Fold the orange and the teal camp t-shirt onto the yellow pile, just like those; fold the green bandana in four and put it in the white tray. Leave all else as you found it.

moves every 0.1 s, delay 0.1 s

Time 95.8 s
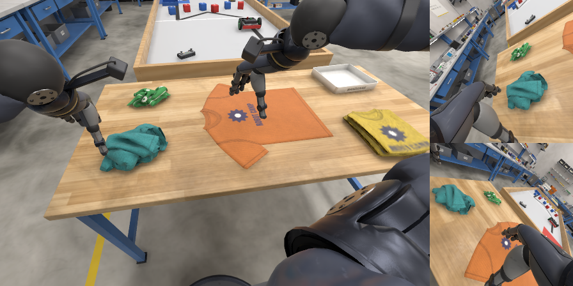C548 R518570347500600500449500586096t515488623i521606624m504606625r487607622l472604602e606516297 L430577327500600500551500414096t515512623i521394624m504394625r487393622l472396602e381544255 E469547

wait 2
R502500502500501501500
R504500506e505510502
R507501509501502502500e506516503
R509503513501504503500e509522504
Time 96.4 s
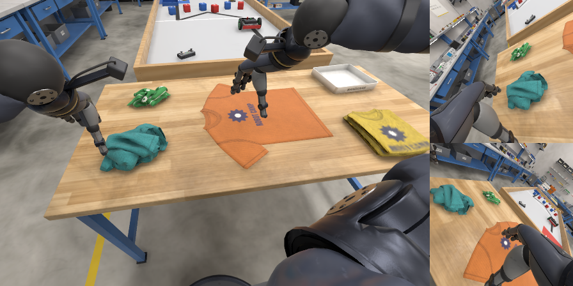C548 R520570349499600500450499587096t515488623i521606624m504606625r487607622l472604602e607518297 L430577327500600500551500414096t515512623i521394624m504394625r487393622l472396602e381544255 E469547

R511505515500505503500e509528507
R511507517500505503500e508534509
R510511519500504504500e506539510
R507514520499504504500e503543513
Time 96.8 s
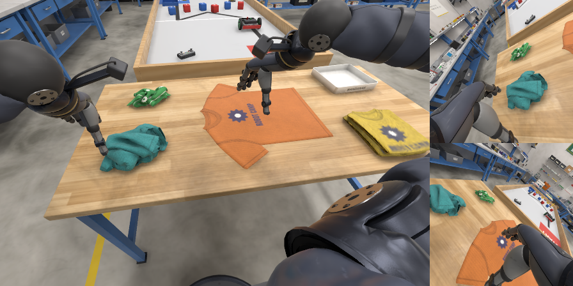C548 R524572356493600501456496590096t515488623i521606624m504606625r487607622l472604602e611530300 L430577327500600500551500414096t515512623i521394624m504394625r487393622l472396602e381544255 E469547

R503517520499505503500e500546516
R499521519499504502500e493549519
R492523517498502502500e487551522
R485524516497501502500e479549524
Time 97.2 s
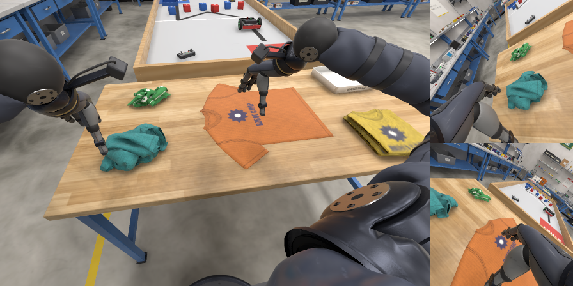C548 R525581365488599499462496592096t515488623i521606624m504606625r487607622l472604602e611551307 L430577327500600500551500414096t515512623i521394624m504394625r487393622l472396602e381544255 E469547

R476522514498500501500e474545525
R470521511498499499500e467540527
R464519508499498498500e461536527
R460515505500497498500
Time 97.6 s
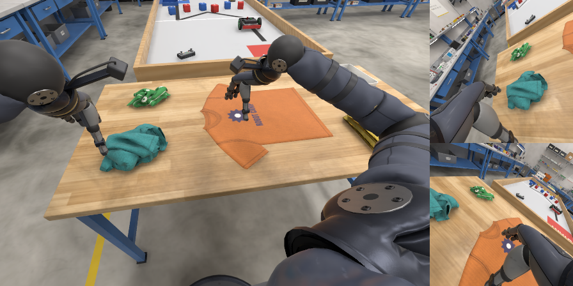C548 R516589370487599495462499592096t515488623i521606624m504606625r487607622l472604602e600571318 L430577327500600500551500414096t515512623i521394624m504394625r487393622l472396602e381544255 E469547

R458511501500496497500
R457507498501495496500
R458504497502495496500
R461501495503496497500
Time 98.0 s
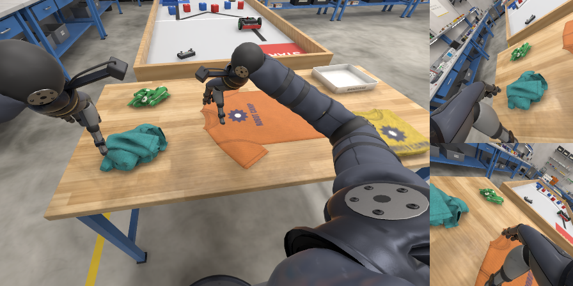C548 R495595371493600495455502589096t515488623i521606624m504606625r487607622l472604602e581582328 L430577327500600500551500414096t515512623i521394624m504394625r487393622l472396602e381544255 E469547

R466498494503496497500
R471497494503496497500
R476497494503497497500
R483497495502498498500
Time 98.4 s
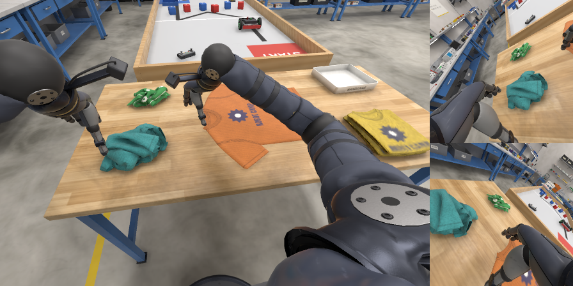C548 R481594369498600499450500587096t515488623i521606624m504606625r487607622l472604602e566584335 L430577327500600500551500414096t515512623i521394624m504394625r487393622l472396602e381544255 E469547

R490498497501499499500
R496499499
hold
hold
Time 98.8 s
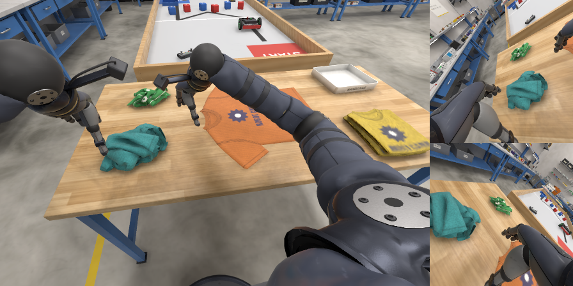C548 R477594368500600500449500586096t515488623i521606624m504606625r487607622l472604602e560584336 L430577327500600500551500414096t515512623i521394624m504394625r487393622l472396602e381544255 E469547

hold
R500497499 L500497500
R500491499e498494499 L500491500e500491500
R500483500e498485499 L500483499e500482500
R500476500e499478500 L500476499e500477500
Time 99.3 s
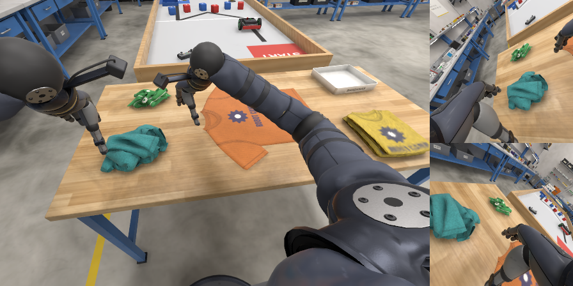C548 R477593368500600500449500586096t515488623i521606624m504606625r487607622l472604602e560585336 L430577327500600500551500414096t515512623i521394624m504394625r487393622l472396602e381545255 E469547

R500473499e498476501 L500473499e501476500
R500474500e499477501 L500474500e501477500
R500479500e500479500 L500479500e500479500
R500480500e500479500 L500479500e500479500
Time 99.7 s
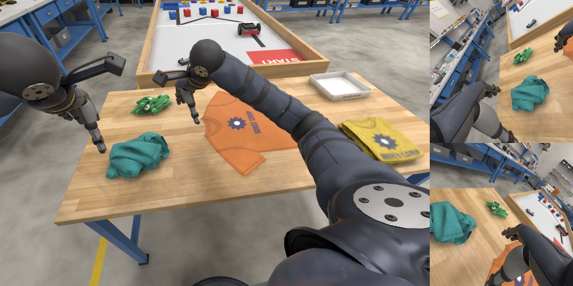C548 R477592368500600500449500586096t515488623i521606624m504606625r487607622l472604602e559585336 L430575327500600500551500414096t515512623i521394624m504394625r487393622l472396602e381545255 E469547

R500480500e500480500 L500480500e500479500
R500481500e501481500 L500481500e500481500
R500482500e501482499 L500483500e500482500
R500487500e502483498 L500487500e499484500
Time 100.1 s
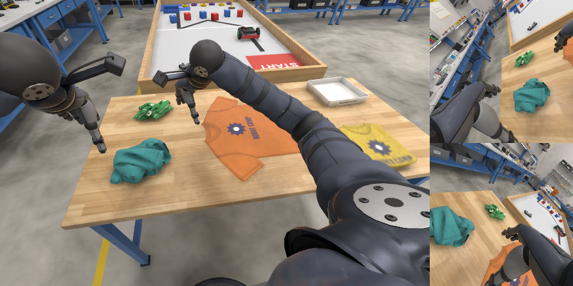C548 R477592368500600500449500586096t515488623i521606624m504606625r487607622l472604602e559585336 L430575327500600500551500414096t515512623i521394624m504394625r487393622l472396602e381544255 E469547

R500494500 L500494500
hold
hold
R500499500 L500499500
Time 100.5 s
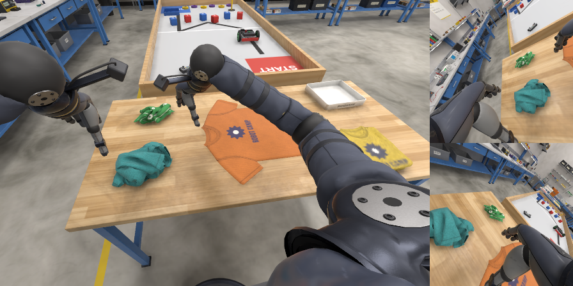C548 R477594368500600500449500586096t515488623i521606624m504606625r487607622l472604602e560585336 L430577327500600500551500414096t515512623i521394624m504394625r487393622l472396602e381545255 E469547

hold
E498500
E482498
E452494
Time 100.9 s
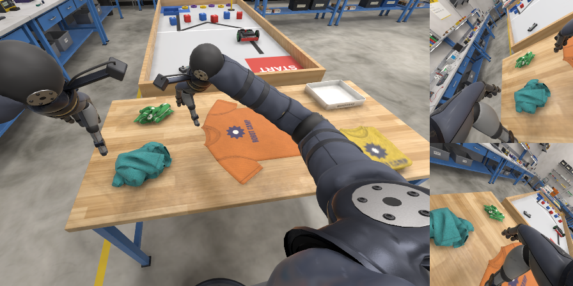C547 R476594368500600500448500586096t515488623i521606624m504606625r487607622l472604602e559585336 L430577327500600500552500414096t515512623i521394624m504394625r487393622l472396602e381545254 E468547

E418490
E393486
E383485
E392486
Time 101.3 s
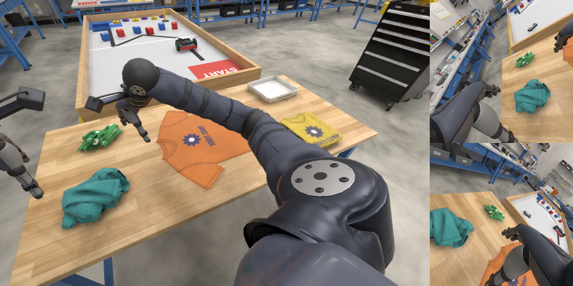C545 R430595352500600500422500563096t515488623i521606624m504606625r487607622l472604602e518586351 L400578297500600500578500437096t515512623i521394624m504394625r487393622l472396602e379546213 E448545

E419490
E453494
hold
hold
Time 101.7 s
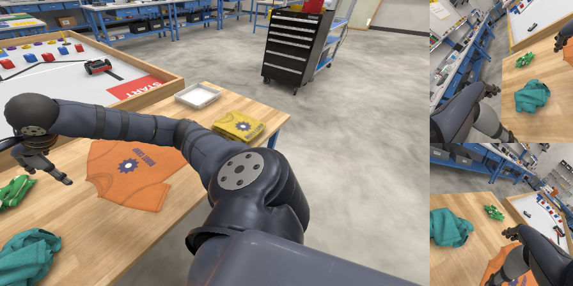C543 R393596324500600500406500535096t515488623i521606624m504606625r487607622l472604602e478587351 L383579263500600500594500465096t515512623i521394624m504394625r487393622l472396602e390546176 E429542

hold
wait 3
B500500499
B500500495
B500500489
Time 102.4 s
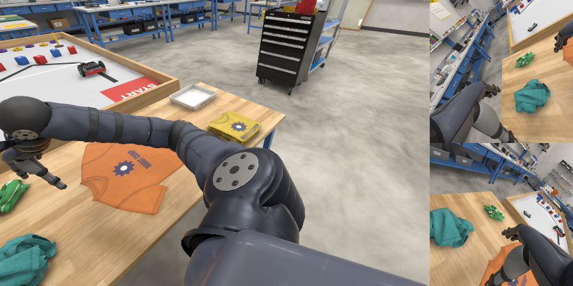C542 R391596321500600500405500532096t515488623i521606624m504606625r487607622l472604602e475587350 L382579260500600500595500468096t515512623i521394624m504394625r487393622l472396602e391547173 E428542

B500500481
B500500474
R501500501 B500500468
R501500501 L501500501 B500500463
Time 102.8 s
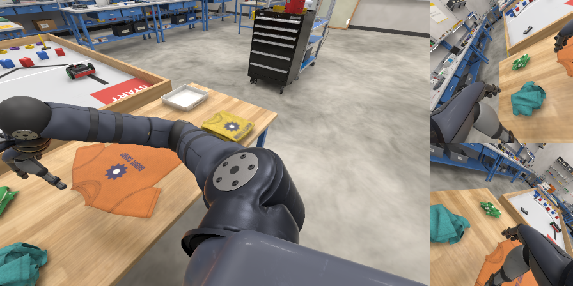C542 R391596321500600500405500532096t515488623i521606624m504606625r487607622l472604602e475587350 L382579260500600500595500468096t515512623i521394624m504394625r487393622l472396602e391547173 E428542

B500500457
L500500501 B500500451
R501500501 B500500445
B500500441
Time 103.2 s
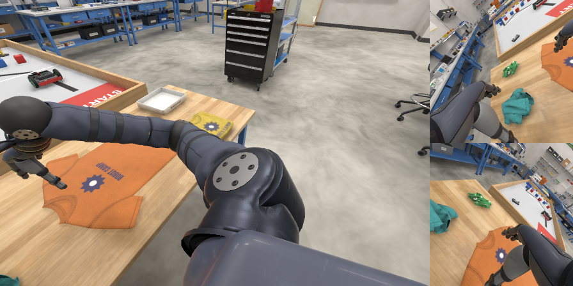C542 R391596322500600500405500532096t515488623i521606624m504606625r487607622l472604602e475587351 L382579260500600500595500468096t515512623i521394624m504394625r487393622l472396602e391547173 E428542

B500500436
L501499500 B500500432
B500500428
B500500425
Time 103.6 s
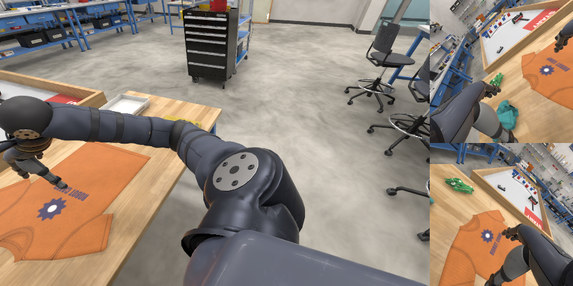C542 R391596322500600500405500532096t515488623i521606624m504606625r487607622l472604602e475587351 L382579260500600500595500468096t515512623i521394624m504394625r487393622l472396602e391547173 E428542

L501500501 B500500422
R501499501 B500500420
B500500418
B500500417
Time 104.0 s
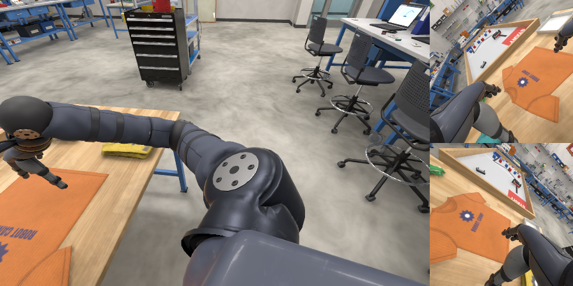C542 R391596322500600500405500532096t515488623i521606624m504606625r487607622l472604602e475587351 L382579260500600500595500468096t515512623i521394624m504394625r487393622l472396602e391547174 E428542

B500500416
B500500416
B500500416
B500500417
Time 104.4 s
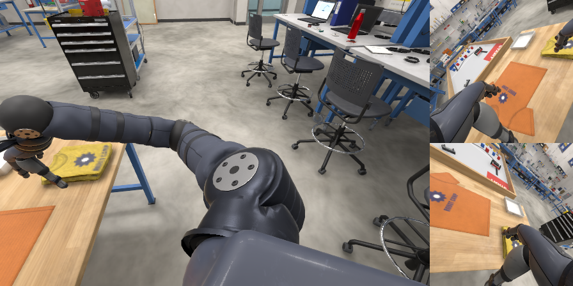C542 R391596322500600500405500532096t515488623i521606624m504606625r487607622l472604602e475587351 L382579260500600500595500468096t515512623i521394624m504394625r487393622l472396602e391547174 E428542

B500500419
B500500421
B500500424
R500500499 B500500427
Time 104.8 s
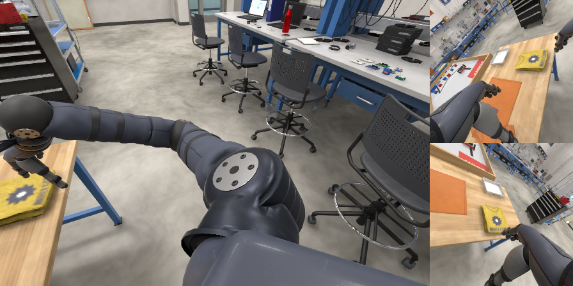C542 R391596322500600500405500532096t515488623i521606624m504606625r487607622l472604602e479587351 L382579260500600500595500468096t515512623i521394624m504394625r487393622l472396602e390547177 E428542

B500500431
B500500434
B500500439
L500499499 B500500444
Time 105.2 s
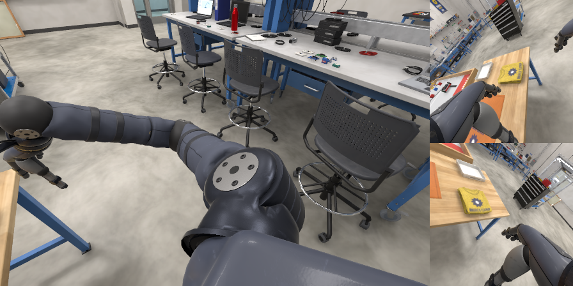C542 R391596322500600500405500532096t515488623i521606624m504606625r487607622l472604602e475587350 L382579260500600500595500468096t515512623i521394624m504394625r487393622l472396602e391547174 E428542

B500500449
B500500454
R500500499 L500500499 B500500460
B500500467
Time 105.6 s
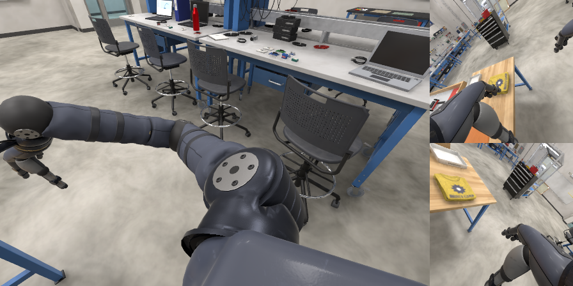C542 R391596322500600500405500532096t515488623i521606624m504606625r487607622l472604602e477587351 L382579260500600500595500468096t515512623i521394624m504394625r487393622l472396602e390546175 E428542

B500500473
R499499498 B500500479
L500500498 B500500486
L499500498 B500500493
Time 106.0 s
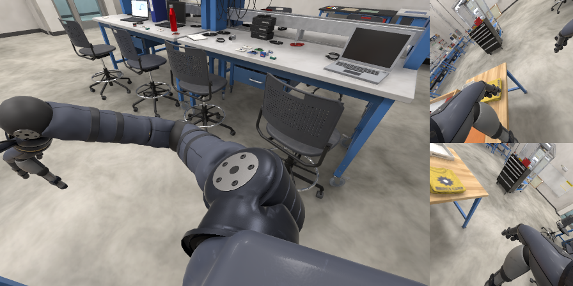C542 R391596322500600500405500532096t515488623i521606624m504606625r487607622l472604602e476587350 L382579260500600500595500468096t515512623i521394624m504394625r487393622l472396602e391547174 E428542

B502500498
B509500500
B520500501
R497502501 B530500501
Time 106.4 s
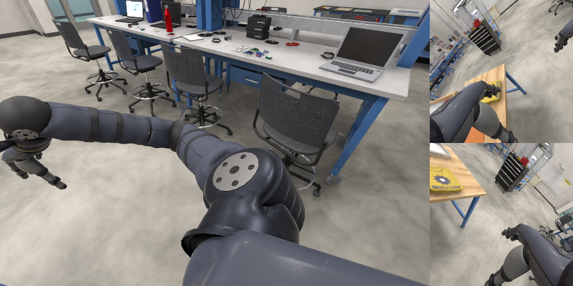C542 R391595321500600500405500532096t515488623i521606624m504606625r487607622l472604602e473587351 L382579260500600500595500468096t515512623i521394624m504394625r487393622l472396602e390547173 E428542

B539500501
B547500501
B554500501
B560500500
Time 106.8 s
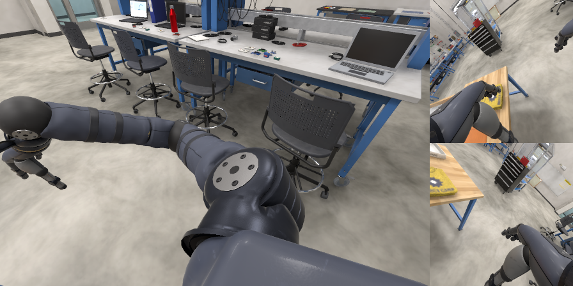C542 R391596321500600500405500532096t515488623i521606624m504606625r487607622l472604602e474587350 L382579260500600500595500468096t515512623i521394624m504394625r487393622l472396602e391547173 E428542

B564500500
B566500501
B567500501
B566500501
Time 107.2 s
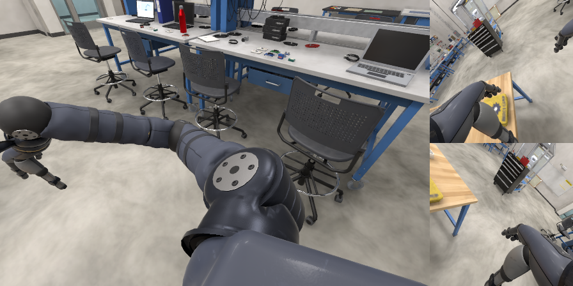C542 R391596321500600500405500532096t515488623i521606624m504606625r487607622l472604602e475587350 L382579260500600500595500468096t515512623i521394624m504394625r487393622l472396602e391547173 E428542

B564500500
B560500500
B554500500
B547500501
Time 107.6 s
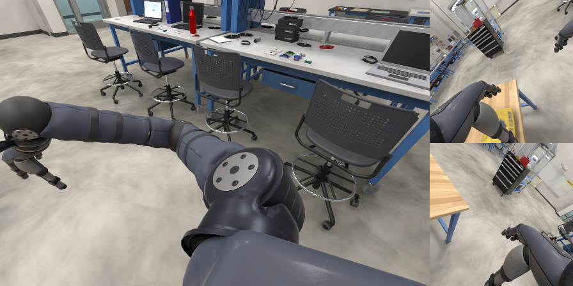C542 R391596321500600500405500532096t515488623i521606624m504606625r487607622l472604602e472587351 L382579260500600500595500468096t515512623i521394624m504394625r487393622l472396602e389547174 E428542

B539500501
B530500500
B520500500
B509500500
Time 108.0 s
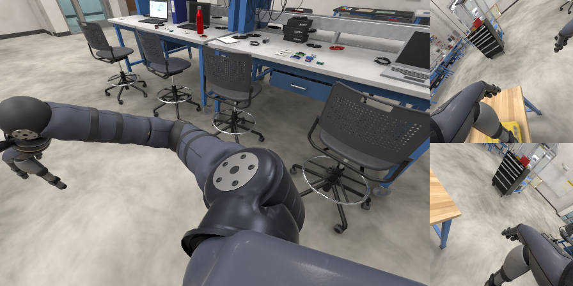C542 R391596321500600500405500532096t515488623i521606624m504606625r487607622l472604602e475587350 L382579260500600500595500468096t515512623i521394624m504394625r487393622l472396602e392547173 E428542

B502500503
B499500509
B499500518
B500500526
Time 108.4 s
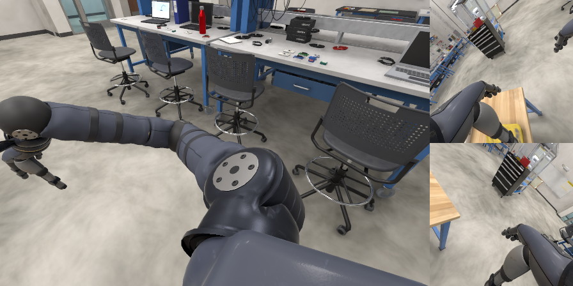C542 R391596321500600500405500532096t515488623i521606624m504606625r487607622l472604602e474587350 L382579260500600500595500468096t515512623i521394624m504394625r487393622l472396602e391547173 E428542

R498501499 L498501499 B500500535
B500500542
R500499498 L501499498 B500500549
L501499498 B500500556
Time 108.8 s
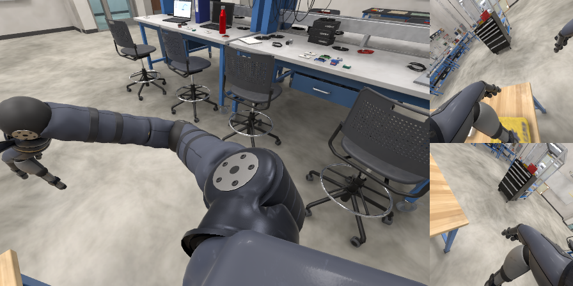C542 R391596321500600500405500532096t515488623i521606624m504606625r487607622l472604602e475587350 L382579260500600500595500468096t515512623i521394624m504394625r487393622l472396602e392547173 E428542

B500500562
R499500499 B500500567
L500500499 B500500571
B500500575
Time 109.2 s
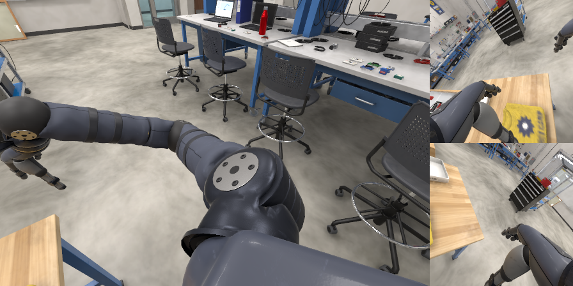C542 R391596321500600500405500532096t515488623i521606624m504606625r487607622l472604602e474587350 L382579259500600500595500468096t515512623i521394624m504394625r487393622l472396602e391547173 E428542

B500500578
B500500581
L500500499 B500500582
B500500582
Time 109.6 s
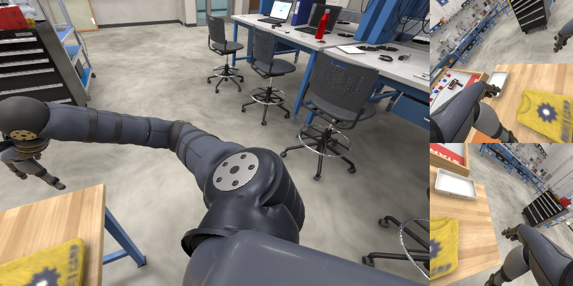C542 R391596321500600500405500532096t515488623i521606624m504606625r487607622l472604602e470587349 L382579259500600500595500468096t515512623i521394624m504394625r487393622l472396602e393547169 E428542

B500500581
B500500580
B500500578
B500500574
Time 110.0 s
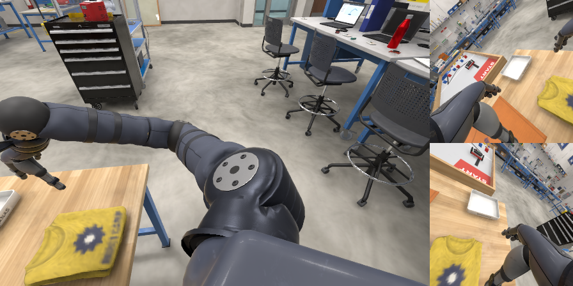C542 R391596321500600500405500532096t515488623i521606624m504606625r487607622l472604602e474587350 L382579259500600500595500468096t515512623i521394624m504394625r487393622l472396602e391547172 E428542

B500500570
B500500565
L501500501 B500500560
B500500554
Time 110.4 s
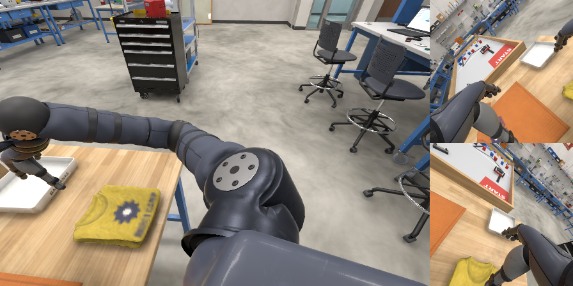C542 R391596321500600500405500532096t515488623i521606624m504606625r487607622l472604602e474587350 L382579259500600500595500468096t515512623i521394624m504394625r487393622l472396602e391547172 E428542

B500500547
R501500501 B500500539
B500500531
L501499501 B500500523
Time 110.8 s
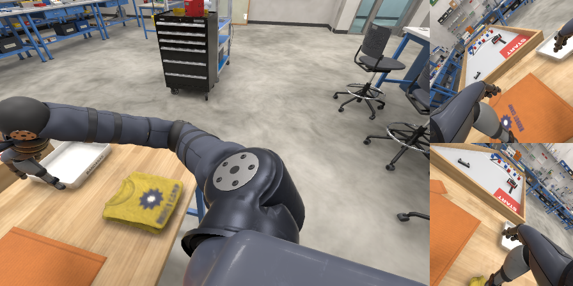C542 R391596321500600500405500532096t515488623i521606624m504606625r487607622l472604602e474587350 L382579259500600500595500468096t515512623i521394624m504394625r487393622l472396602e391547173 E428542

R501500501 B500500515
L500500502 B500500507
R501500501
L501500501
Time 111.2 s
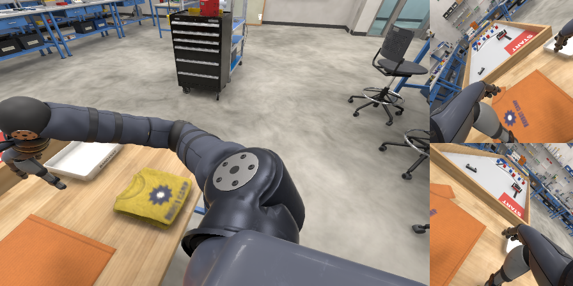C542 R391596321500600500405500532096t515488623i521606624m504606625r487607622l472604602e474587350 L382579260500600500595500468096t515512623i521394624m504394625r487393622l472396602e391547173 E428542

hold
hold
hold
E505501
E522503
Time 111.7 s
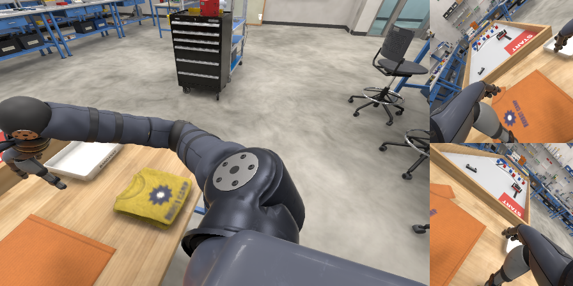C542 R391596321500600500405500532096t515488623i521606624m504606625r487607622l472604602e475587350 L382579260500600500595500468096t515512623i521394624m504394625r487393622l472396602e391547173 E428542

E550506
E583509
E612512
E634515
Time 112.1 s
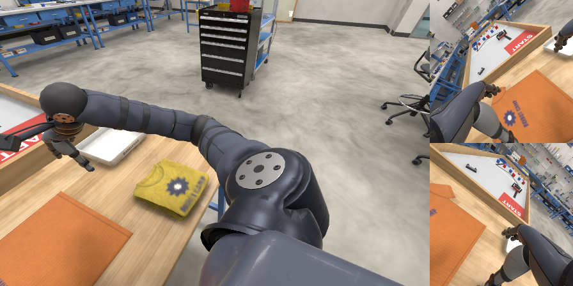C544 R409595339500600500413500548096t515488623i521606624m504606625r487607622l472604602e496586352 L389579279500600500588500452096t515512623i521394624m504394625r487393622l472396602e383546193 E438543

E647516
E648516
E638515
E618513
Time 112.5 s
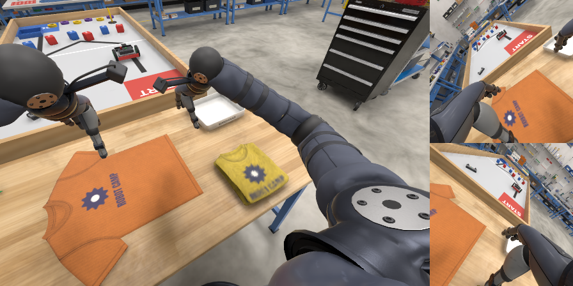C547 R488594369500600500456500590096t515488623i521606624m504606625r487607622l472604602e568585331 L438577332500600500544500410096t515512623i521394624m504394625r487393622l472396602e384545264 E473547

E589510
E554506
hold
hold
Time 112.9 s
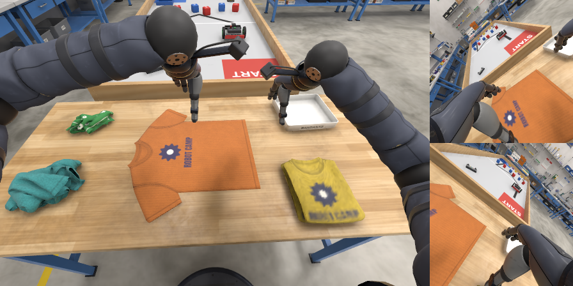C550 R549593360500600500498500600096t515488623i521606624m504606625r487607622l472604602e604584291 L488576347500600500502500400096t515512623i521394624m504394625r487393622l472396602e409544309 E498550

hold
hold
hold
hold
R497507506t500503501i500497501m500497500r500497500l500498501 L489511509t500497501i500503501m500503500r500503500l500502501
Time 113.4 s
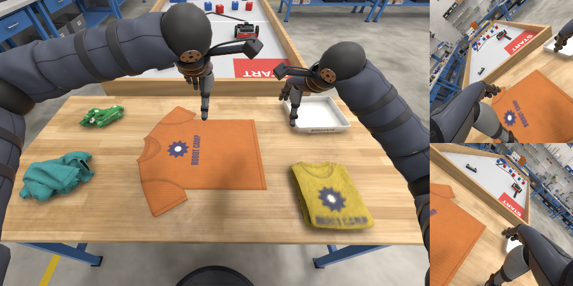C550 R553593358500600500501500600096t515488623i521606624m504606625r487607622l472604602e606584288 L492576348500600500499500400096t515512623i521394624m504394625r487393622l472396602e412544312 E500550

R494515513t500511501i500489501m500488500r500488500l500491504 L477521517t500489501i500511501m500512500r500512500l500509504
R491518516t500512501i500489501m500488500r500488500 L471525521t500488501i500511501m500512500r500512500l500508504
R491517516t500512500i500488500m500488500r500489500 L471525522t500488500i500512500m500512500r500512500
R493518515t500511500i500489500m500488500r500488500l501493503 L473525521t500489500i500511500m500512500r500512500l501507503
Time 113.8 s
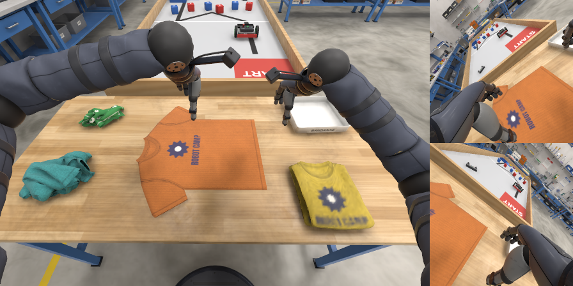C550 R551599363500600500501500600080t515499624i521594626m504595625r488595622l472596606e604586289 L482585355500600500499500400080t515501625i521406626m504405625r488405622l472403606e406549309 E500550

R494518515t500505500i500498500m500498500r500494500 L475524520t500495500i500502500m500502500r500506500l501507503
R493517515500501500500t501520499i500490500m500494499r500495500l500492502 L474524520500501500500t501480499i500510500m500506499r500505500l500508502
R492517515t500503500i500499500m500499500r500498500 L473525520t500497500i500501500m500501500l500505501e484509490
R492517515t501518498i500490499m500493499 L472525521t501482498i500510499m500507499
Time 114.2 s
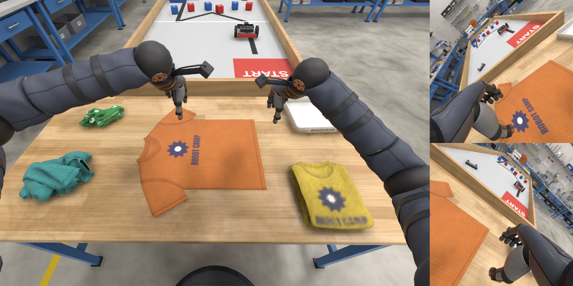C550 R547606370500600499502501600056t515514624i521584626m504587625r488586622l472588609e599588291 L471596364500600499498499400056t516486624i521416626m504413625r488414622l473412609e398555305 E500550

R493517515501500500500t499494500i500501499m500498500 L473524521t499507500i500499500m500502501
R493517515i500501500 L474524520m500501500
R493518515 L474524520
R493518515 L473524520t500504500
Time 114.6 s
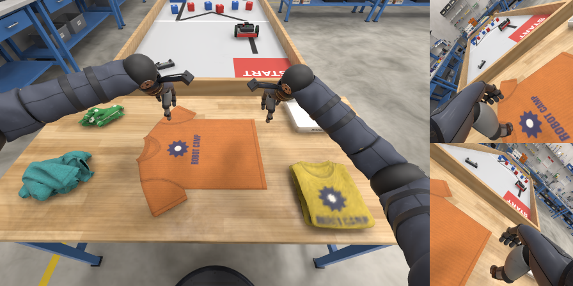C550 R544614377500600500502500600056t515512624i521583625m504584625r488585622l472586609e594590294 L459606373500600499498499400057t515489624i521416626m504416625r488415622l473413609e393559302 E500550

R493517515 L473525520
R492517515500501500500 L473525520
R493517515 L474524520501500500500e498506497
R494518514 L475524520
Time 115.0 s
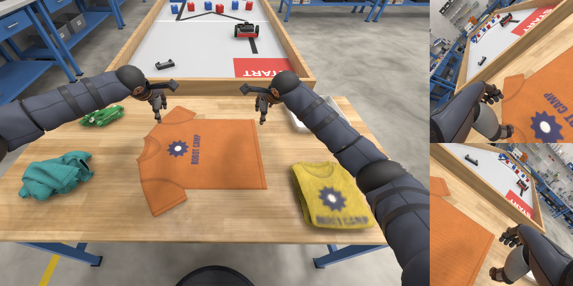C550 R541621384500600499503501600059t514510624i521584626m504584625r488585622l472586609e588592296 L447617383500600499498499400059t515491624i521416626m504416625r488415622l473413609e391564300 E500550

R494518512 L476526518
R496519509 L483525513
R497519506 L490523509
R498520504 L494522506
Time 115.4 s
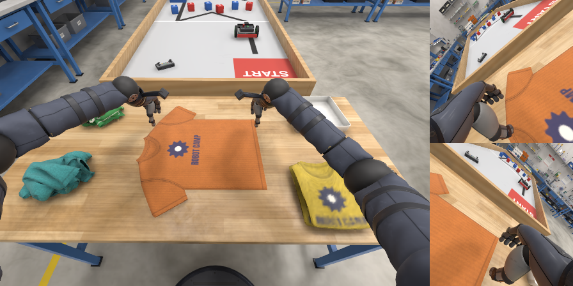C550 R539630389500600499503501600059t514510624i521584626m504584625r488585622l472586609e583594298 L439628390500600500498500400059t515491624i521416626m504416625r488415622l473413609e392568299 E500550

R499520503 L496523505
R500521502 L496523505
R499522502e497504498 L495524505
R499521503 L495524505
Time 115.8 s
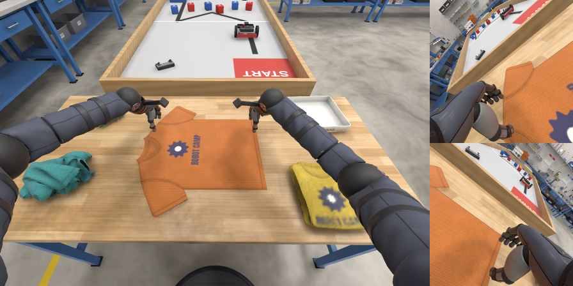C550 R539640390500600499503501600059t514510624i521584626m504584625r488585622l472586609e580597297 L436639392500600500498500400059t515491624i521416626m504416625r488415622l473413609e394573300 E500550

R499519503 L495522504
R499512501 L497513502
hold
L500499500
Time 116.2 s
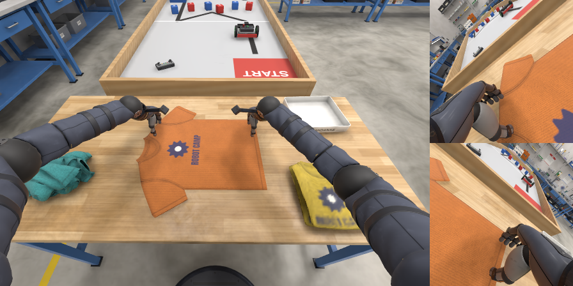C550 R538646391500600499503501600059t514510624i521584626m504584625r488585622l472586609e579598297 L435646394500600500497500400059t515491624i521416626m504416625r488415622l473413609e397577300 E500550

hold
hold
hold
R500504500 L500504500500501500500
R500508500 L500507500
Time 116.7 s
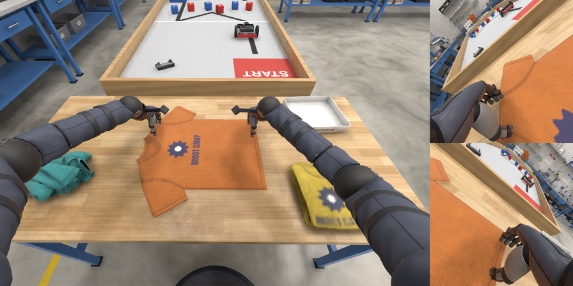C550 R538646391500600500503500600059t514510624i521584626m504584625r488585622l472586609e579598297 L435646394500600500498500400059t515491624i521416626m504416625r488415622l473413609e397577301 E500550

R500509500 L500509500
R500508500 L500509500
R500507500 L500507500
R500505500 L500505500
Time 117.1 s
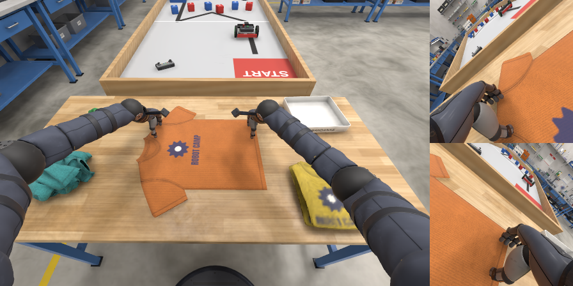C550 R538650391500600500503500600059t514510624i521584626m504584625r488585622l472586609e578599296 L435650394500600500497500400059t515491624i521416626m504416625r488415622l473413609e398579301 E500550

R499503500 L501504500
R499503500 L501503500
R500502500
L500501499
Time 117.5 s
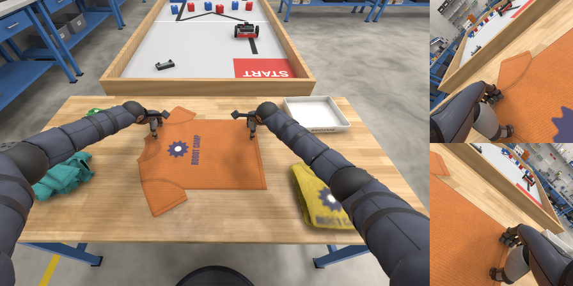C550 R538652391500600500503500600059t514510624i521584626m504584625r488585622l472586609e577600296 L435652394500600500497500400059t515491624i521416626m504416625r488415622l473413609e399580301 E500550

Rt501499500m500501501
hold
Rt501504500i500496500m500496501r500496500l500494500 Lt500495500i500503499m500504500r500504500l500504500
R500502500t500505500m500495500r500495500l500493500 L500502500i500504499m500505500r500505500l500505500
R500503500t500505500i500495500m500495500r500495500l500493500 Lt500495500i500505500r500505500
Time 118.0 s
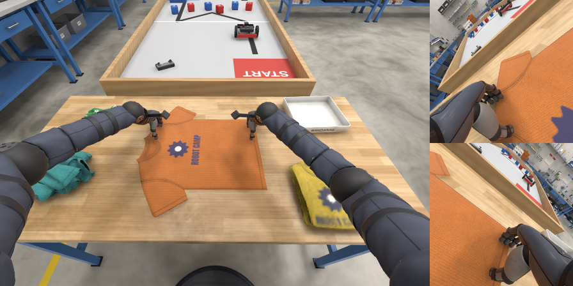C550 R538652391500600500503500600058t515510624i521583626m504583626r488584622l472585609e577600297 L435652394500600500497500400058t515490624i521416625m504417625r488416622l473415609e399580301 E500550

Rt500504500i500495500m500495500r500495500l500493500 L500502500t500496500i500505500m500505500r500505500l500504500
Rt500504500i500495500m500495500r500495500l501493500 Lt500496500i500505500m500505500r500505500l500504500
Rt500504500i500495500m500495500r500495500l501494500 Lt500496500i500505500r500505500l500505500
Rt500504500i500495500m500495500r500495500l500494500 Lt500496500i500505500m500504500r500505500l500504500
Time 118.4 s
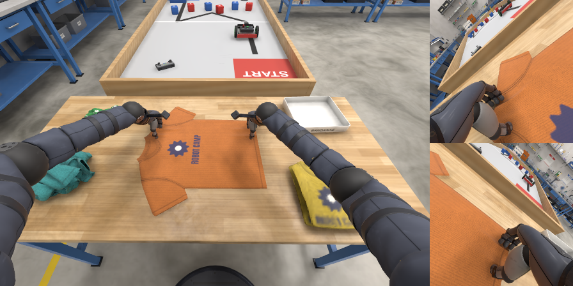C550 R538652392500600500503500600047t515515624i521577626m504577625r488577622l472575609e577600297 L435652394500600500497500400047t515485624i521422625m504423625r488423622l473421609e399580301 E500550

Rt500504500i500494500m500495500r500495500l500495500 Lt500496500m500504500r500505500l500505500
Rt500504500i500494500m500495500r500495500l500495500 Lt500496500i500504500m500504500r500505500l500505500
Rt500505500i500494500m500495500r500495500l500495500 Lt500495500i500504500m500504500r500505500l500505500
Rt500505500i500494500m500495500r500495500l500496500 Lt500495500i500504500m500504500r500505500l500505500
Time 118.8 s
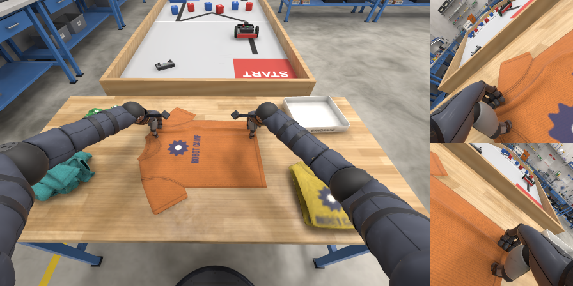C550 R538652392500600500503500600037t515519624i521571626m504570625r488571622l472568609e577600297 L435652394500600500497500400039t515482624i521427625m504428625r488429622l472427609e399580301 E500550

Rt500505500i500494500m500495500r500495500l500495500 Lt500495500i500504500m500504500r500505500l500505500
Rt500505500i500494500m500495500r500495500l500496500 Lt500495500i500504500m500504500r500505500l500505500
Rt500505500i500494500m500496500r500495500l500496500 Lt500495500i500504500m500504500r500505500l500505500
Rt500506500i500494500m500496500r500495500l500496500 Lt500495500i500504501m500504501r500505500l500505500
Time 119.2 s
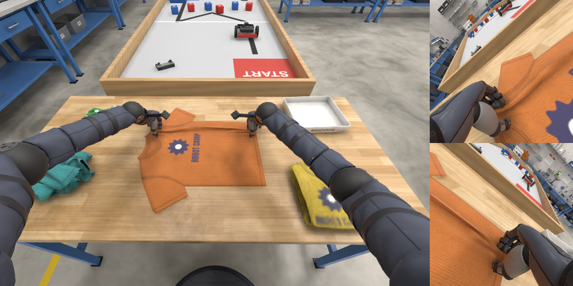C550 R538652392500600500503500600025t515523625i521564626m504564625r488565622l472562609e577600297 L435652394500600500497500400029t515477625i521432625m504433625r488435622l472433609e399580301 E500550

Rt500506500i500494500m500496501r500495500l500496500 Lt500494500i500504501m500504501r500505500l500505500
Rt500506500i500493500m500496501r500495500l500496500 Lt500494500i500505500m500505500r500505500l500506500
Rt500506500i500493500m500495500r500494500l500495500 Lt500494500i500507500m500506500r500505500l500506500
Rt500506499i500493499m500494499r500494500l500495500 Lt500494500i500507500m500506500r500506500l500506500
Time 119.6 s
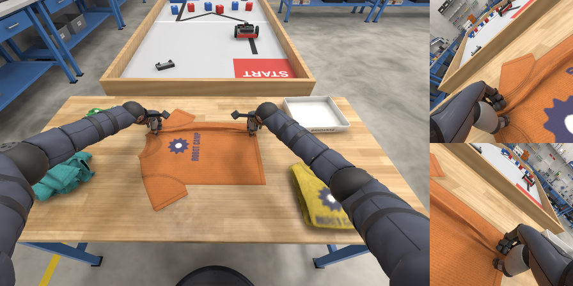C550 R538652392500600500503500600014t515529625i521557626m504559626r488559622l472557609e577600297 L435652394500600500497500400018t515471625i521437626m504438626r488441622l472440609e399580301 E500550

Rt500507500i500492499m500494500r500494500l501495500 Lt500494500i500506500m500505500r500506500l501506500
Rt500507499i500493498m500495500r500494500l501495500 Lt500493500i500507500m500506500r500506500l501506500
Rt500502500m500495500r500494500 Lt500493499i500507499m500506499r500506500l500506500
Rt500502499i500498499m500494499 Lt500492499i500508498m500506499
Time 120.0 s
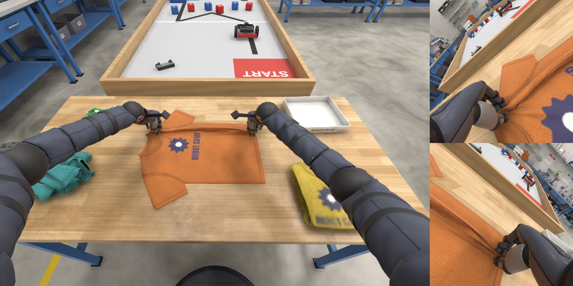C550 R538651392500600500503500600005t515532625i521552626m504552626r488551622l472551609e577600297 L435652394500600500497500400006t515465625i521444626m504445626r488448622l472447610e399580301 E500550

Rt501518495i499492497m500496498 Lt500496499i500508498m500506499
Rt503534486i498484493m501493495 Li500503499m500506499
Rt506546476i497476488m501490493 Lt501490497i499504498m500503498
Rt506544475i498475487m501488493 Lt503472490i498512495m500506496
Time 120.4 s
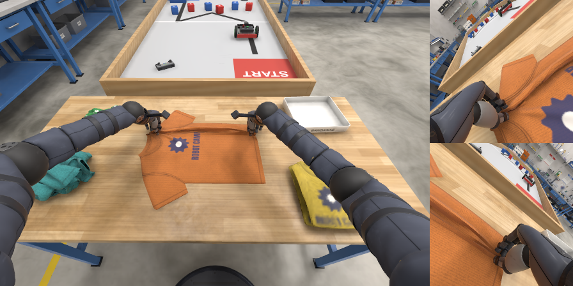C550 R538651392500600500503500600002t515534625i521552626m504551626r488547622l473549609e577600297 L435651394500600500497500400003t515466626i522448626m504448626r488452622l472451609e399580301 E500550

Lt505458480i498521490m501510494
R501504500t506542476i498474487 Lt507453474i498525488m501513493
Rm501487493 Li498526487
hold
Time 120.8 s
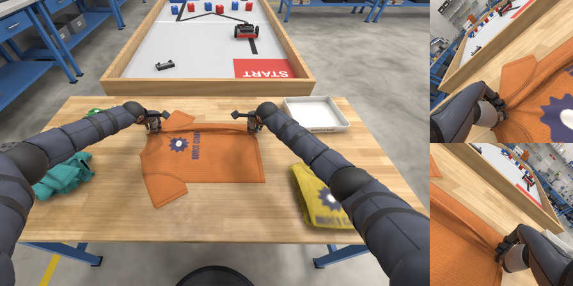C550 R538651392500600500503500600000t515537624i521552626m504551626r488547622l473549609e577600297 L435652394500600500497500400001t514463625i521447626m503447626r488452622l472451609e399580301 E500550

Lt507455473i497527486m504514493
hold
Rt505542476
Lm500515492
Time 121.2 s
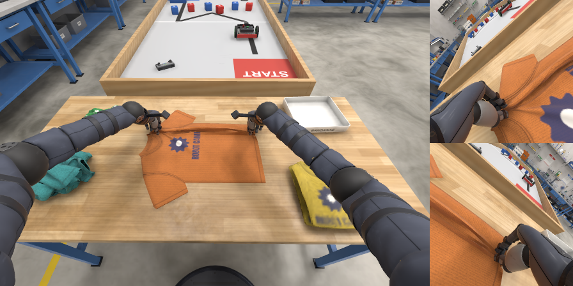C550 R538651392500600500503500600000t516537624i521552626m508552626r488547622l473549609e577600297 L435652394500600500497500400000t516462625i522447626m505447626r488452622l472451609e399580301 E500550

hold
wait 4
R501500500 L499499501e499495501
R501496500 L499496501
R501493500 L500492501
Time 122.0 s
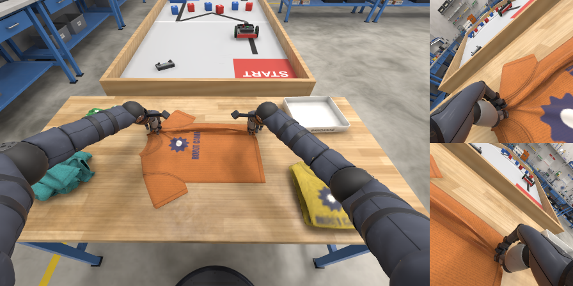C550 R538651391500600500503500600000t516537624i521552626m508552626r488547622l473549609e577600297 L435651394500600500497500400000t516462625i522447626m505447626r488452622l472451609e399579301 E500550

R500490500 L500490500
R500489500 L499489499
R500489500501500500500 L499489500
R501484500502500500500 L500483500501500500500
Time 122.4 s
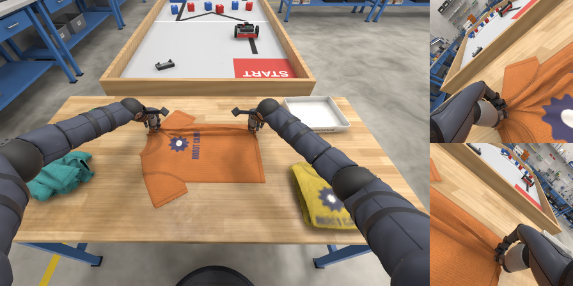C550 R538648391500600500503500600000t516537624i521552626m508552626r488547622l473549609e578599297 L435648394500600500497500400000t516462625i522447626m505447626r488453622l472451609e397577301 E500550

R501477500502500500500 L500477500503500500500
R501473499503500500500 L499474499503500500500
R500473498503500500500 L499474499503500500500
R500474499503500500500 L500473499504500500500
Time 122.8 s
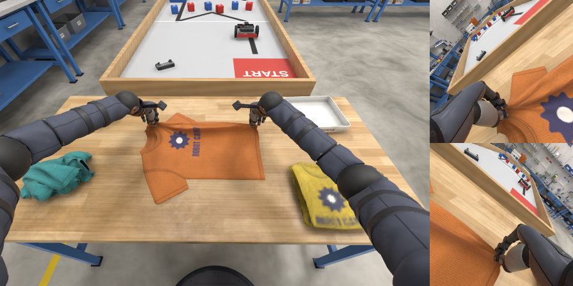C550 R539638391500600503503497600000t516537624i521552626m508552626r488547622l473549609e581597297 L434639394500600503497503400000t516462625i522446626m505447626r488453622l472451609e394574299 E500550

R501474500504500500500e509491502 L499473499504500500500
R501474500504500500500 L499474499503500500500
R501474499503500500500 L500474500503500500500e493488497
R501474499503500500500 L500474500503500500500i496528486e494487498
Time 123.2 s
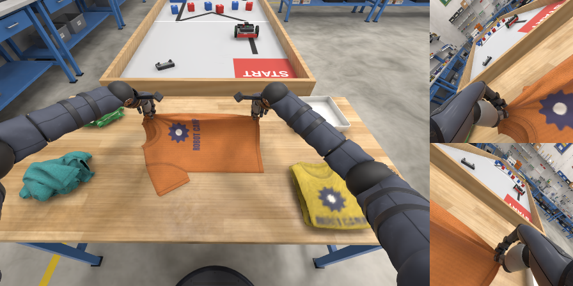C550 R539627391500600509503491600000t516538624i521552626m508552626r488547622l473549609e584594297 L434627394500600509497509400000t516462625i522446627m505447626r488453622l472451609e390570298 E500550

R500474499503500500500 L499474499503500500500
R500474499503500500500 L499474499503500499500
R501474500503500500500 L500474499503500500500
R501473500503500500500 L499474499503500500500
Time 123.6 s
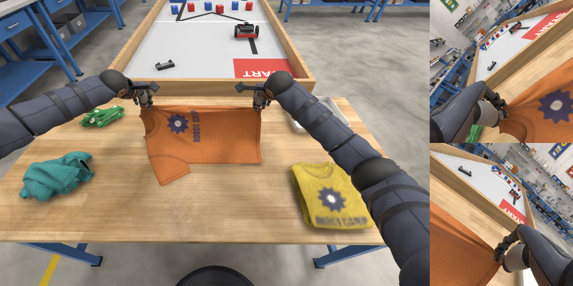C550 R539616391500599514503486599000t516538624i521552626m508552626r488547622l473549609e586591298 L434616394501599514497514401000t516462625i522446627m505447626r488453622l472451609e387565296 E500550

R501474499503499500500 L500474500504500500500
R501474499504499499500 L500474500504500500500
R500475499504500499500 L500475499503500500500
R500485500 L499484499
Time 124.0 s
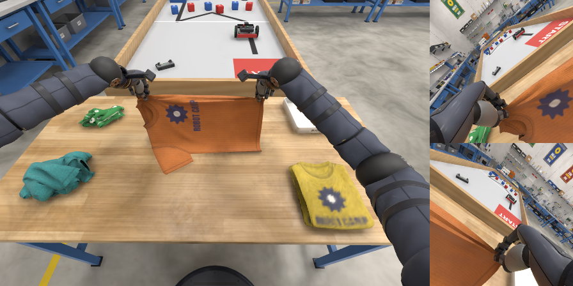C550 R539604391501598519503481598000t516538624i521552626m508552626r488547622l473549609e588588299 L434604394501598519497519402000t516462625i522446627m505447626r488453622l472451609e385562295 E500550

R500495500
hold
hold
L500500500
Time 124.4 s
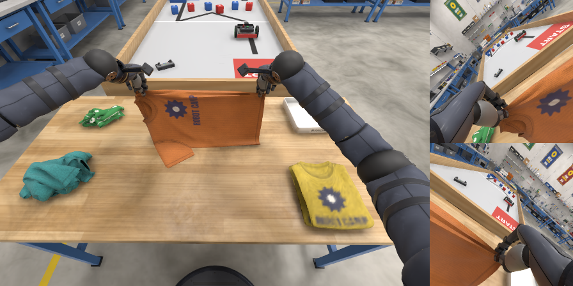C550 R539600391501598521503479598000t516538624i521552626m508552626r488547622l473549609e588587300 L434600394501598521497521402000t516462625i522446627m505447626r488453622l472451609e384561295 E500550

hold
hold
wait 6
R500490504503500500500 L499490504503500500500
R499480509506500500500 L499480509506500500500e500493501
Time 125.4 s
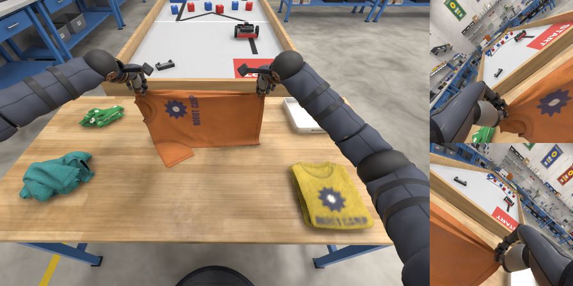C550 R539600391501598521503479598000t516538624i521552626m508552626r488547622l473549609e588587300 L434600394501598520497520402000t516462625i522446627m505447626r488453622l472451609e384561295 E500550

R499476511506500500500 L498475511507500500500e500491501
R499477510506500500500 L499476510507500500500e501492502
R499476510507500500500 L499477510507500500500
R499477510507500500500 L499477511506500500500
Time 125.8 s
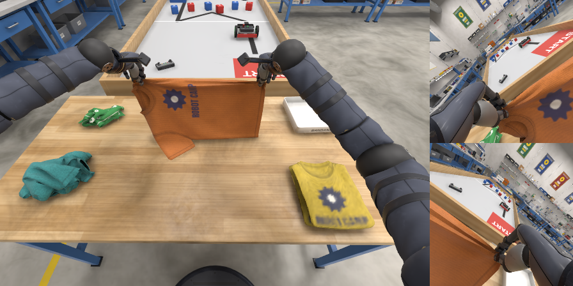C550 R539590396501596529503471596000t516538624i521552626m508552626r488547622l473549609e586583302 L433590398501596530497530405000t516461625i522446627m505447626r488453622l472451609e385557295 E500550

R499476511507500500500 L498476511506500500500
R499477511507500500500e498489505 L498476510507500500500
R499477510507500500500 L498477510507500500500
R500477510507500500500 L499477510507500499500
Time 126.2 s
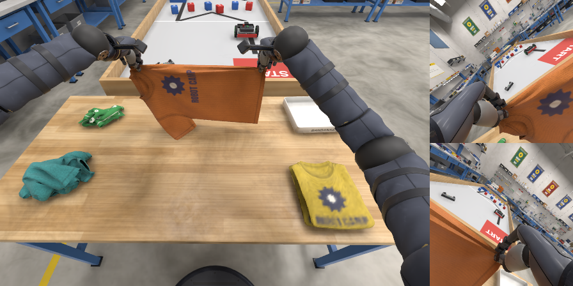C550 R538580401501592539503461592000t516538624i521552626m508552626r488547622l473549609e585580304 L433580403501592539497539408000t516461625i522446627m505447626r488453622l472451609e385555296 E500550

R499477510507500500500 L499477510507500500500
R499476510507500500500 L499477511507500500500
R499477510506500500500 L499476511507500500500
R499477511507500500500 L498477510507500500500
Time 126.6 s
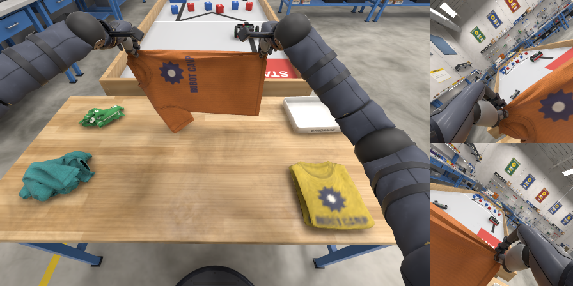C550 R538570406502588548503452588000t516538624i521552626m508552626r488547622l473549609e583576306 L433570409502588548497548412000t516461625i522446627m505447626r488453622l472451609e387554298 E500550

R499477510507500500500 L498477510507500500500
R499478509506500500500i497473486 L499478510506500500500
R499486506504500500500 L500486506504499500500
R500496502
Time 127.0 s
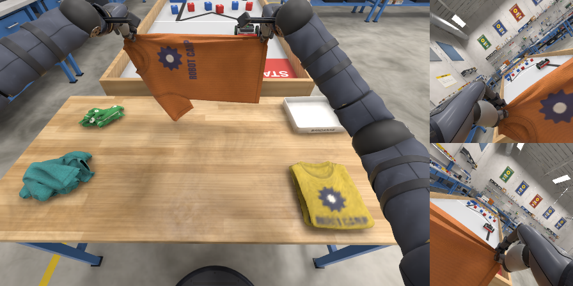C550 R537560411502583556503444583000t516538624i521552626m508552627r488547622l473549609e581572308 L432560414502583556497556417000t516461625i522446627m505447627r488453622l472451609e389552299 E500550

hold
hold
hold
hold
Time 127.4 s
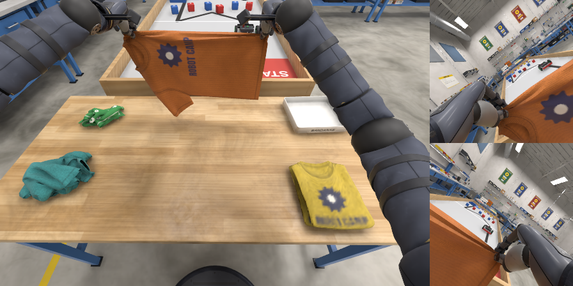C550 R537559411502582557503443582000t516538624i522552626m508552627r488547622l473549609e580572308 L432559414501582557498557418000t516461625i522446627m505447627r488453622l472451609e389552300 E500550

L499500499
hold
hold
hold
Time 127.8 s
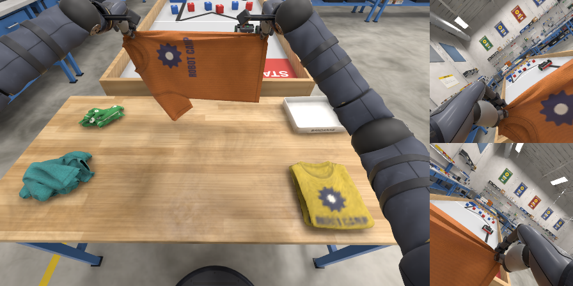C550 R537559411502582557503443582000t516538624i522552626m508552627r488547622l473549609e581572308 L432559414501582557498557418000t516461625i522446627m505447627r488453622l472451609e389552299 E500550

hold
hold
hold
hold
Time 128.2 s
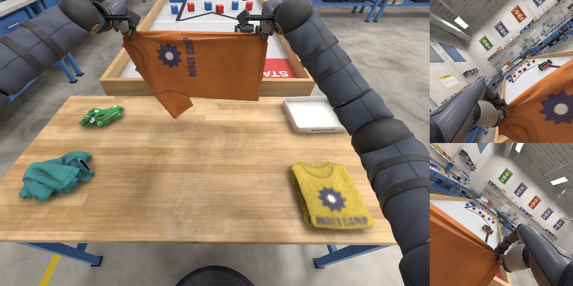C550 R537559411502582557503443582000t516538624i522552626m508552627r488547622l473549609e581572308 L432559414501582557498557418000t516461625i522446627m505447627r488453622l472451609e389552299 E500550

hold
hold
hold
hold
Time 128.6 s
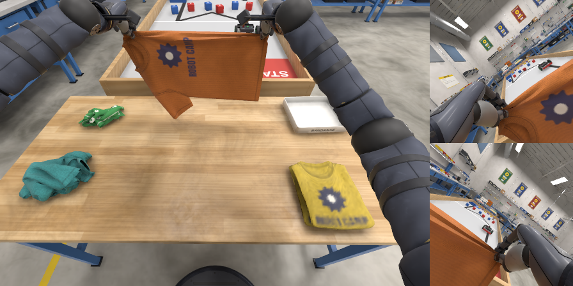C550 R537559411502582557503443582000t516538624i522552626m508552627r488547622l473549609e581572308 L432559414501582557498557418000t516461625i522446627m505447627r488453622l472451609e389552299 E500550

hold
hold
hold
hold
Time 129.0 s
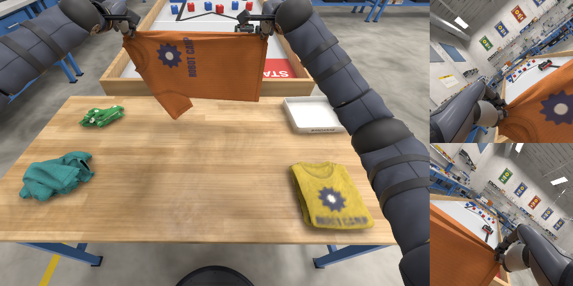C550 R537559411502582557503443582000t516538624i522552626m508553627r488547622l473549609e581572308 L432559414501582557498557418000t516461625i522446627m505447627r488453622l472451609e389552299 E500550

hold
hold
hold
R500508492 L500508492e492501493
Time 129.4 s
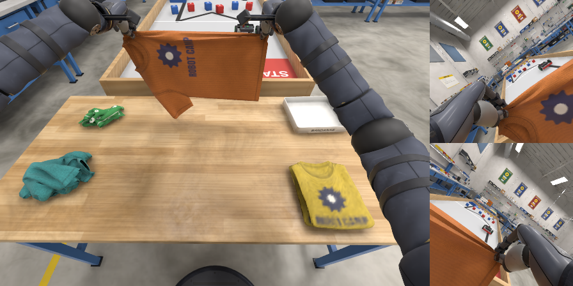C550 R537559411502582557503443582000t516538624i522552626m508553627r488547622l473549609e581572308 L432559414501582557498557418000t516461625i522446627m505447627r488453622l472451609e389552299 E500550

R500517484 L499517485
R500521480 L499520481
R500518479 L500518480
R500516477e515512489 L500516477
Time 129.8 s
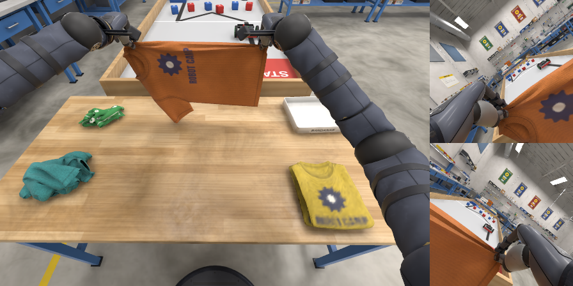C550 R537566405502582557503443582000t516538624i522552626m508553627r488547622l473549609e584578305 L432566408501582557498557418000t516461625i522446627m505447627r488453622l472451609e385555296 E500550

R500514473 L499514473
R500512470 L499511471499501500500
R500510469499500500500 L499510470
R500510470498500500500 L500511470499500500500
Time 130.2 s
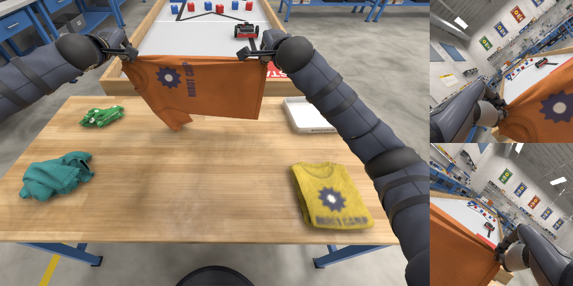C550 R537572393502582557503443582000t516538624i522552626m508553627r488547622l473549609e590584300 L431572396502582557497557418000t516461625i522446627m505447627r488453622l472451609e378558289 E500550

R500512472 L500512471
R500514474 L500514473498500500500e488499483
R500515476499500500500 L499515476e489499484
R499516477e509507489 L499515477
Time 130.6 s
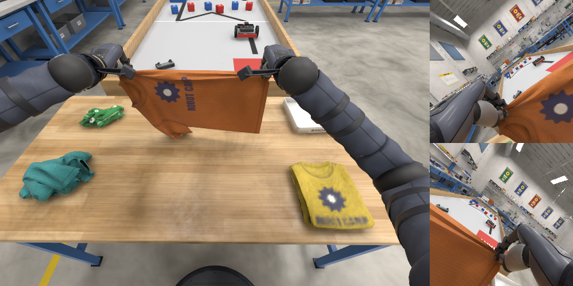C550 R537577380502583556503444583000t516538624i522552626m508553627r488547622l473549609e595589294 L431577384501583556497556417000t516461625i522446627m505447627r488453622l472451609e372559281 E500550

R500516477498500500500 L499517477499500500500
R500516477 L499517477498500500500
R500518477 L500517477
R500517478499500499500 L500517478499500500500
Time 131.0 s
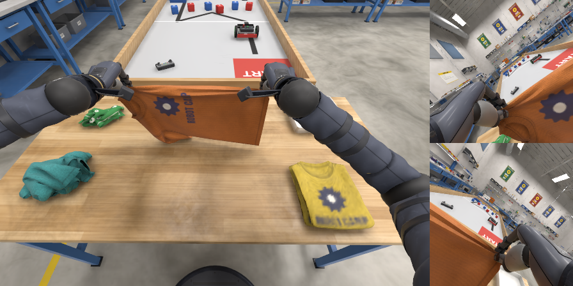C550 R536584372501584555503445584000t516538624i522552626m508553627r488547622l473549609e599593289 L431584375502584555498555416000t516461625i522446627m505447627r488453622l472451609e368561274 E500550

R500517478 L500517478
R499517478499500500500 L500517478499500500500
R499518478 L499518478
R500520478499500500500 L499521478499500500500
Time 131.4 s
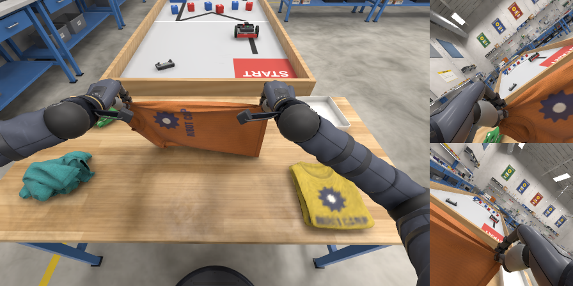C550 R536592361502584554503446584000t516538624i522552626m509553627r488547622l473549609e601597283 L430592364502584554498554416000t516461625i522446627m505447627r488453622l472451609e365563268 E500550

R500523478 L500523478
R500525479499500500500e508507483 L500524479499500500500
R500525480498500500500 L500525480498500500500
R500525480 L499526480
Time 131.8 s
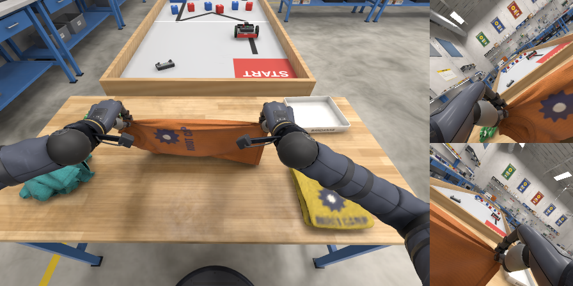C550 R536603351502585553503447585000t516538624i522552626m509553627r488547622l473549609e604601275 L430603354502585553498553415000t516461625i522446627m505447627r488453622l472451609e363564262 E500550

R499525479 L499526479
R500526479499500500500 L499525479499500500500
R500525479 L500525479
R500525479 L500525479
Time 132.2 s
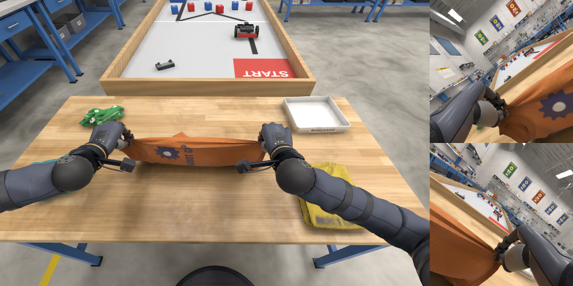C550 R535614342502586551503449586000t516538624i522552626m509553627r488547622l473549609e607605267 L430614345502586551498551414000t516461625i522446627m505447627r488453622l472451609e362566257 E500550

R500525479499500500500 L500526479499500500500
R500526479e505504483 L499526479
R500525480499500500500 L499524480499500500500
R499523480 L500523480
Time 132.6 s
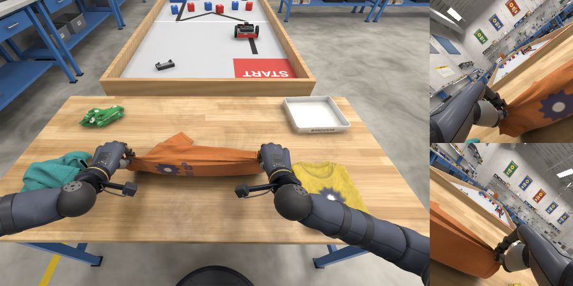C550 R535625333502586550503450586000t516538624i522552626m509553627r488547622l473549609e608608259 L429625336502586550498550414000t516461625i522446627m505447627r488453622l472451609e361568253 E500550

R500521481 L500521481
R500520482 L499520482
R500520482 L499520482
R500520481 L500520482e500504498
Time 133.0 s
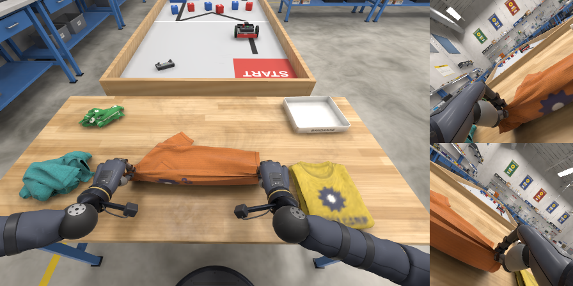C550 R535635325502587550503450587000t516538624i522552626m509553627r488547622l473549609e609610251 L429634328502587550498550414000t516461625i522446627m505447627r488453622l472451609e361571251 E500550

R500520481 L500519482e501504500
R500520482 L500519482
R500518482 L499519482
R500513485 L499514485
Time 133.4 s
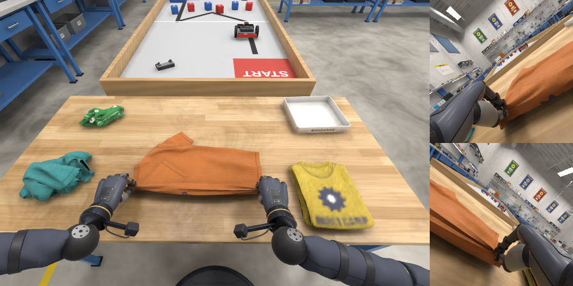C550 R535643316502587550503450587000t516538624i522552626m509553627r488547622l473549609e610611244 L429643319502587550498550413000t516461625i522446627m505447627r488453622l472451609e361573250 E500550

R500509489e502499496 L500509488
R500508491 L500507491
R500506492 L500507492
R500506490 L500507491
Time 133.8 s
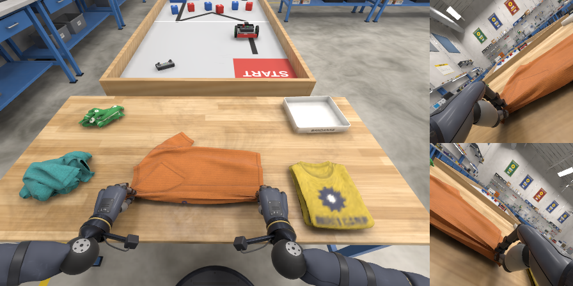C550 R534647311502587550503450587000t516538624i522552626m509553627r488547622l473549609e610612241 L429647315502587550497550413000t516461625i522446627m505447627r488453622l472451609e362575249 E500550

R500506491 L500506490
R500504494 L499503494
hold
hold
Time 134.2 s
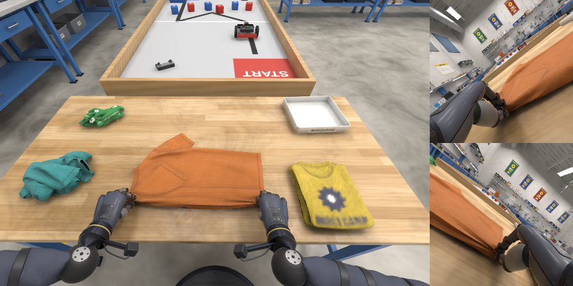C550 R534649308502587550503450587000t516538624i522552626m509553627r488547622l473549609e610612239 L429649312502587550497550414000t516461625i522446627m505447627r488453622l472451609e362576249 E500550

L500500500
hold
Rt505540477i497474487 Lt505457475i496528487m500515492l500499500
Rt502528486i498485493m496492494r499506500l498506501 Lt503470485i498517493m500507495r499494500l499495500
Rt500503497i499503498m496506498r500513500l498511501 Lt500495496i499497499m498494498r500487500l499484501
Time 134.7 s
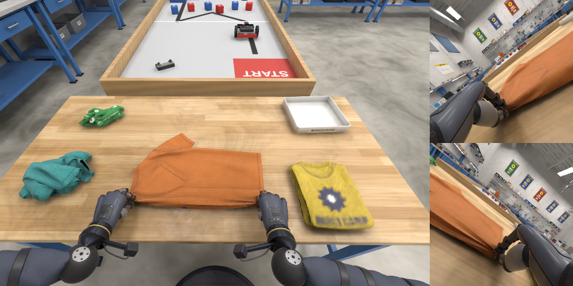C550 R534649308502587550503450587000t516538624i522552626m509553627r488547622l473549609e610612239 L429649311502587550497550413000t516461625i522446627m506447627r488453622l472451609e362576248 E500550

Rt499488501i500515500m497515500r500516500l499518500 Lt498512500i499491499m497487499r500482501l500480500
Rt499485501i500517500m499515500r500516500 Lt498515500i497485499m498487499r501489499
Rt499485501i500513499m499511500r500509500 Lt499517501i498485498m499489500r500491499
Rt500494500i500504499m500503499r500505500l501505500 Lt500507500i499493499m500496500l501497499
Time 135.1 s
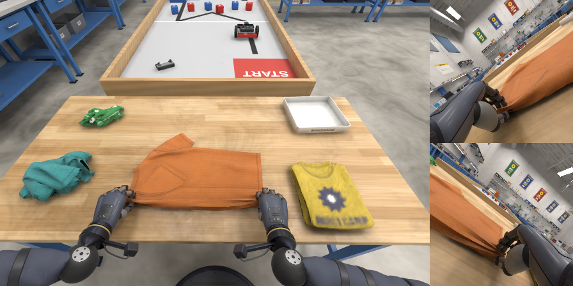C550 R534649308502587550503450587020t515530624i521565626m504565626r487563622l471566609e610612239 L429649311502587550497550413018t515469624i522438626m504435625r488436622l472432610e362576248 E500550

Rt500499500i500499499 Lt500501500i500499500r500496500
Lt500499500i500502501m500501500
Lm500501500
hold
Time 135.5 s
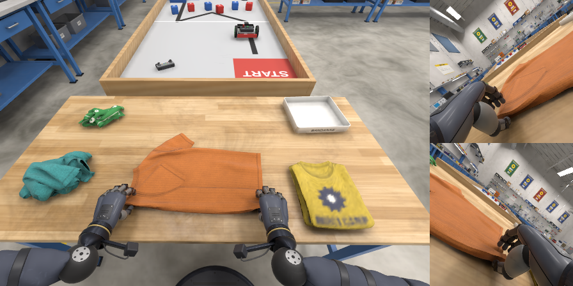C550 R534649308502587550503450587029t515525624i521569625m504569625r487568622l472570609e610612239 L429649311502587550497550413029t515476624i521431625m504431625r488431621l472429609e362576248 E500550

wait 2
Rt500499500i500501500m500501500r500502500l500502500 Lt500501500i500499500m500499500r500499500l500499500
R501498497499500500500t500496500i500503500m500504500r500504500l500504500 L500498497498500500500t500504500i500496500m500496500r500496500l500496500
R501495494497500500500 L499496493497500500500
R501494492496500500500 L499494492497500500500
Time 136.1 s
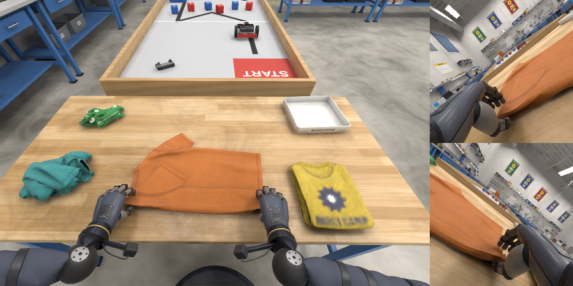C550 R534649307502587549503451587033t515523624i521571625m504571625r487571622l472573609e610612238 L428649310502588548498548412033t515477624i521429626m504429625r488429621l472427609e362575248 E500550

R501492493496500500500t500499500 L499492493496500500500
R501483497492500500500 L499482497492500500500
R500473500489500500500 L499472500488500501500
R499476501490500500500 L500471502488500500500
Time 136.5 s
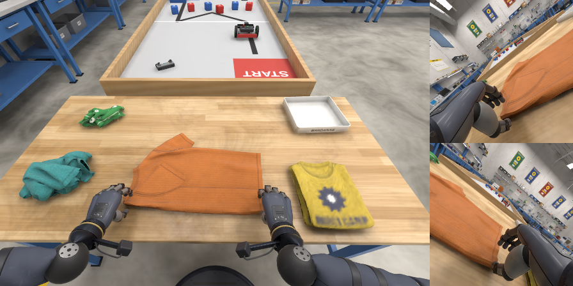C550 R535643305501592540503460592036t515521624i521572625m504572625r487572622l472574609e612611239 L428643308501592540497540408036t515479624i521428626m504427625r488427621l472425609e360570246 E500550

R500488500 L501482501493500500500
R500497500498500500500
hold
hold
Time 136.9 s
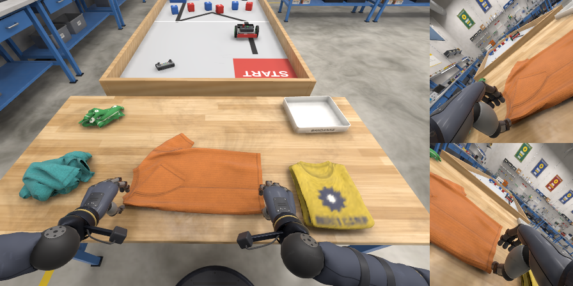C550 R535638305501594533503467594036t515521624i521572625m504572625r487572622l472574609e611611243 L428637308501595531497531405036t515479624i521428626m504427625r488427621l472425609e359563244 E500550

hold
L500500500
hold
R502499506t500504500r500498500l500498500e503496507 L503498509499500500500t500496500i500503500m500501500r500503500l500503500
R505497516498500500500t501516497i500493499m500496499 L508495524497500500500t501487498i500507499m500503499
R507496524496500500500t500504499i500499500m500499500 L513493534495500500500t500495499i500503499m500501499
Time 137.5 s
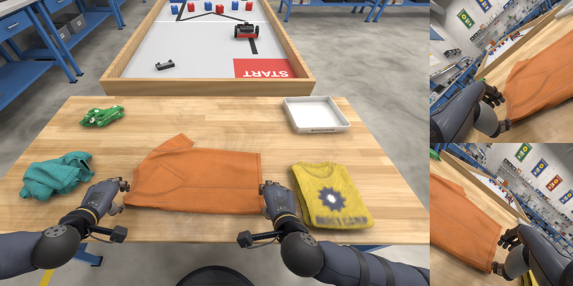C550 R535638305501594533503467594036t515521624i521572625m504572625r487572622l472574609e611610244 L428637308501595531497531405036t515479624i521428626m504427625r488427621l472425609e359564245 E500550

R508495526495500500500t501515496i499492499m500495499 L515492537495501500500t501488497i500507498m500504499
R508494525496499500500t499493502i500501501m500499501 L514492537495501500500t500505501i500498500m500501500e509510531
R507495525496499501500 L514492536495500500500i500497501m500501501
R507496525496500501500 L515494536496500500500
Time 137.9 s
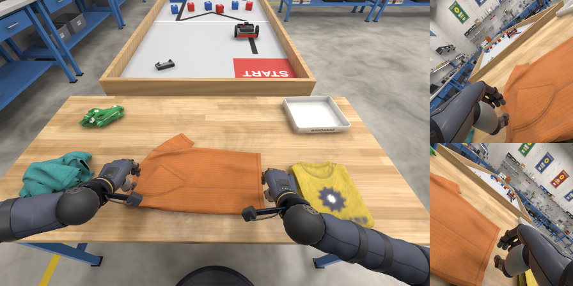C550 R538636316501596527503473596018t516534622i521566625m504568625r487570622l472572609e613607251 L434633324501597524497524403020t516468623i521435624m504431624r488430621l472428609e362570256 E500550

R507496525496500500500 L516499536496500500500
R507497525495500500500i500501500 L516502536496500500500
R506497525495500500500 L516503536496500500500
R506497525495500500500 L517504536496500500500e520505533
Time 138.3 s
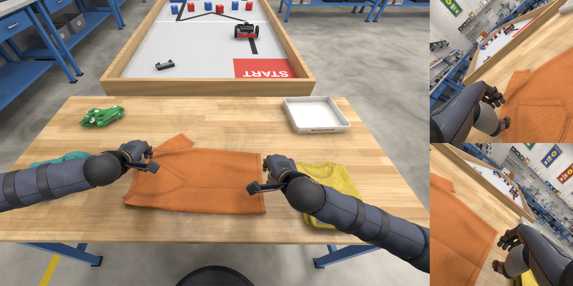C550 R541635327500598520503480598029t514524625i521569626m504569625r487570622l472572609e613604257 L442633340501599517497517401029t515475624i521431625m504431625r488430621l472428609e369575271 E500550

R506498525495500500500 L517504536496500500500
R506498525495500500500e497493517 L517504536496500500500
R506497525495500500500 L517504536496500500500
R506497525495500500500 L516504536496500500500
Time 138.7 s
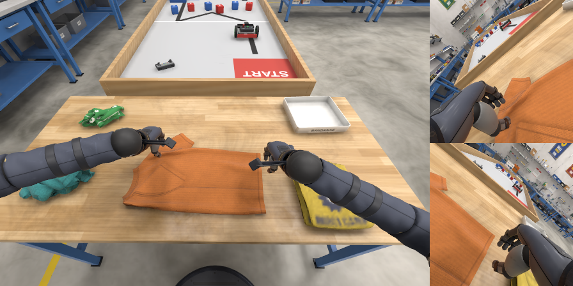C550 R544634338500599512503488599030t514524625i521569625m504569625r487570622l472572609e611602264 L449635356501600510496510401029t515475624i521431625m504431625r488430621l472428609e379577285 E500550

R506498525495500501500 L516504536496500500500
R506498525495500500500 L516505536496500500500
R507498525495500500500 L516506535496499500500
R505499520496500500500 L513508529497499500500e527500520
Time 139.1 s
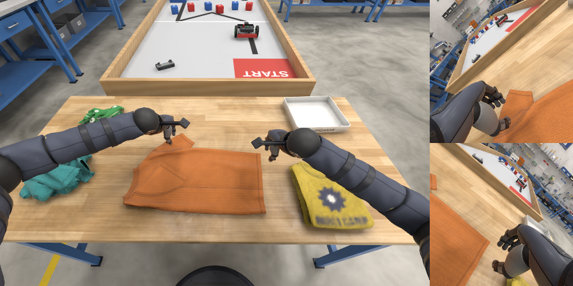C550 R547633349500600504503496600030t514524625i521569625m504569625r487570622l472572609e609600272 L457637371501600502496502400029t515475624i521431625m504431625r488430621l472428609e392579296 E500550

R503500511 L508511518499500500500
R502500505 L504514510
R502501503 L503515507
R502502503 L503516508
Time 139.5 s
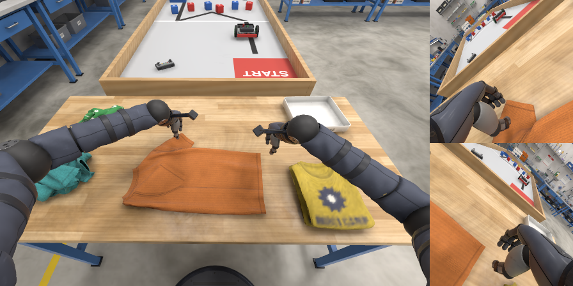C550 R549633354500600500503500600030t514524625i521569625m504569625r487570622l472572609e607599275 L461642380501600499497499400029t515475624i521431625m504431625r488430621l472428609e401580302 E500550

R502502504 L503518508
R501502503 L502515506
L501509503
L500505500
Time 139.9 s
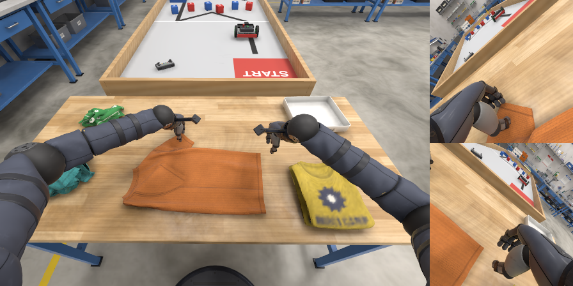C550 R549634356500600500503500600030t514524625i521569625m504569625r487570622l472572609e606599275 L462649384501600499497499400029t515475624i521431625m504431625r488430621l472428609e405583303 E500550

L500504499
L500505500
L501505500
L500504500
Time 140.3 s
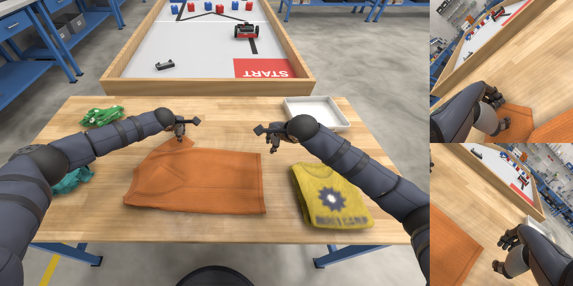C550 R549634356500600500503500600030t514524625i521569625m504569625r487570622l472572609e607599276 L462651384501600500497500400029t515475624i521431625m504431625r488430621l472428609e406584303 E500550

hold
hold
hold
Lt500496500i500505500m500504500r500504500l500505500
L500503500
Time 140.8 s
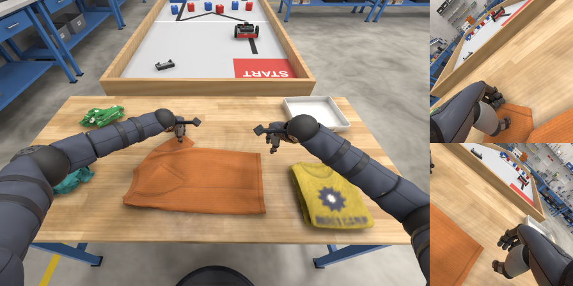C550 R549634356500600500503500600030t514524625i521569625m504569625r487570622l472572609e607599276 L462652384501600500497500400029t515475624i521431625m504432625r488430621l472428609e406585303 E500550

Lt500496500i500505500m500504501r500504500l500505500
Lt500496500i500505500m500503501r500504500l500505500
Lt500496500i500505500m500503501r500504500l500505500
Lt500496500i500506500m500504501r500504500l500504500
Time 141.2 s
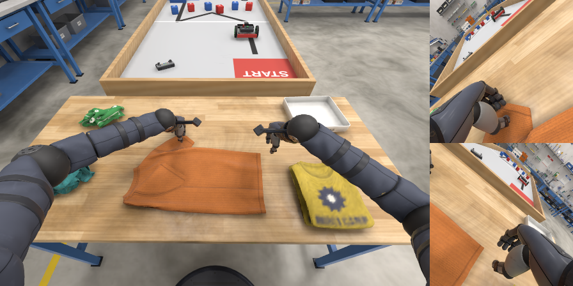C550 R549634356500600500503500600030t514524625i521569625m504569625r487570622l472572609e606599276 L463652384501600500497500400019t515471624i521437626m504437625r488435621l472434609e406585303 E500550

Lt500496500i500506500m500504501r500504500l500504500
Lt500495500i500506500m500504501r500504500l500504500
Lt500495500i500506500m500504501r500504500l500504500
Lt500495500i500506500m500504501r500505500l500504500
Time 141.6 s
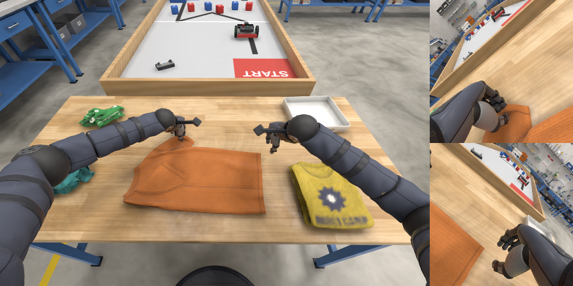C550 R549634356500600500503500600030t514524625i521569625m504569625r487570622l472572609e606599276 L463652384501600500497500400009t515468625i521444626m504443625r488440621l472440609e406585303 E500550

Lt500494500i500507499m500504500r500505500l500504500
Lt500493499i500507498m500505500r500505500l501504500
Lt500492499m500505500r500505500l501505500
Lt500497499m500505500r500505500l500505500
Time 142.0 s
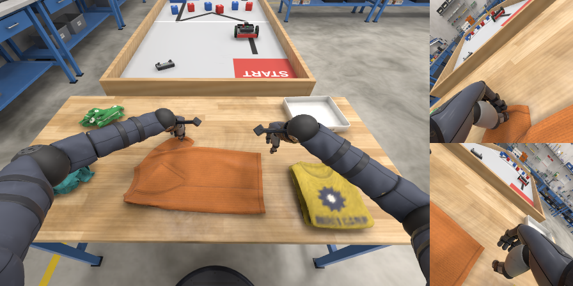C550 R549634356500600500503500600030t514524625i521569625m504569625r487570622l472572609e606599276 L463651384501600500497500400002t515465625i521449626m504448625r488446622l472444609e406585303 E500550

R500500501 Lt501487496i499506498m500501499r500505500l500505500
Lt503471488i498515493m500505496r500504500
Lt506457478i497523489m501509494
Lt507454474i497525487m501510494
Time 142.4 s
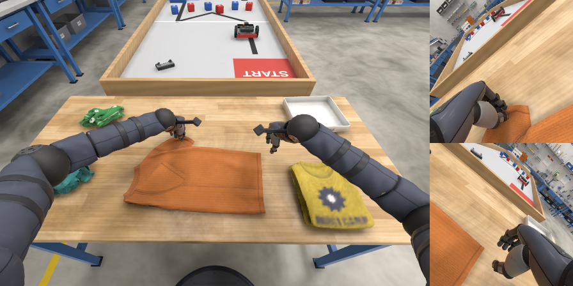C550 R549634356500600500503500600030t514524625i521569625m504569625r487570622l472572609e606599276 L463652384501600500497500400000t515464625i521450626m504451625r488452622l472451609e406585303 E500550

hold
hold
L497500500i496526486m502510495
L497497501
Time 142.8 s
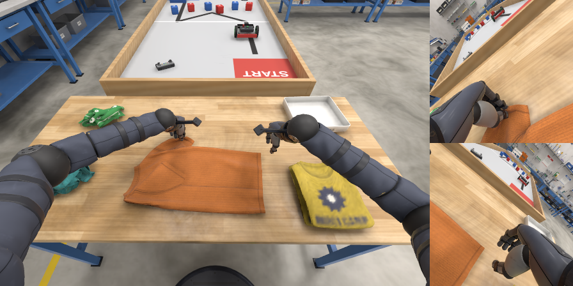C550 R549634356500600500503500600030t514524625i521569625m504569625r487570622l472572609e606599276 L463652384501600500497500400000t515462625i521449626m503452624r488453622l472451609e406585303 E500550

L497494501t506456474i496527486
L498492501
L498492501t506455474m503509495
L498491501m503510495
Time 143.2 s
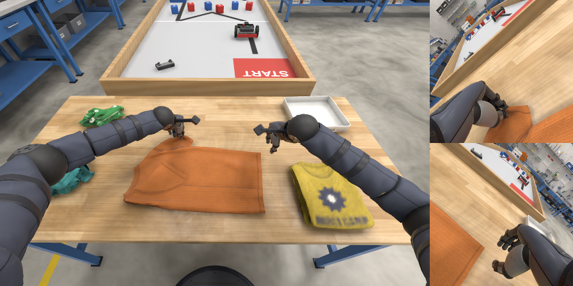C550 R550634356500600500503500600030t514524625i521569625m504569625r487570622l472572609e607599275 L462649384501600500497500400000t515462625i522449626m502453624r488453622l472451609e405584303 E500550

L496485499e494490501
L494479498
L492476498
L493476497
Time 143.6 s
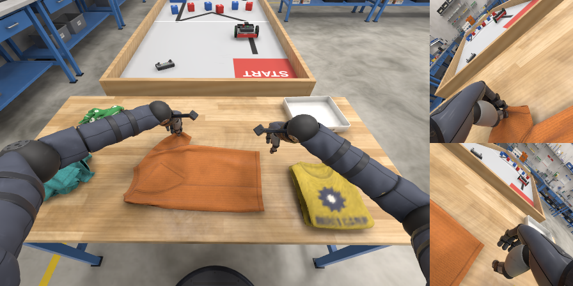C550 R550634356500600500503500600030t514524625i521569625m504569625r487570622l472572609e606599275 L460643384500600500497500400000t515461625i522449626m502453624r488453622l472451609e403580303 E500550

L493475497
L494476497
L494476498
L494477498
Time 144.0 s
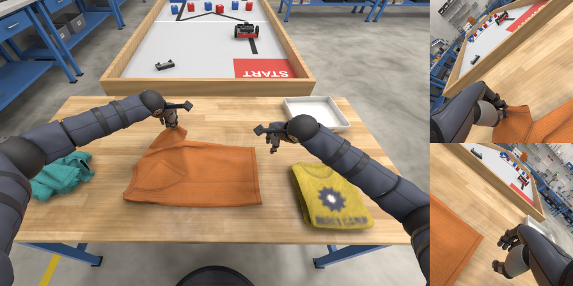C550 R550634356500600500503500600030t514524625i521569625m504569625r487570622l472572609e607599275 L457634383501600500497500400000t515461625i522449626m502453624r488453622l472451609e398576302 E500550

L496486498
hold
hold
hold
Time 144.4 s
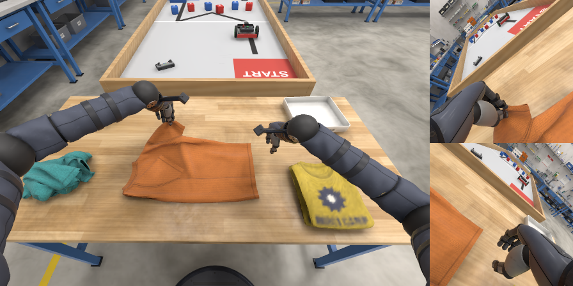C550 R550634356500600500503500600030t514524625i521569625m504569625r487570622l472572609e607599276 L455626382501600500497500400000t515461625i522449626m502453624r488453622l472451609e396573301 E500550

hold
hold
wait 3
L499499499
L497494493e494494498
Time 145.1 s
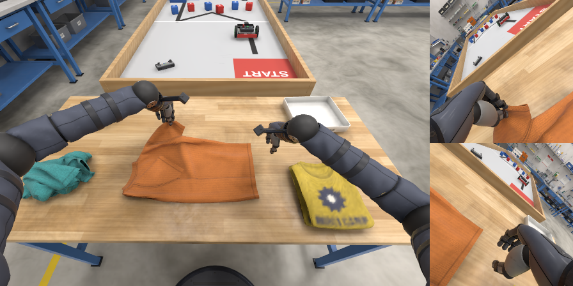C550 R550634356500600500503500600030t514524625i521569625m504569625r487570622l472572609e607599275 L455626382501600500497500400000t515461625i522449626m502453624r488453622l472451609e396573301 E500550

L495489487
L494486485
L494486485
L494487485
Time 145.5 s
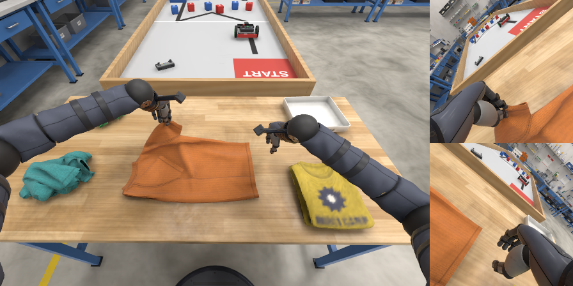C550 R550634356500600500503500600030t514524625i521569625m504569625r487570622l472572609e607599276 L453622377501600500497500400000t515461625i522449626m502453624r488453622l472451609e392571299 E500550

L494489484
L495491484501500500500
L495493483503500500500
L495495482504500500500
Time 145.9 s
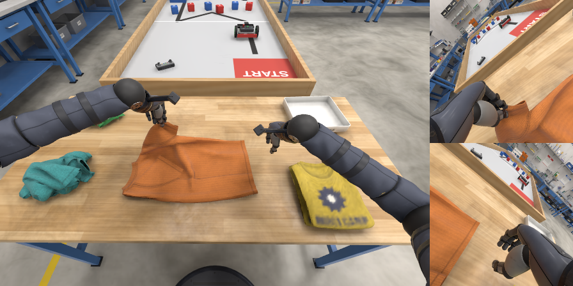C550 R550634356500600500503500600030t514524625i521569625m504569625r487570622l472572609e607599275 L451617370501600502497502400000t515461625i522449626m502453624r488453622l472451609e386569295 E500550

L495496482505500500500
L495496483505500500500
L496496483504500500500
L496496482504500500500
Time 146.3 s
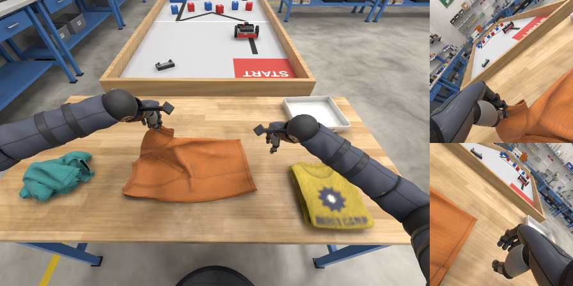C550 R550634356500600500503500600030t514524625i521569625m504569625r487570622l472572609e607599275 L448615363501600509497509400000t515461625i522449626m502453624r488453622l472451609e380569289 E500550

L496496483504500500500e488496487
L497497490
L499499497
hold
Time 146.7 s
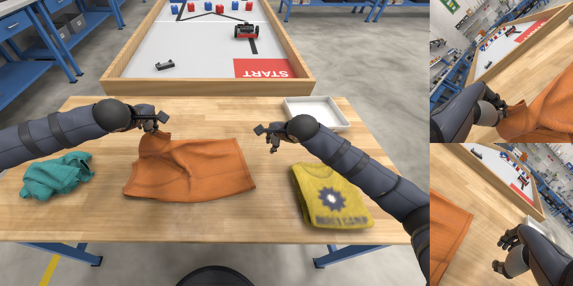C550 R550634356500600500503500600030t514524625i521569625m504569625r487570622l472572609e607599276 L447614358501599514497514401000t515461625i522449626m502453624r488453622l472451609e376568285 E500550

hold
hold
hold
hold
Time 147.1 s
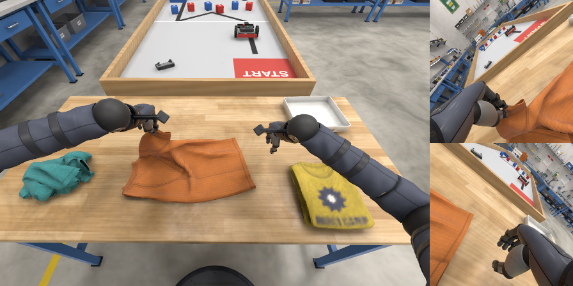C550 R550634356500600500503500600030t514524625i521569625m504569625r487570622l472572609e607599276 L447614358501599513497513401000t515461625i522449626m502453624r488453622l472451609e376568284 E500550

hold
R489502507500497500500t501502500i500497500m500498500r500497500l501497500 L501502504
R477505514500494500500t501507499 L502504508499500500500
R472506518500493500500t500502500i500498500 L502505510
R473506518500494500500l500499500 L502505510499500500500
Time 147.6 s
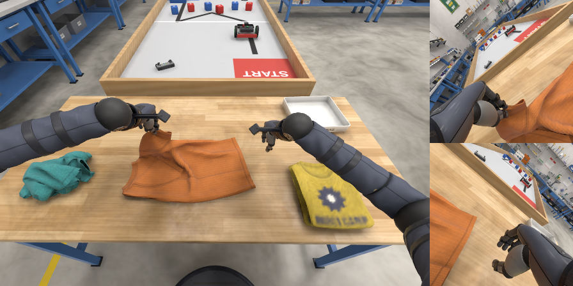C550 R545635359500600500498500600026t515527625i521567626m504568625r487568622l473570609e603600279 L447615359501599513497513401000t515461625i522449626m502453624r488453622l472451609e377569286 E500550

R473505517500494500500t500498500 L502504509499500500500
R473505517501493500500e480499517 L502504508499500500500
R473505518501493500500 L502504508499500500500
R474506517500493500500 L501504509498500500500
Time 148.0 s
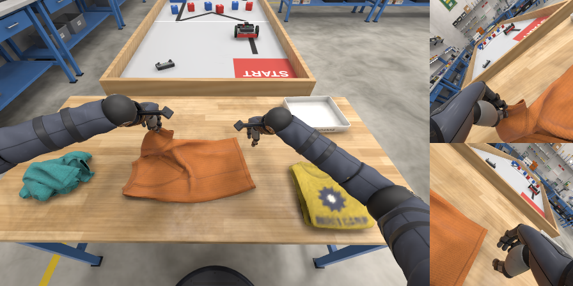C550 R533637367500600500488500599025t515527624i521567625m504567625r487567622l473569609e593601287 L448617363501599511497511401000t515461625i522449626m502453624r488453622l472451609e379569288 E500550

R474507516500493501500 L502504509
R476508516501494501500 L502505510499500500500
R482511512501496500500 L502507511499500500500
R487514508 L503509513498500500500
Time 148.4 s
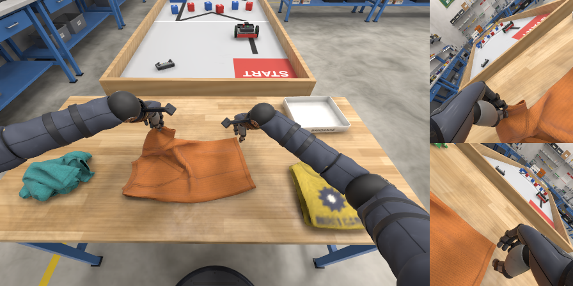C550 R523640374500600500479500598025t515527624i521567625m504567625r487567622l473569610e583601293 L449618367501600509497509400000t515461625i522449626m502453624r488453622l472451609e382570291 E500550

R490517507 L503511514498500500500
R493518506 L503511514498500500500
R496513503 L502507509
R498508501 L501503504
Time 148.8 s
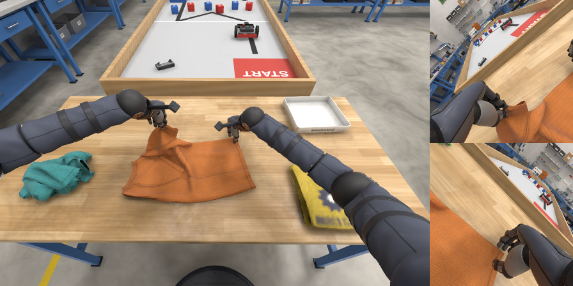C550 R517647378500600500476500597025t515527624i521567625m504567625r487567622l473569610e577602295 L450623372501600506497506400000t515461625i522449626m502453624r488453622l472451609e386572294 E500550

R500505500 L500501501
R500505499 L500501501
R500506499 L500502502
R500505500 L500502502
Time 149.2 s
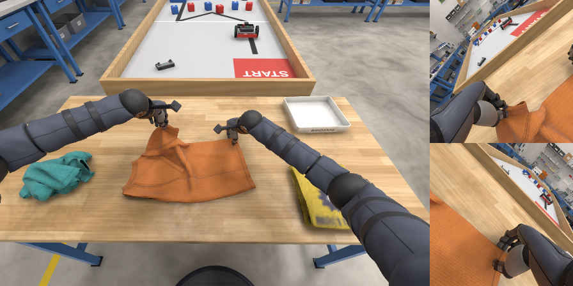C550 R516651379500600501476499597025t515527624i521567625m504567625r487567622l473569610e576603294 L451624375501600505497505400000t515461625i522449626m502453624r488453622l472451609e387573295 E500550

R500503500
L501500500
hold
hold
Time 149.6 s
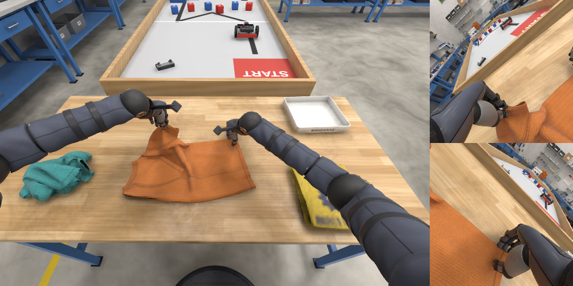C550 R516652379500600501476499597025t515526624i521567625m504567625r487567622l473569610e576604294 L451625375501600505497505400000t515461625i522449626m502453624r488453622l472451609e388573295 E500550

hold
Rt500501500
Rt500505500i500495500m500495500r500494500l500495500
R501502500
R501503500t500505500i500494500m500495500r500494500l500494500
Rt500504500i500494500m500494500r500494500l500494500
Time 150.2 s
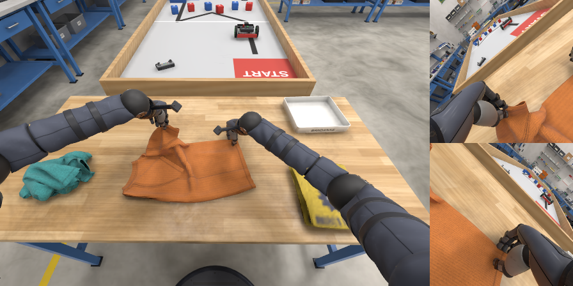C550 R516652379500600501476499597021t515529624i521564626m504565626r487564622l472567610e576604294 L451625375501600505497505400000t515461625i522449626m502453624r488453622l472451609e388573295 E500550

Rt500504500i500494500r500494500l500494500
Rt500504500i500494500m500494500r500494500l500494500
Rt500505500i500494500m500494500r500494499l500494500
Rt500505500i500493500m500494500r500494499l500494500
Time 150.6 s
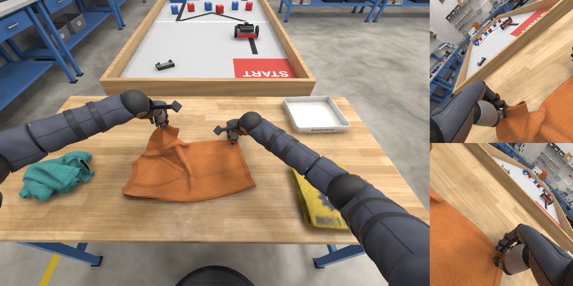C550 R516652379500600501476499597009t515533624i521557626m504558626r487556622l472558610e576604294 L451625375501600505497505400000t515461625i522448626m502453624r488453622l472451609e388573296 E500550

Rt500505500i500493499m500494500r500494500l500494500
Rt500506500i500493498m500494499r500495500l501494499
Rt500502500i500496499
Rt502519493i498489495m500493496
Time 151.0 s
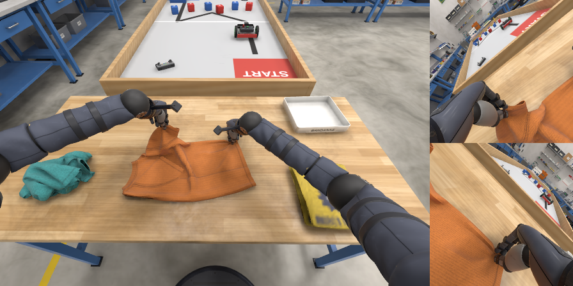C550 R516651379500600501476499597001t515536625i522551626m504552627r487549622l472551610e576604294 L451625375501600505497505400000t515461625i522448626m502453624r488453622l472451609e388573296 E500550

Rt504535483i497481491m501489494
Rt507545474i497475487m501486492
Rt507543475
hold
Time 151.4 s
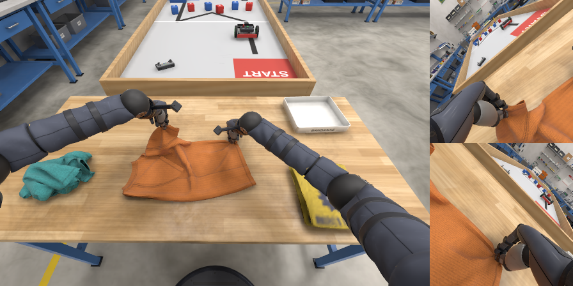C550 R516652379500600501476499597000t515540624i521549625m505551626r487547621l473549609e576604294 L451625375501600505497505400000t515461625i522448626m502453624r488453622l472451609e388573295 E500550

hold
R504500500499501500500m500486492 L500503504499500500500
R507497499499502500500 L500506508
R508495499500503500500 L501507509499500500500
R508495499500503500500 L500507508499500500500e505497505
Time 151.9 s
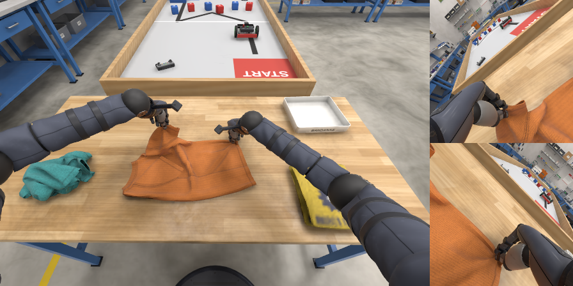C550 R518651378500600500478500598000t515540624i521549625m506551626r487547621l473549609e577603294 L451626377501600505497505400000t515461625i522448626m502453624r488453622l472451609e389573296 E500550

R510495498500504500500 L500507508499500500500e506498505
R514496496500505500500 L501506509499500500500
R516498495500506500500t506541475 L501507509
R516500494500506500500 L501506509499500500500
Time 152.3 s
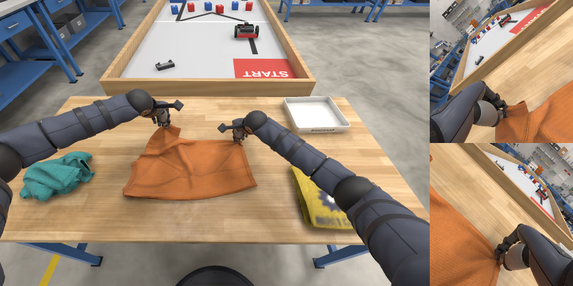C550 R522649377500600500484500599000t515540624i521549625m506551626r487547621l473549609e580604292 L451630380501600503497503400000t515461625i522448626m502453624r488453622l472451609e392574298 E500550

R516500494500506500500 L501506509
R516499494500506500500 L501506509
R516499494500506499500 L501507509499500500500
R516500494500506499500 L500507509
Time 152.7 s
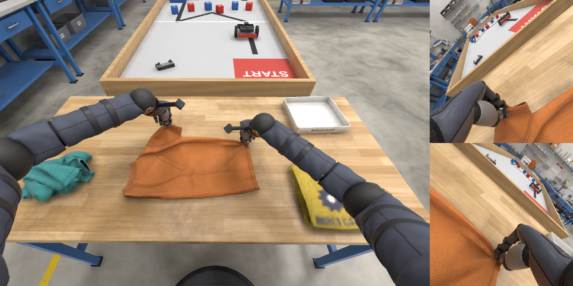C550 R529649375499600501493499600000t515541624i521549625m506551626r487547621l473549609e585605289 L452633384501600501497501400000t515461625i522448626m502453624r488453622l472451609e395575300 E500550

R516499495500506500500e512499495 L501507509
R515499495499505500500 L501506508
R509499497499503500500 L500503505
R503500498500501500500
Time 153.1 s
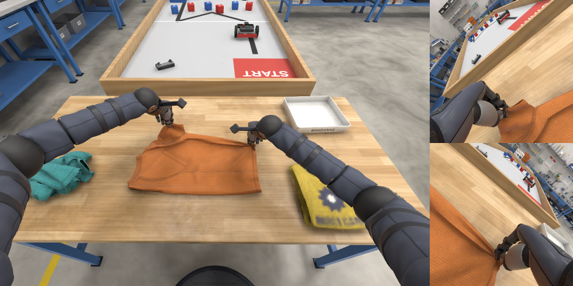C550 R536648372500600500502500600000t515541624i521549625m506551626r487547621l473549609e589604286 L452635388501600500497500400000t515461625i522448626m502453624r488453622l472451609e399576302 E500550

R500500499 L499500500
hold
hold
hold
R500498498502500500500 L501494494501500500500
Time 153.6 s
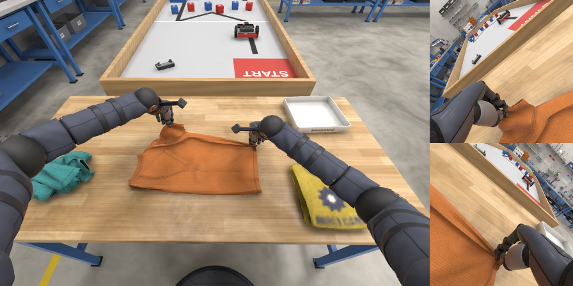C550 R537648372500600500503500600000t515541624i521549625m506551626r487547621l473549609e590604286 L452635389501600501497501400000t515461625i522448626m502453624r488453622l472451609e399576302 E500550

R499496496504500500500 L501488487503500500500
R499495494506500500500 L501486484504500500500
R500495494506500500500 L501487484503500500500
R500496495505500500500 L502487485503500500500
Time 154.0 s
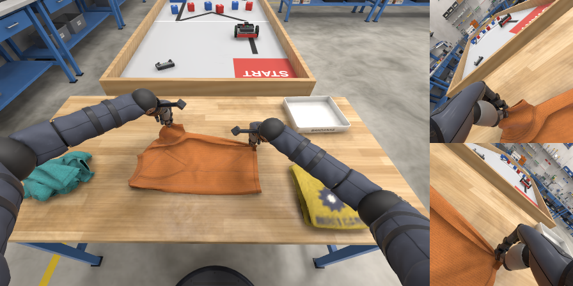C550 R536647371500600506503494600000t515541624i521549625m506551626r487547621l473549609e591605284 L452632385501600504497504400000t515461625i522448626m502453624r488453622l472451609e395575300 E500550

R499496496505500500500 L502488485504500500500
R499496495505500499500 L502490484504500500500e489495493
R500497494505500499500 L501492483503500500500
R500498494506500500500 L501493483503500500500
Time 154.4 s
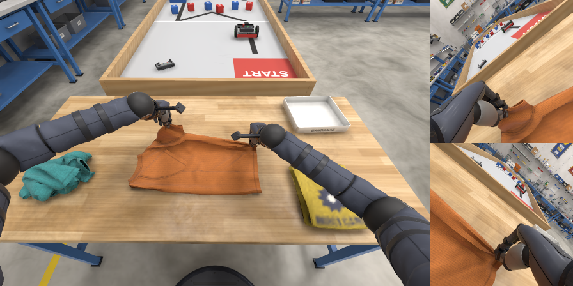C550 R536645369500599514503486599000t515541624i521549625m506551626r487547621l473549609e593607281 L453626378501599510497510401000t515461625i522448626m502453624r488453622l472451609e390574296 E500550

R500498494506500500500 L501494483503500500500
R500498494505500500500 L501494483503500500500
R499498494505500500500 L500495483504500500500
R500499494505500500500 L501499482504500500500
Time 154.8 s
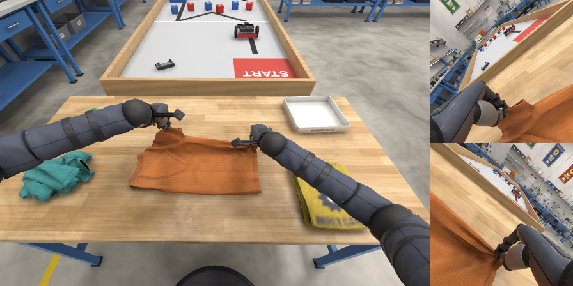C550 R536644366501598522502478598000t515541624i521549625m506551626r487547621l473549609e595608277 L453623371501599515497515401000t515461625i522448626m502453624r488453622l472451609e385574293 E500550

R500500494504500500500m499485492 L501502482503500500500
R500500495504500500500 L500504483503500500500
R499500495504500500500 L500505484503500500500
R500501495504500500500i497476487 L500505483503501500500
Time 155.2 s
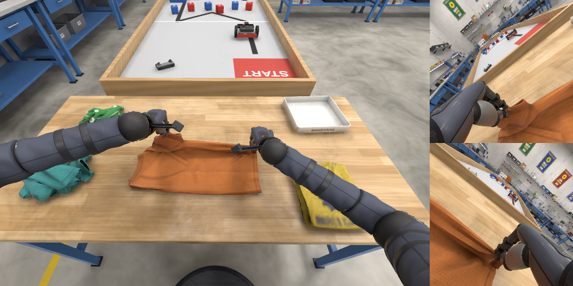C550 R536644364501596528503472596000t514541624i521549625m505551626r487547621l473549609e596610274 L453624363501598521497521402000t515461625i522448626m502453624r488453622l472451609e382576288 E500550

R500501495504500500500 L500505483503500500500
R500501494504500500500 L501506483503500500500e495503492
R500500495504500500500 L500507484503500500500e495502492
R500501495504500500500 L500508485503500500500
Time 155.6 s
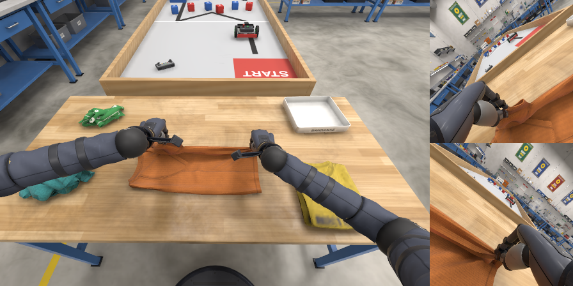C550 R536644362501594534503466594000t514542624i521549625m504551626r487547621l473549609e597611271 L454626356502597526497526403000t515461625i522448626m502453624r488453622l472451609e379578284 E500550

R500502495504500500500 L500510486503500500500
R500502495504500500500 L500511487503500500500
R500502496504500500500 L500513487503500500500
R500502496504500500500 L500513487504500500500
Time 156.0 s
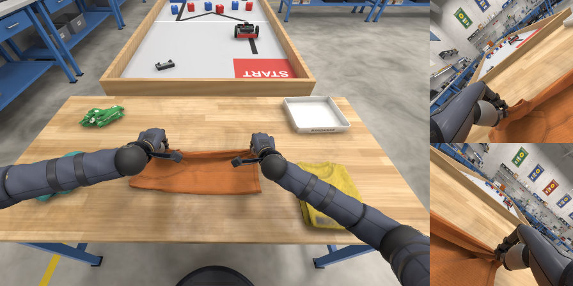C550 R536645360501592540502460592000t514542624i521549625m504551626r487547621l473549609e598613267 L454630350502595530497530405000t515461625i522448626m502453624r488453622l472451609e378581281 E500550

R500503496504500500500 L500512487504500500500
R500503496504500500500 L499512487503500500500
R500503496504500500500e502502495 L500513488503500500500
R500503496505500500500e502502495 L500514489503500500500
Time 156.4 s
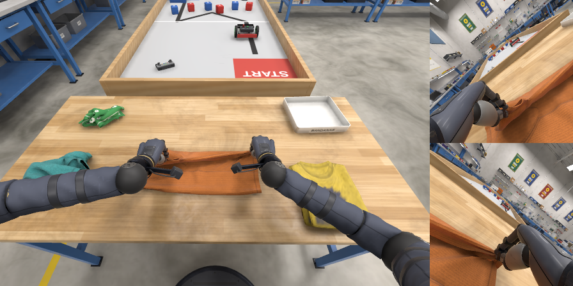C550 R536646359501589545502455589000t514542624i521549625m504551626r487547621l473549609e598614264 L453636345502593536497536407000t515461625i522448626m502453624r488453622l472451609e377584277 E500550

R500503496505500500500 L500514490502500500500
R500503496505500500500 L500513491502500500500
R500503496506500500500 L500514491502500500500e501505496
R500503496506500500500 L500514491503500500500e501505496
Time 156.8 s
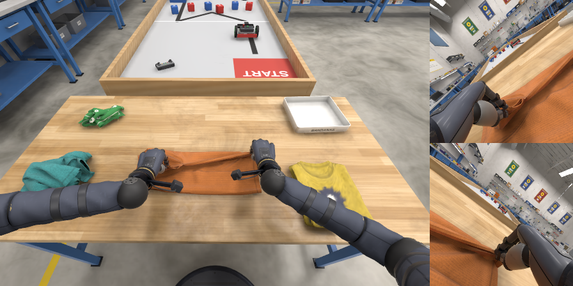C550 R536647357501586552502448586000t514542624i521549625m504551626r487547621l473549609e599615261 L453642340502592539497539408000t515461625i522448626m502453624r488453622l472451609e376588274 E500550

R500504496505500500500 L500513491
L500509494501500500500
hold
hold
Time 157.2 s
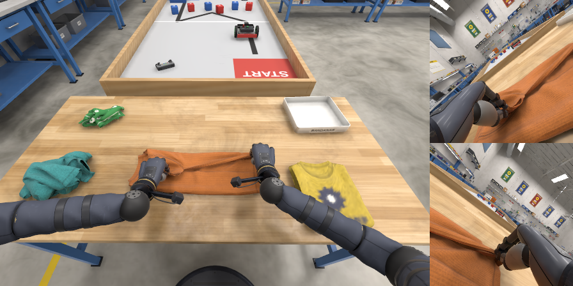C550 R535648356501582558502442582000t514542624i521549625m504551626r487547621l473549609e598617258 L453647337502591542497542409000t515460625i522448626m502453624r488453622l472451609e377590272 E500550

hold
hold
R501498500t507539477 L499498500l500499500
R501497500t505528486i498486493m500493495r500505501l498505501 L499497500t504468484i497518492m502504497r500495500l499494501
R500497500t502503497i500505499m500508499r499515501l498512501 Lt501494496i499499498m501489500r499487502l498486501
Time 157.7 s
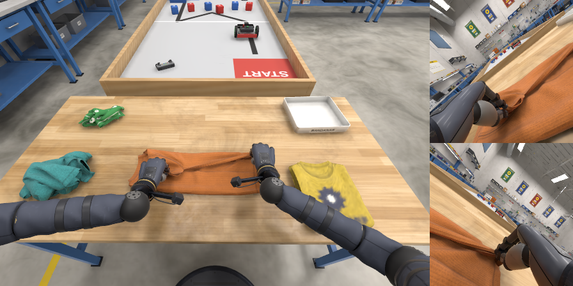C550 R535648356501582558502442582000t514542624i521549625m504551626r487547621l473549609e598617258 L453647337502591542497542409000t515460625i522448626m502453624r488453622l472451609e377590272 E500550

Rt501484501i500517501m500517499r500518501l500520501 L500499500t500513499i499485500m501480501r499480500l500480500
Rt501480501i499519501m501517500r501512499l501515500 Lt500517500i499483499m501485500r500486500l501485500
R500500500t501480502i499517500m500512500r501509499 Lt500519501i499483499m501486501r501492499l501491499
Rt500492500i499507499m500504500r500506499l501505499 Lt500508500i499494499m501494500r501494500l501496500
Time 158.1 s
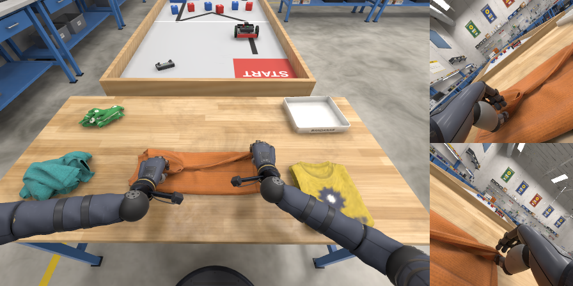C550 R536647356501582558502442582018t515531624i522563626m504565625r487564622l472567610e598617258 L453646337502591542497542409018t515469624i521436626m503436625r487436622l472432610e377590272 E500550

Rt500499500 Lt500501500
Ri500499500r500502500 Li500502500
Rl500501500
Rt500501500
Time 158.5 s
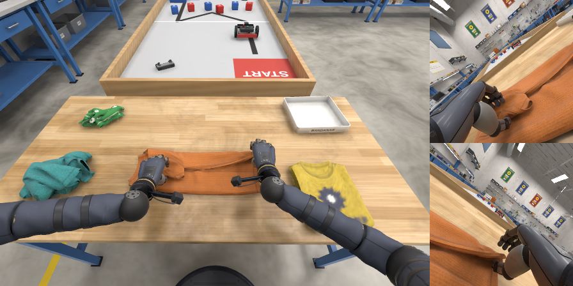C550 R536647356501582558502442582031t515523624i521570625m504570625r487570621l473571609e598617258 L453646337502591542497542409031t515476624i521430625m504430625r488430622l473428610e377590272 E500550

hold
R500500499498501500500 L500499499499500500500
R500499495492501500500 L500498495494500500500
R500497492486500500500 L499497492490500500500
R500497491483500500500 L499497491489500500500
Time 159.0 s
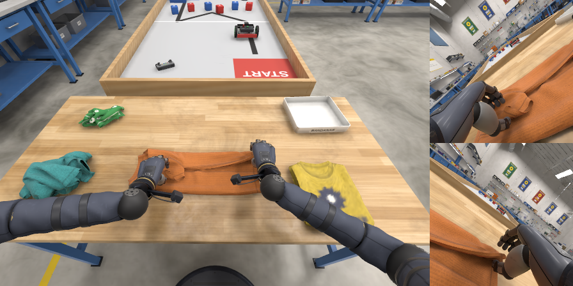C550 R535647355501586551503449586030t515524624i521569625m504569625r488570621l473572609e599616259 L453646335502593537497537407030t515476624i521430625m504430625r488430622l473428610e376589272 E500550

R500497490483500500500 L498497491489500501500
R500498489485499500500 L498497492490500501500
R500499488487499500500 L498498492492500500500
R499499488488500500500 L498498492492500500500
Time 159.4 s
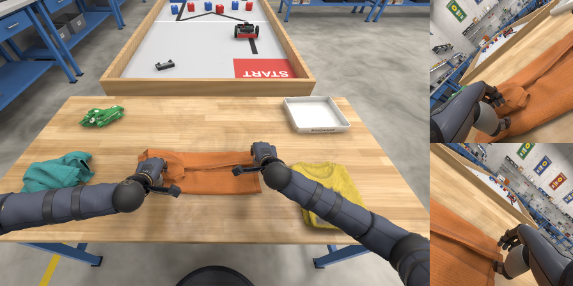C550 R535646349501596529502471596030t515524624i521569625m504569625r488570621l473572609e600613263 L452645331501598522497522402030t515476624i521430625m504430625r488430622l473428610e375586273 E500550

R500499489489500500500e502494509 L498498492492500500500
R501497490489500500500 L497497493492500500500
R503495491489499500500 L496495495493501500500
R507489493493496500500 L493489499495505500500
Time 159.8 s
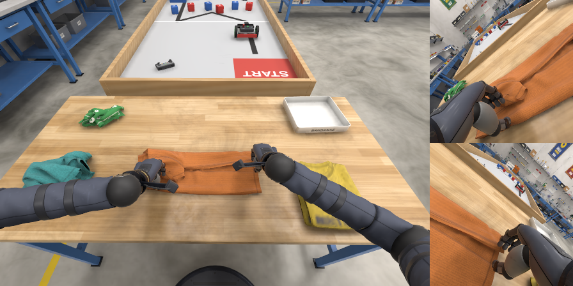C550 R535646344500599512502488599030t515524624i521569625m504569625r488570621l473572609e601610267 L451644327501599510497510401030t515476624i521430625m504430625r488430622l473428610e374583273 E500550

R512483494496493500500 L490484503497508501500
R514479494497491500500 L488482505497508501500e489477494
R515479496497491499500 L487482506497508500500
R514480496497492499500 L487481506497509500500
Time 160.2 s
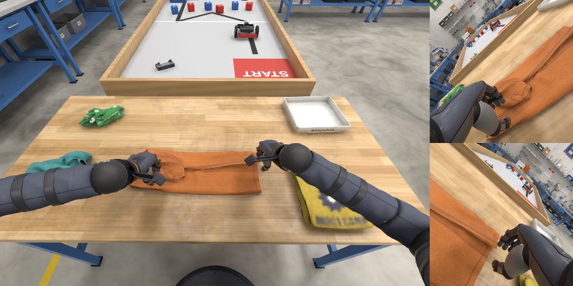C550 R541638341500600506491494599030t515524624i521569625m504569625r488570621l473572609e607604267 L446637329501600505486505401030t515476624i521430625m504430625r488430622l473428610e370575271 E500550

R514479496497492500500 L487481506497509500500
R514478496497491500500 L487481506497508501500
R513481497497492500500 L489484506498507500500
R507490498 L494491504499504500500
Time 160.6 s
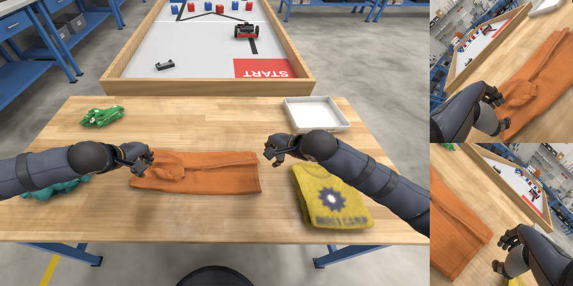C550 R547629339500600502479499598030t515524624i521569625m504569625r488570621l473572609e615596266 L441629331500600500473500404030t515476624i521430625m504430625r488430622l473428610e366567267 E500550

hold
hold
hold
hold
hold
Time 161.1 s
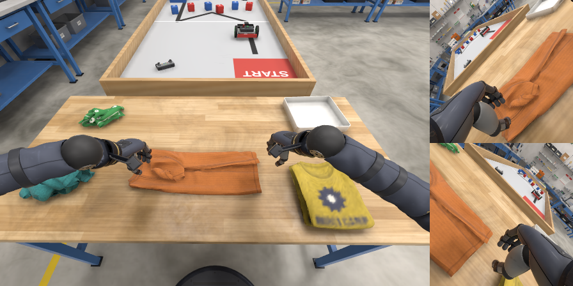C550 R548628338500600500477500597030t515524624i521569625m504569625r488570621l473572609e617594266 L440628332500600500471500404030t515476624i521430625m504430625r488430622l473428610e365566266 E500550

L501500500
hold
hold
R501500497500493500500 L515499505500508500500
R501500494500486500500 L529498510500516500500
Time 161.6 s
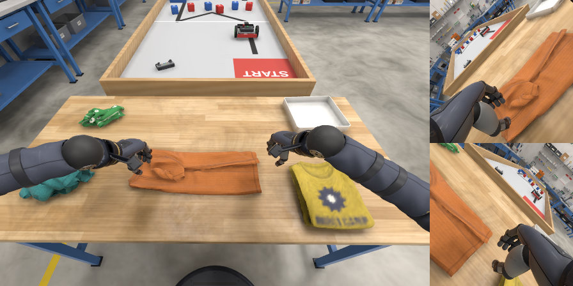C550 R548628338500600500477500597030t515524624i521569625m504569625r488570621l473572609e617594266 L440628332500600500471500404030t515476624i521430625m504430625r488430622l473428610e365566266 E500550

R502500494500484500500 L535497514500518500500
R502500494500484500500 L535497514500518500500
R501500493500484501500 L535497513500518500500e518499530
R501499493500484501500 L534498512500518500500e518499528
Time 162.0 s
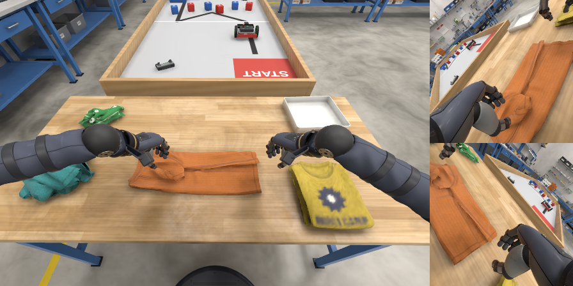C550 R548628336500600500456500590030t515524624i521569625m504569625r488570621l473572609e620590263 L454627337500600499448499415030t515476624i521430625m504430625r488430622l473428610e371568277 E500550

R501500493500484500500 L534497513500518499500e521502527
R501500493500485500500 L534498513500518499500e522501526
R501501493500485500500 L534498513501518500500
R500501494500484500500 L535499512501518500500
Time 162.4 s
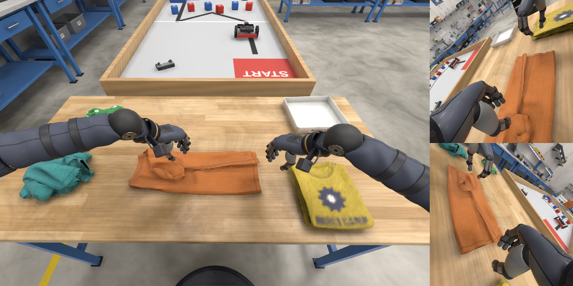C550 R548628333500600501436499576030t515524624i521569625m504569625r488570621l473572609e623586261 L469626342500600499426499432030t515476624i521430625m504430625r488430622l473428610e381568290 E500550

R497503493499484500500 L538502510500516500500
R494505494499485500500 L541505510500515500500
R493506494500486500500 L543507510500514499500
R492506494500486501500 L543508510500513499500
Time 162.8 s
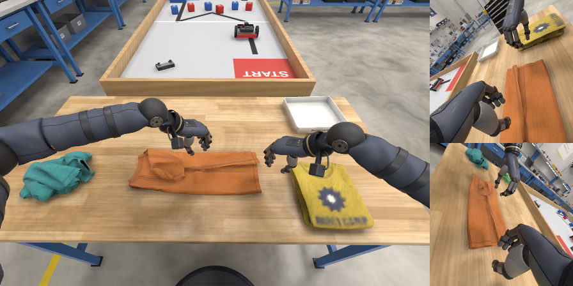C550 R548629330500600500421500561030t515524624i521569625m504569625r488570621l473572609e623585261 L484627347499600499413499450030t515476624i521430625m504430625r488430622l473428610e394570301 E500550

R492507494500485501500 L543508509501513500500e540505520
R492507494500485500500 L543507509501513500500e542504518
R492507495500486500500 L543507510500513500500e543507514
R492506495500486500500 L543508509500514500500e547508512
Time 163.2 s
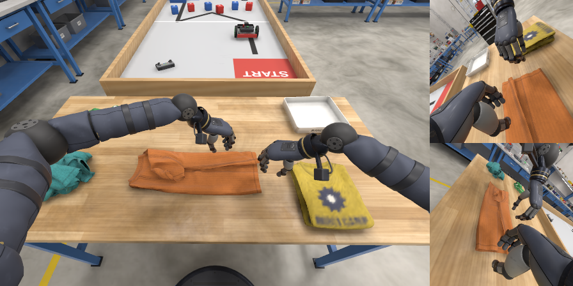C550 R544632328499600500409499542030t515524624i521569625m504569625r488570621l473572609e622587263 L503630351500600499405499470030t515476624i521430625m504430625r488430622l473428610e412573310 E500550

R492507495500486500500 L542509509500514500500
R492507495500486500500 L540509508501513499500
R492509496500490500500 L530511505501508499500
R491511498500494500500 L520512503501503500500
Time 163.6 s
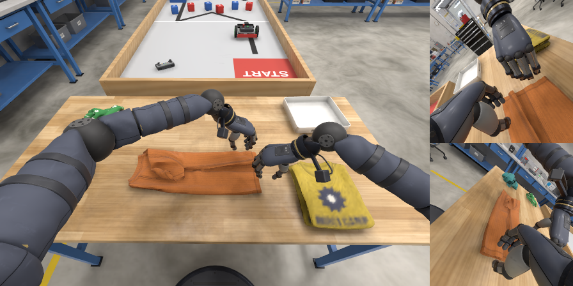C550 R540635325499600500402499519030t515524624i521569625m504569625r488570621l473572609e619589266 L524634355500600499400500493030t515476624i521430625m504430625r488430622l473428610e434577313 E500550

R492513498500496500500 L514513501501501500500
R492513499500496500500 L514514501500502500500
R493513499500497500500 L514515501
R494513500500497500500 L513516500500501500500
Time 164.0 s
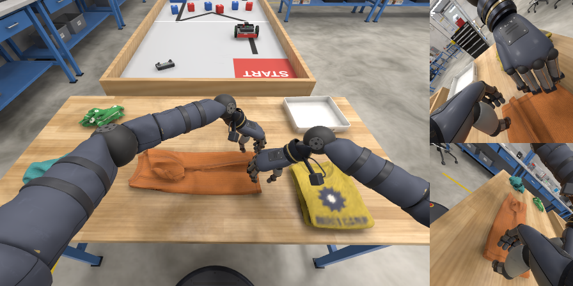C550 R537640325499600500401499511030t515524624i521569625m504569625r488570621l473572609e616593268 L532640356499600499400499497030t515476624i521430625m504430625r488430622l473428610e445580313 E500550

R495512500 L507514500
R497511499 L503510500
L500506500
hold
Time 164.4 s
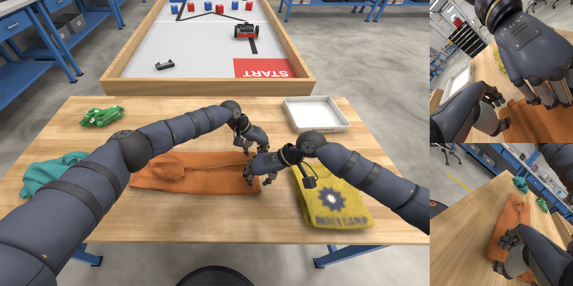C550 R535646325499600500400499508030t515524624i521569625m504569625r488570621l473572609e614595269 L535646356499600499400499498030t515476624i521430625m504430625r488430622l473428610e450583311 E500550

R500500500
hold
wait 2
L500499501
hold
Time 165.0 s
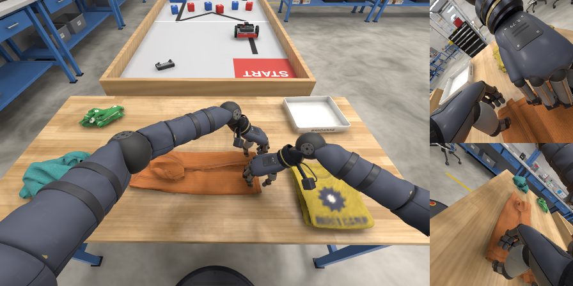C550 R535646325499600500400499508030t515524624i521569625m504569625r488570621l473572609e614596269 L535646356499600499400499498030t515476624i521430625m504430625r488430622l473428610e451583311 E500550

hold
hold
R501503500500500502500 L500503500500500502500
R502506501500500503500 L501506500500500503500
R502508501500500504500 L503508500500500504500
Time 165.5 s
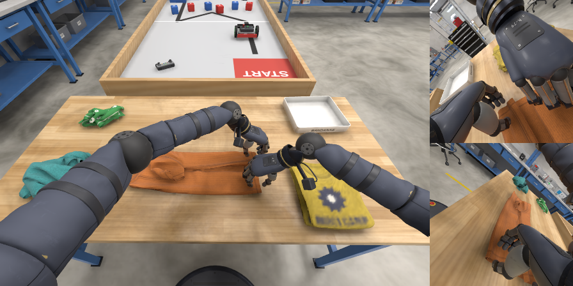C550 R535647325498600500400498508030t515524624i521569625m504569625r488570621l473572609e614596268 L535647356498600499400498498030t515476624i521430625m504430625r488430622l473428610e452583311 E500550

R501508500501500505500 L502508500500500505500
R501507499 L501507500
R500505500 L500505500
R499505500 L500505499
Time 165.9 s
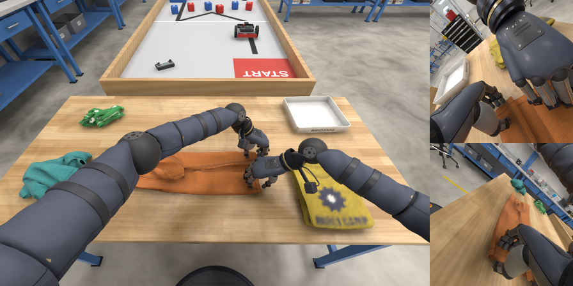C550 R535650325493600501401493508030t515524624i521569625m504569625r488570621l473572609e614597266 L536650356493600499400493498030t515476624i521430625m504430625r488430622l473428610e456583310 E500550

R500505500 L500505500
R500503500
hold
hold
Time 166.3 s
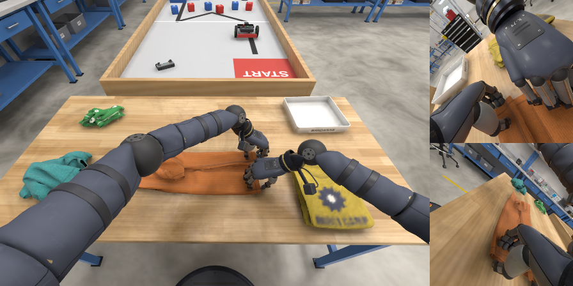C550 R535652325493600501401493508030t515524624i521569625m504569625r488570621l473572609e614598266 L536652356493600499400493498030t515476624i521431625m504430625r488430622l473428610e457584309 E500550

R500502500t500504500i500496500m500496500r500497500l500496500 Lt500496500i500503500m500504500r500505500l500504500
R500503500t500505500m500495500r500496500l500495500 L500502500t500495500r500506500l500505500
Ri500495500m500495500r500496500l500495500 Li500504500m500504500r500506500
Rt500505500i500495500m500495500r500496500l500495500 Lt500495500i500504500m500504500r500506500l500506500
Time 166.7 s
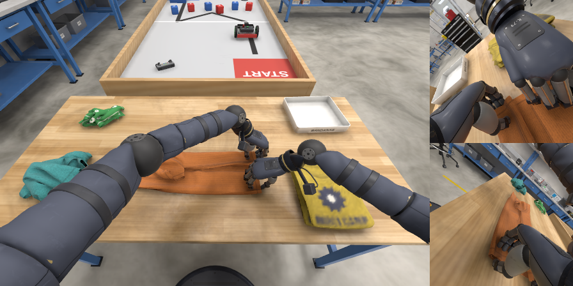C550 R535652325493600501401493508023t515527624i521566625m504566625r488567621l472568609e614598266 L536652356493600499400493498025t515473624i521433625m504434625r488435622l473432610e457584310 E500550

Rt500505500i500495500m500495500r500496500l500495500 Lt500495500m500504500r500506500l500506500
Ri500495500m500495500r500496500l500495500 Lt500495500i500504500m500504500r500506500l500506500
Rt500505500i500495500m500495500r500496500l500495500 Lt500495500i500504500m500505500r500506499l500506500
Rt500505500i500495500m500495500r500496500l500495500 Lt500494499i500504500r500506499l500506500
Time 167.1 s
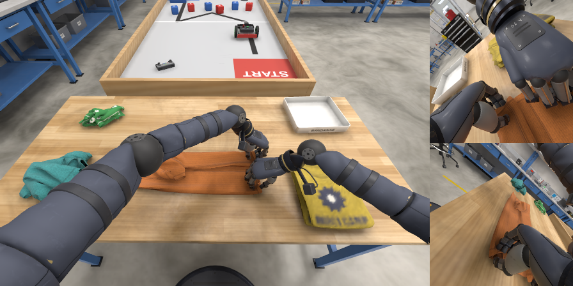C550 R535652325492600501401492508014t515531625i521560626m504560625r488562621l472562609e614598266 L536652356493600499400493498017t515470625i521437625m504438625r488442622l472439610e457584310 E500550

Rt500505500i500494500m500495500r500496500l500495500 Lt500494499i500504500m500505500r500506500l500506500
Rt500506499i500494499m500495500r500496500l500495500 Lt500494500i500504500m500505500l500506499
Rt500507499i500493499m500495500r500496500l500495500 Li500505500m500505500r500505500l500506499
Ri500493499m500495500r500496500l500495500 Li500505500m500505500r500506500l500505500
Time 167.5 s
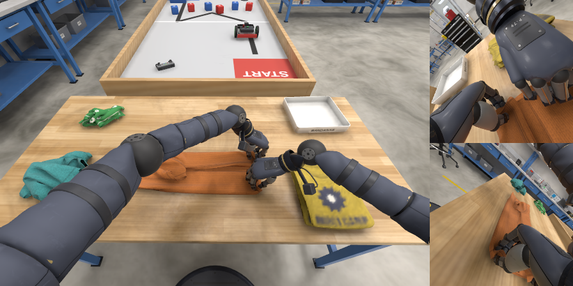C550 R535651325492600501401492508005t515535625i521555626m504555625r488557621l472555609e614598266 L536652356493600499400493498009t515466625i521442625m504443626r488448622l472447609e457584310 E500550

Rt500507500m500499500r500495500l501495500 Lt500499499i500505500m500506500
Rt501502499i500493498r500495500l501496500 Li500506500m500506500
Rt501512497m500496499r500493500 Li500506499m500507499
Rt503528488i498485494m501490496 Li500507498
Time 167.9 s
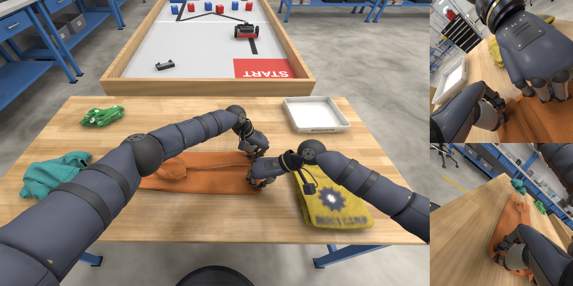C550 R535651325492600501401492508003t514536626i521552626m504555626r487552622l472550609e614598266 L536652356493600499400493498005t515467625i521446626m504448627r488453622l472451610e457584310 E500550

Rt506542478i497478489m501486494 Lt501488497i500506498m500504498
Rt507544474i497475487m501486493 Lt503472489i499513494m500507495
Lt505459479i498521489m501511493
Lt506457476i497523488m501512492
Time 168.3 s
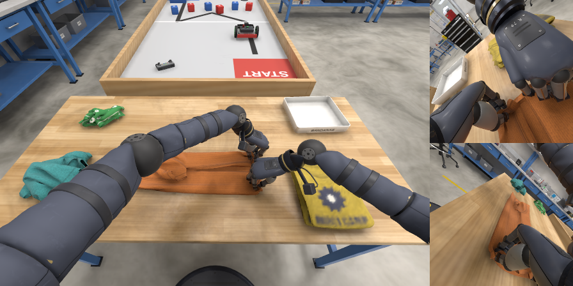C550 R535651325492600501401492508000t514539625i521551626m503553625r487547622l473549609e614598266 L536652356493600499400493498000t515465624i522450625m503450626r488453622l472451610e457584310 E500550

Ri497475487 Lm502512493
Rm503487493
R500501500499500499500 L498500501
R498496499499500498500 L496495501500500499500t506458476i497525487m502514492
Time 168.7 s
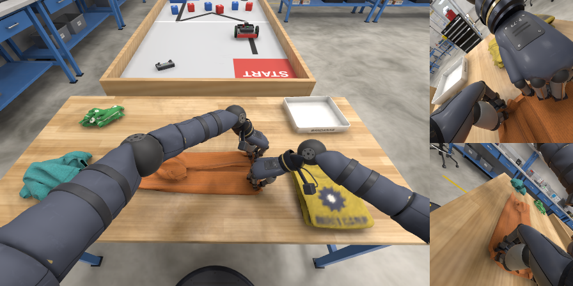C550 R535651325492600501401492508000t515539625i521552626m503552625r487547622l473549609e614598266 L536652356493600499400493498000t515463624i521449626m503450626r488453622l472451610e457584310 E500550

R495492499499500498500e500494507 L494490501500500498500e485495505
R494489499500500497500i497474487e500494508 L493488500500500497500i497526487m502513493e484494505
R491487500t506543475 L491487500t505459477
R487485499500500499500 L488486500500500498500
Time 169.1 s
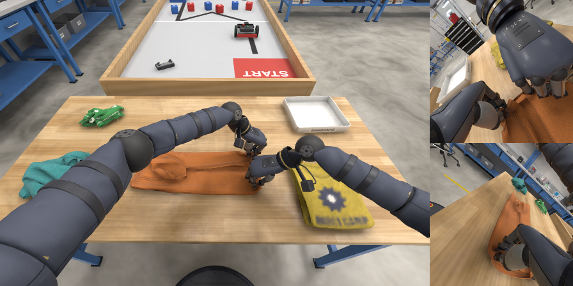C550 R533648325496600500400496508000t515539625i521552626m504552625r487547622l473549609e613596268 L534648356495600499400495498000t516462624i522448626m503452625r488454622l472451610e452582311 E500550

R485484499499500499500m501487494 L485484500m501513493
R484485500 L483485500500500499500
R483485500500500499500t506544474m500486493 L483485500500500499500t505459476
R483485499500500498500 L484485500500500499500i496528486
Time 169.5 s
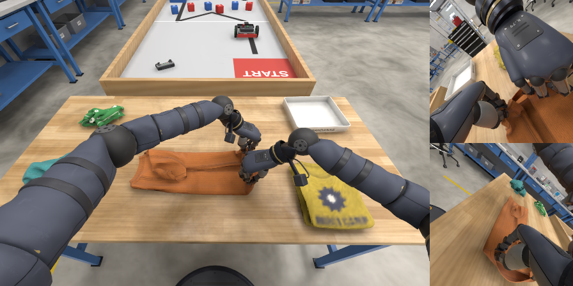C550 R526641325497600500400497508000t516540625i521551626m509552626r487547622l473549609e611596273 L527641356498600500400498498000t516461624i522447626m503452626r488454622l472451610e442580312 E500550

R484485499 L484485501500500499500
R484485500500500499500i497474486 L484485501500500499500
R488490500 L487488500499500499500
R494495500
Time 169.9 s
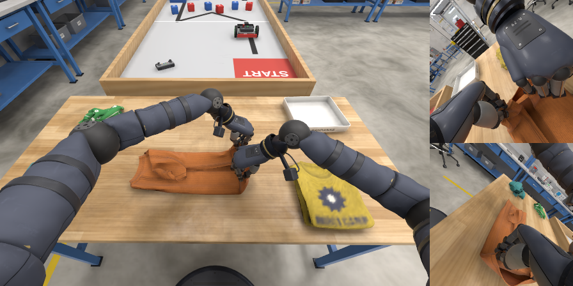C550 R520635325499600500400499508000t514542624i521551626m502550625r487547622l473549609e607596278 L521635357499600500400499498000t517461624i522448626m503452626r488454622l472451610e434578313 E500550

hold
hold
L500500500
hold
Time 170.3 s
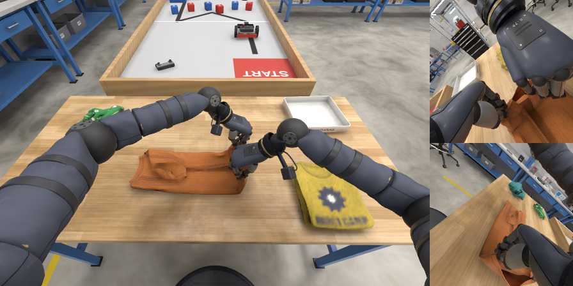C550 R518634325499600500400499508000t513542624i521550626m502550625r487547622l473549609e606596279 L519634356500600499400500498000t517461624i522448626m503452626r488454622l472451610e432577313 E500550

hold
hold
hold
hold
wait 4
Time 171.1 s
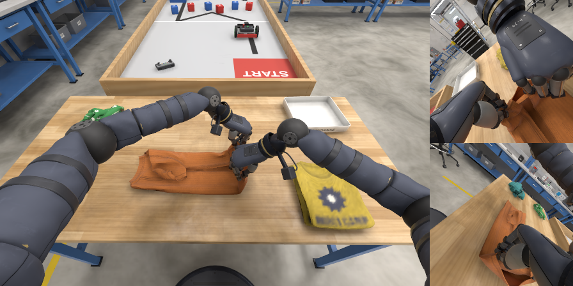C550 R519634325499600500400499508000t513542624i521550626m502550625r487547622l473549609e606596279 L519634357500600499400500498000t517461624i522448626m503452626r488454622l472451610e432577313 E500550

hold
hold
L500500500
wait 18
R491491499 L491492501
R482483499 L482484502
R478481499 L478480503e480487500
R477481499 L478481503
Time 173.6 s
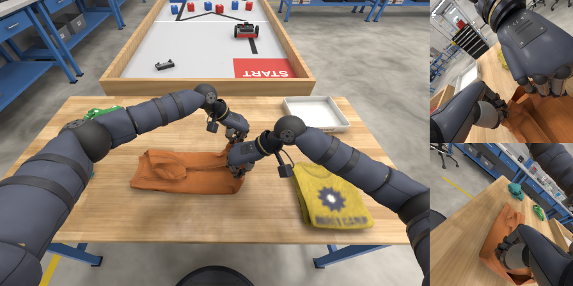C550 R516631325499600500400499508000t513542624i521550626m502550625r487547622l473549609e603596282 L517631357500600499400500498000t517461624i522447626m503452626r488454622l472451610e428576313 E500550

R479481499 L479481503
R480482499 L480482502
R480483499 L480483502
R480485500 L480484502
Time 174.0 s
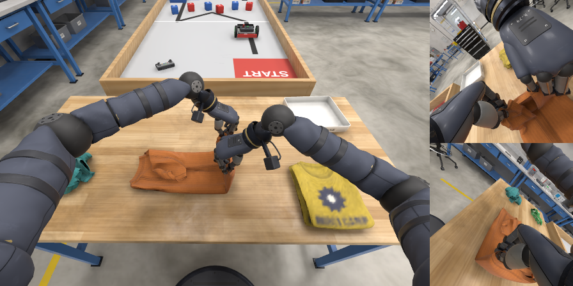C550 R506622324499600500400499508000t513542624i521550626m502550625r487547622l473549609e597595289 L507622358500600499400500498000t517461624i522447626m503452626r488454622l472451610e420571313 E500550

R481486500 L481485501
R481486500 L482486501
R481486500 L481487501
R481487501 L480488501
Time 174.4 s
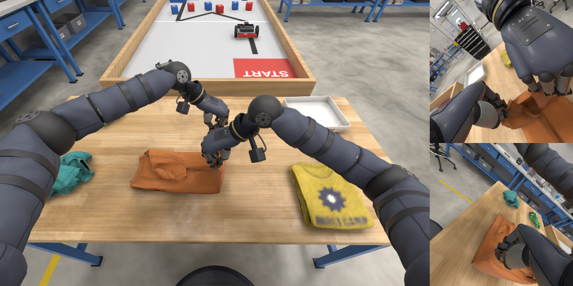C550 R497616325499600500400499508000t513542624i521550626m502550625r487547622l473549609e590593295 L498616359500600499400500498000t517461624i522447626m503452626r488454622l472451610e414569311 E500550

R479490501500500499500 L479490501500501499500e484494494
R478492501500500498500 L478492502500500497500e482495493
R478494500500500498500 L477494502500500496500e481499491
R477495500500500498500 L477496502500500497500e484504491
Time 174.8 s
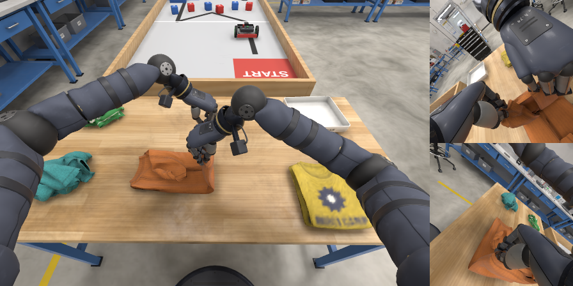C550 R488611325501600499400501508000t513542624i521550626m502550625r487547622l473549609e581591301 L489611359502600499400502498000t517461624i522447626m503452626r488454622l472451610e406567309 E500550

R478498501500500498500 L478499501500500497500e485505491
R481502501500500498500 L480502501500500496500e485505490
R482504500 L480504501500500496500
R481504500500500499500 L481505501500500496500
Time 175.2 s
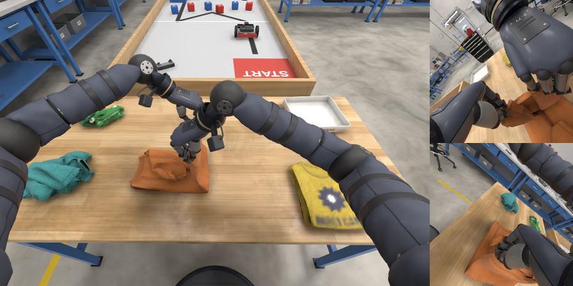C550 R479610326504600499400504508000t513542624i521550626m502550625r487547622l473549609e572589305 L480610360508600500400508498000t517461624i522447626m503452626r488454622l472451610e399568305 E500550

R481505500 L481506501500500497500
R481506500501500498500 L481506501501500497500
R481510500 L479510501500500496500
R479514500 L478513501500500496500
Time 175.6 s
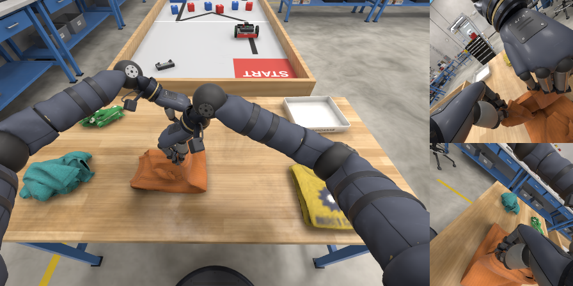C550 R471613326507600499401507508000t513542624i521550626m502550625r487547622l473549609e563589307 L472613360513599500401513498000t517461624i522447626m503452626r488454622l472451610e394571301 E500550

R478516500500500500500 L478516501500500496500
R479517501 L479517501500500496500
R479517500 L478517501500500496500
R479517500500500500500 L478517501500500496500
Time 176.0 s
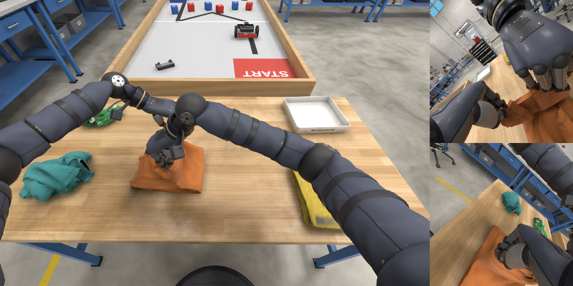C550 R461619327508600499401508508000t513542624i521550626m502550625r487547622l473549609e555590307 L462619361519598500402519498000t517461624i522447626m503452626r488454622l472451610e390576296 E500550

R479518500 L478518501501500496500e494506492
R479518500500500500500e483497501 L479518501500500496500
R480518500e485491504 L479517501500500496500
R481517501500500499500e484490503 L480518500500500495500
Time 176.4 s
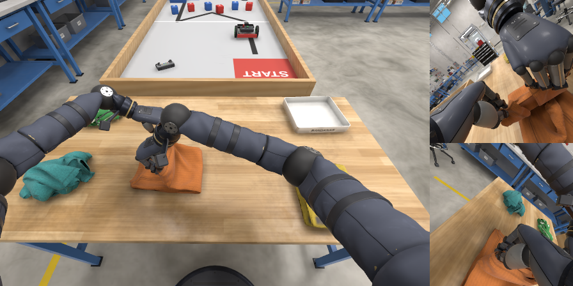C550 R452627327508600499401508508000t513542624i521550626m502550625r487547622l473549609e547591306 L453627362526597500403526498000t517461624i522447626m503452626r488454622l472451610e388579292 E500550

R481517500e483490502 L481517501501500494500
R481518500e483491501 L481518501501500494500
R481518501501501500500e482492500 L481518501500500494500
R482517501e481492500 L482517501500500494500
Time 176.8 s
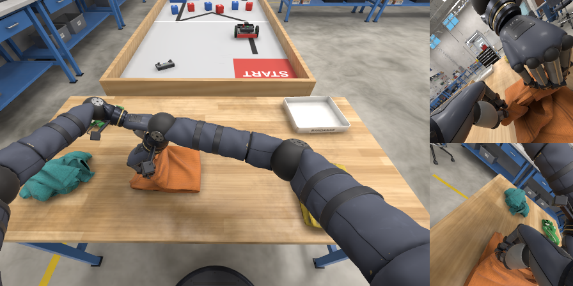C550 R445634327510600499401510507000t513542624i521550626m502550625r487547622l473549609e539587307 L445634362533594500406533498000t517461624i522447626m503452626r488454622l472451610e388584290 E500550

R486514500500500500500e485494499 L486514501500500496500
R491510500e490498498 L490511501500500498500
R493509500e492501497 L492509501500500498500
R494509500e492502497 L494508501500500498500
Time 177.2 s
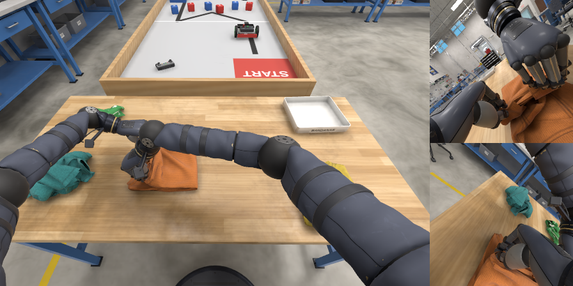C550 R437641328510599499401510508000t513542624i521550626m502550625r487547622l473549609e533584307 L438641362540592500408540498000t517461624i522447626m503452626r488454622l472451610e390587290 E500550

R496505500 L496505501
hold
R500500500
hold
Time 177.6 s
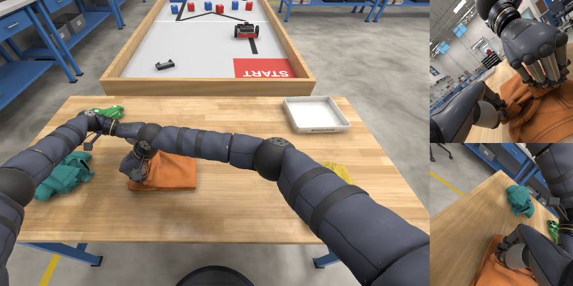C550 R435643328510599499401510508000t513542624i521550626m502550625r487547622l473549609e530584306 L436643362542591500409542498000t517461624i522447626m503452626r488454622l472451610e392588291 E500550

hold
R499500499500500501500 L499500500
R497501499500500503500
R497501499500500503500 L498500500
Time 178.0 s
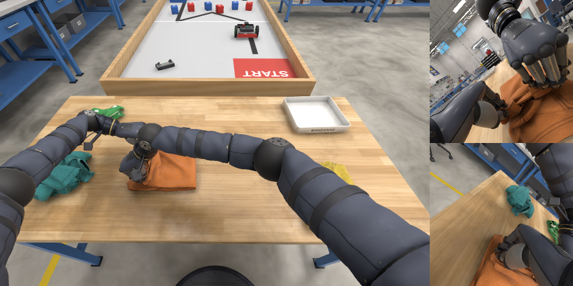C550 R435643328510600499401510508000t513542624i521550626m502550625r487547622l473549609e530585306 L436643362542591500409542498000t517461624i522447626m503452626r488454622l472451610e391588291 E500550

R497501499501500503500t507540476i497475487 Lt504460477i496527486r500499500
R497501499501500503500t505529485i498485493m503494496r500505501l498505501 L499500501t502471486i497518492m501505496r499494500l499495500
R497501499500501503500t503504497i500504499m502507499r500511500l498511501 L499500501t500495497i499500498m501491499r499487500l499487501
R496500499500501503500t501485501i499516501m501516501r499523502l500518500 L498500500t498512500i499487499m501485500r499480500l500479501
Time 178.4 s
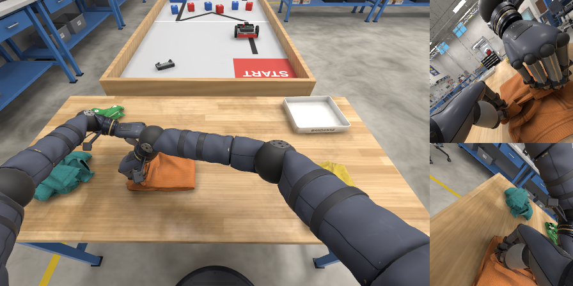C550 R434644328505600500400505508000t514542624i522550626m502550625r487548622l472550610e531586305 L435643363542591500409542498000t517461624i523447627m503451626r488452622l472450609e391588291 E500550

R496500499500500503500t501482501i498518500m501515500r500516500l500514500 L497500500500500501500t498516500i497487498m501481500r500483500l501485500
R496499499500500503500t501481501i498516499m501512500l501507499 L497500500500500502500t498518501i498485499m500485500r501490500l501493499
R497499500500500503500t500492500i499506499m501505500r501502499l501505499 L497499500500500502500t499507501i499493500m500493500l501497499
R497500500500500503500t500499500i500501500m500501500 L497499500500500502500i500498501m500499500
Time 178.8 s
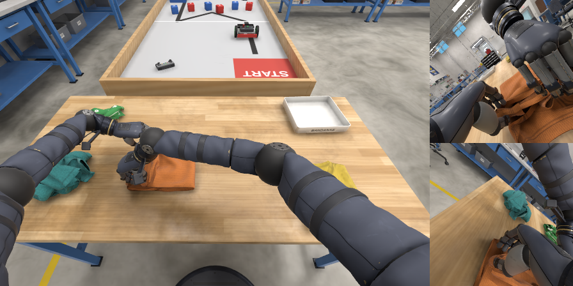C550 R432644328500600500400501508026t515526625i521568626m504567625r487567622l472567610e531587305 L434643363541591500409541498026t515474624i521433625m504432625r487432622l472431610e391588291 E500550

R497500499500500503500 L497500500500500502500t500498500m500502500
R497500499501500503500 L497500499500500502500
R497500499501500503500i500499500 L497500499i500501500
L498500500500500501500
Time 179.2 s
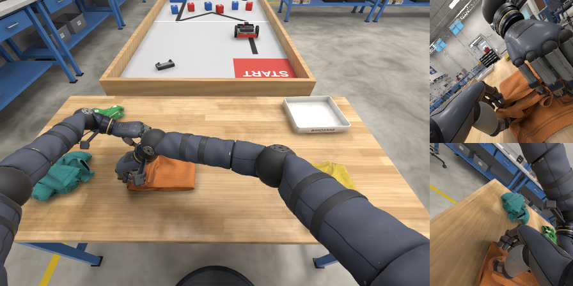C550 R430644327496600500400496508028t515525625i521569626m504569625r488568622l473570609e532589304 L433643363538592501408538498029t515475624i521431626m504432625r488431622l473429609e390587291 E500550

hold
hold
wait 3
L501500499
hold
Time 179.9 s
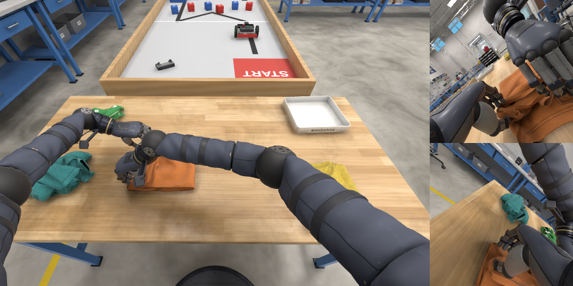C550 R429644327494600501400494508028t515525625i521568625m504569625r488568622l473570609e532589304 L432643363537593501407537498028t515475624i521432626m504432625r488431622l473429609e390587291 E500550

hold
hold
hold
R499497500500500502500 L496498500500500506500
R498495499500500503500 L491497500499500512500
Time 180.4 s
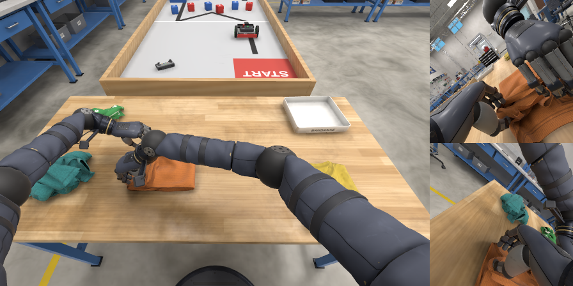C550 R429644327494600501401494508028t515525625i521568625m504569625r488568622l473570609e532589304 L432643363536593500407536498028t515475624i521432626m504432625r488431622l473429609e390587291 E500550

R498494498500500503500 L490496500499500514500
R498493498500500503500 L491497500500500513500
R499491499 L492496500500500510500
R500490499500500501500 L493495501500500507500
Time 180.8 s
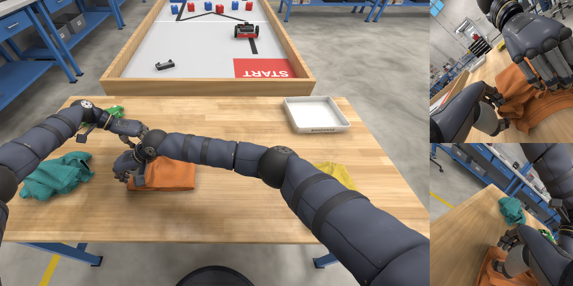C550 R428641327490599501401490508028t515525625i521568625m504569625r488568622l473570609e533590304 L428642363519598500402519498028t515475624i521432626m504432625r488431622l473429609e387583290 E500550

R500489498 L493494501500500505500
R501489498 L493494501500500505500
R502489498e504491505 L495494501500500506500
R505490498500501500500e507489507 L497493501500500505500
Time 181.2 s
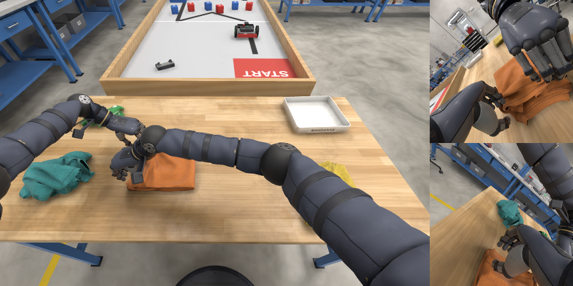C550 R429636326489599501401489508028t515525625i521568625m504569625r488568622l473570609e534588305 L424640363509600500400509498028t515475624i521432626m504432625r488431622l473429609e386580290 E500550

R515491498500507500500e517492508 L500492503500501503500
R524492497499513499500 L504492504
R529492497499515499500 L508491505500501501500
R530493497499516499500 L508490504
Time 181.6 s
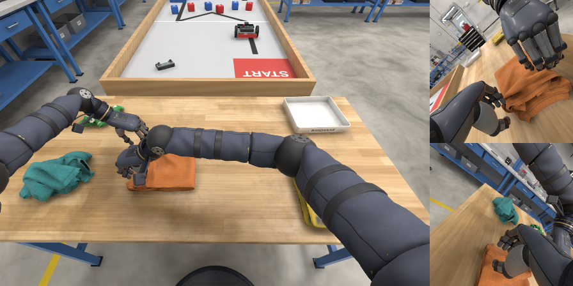C550 R436632325490599502403490521028t515525625i521568625m504569625r488568622l473570609e542585308 L424637365505600500400505498028t515475624i521432626m504432625r488431622l473429609e386577292 E500550

R531494497499517499500 L508490504500501501500
R530494497500516499500 L508491505500501501500
R530494497500516499500 L508491505500501501500
R530494497499516499500 L508491505500501501500e504492507
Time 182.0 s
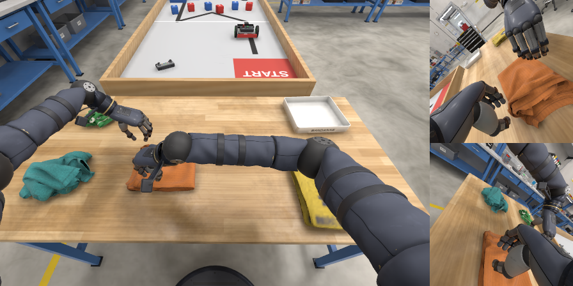C550 R449629324491600504411491544028t515525625i521568625m504568625r488568622l473570609e555587308 L428633367503600500400503500028t515475624i521432626m504432625r488431622l473429609e388576294 E500550

R530494497499516499500 L508490505
R530493497499516499500 L508490505500501501500
R530493497499516499500 L508491505
R530494497499516498500e517500497 L509491504500501501500
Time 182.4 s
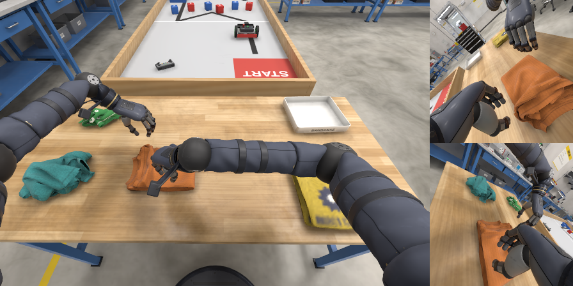C550 R463626322493600504425492565028t515525625i521568625m504568625r488568622l473570609e564589306 L431628369502600500400502502028t515475624i521432626m504432625r488431622l473429609e390573297 E500550

R530494497499516498500e515499497 L509490504
R530494498500516498500e515500496 L508490505500501501500
R530494497500516499500e514501496 L508491505
R528495497499515499500 L508492505
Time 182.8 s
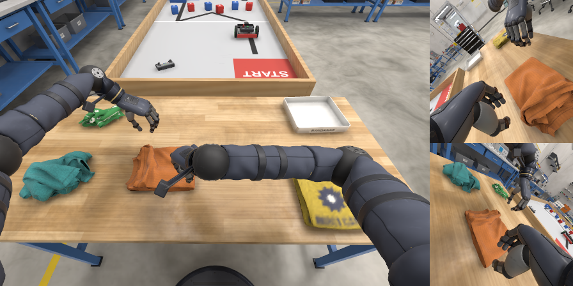C550 R476624321496600505443493582028t515525625i521568625m504568625r488568622l473570609e572590304 L435625371500600500400500503028t515475624i521432626m504432625r488431622l473429609e392571299 E500550

R517497498499509499500 L504494503500500501500
hold
hold
R499500500
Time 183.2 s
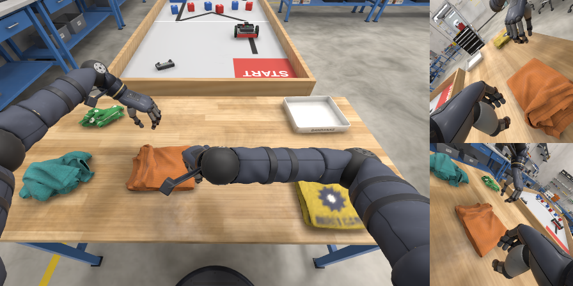C550 R482622320497600505453494588028t515525625i521568625m504568625r488568622l473570609e576590303 L436622372499600500400499503028t515475624i521432626m504432625r488431622l473429609e394570301 E500550

hold
hold
R499502501500507500500t500504499i500498500r500499500l500499500 L507502498499501500500t500498500i500503500m500501500r500502500l500501500
R498503502499515501500t501508498i500496499m500498499 L513504497499502500500t501492498i500506498m500502499
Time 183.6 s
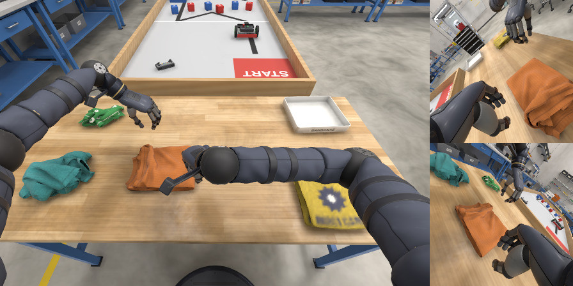C550 R482622321497600505454494588028t515525625i521568625m504568625r488568622l473570609e575590303 L436622372499600499400499503028t515475624i521432626m504432625r488431622l473429609e394570301 E500550

R497504503499518502500t500503500i500499500m500499500 L515504497499502501500t500497500i500503500m500501500r500501500
R498504504499517502500t500498500m500499500 L514503497499502501500t500501500i500499500
R498504502499517502500t499496501 L515503497499502501500t500503501
R498503502499517501500 L515504496499502501500i500498500
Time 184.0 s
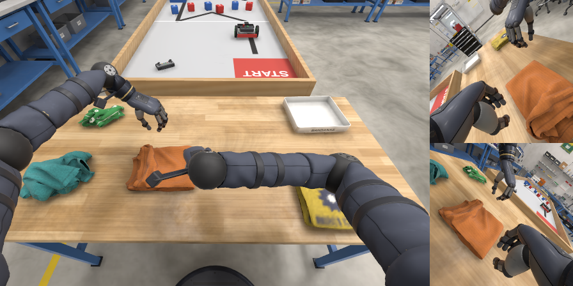C550 R481624322495600504478495597023t515528624i521567625m504567625r488567622l473570609e569594302 L443624370498600498400499506023t515472624i521435625m504433625r488433622l472430609e396571302 E500550

R498503503499517501500 L515504496499502501500
R498504503500517502500e483505498 L514503497499502501500
R498504503500517502500 L514503497499502501500
R498504503499517501500 L515503497499502500500
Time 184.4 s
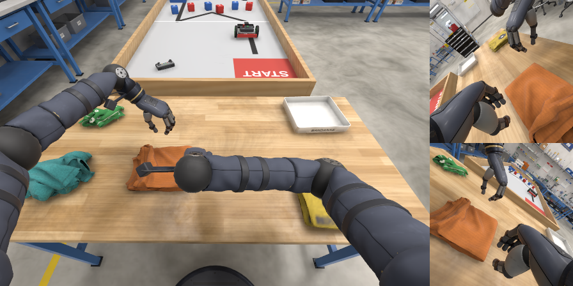C550 R480626323494600504501496600025t515527624i521567625m504567625r488567622l473570609e562598302 L448626369497600496400497509025t515473624i521433625m504433625r488433622l472430609e399572304 E500550

R498504502499518501500 L515504497499502500500
R497503502499517502500e483503499 L515504497499502501500
R497504502499517502500e487485510 L515504496499502501500
R498504503499517501500e489469519 L514503497499502501500
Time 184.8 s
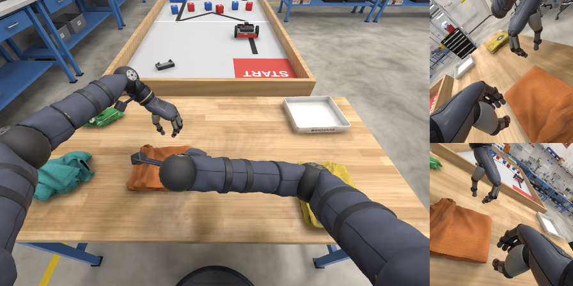C550 R479627324492600504527498596025t515527624i521567625m504567625r488567622l473570609e554601300 L455628367496600495401496512025t515473624i521433625m504433625r488433622l472430609e402573305 E500550

R498503504499517501500e489466519 L515503497499502501500
R498503503499517502500e488471515 L515504497499502501500
R498503502499517502500e487476511 L514504496499502501500
R499503503499517501500e486480507 L514503496499502501500
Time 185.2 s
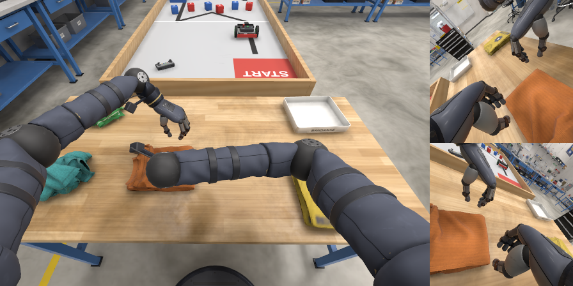C550 R478629326491599506554500584025t515527624i521567625m504567625r488567622l473570609e549588308 L462629366494600493401495516025t515473624i521433625m504433625r488433622l472430609e406574307 E500550

R498503503499517501500e486483505 L515503497499502500500
R498503503499518502500e487486504 L515504497499502500500
R498503503499517502500e488490502 L515504497499502501500
R498503502499517502500e488492501 L514503497499502501500
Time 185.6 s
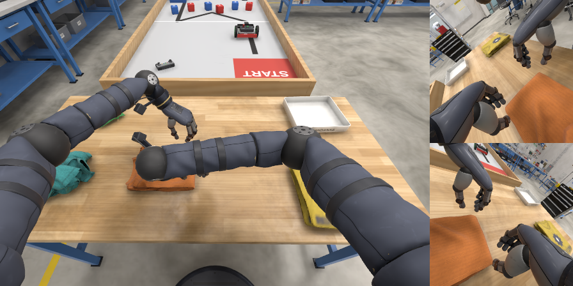C550 R477631327490599507575503566025t515527624i521567625m504567625r488567622l473570609e543580310 L468631364493599492402494519025t515473624i521433625m504433625r488433622l472430609e410574308 E500550

R498504502499517502500e488493500 L513504497499502501500
R498505502499516502500e490494500 L512506497499502501500
R499509501499510502500 L509510498500502501500
R500514501499503502500 L504514499500501502500
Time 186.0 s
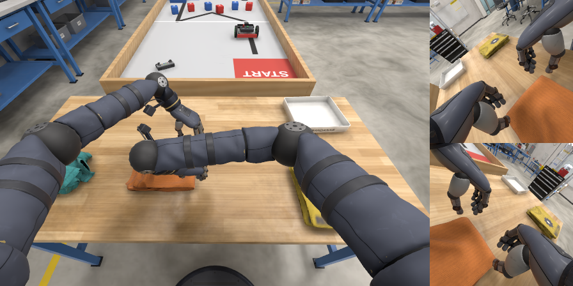C550 R476633328489599508588506547025t515527624i521567625m504567625r488567622l473570609e538577311 L474633363491599491403493522025t515473624i521433625m504433625r488433622l472430609e415575310 E500550

R501516500499500502500 L502515500500500502500
R501517500500499502500 L501516500500500502500
R500517500500500502500 L501517499500500503500
R500516500500500502500 L501516499e506502501
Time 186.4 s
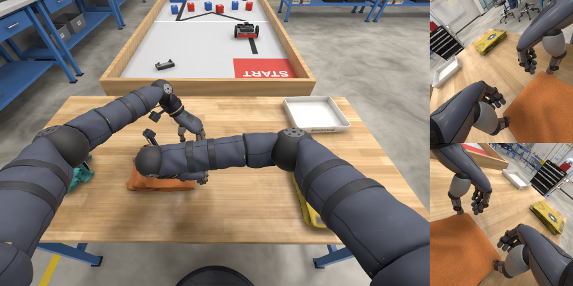C550 R476640328486599507588509546025t515527624i521567625m504567625r488567622l473570609e539581310 L474640363487599490403490522025t515473624i521433625m504433625r488433622l472430609e418578310 E500550

R500509500500500502500e504509497 L500510500500500501500
hold
hold
hold
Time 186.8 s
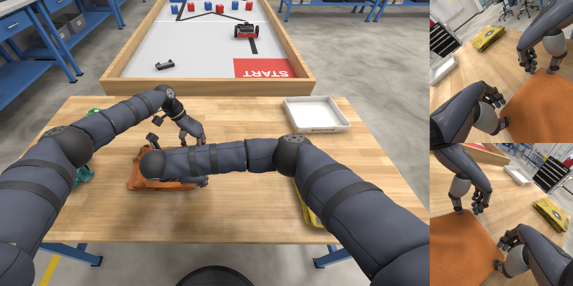C550 R476644328484598507588511546025t515527624i521567625m504567625r488567622l473570609e540584308 L474644363486599490403488522025t515473624i521433625m504433625r488433622l472430609e420579310 E500550

R500500500
hold
R501502500 L501501500
R503504499 L501504500
R504506500 L502506499
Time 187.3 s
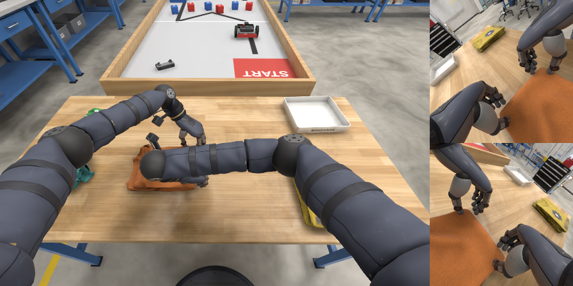C550 R477644328484598507588511546025t515527624i521567625m504567625r488567622l473570609e540584308 L475644363486599491403488522025t515473624i521433625m504433625r488433622l472430609e420579310 E500550

R503506500e503507497 L502506499
R503506500e503510496 L502506500
R503506499e503511496 L502506500
R503506500e502509496 L501506500
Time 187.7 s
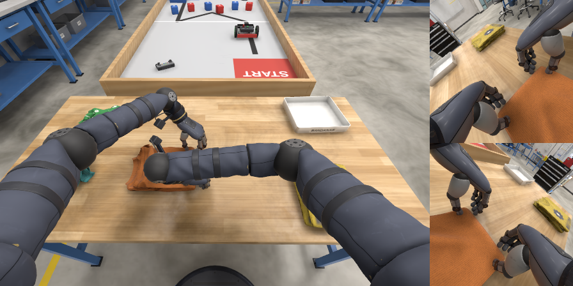C550 R478647328484598507588511546025t515527624i521567625m504567625r488567622l473570609e541587307 L476647363486599490403488522025t515473624i521433625m504433625r488433622l472430609e421580310 E500550

R501506500 L500506500
R500506500 L500506500
R500506499 L500506500
R500505500 L500505500
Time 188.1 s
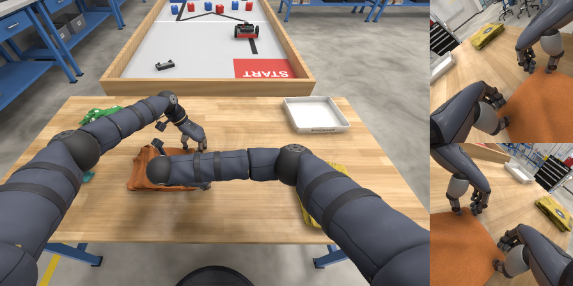C550 R478650328484598507588511546025t515527624i521567625m504567625r488567622l473570609e542590306 L476650363486599490403488522025t515473624i521433625m504433625r488433622l472430609e422581310 E500550

R500505500 L500505500
R500504500 L500505500
R500503500 Lt500501500
hold
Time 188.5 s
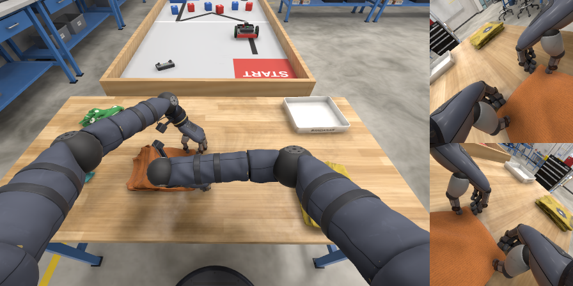C550 R478652328484598507588511546025t515527624i521567625m504567625r488567622l473570609e542591306 L476651363486599491403488522025t515473624i521433625m504433625r488433622l472430609e423582310 E500550

hold
Rt500505500i500495500m500496501r500494500l500495500 Lt500496500i500505500m500505500r500506500l500505500
L499503500
Rt500505500i500494500m500496500r500494500l500495500 Li500505500m500505500r500506500l500506500
Rt499505500i500494500m500495500r500494500l500495500 Lt500496500i500506500m500505500r500506500l500506500
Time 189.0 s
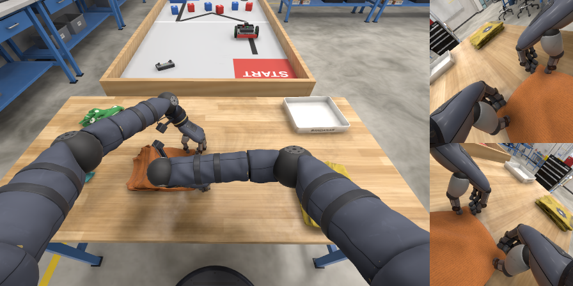C550 R478651328484598507588511546019t516529625i521563626m504563625r488562622l472565609e542591306 L476651363486599491403488522020t515472624i521437626m504437625r488438622l472435610e423582310 E500550

Rt499506500i500494500m500495500r500494500l500495500 Lt500495500i500506500m500505500r500506500l500506500
Rt499506499i500493499m500495500r500494499l500495500 Li500507500m500506500r500506500l500506500
Ri500492499m500495500r500494499l500495500 Lt500499500i500507500m500506500r500506500l500506500
Rt499502499i500492499m500495500r500494500l500495500 Li500508499m500506499r500506500l500506500
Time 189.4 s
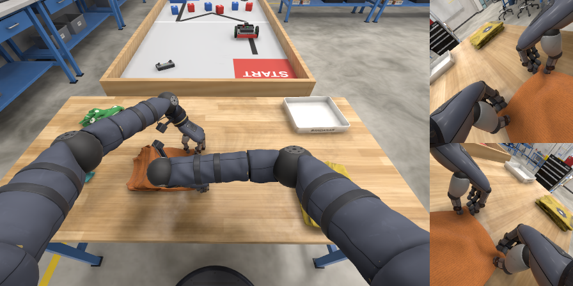C550 R478651328484598507588511546011t516532625i521558626m504558625r488555622l472559609e542591306 L476651363485599491403488522014t515472625i521442626m504442626r488445622l472442610e423582311 E500550

R500503501i500493499m500494499l500495500 Li500509498m500507499r500506499l500506500
Ri500492499m500494500r500495500l500495500 Li500508498m500507499r500505499l501506500
Ri500492498m500494499l500495500 Li499506498m500506499
Rm500494499l501495500 L498504500t499494499i499502499m500502499r500502500
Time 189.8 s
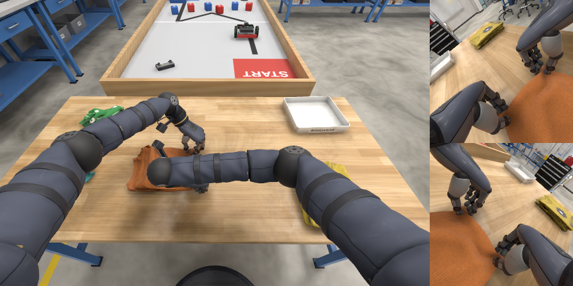C550 R478652328484598508588511546007t516531625i522554626m504553626r488550622l472554609e542591306 L476651363486599491403488522010t516473625i522449626m504447626r488451621l472449610e423582310 E500550

Rt500511497m501497498 Lt501478494i498509497m500505497
Rt502528490i498486494m501494496 L498504500t503463486i498516493m501509495
Rt504541480i497478489m501490494 Lt505455477i498523488m501512493
Rt504542477i496476487m501488493 Li498524488m501512494
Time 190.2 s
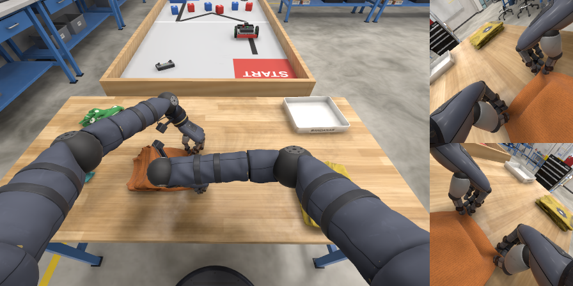C550 R478652328484598508588511546001t517534624i523551626m504551625r488547622l473549609e542591306 L476651363486599491403488522001t516466624i521450625m504451625r488453621l473451610e423582310 E500550

Lt505459478i497524487m501512494
Rt505540478i497474487 Li497526487
Rm503487493 Lt505459477i497526486m501513493
Rt505540478i497473486
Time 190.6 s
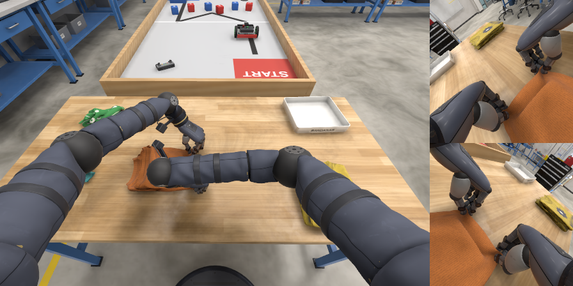C550 R478652328484598508588511546000t516537623i521553626m502551625r488547622l473549609e542591306 L476651363486599491403488522000t516464624i521450626m503452625r488453621l473451610e423582310 E500550

Ri497472486m503486493 Lt505458477
hold
R500501500 L499503500
R500498500500500499500t505541477m503486492 L499499500
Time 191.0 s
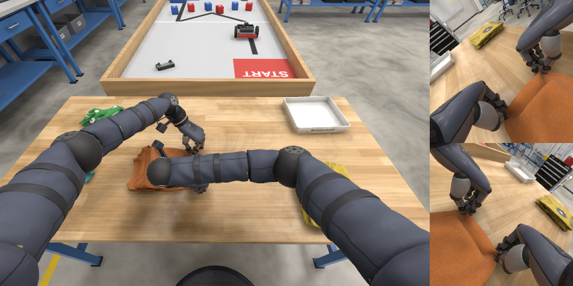C550 R478652328484598508588511546000t516537624i521552626m502550626r488547622l473549609e542591306 L476651363486599491403488522000t517464624i521449626m503453625r488453621l473451610e423582310 E500550

R499495500i496472485 L499496501
R498492500 L499494501500500499500
R498491499500500499500m501485492 L500492500
R499491499 L500491500500500499500
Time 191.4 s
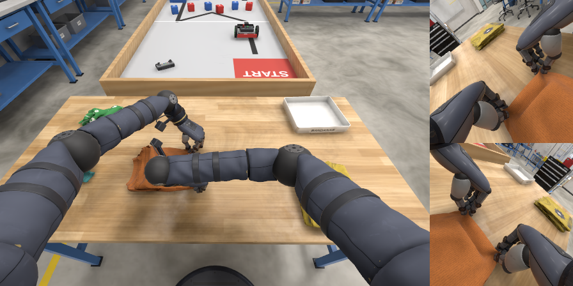C550 R478649328485599508588510546000t517538624i522553626m505551626r488547621l473549609e541590306 L476649363486599491403489522000t517463624i522449626m503453625r488453621l473451610e422581310 E500550

R499489500500500499500 L500489501
R499483501 L499482501500500499500
R499476501500500499500e497486506 L499476501500500498500
R499474501500500498500e497481508 L499473502
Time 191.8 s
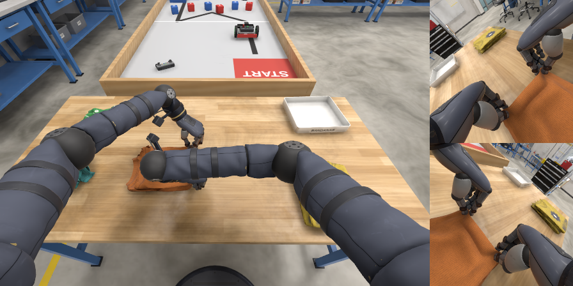C550 R477643328486599508589509546000t517538624i522553626m502550626r488547621l473549609e540588307 L475643363488599491403490523000t517463624i522448626m503454625r488453621l473451610e420579310 E500550

R499474501e496477509 L500474501500500499500
R500474501500500498500e497471510 L500474501500500499500
R500474501e496469509 L500474502500500498500
R499474501500500499500e497471507 L499474502
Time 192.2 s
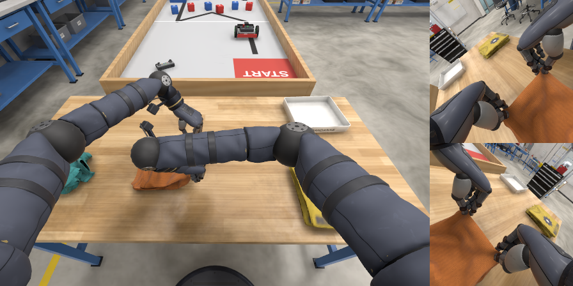C550 R477631329489599508589506546000t517538624i522553626m502550626r488547621l473549609e539578311 L475631364490599491403492522000t517463624i522448626m503454625r488453621l473451610e417575311 E500550

R499474501500500499500e496471506 L499474501500500499500
R499474501500500498500e497470505 L499474501500500499500
R500477501e497477503 L500477501500500499500
R500487500e498488501 L500487501500500499500
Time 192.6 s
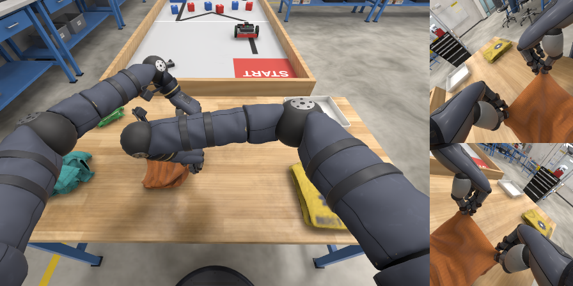C550 R477619329491599508589505546000t517538624i522553626m502550626r488547621l473549609e538564313 L475619364492599491403494522000t517463624i522448626m503454625r488453621l473451610e415570311 E500550

Re498497500 L500496500
hold
hold
hold
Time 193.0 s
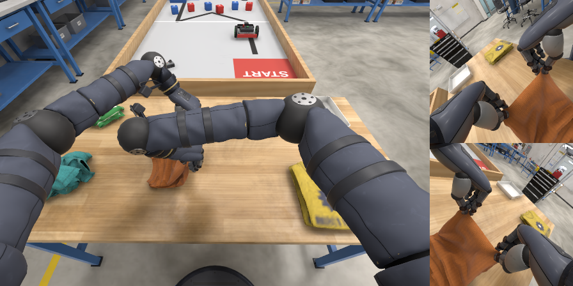C550 R477618329491599508589504546000t517538624i522553626m502550626r488547621l473549609e537562314 L475618364493599491403495522000t517463624i522448626m503454625r488453621l473451610e415569311 E500550

hold
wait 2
R501498500 L501498500
R504489501500498498500e503486502 L502489501500499499500
R507479502500497497500e503475503 L504479502500498497500e497491500
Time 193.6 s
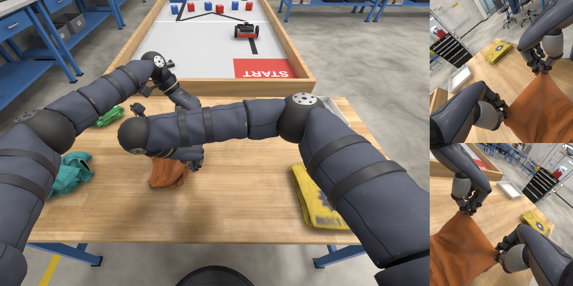C550 R477617329491599508589504546000t517538624i522553626m502550626r488547621l473549609e538562314 L475617364493599491403495522000t517463624i522448626m503454625r488453621l473451610e415568311 E500550

R509475502500497497500e504473502 L505475501501497497500
R509474501500498497500e505472501 L506474501501497497500e497491500
R509475501500498497500e505473500 L506475501500497497500e499493501
R509475502500497496500e505474499 L505475502500497497500e499492501
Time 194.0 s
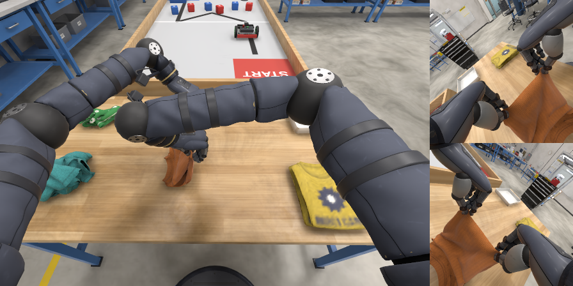C550 R481606330495600508587500550000t517538624i522553626m502550626r488547621l473549609e539550315 L478606365498600491402499518000t517463624i522448626m503454625r488453621l473451610e413564312 E500550

R509475503500497496500e505473498 L505474503500497497500e499489501
R509475502500497497500e505474497 L506476502500498497500
R509476502500497497500e507477497 L506475502501498496500
R511478504501497497500e509479497 L506476502501496497500
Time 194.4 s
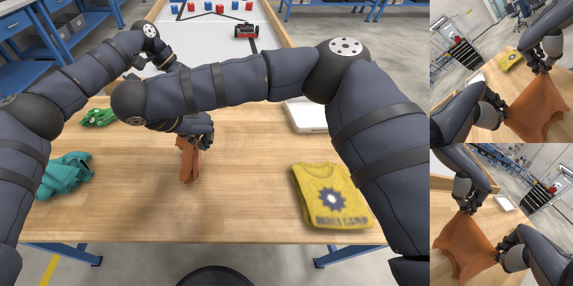C550 R485595331500600508584496554000t517538624i522553626m502550626r488547621l473549609e542539314 L481595366503600491401504514000t517463624i522448626m503454625r488453621l473451610e413560312 E500550

R513483506501493497500e513481497 L504482502501493498500
R514487508501489498500e518479496 L504489502501489498500
R516490509501488498500e521476494 L504492503501487498500
R517491510501488498500e520474492 L503491503501487498500
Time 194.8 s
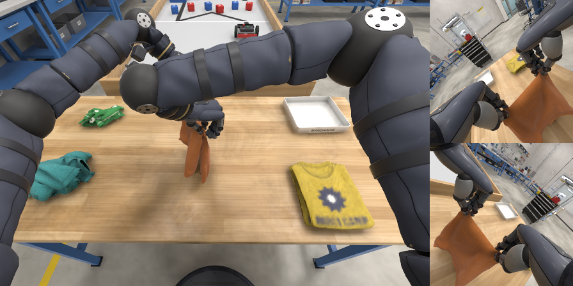C550 R491588334503599510577492563000t517538624i522553626m502550626r488547621l473549609e548529312 L483588367507600494400507501000t517463624i522448626m503454625r488453621l473451610e411557312 E500550

R517491510501487498500e522477492 L504491502501488498500
R518491510501487498500e525483493 L504492503501488498500
R518492510501488498500 L504492503501487498500
R517492511501488499500 L504492503501487498500
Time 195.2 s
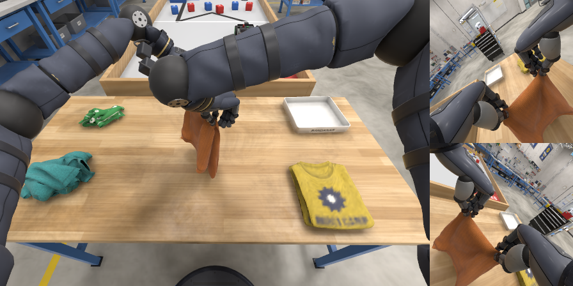C550 R499585339504599512563489577000t518538624i522553627m502549626r488547621l473549609e557520309 L484585369511599497402510483000t517462624i522448626m503454625r488453621l473451610e407556310 E500550

R517492511501487499500 L504492503501487498500
R517492510501487498500 L504492503501487498500
R518491510501487498500 L503491502502487498500
R518491510501488498500 L504492502502488498500
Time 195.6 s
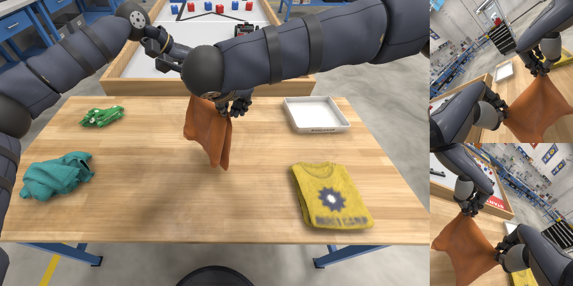C550 R506581344504599514546486587000t518539624i522553627m502549626r488547621l473549609e569518306 L486581370514599501408514464000t516462624i522448626m503454625r488453621l473451610e403555308 E500550

R517492511501488499500 L504492503501488498500t505460477
R516494511501487499500 L505493503501487498500
R516496512502487499500 L506495502501487499500
R514497513502488499500 L507497501501488500500
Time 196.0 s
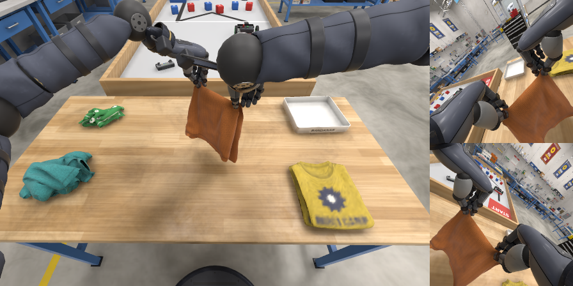C550 R514578349503599516528484595000t518539624i522553627m502548626r488547621l473549609e582518302 L488578372517598505417517447000t516462624i522448626m503453625r488453621l473451610e401553307 E500550

R513498514501488500500 L508498501502488500500e499490499
R513499515501488500500 L508500501502488499500e502490501
R513500515502488500500 L508499501501488499500
R513499515502488500500 L508499501501488500500
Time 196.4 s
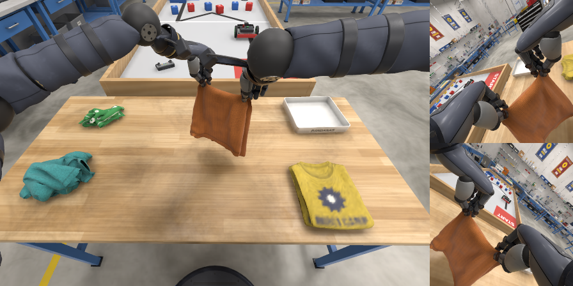C550 R520577355501598518510482598000t519539624i522553627m502547625r488547621l473549609e593521298 L491577372516598510428519433000t516462624i522448626m503453625r488453621l473451610e401549307 E500550

R513498516501488500500 L509498501501488500500
R513499515501488500500 L508499501501488500500
R512499515502488500500 L508500501501488500500
R512499515502488500500 L509499501502487499500
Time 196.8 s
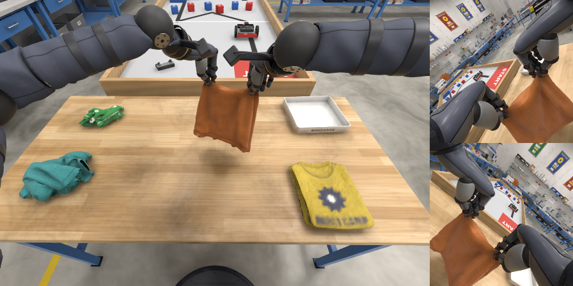C550 R525577362498598520492480598000t519540623i522554627m503547625r488547621l473549609e601525294 L495577373514598514441520421000t516462624i522448626m503453625r488453621l473451610e404546308 E500550

R513499515501488500500 L508499501502487500500
R513499515501488500500 L508499501501488500500
R512499515502488500500 L509499501501488500500
R512500515502488500500 L509500501501488500500
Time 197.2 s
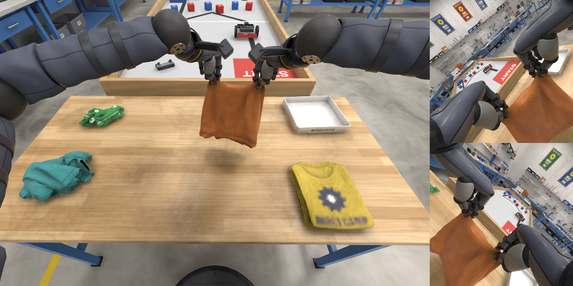C550 R531577369494598521474478594000t520540623i522554627m503546624r488547621l473549609e607529291 L499577374511598519457522412000t516462623i522448626m503453625r488453621l473451610e408544310 E500550

R513499515501488500500 L508499501502488499500
R513499515501488500500 L508499501502488499500e516493505
R512499515501488499500 L508499501501488500500
R511499515502488499500 L508499500501488500500
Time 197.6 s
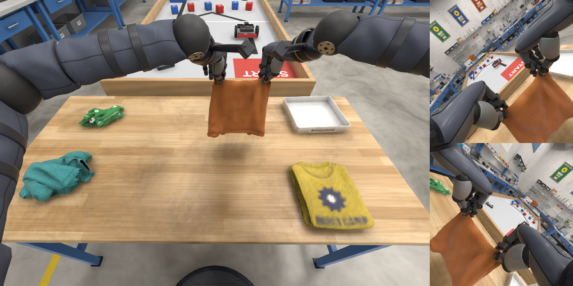C550 R536577375491597521457477587000t520540623i522554627m503545624r488547621l473549609e610532289 L502577374508597523474524406000t516461623i522448626m503453625r488453621l473451610e415543312 E500550

R508499514502487500500 L508500498501487500500
R505500512503487501500 L507500498502487501500
R503500511503487501500 L506500497503487501500
R503500511503487501500 L506500495502487501500
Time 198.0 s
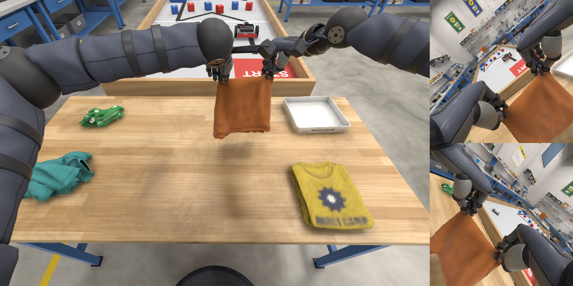C550 R539576381486597522442474577000t520540623i522554627m503545624r488547621l473549609e610537290 L505577374503596526493526404000t515461623i522448626m503453625r488453621l473451610e423541314 E500550

R502500511502487500500 L506499495502487501500
R502500510502488500500 L506499496502488501500
R501500506502492500500 L504500497501493501500
R501500502
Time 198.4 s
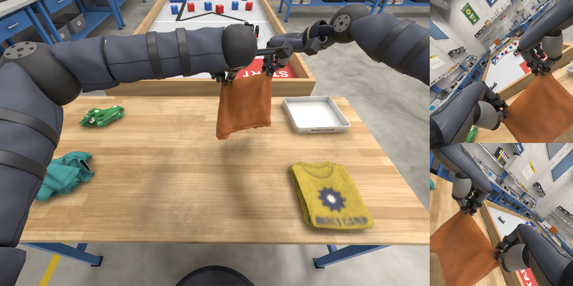C550 R540576385482596522430472565000t520540623i522554627m503545624r488547621l473549609e608543293 L508576372498596529509529405000t515461623i522448626m503453625r488453621l473451610e431540316 E500550

R500499500500500500500
hold
hold
hold
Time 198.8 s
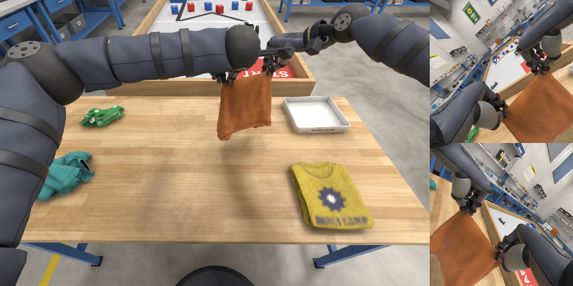C550 R540576386481596522428471564000t520540623i522554627m503545624r488547621l473549609e608544294 L508576372497596529510530405000t515461623i522448626m503452625r488453621l473451610e433540316 E500550

hold
hold
B500500494
B500500481
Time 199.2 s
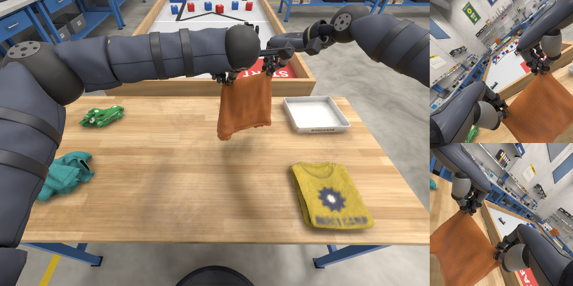C550 R540576386481596522428471564000t520540623i522554627m503545624r488547621l473549609e608544294 L508576372497596529510529405000t515461623i522448626m503452625r488453621l473451610e433540316 E500550

R501500499 L501500500 B500500465
R504500499e500496500 B500500451
L504499499 B500500440
B500500433
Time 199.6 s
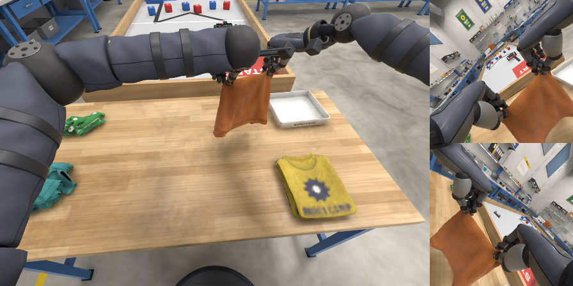C550 R541576386482596522428472564000t520540623i522554627m503545624r488547621l473549609e608543293 L508577372497596529510529405000t516461623i522448626m502452625r488453621l473451610e433540316 E500550

B500500430
R500499499 B500500431
B500500435
B500500443
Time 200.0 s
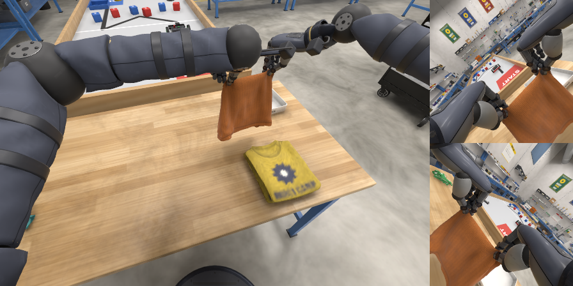C550 R541576386481596522428471564000t520540623i523554627m503545624r488547621l473549609e608543293 L508576372497596529510529405000t516461623i522448626m503452625r488453621l473451610e433540316 E500550

B500500455
R498499500 B500500470
L497500500 B500500486
R495500501 L496500500
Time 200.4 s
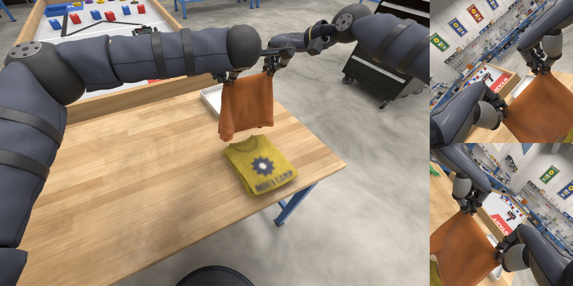C550 R541576386481596522428471564000t520540623i523554627m503545624r488547621l473549609e607543294 L508576372496596529510529405000t516461623i522448626m503452625r488453621l473451610e432540316 E500550

hold
R499500500
hold
hold
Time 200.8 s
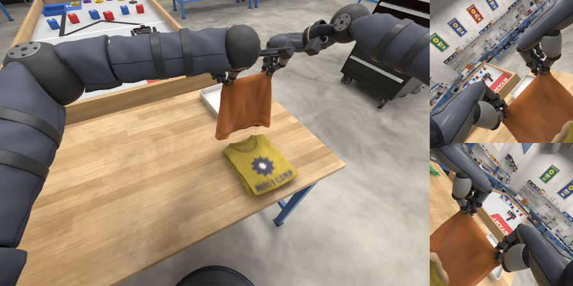C550 R540576386481596522428471564000t520540623i523554627m503545624r488547621l473549609e608543294 L508576372497596529510529405000t516461623i522448626m503452625r488453621l473451610e433540316 E500550

hold
L499500500
hold
hold
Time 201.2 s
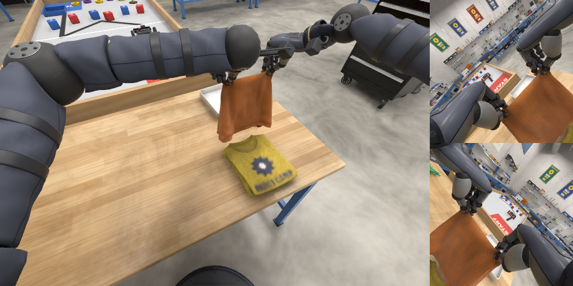C550 R540576386481596522428471564000t520540623i523554627m503545624r488547621l473549609e608543294 L508576372497596529510529405000t516461623i522448626m503452625r488453621l473451610e433540316 E500550

hold
hold
hold
hold
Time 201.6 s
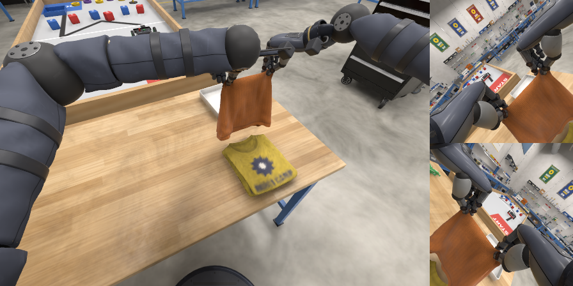C550 R540576386481596522428471564000t520540623i523554627m503545624r488547621l473549609e608543294 L508576372497596529510529405000t516461623i522448626m503452625r488453621l473451610e433540316 E500550

hold
hold
hold
hold
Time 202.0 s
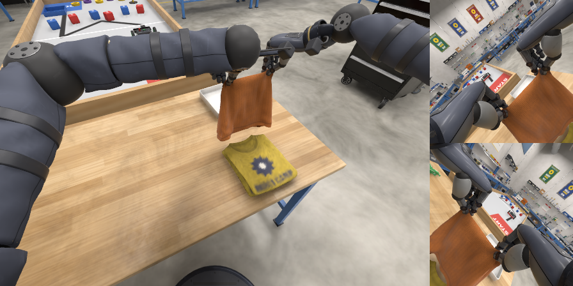C550 R540576386481596522428471564000t520540623i523554627m503545624r488547621l473549609e608543294 L508576372497596529510529405000t516461623i522448626m503452625r488453621l473451610e433540316 E500550

hold
hold
hold
hold
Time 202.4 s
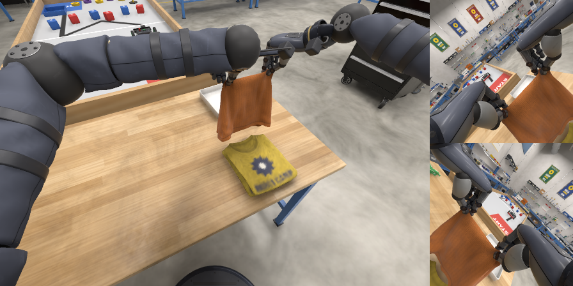C550 R540576386481596522428471564000t520540623i523554627m503545624r488547621l473549609e608543294 L508576372497596529510529405000t516461623i522448626m503452625r488453621l473451610e433540316 E500550

hold
hold
hold
hold
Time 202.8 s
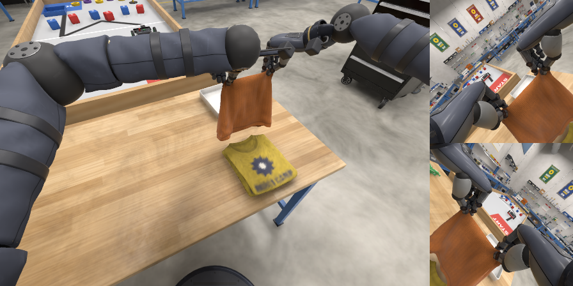C550 R540576386481596522428471564000t520540623i523554627m503545624r488547621l473549609e608543294 L508576372497596529510529405000t516461623i522448626m503452625r488453621l473451610e433540316 E500550

hold
hold
hold
hold
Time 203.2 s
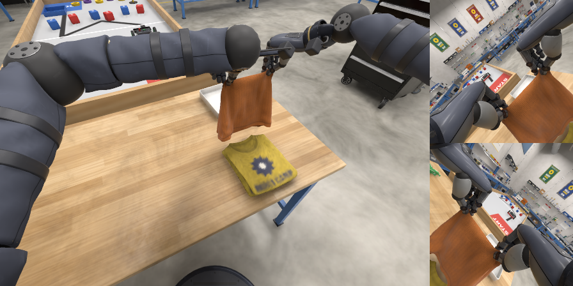C550 R540576386481596522428471564000t520540623i523554627m503545624r488547621l473549609e608543294 L508576372497596529510529405000t516461623i522448626m503452625r488453621l473451610e433540316 E500550

hold
hold
hold
hold
hold
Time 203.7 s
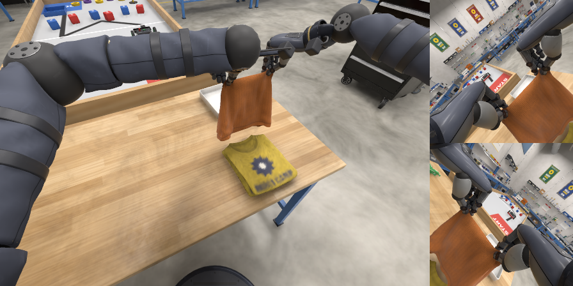C550 R540576386481596522428471564000t520540623i523554627m503545624r488547621l473549609e608543294 L508576372497596529510529405000t516461623i522448626m503452625r488453621l473451610e433540316 E500550

hold
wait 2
R500507502 L501507501
R501513504 L501514503500499500500
R501517505500499500500 L501516505
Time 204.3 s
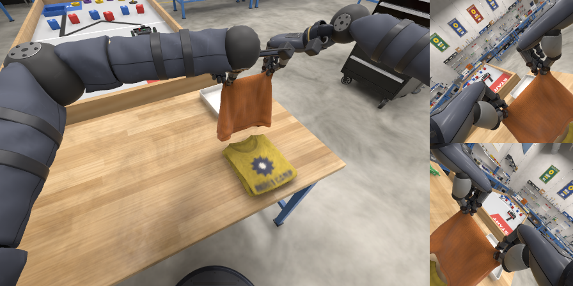C550 R540577386481596522428471564000t520540623i523554627m503545624r488547621l473549609e608543294 L508577372497596529510530405000t516461623i522448626m503452625r488453621l473451610e433541316 E500550

R502516505 L501516505500499500500
R502517504 L501516503
R501515503 L501515502
R501514501 L501514501500499500500
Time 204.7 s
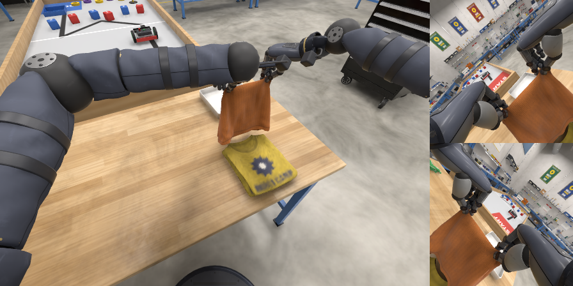C550 R541585388481596522428471563000t520540623i523554627m503545624r488547621l473549609e607547295 L509585374496596529512529405000t516461623i522448626m503452625r488453621l473451610e434545316 E500550

R501512500 L501513499
R502512497 L501512497
R502510495 L502510495e500502500
R504507492 L504507492
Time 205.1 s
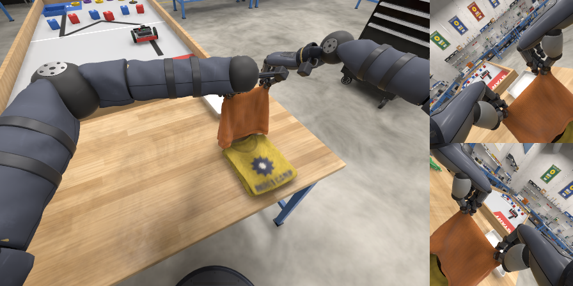C550 R541591388481596522428471563000t520540623i523554627m503545624r488547621l473549609e607551295 L509591374496596529513529405000t516461623i522448626m503452625r488453621l473451610e435549317 E500550

R505505489 L505505488501500500500
R506504486501499500500e511498490 L506504486501500501500e502502500
R507503486 L506503486e503500500
R506503486 L506503486
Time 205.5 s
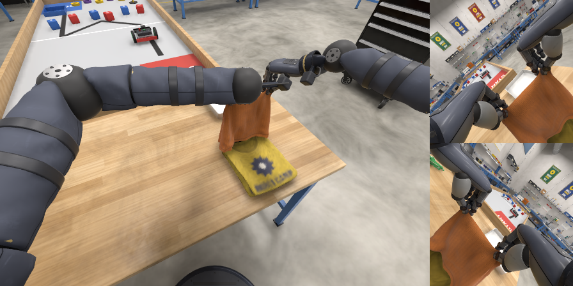C550 R543594384481596523427471562000t520540623i523554627m503545624r488547621l473549609e611551291 L511594370496595530512530406000t516461623i522448626m503452625r488453621l473451610e437550317 E500550

R506504486 L506503486501500500500
R506503486501500501500 L506504486
R506504486502500501500 L506505486501500501500
R507505486 L507505486
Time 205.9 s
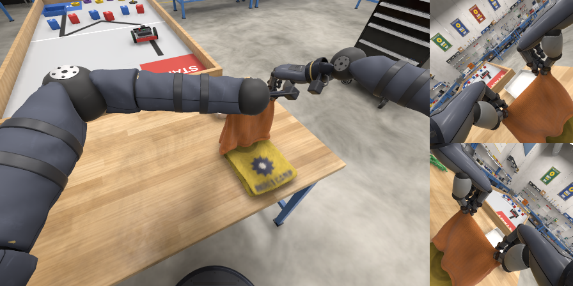C550 R546595378481595524427470562000t520540623i523554627m503545624r488547621l473549609e616551286 L514595364496595531512532406000t516461623i522448626m503452625r488453621l473451610e439550317 E500550

R507506486501500501500 L507505485501500501500
R506506486501500501500 L506505486502500501500
R506506486501500500500 L506506486
R507508484502500501500 L506508485502500501500e509503500
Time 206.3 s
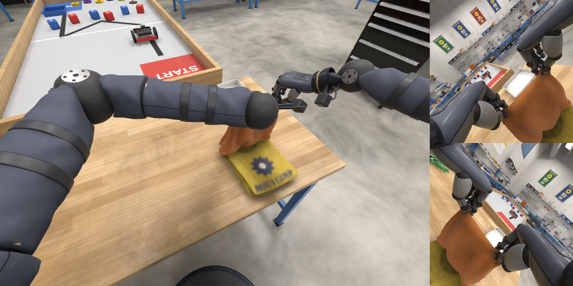C550 R549598372480594526428468561000t520540623i523554627m503545624r488547621l473549609e620553280 L517598358494594533512534407000t516461623i522448626m503452625r488453621l473451610e442552317 E500550

R508510483502500501500 L507511483502500501500e511503500
R509512482502500501500 L509512481502500501500e513504500
R508511484502500501500e510501483 L508511483501500501500
R504507490 L504507490501500501500
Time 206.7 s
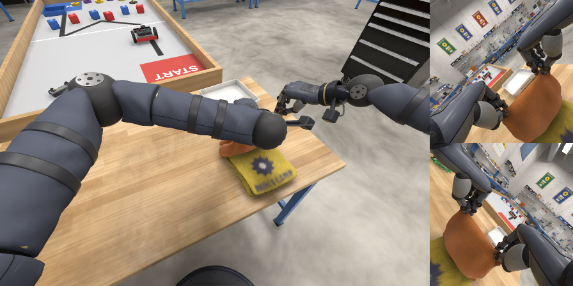C550 R552601365479593529428465560000t520540623i523554627m503545624r488547621l473549609e625555273 L520602350493593536511537408000t516461623i522448626m503452625r488453621l473451610e446553317 E500550

hold
hold
hold
hold
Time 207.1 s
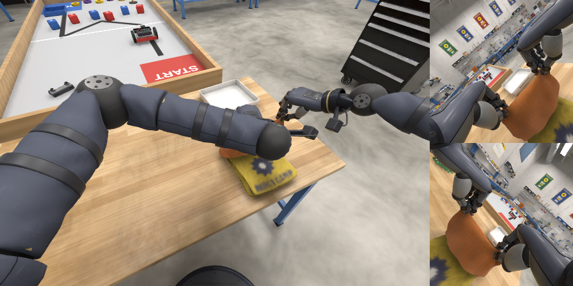C550 R553604362478593530428464560000t520540623i523554627m503545624r488547621l473549609e626554271 L521604348493593537511538408000t516461623i522448626m503452625r488453621l473451610e448554317 E500550

hold
hold
hold
hold
hold
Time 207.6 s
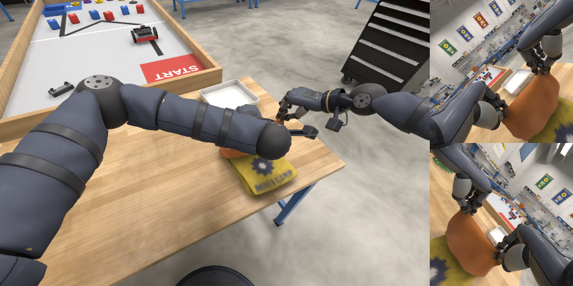C550 R553604362478593529428464560000t520540623i523554627m503545624r488547621l473549609e626554271 L521604348492593537511538408000t516461623i522448626m503452625r488453621l473451610e448554317 E500550

hold
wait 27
L500500499e497510500
Le496526499
L500500500e496536497
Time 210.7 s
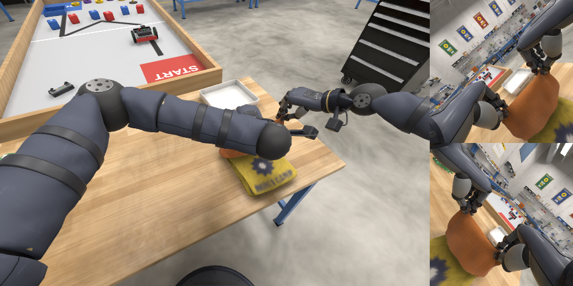C550 R553604362478593529428464560000t520540623i523554627m503545624r488547621l473549609e626554271 L521604348492593537511538408000t516461623i522448626m503452625r488453621l473451610e448556317 E500550

Le497537495
Le499537493
Le500535492
R501500499 Le503534490
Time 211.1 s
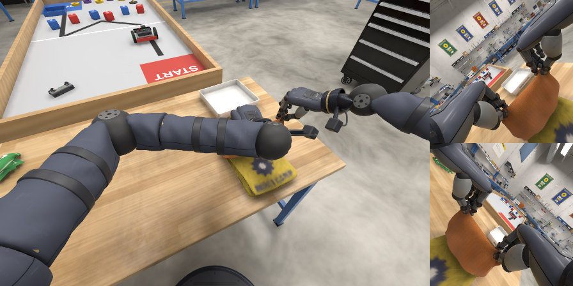C550 R553604362478593529428464560000t520540623i523554627m503545624r488547621l473549609e626555271 L521604348492593537511537408000t516461623i522448626m503452625r488453621l473451610e447572315 E500550

R503504494 L503504494501500500500
R506510487502500501500 L505510487502500501500
R507513484 L507513484503500501500
R507513485502500501500 L508513484502500501500
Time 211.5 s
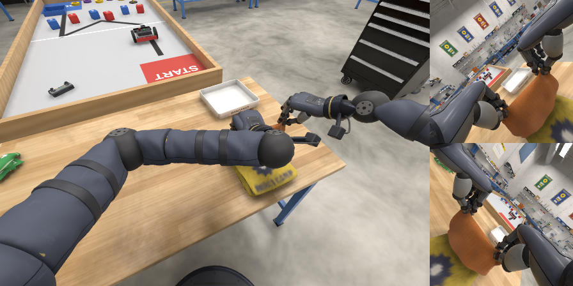C550 R555607359478592531429463560000t520540623i523554627m503545624r488547621l473549609e628555268 L523606345492592538511539409000t516461623i522448626m503452625r488453621l473451610e449582311 E500550

R506514486502500501500 L507514486502500501500
R506514487502500501500 L505515487502500501500
R506514487502500501500 L505514487502500501500
R506514486502500501500 L506514486502500501500
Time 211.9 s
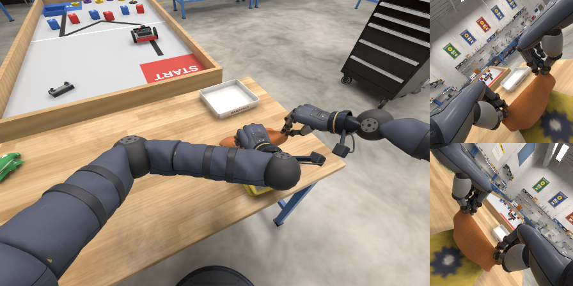C550 R557613353476591534429460558000t520540623i523554627m503545624r488547621l473549609e630558261 L525613338490591541510542410000t516460623i522448626m503452625r488453621l473451610e452585309 E500550

R507514487502500501500 L506514486502500501500
R506514487502500501500 L506515487502500501500e507528484
R505515487502500501500 L505515488502500501500e506537477
R505514488502500501500 L505515488502500501500e506530480
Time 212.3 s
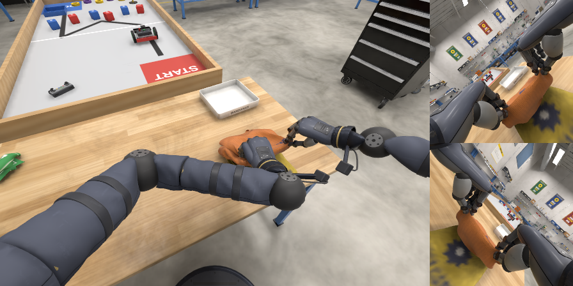C550 R560619347475590536430457557000t520540623i523554627m503545624r488547621l473549609e632560256 L528619333489589544510545411000t516460623i522448626m502452625r488453621l473451610e456593305 E500550

R505514489502500501500 L505514489e506521484
R505515489502500501500 L505515489502500501500e505519484
R505516489502500501500 L505515489503500501500e505519483
R504515489502500501500 L505515488e505519482
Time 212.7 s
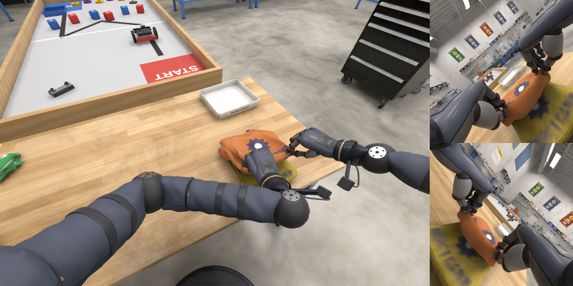C550 R562626342474588539431454556000t520540623i523554627m503545624r488547621l473549609e633564250 L530626328488588547509548413000t516460623i522448626m502452625r488453621l473451610e458604297 E500550

R505515489503500501500 L505515488502500501500e504518481
R505514489 L504515489502500501500e504517481
R504513490502500501500 L504513490502500501500e503513486
R503510493e499513488 L504510492502500500500
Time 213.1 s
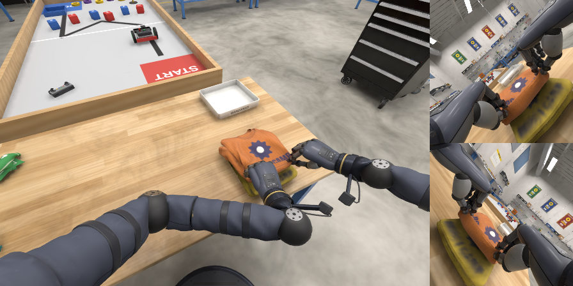C550 R564632338472586542431452554000t520540623i523554627m503545624r488547621l473549609e633569245 L532632323486586549508550414000t516460623i522448626m502452625r488453621l473451610e461612289 E500550

R503510493501499500500e498513489 L503509494502500500500
R503509493502499500500 L502508494
R502508494502500501500 L502508493501500501500
R502508494 L502508493501500501500
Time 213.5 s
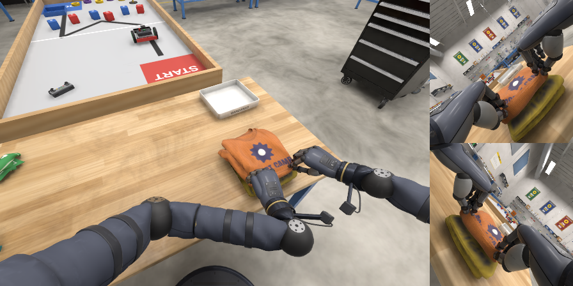C550 R565636335471585544431450553000t520540623i523554627m503545624r488547621l473549609e632575240 L533636320486585551508553415000t516460623i522448626m502452625r488453621l473451610e462614286 E500550

R502505496 L502505496
R501502498 L501502499
hold
hold
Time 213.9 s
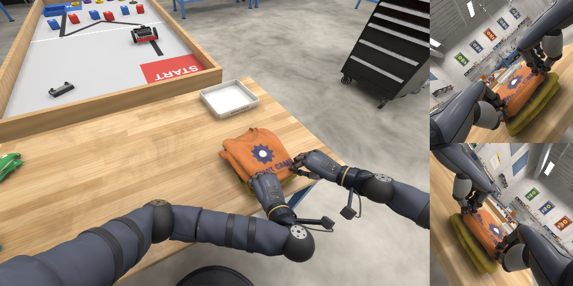C550 R566638333471585544432449552000t520540623i523554627m503545624r488547621l473549609e632577237 L534638319486584552508554416000t516460623i522448626m502452626r488453621l473451610e463615284 E500550

hold
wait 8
R501501498 L500501498499502501500
R502501496 L501502496498505502500e496505497
R502502496499500499500e500501495 L502502495498506503500e496507494
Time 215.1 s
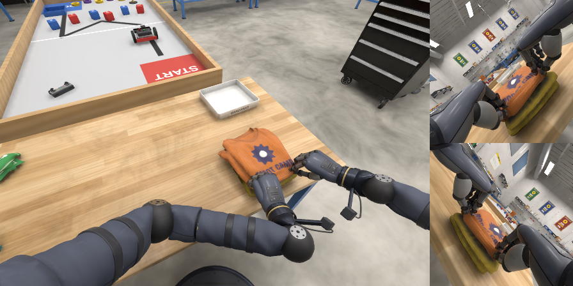C550 R566638333471585544432449553000t520540623i523554627m503545624r488547621l473549609e632577237 L534638319486584552505553415000t516460623i522448626m502452626r488453621l473451610e463615284 E500550

R501502496 L502502495498505503500e496506494
R501502495499500500500 L501502495497505503500e496505495
R502502496499500500500 L502502495497505502500e496505495
R503502496499500499500 L502502495498505502500e496505495
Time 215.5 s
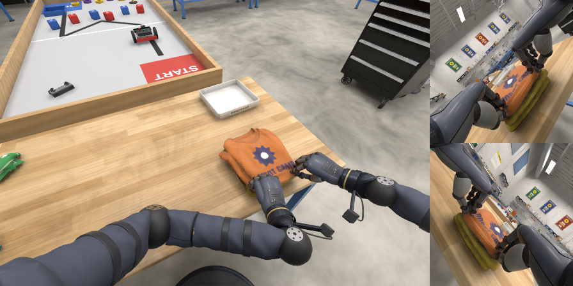C550 R567639331472586543431450553000t520540623i523554627m503545624r488547621l473549609e632577235 L535639316486586550496550413000t516460623i522447626m502452626r488453621l473451610e461617282 E500550

R503501496499500499500e500500496 L502502496498505503500e496504495
R501501497e500501496
L500501499499501500500
hold
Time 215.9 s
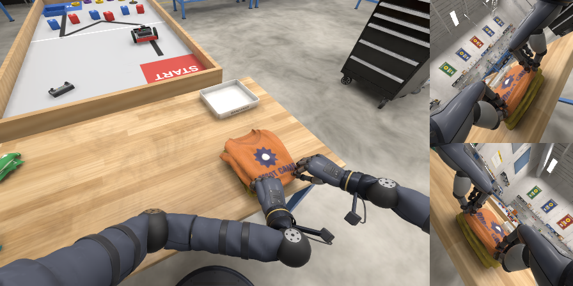C550 R568639330472586542431452554000t520540623i523554627m503545624r488547621l473549609e632576234 L536639315486586549490548413000t516460623i522448626m502452626r488453621l473451610e460619281 E500550

hold
Rt501537479i495470485 Lt505463480m503512493
Rt499527487i497479491m502497497r499505501l499505501 Lt503474487i497519491m502505496r499495501l499496500
Rt497505497i498497497m501511501r499510501l498514501 Lt500495497i499501498m501492499r499486501l498488500
Rt496489501i499511500m500515501r500517500l499521501 Lt499511501i499487500m500484500r499483500l499483500
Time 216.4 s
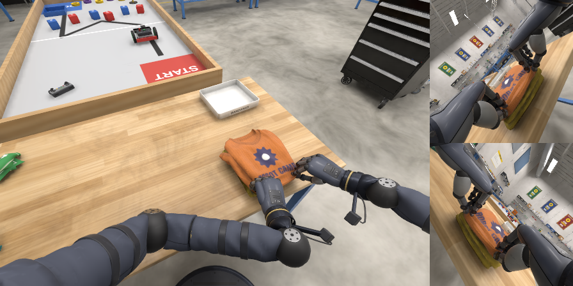C550 R568639329472586542431452554000t519540623i521555627m504547624r487550622l472551610e632576234 L536639315487587548490547412000t516459623i522447627m503451626r487450622l472449610e460619280 E500550

Rt495485501i501511498m500519501l501514499 Lt499515502i498487499m501486500r501489499l500485500
Rt496484502i501511498m500517501r501509499 Lt499516502i499487498m501487500r501492499l501493499
Rt498493501i500505499m500508500r500504500l501502499 Lt500507501i500495499m501495500r501496500l501496499
Rt500499500i500501500m500501500l500501500 Lt500501500i500499500
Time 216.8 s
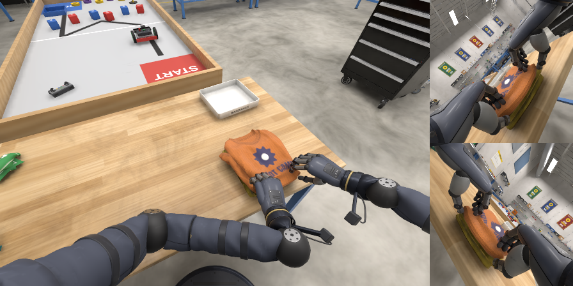C550 R568639329472586542431452554026t515526624i521567625m504568625r488565621l473568609e632576234 L536639315487587548490547412025t515474625i521433625m504434625r487435621l472433609e460619280 E500550

Li500502501l500498500
hold
Rt500501500 Lt500499500
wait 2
R502499498499500499500t500497500i500503500m500503500r500504500l500503500 L500499498499502501500t500503500i500497500m500498500r500497500l500497500
R503499496498499499500 L500499495498503501500e498504494
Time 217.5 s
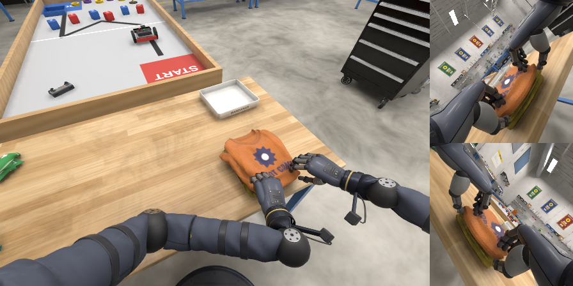C550 R568639329472586542431452554024t515527624i521567625m504567625r487566622l472569609e632576234 L536639315487587548490547412024t515473625i521434626m504433625r488434622l472431609e460619280 E500550

R504499496498499499500i500502500m500502500 L500499494497503501500m500498500r500497500e497507491
R504498496499499498500e501495498 L500499494497503501500e498506492
R504498496499498498500e501496498 L501498495497503500500
R503498496498498498500e502493499 L501498495497503500500
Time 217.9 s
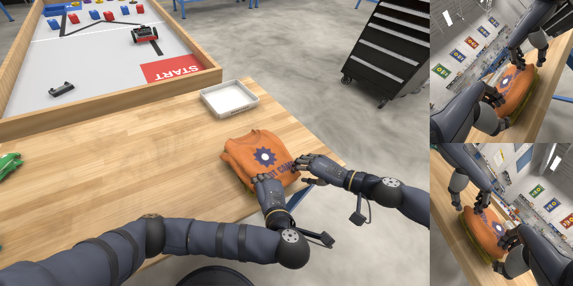C550 R570639328474588540429454554030t515524624i521569625m504569625r487570622l472572609e633573234 L536639313488588545485544411030t515476625i521431626m504431625r488430622l472428609e459621278 E500550

R503495496496499498500 L501495494496502499500
R503493494495500498500 L502493494495501498500
R502491495495500498500 L502492494495500498500
R502490496495501498500 L499491495495500498500
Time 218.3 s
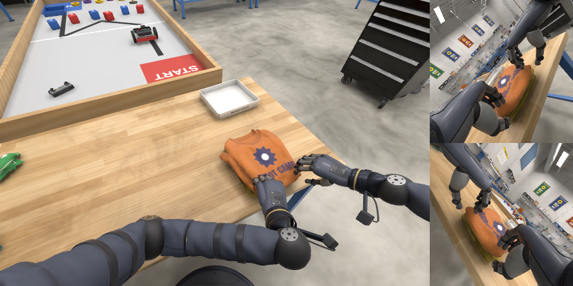C550 R571638326475590536427458555030t515524624i521569625m504569625r487570622l472572609e634567235 L536638310490591541482539410030t515476625i521431626m504431625r488430622l472428609e458621277 E500550

R504486501495504498500 L489486498495502498500e490497509
R505482505494508498500 L478481500495503498500e480496513
R504479508494509498500 L472479501495503497500e475495514
R504479509494510499500 L471479501495503497500e474495513
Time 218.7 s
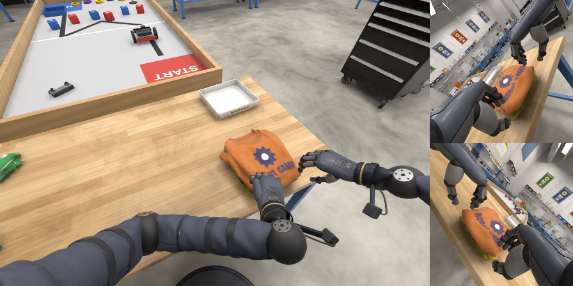C550 R573631325480594528430466562030t515524624i521569625m504569625r487570622l472572609e635559236 L532631309494594533481532407030t515476625i521431626m504431625r488430622l472428609e454620280 E500550

R505480509494510499500 L471479501494503498500e475496510
R506479510494510498500 L472480502494504498500
R506479510494510498500 L472480502495504498500
R505479510494510499500 L471480502495503498500
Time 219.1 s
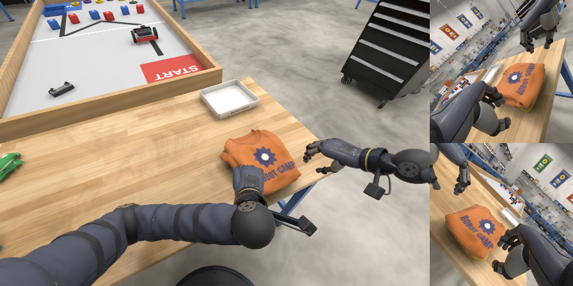C550 R575622329486596522439474575030t515524624i521569625m504569625r487570622l472572609e635555237 L520622309500597525477525406030t515476625i521431626m504431625r488430622l472428609e443619284 E500550

R505479510494510499500 L471479502495503498500
R505481509495510499500 L474481501495503498500
R503488506497506499500 L484489501497502499500
L495496500
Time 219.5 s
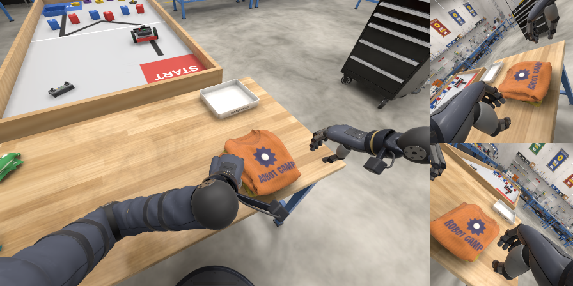C550 R578614333491598516451482585030t515524624i521569625m504569625r487570622l472572609e635557238 L508614310504598518473518405030t515476625i521431626m504431625r488430622l472428609e434618285 E500550

hold
L501500500
hold
hold
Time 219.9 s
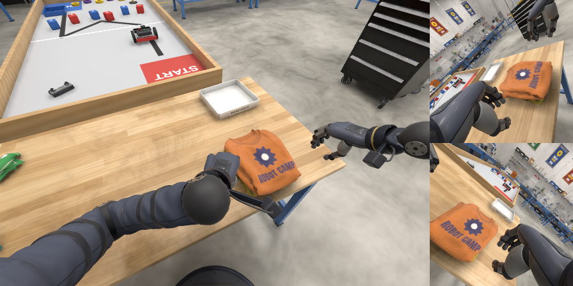C550 R578613334491598515452483586030t515524624i521569625m504569625r487570622l472572609e635558238 L507613310504598517473518405030t515476625i521431626m504431625r488430622l472428609e433618285 E500550

hold
L500501501
hold
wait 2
R498505513499500500500 L496506509501506499500t500494500i500506500m500505500r500505500l500505500e479498499
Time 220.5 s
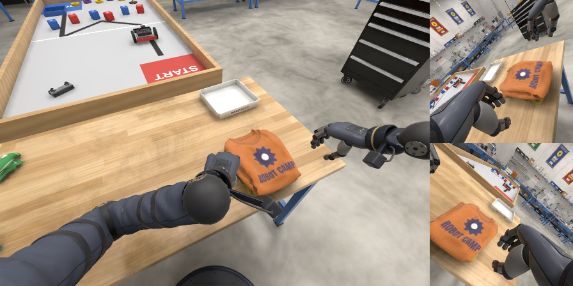C550 R578613334491598515452483586030t515524624i521569625m504569625r487570622l472572609e635558238 L507613310504598517473518405030t515476625i521431626m504431625r488430622l472428609e433618285 E500550

R496510527497500500500 L492512519502513498500e460496496
R494513533496500501500 L490514525503515497500t500494500i500506500m500505500r500505500l500505500e454494493
R494513533497500501500 L490515525503515497500t500496499i500503499m500501499r500504500l500504500
R495512531497500500500 L491514523503515497500t501484495i500509497m500504498r500503500
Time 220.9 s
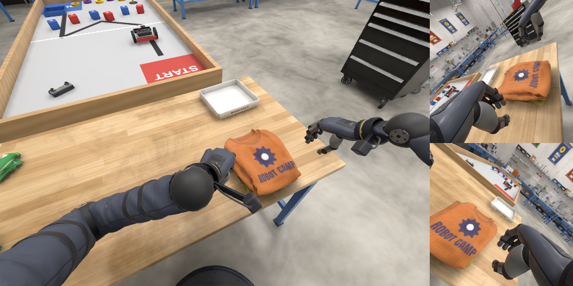C550 R577616343490599511452486586030t515524624i521569625m504569625r487570622l472572609e631574247 L504617317509598519459521411019t515470625i521437626m504436625r488435622l472433609e420616284 E500550

R495511530497500500500 L491514523503516497500t500495499i500504499m500502500
R494511531497500500500 L491514523504516497500t501488496i500507498m500504499
R494512532497500500500 L491514524504515497500t502484493i499509497m500506498
R495512532497500500500 L491514524503515497500t499507503i500496502m500500501
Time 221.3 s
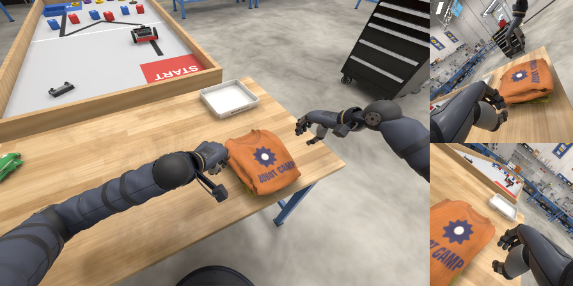C550 R575622356490599506452490587030t515524624i521569625m504569625r487570622l472572609e623586261 L501623327517597520441526424004t516460622i521443624m504439625r488438622l472436609e405611281 E500550

R496512531497500501500 L491514524503516497500t499512504
R495512531497500501500 L491514524503516497500
R495513529498500500500 L492514523503515497500
R495514520498500500500 L495513517503510496500i500499500
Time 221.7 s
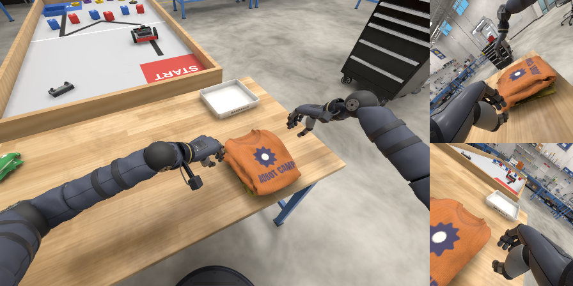C550 R573627370488599500452494587030t515524624i521569625m504569625r487570622l472572609e613591274 L498630337525595519426531441011t515466624i521440626m504439625r488438622l472436609e395604282 E500550

R496516509498500500500 L499512509503506496500
R496516503 L502512504502505497500
R496516502499500500500 L502512504501505498500
R495517503498500500500 L502513504501504498500
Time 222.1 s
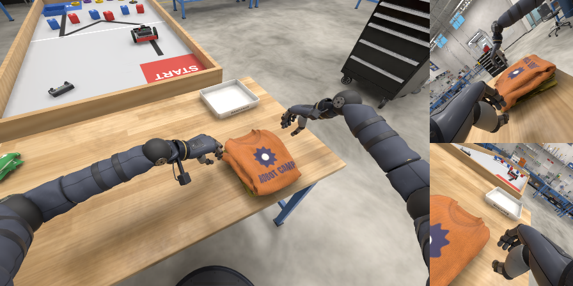C550 R571634376488599497451496587030t515524624i521569625m504569625r487570622l472572609e607593280 L498635342532593519421537452013t515467624i521439626m504439625r488438622l472436609e393601283 E500550

R495518505498500500500 L502514504502504497500
R495517504498500500500 L503513504502505497500
R495515503 L502511504501504498500e501491509
R495509501499500500500 L504507504501502499500
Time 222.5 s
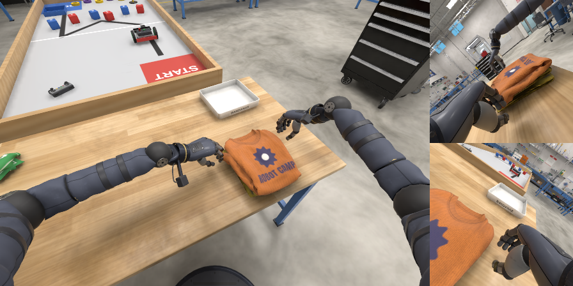C550 R569642377488599494451499587030t515524624i521569625m504569625r487570622l472572609e603595283 L499641344536591519419541458013t515467624i521439626m504439625r488438622l472436609e394599285 E500550

R494504498 L506502504
R493500496 L508500503
R493499496 L507499504
R494499497 L508500503
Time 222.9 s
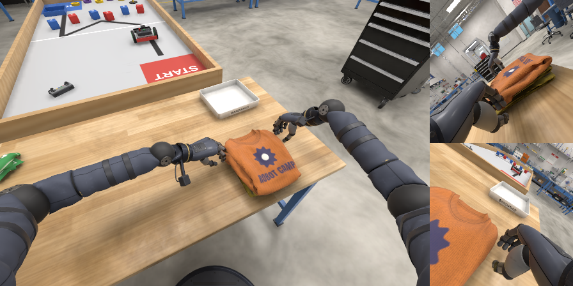C550 R566644377488599493451500587030t515524624i521569625m504569625r487570622l472572609e602596283 L501643346538591519419542460013t515467624i521439626m504439625r488438622l472436609e396598287 E500550

R494500497 L508500503
R493500496 L507500504
R493500496 L508500504
R493500497 L508500503
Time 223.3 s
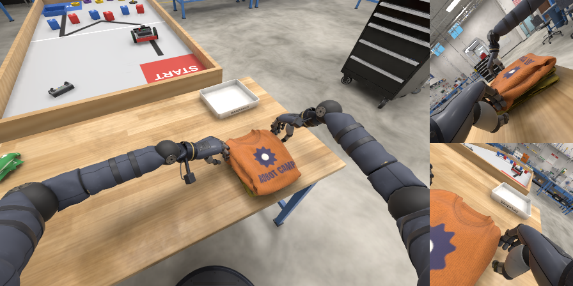C550 R564644376488599493451500587030t515524624i521569625m504569625r487570622l472572609e602597282 L504643347538591519419542460013t515467624i521439626m504439625r488438622l472436609e399599289 E500550

R494500497 L507500503
R493500497 L508500504
R494500497 L507500504
R495500497500500500500 L504500502
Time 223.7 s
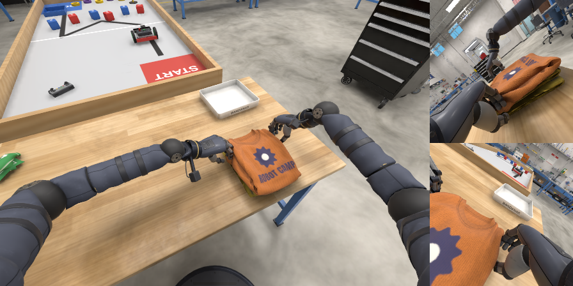C550 R560644374488599493451500587030t515524624i521569625m504569625r487570622l472572609e602598282 L508643349538591519419542460013t515467624i521439625m504439625r488438622l472436609e402600291 E500550

hold
hold
hold
R506500503 L497496498499500501500t500502500i500497500m499498500r500499500l500499500
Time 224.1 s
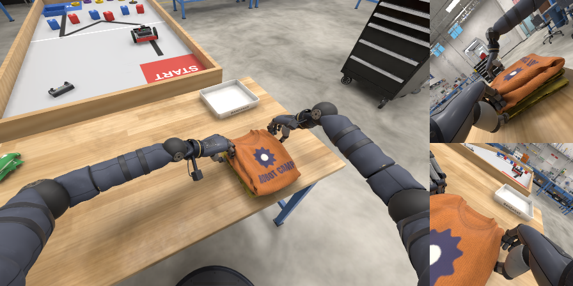C550 R559644374488599493452500587030t515524624i521570625m504569625r487570622l472572609e602598281 L509643350538591519419542460013t515467624i521439626m504439625r488438622l472436609e403600291 E500550

R512499506i500499501 L493492497499500502500t500508500i501489499m499490499r500492500l500492500
R514497507 L491491497499500503500i500491500m500491500
R513495505 L490491496498499503500t500506500i500495500m500494500
R511490503502503499500i500500499 L487488497497495503500
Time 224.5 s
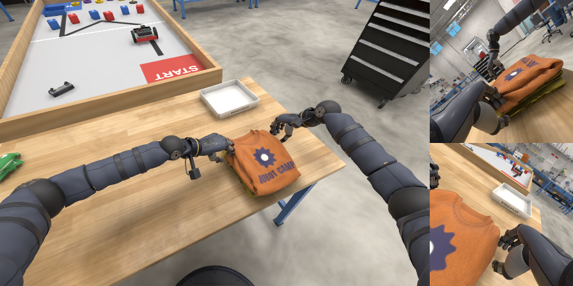C550 R563644376488599493451500587030t515524624i521569626m504569625r487570622l472572609e602597282 L507641348535592518417539460027t515473624i521431625m504431625r488432622l472430609e401599291 E500550

R508484501503505499500 L483485498497490503500
R506480500504506499500e512492494 L480484498498487504500
R505479499504506498500 L480483499498487504500m500501500
R504478499504506498500 L480484500497487503500
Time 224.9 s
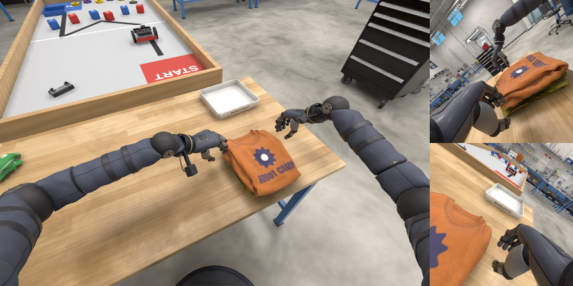C550 R567638377489599498457497590030t515524624i521569625m504569625r487570622l472572609e606595281 L499635348528594518422534448030t515475624i521431625m504430625r488430622l472428609e397599288 E500550

R504479499504506499500 L480484500497487503500
R503480498504506499500 L479485500498487503500
R501480496503506499500 L479485501498487503500
R496480492503505499500 L474483505498487503500
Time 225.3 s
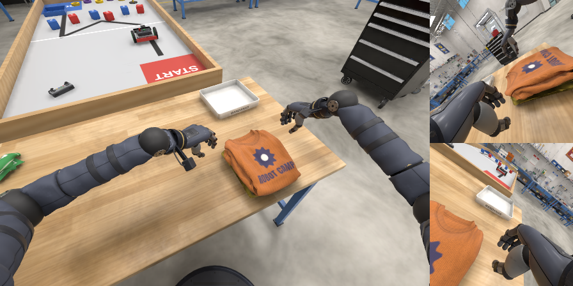C550 R569628376491600505465492593030t515524624i521569625m504569625r487570622l472572609e610592278 L490628348520596520433528432030t515476624i521431625m504431625r488430622l472428609e393599284 E500550

R491481489503504499500 L468481510498486502500
R486482487502504499500 L466482512497486501500
R485482486502505499500 L466482512497487501500
R485482485502505499500 L466482513498487501500
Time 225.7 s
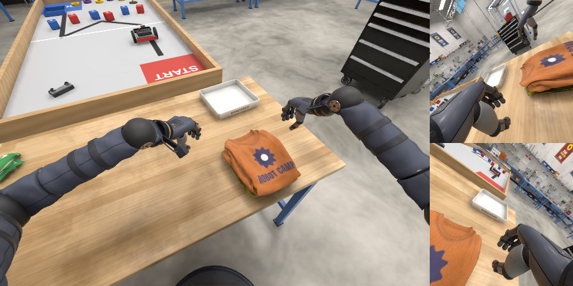C550 R566621373493599509471489595030t515524624i521569625m504569625r487570622l472572609e612591275 L478621351514597520446524420030t515476624i521431625m504431625r488430622l472428609e388596283 E500550

R485482485502504499500 L466482513498486502500
R485482485503504500500 L466482513498486502500e489485500
R485482485503504500500 L465482513498487501500
R485482485502504499500 L465481513498487501500
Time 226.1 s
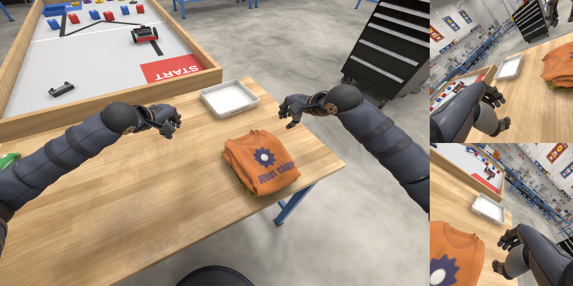C550 R559612366495599514479485597030t515524624i521569625m504569625r487570622l472572609e613591274 L461612357508598519466520408030t515476624i521431625m504431625r488430622l472428609e384590282 E500550

R486482486502504499500 L468482512498487501500
R491490492 L481490507499492501500
R497497498500501500500 L494497502
hold
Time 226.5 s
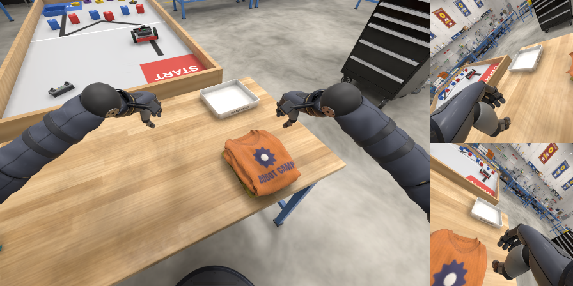C550 R554605361497598518484482597030t515524624i521569625m504569625r487570622l472572609e613591275 L449605362504598517481518403030t515476624i521431625m504431625r488430622l472428609e381585282 E500550

R501500500 L501500500
hold
hold
B500500503
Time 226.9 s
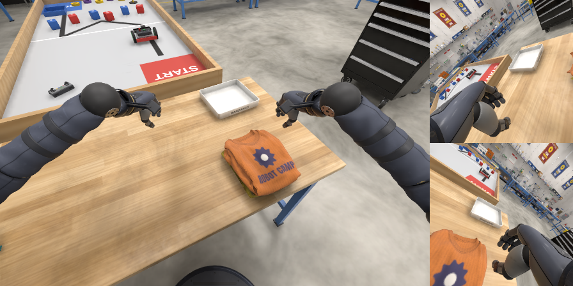C550 R554605361497598517484482597030t515524624i521569625m504569625r487570622l472572609e613591275 L448605362503598517481518403030t515476624i521431625m504431625r488430622l472428609e381585282 E500550

B500500510
B500500521
R498500500 L498500500 B500500533
B500500544
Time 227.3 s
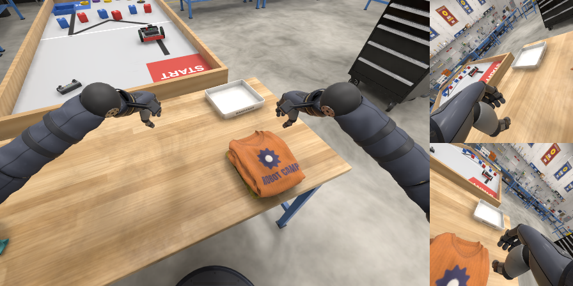C550 R554605361497598517484482597030t515524624i521569625m504569625r487570622l472572609e613591274 L448605362503598517481518403030t515476624i521431625m504431625r488430622l472428609e381585284 E500550

B500500553
L499500499500499500500 B500500561
R499500500 B500500567
B500500572
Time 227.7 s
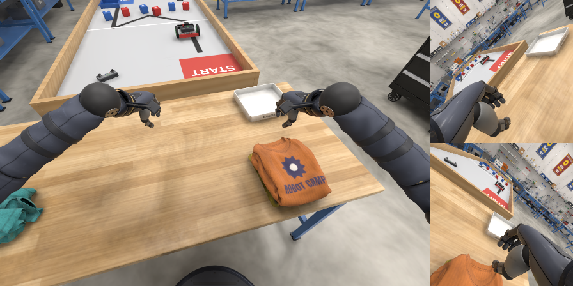C550 R553605361497598517484482597030t515524624i521569625m504569625r487570622l472572609e614591272 L448605362503598517482517403030t515476624i521431625m504431625r488430622l472428609e382585285 E500550

L499500500 B500500575
B500500577
B500500578
L500499499 B500500576
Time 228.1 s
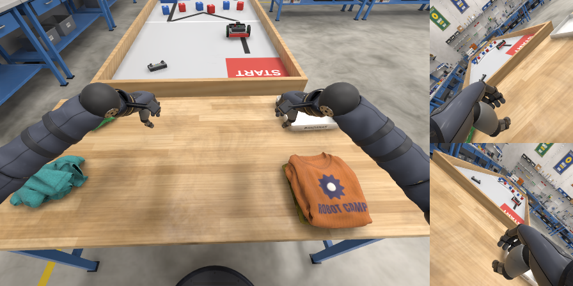C550 R553605361497598517484483597030t515524624i521569625m504569625r487570622l472572609e614591272 L448605362503598517482517403030t515476624i521431625m504431625r488430622l472428609e383585285 E500550

B500500573
B500500568
B500500561
L501500500 B500500553
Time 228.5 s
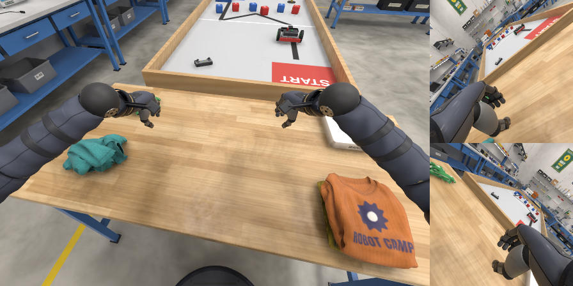C550 R553605361497598517484483597030t515524624i521569625m504569625r487570622l472572609e614591273 L448605362503598517482518403030t515476624i521431625m504431625r488430622l472428609e382585285 E500550

B500500545
B500500535
R502499499 L501500500 B500500524
B500500512
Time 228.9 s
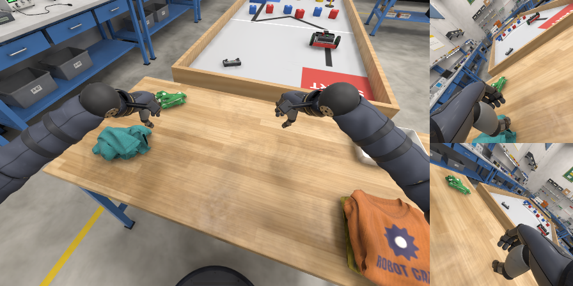C550 R553605361497598517484483597030t515524624i521569625m504569625r487570622l472572609e613591275 L448605362503598517482518403030t515476624i521431625m504431625r488430622l472428609e382585283 E500550

R502500499 L502499500500501500500
hold
hold
L500500500
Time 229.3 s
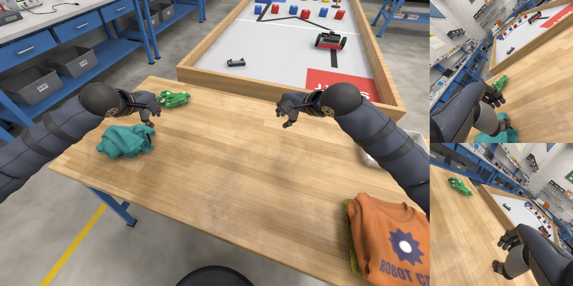C550 R554605361497598517484482597030t515524624i521569625m504569625r487570622l472572609e613591275 L448605362503598517481518403030t515476624i521431625m504431625r488430622l472428609e381585282 E500550

hold
hold
L495508498500502506500
L490516496499503512500
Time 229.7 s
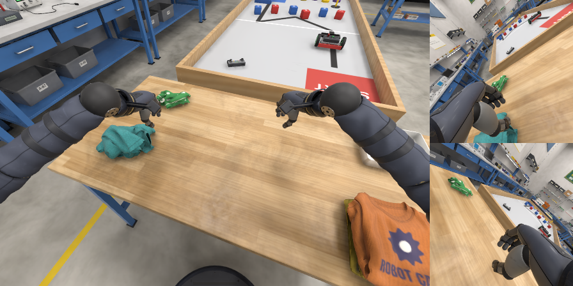C550 R554605361497598517484482597030t515524624i521569625m504569625r487570622l472572609e613591275 L448606362502598517481518403030t515476624i521431625m504431625r488430622l472428609e381585282 E500550

L488520496499503514500
L488520496500504515500
L488520496500504515500
L488519496499503514500
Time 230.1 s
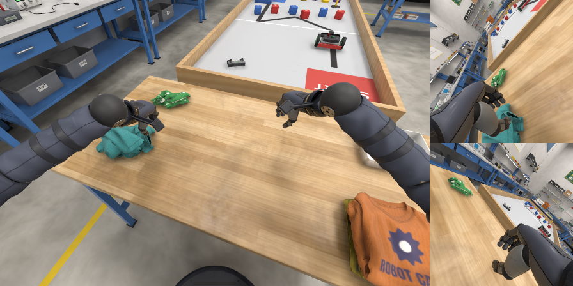C550 R554605361497598517484482597030t515524624i521569625m504569625r487570622l472572609e613591275 L442614360482597517472512405030t515476624i521431625m504431625r488430622l472428609e380585281 E500550

L488520496499503514500
L488520496499504515500
L488520496499504515500
L489520497500503513500
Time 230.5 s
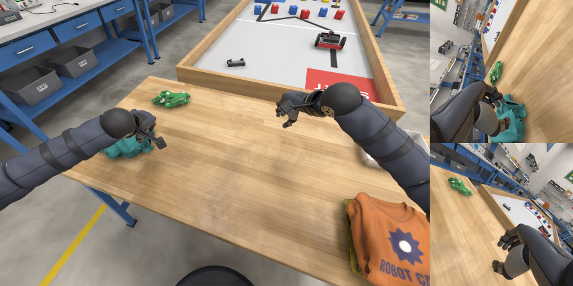C550 R554605361497598517484482597030t515524624i521569625m504569625r487570622l472572609e613591275 L436623359462591518465504406030t515476624i521431625m504431625r488430622l472428609e380586281 E500550

L490519499500502508500
L490517501
L490516502
L491517502
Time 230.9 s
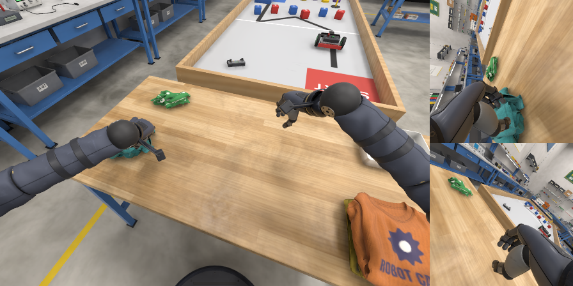C550 R554605361497598517484482597030t515524624i521569625m504569625r487570622l472572609e613591275 L431631359453587519463500407030t515476624i521431625m504431625r488430622l472428609e380588279 E500550

L492516503
L492515503
L495509502
hold
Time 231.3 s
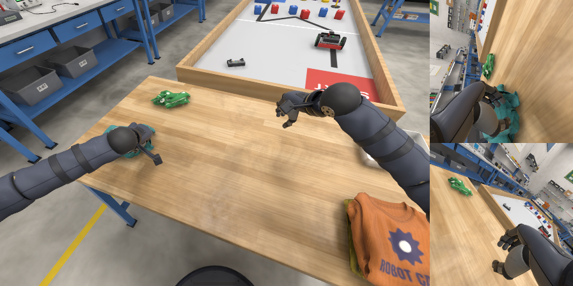C550 R554605361497598517484482597030t515524624i521569625m504569625r487570622l472572609e613591275 L427638360454587518463500407030t515476624i521431625m504431625r488430622l472428609e379589277 E500550

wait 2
L500500500
L501501501
L504505504500500496500
L508508508500501492500e502500502
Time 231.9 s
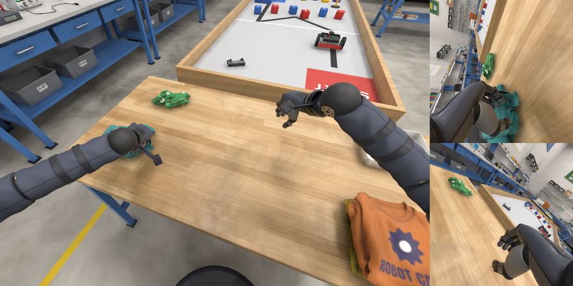C550 R554605361497598517484482597030t515524624i521569625m504569625r487570622l472572609e613591275 L428638361454587519463500407030t515476624i521431625m504431625r488430622l472428609e379590277 E500550

L509510509500502491500
L509511509500502491500
L505510506500501494500
L500508503
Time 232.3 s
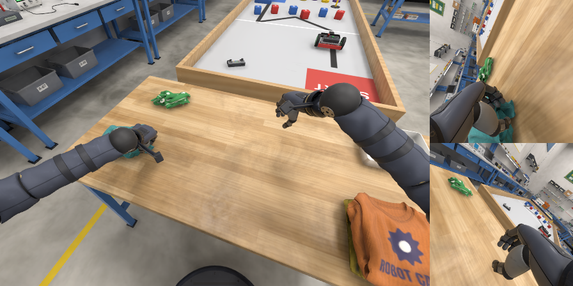C550 R554605361497598517484482597030t515524624i521569625m504569625r487570622l472572609e613591275 L432643364466592519461505408030t515476624i521431625m504431625r488430622l472428609e381591277 E500550

L498507502
L498507501
L499505500
L499502500
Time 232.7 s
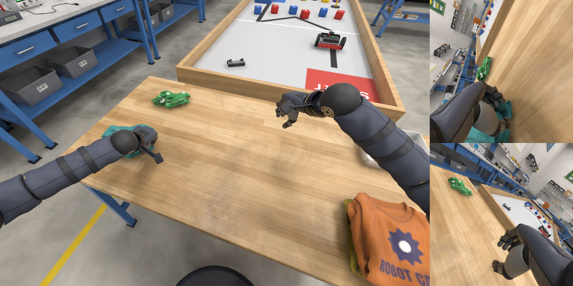C550 R554605361497598517484482597030t515524624i521569625m504569625r487570622l472572609e613591275 L432646365467592519461505408030t515476624i521431625m504431625r488430622l472428609e381592277 E500550

hold
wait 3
L499502501
L498505501
L498507501
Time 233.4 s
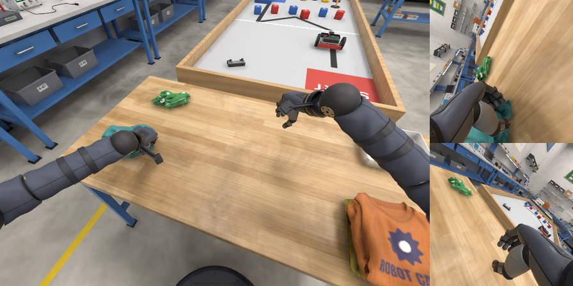C550 R554605361497598517484482597030t515524624i521569625m504569625r487570622l472572609e613591275 L431647365467592519461505408030t515476624i521431625m504431625r488430622l472428609e381592277 E500550

L498507502
L498507502
L497507501
L497507501
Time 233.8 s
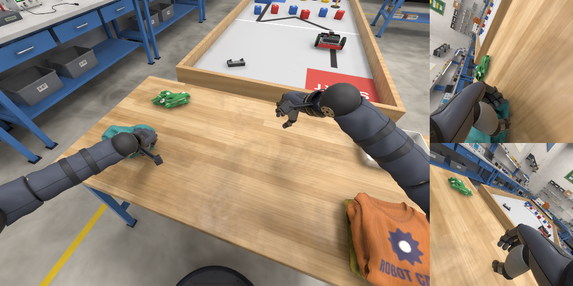C550 R554605361497598517484482597030t515524624i521569625m504569625r487570622l472572609e613591275 L430649366467592519461505408030t515476624i521431625m504431625r488430622l472428609e382593277 E500550

L498506502
L499503501
L499501500
hold
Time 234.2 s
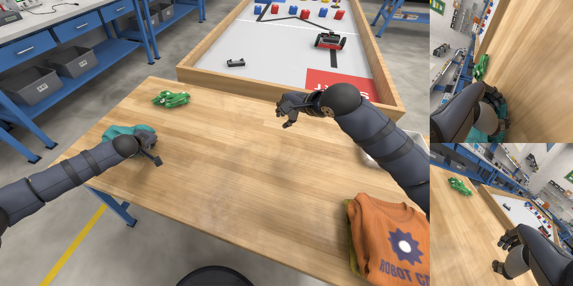C550 R554605361497598517484482597030t515524624i521569625m504569625r487570622l472572609e613591275 L429652367467592519461505408030t515476624i521431625m504431625r488430622l472428609e382594277 E500550

hold
Lt500496500i500504500m500505500r500505500l501505500
L500502500
Li500505500m500505500r500505500l500505500
Lt500496500i500505500m500505500r500505500l500505500
L499502500499500500500i500505500m500505500r500505500
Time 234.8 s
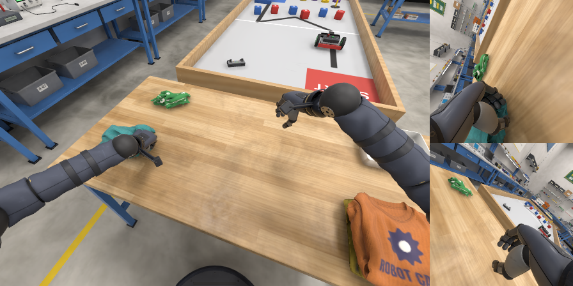C550 R554605361497598517484482597030t515524624i521569625m504569625r487570622l472572609e613591275 L429652367467592520461506408022t515472624i521434625m504436625r488435622l473433609e382594277 E500550

Lt500496500i500506500m500505500r500505500l500505500
Lt500496500i500506500m500505500r500505500l500504500
Lt500496500i500506500m500505500r500505500l500504500
Lt500496500i500507499m500505500r500505500l500505500
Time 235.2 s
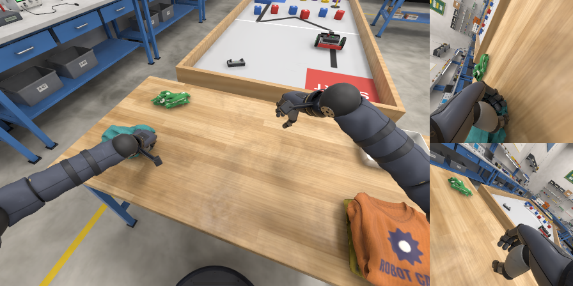C550 R554605361497598517484482597030t515524624i521569625m504569625r487570622l472572609e613591275 L429652367467592519461505408012t515468624i521439626m504442625r488441622l472438609e382594277 E500550

Lt500496500i501507499m500505500r500505500
Lt500496500i501507500m500505500r500505500l500505500
Lt500496500m500506500r500505500l500505500
L500503498t500495500i500507499m500506500r500506500l500505500
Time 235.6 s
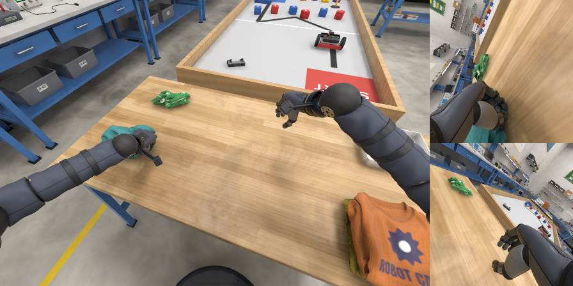C550 R554605361497598517484482597030t515524624i521569625m504569625r487570622l472572609e613591275 L429652367467592519461505408001t515463624i521446626m504448626r488447622l472444609e382594277 E500550

Lt500495500i500507498l500505500
Lt500493500
Lt501489497i499506498m501504498
Lt503473489i498514494m502508495l501501500
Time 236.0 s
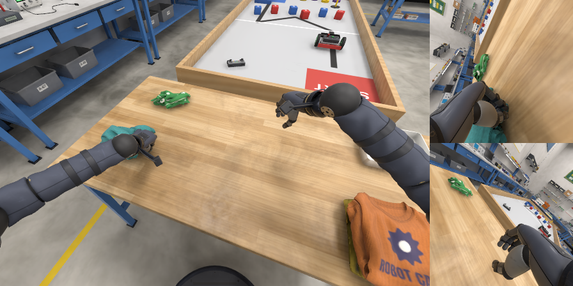C550 R554605361497598517484482597030t515524624i521569625m504569625r487570622l472572609e613591275 L429652367467592519461505408000t514463626i522450626m503451627r488452622l472449609e382594277 E500550

Lt506460477i497520489m502513492
Lt506457474i496522488m502515491
Lt506459475
Lt507462476m502515491
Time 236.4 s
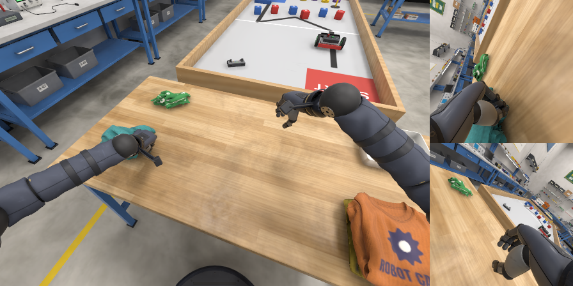C550 R554605361497598517484482597030t515524624i521569625m504569625r487570622l472572609e613591275 L429652367467592519461505408000t513455623i522453625m503450627r488453622l473451609e382594277 E500550

L501499500
L502495499499500499500t508471480
L503492499499500498500t507475485i497518491m502510494
L503491499t505482490i497514493m502508495
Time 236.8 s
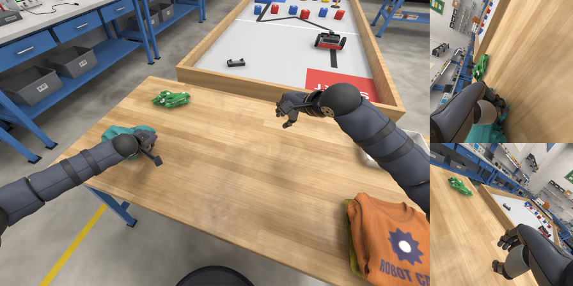C550 R554605361497598517484482597030t515524624i521569625m504569625r487570622l472572609e613591275 L430651366468593518461505408000t513447620i522455624m503454625r488453622l473451609e382594277 E500550

L504491499500500499500t504490495i498510495m501506497
L504490499500500498500t503491496i498510496
L506486499500500497500t502488494i497512494
L510480499500500495500t504484492i497513494m501507496
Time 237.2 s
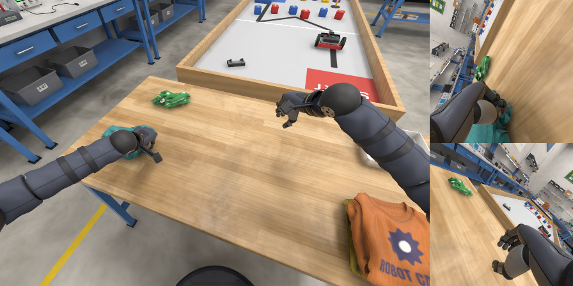C550 R554605361497598517484482597030t515524624i521569625m504569625r487570622l472572609e613591275 L431647366470594518461505408000t514447620i522454624m503453626r488453622l473451609e381593277 E500550

L512476499500501494500t505481489i497515492m502508495
L512475498500501494500t507477486i498518490m503510494
L511476498500500494500t508474483i498520489m503511493
L511476499500500494500t503500500i500501500m502499499r500496500l500496500e497491504
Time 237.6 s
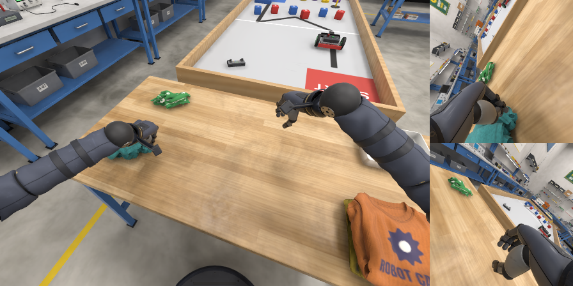C550 R554605361497598517484482597030t515524624i521569625m504569625r487570622l472572609e613591275 L436638365478596518461508408000t513446620i521455624m502454625r488453622l473451609e380590278 E500550

L512476499500501494500t502501500i500499500
L512476498500501494500t500505501i501499500m500499499
L512476498500501494500t499509502i501499500m500498500
L512477498500501494500t499507501
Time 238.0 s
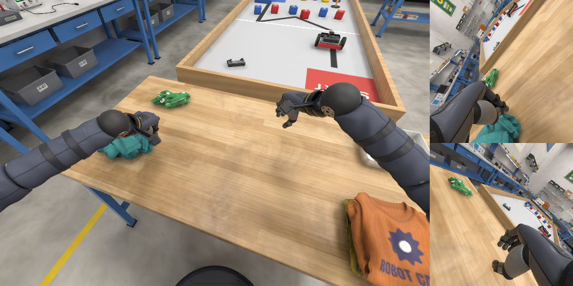C550 R554605361497598517484482597030t515524624i521569625m504569625r487570622l472572609e613591275 L442627365487597518461512409000t514447620i522453625m504452625r488449622l473447609e379587279 E500550

L508483499500500496500t498507502i501498501m500498501
Lt498506501i502497501
Lt497506501m499498501
Lt497507501i502497501
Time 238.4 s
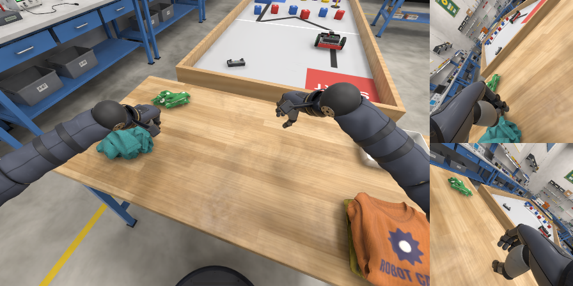C550 R554605361497598517484482597030t515524624i521569625m504569625r487570622l472572609e613591275 L445620364492598519462514409000t514448619i523453624m504452625r488449622l473447609e379585280 E500550

Lt496507501i503496501
L496503504499500501500t496510502i503492502m499494502r500496500l499497501
L491508510497499503500t496521503i504483504m499484503r500491500l498489501
L488510513497499505500t495531503i503473506m499476503r499482500l499481501
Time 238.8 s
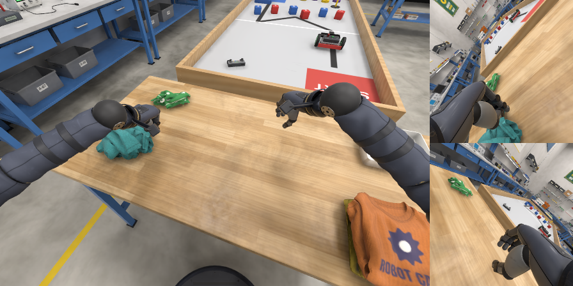C550 R554605361497598517484482597030t515524624i521569625m504569625r487570622l472572609e613591275 L444621366491598517462513408000t514450617i524454624m503452624r488447622l472445610e380585281 E500550

L487510513497499505500t496532503i504474505m500476502r499478501l500481500
L487510513497499505500i500481501m501486499r500486500l501489499
L487511512497500505500t502507501i499490500m501493499r501492499l501493499
L487511512498500505500i498493499
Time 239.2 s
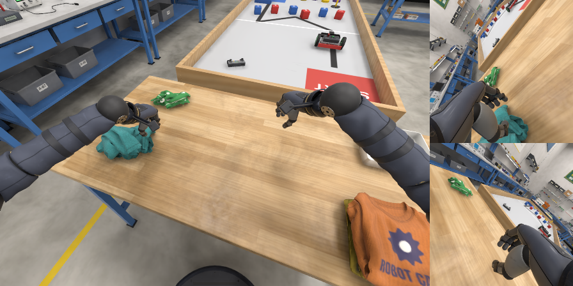C550 R554605361497598517484482597030t515524624i521569625m504569625r487570622l472572609e613591275 L438626371483598512462505408041t510482621i527426629m503426626r487426622l472425610e382585284 E500550

L488511512498499505500t503500502i498496499
L491510509498499503500i497498499
L495508505t502499501i497502498
L497507502t501499501i498503498m501500499
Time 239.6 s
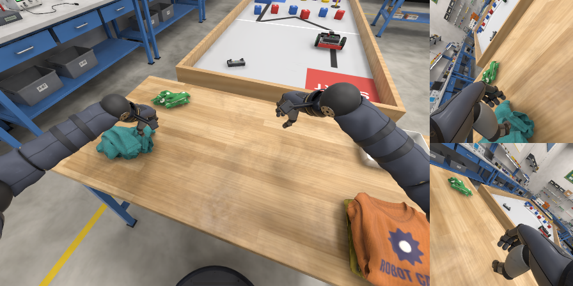C550 R554605361497598517484482597030t515524624i521569625m504569625r487570622l472572609e613591275 L433631375478597509463500407045t513483623i524421628m503424626r488424621l472422610e385586286 E500550

L498508500t501499501i499503498
L498508500
L498508501i499500500
L498508501t501500500i499500500
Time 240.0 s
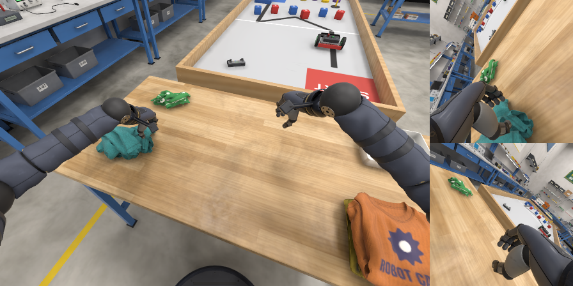C550 R554605361497598517484482597030t515524624i521569625m504569625r487570622l472572609e613591275 L433634376478597509463500407042t514482624i522425626m504424625r488424621l472422610e385587286 E500550

L498508500t501500501
L499505500
L500502500
hold
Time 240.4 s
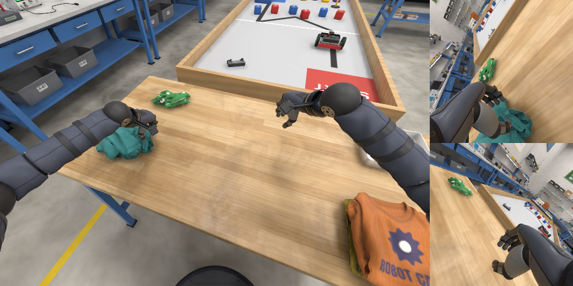C550 R554605361497598517484482597030t515524624i521569625m504569625r487570622l472572609e613591275 L432637376478597509463500407042t514482625i522425626m504424625r488424621l472422610e385588285 E500550

L500500500
hold
L499504500
L497509500
L497512500
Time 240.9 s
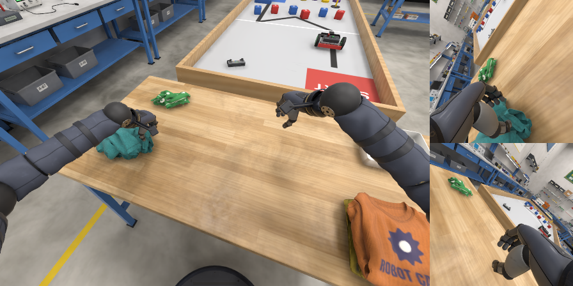C550 R554605361497598517484482597030t515524624i521569625m504569625r487570622l472572609e613591275 L432638376478597509463500407042t514482625i522425626m504424625r488424621l472422610e385588285 E500550

L497512500
L497512500
L497512500
L497512500
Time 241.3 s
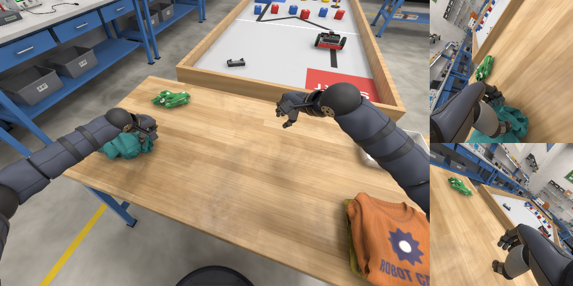C550 R554605361497598517484482597030t515524624i521569625m504569625r487570622l472572609e613591275 L430644376478597509463500407042t514482625i522425626m504424625r488424621l472422610e386590284 E500550

L497512500
L497512500
L497512500e500501500
L497509500
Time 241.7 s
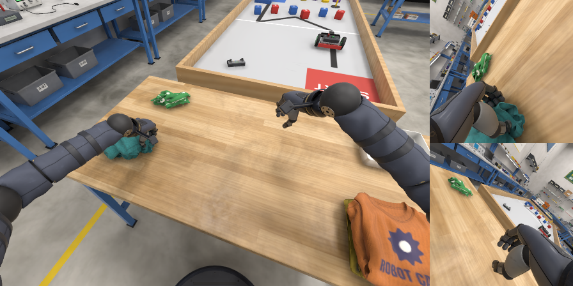C550 R554605361497598517484482597030t515524624i521569625m504569625r487570622l472572609e613591275 L429649376478597509463500407042t514482625i522425626m504424625r488424621l472422610e386592284 E500550

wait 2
L500500499
Lt501497500i499504500m500502500r500502500l500501500
Lt501494500i499507500m500505500r500504500l500504500
L500501500r500504500
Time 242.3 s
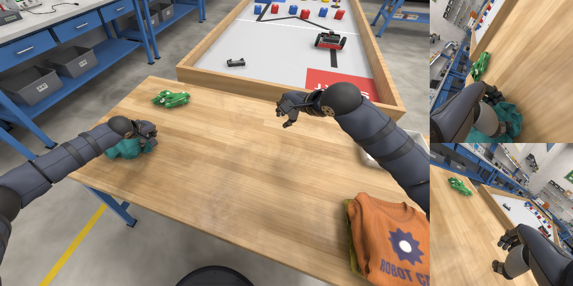C550 R554605361497598517484482597030t515524624i521569625m504569625r487570622l472572609e613591275 L428650376478597509463500407041t515481625i521426626m504425625r488424621l472422610e386591284 E500550

Lt500495500i500507500m500505500r500504500l500504500
Lt500495500i500507500m500505500r500504500l500504500
Lt500495500i500507500m500505500r500504500l500505500
Lt500495500i500507500m500505500r500504500l501505500
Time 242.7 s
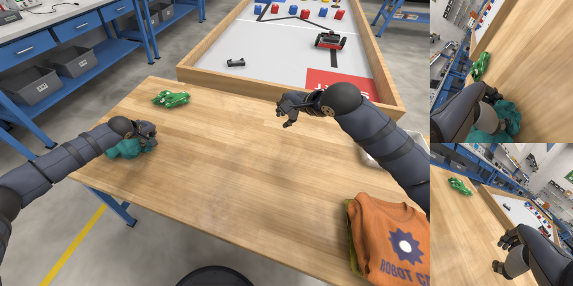C550 R554605361497598517484482597030t515524624i521569625m504569625r487570622l472572609e613591275 L428651376478597509463500407027t515475625i521435626m504431625r488429621l472428610e386592284 E500550

Lt500495499i500507499m500505500r500504500l501506500
Lt500495499i500507499m500505500r500504500l500506500
Lt500496500i500507500m500505500r500504500l500506500
Lm500505500r500504500l500506500
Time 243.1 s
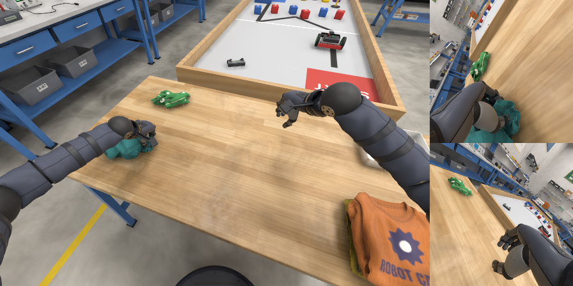C550 R554605361497598517484482597030t515524624i521569625m504569625r487570622l472572609e613591275 L428651376478597509463500407013t516469624i521443625m504437625r488435621l473435610e386592284 E500550

Lt499497500i500506499m500505500r500504500l500506500
Lt499495500i500507498m500505500r500504500l500506500
Lt500495500m500505500r500504500l500506500
Lt500494500m500506500r500504500l500506499
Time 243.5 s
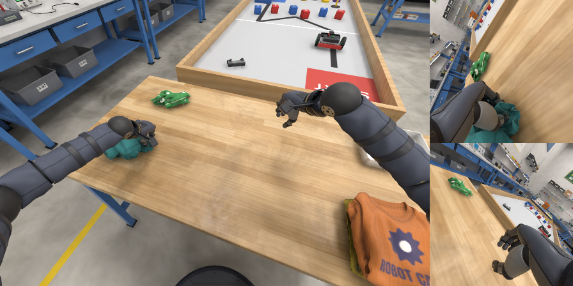C550 R554605361497598517484482597030t515524624i521569625m504569625r487570622l472572609e613591275 L428651376478597509463500407004t515466625i521450625m504443626r488439621l472442610e386592284 E500550

Lt500493499m500506499r500504500l500507499
Lt500492499m500506499r500504500
Lt501492498i500502499m500502499r500506500
Lt503475490i499512495m501506497r500509500
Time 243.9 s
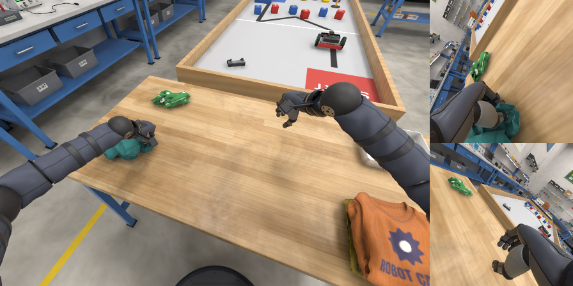C550 R554605361497598517484482597030t515524624i521569625m504569625r487570622l472572609e613591275 L428650376478597509463500407000t515464626i521450625m504449626r488445621l472450609e386592284 E500550

Lt505461480i498521490m501510494
Lt506456474i496525487m501512493
hold
hold
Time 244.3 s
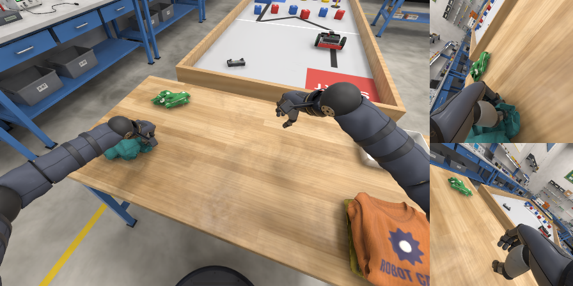C550 R554605361497598517484482597030t515524624i521569625m504569625r487570622l472572609e613591275 L428650376478597509463500407000t514461625i521449626m504450625r488453622l472451609e386592284 E500550

hold
hold
L501495500
L503489499i496525487
L504487498500500499500
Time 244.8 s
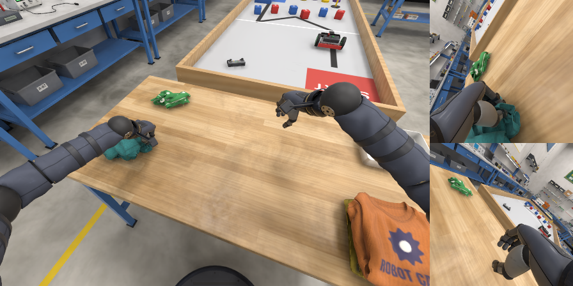C550 R554605361497598517484482597030t515524624i521569625m504569625r487570622l472572609e613591275 L429650376478597509463500407000t514459624i522449626m503449625r488453621l472451609e386591284 E500550

L505486498500500498500
L507482497501500497500
L510478496502501496500
L511477495502501495500m502513493
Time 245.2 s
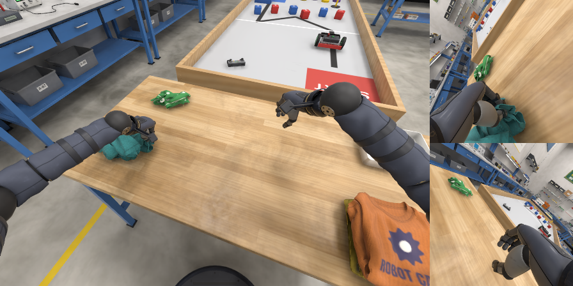C550 R554605361497598517484482597030t515524624i521569625m504569625r487570622l472572609e613591275 L431643375480598510463502407000t514459624i522449626m503449625r488453621l472451609e385590283 E500550

L510477495502501494500
L511477495503501494500
L511478495503500495500
L511478495502500495500
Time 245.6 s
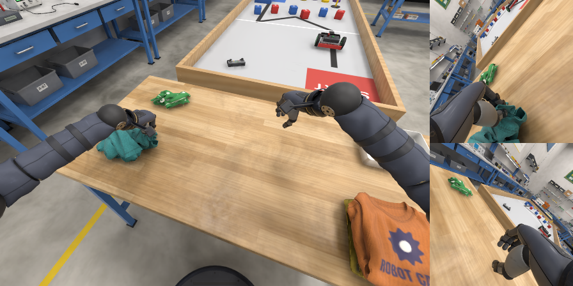C550 R554605361497598517484482597030t515524624i521569625m504569625r487570622l472572609e613591275 L436633373489598514462508408000t514459624i522449626m505449625r488453621l472451609e382588282 E500550

L510479495502501495500
L507487497
L502496499501500499500
hold
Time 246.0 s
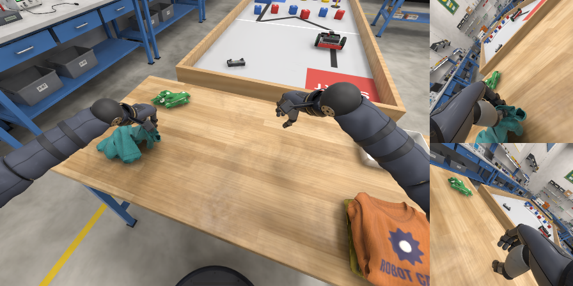C550 R554605361497598517484482597030t515524624i521569625m504569625r487570622l472572609e613591275 L440625372495598517462513408000t514459624i522449626m505449625r488453621l472451609e380586281 E500550

hold
L500500500
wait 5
L502484499502500498500
L503469499504501496500e493489498
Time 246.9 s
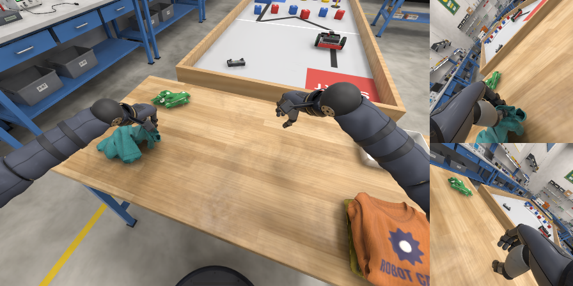C550 R554605361497598517484482597030t515524624i521569625m504569625r487570622l472572609e613591275 L440625372495598517462514408000t514459624i522449626m505449625r488453621l472451609e380586281 E500550

L504464499505501496500e493487499
L504464499506500496500
L504464499505500496500
L504464499505500496500
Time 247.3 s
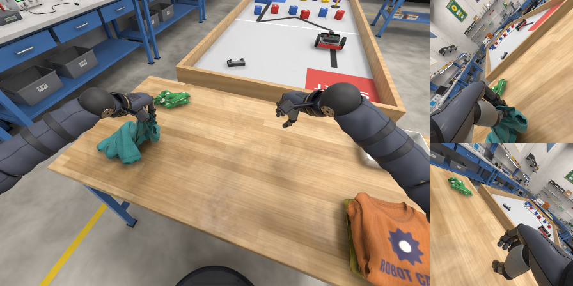C550 R554605361497598517484482597030t515524624i521569625m504569625r487570622l472572609e613591275 L442611372501597524463523410000t514459624i522449626m505449625r488453621l472451609e378582280 E500550

L504465499505500497500
L504465498505501497500
L504464499505501496500
L503465499505500496500
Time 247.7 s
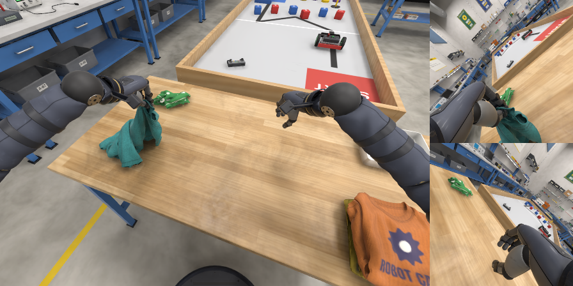C550 R554605361497598517484482597030t515524624i521569625m504569625r487570622l472572609e613591275 L444595371506595531464532412000t514459624i522449626m505449625r488453621l472451609e377579280 E500550

L504465499506500496500
L504465499506501496500
L504465499505501496500
L504465499505500496500
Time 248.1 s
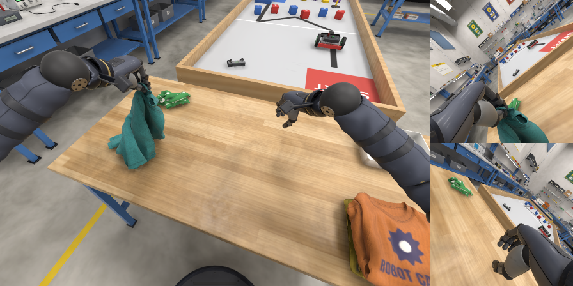C550 R554605361497598517484482597030t515524624i521569625m504569625r487570622l472572609e613591275 L446580371512591539465541416000t514459624i522449626m505449625r488453621l472451609e376576281 E500550

L505465498505500496500e500489505
L506465498505501496500
L508465498506501497500
L510466497507501497500
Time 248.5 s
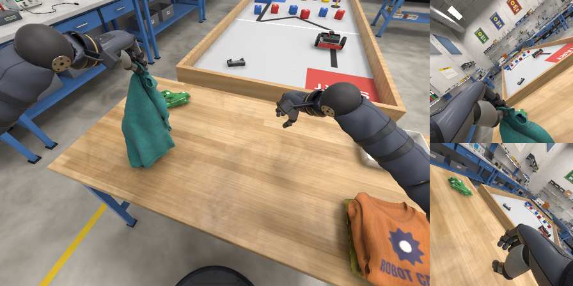C550 R554605361497598517484482597030t515524624i521569625m504569625r487570622l472572609e613591275 L448566371517588545467548419000t514459624i522449626m505449626r488453621l472451609e376571284 E500550

L511467496507501497500
L513467496507501497500
L513466496508501497500
L513467496508501497500
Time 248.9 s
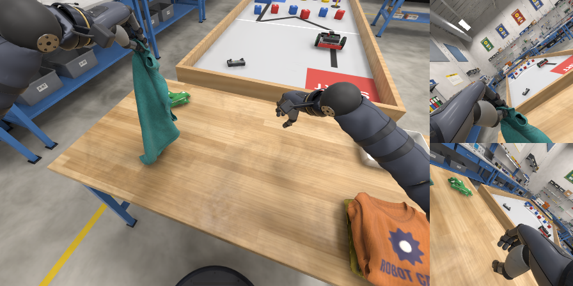C550 R554605361497598517484482597030t515524624i521569625m504569625r487570622l472572609e613590275 L453549370523581554469559425000t514459624i522449626m505449626r488453621l472451609e379568288 E500550

L513467496507501497500
L512466496507501497500
L512466496507501497500
L512467496507501497500
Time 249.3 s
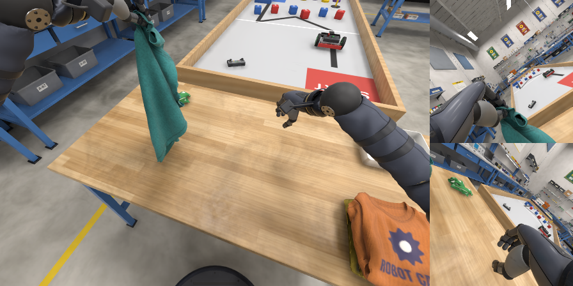C550 R554605361497598517484482597030t515524624i521569625m504569625r487570622l472572609e613590275 L458536368527574561470567432000t514459624i522449626m505449626r488453621l472451609e383565292 E500550

L513467496507501497500e510488511
L514467496507502497500e509487510
L515467495507502497500
L516466494506501497500
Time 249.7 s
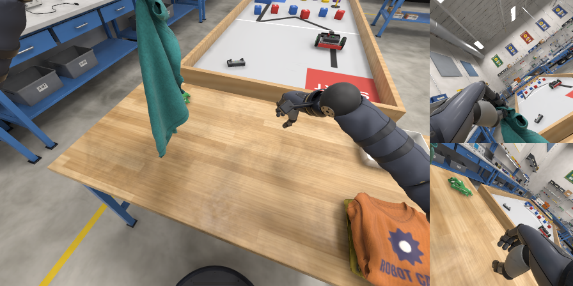C550 R554605361497598517484482597030t515524624i521569625m504569625r487570622l472572609e613591275 L465519367532565569473576441000t514459624i522449626m505449626r488453621l472451609e387560297 E500550

L517466494506501497500
L518467494506502497500
L518467495506502498500
L517469495505501498500
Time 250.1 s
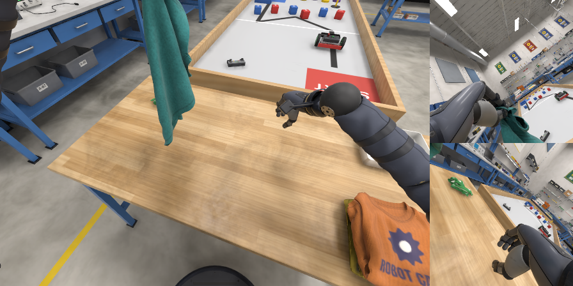C550 R554605361497598517484482597030t515524624i521569625m504569625r487570622l472572609e613591275 L473504364536557573475582448000t514459624i522449626m505449626r488453621l472451609e394554303 E500550

L510481496504500498500
L503493498502500499500
hold
hold
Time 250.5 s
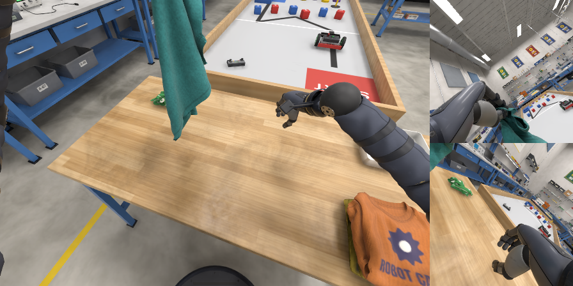C550 R553605361497598517484482597030t515524624i521569625m504569625r487570622l472572609e612591275 L477495363538553576476585453000t514459624i522449626m505449626r488453621l472451609e398550306 E500550

hold
hold
hold
hold
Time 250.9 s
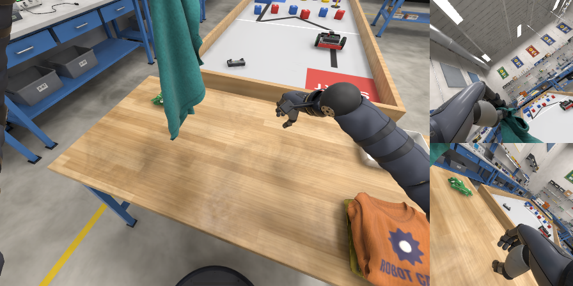C550 R554605361497598517484482597030t515524624i521569625m504569625r487570622l472572609e613591275 L477495363538553576476585453000t514459624i522449626m505449626r488453621l472451609e399550306 E500550

L500500499
hold
hold
hold
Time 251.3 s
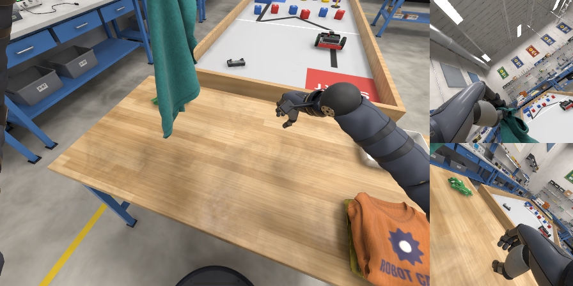C550 R554605361497598517484482597030t515524624i521569625m504569625r487570622l472572609e613591275 L477495363538553576476585453000t514459624i522449626m505449626r488453621l472451609e399550306 E500550

L500499500
hold
hold
hold
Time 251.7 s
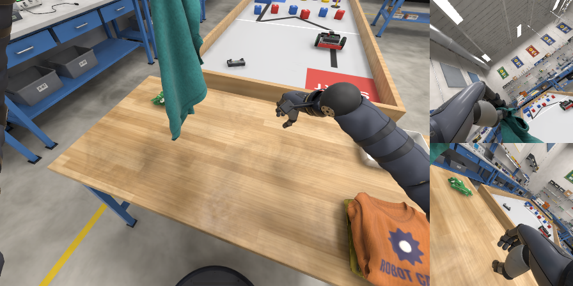C550 R554605361497598517484482597030t515524624i521569625m504569625r487570622l472572609e613591275 L477495363538553576476585453000t514459624i522449626m505449626r488453621l472451609e399550306 E500550

hold
hold
hold
hold
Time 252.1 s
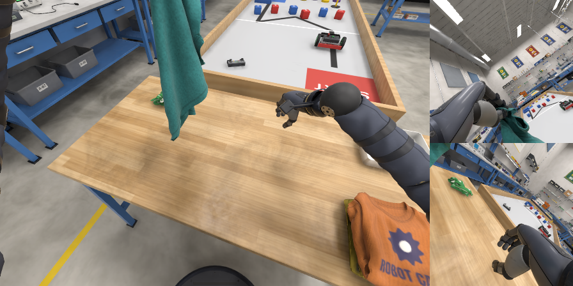C550 R554605361497598517484482597030t515524624i521569625m504569625r487570622l472572609e613591275 L477495363538553576476585453000t514459624i522449626m505449626r488453621l472451609e399550306 E500550

hold
hold
hold
hold
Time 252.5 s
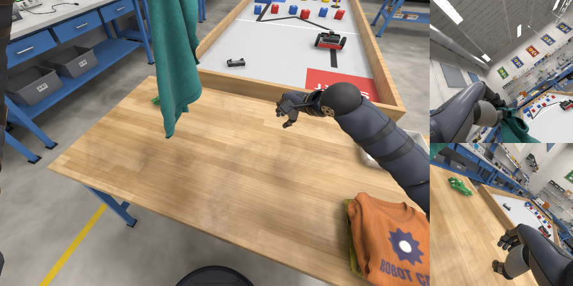C550 R554605361497598517484482597030t515524624i521569625m504569625r487570622l472572609e613591275 L477495363538553576476585453000t514459624i522449626m505449626r488453621l472451609e399550306 E500550

hold
hold
hold
hold
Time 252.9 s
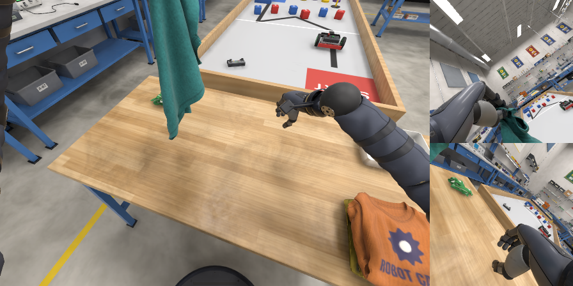C550 R554605361497598517484482597030t515524624i521569625m504569625r487570622l472572609e613591275 L477495363538553576476585453000t514459624i522449626m505449626r488453621l472451609e399550306 E500550

hold
hold
hold
hold
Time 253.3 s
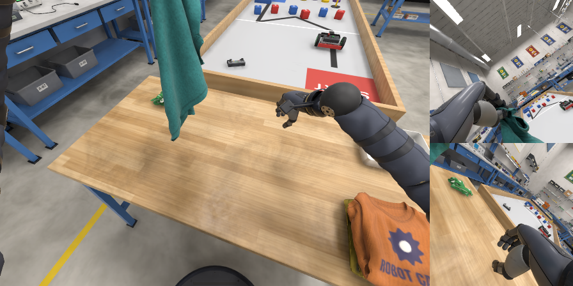C550 R554605361497598517484482597030t515524624i521569625m504569625r487570622l472572609e613591275 L477495363538553576476585453000t514459624i522449626m505449626r488453621l472451609e399550306 E500550

hold
hold
hold
hold
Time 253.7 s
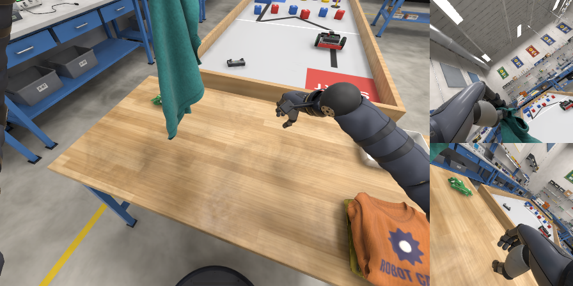C550 R554605361497598517484482597030t515524624i521569625m504569625r487570622l472572609e613591275 L477495363538553576476585453000t514459624i522449626m505449626r488453621l472451609e399550306 E500550

hold
hold
E501496
E508476
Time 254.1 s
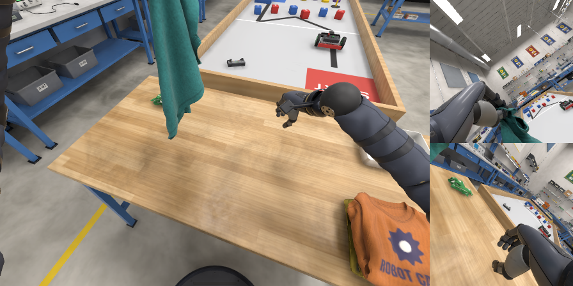C550 R554605361497598517484482597030t515524624i521569625m504569625r487570622l472572609e613591275 L477495363538553576476585453000t514459624i522449626m505449626r488453621l472451609e399550306 E500550

E517447
E525421
E528413
E523427
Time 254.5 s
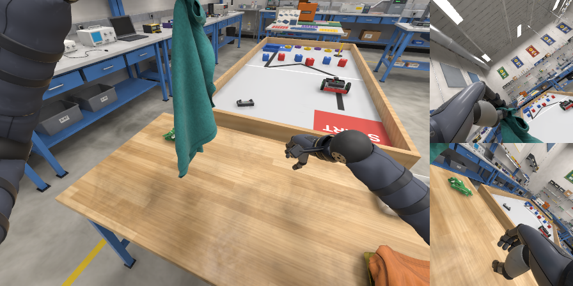C537 R563610354498598517492482598030t515524624i521569625m504569625r487570622l472572609e616596264 L488500362544553573473585455000t514459624i522449626m505449626r488453621l472451609e405555311 E504537

hold
hold
Li496526487
hold
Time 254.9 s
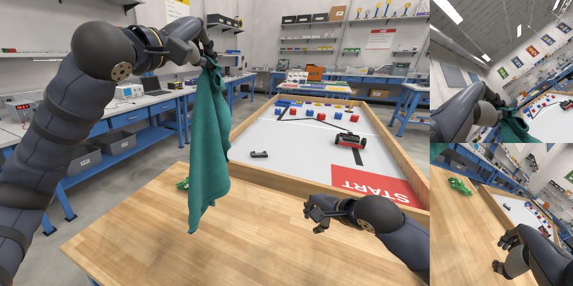C526 R571615348500598518498482598030t515524624i521569625m504569625r487570622l472572609e618601255 L496505361548553570470585457000t514459624i522449626m505449626r488453621l472451609e410560316 E508525

hold
Lt507458475
hold
R499498499500500503500t500493500i500507500m500507500r500507500l500507500
R496492498499500509500t500490500i500510500m500510500r500510500l500510500
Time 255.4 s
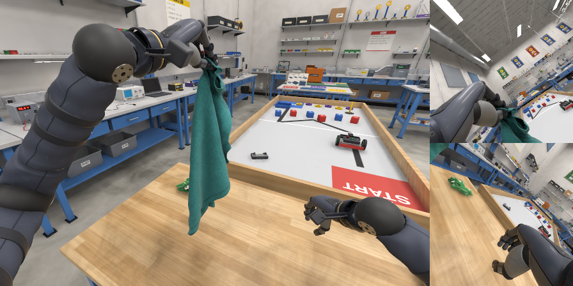C525 R572615348500598518498482598030t515524624i521569625m504569625r487570622l472572609e618601255 L497505361548553570470585457000t514459624i522450626m505449626r488453621l472451609e411560316 E508525

R493488497498500515500r500508500
R492486497498500517500
R493486497499499517500
R493487497499499517500
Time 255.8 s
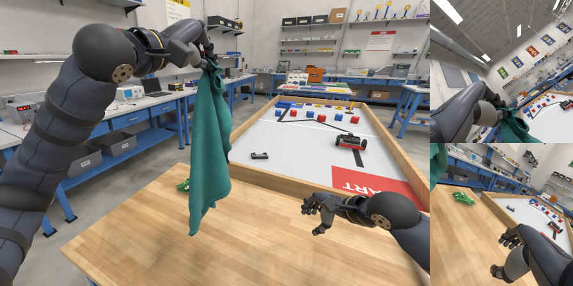C525 R568610347478596516502484599049t515515624i521579625m504579625r487580622l472581609e619601254 L497505361549553570470585457000t514459624i522450626m505449626r488453621l472451609e411560316 E508525

R492488497498500517500
R492487498498500518500
R492488498498500518500
R492488497498500517500
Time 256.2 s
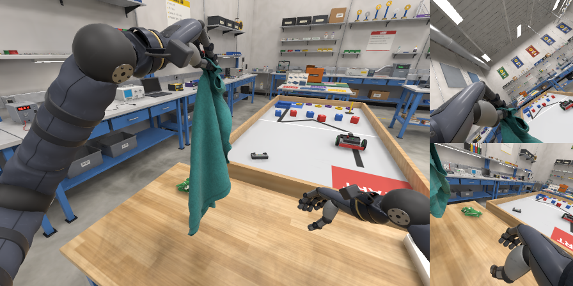C525 R564605346456589514505487599050t515514624i521579625m504579625r487580622l472581609e619602252 L497505361549553570470585457000t514459624i522450626m505449626r488453621l472451609e411560316 E508525

R492488497498499517500
R492488497498499517500
R492488497499500517500
R491489497499500517500
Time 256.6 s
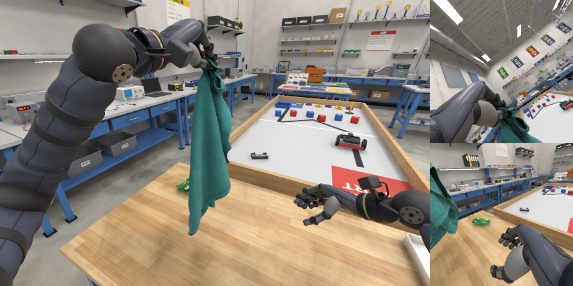C525 R559598344432573511507491599050t515514624i521579625m504579625r487580622l472581609e618605250 L497505361549553570470585457000t514459624i522450626m505449626r488453621l472451609e411560316 E508525

R491488497498500517500
R492488497498500517500
R491489497498499517500
R491489497498499517500
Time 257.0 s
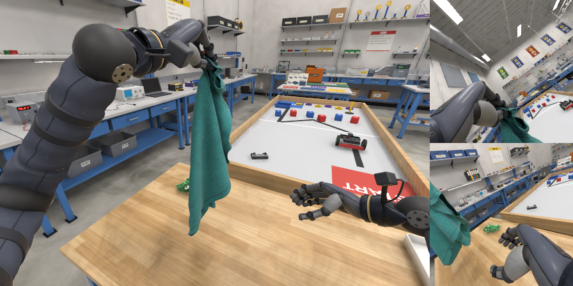C525 R555593343417556510509495599050t515514624i521579625m504579625r487580622l472581609e616609248 L497505361549553570470585457000t514459624i522450626m505449626r488453621l472451609e411560316 E508525

R491489497498500517500
R491489497499500517500
R492491497499500515500
R495495498499500508500
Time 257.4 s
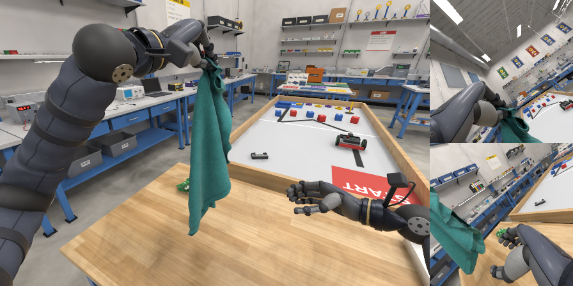C525 R550587342405530509509499600050t515514624i521579625m504579625r487580622l472581609e612615247 L497505361548553570470585457000t514459624i522449626m505449626r488453621l472451609e411560316 E508525

hold
R500500500
hold
R496499500500501500500t500497500i500503500m500503500r500503500l500503500
R485497499500506501500
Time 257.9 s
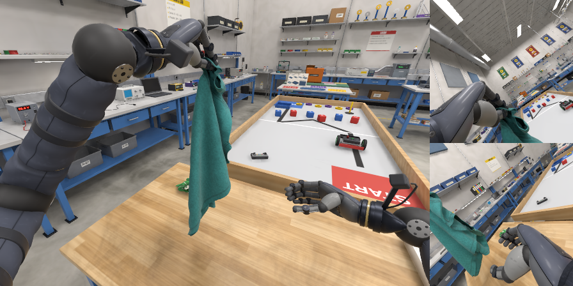C525 R550586342404526509509500600050t515514624i521579625m504579625r487580622l472581609e610616247 L497505361548553570470585457000t514459624i522449626m505449626r488453621l472451609e411560316 E508525

R476494499501510502500m500502500
R473493498501511502500
R473493498501512502500
R473493499501512502500
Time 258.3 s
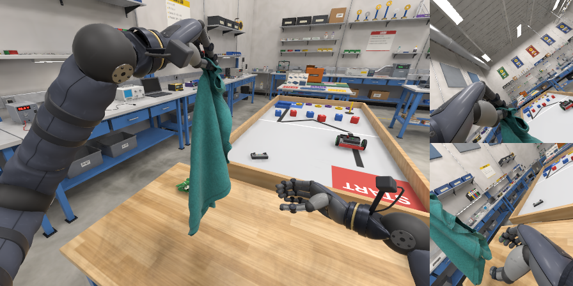C525 R541584342405524521521500598055t515512624i521582625m504582625r487582622l472584609e608619247 L497505361548553570470585457000t514459624i522449626m505449626r488453621l472451609e411560316 E508525

R474493499501511503500
R474493499501511503500
R474493499500512502500
R473493499500512502500
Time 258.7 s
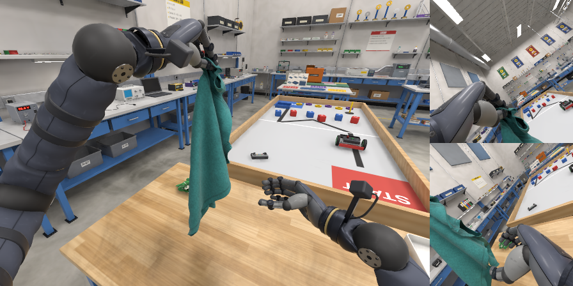C525 R529580343409520537538500593055t515512624i521582625m504582625r487582622l472584609e596627251 L497505361548553570470585457000t514459624i522449626m505449626r488453621l472451609e411560316 E508525

R478493499501510502500
R489496500
R497499500
hold
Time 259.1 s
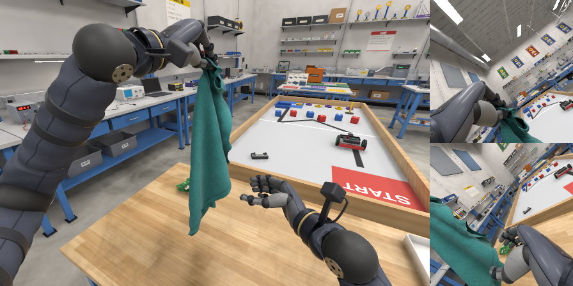C525 R521578343415517549550500587055t515512624i521582625m504582625r487582622l472584609e582632256 L497505361549553570470585457000t514459624i522449626m505449626r488453621l472451609e411560316 E508525

hold
hold
R500500500
hold
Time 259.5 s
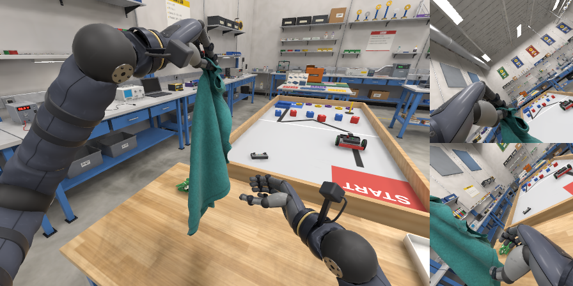C525 R521578343414517549550500587055t515512624i521582625m504582625r487582622l472584609e582632256 L497505361548553570470585457000t514459624i522449626m505449626r488453621l472451609e411560316 E508525

hold
hold
hold
hold
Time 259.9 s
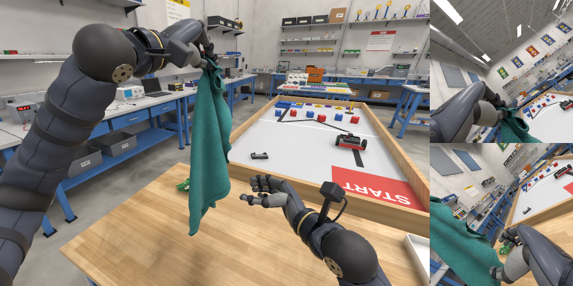C525 R521578343414517549550500587055t515512624i521582625m504582625r487582622l472584609e582632256 L497505361548553570470585457000t514459624i522449626m505449626r488453621l472451609e411560316 E508525

hold
hold
hold
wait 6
R494500502499505499500t500494500i500507500m500507500r500506500l500506499
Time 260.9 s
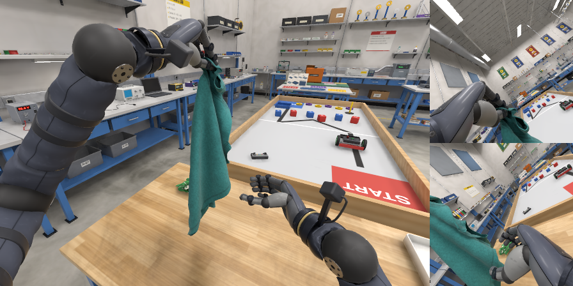C525 R521578343414517549550500587055t515512624i521582625m504582625r487582622l472584609e582632256 L497505361548553570470585457000t514459624i522449626m505449626r488453621l472451609e411560316 E508525

R488499504498509498500e478502512
R485498505498511497500i500505500m500505500r500505500e481498516
R485499505498511497500e487494518
R486499505499511498500e489492519
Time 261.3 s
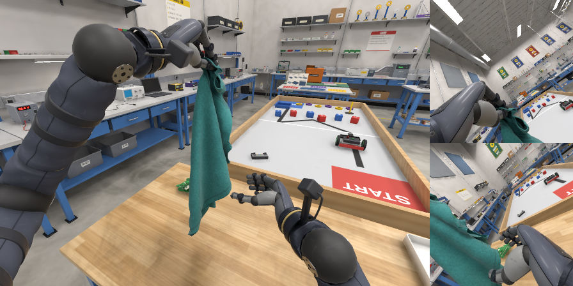C525 R517578345422521559561500580067t515506624i521588625m504588625r487588622l472590608e575632261 L497505361548553570470585457000t514459624i522449626m505449626r488453621l472451609e411560316 E508525

R487499505499510498500e491491519
R489500506499506498500e495491515
R490502507e499492510
R490503508e501493508
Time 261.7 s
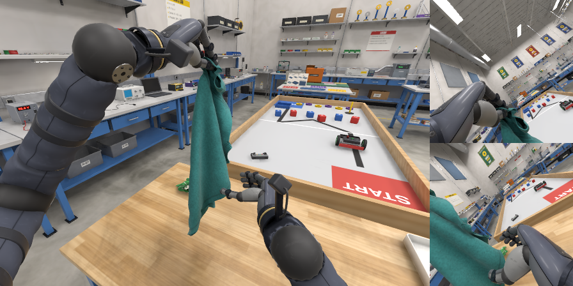C525 R511578348430524567569500572067t515506624i521588625m504588625r487589622l472590608e572628268 L497505361548553570470585457000t514459624i522449626m505449626r488453621l472451609e411560316 E508525

R491503508e502494508
R492502508e502494508
R491503508e501493507
R491503508e501493507
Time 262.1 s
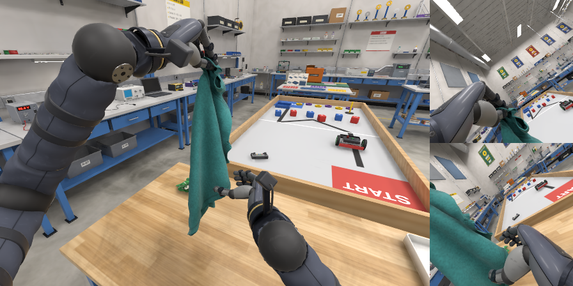C525 R507579352430524567569500572067t515506624i521588625m504588625r487589622l472590608e572626272 L496505361548553570470585457000t514459624i522449626m505449626r488453621l472451609e411560316 E508525

R491503507e501494507
R495501504e500496505
R499500501
hold
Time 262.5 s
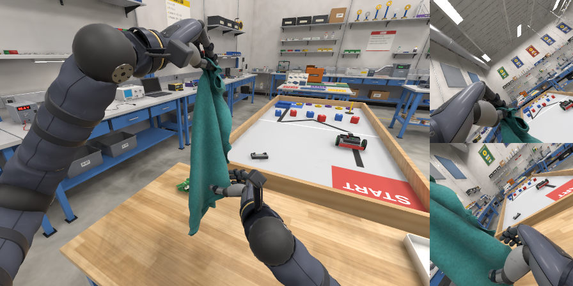C525 R505580355430524567569500572067t515506624i521588625m504588625r487589622l472590608e573623275 L496505361548553570470585457000t514459624i522449626m505449626r488453621l472451609e411560316 E508525

hold
R500500500
Rt500506500i500494500m500495500r500495500l500492501
R499500500e503497502
R499500501i500494500m500495500r500495500e506494504
R499500501t500504500i500495500m500495500r500495500l500495500e507493505
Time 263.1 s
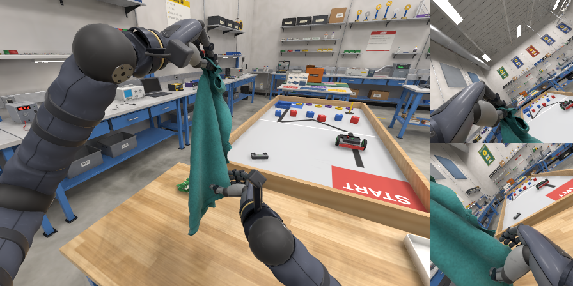C525 R504580355430524567569500572059t515510624i521584625m504585625r487585622l472584609e573623275 L497505361549553570470585457000t514459624i522449626m505449626r488453621l472451609e411560316 E508525

R499501501t500504500i500495500m500495500r500495500l500495500e506494504
R499501501t500504500i500495500m500495500r500495500l500495500e503497502
R499500501t500504500i500495500m500495500r500495500l500495500
R498500501t500504500i500495500m500495500r500495500l500495500
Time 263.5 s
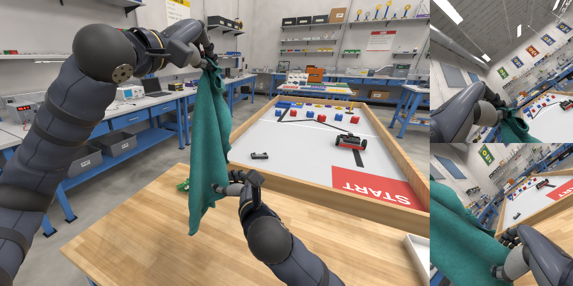C525 R504581356430524567569500572048t515515624i521577625m504578625r487578622l472577609e576620276 L497505361549553570470585457000t514459624i522449626m505449626r488453621l472451609e411560316 E508525

Rt500504500i500496500m500495500r500495500l500495500
R499500501t500504500i500496500m500495500r500494500l500495500
R499500501t500504500i500496500m500495500r500494500l501495500
Rt500504500i500496500m500495500r500494500l501495500
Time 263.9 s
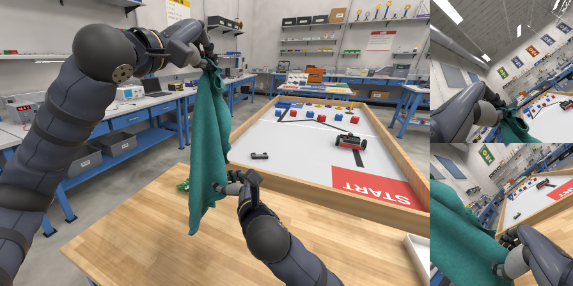C525 R503581356430524567569500572037t515520624i521572625m504572625r487572622l472571609e575620277 L497505361549553570470585457000t514459624i522449626m505449626r488453621l472451609e411560316 E508525

Rt500505500i500496500m500495500r500494500l500495500
Rt500505500i500496500m500495500r500494500l500495500
Rt500505500i500496500m500495500r500494500l500495500
Rt500505500i500496500m500495500r500494500l500494500
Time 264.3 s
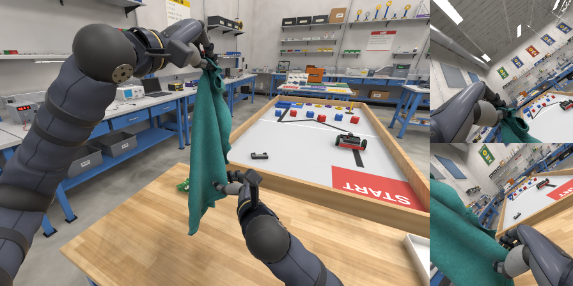C525 R503581356430524567569500572026t515525624i521566625m504565625r487564622l472564609e575620277 L497505361549553570470585457000t514459624i522449626m505449626r488453621l472451609e411560316 E508525

Rt500505500i500496500m500495500r500494500l500495500
Rt500505500i500496500m500495500r500494500l500494500
Rt500505500i500496500m500495500r500494500l500494500
Rt500505500i500496500m500495500r500494500l500494500
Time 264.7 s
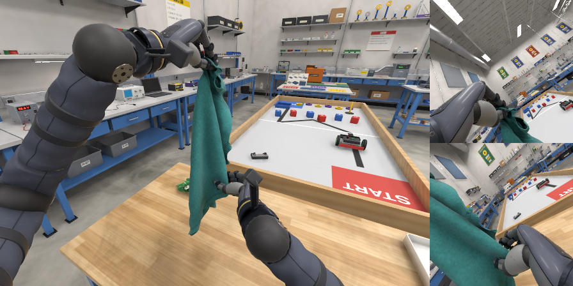C525 R503581356430524567569500572014t515531625i521562625m504559625r487556622l472557609e575620277 L497505361549553570470585457000t514459624i522449626m505449626r488453621l472451609e411560316 E508525

Rt500505500i500496500m500495500r500494499l500494500
Rt500505500i500495500m500495500r500494499l501494500
Rt500505500i500495500m500495500r500495500
Rt500506500i500495500m500494500
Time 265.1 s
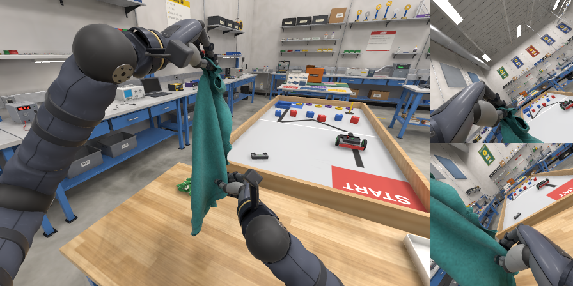C525 R503581356430524567569500572003t515536625i521556625m504553626r487549621l472550610e575620277 L497505361548553570470585457000t514459624i522449626m505449626r488453621l472451609e411560316 E508525

Rt500507500i500494500m500494500
Rt500509499i500494499
Rt500505498i500492498
Rt502519494i499490496m501492496
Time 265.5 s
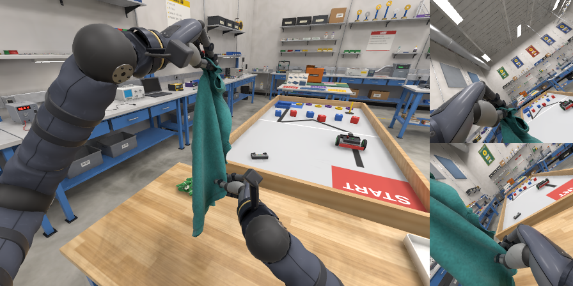C525 R503581356430524567569500572001t515536626i521554627m503551628r487547622l473548609e575620277 L497505361549553570470585457000t514459624i522449626m505449626r488453621l472451609e411560316 E508525

Rt504535485i498482492m501488493
Rt506548474i497475488m502484491
Rt507549472i497474487
hold
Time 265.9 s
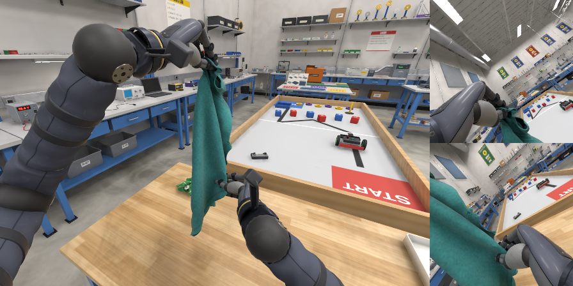C525 R503581356430524567569500572000t514537626i521553626m502550627r487547622l473548609e575620277 L497505361549553570470585457000t514459624i522449626m505449626r488453621l472451609e411560316 E508525

hold
hold
Rm502483490
hold
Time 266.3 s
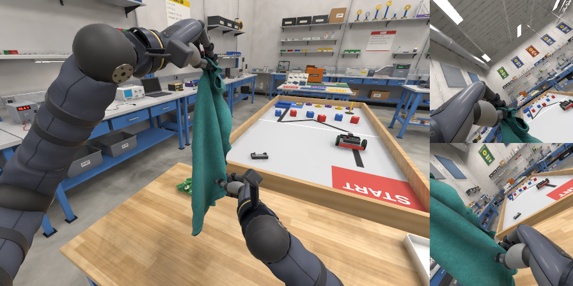C525 R503581356430524567569500572000t515537626i522553626m503551628r487547622l473548609e575620277 L497505361549553570470585457000t514459624i522449626m505449626r488453621l472451609e411560316 E508525

hold
hold
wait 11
R508493497498502495500 L495504502499500501500
R515486494496503490500 L491508505498500501500
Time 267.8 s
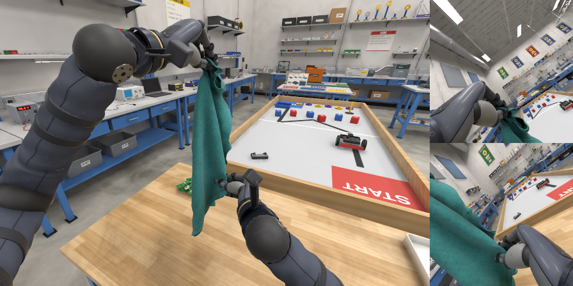C525 R503581356430524567569500572000t515537626i522553626m505551628r487547622l473548609e575620277 L497505361549553570470585457000t514459624i522449626m505449626r488453621l472451609e411560316 E508525

R518483493496503489500 L488509506498499501500
R518484494496503489500e509479514 L488509507498499501500
R518484494496503488500e509477515 L489509506498499501500
R518484494495504488500e507477515 L489509506498499502500
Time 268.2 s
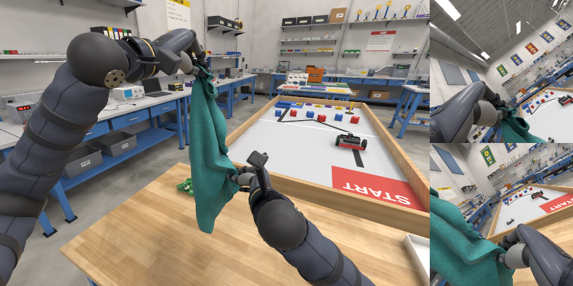C525 R512574353439540569572492569000t515537626i522553626m505551628r487547622l473548609e578613282 L491510364547556569469583454000t514459624i522449626m505449626r488453621l472451609e407562314 E508525

R518484494495504489500 L489509506498499502500
R517484494496503489500 L488508506498499501500
R517484494496503488500 L488509506498500501500
R518484494496504488500 L489509507498500501500
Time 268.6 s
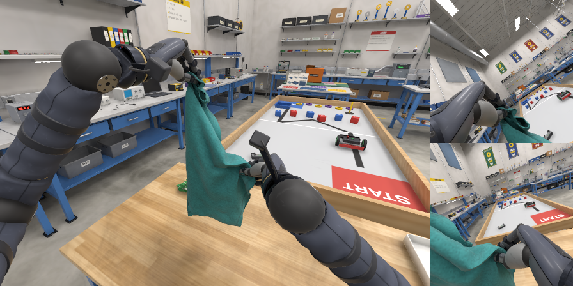C525 R520568350451555568574484566000t515537626i522553626m505551628r487547622l473548609e581604288 L486514367545559567468581451000t514459624i522449626m505449626r488453621l472451609e403564313 E508525

R517484494496504488500 L489509506498499501500
R516484495496503489500 L490509505498499502500
R513484496497502488500 L492509504498499502500
R509485496499501487500e507473507 L495509503498499501500
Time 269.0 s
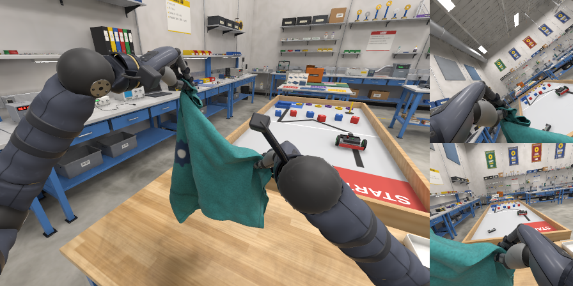C525 R528561348465566566573475563000t516537626i522553626m505551628r487547622l473548609e583594292 L482518370543562566466579448000t514459624i522449626m505449626r488453621l472451609e400566311 E508525

R507485497500500487500e517464504 L497509502498499501500
R507485497500500487500e524454501 L497509501
R507484496501501487500e522452499 L497509501499499501500
R507484496501501487500e517457497 L497509501498499501500
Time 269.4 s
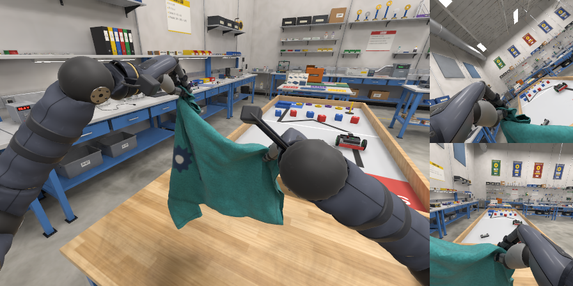C526 R531556347478572566568463563000t516537626i522553626m505551628r487547622l473548609e590578294 L480522371541564565466577446000t514459624i522449626m505449626r488453621l472451609e398568309 E508525

R507484497500500487500e512463497 L497509501498499501500
R507485497500500487500e509468496 L497510502498499501500e495501497
R507485497500500487500e507471495 L498510502498499501500e496500497
R506484497500500488500e505472495 L497508501499499501500
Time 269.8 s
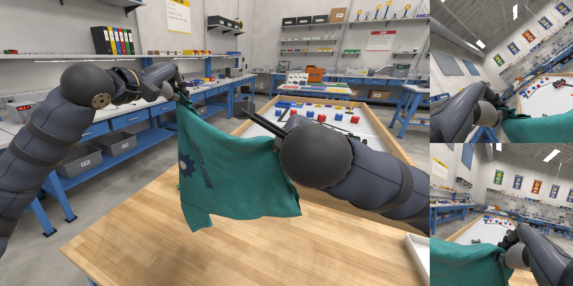C526 R535548345495574567559448562000t516538626i522553627m505551628r487547622l473548609e596561292 L479527372539566564466575443000t514459624i522449626m505449626r488453621l472451609e396569308 E508525

R506485496500500488500e504474494 L497510501498499501500
R506485497500500487500e504477494 L497509502498499501500
R506485497500500487500e502481495 L497509502498499501500
R507485497501500487500e502482494 L497509502498500501500
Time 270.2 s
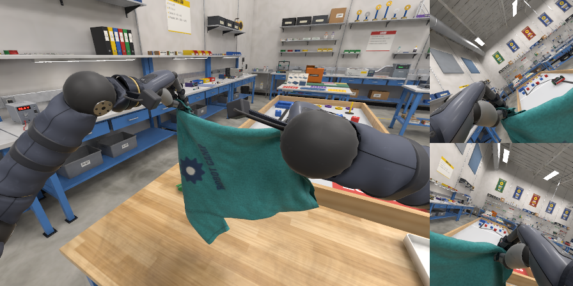C525 R539542344510574566548438562000t516538626i522554627m505551628r487547622l473548609e598550290 L477531372537568563466573441000t514459624i522449626m505449626r488453621l472451609e395570307 E508525

R507485497501501487500e504478492 L498510501498500502500
R506486497501501488500e505475490 L497509501
R504492497500500493500e503483492 L498505501500499501500
L499501500500499500500
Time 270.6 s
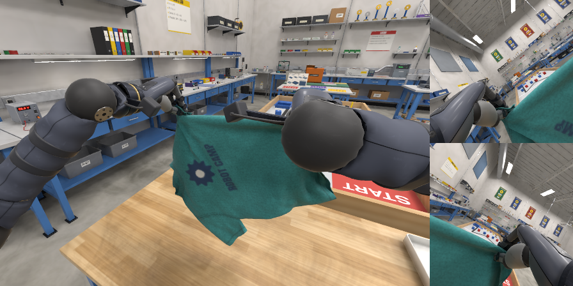C525 R542536343524570567536430561000t516538626i522554627m505552628r487547622l473548609e599541286 L476535373536571561464571439000t514459624i522449626m505449626r488453621l472451609e394572306 E508525

R501499500
R501499501500500500500
hold
hold
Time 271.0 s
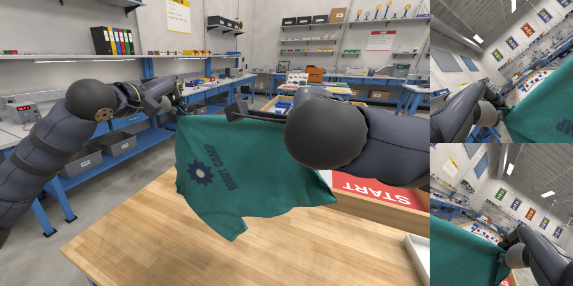C526 R542535342524571567536430562000t516538626i522554627m505552628r487547622l473548609e599539285 L476535373535571562465571439000t514459624i522449626m505449626r488453621l472451609e394572306 E508525

hold
hold
hold
hold
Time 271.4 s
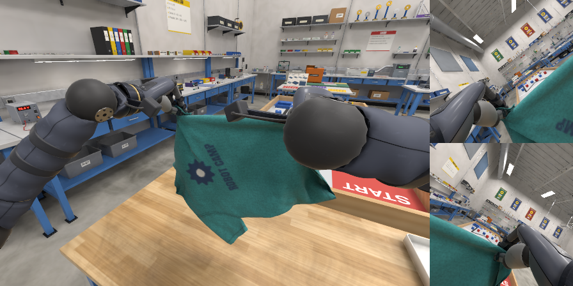C525 R542535342524571567536430562000t516538626i522554627m505552628r487547622l473548609e599539286 L476535373535570562465571439000t514459624i522449626m505449626r488453621l472451609e394572306 E508525

hold
hold
L500500500
hold
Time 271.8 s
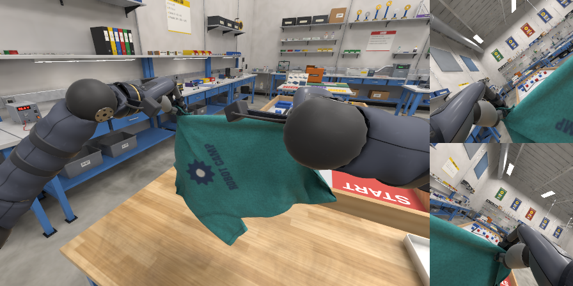C525 R542535342524571567536430562000t516538626i522554627m505552628r487547622l473548609e599539286 L476535373535570562465571439000t514459624i522449626m505449626r488453621l472451609e394572306 E508525

hold
hold
hold
hold
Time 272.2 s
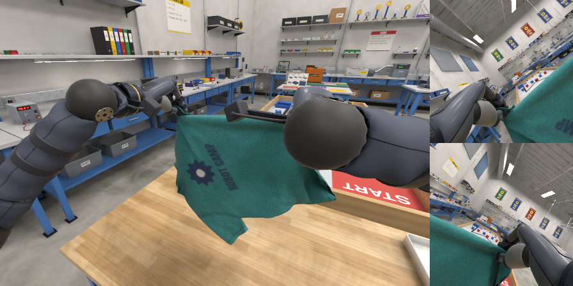C525 R542535342524571567536430562000t516538626i522554627m505552628r487547622l473548609e599539286 L476535373535571562465571439000t514459624i522449626m505449626r488453621l472451609e394572306 E508525

hold
hold
hold
hold
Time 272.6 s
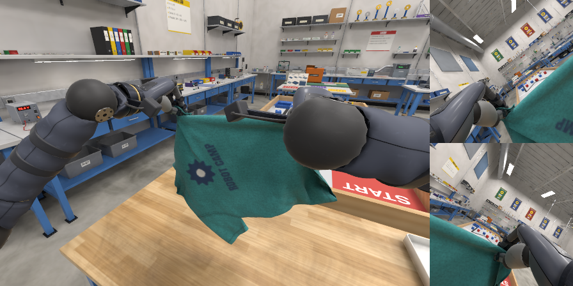C525 R542535342524571567536430562000t516538626i522554627m505552628r487547622l473548609e599539286 L476535373535571562465571439000t514459624i522449626m505449626r488453621l472451609e394572306 E508525

hold
hold
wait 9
R499493499502498498500 L506506502498505501500
R497486498503496497500 L511512504497510503500
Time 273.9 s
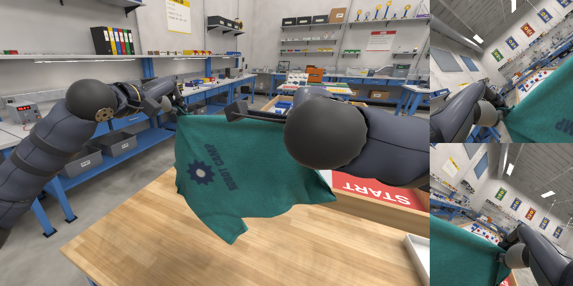C525 R542535343524570567535429562000t516538626i522554627m505552628r487547622l473548609e599539285 L476536373536571561464571439000t514459624i522449626m505449626r488453621l472451609e394572306 E508525

R497483498504496497500 L513514505497511503500
R497483499504496496500 L513514505497511503500
R497483498504496496500 L514514505496512503500
R497483498504495496500 L514513504496512503500
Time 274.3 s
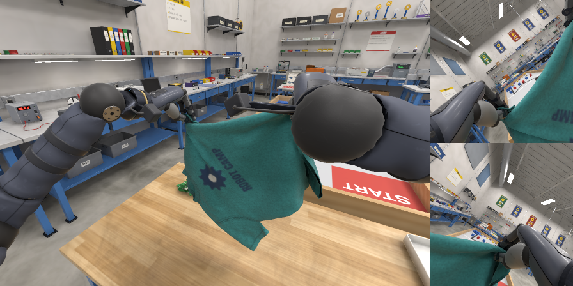C525 R541528342524565572527424559000t517538626i522554627m505552628r487547622l473548609e600537284 L482542375542576551451565443000t514459624i522449626m505449626r488453621l472451609e396573307 E508525

R498484498504495497500 L513513504497511503500
R497484498504496497500 L513514505497511503500
R497483498503496496500e503492494 L514514505497511503500
R497484499503495496500e503492493 L514513504497512503500
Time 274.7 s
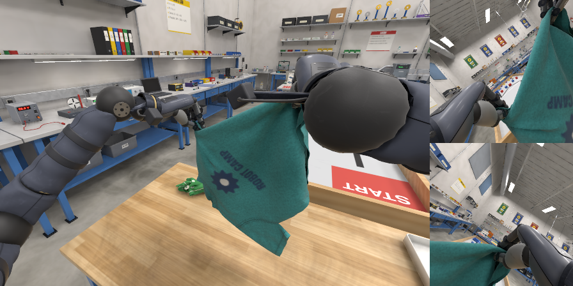C525 R539520342522560577519420557000t517538626i522554627m505552628r487547622l473548609e601535282 L489548377546580539438560449000t515459624i522449626m505449626r488453621l472451609e399574310 E508525

R497488499503496497500 L515513503497512503500
R498491499502497497500 L518512502498511503500
R498493500502497497500 L519512502499511503500
R497494500502497497500 L518512502499511504500
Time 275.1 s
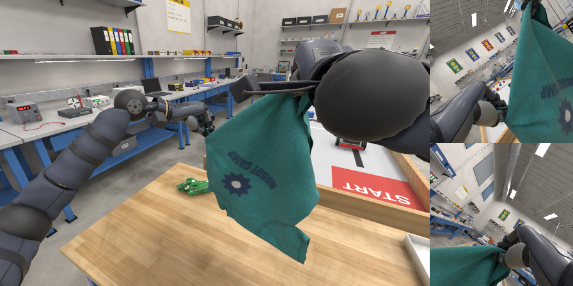C525 R538515342521556580511417555000t517538626i522554627m505552628r487547622l473548609e602532280 L496554377548583528427555459000t515459624i522449626m505449626r488453621l472451609e406575313 E508525

R497494500501497497500 L518512501499511504500
R497493500501497497500 L518511501499511504500
R497493500502497497500 L519512501498511504500
R497493500502497496500 L519512501498511503500
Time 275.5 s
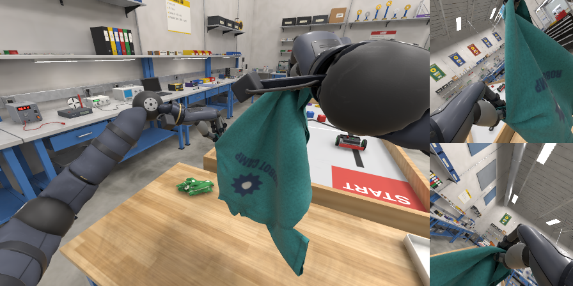C525 R537512342520553582505416554000t517538626i522554627m505552628r487547622l473548609e603532279 L504560378546587518418550471000t515459624i522449626m505449626r488453621l472451609e415575317 E508525

R498494500501497496500 L519512502499512503500
R498493500501497497500 L518512502499512504500
R497493500502497497500 L519512501499511504500
R497494499502497497500 L518511501499510503500
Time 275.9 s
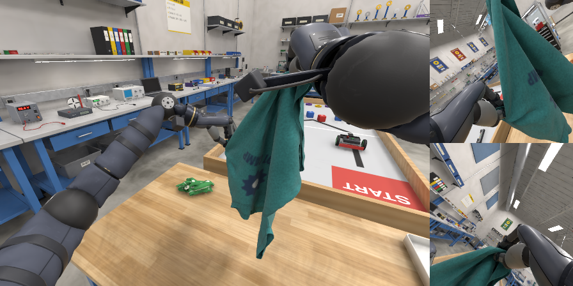C525 R535509342519551584498415552000t517538626i522554627m505552628r487547622l473548609e603531279 L512565378544590508412545485000t515459624i522449626m505449626r488453621l472451609e426573320 E508525

R499496499 L511506501499506502500
L503502500500502501500
hold
hold
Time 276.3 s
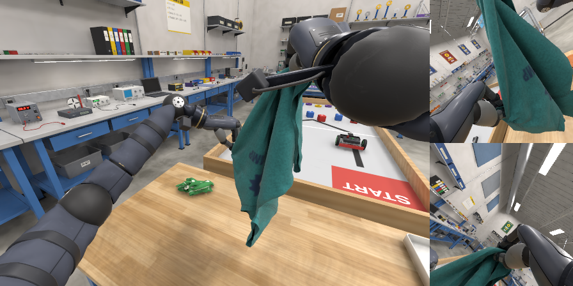C525 R535508342519549585495414551000t517538626i522554627m505552628r487547622l473548609e604531278 L516568378542591504410542492000t515459624i522449626m505449626r488453621l472451609e433571321 E508525

hold
R500500500
hold
hold
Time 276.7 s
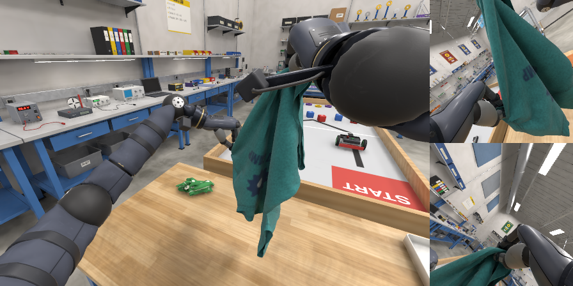C525 R535508342519549585495414551000t517538626i522554627m505552628r487547622l473548609e604531278 L516568378542591504410542492000t515459624i522449626m505449626r488453621l472451609e433571321 E508525

Lt505470484i497516492m500506496r499494501l499495501
Lt502497497i499494500m499490499r499486501l498487502
Lt500519500i500480500m499479500r499478501l500476501
Lt500525501i498478499m500480500r500476501
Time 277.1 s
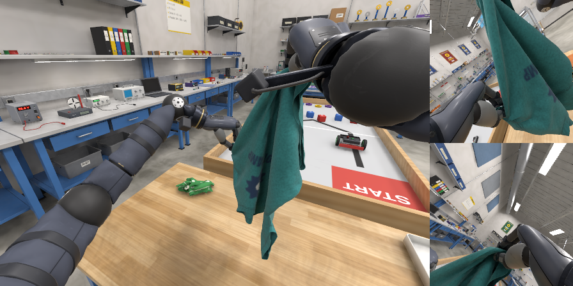C525 R535508342519549585495414551000t517538626i522554627m505552628r487547622l473548609e604531278 L516568378542591504410542492000t515457623i524447626m504446625r487447622l471445610e433571321 E508525

Lt500528501i498481498m500484500r501485499
Lt500513500i498492499m500494500l501494499
Lt500502500i499498500
Li500501501m500501500
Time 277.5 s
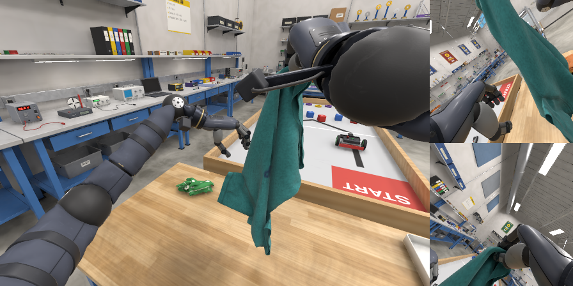C525 R535508342519549585495414551000t517538626i522554627m505552628r487547622l473548609e604531278 L516568378542591504410542492044t515484624i521425625m504425625r488425621l472425610e433571321 E508525

Lt500497500
hold
hold
hold
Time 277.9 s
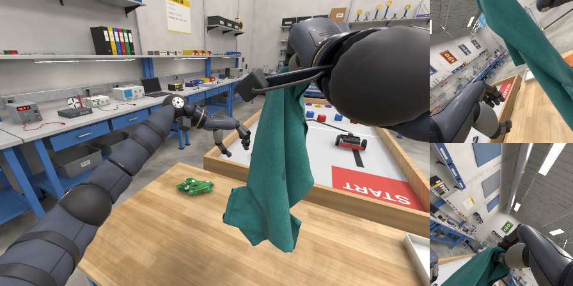C525 R535508342519549585495414551000t517538626i522554627m505552628r487547622l473548609e604531278 L516568378542591504410542492040t515481624i521426625m504426625r488425621l472423609e433571321 E508525

hold
L497493500t500505500i500495500m500495500r500495500l500495500
L494487499
L492484499
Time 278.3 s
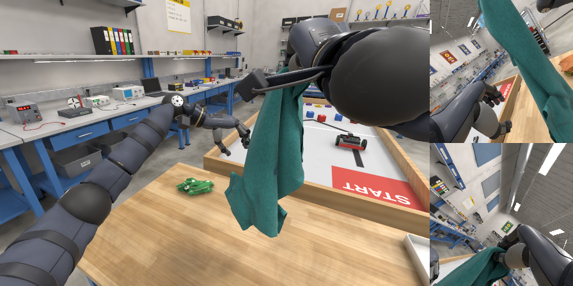C525 R535508342519549585495414551000t517538626i522554627m505552628r487547622l473548609e604531278 L515566378542591504410542492045t515483624i521423625m504423625r488423621l472421610e433571321 E508525

L492484499
L493486499
L493491500499499500500
L490501503495497501500
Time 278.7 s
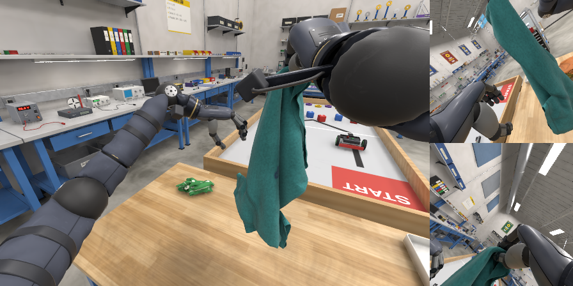C525 R535508342519549585495414551000t517538626i522554627m505552628r487547622l473548609e604531278 L512560378542591504410542492050t515486624i521421625m504421625r488420621l472418609e432567321 E508525

L487511505490494501500e490500498
L485517506488492501500e489504498
L484519507488492501500
L485521507488492501500
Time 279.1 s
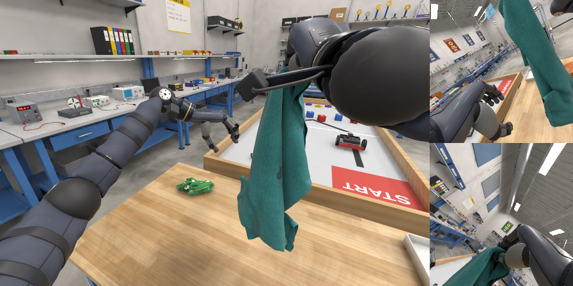C525 R535508342519549585495414551000t517538626i522554627m505552628r487547622l473548609e604531278 L506565380541591494411539477050t515486624i521421625m504421625r488420621l472418609e428567321 E508525

L486521507488492501500
L486521507487492501500
L485520506487492501500
L485520505488492502500
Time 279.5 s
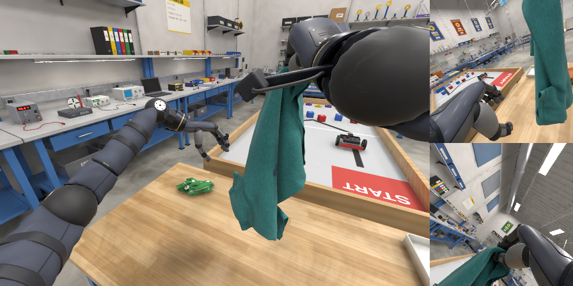C525 R535508342519549585495414551000t517538626i522554627m505552628r487547622l473548609e604531278 L500574382541590482414531460050t515486624i521421625m504421625r488420621l472418609e426571320 E508525

L486521503488493501500
L489520498487495498500
L491520494485496495500
L491520491484497494500
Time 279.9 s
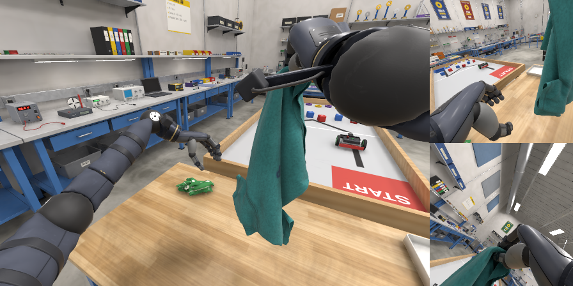C525 R535508342519549585495414551000t517538626i522554627m505552628r487547622l473548609e604531278 L494583382544584468418522447050t515486624i521421625m504421625r488420621l472418609e423575319 E508525

L492520489484497493500
L493520487484497493500
L493520487484497493500
L492520488484497493500e489518491
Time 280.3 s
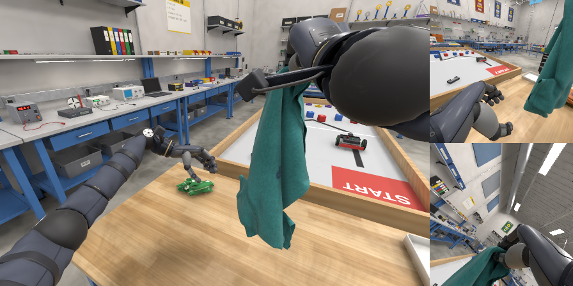C525 R535508342519549585495414551000t517538626i522554627m505552628r487547622l473548609e604531278 L491591377553570452423516438050t515486624i521421625m504421625r488420621l472418609e420584316 E508525

L492521487484498493500
L493521487484498493500
L493521487484497493500
L493521487484497493500
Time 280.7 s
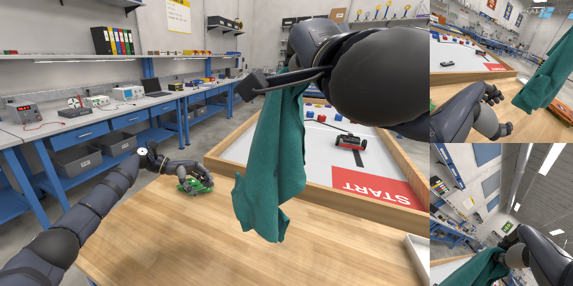C525 R535508342519549585495414551000t517538626i522554627m505552628r487547622l473548609e604531278 L489599372561553440426509433050t515486624i521421625m504421625r488420621l472418609e415592312 E508525

L493519488485497494500
L495512493490499497500
L499504497497500499500
hold
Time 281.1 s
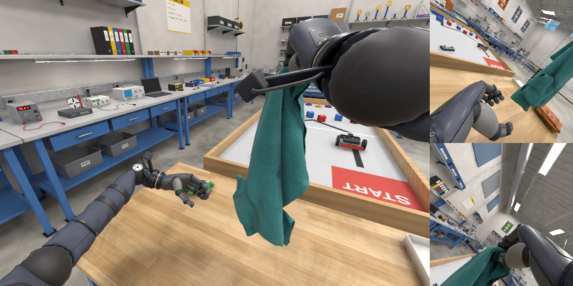C525 R535508342519549585495414551000t517538626i522554627m505552628r487547622l473548609e604531278 L486606367566534434429500429050t515486624i521421625m504421625r488420621l472418609e412600307 E508525

L500500500500500500500
hold
hold
hold
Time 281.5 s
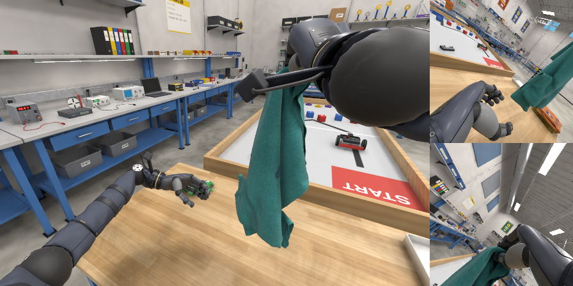C525 R535508342519549585495414551000t517538626i522554627m505552628r487547622l473548609e604531278 L486606367567534434429500429050t515486624i521421625m504421625r488420621l472418609e412600307 E508525

hold
hold
hold
hold
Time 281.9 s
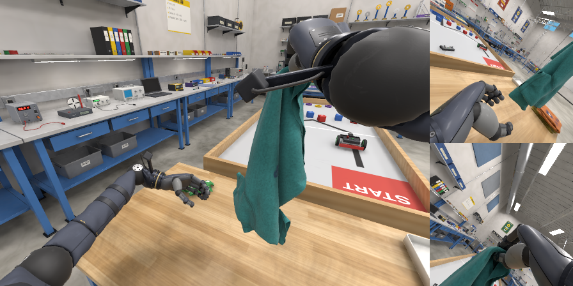C525 R535508342519549585495414551000t517538626i522554627m505552628r487547622l473548609e604531278 L486606367566534434429500429050t515486624i521421625m504421625r488420621l472418609e412600307 E508525

hold
hold
hold
hold
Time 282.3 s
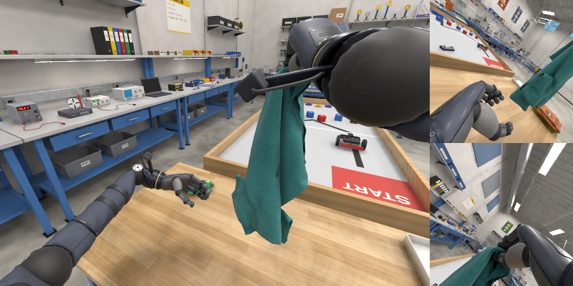C525 R535508342519549585495414551000t517538626i522554627m505552628r487547622l473548609e604531278 L486606367566534434429500429050t515486624i521421625m504421625r488420621l472418609e412600307 E508525

hold
hold
hold
hold
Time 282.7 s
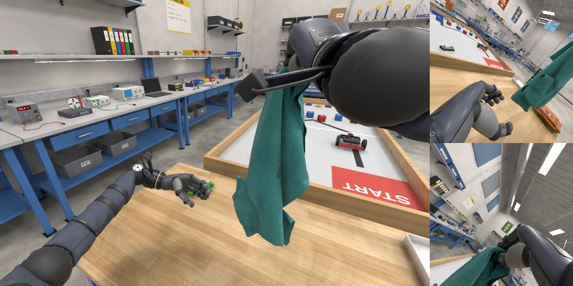C525 R535508342519549585495414551000t517538626i522554627m505552628r487547622l473548609e604531278 L486606367566534434429500429050t515486624i521421625m504421625r488420621l472418609e412600307 E508525

hold
hold
hold
hold
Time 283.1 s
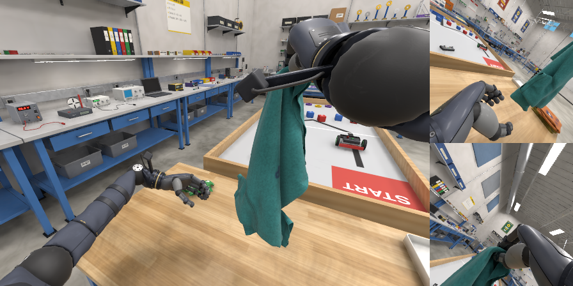C525 R535508342519549585495414551000t517538626i522554627m505552628r487547622l473548609e604531278 L486606367566534434429500429050t515486624i521421625m504421625r488420621l472418609e412600307 E508525

hold
hold
hold
hold
hold
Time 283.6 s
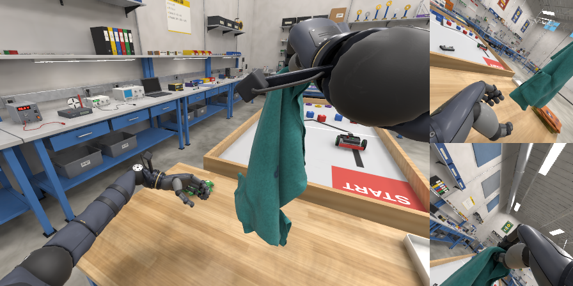C525 R535508342519549585495414551000t517538626i522554627m505552628r487547622l473548609e604531278 L486606367566534434429500429050t515486624i521421625m504421625r488420621l472418609e412600307 E508525

hold
hold
hold
hold
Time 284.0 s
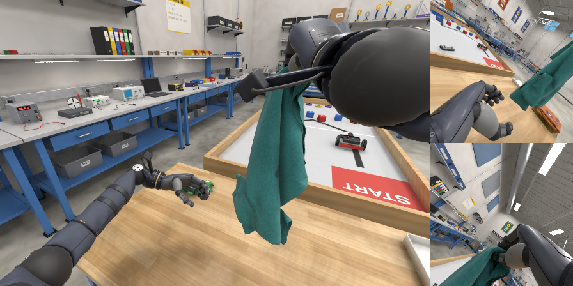C525 R535508342519549585495414551000t517538626i522554627m505552628r487547622l473548609e604531278 L486606367566534434429500429050t515486624i521421625m504421625r488420621l472418609e412600307 E508525

hold
hold
hold
hold
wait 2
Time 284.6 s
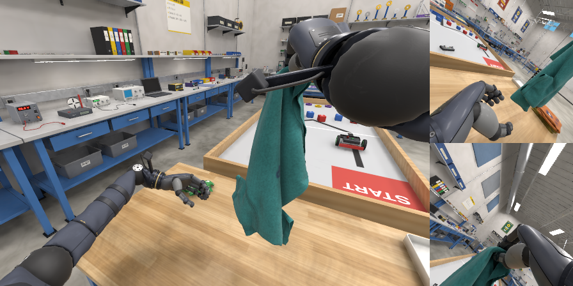C525 R535508342519549585495414551000t517538626i522554627m505552628r487547622l473548609e604531278 L486606367566534434429500429050t515486624i521421625m504421625r488420621l472418609e412600307 E508525

hold
hold
hold
hold
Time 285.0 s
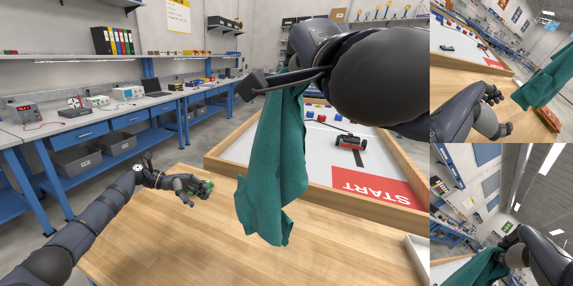C525 R535508342519549585495414551000t517538626i522554627m505552628r487547622l473548609e604531278 L486606367566534434429500429050t515486624i521421625m504421625r488420621l472418609e412600307 E508525

hold
hold
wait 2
R498500504499502500500 L499500495500493500500
R497500509498503501500 L498500491500487500500
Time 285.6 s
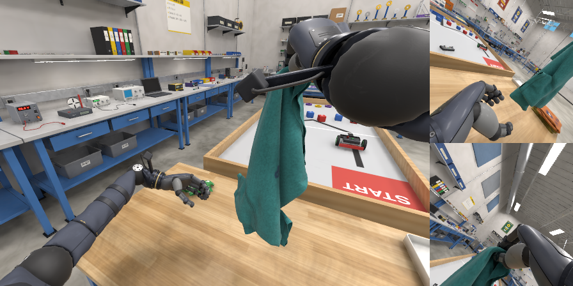C525 R535508342519549585495414551000t517538626i522554627m505552628r487547622l473548609e604531278 L486606367567534435430500428050t515486624i521421625m504421625r488420621l472418609e412600307 E508525

R494500510498504502500 L496500488500484499500
R494501510498504502500 L497500488500484499500e469509473
R496501511498504501500 L498500488500484499500e470505474
R497501511499503501500 L499500489500484499500
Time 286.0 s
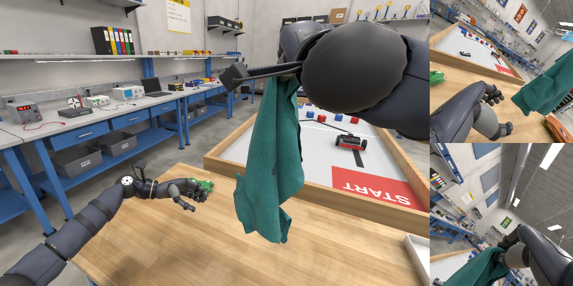C525 R533509347522553582500416554000t517538626i522554627m505552628r487547622l473548609e599530281 L486606363580534450447500415050t515486624i521421625m504421625r488420621l472418609e400605297 E508525

R497500511499503502500 L498500488499485499500
R496501511498504502500e489495505 L498500488499485499500
R495501511498504501500 L498500488500484499500
R496500510499504501500 L498500489500484500500
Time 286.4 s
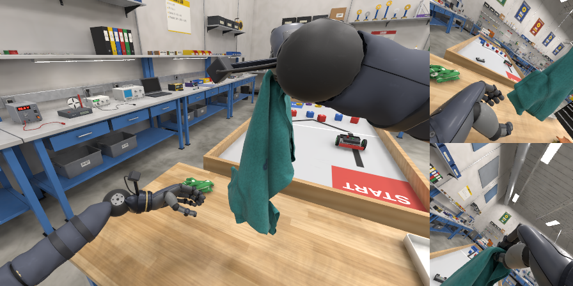C525 R531509352526556579505418556000t517538626i522554627m505552628r487547622l473548609e594528284 L485606358591533473471500404050t515486624i521421625m504421625r488420621l472418609e388605286 E508525

R497500510499503502500 L499500489500485500500
R497501510498503502500 L499500490500486499500
R497501509498503502500 L500500489499488499500
R497501509499503501500 L501500489499488499500
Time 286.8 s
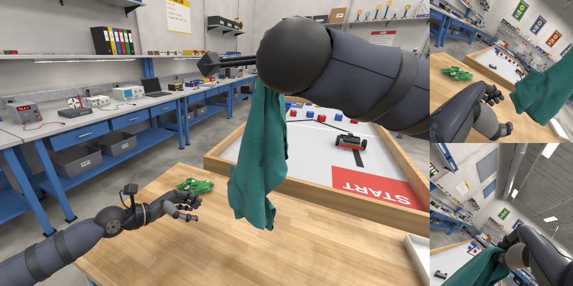C525 R530510357528559576510419558000t517538626i522554627m505552628r487547622l473548609e589528287 L484606354594532494493500400050t515486624i521421625m504421625r488420621l472418609e379599280 E508525

R496501509499503501500 L501500490500487499500
R496501510498504502500 L501500490500485499500
R496501510498504502500 L501500491500484499500
R495501510498504502500 L503501494500484499500
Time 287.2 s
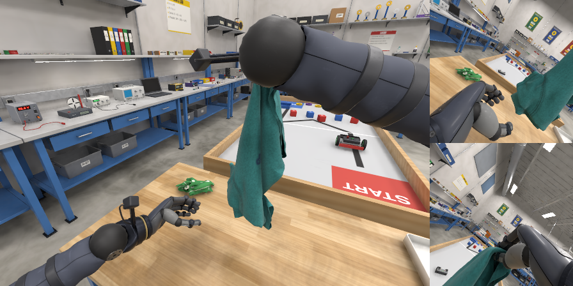C525 R529511361531561573516421560000t517538626i522554627m505552628r487547622l473548609e585527289 L485606350594531513514500401050t515486624i521421625m504421625r488420621l472418609e381609272 E508525

R494501510499504502500 L505501496501484500500
R494502510499504502500 L507501497501484500500
R494502510498505502500 L508502497500485499500
R494502510498505502500 L509502496500485499500
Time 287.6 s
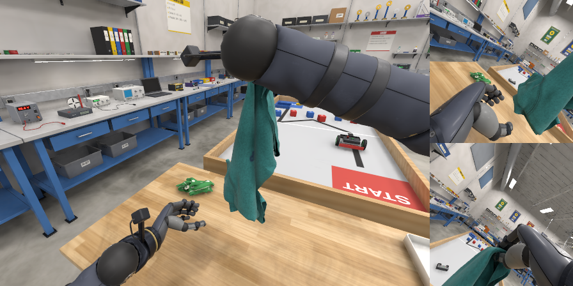C525 R526511365533564569522423560000t517538626i522554627m505552628r487547622l473548609e578527291 L486606349589530535537501407050t515486624i521421625m504421625r488420621l472418609e395627264 E508525

R493502510499505502500e484496503 L509502496501484500500
R494502510499505502500 L509502496501484500500
R494501509499504502500 L510502497500485500500e543518490
R494501509498504502500 L510501497500485499500e542515492
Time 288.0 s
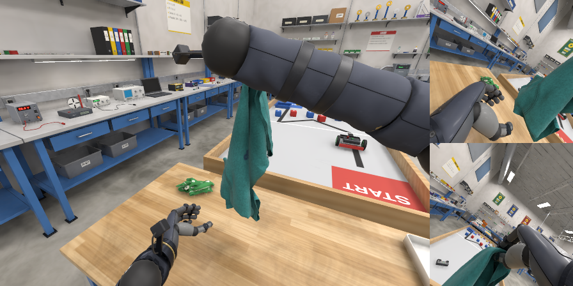C525 R524513370536567565529426560000t517538626i522554627m505552628r487547622l473548609e571526293 L489607348578529555557501418050t515486624i521421625m504421625r488420621l472418609e414639258 E508525

R493502510498505502500 L509501497501485499500e541512492
R493502510499505502500 L509502497501485500500e534507496
R493501510499504502500 L509502497500485500500e527503503
R494501510498504502500e482496500 L509501497500485499500e523500507
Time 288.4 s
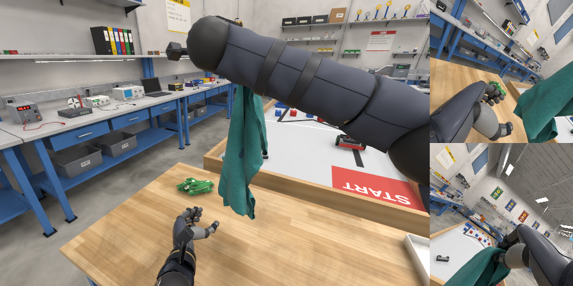C525 R521514374539570560535428560000t516538626i522554627m505552628r487547622l473548609e562525295 L493607347564528572575501433050t515486624i521421625m504421625r488420621l472418609e431644254 E508525

R494502510498504502500e481495498 L509501497501485499500e522499510
R494502510499505502500e479495498 L509501497501485500500e521498513
R493502510499505502500e478496498 L509501497501485500500e521497515
R493502510499504502500e477497498 L510501497500485499500e524496514
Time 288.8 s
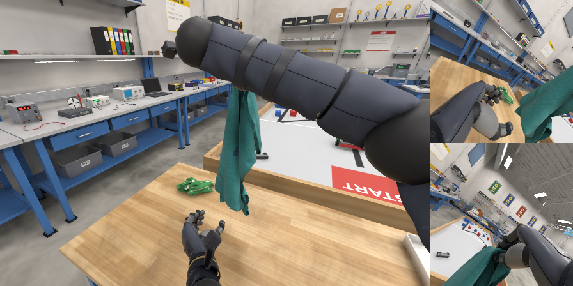C525 R519515379541573556542431559000t516538626i522554627m505552628r487547622l473548609e554524295 L496608346546527585588501452050t515486624i521421625m504421625r488420621l472418609e440643258 E508525

R495501508499504502500e480498498 L508501498500487499500e523496508
L504500499500493500500
hold
hold
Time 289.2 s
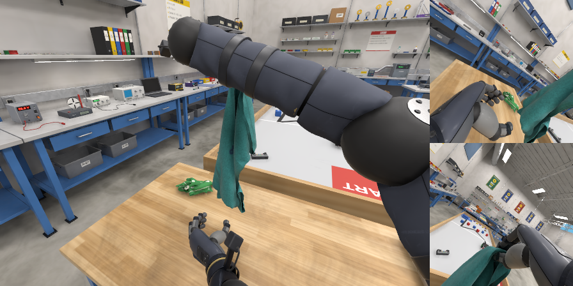C526 R517516382541574553546433558000t516538626i522554627m505552628r487547622l473548609e546523294 L498608346533526591594500466050t515486624i521421625m504421625r488420621l472418609e449642261 E508525

R499500500
L500500500
hold
hold
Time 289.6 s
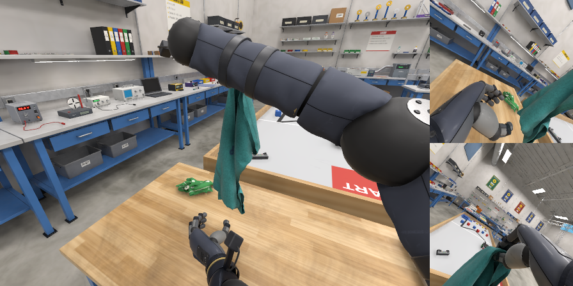C525 R517516382541574553546433558000t516538626i522554627m505552628r487547622l473548609e546523294 L498608346533526591594500466050t515486624i521421625m504421625r488420621l472418609e449642262 E508525

hold
hold
hold
hold
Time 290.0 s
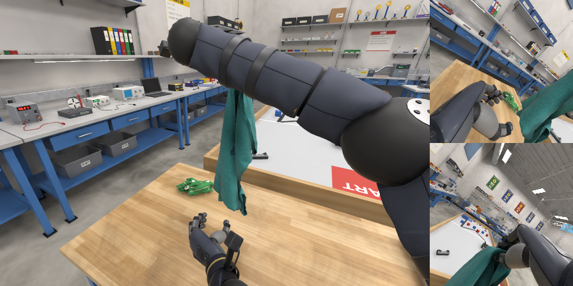C525 R517516382541574553546433558000t516538626i522554627m505552628r487547622l473548609e546523294 L498608346533526591594500466050t515486624i521421625m504421625r488420621l472418609e449642262 E508525

hold
hold
hold
hold
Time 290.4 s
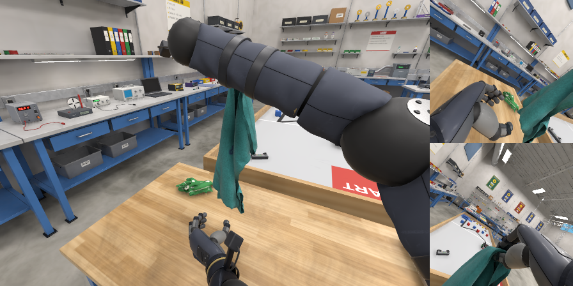C525 R517516382541574553546433558000t516538626i522554627m505552628r487547622l473548609e546523294 L498608346533526591594500466050t515486624i521421625m504421625r488420621l472418609e449642262 E508525

hold
hold
hold
hold
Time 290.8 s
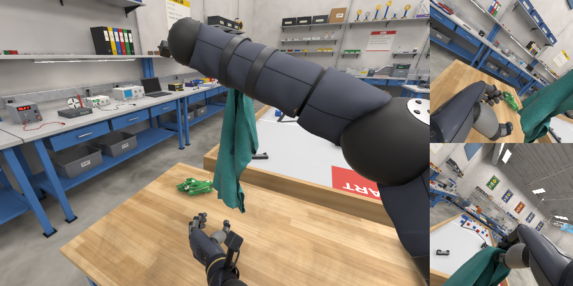C525 R517516382541574553546433558000t516538626i522554627m505552628r487547622l473548609e546523294 L498608346533526591594500466050t515486624i521421625m504421625r488420621l472418609e449642262 E508525

hold
hold
hold
hold
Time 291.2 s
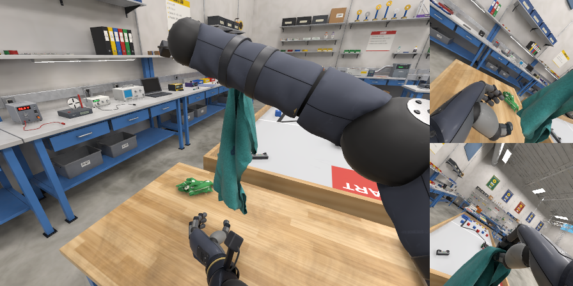C525 R517516382541574553546433558000t516538626i522554627m505552628r487547622l473548609e546523294 L498608346533526591594500466050t515486624i521421625m504421625r488420621l472418609e449642262 E508525

hold
hold
hold
hold
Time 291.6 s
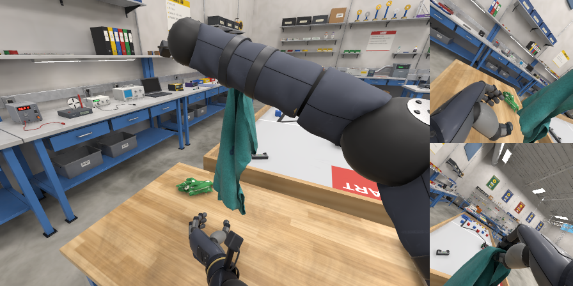C525 R517516382541574553546433558000t516538626i522554627m505552628r487547622l473548609e546523294 L498608346533526591594500466050t515486624i521421625m504421625r488420621l472418609e449642262 E508525

hold
hold
hold
hold
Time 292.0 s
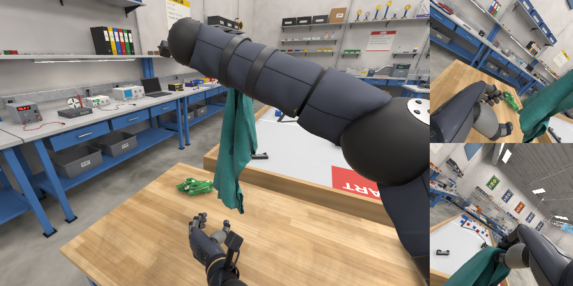C525 R517516382541574553546433558000t516538626i522554627m505552628r487547622l473548609e546523294 L498608346533526591594500466050t515486624i521421625m504421625r488420621l472418609e449642262 E508525

hold
hold
hold
hold
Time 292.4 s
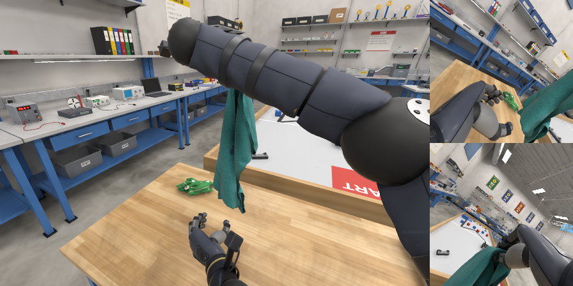C525 R517516382541574553546433558000t516538626i522554627m505552628r487547622l473548609e546523294 L498608346533526591594500466050t515486624i521421625m504421625r488420621l472418609e449642262 E508525

hold
hold
hold
hold
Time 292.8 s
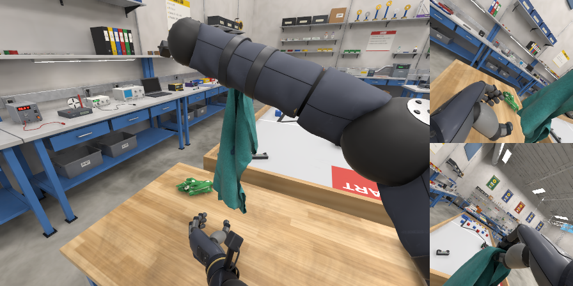C525 R517516382541574553546433558000t516538626i522554627m505552628r487547622l473548609e546523294 L498608346533526591594500466050t515486624i521421625m504421625r488420621l472418609e449642262 E508525

hold
L504500508502503499500t500499500r500501500l500501500
L507501516503507498500t500494500i500503500m500501500
L508501518504508498500t500499500i500501500m500500501
L508501518504508499500t500493500i500504500m500502500
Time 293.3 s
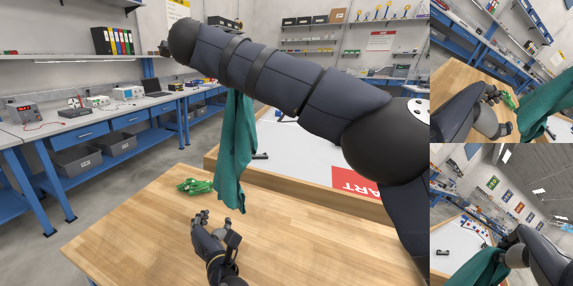C525 R517516382541574553546433558000t516538626i522554627m505552628r487547622l473548609e546523294 L500608349538524590592499461048t515485624i521421625m504421625r488421621l472419609e448642263 E508525

L508501518503508499500t499501500i501500500m500501500
L509501518503508498500i500499500e489497512
L509502518504508498500
L508501517504508498500t500502500
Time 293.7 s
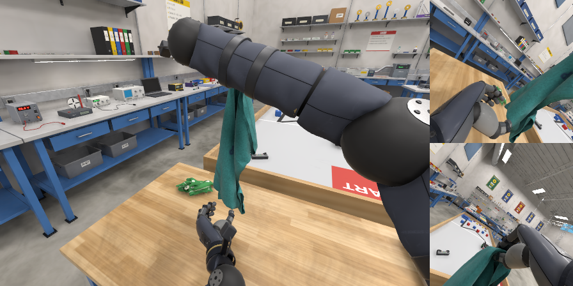C525 R517516382541574553546433558000t516538626i522554627m505552628r487547622l473548609e546523294 L504609357549518585587500450045t515482624i521423626m504422625r488421621l472419609e444640268 E508525

L507501514
L506501511
L507501509
L506501508
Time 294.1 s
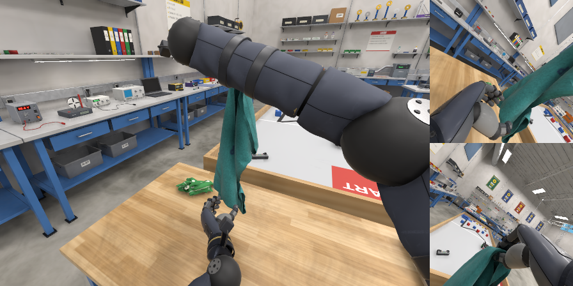C525 R517516382541574553546433558000t516538626i522554627m505552628r487547622l473548609e546523294 L508609364555514582583500445047t515484624i521422625m504422625r488421621l472419609e443639271 E508525

L506501509
L506501509
L506502509e503496508
L505502508
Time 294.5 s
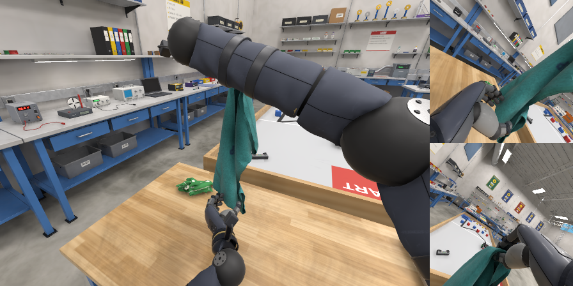C525 R517516382541574553546433558000t516538626i522554627m505552628r487547622l473548609e546523294 L511610368555514582583500445047t515484624i521422625m504422625r488421621l472419609e446638274 E508525

L503500505
hold
hold
L500500499
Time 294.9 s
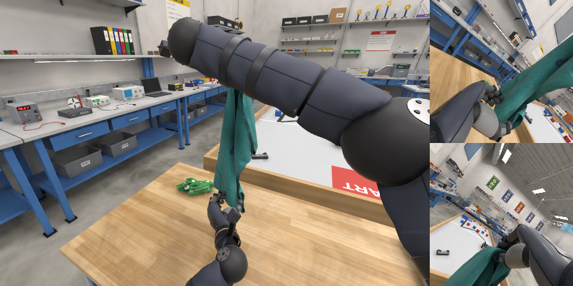C525 R517516382541574553546433558000t516538626i522554627m505552628r487547622l473548609e546523294 L512610370555514582583500445047t515484624i521422625m504422625r488421621l472419609e447637276 E508525

hold
hold
hold
hold
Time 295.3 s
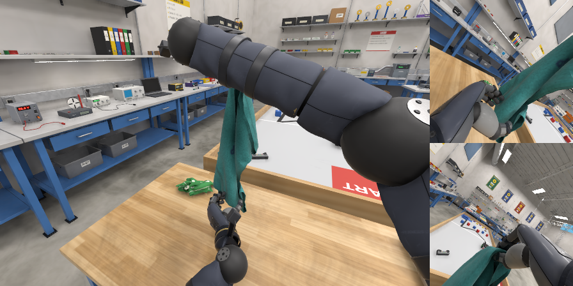C525 R517516382541574553546433558000t516538626i522554627m505552628r487547622l473548609e546523294 L512610370555514582583500445047t515484624i521422625m504422625r488421621l472419609e447637276 E508525

hold
hold
hold
hold
hold
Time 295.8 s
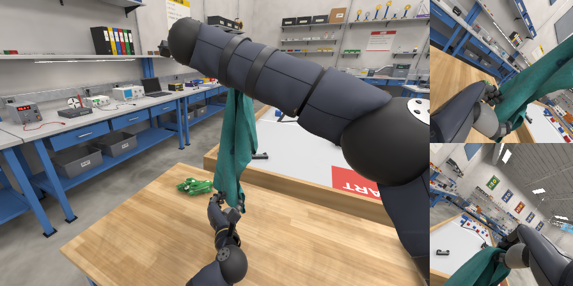C525 R517516382541574553546433558000t516538626i522554627m505552628r487547622l473548609e546523294 L512610370555514582583500445047t515484624i521422625m504422625r488421621l472419609e447637276 E508525

hold
hold
hold
hold
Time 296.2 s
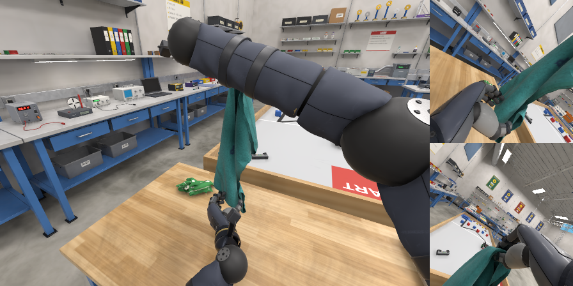C525 R517516382541574553546433558000t516538626i522554627m505552628r487547622l473548609e546523294 L512610370555514582583500445047t515484624i521422625m504422625r488421621l472419609e447637276 E508525

Lt500495500i500505500m500505500r500505500l500504500
L500500500
L501500501i500505500m500505500r500505500l500504500
Lt500497500i500505500m500505500r500505500l500504500
Lt500497500i500505500m500505500r500505500l500504500
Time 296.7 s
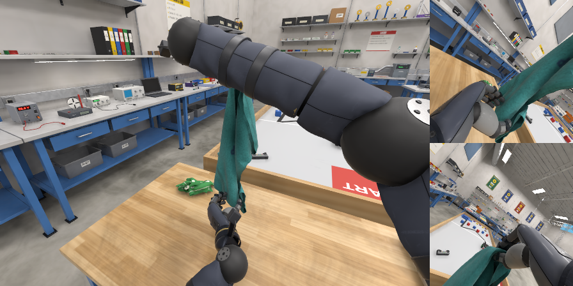C525 R517516382541574553546433558000t516538626i522554627m505552628r487547622l473548609e546523294 L513610370555514582583500445037t515479624i521427625m504427625r488427621l472424609e447637276 E508525

Lt500497500i500505500m500505500r500505500l500504500
Lt500497500i500505500m500505500r500505500l500505500
Lt500496500i500505500m500505500r500505500l500505500
Li500506500m500505500r500505500l500505500
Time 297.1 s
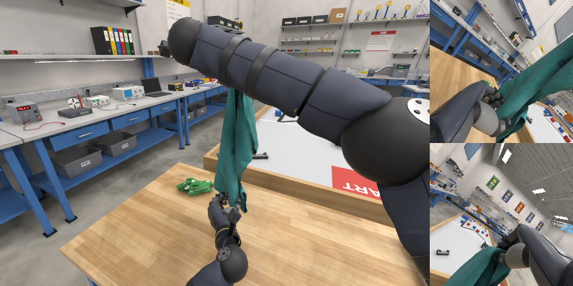C525 R517516382541574553546433558000t516538626i522554627m505552628r487547622l473548609e546523294 L513610370555514582583500445027t515476624i521434626m504434625r488433621l472429609e447637276 E508525

Lt500496500i500506500m500505500r500505500l500506500
Lt500496500i500506500m500505500r500505500l500506500
Lt500496500i500506500m500505500r500505500l500506500
Lt500496500i500506500m500505500r500505500l500506500
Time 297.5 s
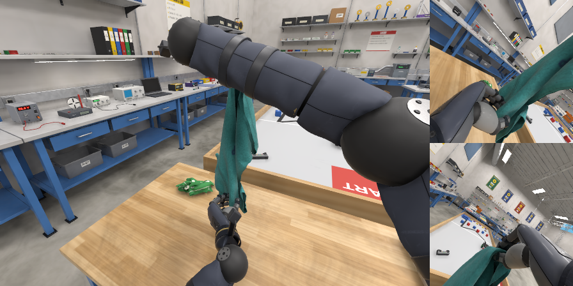C525 R517516382541574553546433558000t516538626i522554627m505552628r487547622l473548609e546523294 L513610370555514582583500445016t515472624i521441626m504440625r488439621l472437610e447637276 E508525

Lt500496500i500506500m500505500r500505500l500506500
Lt500496500i500506500m500505500r500505500l501506500
Lt500495500i500507499m500506500r500505500l501506500
Lt500495500i500506498m500506500r500505500l500506500
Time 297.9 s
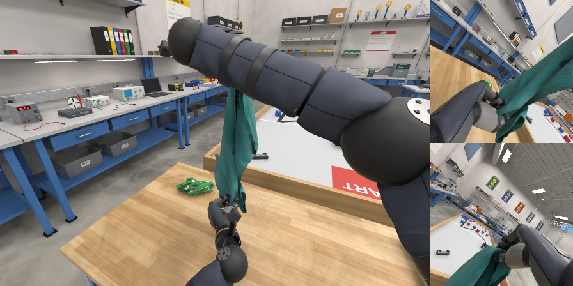C525 R517516382541574553546433558000t516538626i522554627m505552628r487547622l473548609e546523294 L513610370555514582583500445005t515467624i521448626m504446626r488446622l472444610e447637276 E508525

Lt500495500m500506499r500505500l500506500
Lt500493500m500505499r500505500
Lt501487496i499507498m501505498
Lt503470487i498516493m501509495
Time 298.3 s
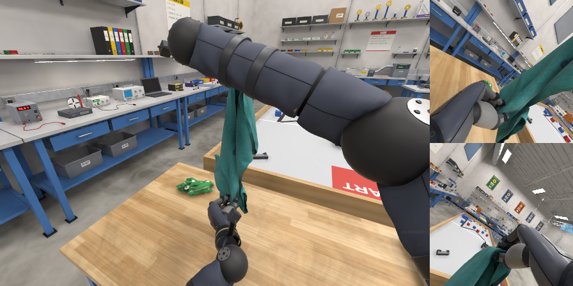C525 R517516382541574553546433558000t516538626i522554627m505552628r487547622l473548609e546523294 L513610370555514582583500445001t515466626i521449625m504450627r488452622l472451610e447637276 E508525

Lt506457476i497525487m502514491
Lt506455475i497525487m501515492
Lm502514492
L500500500
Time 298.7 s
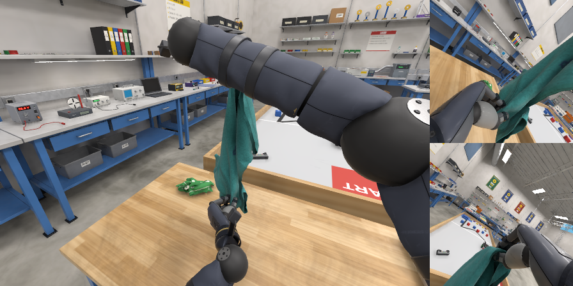C525 R517516382541574553546433558000t516538626i522554627m505552628r487547622l473548609e546523294 L513610370555514582583500445000t515465625i521450626m504451626r488453622l473451610e447637276 E508525

hold
L501500501
hold
hold
hold
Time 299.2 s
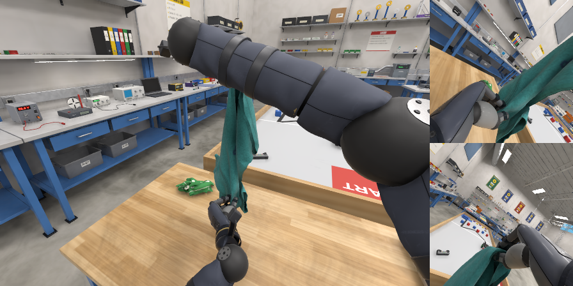C525 R517516382541574553546433558000t516538626i522554627m505552628r487547622l473548609e546523294 L513610371555514582583500445000t515465625i521450626m504451626r488453622l473451610e447637276 E508525

L500500501
hold
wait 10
R507500497499498500500e513495498 L493494502500502505500
R514501494499497501500e526491496 L486489506499504510500
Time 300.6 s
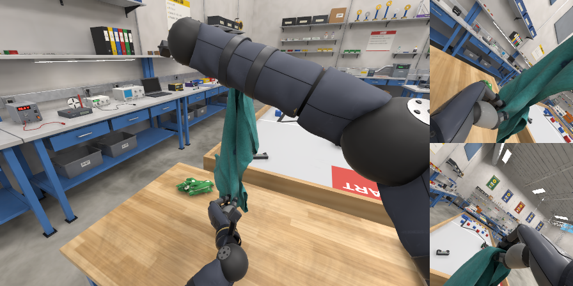C525 R517516382541574553546433558000t516538626i522554627m505552628r487547622l473548609e546523294 L513610371555514582583500445000t515465625i521450626m504451626r488453622l473451610e447637276 E508525

R518501493499497501500e530493496 L483487507499504511500
R518501494499496500500 L483488507499504511500e475490516
R517502494499496500500 L482488507499504511500e473488517
R516502494499496501500 L482487508499504511500e476488515
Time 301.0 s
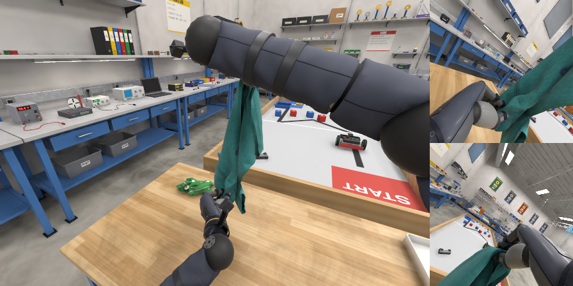C525 R523516379538575554543434561000t516538626i522554627m505552628r487547622l473548609e558520293 L506606374557524579579512440000t515465625i521450626m504451626r488453622l473451610e438634282 E508525

R517502494499496501500 L483487508499504511500e479489513
R517501494498496501500 L483487507500503511500e479488512
R517501494498497501500 L483488507500503512500
R517501494499497500500 L483487507499504512500
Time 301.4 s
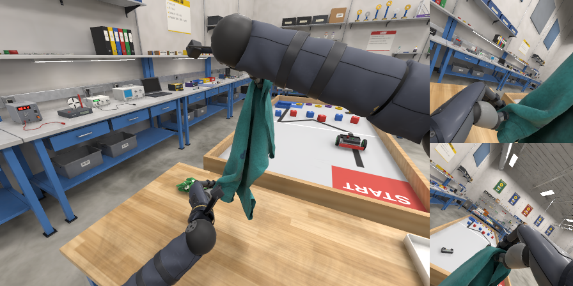C525 R530517376534576555539435565000t516538626i522554627m505551628r487547622l473548609e569521291 L499601377556534576572524435000t516465625i521450626m504451626r488453622l473451610e429629288 E508525

R516502494499496500500 L483487507499504511500
R516503494499496500500 L485486506499504511500
R516506495499496501500 L487485505499504511500
R516508495499496501500 L489484504499504511500
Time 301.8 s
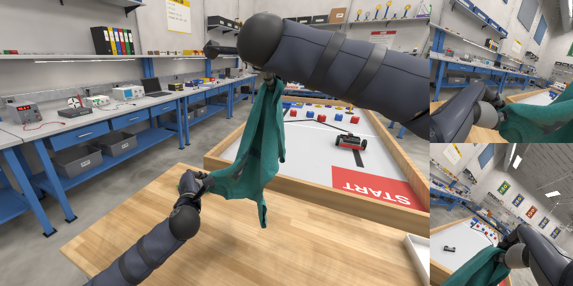C525 R538518374531577556536436568000t516538626i522554627m505551628r487547622l473548609e579523289 L492596380554544572563536431000t516465625i521450626m504451626r488453622l473451610e420622293 E508525

R515510496499496500500 L490482504499504511500
R514511496499496500500 L491482503499503511500
R514511496499497501500 L491482503499503511500e487479512
R515511496499497501500 L492482503499504512500
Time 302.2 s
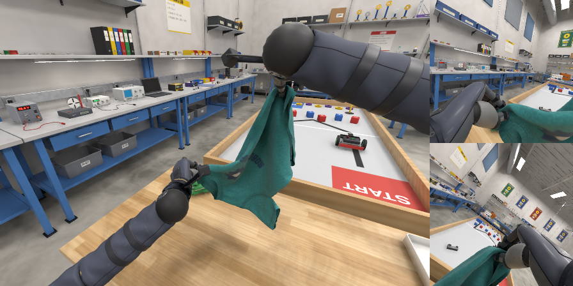C525 R544522372527578557532437571000t517538626i522554627m505551628r487547622l473548609e589527286 L487589382549554569553545428000t516465625i521450626m504451626r488453622l473451610e414615298 E508525

R515511496499496500500 L492481503499504512500m501514492
R515511496498496500500 L492482503499504511500
R515511496498496501500 L491482503499504511500
R515511496499496501500 L491482503499504511500
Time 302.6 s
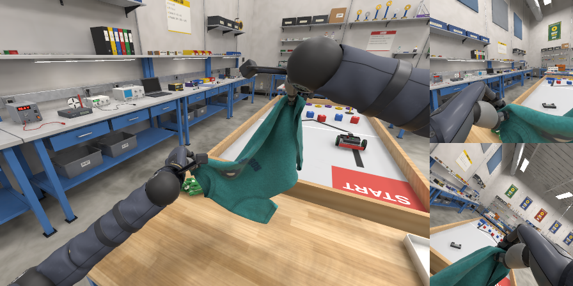C525 R550528370523579557528439574000t517538626i522554627m505551628r487547622l473548609e597531283 L483581383543563565540552424000t516465625i521450626m504451626r488453622l473451610e409606302 E508525

R514511497499496500500 L492482502499504511500
R513512497499496500500 L492482502499504511500
R513515498499496501500 L494482501499504511500
R512518499499496501500 L495483500500504511500
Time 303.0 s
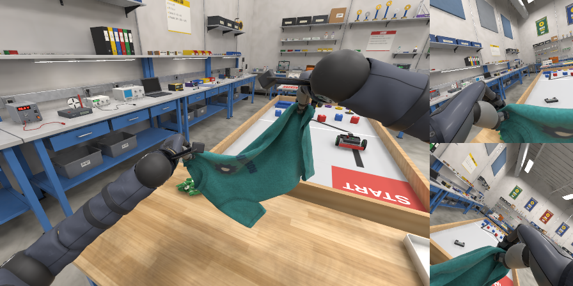C525 R556533369519580557524440576000t517538626i522554627m505551628r487547622l473548609e605536279 L479574384535570562526556422000t517465625i521450626m504451626r488453622l473451610e406597306 E508525

R511519499499496500500 L497484499500504512500e495479506
R511520499499496500500 L497483498499504512500e496478507
R511520499499496501500 L496483498499503511500e497480506
R511520500499496501500 L496483498499503511500
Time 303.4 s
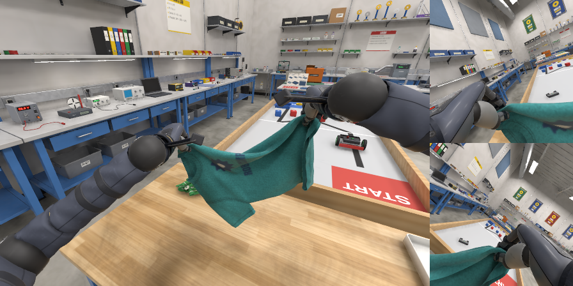C525 R561541368515581557520441578000t517538626i522554627m505551628r487547622l473548609e612542275 L477566384526576560511559420000t517464625i521450626m504451626r488453622l473451610e404588308 E508525

R511519500499496500500 L497483499499504511500
R511520500499496500500 L497484499499504512500
R511520500499496501500 L496484498499504512500
R510519499499497501500 L497484498499504510500
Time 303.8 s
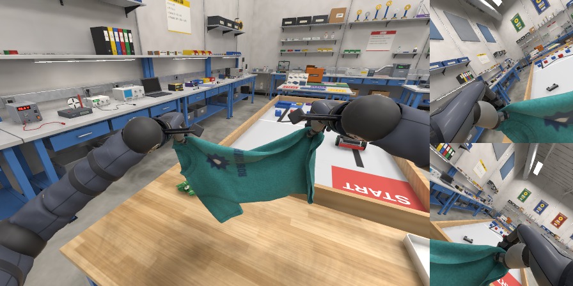C525 R566550368511582557515442580000t517538626i522554627m505551628r487547622l473548609e617548271 L475560384515580558496559419000t517464625i521450626m504451626r488453622l473451610e404580311 E508525

R506511499500498500500 L498490499499502506500
R502503500 L499496499500501502500
hold
hold
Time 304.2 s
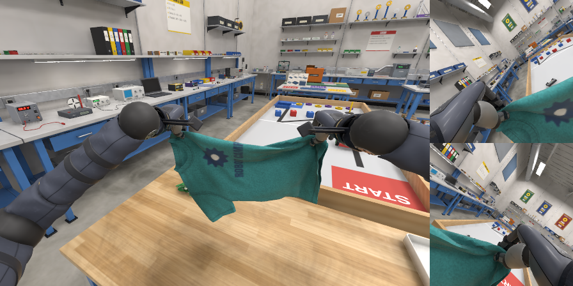C525 R568555368509582557513442581000t517538626i522554627m505551628r487547622l473548609e620551268 L474555383509582557487557419000t517464625i521450626m504451626r488453622l473451610e404576312 E508525

L500500500
hold
hold
E497508
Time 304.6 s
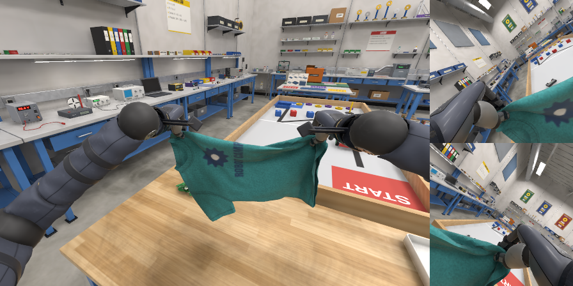C525 R569555368509582557513443581000t517538626i522554627m505551628r487547622l473548609e620551268 L474555383509582557487557419000t517464625i521450626m504451626r488453622l473451610e404576312 E508525

E488531
E477558
E471574
E473568
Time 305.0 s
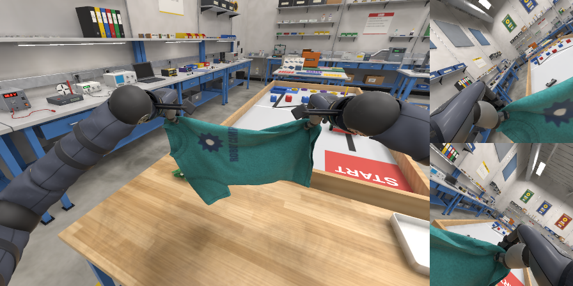C529 R565554370508582557511443581000t517538626i522554627m505551628r487547622l473548609e619550272 L470554383508582557490557419000t517464625i521450626m504451626r488453622l473451610e402574309 E506529

E482544
hold
hold
hold
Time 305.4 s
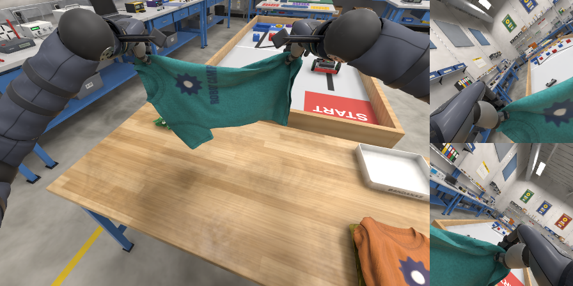C545 R548547379501582557502443582000t517538626i522554627m505551628r487547622l473548609e613543287 L452547380501582557499557418000t517464625i521450626m504451626r488453622l473451610e393568300 E500545

hold
hold
hold
hold
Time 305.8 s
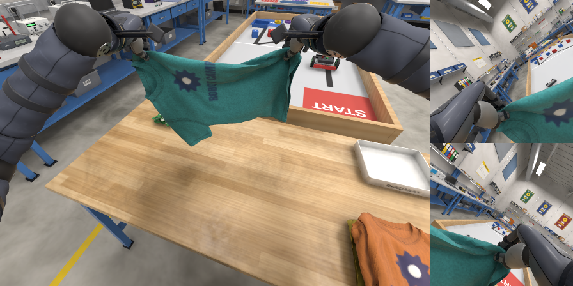C545 R548547379501582557501443582000t517538626i522554627m505551628r487547622l473548609e612543288 L452547380501582557499557418000t517464625i521450626m504451626r488453622l473451610e393568300 E500545

hold
B500500497
B500500485
B500500468
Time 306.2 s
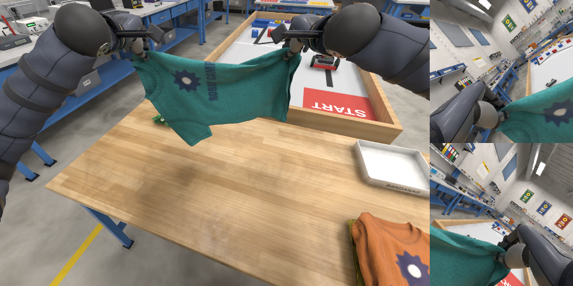C545 R548547379501582557501443582000t517538626i522554627m505551628r487547622l473548609e613543288 L452547380501582557499557418000t517464625i521450626m504451626r488453622l473451610e393568300 E500545

R503500499 L503500500 B500500452
R505500499 L505499500500500501500 B500500441
B500500436
B500500436
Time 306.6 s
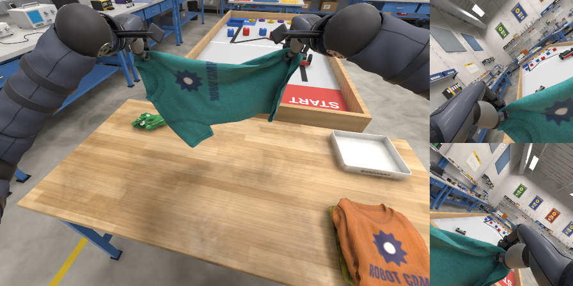C545 R548547379501582557501443582000t517538626i522554627m505551628r487547622l473548609e613543287 L452547381501582557499557418000t517464625i521450626m504451626r488453622l473451610e393568300 E500545

L499500499 B500500440
B500500450
B500500464
L498500500 B500500482
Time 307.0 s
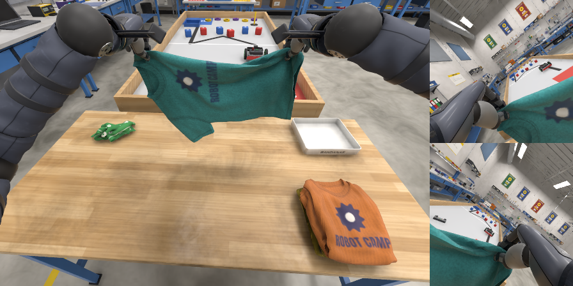C545 R548547379501582557501443582000t517538626i522554627m505551628r487547622l473548609e613543287 L452547381501582557499557418000t517464625i521450626m504451626r488453622l473451610e393568300 E500545

R497500500
L496500499
R497499500 L497500499
hold
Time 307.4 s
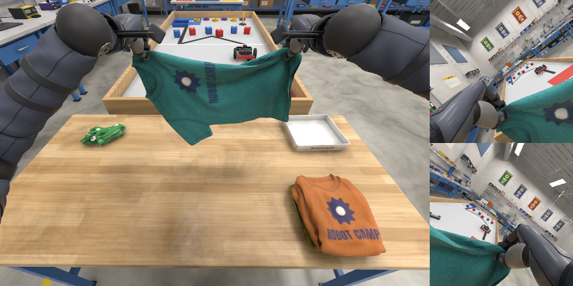C545 R548547379501582557501443582000t517538626i522554627m505551628r487547622l473548609e613543288 L452547380501582557499557418000t517464625i521450626m504451626r488453622l473451610e393568300 E500545

hold
hold
hold
hold
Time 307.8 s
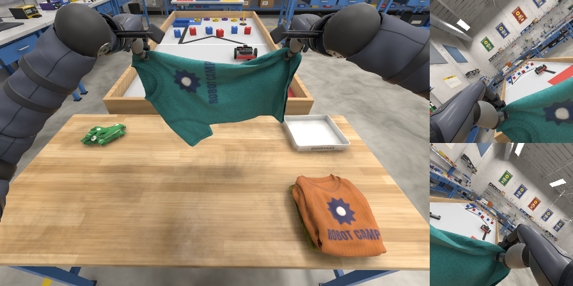C545 R547547379501582557501443582000t517538626i522554627m505551628r487547622l473548609e612543288 L452547380501582558499558418000t517464625i521450626m504451626r488453622l473451610e392568300 E500545

hold
hold
hold
hold
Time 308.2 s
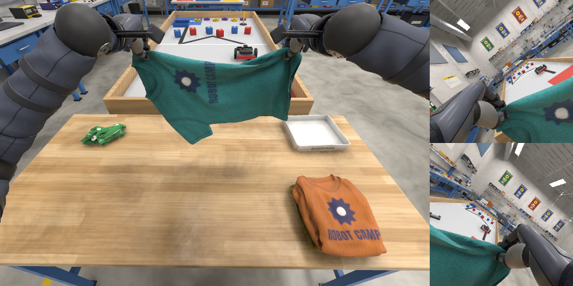C545 R548547379501582557501443582000t517538626i522554627m505551628r487547622l473548609e612543288 L452547380501582557499557418000t517464625i521450626m504451626r488453622l473451610e393568300 E500545

hold
hold
hold
hold
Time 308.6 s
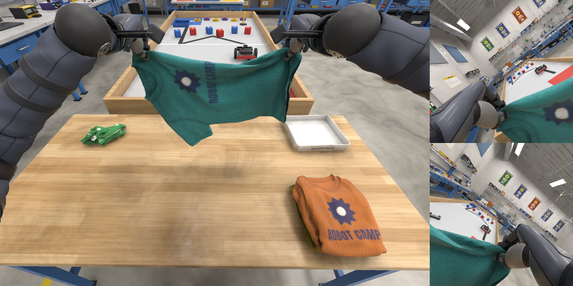C545 R548547379501582557501443582000t517538626i522554627m505551628r487547622l473548609e613543288 L452547380501582557499557418000t517464625i521450626m504451626r488453622l473451610e393568300 E500545

hold
hold
hold
hold
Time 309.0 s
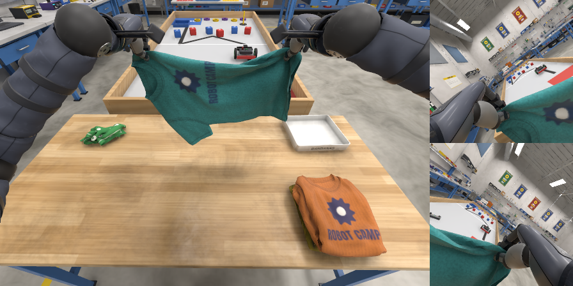C545 R548547379501582557501443582000t517538626i522554627m505551628r487547622l473548609e612543288 L452547380501582557499558418000t517464625i521450626m504451626r488453622l473451610e393568300 E500545

hold
hold
hold
R497501506 L496502507
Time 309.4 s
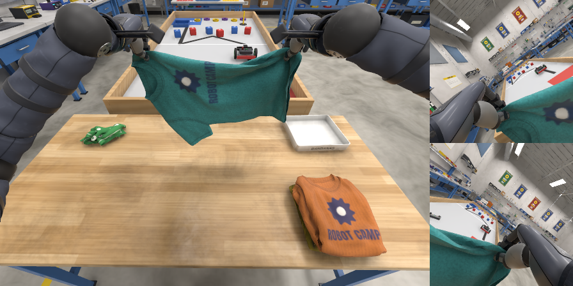C545 R548547379501582557501443582000t517538626i522554627m505551628r487547622l473548609e612543288 L452547380501582557499558418000t517464625i521450626m504451626r488453622l473451610e393568300 E500545

R495503513499500500500 L493503514499500500500
R494505517 L491505518
R494505517499501500500 L492504518499501500500
R494504515 L492504516
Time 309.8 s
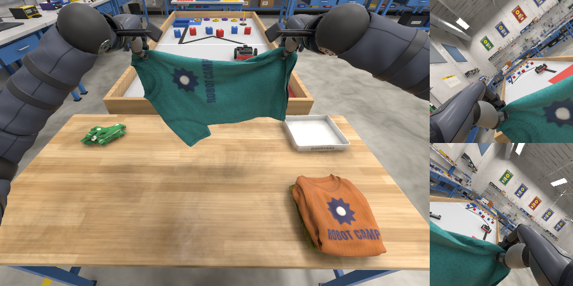C545 R546548384501582557501443582000t517538626i522554627m505551628r487547622l473548609e610543291 L449548386501582557499557418000t517464625i521450626m504451626r488453622l473451610e393568300 E500545

R494503515 L492503516
R494503515499500500500 L492504516500500500500
R494504516 L491504517499500500500
R495504516 L491504517
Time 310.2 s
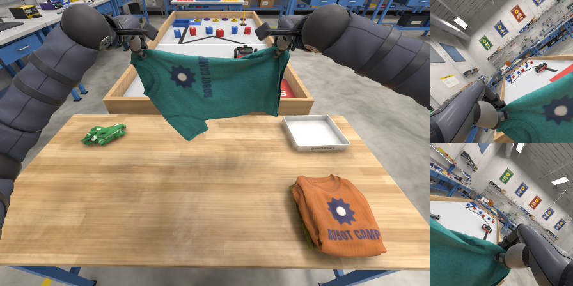C545 R543550391501583555502445583000t517538626i522554627m505551628r487547622l473548609e605544295 L446550393501583556498556417000t517464625i521450626m504451626r488453622l473451610e394568301 E500545

R495504515499501500500e489499508 L492503517
R494503515e488497508 L492503516499501500500
R494503515e488499508 L492504516
R494504515500500500500e488502508 L492504516
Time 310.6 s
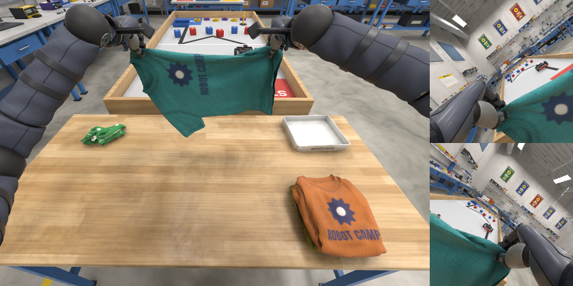C545 R541552398502584554502446584000t517538626i522554627m505551628r487547622l473548609e599544299 L442552401501584554497554416000t517464625i521450626m504451626r488453622l473451610e396568302 E500545

R494504516499500500500e487501508 L492504517500500500500
R494504516e486499508 L492504517499500500500
R495503514 L492503515
R497501508500501500500 L495501509
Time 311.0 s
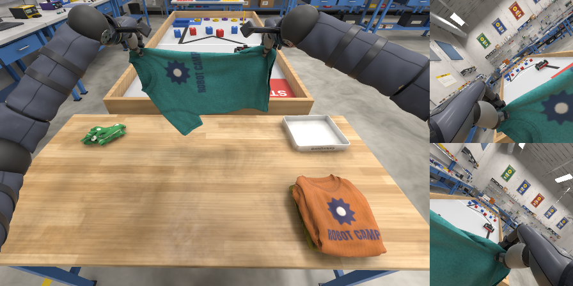C545 R538554405502585553502447585000t517538626i522554627m505551628r487547622l473548609e594544303 L439554408502585553497553415000t517464625i521450626m504451626r488453622l473451610e398567304 E500545

hold
hold
hold
R501500500
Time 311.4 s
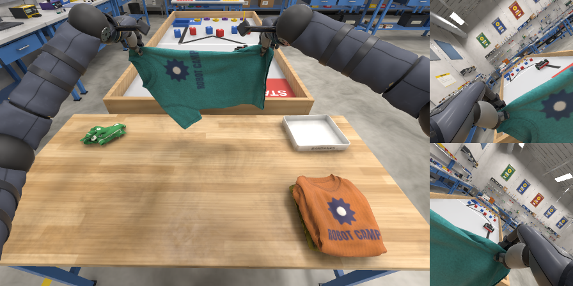C545 R538554407502585553503447585000t517538626i522554627m505551628r487547622l473548609e592544304 L438554411502585553497553415000t517464625i521450626m504451626r488453622l473451610e399566305 E500545

L499501500
hold
L499501500
hold
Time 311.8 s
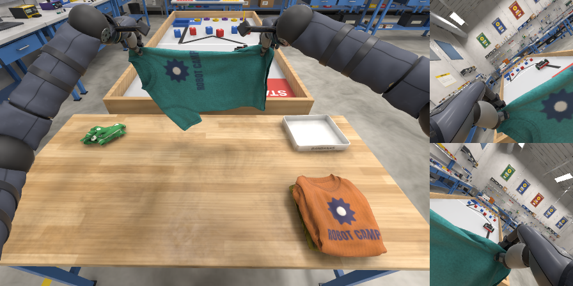C545 R538555407502585553503447585000t517538626i522554627m505551628r487547622l473548609e592544304 L438555411502585553497553415000t517464625i521450626m504451626r488453622l473451610e399566304 E500545

hold
hold
hold
hold
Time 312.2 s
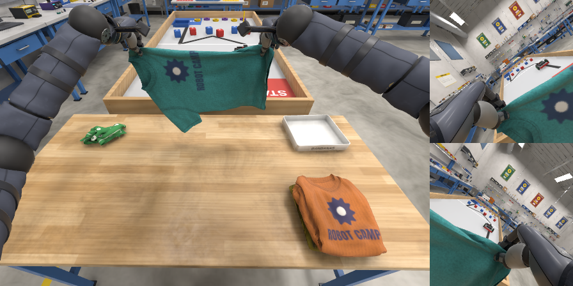C545 R538554407502585553503447585000t517538626i522554627m505551628r487547622l473548609e592544304 L438555411502585553497553415000t517464625i521450626m504451626r488453622l473451610e399566304 E500545

hold
hold
hold
hold
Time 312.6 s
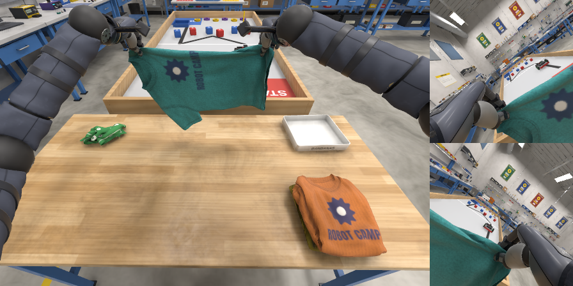C545 R538554407502585553503447585000t517538626i522554627m505551628r487547622l473548609e592544304 L438555411501585553497553415000t517464625i521450626m504451626r488453622l473451610e399566304 E500545

hold
hold
hold
hold
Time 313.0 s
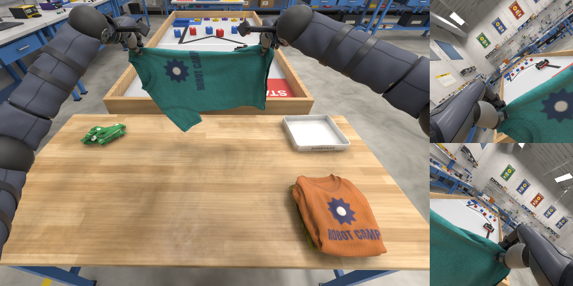C545 R538554407502585553503447585000t517538626i522554627m505551628r487547622l473548609e592544304 L438555411501585553497553415000t517464625i521450626m504451626r488453622l473451610e399566304 E500545

hold
hold
hold
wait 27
Re499511502
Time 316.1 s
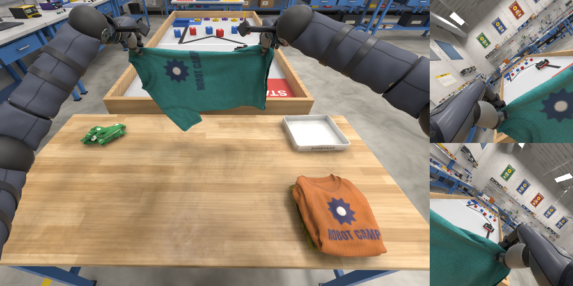C545 R538554407502585553503447585000t517538626i522554627m505551628r487547622l473548609e592544304 L438555411501585553497553415000t517464625i521450626m504451626r488453622l473451610e399566304 E500545

Re498521503
Re494526505
Re493525505
Re491524504 Le500499500
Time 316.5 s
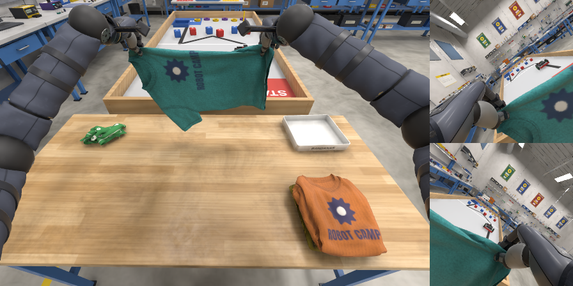C545 R538554407502585553503447585000t517538626i522554627m505551628r487547622l473548609e590551305 L438555411501585553497553415000t517464625i521450626m504451626r488453622l473451610e399566304 E500545

Re490523504
R499500499e487525504
Re485524504
R500500500e486521503
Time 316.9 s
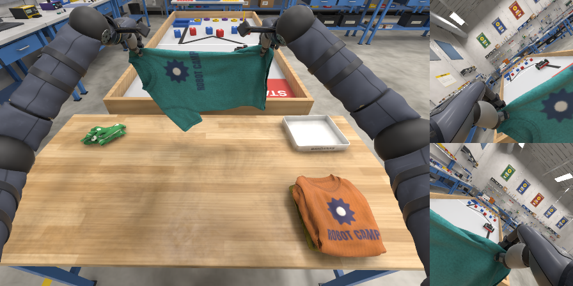C545 R537555407502585553503447585000t517538626i522554627m505551628r487547622l473548609e586562307 L438555411501585553497553415000t517464625i521450626m504451626r488453622l473451610e399567304 E500545

Re489515502
hold
hold
hold
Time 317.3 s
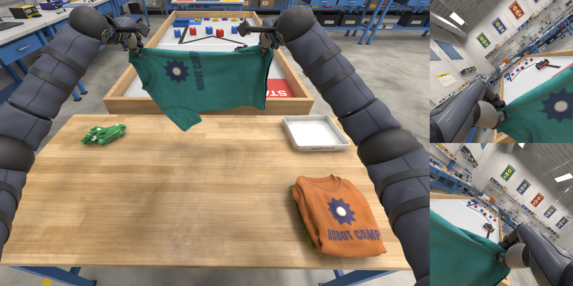C545 R538555407502585553503447585000t517538626i522554627m505551628r487547622l473548609e581568308 L438555411501585553497553415000t517464625i521450626m504451626r488453622l473451610e399567304 E500545

hold
R500508504 L499504504
R501515508 L499509508
R501519510501500500500 L499512510
R501519510 L499512510501500500500
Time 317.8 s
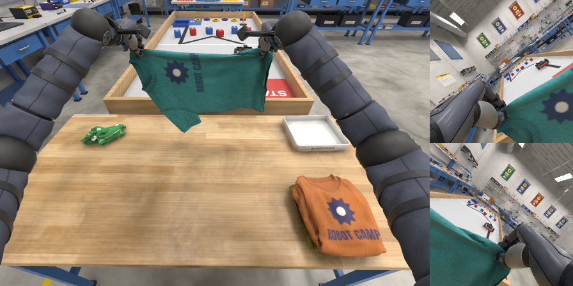C545 R538558409502585553503447585000t517538626i522554627m505551628r487547622l473548609e581570308 L437557413501585553497553415000t517464625i521450626m504451626r488453622l473451610e400567305 E500545

R500519509 L498511510
R500517509 L498510509
R501518509501500500500 L498511509501500500500
R501518508 L499512508
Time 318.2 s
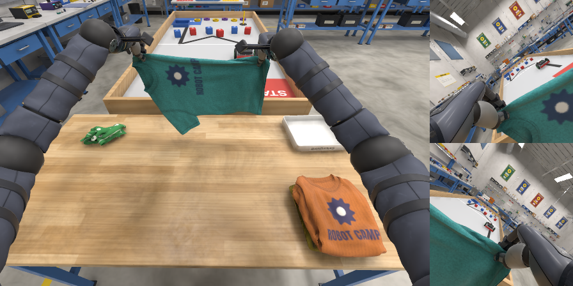C545 R538566413502584554503446584000t517538626i522554627m505551628r487547622l473548609e580573308 L437562417502584554497554416000t517464625i521450626m504451626r488453622l473451610e402569306 E500545

R501514505 L500510505
R501510502 L499507502
R500509500 L499507500
R500509499 L499507499
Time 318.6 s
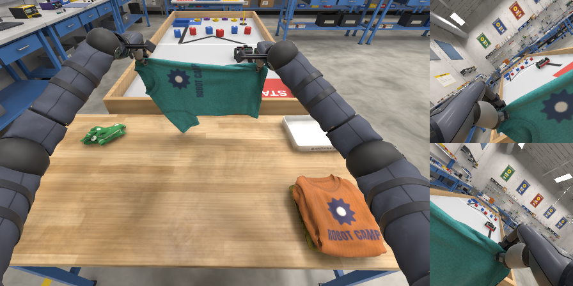C545 R538573416502584554503446584000t517538626i522554627m505551628r487547622l473548609e579576307 L437567419502584554497554416000t517464625i521450626m504451626r488453622l473451610e403571306 E500545

R500509499 L500508499
R501508498 L500507498e495501497
R501508496 L500507495e493503495
R500507492 L499506492
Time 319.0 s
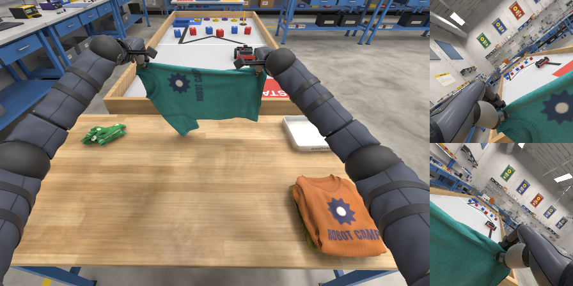C545 R538577415502584554503446584000t517538626i522554627m505551628r487547622l473548609e579579306 L437570419501584554497554416000t517464625i521450626m504451626r488453622l473451610e402572305 E500545

R500506490 L500506490
R500507490 L499506490
R500507490 L500506490
R500507490 L500507490
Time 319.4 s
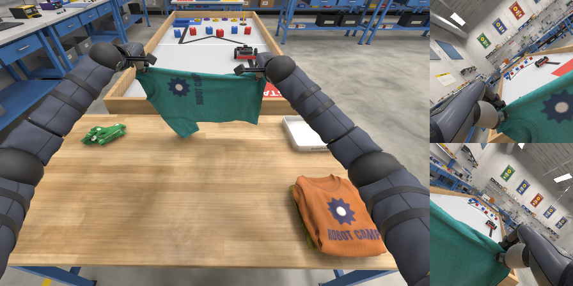C545 R538580412502584554503446584000t517538626i522554627m505551628r487547622l473548609e582582304 L436573416501584555497555416000t517464625i521450626m504451626r488453622l473451610e399575302 E500545

R500507490 L499507490
R500506490e508503495 L499505490
R500504494 L500503494
R501501498 L500500498
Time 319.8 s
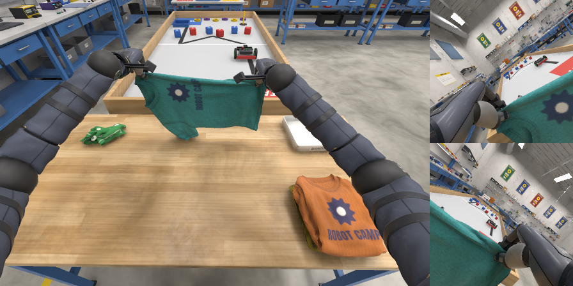C545 R538583408502584554503446584000t517538626i522554627m505551628r487547622l473548609e584585302 L436576411501584554497554416000t517464625i521450626m504451626r488453622l473451610e396578300 E500545

hold
hold
hold
R499517468499500500500 L499518466
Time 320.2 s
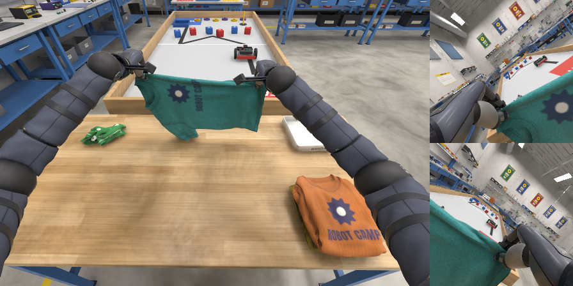C545 R538584407502584554503446584000t517538626i522554627m505551628r487547622l473548609e585585302 L436576411501584554498554416000t517464625i521450626m504451626r488453622l473451610e396578299 E500545

R499534437 L498537433499500500500
R499544420499500500500e535537457 L497549416498500500500e455526441
R499552415e534534451 L498557409e457520432
R499562413e530534444 L499568406e459511426
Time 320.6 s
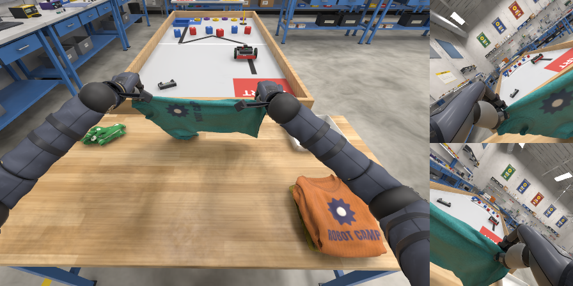C545 R537596385502584554503446584000t517538626i522554627m505551628r487547622l473548609e595596290 L435590388501584554498554416000t517464625i521450626m504451626r488453622l473451610e383587283 E500545

R498564416e524531441 L499572409e466502428
R498564421e519526441 L499573413e476499433
R499564426e515521442 L499572418i497526486e485498442
R499559435e510515448 L499566428e492499454
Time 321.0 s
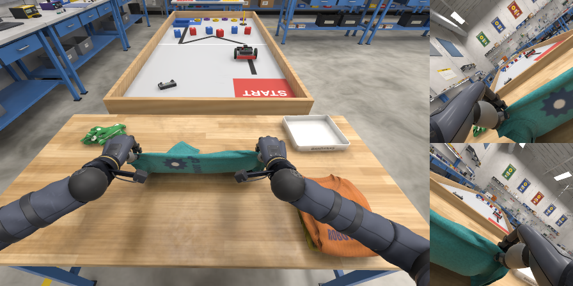C545 R536619354502584554503446584000t517538626i522554627m505551628r487547622l473548609e605609265 L434616353501584554498554416000t517464625i521450626m504452626r488453622l473451610e368590253 E500545

R499551446e506510458 L500558440e497502465
R499539460 L500545455
R499528471 L500532468
R500519481 L499521479
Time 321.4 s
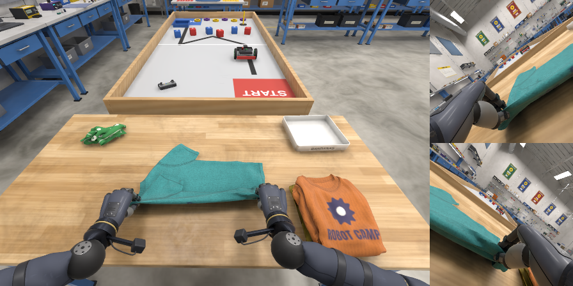C545 R535645326502584553503447584000t517538626i522554627m505551628r487547622l473548609e608614246 L433644322502585553498553416000t517464625i521450626m504452626r488453622l473451610e366591237 E500545

R500512488 L499513487
R500506495 L500506494
R500502499
hold
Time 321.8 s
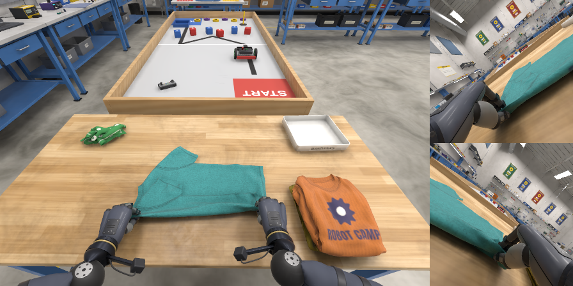C545 R535650320502585553503447585000t517538626i522554627m505551628r487547622l473548609e608615241 L433650316502585553498553415000t517464625i521450626m504452626r488453622l473451610e366592233 E500545

hold
hold
hold
L500499500
hold
L500499500
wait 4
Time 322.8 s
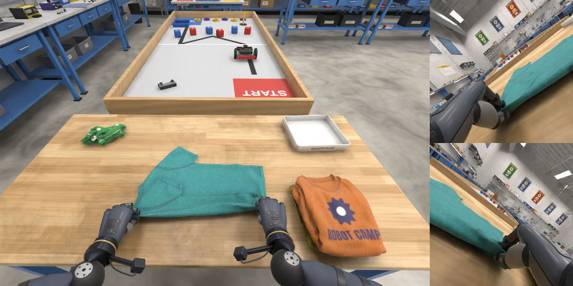C545 R535650320502585553503447585000t517538626i522554627m505551628r487547622l473548609e608615241 L433650316501585553497553415000t517464625i521450626m504452626r488453622l473451610e366592233 E500545

hold
L500500500
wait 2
Rt505546474m501484491r500501500l499501500 Lt504457476i497525487
Rt502532484i498484493m500492494r500506500l499505500 Lt502470485i498514493m500504496r499494501l499495500
Rt500506496i499503499m500510500r500513500l498515501 Lt499493496i500495499m499488500r499486501l498486501
Rt499488499i499514500m501515499r500516500l500519500 Lt498509500i501484501m500483500r500482501l499482500
Rt498485499i499517500m501514499r500517500 Lt498513500i503481500m500486499r501488499
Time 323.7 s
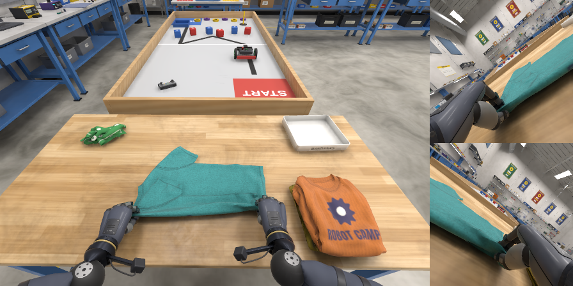C545 R535650320502585553503447585002t517540624i522557626m504557627r487556622l471558610e608615241 L433650316502585553497553415002t517462623i519445626m504445625r487444622l471442610e366592233 E500545

Rt498483500i499512499m500510498r500510500 Lt498515501i502485499m500488499r501491499
Rt499493500i500503499m500504499l501504499 Lt499506500i500495499m500494500r500495499l501495499
Rt500499500 Li500501500m500497501
Ri500498500l500502500
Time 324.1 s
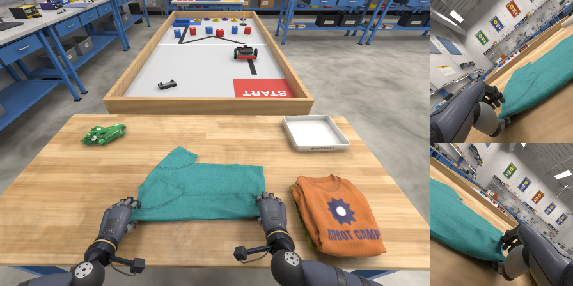C545 R535650320502585553503447585030t515524624i521570626m504569625r487568622l473570609e608615241 L433650316501585553497553415030t515476624i521430625m504431625r488432621l472431609e366592233 E500545

Lm500501500
hold
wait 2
R500499497497500500500t500499500i500501500r500501500l500501500 L500499497498500500500i500499500m500499500r500499500l500499500
R501499494495500500500 L499498494495500500500
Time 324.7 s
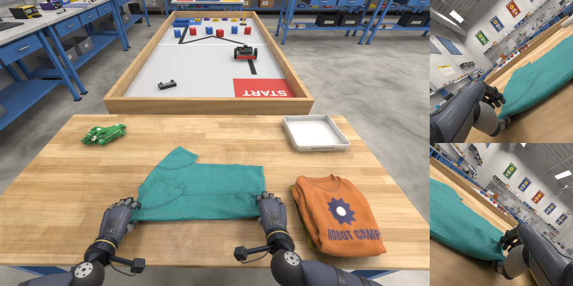C545 R535650320502585552503448585028t515525624i521568626m504569625r487568622l472571609e608615241 L433650316501585552497552415029t515475624i521431626m504432625r487431621l472429609e366592233 E500545

R501498492494500500500 L499498492494500500500
R501498491494500500500 L499498492494500500500
R501498492494500500500 L499499492494500500500
R501499493493500500500 L499498493493500500500
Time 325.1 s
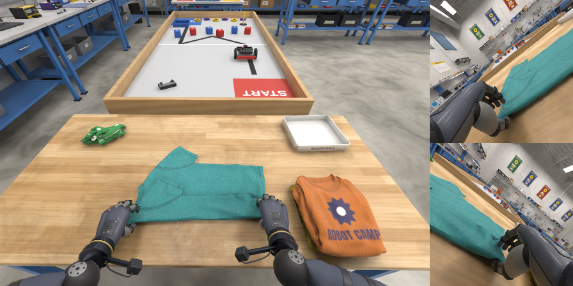C545 R535650316502589545503455589030t515524624i521569626m504569625r487569622l472572609e609614241 L433650312501589545497545411030t515475624i521430626m504431625r487430621l472428609e364588234 E500545

R500498493492500501500 L499497494492500500500
R501497492492500500500 L499497495492500500500
R501496493491500500500 L498497495491500500500
R502494494491499500500e504494509 L496495496491501500500
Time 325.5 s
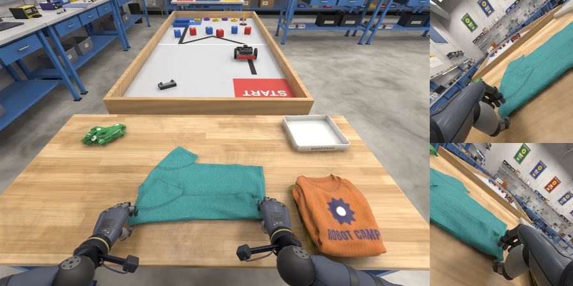C545 R536649312501594534503466594030t515524624i521569626m504569625r487569622l472572609e610613242 L432649309501594534497534406030t515475624i521430626m504431625r487430621l472428609e363584235 E500545

R505488499492496500500e510487512 L492490501492504501500
R508483504493494500500e514481512 L488486506493506501500
R509480507494493500500e516478512 L486483510494507501500
R510479507494492499500 L485482511494508500500
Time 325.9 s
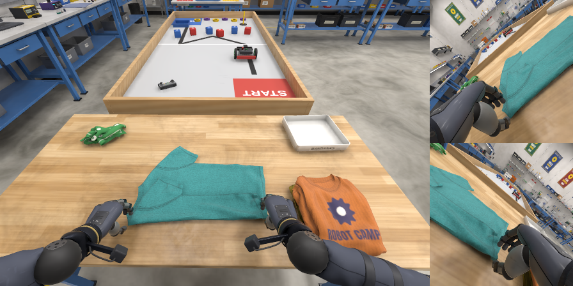C545 R538643312499597523497477597030t515524624i521569626m504569625r487569622l472572609e614608246 L428644310502597523491523403030t515475624i521430626m504431625r487430621l472428609e360574238 E500545

R510479508494492499500 L485483510494508500500
R509480508494493500500 L486484510494507501500
R506488505496496500500 L491490506
L497496502
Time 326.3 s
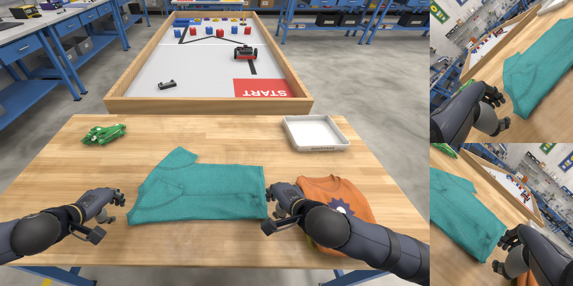C545 R542635315498599514487486598030t515524624i521569626m504569625r487569622l472572609e620598251 L422637314502599514480514403030t515475624i521430626m504431625r487430621l472428609e358560239 E500545

hold
hold
R500500500
L501500500
L501501500500501500500
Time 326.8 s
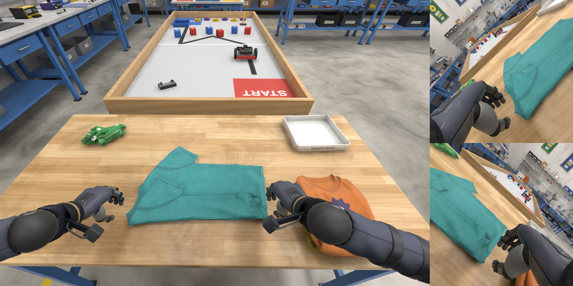C545 R542635315498599514486486598030t515524624i521569626m504569625r487569622l472572609e621597251 L422637314502599514480514403030t515475624i521430626m504431625r487430621l472428609e358558239 E500545

hold
hold
hold
R500500509499501500500t500502500i500498500m500499500r500499500l500498500 L509500515499499500500
R499501518498501500500t501509498i500494498m500497499 L518500530498499500500
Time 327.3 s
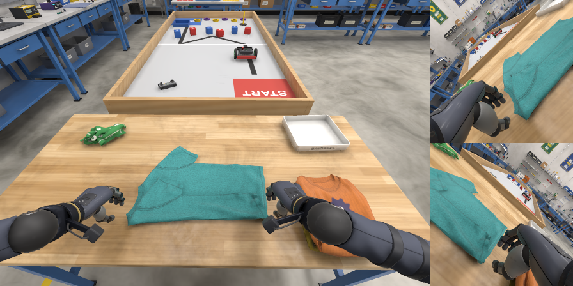C545 R542635315498599514486486598030t515524624i521569626m504569625r487569622l472572609e621597251 L422637314503599514479514403030t515475624i521430626m504431625r487430621l472428609e358558239 E500545

R498502523498501500500t500503500i500497500m500499500 L521500536498499500500
R499502523498501500500t501509498i500495499m500497499r500499500 L521500536498500500500
R499501522498502500500t500497501i500503501m500501500 L522499535498500501500
R500500522498502500500 L522499535498499501500
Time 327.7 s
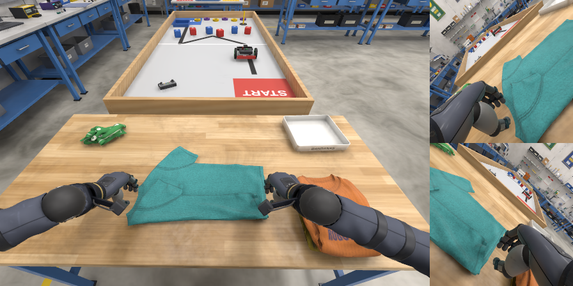C545 R542635322499599511488489599022t515529623i521565625m504567625r487568622l472570609e618599257 L429638326503599511481511403030t515475624i521430626m504431625r487430621l472428609e363581247 E500545

R500501522498501500500m500501501 L521499535498499500500e524528536
R499501522498501499500i500501500 L521500535498500500500e524521536
R499501522498502499500 L521499535498500501500
R499501521498501500500 L522499535
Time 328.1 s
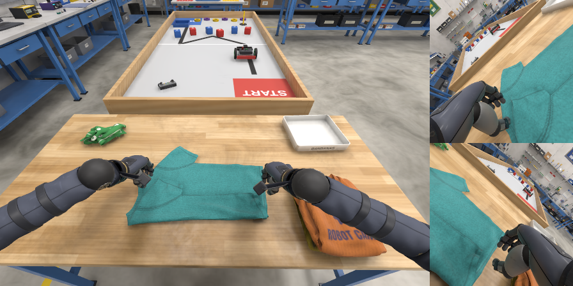C545 R542636332499600508490492599025t515527624i521567626m504568625r487568622l472570609e613601263 L439637341502600507481507402030t515475624i521430626m504431625r487430621l472428609e374595262 E500545

R499501521498501500500 L521499535499499500500
R499501522498502500500e491499515 L521500535498499500500
R499502522498502500500 L521500535498499501500
R499502522498501500500 L521500535499499501500
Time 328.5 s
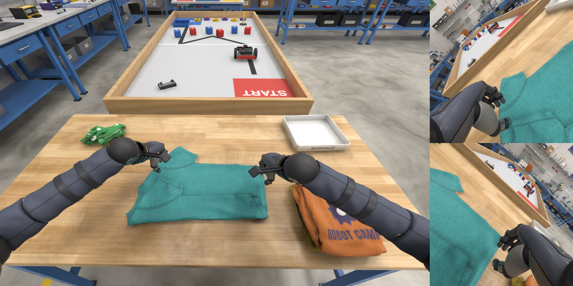C545 R541636343500600503492497600025t515527624i521567625m504567626r487568622l472570609e609602270 L450637358501600503482503402030t515475624i521430626m504431625r487430621l472428609e387600277 E500545

R499502520498501500500 L519501534499499500500
R500504520 L517505534498500500500
R500512522499501500500 L512511534
R500519523 L507517534
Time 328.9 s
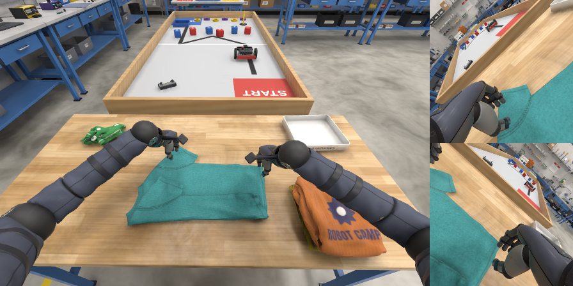C545 R541638352500600501494499600025t515527624i521567625m504567626r487568622l472570609e605602276 L458638374500600500483500402030t515475624i521430626m504431625r487430621l472428609e401601290 E500545

R500523523 L502523534
R500523521 L500523531
R500515513 L500515518
L500505506
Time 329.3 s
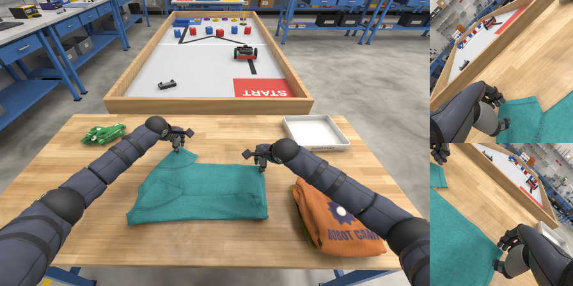C545 R541646361500600499494501600025t515527624i521567625m504567626r487568622l472570609e599604279 L461646386500600499482499402030t515475624i521430626m504431625r487430621l472428609e413600297 E500545

L499500500
L499499499501499500500
hold
hold
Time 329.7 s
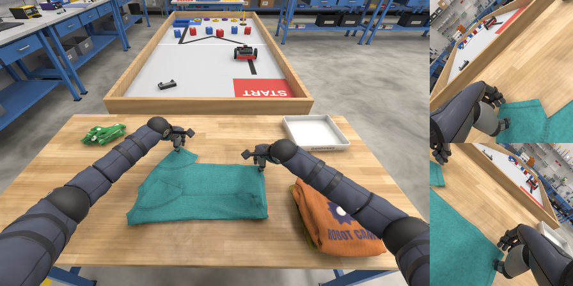C545 R542648363500600500495500600025t515527624i521567625m504567626r487568622l472570609e598605280 L461648390500600500483500401030t515475624i521430626m504431625r487430621l472428609e414600298 E500545

hold
hold
hold
L500499500
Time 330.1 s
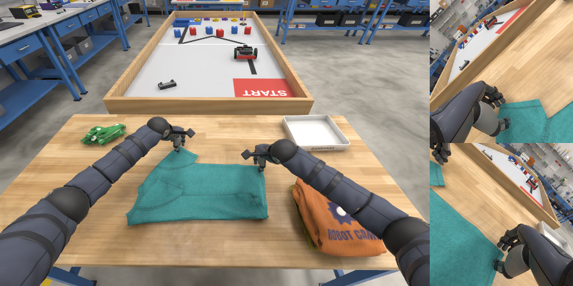C545 R541648363500600500495500600025t515527624i521567625m504567626r487568622l472570609e598605279 L461648390500600500483500401030t515475624i521430626m504431625r487430621l472428609e414600297 E500545

hold
hold
R500505499 L500505498
R501511498 L500511497
R501514498 L499514496
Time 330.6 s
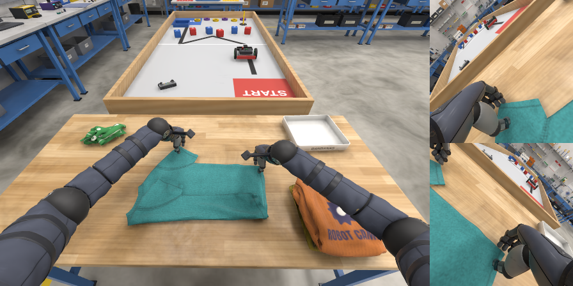C545 R542650363500600500495500600025t515527624i521567625m504567626r487568622l472570609e598605279 L461650389500600500483500401030t515475624i521430626m504431625r487430621l472428609e414601297 E500545

R501512498 L500512497
R500507499 L500508498
hold
hold
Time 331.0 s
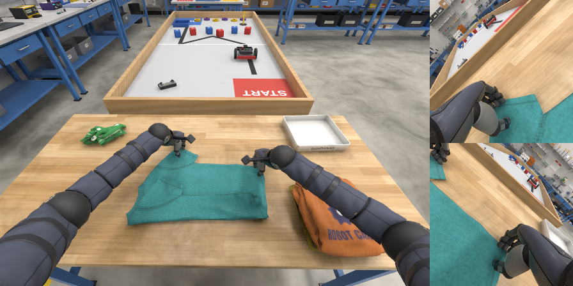C545 R542654362500600500495500600025t515527624i521567625m504567626r487568622l472570609e598607278 L461654388500600500483500401029t515475624i521430626m504431625r487430621l472428609e414603296 E500545

hold
R500502500t500503500i500496500m500495500r500495500l500496500 Lt500496500i500505500m500504500r500504500l500505500
Rt500504500i500495500l500495500 L499502500m500505500r500505500
Rt500504500i500495500m500495500r500494500l500495500 Lt500496500i500506500m500505500r500505500l500505500
Rt500504500i500495500m500495500r500494500l500495500 Lt500496500i500506500m500505500r500505500l500505500
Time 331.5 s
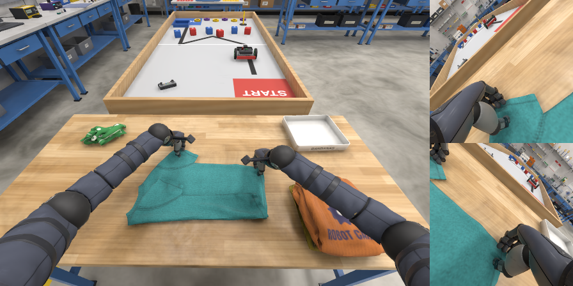C545 R542654362500600500495500600019t515529624i521563625m504563625r487563622l472566609e598607278 L461654389500600500483500401022t515472624i521435626m504435625r487434621l472433609e414603296 E500545

Rt500504500i500495500m500495500r500494500l500495500 L500502500i500506500m500505500r500505500l500505500
Rt500504500i500495500m500495500r500494500l500495500 Lt500496500i500506500m500505500r500505500l500505500
Rt500504500i500495500m500495500r500494500l501494500 Lt500496500i500506500m500505500r500505500l500505500
Rt500504500i500495500m500495500r500494500l501494500 Lt500496500i500506500m500505500r500505500l500505500
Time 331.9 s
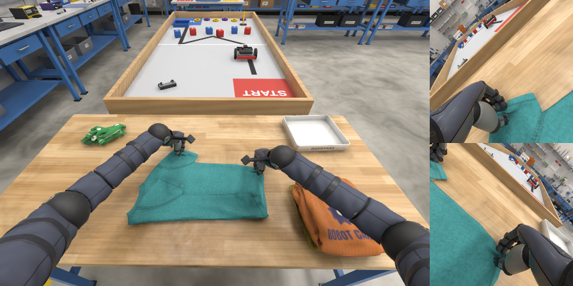C545 R542654362500600500495500600009t515533624i521558625m504557625r487556622l472560609e598607278 L460654389500600500483500401012t515468624i521442626m504441625r487440622l472439609e414603296 E500545

Rt500505500i500494500m500495500r500494500l500494500 Lt500496500i500506500m500505500r500505500l500505500
Rt500505500i500494500m500495500r500494499l500495500 Lt500495500i500506499m500505500r500505500l500505500
Rt500505500i500494499m500494500l500495500 Lt500495500i500506499m500505500r500505500l500505500
Rt499506499i500494498l500495500 Lt500494500i500505499m500505500r500505500l501505500
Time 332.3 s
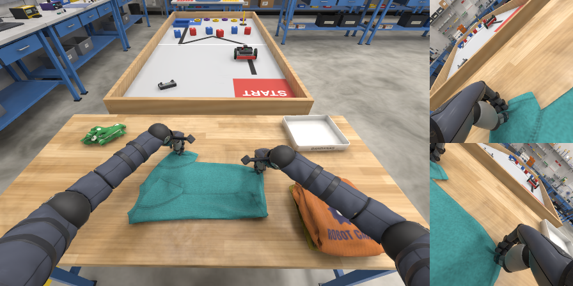C545 R542654362500600500495500600000t516536625i521552626m504551626r487549622l472553609e598607278 L461654388500600500483500401001t515464625i521449626m504447625r487446622l472445609e414603296 E500545

R501503500t500504499i500497499m500498499 Lt500493500m500505500r500505500l501505500
Rt501520493i499489496m501495497 Lt500495499i499502499m500503500r500504500
Rt504535483i498481491m501490494 Lt502480492i498511495m501505497r500503500
Rt506544474i497474487m501487492 Lt504464483i497520491m501510495
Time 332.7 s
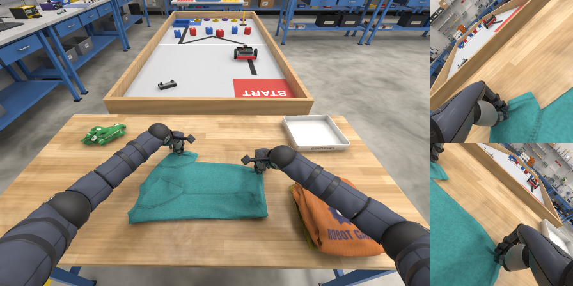C545 R542654363499600500494500600000t516537625i521551626m504550626r487547621l472549609e598607278 L461654389500600500483500401000t514464626i521450625m504450626r487452622l473451609e414603296 E500545

Lt507453473i497525486m501513493
Lm501512493
hold
R500502500 L500500500t507456474
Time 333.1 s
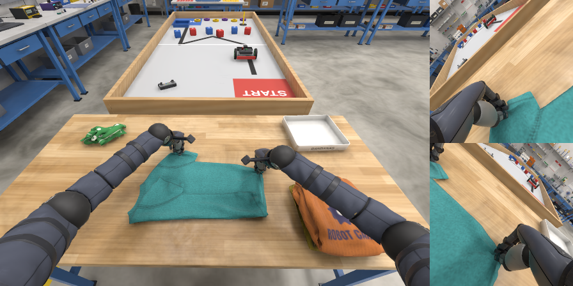C545 R542654362499600500494500600000t515539624i521550626m504549626r487547621l472548609e598607278 L461654388500600500483500401000t514462625i521449626m505451625r487453622l473451609e414603296 E500545

R500497499502500500500 L500489497502500500500i496527486e491497498
R500493499505500500500t506542475m501486492 L500478494504500500500e485495496
R501490498506500500500 L499472492504500499500
R501489497506500500500 L499473489504500499500t507456474
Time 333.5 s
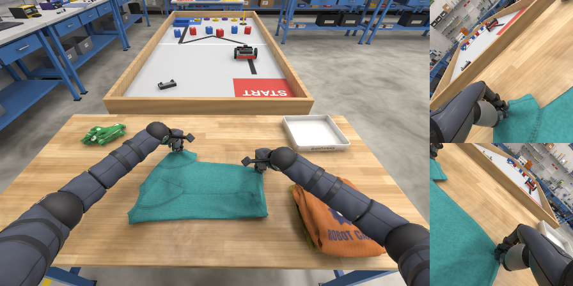C545 R542652362500600505494495600000t515541624i521550626m504549626r487547621l472548609e599607276 L461648386500600504483504402000t515461625i522449626m505451625r487453622l473451609e410602294 E500545

R500490497505500500500i496474486 L500475486504500499500
R500492496505500501500 L500477484504500499500
R500492496506500501500i496474486 L499478482503500499500
R500493496505500500500t506540476e506498496 L499480482503500500500
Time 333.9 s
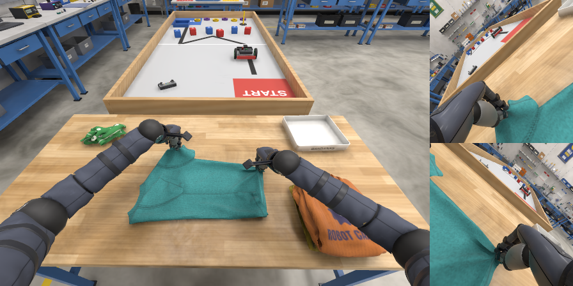C545 R542648361499599513494487599000t515542624i522550626m503549626r487547621l472548609e601607274 L460637380502599510483510402000t515461625i522449626m505451625r487453622l473451609e404601291 E500545

R500495497 L500488489
hold
hold
hold
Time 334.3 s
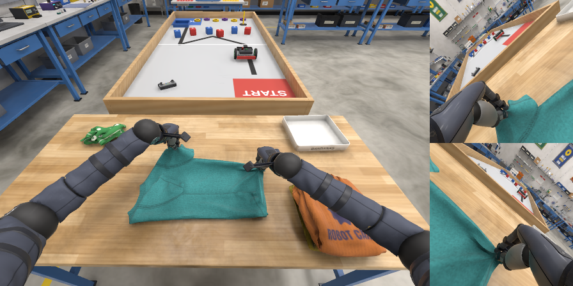C545 R542646360499599516494484599000t515542624i522550626m503549626r487547621l472548609e603606273 L460633377502599512484512402000t515461625i522449626m505451625r487453622l473451609e400601289 E500545

hold
hold
hold
hold
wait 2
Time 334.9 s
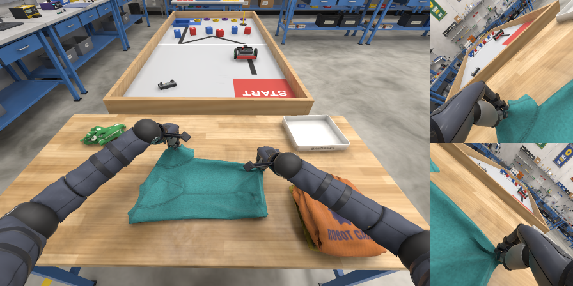C545 R542646360499599516494484599000t515542624i522551626m503549626r487547621l472548609e603606272 L460633377502599512483512402000t515461625i522449626m505451625r487453622l473451609e400601289 E500545

hold
R500498498503500500500 L500494489502500499500
R500496495505500501500 L500489478504500499500
R500495493505500501500 L499488473504500499500
R500495493505500500500 L499489472504500499500
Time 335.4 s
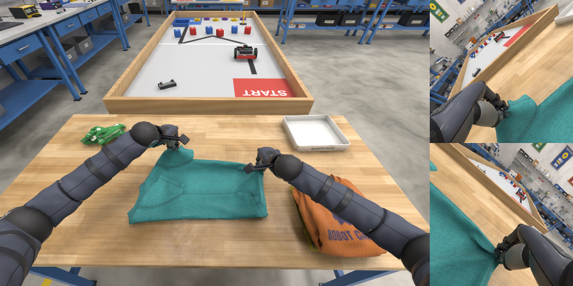C545 R542645359499598520494480598000t515542624i522551626m503549626r487547621l472548609e604607270 L460630372503599515483515403000t515461625i522449626m505451625r487453622l473451609e397602286 E500545

R500498494506500500500 L499492473504500500500
R500499494506500500500 L499496472503501500500
R500499492505500500500 L499499470503501499500e484500482
R500499491505500501500 L499500470504500499500
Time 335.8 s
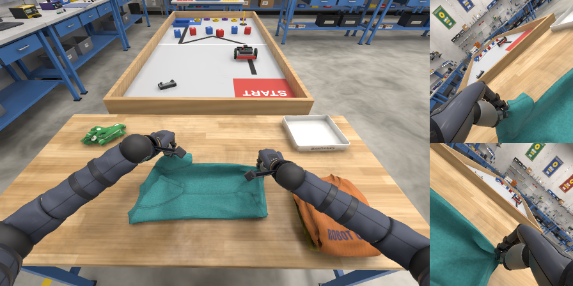C545 R542644357499596528494472596000t515542624i522550626m503549626r487547621l472548609e605608267 L460627360504598521483521404000t515461625i522449626m505451625r487453622l473451609e391603278 E500545

R500501492506500501500 L500503471504500500500
R500502492506501500500 L500507473504500500500
R500503492505501500500 L500510473504500499500
R500503492505500501500 L499511474503500499500
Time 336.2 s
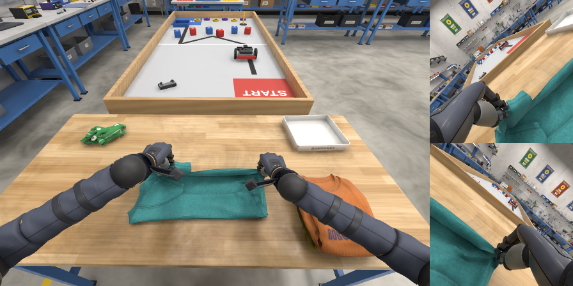C545 R542644354498593536495464593000t515542624i522550626m503549626r487547621l472548609e607610262 L459628348504596527483528405000t515461625i522449626m505451625r487453622l473451609e385605270 E500545

R500504493505500501500 L499514476503500499500
R500505493506500500500 L500516479504500499500
R500506493506500500500 L500518481504500500500
R500507494505500501500 L499520483504500500500
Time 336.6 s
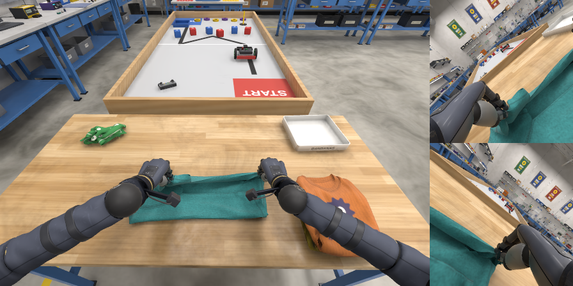C545 R542645351498590543495457590000t515542624i522550626m503549626r487547621l472548609e607612256 L459634337506594533484533407000t515461625i522449626m505451625r487453622l473451609e381607259 E500545

R500507495505500501500 L499521486504500499500e497503481
R500508495506500500500 L500522489504500499500e499504484
R500508496506500500500 L500523492504500500500
R500507497505500500500 L500522493503500500500
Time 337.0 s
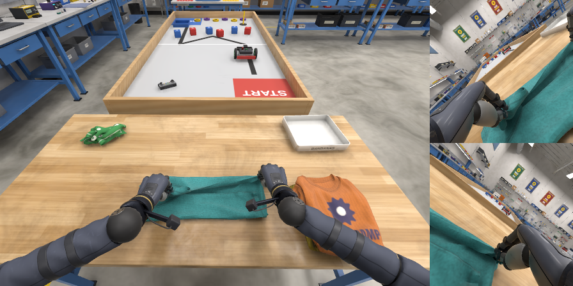C545 R542648348497586550495450586000t515542624i522550626m503549626r487547621l472548609e607614251 L459643331507592539484539409000t515461625i522449626m505451625r487453622l473451609e380609251 E500545

R500504498 L500514495502500500500
R500502499501500500500
hold
R500500500
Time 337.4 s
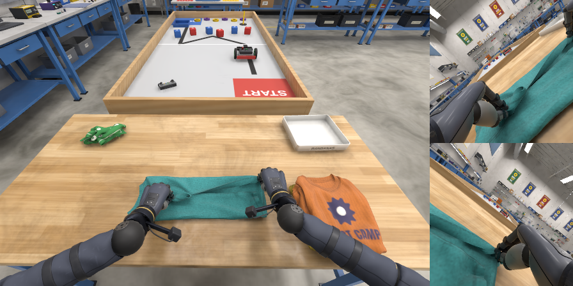C545 R542650348497584554495446584000t515542624i522550626m503549626r487547621l472548609e606616248 L458649329507591542484542411000t515461625i522449626m505451625r487453622l473451609e381611246 E500545

hold
Ri496475487l500501500 Li496526486
Rt504527485i497484492m501494495r500505501l499505501 Lt504468484i497516493m500505496r500494501l498495501
R500500499t501502497i499504499m501509499r499515501l498516501 L500500499t502494496i499496500m499490500r500487501l499490501
Rt500484501i499516501m501514500r499518501l500523500 Lt500513500i500484500m499486500r500479500l499478501
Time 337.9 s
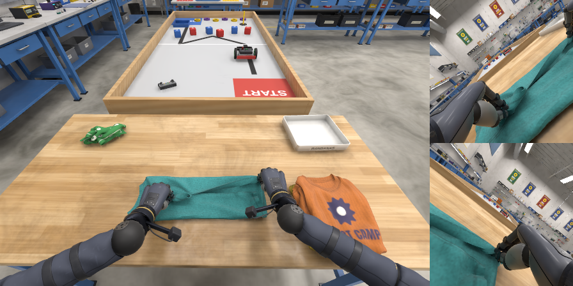C545 R542650348497584554495446584000t515542623i523551626m503551626r487550622l471552610e606616248 L459649329507591541484542411000t515460625i524448626m505450625r487450622l472448610e381611247 E500545

Rt500481501i499518500m501518500r501512500l501517499 Lt500518500i497482499m500482500l500483500
Rt501481502i499516499r501510499l502507499 Lt500519501i498484498m500486500r500489499l501491499
Rt500492501i499507499l501502499 Lt500508500i499494499m500493500l501496499
Rt500498500i500501500m500501500r500504500 Lt500501500i500499500
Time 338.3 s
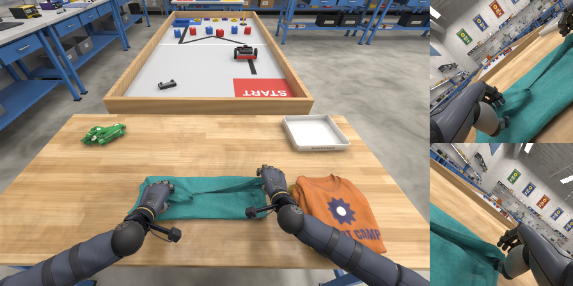C545 R542650347497584554495446584027t515526624i521568626m504568625r487566622l472571610e606616248 L458649329507591541484542411028t515475624i521431625m504432625r487432622l472430610e381611246 E500545

hold
L500499499
R500499499 L500499497
R500498497 L500499495
R500498495 L500499493
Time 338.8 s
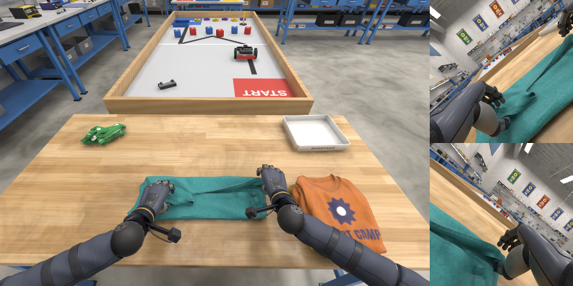C545 R541650347497584554495446584030t515524624i521569626m504569625r487570622l472572609e606616248 L459648329507591541484542411031t515476624i521430625m504430625r487430622l472428609e381611246 E500545

R500498494e504496499 L500499491
R500497492 L499498488
R500496489 L499497486
R500496486 L500494485
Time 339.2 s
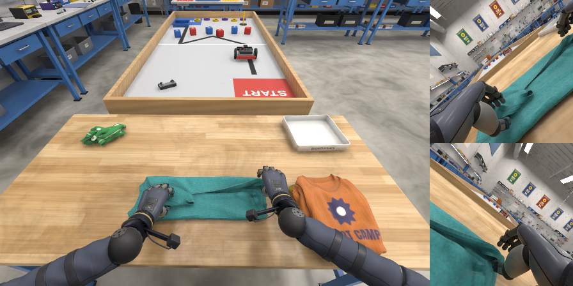C545 R541649344497584554495445584030t515524624i521569626m504569625r487570622l472572609e607615247 L458648325507591541484542411030t515476624i521430625m504430625r487430622l472428609e380610243 E500545

R500493485 L500489486
R500487484499499500500 L501482490499501500500
R502476480495494500500 L510471500495506501500
R504469476491489499500 L519464510492511502500e500492539
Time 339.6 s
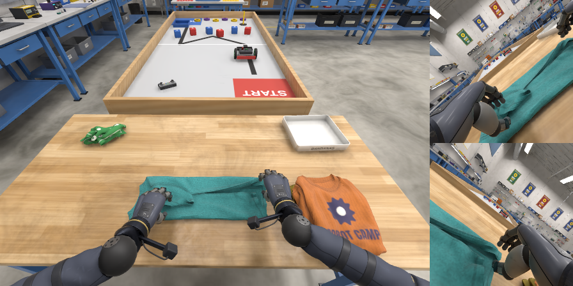C545 R541646338497584554495446584030t515524624i521569626m504569625r487570622l472572609e610613243 L458643319507591541484542411030t515476624i521430625m504430625r487430622l472428609e378608241 E500545

R504476479491487498500 L523474513492513502500e504494541
R503488484493486498500 L523488512494512502500e507497532
R502493487494486498500 L521494510495512502500e509499526
R502493488495486498500 L520495510496512502500e509498525
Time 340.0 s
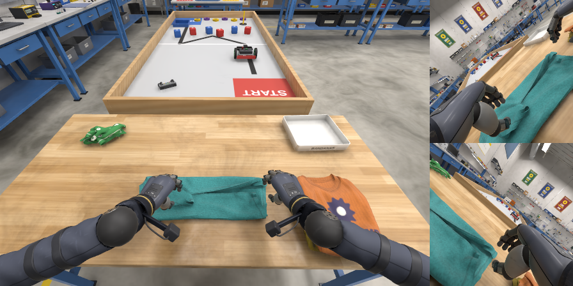C545 R542636328490590543478456587030t515524624i521569626m504569625r487570622l472572609e622598244 L467632323510595530467531411030t515476624i521430625m504430625r487430622l472428609e379606256 E500545

R502494488495486498500 L521496510496512501500
R503495489494486498500 L522495511496512501500
R503494489494486498500 L521495511496512502500
R503494489495487499500 L519496510496511502500
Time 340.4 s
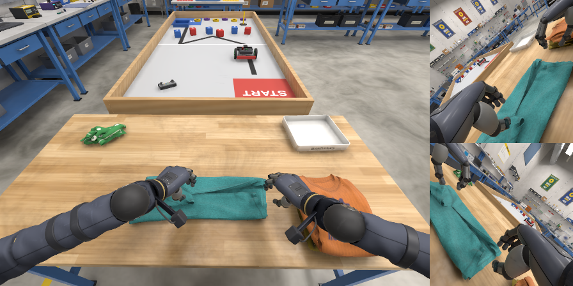C545 R543634323486593533459464584030t515524624i521569626m504569625r487570622l472572609e628585245 L477631327512597521450525417030t515476624i521430625m504430625r487430622l472428609e384605268 E500545

R501496493497492499500 L512497505498507501500
hold
hold
L499500500
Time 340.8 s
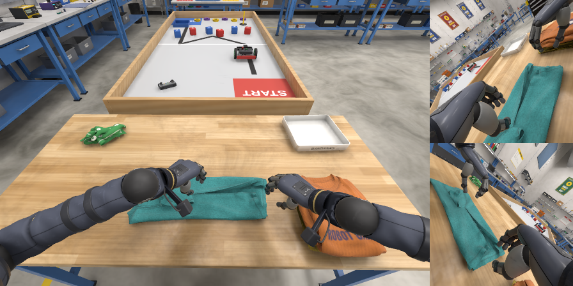C545 R544632320484595526448469580030t515524624i521569626m504569625r487570622l472572609e631578245 L482630329512598517441521422030t515476624i521430625m504430625r487430622l472428609e388604274 E500545

hold
hold
R499502500498493499500 L515502506499507501500
R498503500497487497500 L529504512497513503500
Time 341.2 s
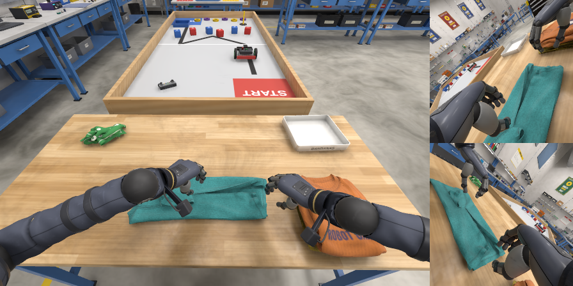C545 R543632320483595525447470579030t515524624i521569626m504569625r487570622l472572609e631578245 L483630330512598517440521422030t515476624i521430625m504430625r487430622l472428609e388604274 E500545

R499504501498485497500 L535504516497515504500
R498504500498484497500 L536504515498516504500
R497503500497484496500 L535504513498516504500
R497503500497485496500 L534504513498515503500
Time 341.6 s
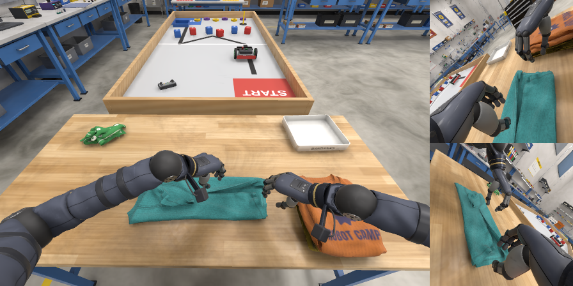C545 R542634319483597518428476565030t515524624i521569626m504569625r487570622l472572609e631575248 L498632335509599510422513438030t515476624i521430625m504430625r487430622l472428609e399603286 E500545

R497503500498485497500 L534504514497515503500
R497503499498484497500 L535504514497515504500
R497503499497484497500 L535504514498515504500
R497504500497484497500 L534504514498515503500
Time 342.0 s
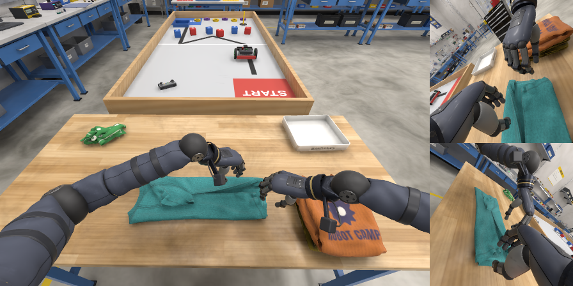C545 R541636319485598510414482548030t515524624i521569626m504569625r487570622l472572609e630574254 L514634341505600504410506457030t515476624i521430625m504430625r487430622l472428609e414600298 E500545

R497504500498484496500 L534505513498516503500
R496505500498485496500 L533508511498515503500
R495511500498486497500 L533513509499514504500
R494517500499487497500e490508517 L532518507500513504500
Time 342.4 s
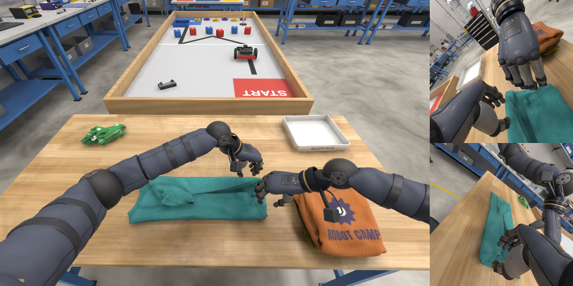C545 R540638319489599504404488527030t515524624i521569626m504569625r487570622l472572609e627577261 L528637346500600500402500479030t515476624i521430625m504430625r487430622l472428609e433595305 E500545

R494520500499487497500 L531522504500512504500e545491504
R495519501499488497500 L528522503500511504500e543486503
R497512500500493498500 L517514502500507502500e528490501
R499504500
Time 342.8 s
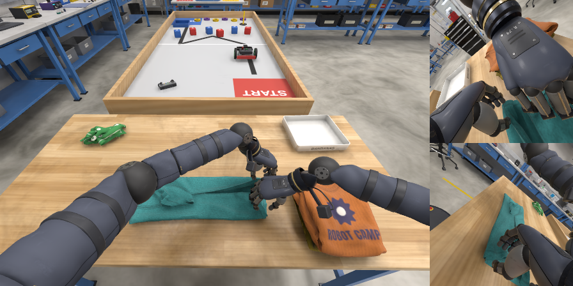C545 R537646319493600500401493509030t515524624i521569626m504569625r487570622l472572609e622581267 L541646348493600499400493497030t515476624i521430625m504430625r487430622l472428609e453591307 E500545

hold
hold
hold
hold
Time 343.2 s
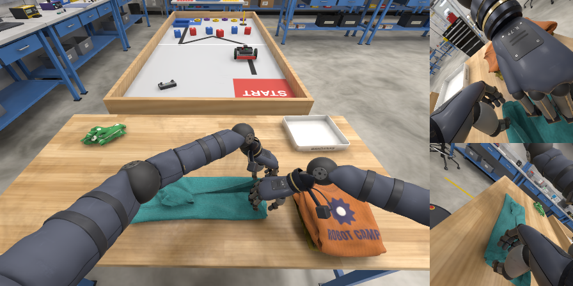C545 R538647319493600501401493508030t515524624i521569626m504569625r487570622l472572609e622581268 L542647348493600500400493498030t515476624i521430625m504430625r487430622l472428609e455590307 E500545

hold
L500500500
hold
hold
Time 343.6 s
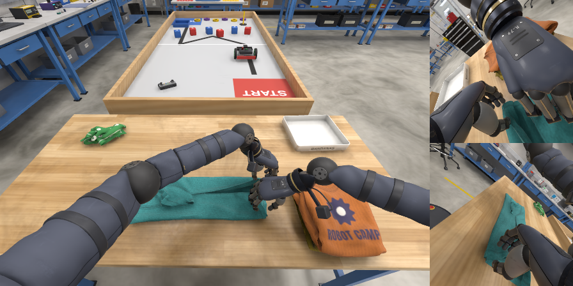C545 R538647319493600501401493508030t515524624i521569626m504569625r487570622l472572609e622581268 L541647348493600500400493498030t515476624i521430625m504430625r487430622l472428609e455590307 E500545

hold
R500505500 L500505500
R500509500 L500510500e502500500
R500511499 L500511499e502499501
R500511500 L501510500e502499500
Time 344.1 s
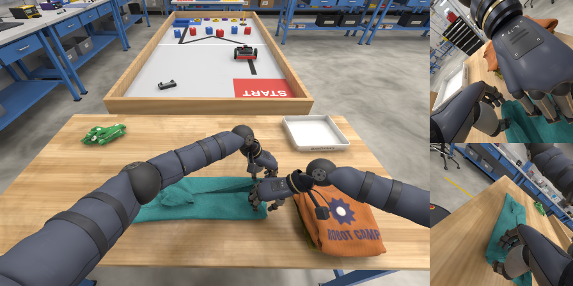C545 R538648319493600501401493509030t515524624i521569626m504569625r487570622l472572609e622582268 L541649348493600499400493498030t515476624i521430625m504430625r487430622l472428609e456590307 E500545

R499511500 L500511500e503500500
R499510500 L500510500e503500500
R500507500 L500506500
hold
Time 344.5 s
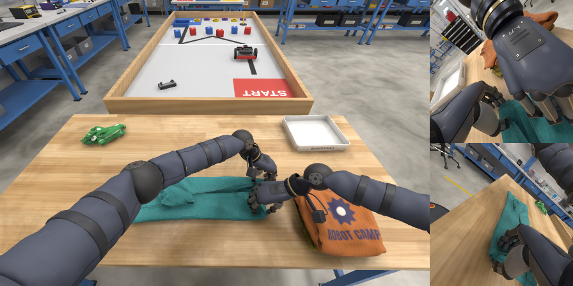C545 R537653319493600501401493508030t515524624i521569626m504569625r487570622l472572609e621584269 L542653348494600499400494498030t515476624i521430625m504430625r487430622l472428609e457590307 E500545

Rm500501500
hold
R501501500
Rt500504501i500494500m500496501r500495500l500495500 Lt500495500i500504500m500504500r500505500l500505500
L499503500
R500502500t500505500i500494500m500495500r500494500l500495500 Li500504500m500504500r500505500l500505500
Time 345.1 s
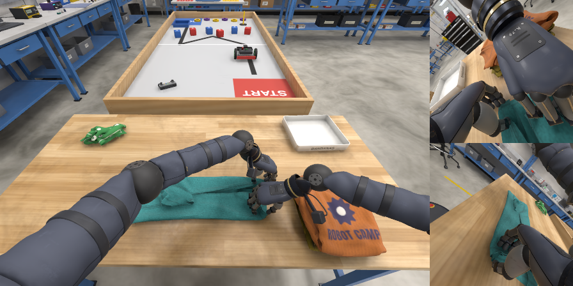C545 R538653319493600501401493509029t515524624i521568626m504568625r487569622l472571609e621584269 L542653348494600500400494498029t515475624i521431625m504432625r487431622l472429609e457590307 E500545

Rt500507500i500493500m500494500r500494500l500495500 Lt500495500i500504500m500504500r500505500l500506500
Ri500493500m500495500r500494500l500495500 Li500504500m500504500r500505500l500506500
Rt500506499i500493499m500495500r500494500l500495500 Lt500495500i500504500m500504500r500505500l500506500
Rt500507499i500492499m500495500r500494500l500495500 Lt500494500i500505500m500504500r500505500l500506500
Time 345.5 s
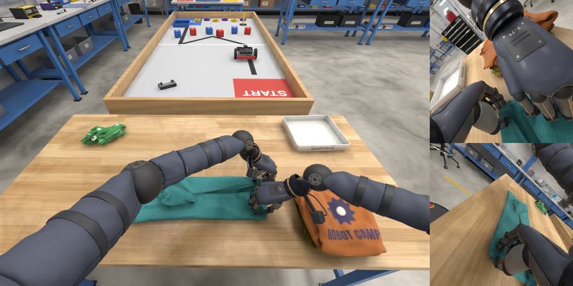C545 R537653319492600501401492509016t515530625i521562626m504562625r487562622l472564609e621584269 L542653348494600500400494498022t515473625i521435625m504436625r487437622l472436609e457590307 E500545

Ri499493499m500495500r500494500l500495500 Lt501493499i500505500m500505500r500505500l500506500
Rt500505500i499494500m500495500r500494500l500495500 Lt501498499i500505500m500505500r500505500l500506500
Rt500505500i500493499m500495500r500494500l501495500 L500504501i500506500m500505500r500505500l500506500
Rt500506500i500492499m500495500r500494499l501495500 Li500506500m500505500r500505500l500506500
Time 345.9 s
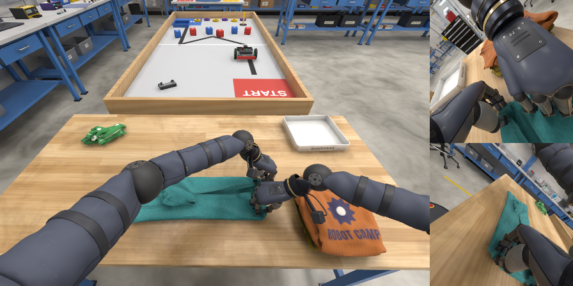C545 R537653319492600501401492509005t515535625i521556626m504556626r487554622l472557609e621584269 L542653348493600500400493498014t514470625i521440626m504442625r487444622l472444610e457590307 E500545

Rt500504499i500495498m500494499r500495499l500495500 Li500507500m500505500r500506500l501505500
Rt500503499i499497499m500496499l500495500 Li500508499m500506500r500506500
Rt502518494i499490496m500495497 Li500509498m500506499
Rt504535486i498483493m501492496 Lm500506499
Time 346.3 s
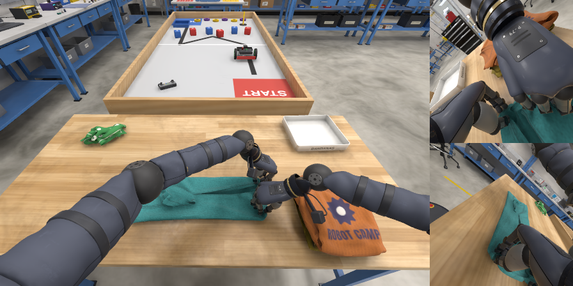C545 R537653319492600501401492508003t514534626i521551626m504553626r487548621l472551609e621584269 L542653348494600500400494498010t515472624i522446626m504447626r487451622l473450610e457590307 E500545

Rt507547474i497476487m501488493 Lt501485497i499508497m500503498
Rt507547473 Lt503469489i497515493m501506496
Rt507547473i497475487 Lt506456479i497522489m501510494
Lt506458478i495521489m501511494
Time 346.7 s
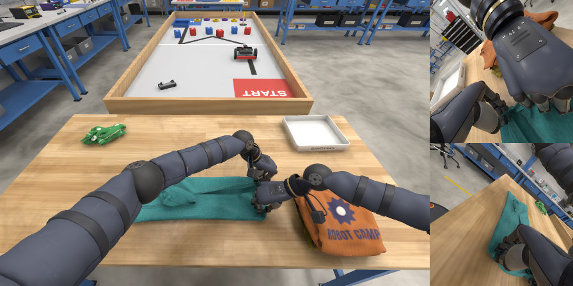C545 R537653319493600501401492509000t514537625i522552626m503551625r487548622l472549609e621584269 L542653348493600500400493498002t515468624i523452625m504451625r487453622l473451610e457590307 E500545

Lt506458478m501512494
R500499500499500499500i497473486m502488494 L497499501i496523487m501513493e495497503
R497489500i497472486 L494489501500500498500t507458477m500514493e485493506
R494480499500500498500 L492480501500500496500e478489508
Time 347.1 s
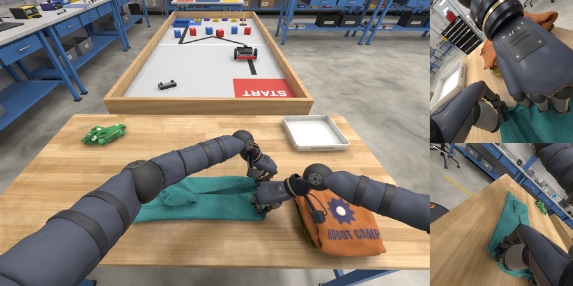C545 R537653319493600501401493508000t514539625i521553626m502552625r487548622l472549609e621584269 L542653348493600500400493498000t514466624i522452625m505451625r487453622l473451610e456589307 E500545

R492475499500500498500 L490476500500500495500t507458477e476488508
R491475498500500498500t506544474 L489475499500500495500e476490506
R488476499 L488476500500500496500
R486477499500500499500 L486477501500500497500
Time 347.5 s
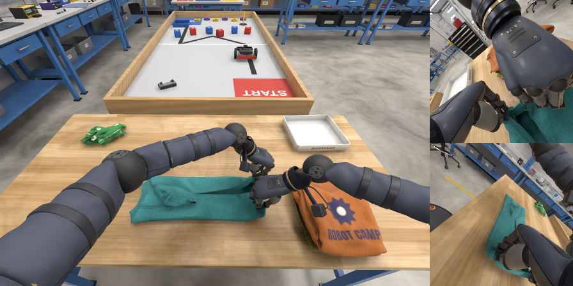C545 R534643319496600501400496509000t515540625i522552626m502550624r487547621l472549609e621581271 L538643348500600500400500498000t514465624i521451625m504452626r487453622l473451610e447584311 E500545

R485477499499500499500 L484478500500500497500t507458477
R484477499499500499500 L483477500500500496500
R484477499500500499500 L483477500500500496500
R488482500500500499500 L487482500
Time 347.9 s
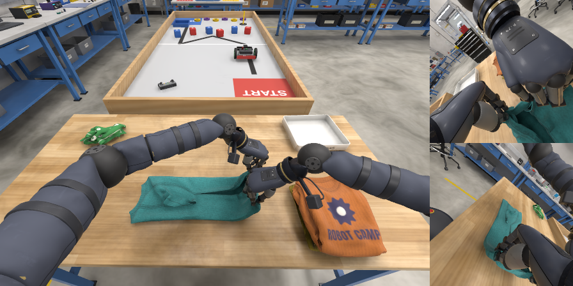C545 R529634318497600500400497509000t515540625i522552626m502550625r487547621l472549609e619579275 L532634348504600500400504498000t514465624i521451625m504451626r487453622l473451610e436582311 E500545

R494491500 L494491500
hold
hold
L500500500
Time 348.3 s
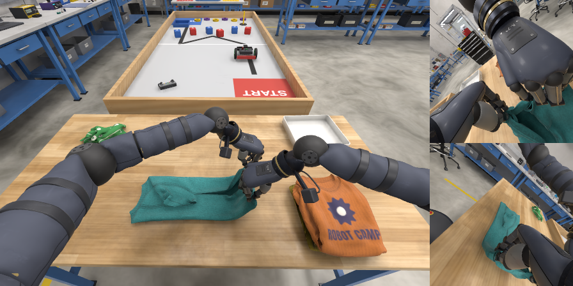C545 R525628318498600500400498509000t515540625i522552626m502550625r487547621l472549609e617578278 L528628348507600500400507498000t514465624i521451625m504451626r487453622l473451610e432580312 E500545

R499500499
R493496499 L493496500500500499500
R483489500500500499500 L483489500500500498500
R475483500 L474484501500500497500e473494497
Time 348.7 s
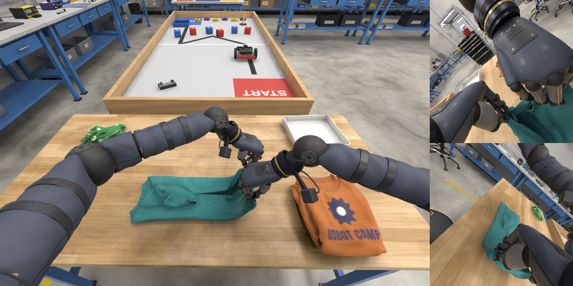C545 R524628318498600500400498509000t515540625i522552626m502550625r487547621l472549609e617578279 L527628348508600500400508498000t514465624i521451625m504451626r487453622l473451610e430580312 E500545

R472482499500500499500 L471482501500500496500e471493496
R472482499500500499500 L472483500500500496500
R473483499500500499500 L473484499500501497500
R473486500500500499500 L472486500500501497500
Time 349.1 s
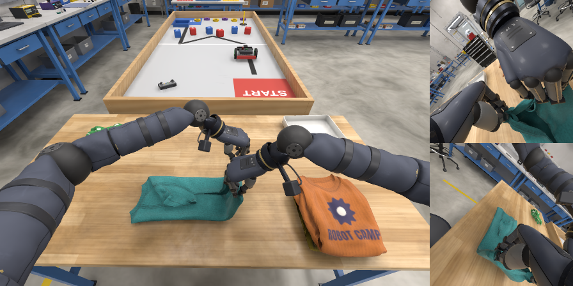C545 R513620318500600500400500508000t515540625i522552626m502550625r487547621l472549609e610577288 L516620348513599501401513498000t514465624i521451625m504451626r487453622l473451610e418578310 E500545

R471489500 L470489501500500497500
R468491499500500499500e474495521 L468491501499500497500
R468492499 L467492500499500497500
R468493500500500499500 L467494500500500497500
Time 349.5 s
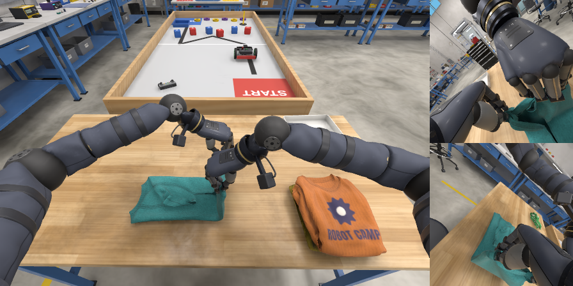C545 R499615318501600500400501508000t515540625i522552626m502550625r487547621l472549609e599576297 L503615349518598500402518498000t514465624i521451625m504451626r487453622l473451610e407578305 E500545

R468495499500500499500 L467496500500500497500
R468497499500500499500 L468498500500500497500e478498487
R469500499500500499500 L468501501500500497500e479500486
R470503500501500499500 L469503501500500497500
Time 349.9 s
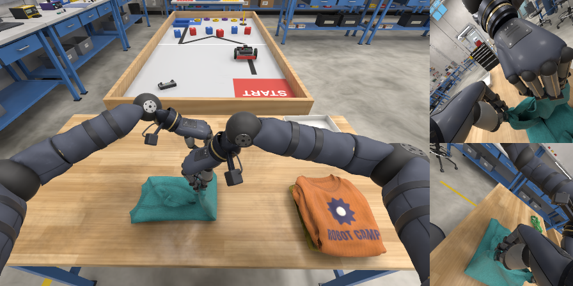C545 R487613318503600499400503508000t515540625i522552626m502550625r487547621l472549609e586575305 L490613349522598501402522498000t514465624i521451625m504451626r487453622l473451610e396579299 E500545

R470505500 L470505500500500497500
R471506499500500499500 L470506500500500497500
R471507499 L470507501500500497500
R471510500500500499500 L470511501500500497500
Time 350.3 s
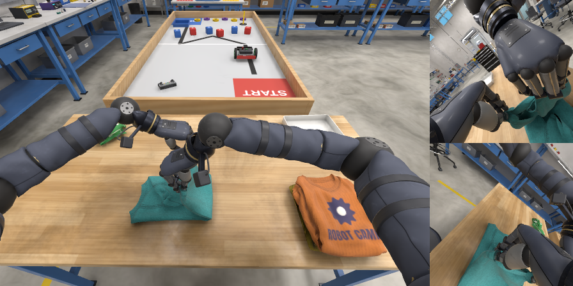C545 R474614319504600500400504508000t515540625i522552626m502550625r487547621l472549609e572576309 L477614349526596501404526498000t514465624i521451625m504451626r487453622l473451610e388580292 E500545

R472514499e472503503 L471515500500500497500
R473518499 L473518500500500497500
R474520499501500499500 L473520501500500498500
R474521499 L474521501500501497500
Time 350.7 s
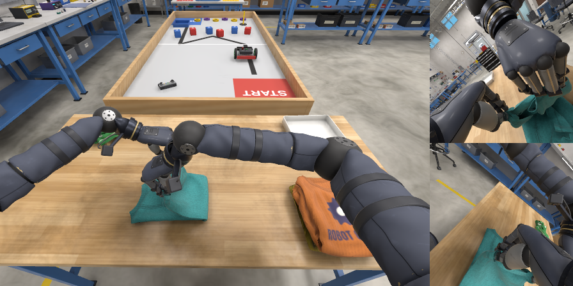C545 R460621319506600499401506508000t515540625i522552626m502550625r487547621l472549609e560578311 L463621350532595501405532498000t514465624i521451625m504451626r487453622l473451610e383584286 E500545

R475521499500500499500 L474522500500500497500e495506491
R478522499 L477523500500500497500e496505492
R483522499 L482523500500500497500
R487523499501501499500 L486523500500500497500
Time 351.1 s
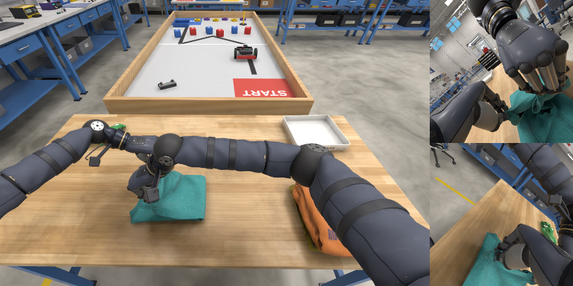C545 R449630318508600499401508508000t515540625i522552626m502550624r487547621l472549609e548582310 L452630350536593501407536498000t514465624i521451625m504451626r487453622l473451610e381587281 E500545

R488524499 L487524500500500497500
R488523499500500499500 L487524500500500497500
R488524499 L488524500500500498500
R491518500 L491518500500500498500
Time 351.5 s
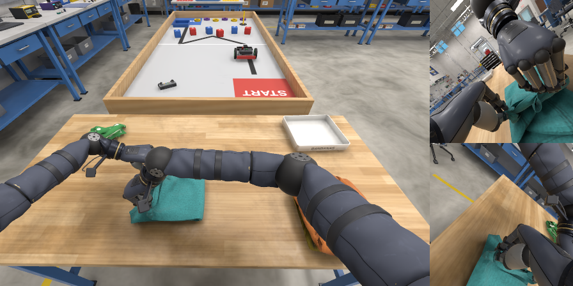C545 R443641318510599499401510509000t515540625i522552626m502550624r487547621l472549609e541586308 L446641350541591501409541498000t514465624i521451625m504451626r487453622l473451610e382592280 E500545

R496508500 L496509500
hold
hold
hold
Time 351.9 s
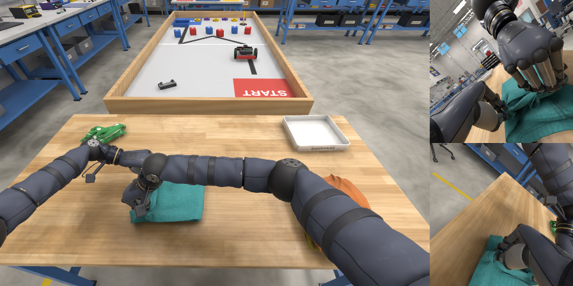C545 R441645318510599499401510509000t515540625i522552626m502550624r487547621l472549609e538589306 L443646350543590501410543498000t514465624i521451625m504451626r487453622l473451610e384594279 E500545

hold
R498501500 L498500500t506459479
R496501500t504532484i498482492m503495497r500505501l499505501 L496501500t505469486i498515492m501506495r500495500l498495500
R495501499t501507496i499500498m502508500r500511501l499511501 L495501500t502491497i499497499m500492499r499485501l498486501
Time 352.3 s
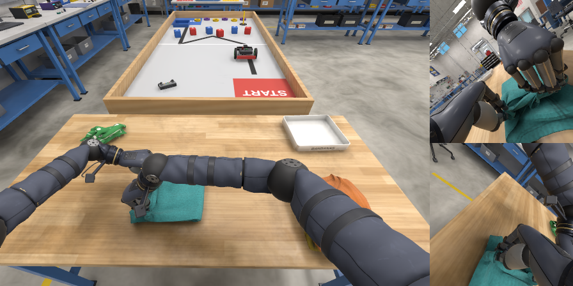C545 R440646318510599499401510509000t515540625i522552626m502550624r487547621l472549609e538589306 L443646350542591501409542498000t514465624i521451625m504451626r487453622l473451610e384594279 E500545

R494501500t500488499i500507498m501515500r500515500l499518501 L494501500t501508500i500485501m500484499r500483501l499479501
R494501500t501485500i502515500m501515500r500516500l500513500 L493501500t501511501i500485500m499484500r501490499l501485500
R492501500t501483501i501515499m501512501l501506499 L493501500t501514501i500484499m499487500r501492499l501493499
R491500500t500493501i500509500m500505501l501505499 L491500500t500506501i500493499m500495500l501498499
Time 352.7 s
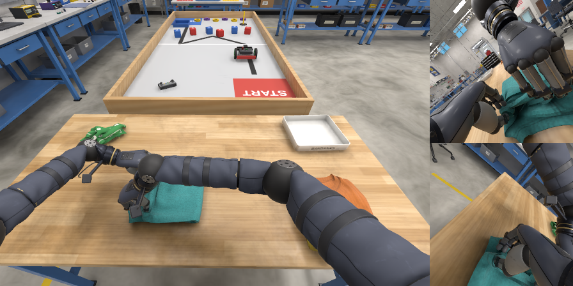C545 R438646318510599499401510509020t515529624i521564626m504565625r487565622l471566610e535589305 L440646350542591501409542498021t515471624i521436626m504434625r487437622l472431610e383594279 E500545

R490499500t500499500i500501499 L489500501i500498500m500499500
R488499500i500498500m500499500e486494499 L488499500t500499500i500502500m500502500
R487498500e485494498 L488497500i500502500
R488494500 L487494500i500501500m500501500
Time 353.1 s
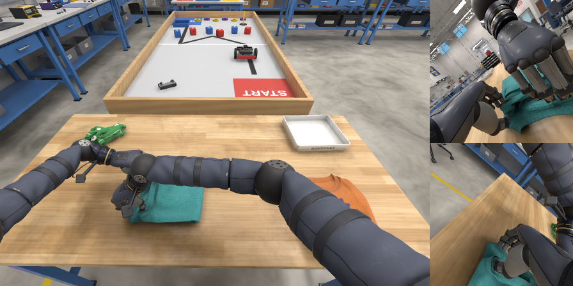C545 R433646319510599499401510509027t515526624i521568625m504568625r487568622l472570609e530588304 L435646350542591501409542498027t515474624i521432625m504432625r488432622l473430610e383593279 E500545

R489490500 L489490500
R493483500 L493484500
R498479500500501500500 L498479500
R506482498501507501500 L504483502500501502500e495490502
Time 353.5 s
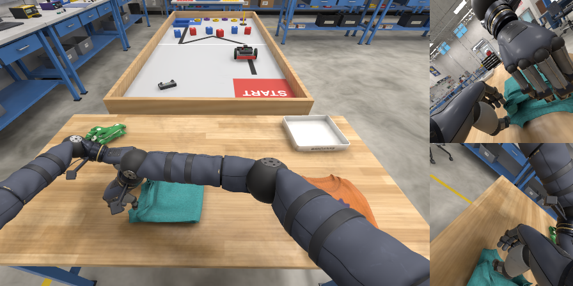C545 R429641319510599499401510509026t515526624i521567625m504567625r487568622l472570609e526585304 L431641351542591501409542498026t515474624i521433625m504433625r488432622l473430610e381591278 E500545

R515489497501513502500 L509489503500502504500
R519492497501515502500 L512492504500502504500
R519493496501516502500 L514493504500502504500
R519493496501516502500 L512494504500502504500
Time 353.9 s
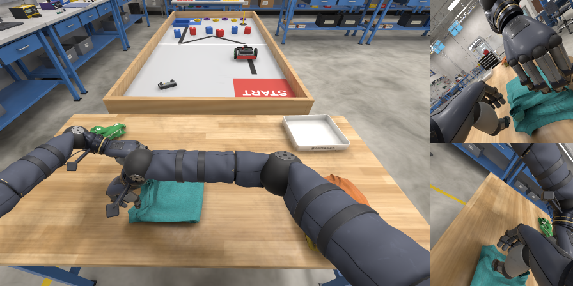C545 R434635317508600499403508524026t515526624i521567625m504567625r487568622l472570609e533584307 L434636352538592500408538500026t515474624i521433625m504433625r488432622l473430610e380587280 E500545

R518493495500516502500e519500504 L512493504500502504500
R518493496500516502500 L512493504500502504500
R519493496501516502500 L512493504500502504500
R519492495501516502500 L512493504500502504500
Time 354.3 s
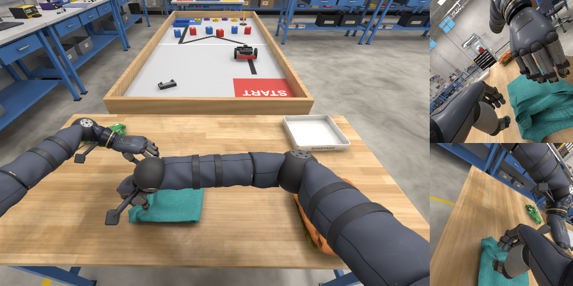C545 R443632315503600499414504550026t515526624i521567625m504567625r487568622l472570609e542584308 L440633354532595499405532503026t515474624i521433625m504433625r488432622l473430610e382586283 E500545

R518492495501516501500 L512493504501502505500
R518493496501516501500 L512494503500501504500
R517495497501515501500 L512495503500501504500
R516498498500516501500 L513497502500502504500
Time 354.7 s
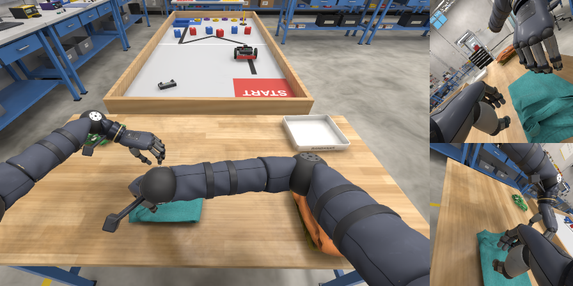C545 R451629313500600500428500570026t515526624i521567625m504567625r487568622l472570609e548586308 L445630355526597498404526505026t515474624i521433625m504433625r488432622l473430610e384584287 E500545

R515500498500516500500 L513498501501502503500
R514501499500516500500e501503498 L513500500501502503500
R513501499500516499500 L513501499500502503500
R514502500500516499500 L513501499500502503500
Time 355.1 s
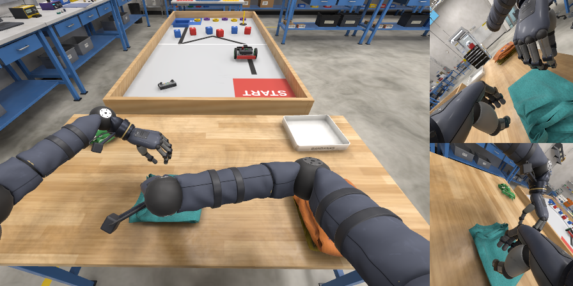C545 R457629313499600500448499585026t515526624i521567625m504567625r487568622l472570609e550589307 L450630356520598498403520509026t515474624i521433625m504433625r488432622l473430610e387584290 E500545

R514502499500516500500 L513501500501502503500
R514502500500517500500 L513500500501502503500
R514502500500517499500 L513501500500502503500e506496507
R513502499500516499500 L513501500500502503500
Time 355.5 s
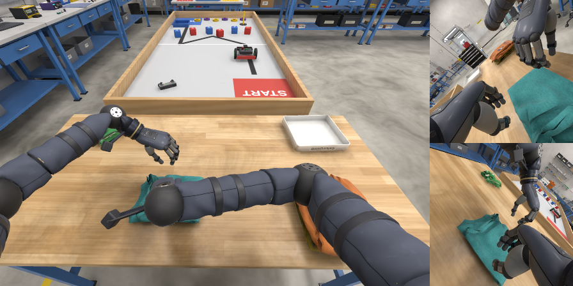C545 R463630313500600500471500596026t515526624i521567625m504567625r487568622l472570609e550592306 L456631355516599498402516512026t515474624i521433625m504433625r488432622l473430610e390584292 E500545

R513502499500516500500 L513501500501502503500
R514502499500516500500e498505497 L514501499501502503500
R514502500500516500500 L514501499500502503500
R514501500500516499500 L513501499500502503500
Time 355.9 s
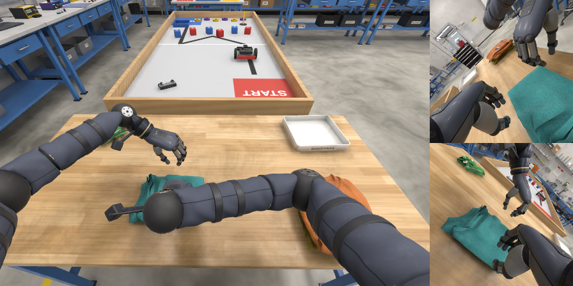C545 R469631312500600500495500600026t515526624i521567625m504567625r487568622l472570609e549595304 L462631355511599499402511515026t515474624i521433625m504433625r488432622l473430610e393583295 E500545

R513502500500516499500e497500500 L513501500500502503500
R513502500500516500500e498488507 L513501500501502503500
R513502500500517500500e498474514 L512501500501502503500
R514502500500517500500e497468515 L513501499500502503500
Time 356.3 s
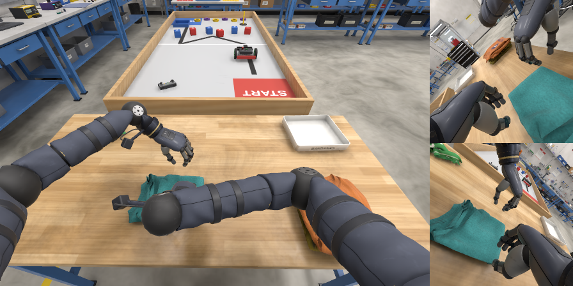C545 R475631312499600500520500598026t515526624i521567625m504567625r487568622l472570609e548594304 L467632355506600499402506518026t515474624i521433625m504433625r488432622l473430610e397582298 E500545

R513503501500516500500e496471512 L513502499500502503500
R510504502499516501500e497482507 L512504498500502503500
R506505502499515502500e497492503 L510506497499501503500
R503504501500509502500e498496501 L506504497499501502500
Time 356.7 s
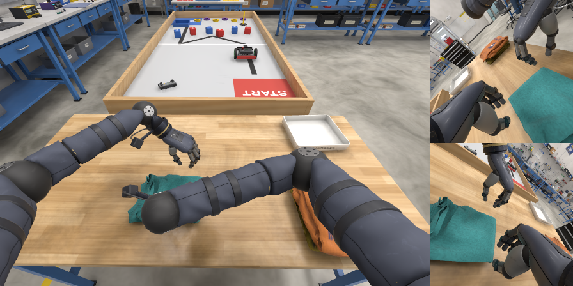C545 R480633312499600500541500591026t515526624i521567625m504567625r487568622l472570609e547583309 L471633355502600499402502521026t515474624i521433625m504433625r488432622l473430610e401582301 E500545

R501502500500503501500e500499500 L502501499
hold
hold
R502504501500507501500e499501500 L505504497499501502500
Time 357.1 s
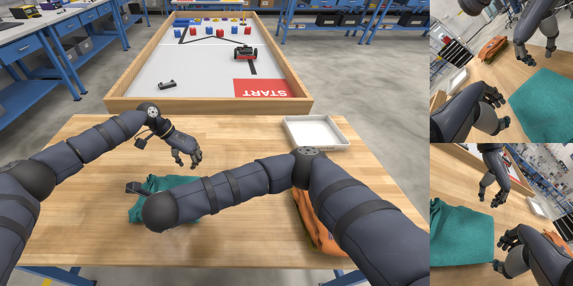C545 R480634313497600500548501587026t515526624i521567625m504567625r487568622l472570609e547583310 L473634354500600498402501522026t515474624i521433625m504433625r488432622l473430610e402582302 E500545

R503508503500514503500e498502499 L510508495498501503500
R504509503500516504500e498502499 L512510495498502504500
R504509502501516504500e498503499 L511510495498502504500
R503510502501517504500e498505498 L511509495499502504500
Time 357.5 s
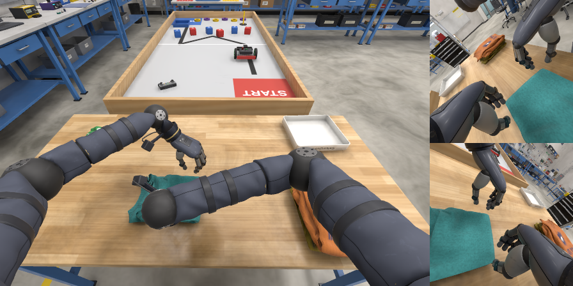C545 R482637314492600502565504576026t515526624i521567625m504567625r487568622l472570609e546583309 L477638352495600495403497524026t515474624i521433625m504433625r488432622l473430610e405582303 E500545

R503509503500517504500e499505498 L510509495499502504500
R503509503500516504500e500505498 L511510495498502504500
R504509503500516504500e501507497 L511510495498502504500
R504510502500516504500e501507497 L511509494498502503500
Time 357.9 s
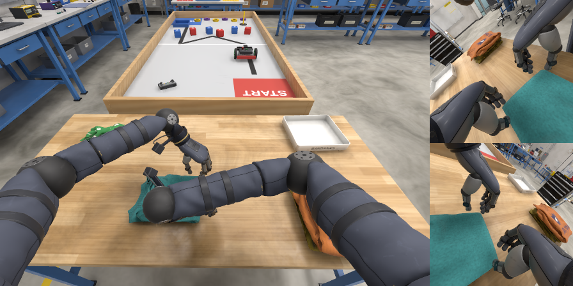C545 R483641315487599505581507558026t515526624i521567625m504567625r487568622l472570609e546585309 L481642350489599493404491527026t515474624i521433625m504433625r488432622l473430610e411583305 E500545

R504509502501515504500 L510509494499501503500
R502505501500509502500 L506505497499501502500
L502501499
R500500500500501500500
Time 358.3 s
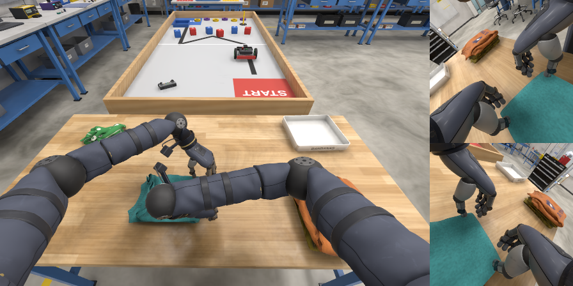C545 R484645316484598508590511543026t515526624i521567625m504567625r487568622l472570609e547589307 L484645348485599491405488529026t515474624i521433625m504433625r488432622l473430610e415584307 E500545

hold
hold
R500505500 L501506500
R500511500 L501512500
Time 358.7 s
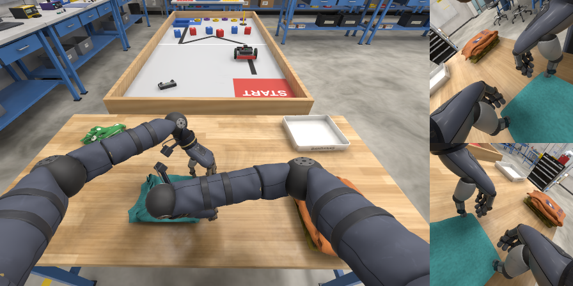C545 R484645316484598508590511542026t515526624i521567625m504567625r487568622l472570609e547589307 L484645348486599492405489529026t515474624i521433625m504433625r488432622l473430610e415584307 E500545

R500514500 L502514499
R501514501 L502513499
R501514500 L502514499
R501513500 L502513499
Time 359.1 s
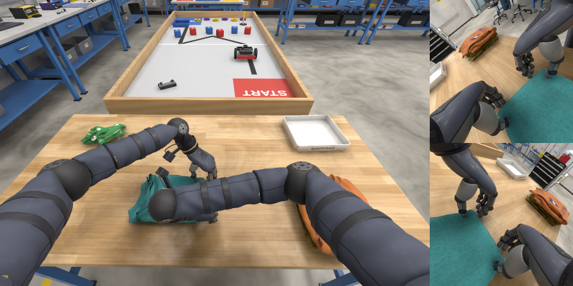C545 R484651316484598508590511542026t515526624i521567625m504567625r487568622l472570609e546591306 L485651348485599491405489529026t515474624i521433625m504433625r488432622l473430610e417587306 E500545

R500508500 L501508500
hold
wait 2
Ri500500501 L500503500500500500500t499498500
Rt499504500i500496500m500495500r500494500l500495500 Lt499495500i500504500m500505500r500505500l500505500
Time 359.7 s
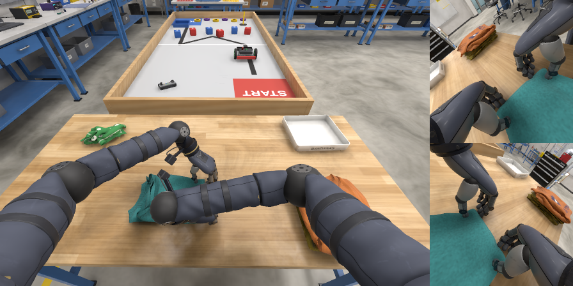C545 R484653317484598508590511542025t516527624i521567625m504567625r487568622l472570609e546593305 L486653348485599492405488529027t516475624i521433625m504433625r488432622l473430610e418588306 E500545

R500503500
Ri500494500m500495500r500494499l500494500 L499504500t500494500i500505500m500505500r500505500l500506500
Rt499504500i500495500m500495500r501493499l500494500 Lt500499500i500505500m500505500r500505500l500506500
Rt499504500i500495500m500495500l500494500 Li500505500m500505500r500505500l500506500
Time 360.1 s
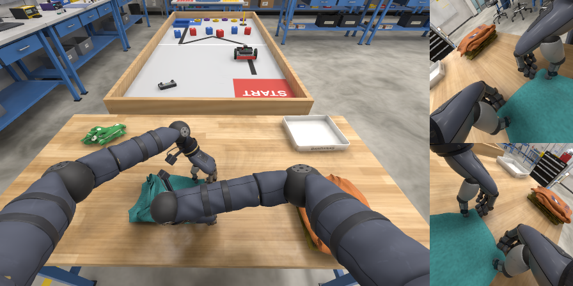C545 R484653317484598508590511542020t516528624i521564625m504562625r487562622l472565609e547593306 L486653348485599492405488529022t515474625i521436625m504437625r488437622l472435610e418588306 E500545

Rt499505500i500494500m500495500r500495500l500494500 Li500505500m500506500r500505500l500506500
Rt499501500i500494500m500495500r500496500l501494500 Li500506500m500506500r500505500l500506500
Ri500493500m500495500r500496500l501494500 Li500506500m500506500r500505500l500506500
Ri500492499m500494499r500495500l500494500 Li500507499m500506499r500505500l500506499
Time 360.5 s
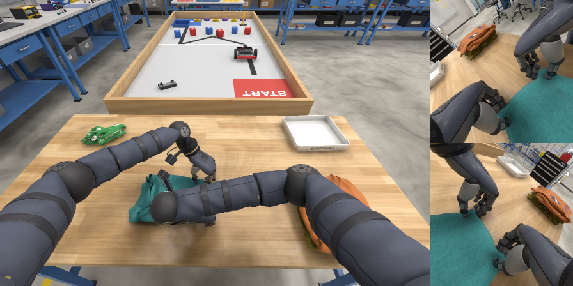C545 R484653317484598508590512542013t516529625i521558626m504557626r487556621l472558609e546593306 L486653348485599492405488529018t516475625i521441626m504443626r487443622l472443610e418588306 E500545

Ri500492499m500494500r500495500l500494500 Li500507499m500506499r500505500l500506499
Ri499492498m500494499r500495500l500495500 Li500506499m500506499r500505500
Rm500494499r500496500 Li500506499m500505500r500505500
Rt500513497i499493497m500497498 Li500505499
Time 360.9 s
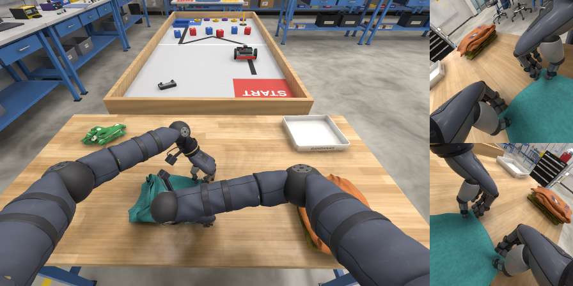C545 R484653317484598508590511542008t516528625i522552626m504551626r488550622l472550610e546593306 L486653348485599492405488529012t516476625i521448626m504450626r487450622l472450609e418588306 E500545

Rt502530490i498486494m501494496 Lt500478495i499508497m501504498
Rt504543480i498479489m501491494 Lt502462486i498516492m501509494
Rt505543478i499476488m501489494 Lt505452477i497522488m502512492
Rt505541478 Li497523488m502512493
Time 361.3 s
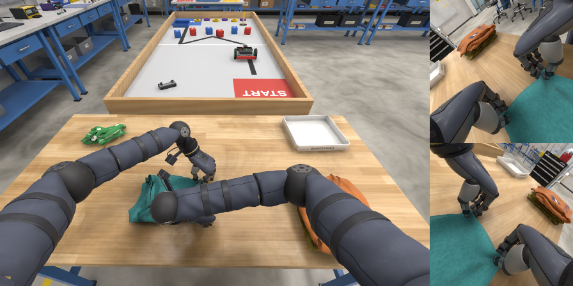C545 R484653317484598508590511542001t516533624i518550625m505549625r488547622l472549610e547593306 L486653348485599492405488529003t516470624i521451625m503452625r487453622l472451609e418589306 E500545

Rt504541478i498474487m501488494 Li498524488
R499497500t504542477i498473486m503488494 L497498501t504459478i497526487m503513493
R497488500t504543477i497474486 L495489501t504458478
R496482500m501488493 L493481502i497526486e491489502
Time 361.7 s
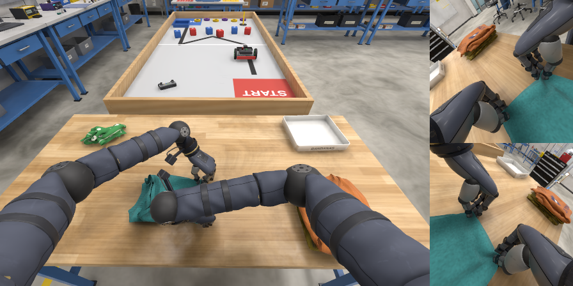C545 R484652317484598508590511542000t518534624i521550625m504548625r488547622l472549610e546593306 L485653348485599492405488529000t517466624i521450626m504452626r487453622l472451609e418588306 E500545

R496478500 L494477502e491486503
R496477500m502488493e495484507 L494477501t504458477
R496478500e494478509 L494478501t504458477
R494476501500499500500e493474509 L493476502
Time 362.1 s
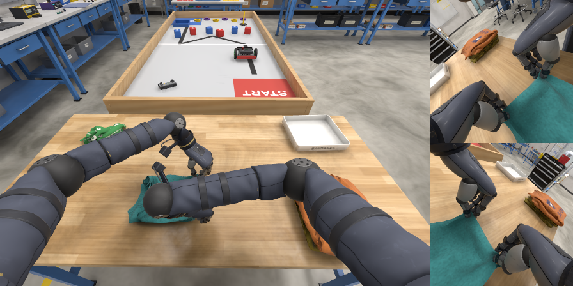C545 R482643316484598508590511542000t518534624i522551626m504547625r488547622l472549610e545588307 L483644348485599492405488529000t517466624i521449626m503452626r487453622l472451609e414583307 E500545

R492473501500498499500e491470509 L491472502500498499500
R492470501500498498500e489468508 L490470501500498498500
R492470501500498498500e488469506 L489470501500498498500
R492470501500498499500e490468505 L489470501500498499500
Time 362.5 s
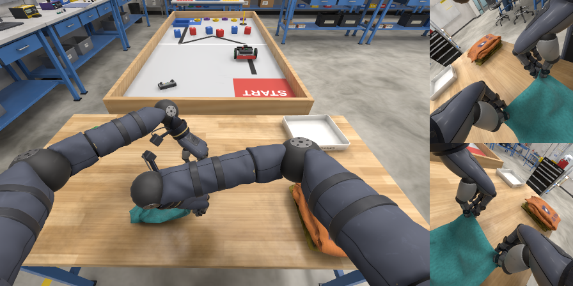C545 R479632317485599508589510544000t518535624i522551626m504547625r488547622l472549610e541575311 L479632349487599492404490527000t517465624i521449626m503452626r487453622l472451609e409578306 E500545

R492470501500497499500e489470503 L489470502500497499500
R494477501e491478501 L492478501
R497490500e495491500 L497490500
Re499499500
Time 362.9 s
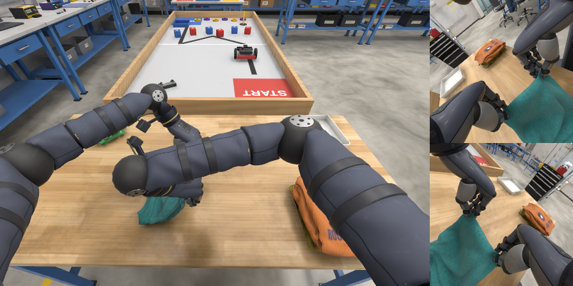C545 R476620318487599508588508547000t518535624i522551626m504547625r488547622l472549610e537564313 L475620349489599492403492524000t517465624i521449626m503452626r487453622l472451609e404573305 E500545

hold
hold
hold
R500500499500500499500
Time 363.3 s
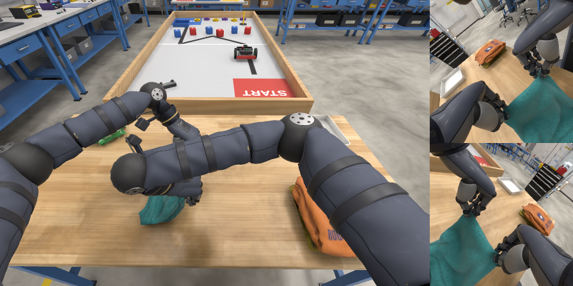C545 R476620317487599507588508547000t518535624i522551626m504547625r488547622l472549610e537563313 L475620349489599491403491524000t517465624i521449626m503452626r487453622l472451609e404573305 E500545

R500496501500499499500 L498496500500499499500
R500484504500495499500e499485501 L494484503500495498500
R499473506500492498500e502474502 L491473505500492498500
R499468506500491497500 L490468504501491498500
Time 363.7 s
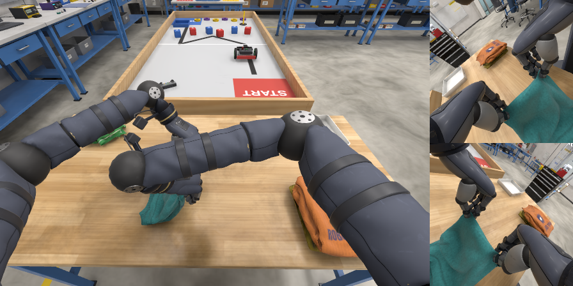C545 R476617318488599507586507550000t518535624i522551626m504547625r488547622l472549610e537560313 L473617350491599491402493521000t517465624i521449626m503452626r487453622l472451609e402572305 E500545

R499468505501491497500e502473500 L489468504501491497500
R499469506501491497500e500466498 L489468505500491497500
R500469507500491497500e501461496 L489469505500491497500
R501470508500491497500e505467496 L490469505501491497500
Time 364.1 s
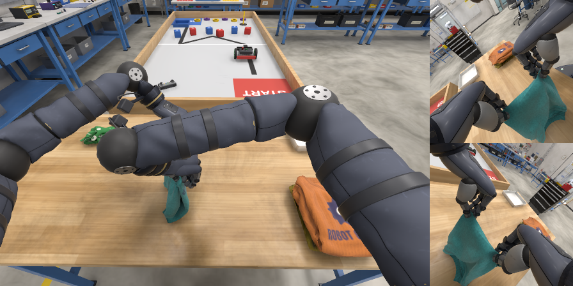C545 R475603321491599506579503561000t518535624i522551626m504547625r488547622l472549610e538547313 L469603352496599491400497507000t517465624i521449626m503452626r487453622l472451609e397567303 E500545

R503472509501490497500e508468495 L492471505501490497500
R507476511502488497500e513469495 L496476506501488497500
R511479513502486497500e519477497 L499480507501486497500
R514482515501486497500e523478496 L501483508501486497500
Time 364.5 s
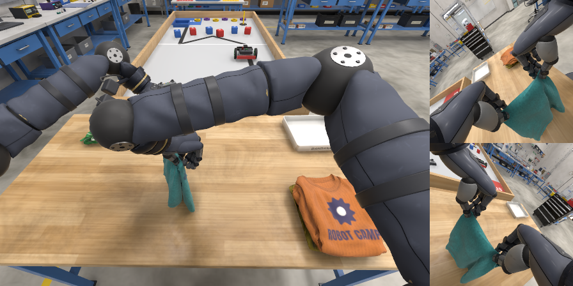C545 R477592325495600506570499571000t519535624i522551626m504547625r488547622l472549610e541532311 L466592354501600492400501494000t516465624i521449626m503452626r487453622l472451609e393562301 E500545

R516483517502486498500e524474493 L502483508502486497500
R516483517502486498500e526479493 L502483508502486498500
R515482516502486497500 L502483508502486497500
R516484516502486497500 L503484508502486497500
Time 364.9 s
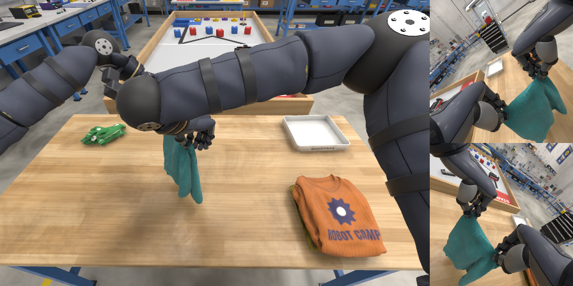C545 R484583332497600508551494586000t519535624i522551626m504546624r488547622l472549610e551523308 L467583358508600495405506470000t516465624i521449626m503451626r487453622l472451609e390559299 E500545

R517486517502486497500 L504486508502486497500
R517490517502486498500 L507490507502486498500
R518493518502487499500 L509493506503486499500
R519495518503487499500 L511495505503487499500
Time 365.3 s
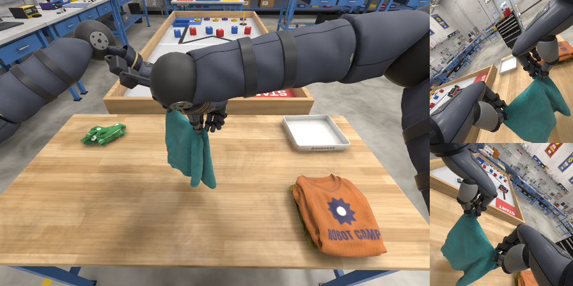C545 R490577339500599510533490594000t520535624i522551626m504546624r488547622l472549610e564520306 L468577362512599499412511453000t515465624i521449626m503451626r487453622l472451609e389557298 E500545

R519496518503487499500t501542476 L512496505503487498500
R519496518502487499500 L512496506503487498500
R519496519502487499500 L512496506502487499500
R519496519503487499500 L512496506502486499500e505492504
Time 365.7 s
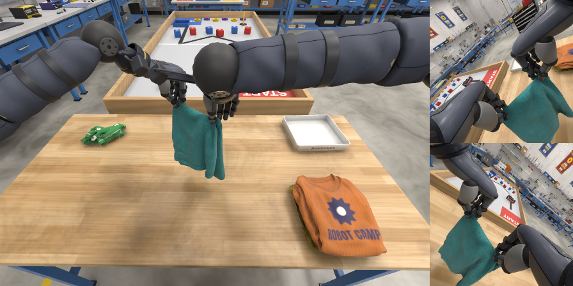C545 R499575348499599514511486598000t521536624i522551626m504545624r488547622l472549610e577523304 L474575365514599507425515435000t515465624i521449626m503451627r487453622l472451609e389555299 E500545

R520496519503486499500 L512496506503486499500e507491505
R520496518503486499500 L512496505503487499500e507491505
R519496518503487499500 L512496505502487499500e510494507
R519496519502487499500 L513496505502487498500
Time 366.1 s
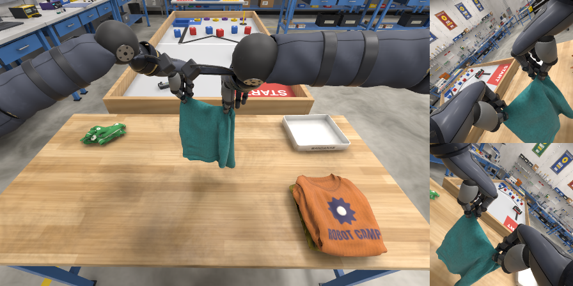C545 R508573356498598518490482598000t521536624i522552626m504545624r488547622l472549610e589526300 L479573368513598513440519422000t514465624i521449626m503450627r487453622l472451609e392552301 E500545

R519498518502487499500 L513498505503486499500
R519498517502487500500 L516498504503486500500
R519499516502487500500m501491495 L519499502502487500500
R519499516502487500500 L520499501502487500500
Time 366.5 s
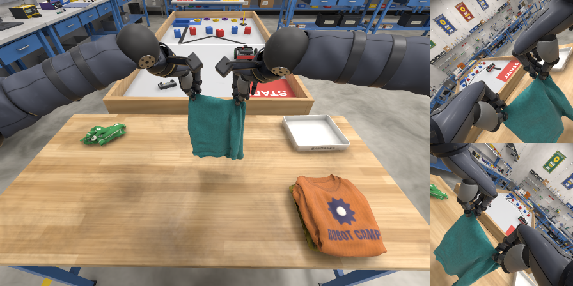C545 R516572364495598520471480594000t522536624i522552626m504544624r488547622l472549610e599531296 L485572370512597519458523412000t514465624i521449626m503450627r487453622l472451609e399550305 E500545

R519500516502486500500 L520499501502487501500
R519500516502486501500 L520500501502487501500
R519500516502487501500 L521500501502486500500
R519500515502487500500 L521500501502486500500e529493510
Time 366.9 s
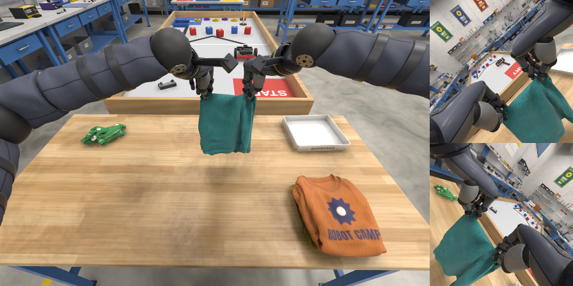C545 R524572372491597521453477585000t522536624i522552626m505544624r488547622l472549610e605536293 L494572371507597524476525406000t514465624i521449626m503450627r487453622l472451609e409548310 E500545

R518499516502487500500 L520500501502487501500e531492509
R519500516502487500500 L520500501502487501500e533493508
R519500516503486500500 L521500501502487500500e534495507
R519500516503486500500 L521500502502487500500e536496506
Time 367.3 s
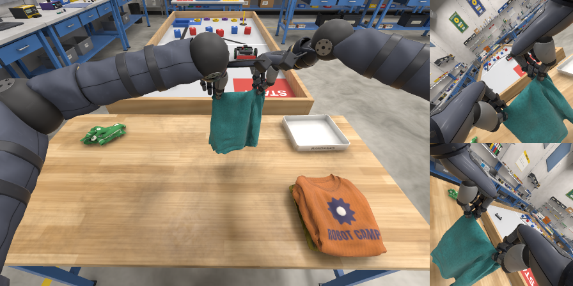C545 R532572379486597522437475574000t523537624i522552626m505544624r488547622l472549610e608541292 L503572371501596528495528404000t513464624i521449626m503450627r487453622l472451609e423545314 E500545

R516500514502488500500 L518500501502488500500e533496504
R509500508501493500500t499541477 L510500500
hold
L498499499500500500500
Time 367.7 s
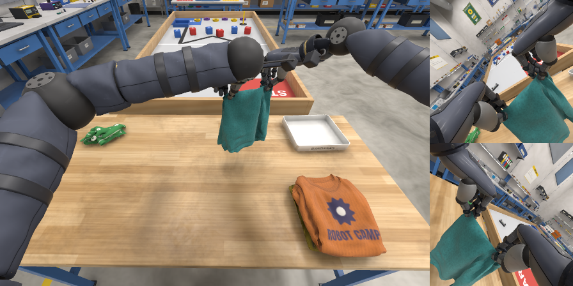C545 R539572384482596522426472562000t523537624i522552626m505544624r488547622l472549610e606546293 L510572372497595530510530405000t513464623i521450626m503450627r487453622l472451609e435544315 E500545

L498499499
hold
hold
R501500500
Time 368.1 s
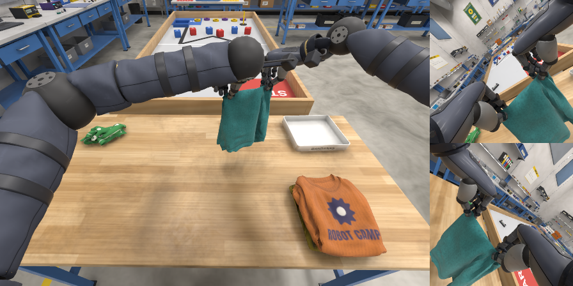C545 R539572384482596522426472561000t523537624i522553626m505544624r488547622l472549610e607546294 L510572372497595530510530405000t513464623i521450626m503450627r487453622l472451609e435544315 E500545

R501500499
hold
hold
hold
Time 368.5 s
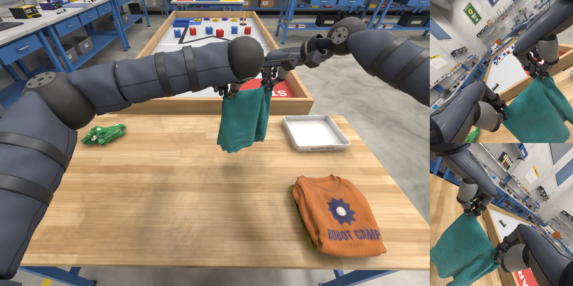C545 R539572384482596522426472561000t523537624i522553626m505544624r488547622l472549610e607546293 L510572372497595530510530405000t513464623i521450626m503450627r487453622l472451609e435544315 E500545

hold
hold
hold
R500499500
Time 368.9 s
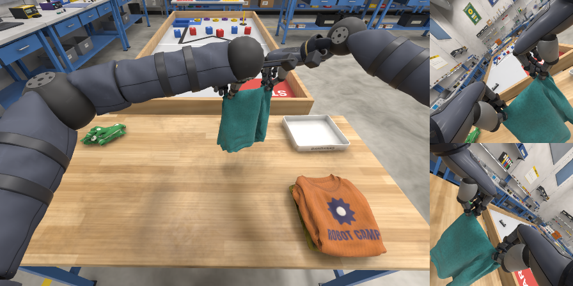C545 R539572384482596522426472561000t523537624i522553626m505544624r488547622l472549610e607546293 L510572372497595530510530405000t513464623i521450626m503450627r487453622l472451609e435544315 E500545

hold
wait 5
R500500500 B500500498
B500500488
B500500473
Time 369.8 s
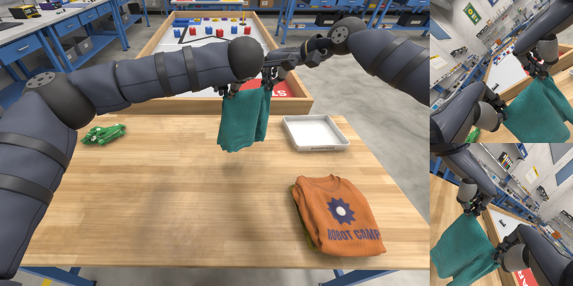C545 R539572384482596522426473561000t523537624i522553626m505544624r488547622l472549610e607546294 L510572372497595530510530405000t513464623i521450626m503450627r487453622l472451609e435544315 E500545

R503500499 L502499499 B500500458
L504499499 B500500446
R504499499 B500500437
R502499499 B500500432
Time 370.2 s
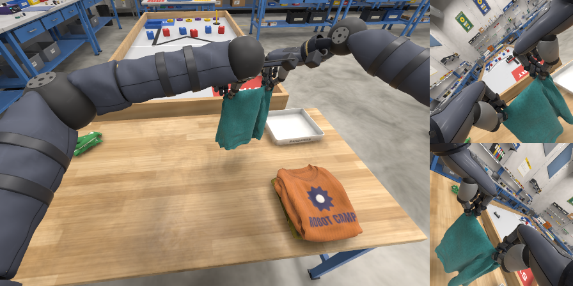C545 R539572384483596522426473561000t523537624i522553626m505544624r488547622l472549610e605546296 L510572372497595530510530405000t513464623i521449626m503450627r487453622l472451609e433544314 E500545

L500499499 B500500430
B500500432
B500500437
L499500499 B500500446
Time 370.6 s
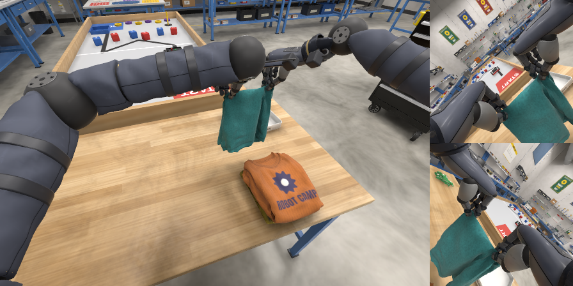C545 R540572384482596522426472561000t523538624i522553626m505544624r488547622l472549610e605546296 L510572372497595530510530405000t514464624i521449626m503450627r487453622l472451609e433544314 E500545

B500500457
B500500472
R497500500 L497500500 B500500487
R496500501 L496500500
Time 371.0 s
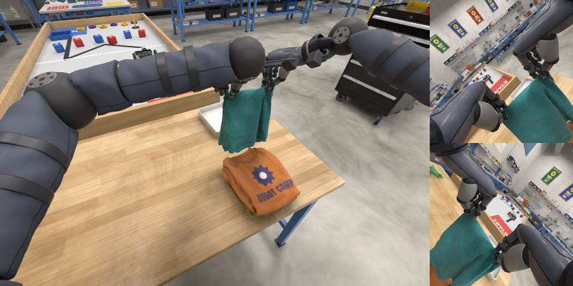C545 R540572384482596522426472561000t523538624i522553626m505544624r488547622l472549610e606546294 L510572372497595530510530405000t514464624i521449626m503450627r487453622l472451609e435544315 E500545

L497500500500500500500
hold
hold
hold
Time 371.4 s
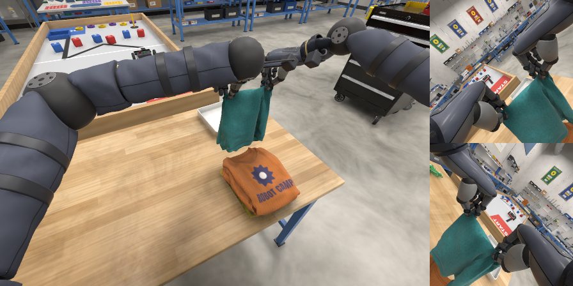C545 R539572384482596522426473561000t523538624i522553626m505544624r488547622l472549610e607546293 L510572372497595530511530405000t514464624i521449626m503450627r487453622l472451609e436544315 E500545

hold
L499499500
hold
hold
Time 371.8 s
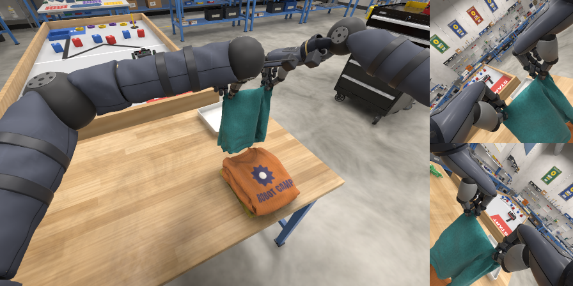C545 R539572384482596522426473561000t523538624i522553626m505544624r488547622l472549610e607546294 L510572372496595530511530405000t514464624i521449626m503450627r487453622l472451609e435544315 E500545

hold
hold
hold
hold
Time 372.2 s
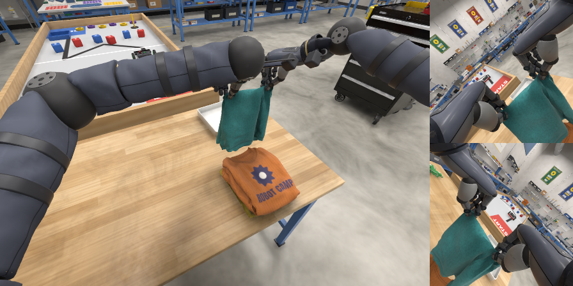C545 R539572384482596522426472561000t523538624i522553626m505544624r488547622l472549610e607546294 L510572372496595530510530405000t514464624i521449626m503450627r487453622l472451609e435544315 E500545

hold
hold
hold
hold
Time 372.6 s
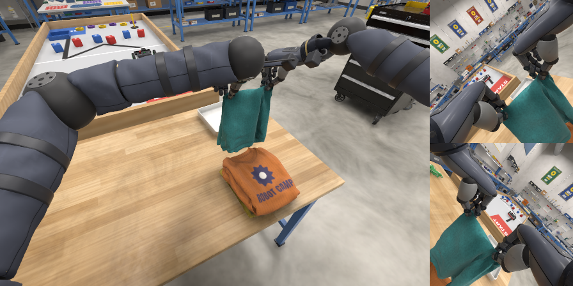C545 R539572384482596522426472561000t523538624i522553626m505544624r488547622l472549610e607546294 L510572372496595530510530405000t514464624i521449626m503450627r487453622l472451609e435544315 E500545

hold
hold
hold
hold
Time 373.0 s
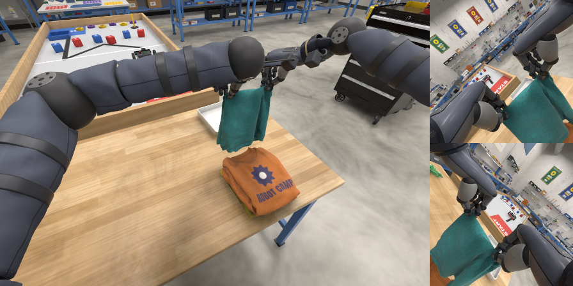C545 R539572384482596522426472561000t523538624i522553626m505544624r488547622l472549610e607546294 L510572372497595530510530405000t514464624i521449626m503450627r487453622l472451609e435544315 E500545

hold
hold
hold
hold
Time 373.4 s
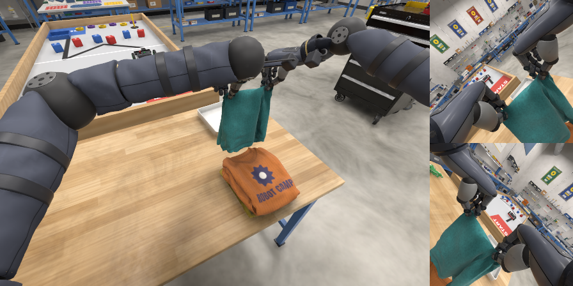C545 R539572384482596522426472561000t523538624i522553626m505544624r488547622l472549610e607546294 L510572372496595530510530405000t514464624i521449626m503450627r487453622l472451609e435544315 E500545

R495508510500499500500 L496508510500499500500
R491517521 L493517519500498500500
R489522526500498500500 L491522523500498500500
R490521524 L491522522500498500500
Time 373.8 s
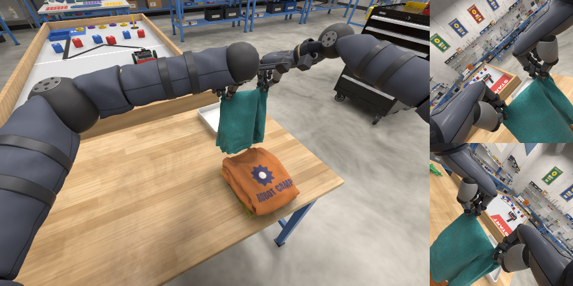C545 R537577390482596521425473560000t523538624i522553626m505544624r488547622l472549610e603548297 L508577377496595530512530405000t514464624i521449626m503450627r487453622l472451609e435546316 E500545

R493521516 L493521515
R497521508 L497521507
R499520503 L499520502
R500519500 L500519499e498508500
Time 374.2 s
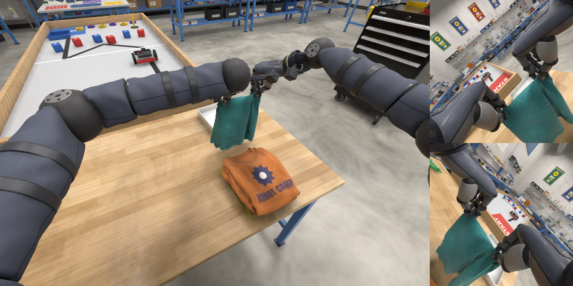C545 R534587396482596521424473559000t523538624i522553626m505544624r488547622l472549610e596554302 L506587383495595529514530406000t514464624i521449626m503450627r487453622l472451609e435552316 E500545

R504514493 L503514493e500502500
R507509485e517501489 L507509485e501504501
R510504479e521499486 L510504479e502504501
R511501476e522499484 L511501476e503501500
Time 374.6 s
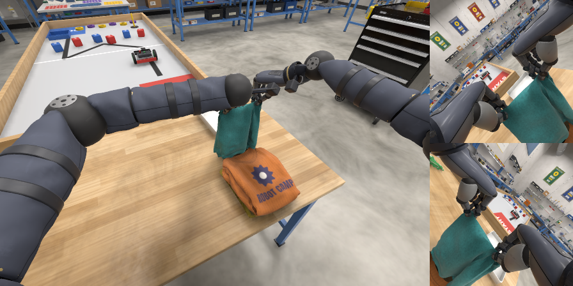C545 R536592392482596522424472559000t523538624i522553626m505544624r488547622l472549610e600556300 L508592379496595530514530406000t514464624i521449626m503450627r487453622l472451609e436554316 E500545

R511502477e521500483 L511501477e503500501
R510503479501499501500e520500483 L510503479e504502500
R510503480 L509504480501500501500e506500501
R510503480 L509503480e508500500
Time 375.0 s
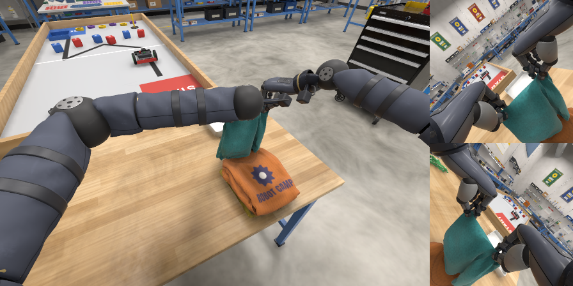C545 R540593384481596523424471559000t523538624i522553626m505544624r488547622l472549610e609556292 L512593370496595530514530406000t514464624i521449626m503450627r487453622l472451609e437555316 E500545

R510504479501500501500 L510504479501500501500
R510506478502500501500 L510506478501500501500
R510507479502500501500 L510507479502500501500
R509507481502500501500 L509506481502500501500
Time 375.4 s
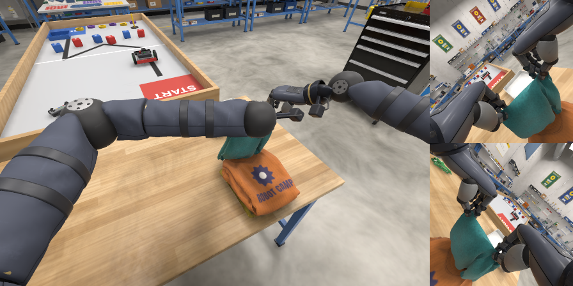C545 R545596373480595525425469558000t523538624i522553626m505544624r488547622l472549610e617557284 L516596360494594532513533407000t514464624i521449626m503450627r487453622l472451609e441556316 E500545

R506504488 L505504488
hold
L500500499
hold
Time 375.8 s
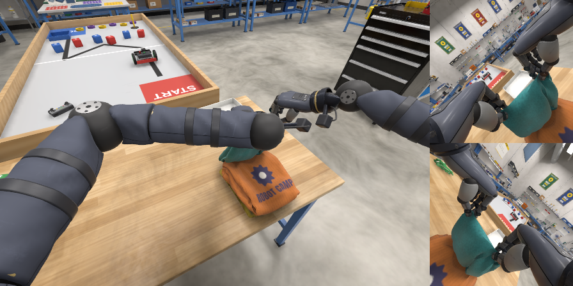C545 R547597369479594526425467557000t523538624i522553626m505544624r488547622l472549610e621558279 L518597356493594534513534407000t514464624i521449626m503450627r487453622l472451609e443558316 E500545

L500500500
hold
hold
R499499500
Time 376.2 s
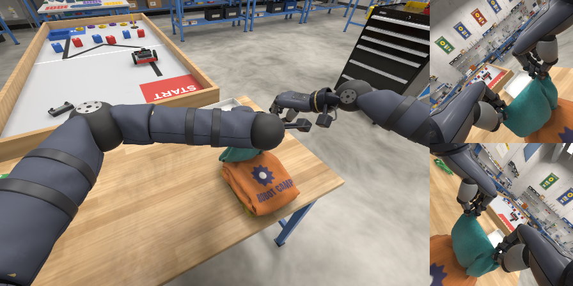C545 R547597369479594526425468558000t523538624i522553626m505544624r488547622l472549610e620558279 L518597356493594534513534407000t514464624i521449626m503450627r487453622l472451609e443558316 E500545

hold
hold
hold
R506507489501500501500 L506507488502500501500
R512515478502500501500 L511514478503500501500
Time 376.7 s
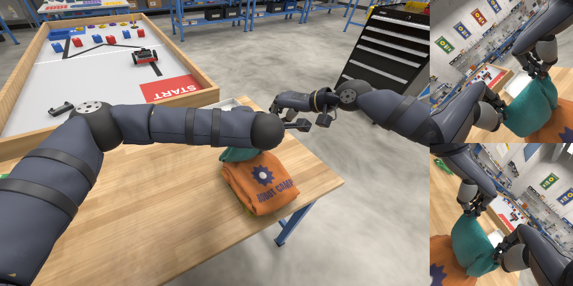C545 R547597369479594526425468558000t523538624i522553626m505544624r488547622l472549610e621558279 L518597356493594534513534407000t514464624i521449626m503450627r487453622l472451609e443558316 E500545

R515518473503500501500 L514517473503500501500e518509498
R514517474503500502500 L514517474503500502500
R511517477503500502500 L511518477503500502500e516515497
R508517481503500501500 L508518481503500501500e514525495
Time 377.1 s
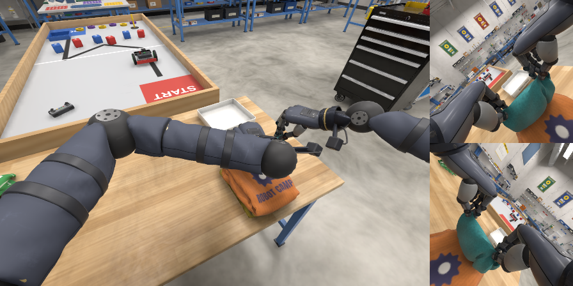C545 R552605359478593530426464556000t523538624i522553626m505544624r488547622l472549610e626561268 L523605346491592538512539409000t514464624i521449626m503450627r487453622l472451609e450562315 E500545

R508517483502500501500 L508516483503500501500e512528494
R508516483502500502500 L508516483502500501500e512526493
R508517482503500502500 L508518482502500502500e511526492
R509517483503500501500 L508517482503500502500e512524491
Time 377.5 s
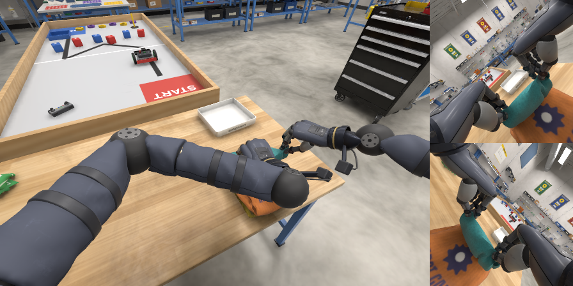C545 R556611351475591534426460555000t523538624i522553626m505544624r488547622l472549610e630562259 L527611338490590542511543410000t514464624i521449626m503450627r487453622l472451609e456573312 E500545

R508518484503500501500 L508518484503501502500e512514493
R507518485503500501500 L507518485502503502500e512503496
R507519485502500501500 L507518485502503502500e512499497
R506519485502500502500 L507518485502503503500e513501496
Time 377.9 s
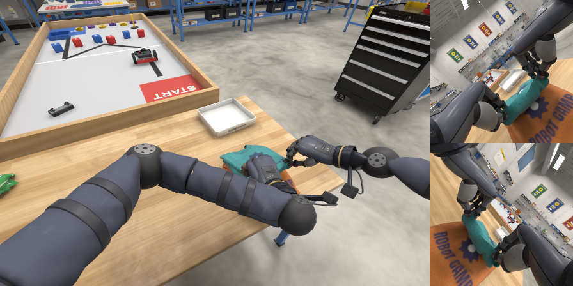C545 R559618345474589538427456553000t523538624i522553627m505544624r488547622l472549610e632564252 L530618332488588545509546412000t514464624i521449626m503450627r487453622l472451609e461579310 E500545

R507518485503500502500 L507519485502503503500e514502495
R507519485503500501500 L507519484501503503500e513504494
R508519484503500501500 L507519484501505504500e510513492
R509520483 L508520483500506504500e505522490
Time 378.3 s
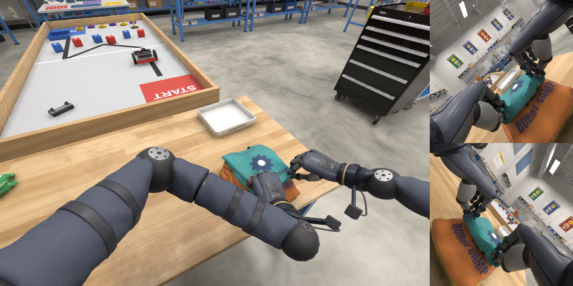C545 R562627338472587541428452551000t523538624i522553627m505544624r488547622l472549610e633568245 L533628324486586549502550413000t514464624i521449626m503450627r487453622l472451609e467580307 E500545

R507517484 L507517484498506503500e501524490
R505512488499500499500 L506511487497505502500e499520491
R503507493 L502506493
L500502498
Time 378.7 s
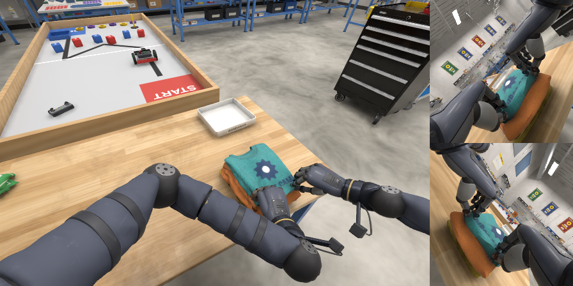C545 R565634331472586542429452551000t523538624i522553627m505544624r488547622l472549610e633570240 L536634318486586548492548413000t514464624i521449626m503450627r487453622l472451609e468589303 E500545

hold
hold
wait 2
R499500500
hold
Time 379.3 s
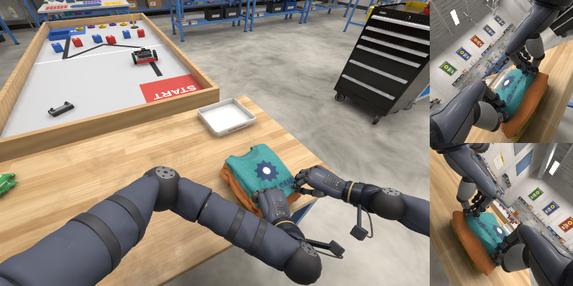C545 R565635331472586542428452551000t523538624i522553627m505544624r488547622l472549610e634570239 L537635317486587548492547412000t514464624i521449626m503450627r487453622l472451609e468590303 E500545

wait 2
Rt499539478 Lt506460479
R500499499t498535482i497475488m500495496r500502500l500502500 Lt505465482i497523488m502512492r500498500l500498501e499503499
Rt495516493i498491495m499507499r500509501l498509501 L500499499t503483494i499504498m501499497r500492500l499492501e497506498
R500499499t493496500i499508499m499515501r500516501l499516501e500502497 L500499499500501500500t501503500i500490500m500487500r499480502l499486501e497507497
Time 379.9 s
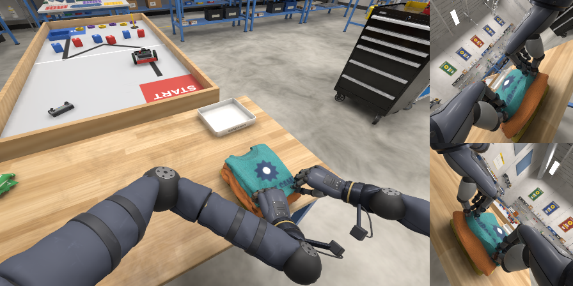C545 R565635330472586542428452551000t523538624i522553627m505544624r488548621l472549610e634569239 L537635317486587548492548412000t515463624i521449626m504449627r487453622l472450609e468590303 E500545

R500499499t493489501i500512500m499517501r500513500l500515500e500503497 L500499499t500510501i499486499m498489498r500486500l500486500e497507497
Rt493485501i501512498m500518501r500508499e500502498 L500499499t499513501i499487498m499487498e498507497
R500499499t497490501i500507499m500511501r500506499l501506499 L500499499500501501500m500493499r501496499l501493499e498506497
R502498497t499497500i500502499m500504500 L501499497499502501500t500503500i500498500m500497500e498506497
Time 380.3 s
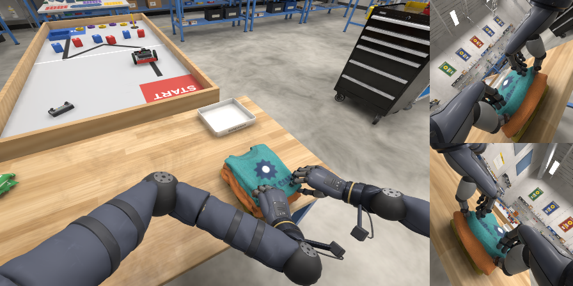C545 R565635330472586542428452551019t516530624i521565626m504563625r487562622l472565610e633570238 L537635317487587548491547412019t515470624i521435625m504436625r487437622l472435610e467593301 E500545

R503498495499500499500m500499500 L501498495499502501500r500497500e498506498
R503497494 L501497493498503501500t500499500e498506498
R504497494499500500500 L502497493498503501500e498506497
R505497493499499500500e501493494 L503496492498503501500e500505496
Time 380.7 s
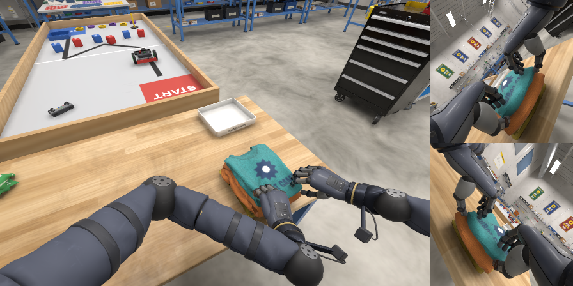C545 R566634328473587541428453551025t515527624i521567625m504567625r487567621l472569609e634568237 L537634315486587547487545412025t515473624i521433625m504433625r488433622l472431609e466596300 E500545

R506495492499499499500e502490493 L504495490498503501500e500508494
R507494491e502488493 L504494488498504501500e498522486
R506493492499499499500e502488494 L502493490e494535476
R504494495e501489497 L499493495499502501500e494528480
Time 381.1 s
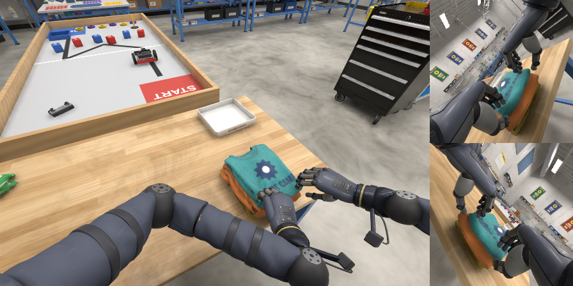C545 R569632325473588540427454551024t515527624i521567625m504566625r487567621l472569609e635564234 L539632310487589545482542411024t515473624i521433625m504433625r488433622l472431609e465601297 E500545

R503493498499500499500e501491499 L498494498499503501500e495512491
R502492500498500499500 L498493499498503501500e495504498
R500492500 L498493498498503501500e496502499
R501492500499500499500 L499493497498504501500e497503499
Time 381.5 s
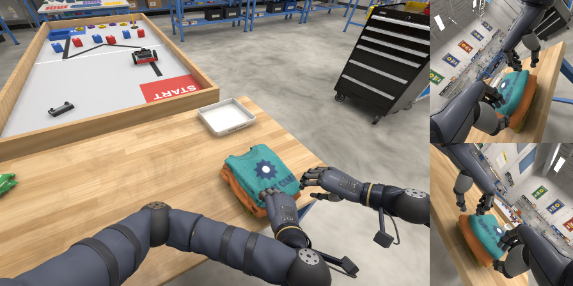C545 R570629323474589538426456551024t515527624i521567625m504566625r487567621l472569609e635560233 L539629309488589544478540411024t515473624i521433625m504433625r488433622l472431609e463609292 E500545

R504489500498500499500 L498490497497505501500
R506485500496500499500 L495485497495507502500
R507482502497501500500 L488482499495507500500
R507483504498502502500e499509489 L478483501497505496500
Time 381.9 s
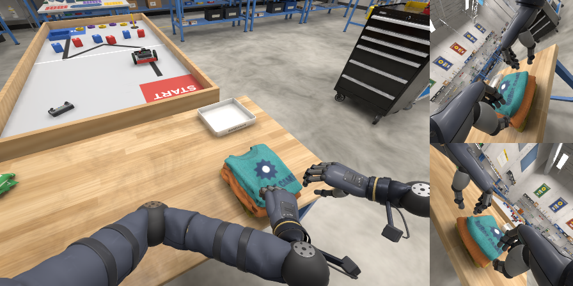C545 R572624323475590535426459553024t515527624i521567625m504566625r487567621l472569609e635561230 L537624308489591539470535411024t515473624i521433625m504433625r488433622l472431609e461609293 E500545

R506485505499503504500e498513491 L471484503499503493500
R506486506499504505500e498512493 L468485504500502493500
R507486506499504506500 L468486504499502493500
R508486507500503506500 L468486504499502493500
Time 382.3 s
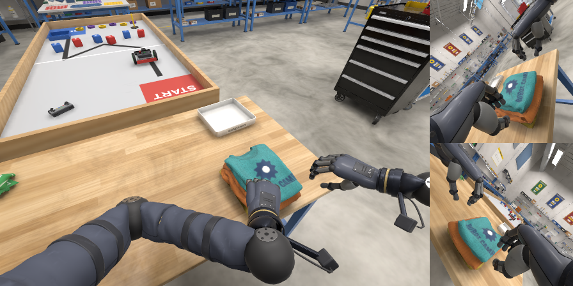C545 R575618325473590534429457556024t515527624i521567625m504566625r487567621l472569609e634565226 L528618308498593537467535412024t515473624i521433625m504433625r488433622l472431609e448609295 E500545

R507486507500503506500 L468486504499503493500
R507486506500504505500 L468486504499503493500e458496498
R506489505500503504500 L475489503500501495500e467496499
L488495502500500498500
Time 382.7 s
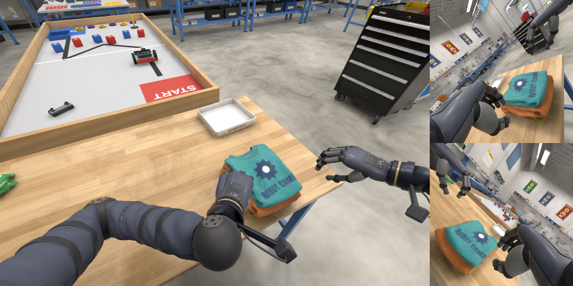C545 R578611328466587535437451561024t515527624i521567625m504566625r487567621l472569609e634568224 L513611310511593535468537413024t515473624i521433625m504433625r488433622l472431609e430609295 E500545

hold
hold
hold
B500500501
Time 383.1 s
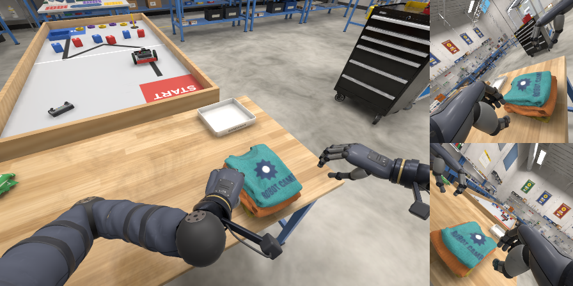C545 R579610329465586536439450561024t515527624i521567625m504566625r487567621l472569609e633568224 L510610311513593535468537413024t515473624i521433625m504433625r488433622l472431609e426608295 E500545

B500500505
B500500511
B500500517
B500500522
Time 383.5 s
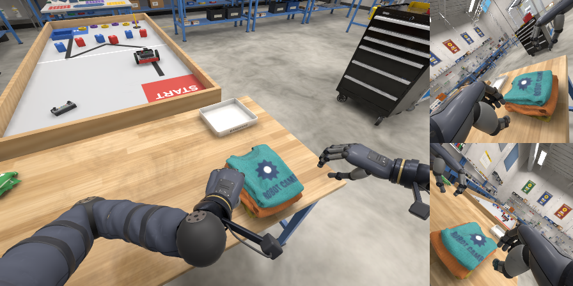C545 R579610329465586536439450561024t515527624i521567625m504566625r487567621l472569609e634568224 L510610311512593535468537413024t515473624i521433625m504433625r488433622l472431609e426608295 E500545

B500500528
R499500500 B500500533
L499500500 B500500538
B500500543
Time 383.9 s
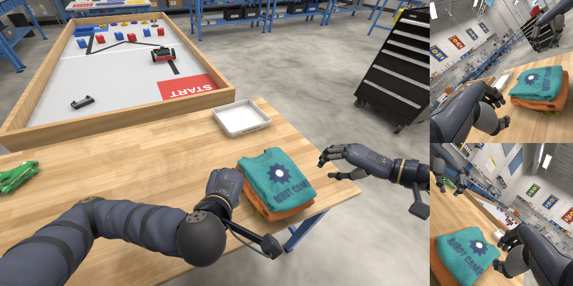C545 R579610329465586536439450561024t515527624i521567625m504566625r487567621l472569609e633568226 L510610311512593535468537413024t515473624i521433625m504433625r488433622l472431609e425608294 E500545

R499499500 B500500548
B500500552
R499500501 B500500556
B500500560
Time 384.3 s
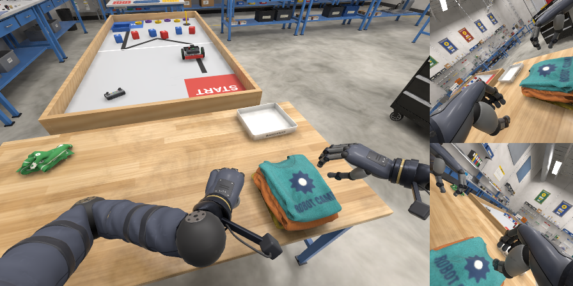C545 R579610329465587536439450561024t515527624i521567625m504566625r487567621l472569609e634568224 L510610311513593535468537413024t515473624i521433625m504433625r488433622l472431609e426608295 E500545

L499500500 B500500565
B500500568
B500500571
B500500574
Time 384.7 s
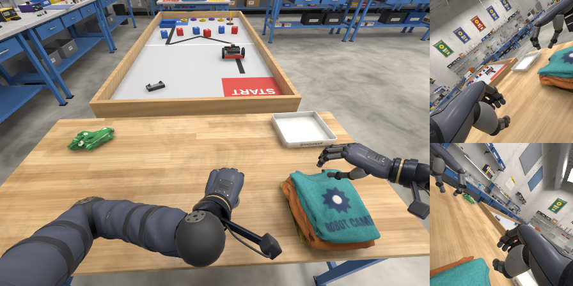C545 R578610329465587536439450561024t515527624i521567625m504566625r487567621l472569609e634568224 L510610311512593535468537413024t515473624i521433625m504433625r488433622l472431609e425608295 E500545

B500500577
B500500579
B500500581
R499499500 B500500583
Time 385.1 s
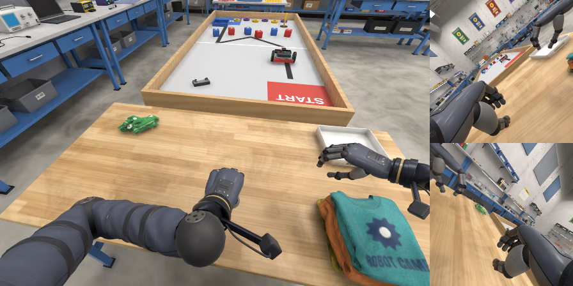C545 R578610329465587536439450561024t515527624i521567625m504566625r487567621l472569609e634568224 L510610311513593535468537413024t515473624i521433625m504433625r488433622l472431609e426608295 E500545

B500500584
B500500585
B500500586
L499499499 B500500586
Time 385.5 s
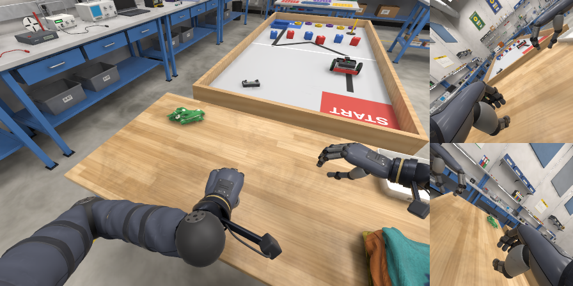C545 R578609329465587536439450561024t515527624i521567625m504566625r487567621l472569609e634568224 L510610311513593535468537413024t515473624i521433625m504433625r488433622l472431609e426608295 E500545

B500500585
B500500584
L500500500 B500500583
B500500582
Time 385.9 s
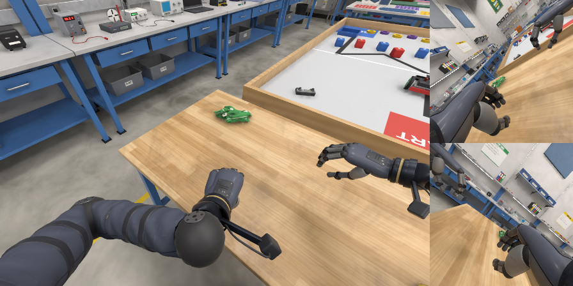C545 R578609329465587536439450561024t515527624i521567625m504566625r487567621l472569609e634568224 L509609311513593535468537413024t515473624i521433625m504433625r488433622l472431609e426608295 E500545

B500500581
B500500579
B500500576
R500500499 B500500572
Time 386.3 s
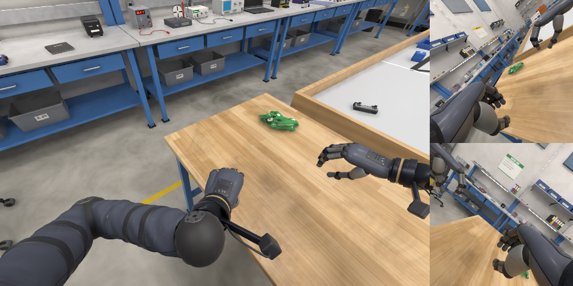C545 R578609329465587536439450561024t515527624i521567625m504566625r487567621l472569609e634568224 L510610311513593535468537413024t515473624i521433625m504433625r488433622l472431609e426608295 E500545

B500500569
B500500566
B500500563
B500500559
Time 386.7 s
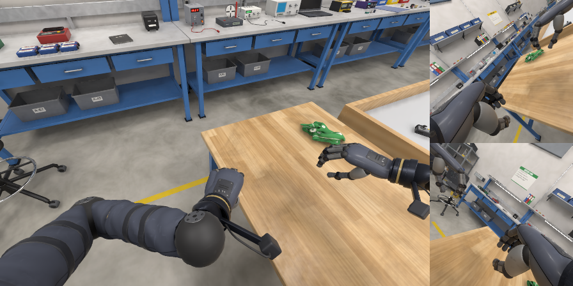C545 R578610329465587536439450561024t515527624i521567625m504566625r487567621l472569609e634568224 L510610311513593535468537413024t515473624i521433625m504433625r488433622l472431609e426608295 E500545

B500500554
B500500549
L501500500 B500500545
B500500541
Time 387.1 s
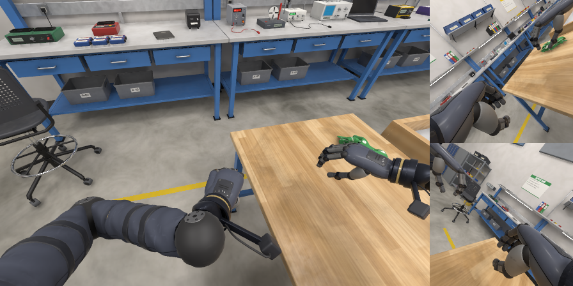C545 R578610329465587536439450561024t515527624i521567625m504566625r487567621l472569609e634568224 L510610311513593535468537413024t515473624i521433625m504433625r488433622l472431609e426608295 E500545

R501500499 B500500535
B500500529
B500500524
B500500519
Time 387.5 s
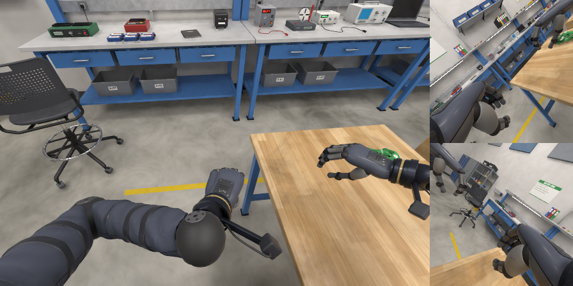C545 R579610329465587536439450561024t515527624i521567625m504566625r487567621l472569609e634568224 L510610311513593535468537413024t515473624i521433625m504433625r488433622l472431609e426608295 E500545

B500500514
L501500499 B500500508
B501500503
B508500500
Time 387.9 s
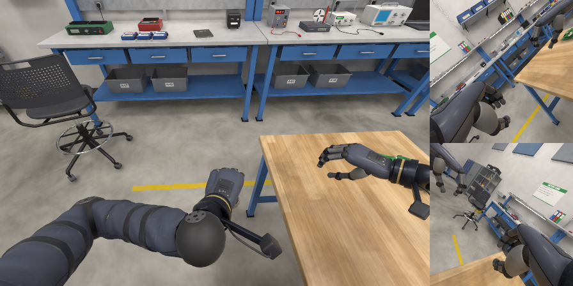C545 R579610329465587536439450561024t515527624i521567625m504566625r487567621l472569609e634568224 L510610311513593535468537413024t515473624i521433625m504433625r488433622l472431609e426608295 E500545

R501500500 B519500499
B531500499
B542500500
B551500500
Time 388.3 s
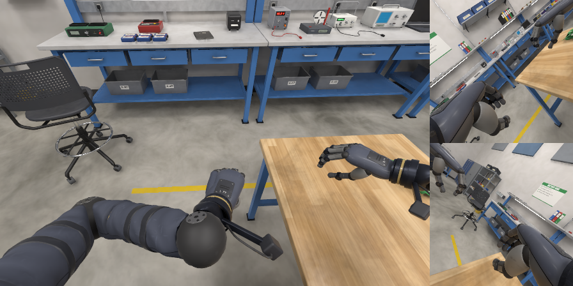C545 R579609329465586536439450561024t515527624i521567625m504566625r487567621l472569609e634569225 L510609311513593536468538413024t515473624i521433625m504433625r488433622l472431609e426608296 E500545

B558500500
B562500500
B564500501
B564500501
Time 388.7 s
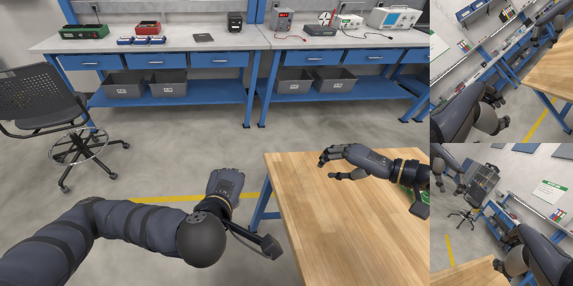C545 R579610329465586536439450561024t515527624i521567625m504566625r487567621l472569609e634568224 L510610311513593535468537413024t515473624i521433625m504433625r488433622l472431609e426608295 E500545

B562500500
B557500500
B549500500
B540500500
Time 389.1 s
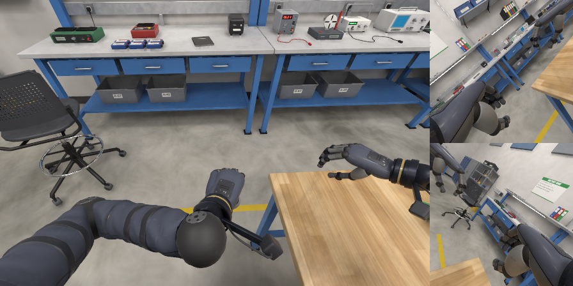C546 R579610329465587535439450561024t515527624i521567625m504566625r487567621l472569609e634568223 L510610311513593535468537413024t515473624i521433625m504433625r488433622l472431609e426608294 E500545

B530500500
B519500500
hold
B501500496
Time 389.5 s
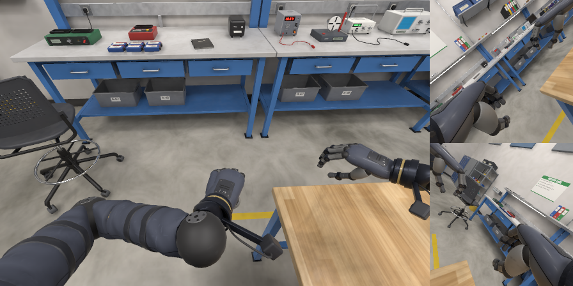C546 R579610329465587535439450561024t515527624i521567625m504566625r487567621l472569609e634568223 L510610310513593535468537413024t515473624i521433625m504433625r488433622l472431609e426608294 E500545

B499500489
B500500481
B500500474
B500500467
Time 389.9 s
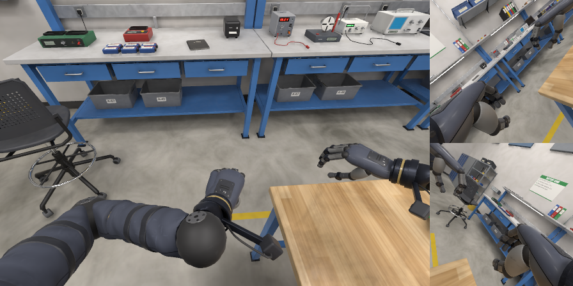C545 R579609329465587536439450561024t515527624i521567625m504566625r487567621l472569609e634568224 L510609311513593535468537413024t515473624i521433625m504433625r488433622l472431609e426608295 E500545

B500500460
R501499498 B500500454
B500500448
L501500500 B500500442
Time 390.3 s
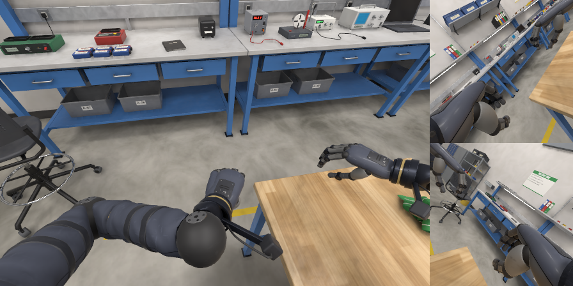C545 R579610329465587536439450561024t515527624i521567625m504566625r487567621l472569609e634568224 L510610311513593535468537413024t515473624i521433625m504433625r488433622l472431609e426608295 E500545

R500500499 B500500437
L500500500500501500500 B500500433
L500499499 B500500429
B500500425
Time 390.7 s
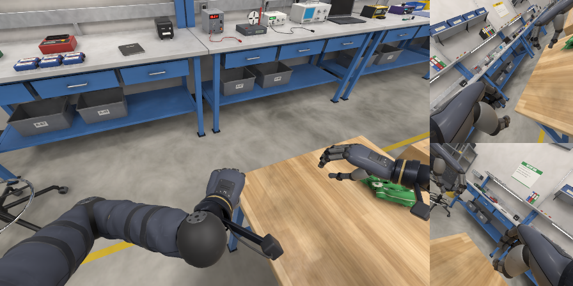C545 R579610328465587536439450561024t515527624i521567625m504566625r487567621l472569609e633569223 L510610311513593535468537413024t515473624i521433625m504433625r488433622l472431609e426608295 E500545

R500500500 B500500422
B500500420
R500500500500501500500 L500500500 B500500418
B500500417
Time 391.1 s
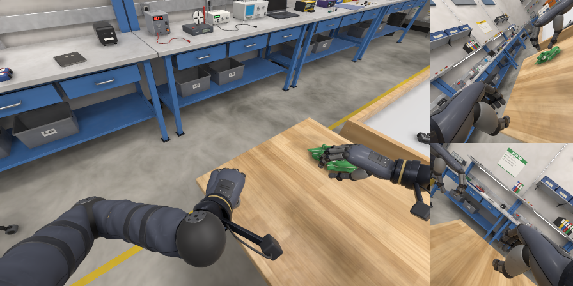C545 R579610328465587536439450561024t515527624i521567625m504566625r487567621l472569609e633569223 L510609311513593535467537413024t515473624i521433625m504433625r488433622l472431609e426608295 E500545

B500500417
B500500417
B500500418
B500500419
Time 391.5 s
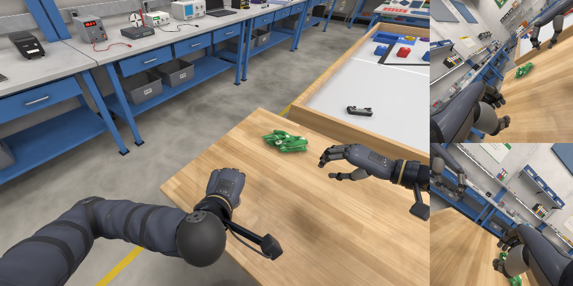C545 R579610329465586536439450562024t515527624i521567625m504566625r487567621l472569609e633569223 L510610311513593535467537413024t515473624i521433625m504433625r488433622l472431609e426608295 E500545

B500500422
B500500425
B500500428
B500500432
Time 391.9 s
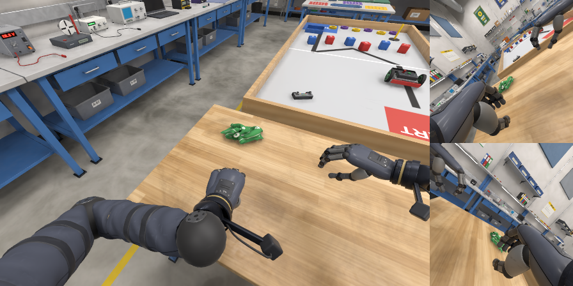C545 R579610329465586536439450562024t515527624i521567625m504566625r487567621l472569609e633569223 L510610311513593535467537413024t515473624i521433625m504433625r488433622l472431609e426608295 E500545

B500500437
B500500442
B500500448
B500500454
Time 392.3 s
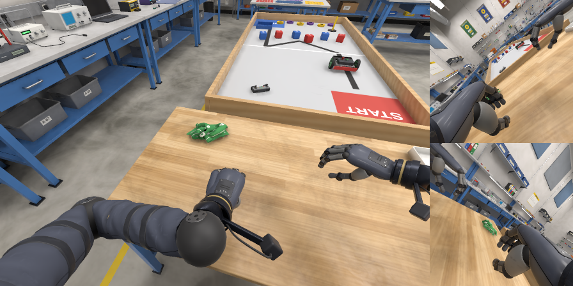C545 R579610329465586536439450562024t515527624i521567625m504566625r487567621l472569609e633569220 L510610311513593535467537413024t515473624i521433625m504433625r488433622l472431609e428608296 E500545

L499500500 B500500460
B500500467
R499500500 B500500474
R498500501500499500500 B500500481
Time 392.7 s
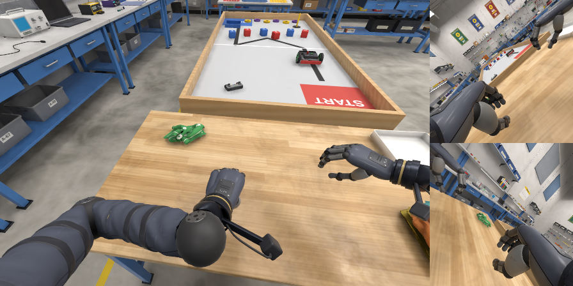C545 R579610329465586536439450562024t515527624i521567625m504566625r487567621l472569609e633569223 L510610311513593535467537413024t515473624i521433625m504433625r488433622l472431609e426608295 E500545

B500500488
R499499501 L499500500500499500500
hold
L499500500
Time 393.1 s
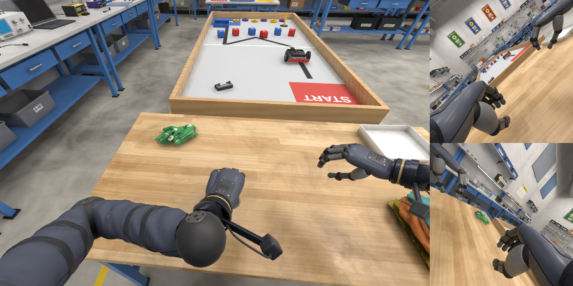C545 R579610329465586536439450561024t515527624i521567625m504566625r487567621l472569609e634569224 L510610311513593535468537413024t515473624i521433625m504433625r488433622l472431609e426608295 E500545

hold
hold
hold
L487501516499498500500t500498500i500501500r500501500l500501500
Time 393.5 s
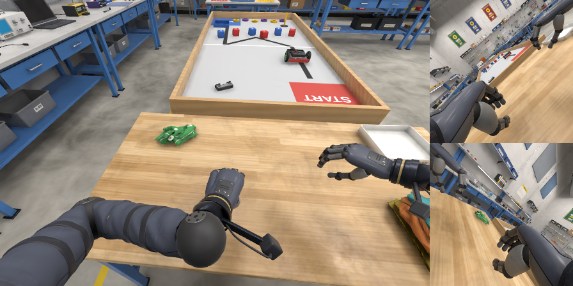C545 R579610329465586536439450561024t515527624i521567625m504566625r487567621l472569609e634568224 L510610311512593535468537413024t515473624i521433625m504433625r488433622l472431609e426608295 E500545

L474503531498496500500t501490498i500505499m500502499
L469504537497495501500t500497500i500502500m500501500
L469504537497495501500t501490497i500505498m500504499e468488496
L470503537497494500500t499505501i500498501m500500501e470487496
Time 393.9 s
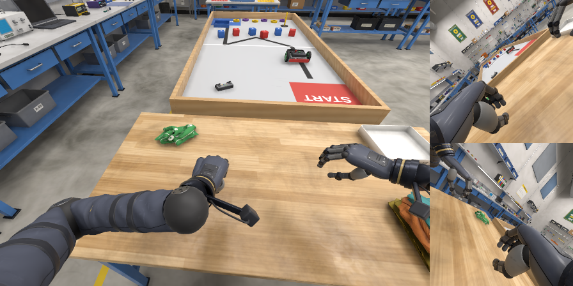C545 R579610329465586536439450561024t515527624i521567625m504566625r487567621l472569609e634569224 L500611324509594532473534410017t515467623i521436625m504434625r488434622l472432609e416606293 E500545

L471503537497494500500
L471503537497495501500
L470503537498495501500t500503501
L469504537498495500500
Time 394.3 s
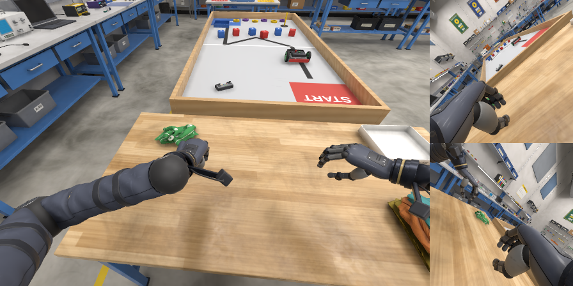C545 R579610329465586536439450561024t515527624i521567625m504566625r487567621l472569609e634569224 L487613340506596528480529406021t515471624i521435626m504435625r488434622l472432609e404601292 E500545

L470504537497495500500
L470504536497495501500e487488499
L470505536498495501500e489489500
L470507535498495500500e491492499
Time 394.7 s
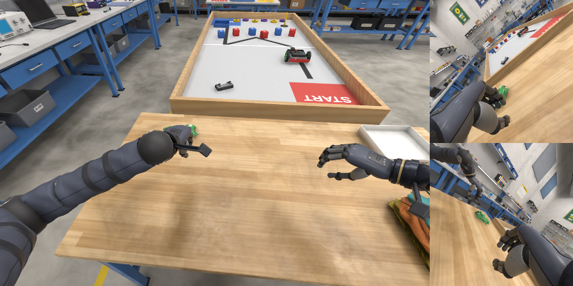C545 R579610329465586536439450561024t515527624i521567625m504566625r487567621l472569609e634569224 L474615356503597524487525404022t515472624i521435626m504435625r488434622l472432609e397597290 E500545

L470509534498495500500
L470510534498495500500
L470512533498495500500
L470512533498495500500
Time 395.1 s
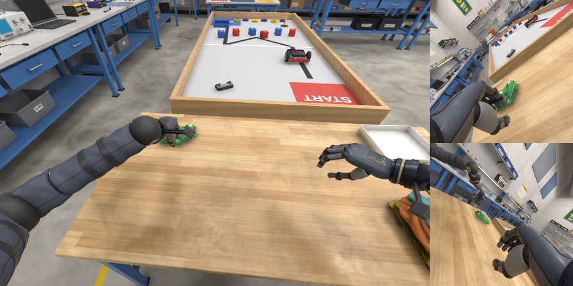C545 R579609329465586536439450561024t515527624i521567625m504566625r487567621l472569609e634569224 L461619372501598521494521402022t515472624i521435626m504435625r488434622l472432609e394594290 E500545

L470512533498495500500
L471512534498495500500
L471512534498496500500
L471512533498496500500
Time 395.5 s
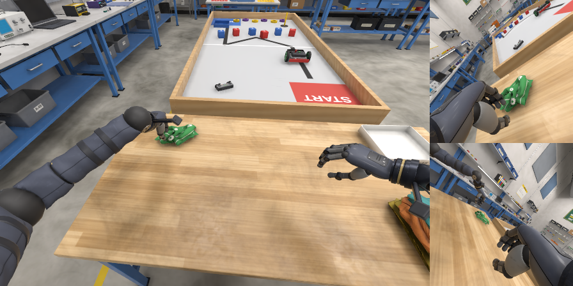C545 R579609329465586536439450561024t515527624i521567625m504566625r487567621l472569609e634569224 L448624387500599517502517401022t515472624i521435626m504435625r488434622l472432609e396592292 E500545

L470512533498495500500e510492512
L472513533498495500500e514491514
L475515532498496500500
L484519526498497500500
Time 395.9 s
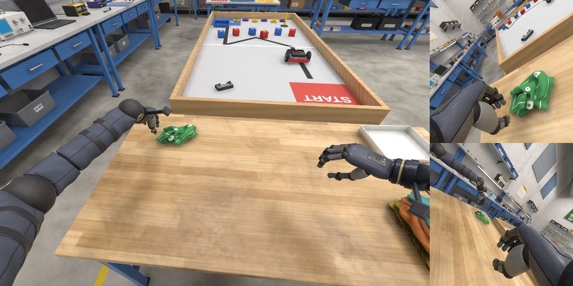C545 R579610329465586536439450561024t515527624i521567625m504566625r487567621l472569609e634569224 L436629399499599513507513401022t515472624i521435626m504435625r488434622l472432609e401589297 E500545

L491523521498499500500
L496526519
L499526516499500500500
L500516510
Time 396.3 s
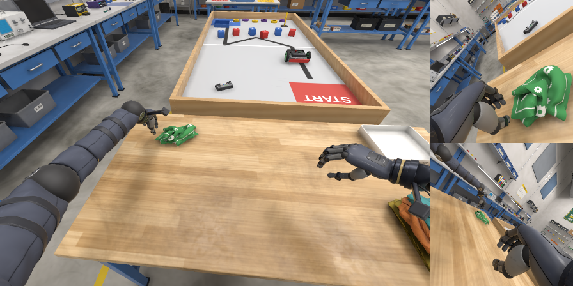C545 R579610329465586536439450561024t515527624i521567625m504566625r487567621l472569609e634568224 L431641410500600509510509401022t515472624i521435626m504435625r488434622l472432609e411588303 E500545

L501505504500500501500
hold
hold
hold
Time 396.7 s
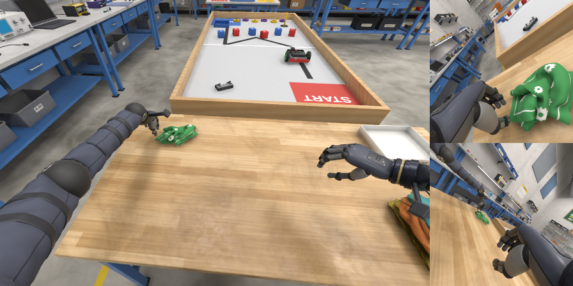C545 R579610329465586536439450561024t515527624i521567625m504566625r487567621l472569609e634569224 L431644412499600509510509401022t515472624i521435626m504435625r488434622l472432609e417587306 E500545

hold
L501500500
hold
L501499499
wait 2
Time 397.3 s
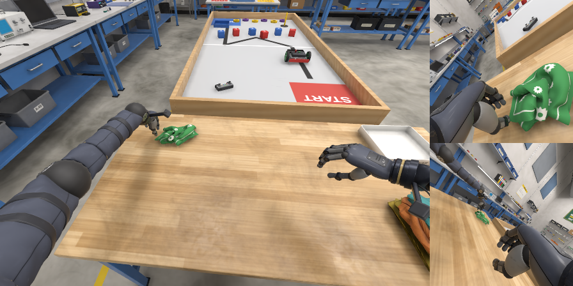C545 R579610329465586536439450561024t515527624i521567625m504566625r487567621l472569609e634569224 L431643412499600509510509401022t515472624i521435626m504435625r488434622l472432609e417587306 E500545

hold
L501507500500506500500
L503514500501513500500
L503517500501516500500
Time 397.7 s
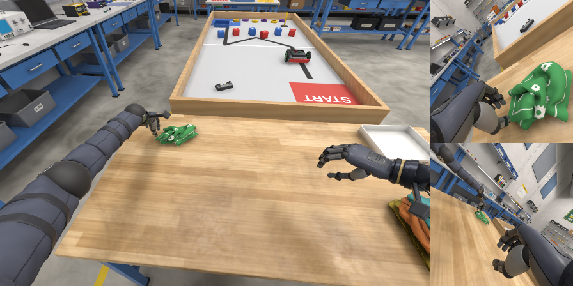C545 R579610329465586536439450561024t515527624i521567625m504566625r487567621l472569609e634569224 L432646412499600509503509400022t515472624i521435626m504435625r488434622l472432609e417588306 E500545

L502516500501515500500
L502512500501509500500
L501509500501504500500
L500508500500502500500
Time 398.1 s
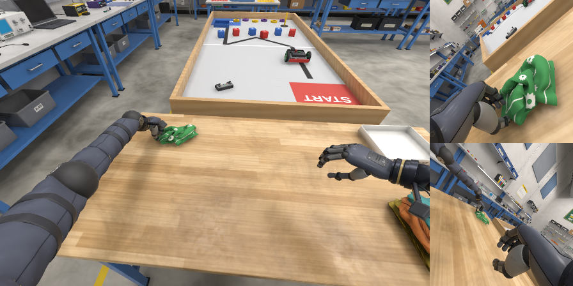C545 R579610329465586536439450561024t515527624i521567625m504566625r487567621l472569609e634568224 L433651412501599510486510401022t515472624i521435626m504435625r488434622l472432609e420589306 E500545

L500508500500502500500
hold
L500503499500500500500
hold
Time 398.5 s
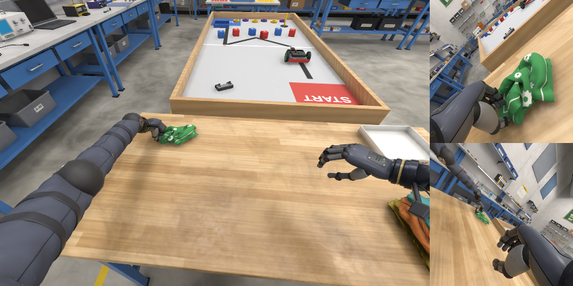C545 R579610329465586536439450561024t515527624i521567625m504566625r487567621l472569609e634569224 L433654412501599510483510402022t515472624i521435626m504435625r488434622l472432609e423588307 E500545

hold
L499503500t501495500i500505500m500505500r500505500l500504500
L499504500i500506500l500505500
Lt500495500i500506500m500506500r500506500l500505500
Lt500495500i500506500m500506500r500506500l500505500
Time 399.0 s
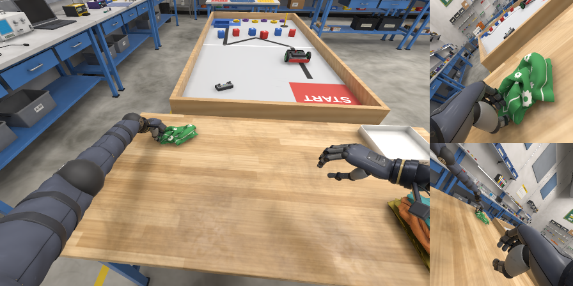C545 R579610329465586536439450561024t515527624i521567625m504566625r487567621l472569609e634569224 L433654412502599510484511402016t515469625i521438626m504438626r488438622l472435609e423588308 E500545

Lt500495500i500506500m500506500r500506500l500505500
Lt500495500i500507500m500506500r500506500l500505500
Lt500494500i500507500m500506500r500506500l500505500
Lt500494500i500507499m500506500r500506500l500505500
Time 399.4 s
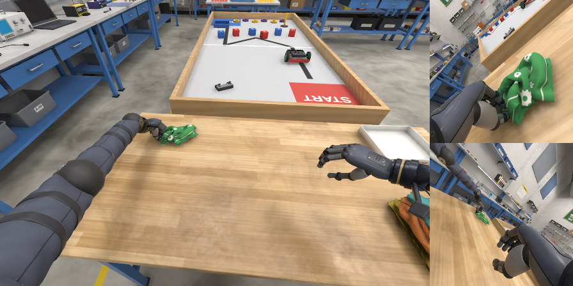C545 R579610329465586536439450561024t515527624i521567625m504566625r487567621l472569609e634569224 L433654412502599510484511402004t515465625i521445626m504445626r488445622l472441609e423588308 E500545

Lt500494499i500506498m500506499r500506499l500505500
Lt500493500r500505499l501505500
Lt500493499l501505500
Lt500492499m500502500r500501500
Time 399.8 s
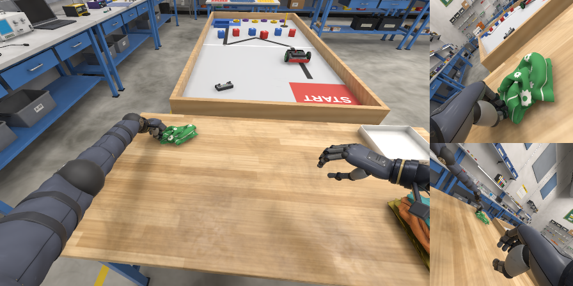C545 R579610329465586536439450561024t515527624i521567625m504566625r487567621l472569609e634569224 L433654412502599510484511402000t515461625i521450625m504452625r487452621l472447609e423588308 E500545

Lt501488496i499506498m500503499
Lt503473487i498514494m501507496
Lt506460476i497523489m502512493
L500501500t507459474i498526487m502512493
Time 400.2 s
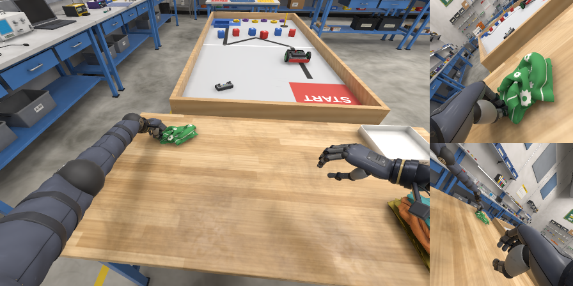C545 R579610329465586536439450561024t515527624i521567625m504566625r487567621l472569609e634569224 L433654412502599510484511402000t514456625i520449626m504452626r487453621l473451609e423588307 E500545

L500496500
L499492499i497525487
L499489499t508463477
L499487499
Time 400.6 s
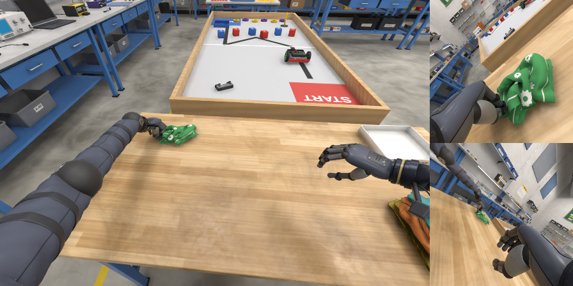C545 R579610329465586536439450561024t515527624i521567625m504566625r487567621l472569609e634568224 L433653412502599510484510402000t513452623i522451625m503454625r487453621l473451609e422589306 E500545

L499481497502500499500
L498477494504500499500
L497476492505500499500t502506502i499499500m501496501r500496500l500496500e469502488
L497475493505500499500
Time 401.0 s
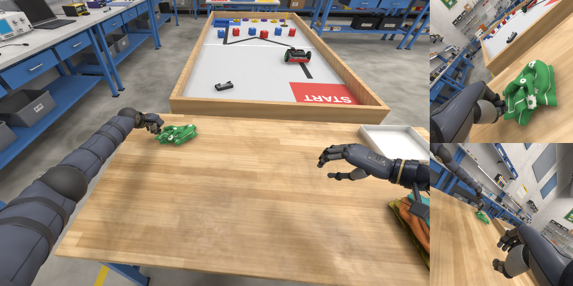C545 R579610329465586536439450561024t515527624i521567625m504566625r487567621l472569609e633568224 L432645411502599513484513402000t513451623i522450626m503454625r487453621l473451609e413590303 E500545

L498475493504500499500t501505501i500501500
L499479494503500499500t500498499i500505499m500499500
L499489497t500497498
L499497499t500501499i500503499m500499500
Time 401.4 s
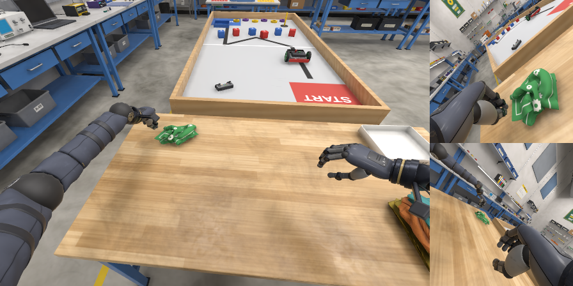C545 R579610329465586536439450561024t515527624i521567625m504566625r487567621l472569609e634568224 L431634408503598520484520403000t515455624i522447627m504451625r487449621l473447609e403589299 E500545

Lm500498500
hold
Lt500498499m500499500
Lt500496499i500501500m500501500
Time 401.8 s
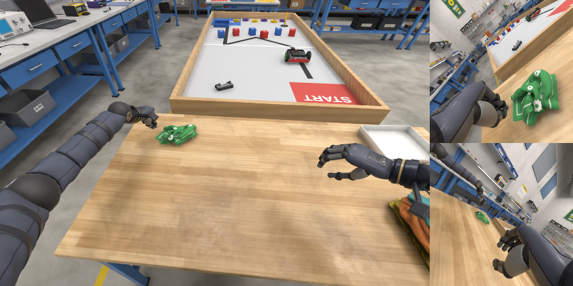C545 R579610329465586536439450561024t515527624i521567625m504566625r487567621l472569609e634568224 L431633408503598520484520403000t514458623i522450626m503449625r487449621l473447609e402589298 E500545

L500499500
hold
hold
hold
L500500499t501497499 B501500500
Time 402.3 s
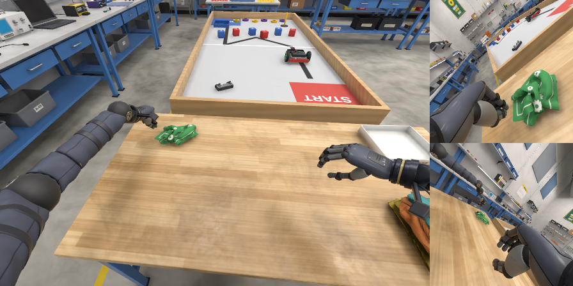C545 R579610329465586536439450561024t515527624i521567625m504566625r487567621l472569609e634568224 L431633408503598520484520403000t514457623i523449626m503450626r487449621l473447609e402589298 E500545

L500500497 B503500500
L500500494 B506500499
L499501492 B509500499
L499501491i499502499 B511500500
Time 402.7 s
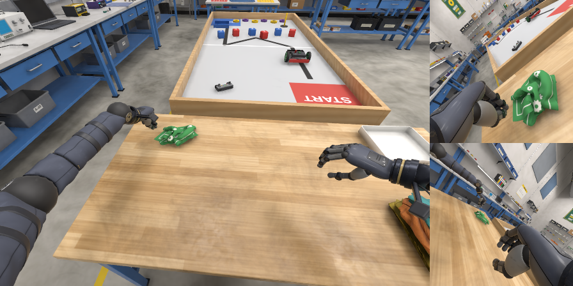C545 R579610329465586536439450561024t515527624i521567625m504566625r487567621l472569609e634569224 L431633406503598520484521403000t514457623i523449626m503450626r487449621l473447609e401590297 E500545

L500501489 B512500500
L500500487 B514500500
L500500486 B515500500
L500501486 B514500500
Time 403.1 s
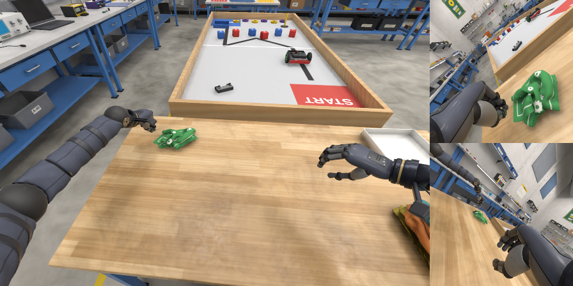C545 R579610329465586536439450561024t515527624i521567625m504566625r487567621l472569609e634569223 L431633401503598520484521403000t514457623i522448626m503450626r487449621l473447609e397591293 E500545

L500500487 B514500500
L500499487 B513500500
L500499490 B511500500
L500500492 B509500499
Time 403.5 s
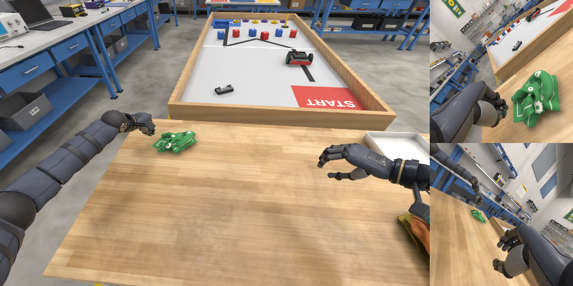C545 R579610329465586536439450561024t515527624i521567625m504566625r487567621l472569609e634568223 L431633395503598520484520403000t514457623i522448626m503450626r487449621l473447609e392593289 E500545

L500500493 B507500499
L500500496
hold
hold
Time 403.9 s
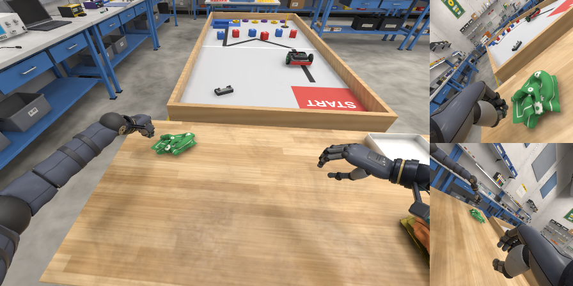C545 R579610329465586536439450561024t515527624i521567625m504566625r487567621l472569609e634568223 L431633393503598520484520403000t514457623i522448626m503450626r487449621l473447609e391593287 E500545

L500504503498503501500t501498499i500501499r500499500
L500510507495506501500t500505500i501495501m500495500r500494501l499494501
L501513509494508501500t500515501i500488501m500490500r500492500l499489501
L500513508494508502500t500518501i500484501m500487501r500488500l500486500
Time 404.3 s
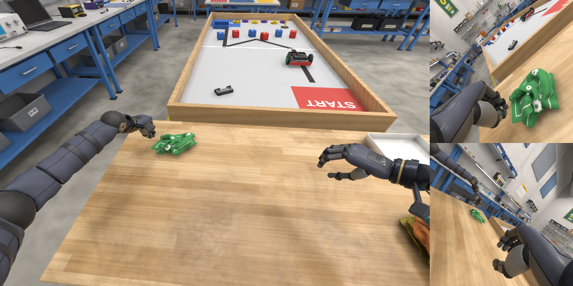C545 R579610329465586536439450561024t515527624i521567625m504566625r487567621l472569609e634568224 L431636395503599515478515404000t514459623i523446626m503447625r487446622l472444610e393592290 E500545

L500512507495507502500i499487500m501487500l500492499
L499512507495507502500i499493499r500491500l500493499
L500513507494507501500t501502500i499498499l500496500
L501513507494507501500
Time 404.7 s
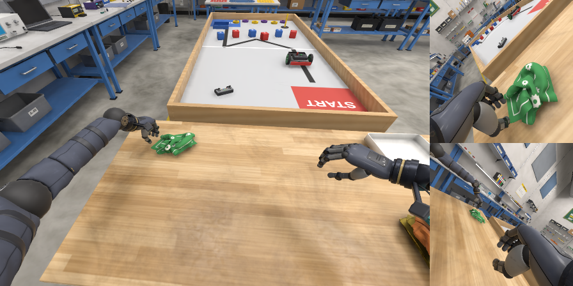C545 R579610329465586536439450561024t515527624i521567625m504566625r487567621l472569609e634568224 L431642398502600506467507406027t514474624i522431626m504433625r487434622l472431609e399591296 E500545

L501514505i500501500
L502513503
L502515501
L502515501
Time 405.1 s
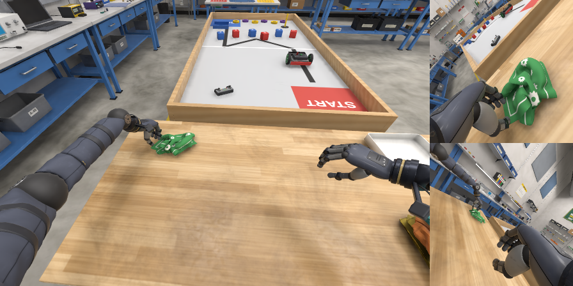C545 R579610329465586536439450561024t515527624i521567625m504566625r487567621l472569609e634568224 L431647400501600502462502407028t515475624i521432626m504432625r487432622l472430609e405590300 E500545

L501512501
L502508501
L501506500
L500506499
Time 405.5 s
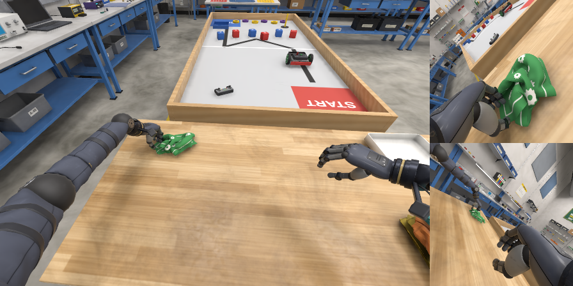C545 R579610329465586536439450561024t515527624i521567625m504566625r487567621l472569609e634568224 L432653400501600502462502407027t515475624i521432626m504432625r487432622l472430609e408592300 E500545

hold
L501501500
Lt501499501
hold
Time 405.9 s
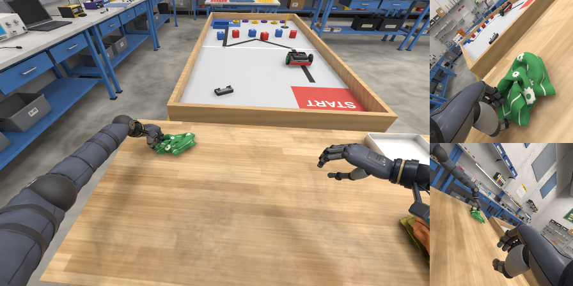C545 R579610329465586536439450561024t515527624i521567625m504566625r487567621l472569609e634568224 L433654400501600502463502407027t515475624i521432626m504432625r487432622l472430609e409592300 E500545

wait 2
Lt500494500i500507500m500505500r500505500l500505500
L500502500
Lt500494500i500507500m500505500r500505500l500505500
Lt500494500i500507500m500505500r500505500l500506500
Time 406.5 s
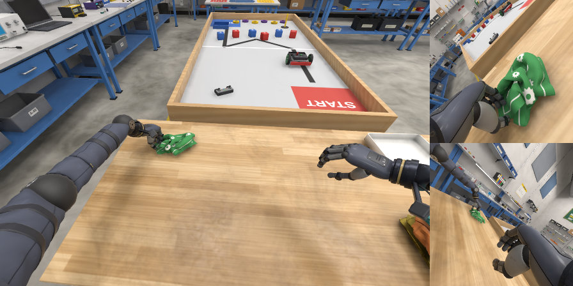C545 R579610329465586536439450561024t515527624i521567625m504566625r487567621l472569609e634568224 L433654400501600502462502407018t515470625i521437626m504436625r487435622l472433609e409592300 E500545

Lt500495500i500507500m500505500r500505500l500506500
Lt500494500i500507500m500505500r500505500l500506500
Lt500494500i500508499m500505500r500505500l500506500
Lt500494499i499508498m500505499r500505500l500506500
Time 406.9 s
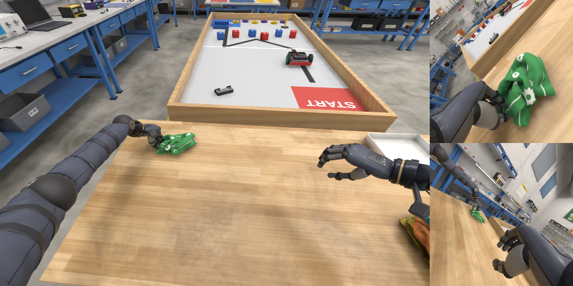C545 R579610329465586536439450561024t515527624i521567625m504566625r487567621l472569609e634568224 L433654400501600502463502407006t515464625i522444626m504442626r487441622l472440609e409592300 E500545

Lt501492500i499508498m500506500r500505500l500506500
Lt501491499m500505500r500505500l500506500
Lt502497499i500503499m500505500r500505500l501505500
L499503500m500505500r500505500
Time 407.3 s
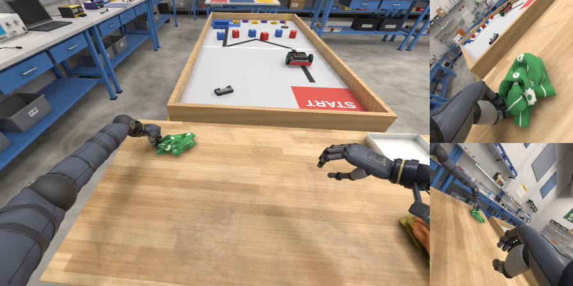C545 R579610329465586536439450561024t515527624i521567625m504566625r487567621l472569609e634569224 L433654400501600502463503407000t513461626i522447626m504448626r487448622l472448610e409592301 E500545

Lt503480493i498512496m500503498r500504500
Lt505464483i497520491m500506495
Lt508454473i497527486m501509493
Lt508458474
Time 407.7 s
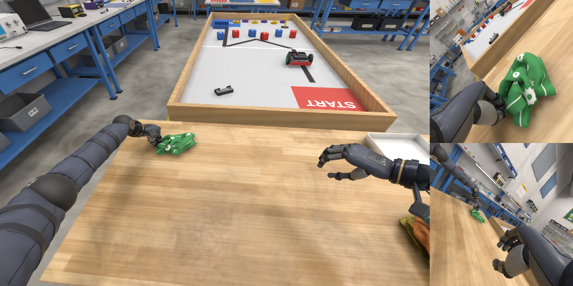C545 R579610329465586536439450561024t515527624i521567625m504566625r487567621l472569609e634569224 L433654400501600502463503407000t513457624i522447627m504452624r487453622l473451610e409592300 E500545

Lt507466478i497522488m501511494
hold
hold
L500497500
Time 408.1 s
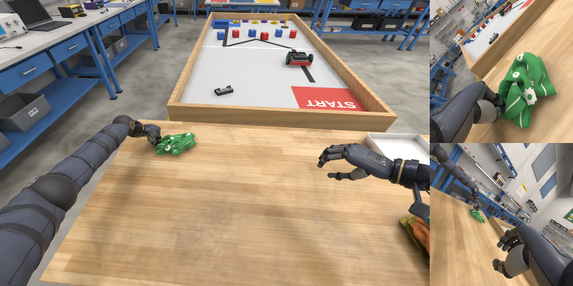C545 R579610329465586536439450561024t515527624i521567625m504566625r487567621l472569609e634569224 L433654400501600502463503407000t512448621i521452625m502449625r487453622l473451610e409593300 E500545

L500492500
L499488500
L499488499
L499486498502499500500
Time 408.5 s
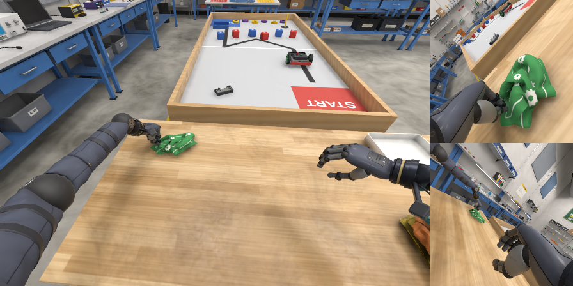C545 R579610329465586536439450561024t515527624i521567625m504566625r487567621l472569609e634568224 L433651400501600502462502407000t512447621i521452625m502450624r487453622l473451610e408592300 E500545

L500482497504498499500t504492497i499507497m503504499r500496500l500497500
L499481495504498498500t503496497i500505498m503503499l500496500
L499481494504497498500t502500498i501502499m502502499
L499481495505497498500t501500498i500502499m500502499e482497490
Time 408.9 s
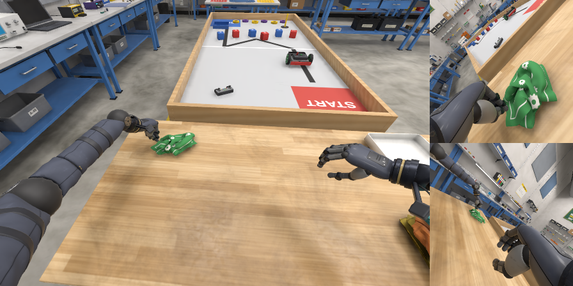C545 R579610329465586536439450561024t515527624i521567625m504566625r487567621l472569609e634568224 L432644399502600507465507407000t513449622i522451625m503449625r487450622l473449609e402592297 E500545

L499482496505497498500t500500499i500502500m500501500
L500488497503498499500t499503501i500500501m500500501
L500495498m500499501
Lt499503500i500499500
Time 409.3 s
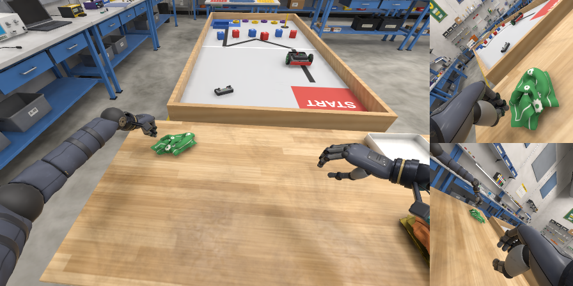C545 R579609329465586536439450561024t515527624i521567625m504566625r487567621l472569609e634568224 L432637397504599514469514406000t513451621i523450625m503450625r487449622l473447610e395591293 E500545

Lt499503500
Li501498501
Lt499502500m499498501
L500503501499501500500t498503500i502496501m499497501r500499500
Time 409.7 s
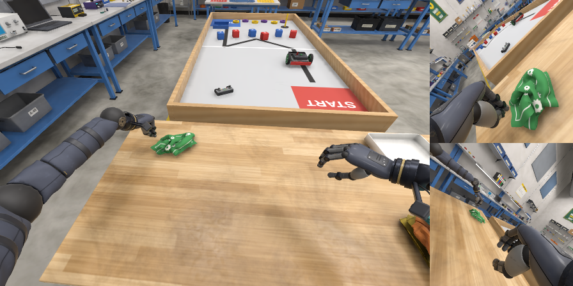C545 R579609329465586536439450561024t515527624i521567625m504566625r487567621l472569609e634568224 L432637397504599513469514406000t513453621i523451625m503450625r487449622l473447610e395590293 E500545

L500510502497503501500t498509501i502493502m498493502r500495500l499495500
L500515503496505501500t498517502i502486504m498488502r500489500l498489500
L500517503495506502500t499519501i502484503m500487500r500489500l498488500
L501516503495507502500t500512501i500487502r500490500l500493500
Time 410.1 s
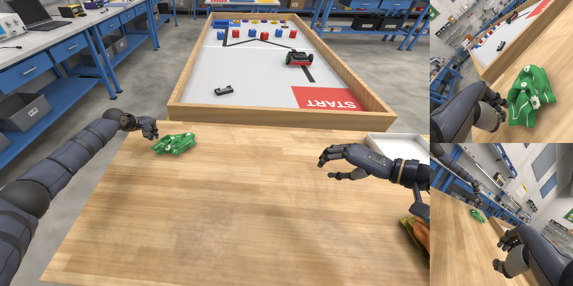C545 R579609329465586536439450561024t515527624i521567625m504566625r487567621l472569609e634568224 L432642398503600508464509407007t511464622i525442628m501441627r487442622l472439610e398591295 E500545

L500516503495506502500t501505501i500493500r500495500l501496500
L500516502496505502500t502501501i499493500m501499500r500498500
L500513501i499494499
L500510501t502499501i498495499
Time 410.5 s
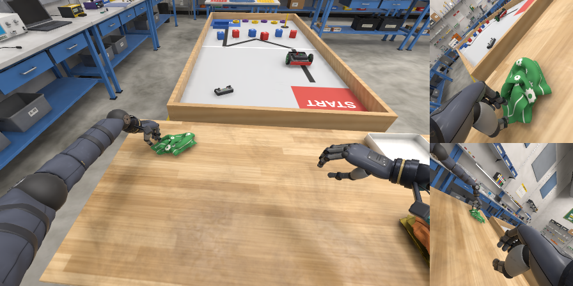C545 R579609329465586536439450561024t515527624i521567625m504566625r487567621l472569609e634568224 L432649398501600501456502410022t512472623i524437629m503435626r487435622l472434610e405590299 E500545

L499510500
L500509500t501502501i499499498m501497500r500497500l500497500
L501504501i499500498m501498499
L502501502t501504500i499497498m501496499r500495500l500495500
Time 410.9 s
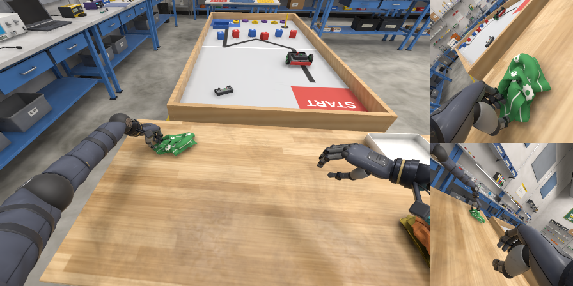C545 R579609329465586536439450561024t515527624i521567625m504566625r487567621l472569609e634568224 L432653399501600502456502410024t514473624i522433627m503433626r487433622l472432610e408592300 E500545

L501500503500501500500t501503500i499497499
L501500503t501505500i499495500m500495500r500495500l500494500
L502499502
L502499502t500505500i500496500m500495500r500496500l500495500
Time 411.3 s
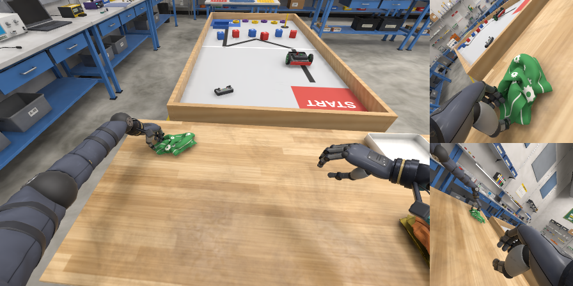C545 R579609329465586536439450561024t515527624i521567625m504566625r487567621l472569609e634568224 L433653400501600501455502411033t515477624i521429625m504429625r487428622l472426610e410591301 E500545

L501500502500501500500i500497500
L501501502
L501502501
L500502501
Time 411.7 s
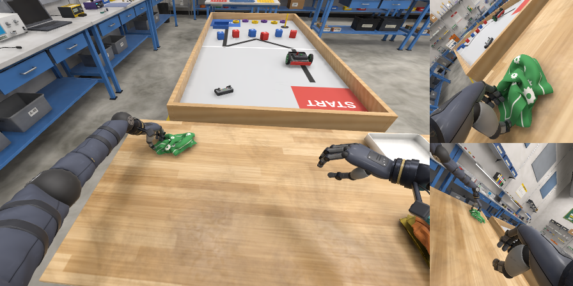C545 R579609329465586536439450561024t515527624i521567625m504566625r487567621l472569609e634568224 L434653401501600501454502411041t515481624i521425625m504425625r487425622l472423610e411591302 E500545

L500503500
L500502500
hold
hold
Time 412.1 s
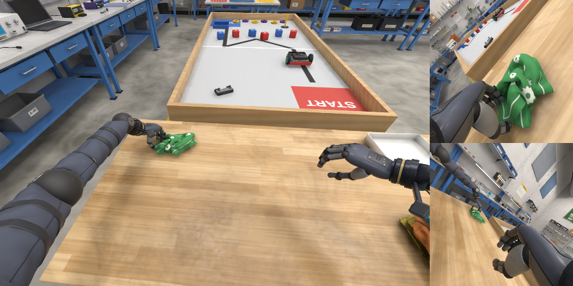C545 R579609329465586536439450561024t515527624i521567625m504566625r487567621l472569609e634568224 L434654401501600501454502411041t515481624i521425625m504425625r487425622l472423610e412591303 E500545

hold
hold
Lt501500501
L499501499
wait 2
Lt500501500
hold
Lt500495500i500505500m500505500r500506500l500503500
hold
Lt500495500i500505500m500505500r500506500l500503500
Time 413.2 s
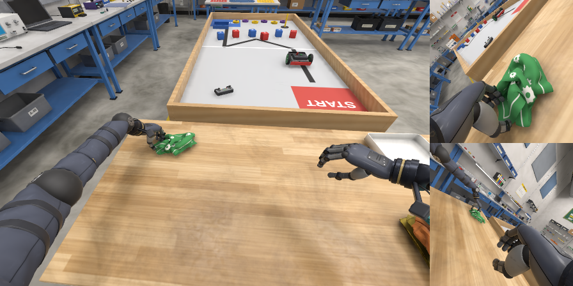C545 R579609329465586536439450561024t515527624i521567625m504566625r487567621l472569609e634568224 L433654401501600501454502411038t515480625i521426626m504426625r487426622l472423610e412591303 E500545

Lt500495500i500505500m500505500r500506500l500504500
Lt500495500i500505500m500505500r500506500
Lt500495500i500506500m500505500r500506500l500504500
Lt500495500i500506500m500505500r500506500l500505500
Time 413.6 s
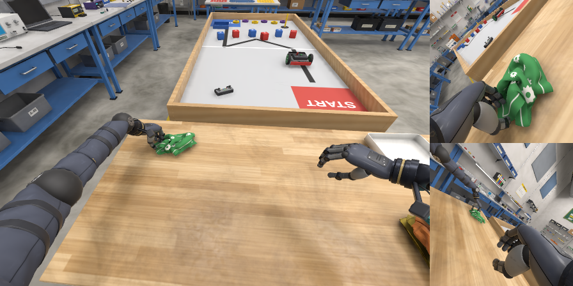C545 R579609329465586536439450561024t515527624i521567625m504566625r487567621l472569609e634568224 L433654401501600501454502411025t515474625i521433626m504433625r487435622l472428610e412591303 E500545

Lt500495500i500506500m500505500r500506500l500506500
Lt500495500i500506500m500505500r500506500l500506500
Lt500495500i500506500m500505500r500506500l500506499
Lt500495500i500506500m500505500r500506500l500507499
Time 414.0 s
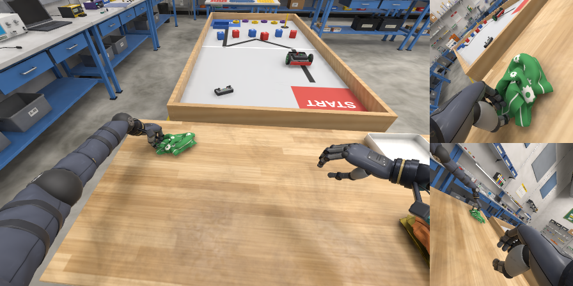C545 R579609329465586536439450561024t515527624i521567625m504566625r487567621l472569609e634568224 L433654401501600501454502411013t515468625i521441626m504439625r487442622l472434610e412591303 E500545

Lt500494500i500506500m500505500r500506500l500506500
Lt500494500i500507500m500505500r500506500l501505500
Lt500494500i500507499m500506500r500505499l501505500
Lt500493499i500506498m500506499l500505500
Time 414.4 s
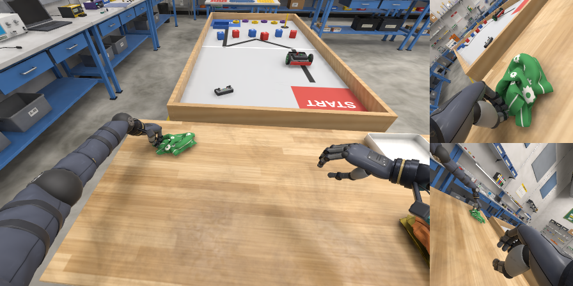C545 R579609329465586536439450561024t515527624i521567625m504566625r487567621l472569609e634568224 L433654401501600501454502411001t515462625i521447626m504445626r487450622l472442609e412591303 E500545

Lt500493499m500506499l500505500
Lt500493499m500505500l500505500
Lt501494498m500501500l500504500
Lt501489496i499506498m500502499
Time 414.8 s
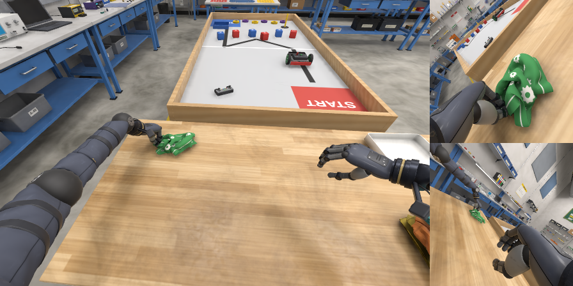C545 R579609329465586536439450561024t515527624i521567625m504566625r487567621l472569609e634568224 L433654401501600501454502411000t514459625i521450625m504451626r487453621l472448609e412591303 E500545

Lt502487495i499508497m500502498
hold
Lt502489496
hold
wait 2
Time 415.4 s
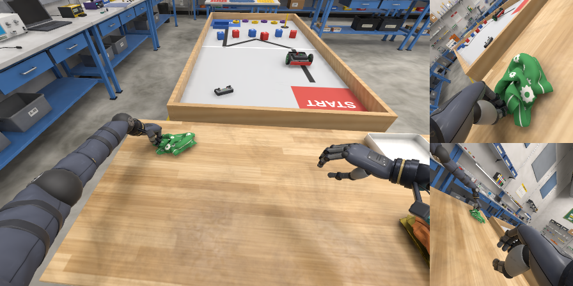C545 R579609329465586536439450561024t515527624i521567625m504566625r487567621l472569609e634568224 L433654401501600501454502411000t514456624i522450626m503451625r487453621l472451609e412591302 E500545

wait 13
Lt502491497i499506498m501501499r500499501l500499500
Lt502502499i500496500m500492500r500490502l497491501
Lt501517501i501483501m500478503r498477502l498482501
Lt501524501i501477500m499478501r499478500l500477500
Lt501523500i499476499m501485499r501486499l502484500
Lt500512499i498482497m501487498r502491498l501491499
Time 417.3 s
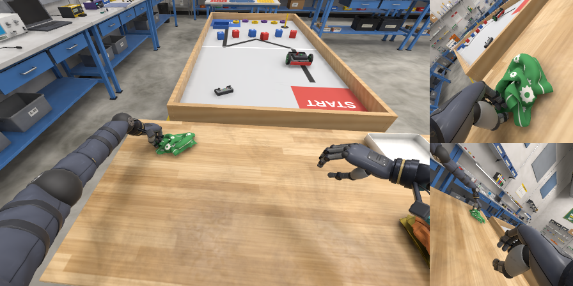C545 R579609329465586536439450561024t515527624i521567625m504566625r487567621l472569609e634568224 L433654401501600502454502411009t515465625i522443627m503438626r486437623l470438610e412591302 E500545

Li498489497m501490499l501495499
Li499496499m500497500
Lt500501500i500503501m500502500r500499500
Li501505502m500503501
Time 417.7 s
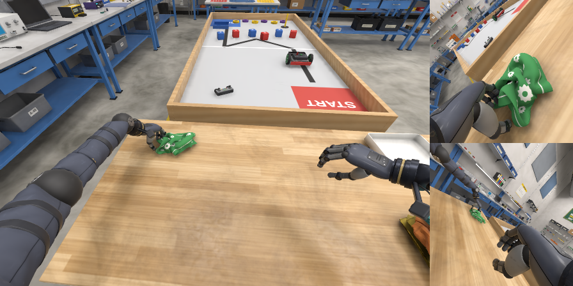C545 R579609329465586536439450561024t515527624i521567625m504566625r487567621l472569609e634568224 L433654401501600501454502411045t515481624i520420623m504422625r488425621l472424609e412591302 E500545

hold
Lm500501500
Li500501500
hold
Li500501500
Lt500499500
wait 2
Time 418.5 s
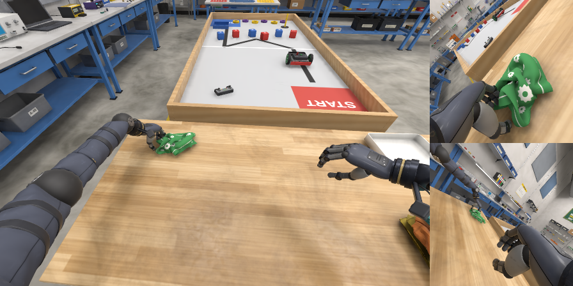C545 R579609329465586536439450561024t515527624i521567625m504566625r487567621l472569609e634568224 L433654401501600501454502411041t515481624i521425625m504425625r488424621l472423609e412591302 E500545

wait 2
L500501500t500500501
L500501501499500501500
L500502501498500501500
L500503500498500501500
L500503500498500501500t501499500
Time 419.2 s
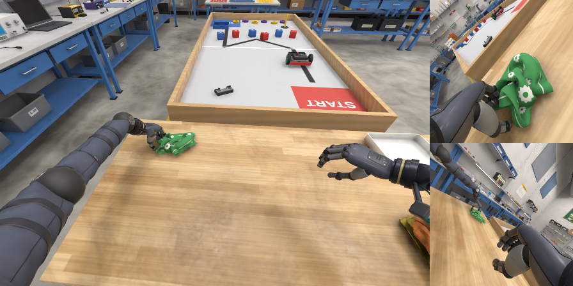C545 R579609329465586536439450561024t515527624i521567625m504566625r487567621l472569609e634568224 L433654401500600500454500411041t515481625i521426625m504425625r488424621l472423609e413590304 E500545

Lt500500499
hold
Lm499500501
hold
Lt500499500i500501500r500506500l501505500
Lt500494500i500503500m500501500l501506500
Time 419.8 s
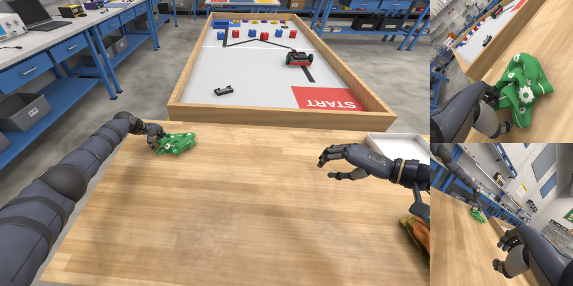C545 R579609329465586536439450561024t515527624i521567625m504566625r487567621l472569609e634569224 L433654401500600499454499411040t515481624i521426625m504426625r488424621l472423609e414589304 E500545

Lt500496500m500503500r500503500l500503500
Lt500497500m500502500r500503500l500503500
Lr500501500l500501500
Lt500499500r500503500l500503500
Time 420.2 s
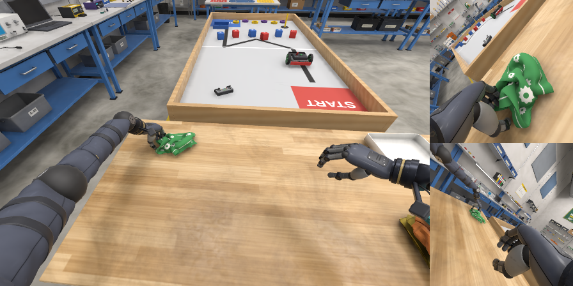C545 R579609329465586536439450561024t515527624i521567625m504566625r487567621l472569609e634569224 L433654401500600499454499411034t515477624i521428625m504428625r488430621l472429609e414589304 E500545

L499503499499500501500t500495499i500503500m500501500
Lt500496500i500504500m500504500
Li500504500m500504500r500502500l500502500
Lt500498500i500504500m500504500r500502500
Lt500497500i500504500m500504500r500504500l500503500
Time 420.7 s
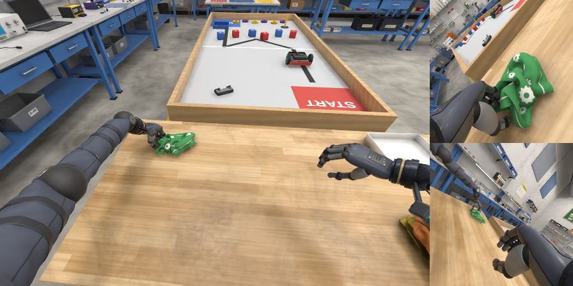C545 R579609329465586536439450561024t515527624i521567625m504566625r487567621l472569609e634568224 L433654401499600499454498411026t515473624i521432625m504432625r488433621l472431609e414589304 E500545

L499503499498500500500t500497500i500504500m500504500l500503500
Lt500497500i500503500m500503500
Li500501500m501500500r500503500l500504500
Lt499500500m500501500r500500501l501500500
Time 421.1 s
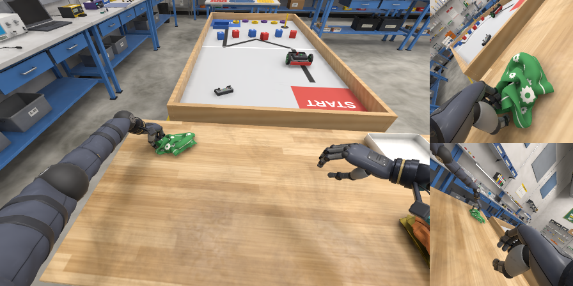C545 R579609329465586536439450561024t515527624i521567625m504566625r487567621l472569609e634568224 L433654401499600498454497411019t515470624i521437625m504436625r488437621l472435609e415589305 E500545

Lt500499500m500500501r500504500l500503500
Lt500495499i500502500m500501500r500503500
Lt500502501i500498501m500498501r500497500l500497500
L499502499499500501500t500503501l500495500
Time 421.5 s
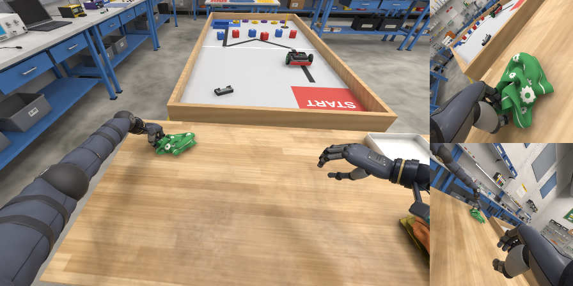C545 R579609329465586536439450561024t515527624i521567625m504566625r487567621l472569609e634568224 L433654401499600497454497411015t515467624i521438625m504437625r488440622l472438609e415589305 E500545

L498502498498500502500i500497501m500497501r500495500
L497502498497500502500i500497501
L495502497m500498500
L492503493i500498500
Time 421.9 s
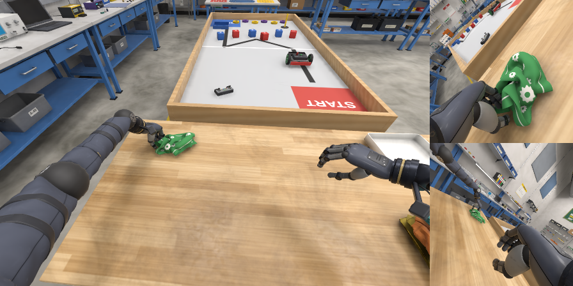C545 R579609329465586536439450561024t515527624i521567625m504566625r487567621l472569609e634568224 L433654400497600495454494411021t515471625i521435626m504435626r488435622l472433609e416588305 E500545

L488503490m500500499
L486503489m500501500
L486503490
L486503490i500501500
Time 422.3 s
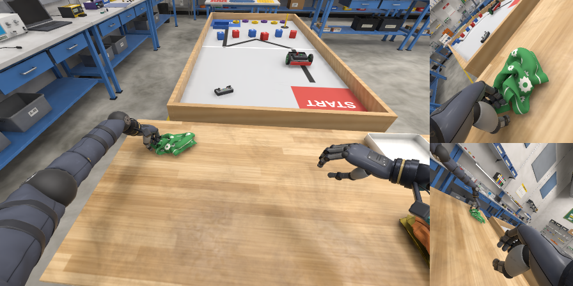C545 R579609329465586536439450561024t515527624i521567625m504566625r487567621l472569609e634569224 L428654397497600495454494411022t515471625i521434625m504434625r488435622l472433609e410590302 E500545

L487503490
L487503490
L486503490
L486503490
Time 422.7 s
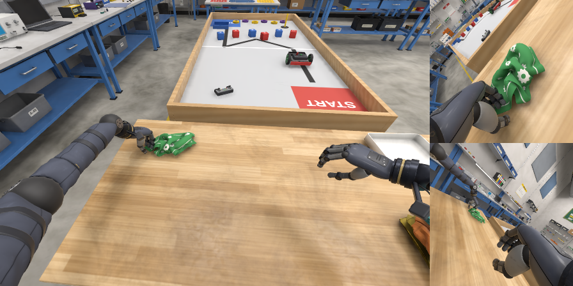C545 R579609329465586536439450561024t515527624i521567625m504566625r487567621l472569609e634568224 L423654393497600495454494411021t515471625i521435625m504435625r488435622l472433609e403591298 E500545

L486502490
L486503490
L489503491499500500500i500501500e490498494
hold
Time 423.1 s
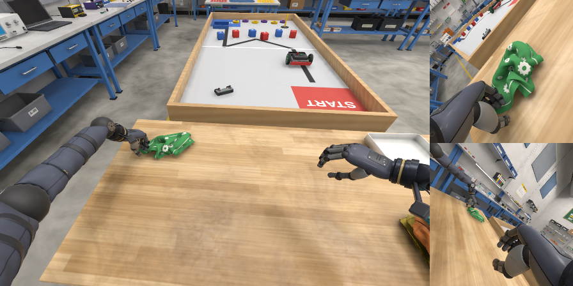C545 R579609329465586536439450561024t515527624i521567625m504566625r487567621l472569609e634569224 L418654389497600495454494411021t515471625i521435625m504435625r488435622l472433609e398592294 E500545

hold
hold
hold
L498502499
L498501499
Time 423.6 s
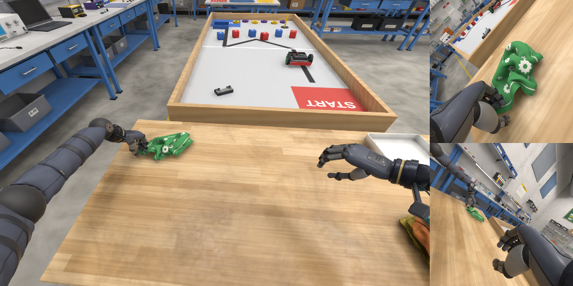C545 R579610329465586536439450561024t515527624i521567625m504566625r487567621l472569609e633569224 L417654388497600495454494411020t515471625i521436625m504435625r488435622l472433609e396592293 E500545

L499498499
L500495500500499500500t500502499i501496500m500497500r500498500l500497500
L501491503500497500500
L503491506501494500500t500505500i500495500m500495500r500495500l500495500
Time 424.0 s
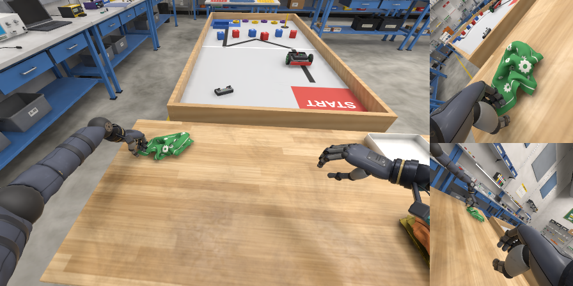C545 R579610329465586536439450561024t515527624i521567625m504566625r487567621l472569609e634568224 L417653388497600494455494411023t515472624i521434625m504434625r488434622l472431609e396591293 E500545

L506494509502491499500
L507498510502490499500t500506500i499495500m500495500r500494500l500495500
L507500511502489499500
L506503509502491500500t500503500
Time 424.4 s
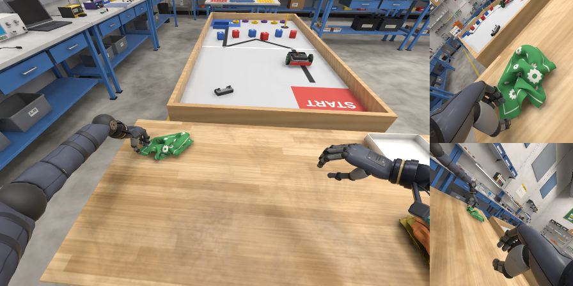C545 R579610329465586536439450561024t515527624i521567625m504566625r487567621l472569609e634568224 L419651392499600496467496406034t515478624i521428625m504428625r487428622l472426609e397591294 E500545

L504506505502494500500m500499500
L502507503
L500508501
L500507500500499500500
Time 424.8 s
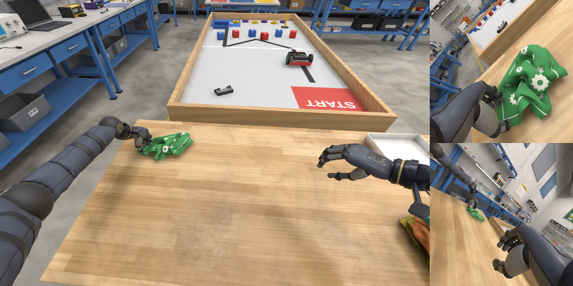C545 R579610329465586536439450561024t515527624i521567625m504566625r487567621l472569609e634568224 L421653394500600498475498403038t515480624i521427625m504427625r487426622l472425609e399592295 E500545

L500505500
L500504499
hold
hold
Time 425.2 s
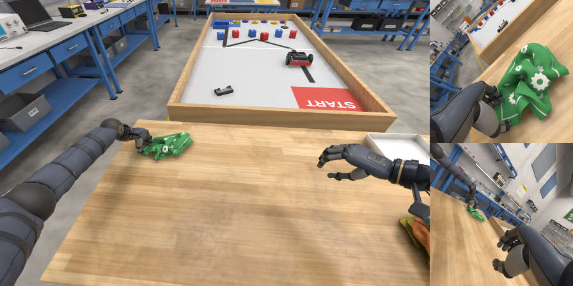C545 R579610329465586536439450561024t515527624i521567625m504566625r487567621l472569609e633569224 L421654395500600499476499403037t515480624i521427625m504427625r487426622l472425609e400593295 E500545

Lt500498500i500501500m500501500r500502500l500502500
Lt501495499r500506500l500505500
Lt501491499i500504500m500502500
Lt501490498i500505499l500504500
Lt500492499m500502500r500502500
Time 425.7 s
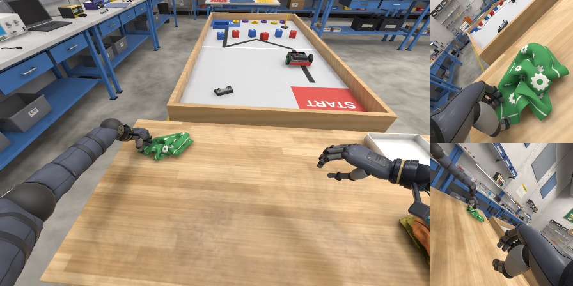C545 R579610329465586536439450561024t515527624i521567625m504566625r487567621l472569609e634569224 L421654395500600499476499403029t516474624i521429625m504429625r487431622l472429609e400593295 E500545

Lt500494499i500504500m500503500r500502500l501503500
Li500503500r500502500
Lt500497499i500503500m500502500r500503500l500503500
Lt500497500i500503500m500502500r500503500l500503500
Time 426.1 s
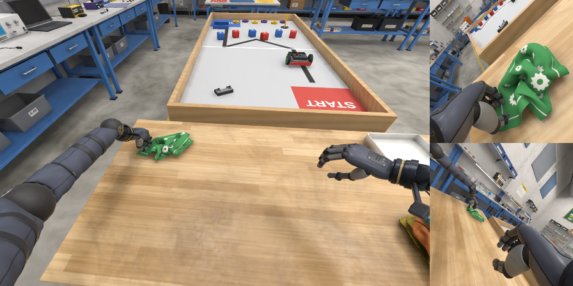C545 R579610329465586536439450561024t515527624i521567625m504566625r487567621l472569609e634569224 L421654395500600499476499403018t516466622i521434624m504432624r488434622l473432609e400593295 E500545

Lt500501500i500501500r500503500
Lt499503502i500502501m500503501r500503500l500502500
Lt499503502m500503501
Li500502501m500503501l500501500
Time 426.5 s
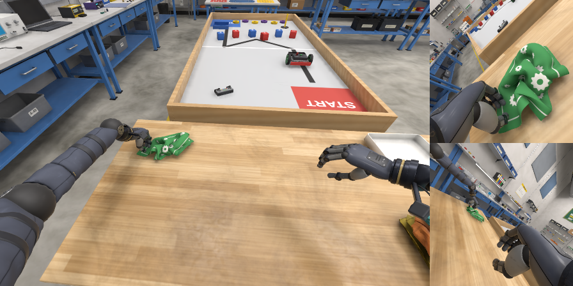C545 R579610329465586536439450561024t515527624i521567625m504566625r487567621l472569609e634569224 L421654395500600499476499403017t515467623i521436625m504435625r488438622l472435609e400593295 E500545

Li501500500m500499500r500503500l500503500
Lt500494498i500503499m500501499r500504500l500504500
Lt501490497i500505498m500502499l500504500
Li500505499
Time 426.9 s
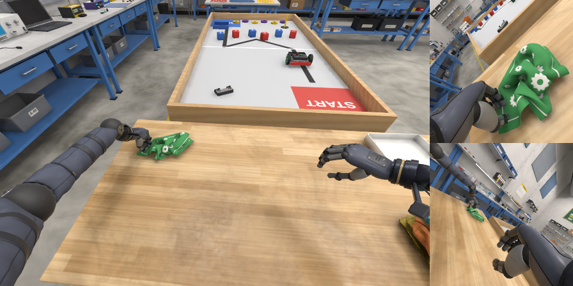C545 R579610329465586536439450561024t515527624i521567625m504566625r487567621l472569609e634569224 L421654395500600499476499403012t515465623i521439625m504437624r488441622l472439609e400593295 E500545

hold
hold
L500502500m500500501
Lt499511503i500494502m500498502r500494500l500494500
Lt499520503i500483502m500488502r500487500l499487500
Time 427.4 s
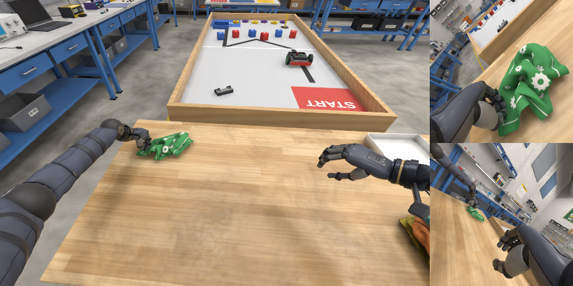C545 R579610329465586536439450561024t515527624i521567625m504566625r487567621l472569609e634569224 L421655395500600499476499403002t516458621i521443624m504439624r488442622l472440609e400593295 E500545

Li500479502m500484502r500490500l499486500
L499503499t500511501i500481501m500484501r500491500l501491500
Lt500505500i500487499m500489500l501496500
Li500493499
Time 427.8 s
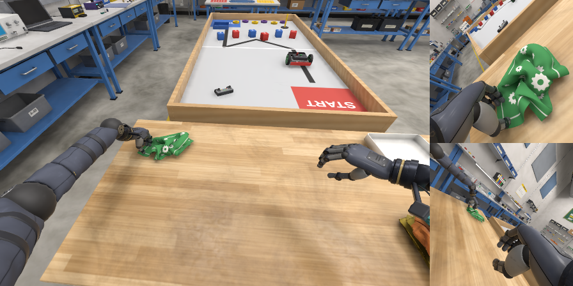C545 R579610329465586536439450561024t515527624i521567625m504566625r487567621l472569609e634569224 L421654395500600499476499403036t515477624i521425626m504426625r488430622l472426609e400593295 E500545

Lt500501500i500497500m499497501
Lt500494499i500498500m500497500r500498500l500499500
Lt501484497i500507500m500502500
Lt502474493i500513499m500506499r500499500
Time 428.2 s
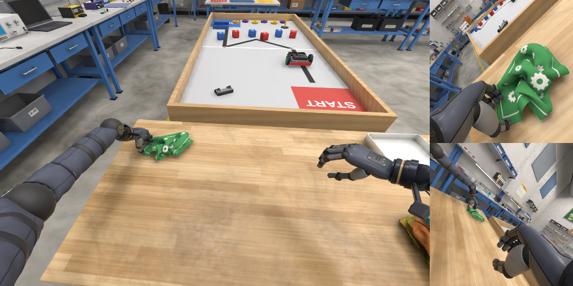C545 R579610329465586536439450561024t515527624i521567625m504566625r487567621l472569609e634569224 L421654395500600499476499403041t515477624i521419625m504422625r487427622l472425609e400593295 E500545

Lt502476492i500515498m500508499
Li500511498m500507499r500503500l500502500
Lt498524506i500497502m500501502r500501500l500501500
L500502499i500493503m500498503
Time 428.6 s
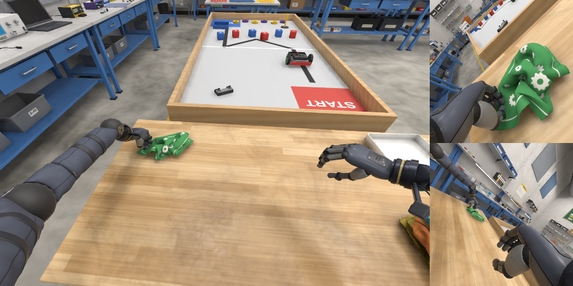C545 R579610329465586536439450561024t515527624i521567625m504566625r487567621l472569609e634569224 L421655395500600499476499403003t517450616i521434623m504430623r487427622l472425609e400593295 E500545

L500503499500500500500i500491503m500497503
L500506499501500500500m500497501
L499507499501501500500i501495501m500497501
Li501495500m500496501
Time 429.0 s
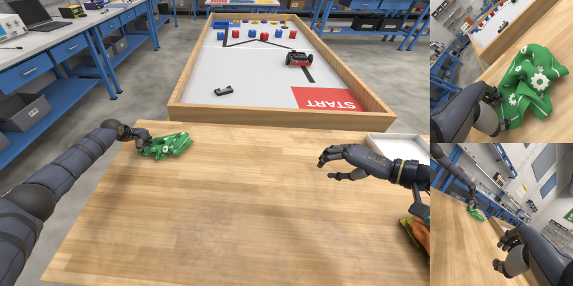C545 R579610329465586536439450561024t515527624i521567625m504566625r487567621l472569609e633569224 L421654395500600501476501403033t515477624i521429626m504429625r487427622l472426609e399593295 E500545

L499507499500500500500t500502500
Lt500503500
L499507500499500500500i500498500
Lt501503501i500502500
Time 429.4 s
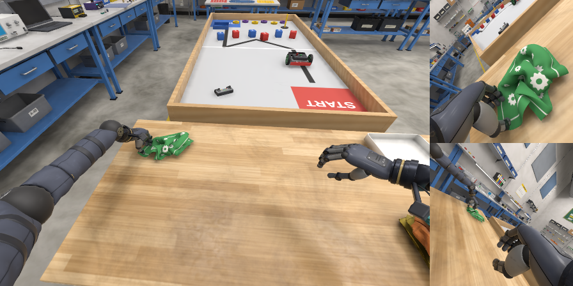C545 R579610329465586536439450561024t515527624i521567625m504566625r487567621l472569609e633569224 L421654395500600502475502403036t515477624i522425626m504428626r487427622l472426609e399594294 E500545

L499507499i499501500m500499501r500501500l500501500
Lt501497500i499504499m500501500r500506500l500505500
Lt501485497i499509498m500505499l500506500
Lt502475493i500514497m500508498
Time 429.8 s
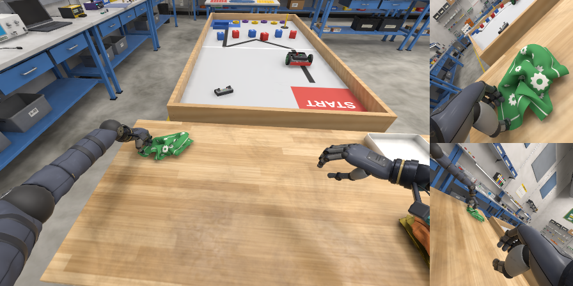C545 R579610329465586536439450561024t515527624i521567625m504566625r487567621l472569609e633569224 L421654395500600501475501403033t515477624i521428625m504429625r487430622l472429609e399593295 E500545

Lm500507498r500503500l500503500
Lt502485495i500509498m500506499r500504500l500504500
Lt500498500i500503500r500505500l500505500
Lt500503502i500501501m500501501r500504500
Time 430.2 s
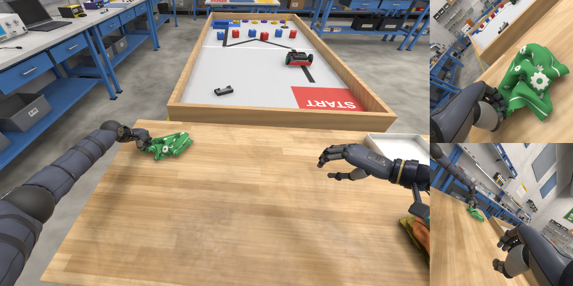C545 R579610329465586536439450561024t515527624i521567625m504566625r487567621l472569609e634569224 L421655395500600502475502403001t517455618i521440623m504438623r487435622l472434609e399594294 E500545

Lt499506503i500500501r500504500l500503500
Lm500501501l500503500
Lr500503500
Lt500504501i500498501m500500501
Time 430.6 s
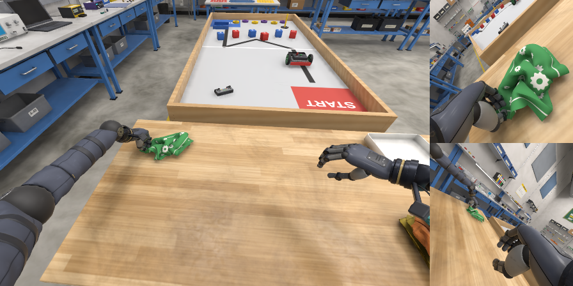C545 R579610329465586536439450561024t515527624i521567625m504566625r487567621l472569609e634569224 L421655395501600502475502403005t516460621i521440623m504440623r487440622l472438609e399594294 E500545

Lt500505502l501501500
Lt500505502i500497501
Lt500505502
Li500497501m500499501r500501500l500501500
Lt499506501
Lt500501501i500500501m500500501
Lt501491497i500505499m500503500
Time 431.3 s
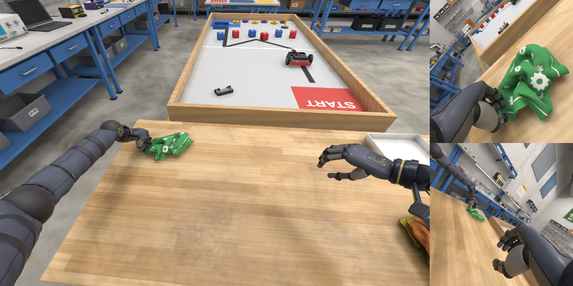C545 R579610329465586536439450561024t515527624i521567625m504566625r487567621l472569609e633569224 L421655395500600502475502403009t515464622i521439624m504440624r487442622l473440609e399594294 E500545

Lt502481493i500510497m500505498
Lt502479491i500511496m500506498r500501500l500501500
Li500509497
L499504499i499510497m500505499r500502500l500502500
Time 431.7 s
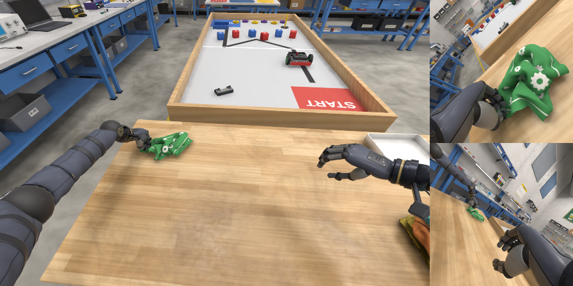C545 R579610329465586536439450561024t515527624i521567625m504566625r487567621l472569609e634569224 L421655395501600502475502403000t516457621i521442623m504443623r487443622l473441609e399594294 E500545

L499503499
Lt502483492m500506498r500502500l500502500
L499503499t502482492i500511496
L499502499
Li500512496m501506498r500501500l500501500
Lt502482492
Lr500501500l500501500
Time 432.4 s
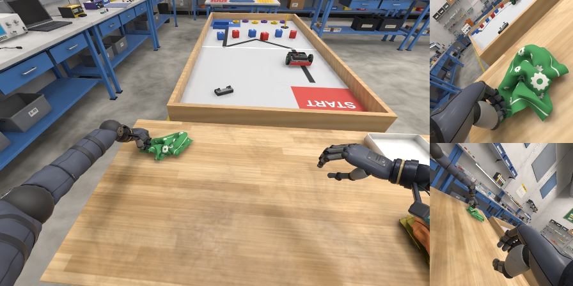C545 R579610329465586536439450561024t515527624i521567625m504566625r487567621l472569609e634569224 L421655395500600501475501403000t516457621i521443624m504444624r487446622l472444609e399593294 E500545

Lt502481491m500507497r500501500l500501500
Li499513495
hold
Lr500501500
L500500499
L500496499
L499491500t502480491
L499487500m501507498l500501500
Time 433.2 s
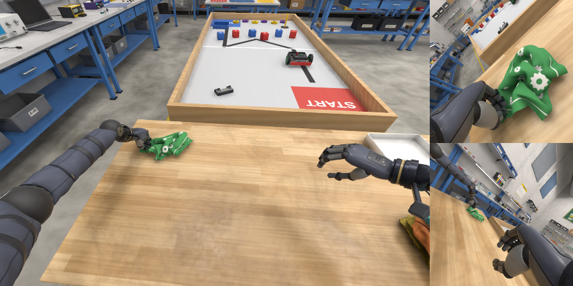C545 R579610329465586536439450561024t515527624i521567625m504566625r487567621l472569609e634568224 L421654394500600501475501403000t516457622i522443624m504444624r487447622l472445609e399593294 E500545

L501484498501500500500
L503480496503500499500m501508497
L503477494505500499500i498514495r500501500l500501500
L504476493505500499500t502480490
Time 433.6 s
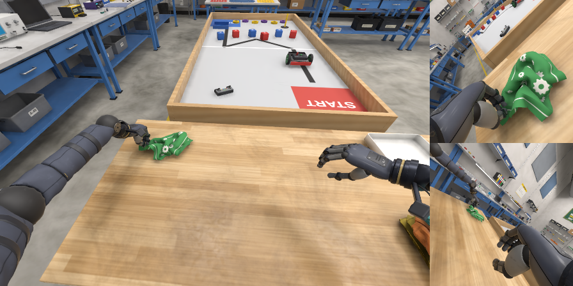C545 R579610329465586536439450561024t515527624i521567625m504566625r487567621l472569609e634568224 L421647394501600503475503403000t516457622i522442625m504444625r487448622l472446609e395592292 E500545

L504476493505500498500e484494490
L504475493505500498500t502479490
L503479494505500499500
L502490497
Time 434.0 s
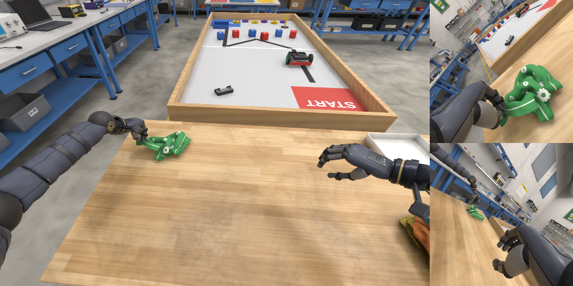C545 R579610329465586536439450561024t515527624i521567625m504566625r487567621l472569609e634568224 L423636391503599511476512404000t516457622i520442625m504445625r487448622l472447609e388589287 E500545

hold
hold
hold
L500499500
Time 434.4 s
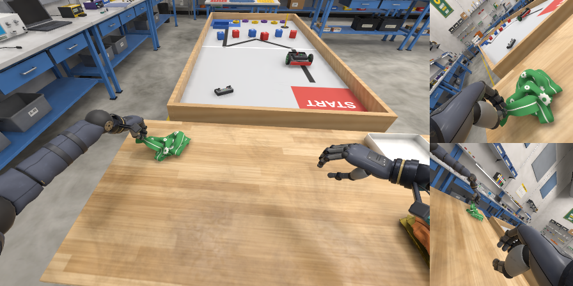C545 R579610329465586536439450561024t515527624i521567625m504566625r487567621l472569609e634568224 L424634390503599514476514404000t516457622i520442625m504445625r487448622l472447609e386589286 E500545

L502491498502501499500
L506477497504501498500
L508468495506501498500
L509464495507501499500
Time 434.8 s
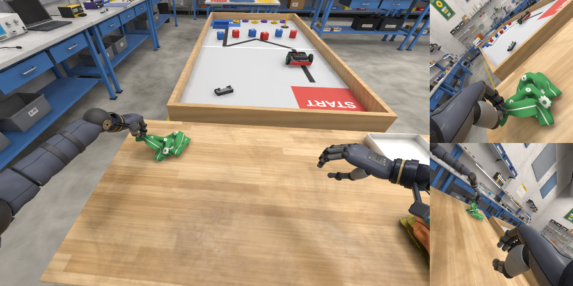C545 R579610329465586536439450561024t515527624i521567625m504566625r487567621l472569609e634568224 L425629390505599517475517405000t516457622i520442625m504445625r487448622l472447609e385588285 E500545

L509465495506501499500
L510465495506501498500
L510465495506501498500
L509465495507501498500
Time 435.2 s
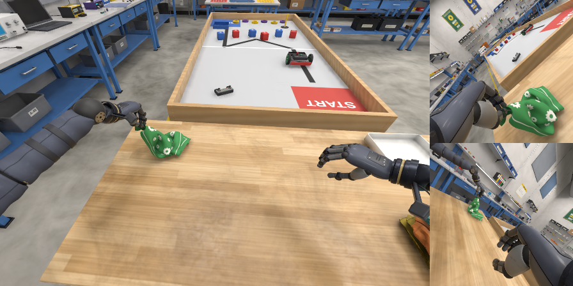C545 R579610329465586536439450561024t515527624i521567625m504566625r487567621l472569609e634568224 L429613388507596526474527407000t516457622i520442625m504445625r487448622l472447609e382586283 E500545

L511464494507502498500i500515494e494491498
L514462493507502497500e494489499
L516460492507502497500e496492500
L517460492508503497500
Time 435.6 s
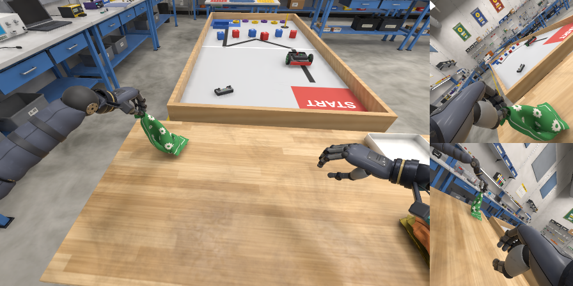C545 R579610329465586536439450561024t515527624i521567625m504566625r487567621l472569609e634568224 L434597386511593536473538411000t516457622i520442625m504445625r487448622l472447609e379582282 E500545

L517459492508503498500
L517460491508502498500
L517460491508502497500
L517460492507502497500
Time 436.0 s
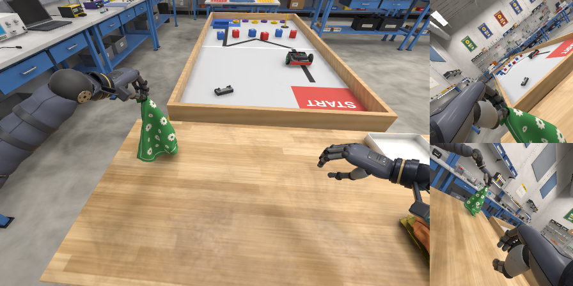C545 R579609329465586536439450561024t515527624i521567625m504566625r487567621l472569609e634568224 L442579382516587547472549418000t516457622i521442625m504445625r487448622l472447609e379579283 E500545

L517460492507503497500
L518461491508503497500
L520462491508502497500
L521464491507502497500
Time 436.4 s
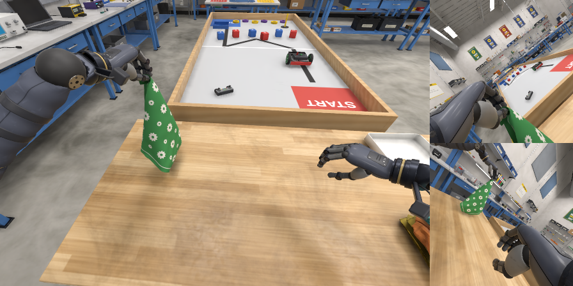C545 R579609329465586536439450561024t515527624i521567625m504566625r487567621l472569609e634568224 L450561379522580556471560425000t516457622i521442625m504445625r487448622l472447609e380577286 E500545

L522465490507503497500e509491512
L523467490507502497500e509490512
L523467490507502497500
L523467490507503497500
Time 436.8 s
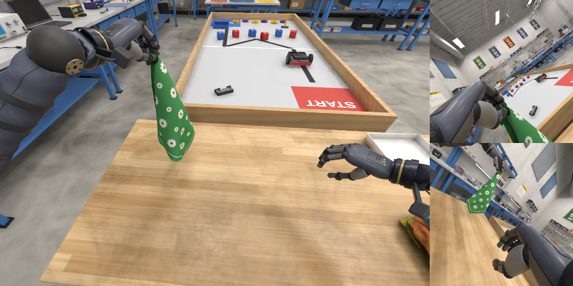C545 R579610329465586536439450561024t515527624i521567625m504566625r487567621l472569609e634568224 L459545375527573563472569433000t516456622i521442625m504445625r487448622l472447609e384573292 E500545

L524467490507503497500
L524467490507502497500
L524466491507502497500
L524467490507502498500
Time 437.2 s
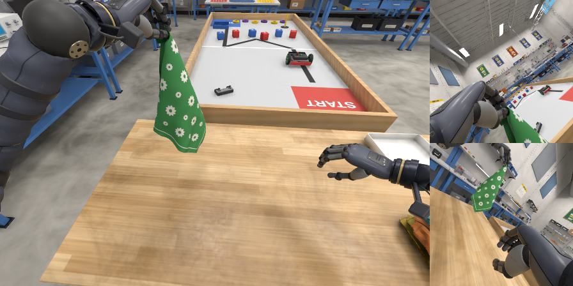C545 R579610329465586536439450561024t515527624i521567625m504566625r487567621l472569609e634568224 L470530370533565569473576441000t516456622i521442625m504445625r487448622l472447609e391570298 E500545

L518475492505502498500
L508488496
hold
hold
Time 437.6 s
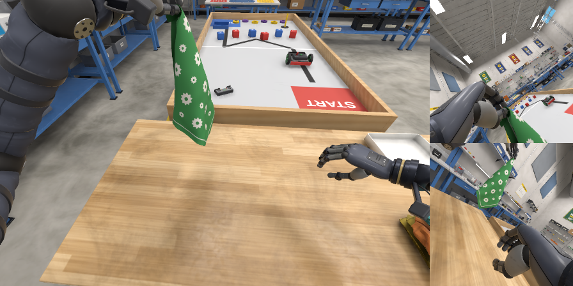C545 R579610329465586536439450561024t515527624i521567625m504566625r487567621l472569609e633568224 L478520367536559573474581447000t516456622i521442625m504445625r487448622l472447609e396566303 E500545

hold
hold
hold
L500500500
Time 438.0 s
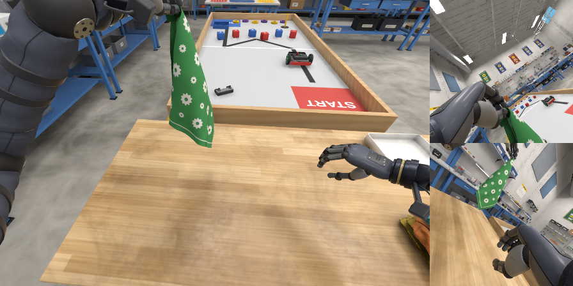C545 R579610329465586536439450561024t515527624i521567625m504566625r487567621l472569609e634568224 L478520368536559572474581447000t516456622i521442625m504445625r487448622l472447609e397566303 E500545

hold
hold
hold
hold
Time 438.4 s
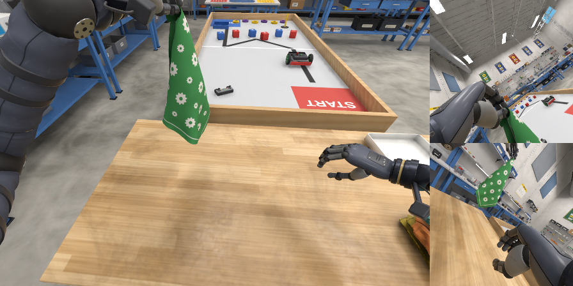C545 R579610329465586536439450561024t515527624i521567625m504566625r487567621l472569609e634568224 L477520368536559572474581447000t516456622i521442625m504445625r487448622l472447609e397566303 E500545

hold
hold
hold
hold
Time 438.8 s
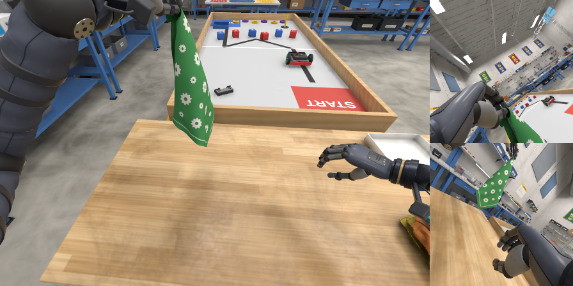C545 R579610329465586536439450561024t515527624i521567625m504566625r487567621l472569609e634568224 L478520368536559572474581447000t516456622i521442625m504445625r487448622l472447609e396566303 E500545

hold
hold
hold
hold
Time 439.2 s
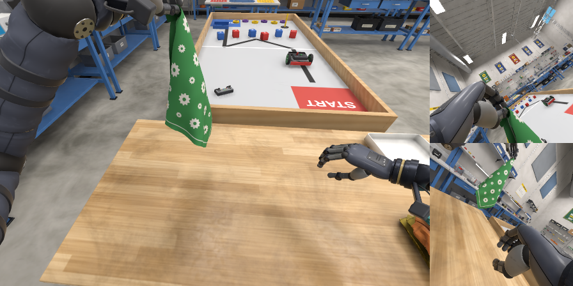C545 R579610329465586536439450561024t515527624i521567625m504566625r487567621l472569609e634568224 L478520368536559572474581447000t516456622i521442625m504445625r487448622l472447609e396566303 E500545

hold
hold
hold
hold
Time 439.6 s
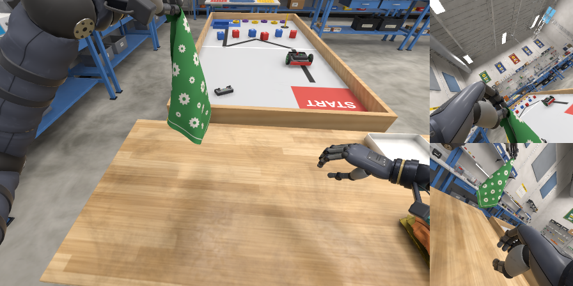C545 R579610329465586536439450561024t515527624i521567625m504566625r487567621l472569609e634568224 L478520368536559572474581447000t516456622i521442625m504445625r487448622l472447609e396566303 E500545

hold
hold
hold
hold
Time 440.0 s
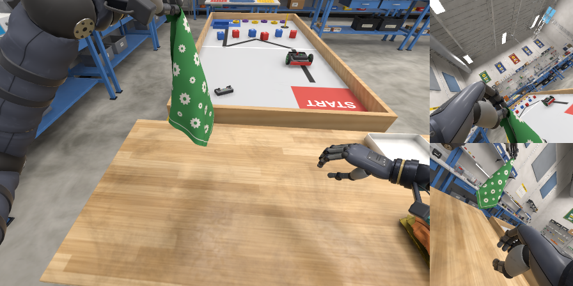C545 R579610329465586536439450561024t515527624i521567625m504566625r487567621l472569609e634568224 L478520368536559572474581447000t516456622i521442625m504445625r487448622l472447609e396566303 E500545

hold
hold
hold
hold
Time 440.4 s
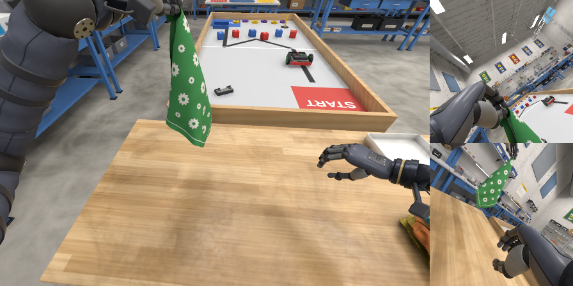C545 R579610329465586536439450561024t515527624i521567625m504566625r487567621l472569609e634568224 L478520368536559572474581447000t516456622i521442625m504445625r487448622l472447609e396566303 E500545

hold
hold
hold
hold
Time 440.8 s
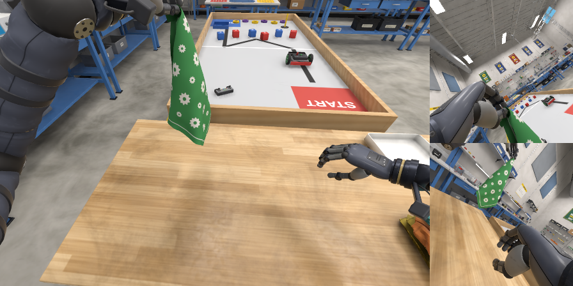C545 R579610329465586536439450561024t515527624i521567625m504566625r487567621l472569609e634568224 L478520368536559572474581447000t516456622i521442625m504445625r487448622l472447609e396566303 E500545

hold
hold
hold
hold
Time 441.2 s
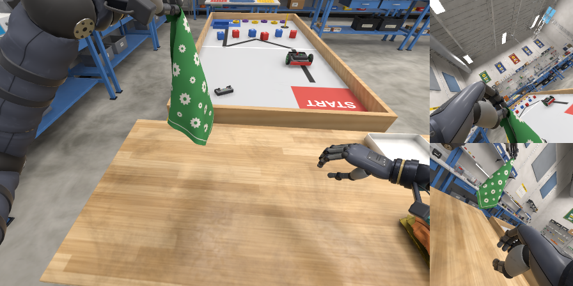C545 R579610329465586536439450561024t515527624i521567625m504566625r487567621l472569609e634568224 L478520368536559572474581447000t516456622i521442625m504445625r487448622l472447609e396566303 E500545

hold
hold
hold
hold
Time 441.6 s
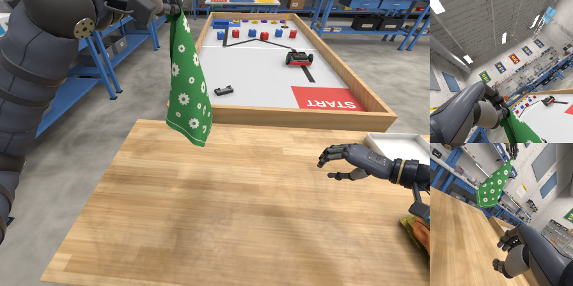C545 R579610329465586536439450561024t515527624i521567625m504566625r487567621l472569609e634568224 L478520368536559572474581447000t516456622i521442625m504445625r487448622l472447609e396566303 E500545

hold
hold
hold
hold
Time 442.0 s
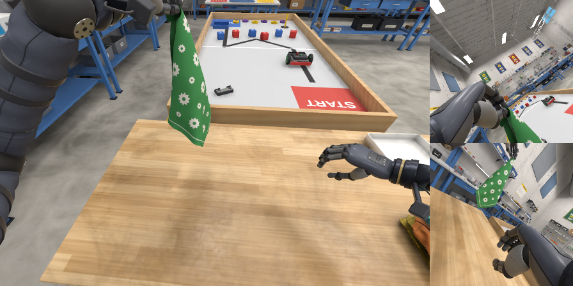C545 R579610329465586536439450561024t515527624i521567625m504566625r487567621l472569609e634568224 L478520368536559572474581447000t516456622i521442625m504445625r487448622l472447609e396566303 E500545

hold
hold
hold
hold
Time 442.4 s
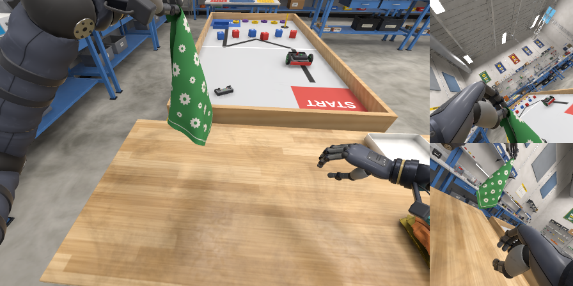C545 R579610329465586536439450561024t515527624i521567625m504566625r487567621l472569609e634568224 L478520368536559572474581447000t516456622i521442625m504445625r487448622l472447609e396566303 E500545

hold
L500500500500499500500
L500500499499493500500
L499499497498487500500
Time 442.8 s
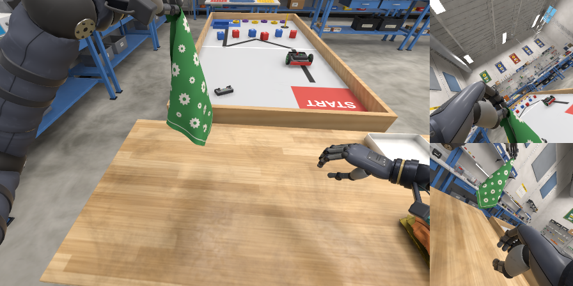C545 R579610329465586536439450561024t515527624i521567625m504566625r487567621l472569609e634568224 L477520368535559573475581447000t516456622i521442625m504445625r487448622l472447609e397566303 E500545

L499499496497485500500
L499499497497484500500
L499499497497484500500
L499499497497484500500
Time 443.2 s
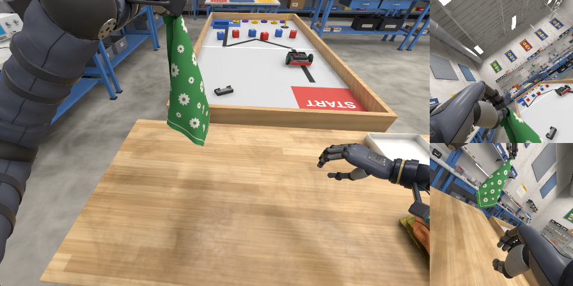C545 R579610329465586536439450561024t515527624i521567625m504566625r487567621l472569609e634568224 L476520367518562577488579439000t516456622i521442625m504445625r487448622l472447609e402563307 E500545

L499500497497484500500e517484509
L499499498497484501500
L499499498497484501500
L499499497497484500500
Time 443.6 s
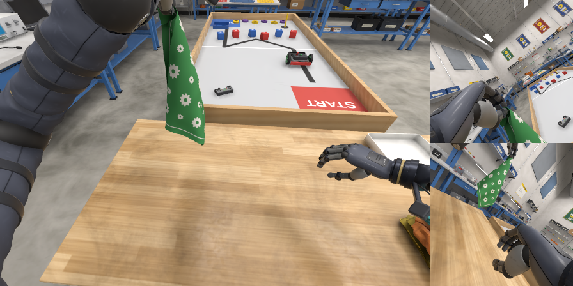C545 R579610329465586536439450561024t515527624i521567625m504566625r487567621l472569609e634568224 L475520365499565576504576435000t516456622i521442625m504445625r487448622l472447609e410556311 E500545

L499500498497484500500
L499500498497485500500
L499499498497486500500e515482503
L502499498497488500500e501457495
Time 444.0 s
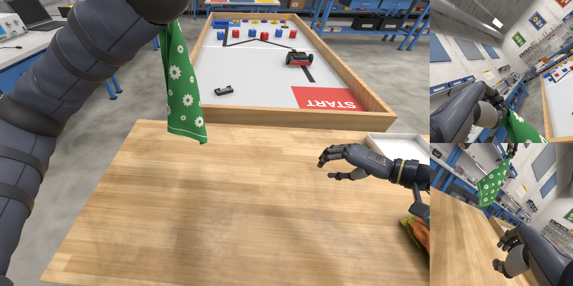C545 R579610329465586536439450561024t515527624i521567625m504566625r487567621l472569609e634568224 L474520364482569570519573434000t516456622i521442625m504445625r487448622l472447609e419551313 E500545

L501499498497487501500e490428483
L496499498497485500500e494419474
L494500497497484498500e506431473
L496500497497484497500e515445475
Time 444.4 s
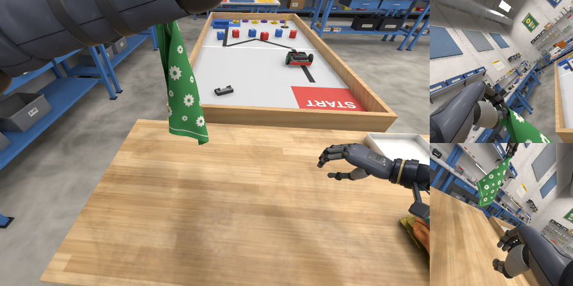C545 R579609329465586536439450561024t515527624i521567625m504566625r487567621l472569609e634568224 L473520364468571563533570437000t516456622i521442625m504445625r487448622l472447609e418524307 E500545

L497500498497485497500e521455478
L497500498497485497500m500508496e524464480
L496501497498484497500e526471483
L496501497498484497500e527476485
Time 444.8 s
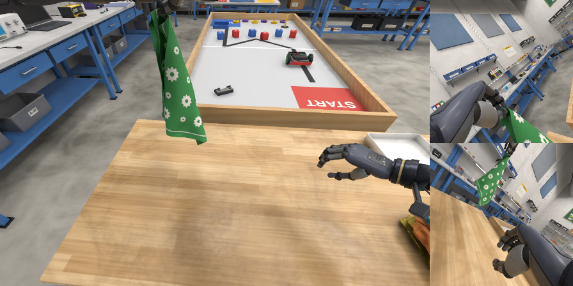C545 R579610329465586536439450561024t515527624i521567625m504566625r487567621l472569609e634568224 L471520362457575551550566444000t516456622i521442625m504445625r487448622l472447609e426504297 E500545

L496500497498485497500e527480486
L496500497498485497500e528485487
L496501497498484497500r500501500e529489488
L496501498497484497500e529491490
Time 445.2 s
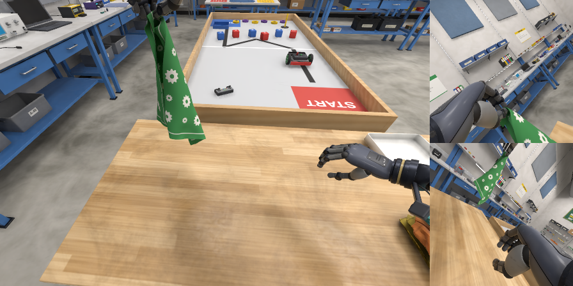C545 R579610329465586536439450561024t515527624i521567625m504566625r487567621l472569609e634568224 L468521360450578537565562457000t516456622i521442625m504445625r487448622l472447609e438495291 E500545

L496501498497485497500e529493491
L496501498498485497500e529496492
L495501497498485497500e530499493
L495500497498484497500e530502494
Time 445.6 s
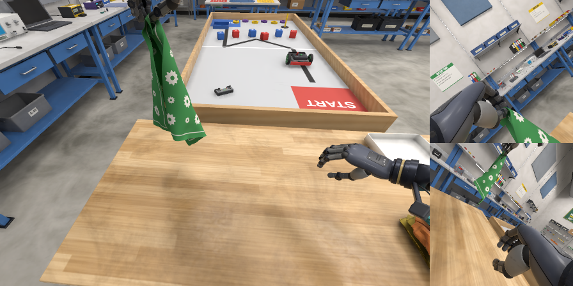C545 R579610329465586536439450561024t515527624i521567625m504566625r487567621l472569609e634568224 L466522359447582522577557471000t516456622i521442625m504445625r487449622l472447609e451492287 E500545

L496500498498485498500e530505496
L498500499499490499500e522504497
L499500499500496499500
hold
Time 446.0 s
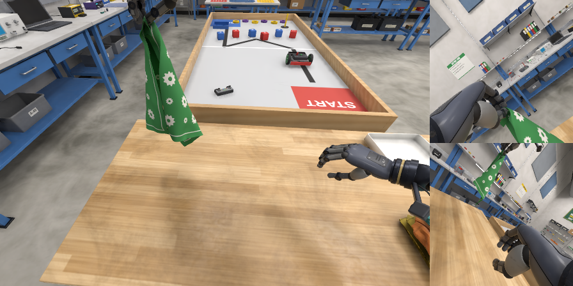C545 R579610329465586536439450561024t515527624i521567625m504566625r487567621l472569609e633568224 L465522358446584511582555485000t516456622i521442625m504445625r487449622l472447609e462494284 E500545

hold
hold
hold
hold
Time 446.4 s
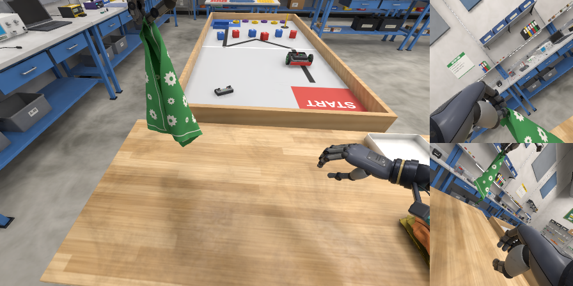C545 R579610329465586536439450561024t515527624i521567625m504566625r487567621l472569609e634568224 L465522357447584511583554485000t516456622i521442625m504445625r487449622l472447609e463494284 E500545

hold
hold
hold
hold
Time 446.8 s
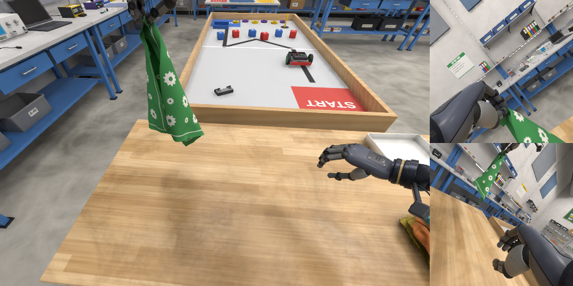C545 R579610329465586536439450561024t515527624i521567625m504566625r487567621l472569609e634568224 L465522357447584511583554485000t516456622i521442625m504445625r487449622l472447609e463494284 E500545

hold
hold
hold
hold
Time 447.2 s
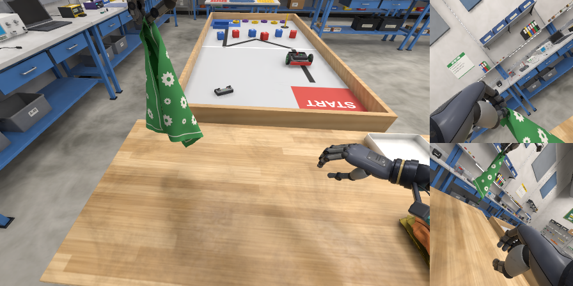C545 R579610329465586536439450561024t515527624i521567625m504566625r487567621l472569609e634568224 L465522357447584511583554485000t516456622i521442625m504445625r487449622l472447609e463494284 E500545

hold
hold
hold
hold
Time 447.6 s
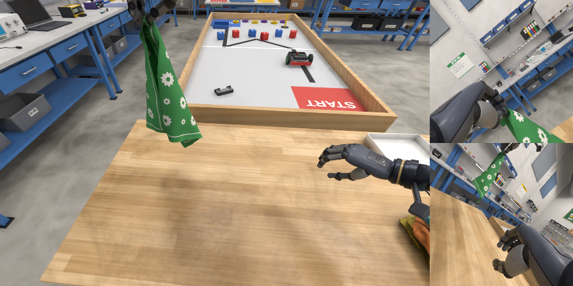C545 R579610329465586536439450561024t515527624i521567625m504566625r487567621l472569609e634568224 L465522357447584511583554485000t516456622i521442625m504445625r487449622l472447609e463494284 E500545

hold
hold
hold
hold
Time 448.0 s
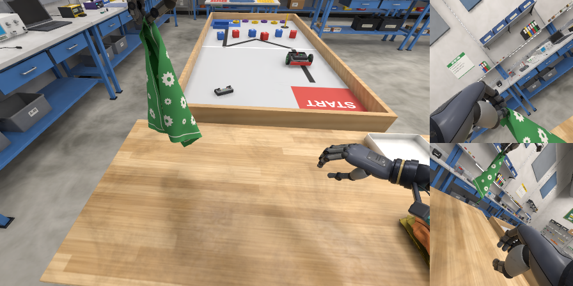C545 R579610329465586536439450561024t515527624i521567625m504566625r487567621l472569609e634568224 L465522357447584511583554485000t516456622i521442625m504445625r487449622l472447609e463494284 E500545

hold
hold
hold
hold
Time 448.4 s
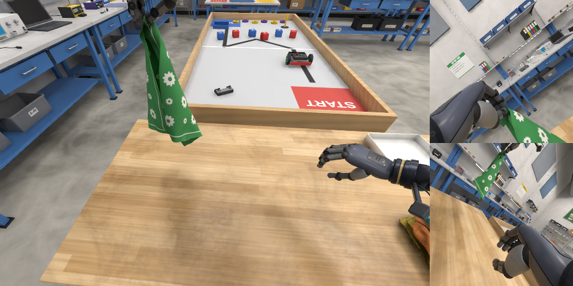C545 R579610329465586536439450561024t515527624i521567625m504566625r487567621l472569609e634568224 L465522357447584511583554485000t516456622i521442625m504445625r487449622l472447609e463494284 E500545

hold
hold
hold
hold
hold
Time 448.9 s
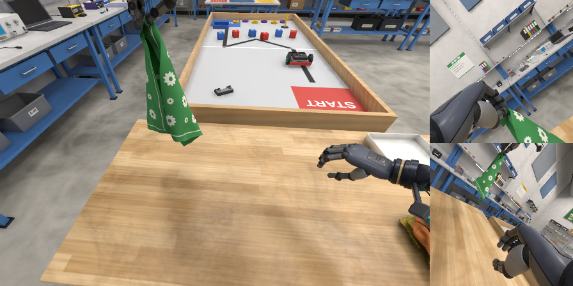C545 R579610329465586536439450561024t515527624i521567625m504566625r487567621l472569609e634568224 L465522357447584511583554485000t516456622i521442625m504445625r487449622l472447609e463494284 E500545

hold
hold
hold
hold
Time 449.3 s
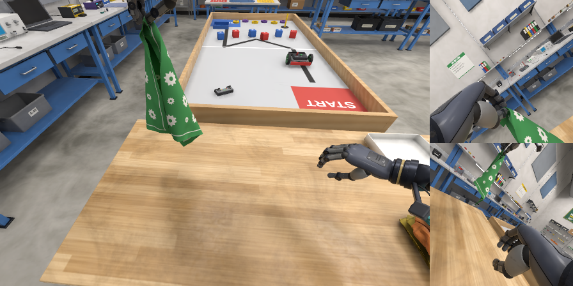C545 R579610329465586536439450561024t515527624i521567625m504566625r487567621l472569609e634568224 L465522357447584511583554485000t516456622i521442625m504445625r487449622l472447609e463494284 E500545

hold
R498500501501501500500t500499500i500501500m500502500r500502500l500502500
R492499503504506502500t500491500i500508500m500509500r500509500l500509500
R485498506507510503500
R482497508509513504500
R481497508509513505500
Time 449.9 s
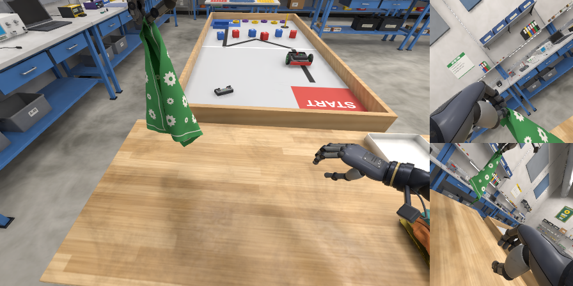C545 R575609331466583543445445563037t515521624i521573625m504573625r487574621l472576610e633569223 L465522357447584511583554485000t516456622i521442625m504445625r487449622l472447609e463494284 E500545

R480497508509513505500
R481497508509513504500
R484498507508511503500e501497518
R488498506507510503500
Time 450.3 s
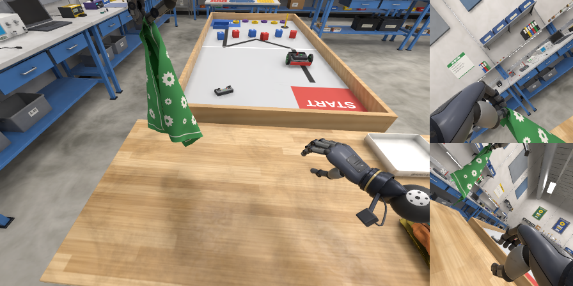C545 R567608335471574560462433564042t515518624i521575625m504575625r487576621l472578609e634566228 L465522357447584511583554485000t516456622i521442625m504445625r487449622l472447609e463494284 E500545

R489498505507509503500
R486499505507510503500
R482499507508512504500
R480498509509513504500
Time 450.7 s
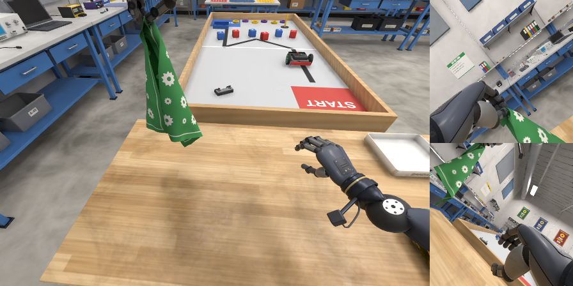C545 R563607338477567570473426561042t515518624i521575625m504575625r487576621l472578609e633575232 L465522357447584511583554485000t516456622i521442625m504445625r487449622l472447609e463494284 E500545

R479498509509513504500
R479498508509513504500
R480498507509512505500
R481499504508507509500
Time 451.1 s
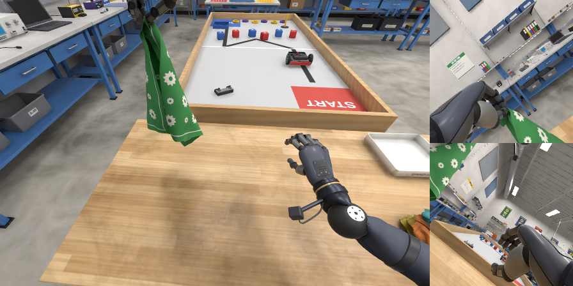C545 R554605343490554583491416554042t515518624i521575625m504575625r487576621l472578609e621601235 L465522357447584511583554485000t516456622i521442625m504445625r487449622l472447609e463494284 E500545

R482500501508501513500
R484500500508498515500
R484500499507498516500
R483501499507498516500
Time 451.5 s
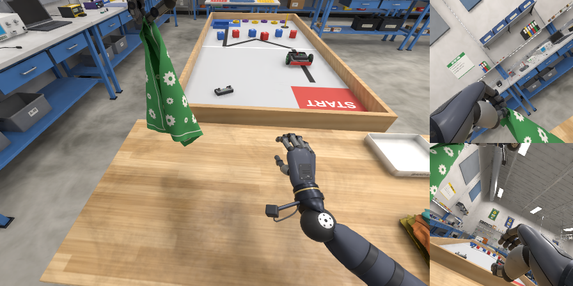C545 R547605344487543589506411544042t515518624i521575625m504575625r487576621l472578609e608616234 L465522357447584511583554485000t516456622i521442625m504445625r487449622l472447609e463494284 E500545

R482501499508498515500
R482500499508497515500
R483501499507497516500
R483501500507498516500
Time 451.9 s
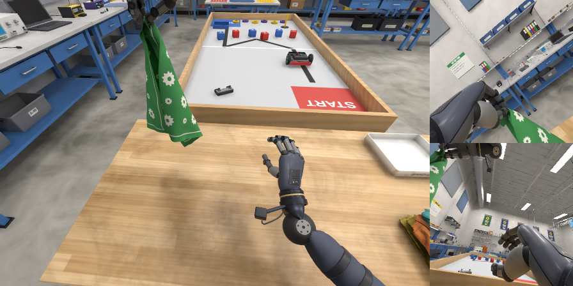C545 R539604344476528593526410534042t515518624i521575625m504575625r487576621l472578609e596625232 L465522357447584511583554485000t516456622i521442625m504445625r487449622l472447609e463494284 E500545

R483501500508498516500
R482500500508498516500
R482500499507497515500
R482501499507497515500
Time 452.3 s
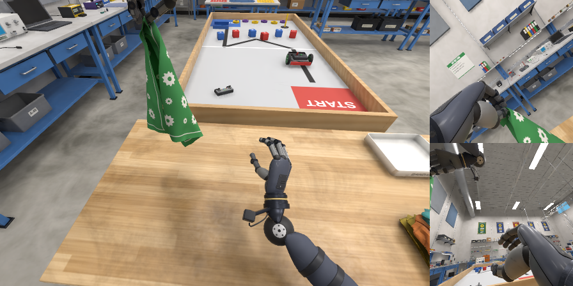C545 R530604344468508594549416524042t515518624i521575625m504575625r487576621l472578609e586630234 L465522357447584511583554485000t516456622i521442625m504445625r487449622l472447609e463494284 E500545

R482501500507498516500
R482501500507498516500
R482501500507498515500
R481501500507498515500
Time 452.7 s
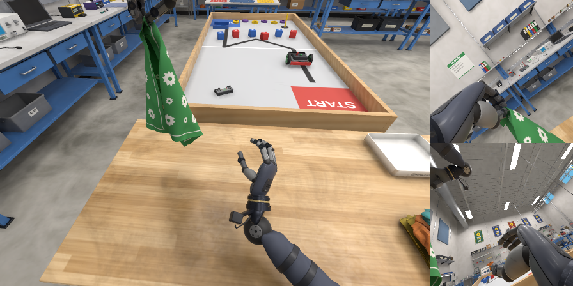C545 R522603344465489593567428517042t515518624i521575625m504575625r487576621l472578609e577633239 L465522357447584511583554485000t516456622i521442625m504445625r487449622l472447609e463494284 E500545

R481500500508498516500
R482501500508497516500e479502518
R481501500507497515500e481500518
R479502500502493513500
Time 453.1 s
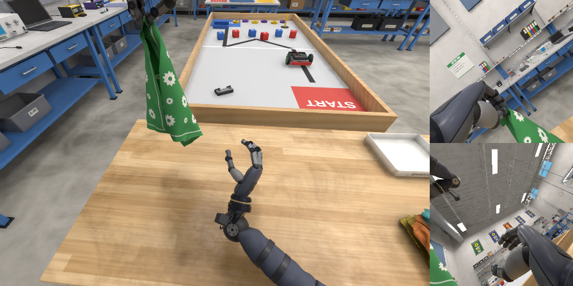C545 R514603344466469589582444512042t515518624i521575625m504575625r487576621l472578609e567635245 L465522357447584511583554485000t516456622i521442625m504445625r487449622l472447609e463494284 E500545

R476503499498488510500
R475503498496485509500
R475504498495484509500
R475504498496485509500
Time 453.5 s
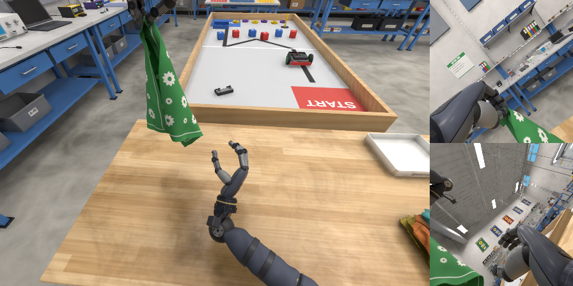C545 R503604343459463583588459525042t515518624i521575625m504575625r487576621l472578609e561635249 L465522357447584511583554485000t516456622i521442625m504445625r487449622l472447609e463494284 E500545

R475504499496485509500
R475504499496485509500
R475504499496485509500
R475505499495485509500e498498509
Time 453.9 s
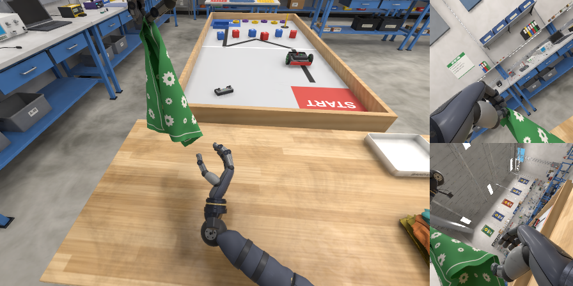C545 R493606343447461576585472544042t515518624i521575625m504575625r487576621l472578609e559635250 L465522357447584511583554485000t516456622i521442625m504445625r487449622l472447609e463494284 E500545

R475505499496484508500e498498510
R475505499496485508500e497498509
R474505499496485509500e495498509
R474504499496485509500
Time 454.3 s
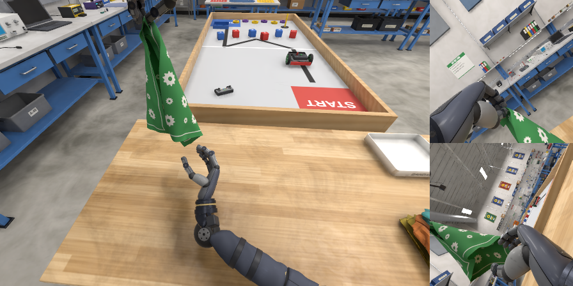C545 R480608342436457563574488567042t515518624i521575625m504575625r487576621l472578609e557634254 L465522357447584511583554485000t516456622i521442625m504445625r487449622l472447609e463494284 E500545

R476504499496485508500
R485503499497490505500
R495501500
hold
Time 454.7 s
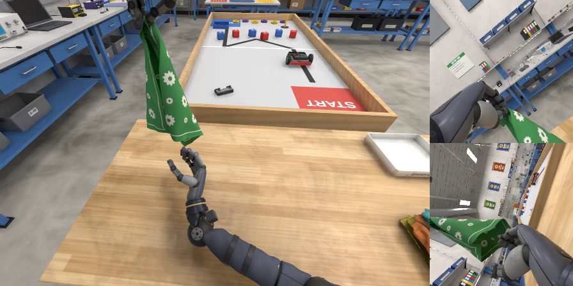C545 R470609341430451552560500580042t515518624i521575625m504575625r487576621l472578609e555633257 L465522357447584511583554485000t516456622i521442625m504445625r487449622l472447609e463494284 E500545

hold
R495495505501498502500t500503500i500498500m500497500r500497500l500497500
R490492511502496503500t501506499i500499500m500499500
R488490513503496504500t502517497i500493499m500497499
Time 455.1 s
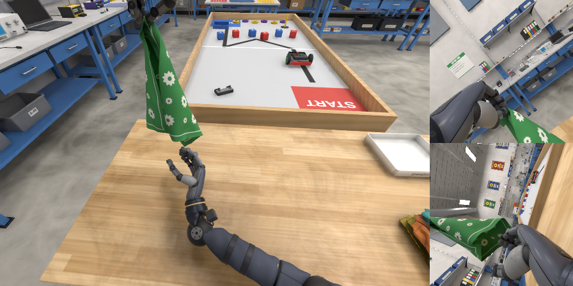C545 R469608342430450551558500581041t515519624i521575625m504575625r487575621l472577609e554633259 L465522357447584511583554485000t516456622i521442625m504445625r487449622l472447609e463494284 E500545

R488490513502496504500t500504499i500499500m500499500
R489490512502495503500t501511498i500493499m500496500
R490489510502495503500t499492502i500502501m500500501
R493488507502497503500
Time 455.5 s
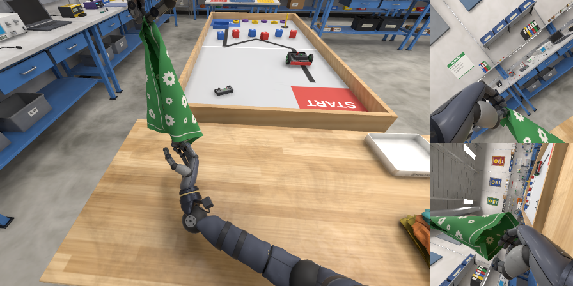C545 R464604348429445544553500585027t516529623i521570625m504572625r487573621l472575609e550630266 L465522357447584511583554485000t516456622i521442625m504445625r487449622l472447609e463494284 E500545

R495488504
R497487502
R498486501500500501500
R498486501501499501500t500499500
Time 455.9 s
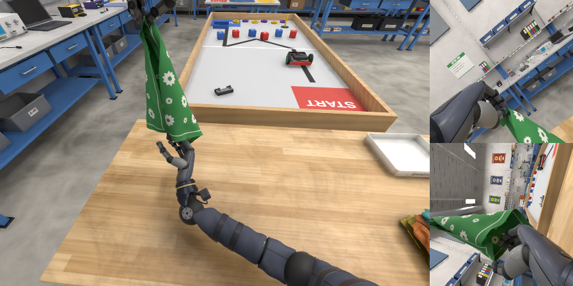C545 R462598350430442541550500586035t515522624i521572625m504572625r487573621l472575609e548628269 L465522357447584511583554485000t516456622i521442625m504445625r487449622l472447609e463494284 E500545

R498487502501499501500e500497506
R498487502e499497505
R498488501500500501500
R499492500
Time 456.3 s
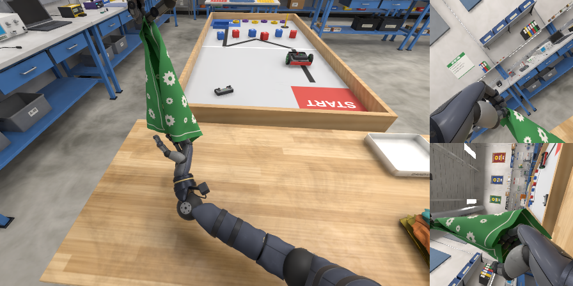C545 R461593351430441540549500587035t515521624i521572625m504572625r487573621l472575609e547627271 L465522357447584511583554485000t516456622i521442625m504445625r487449622l472447609e463494284 E500545

hold
R500499500
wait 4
R499499500t500505500i500495500m500495500r500496500l500495500
R499497500
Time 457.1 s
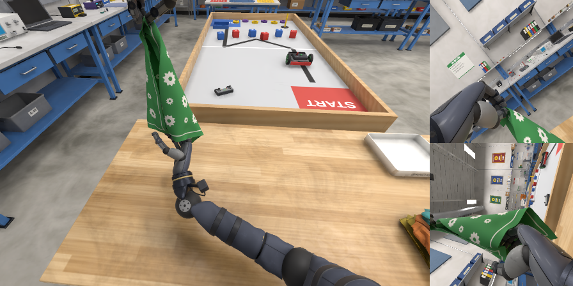C545 R461591351431440540549500587036t515521624i521572625m504572625r487573621l472575609e547627271 L465522357447584511583554485000t516456622i521442625m504445625r487449622l472447609e463494284 E500545

R499497501t500505500i500495500m500495500r500496500l500495500
R500497500t500505500i500495500m500495500r500496500l500495500
R500498500t500504500i500495500m500495500r500496500l500495500
Rt500504500i500494500m500495500r500496500l501494500
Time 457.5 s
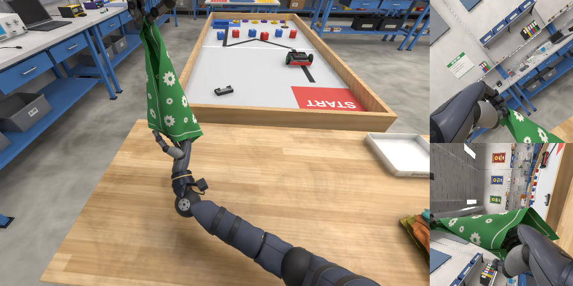C545 R460589351431440540549500587024t515527624i521566626m504566625r487568621l472569609e546627271 L465522357447584511583554485000t516456622i521442625m504445625r487449622l472447609e463494284 E500545

Rt500504500i500494500m500495500r500496500l501494500
Rt500505500i500494500m500495500r500496500l500494500
Rt500505500i500494500m500495500r500496500l500494500
Rt500505500i500494500m500495500r500496500l500494500
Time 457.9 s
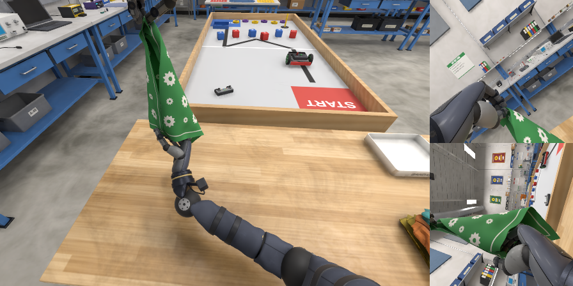C545 R460589351431440540549500587011t515533625i521559626m504560625r487563621l473561609e546627271 L465522357447584511583554485000t516456622i521442625m504445625r487449622l472447609e463494284 E500545

Rt500505500i500494500m500495500r500496500l500494500
Rt500505500i500494499m500495500r500496500l500494500
Rt500505500i500493499m500494500r500496500l500494500
Rt500506500m500494500r500496500
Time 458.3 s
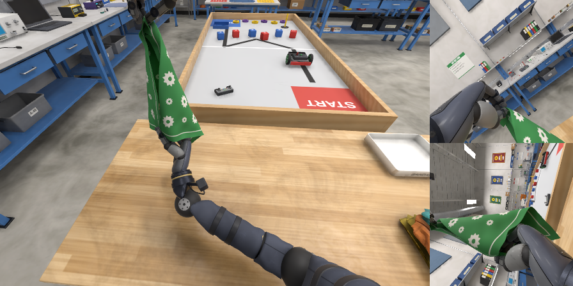C545 R460589351431440540549500587000t515538625i521552626m504553626r487558621l472553610e546627271 L465522357447584511583554485000t516456622i521442625m504445625r487449622l472447609e463494284 E500545

Rt500508499m500495499r500496500
Rt500506499i499496499m500499500r500493500
Rt501514495i499492497m500497498r500493500
Rt502522491i498488495m501494497
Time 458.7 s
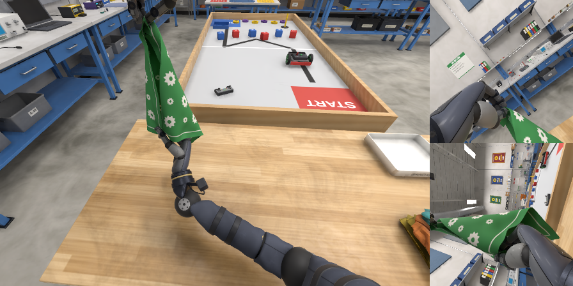C545 R460589351431440540549500587000t514538626i521551626m504549626r487552622l472549610e546627271 L465522357447584511583554485000t516456622i521442625m504445625r487449622l472447609e463494284 E500545

Rt503526489i498485494m501493496
hold
hold
hold
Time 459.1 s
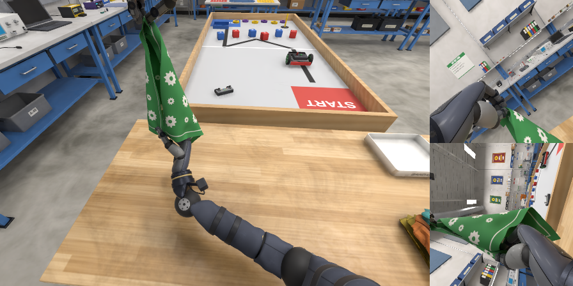C545 R460589351431440540549500587000t513540625i518550625m504549625r487547621l472549610e546627271 L465522357447584511583554485000t516456622i521442625m504445625r487449622l472447609e463494284 E500545

R504499492500499499500
R509498484500498499500
R511497481500498499500
R511497482499497499500
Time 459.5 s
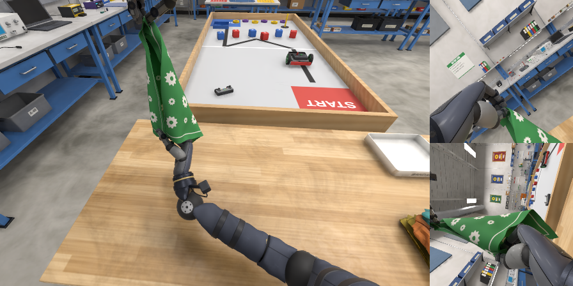C545 R462589348429441539548500588000t513540625i518550625m504549625r487547621l472549610e549629269 L465522357447584511583554485000t516456622i521442625m504445625r487449622l472447609e463494284 E500545

R510497482499497499500
R509497483500498499500
R505499490500499499500
R502500497
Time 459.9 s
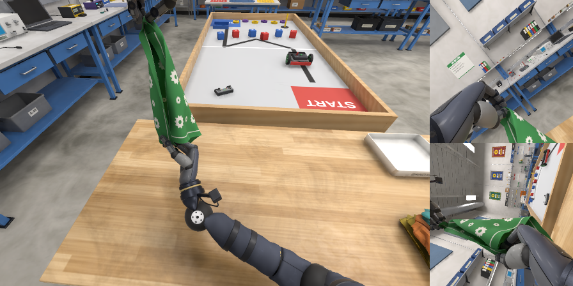C545 R466588340427442537545500589000t513540625i518550625m504549625r487547621l472549610e555631263 L465522357447584511583554485000t516456622i521442625m504445625r487449622l472447609e463494284 E500545

hold
R500500500
hold
hold
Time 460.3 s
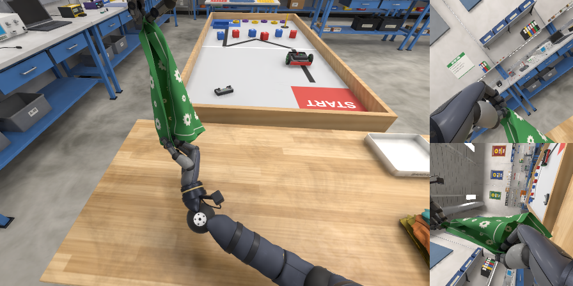C545 R467588339427443537544500590000t513540625i518550625m504549625r487547621l472549610e556632262 L465522357447584511583554485000t516456622i521442625m504445625r487449622l472447609e463494284 E500545

hold
hold
hold
hold
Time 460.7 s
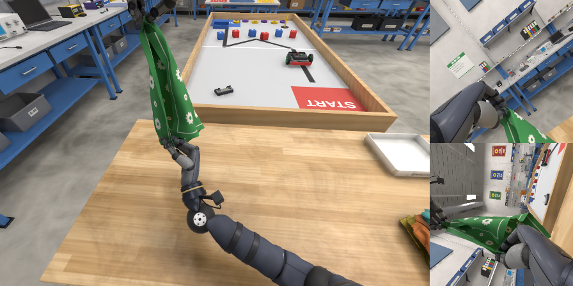C545 R467587339427443536544500590000t513540625i518550625m504549625r487547621l472549610e556632262 L465522357447584511583554485000t516456622i521442625m504445625r487449622l472447609e463494284 E500545

hold
hold
hold
hold
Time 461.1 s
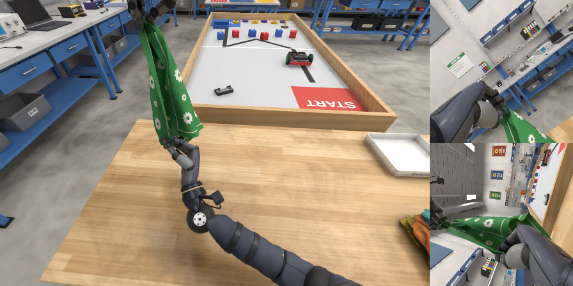C545 R467587339427443536544500590000t513540625i518550625m504549625r487547621l472549610e556632262 L465522357447584511583554485000t516456622i521442625m504445625r487449622l472447609e463494284 E500545

hold
hold
hold
hold
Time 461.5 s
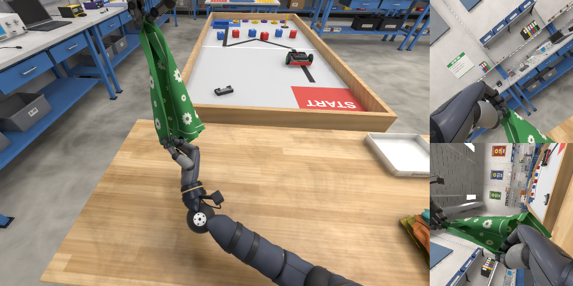C545 R467587339427443536544500590000t513540625i518550625m504549625r487547621l472549610e556632262 L465522357447584511583554485000t516456622i521442625m504445625r487449622l472447609e463494284 E500545

hold
hold
hold
hold
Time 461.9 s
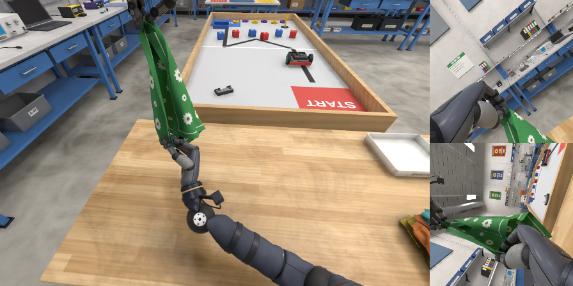C545 R467587339427443536544500590000t513540625i518550625m504549625r487547621l472549610e556632262 L465522357447584511583554485000t516456622i521442625m504445625r487449622l472447609e463494284 E500545

hold
hold
hold
hold
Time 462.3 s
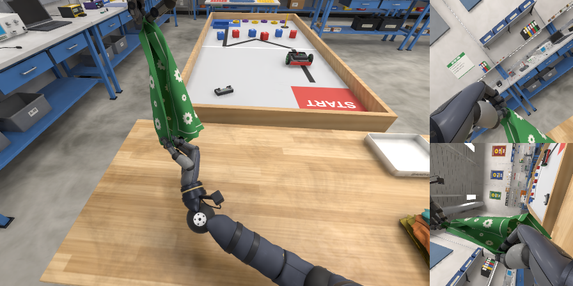C545 R467587339427443536544500590000t513540625i518550625m504549625r487547621l472549610e556632262 L465522357447584511583554485000t516456622i521442625m504445625r487449622l472447609e463494284 E500545

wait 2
Rt505529487i502484493m501493496
Rt505531486i502483493m501492496e493504490
Rt505531485i501482492e485508477
Rt504531485e480509472
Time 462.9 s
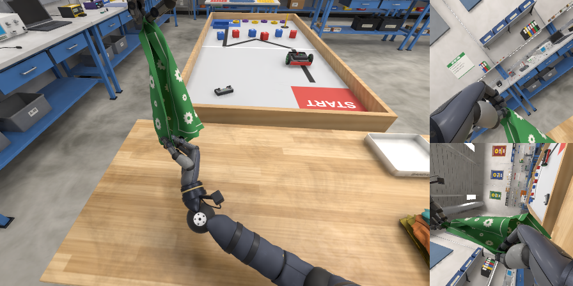C545 R467587339427443537545500590000t514540625i519550625m505549625r487547621l472549610e555632260 L465522357447584511583554485000t516456622i521442625m504445625r487449622l472447609e463494284 E500545

Re479507473
R502499499e483505476 L500500500
R513496497500498499500e499504480 L500503501500500498500
R524494494499496498500 L500507502500500495500
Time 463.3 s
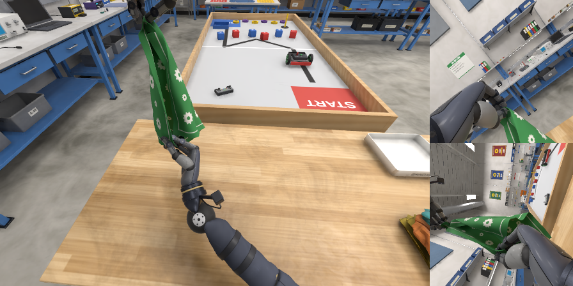C545 R467587339427443536544500590000t515540625i521550625m505549626r487547621l472549610e546635249 L465522357447584511583554485000t516456622i521442625m504445625r487449622l472447609e463494284 E500545

R530492492499496498500 L500508503500500494500
R530491491499496498500 L500508503501500494500e488502507
R530491491500495498500 L498508502501500493500e486502507
R529491492500495499500 L497509502500500493500e487502506
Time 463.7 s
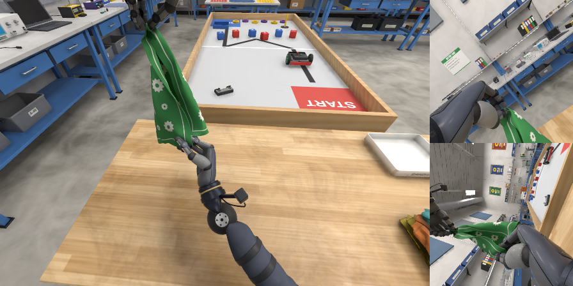C545 R478584335423446533539500592000t515540625i521550625m505549626r487547621l472549610e552637241 L465525359454588511587548485000t516456622i521442625m504445625r487449622l472447609e459494286 E500545

R529491494499495499500 L499509503500500494500e489503506
R529490495499496498500e478500468 L500509503500500494500e489503506
R528489498499496495500e464499472 L500511503501499492500e487504508
R527490502498497491500e479499490 L500515503502498491500e485506510
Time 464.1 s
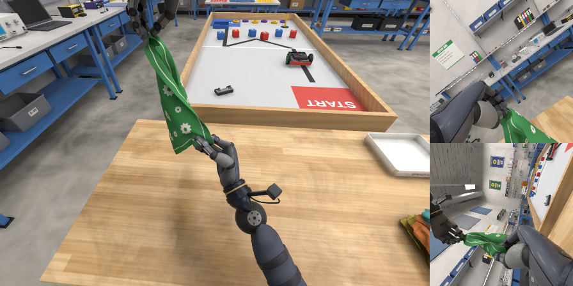C545 R491580332419448527532500595000t515540625i521550626m505549626r487547621l472549610e552637230 L465530360462592511591539485000t516456622i521442625m504445625r487449622l472447609e454495289 E500545

R527491505497497489500e505501507 L501518504502498490500e484508511
R528491508497497490500e517502516 L504519505502498490500e484509510
R529489508497497490500 L504518505502498490500
R528489507498497490500 L503517504502498490500
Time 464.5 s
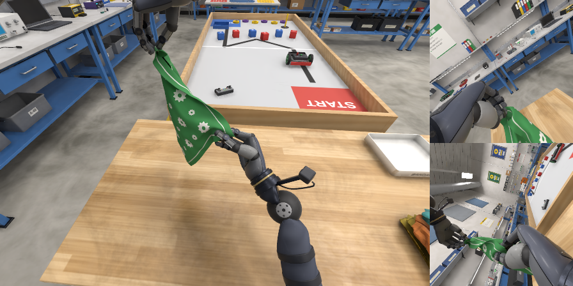C545 R502577333412460525528500596000t515540625i521550626m505549626r487547621l472549610e551637230 L466536361474596513596527488000t516456622i521442625m504445625r487449622l472447609e448499294 E500545

R526489506498497490500 L502517502502498490500
R526489506498497490500 L502517503502498490500
R526489508498497490500 L502517504502498491500
R525490511497497489500 L503517505502498491500
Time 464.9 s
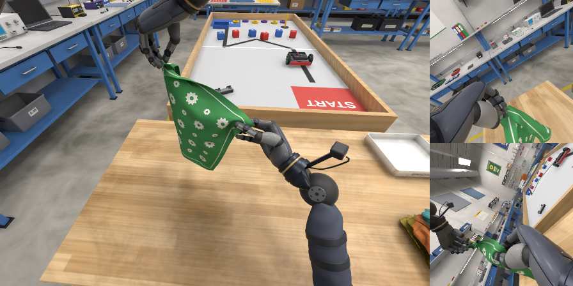C545 R515573336405477522523499597000t515541625i522551626m505549626r487547621l472549610e563636240 L468545363490598516599511492000t516456622i521442625m504445625r487449622l472447609e442501296 E500545

R522491515496499488500 L505516506503498490500
R519492518497502487500 L506515506504499490500
R517492520497503486500 L506514507504499490500
R516492522496503485500 L506513507503499489500
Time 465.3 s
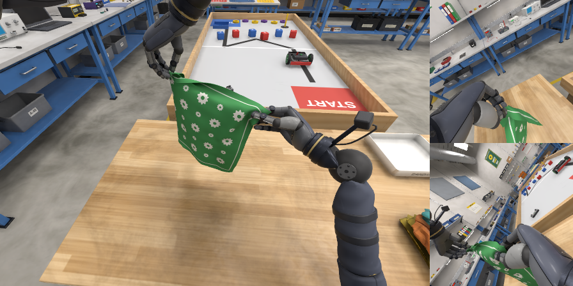C545 R525569342402495522522500598000t515541625i522551626m505549626r487547621l472549610e576631253 L471552366504598520600497495000t516456622i521442625m504445625r487449622l472447609e437504298 E500545

R516492523496503485500 L507513507503499489500
R515493524496504485500 L507514508504499490500e491504502
R515494523497504485500 L507514508504499490500
R515493522497503485500 L507513507504499490500
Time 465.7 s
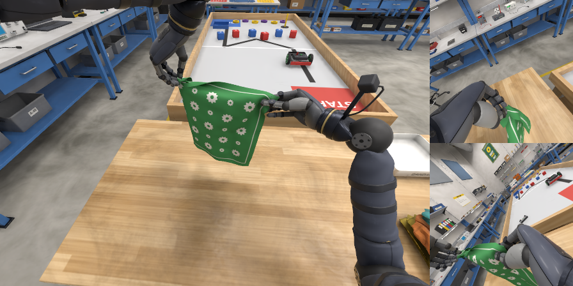C545 R532567353405518526526501596000t515541625i522551626m505549626r487547621l472549610e586621267 L474558369519595525598481496000t516456622i521442625m504445625r487449622l472447609e433506300 E500545

R515493523496503485500 L507513507504500490500
R514493522496503486500 L506513507503500491500
R509496513498502492500t503530486 L503508504502499494500
hold
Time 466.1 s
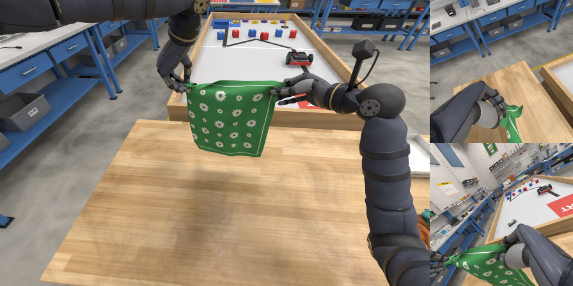C545 R539565363413540528531500595000t515542625i522551626m505549626r487547621l472549610e593609279 L478564373532590530594468496000t516456622i521442625m504444625r487449622l472447609e429510302 E500545

hold
R500499499
L500500500
hold
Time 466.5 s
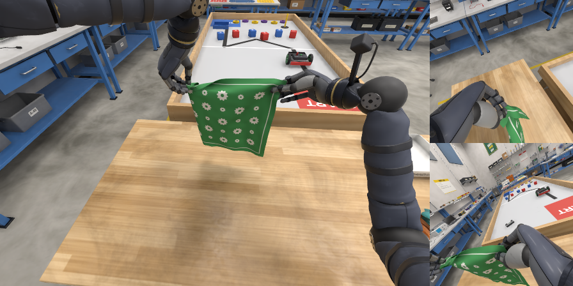C545 R540565364414542529531500595000t515542625i522551626m505549626r487547621l472549610e594608280 L478565373534589531594466496000t516456622i521442625m504444625r487449622l472447609e428510302 E500545

R499500501
R499500501
R499500500500500499500
hold
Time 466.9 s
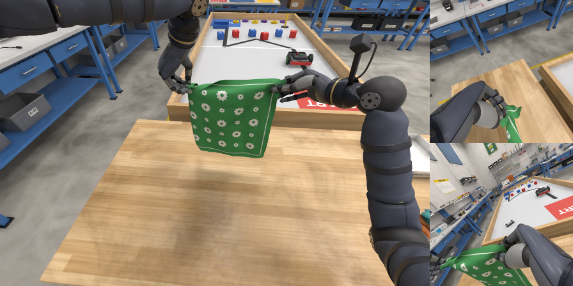C545 R540565364414542529531500595000t515542625i522551626m505549626r487547621l472549610e594608280 L478565373534589531594466496000t516456622i521442625m504444625r487449622l472447609e429510302 E500545

hold
hold
hold
hold
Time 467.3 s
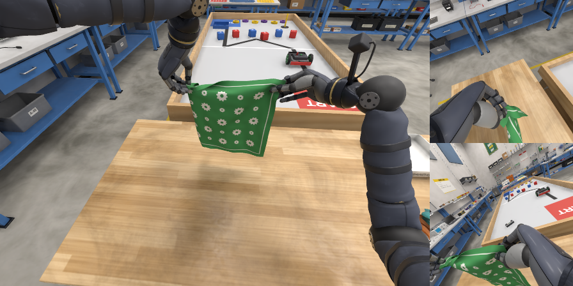C545 R539565364414543529531500595000t515542625i522551626m505549626r487547621l472549610e594608280 L478565373534589531594466496000t516456622i521442625m504444625r487449622l472447609e429510302 E500545

hold
hold
hold
hold
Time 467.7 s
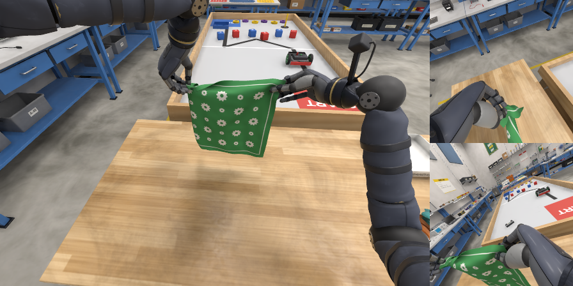C545 R539565364414542529531500595000t515542625i522551626m505549626r487547621l472549610e594608280 L478565373534589531594466496000t516456622i521442625m504444625r487449622l472447609e429510302 E500545

hold
hold
hold
hold
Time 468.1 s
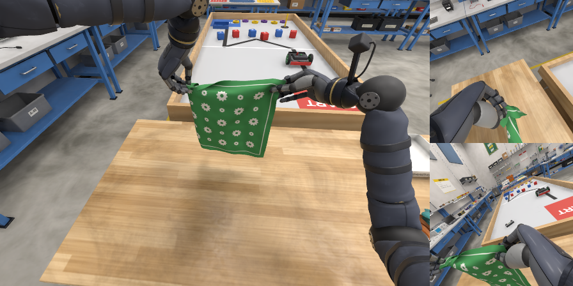C545 R539565364414542529531500595000t515542625i522551626m505549626r487547621l472549610e594608280 L478565373534589531594466496000t516456622i521442625m504444625r487449622l472447609e429510302 E500545

hold
hold
hold
hold
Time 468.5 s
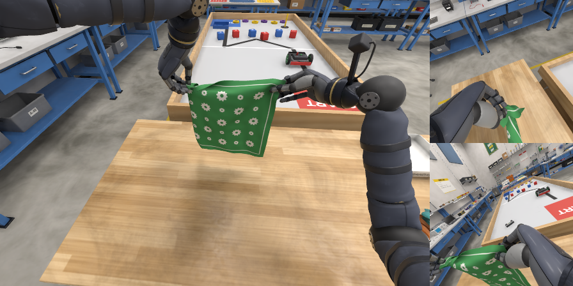C545 R539565364414543529531500595000t515542625i522551626m505549626r487547621l472549610e594608280 L478565373534589531594466496000t516456622i521442625m504444625r487449622l472447609e429510302 E500545

hold
hold
hold
hold
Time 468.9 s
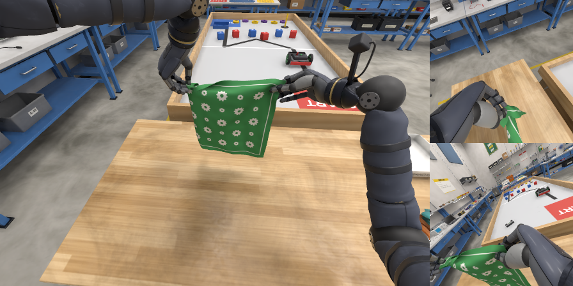C545 R539565364414542529531500595000t515542625i522551626m505549626r487547621l472549610e594608280 L478565373534589531594466496000t516456622i521442625m504444625r487449622l472447609e429510302 E500545

hold
hold
hold
hold
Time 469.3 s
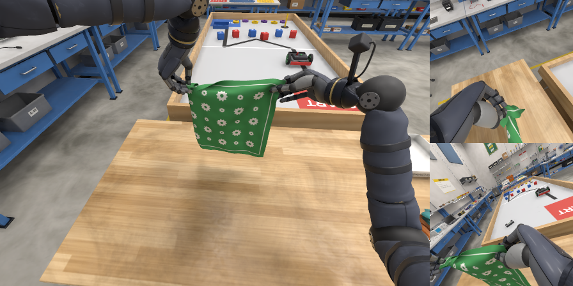C545 R539565364414542529531500595000t515542625i522551626m505549626r487547621l472549610e594608280 L478565373534589531594466496000t516456622i521442625m504444625r487449622l472447609e429510302 E500545

hold
hold
hold
hold
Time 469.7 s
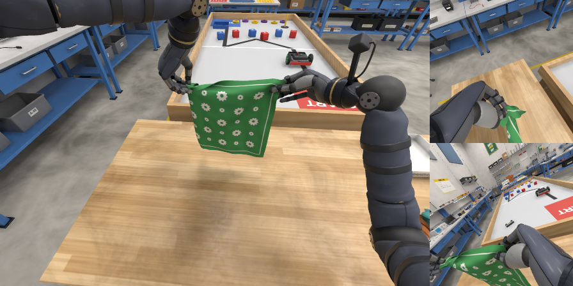C545 R539565364414542529531500595000t515542625i522551626m505549626r487547621l472549610e594608280 L478565373534589531594466496000t516456622i521442625m504444625r487449622l472447609e429510302 E500545

hold
hold
hold
hold
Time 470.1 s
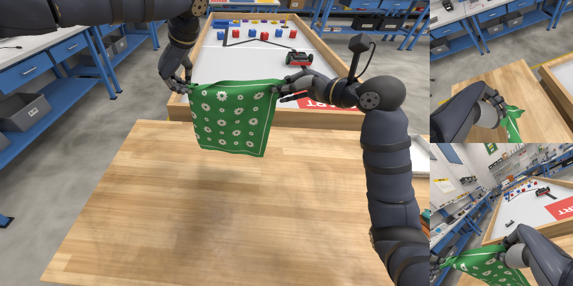C545 R539565364414542529531500595000t515542625i522551626m505549626r487547621l472549610e594608280 L478565373534589531594466496000t516456622i521442625m504444625r487449622l472447609e429510302 E500545

hold
hold
hold
hold
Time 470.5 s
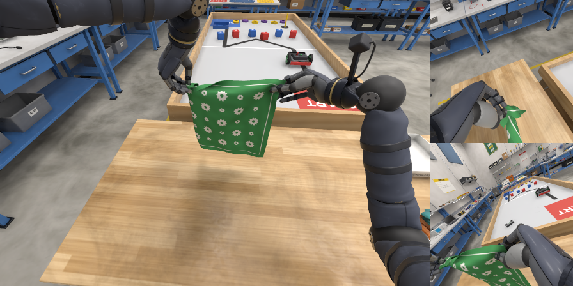C545 R539565364414542529531500595000t515542625i522551626m505549626r487547621l472549610e594608280 L478565373534589531594466496000t516456622i521442625m504444625r487449622l472447609e429510302 E500545

hold
hold
hold
hold
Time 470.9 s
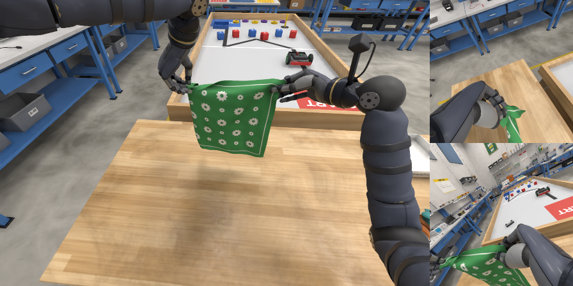C545 R539565364414542529531500595000t515542625i522551626m505549626r487547621l472549610e594608280 L478565373534589531594466496000t516456622i521442625m504444625r487449622l472447609e429510302 E500545

hold
hold
hold
hold
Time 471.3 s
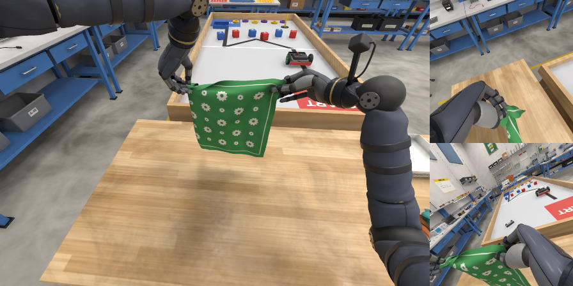C545 R539565364414542529531500595000t515542625i522551626m505549626r487547621l472549610e594608280 L478565373534589531594466496000t516456622i521442625m504444625r487449622l472447609e429510302 E500545

hold
hold
hold
hold
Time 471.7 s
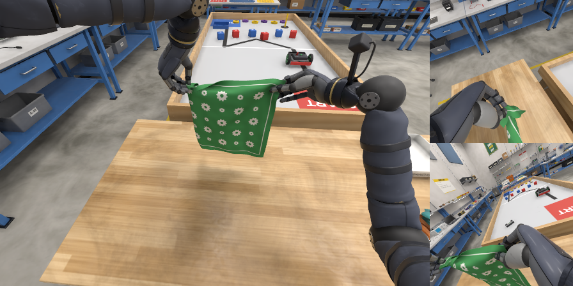C545 R539565364414542529531500595000t515542625i522551626m505549626r487547621l472549610e594608280 L478565373534589531594466496000t516456622i521442625m504444625r487449622l472447609e429510302 E500545

hold
hold
hold
hold
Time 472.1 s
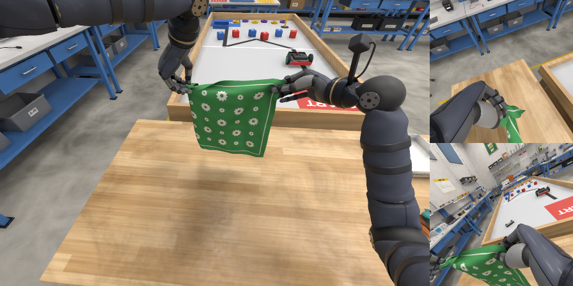C545 R539565364414542529531500595000t515542625i522551626m505549626r487547621l472549610e594608280 L478565373534589531594466496000t516456622i521442625m504444625r487449622l472447609e429510302 E500545

hold
hold
R488504508500501500500 L487508506502499499500
R476508516 L475516513504497498500
R470509520500501500500 L469520516504496498500
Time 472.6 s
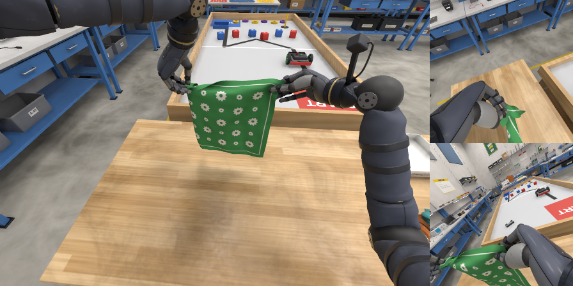C545 R537566366414542529532500595000t515542625i522551626m505549626r487547621l472549610e592608281 L476566375534588532594465496000t516456622i521442625m504444625r487449622l472447609e426511303 E500545

R471509520500502500500 L469520516504495498500e483508500
R476511517500502500500 L474521512505495498500e484507499
R482513511500502500500 L481521508504496498500e486508500
R491518502500502499500 L490523501500497499500
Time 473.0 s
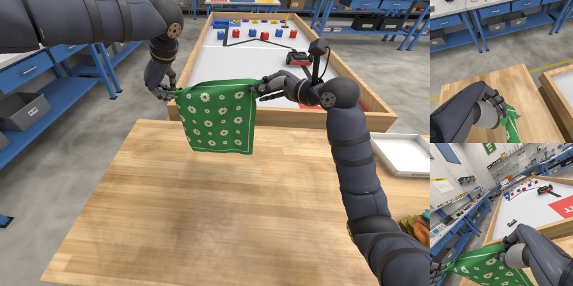C545 R526570374415543531534500594000t516542625i522551626m505549626r487547621l472549610e584609286 L464575381534585540593462500000t516456622i521442625m504444625r487449622l472447609e419515302 E500545

R499524494499502498500 L498526494497497500500
R506527488499503497500 L506528488495498500500
R511528484499503497500 L512527484494498500500
R514526479499502497500 L514525479495500501500
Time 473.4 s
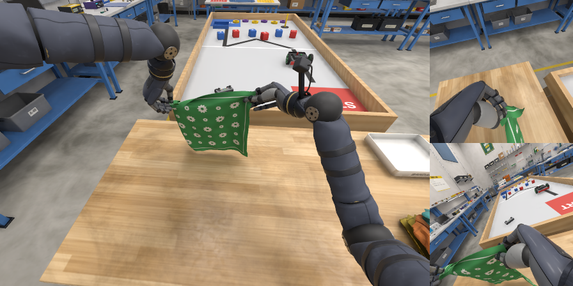C545 R524580373417545533537500593000t516542625i522551626m505549626r487547621l472549610e583614281 L462586380534586539592461505000t516456622i521442625m504444625r487449622l472447609e417519304 E500545

R515524476499503496500 L515522477496503501500
R515523474498503496500 L515519475496505501500e504500501
R516522473498503497500 L516518474496505502500
R517522473498503497500 L517518474496505502500
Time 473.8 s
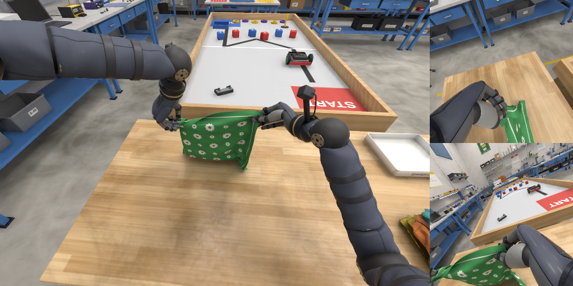C545 R531591363421550536541500591000t516542625i522551626m505549626r487547621l472549610e588620268 L468597370533589532593463505000t516456622i521442625m504444625r487449622l472447609e419521306 E500545

R516521475498502497500 L516517476496504501500
R509513485499501498500 L509510486
L502503496499501500500
L499501500
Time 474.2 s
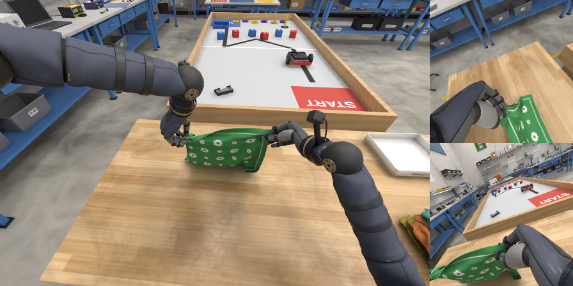C545 R537600353425554537544500590000t516542625i522551626m505549626r487547621l472549610e592623256 L474603360533591526594465502000t516456622i521442625m504444625r487449622l472447609e421522307 E500545

R500500501
hold
hold
hold
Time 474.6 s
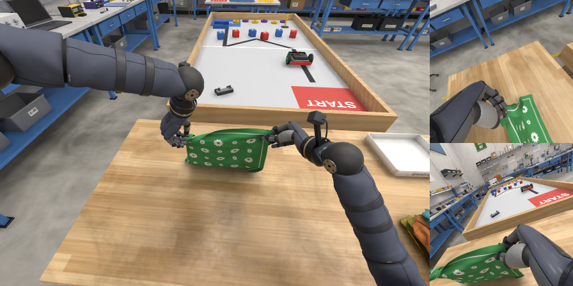C545 R537600353425554537544500590000t516542625i522551626m505549626r487547621l472549610e593623255 L474603360533591525594465501000t516456622i521442625m504444625r487449622l472447609e421522307 E500545

hold
hold
hold
hold
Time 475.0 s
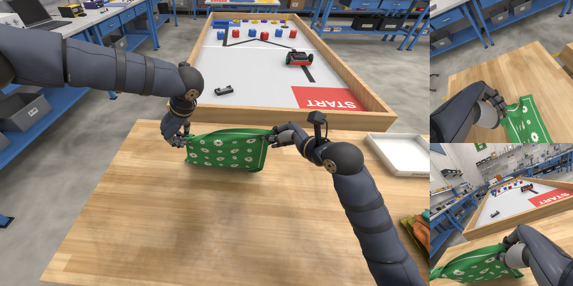C545 R537600353425554537544500590000t516542625i522551626m505549626r487547621l472549610e593623255 L474603360533591525594465501000t516456622i521442625m504444625r487449622l472447609e421522307 E500545

hold
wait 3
R498490498 L500497499
R497480497501499502500 L501495498500501500500
R496475497501499503500 L500495497
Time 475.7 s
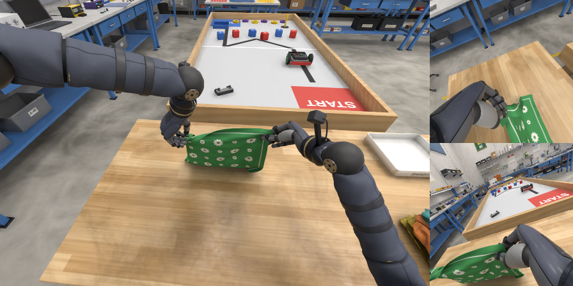C545 R537598353425554537544500590000t516542625i522551626m505549626r487547621l472549610e593623256 L474603360533591525594465501000t516456622i521442625m504444625r487449622l472447609e421522307 E500545

R496476498501499502500 L500495496500501501500
R496476498501499502500 L500495497500501501500
R497476497501499503500 L500495497
R497476497502498503500 L500495497500501500500
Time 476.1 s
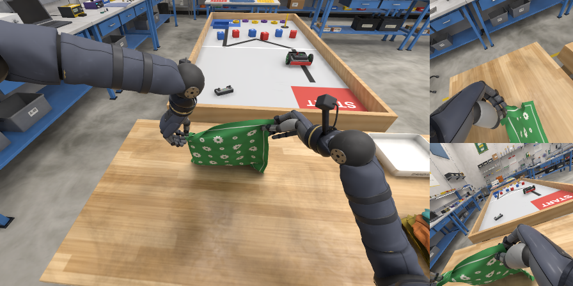C545 R535587352422551537543500590000t516542625i522551626m505549626r487547621l472549610e593620262 L475601358533591525594466500000t516456622i521442625m504444625r487449622l472447609e421520306 E500545

R496478498 L500495497
R497486498500499502500 L500497498500501500500
R499495499
R501500500500500500500
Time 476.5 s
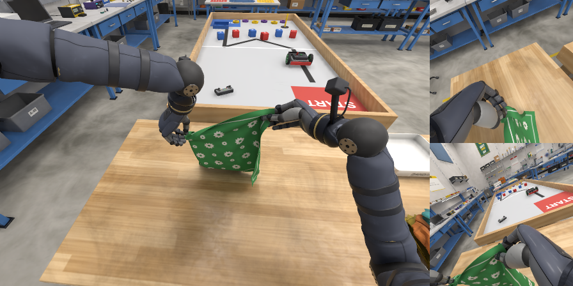C545 R533579351420547536541500591000t516542625i522551626m505549626r487547621l472549610e592618267 L475599357533591524594466498000t516456622i521442625m504444625r487449622l472447609e420519306 E500545

hold
R500500500 L500500500
hold
hold
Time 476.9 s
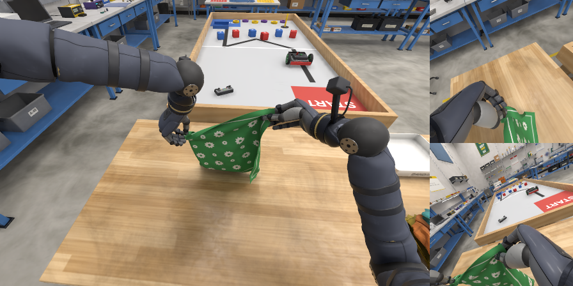C545 R533579351420547536541500591000t516542625i522551626m505549626r487547621l472549610e592618267 L475599357533591524594466498000t516456622i521442625m504444625r487449622l472447609e420519305 E500545

hold
hold
hold
hold
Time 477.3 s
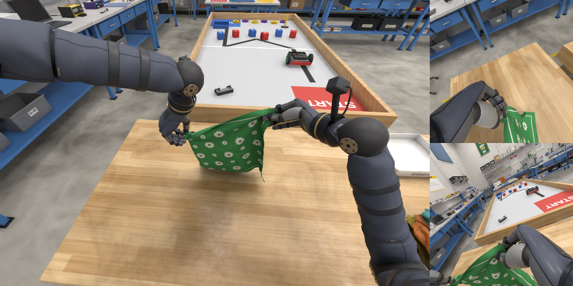C545 R533579351420547536541500591000t516542625i522551626m505549626r487547621l472549610e592618267 L475599357533591524594466498000t516456622i521442625m504444625r487449622l472447609e420519305 E500545

hold
hold
hold
hold
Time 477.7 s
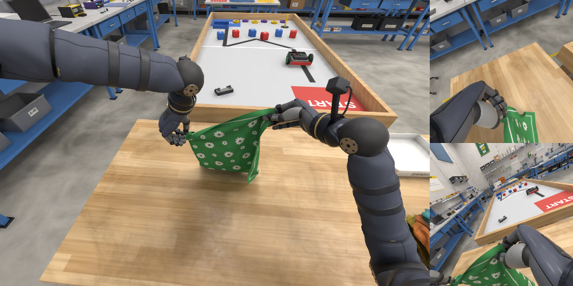C545 R533579351420547536541500591000t516542625i522551626m505549626r487547621l472549610e592618267 L475599357533591524594466498000t516456622i521442625m504444625r487449622l472447609e420519305 E500545

hold
hold
hold
hold
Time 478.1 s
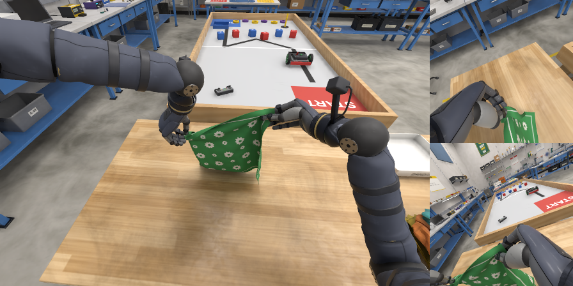C545 R533579351420547536541500591000t516542625i522551626m505549626r487547621l472549610e592618267 L475599357533591524594466498000t516456622i521442625m504444625r487449622l472447609e420519305 E500545

hold
hold
hold
hold
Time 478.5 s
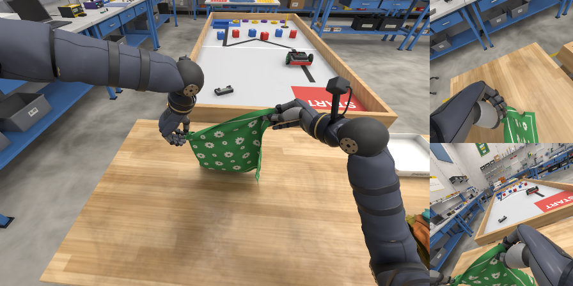C545 R533579351420547536541500591000t516542625i522551626m505549626r487547621l472549610e592618267 L475599357533591524594466498000t516456622i521442625m504444625r487449622l472447609e420519305 E500545

hold
hold
hold
hold
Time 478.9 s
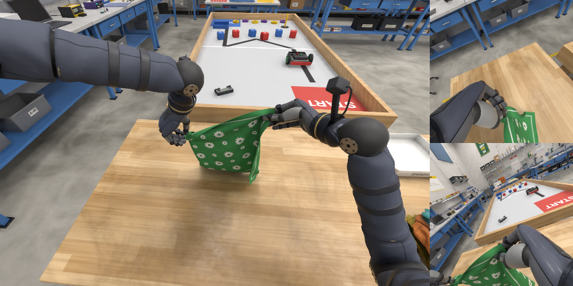C545 R533579351420547536541500591000t516542625i522551626m505549626r487547621l472549610e592618267 L475599357533591524594466498000t516456622i521442625m504444625r487449622l472447609e420519305 E500545

hold
hold
hold
hold
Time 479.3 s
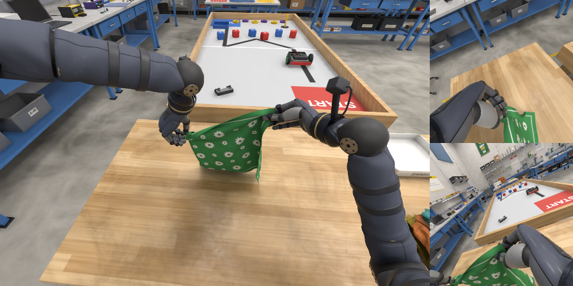C545 R533579351420547536541500591000t516542625i522551626m505549626r487547621l472549610e592618267 L475599357533591524594466498000t516456622i521442625m504444625r487449622l472447609e420519305 E500545

hold
hold
hold
hold
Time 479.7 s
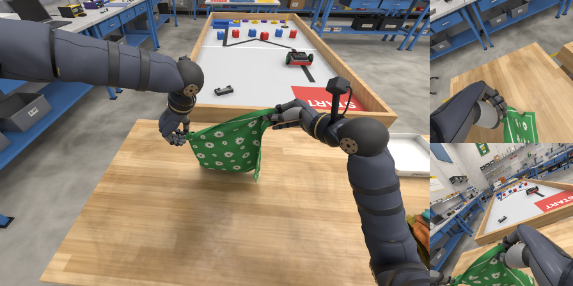C545 R533579351420547536541500591000t516542625i522551626m505549626r487547621l472549610e592618267 L475599357533591524594466498000t516456622i521442625m504444625r487449622l472447609e420519305 E500545

hold
hold
hold
R500499503500496500500 L498491503501499500500
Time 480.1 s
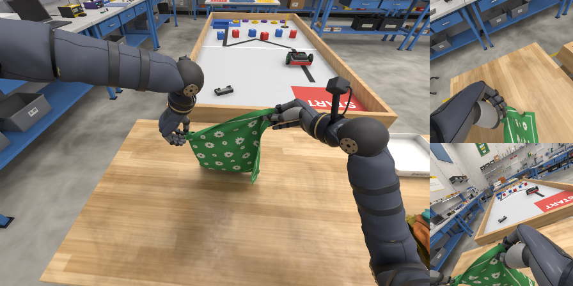C545 R533579351420547536541500591000t516542625i522551626m505549626r487547621l472549610e592618267 L475599357533591524594466498000t516456622i521442625m504444625r487449622l472447609e420519305 E500545

R500497507500492500500 L496482506501498500500e499491495
R501497509500491500500 L496479507501498499500e499490495
R501497508500491500500 L496480507501498499500e499492496
R501497508500491500500 L496479507501498499500
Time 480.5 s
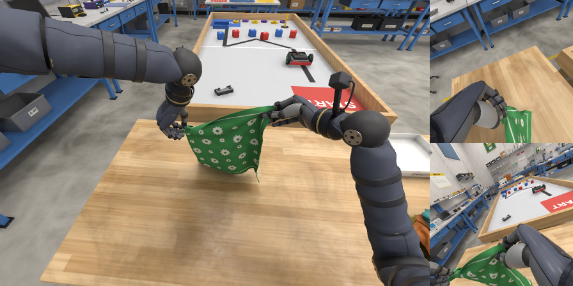C545 R533578353417547529532500595000t516542625i522551626m505550626r487547621l472549610e594616269 L473593360533591526594466500000t516456622i521442625m504444625r487449622l472447609e419517304 E500545

R501496508500491500500 L496479507501498499500
R501497508500491500500 L496481509501498500500
R500498510500491500500 L496483511502497500500
R499499516500491501500 L496486514503497499500
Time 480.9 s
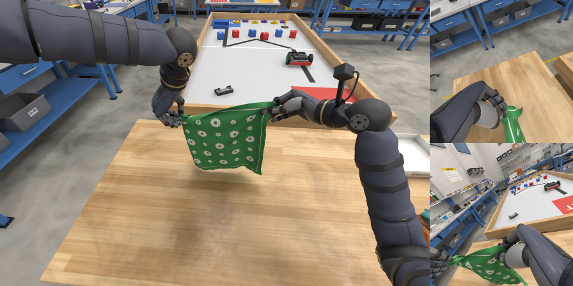C545 R534577356413547517519500598000t515542625i522552626m505550626r487547621l472549610e596612273 L472584363533590529594465502000t516456622i521442625m504444625r487449622l472447609e419514302 E500545

R497500522500491502500 L495490519505496498500
R496501525500491501500 L494493522506496497500
R496501526500491501500 L495495523506496498500
R497501526500492501500 L495495524505496498500e506502503
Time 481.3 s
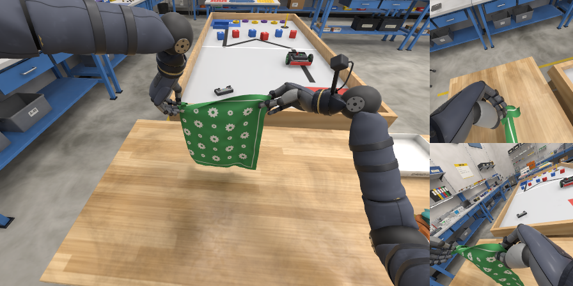C545 R533577364411546504505500600000t515542625i522551626m505550626r487547621l472549610e593608280 L470579371534587536592462505000t516456622i521442625m504444625r487449622l472447609e419515303 E500545

R497502526500492501500 L496495524506496498500
R497502525500491501500 L496494523506495498500
R497501523501492501500 L495495521505495498500
R498500515 L496497513
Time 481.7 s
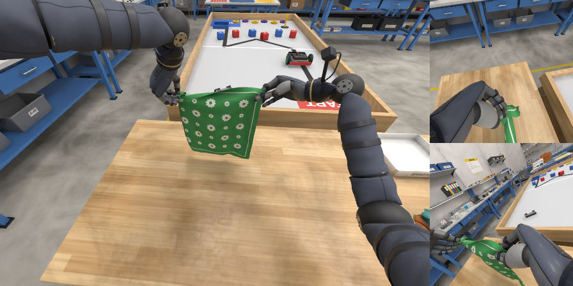C545 R531577375411544491491500600000t515542624i522551626m505550626r487547621l472549610e588602290 L468577382534582545591459508000t516456622i521442625m504444625r487449622l472447609e422516304 E500545

R499500505500499500500 L499499504502500499500
hold
hold
hold
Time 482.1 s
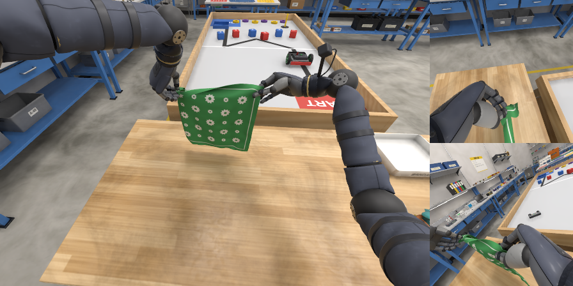C545 R531578379411544488486500599000t515543624i522551626m505550626r487547621l472549610e586600293 L467576386534580548590457508000t516456622i521442625m504444625r487449622l472447609e422517305 E500545

hold
hold
R501500499
hold
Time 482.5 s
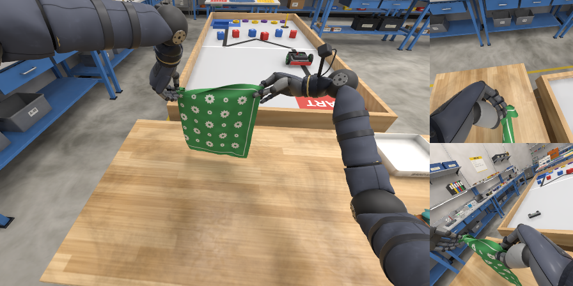C545 R531578379411544488487500599000t515543624i522551626m505550626r487547621l472549610e586600293 L467576386534580549590457508000t516456622i521442625m504444625r487449622l472447609e422517305 E500545

hold
hold
hold
hold
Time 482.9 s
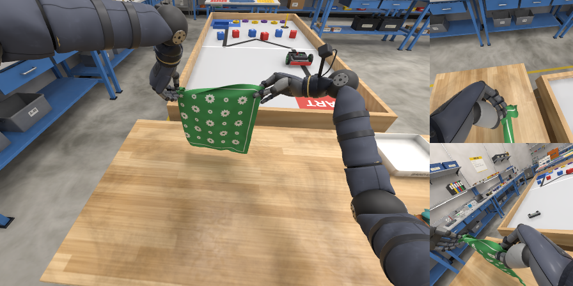C545 R531578379411544488487500599000t515543624i522551626m505550626r487547621l472549610e586600293 L467576386534580549590457508000t516456622i521442625m504444625r487449622l472447609e422517305 E500545

hold
hold
hold
hold
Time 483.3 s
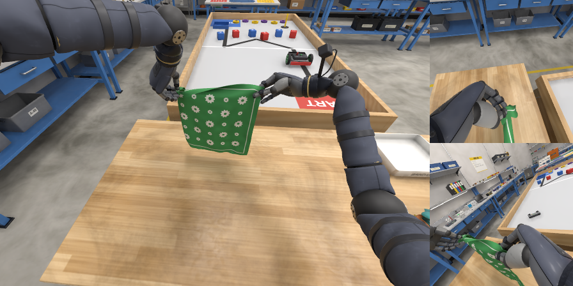C545 R531578379411544488487500599000t515543624i522551626m505550626r487547621l472549610e586600293 L467576386534580549590457508000t516456622i521442625m504444625r487449622l472447609e422517305 E500545

hold
hold
hold
hold
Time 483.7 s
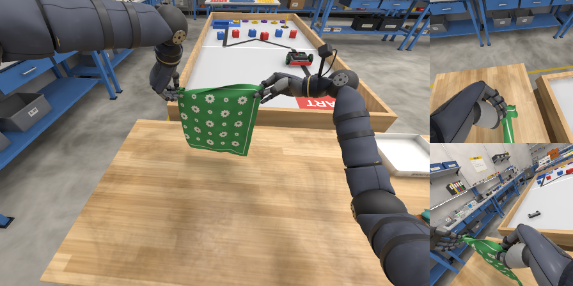C545 R531578379411544488487500599000t515543624i522551626m505550626r487547621l472549610e586600293 L467576386534580549590457508000t516456622i521442625m504444625r487449622l472447609e422517305 E500545

hold
hold
hold
hold
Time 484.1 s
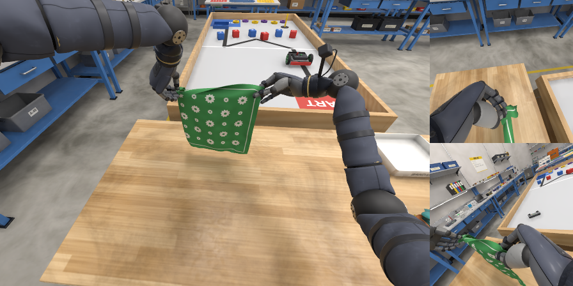C545 R531578379411544488487500599000t515543624i522551626m505550626r487547621l472549610e586600293 L467576386534580549590457508000t516456622i521442625m504444625r487449622l472447609e422517305 E500545

hold
hold
hold
hold
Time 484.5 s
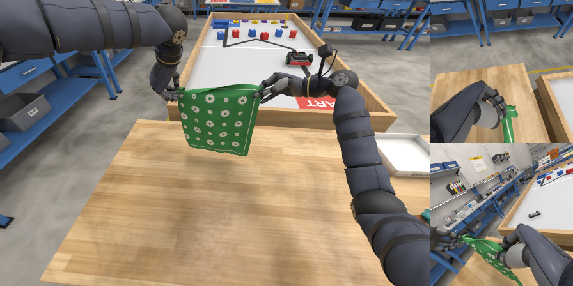C545 R531578379411544488487500599000t515543624i522551626m505550626r487547621l472549610e586600293 L467576386534580549590457508000t516456622i521442625m504444625r487449622l472447609e422517305 E500545

hold
hold
hold
hold
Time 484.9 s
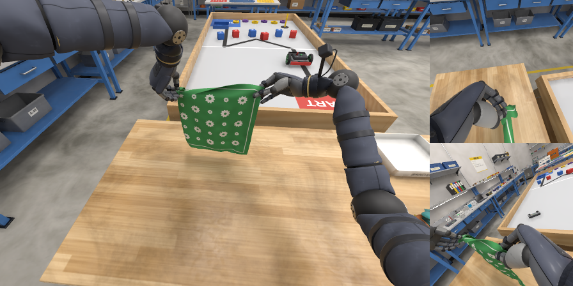C545 R531578379411544488487500599000t515543624i522551626m505550626r487547621l472549610e586600293 L467576386534580549590457508000t516456622i521442625m504444625r487449622l472447609e422517305 E500545

hold
hold
hold
hold
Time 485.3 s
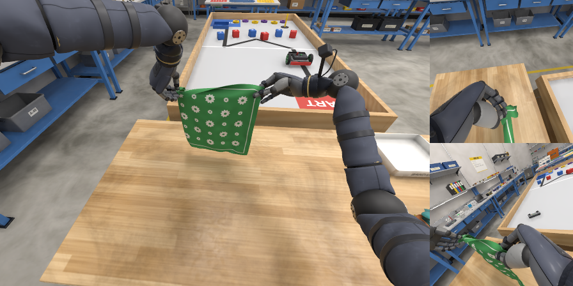C545 R531578379411544488487500599000t515543624i522551626m505550626r487547621l472549610e586600293 L467576386534580549590457508000t516456622i521442625m504444625r487449622l472447609e422517305 E500545

hold
hold
hold
hold
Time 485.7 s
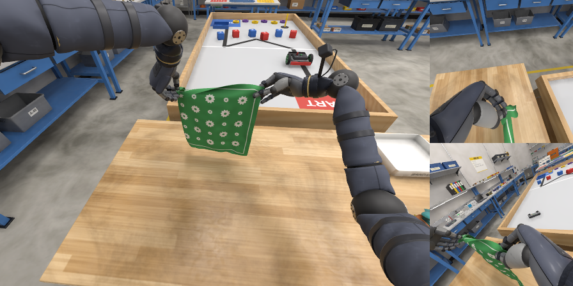C545 R531578379411544488487500599000t515543624i522551626m505550626r487547621l472549610e586600293 L467576386534580549590457508000t516456622i521442625m504444625r487449622l472447609e422517305 E500545

hold
hold
hold
R500516473500502498500 L501518474494501502500
R501534445500504496500 L503538447488503503500e486499495
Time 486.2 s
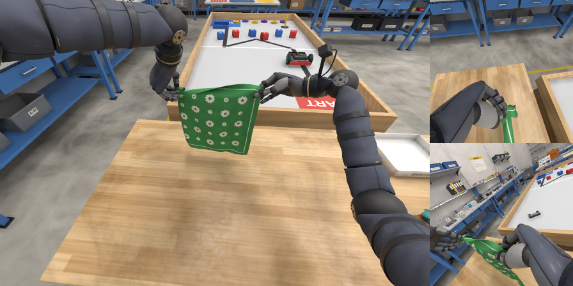C545 R531578378411544489487500599000t515543624i522551626m505550626r487547621l472549610e586600293 L467577384534581548590457508000t516456622i521442625m504444625r487449622l472447609e422517305 E500545

R503547429501507495500e531542430 L504549433484504503500e485503496
R505553425501510493500e544526416 L504553429482505503500e488509501
R504558427500511492500e558499413 L503558432481505503500e492515505
R501558434499511492500e556479422 L502558439482505502500e497519508
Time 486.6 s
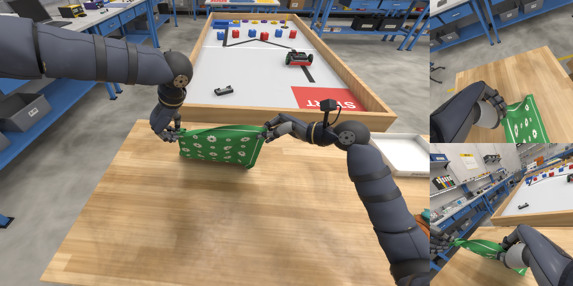C545 R532600349415553501501499600000t515542625i522551626m505550626r487547621l472549610e599615264 L468600355532591525593464512000t516456622i521442625m504444625r487449622l472447609e416519304 E500545

R499557438499511493500e532486430 L501557444482505502500e500524510
R497556440499513493500 L499558446482505502500e502529512
R496556443498515492500 L498558448482505501500e503532512
R496551449498516492500 L496552454484505501500
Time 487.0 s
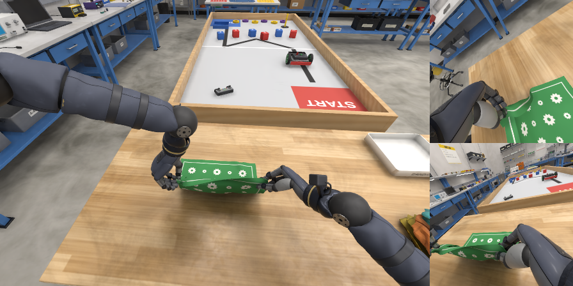C545 R532625322423562516520500598000t515542625i522551626m505550626r487547621l472549610e612612230 L468625329530595498595471513000t516456622i521442625m504445625r487449622l472447609e416529308 E500545

R497543458498515492500 L496544461487504501500
R498534470498512494500 L497533472490503500500
R498525482498508496500 L499523483494502500500
R499515491498504497500 L499514492497500500500
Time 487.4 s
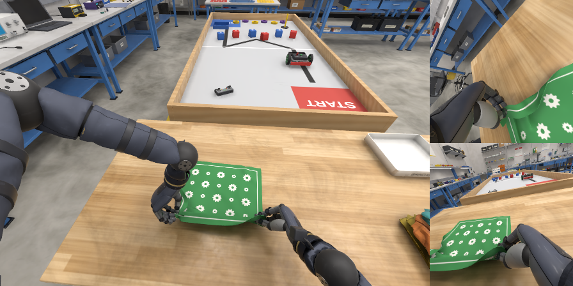C545 R531643306434569529539499592000t516542625i522551626m505550626r487547621l472549610e594619201 L467643314528594479596474513000t516456622i521442625m504445625r487449622l472447609e418542312 E500545

R500507497
R500502499 L500500500499500500500
hold
hold
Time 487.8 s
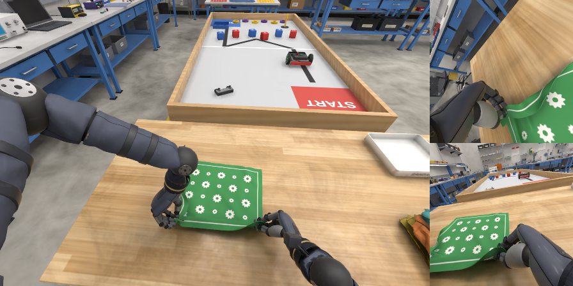C545 R531645304436571529541500591000t516542625i522551626m505550626r487547621l472549610e589620196 L466645312528593477596475513000t516456622i521442625m504445625r487449622l472447609e418544312 E500545

L500500500
hold
L500501499500501500500
L499503494500504501500
L499505490500506502500
L499506490500506501500
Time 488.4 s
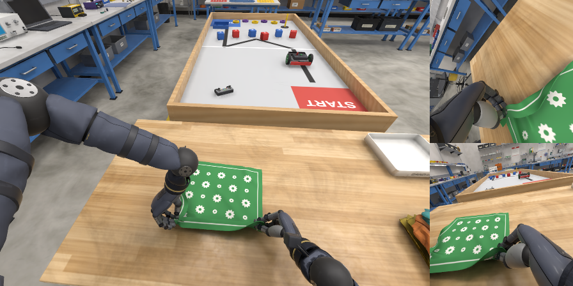C545 R531645304436571529541500591000t516542625i522551626m505550626r487547621l472549610e589620197 L466646311527593476596475511000t516456622i521442625m504445625r487449622l472447609e418545313 E500545

L499506490500507501500
L498506490500507502500
L498505491500506501500t502482492i500514495m501507497r500499500e502505501
L498502495t501495497i500504498m500499499r500492500l499493501e499503500
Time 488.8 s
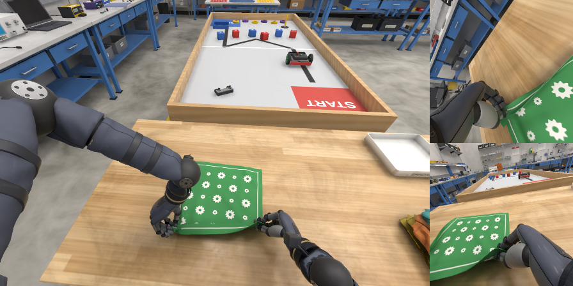C545 R531645304436571529541500591000t516542625i522551626m505550626r487547621l472549610e589620197 L466649306522594474597477501000t516456622i521442625m504445625r487449622l472447609e421546313 E500545

L498500497500502500500t499513502i500492500m500488500r500486500l499484501e496504499
L498500499t498522502i500486500m500486500r500484500l500481500e495505499
L498500499500501500500t498523503i500485501m500486501l501487499e494505499
L498500499500501500500t499513501i500492500r500491500l501493499e494505499
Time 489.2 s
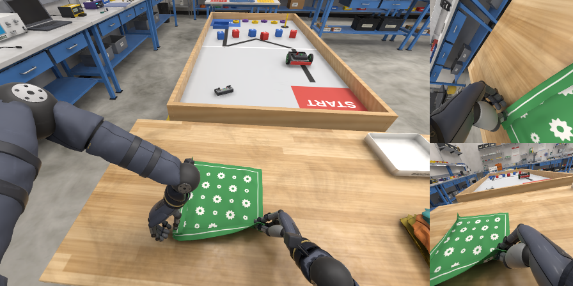C545 R531645304436571529541500591000t516542625i522551626m505550626r487547621l472549610e589620197 L465649305521594473597478497016t516466623i521436625m504435625r487437622l471432610e419547313 E500545

L498501499500501499500m500497500r500494500e492507498
L499500499500501499500
L498496499500503500500
L498487501502508500500
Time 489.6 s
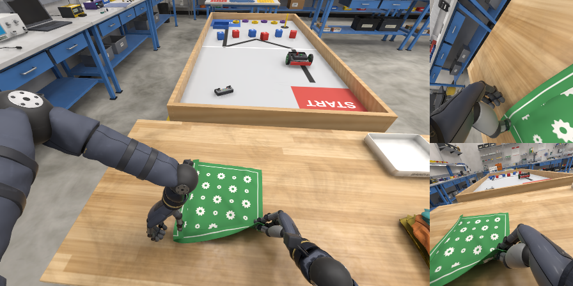C545 R531645304436571529541500591000t516542625i522551626m505550626r487547621l472549610e589620197 L464649304521594472597477496036t515479624i521428625m504428625r487427622l472426609e416550313 E500545

L497481501504512500500
L496478500505514500500e489489495
L496478501504514499500e486492494
L496478502504514499500e488487494
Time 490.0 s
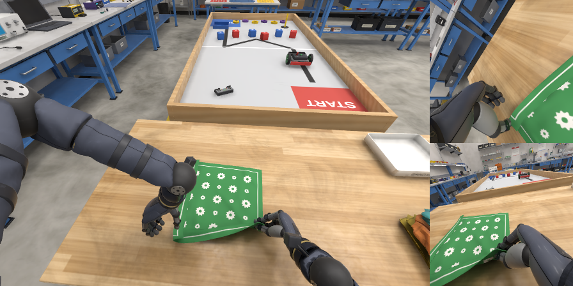C545 R531645304436571529541500591000t516542625i522551626m505550626r487547621l472549610e589620197 L462642305517595474595477479036t515479624i521428625m504428625r487427622l472426609e414545311 E500545

L496481503504514500500
L498489502504515500500
L499494503504516500500e494500498
L499496504504516500500e493505498
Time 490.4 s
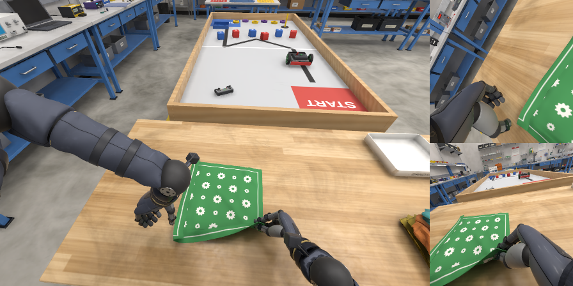C545 R531645305436571529541500591000t516542625i522551626m505550626r487547621l472549610e589620197 L461634306512596477588478457036t515479624i521428625m504428625r487427622l472426609e410540309 E500545

L499496504505516500500e491505497
L499496504505516500500e489507496
L499496504504516500500e490504496
L499496504504516500500e491500496
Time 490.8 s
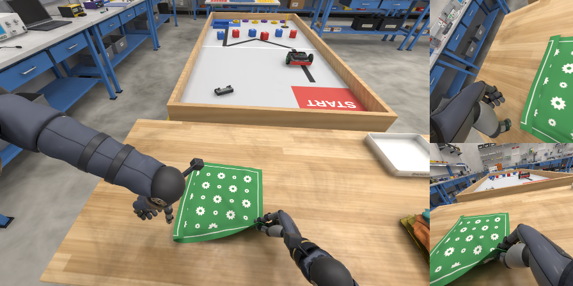C545 R531645304436571529541500591000t516542625i522551626m505550626r487547621l472549610e589620197 L460632307508598480576481438036t515479624i521428625m504428625r487427622l472426609e407542308 E500545

L499496504505516500500e492497496
L499496504505516500500e492495496
L499497504504515500500e487503494
L500498504504515499500e486506493
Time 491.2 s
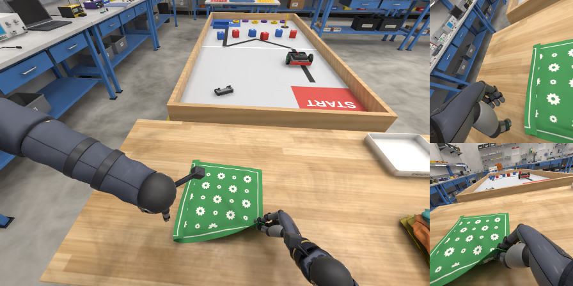C545 R531645304436571529541500591000t516542625i522551626m505550626r487547621l472549610e589620197 L460631310503599486556487418036t515479624i521428625m504428625r487427622l472425609e403541306 E500545

L500499502504516499500e488504493
L502500501504516500500
L503504499504516500500
L504505498504516499500e491509495
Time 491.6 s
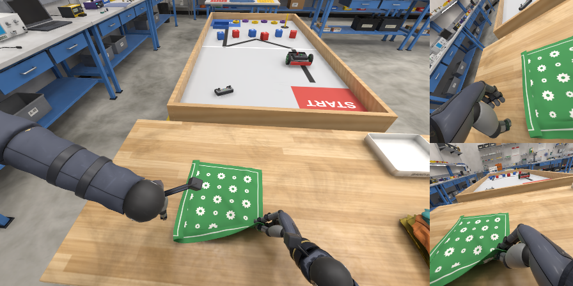C545 R531645304436571529541500591000t516542625i522551626m505550626r487547621l472549610e589620197 L460630311501600491537491408036t515479624i521428625m504428625r487427622l472425609e398543304 E500545

L504505497503516499500e486517492
L504506498503516500500e485519492
L504506498504516500500e485519491
L505505498504515499500e484519489
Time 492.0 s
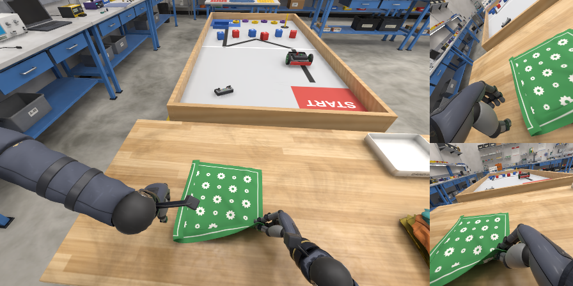C545 R531645304436571529541500591000t516542625i522551626m505550626r487547621l472549610e589620197 L462633311499600496510497401036t515479624i521428625m504428625r487427622l472425609e393549301 E500545

Re500500499 L505505498504515499500e484516488
L504506498504516499500e484515486
L503505497503514500500e487513488
hold
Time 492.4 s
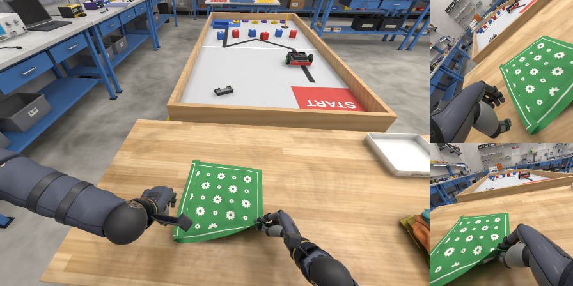C545 R531645304436571529541500591000t516542625i522551626m505550626r487547621l472549610e589620197 L463635310500600502489502401036t515479624i521428625m504428625r487427622l472425609e386556296 E500545

hold
L500500501500500499500
hold
hold
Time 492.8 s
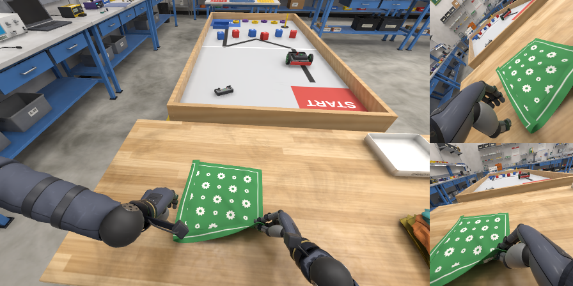C545 R531645304436571529541500591000t516542625i522551626m505550626r487547621l472549610e589620196 L464636310500600504480504402036t515479624i521428625m504428625r487427622l472425609e384558294 E500545

L510506512
L521511524499500500500
L525513529
L524513529499500501500e526502520
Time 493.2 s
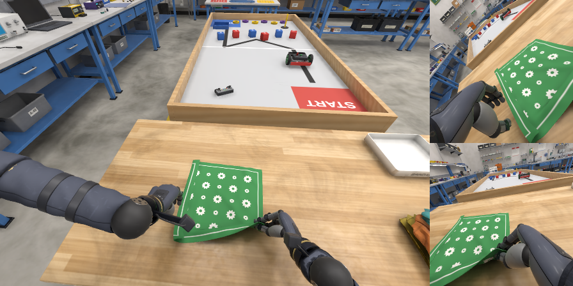C545 R531645305436571529541500591000t516542625i522551626m505550626r487547621l472549610e589620197 L467638313501600504480504402036t515479624i521428625m504428625r487427622l472425609e389559299 E500545

L524513528499500500500e529502519
L522512526
L516512518499500500500
L509512510
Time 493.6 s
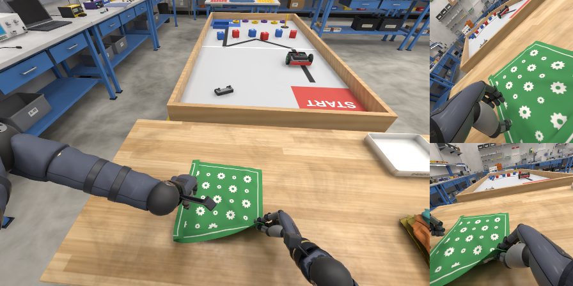C545 R531645304436571529541500591000t516542625i522551626m505550626r487547621l472549610e589620197 L479644327500600501480501402036t515479624i521428625m504428625r487427622l472425609e401561306 E500545

L505513505
L505512504
L505512505
L504512505
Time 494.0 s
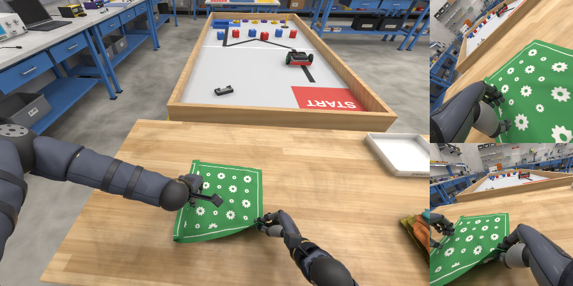C545 R531645305436571529541500591000t516542625i522551626m505550626r487547621l472549610e589620197 L482650330500600500480500402036t515479624i521428625m504428625r487427622l472425609e405565308 E500545

L495507504
L485502503e489496495
L480499503e485493493
L480499502e484494492
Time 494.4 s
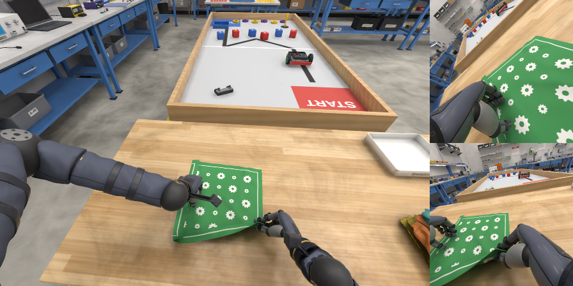C545 R531645304436571529541500591000t516542625i522551626m505550626r487547621l472549610e589620196 L480653332500600501480501402036t515479624i521428625m504428625r487427622l472425609e404566307 E500545

L480500502
L481500503
L481500503
L481500503
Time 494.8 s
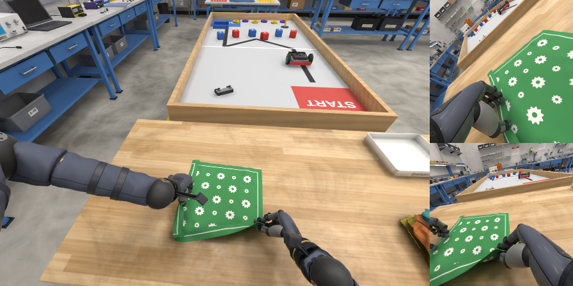C545 R531645304436571529541500591000t516542625i522551626m505550626r487547621l472549610e589620197 L471653333500600501480501402036t515479624i521428625m504428625r487427622l472425609e396564303 E500545

L480500503
L480500502
L481500502
L482499502e485503486
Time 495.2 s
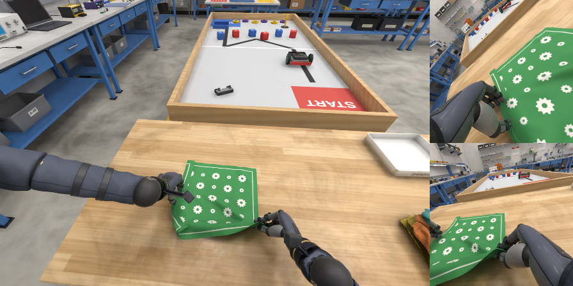C545 R531645304436571529541500591000t516542625i522551626m505550626r487547621l472549610e589620197 L463653335500600501480501402036t515479624i521428625m504428625r487427622l472425609e389563298 E500545

L483494500
L484490497
L485487496
L487486494
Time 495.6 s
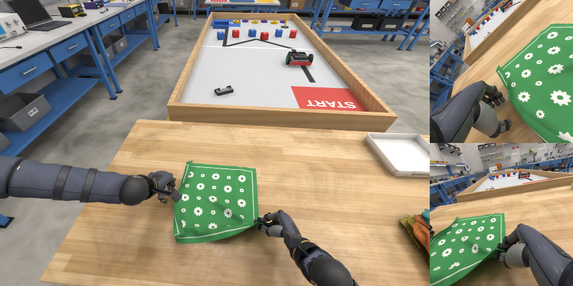C545 R531645304436571529541500591000t516542625i522551626m505550626r487547621l472549610e589620197 L455651335500600501480501402036t515479624i521428625m504428625r487427622l472425609e382562292 E500545

L494486486
L501486477
L505485473
L505485473501500500500e496497494
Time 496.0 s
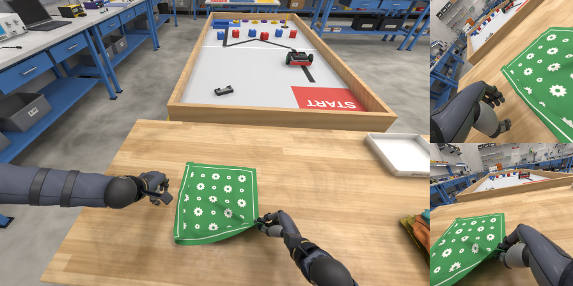C545 R531645304436571529541500591000t516542625i522551626m505550626r487547621l472549610e589620196 L452644329500600501480501402036t515479624i521428625m504428625r487427622l472425609e377559287 E500545

L505485473e496495495
L505486475
L503491485
L501498495500500500500
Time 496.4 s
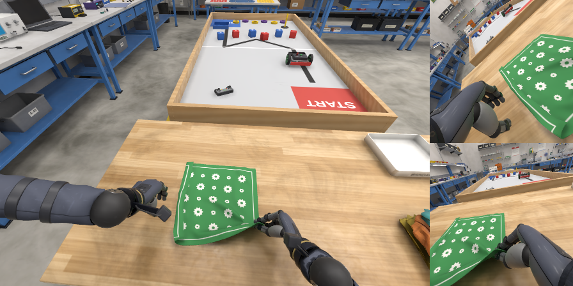C545 R531646305436571529541500591000t516542625i522551626m505550626r487547621l472549610e589620197 L454638317500600502480502402036t515479624i521428625m504428625r487427622l472425609e375558284 E500545

hold
hold
L508504509503500499500
L515507518506500499500
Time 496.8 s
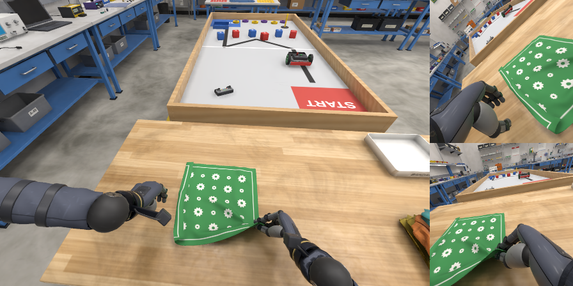C545 R531646304436571529541500591000t516542625i522551626m505550626r487547621l472549610e589620196 L455638316500600502480502402036t515479624i521428625m504428625r487427622l472425609e375558284 E500545

L517509521507500499500
L517509522508500499500
L517509521508500499500e518512517
L517509520507500498500e519511516
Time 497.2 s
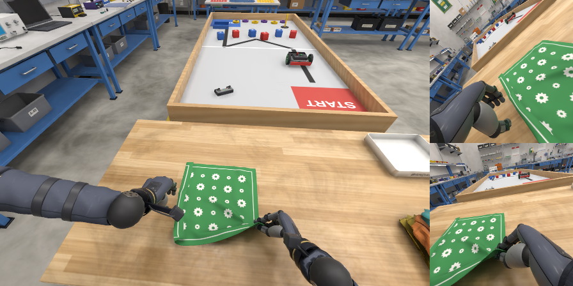C545 R531646304436571529541500591000t516542625i522551626m505550626r487547621l472549610e589620196 L461641323502599511480511403036t515479624i521428625m504428625r487427622l472425609e381564291 E500545

L517509520507500498500
L516509520507500498500
L510510513505500499500
R500500500 L503511505
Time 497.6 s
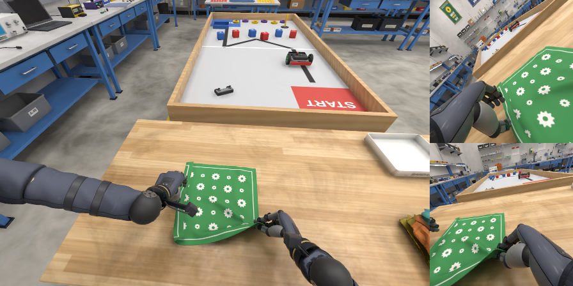C545 R531645304436571529541500591000t516542625i522551626m505550626r487547621l472549610e589620196 L469645334505597522480523405036t515479624i521428625m504428625r487427622l472425609e389569297 E500545

L500511501501500500500
L500511501501500500500
L501511501e505506502
L501510501501500500500e504505502
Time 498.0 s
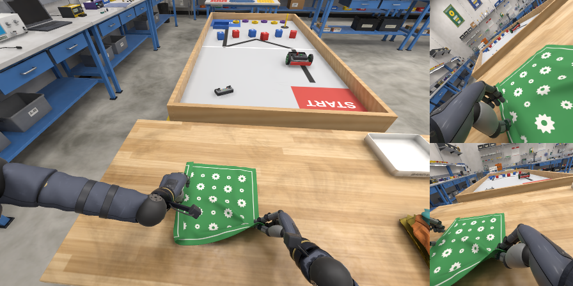C545 R531645305436571529541500591000t516542625i522551626m505550626r487547621l472549610e589620197 L470650336505597525481525405036t515479624i521428625m504428625r487427622l472425609e391573298 E500545

L496506502e500502499
L492502502
L489501503
L489501503t500501500
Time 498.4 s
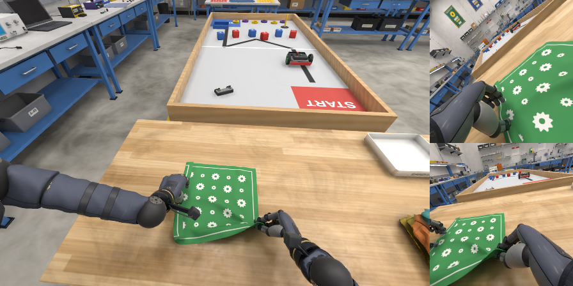C545 R531645305436571529541500591000t516542625i522551626m505550626r487547621l472549610e589620197 L469652337505597526480526405035t515478624i521428625m504428625r487427622l472425609e391573297 E500545

L489501503
L489501503
L488501503
L489501503t498502501
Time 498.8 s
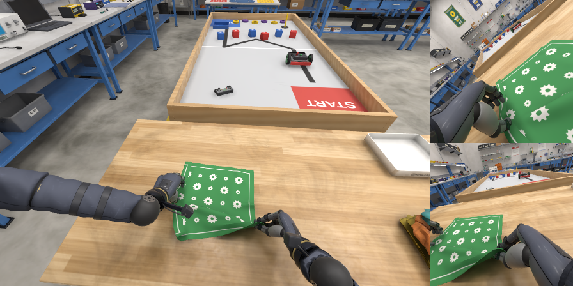C545 R531645305436571529541500591000t516542625i522551626m505550626r487547621l472549610e589620197 L465652338505597525481526405035t516478624i521428625m504428625r487427622l472425609e387572295 E500545

L489501503
L489501503e494495496
L488501503t497503500
L489501503t496503500
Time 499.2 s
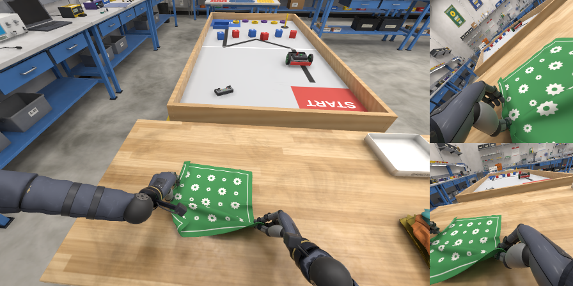C545 R531645305436571529541500591000t516542625i522551626m505550626r487547621l472549610e589620197 L460652339505597525481526405034t517477625i521428625m504428625r487427622l472425609e384570293 E500545

L493501502t496503500
hold
Lt495503500
hold
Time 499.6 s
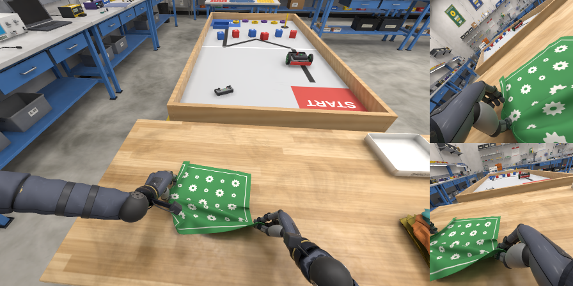C545 R531645305436571529541500591000t516542625i522551626m505550626r487547621l472549610e589620197 L458652340505597525481526405035t517478624i521428625m504428625r487427622l472425609e383569291 E500545

hold
Lt495503500
Lt494503500
hold
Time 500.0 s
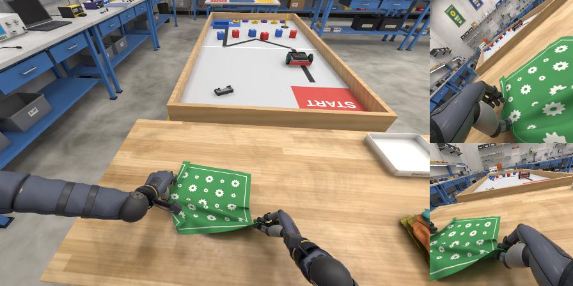C545 R531645305436571529541500591000t516542625i522551626m505550626r487547621l472549610e589620197 L458652340505597525481526405036t516479624i521428625m504428625r487427622l472425609e383569291 E500545

hold
Lt495502500
Lt495502500
L496501501
L494501502
L493500502
L493500502
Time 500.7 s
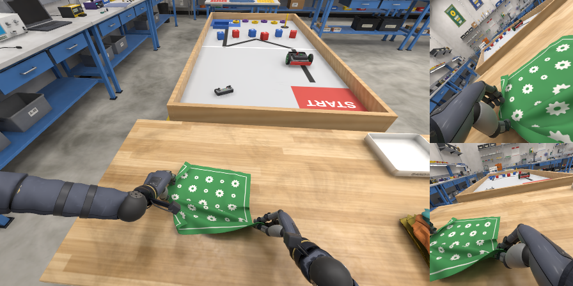C545 R531645305436571529541500591000t516542625i522551626m505550626r487547621l472549610e589620197 L456652340505597525481526405037t513479624i521428625m504428625r487427622l472425609e382569291 E500545

L490499503t497501500
L488496503t502499500
L485490500t504498500
L484484497498500500500
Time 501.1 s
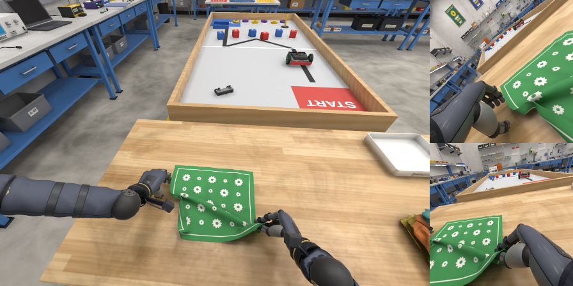C545 R531645305436571529541500591000t516542625i522551626m505550626r487547621l472549610e589620197 L452651341505597526481526405038t511481624i521428625m504428625r487427622l472425609e379568288 E500545

L489483489497500500500e485489483
L496484481496500501500e488493485
L501485477495500501500e490493488
L501485476495500501500e492491490
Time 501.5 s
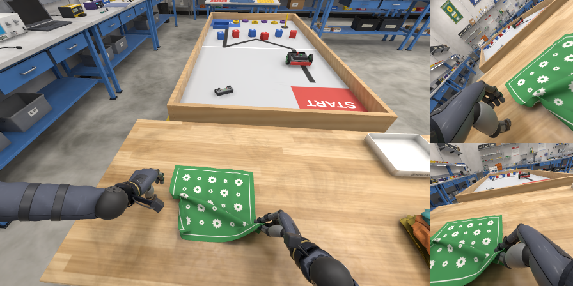C545 R531645305436571529541500591000t516542625i522551626m505550626r487547621l472549610e589620197 L448644335504598521481521404036t514479624i521428625m504428625r487427622l472425609e373564281 E500545

L501485476496500501500e494492491
L501486476496500501500e494493491
L500491484e497494495
L500496494498500500500e499495499
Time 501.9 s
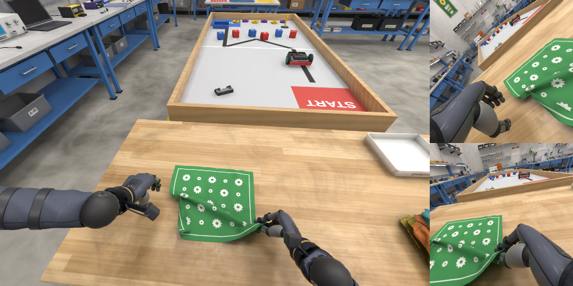C545 R531645305436571529541500591000t516542625i522551626m505550626r487547621l472549610e589620197 L448638325503599515480515403036t514479624i521428625m504428625r487427622l472425609e370560277 E500545

Le500498500
hold
L501501500
L512501499502500502500
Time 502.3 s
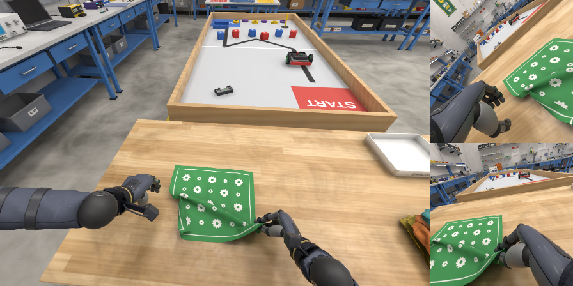C545 R531645305436571529541500591000t516542625i522551626m505550626r487547621l472549610e589620196 L448637324503599514480514403036t514479624i521428625m504428625r487427622l472425609e370559276 E500545

L526503499505500504500
L535505498506501504500
L536505498506501505500e535518538
L535504498506500505500e540518537
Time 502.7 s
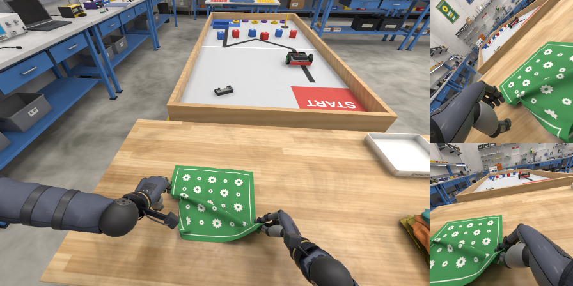C545 R531645304436571529541500591000t516542625i522551626m505550626r487547621l472549610e589620196 L459639323498598520479519404036t514479624i521428625m504428625r487427622l472425609e377564287 E500545

L535504498506500504500e541518533
L534505498507501505500e542520528
L533505498507501505500e543520523
L524509499505500504500e533517515
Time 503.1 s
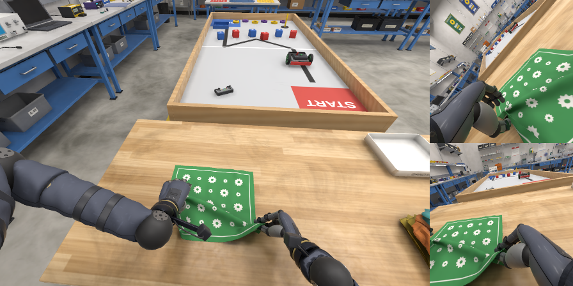C545 R531645305436571529541500591000t516542625i522551626m505550626r487547621l472549610e589620197 L474640323491595530476527407036t514479624i521428625m504428625r487427622l472425609e396572301 E500545

L512513501503500503500e519513507
L504516501503501503500e510512502
L502517501503501502500e509511501
L503516502503500502500
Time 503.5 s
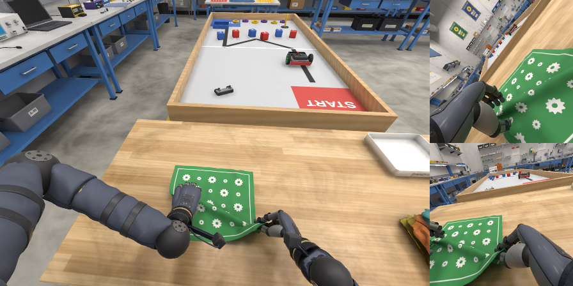C545 R531645305436571529541500591000t516542625i522551626m505550626r487547621l472549610e589620197 L479646323487593535475531409036t515479624i521428625m504428625r487427622l472425609e406579305 E500545

L504515502502500503500
L498511500501501502500
L491504499
L487500499
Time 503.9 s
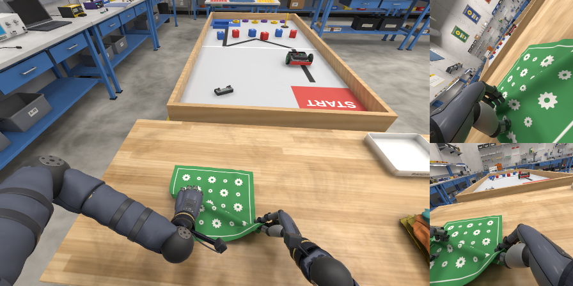C545 R531645304436571529541500591000t516542625i522551626m505550626r487547621l472549610e589620197 L478652324484591538473533410036t515479624i521428625m504428625r487427622l472425609e409583305 E500545

L486500499
L487500499e490493497
L487500499
L488500500
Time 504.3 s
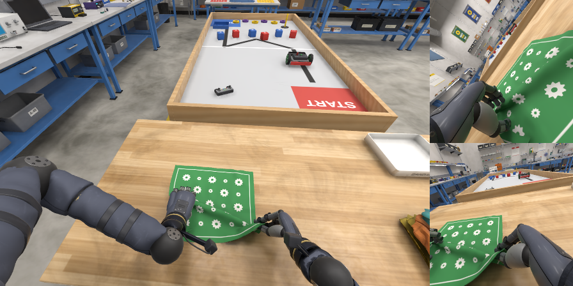C545 R531645305436571529541500591000t516542625i522551626m505550626r487547621l472549610e589620197 L473652323485591538473533410036t515479624i521428625m504428625r487427622l472425609e404581303 E500545

L487500499e485501491
L487500499e483502489
L487500499e483502488
L491500494
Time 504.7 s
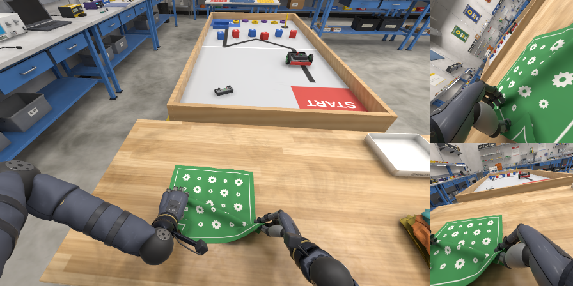C545 R531645305436571529541500591000t516542625i522551626m505550626r487547621l472549610e589620197 L467652323485591538473533410036t515479624i521428625m504428625r487427622l472425609e398580300 E500545

L497500487500500499500
L500500484500500498500e495510492
L499500484e493514488
L499500484500499499500e493512490
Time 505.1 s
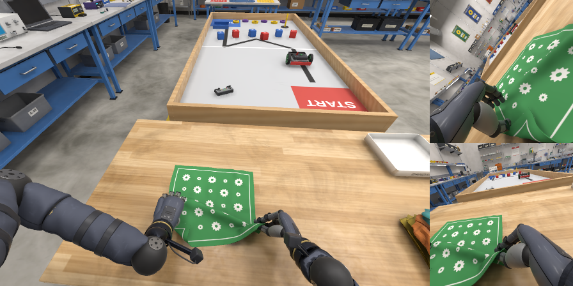C545 R531645304436571529541500591000t516542625i522551626m505550626r487547621l472549610e589620197 L466652318486592538473533410036t515479624i521428625m504428625r487427622l472425609e394583296 E500545

L500500484500500498500
L500500483499500498500
L500500481498499499500
L500499480497499498500e495513487
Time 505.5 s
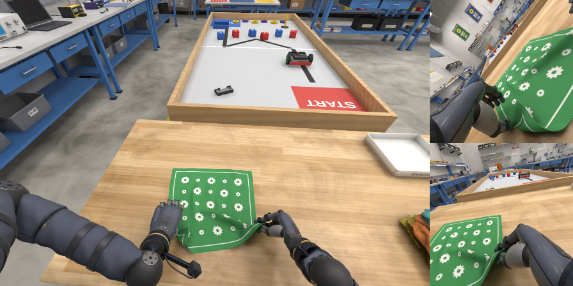C545 R531645305436571529541500591000t516542625i522551626m505550626r487547621l472549610e589620197 L465651310488592537475533409036t515479624i521428625m504428625r487427622l472425609e392587292 E500545

L500499481497500498500e493511487
L495492492495501498500
L490484506492501497500
L486479513490501497500
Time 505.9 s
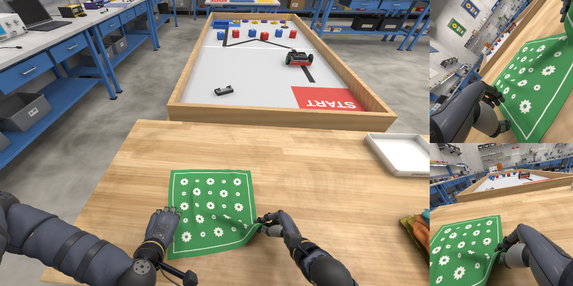C545 R531645305436571529541500591000t516542625i522551626m505550626r487547621l472549610e589620197 L465650305490594532475529407036t515479624i521428625m504428625r487427622l472425609e389589288 E500545

L485478514490501497500
L486477513490501496500
L487478512490501496500
L491485509493501498500
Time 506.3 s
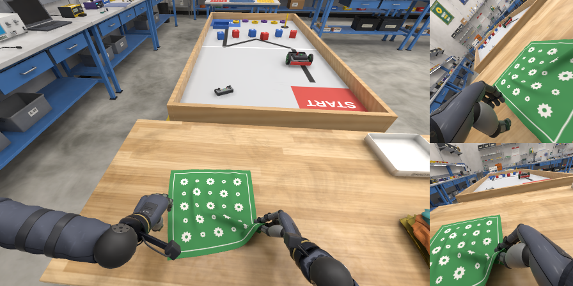C545 R531645305436571529541500591000t516542625i522551626m505550626r487547621l472549610e589620197 L458640310496599516475514404036t515479624i521428625m504428625r487427622l472425609e377574283 E500545

hold
L500499501
hold
hold
R502501494500499499500
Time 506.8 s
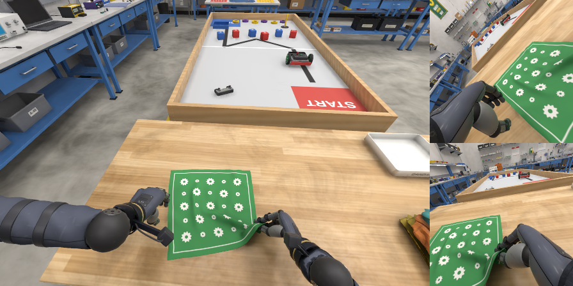C545 R531645304436571529541500591000t516542625i522551626m505550626r487547621l472549610e589620197 L457637312497599511475510404036t515479624i521428625m504428625r487427622l472425609e373569280 E500545

R505504488499498497500
R506505484498497495500
R506505484498497495500
R506504484498497495500
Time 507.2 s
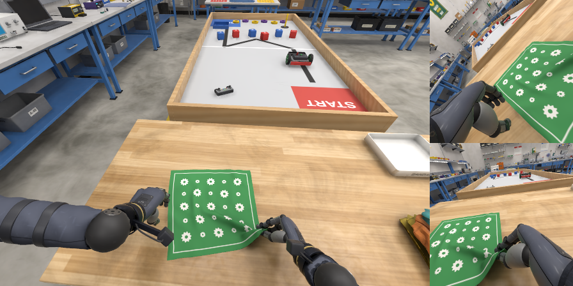C545 R532647300438574526539500592000t516542625i522552626m505550626r487547621l472549610e592617194 L457637312497599511475510404036t515479624i521428625m504428625r487427622l472425609e374569280 E500545

R506504484498497495500
R506504486498496495500
R505503488498496495500
R503502493499497497500
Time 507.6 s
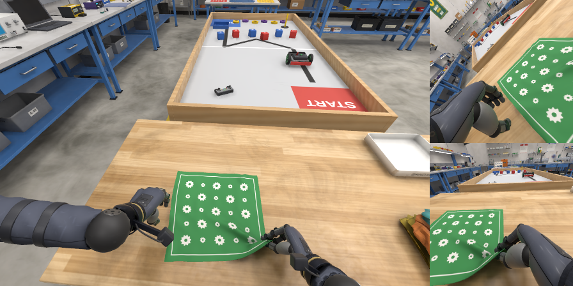C545 R535649293443579521534500594000t516542625i522552626m505550626r487547621l472549610e596611190 L457637312497599512475510404036t515479624i521428625m504428625r487427622l472425609e374569280 E500545

R501501497
hold
hold
hold
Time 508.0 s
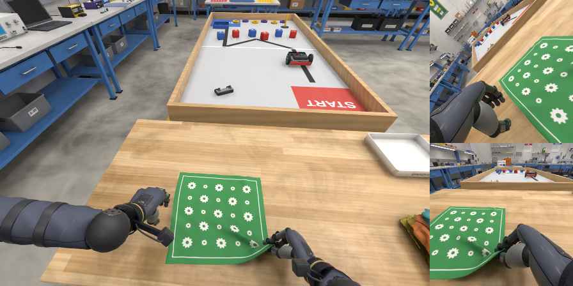C545 R536649291444581519531500595000t516543625i522552626m505550626r487547621l472549610e598609189 L457637312497599512475510404036t515479624i521428625m504428625r487427622l472425609e374569280 E500545

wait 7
R501500498t502523489i498484493m499494496r500503501l499502500
R501500496500499500500t501505496i499500498m498507498r500509501l498510501
R501500495500498500500t499485500i499515501m499515500r499519501l499521501
R502500495499498499500t499478500i497519499m500518500r500519500l501523500
R502500495t500476501i498519499m500516500l502515499
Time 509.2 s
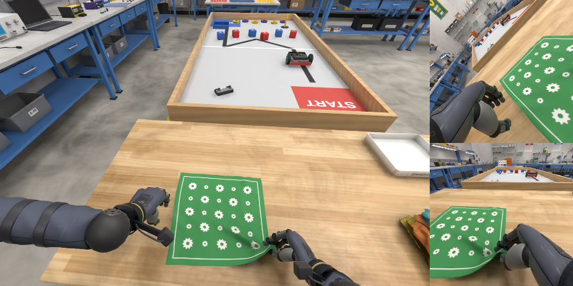C545 R536649290444581518530500595000t515542623i522556626m504556625r487556622l470560611e599608189 L457637312497599512475510404036t515479624i521428625m504428625r487427622l472425609e374569280 E500545

R501500495500498500500t500488501i499509499r501509499
R501499495t500497500m500504500
R501499495500498500500i500499500
R501500495
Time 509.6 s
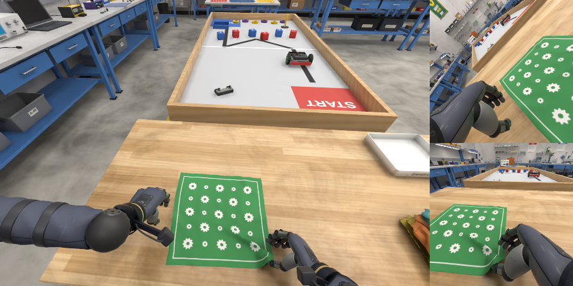C545 R537649287444581516527500596037t515520625i521573625m504572625r488572622l472574610e601605188 L457637312497599512475510404036t515479624i521428625m504428625r487427622l472425609e374569280 E500545

R501500495500499500500
R501500495500498499500
R502500495
R502499496500498500500
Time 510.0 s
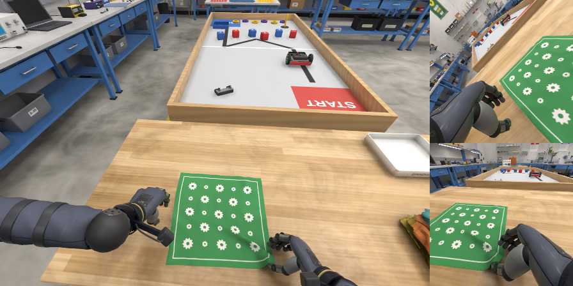C545 R537649285444582515525500597036t515521624i521572625m504572625r488573621l472574610e603603187 L457637312497599512475510404036t515479624i521428625m504428625r487427622l472425609e374569280 E500545

R503499496500498500500
R509499496500495501500
R515498497500492502500
R518498498500491502500
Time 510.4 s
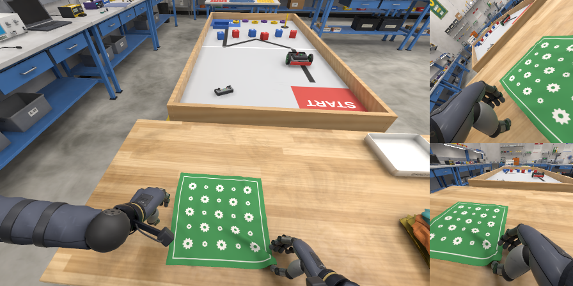C545 R539649283443581512520500598036t515521624i521572625m504572625r488573621l472574610e608597188 L457637312497599512475510404036t515479624i521428625m504428625r487427622l472425609e374569281 E500545

R519498498500491502500
R519497498500491502500
R516497498500492502500
R510499499500495502500
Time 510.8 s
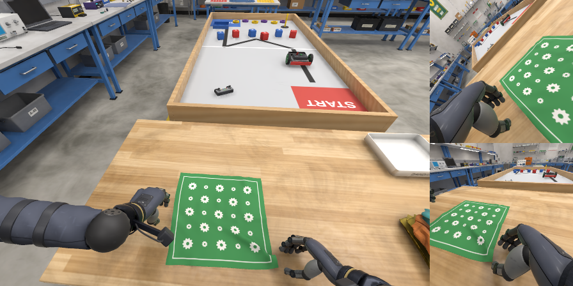C545 R547648282440580504507500600036t515521624i521572625m504572625r488573621l472574610e623581198 L457637312497599512475510404036t515479624i521428625m504428625r487427622l472425609e373569280 E500545

hold
hold
hold
hold
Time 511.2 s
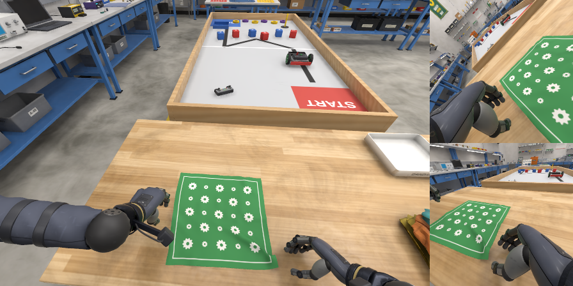C545 R550647281438579501502500600036t515521624i521572625m504572625r488573621l472574610e627575202 L457637312497599512475510404036t515479624i521428625m504428625r487427622l472425609e373569280 E500545

hold
R495496512500501493500e499513507 L503504503499499499500e504500506
R491493523500502487500 L506507506499498499500e507502510
R491491528500502485500 L507509507498497499500e510505511
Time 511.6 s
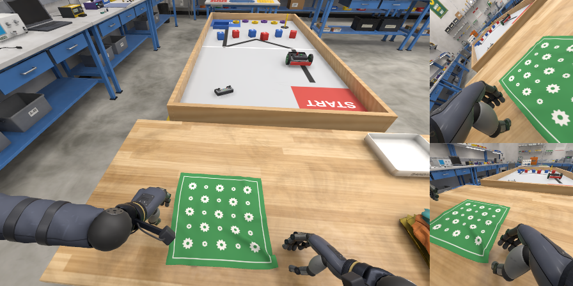C545 R549646285444583502503500600036t515521624i521572625m504572625r488573621l472574610e627578203 L458638313498599511476510404036t515479624i521428625m504428625r487427622l472425609e374569282 E500545

R491492528499502484500 L507509507498497499500e510505511
R490494527499503484500 L507509507498497499500
R489495526500503485500 L508509507498497500500
R487500525500502485500 L508509508498497500500
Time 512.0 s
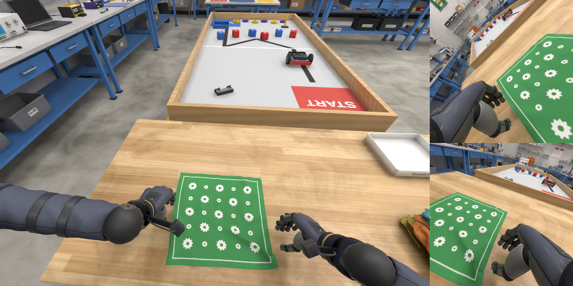C545 R545644297464593502507500600036t515521624i521572625m504572625r488573621l472574610e623595215 L461642315498600508480507402036t515479624i521428625m504428625r487427622l472425609e378571286 E500545

R485505524499501486500 L508510508497497499500
R483508523499501486500 L508511508497497499500
R483510523500501486500 L509511509498497499500
R483511522500502486500 L509510509498496499500
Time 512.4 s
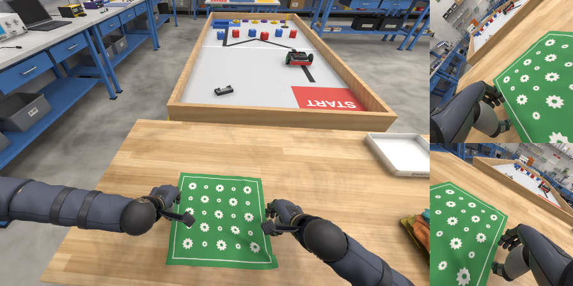C545 R539646307485599502509500600036t515521624i521572625m504572625r488573621l472574610e609616230 L465647319499600504485503401036t515479624i521428625m504428625r487427622l472425609e383574290 E500545

R484510520499502487500 L508510507498496499500
R489505513499501492500 L505506504
hold
L500499500500500500500
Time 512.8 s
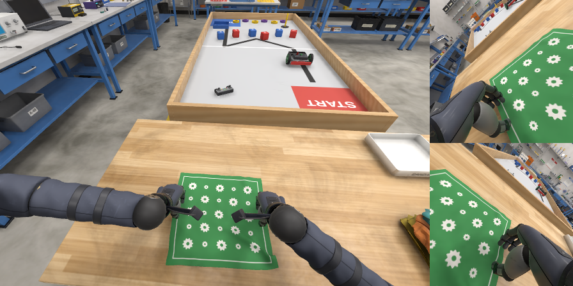C545 R535650314500600500511500599036t515521624i521572625m504572625r488573621l472574610e595625243 L468650321500600501489501401036t515479624i521428625m504428625r487427622l472425609e388577293 E500545

hold
hold
R501506501 L500506501
R502511501 L500511501
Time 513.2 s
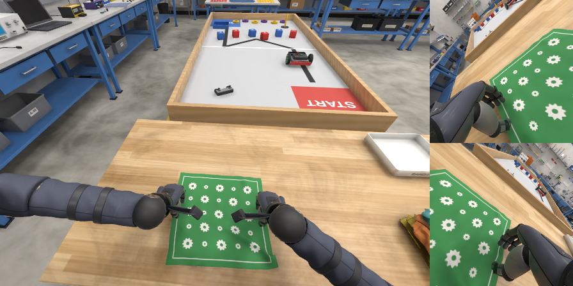C545 R535650314500600500511499599036t515521624i521572625m504572625r488573621l472574610e594625243 L467650322500600501489501401036t515479624i521428625m504428625r487427622l472425609e387577293 E500545

R501511500 L500511500
R501508499 L500508500
R500506500 L500506500
R500506500 L500506499e502501501
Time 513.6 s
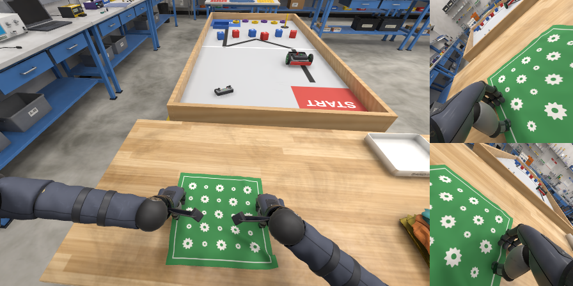C545 R535654315500600501511499599036t515521624i521572625m504572625r488573621l472574610e595625242 L468654322500600501489501401036t514479624i521428625m504428625r487427622l472425609e388579293 E500545

R500507500 L499507500t501500500e502500501
L499508500t502500500
L499508500
Rt500502500i500498500m500499500r500498500l500498500 Lt502498500i500502500m500502500r500502500l500502500
Rt501509499i500495499m500498500r500494500l500495500 Lt502491499i500504500r500506500l500505500
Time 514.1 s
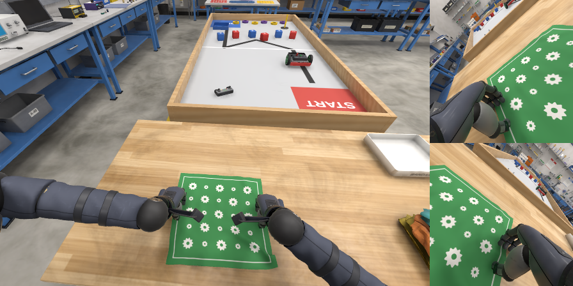C545 R535655315500600501511499599036t515521624i521572625m504572625r488573621l472574610e595625242 L468655322500600501489501401036t513479624i521428625m504428625r487427622l472425609e389579295 E500545

Rt502520496i500490498m500495499 Lt503480496i500509498m500505499
Rt503527492i500486497m500493498l500496500 Lt504472492i499513497m500507498l500504500
Rt502521493i500488497m500493499r500497500l500496500 L499507499499500500500i499512497m500507498r500503500l500504500
Rt499486504i500506502m500502502r500502500l500501500 Lt501490497m500505500r500504500l500504500
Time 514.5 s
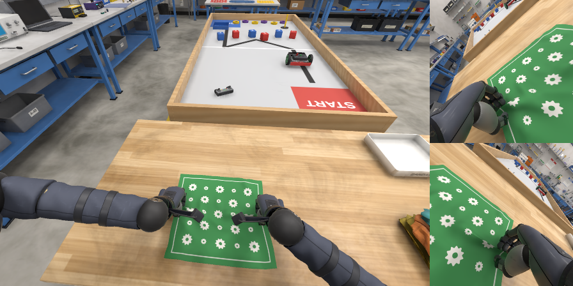C545 R535655315500600501511499599010t516539620i521563623m504566623r488567621l472570610e595625241 L468655322500600502489502401010t516461620i521437623m504434623r487433622l472430609e389579294 E500545

Rt498478507i501511504m500506504 Lt500502502i500502501r500505500l500505500
R500505499t498483505i500508503m500504503r500501500l500501499 Lr500504500
Rt499491502i500506502r500499500 Lt499505503i501501501m500500502r500504500l500504500
Rt500502500i500499500r500493500l500494500 Lm500501501r500503500
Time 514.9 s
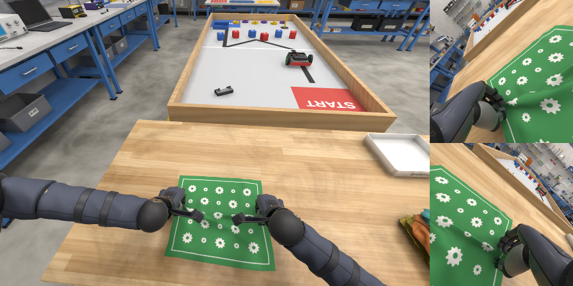C545 R535655315500600502511498599021t515530623i521566625m504566625r488569621l472570609e595625241 L468655323500600502489502401002t517456620i520441623m504438623r487438622l472436609e389579294 E500545

Rt501512497i500494498m500498499 Lt499504502r500503500l500503500
Rt502522493i500489497m500495498 Lt500504501i500498501m500500501
Rt502523491i500488496m500494498 Lt500505502m500499502r500502500l501502500
Rt501513495i500493498r500499500l500499500 Lt500506502i500497502
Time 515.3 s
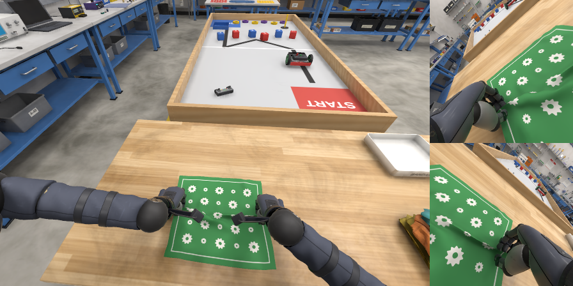C545 R535655315500600501511499599011t516536622i521562624m504564624r488562622l472564609e595625241 L468655323500600502489502401003t516460622i521442623m504440623r487441622l472439609e389579294 E500545

Rt501506498i500496500m500499501r500498500l500498500 Lt500506502m500498502
Rt500502500i500498500m500500501 Lr500501500l500501500
Rt500499501i500499500m500500501r500498500l500498500 Lm500499501
Rt500497502i500500501r500498500l500498500
Rt499495502i500502501m500501501 Lt500504501
Rt499495502
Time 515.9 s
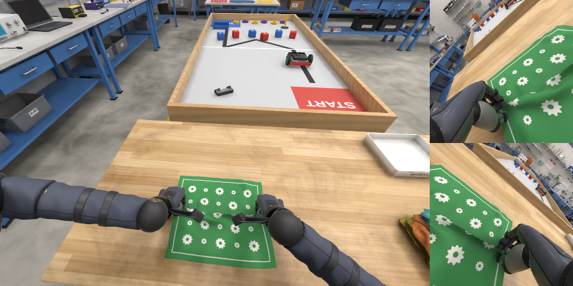C545 R535655315500600502511498599002t516541622i521558623m504560623r488559621l472561609e595625241 L468655322500600502489502401007t516463623i521442624m504440624r487443622l473441609e389579294 E500545

Rt499495502r500499500l501499500 Lt500505501
Lt500504501
Rt500501500i500500501m500500501 Lt500499500i500499500m500500501
Rt501506498i500497500m500498500 L499506499t501492498i500502499m500502500
Lt501487496i500505498m500503499
Rt501507498i500496499m500498500r500499500l500499500 Lt501488496i500506499
R500505499t502515493i500492497m500496499 Lt502483492i500509497m500504499r500501500l500501500
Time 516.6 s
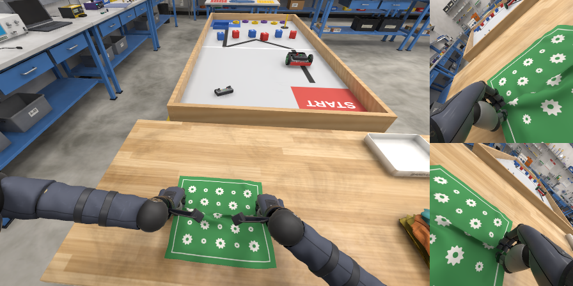C545 R535655315500600502511498599001t516542622i521557624m504559624r488558621l473560609e595625241 L468655322500600502489502401001t516459622i521443623m504443623r487443622l473441609e389579294 E500545

Rt502519492i499490497m500495499r500499500l500499500 L499504499t502482492i499510497
R500504499t502519491r500499500l500499500 Lt502482492m500504499r500502500l500502500
Ri499489496r500499500l500499500 Lt502481492m500505499
R501504499t503520491i500488496m501494498r500498500l500498500 L499503499i500511496r500502500
Lt502480491m501505498l500501500
R501503500 Li500512496m501506498l500502500
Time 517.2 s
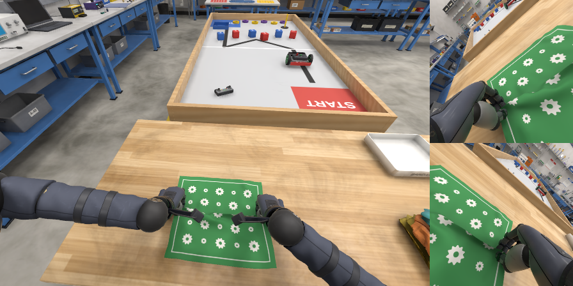C545 R535655315500600501511499599000t516543622i521557624m504558624r488555621l473557609e595625241 L468655322500600502489502401000t516458622i521443624m504444624r487446622l473443609e389579294 E500545

Rt502521490i499487495m500494498r500498500l500499500 L499503500t502480491r500501500
R500503500m500493498l500499500
Lt502479490i499513495m500506498r500501500
Rl500499500
Ll500501500
L499503499r500501500
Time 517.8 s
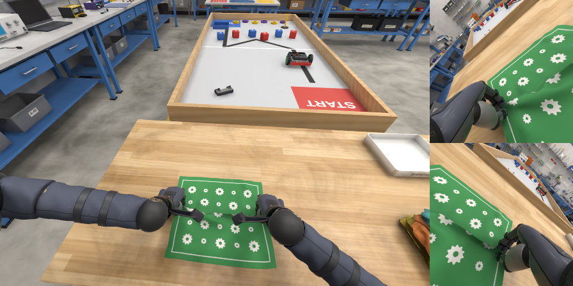C545 R535655315500600501511499599000t516543622i521557624m504557625r488553621l473555609e595625241 L468655322500600501489501401000t516458622i521444624m504444624r487447622l472445609e389579294 E500545

Lt502478490
hold
R500502499 L499502500
R500496499 L499496500m500507497
R501490500 L499490500
R501485501t502522490 L499485500
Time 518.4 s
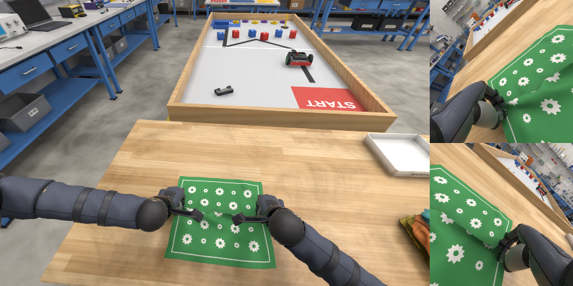C545 R535654314500600500511500599000t516543622i521557624m504557625r488553621l473555609e595625241 L468654322500600501489501401000t516458622i521444624m504444624r487448622l472446609e388578293 E500545

R501484500 L499484500i499514495
R500484499e501498509 L500484500
R500483500i499486495m500493497r500499500l500499500 L500483501
R500479501 L499479501499500500500t502478490r500501500l500501500e497485502
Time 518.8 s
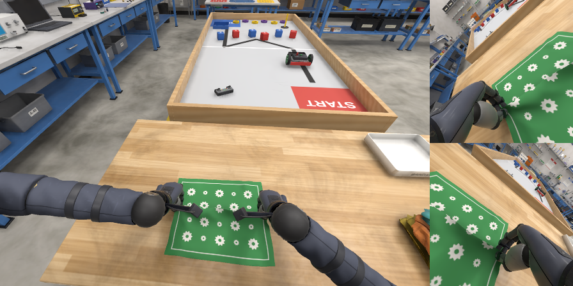C545 R535647314500600501511499599000t516543623i521557625m504557625r488553621l473555609e595625244 L467647322500600501489501401000t516458622i520444625m504445624r487448622l472446609e387575293 E500545

R500475501t502522489 L499474501m501506498
R499472501 L499472501
R499471502t503523489 L499472501t502477489i500515494
R499472502 L499472502m501507497
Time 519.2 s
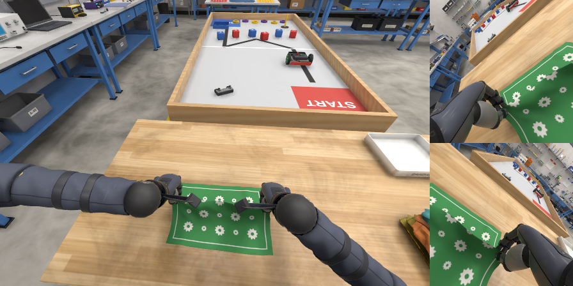C545 R535636315500600501511499599000t516543623i521556625m504557625r488552621l473554609e593624250 L467636322500600500489500401000t516458623i520444625m504445625r487449622l472447609e385569294 E500545

R499472502i499486494 L499472502r500501500e499481501
R499473503m501493497 L499472502m500507497l500501500
R497475505499499500500 L497474503
R494477512500496500500t503523489 L494477504501497500500
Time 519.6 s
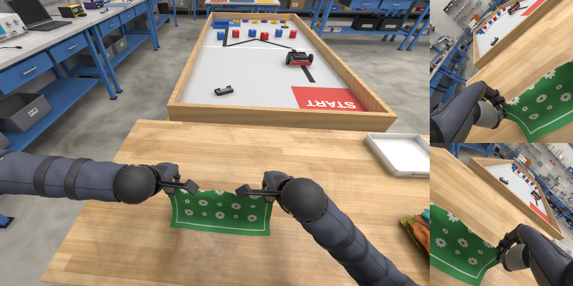C545 R535624316500600501511499599000t516543623i520557625m504557625r488552621l473554609e589624259 L466624323500600500489500401000t517458623i522444625m504445625r487450622l472447609e384561294 E500545

R490479519502494500500 L491481505502494500500
R489482523502493500500m500493497 L489483507502493500500m501506497
R488483525502492500500 L488483507502492500500
R487484525503492500500 L487484507502492500500
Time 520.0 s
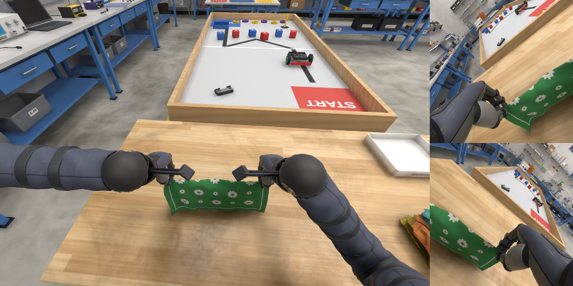C545 R531615323500600502503498600000t516543623i520557625m505557625r488552621l473554609e584621271 L463615325500600502496502400000t516457622i523444625m504447624r488450622l472448609e381557292 E500545

R486486525503493500500 L487486507502492501500
R485491524502493500500l500499500 L487490508502493501500
R483495524502493501500e494492515 L487496508502493501500
R482499524502493501500 L487499508501493500500
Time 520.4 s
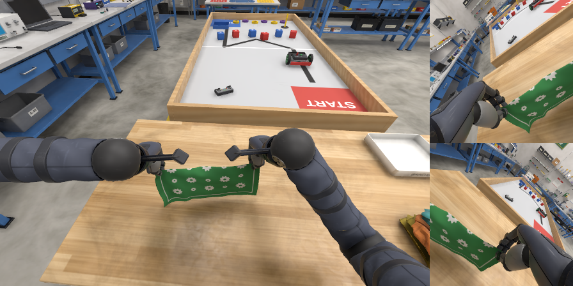C545 R525609334500600505492495600000t516543623i519557625m504556625r488552621l473554609e580616280 L457609329499600506508506400000t516457622i523444625m504447624r488450622l472448609e379555290 E500545

R482500524501493501500 L486500508501493500500e496496495
R481500524501493501500 L486500508501493501500e497498497
R481500524502493501500 L487500508502493501500e497500497
R481500524502493501500 L487500508502493500500
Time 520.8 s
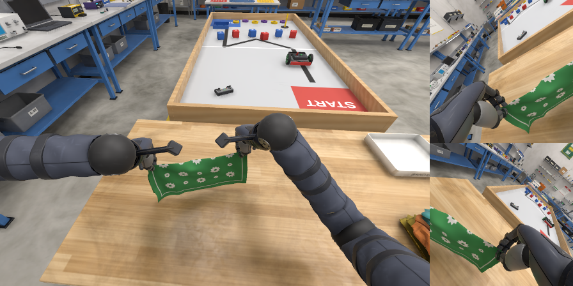C545 R517609345498600506481493598000t516543623i519557625m504556625r488552621l473553609e576613286 L451609333498600507519507402000t516457622i523444625m504447624r488450622l472448609e378554288 E500545

R481500524502493501500 L486499509501493500500
R481500524502493501500 L486500509501493501500
R482500523502493500500 L487500508501493501500
R482500523502493500500 L487500508501493501500
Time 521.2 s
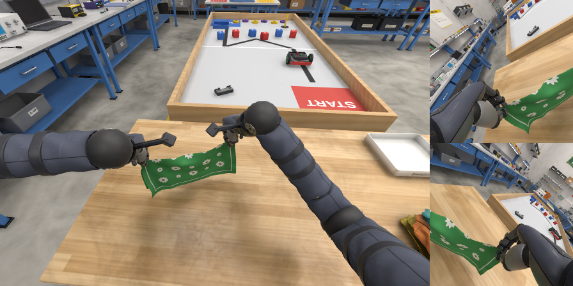C545 R509608356497600508471491595000t516543623i519557625m504556625r488552621l473553609e571610291 L445608337496600509529510405000t516457622i523444625m504447624r488450622l472448609e376554286 E500545

R481500524502493501500e493486513 L486500508502493500500
R481500524502493501500e497481515 L486500508502492500500
R482499524502493501500e499479515 L487500508501493501500
R482500524501493501500e496479515 L487500508501493501500
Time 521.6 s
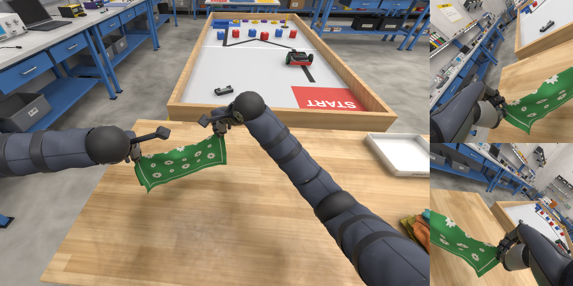C545 R501608367496599510460489591000t517543623i519557625m504556625r488552621l473553609e567604297 L439608340495599511539512409000t516457622i523444625m504447624r488450622l472448609e375554285 E500545

R482500524501493501500e490483513 L487500508501493500500
R481500524502493501500 L487500508501493500500
R482499522502494501500 L487500508502493501500
R489499514501496501500 L492500505
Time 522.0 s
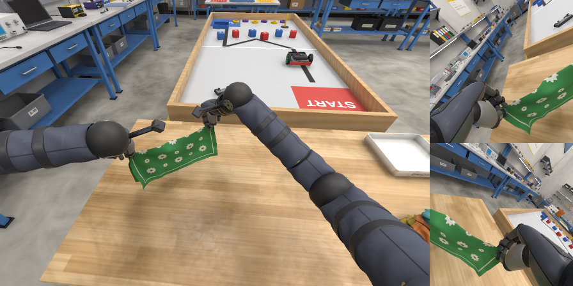C545 R492608378494599511451487586000t517544623i519558625m504556625r488552621l473553609e563596303 L433608344493599511549513414000t516457622i523444625m504447624r488450622l472448609e375555284 E500545

hold
Rr500499500
L501499499
hold
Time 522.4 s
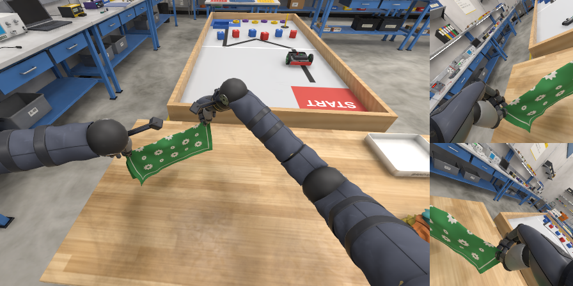C545 R490608382493599512448486584000t517544623i519558625m504556625r488552621l473553609e560594304 L431609346492599512552515416000t516457622i523444625m504447624r488450622l472448609e375555284 E500545

hold
hold
hold
hold
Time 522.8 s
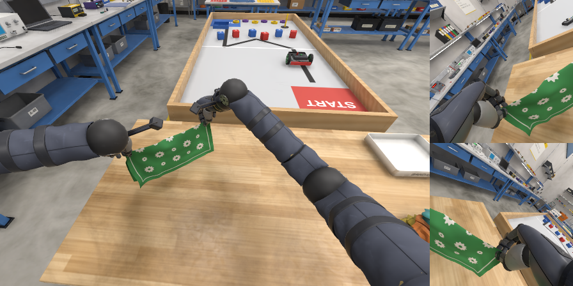C545 R490608381492599512448486584000t517544623i519558625m504556625r488551621l473553609e560594304 L431608345492599512552515416000t516457622i523444625m504447624r488450622l472448609e375555284 E500545

hold
hold
hold
hold
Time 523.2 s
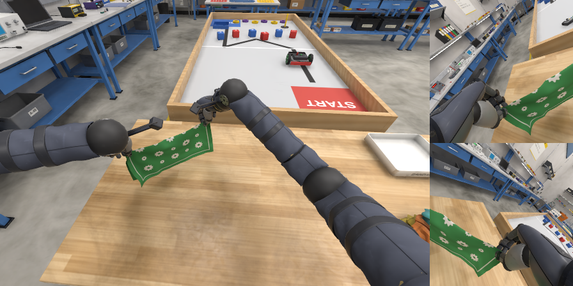C545 R490608381492599512448486584000t517544623i519558625m504556625r488551621l473553609e560594304 L431608346492599512552515416000t516457622i523444625m504447624r488450622l472448609e375555284 E500545

Ri501484494
hold
Ri500484494
Rm500493497
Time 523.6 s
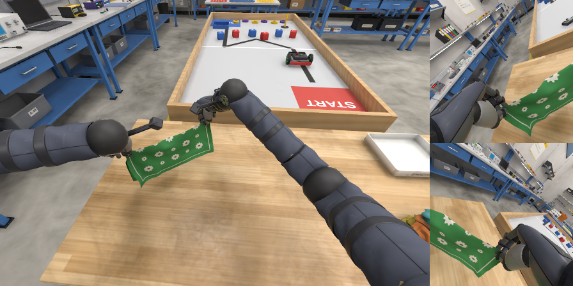C545 R490608381492599512448486584000t518544623i522557625m504556625r488551621l473553609e560594304 L431608346492599512552515416000t516457622i523444625m504447624r488450622l472448609e375555284 E500545

hold
hold
hold
Rt500523489
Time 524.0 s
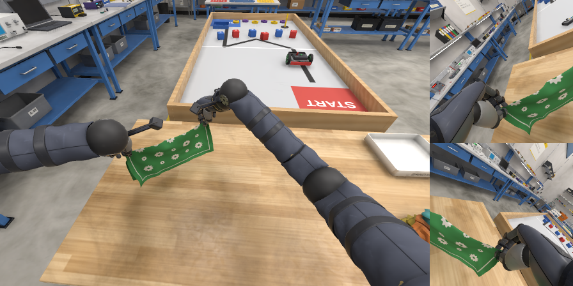C545 R490608381492599512448486584000t518544623i522557625m504553624r488551621l473553609e560594304 L431608346492599512552515416000t516457622i523444625m504447624r488450622l472448609e375555284 E500545

hold
Ri498484494
hold
hold
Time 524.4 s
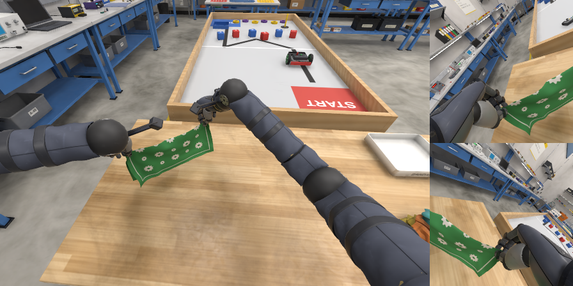C545 R490608381492599512448486584000t518544623i522558626m504553624r488551621l473553609e560594304 L431608346492599512552515416000t516457622i523444625m504447624r488450622l472448609e375555284 E500545

Ri498483493r500499500l500499500
hold
hold
hold
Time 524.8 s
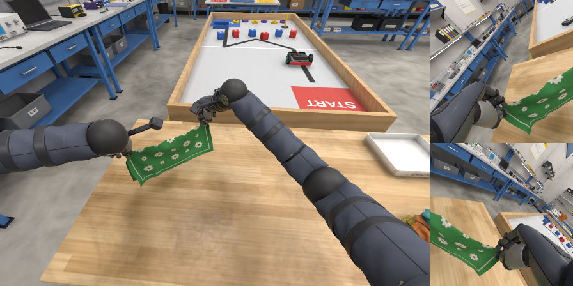C545 R490608381492599512448486584000t518544623i522558626m504553624r488550621l472552609e560594304 L431608346492599512552515416000t516457622i523444625m504447624r488450622l472448609e375555284 E500545

hold
hold
hold
hold
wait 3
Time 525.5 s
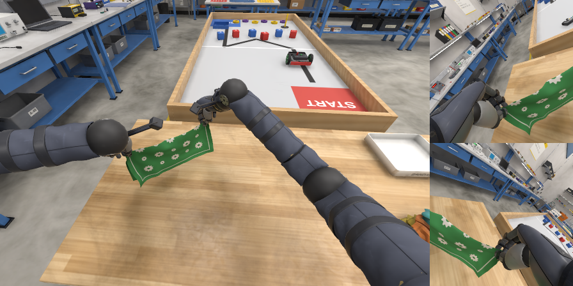C545 R490608381492599512448486584000t518544623i522558626m504553624r488550621l472552609e560594304 L431608346492599512552515416000t516457622i523444625m504447624r488450622l472448609e375555284 E500545

Le500507499
Le498519497
Le500527497
Le501528497
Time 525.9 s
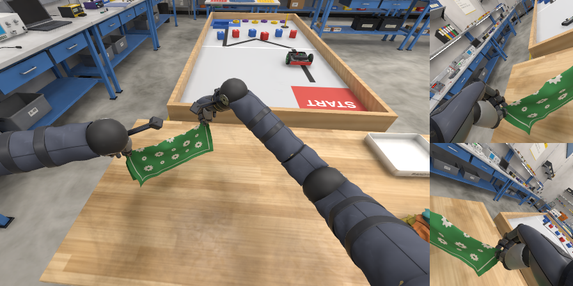C545 R490608382492599512448486584000t518544623i522558626m504553624r488550621l472552609e560594304 L431608346492599512551515416000t516457622i523444625m504447624r488450622l472448609e375558284 E500545

Le502527497
Le504528497
Le506529497
Le508530497
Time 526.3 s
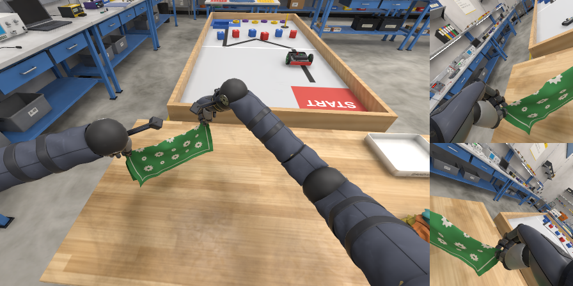C545 R490608381492599512448486584000t518544623i522558626m504553624r488550621l472552609e560594304 L431608345492599512552514416000t516457622i523444625m504447624r488450622l472448609e375571282 E500545

Le508530496
Le511530497
Le513530497
Le514531496
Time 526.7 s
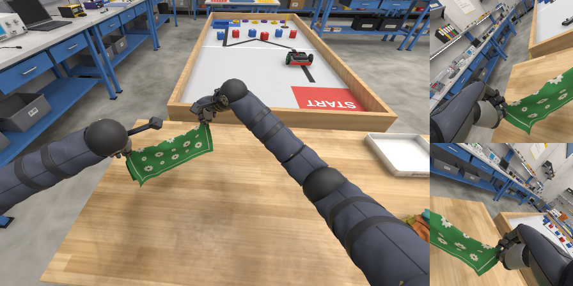C545 R490608381492599512448486584000t518544623i522558626m504553624r488550621l472552609e560594304 L431608345492599512552514416000t516457622i523444625m504447624r488450622l472448609e379584281 E500545

Le517531496
Le519531496
Le522531496
Le525531496
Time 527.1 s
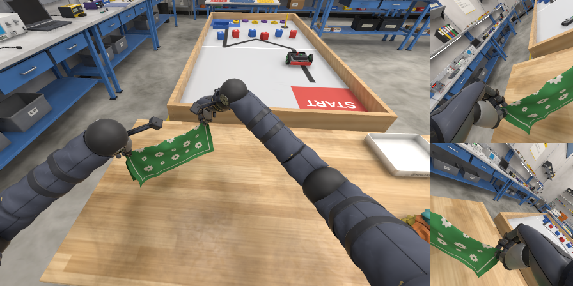C545 R490608382492599512448486584000t518544623i522558626m504553624r488550621l472552609e560594304 L431608346493599512552514416000t516457622i523444625m504447624r488450622l472448609e386598279 E500545

Le527530496
Le529528496
Le531526496
Le534524496
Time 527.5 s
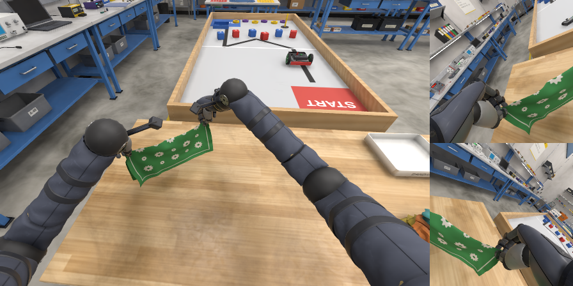C545 R490608381492599512448486584000t518544623i522558626m504553624r488550621l472552609e560594304 L431608345493599512552514415000t516457622i523444625m504447624r488450622l472448609e397611276 E500545

Le536523496
Le538520496
Le539518497
Le540515497
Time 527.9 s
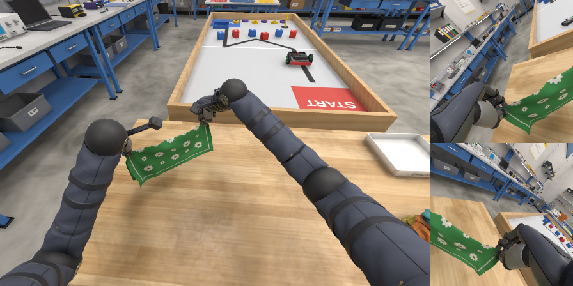C545 R490608381492599512448486584000t518545623i522558626m504553624r488550621l472552609e560594304 L431608345493599512551514415000t516457622i523444625m504447624r488450622l472448609e413621274 E500545

R502503496501500500500 L503502497e540514493
R513517479503500501500 L513516480503500502500e528520470
R527534460505500503500 L526534459505499504500e512527442
R536549446507500505500 L535549445508499505500e501526416
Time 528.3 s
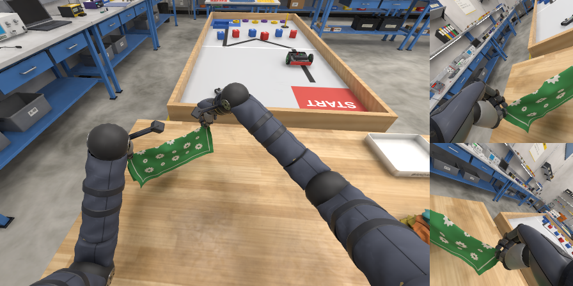C545 R492612378492599514448484584000t518545623i522558626m504553624r488550621l472552609e564598301 L434612342492599513551516416000t516457622i523444625m504447624r488450622l472448609e429629267 E500545

R538558441509500506500 L538558441509500506500e494517402
R533558446509500506500 L533558448509500506500e489504409
R526552457509500506500 L526552458509500505500e488494428
R519543469508499506500 L519543469509500505500
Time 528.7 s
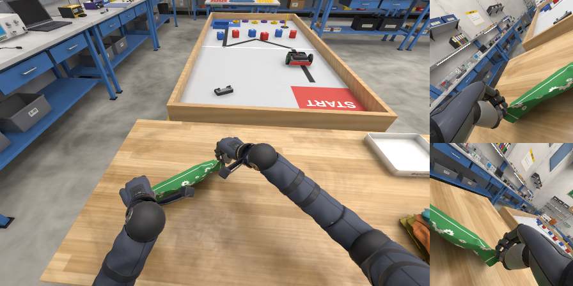C545 R505632358485596525450471582000t518545623i522558626m504553624r488550621l472552609e586618274 L446632322484596524550529419000t516456622i523444625m504447624r488450622l472448609e426636230 E500545

R514534477507499505500 L514533477508500505500
R510524485506500504500 L510523485505501504500
R506517491504500503500 L506516490503501502500
R502509496 L503509495502500501500
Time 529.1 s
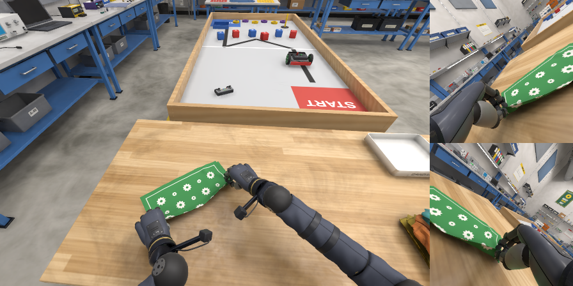C545 R513649344477590537452456576000t518545623i522558626m504553624r488550621l472552609e594623253 L454649309477590537547544423000t516456622i523444625m504447624r488450622l472448609e423633213 E500545

hold
R500500500
hold
hold
hold
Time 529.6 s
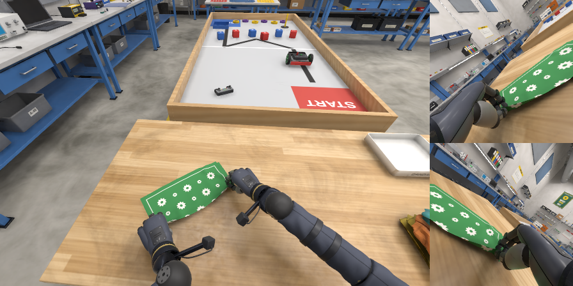C545 R513651343476589538453455576000t518545623i522558626m504553624r488550621l472552609e594624251 L455651307476589539546546424000t516456622i523444625m504447624r488450622l472448609e422632211 E500545

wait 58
Rt499513494i498490496m500501500r499505501l499505501 Lt501487494i498508496m500500499r500495500l499495501
Rt497493500i499504499m500512501r499515501l500511501 Lt500507500i498494500m500489501r499485501l498485501
Rt497477501i499514499m500518501r500519500l500521500 Lt499522502i499484500m500483501r500482500l498480500
Rt497473502i500516500m500516501l501518499 Lt500526503i499483501m500484501r500481500l501485499
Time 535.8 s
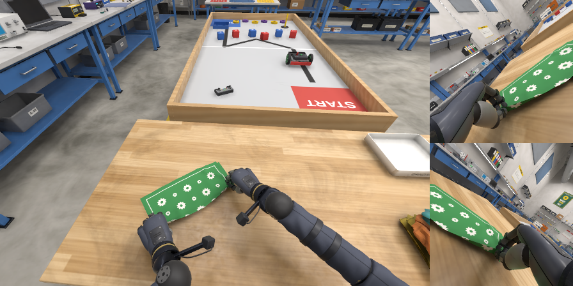C545 R513651343476589538453455576000t518545623i521559626m504554624r487553622l472555610e594624251 L455651307476589539546546424000t516456622i522443625m504446624r487447622l472445610e422632211 E500545

Rm500512501r501510499l500512499 Lt500520502i500486500m500486500l501491499
Rt500492500i500505500m500506500r500507500l500506499 Lt500508500i500495500m500493500l502494499
Rm500503500 Lm500497500
R501501500t500497500 Lt500504500i500501500
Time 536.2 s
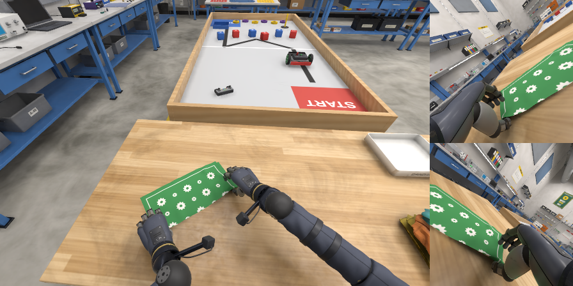C545 R513651343476589538453455576038t515521624i521575625m504574625r488573621l472576609e594624251 L455651307476589539546546424038t515478624i521425625m504425625r487426622l472426609e422632211 E500545

Rt500497501 Ll500499500
Lt499505501
hold
L500500499
R501501499t499496500 L500501499t499505501
L500501499
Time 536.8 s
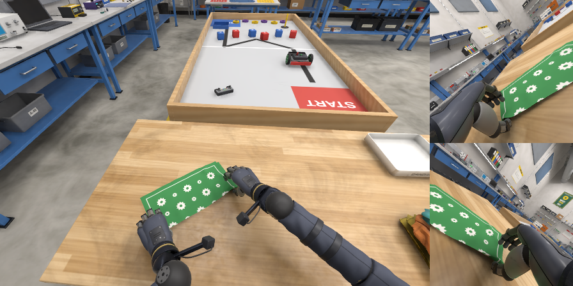C545 R513651343476589538453455576039t515521624i521575625m504575625r488575622l472577609e594624251 L455651307476589539547546424039t515480624i521425625m504425625r487425622l472423609e422632211 E500545

R502501498t499495500 L501501498t499505500
R502500497 L502501496
R503500497t500495501 L502501495
R503500497t500496501 L502500495t500505501
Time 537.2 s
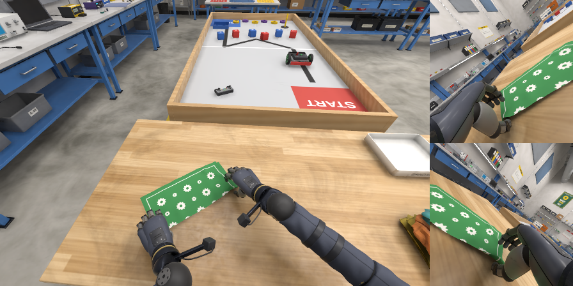C545 R514651342476589538453455576040t515519624i521575625m504575625r488575622l472577609e595623250 L456651306476589539546546424040t515481624i521425625m504425625r487425622l472423609e423632211 E500545

R503500496 L502500496
R503500496 L502500496
R503500496 L502500496
R502500496 L502500496
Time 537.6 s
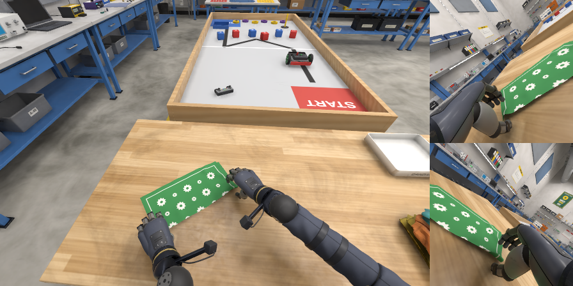C545 R516651340476589538453455576041t515518625i521575625m504575625r488575622l472577609e596623248 L456651304476589539547546424041t515482625i521425625m504425625r487425622l472423609e423632209 E500545

R502500497 L502500496
R503498497t500498500 L502499496t500502500
R504493498499500499500 L501494495497503500500
R505487498497500498500t500501500 L499487494495507500500t500500499e490497501
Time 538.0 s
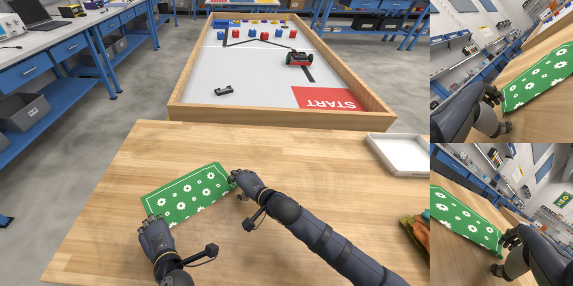C545 R517650339476589538453455576043t515517625i521575625m504575625r488575622l472577609e598622247 L457650302476589538546545423043t515484625i521425625m504425625r487425622l472423609e423632208 E500545

R506484498495500497500t500502499 L498483494494508500500t500497499e488497502
R506484499495500497500t500503499 L498484495494508500500
R504489500497500498500t500502500 L499490497496505500500
L500496498
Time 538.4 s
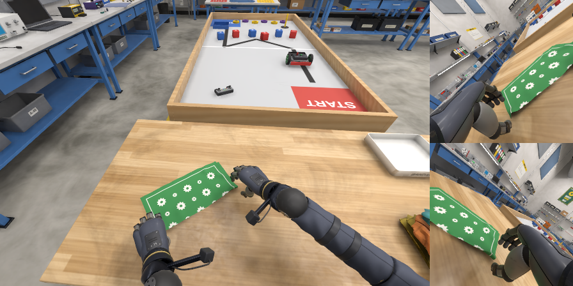C545 R520644338480592532451462579041t515519624i521575625m504575625r488575622l472577609e601619251 L457644300480592533537538415041t515482624i521425625m504425625r487425622l472423609e419631208 E500545

hold
L500500500
hold
Re508490509
Re517480518
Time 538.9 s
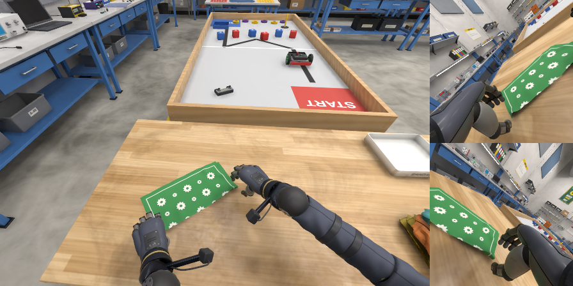C545 R520644338480593532451462579040t515519625i521575625m504575625r488575622l472577609e602618252 L457643299480593532536538415041t515482624i521425625m504425625r487425622l472423609e419630208 E500545

Re518475522
Re516474521
Re513474521
Re511474521
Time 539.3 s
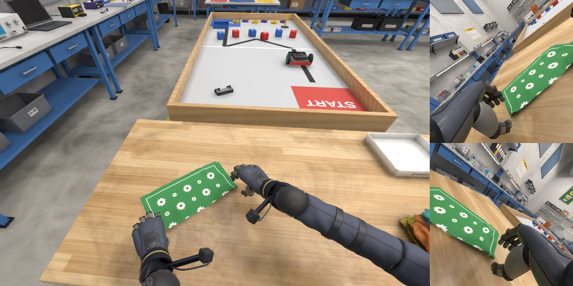C545 R519643338480593532451462579040t515519625i521575625m504575625r488575622l472577609e609608260 L457643299480593532536538415041t515482624i521425625m504425625r487425622l472423609e419631208 E500545

Re509475520
Re507475519
Re505476519
Re503476519
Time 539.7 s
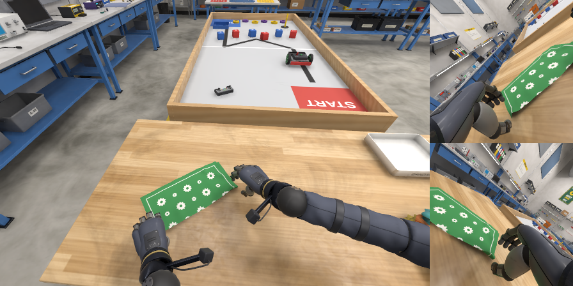C545 R519643338480593532451462579040t515519625i521575625m504575625r488575622l472577609e613597268 L457643299480592533536538415041t515482624i521425625m504425625r487425622l472423609e419631208 E500545

Re501476519
Re501474519
Re499475519
Re497476518
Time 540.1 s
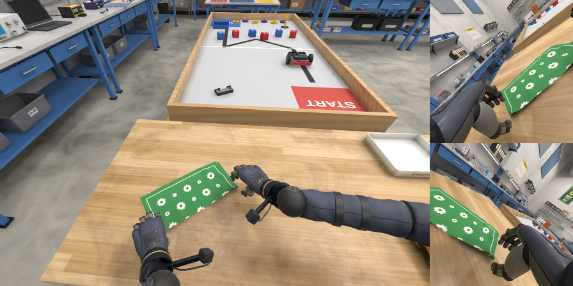C545 R519643338480592532451462579040t515519625i521575625m504575625r488575622l472577609e615587276 L457643299480592533536538415041t515482624i521425625m504425625r487425622l472423609e419631208 E500545

Re496475518
Re494475518
Re492474519
Re490474519
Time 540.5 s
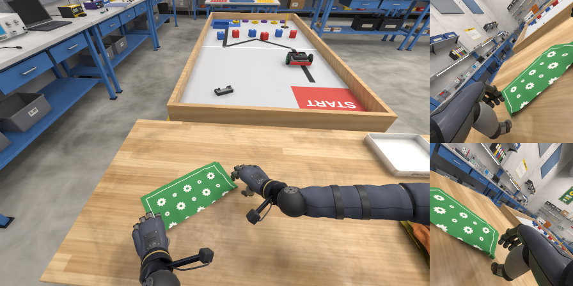C545 R519643338480592532451462579040t515519625i521575625m504575625r488575622l472577609e613576284 L457643299480592533536538415041t515482624i521425625m504425625r487425622l472423609e419631208 E500545

Re488473519
R499500499499501499500t500499500r500501500l500501500e485475519 L499500502499502500500i500499500r500499499l500499500
R496498496498505499500e484480518 L497499508498508500500
R492497494497508499500e482490516 L494498515496514499500
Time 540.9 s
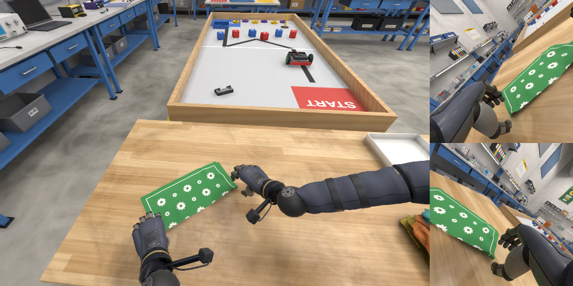C545 R519643338480593532452462579040t515519625i521575625m504575625r488575622l472577609e608565292 L457644300481593532535537414041t515482624i521425625m504425625r487425622l472423609e418630209 E500545

R490498493496510498500 L493497518496517499500
R490498492496510498500 L493497518496517499500
R491497492496510499500 L493497517496517499500
R491497492496509499500 L494496517496517499500
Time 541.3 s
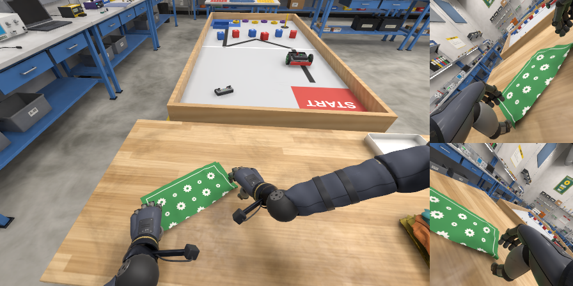C545 R516643335486595530462467587041t515519625i521575625m504575625r488576622l472578609e601563298 L455643307489595530515532406041t515481624i521425625m504425625r487424621l472422609e406628216 E500545

R491498492496509498500 L493497517496517499500
R490498493496510498500e481501512 L493498518496517499500
R490497493496510499500e479502511 L493497518496517498500
R490497493496509499500e481504509 L493497518496517498500
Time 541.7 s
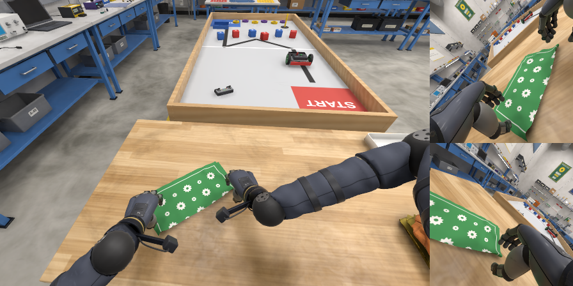C545 R512642331492596525475474593041t515519625i521575625m504575625r488576622l472578609e594564303 L452642314497597526490526404041t515481624i521425625m504425625r487424621l472422609e391621227 E500545

R491498492496510498500e481505509 L494497517496517499500
R492497492497510498500e480503509 L495497517496517499500
R491498493497509499500 L495498517496517498500
R490499495496510499500 L497500518496517498500
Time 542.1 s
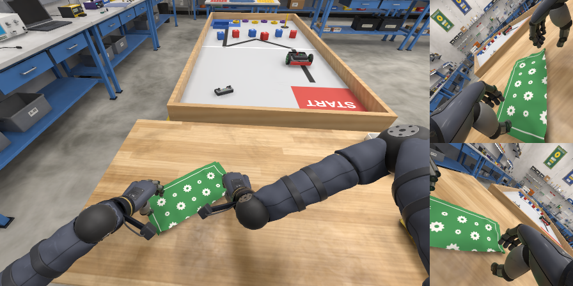C545 R508640328497598521489479597041t515519625i521575625m504575625r488576622l472578609e585566307 L450640322504598520466520408041t515481624i521425625m504425625r487424621l472422609e378610238 E500545

R488501496496511500500 L502502518496516499500
R487503497497512502500 L506503518496516500500
R487505498498513503500 L510504518497516501500
R487505498498512503500 L511505518497516501500
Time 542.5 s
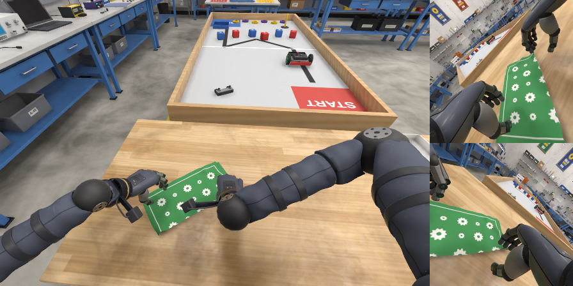C545 R503641326499599516506484599041t515519625i521575625m504575625r488576622l472578609e577570309 L451641330509599512444515419041t515481624i521425625m504425625r487424621l472422609e374602249 E500545

R486505498498512503500 L512505517497516501500
R486505499498513502500e478511502 L512505517497516501500
R486505499498513502500 L512505518496516501500
R486505498498512503500 L511505518496516501500
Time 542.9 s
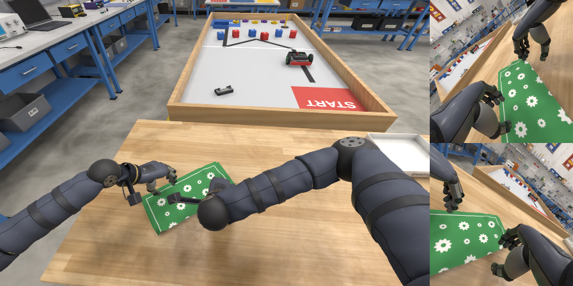C545 R497643325498599513525488596041t515519625i521575625m504575625r488576622l472578609e568577310 L456643337509599505425510434041t515481624i521425625m504425625r487424621l472422609e379602262 E500545

R487505498498512503500 L511505518497516501500
R487505498498512503500 L512505518497516501500
R486505499498512503500 L512504518497516501500
R486505499498513503500 L512504517497516501500
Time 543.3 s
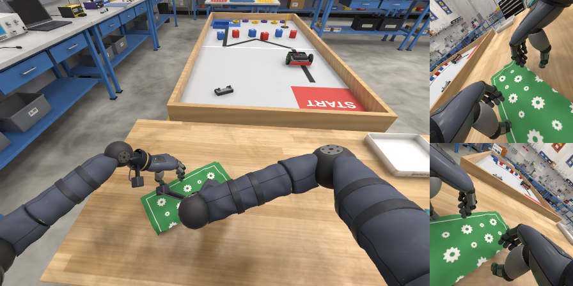C545 R491645324495599510543493590041t515519625i521575625m504575625r488576622l472578609e560583310 L461646345508600497411505454041t515481624i521425625m504425625r487424621l472422609e387603274 E500545

R487505498498513503500 L512505518497516501500
R488504498498511502500e483507497 L511505516497514501500
R493503499499506501500 L507502509499508501500
L502500502500503500500
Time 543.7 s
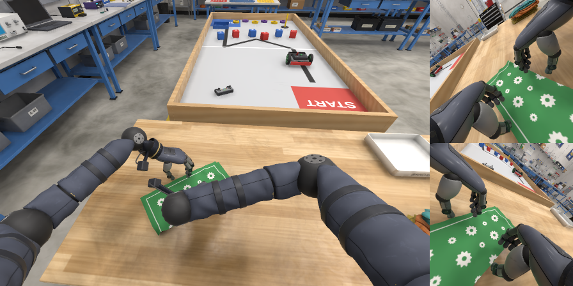C545 R485648324493599508560498580041t515519625i521575625m504575625r488576622l472578609e552588308 L466648352505599491403502476041t515481624i521425625m504425625r487424621l472422609e399603287 E500545

hold
hold
hold
R500501501 L500501500
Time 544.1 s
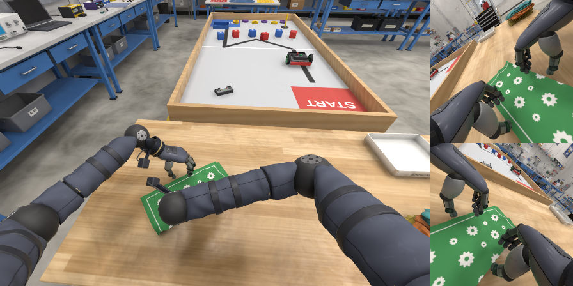C545 R485648324493599508561498579041t515519625i521575625m504575625r488576622l472578609e551588308 L466648353505599490402503479041t515481624i521425625m504425625r487424621l472422609e400602288 E500545

R498505503499501499500 L501506499501499501500
R496510505499502499500 L501511497502498501500
R496512504 L501512497
R498511502 L501510498
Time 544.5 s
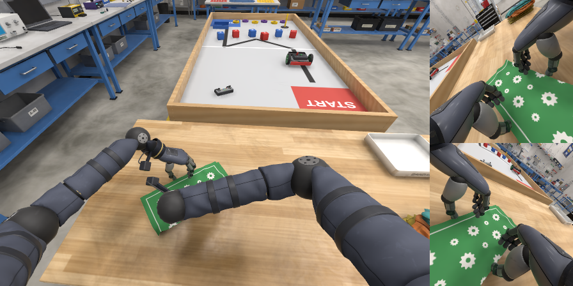C545 R484650325494600507562498578041t515519625i521575625m504575625r488576622l472578609e549589307 L467650352504600492403502477041t515481624i521425625m504425625r487424621l472422609e400604287 E500545

R499508501500500500500 L502508499
R500507501 L501507499
R500506500 L500506500
R501506499 L499506500m500499500
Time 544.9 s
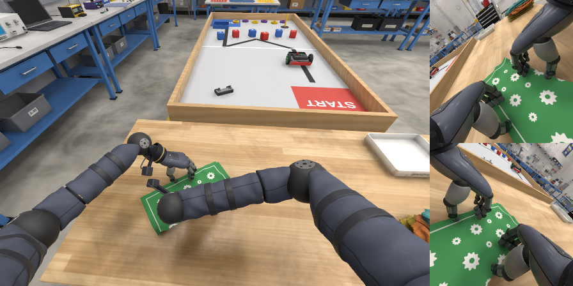C545 R483654326494600507562498578041t515519625i521575625m504575625r488576622l472578609e548591306 L467654352504600492403502477041t515481624i521425625m504425625r487424621l472422609e400605286 E500545

Rm500501501 L499506500
R501507500r500497500l500497500 L500507500t500498500i500502500m500501500r500502500l500502500
Rt500508499i500496500m500499500r500494500l500494500 Lt501491499i500505499m500502500r500506500l500506500
Rt501517497i500492499m500497500 L499507500499500500500t502480496i500510498m500505499
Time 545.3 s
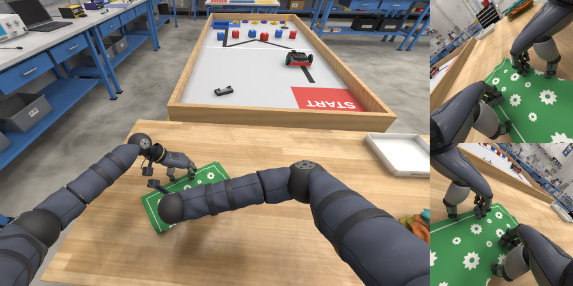C545 R483654326494600508562498578041t515519624i521575625m504575625r488576622l472578609e549591307 L467654353504600493403502477041t515482624i521425625m504425625r487424621l472422609e401605287 E500545

Rt502523495i500489498m500495499 Lt503472493i499514497m500507499
Rt501521494i500489497m500493499r500497500l500497500 L499506500t502478494i499511498m500508499r500503500l500503500
Rt500510497i500493499m500494500r500496500l500496500 Lt500490498m500506500r500504500l500504500
Rt500501500i500497500m500496501r500496500l500495500 Lt499502502i500502500m500505501r500505501l500506500
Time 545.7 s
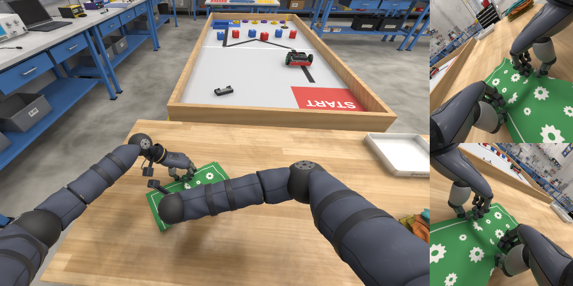C545 R483654326494600508562497578012t517540620i521564623m504570623r488569622l472572609e548591307 L467655352504600493403503477007t517457618i520438623m504432623r487431621l472429609e401605286 E500545

Rt499495503i500500501r500496500l500496500 Lt499507503i500501501r500505501l500506500
Rt499494503r500497500l500497500 Lt499507503i501500501
Rm500498502r500497500l501497500 Lt499508503i501498501m500500501r500501500l500501500
Rt500499500i500499500m500497501r500497500 Lt499512504i501496502m499499502r500497500l500497500
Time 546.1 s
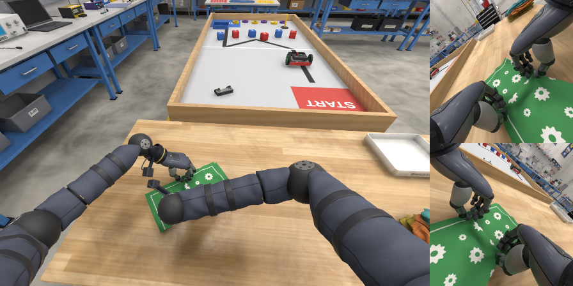C545 R483654327495600508562497578010t516540621i521562624m504567623r488565621l472567609e548591307 L468654352505600493403503477007t516459620i520439624m505436623r487437622l472435609e401605286 E500545

Rt500504499i500497500m500497501l500498500 Lt499513503m499498502r500496500
Rt500504499 Lt498514504
Rt500502500i500499500r500499500l500499500 Lt498514503m499498502r500499500
Rt500498501r500498500l500498500 Lt498513503
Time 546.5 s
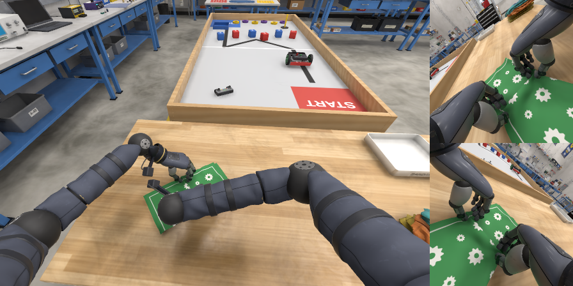C545 R483654327494600508562497578007t516540621i521560624m505564623r488561621l472564609e548591307 L468654352505600493403503477015t516466623i521435626m504436624r487434622l472433609e401605286 E500545

Rt500496501i500501500 Lt498513503
Rt499495502i500502501 Lt498512502
Rt499495502m499500502 Lt498512501m500498501
Rt499495502i500502501
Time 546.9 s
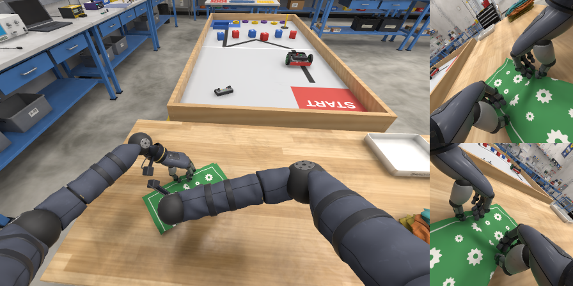C545 R483654327494600508562497578009t516538622i521561624m505564623r488560622l472562609e548591307 L468654352504600493403502477020t515471625i521435626m504435626r487434622l472432609e401605287 E500545

Rr500499500l500499500
R500506499 Lt499508501m500498501
Rm500500501r500499500l500499500 Lt499506501
Rt500498501 Lt499505501
Rt500502499i500498499m500498500 L497504500t499504501
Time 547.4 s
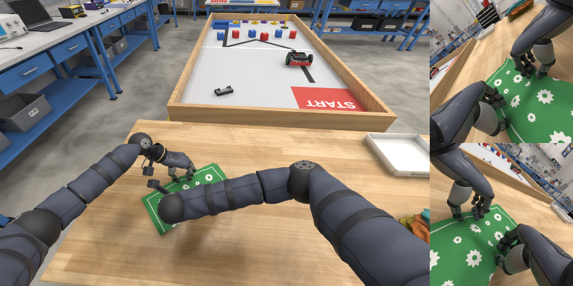C545 R483654327494599508562497578012t516536623i521562625m504563624r488559622l472561609e548591307 L467654352504600493403502477026t515476625i521435626m504435626r487434622l472432609e401605287 E500545

Rt500507498i500495499m500497500 L497501500t500503501
R500505499t501515494i500491497m500495499r500499500 L497498501t500501501
Rt502520491i499489496m500494499 L498495501t500503500i500496500m500496500r500497500l500496500
Rt502518492i499490496l500499500 L499495500501501500500t500503500m500495500
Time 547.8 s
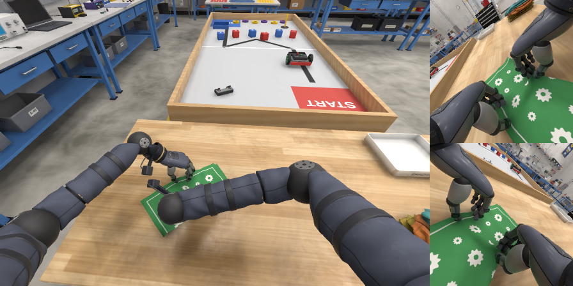C545 R483654326494600508562497578003t516541621i521558624m505560623r488558621l472561609e548591306 L467653352504600492403502477029t514478626i521435626m504433626r487434622l472432609e400605286 E500545

R500503499 L501497500502502501500t501497499i500498500m500499499r500498500l500498500
R500502499t502516493i500489497m500496500r500499500l500498500 L501499500502503501500t501504499i500491500m500493499r500492500l500492500
Rm500496499 L501499500502503500500t501504499
Rt502517492i500488496m500495499r500498500l500498500 L500500500502503500500
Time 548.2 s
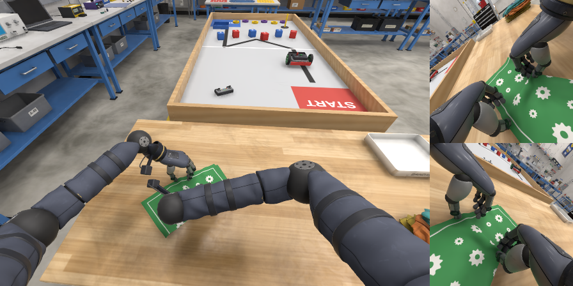C545 R483654326494600507562498578000t516544621i521558624m504559623r488557621l472559609e548591306 L467652352502600495402501480037t515480625i521428626m504427625r487427622l472425609e400604286 E500545

R500502499t502518492i499488496m500495499r500498500 L500500500502503501500
L500500499502503501500
Rm500495499l500499500 L500500500502502501500
Rt502519491i500486495m500494498r500499500l500498500 L500501500
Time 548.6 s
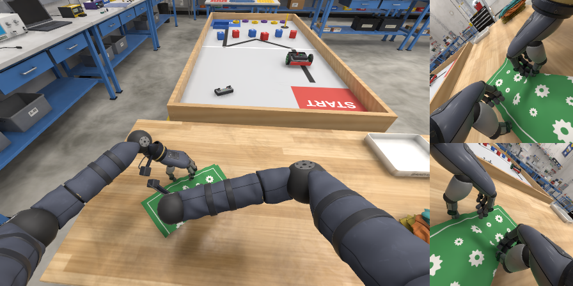C545 R483654326494600507562498578000t516544621i520558625m504558624r488555621l472558609e548591306 L467651352501600498401501485044t515483624i521423626m504423625r487424622l472422609e400604286 E500545

hold
Rr500499500 L500501500500501500500
Rr500499500
L500500500
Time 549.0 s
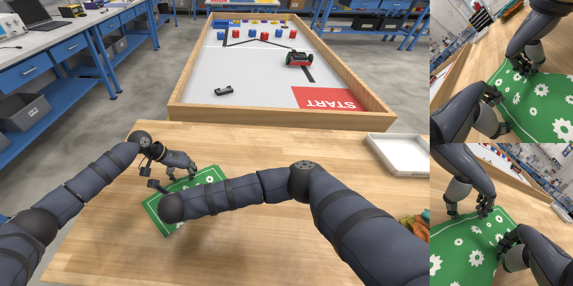C545 R483654326494600507562498578000t517544622i521558625m504558624r488554621l472556609e548591306 L467652352501600498401501486044t515483624i521423626m504423625r487424622l472422609e400604286 E500545

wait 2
R501501498502500503500m501494498 L500500498501498500500t500499500i500501500r500501500
R501500498504500506500 L500500495501497500500m500501500
R501499498504500506500 L500501494501497500500
R501499499503500504500t502520491m500494498 L499502495501497500500
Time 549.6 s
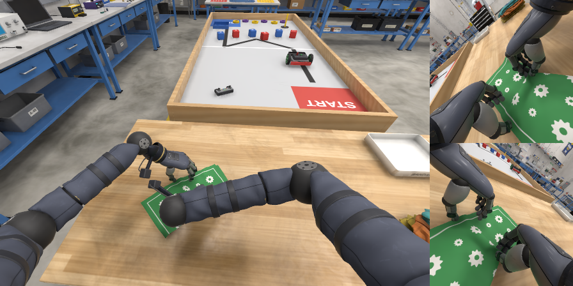C545 R483654326490599511562498578000t517544622i521558625m504557624r488554621l472556609e550591306 L467652351501600499401501483043t515482624i521424626m504423625r487424622l472422609e399604285 E500545

Rr500499500 L499505497
R500500500500500501500i499486495l501499500 L500507499
Ri499485494 L500507500
Rm500493497 L500506500
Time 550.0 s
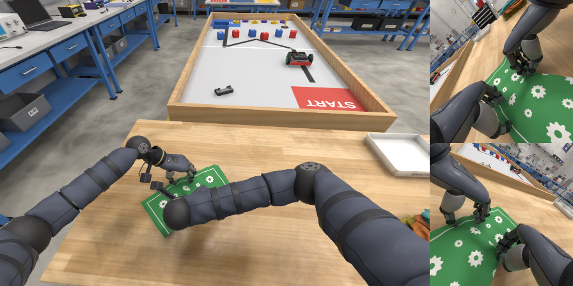C545 R483654326486598513562498578000t517544622i522558625m504557624r488553621l472555609e552592306 L467654349501600500402501481043t515482624i521424626m504424625r487424622l472422609e397605283 E500545

Rt501520490l500499500 L500506500500499500500
Rr500499500 L500507500
Lt500495500i499504499m500501500r500506500l500507500
Lt501484497i499509498m500504499
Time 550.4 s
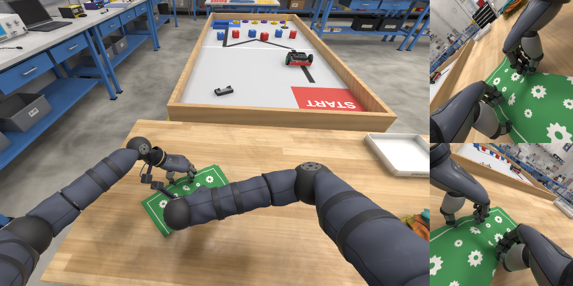C545 R483654326486598513562498578000t517544622i522558625m504556624r488553621l473554609e552592306 L467654350501600501402501480043t515483624i521425626m504424625r487424622l472422609e397606283 E500545

Lt502474494i499514497m500507498
Lt502474493i500513497m500507498r500503500l500503500
Li500510498m500506499r500504500l500503500
Lt500497500i500505500m500504501r500505500l500505500
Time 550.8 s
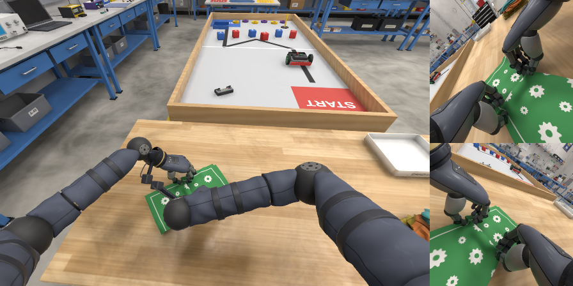C545 R483654326486598513562498578000t517544622i522558625m504556624r488552621l473554609e552592306 L467655350501600501402501480011t517460619i520437623m504431623r487431622l472429609e398606283 E500545

Lt499506503i500501501r500505500l500505500
Lt499508504i500500501m500501502r500505500l500505500
Lt499507503i500499501r500502500l500502500
Lt499509503i500495501m500498501r500498500l500498500
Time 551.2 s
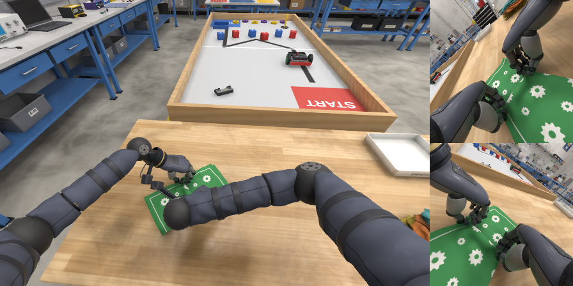C545 R483653326486598513562498578000t517544622i522558625m504556624r488552621l473554609e552592306 L467655350502600501402502480007t516460620i521440623m504436623r487437622l472435609e398606283 E500545

Lt499513503i500492501m500496501r500494500l500494500
Lt499514503i500491501m500495501r500493500l501493500
Lt499515503i501492502m500495502
Lt499516503i501494502m500495502l500498500
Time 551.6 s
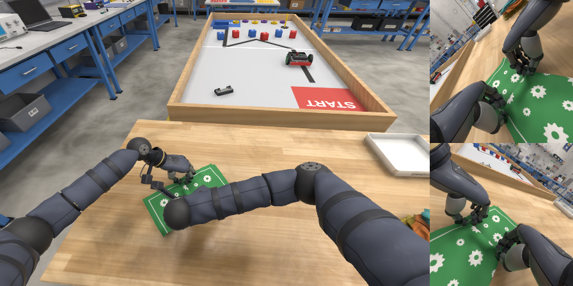C545 R483654326486598513562498578000t517544622i522558625m504556624r488552621l473554609e552592306 L467654350502600501402502480016t515465622i521435624m504434624r487432622l472430609e398606283 E500545

Lt499514503i501497501m500498501r500501500l500501500
Lt499513503m500499501r500502500l500502500
Lt500501501i500502500r500506500l500506500
Lt501488497i499508498m500503499
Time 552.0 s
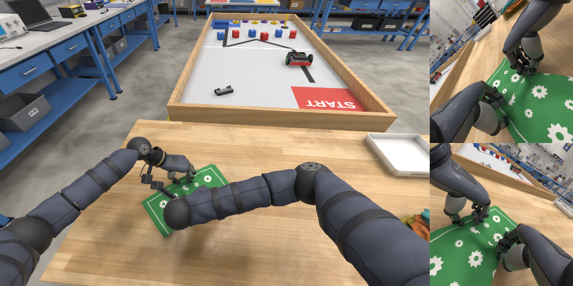C545 R483654326486598513562498578000t517544622i522558625m504556624r488552621l473554609e552592306 L467654350501600501402502480025t515472624i521431625m504432625r487431622l473429609e397606283 E500545

Lt502478492i499514496m500506497r500504500l500504500
Lt502476491i499514496m500508498r500502500l500502500
Lt502485495r500502500l500502500
Lt501494498i500505499r500502500l500502500
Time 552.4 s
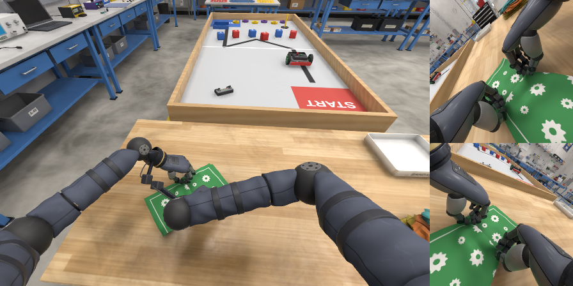C545 R483654326486598513562498578000t517544622i522558625m504556624r488552621l473554609e552592306 L467655350501600501402501480000t517455618i521441623m504437623r487437622l472435609e398606283 E500545

Lt500499501i500503500m500501501r500503500l500503500
Lt499503502i500502500m500500501r500503500l500503500
Lt499505503i500501501r500503500l500503500
Lt499506502i500500501r500503500l500503500
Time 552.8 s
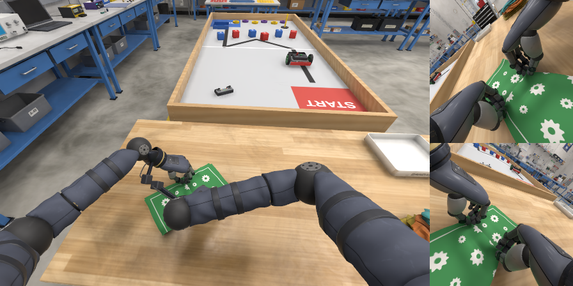C545 R483654326486598513562498578000t517544622i522558625m504556624r488552621l473554609e552592306 L467654350502600501402502480001t516456621i521442624m504440623r487440622l472438609e398606283 E500545

Lt500506502i500499501m500499501
Lt500506502
Lt500506502i500498501m500499501r500501500l500501500
hold
Lt499506502i500497501
hold
Lt499507502r500499500l500499500
Lt499504502i500501501m500502501r500505500l500504500
Lt499503502l500505500
Li501502501m500503501r500506500l500505500
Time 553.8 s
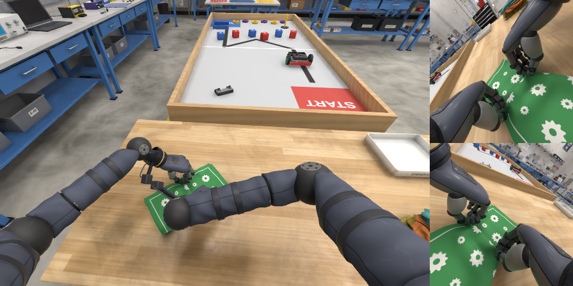C545 R483654326486598513562498578000t517544622i522558625m504556624r488552621l473554609e552592306 L467654350502600501402502480003t516460622i520443624m504440624r487444622l472442609e398606283 E500545

L498505499t499501502i501503501m500503501r500506500l500505500
Lt499500502i500504501m500504501l500505500
Lt499499501i500505500m500505500
Lt499497501i500507499m500506500
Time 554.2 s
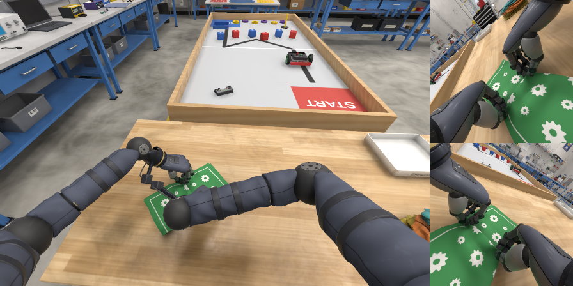C545 R483654326486598513562498578000t517544622i522558625m504556624r488552621l473554609e552592306 L467654350502600501402502480000t516460624i521445626m504444626r487452622l472449609e397606283 E500545

Lt499495500i500505498m500506499
Lt500498499i499506498m500502499
Lt501487495i498512496m500505497
Lt502477490i498518494m500508496
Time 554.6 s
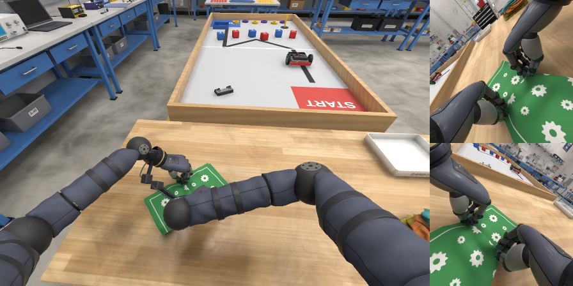C545 R483654326486598513562498578000t517544622i522558625m504556624r488552621l473554609e552592306 L467654350502600501402502480000t515459625i522445627m504446626r487453622l472451609e397606283 E500545

L498507500t503470486i498521491m500510495
Lt503471486m501509496
L499506500
hold
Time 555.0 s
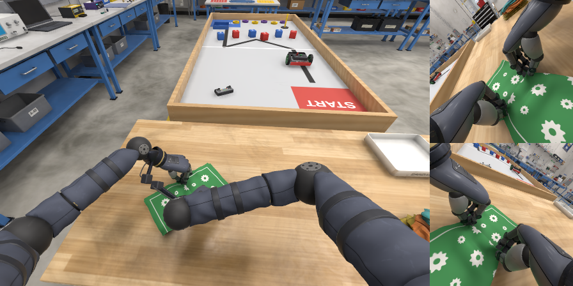C545 R483654326486598513562498578000t517544622i522558625m504556624r488552621l473554609e552592306 L467654350501600501402502480000t516457624i522447627m504449625r487453622l472451609e398606283 E500545

hold
L499505499
hold
L499504500
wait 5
L499501499t502476488i498518492m500506497r500499500l500499500
L499498499t501487494i498511495m500502498r500496500l500496500
L500495500t501507499i501495499m500490500r500487500l499487501
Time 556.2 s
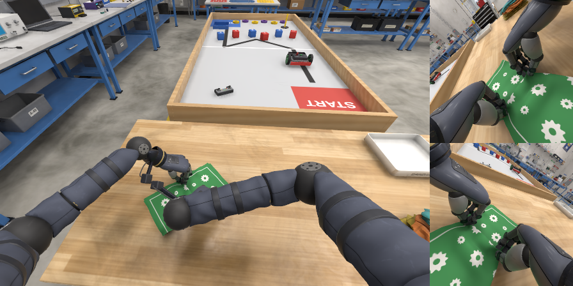C545 R483654326486598513562498578000t517544622i522558625m504556624r488552621l473554609e552592306 L467654349501600500402501480000t515456624i520446627m504449625r487453622l472451609e397606283 E500545

L500492500t501505501i503500499m501495501r500492500l499493500
L500492500t500515501i502492498m500487501r501492499l500491500
L500494500t500521501i501483499m500484501r500486500l502489500
L500496500t500523500i500479500m500480500r500481500l500482501
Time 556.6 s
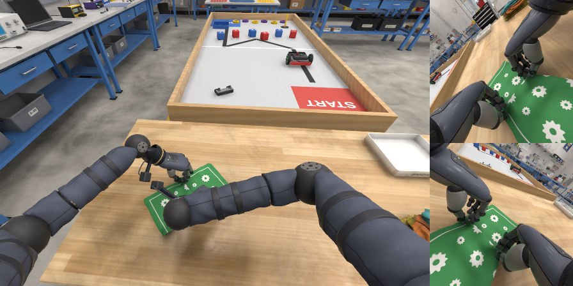C545 R483653326486598513562498578000t517544622i522558625m504556624r488552621l473554609e552592306 L467651349501600500402501480006t515463624i521443625m504442625r488443622l471441609e397605283 E500545

L500497500i500484501m500485500
Lr500489500l500488499
hold
hold
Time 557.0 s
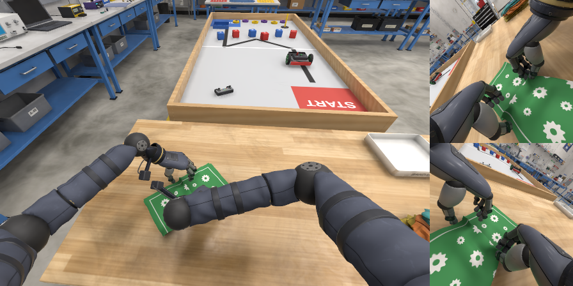C545 R483654326486598513562498578000t517544622i522558625m504556624r488552621l473554609e552592306 L467650349501600500402501480049t515485624i521421626m504421625r487423622l471422610e396604283 E500545

hold
hold
L500500500
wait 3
R501498499503498504500e507497502 L500500500500498500500t500496500i500502500m500501500r500502500l500502500
R502496499506497508500 L501500500500496500500t500490499i500505499m500502499r500503500e496498499
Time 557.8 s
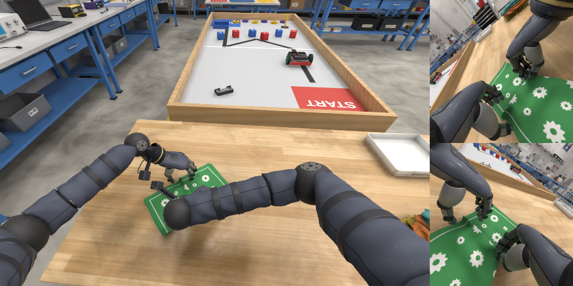C545 R483653326485598513562498578000t517544622i522558625m504556624r488552621l473554609e552592306 L467650349501600500402501480050t515486624i521421626m504420625r487420622l472419609e397604283 E500545

R502495499507497509500t501520490 L502500499500492500500t500495500i500502500m500501500l500502500
R501496499506497509500 L502500499500489500500t501489499i500506499m500504500r500502500l500502500
R501498499504498506500 L502501498500487500500t500501500i500501500m500500501
L502501499500487500500t500504500m500502500r500501500
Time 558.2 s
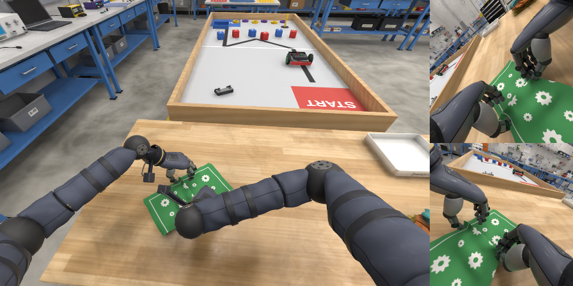C545 R483651326472594522559499581000t517544622i522558625m504556624r488552621l473554609e558591306 L467650349501600500406501467036t516476624i521426625m504423625r487423622l472421609e395604282 E500545

L501505500500492500500t499506501m500501500
L500509500i500499500
L500511499
L501509500
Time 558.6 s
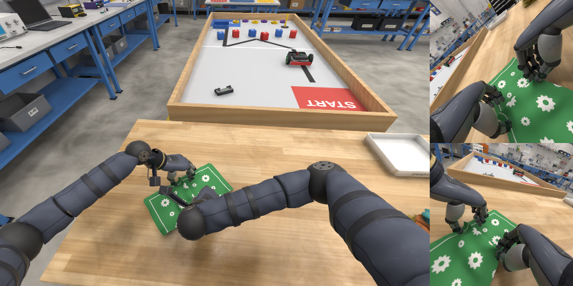C545 R484651326472593522559498581000t517544622i522558625m504556624r488552621l473554609e559591306 L468652349501600500410501457042t515482624i521425625m504424625r487424622l472422609e394606280 E500545

L501507500
L500506500
L499506500500500500500
Lr500503500l500503500
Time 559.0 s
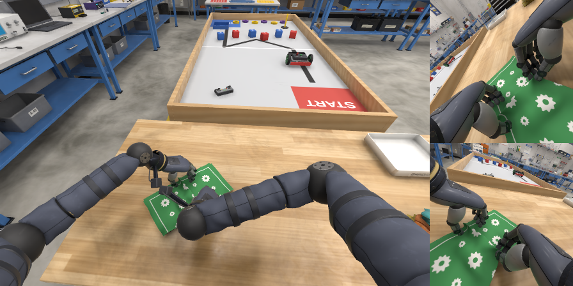C545 R483651326472593523559498581000t517544622i522558625m504556624r488552621l473554609e559591306 L468654349501600501410501457043t515482624i521425625m504424625r487424622l472422609e395606280 E500545

Lt501489498i500505499m500503499r500506500l500506500
Lt502479496i499510499m500505499
L500506499t502471492i499514497m500507498
Lt502481495m500507499r500503500l500503500
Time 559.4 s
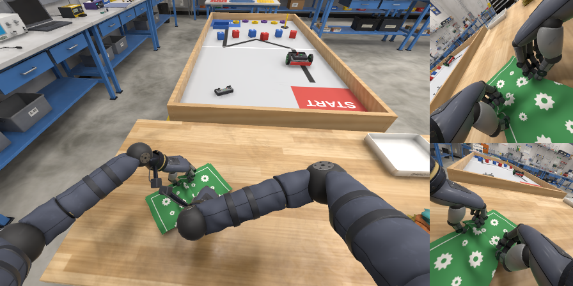C545 R484651326472593522559498581000t517544622i522558625m504556624r488552621l473554609e559591306 L468654349501600501410501457024t516469622i521431624m504428624r488429622l472427609e395606280 E500545

Lt500495499i500505499r500505500l500505500
Lt499506503i500500501m500502501r500505500l500506500
Lt499508503r500505500
Lt499507503i500499501m500500501r500502500
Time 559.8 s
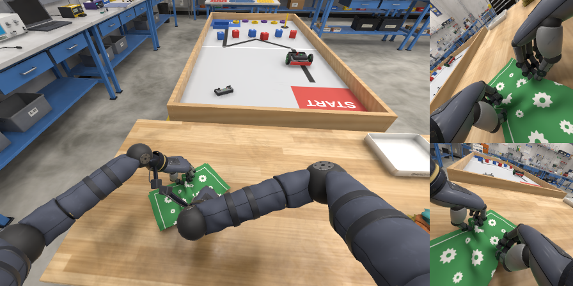C545 R483651326472593522559498581000t517544622i522558625m504556624r488552621l473554609e559591306 L468654349501600501410502457010t516460620i520437623m504434623r488435622l472433609e395607279 E500545

Lt499509502i501496501m500498501r500498500l500497500
Lt499513503i501493502m500495502r500493500l500494500
Lt499514503i501492502r500493500l500493500
Lt500514502i500493501m500495501r500495500
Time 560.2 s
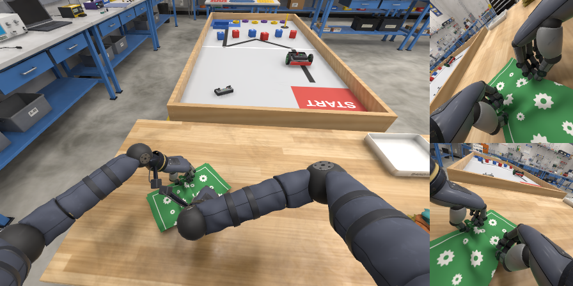C545 R483651326472593522559498581000t517544622i522558625m504556624r488552621l473554609e559591306 L468654349502600501410502457021t515468622i521433625m504432625r488432622l472430609e395607279 E500545

Lt500512502
Lt500511502i500496500m500497500
Lt501510501
Lt501498500i500502500m500501500r500505500l501505500
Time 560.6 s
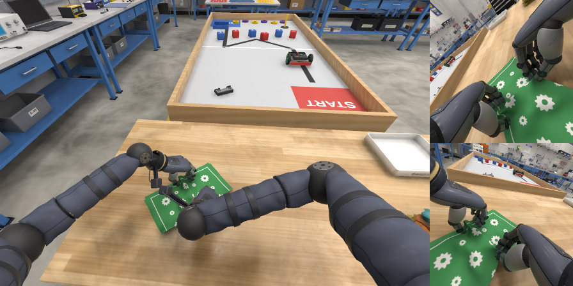C545 R483651326472593522559498581000t517544622i522558625m504556624r488552621l473554609e559591306 L468654349501600501410502457034t514477624i521427625m504428625r487428622l472427609e395607280 E500545

L498506499t502486497i500509498m500504499
Lt503476494i499514497m500507498
Lt503474492i499514497m500507498
R500500500 Lt501485495i500508498m500505499r500502500l500502500
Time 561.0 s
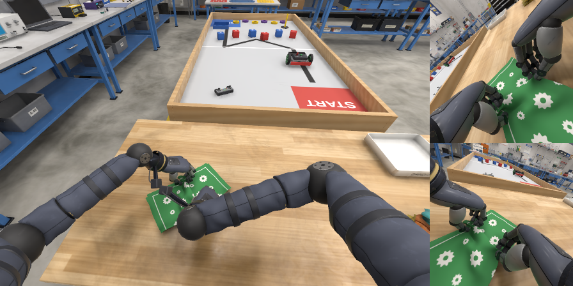C545 R484651326472593522559498581000t517544622i522558625m504556624r488552621l473554609e559591306 L468654349501600501410501457010t516461620i521437623m504433623r488433622l473431609e395607280 E500545

Lt500498500i500503500m500503500r500504500l500504500
Lt499504502i500500501m500502501
Lt499506503m500501501r500503500l500503500
Lt499505502i500499501
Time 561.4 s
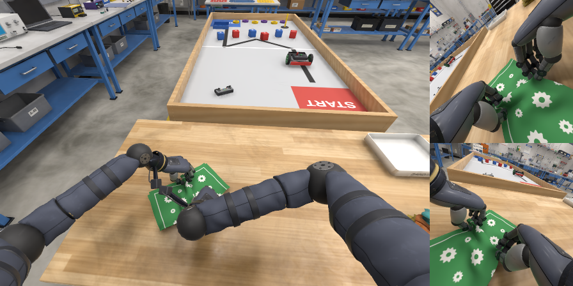C545 R484651326472593522559498581000t517544622i522558625m504556624r488552621l473554609e559591306 L468654349502600501410502457007t517459620i520439624m504435624r488437622l473435609e395607279 E500545

Lt499508502i500497501m500499501r500498500l500498500
Lt499511503i501494501m500497501r500495500l500495500
Lt499512503r500495500l500495500
Lt499512503i501494501m500497501
Lt499512502m500498501
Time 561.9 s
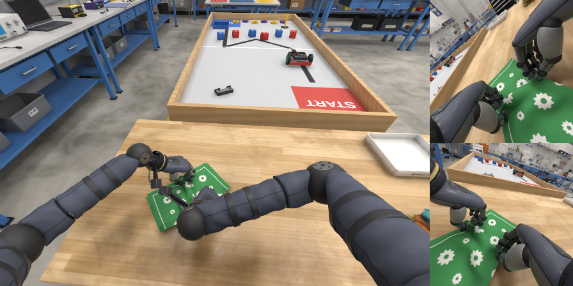C545 R483651326472593522559498581000t517544622i522558625m504556624r488552621l473554609e559591306 L468654349502600501410502457016t516466623i521435625m504434625r488433622l473432609e395607280 E500545

Lt499510502i500499501m500500501r500501500l500501500
Li500502500
Lt500499500r500505500l500505500
Lt501490498i499505498m500502499
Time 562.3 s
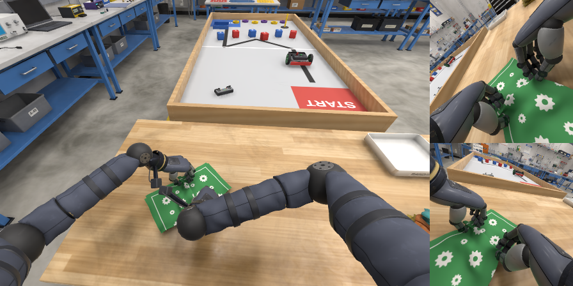C545 R483651326472593522559498581000t517544622i522558625m504556624r488552621l473554609e559591306 L468654349501600501410502457024t515471624i521432626m504433625r488433622l473431609e395607280 E500545

Lt502486497i499506498m500503498
Lt501490498m500503499
Lt501497499i500502500r500501500l500501500
Lt500502501i500499501r500502500
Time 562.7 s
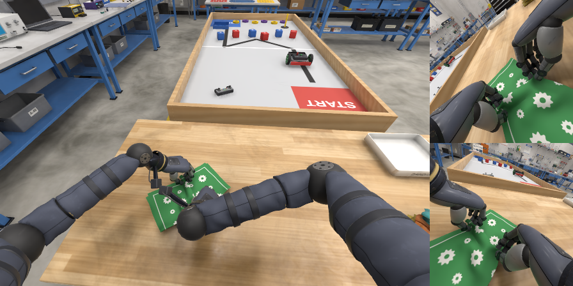C545 R484651326472593522559498581000t517544622i522558625m504556624r488552621l473554609e559591306 L468654349501600501410502457008t516460621i521438624m504436624r488437622l473436609e395607279 E500545

Lt500504502m500500501l500502500
Lt500498500i500501500m500501500
Lt501489496i500506498m500504499r500501500l500502500
Lt502482492i500510496m500506498r500502500
Lt502483492i500510497m500506498
hold
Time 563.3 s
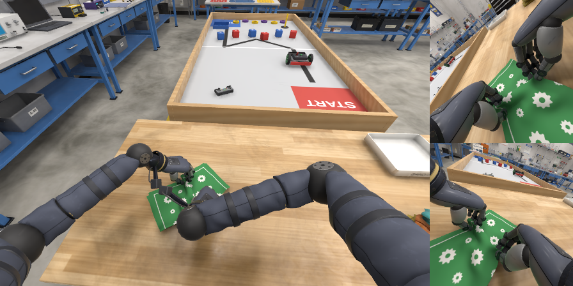C545 R483651326472593522559498581000t517544622i522558625m504556624r488552621l473554609e559591306 L468654349501600501410502457003t516457621i521441623m504437624r488440622l473438609e395607279 E500545

Lt501484493m500506498l500501500
L499503499i499510497r500501500
Lm501506499l500501500
Lt501483492i500511496m501507498r500502500l500501500
L499502500l500501500
Ll500501500
Lm500507498l500501500
hold
Li499511496
L499502499t501482492
Lr500501500l500501500
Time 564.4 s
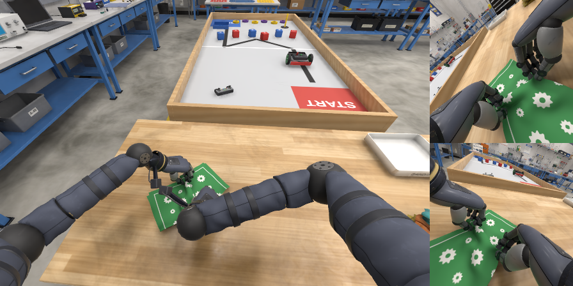C545 R483651326472593522559498581000t517544622i522558625m504556624r488552621l473554609e559591306 L468654349501600501410502457001t517457621i521441624m504439625r488443622l473441609e395607279 E500545

Lm501507498
Li499512496
hold
L500501500t501482491m500508497r500501499
R500499501 L500498499t501481491l500501500
R500496501 L499495499i500512496r500501500
R500493500 L499491500
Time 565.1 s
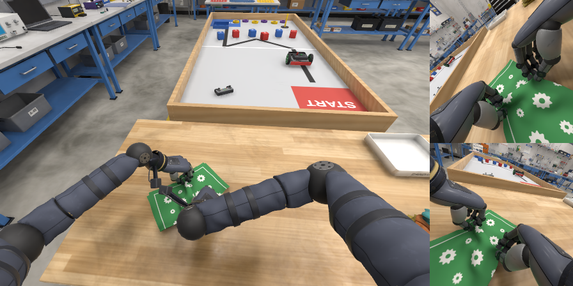C545 R483651326472593522559498581000t517544622i522558625m504556624r488552621l473554609e559591306 L468653349501600501410501457001t517457622i521441624m504440625r487444621l472442609e395606279 E500545

R500490499 L500488500i499513495r500501500
R500486500 L500487500t501481491
R500484500e500490504 L500485500i499514495
R500483500 L500484500r500501500
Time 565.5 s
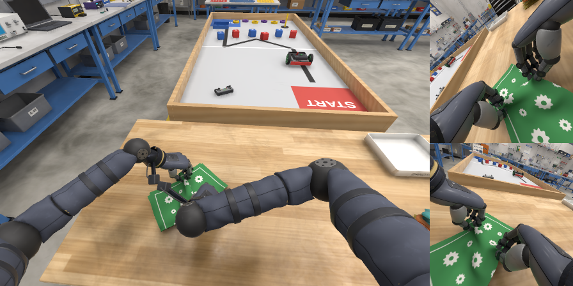C545 R483647326472593522559498581000t517544622i522558625m504556624r488552621l473554609e560590307 L468649349501600501410501457000t517456621i520441625m504441625r487444622l472443609e394605280 E500545

R500486500 L500488500m501507497
L500494500l500501500
hold
R500500500
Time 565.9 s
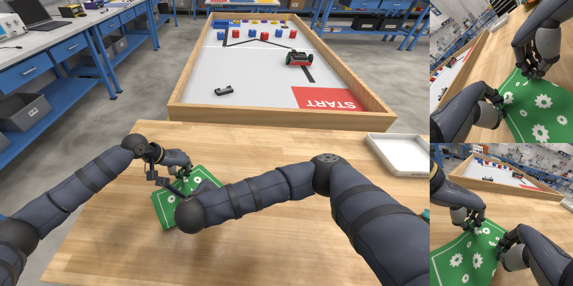C545 R484642326472593522559498581000t517544622i522558625m504556624r488552621l473554609e560587308 L468644349501600501410501457000t517456622i521441625m504441625r487445622l472443609e393603281 E500545

hold
hold
hold
R500499499
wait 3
R500491500499500499500 L500491500499500499500
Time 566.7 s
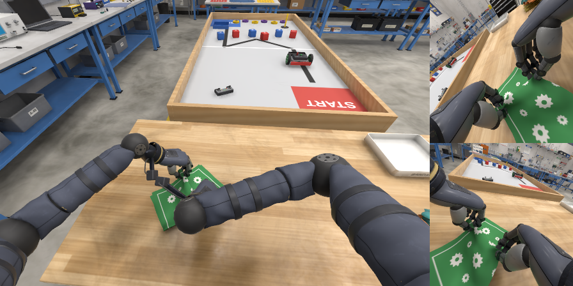C545 R483641325472593522559498581000t517544622i522558625m504556624r488552621l473554609e560587308 L468644349501600501410501457000t517456622i521441625m505441625r487445622l472444609e393603281 E500545

R500482500498500498500 L500482501497500499500
R500478500497500497500 L499479501496500499500
R500479500497500497500e496487505 L500480500496500498500
R500479500498500497500e495487505 L500479501496501498500
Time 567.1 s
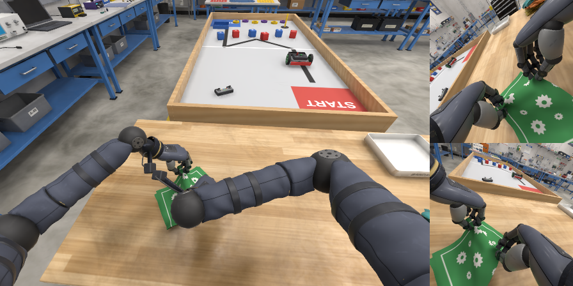C545 R484635325474595520559499581000t517544622i522558625m504556624r488552621l473554609e559584309 L468638349502600497410501457000t517456622i521441625m505441625r487445622l472444609e393601283 E500545

R500479499498500497500e495489504 L499479501496501499500
R500478500498500497500e495488504 L499479501496500499500t501480491
R500478500497501497500e495481506 L500479501496500498500
R501479500497501497500e495474507 L500479501496501498500r500501500
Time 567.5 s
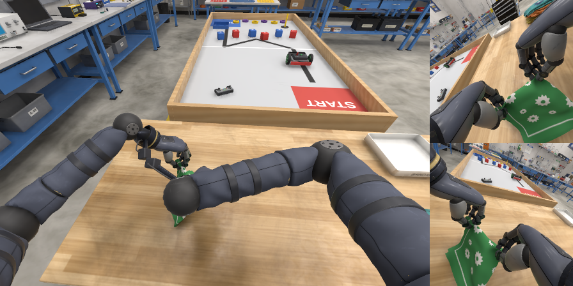C545 R484626325478596517559499581000t517544622i522558625m504556624r488552621l473554609e558578311 L467629349505600491409500458000t517456622i521441625m505441625r487445622l472444609e393598286 E500545

R501479501498500497500e497469507 L500479501496500498500i499515494m500508497
R503478502500498498500e500469505 L501478501498498498500
R506477503501496498500e505466504 L503477501501496499500
R508477504501494498500e511463503 L504478501501495499500
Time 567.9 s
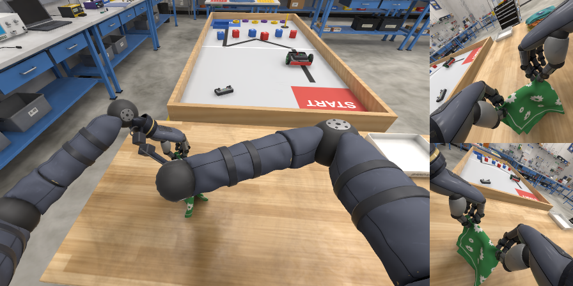C545 R485616325482597514558499581000t517544622i522558625m504556624r488552621l473554609e556566314 L468620349508599486410501457000t517456622i520440625m504441625r487446622l472444609e394595289 E500545

R509478505501494498500e511465501 L504478501501494498500l500501500e500498502
R509478506501495498500e512467499 L504477501502494498500e498493503
R509479506501494498500e514475498 L505479501502494498500
R509483507502493499500e517483497 L505483501502493498500
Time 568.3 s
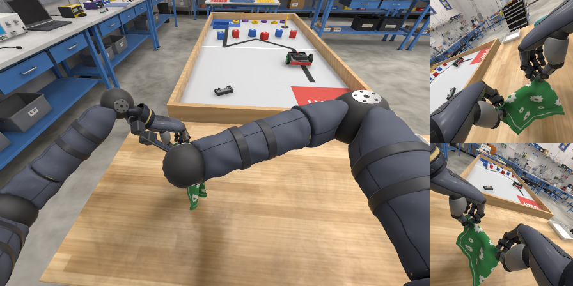C545 R488608327484598514552496585000t517544622i522558625m504556624r488552621l473554609e561551314 L469611350511599489413504451000t517456622i520440625m504441625r487446622l472444609e393592290 E500545

R510489507502491499500 L506489500502491499500
R511491509502490499500 L506492500502490499500
R511491510503489499500 L506492501503490499500
R510492510503489499500 L506492500503489499500t502480490
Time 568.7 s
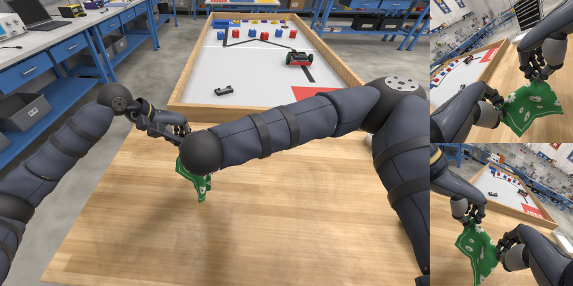C545 R493601331484598515539492592000t517544622i522558625m504555624r488552621l473554609e569545312 L472604350514599494421508439000t517456622i520440625m504441625r487446622l472445609e392591290 E500545

R510492509503490499500 L506492500502489499500
R511492509503490499500 L506492500502490499500
R511492510503490499500 L506492500503490499500
R511492510502490499500e524501491 L506492500503490499500
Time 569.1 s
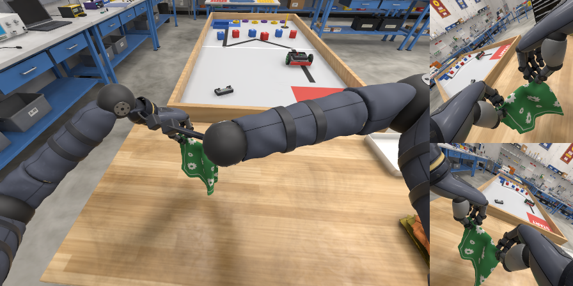C545 R497597335483597517524487596000t517544622i522558625m504555624r488552621l473554609e579543309 L475600351516599500432512428000t516456622i520440625m504441625r487446622l472445609e393591291 E500545

R510492510502489499500 L506492500503490499500
R510492510503489499500 L507492500503490499500
R511492510503490499500 L507492500503489498500
R511492509502490499500 L506492500502489499500
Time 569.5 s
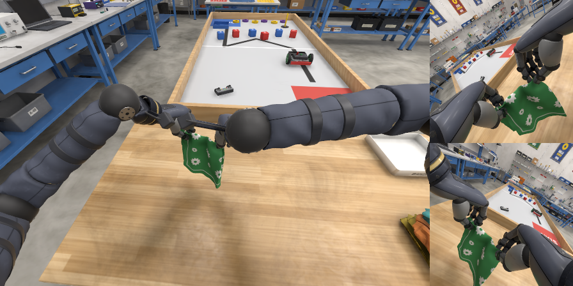C545 R502593340482597518508484598000t517544622i522558625m504555624r488552621l473554609e589542305 L477596351517598508444516419000t516456622i520440625m504441625r487446622l472445609e394591292 E500545

R511492509503490499500 L506492500502490499500
R511492510503490499500 L506492500503490499500
R510492510502489499500 L506492500503490499500
R510492510502489499500 L507492500503490499500
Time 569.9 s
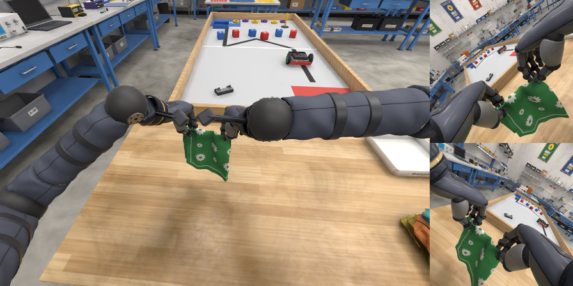C545 R507590344482597519492480598000t517544622i522558625m504555624r488552621l473554609e598542300 L480593352518597514459520411000t516456622i520440625m504441625r487446622l472445609e398591294 E500545

R511492510503490500500 L506492500502489499500
R511492510503490500500e517497487 L506492500502489499500
R510492509502491499500 L506493500502490499500
R506495505502494499500 L504496500502494500500
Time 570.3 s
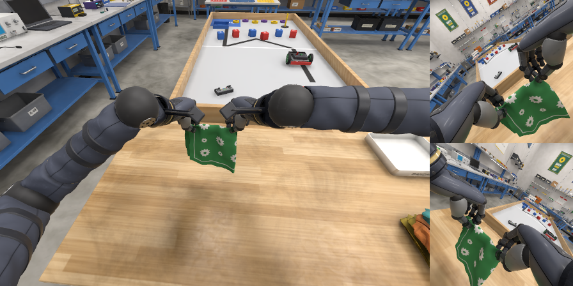C545 R511587348480596519476476594000t517544622i522558625m504555624r488552621l473554609e605542294 L483590352517596520474524407000t516456622i520440625m504441625r487445622l472445609e402592297 E500545

hold
L499499500500500500500
hold
hold
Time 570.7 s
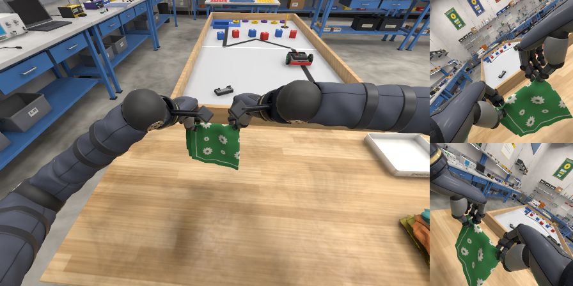C545 R513586350480596520471475592000t517545622i522558625m504555624r488552621l473554609e607541293 L484589352516596523479526406000t516456622i520440625m504441625r487445622l472445609e404592298 E500545

hold
hold
hold
L500500500
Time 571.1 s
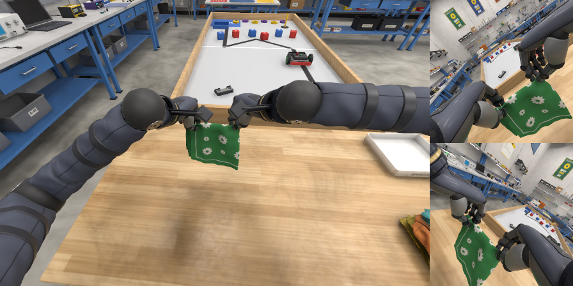C545 R513586350479596520471475592000t517545622i522558625m504555624r488552621l473554609e607542293 L484589352516596523479526406000t516456622i520440625m504441625r487445622l472445609e404592298 E500545

hold
hold
hold
hold
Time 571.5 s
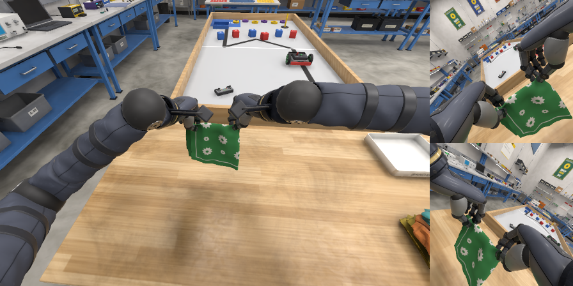C545 R513586350479596520471475592000t517545622i522558625m504555624r488552621l473554609e607542293 L484589352516596523479526406000t516456622i520440625m504441625r487445622l472445609e405592298 E500545

hold
hold
hold
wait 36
B500500496
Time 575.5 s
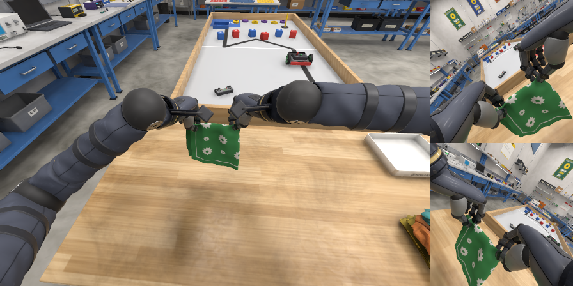C545 R513586350479596520471475592000t517545622i522558625m504555624r488552621l473554609e607542293 L484589352516596523479526406000t516456622i520440625m504441625r487445622l472445609e405592298 E500545

B500500490
B500500483
B500500478
R502500500 B500500472
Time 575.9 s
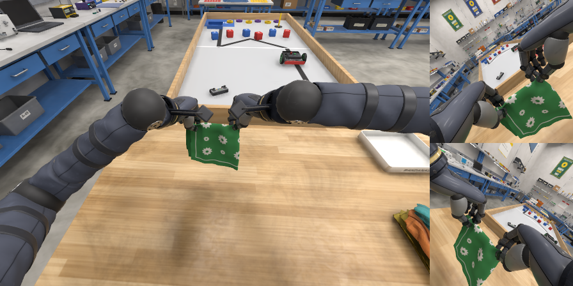C545 R513586350480596519471475592000t517545622i522558625m504555624r488552621l473554609e607542294 L484589352516596523479526406000t516456622i520440625m504441625r487445622l472445609e404592298 E500545

L501500500 B500500466
B500500461
B500500456
B500500450
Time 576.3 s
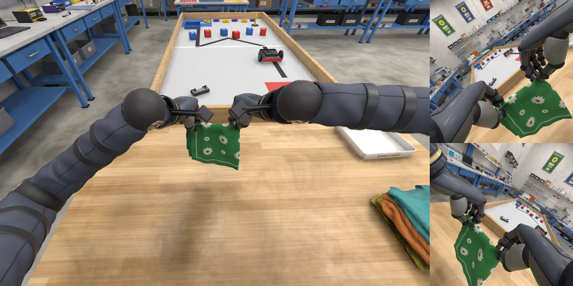C545 R513586350480596520471475592000t517545622i522558625m504555624r488552621l473554609e606542294 L484589352516596523479526406000t516456622i520440625m504441625r487445622l472445609e403592297 E500545

L501499499 B500500445
R501499499 B500500441
B500500437
B500500433
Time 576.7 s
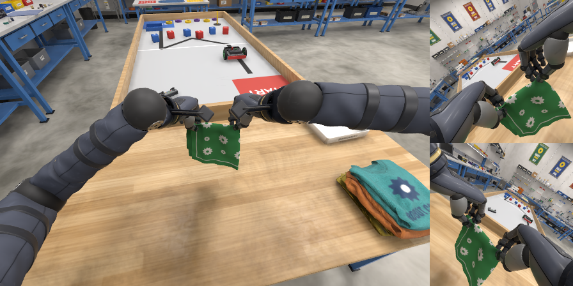C545 R513586350480596519471475592000t517545622i522558625m504555624r488552621l473554609e606542295 L484589352516596523479526406000t516456622i520440625m504441625r487445622l472445609e403592296 E500545

L500500500 B500500430
B500500427
R501500500 B500500424
L501500499 B500500421
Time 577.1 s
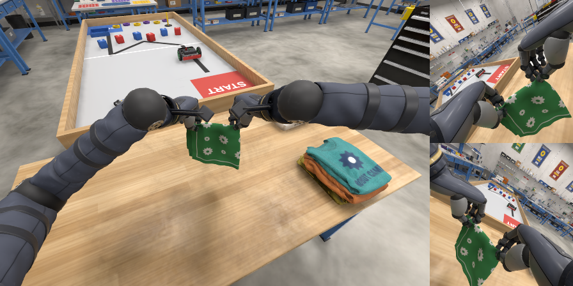C545 R513586350479596519471475592000t517545622i522558625m504555624r488552621l473554609e605542295 L484589352516596523479526406000t516456622i520440625m504441625r487445622l472445609e403592296 E500545

B500500419
B500500417
B500500416
B500500415
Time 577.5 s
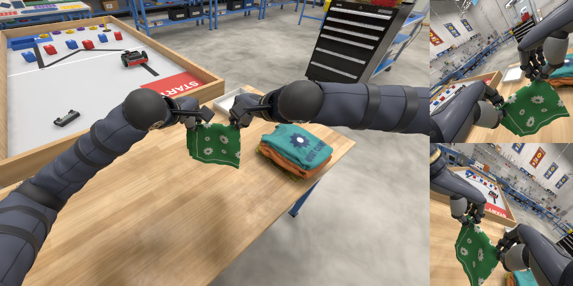C545 R513586350479596519471475592000t517545622i522558625m504555624r488552621l473554609e605542296 L484589352516596523479526406000t517456622i520440625m504441625r487446622l472445609e402592296 E500545

B500500415
B500500415
Lr500501500 B500500416
B500500417
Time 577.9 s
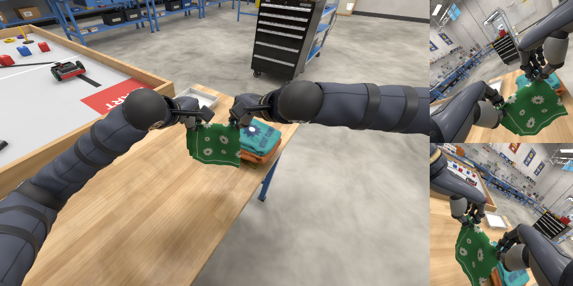C545 R513586350479596519471475592000t517545622i522558625m504555624r488552621l473554609e605542296 L484589352516596523479526406000t517456622i520440625m504441625r487446622l472445609e402592296 E500545

B500500418
B500500420
B500500422
B500500425
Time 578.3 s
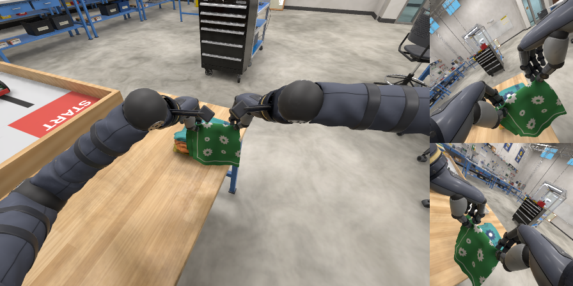C545 R513586350479596519471475592000t517545622i522558625m504555624r488552621l473554609e605542295 L484589352516596523479526406000t517456622i520440625m504442625r487446622l472445609e403592296 E500545

B500500428
B500500432
B500500436
B499500440
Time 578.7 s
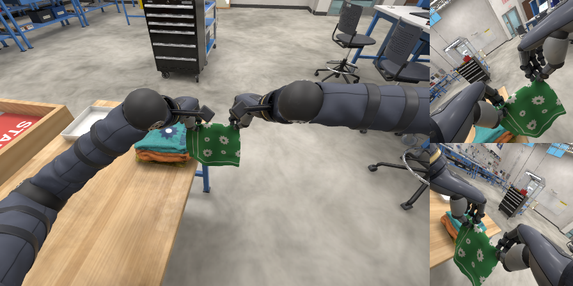C545 R513586350479596519471475592000t517545622i522558625m504555624r488552621l473554609e606542295 L484589352516596523479526406000t517456622i520440625m504442625r487447622l472445609e403592296 E500545

L499500500 B499500445
R499499499 B500500450
B501500454
L499500500 B500500459
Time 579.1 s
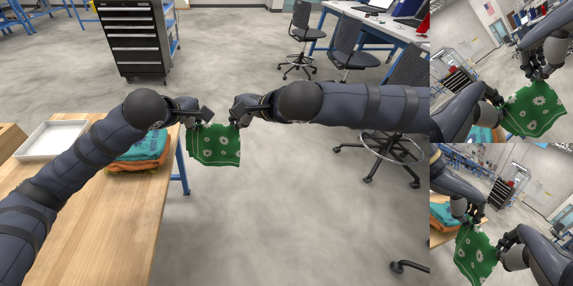C545 R513585350479596520471475592000t517545622i522558625m504555624r488552621l473554609e606542294 L484589352516596523479526406000t518456622i520440625m504442625r487447622l472445609e403592297 E500545

B500500465
R499500499 L499499499 B500500471
B500500477
B500500483
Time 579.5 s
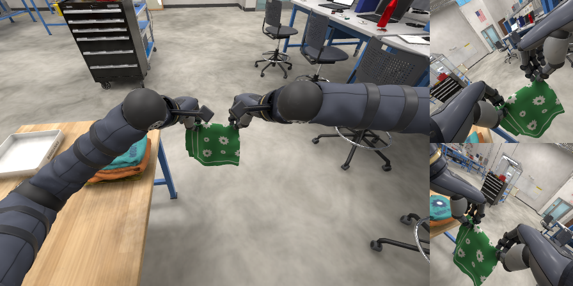C545 R513586350479596520471475592000t517545622i522558625m504555624r488552621l473554609e607542293 L484589352516596523479526406000t518456622i520440625m504442625r487447622l472445609e404592298 E500545

R498500501 L498500500 B500500489
L499500500 B500500494
B503500498
B509500500
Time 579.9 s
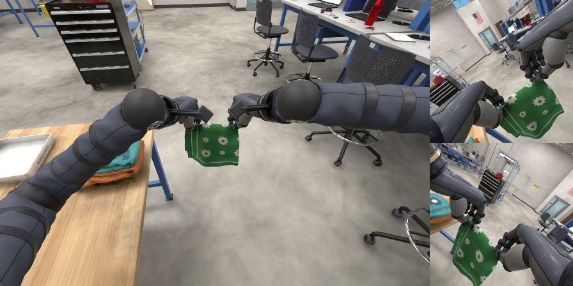C545 R512586350479596520471475592000t517545622i522558625m504555624r488552621l473554609e607542293 L484589352516596523479526406000t518456622i520440625m504442625r487447622l472445609e404592298 E500545

B517500501
B526500501
B534500500
B542500500
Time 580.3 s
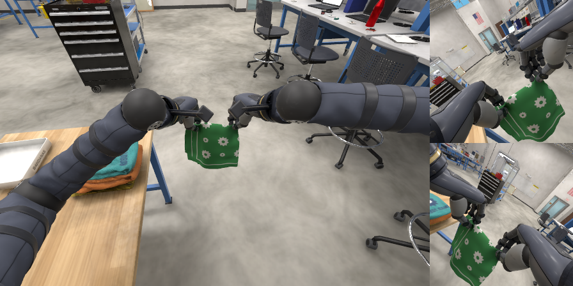C545 R513585350479596520471475592000t517545622i522558625m504555624r488552621l473554609e607542294 L484588352516596523479526406000t518456622i520440625m504442625r487447622l472445609e405592299 E500545

B548500500
B554500500
B559500500
B563500500
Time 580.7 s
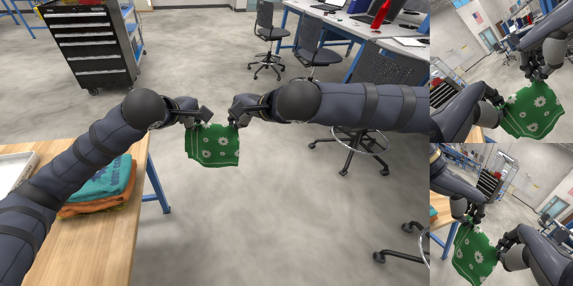C545 R513585350480596520471475592000t517545622i522558625m504555624r488552621l473554609e607542290 L484589352516596523479526406000t518456622i520440625m504442625r487447622l472445609e405592296 E500545

B566500499
B568500499
B570500499
B570500499
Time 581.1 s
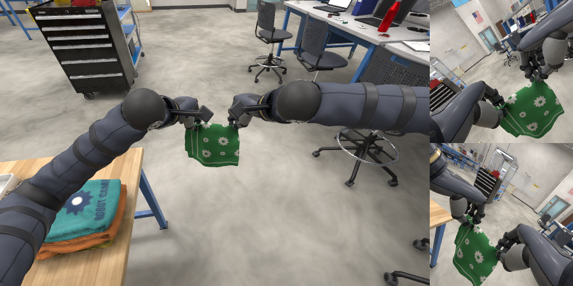C545 R513586350480596520471475592000t517545622i522558625m504555624r488552621l473554609e607542289 L484589352516596523479526406000t518456622i520440625m504442625r487447622l472445609e405592295 E500545

B569500499
B567500500
B564500500
B559500499
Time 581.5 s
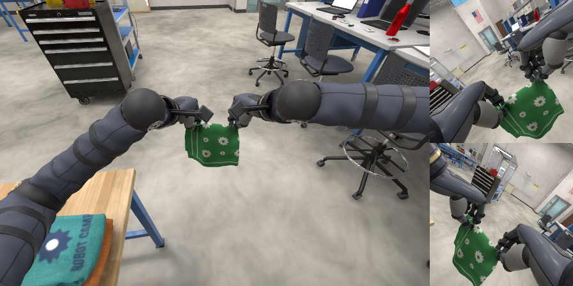C545 R513586350479596519471475592000t517545622i522558625m504555624r488552621l473554609e607542289 L484589352516596523479526406000t518456622i520440625m504442625r487447622l472445609e405592295 E500545

B554500499
B549500499
B543500500
B536500500
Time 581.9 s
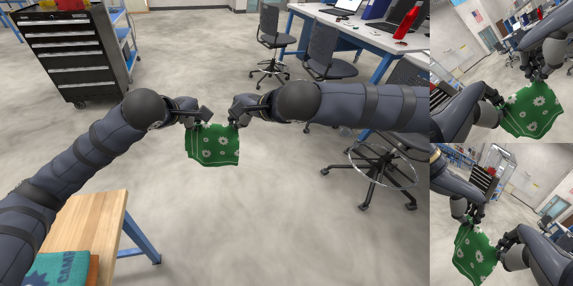C545 R513586350479596519471475592000t517545622i522558625m504555624r488552621l473554609e607542292 L484589352516596523479526406000t518456622i520440625m504442625r487447622l472445609e405592298 E500545

B528500500
B519500500
B511500500
hold
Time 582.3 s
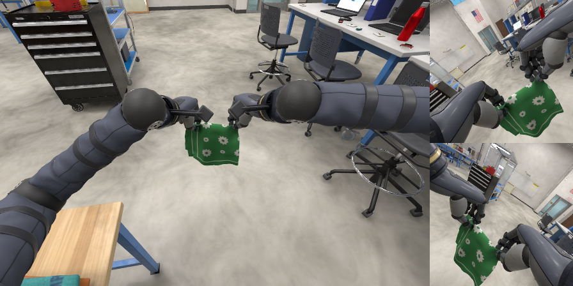C546 R513586350479596519471475592000t517545622i522558625m504555624r488552621l473554609e607541291 L484589352516596522479526406000t518456622i520440625m504442625r487447622l472445609e405592297 E500545

B501500504
B501500511
R500500500 B503500519
B504500526
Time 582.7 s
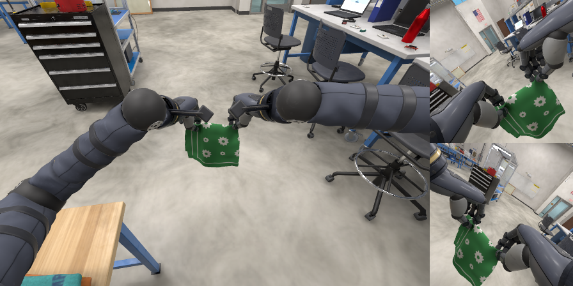C545 R512585350479596520471475592000t517545622i522558625m504555624r488552621l473554609e607542292 L484589352516596523479526406000t518456622i520440625m504442625r487447622l472445609e405592299 E500545

L498500501 B505500532
B506500537
R499499499 B508500543
B509500549
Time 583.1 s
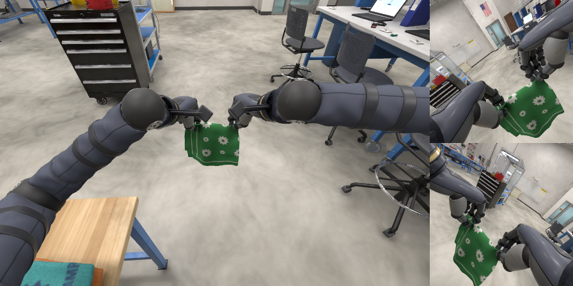C545 R513586350479596520471475592000t517545622i522558625m504555624r488552621l473554609e608542291 L484589352516596523479526406000t518456622i520440625m504442625r487447622l472445609e406592300 E500545

L499501501 B510500555
B510500559
R498500500 B511500564
B512501568
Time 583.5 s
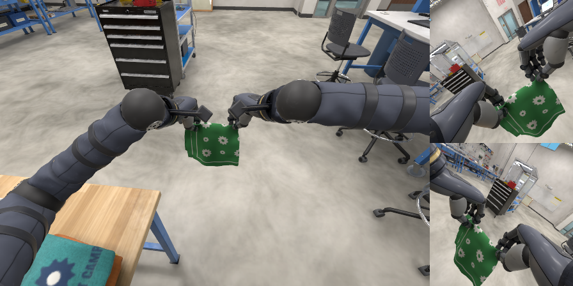C545 R512586350479596519471475592000t517545622i522558625m504555624r488552621l473554609e609542289 L483589352516596523479526406000t518456622i520440625m504442625r487447622l472445609e406592300 E500545

B513501572
L499500500 B514501575
B514501578
B514501581
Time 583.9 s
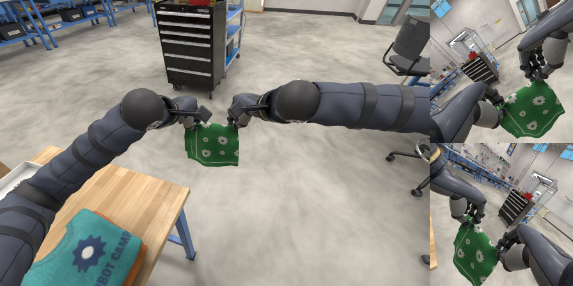C545 R512586350479596519471475592000t517545622i522558625m504555624r488552621l473554609e609542289 L483589352516596523479526406000t517456622i520440625m504442625r487447622l472445609e407592300 E500545

B514501582
B515501584
B515501585
B515501585
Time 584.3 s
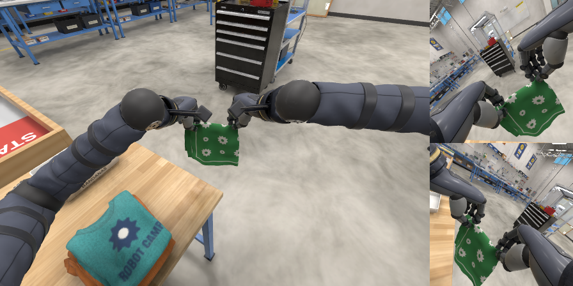C545 R512586350479596519471475592000t517545622i522558625m504555624r488552621l473554609e607542293 L483589352516596523479526406000t517456622i520440625m504442625r487447622l472445609e404592298 E500545

B515501584
B515501583
B515501582
B514501580
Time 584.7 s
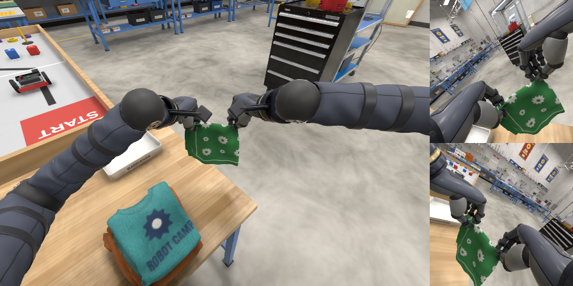C545 R512586350480596519471475592000t517545622i522558625m504555624r488552621l473554609e609542289 L483589352516596523479526406000t517456622i520440625m504442625r487446622l472445609e407592300 E500545

B514501578
B513501575
B513501571
B512501567
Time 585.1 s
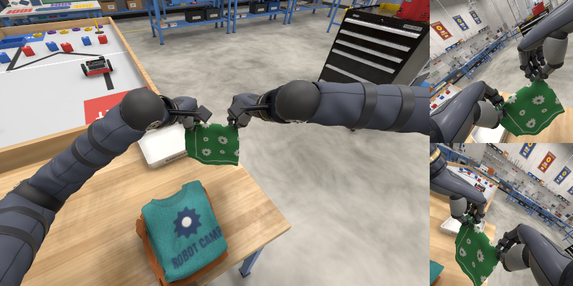C545 R512586350480596519471475592000t517545622i522558625m504555624r488552621l473554609e609542289 L483589352516596523479526406000t516456622i520440625m504441625r487446622l472445609e406592300 E500545

B511501562
B510501557
B509501552
B508501547
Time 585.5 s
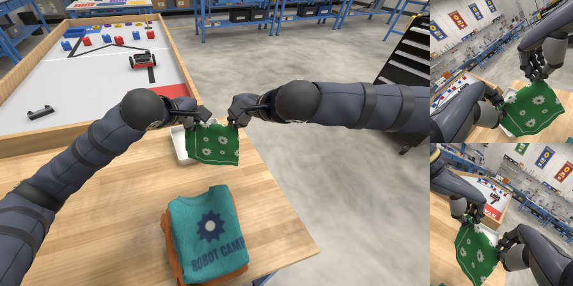C545 R512586350480596519471475592000t517545622i522558625m504555624r488552621l473554609e608542290 L483589352516596523479526406000t516456622i520440625m504441625r487446622l472445609e406592299 E500545

R501500499 B508501541
B507501535
L501500500 B505500528
R501499499 B504500522
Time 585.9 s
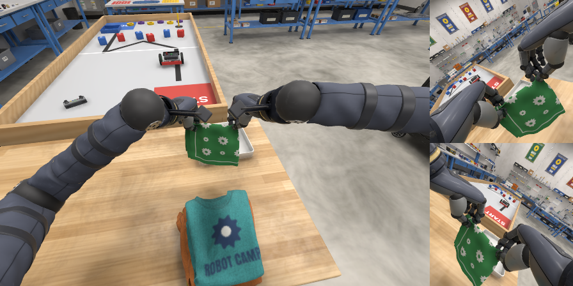C545 R512586350480596519471475592000t517545622i522558625m504555624r488552621l473554609e608542291 L483589352516596523479526406000t516456622i520440625m504441625r487446622l472445609e405592299 E500545

L502499499 B503500516
R502499499 B502500510
R501500500
hold
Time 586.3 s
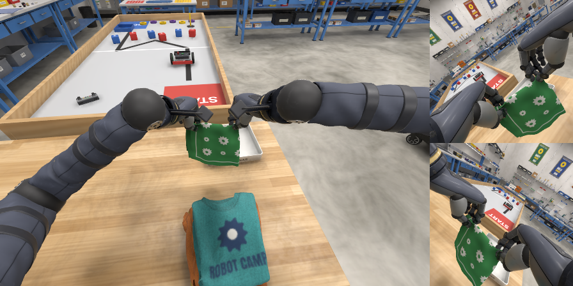C545 R513586350480596520471475592000t517545622i522558625m504555624r488552621l473554609e607542292 L484589352516596523479526406000t516456622i520440625m504441625r487446622l472445609e405592298 E500545

hold
hold
hold
hold
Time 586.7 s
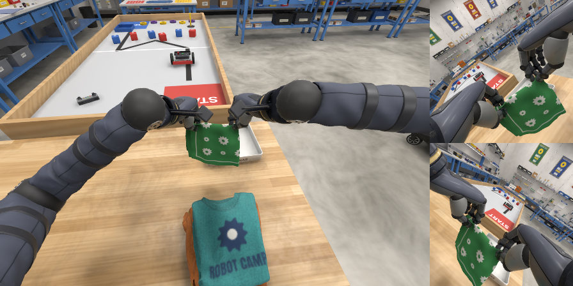C545 R513586350480596520471475592000t517545622i522558625m504555624r488552621l473554609e607542293 L484589352516596523479526406000t516456622i520440625m504441625r487446622l472445609e405592298 E500545

hold
hold
hold
hold
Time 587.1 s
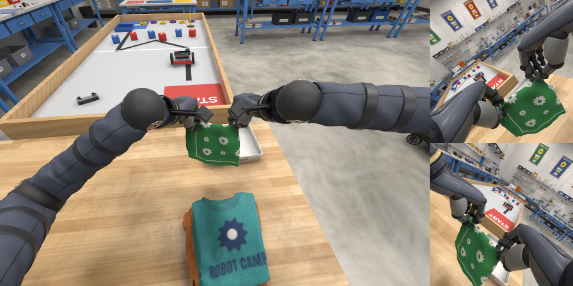C545 R513586350479596520471475592000t517545622i522558625m504555624r488552621l473554609e607542293 L484589352516596523479526406000t516456622i520440625m504441625r487446622l472445609e405592298 E500545

hold
hold
hold
hold
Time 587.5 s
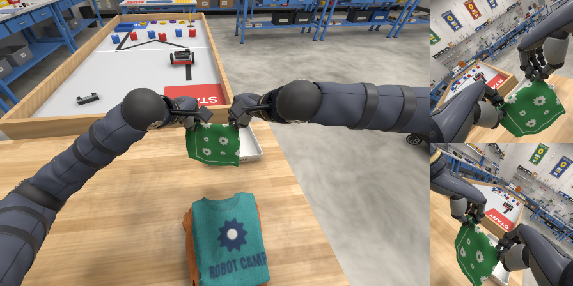C545 R513586350479596519471475592000t517545622i522558625m504555624r488552621l473554609e607542293 L484589352516596523479526406000t516456622i520440625m504441625r487446622l472445609e405592298 E500545

hold
R503502511501499500500 L503502510501499500500
R506504522502498500500 L506504520502498500500
R508506527503498500500 L507505525503498500500
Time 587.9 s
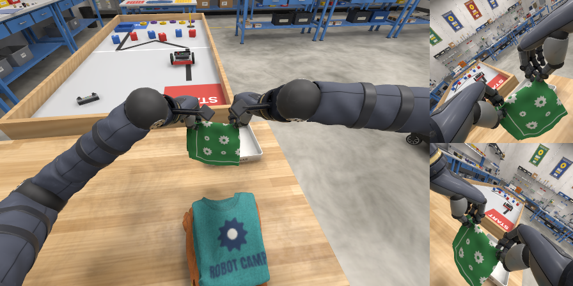C545 R514586353479596520470474592000t517545622i522558625m504555624r488552621l473554609e607542293 L485589355516596524480527406000t516456622i520440625m504441625r487446622l472445609e406592299 E500545

R508506527503498500500 L508505525503498500500
R507505525503498500500 L507505523503498500500
R507504525504499501500e498503502 L507505523504498500500
R507504525503499501500 L507505523504498500500
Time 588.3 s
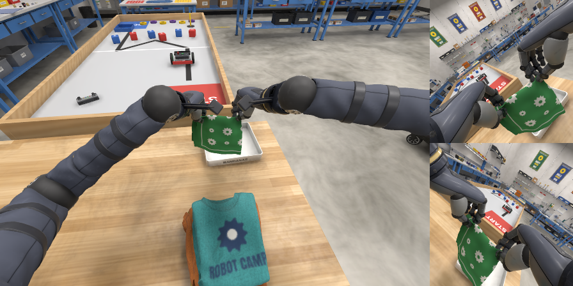C545 R517589365479595524467470590000t517545622i522558625m504555624r488552621l473554609e607545293 L488592366515595528482531406000t516456622i520440625m504441625r487446622l472445609e410592301 E500545

R507505526503498500500 L507504524503498500500
R507506526503498500500 L507504524503498500500
R507505525503498500500 L507505524503498500500
R507504525504498500500 L507505523504498500500
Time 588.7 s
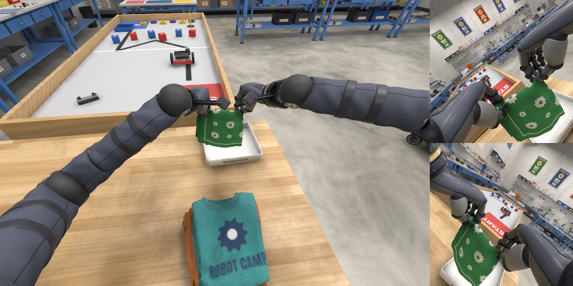C545 R520591376478594527465467588000t517545622i522558625m504555624r488552621l473554609e605547295 L491594377514594533485535407000t516456622i520440625m504441625r487446622l472445609e415592303 E500545

R507504525 L507504523504498500500
R507505526503499500500e492500506 L506505523503498499500
R506506526504498500500 L506506524503498499500
R505507526504498501500 L505507524504498500500e510496504
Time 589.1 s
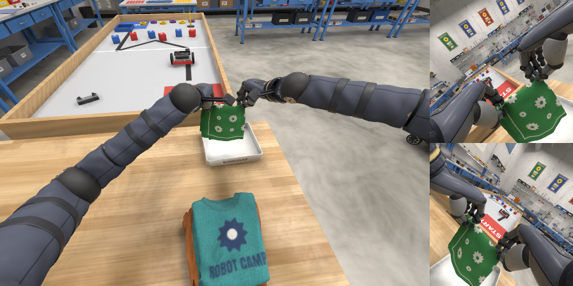C545 R523593388477592531463463585000t517545622i522558625m504555624r488552621l473554609e602548298 L494596387513592537488539409000t516456622i520440625m504441625r487446622l472445609e421592305 E500545

R504508526504498501500 L504507524505499501500
R503508526505499500500 L502507524505499501500
R502508526505499500500 L502508524505498500500
R502508526505498501500 L502508525505498500500
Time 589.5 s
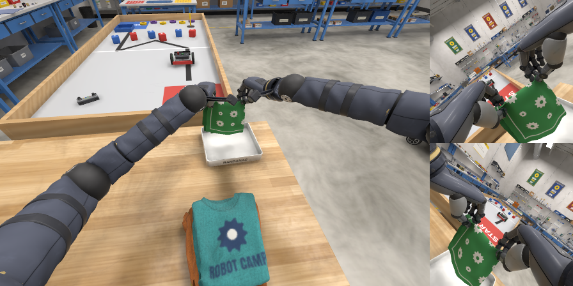C545 R525597399476590536461457581000t517545622i522558625m504555624r488552621l473554609e597550301 L496599398511589543489544411000t516456622i520440625m504441625r487446622l472445609e426591307 E500545

R502509526505498501500 L503509525505498500500
R503509527505498501500 L502508525505498500500
R502508527505499500500 L502508525505498500500
R502507528505499500500 L502508525505498500500
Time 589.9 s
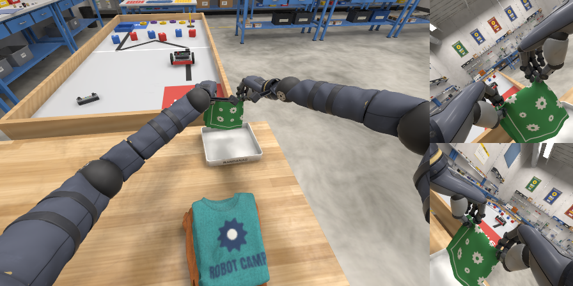C545 R526601411474587541459451577000t517545622i522558625m504555624r488552621l473554609e590552306 L497603410510586549492550414000t516456622i520440625m504441625r487446622l472445609e433590308 E500545

R503508527505498500500 L503508524505498501500
R504509527505498500500 L503508525505498501500
R503508525505499500500 L502508523505498500500
R501507515504499500500 L501504513504499500500
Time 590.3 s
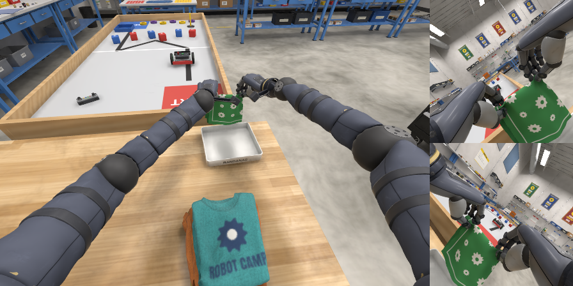C545 R527604423472584546457446573000t517545622i522558625m504555624r488552621l473554609e579568309 L498607421508583556493556417000t516456622i520440625m504441625r487446622l472445609e443587309 E500545

R500502504502500500500 L500501504
hold
R501498499
hold
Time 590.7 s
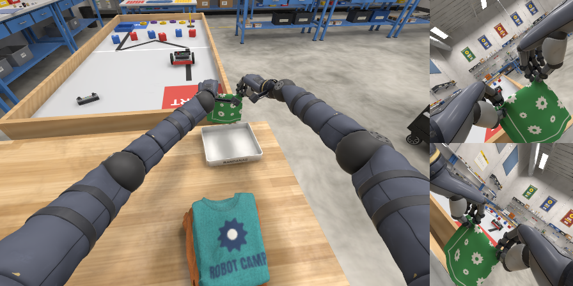C545 R527605426472583548457445571000t517545622i522558625m504555624r488552621l473554609e573572310 L499608424508581558494558419000t516456622i520440625m504441625r487446622l472445609e447586310 E500545

hold
R499500501
hold
hold
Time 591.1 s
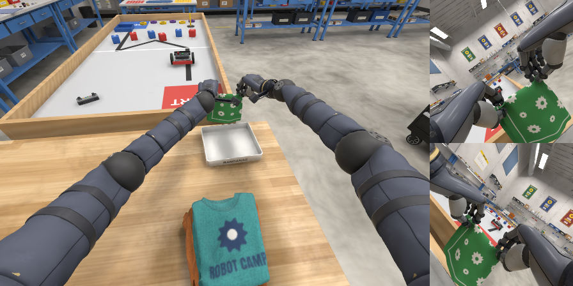C545 R527605426472583548457445571000t517545622i522558625m504555624r488552621l473554609e572572310 L499608424507581558494558419000t516456622i520440625m504441625r487446622l472445609e447586310 E500545

hold
R500500500
hold
hold
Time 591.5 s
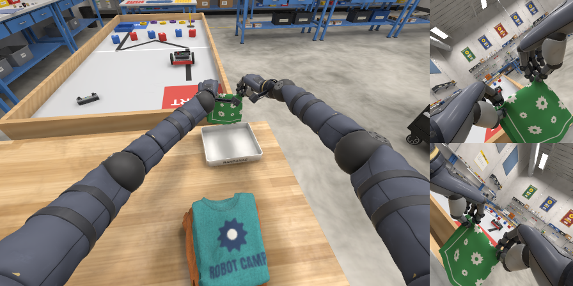C545 R527605426472583548457445571000t517545622i522558625m504555624r488552621l473554609e572572310 L499608424507581558494558419000t516456622i520440625m504441625r487446622l472445609e447586310 E500545

hold
hold
hold
hold
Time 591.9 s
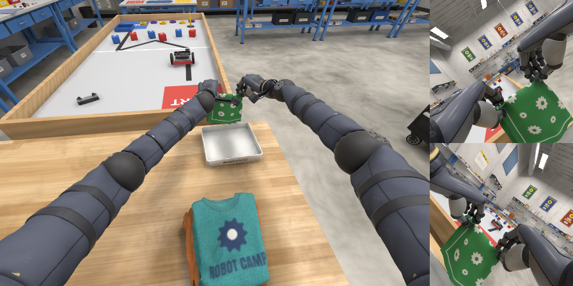C545 R527605426472583548457445571000t517545622i522558625m504555624r488552621l473554609e572572310 L499608424507581558494558419000t516456622i520440625m504441625r487446622l472445609e447586310 E500545

hold
hold
hold
hold
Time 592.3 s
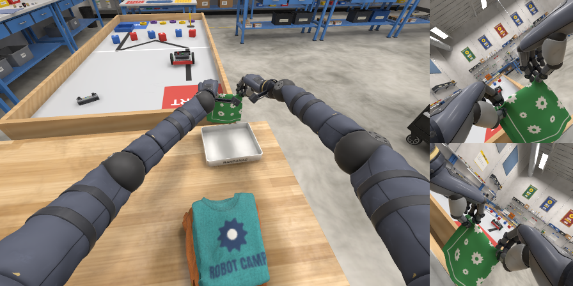C545 R527605426472583548457445571000t517545622i522558625m504555624r488552621l473554609e572572310 L499608424507581558494558419000t516456622i520440625m504441625r487446622l472445609e447586310 E500545

hold
hold
R503512482498499499500 L502513480497499499500
R505526463496499499500 L505528461495499499500e477531487
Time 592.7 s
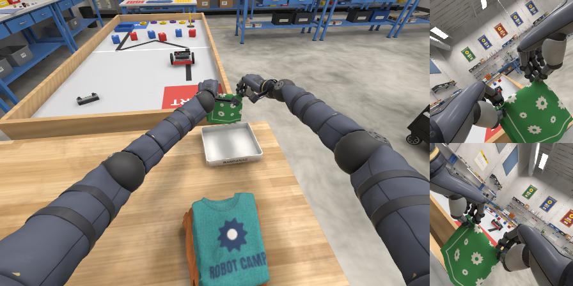C545 R527606425472583548457445571000t517545622i522558625m504555624r488552621l473554609e572572310 L499608423508582557494558419000t516456622i520440625m504441625r487446622l472445609e447586310 E500545

R508539453493499499500 L507539452493499499500e477535483
R508547450490499499500 L509546450491500499500e483533480
R507553451488500499500e527492488 L507553451489500498500
R506551457488500499500e519508488 L505552457488500498500
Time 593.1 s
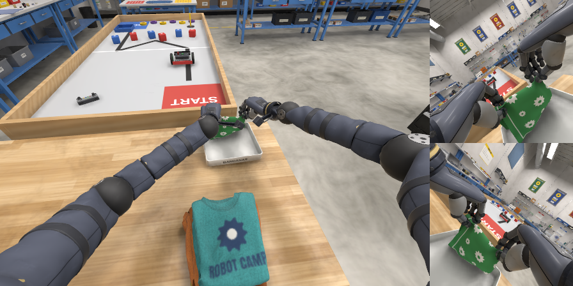C545 R530624405473589537455454577000t517545622i523558625m504555624r488552621l473554609e591569304 L501626402508588548496548412000t516456622i520440625m504441625r487446622l472445609e438600303 E500545

R504546465488500498500 L505547465488500498500
R504536475489500498500 L504537475489500499500
R502527483491500499500 L503528483491500499500
R501519490493500499500 L501519490493500499500
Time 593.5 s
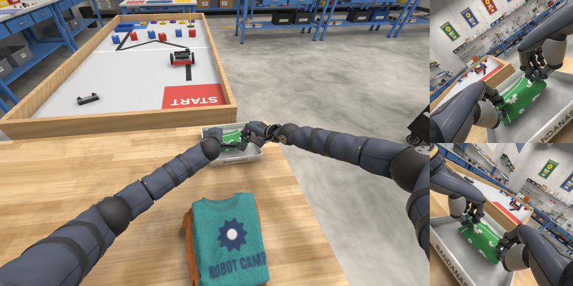C545 R532642391475594522455468583000t517545622i523558625m504555624r488552621l473554609e596573300 L503645387510594533497533406000t516456622i520440625m504441625r487446622l472445609e435609296 E500545

R500512494495499499500 L500512494495500499500
L500506497
R500501499499500500500 L500502499499500500500
hold
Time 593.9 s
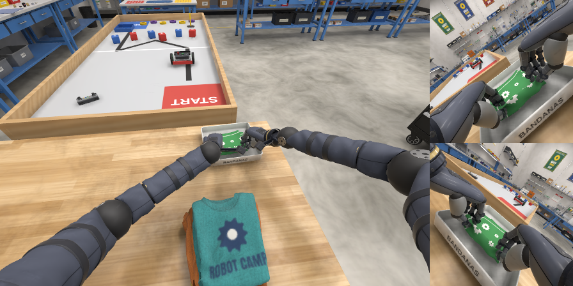C545 R532647389476596516454474585000t517545622i523558625m504555624r488552621l473554609e596575300 L504650385511596527497527404000t516456622i520440625m504441625r487446622l472445609e436611294 E500545

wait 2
Rt501514493i498488495m501498499r500503500l499502501 Lt502485493i500512496m500505497r500498500l500498500
Rt499498500i498499499m500506501r499510501l499508501 Lt500501499i500502499m500498499r500492500l499492500
Rt499483503i499509500m500513502r500514500l500514500 L500500499t499516502i500493500m500491500r500490499l500487500
R500500499t499479503i499511500m500514501r500510500 Lt499519502i500490500m500490500r500487499
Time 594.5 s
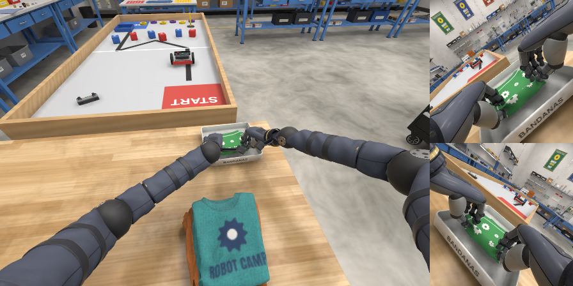C545 R532647389476596516454474585000t516544622i522559625m504558624r487558622l472559610e595575300 L504650385511596527497527404003t516458622i521440625m504439625r487441622l472440609e436611294 E500545

Rt499481502i500510500m500511501r500509500l501508500 Lt499518503i501490501r500491500l500491500
Rt499492500m500504500l500506500 Lt500508501i500495500l500495500
Rt500498500i500501500 Li500499500
Rm500499500
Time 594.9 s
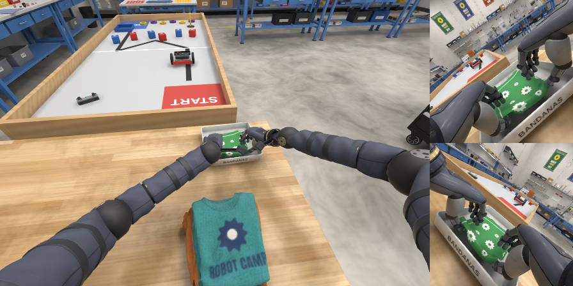C545 R532647388476596516454474585031t515524624i521570625m504570625r487569622l472570610e596575299 L504650385511596527497527404030t515476625i521430625m504431625r487431622l472429609e436611294 E500545

L500499500499500500500
R500499499498500499500 L500499499
L501499499498500499500
R499499499498500500500 L500500499497500499500
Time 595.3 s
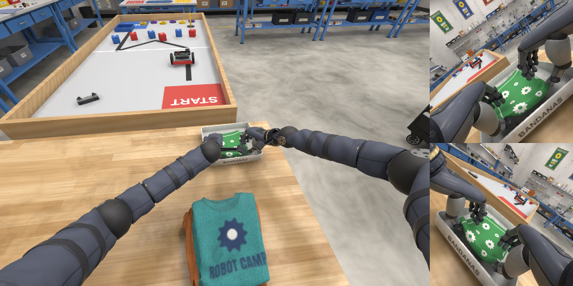C545 R532647388476596515454475585030t515524624i521570625m504569625r487570622l472572609e596575300 L504649384511596526497526404030t515476624i521431625m504430625r487430622l472428609e436610294 E500545

R500499499497500500500 L500499499
R500498499 L500498499498500500500
R500498499499500500500 L500498499
R500498499 L500497499
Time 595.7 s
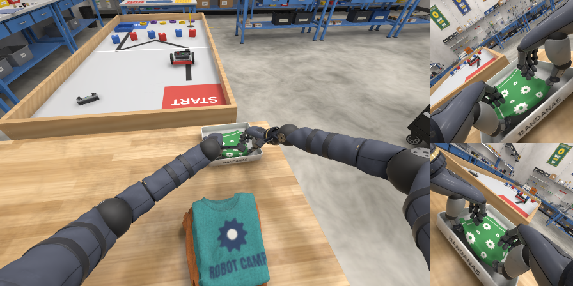C545 R532646388476596512454478586030t515524624i521569625m504569625r487570622l472572609e595575300 L504649384512597522497523403030t515476624i521431625m504430625r487430622l472428609e436610295 E500545

R500497499 L500497498
R500496498 L500496498
R501494497 L501495497
R501493496 L501493496
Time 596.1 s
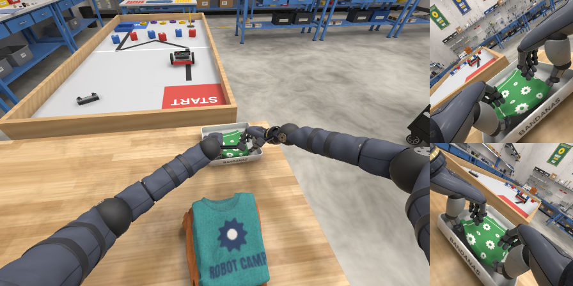C545 R532645387476596512454478586030t515524624i521569625m504569625r487570622l472572609e596574300 L504648383512597522497523403030t515476624i521431625m504430625r487430622l472428609e436610295 E500545

R501492494 L500492495
R501490493e506487500 L500490493
R501487493e507485499 L501487492e494497502
R501484493e508488497 L502484492
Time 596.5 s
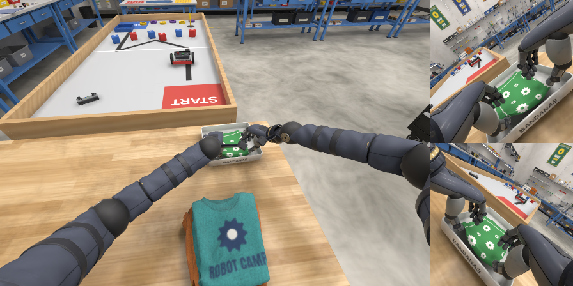C545 R533641385476596512454478586030t515524624i521569625m504569625r487570622l472572609e599570299 L504644380512597522497523403030t515476624i521431625m504430625r487430622l472428609e435610295 E500545

R501481491 L501480492
R501477491 L501477491
R502473490 L501473491
R501470489 L502472490
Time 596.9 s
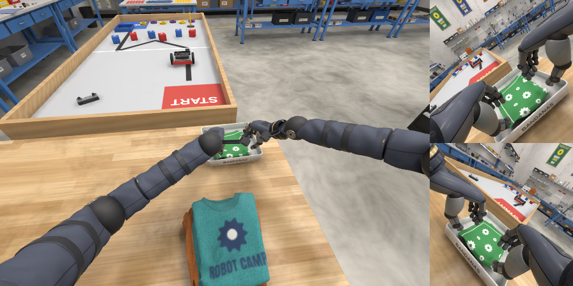C545 R533632381476596512454478586030t515524624i521569625m504569625r487570622l472572609e603564297 L505635377512597522497523403030t515476624i521431625m504430625r487430622l472428609e432609296 E500545

R500479492 L501479492
R500492496
L500499500
hold
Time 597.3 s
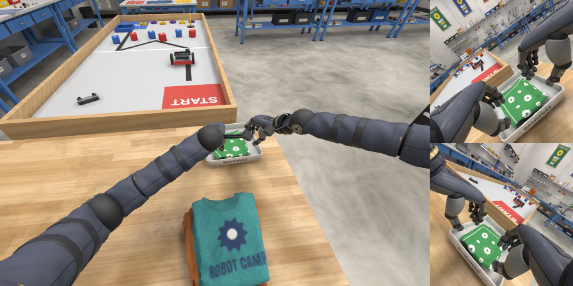C545 R534625378476596512454478586030t515524624i521569625m504569625r487570622l472572609e607561294 L505628374512597522498523403030t515476624i521431625m504430625r487430622l472428609e432607297 E500545

R500500500t500498500i500502500m500502500r500502500l500502500 Lt500502500i500498500m500498500r500498500l500498500
R504493495500502498500t500490500i500510500m500511500r500511500l500510500 L491492494500501501500t500510500i500490500m500490500r500489500l501490500
R511485489501505495500t500481500i500518500m500518500r500517500l500518499 L479483486499501504500t500518500i500482500m500482500r500483500l500482500
R514479485503507494500t500476500i500524500m500524500r500524500l500521497 L471478482499501505500t500524500i500476500m500479501r500476500l500479497
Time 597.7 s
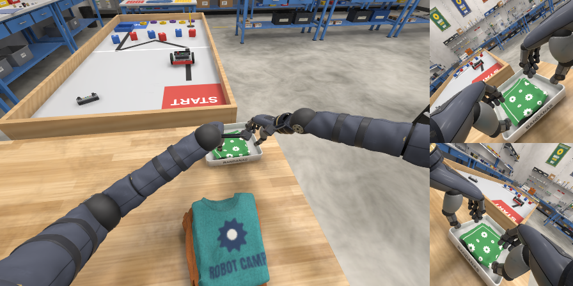C545 R535623377479597512455479587042t515519624i521576625m504576625r487576622l472579610e607560293 L502626372511597522496522403042t515481625i521424625m504424625r487424622l472422610e430607296 E500545

R515478483503507494500t500479500i500518500m500520500r500518500l500516495 L469476481500501505500t500521500i500482500m500480500r500482500l500484495e472492500
R515480484502507494500i500512500r500513499l500509496 L469477480499501505500i500488500r500487499l500491496
R515483483502507494500 L469480480499501505500
R515485481501506496500e514492485 L468484480499501504500
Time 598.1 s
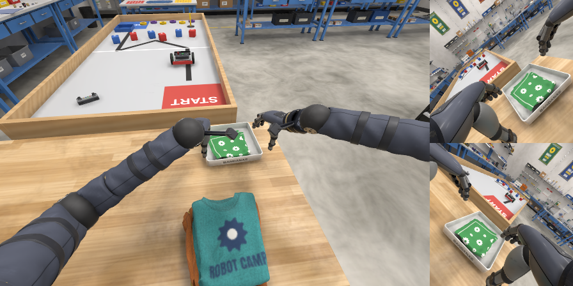C545 R542614370489598518463479591089t515495625i521599626m504599625r487599622l472598605e614556287 L488615364504598521493522403089t515505625i521401626m504402625r487401622l473404607e419604296 E500545

R517489477500504498500e515492481 L466488478499501502500e484496493
R518493475499503499500 L465491476e466498484
R518495474499502500500 L464494475499501500500
R517495474499502500500 L464494475498501500500
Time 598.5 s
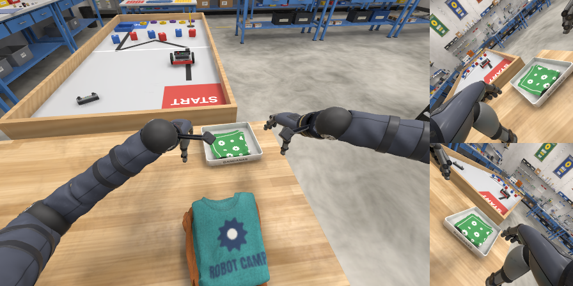C545 R550609360493598519469480593090t515494624i521600626m504599625r487600621l472599605e621553278 L473610355502598521492521403090t515506625i521400626m504401625r487400621l472403606e406603291 E500545

R517496473499503499500 L464495475
R518495473499503499500 L464494475499501500500
R518495474499502500500 L465494475499501500500
R518495474498502500500 L465494476
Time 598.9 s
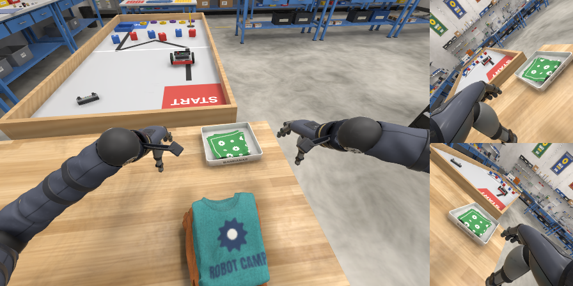C545 R558607348495598519472481594090t515494624i521600626m504599625r487600621l472599605e628553266 L457608344502598519490519402090t515506625i521400626m504401625r487400621l472403606e390600280 E500545

R518496474498503500500 L465494476499501500500
R518496474499503500500 L465495475
R517495474499502499500 L465495475
R512496481 L476496483499500500500
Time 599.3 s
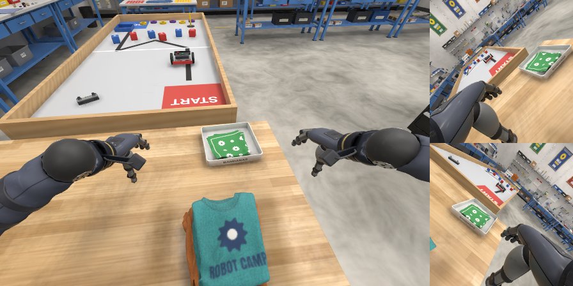C545 R566605336496598517476482595090t515494624i521600626m504599625r487600621l472599605e633554252 L442606333502598519489519402090t515506625i521400626m504401625r487400621l472403606e374593265 E500545

R505499492500501500500 L490498493
R501501500 L498500501499500501500
R500501502499500500500
R500500501
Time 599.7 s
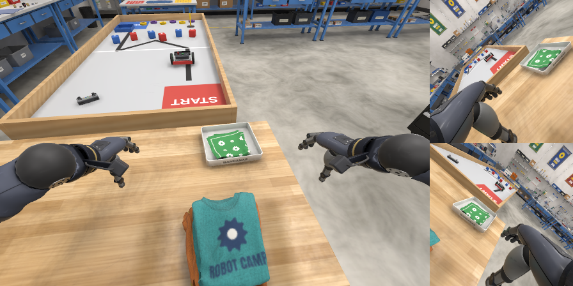C545 R568605333496598517477482596090t515494624i521600626m504599625r487600621l472599605e634554245 L437605330502598518489518402090t515506625i521400626m504401625r487400621l472403606e367586257 E500545

L500500499
hold
hold
hold
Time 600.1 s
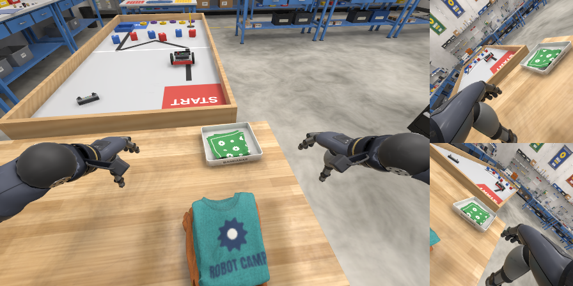C545 R568605333496598517477483596090t515494624i521600626m504599625r487600621l472599605e634554246 L437605330502598518489518402090t515506625i521400626m504401625r487400621l472403606e368587258 E500545

hold
hold
hold
hold
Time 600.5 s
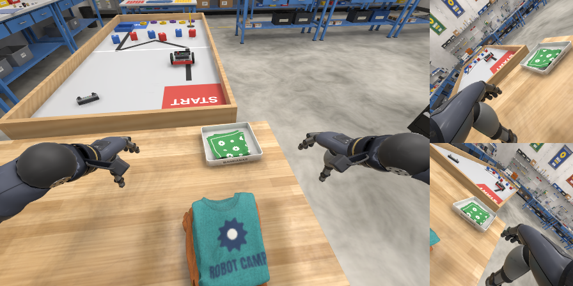C545 R568605333496599517477483596090t515494624i521600626m504599625r487600621l472599605e634554246 L437605330502598518489518402090t515506625i521400626m504401625r487400621l472403606e368587258 E500545

hold
hold
hold
hold
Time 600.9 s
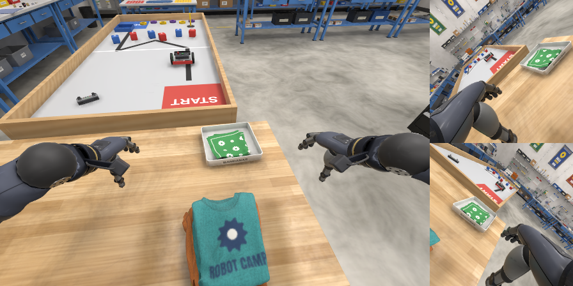C545 R568605333496599517477483596090t515494624i521600626m504599625r487600621l472599605e634554246 L437605330502598518489518402090t515506625i521400626m504401625r487400621l472403606e368587258 E500545

hold
hold
hold
hold
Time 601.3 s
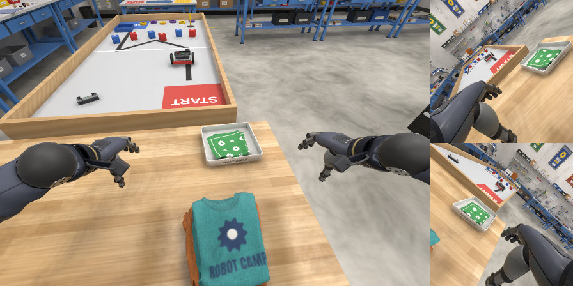C545 R568605333496599517477483596090t515494624i521600626m504599625r487600621l472599605e634554246 L437605330502598518489518402090t515506625i521400626m504401625r487400621l472403606e368587258 E500545

done
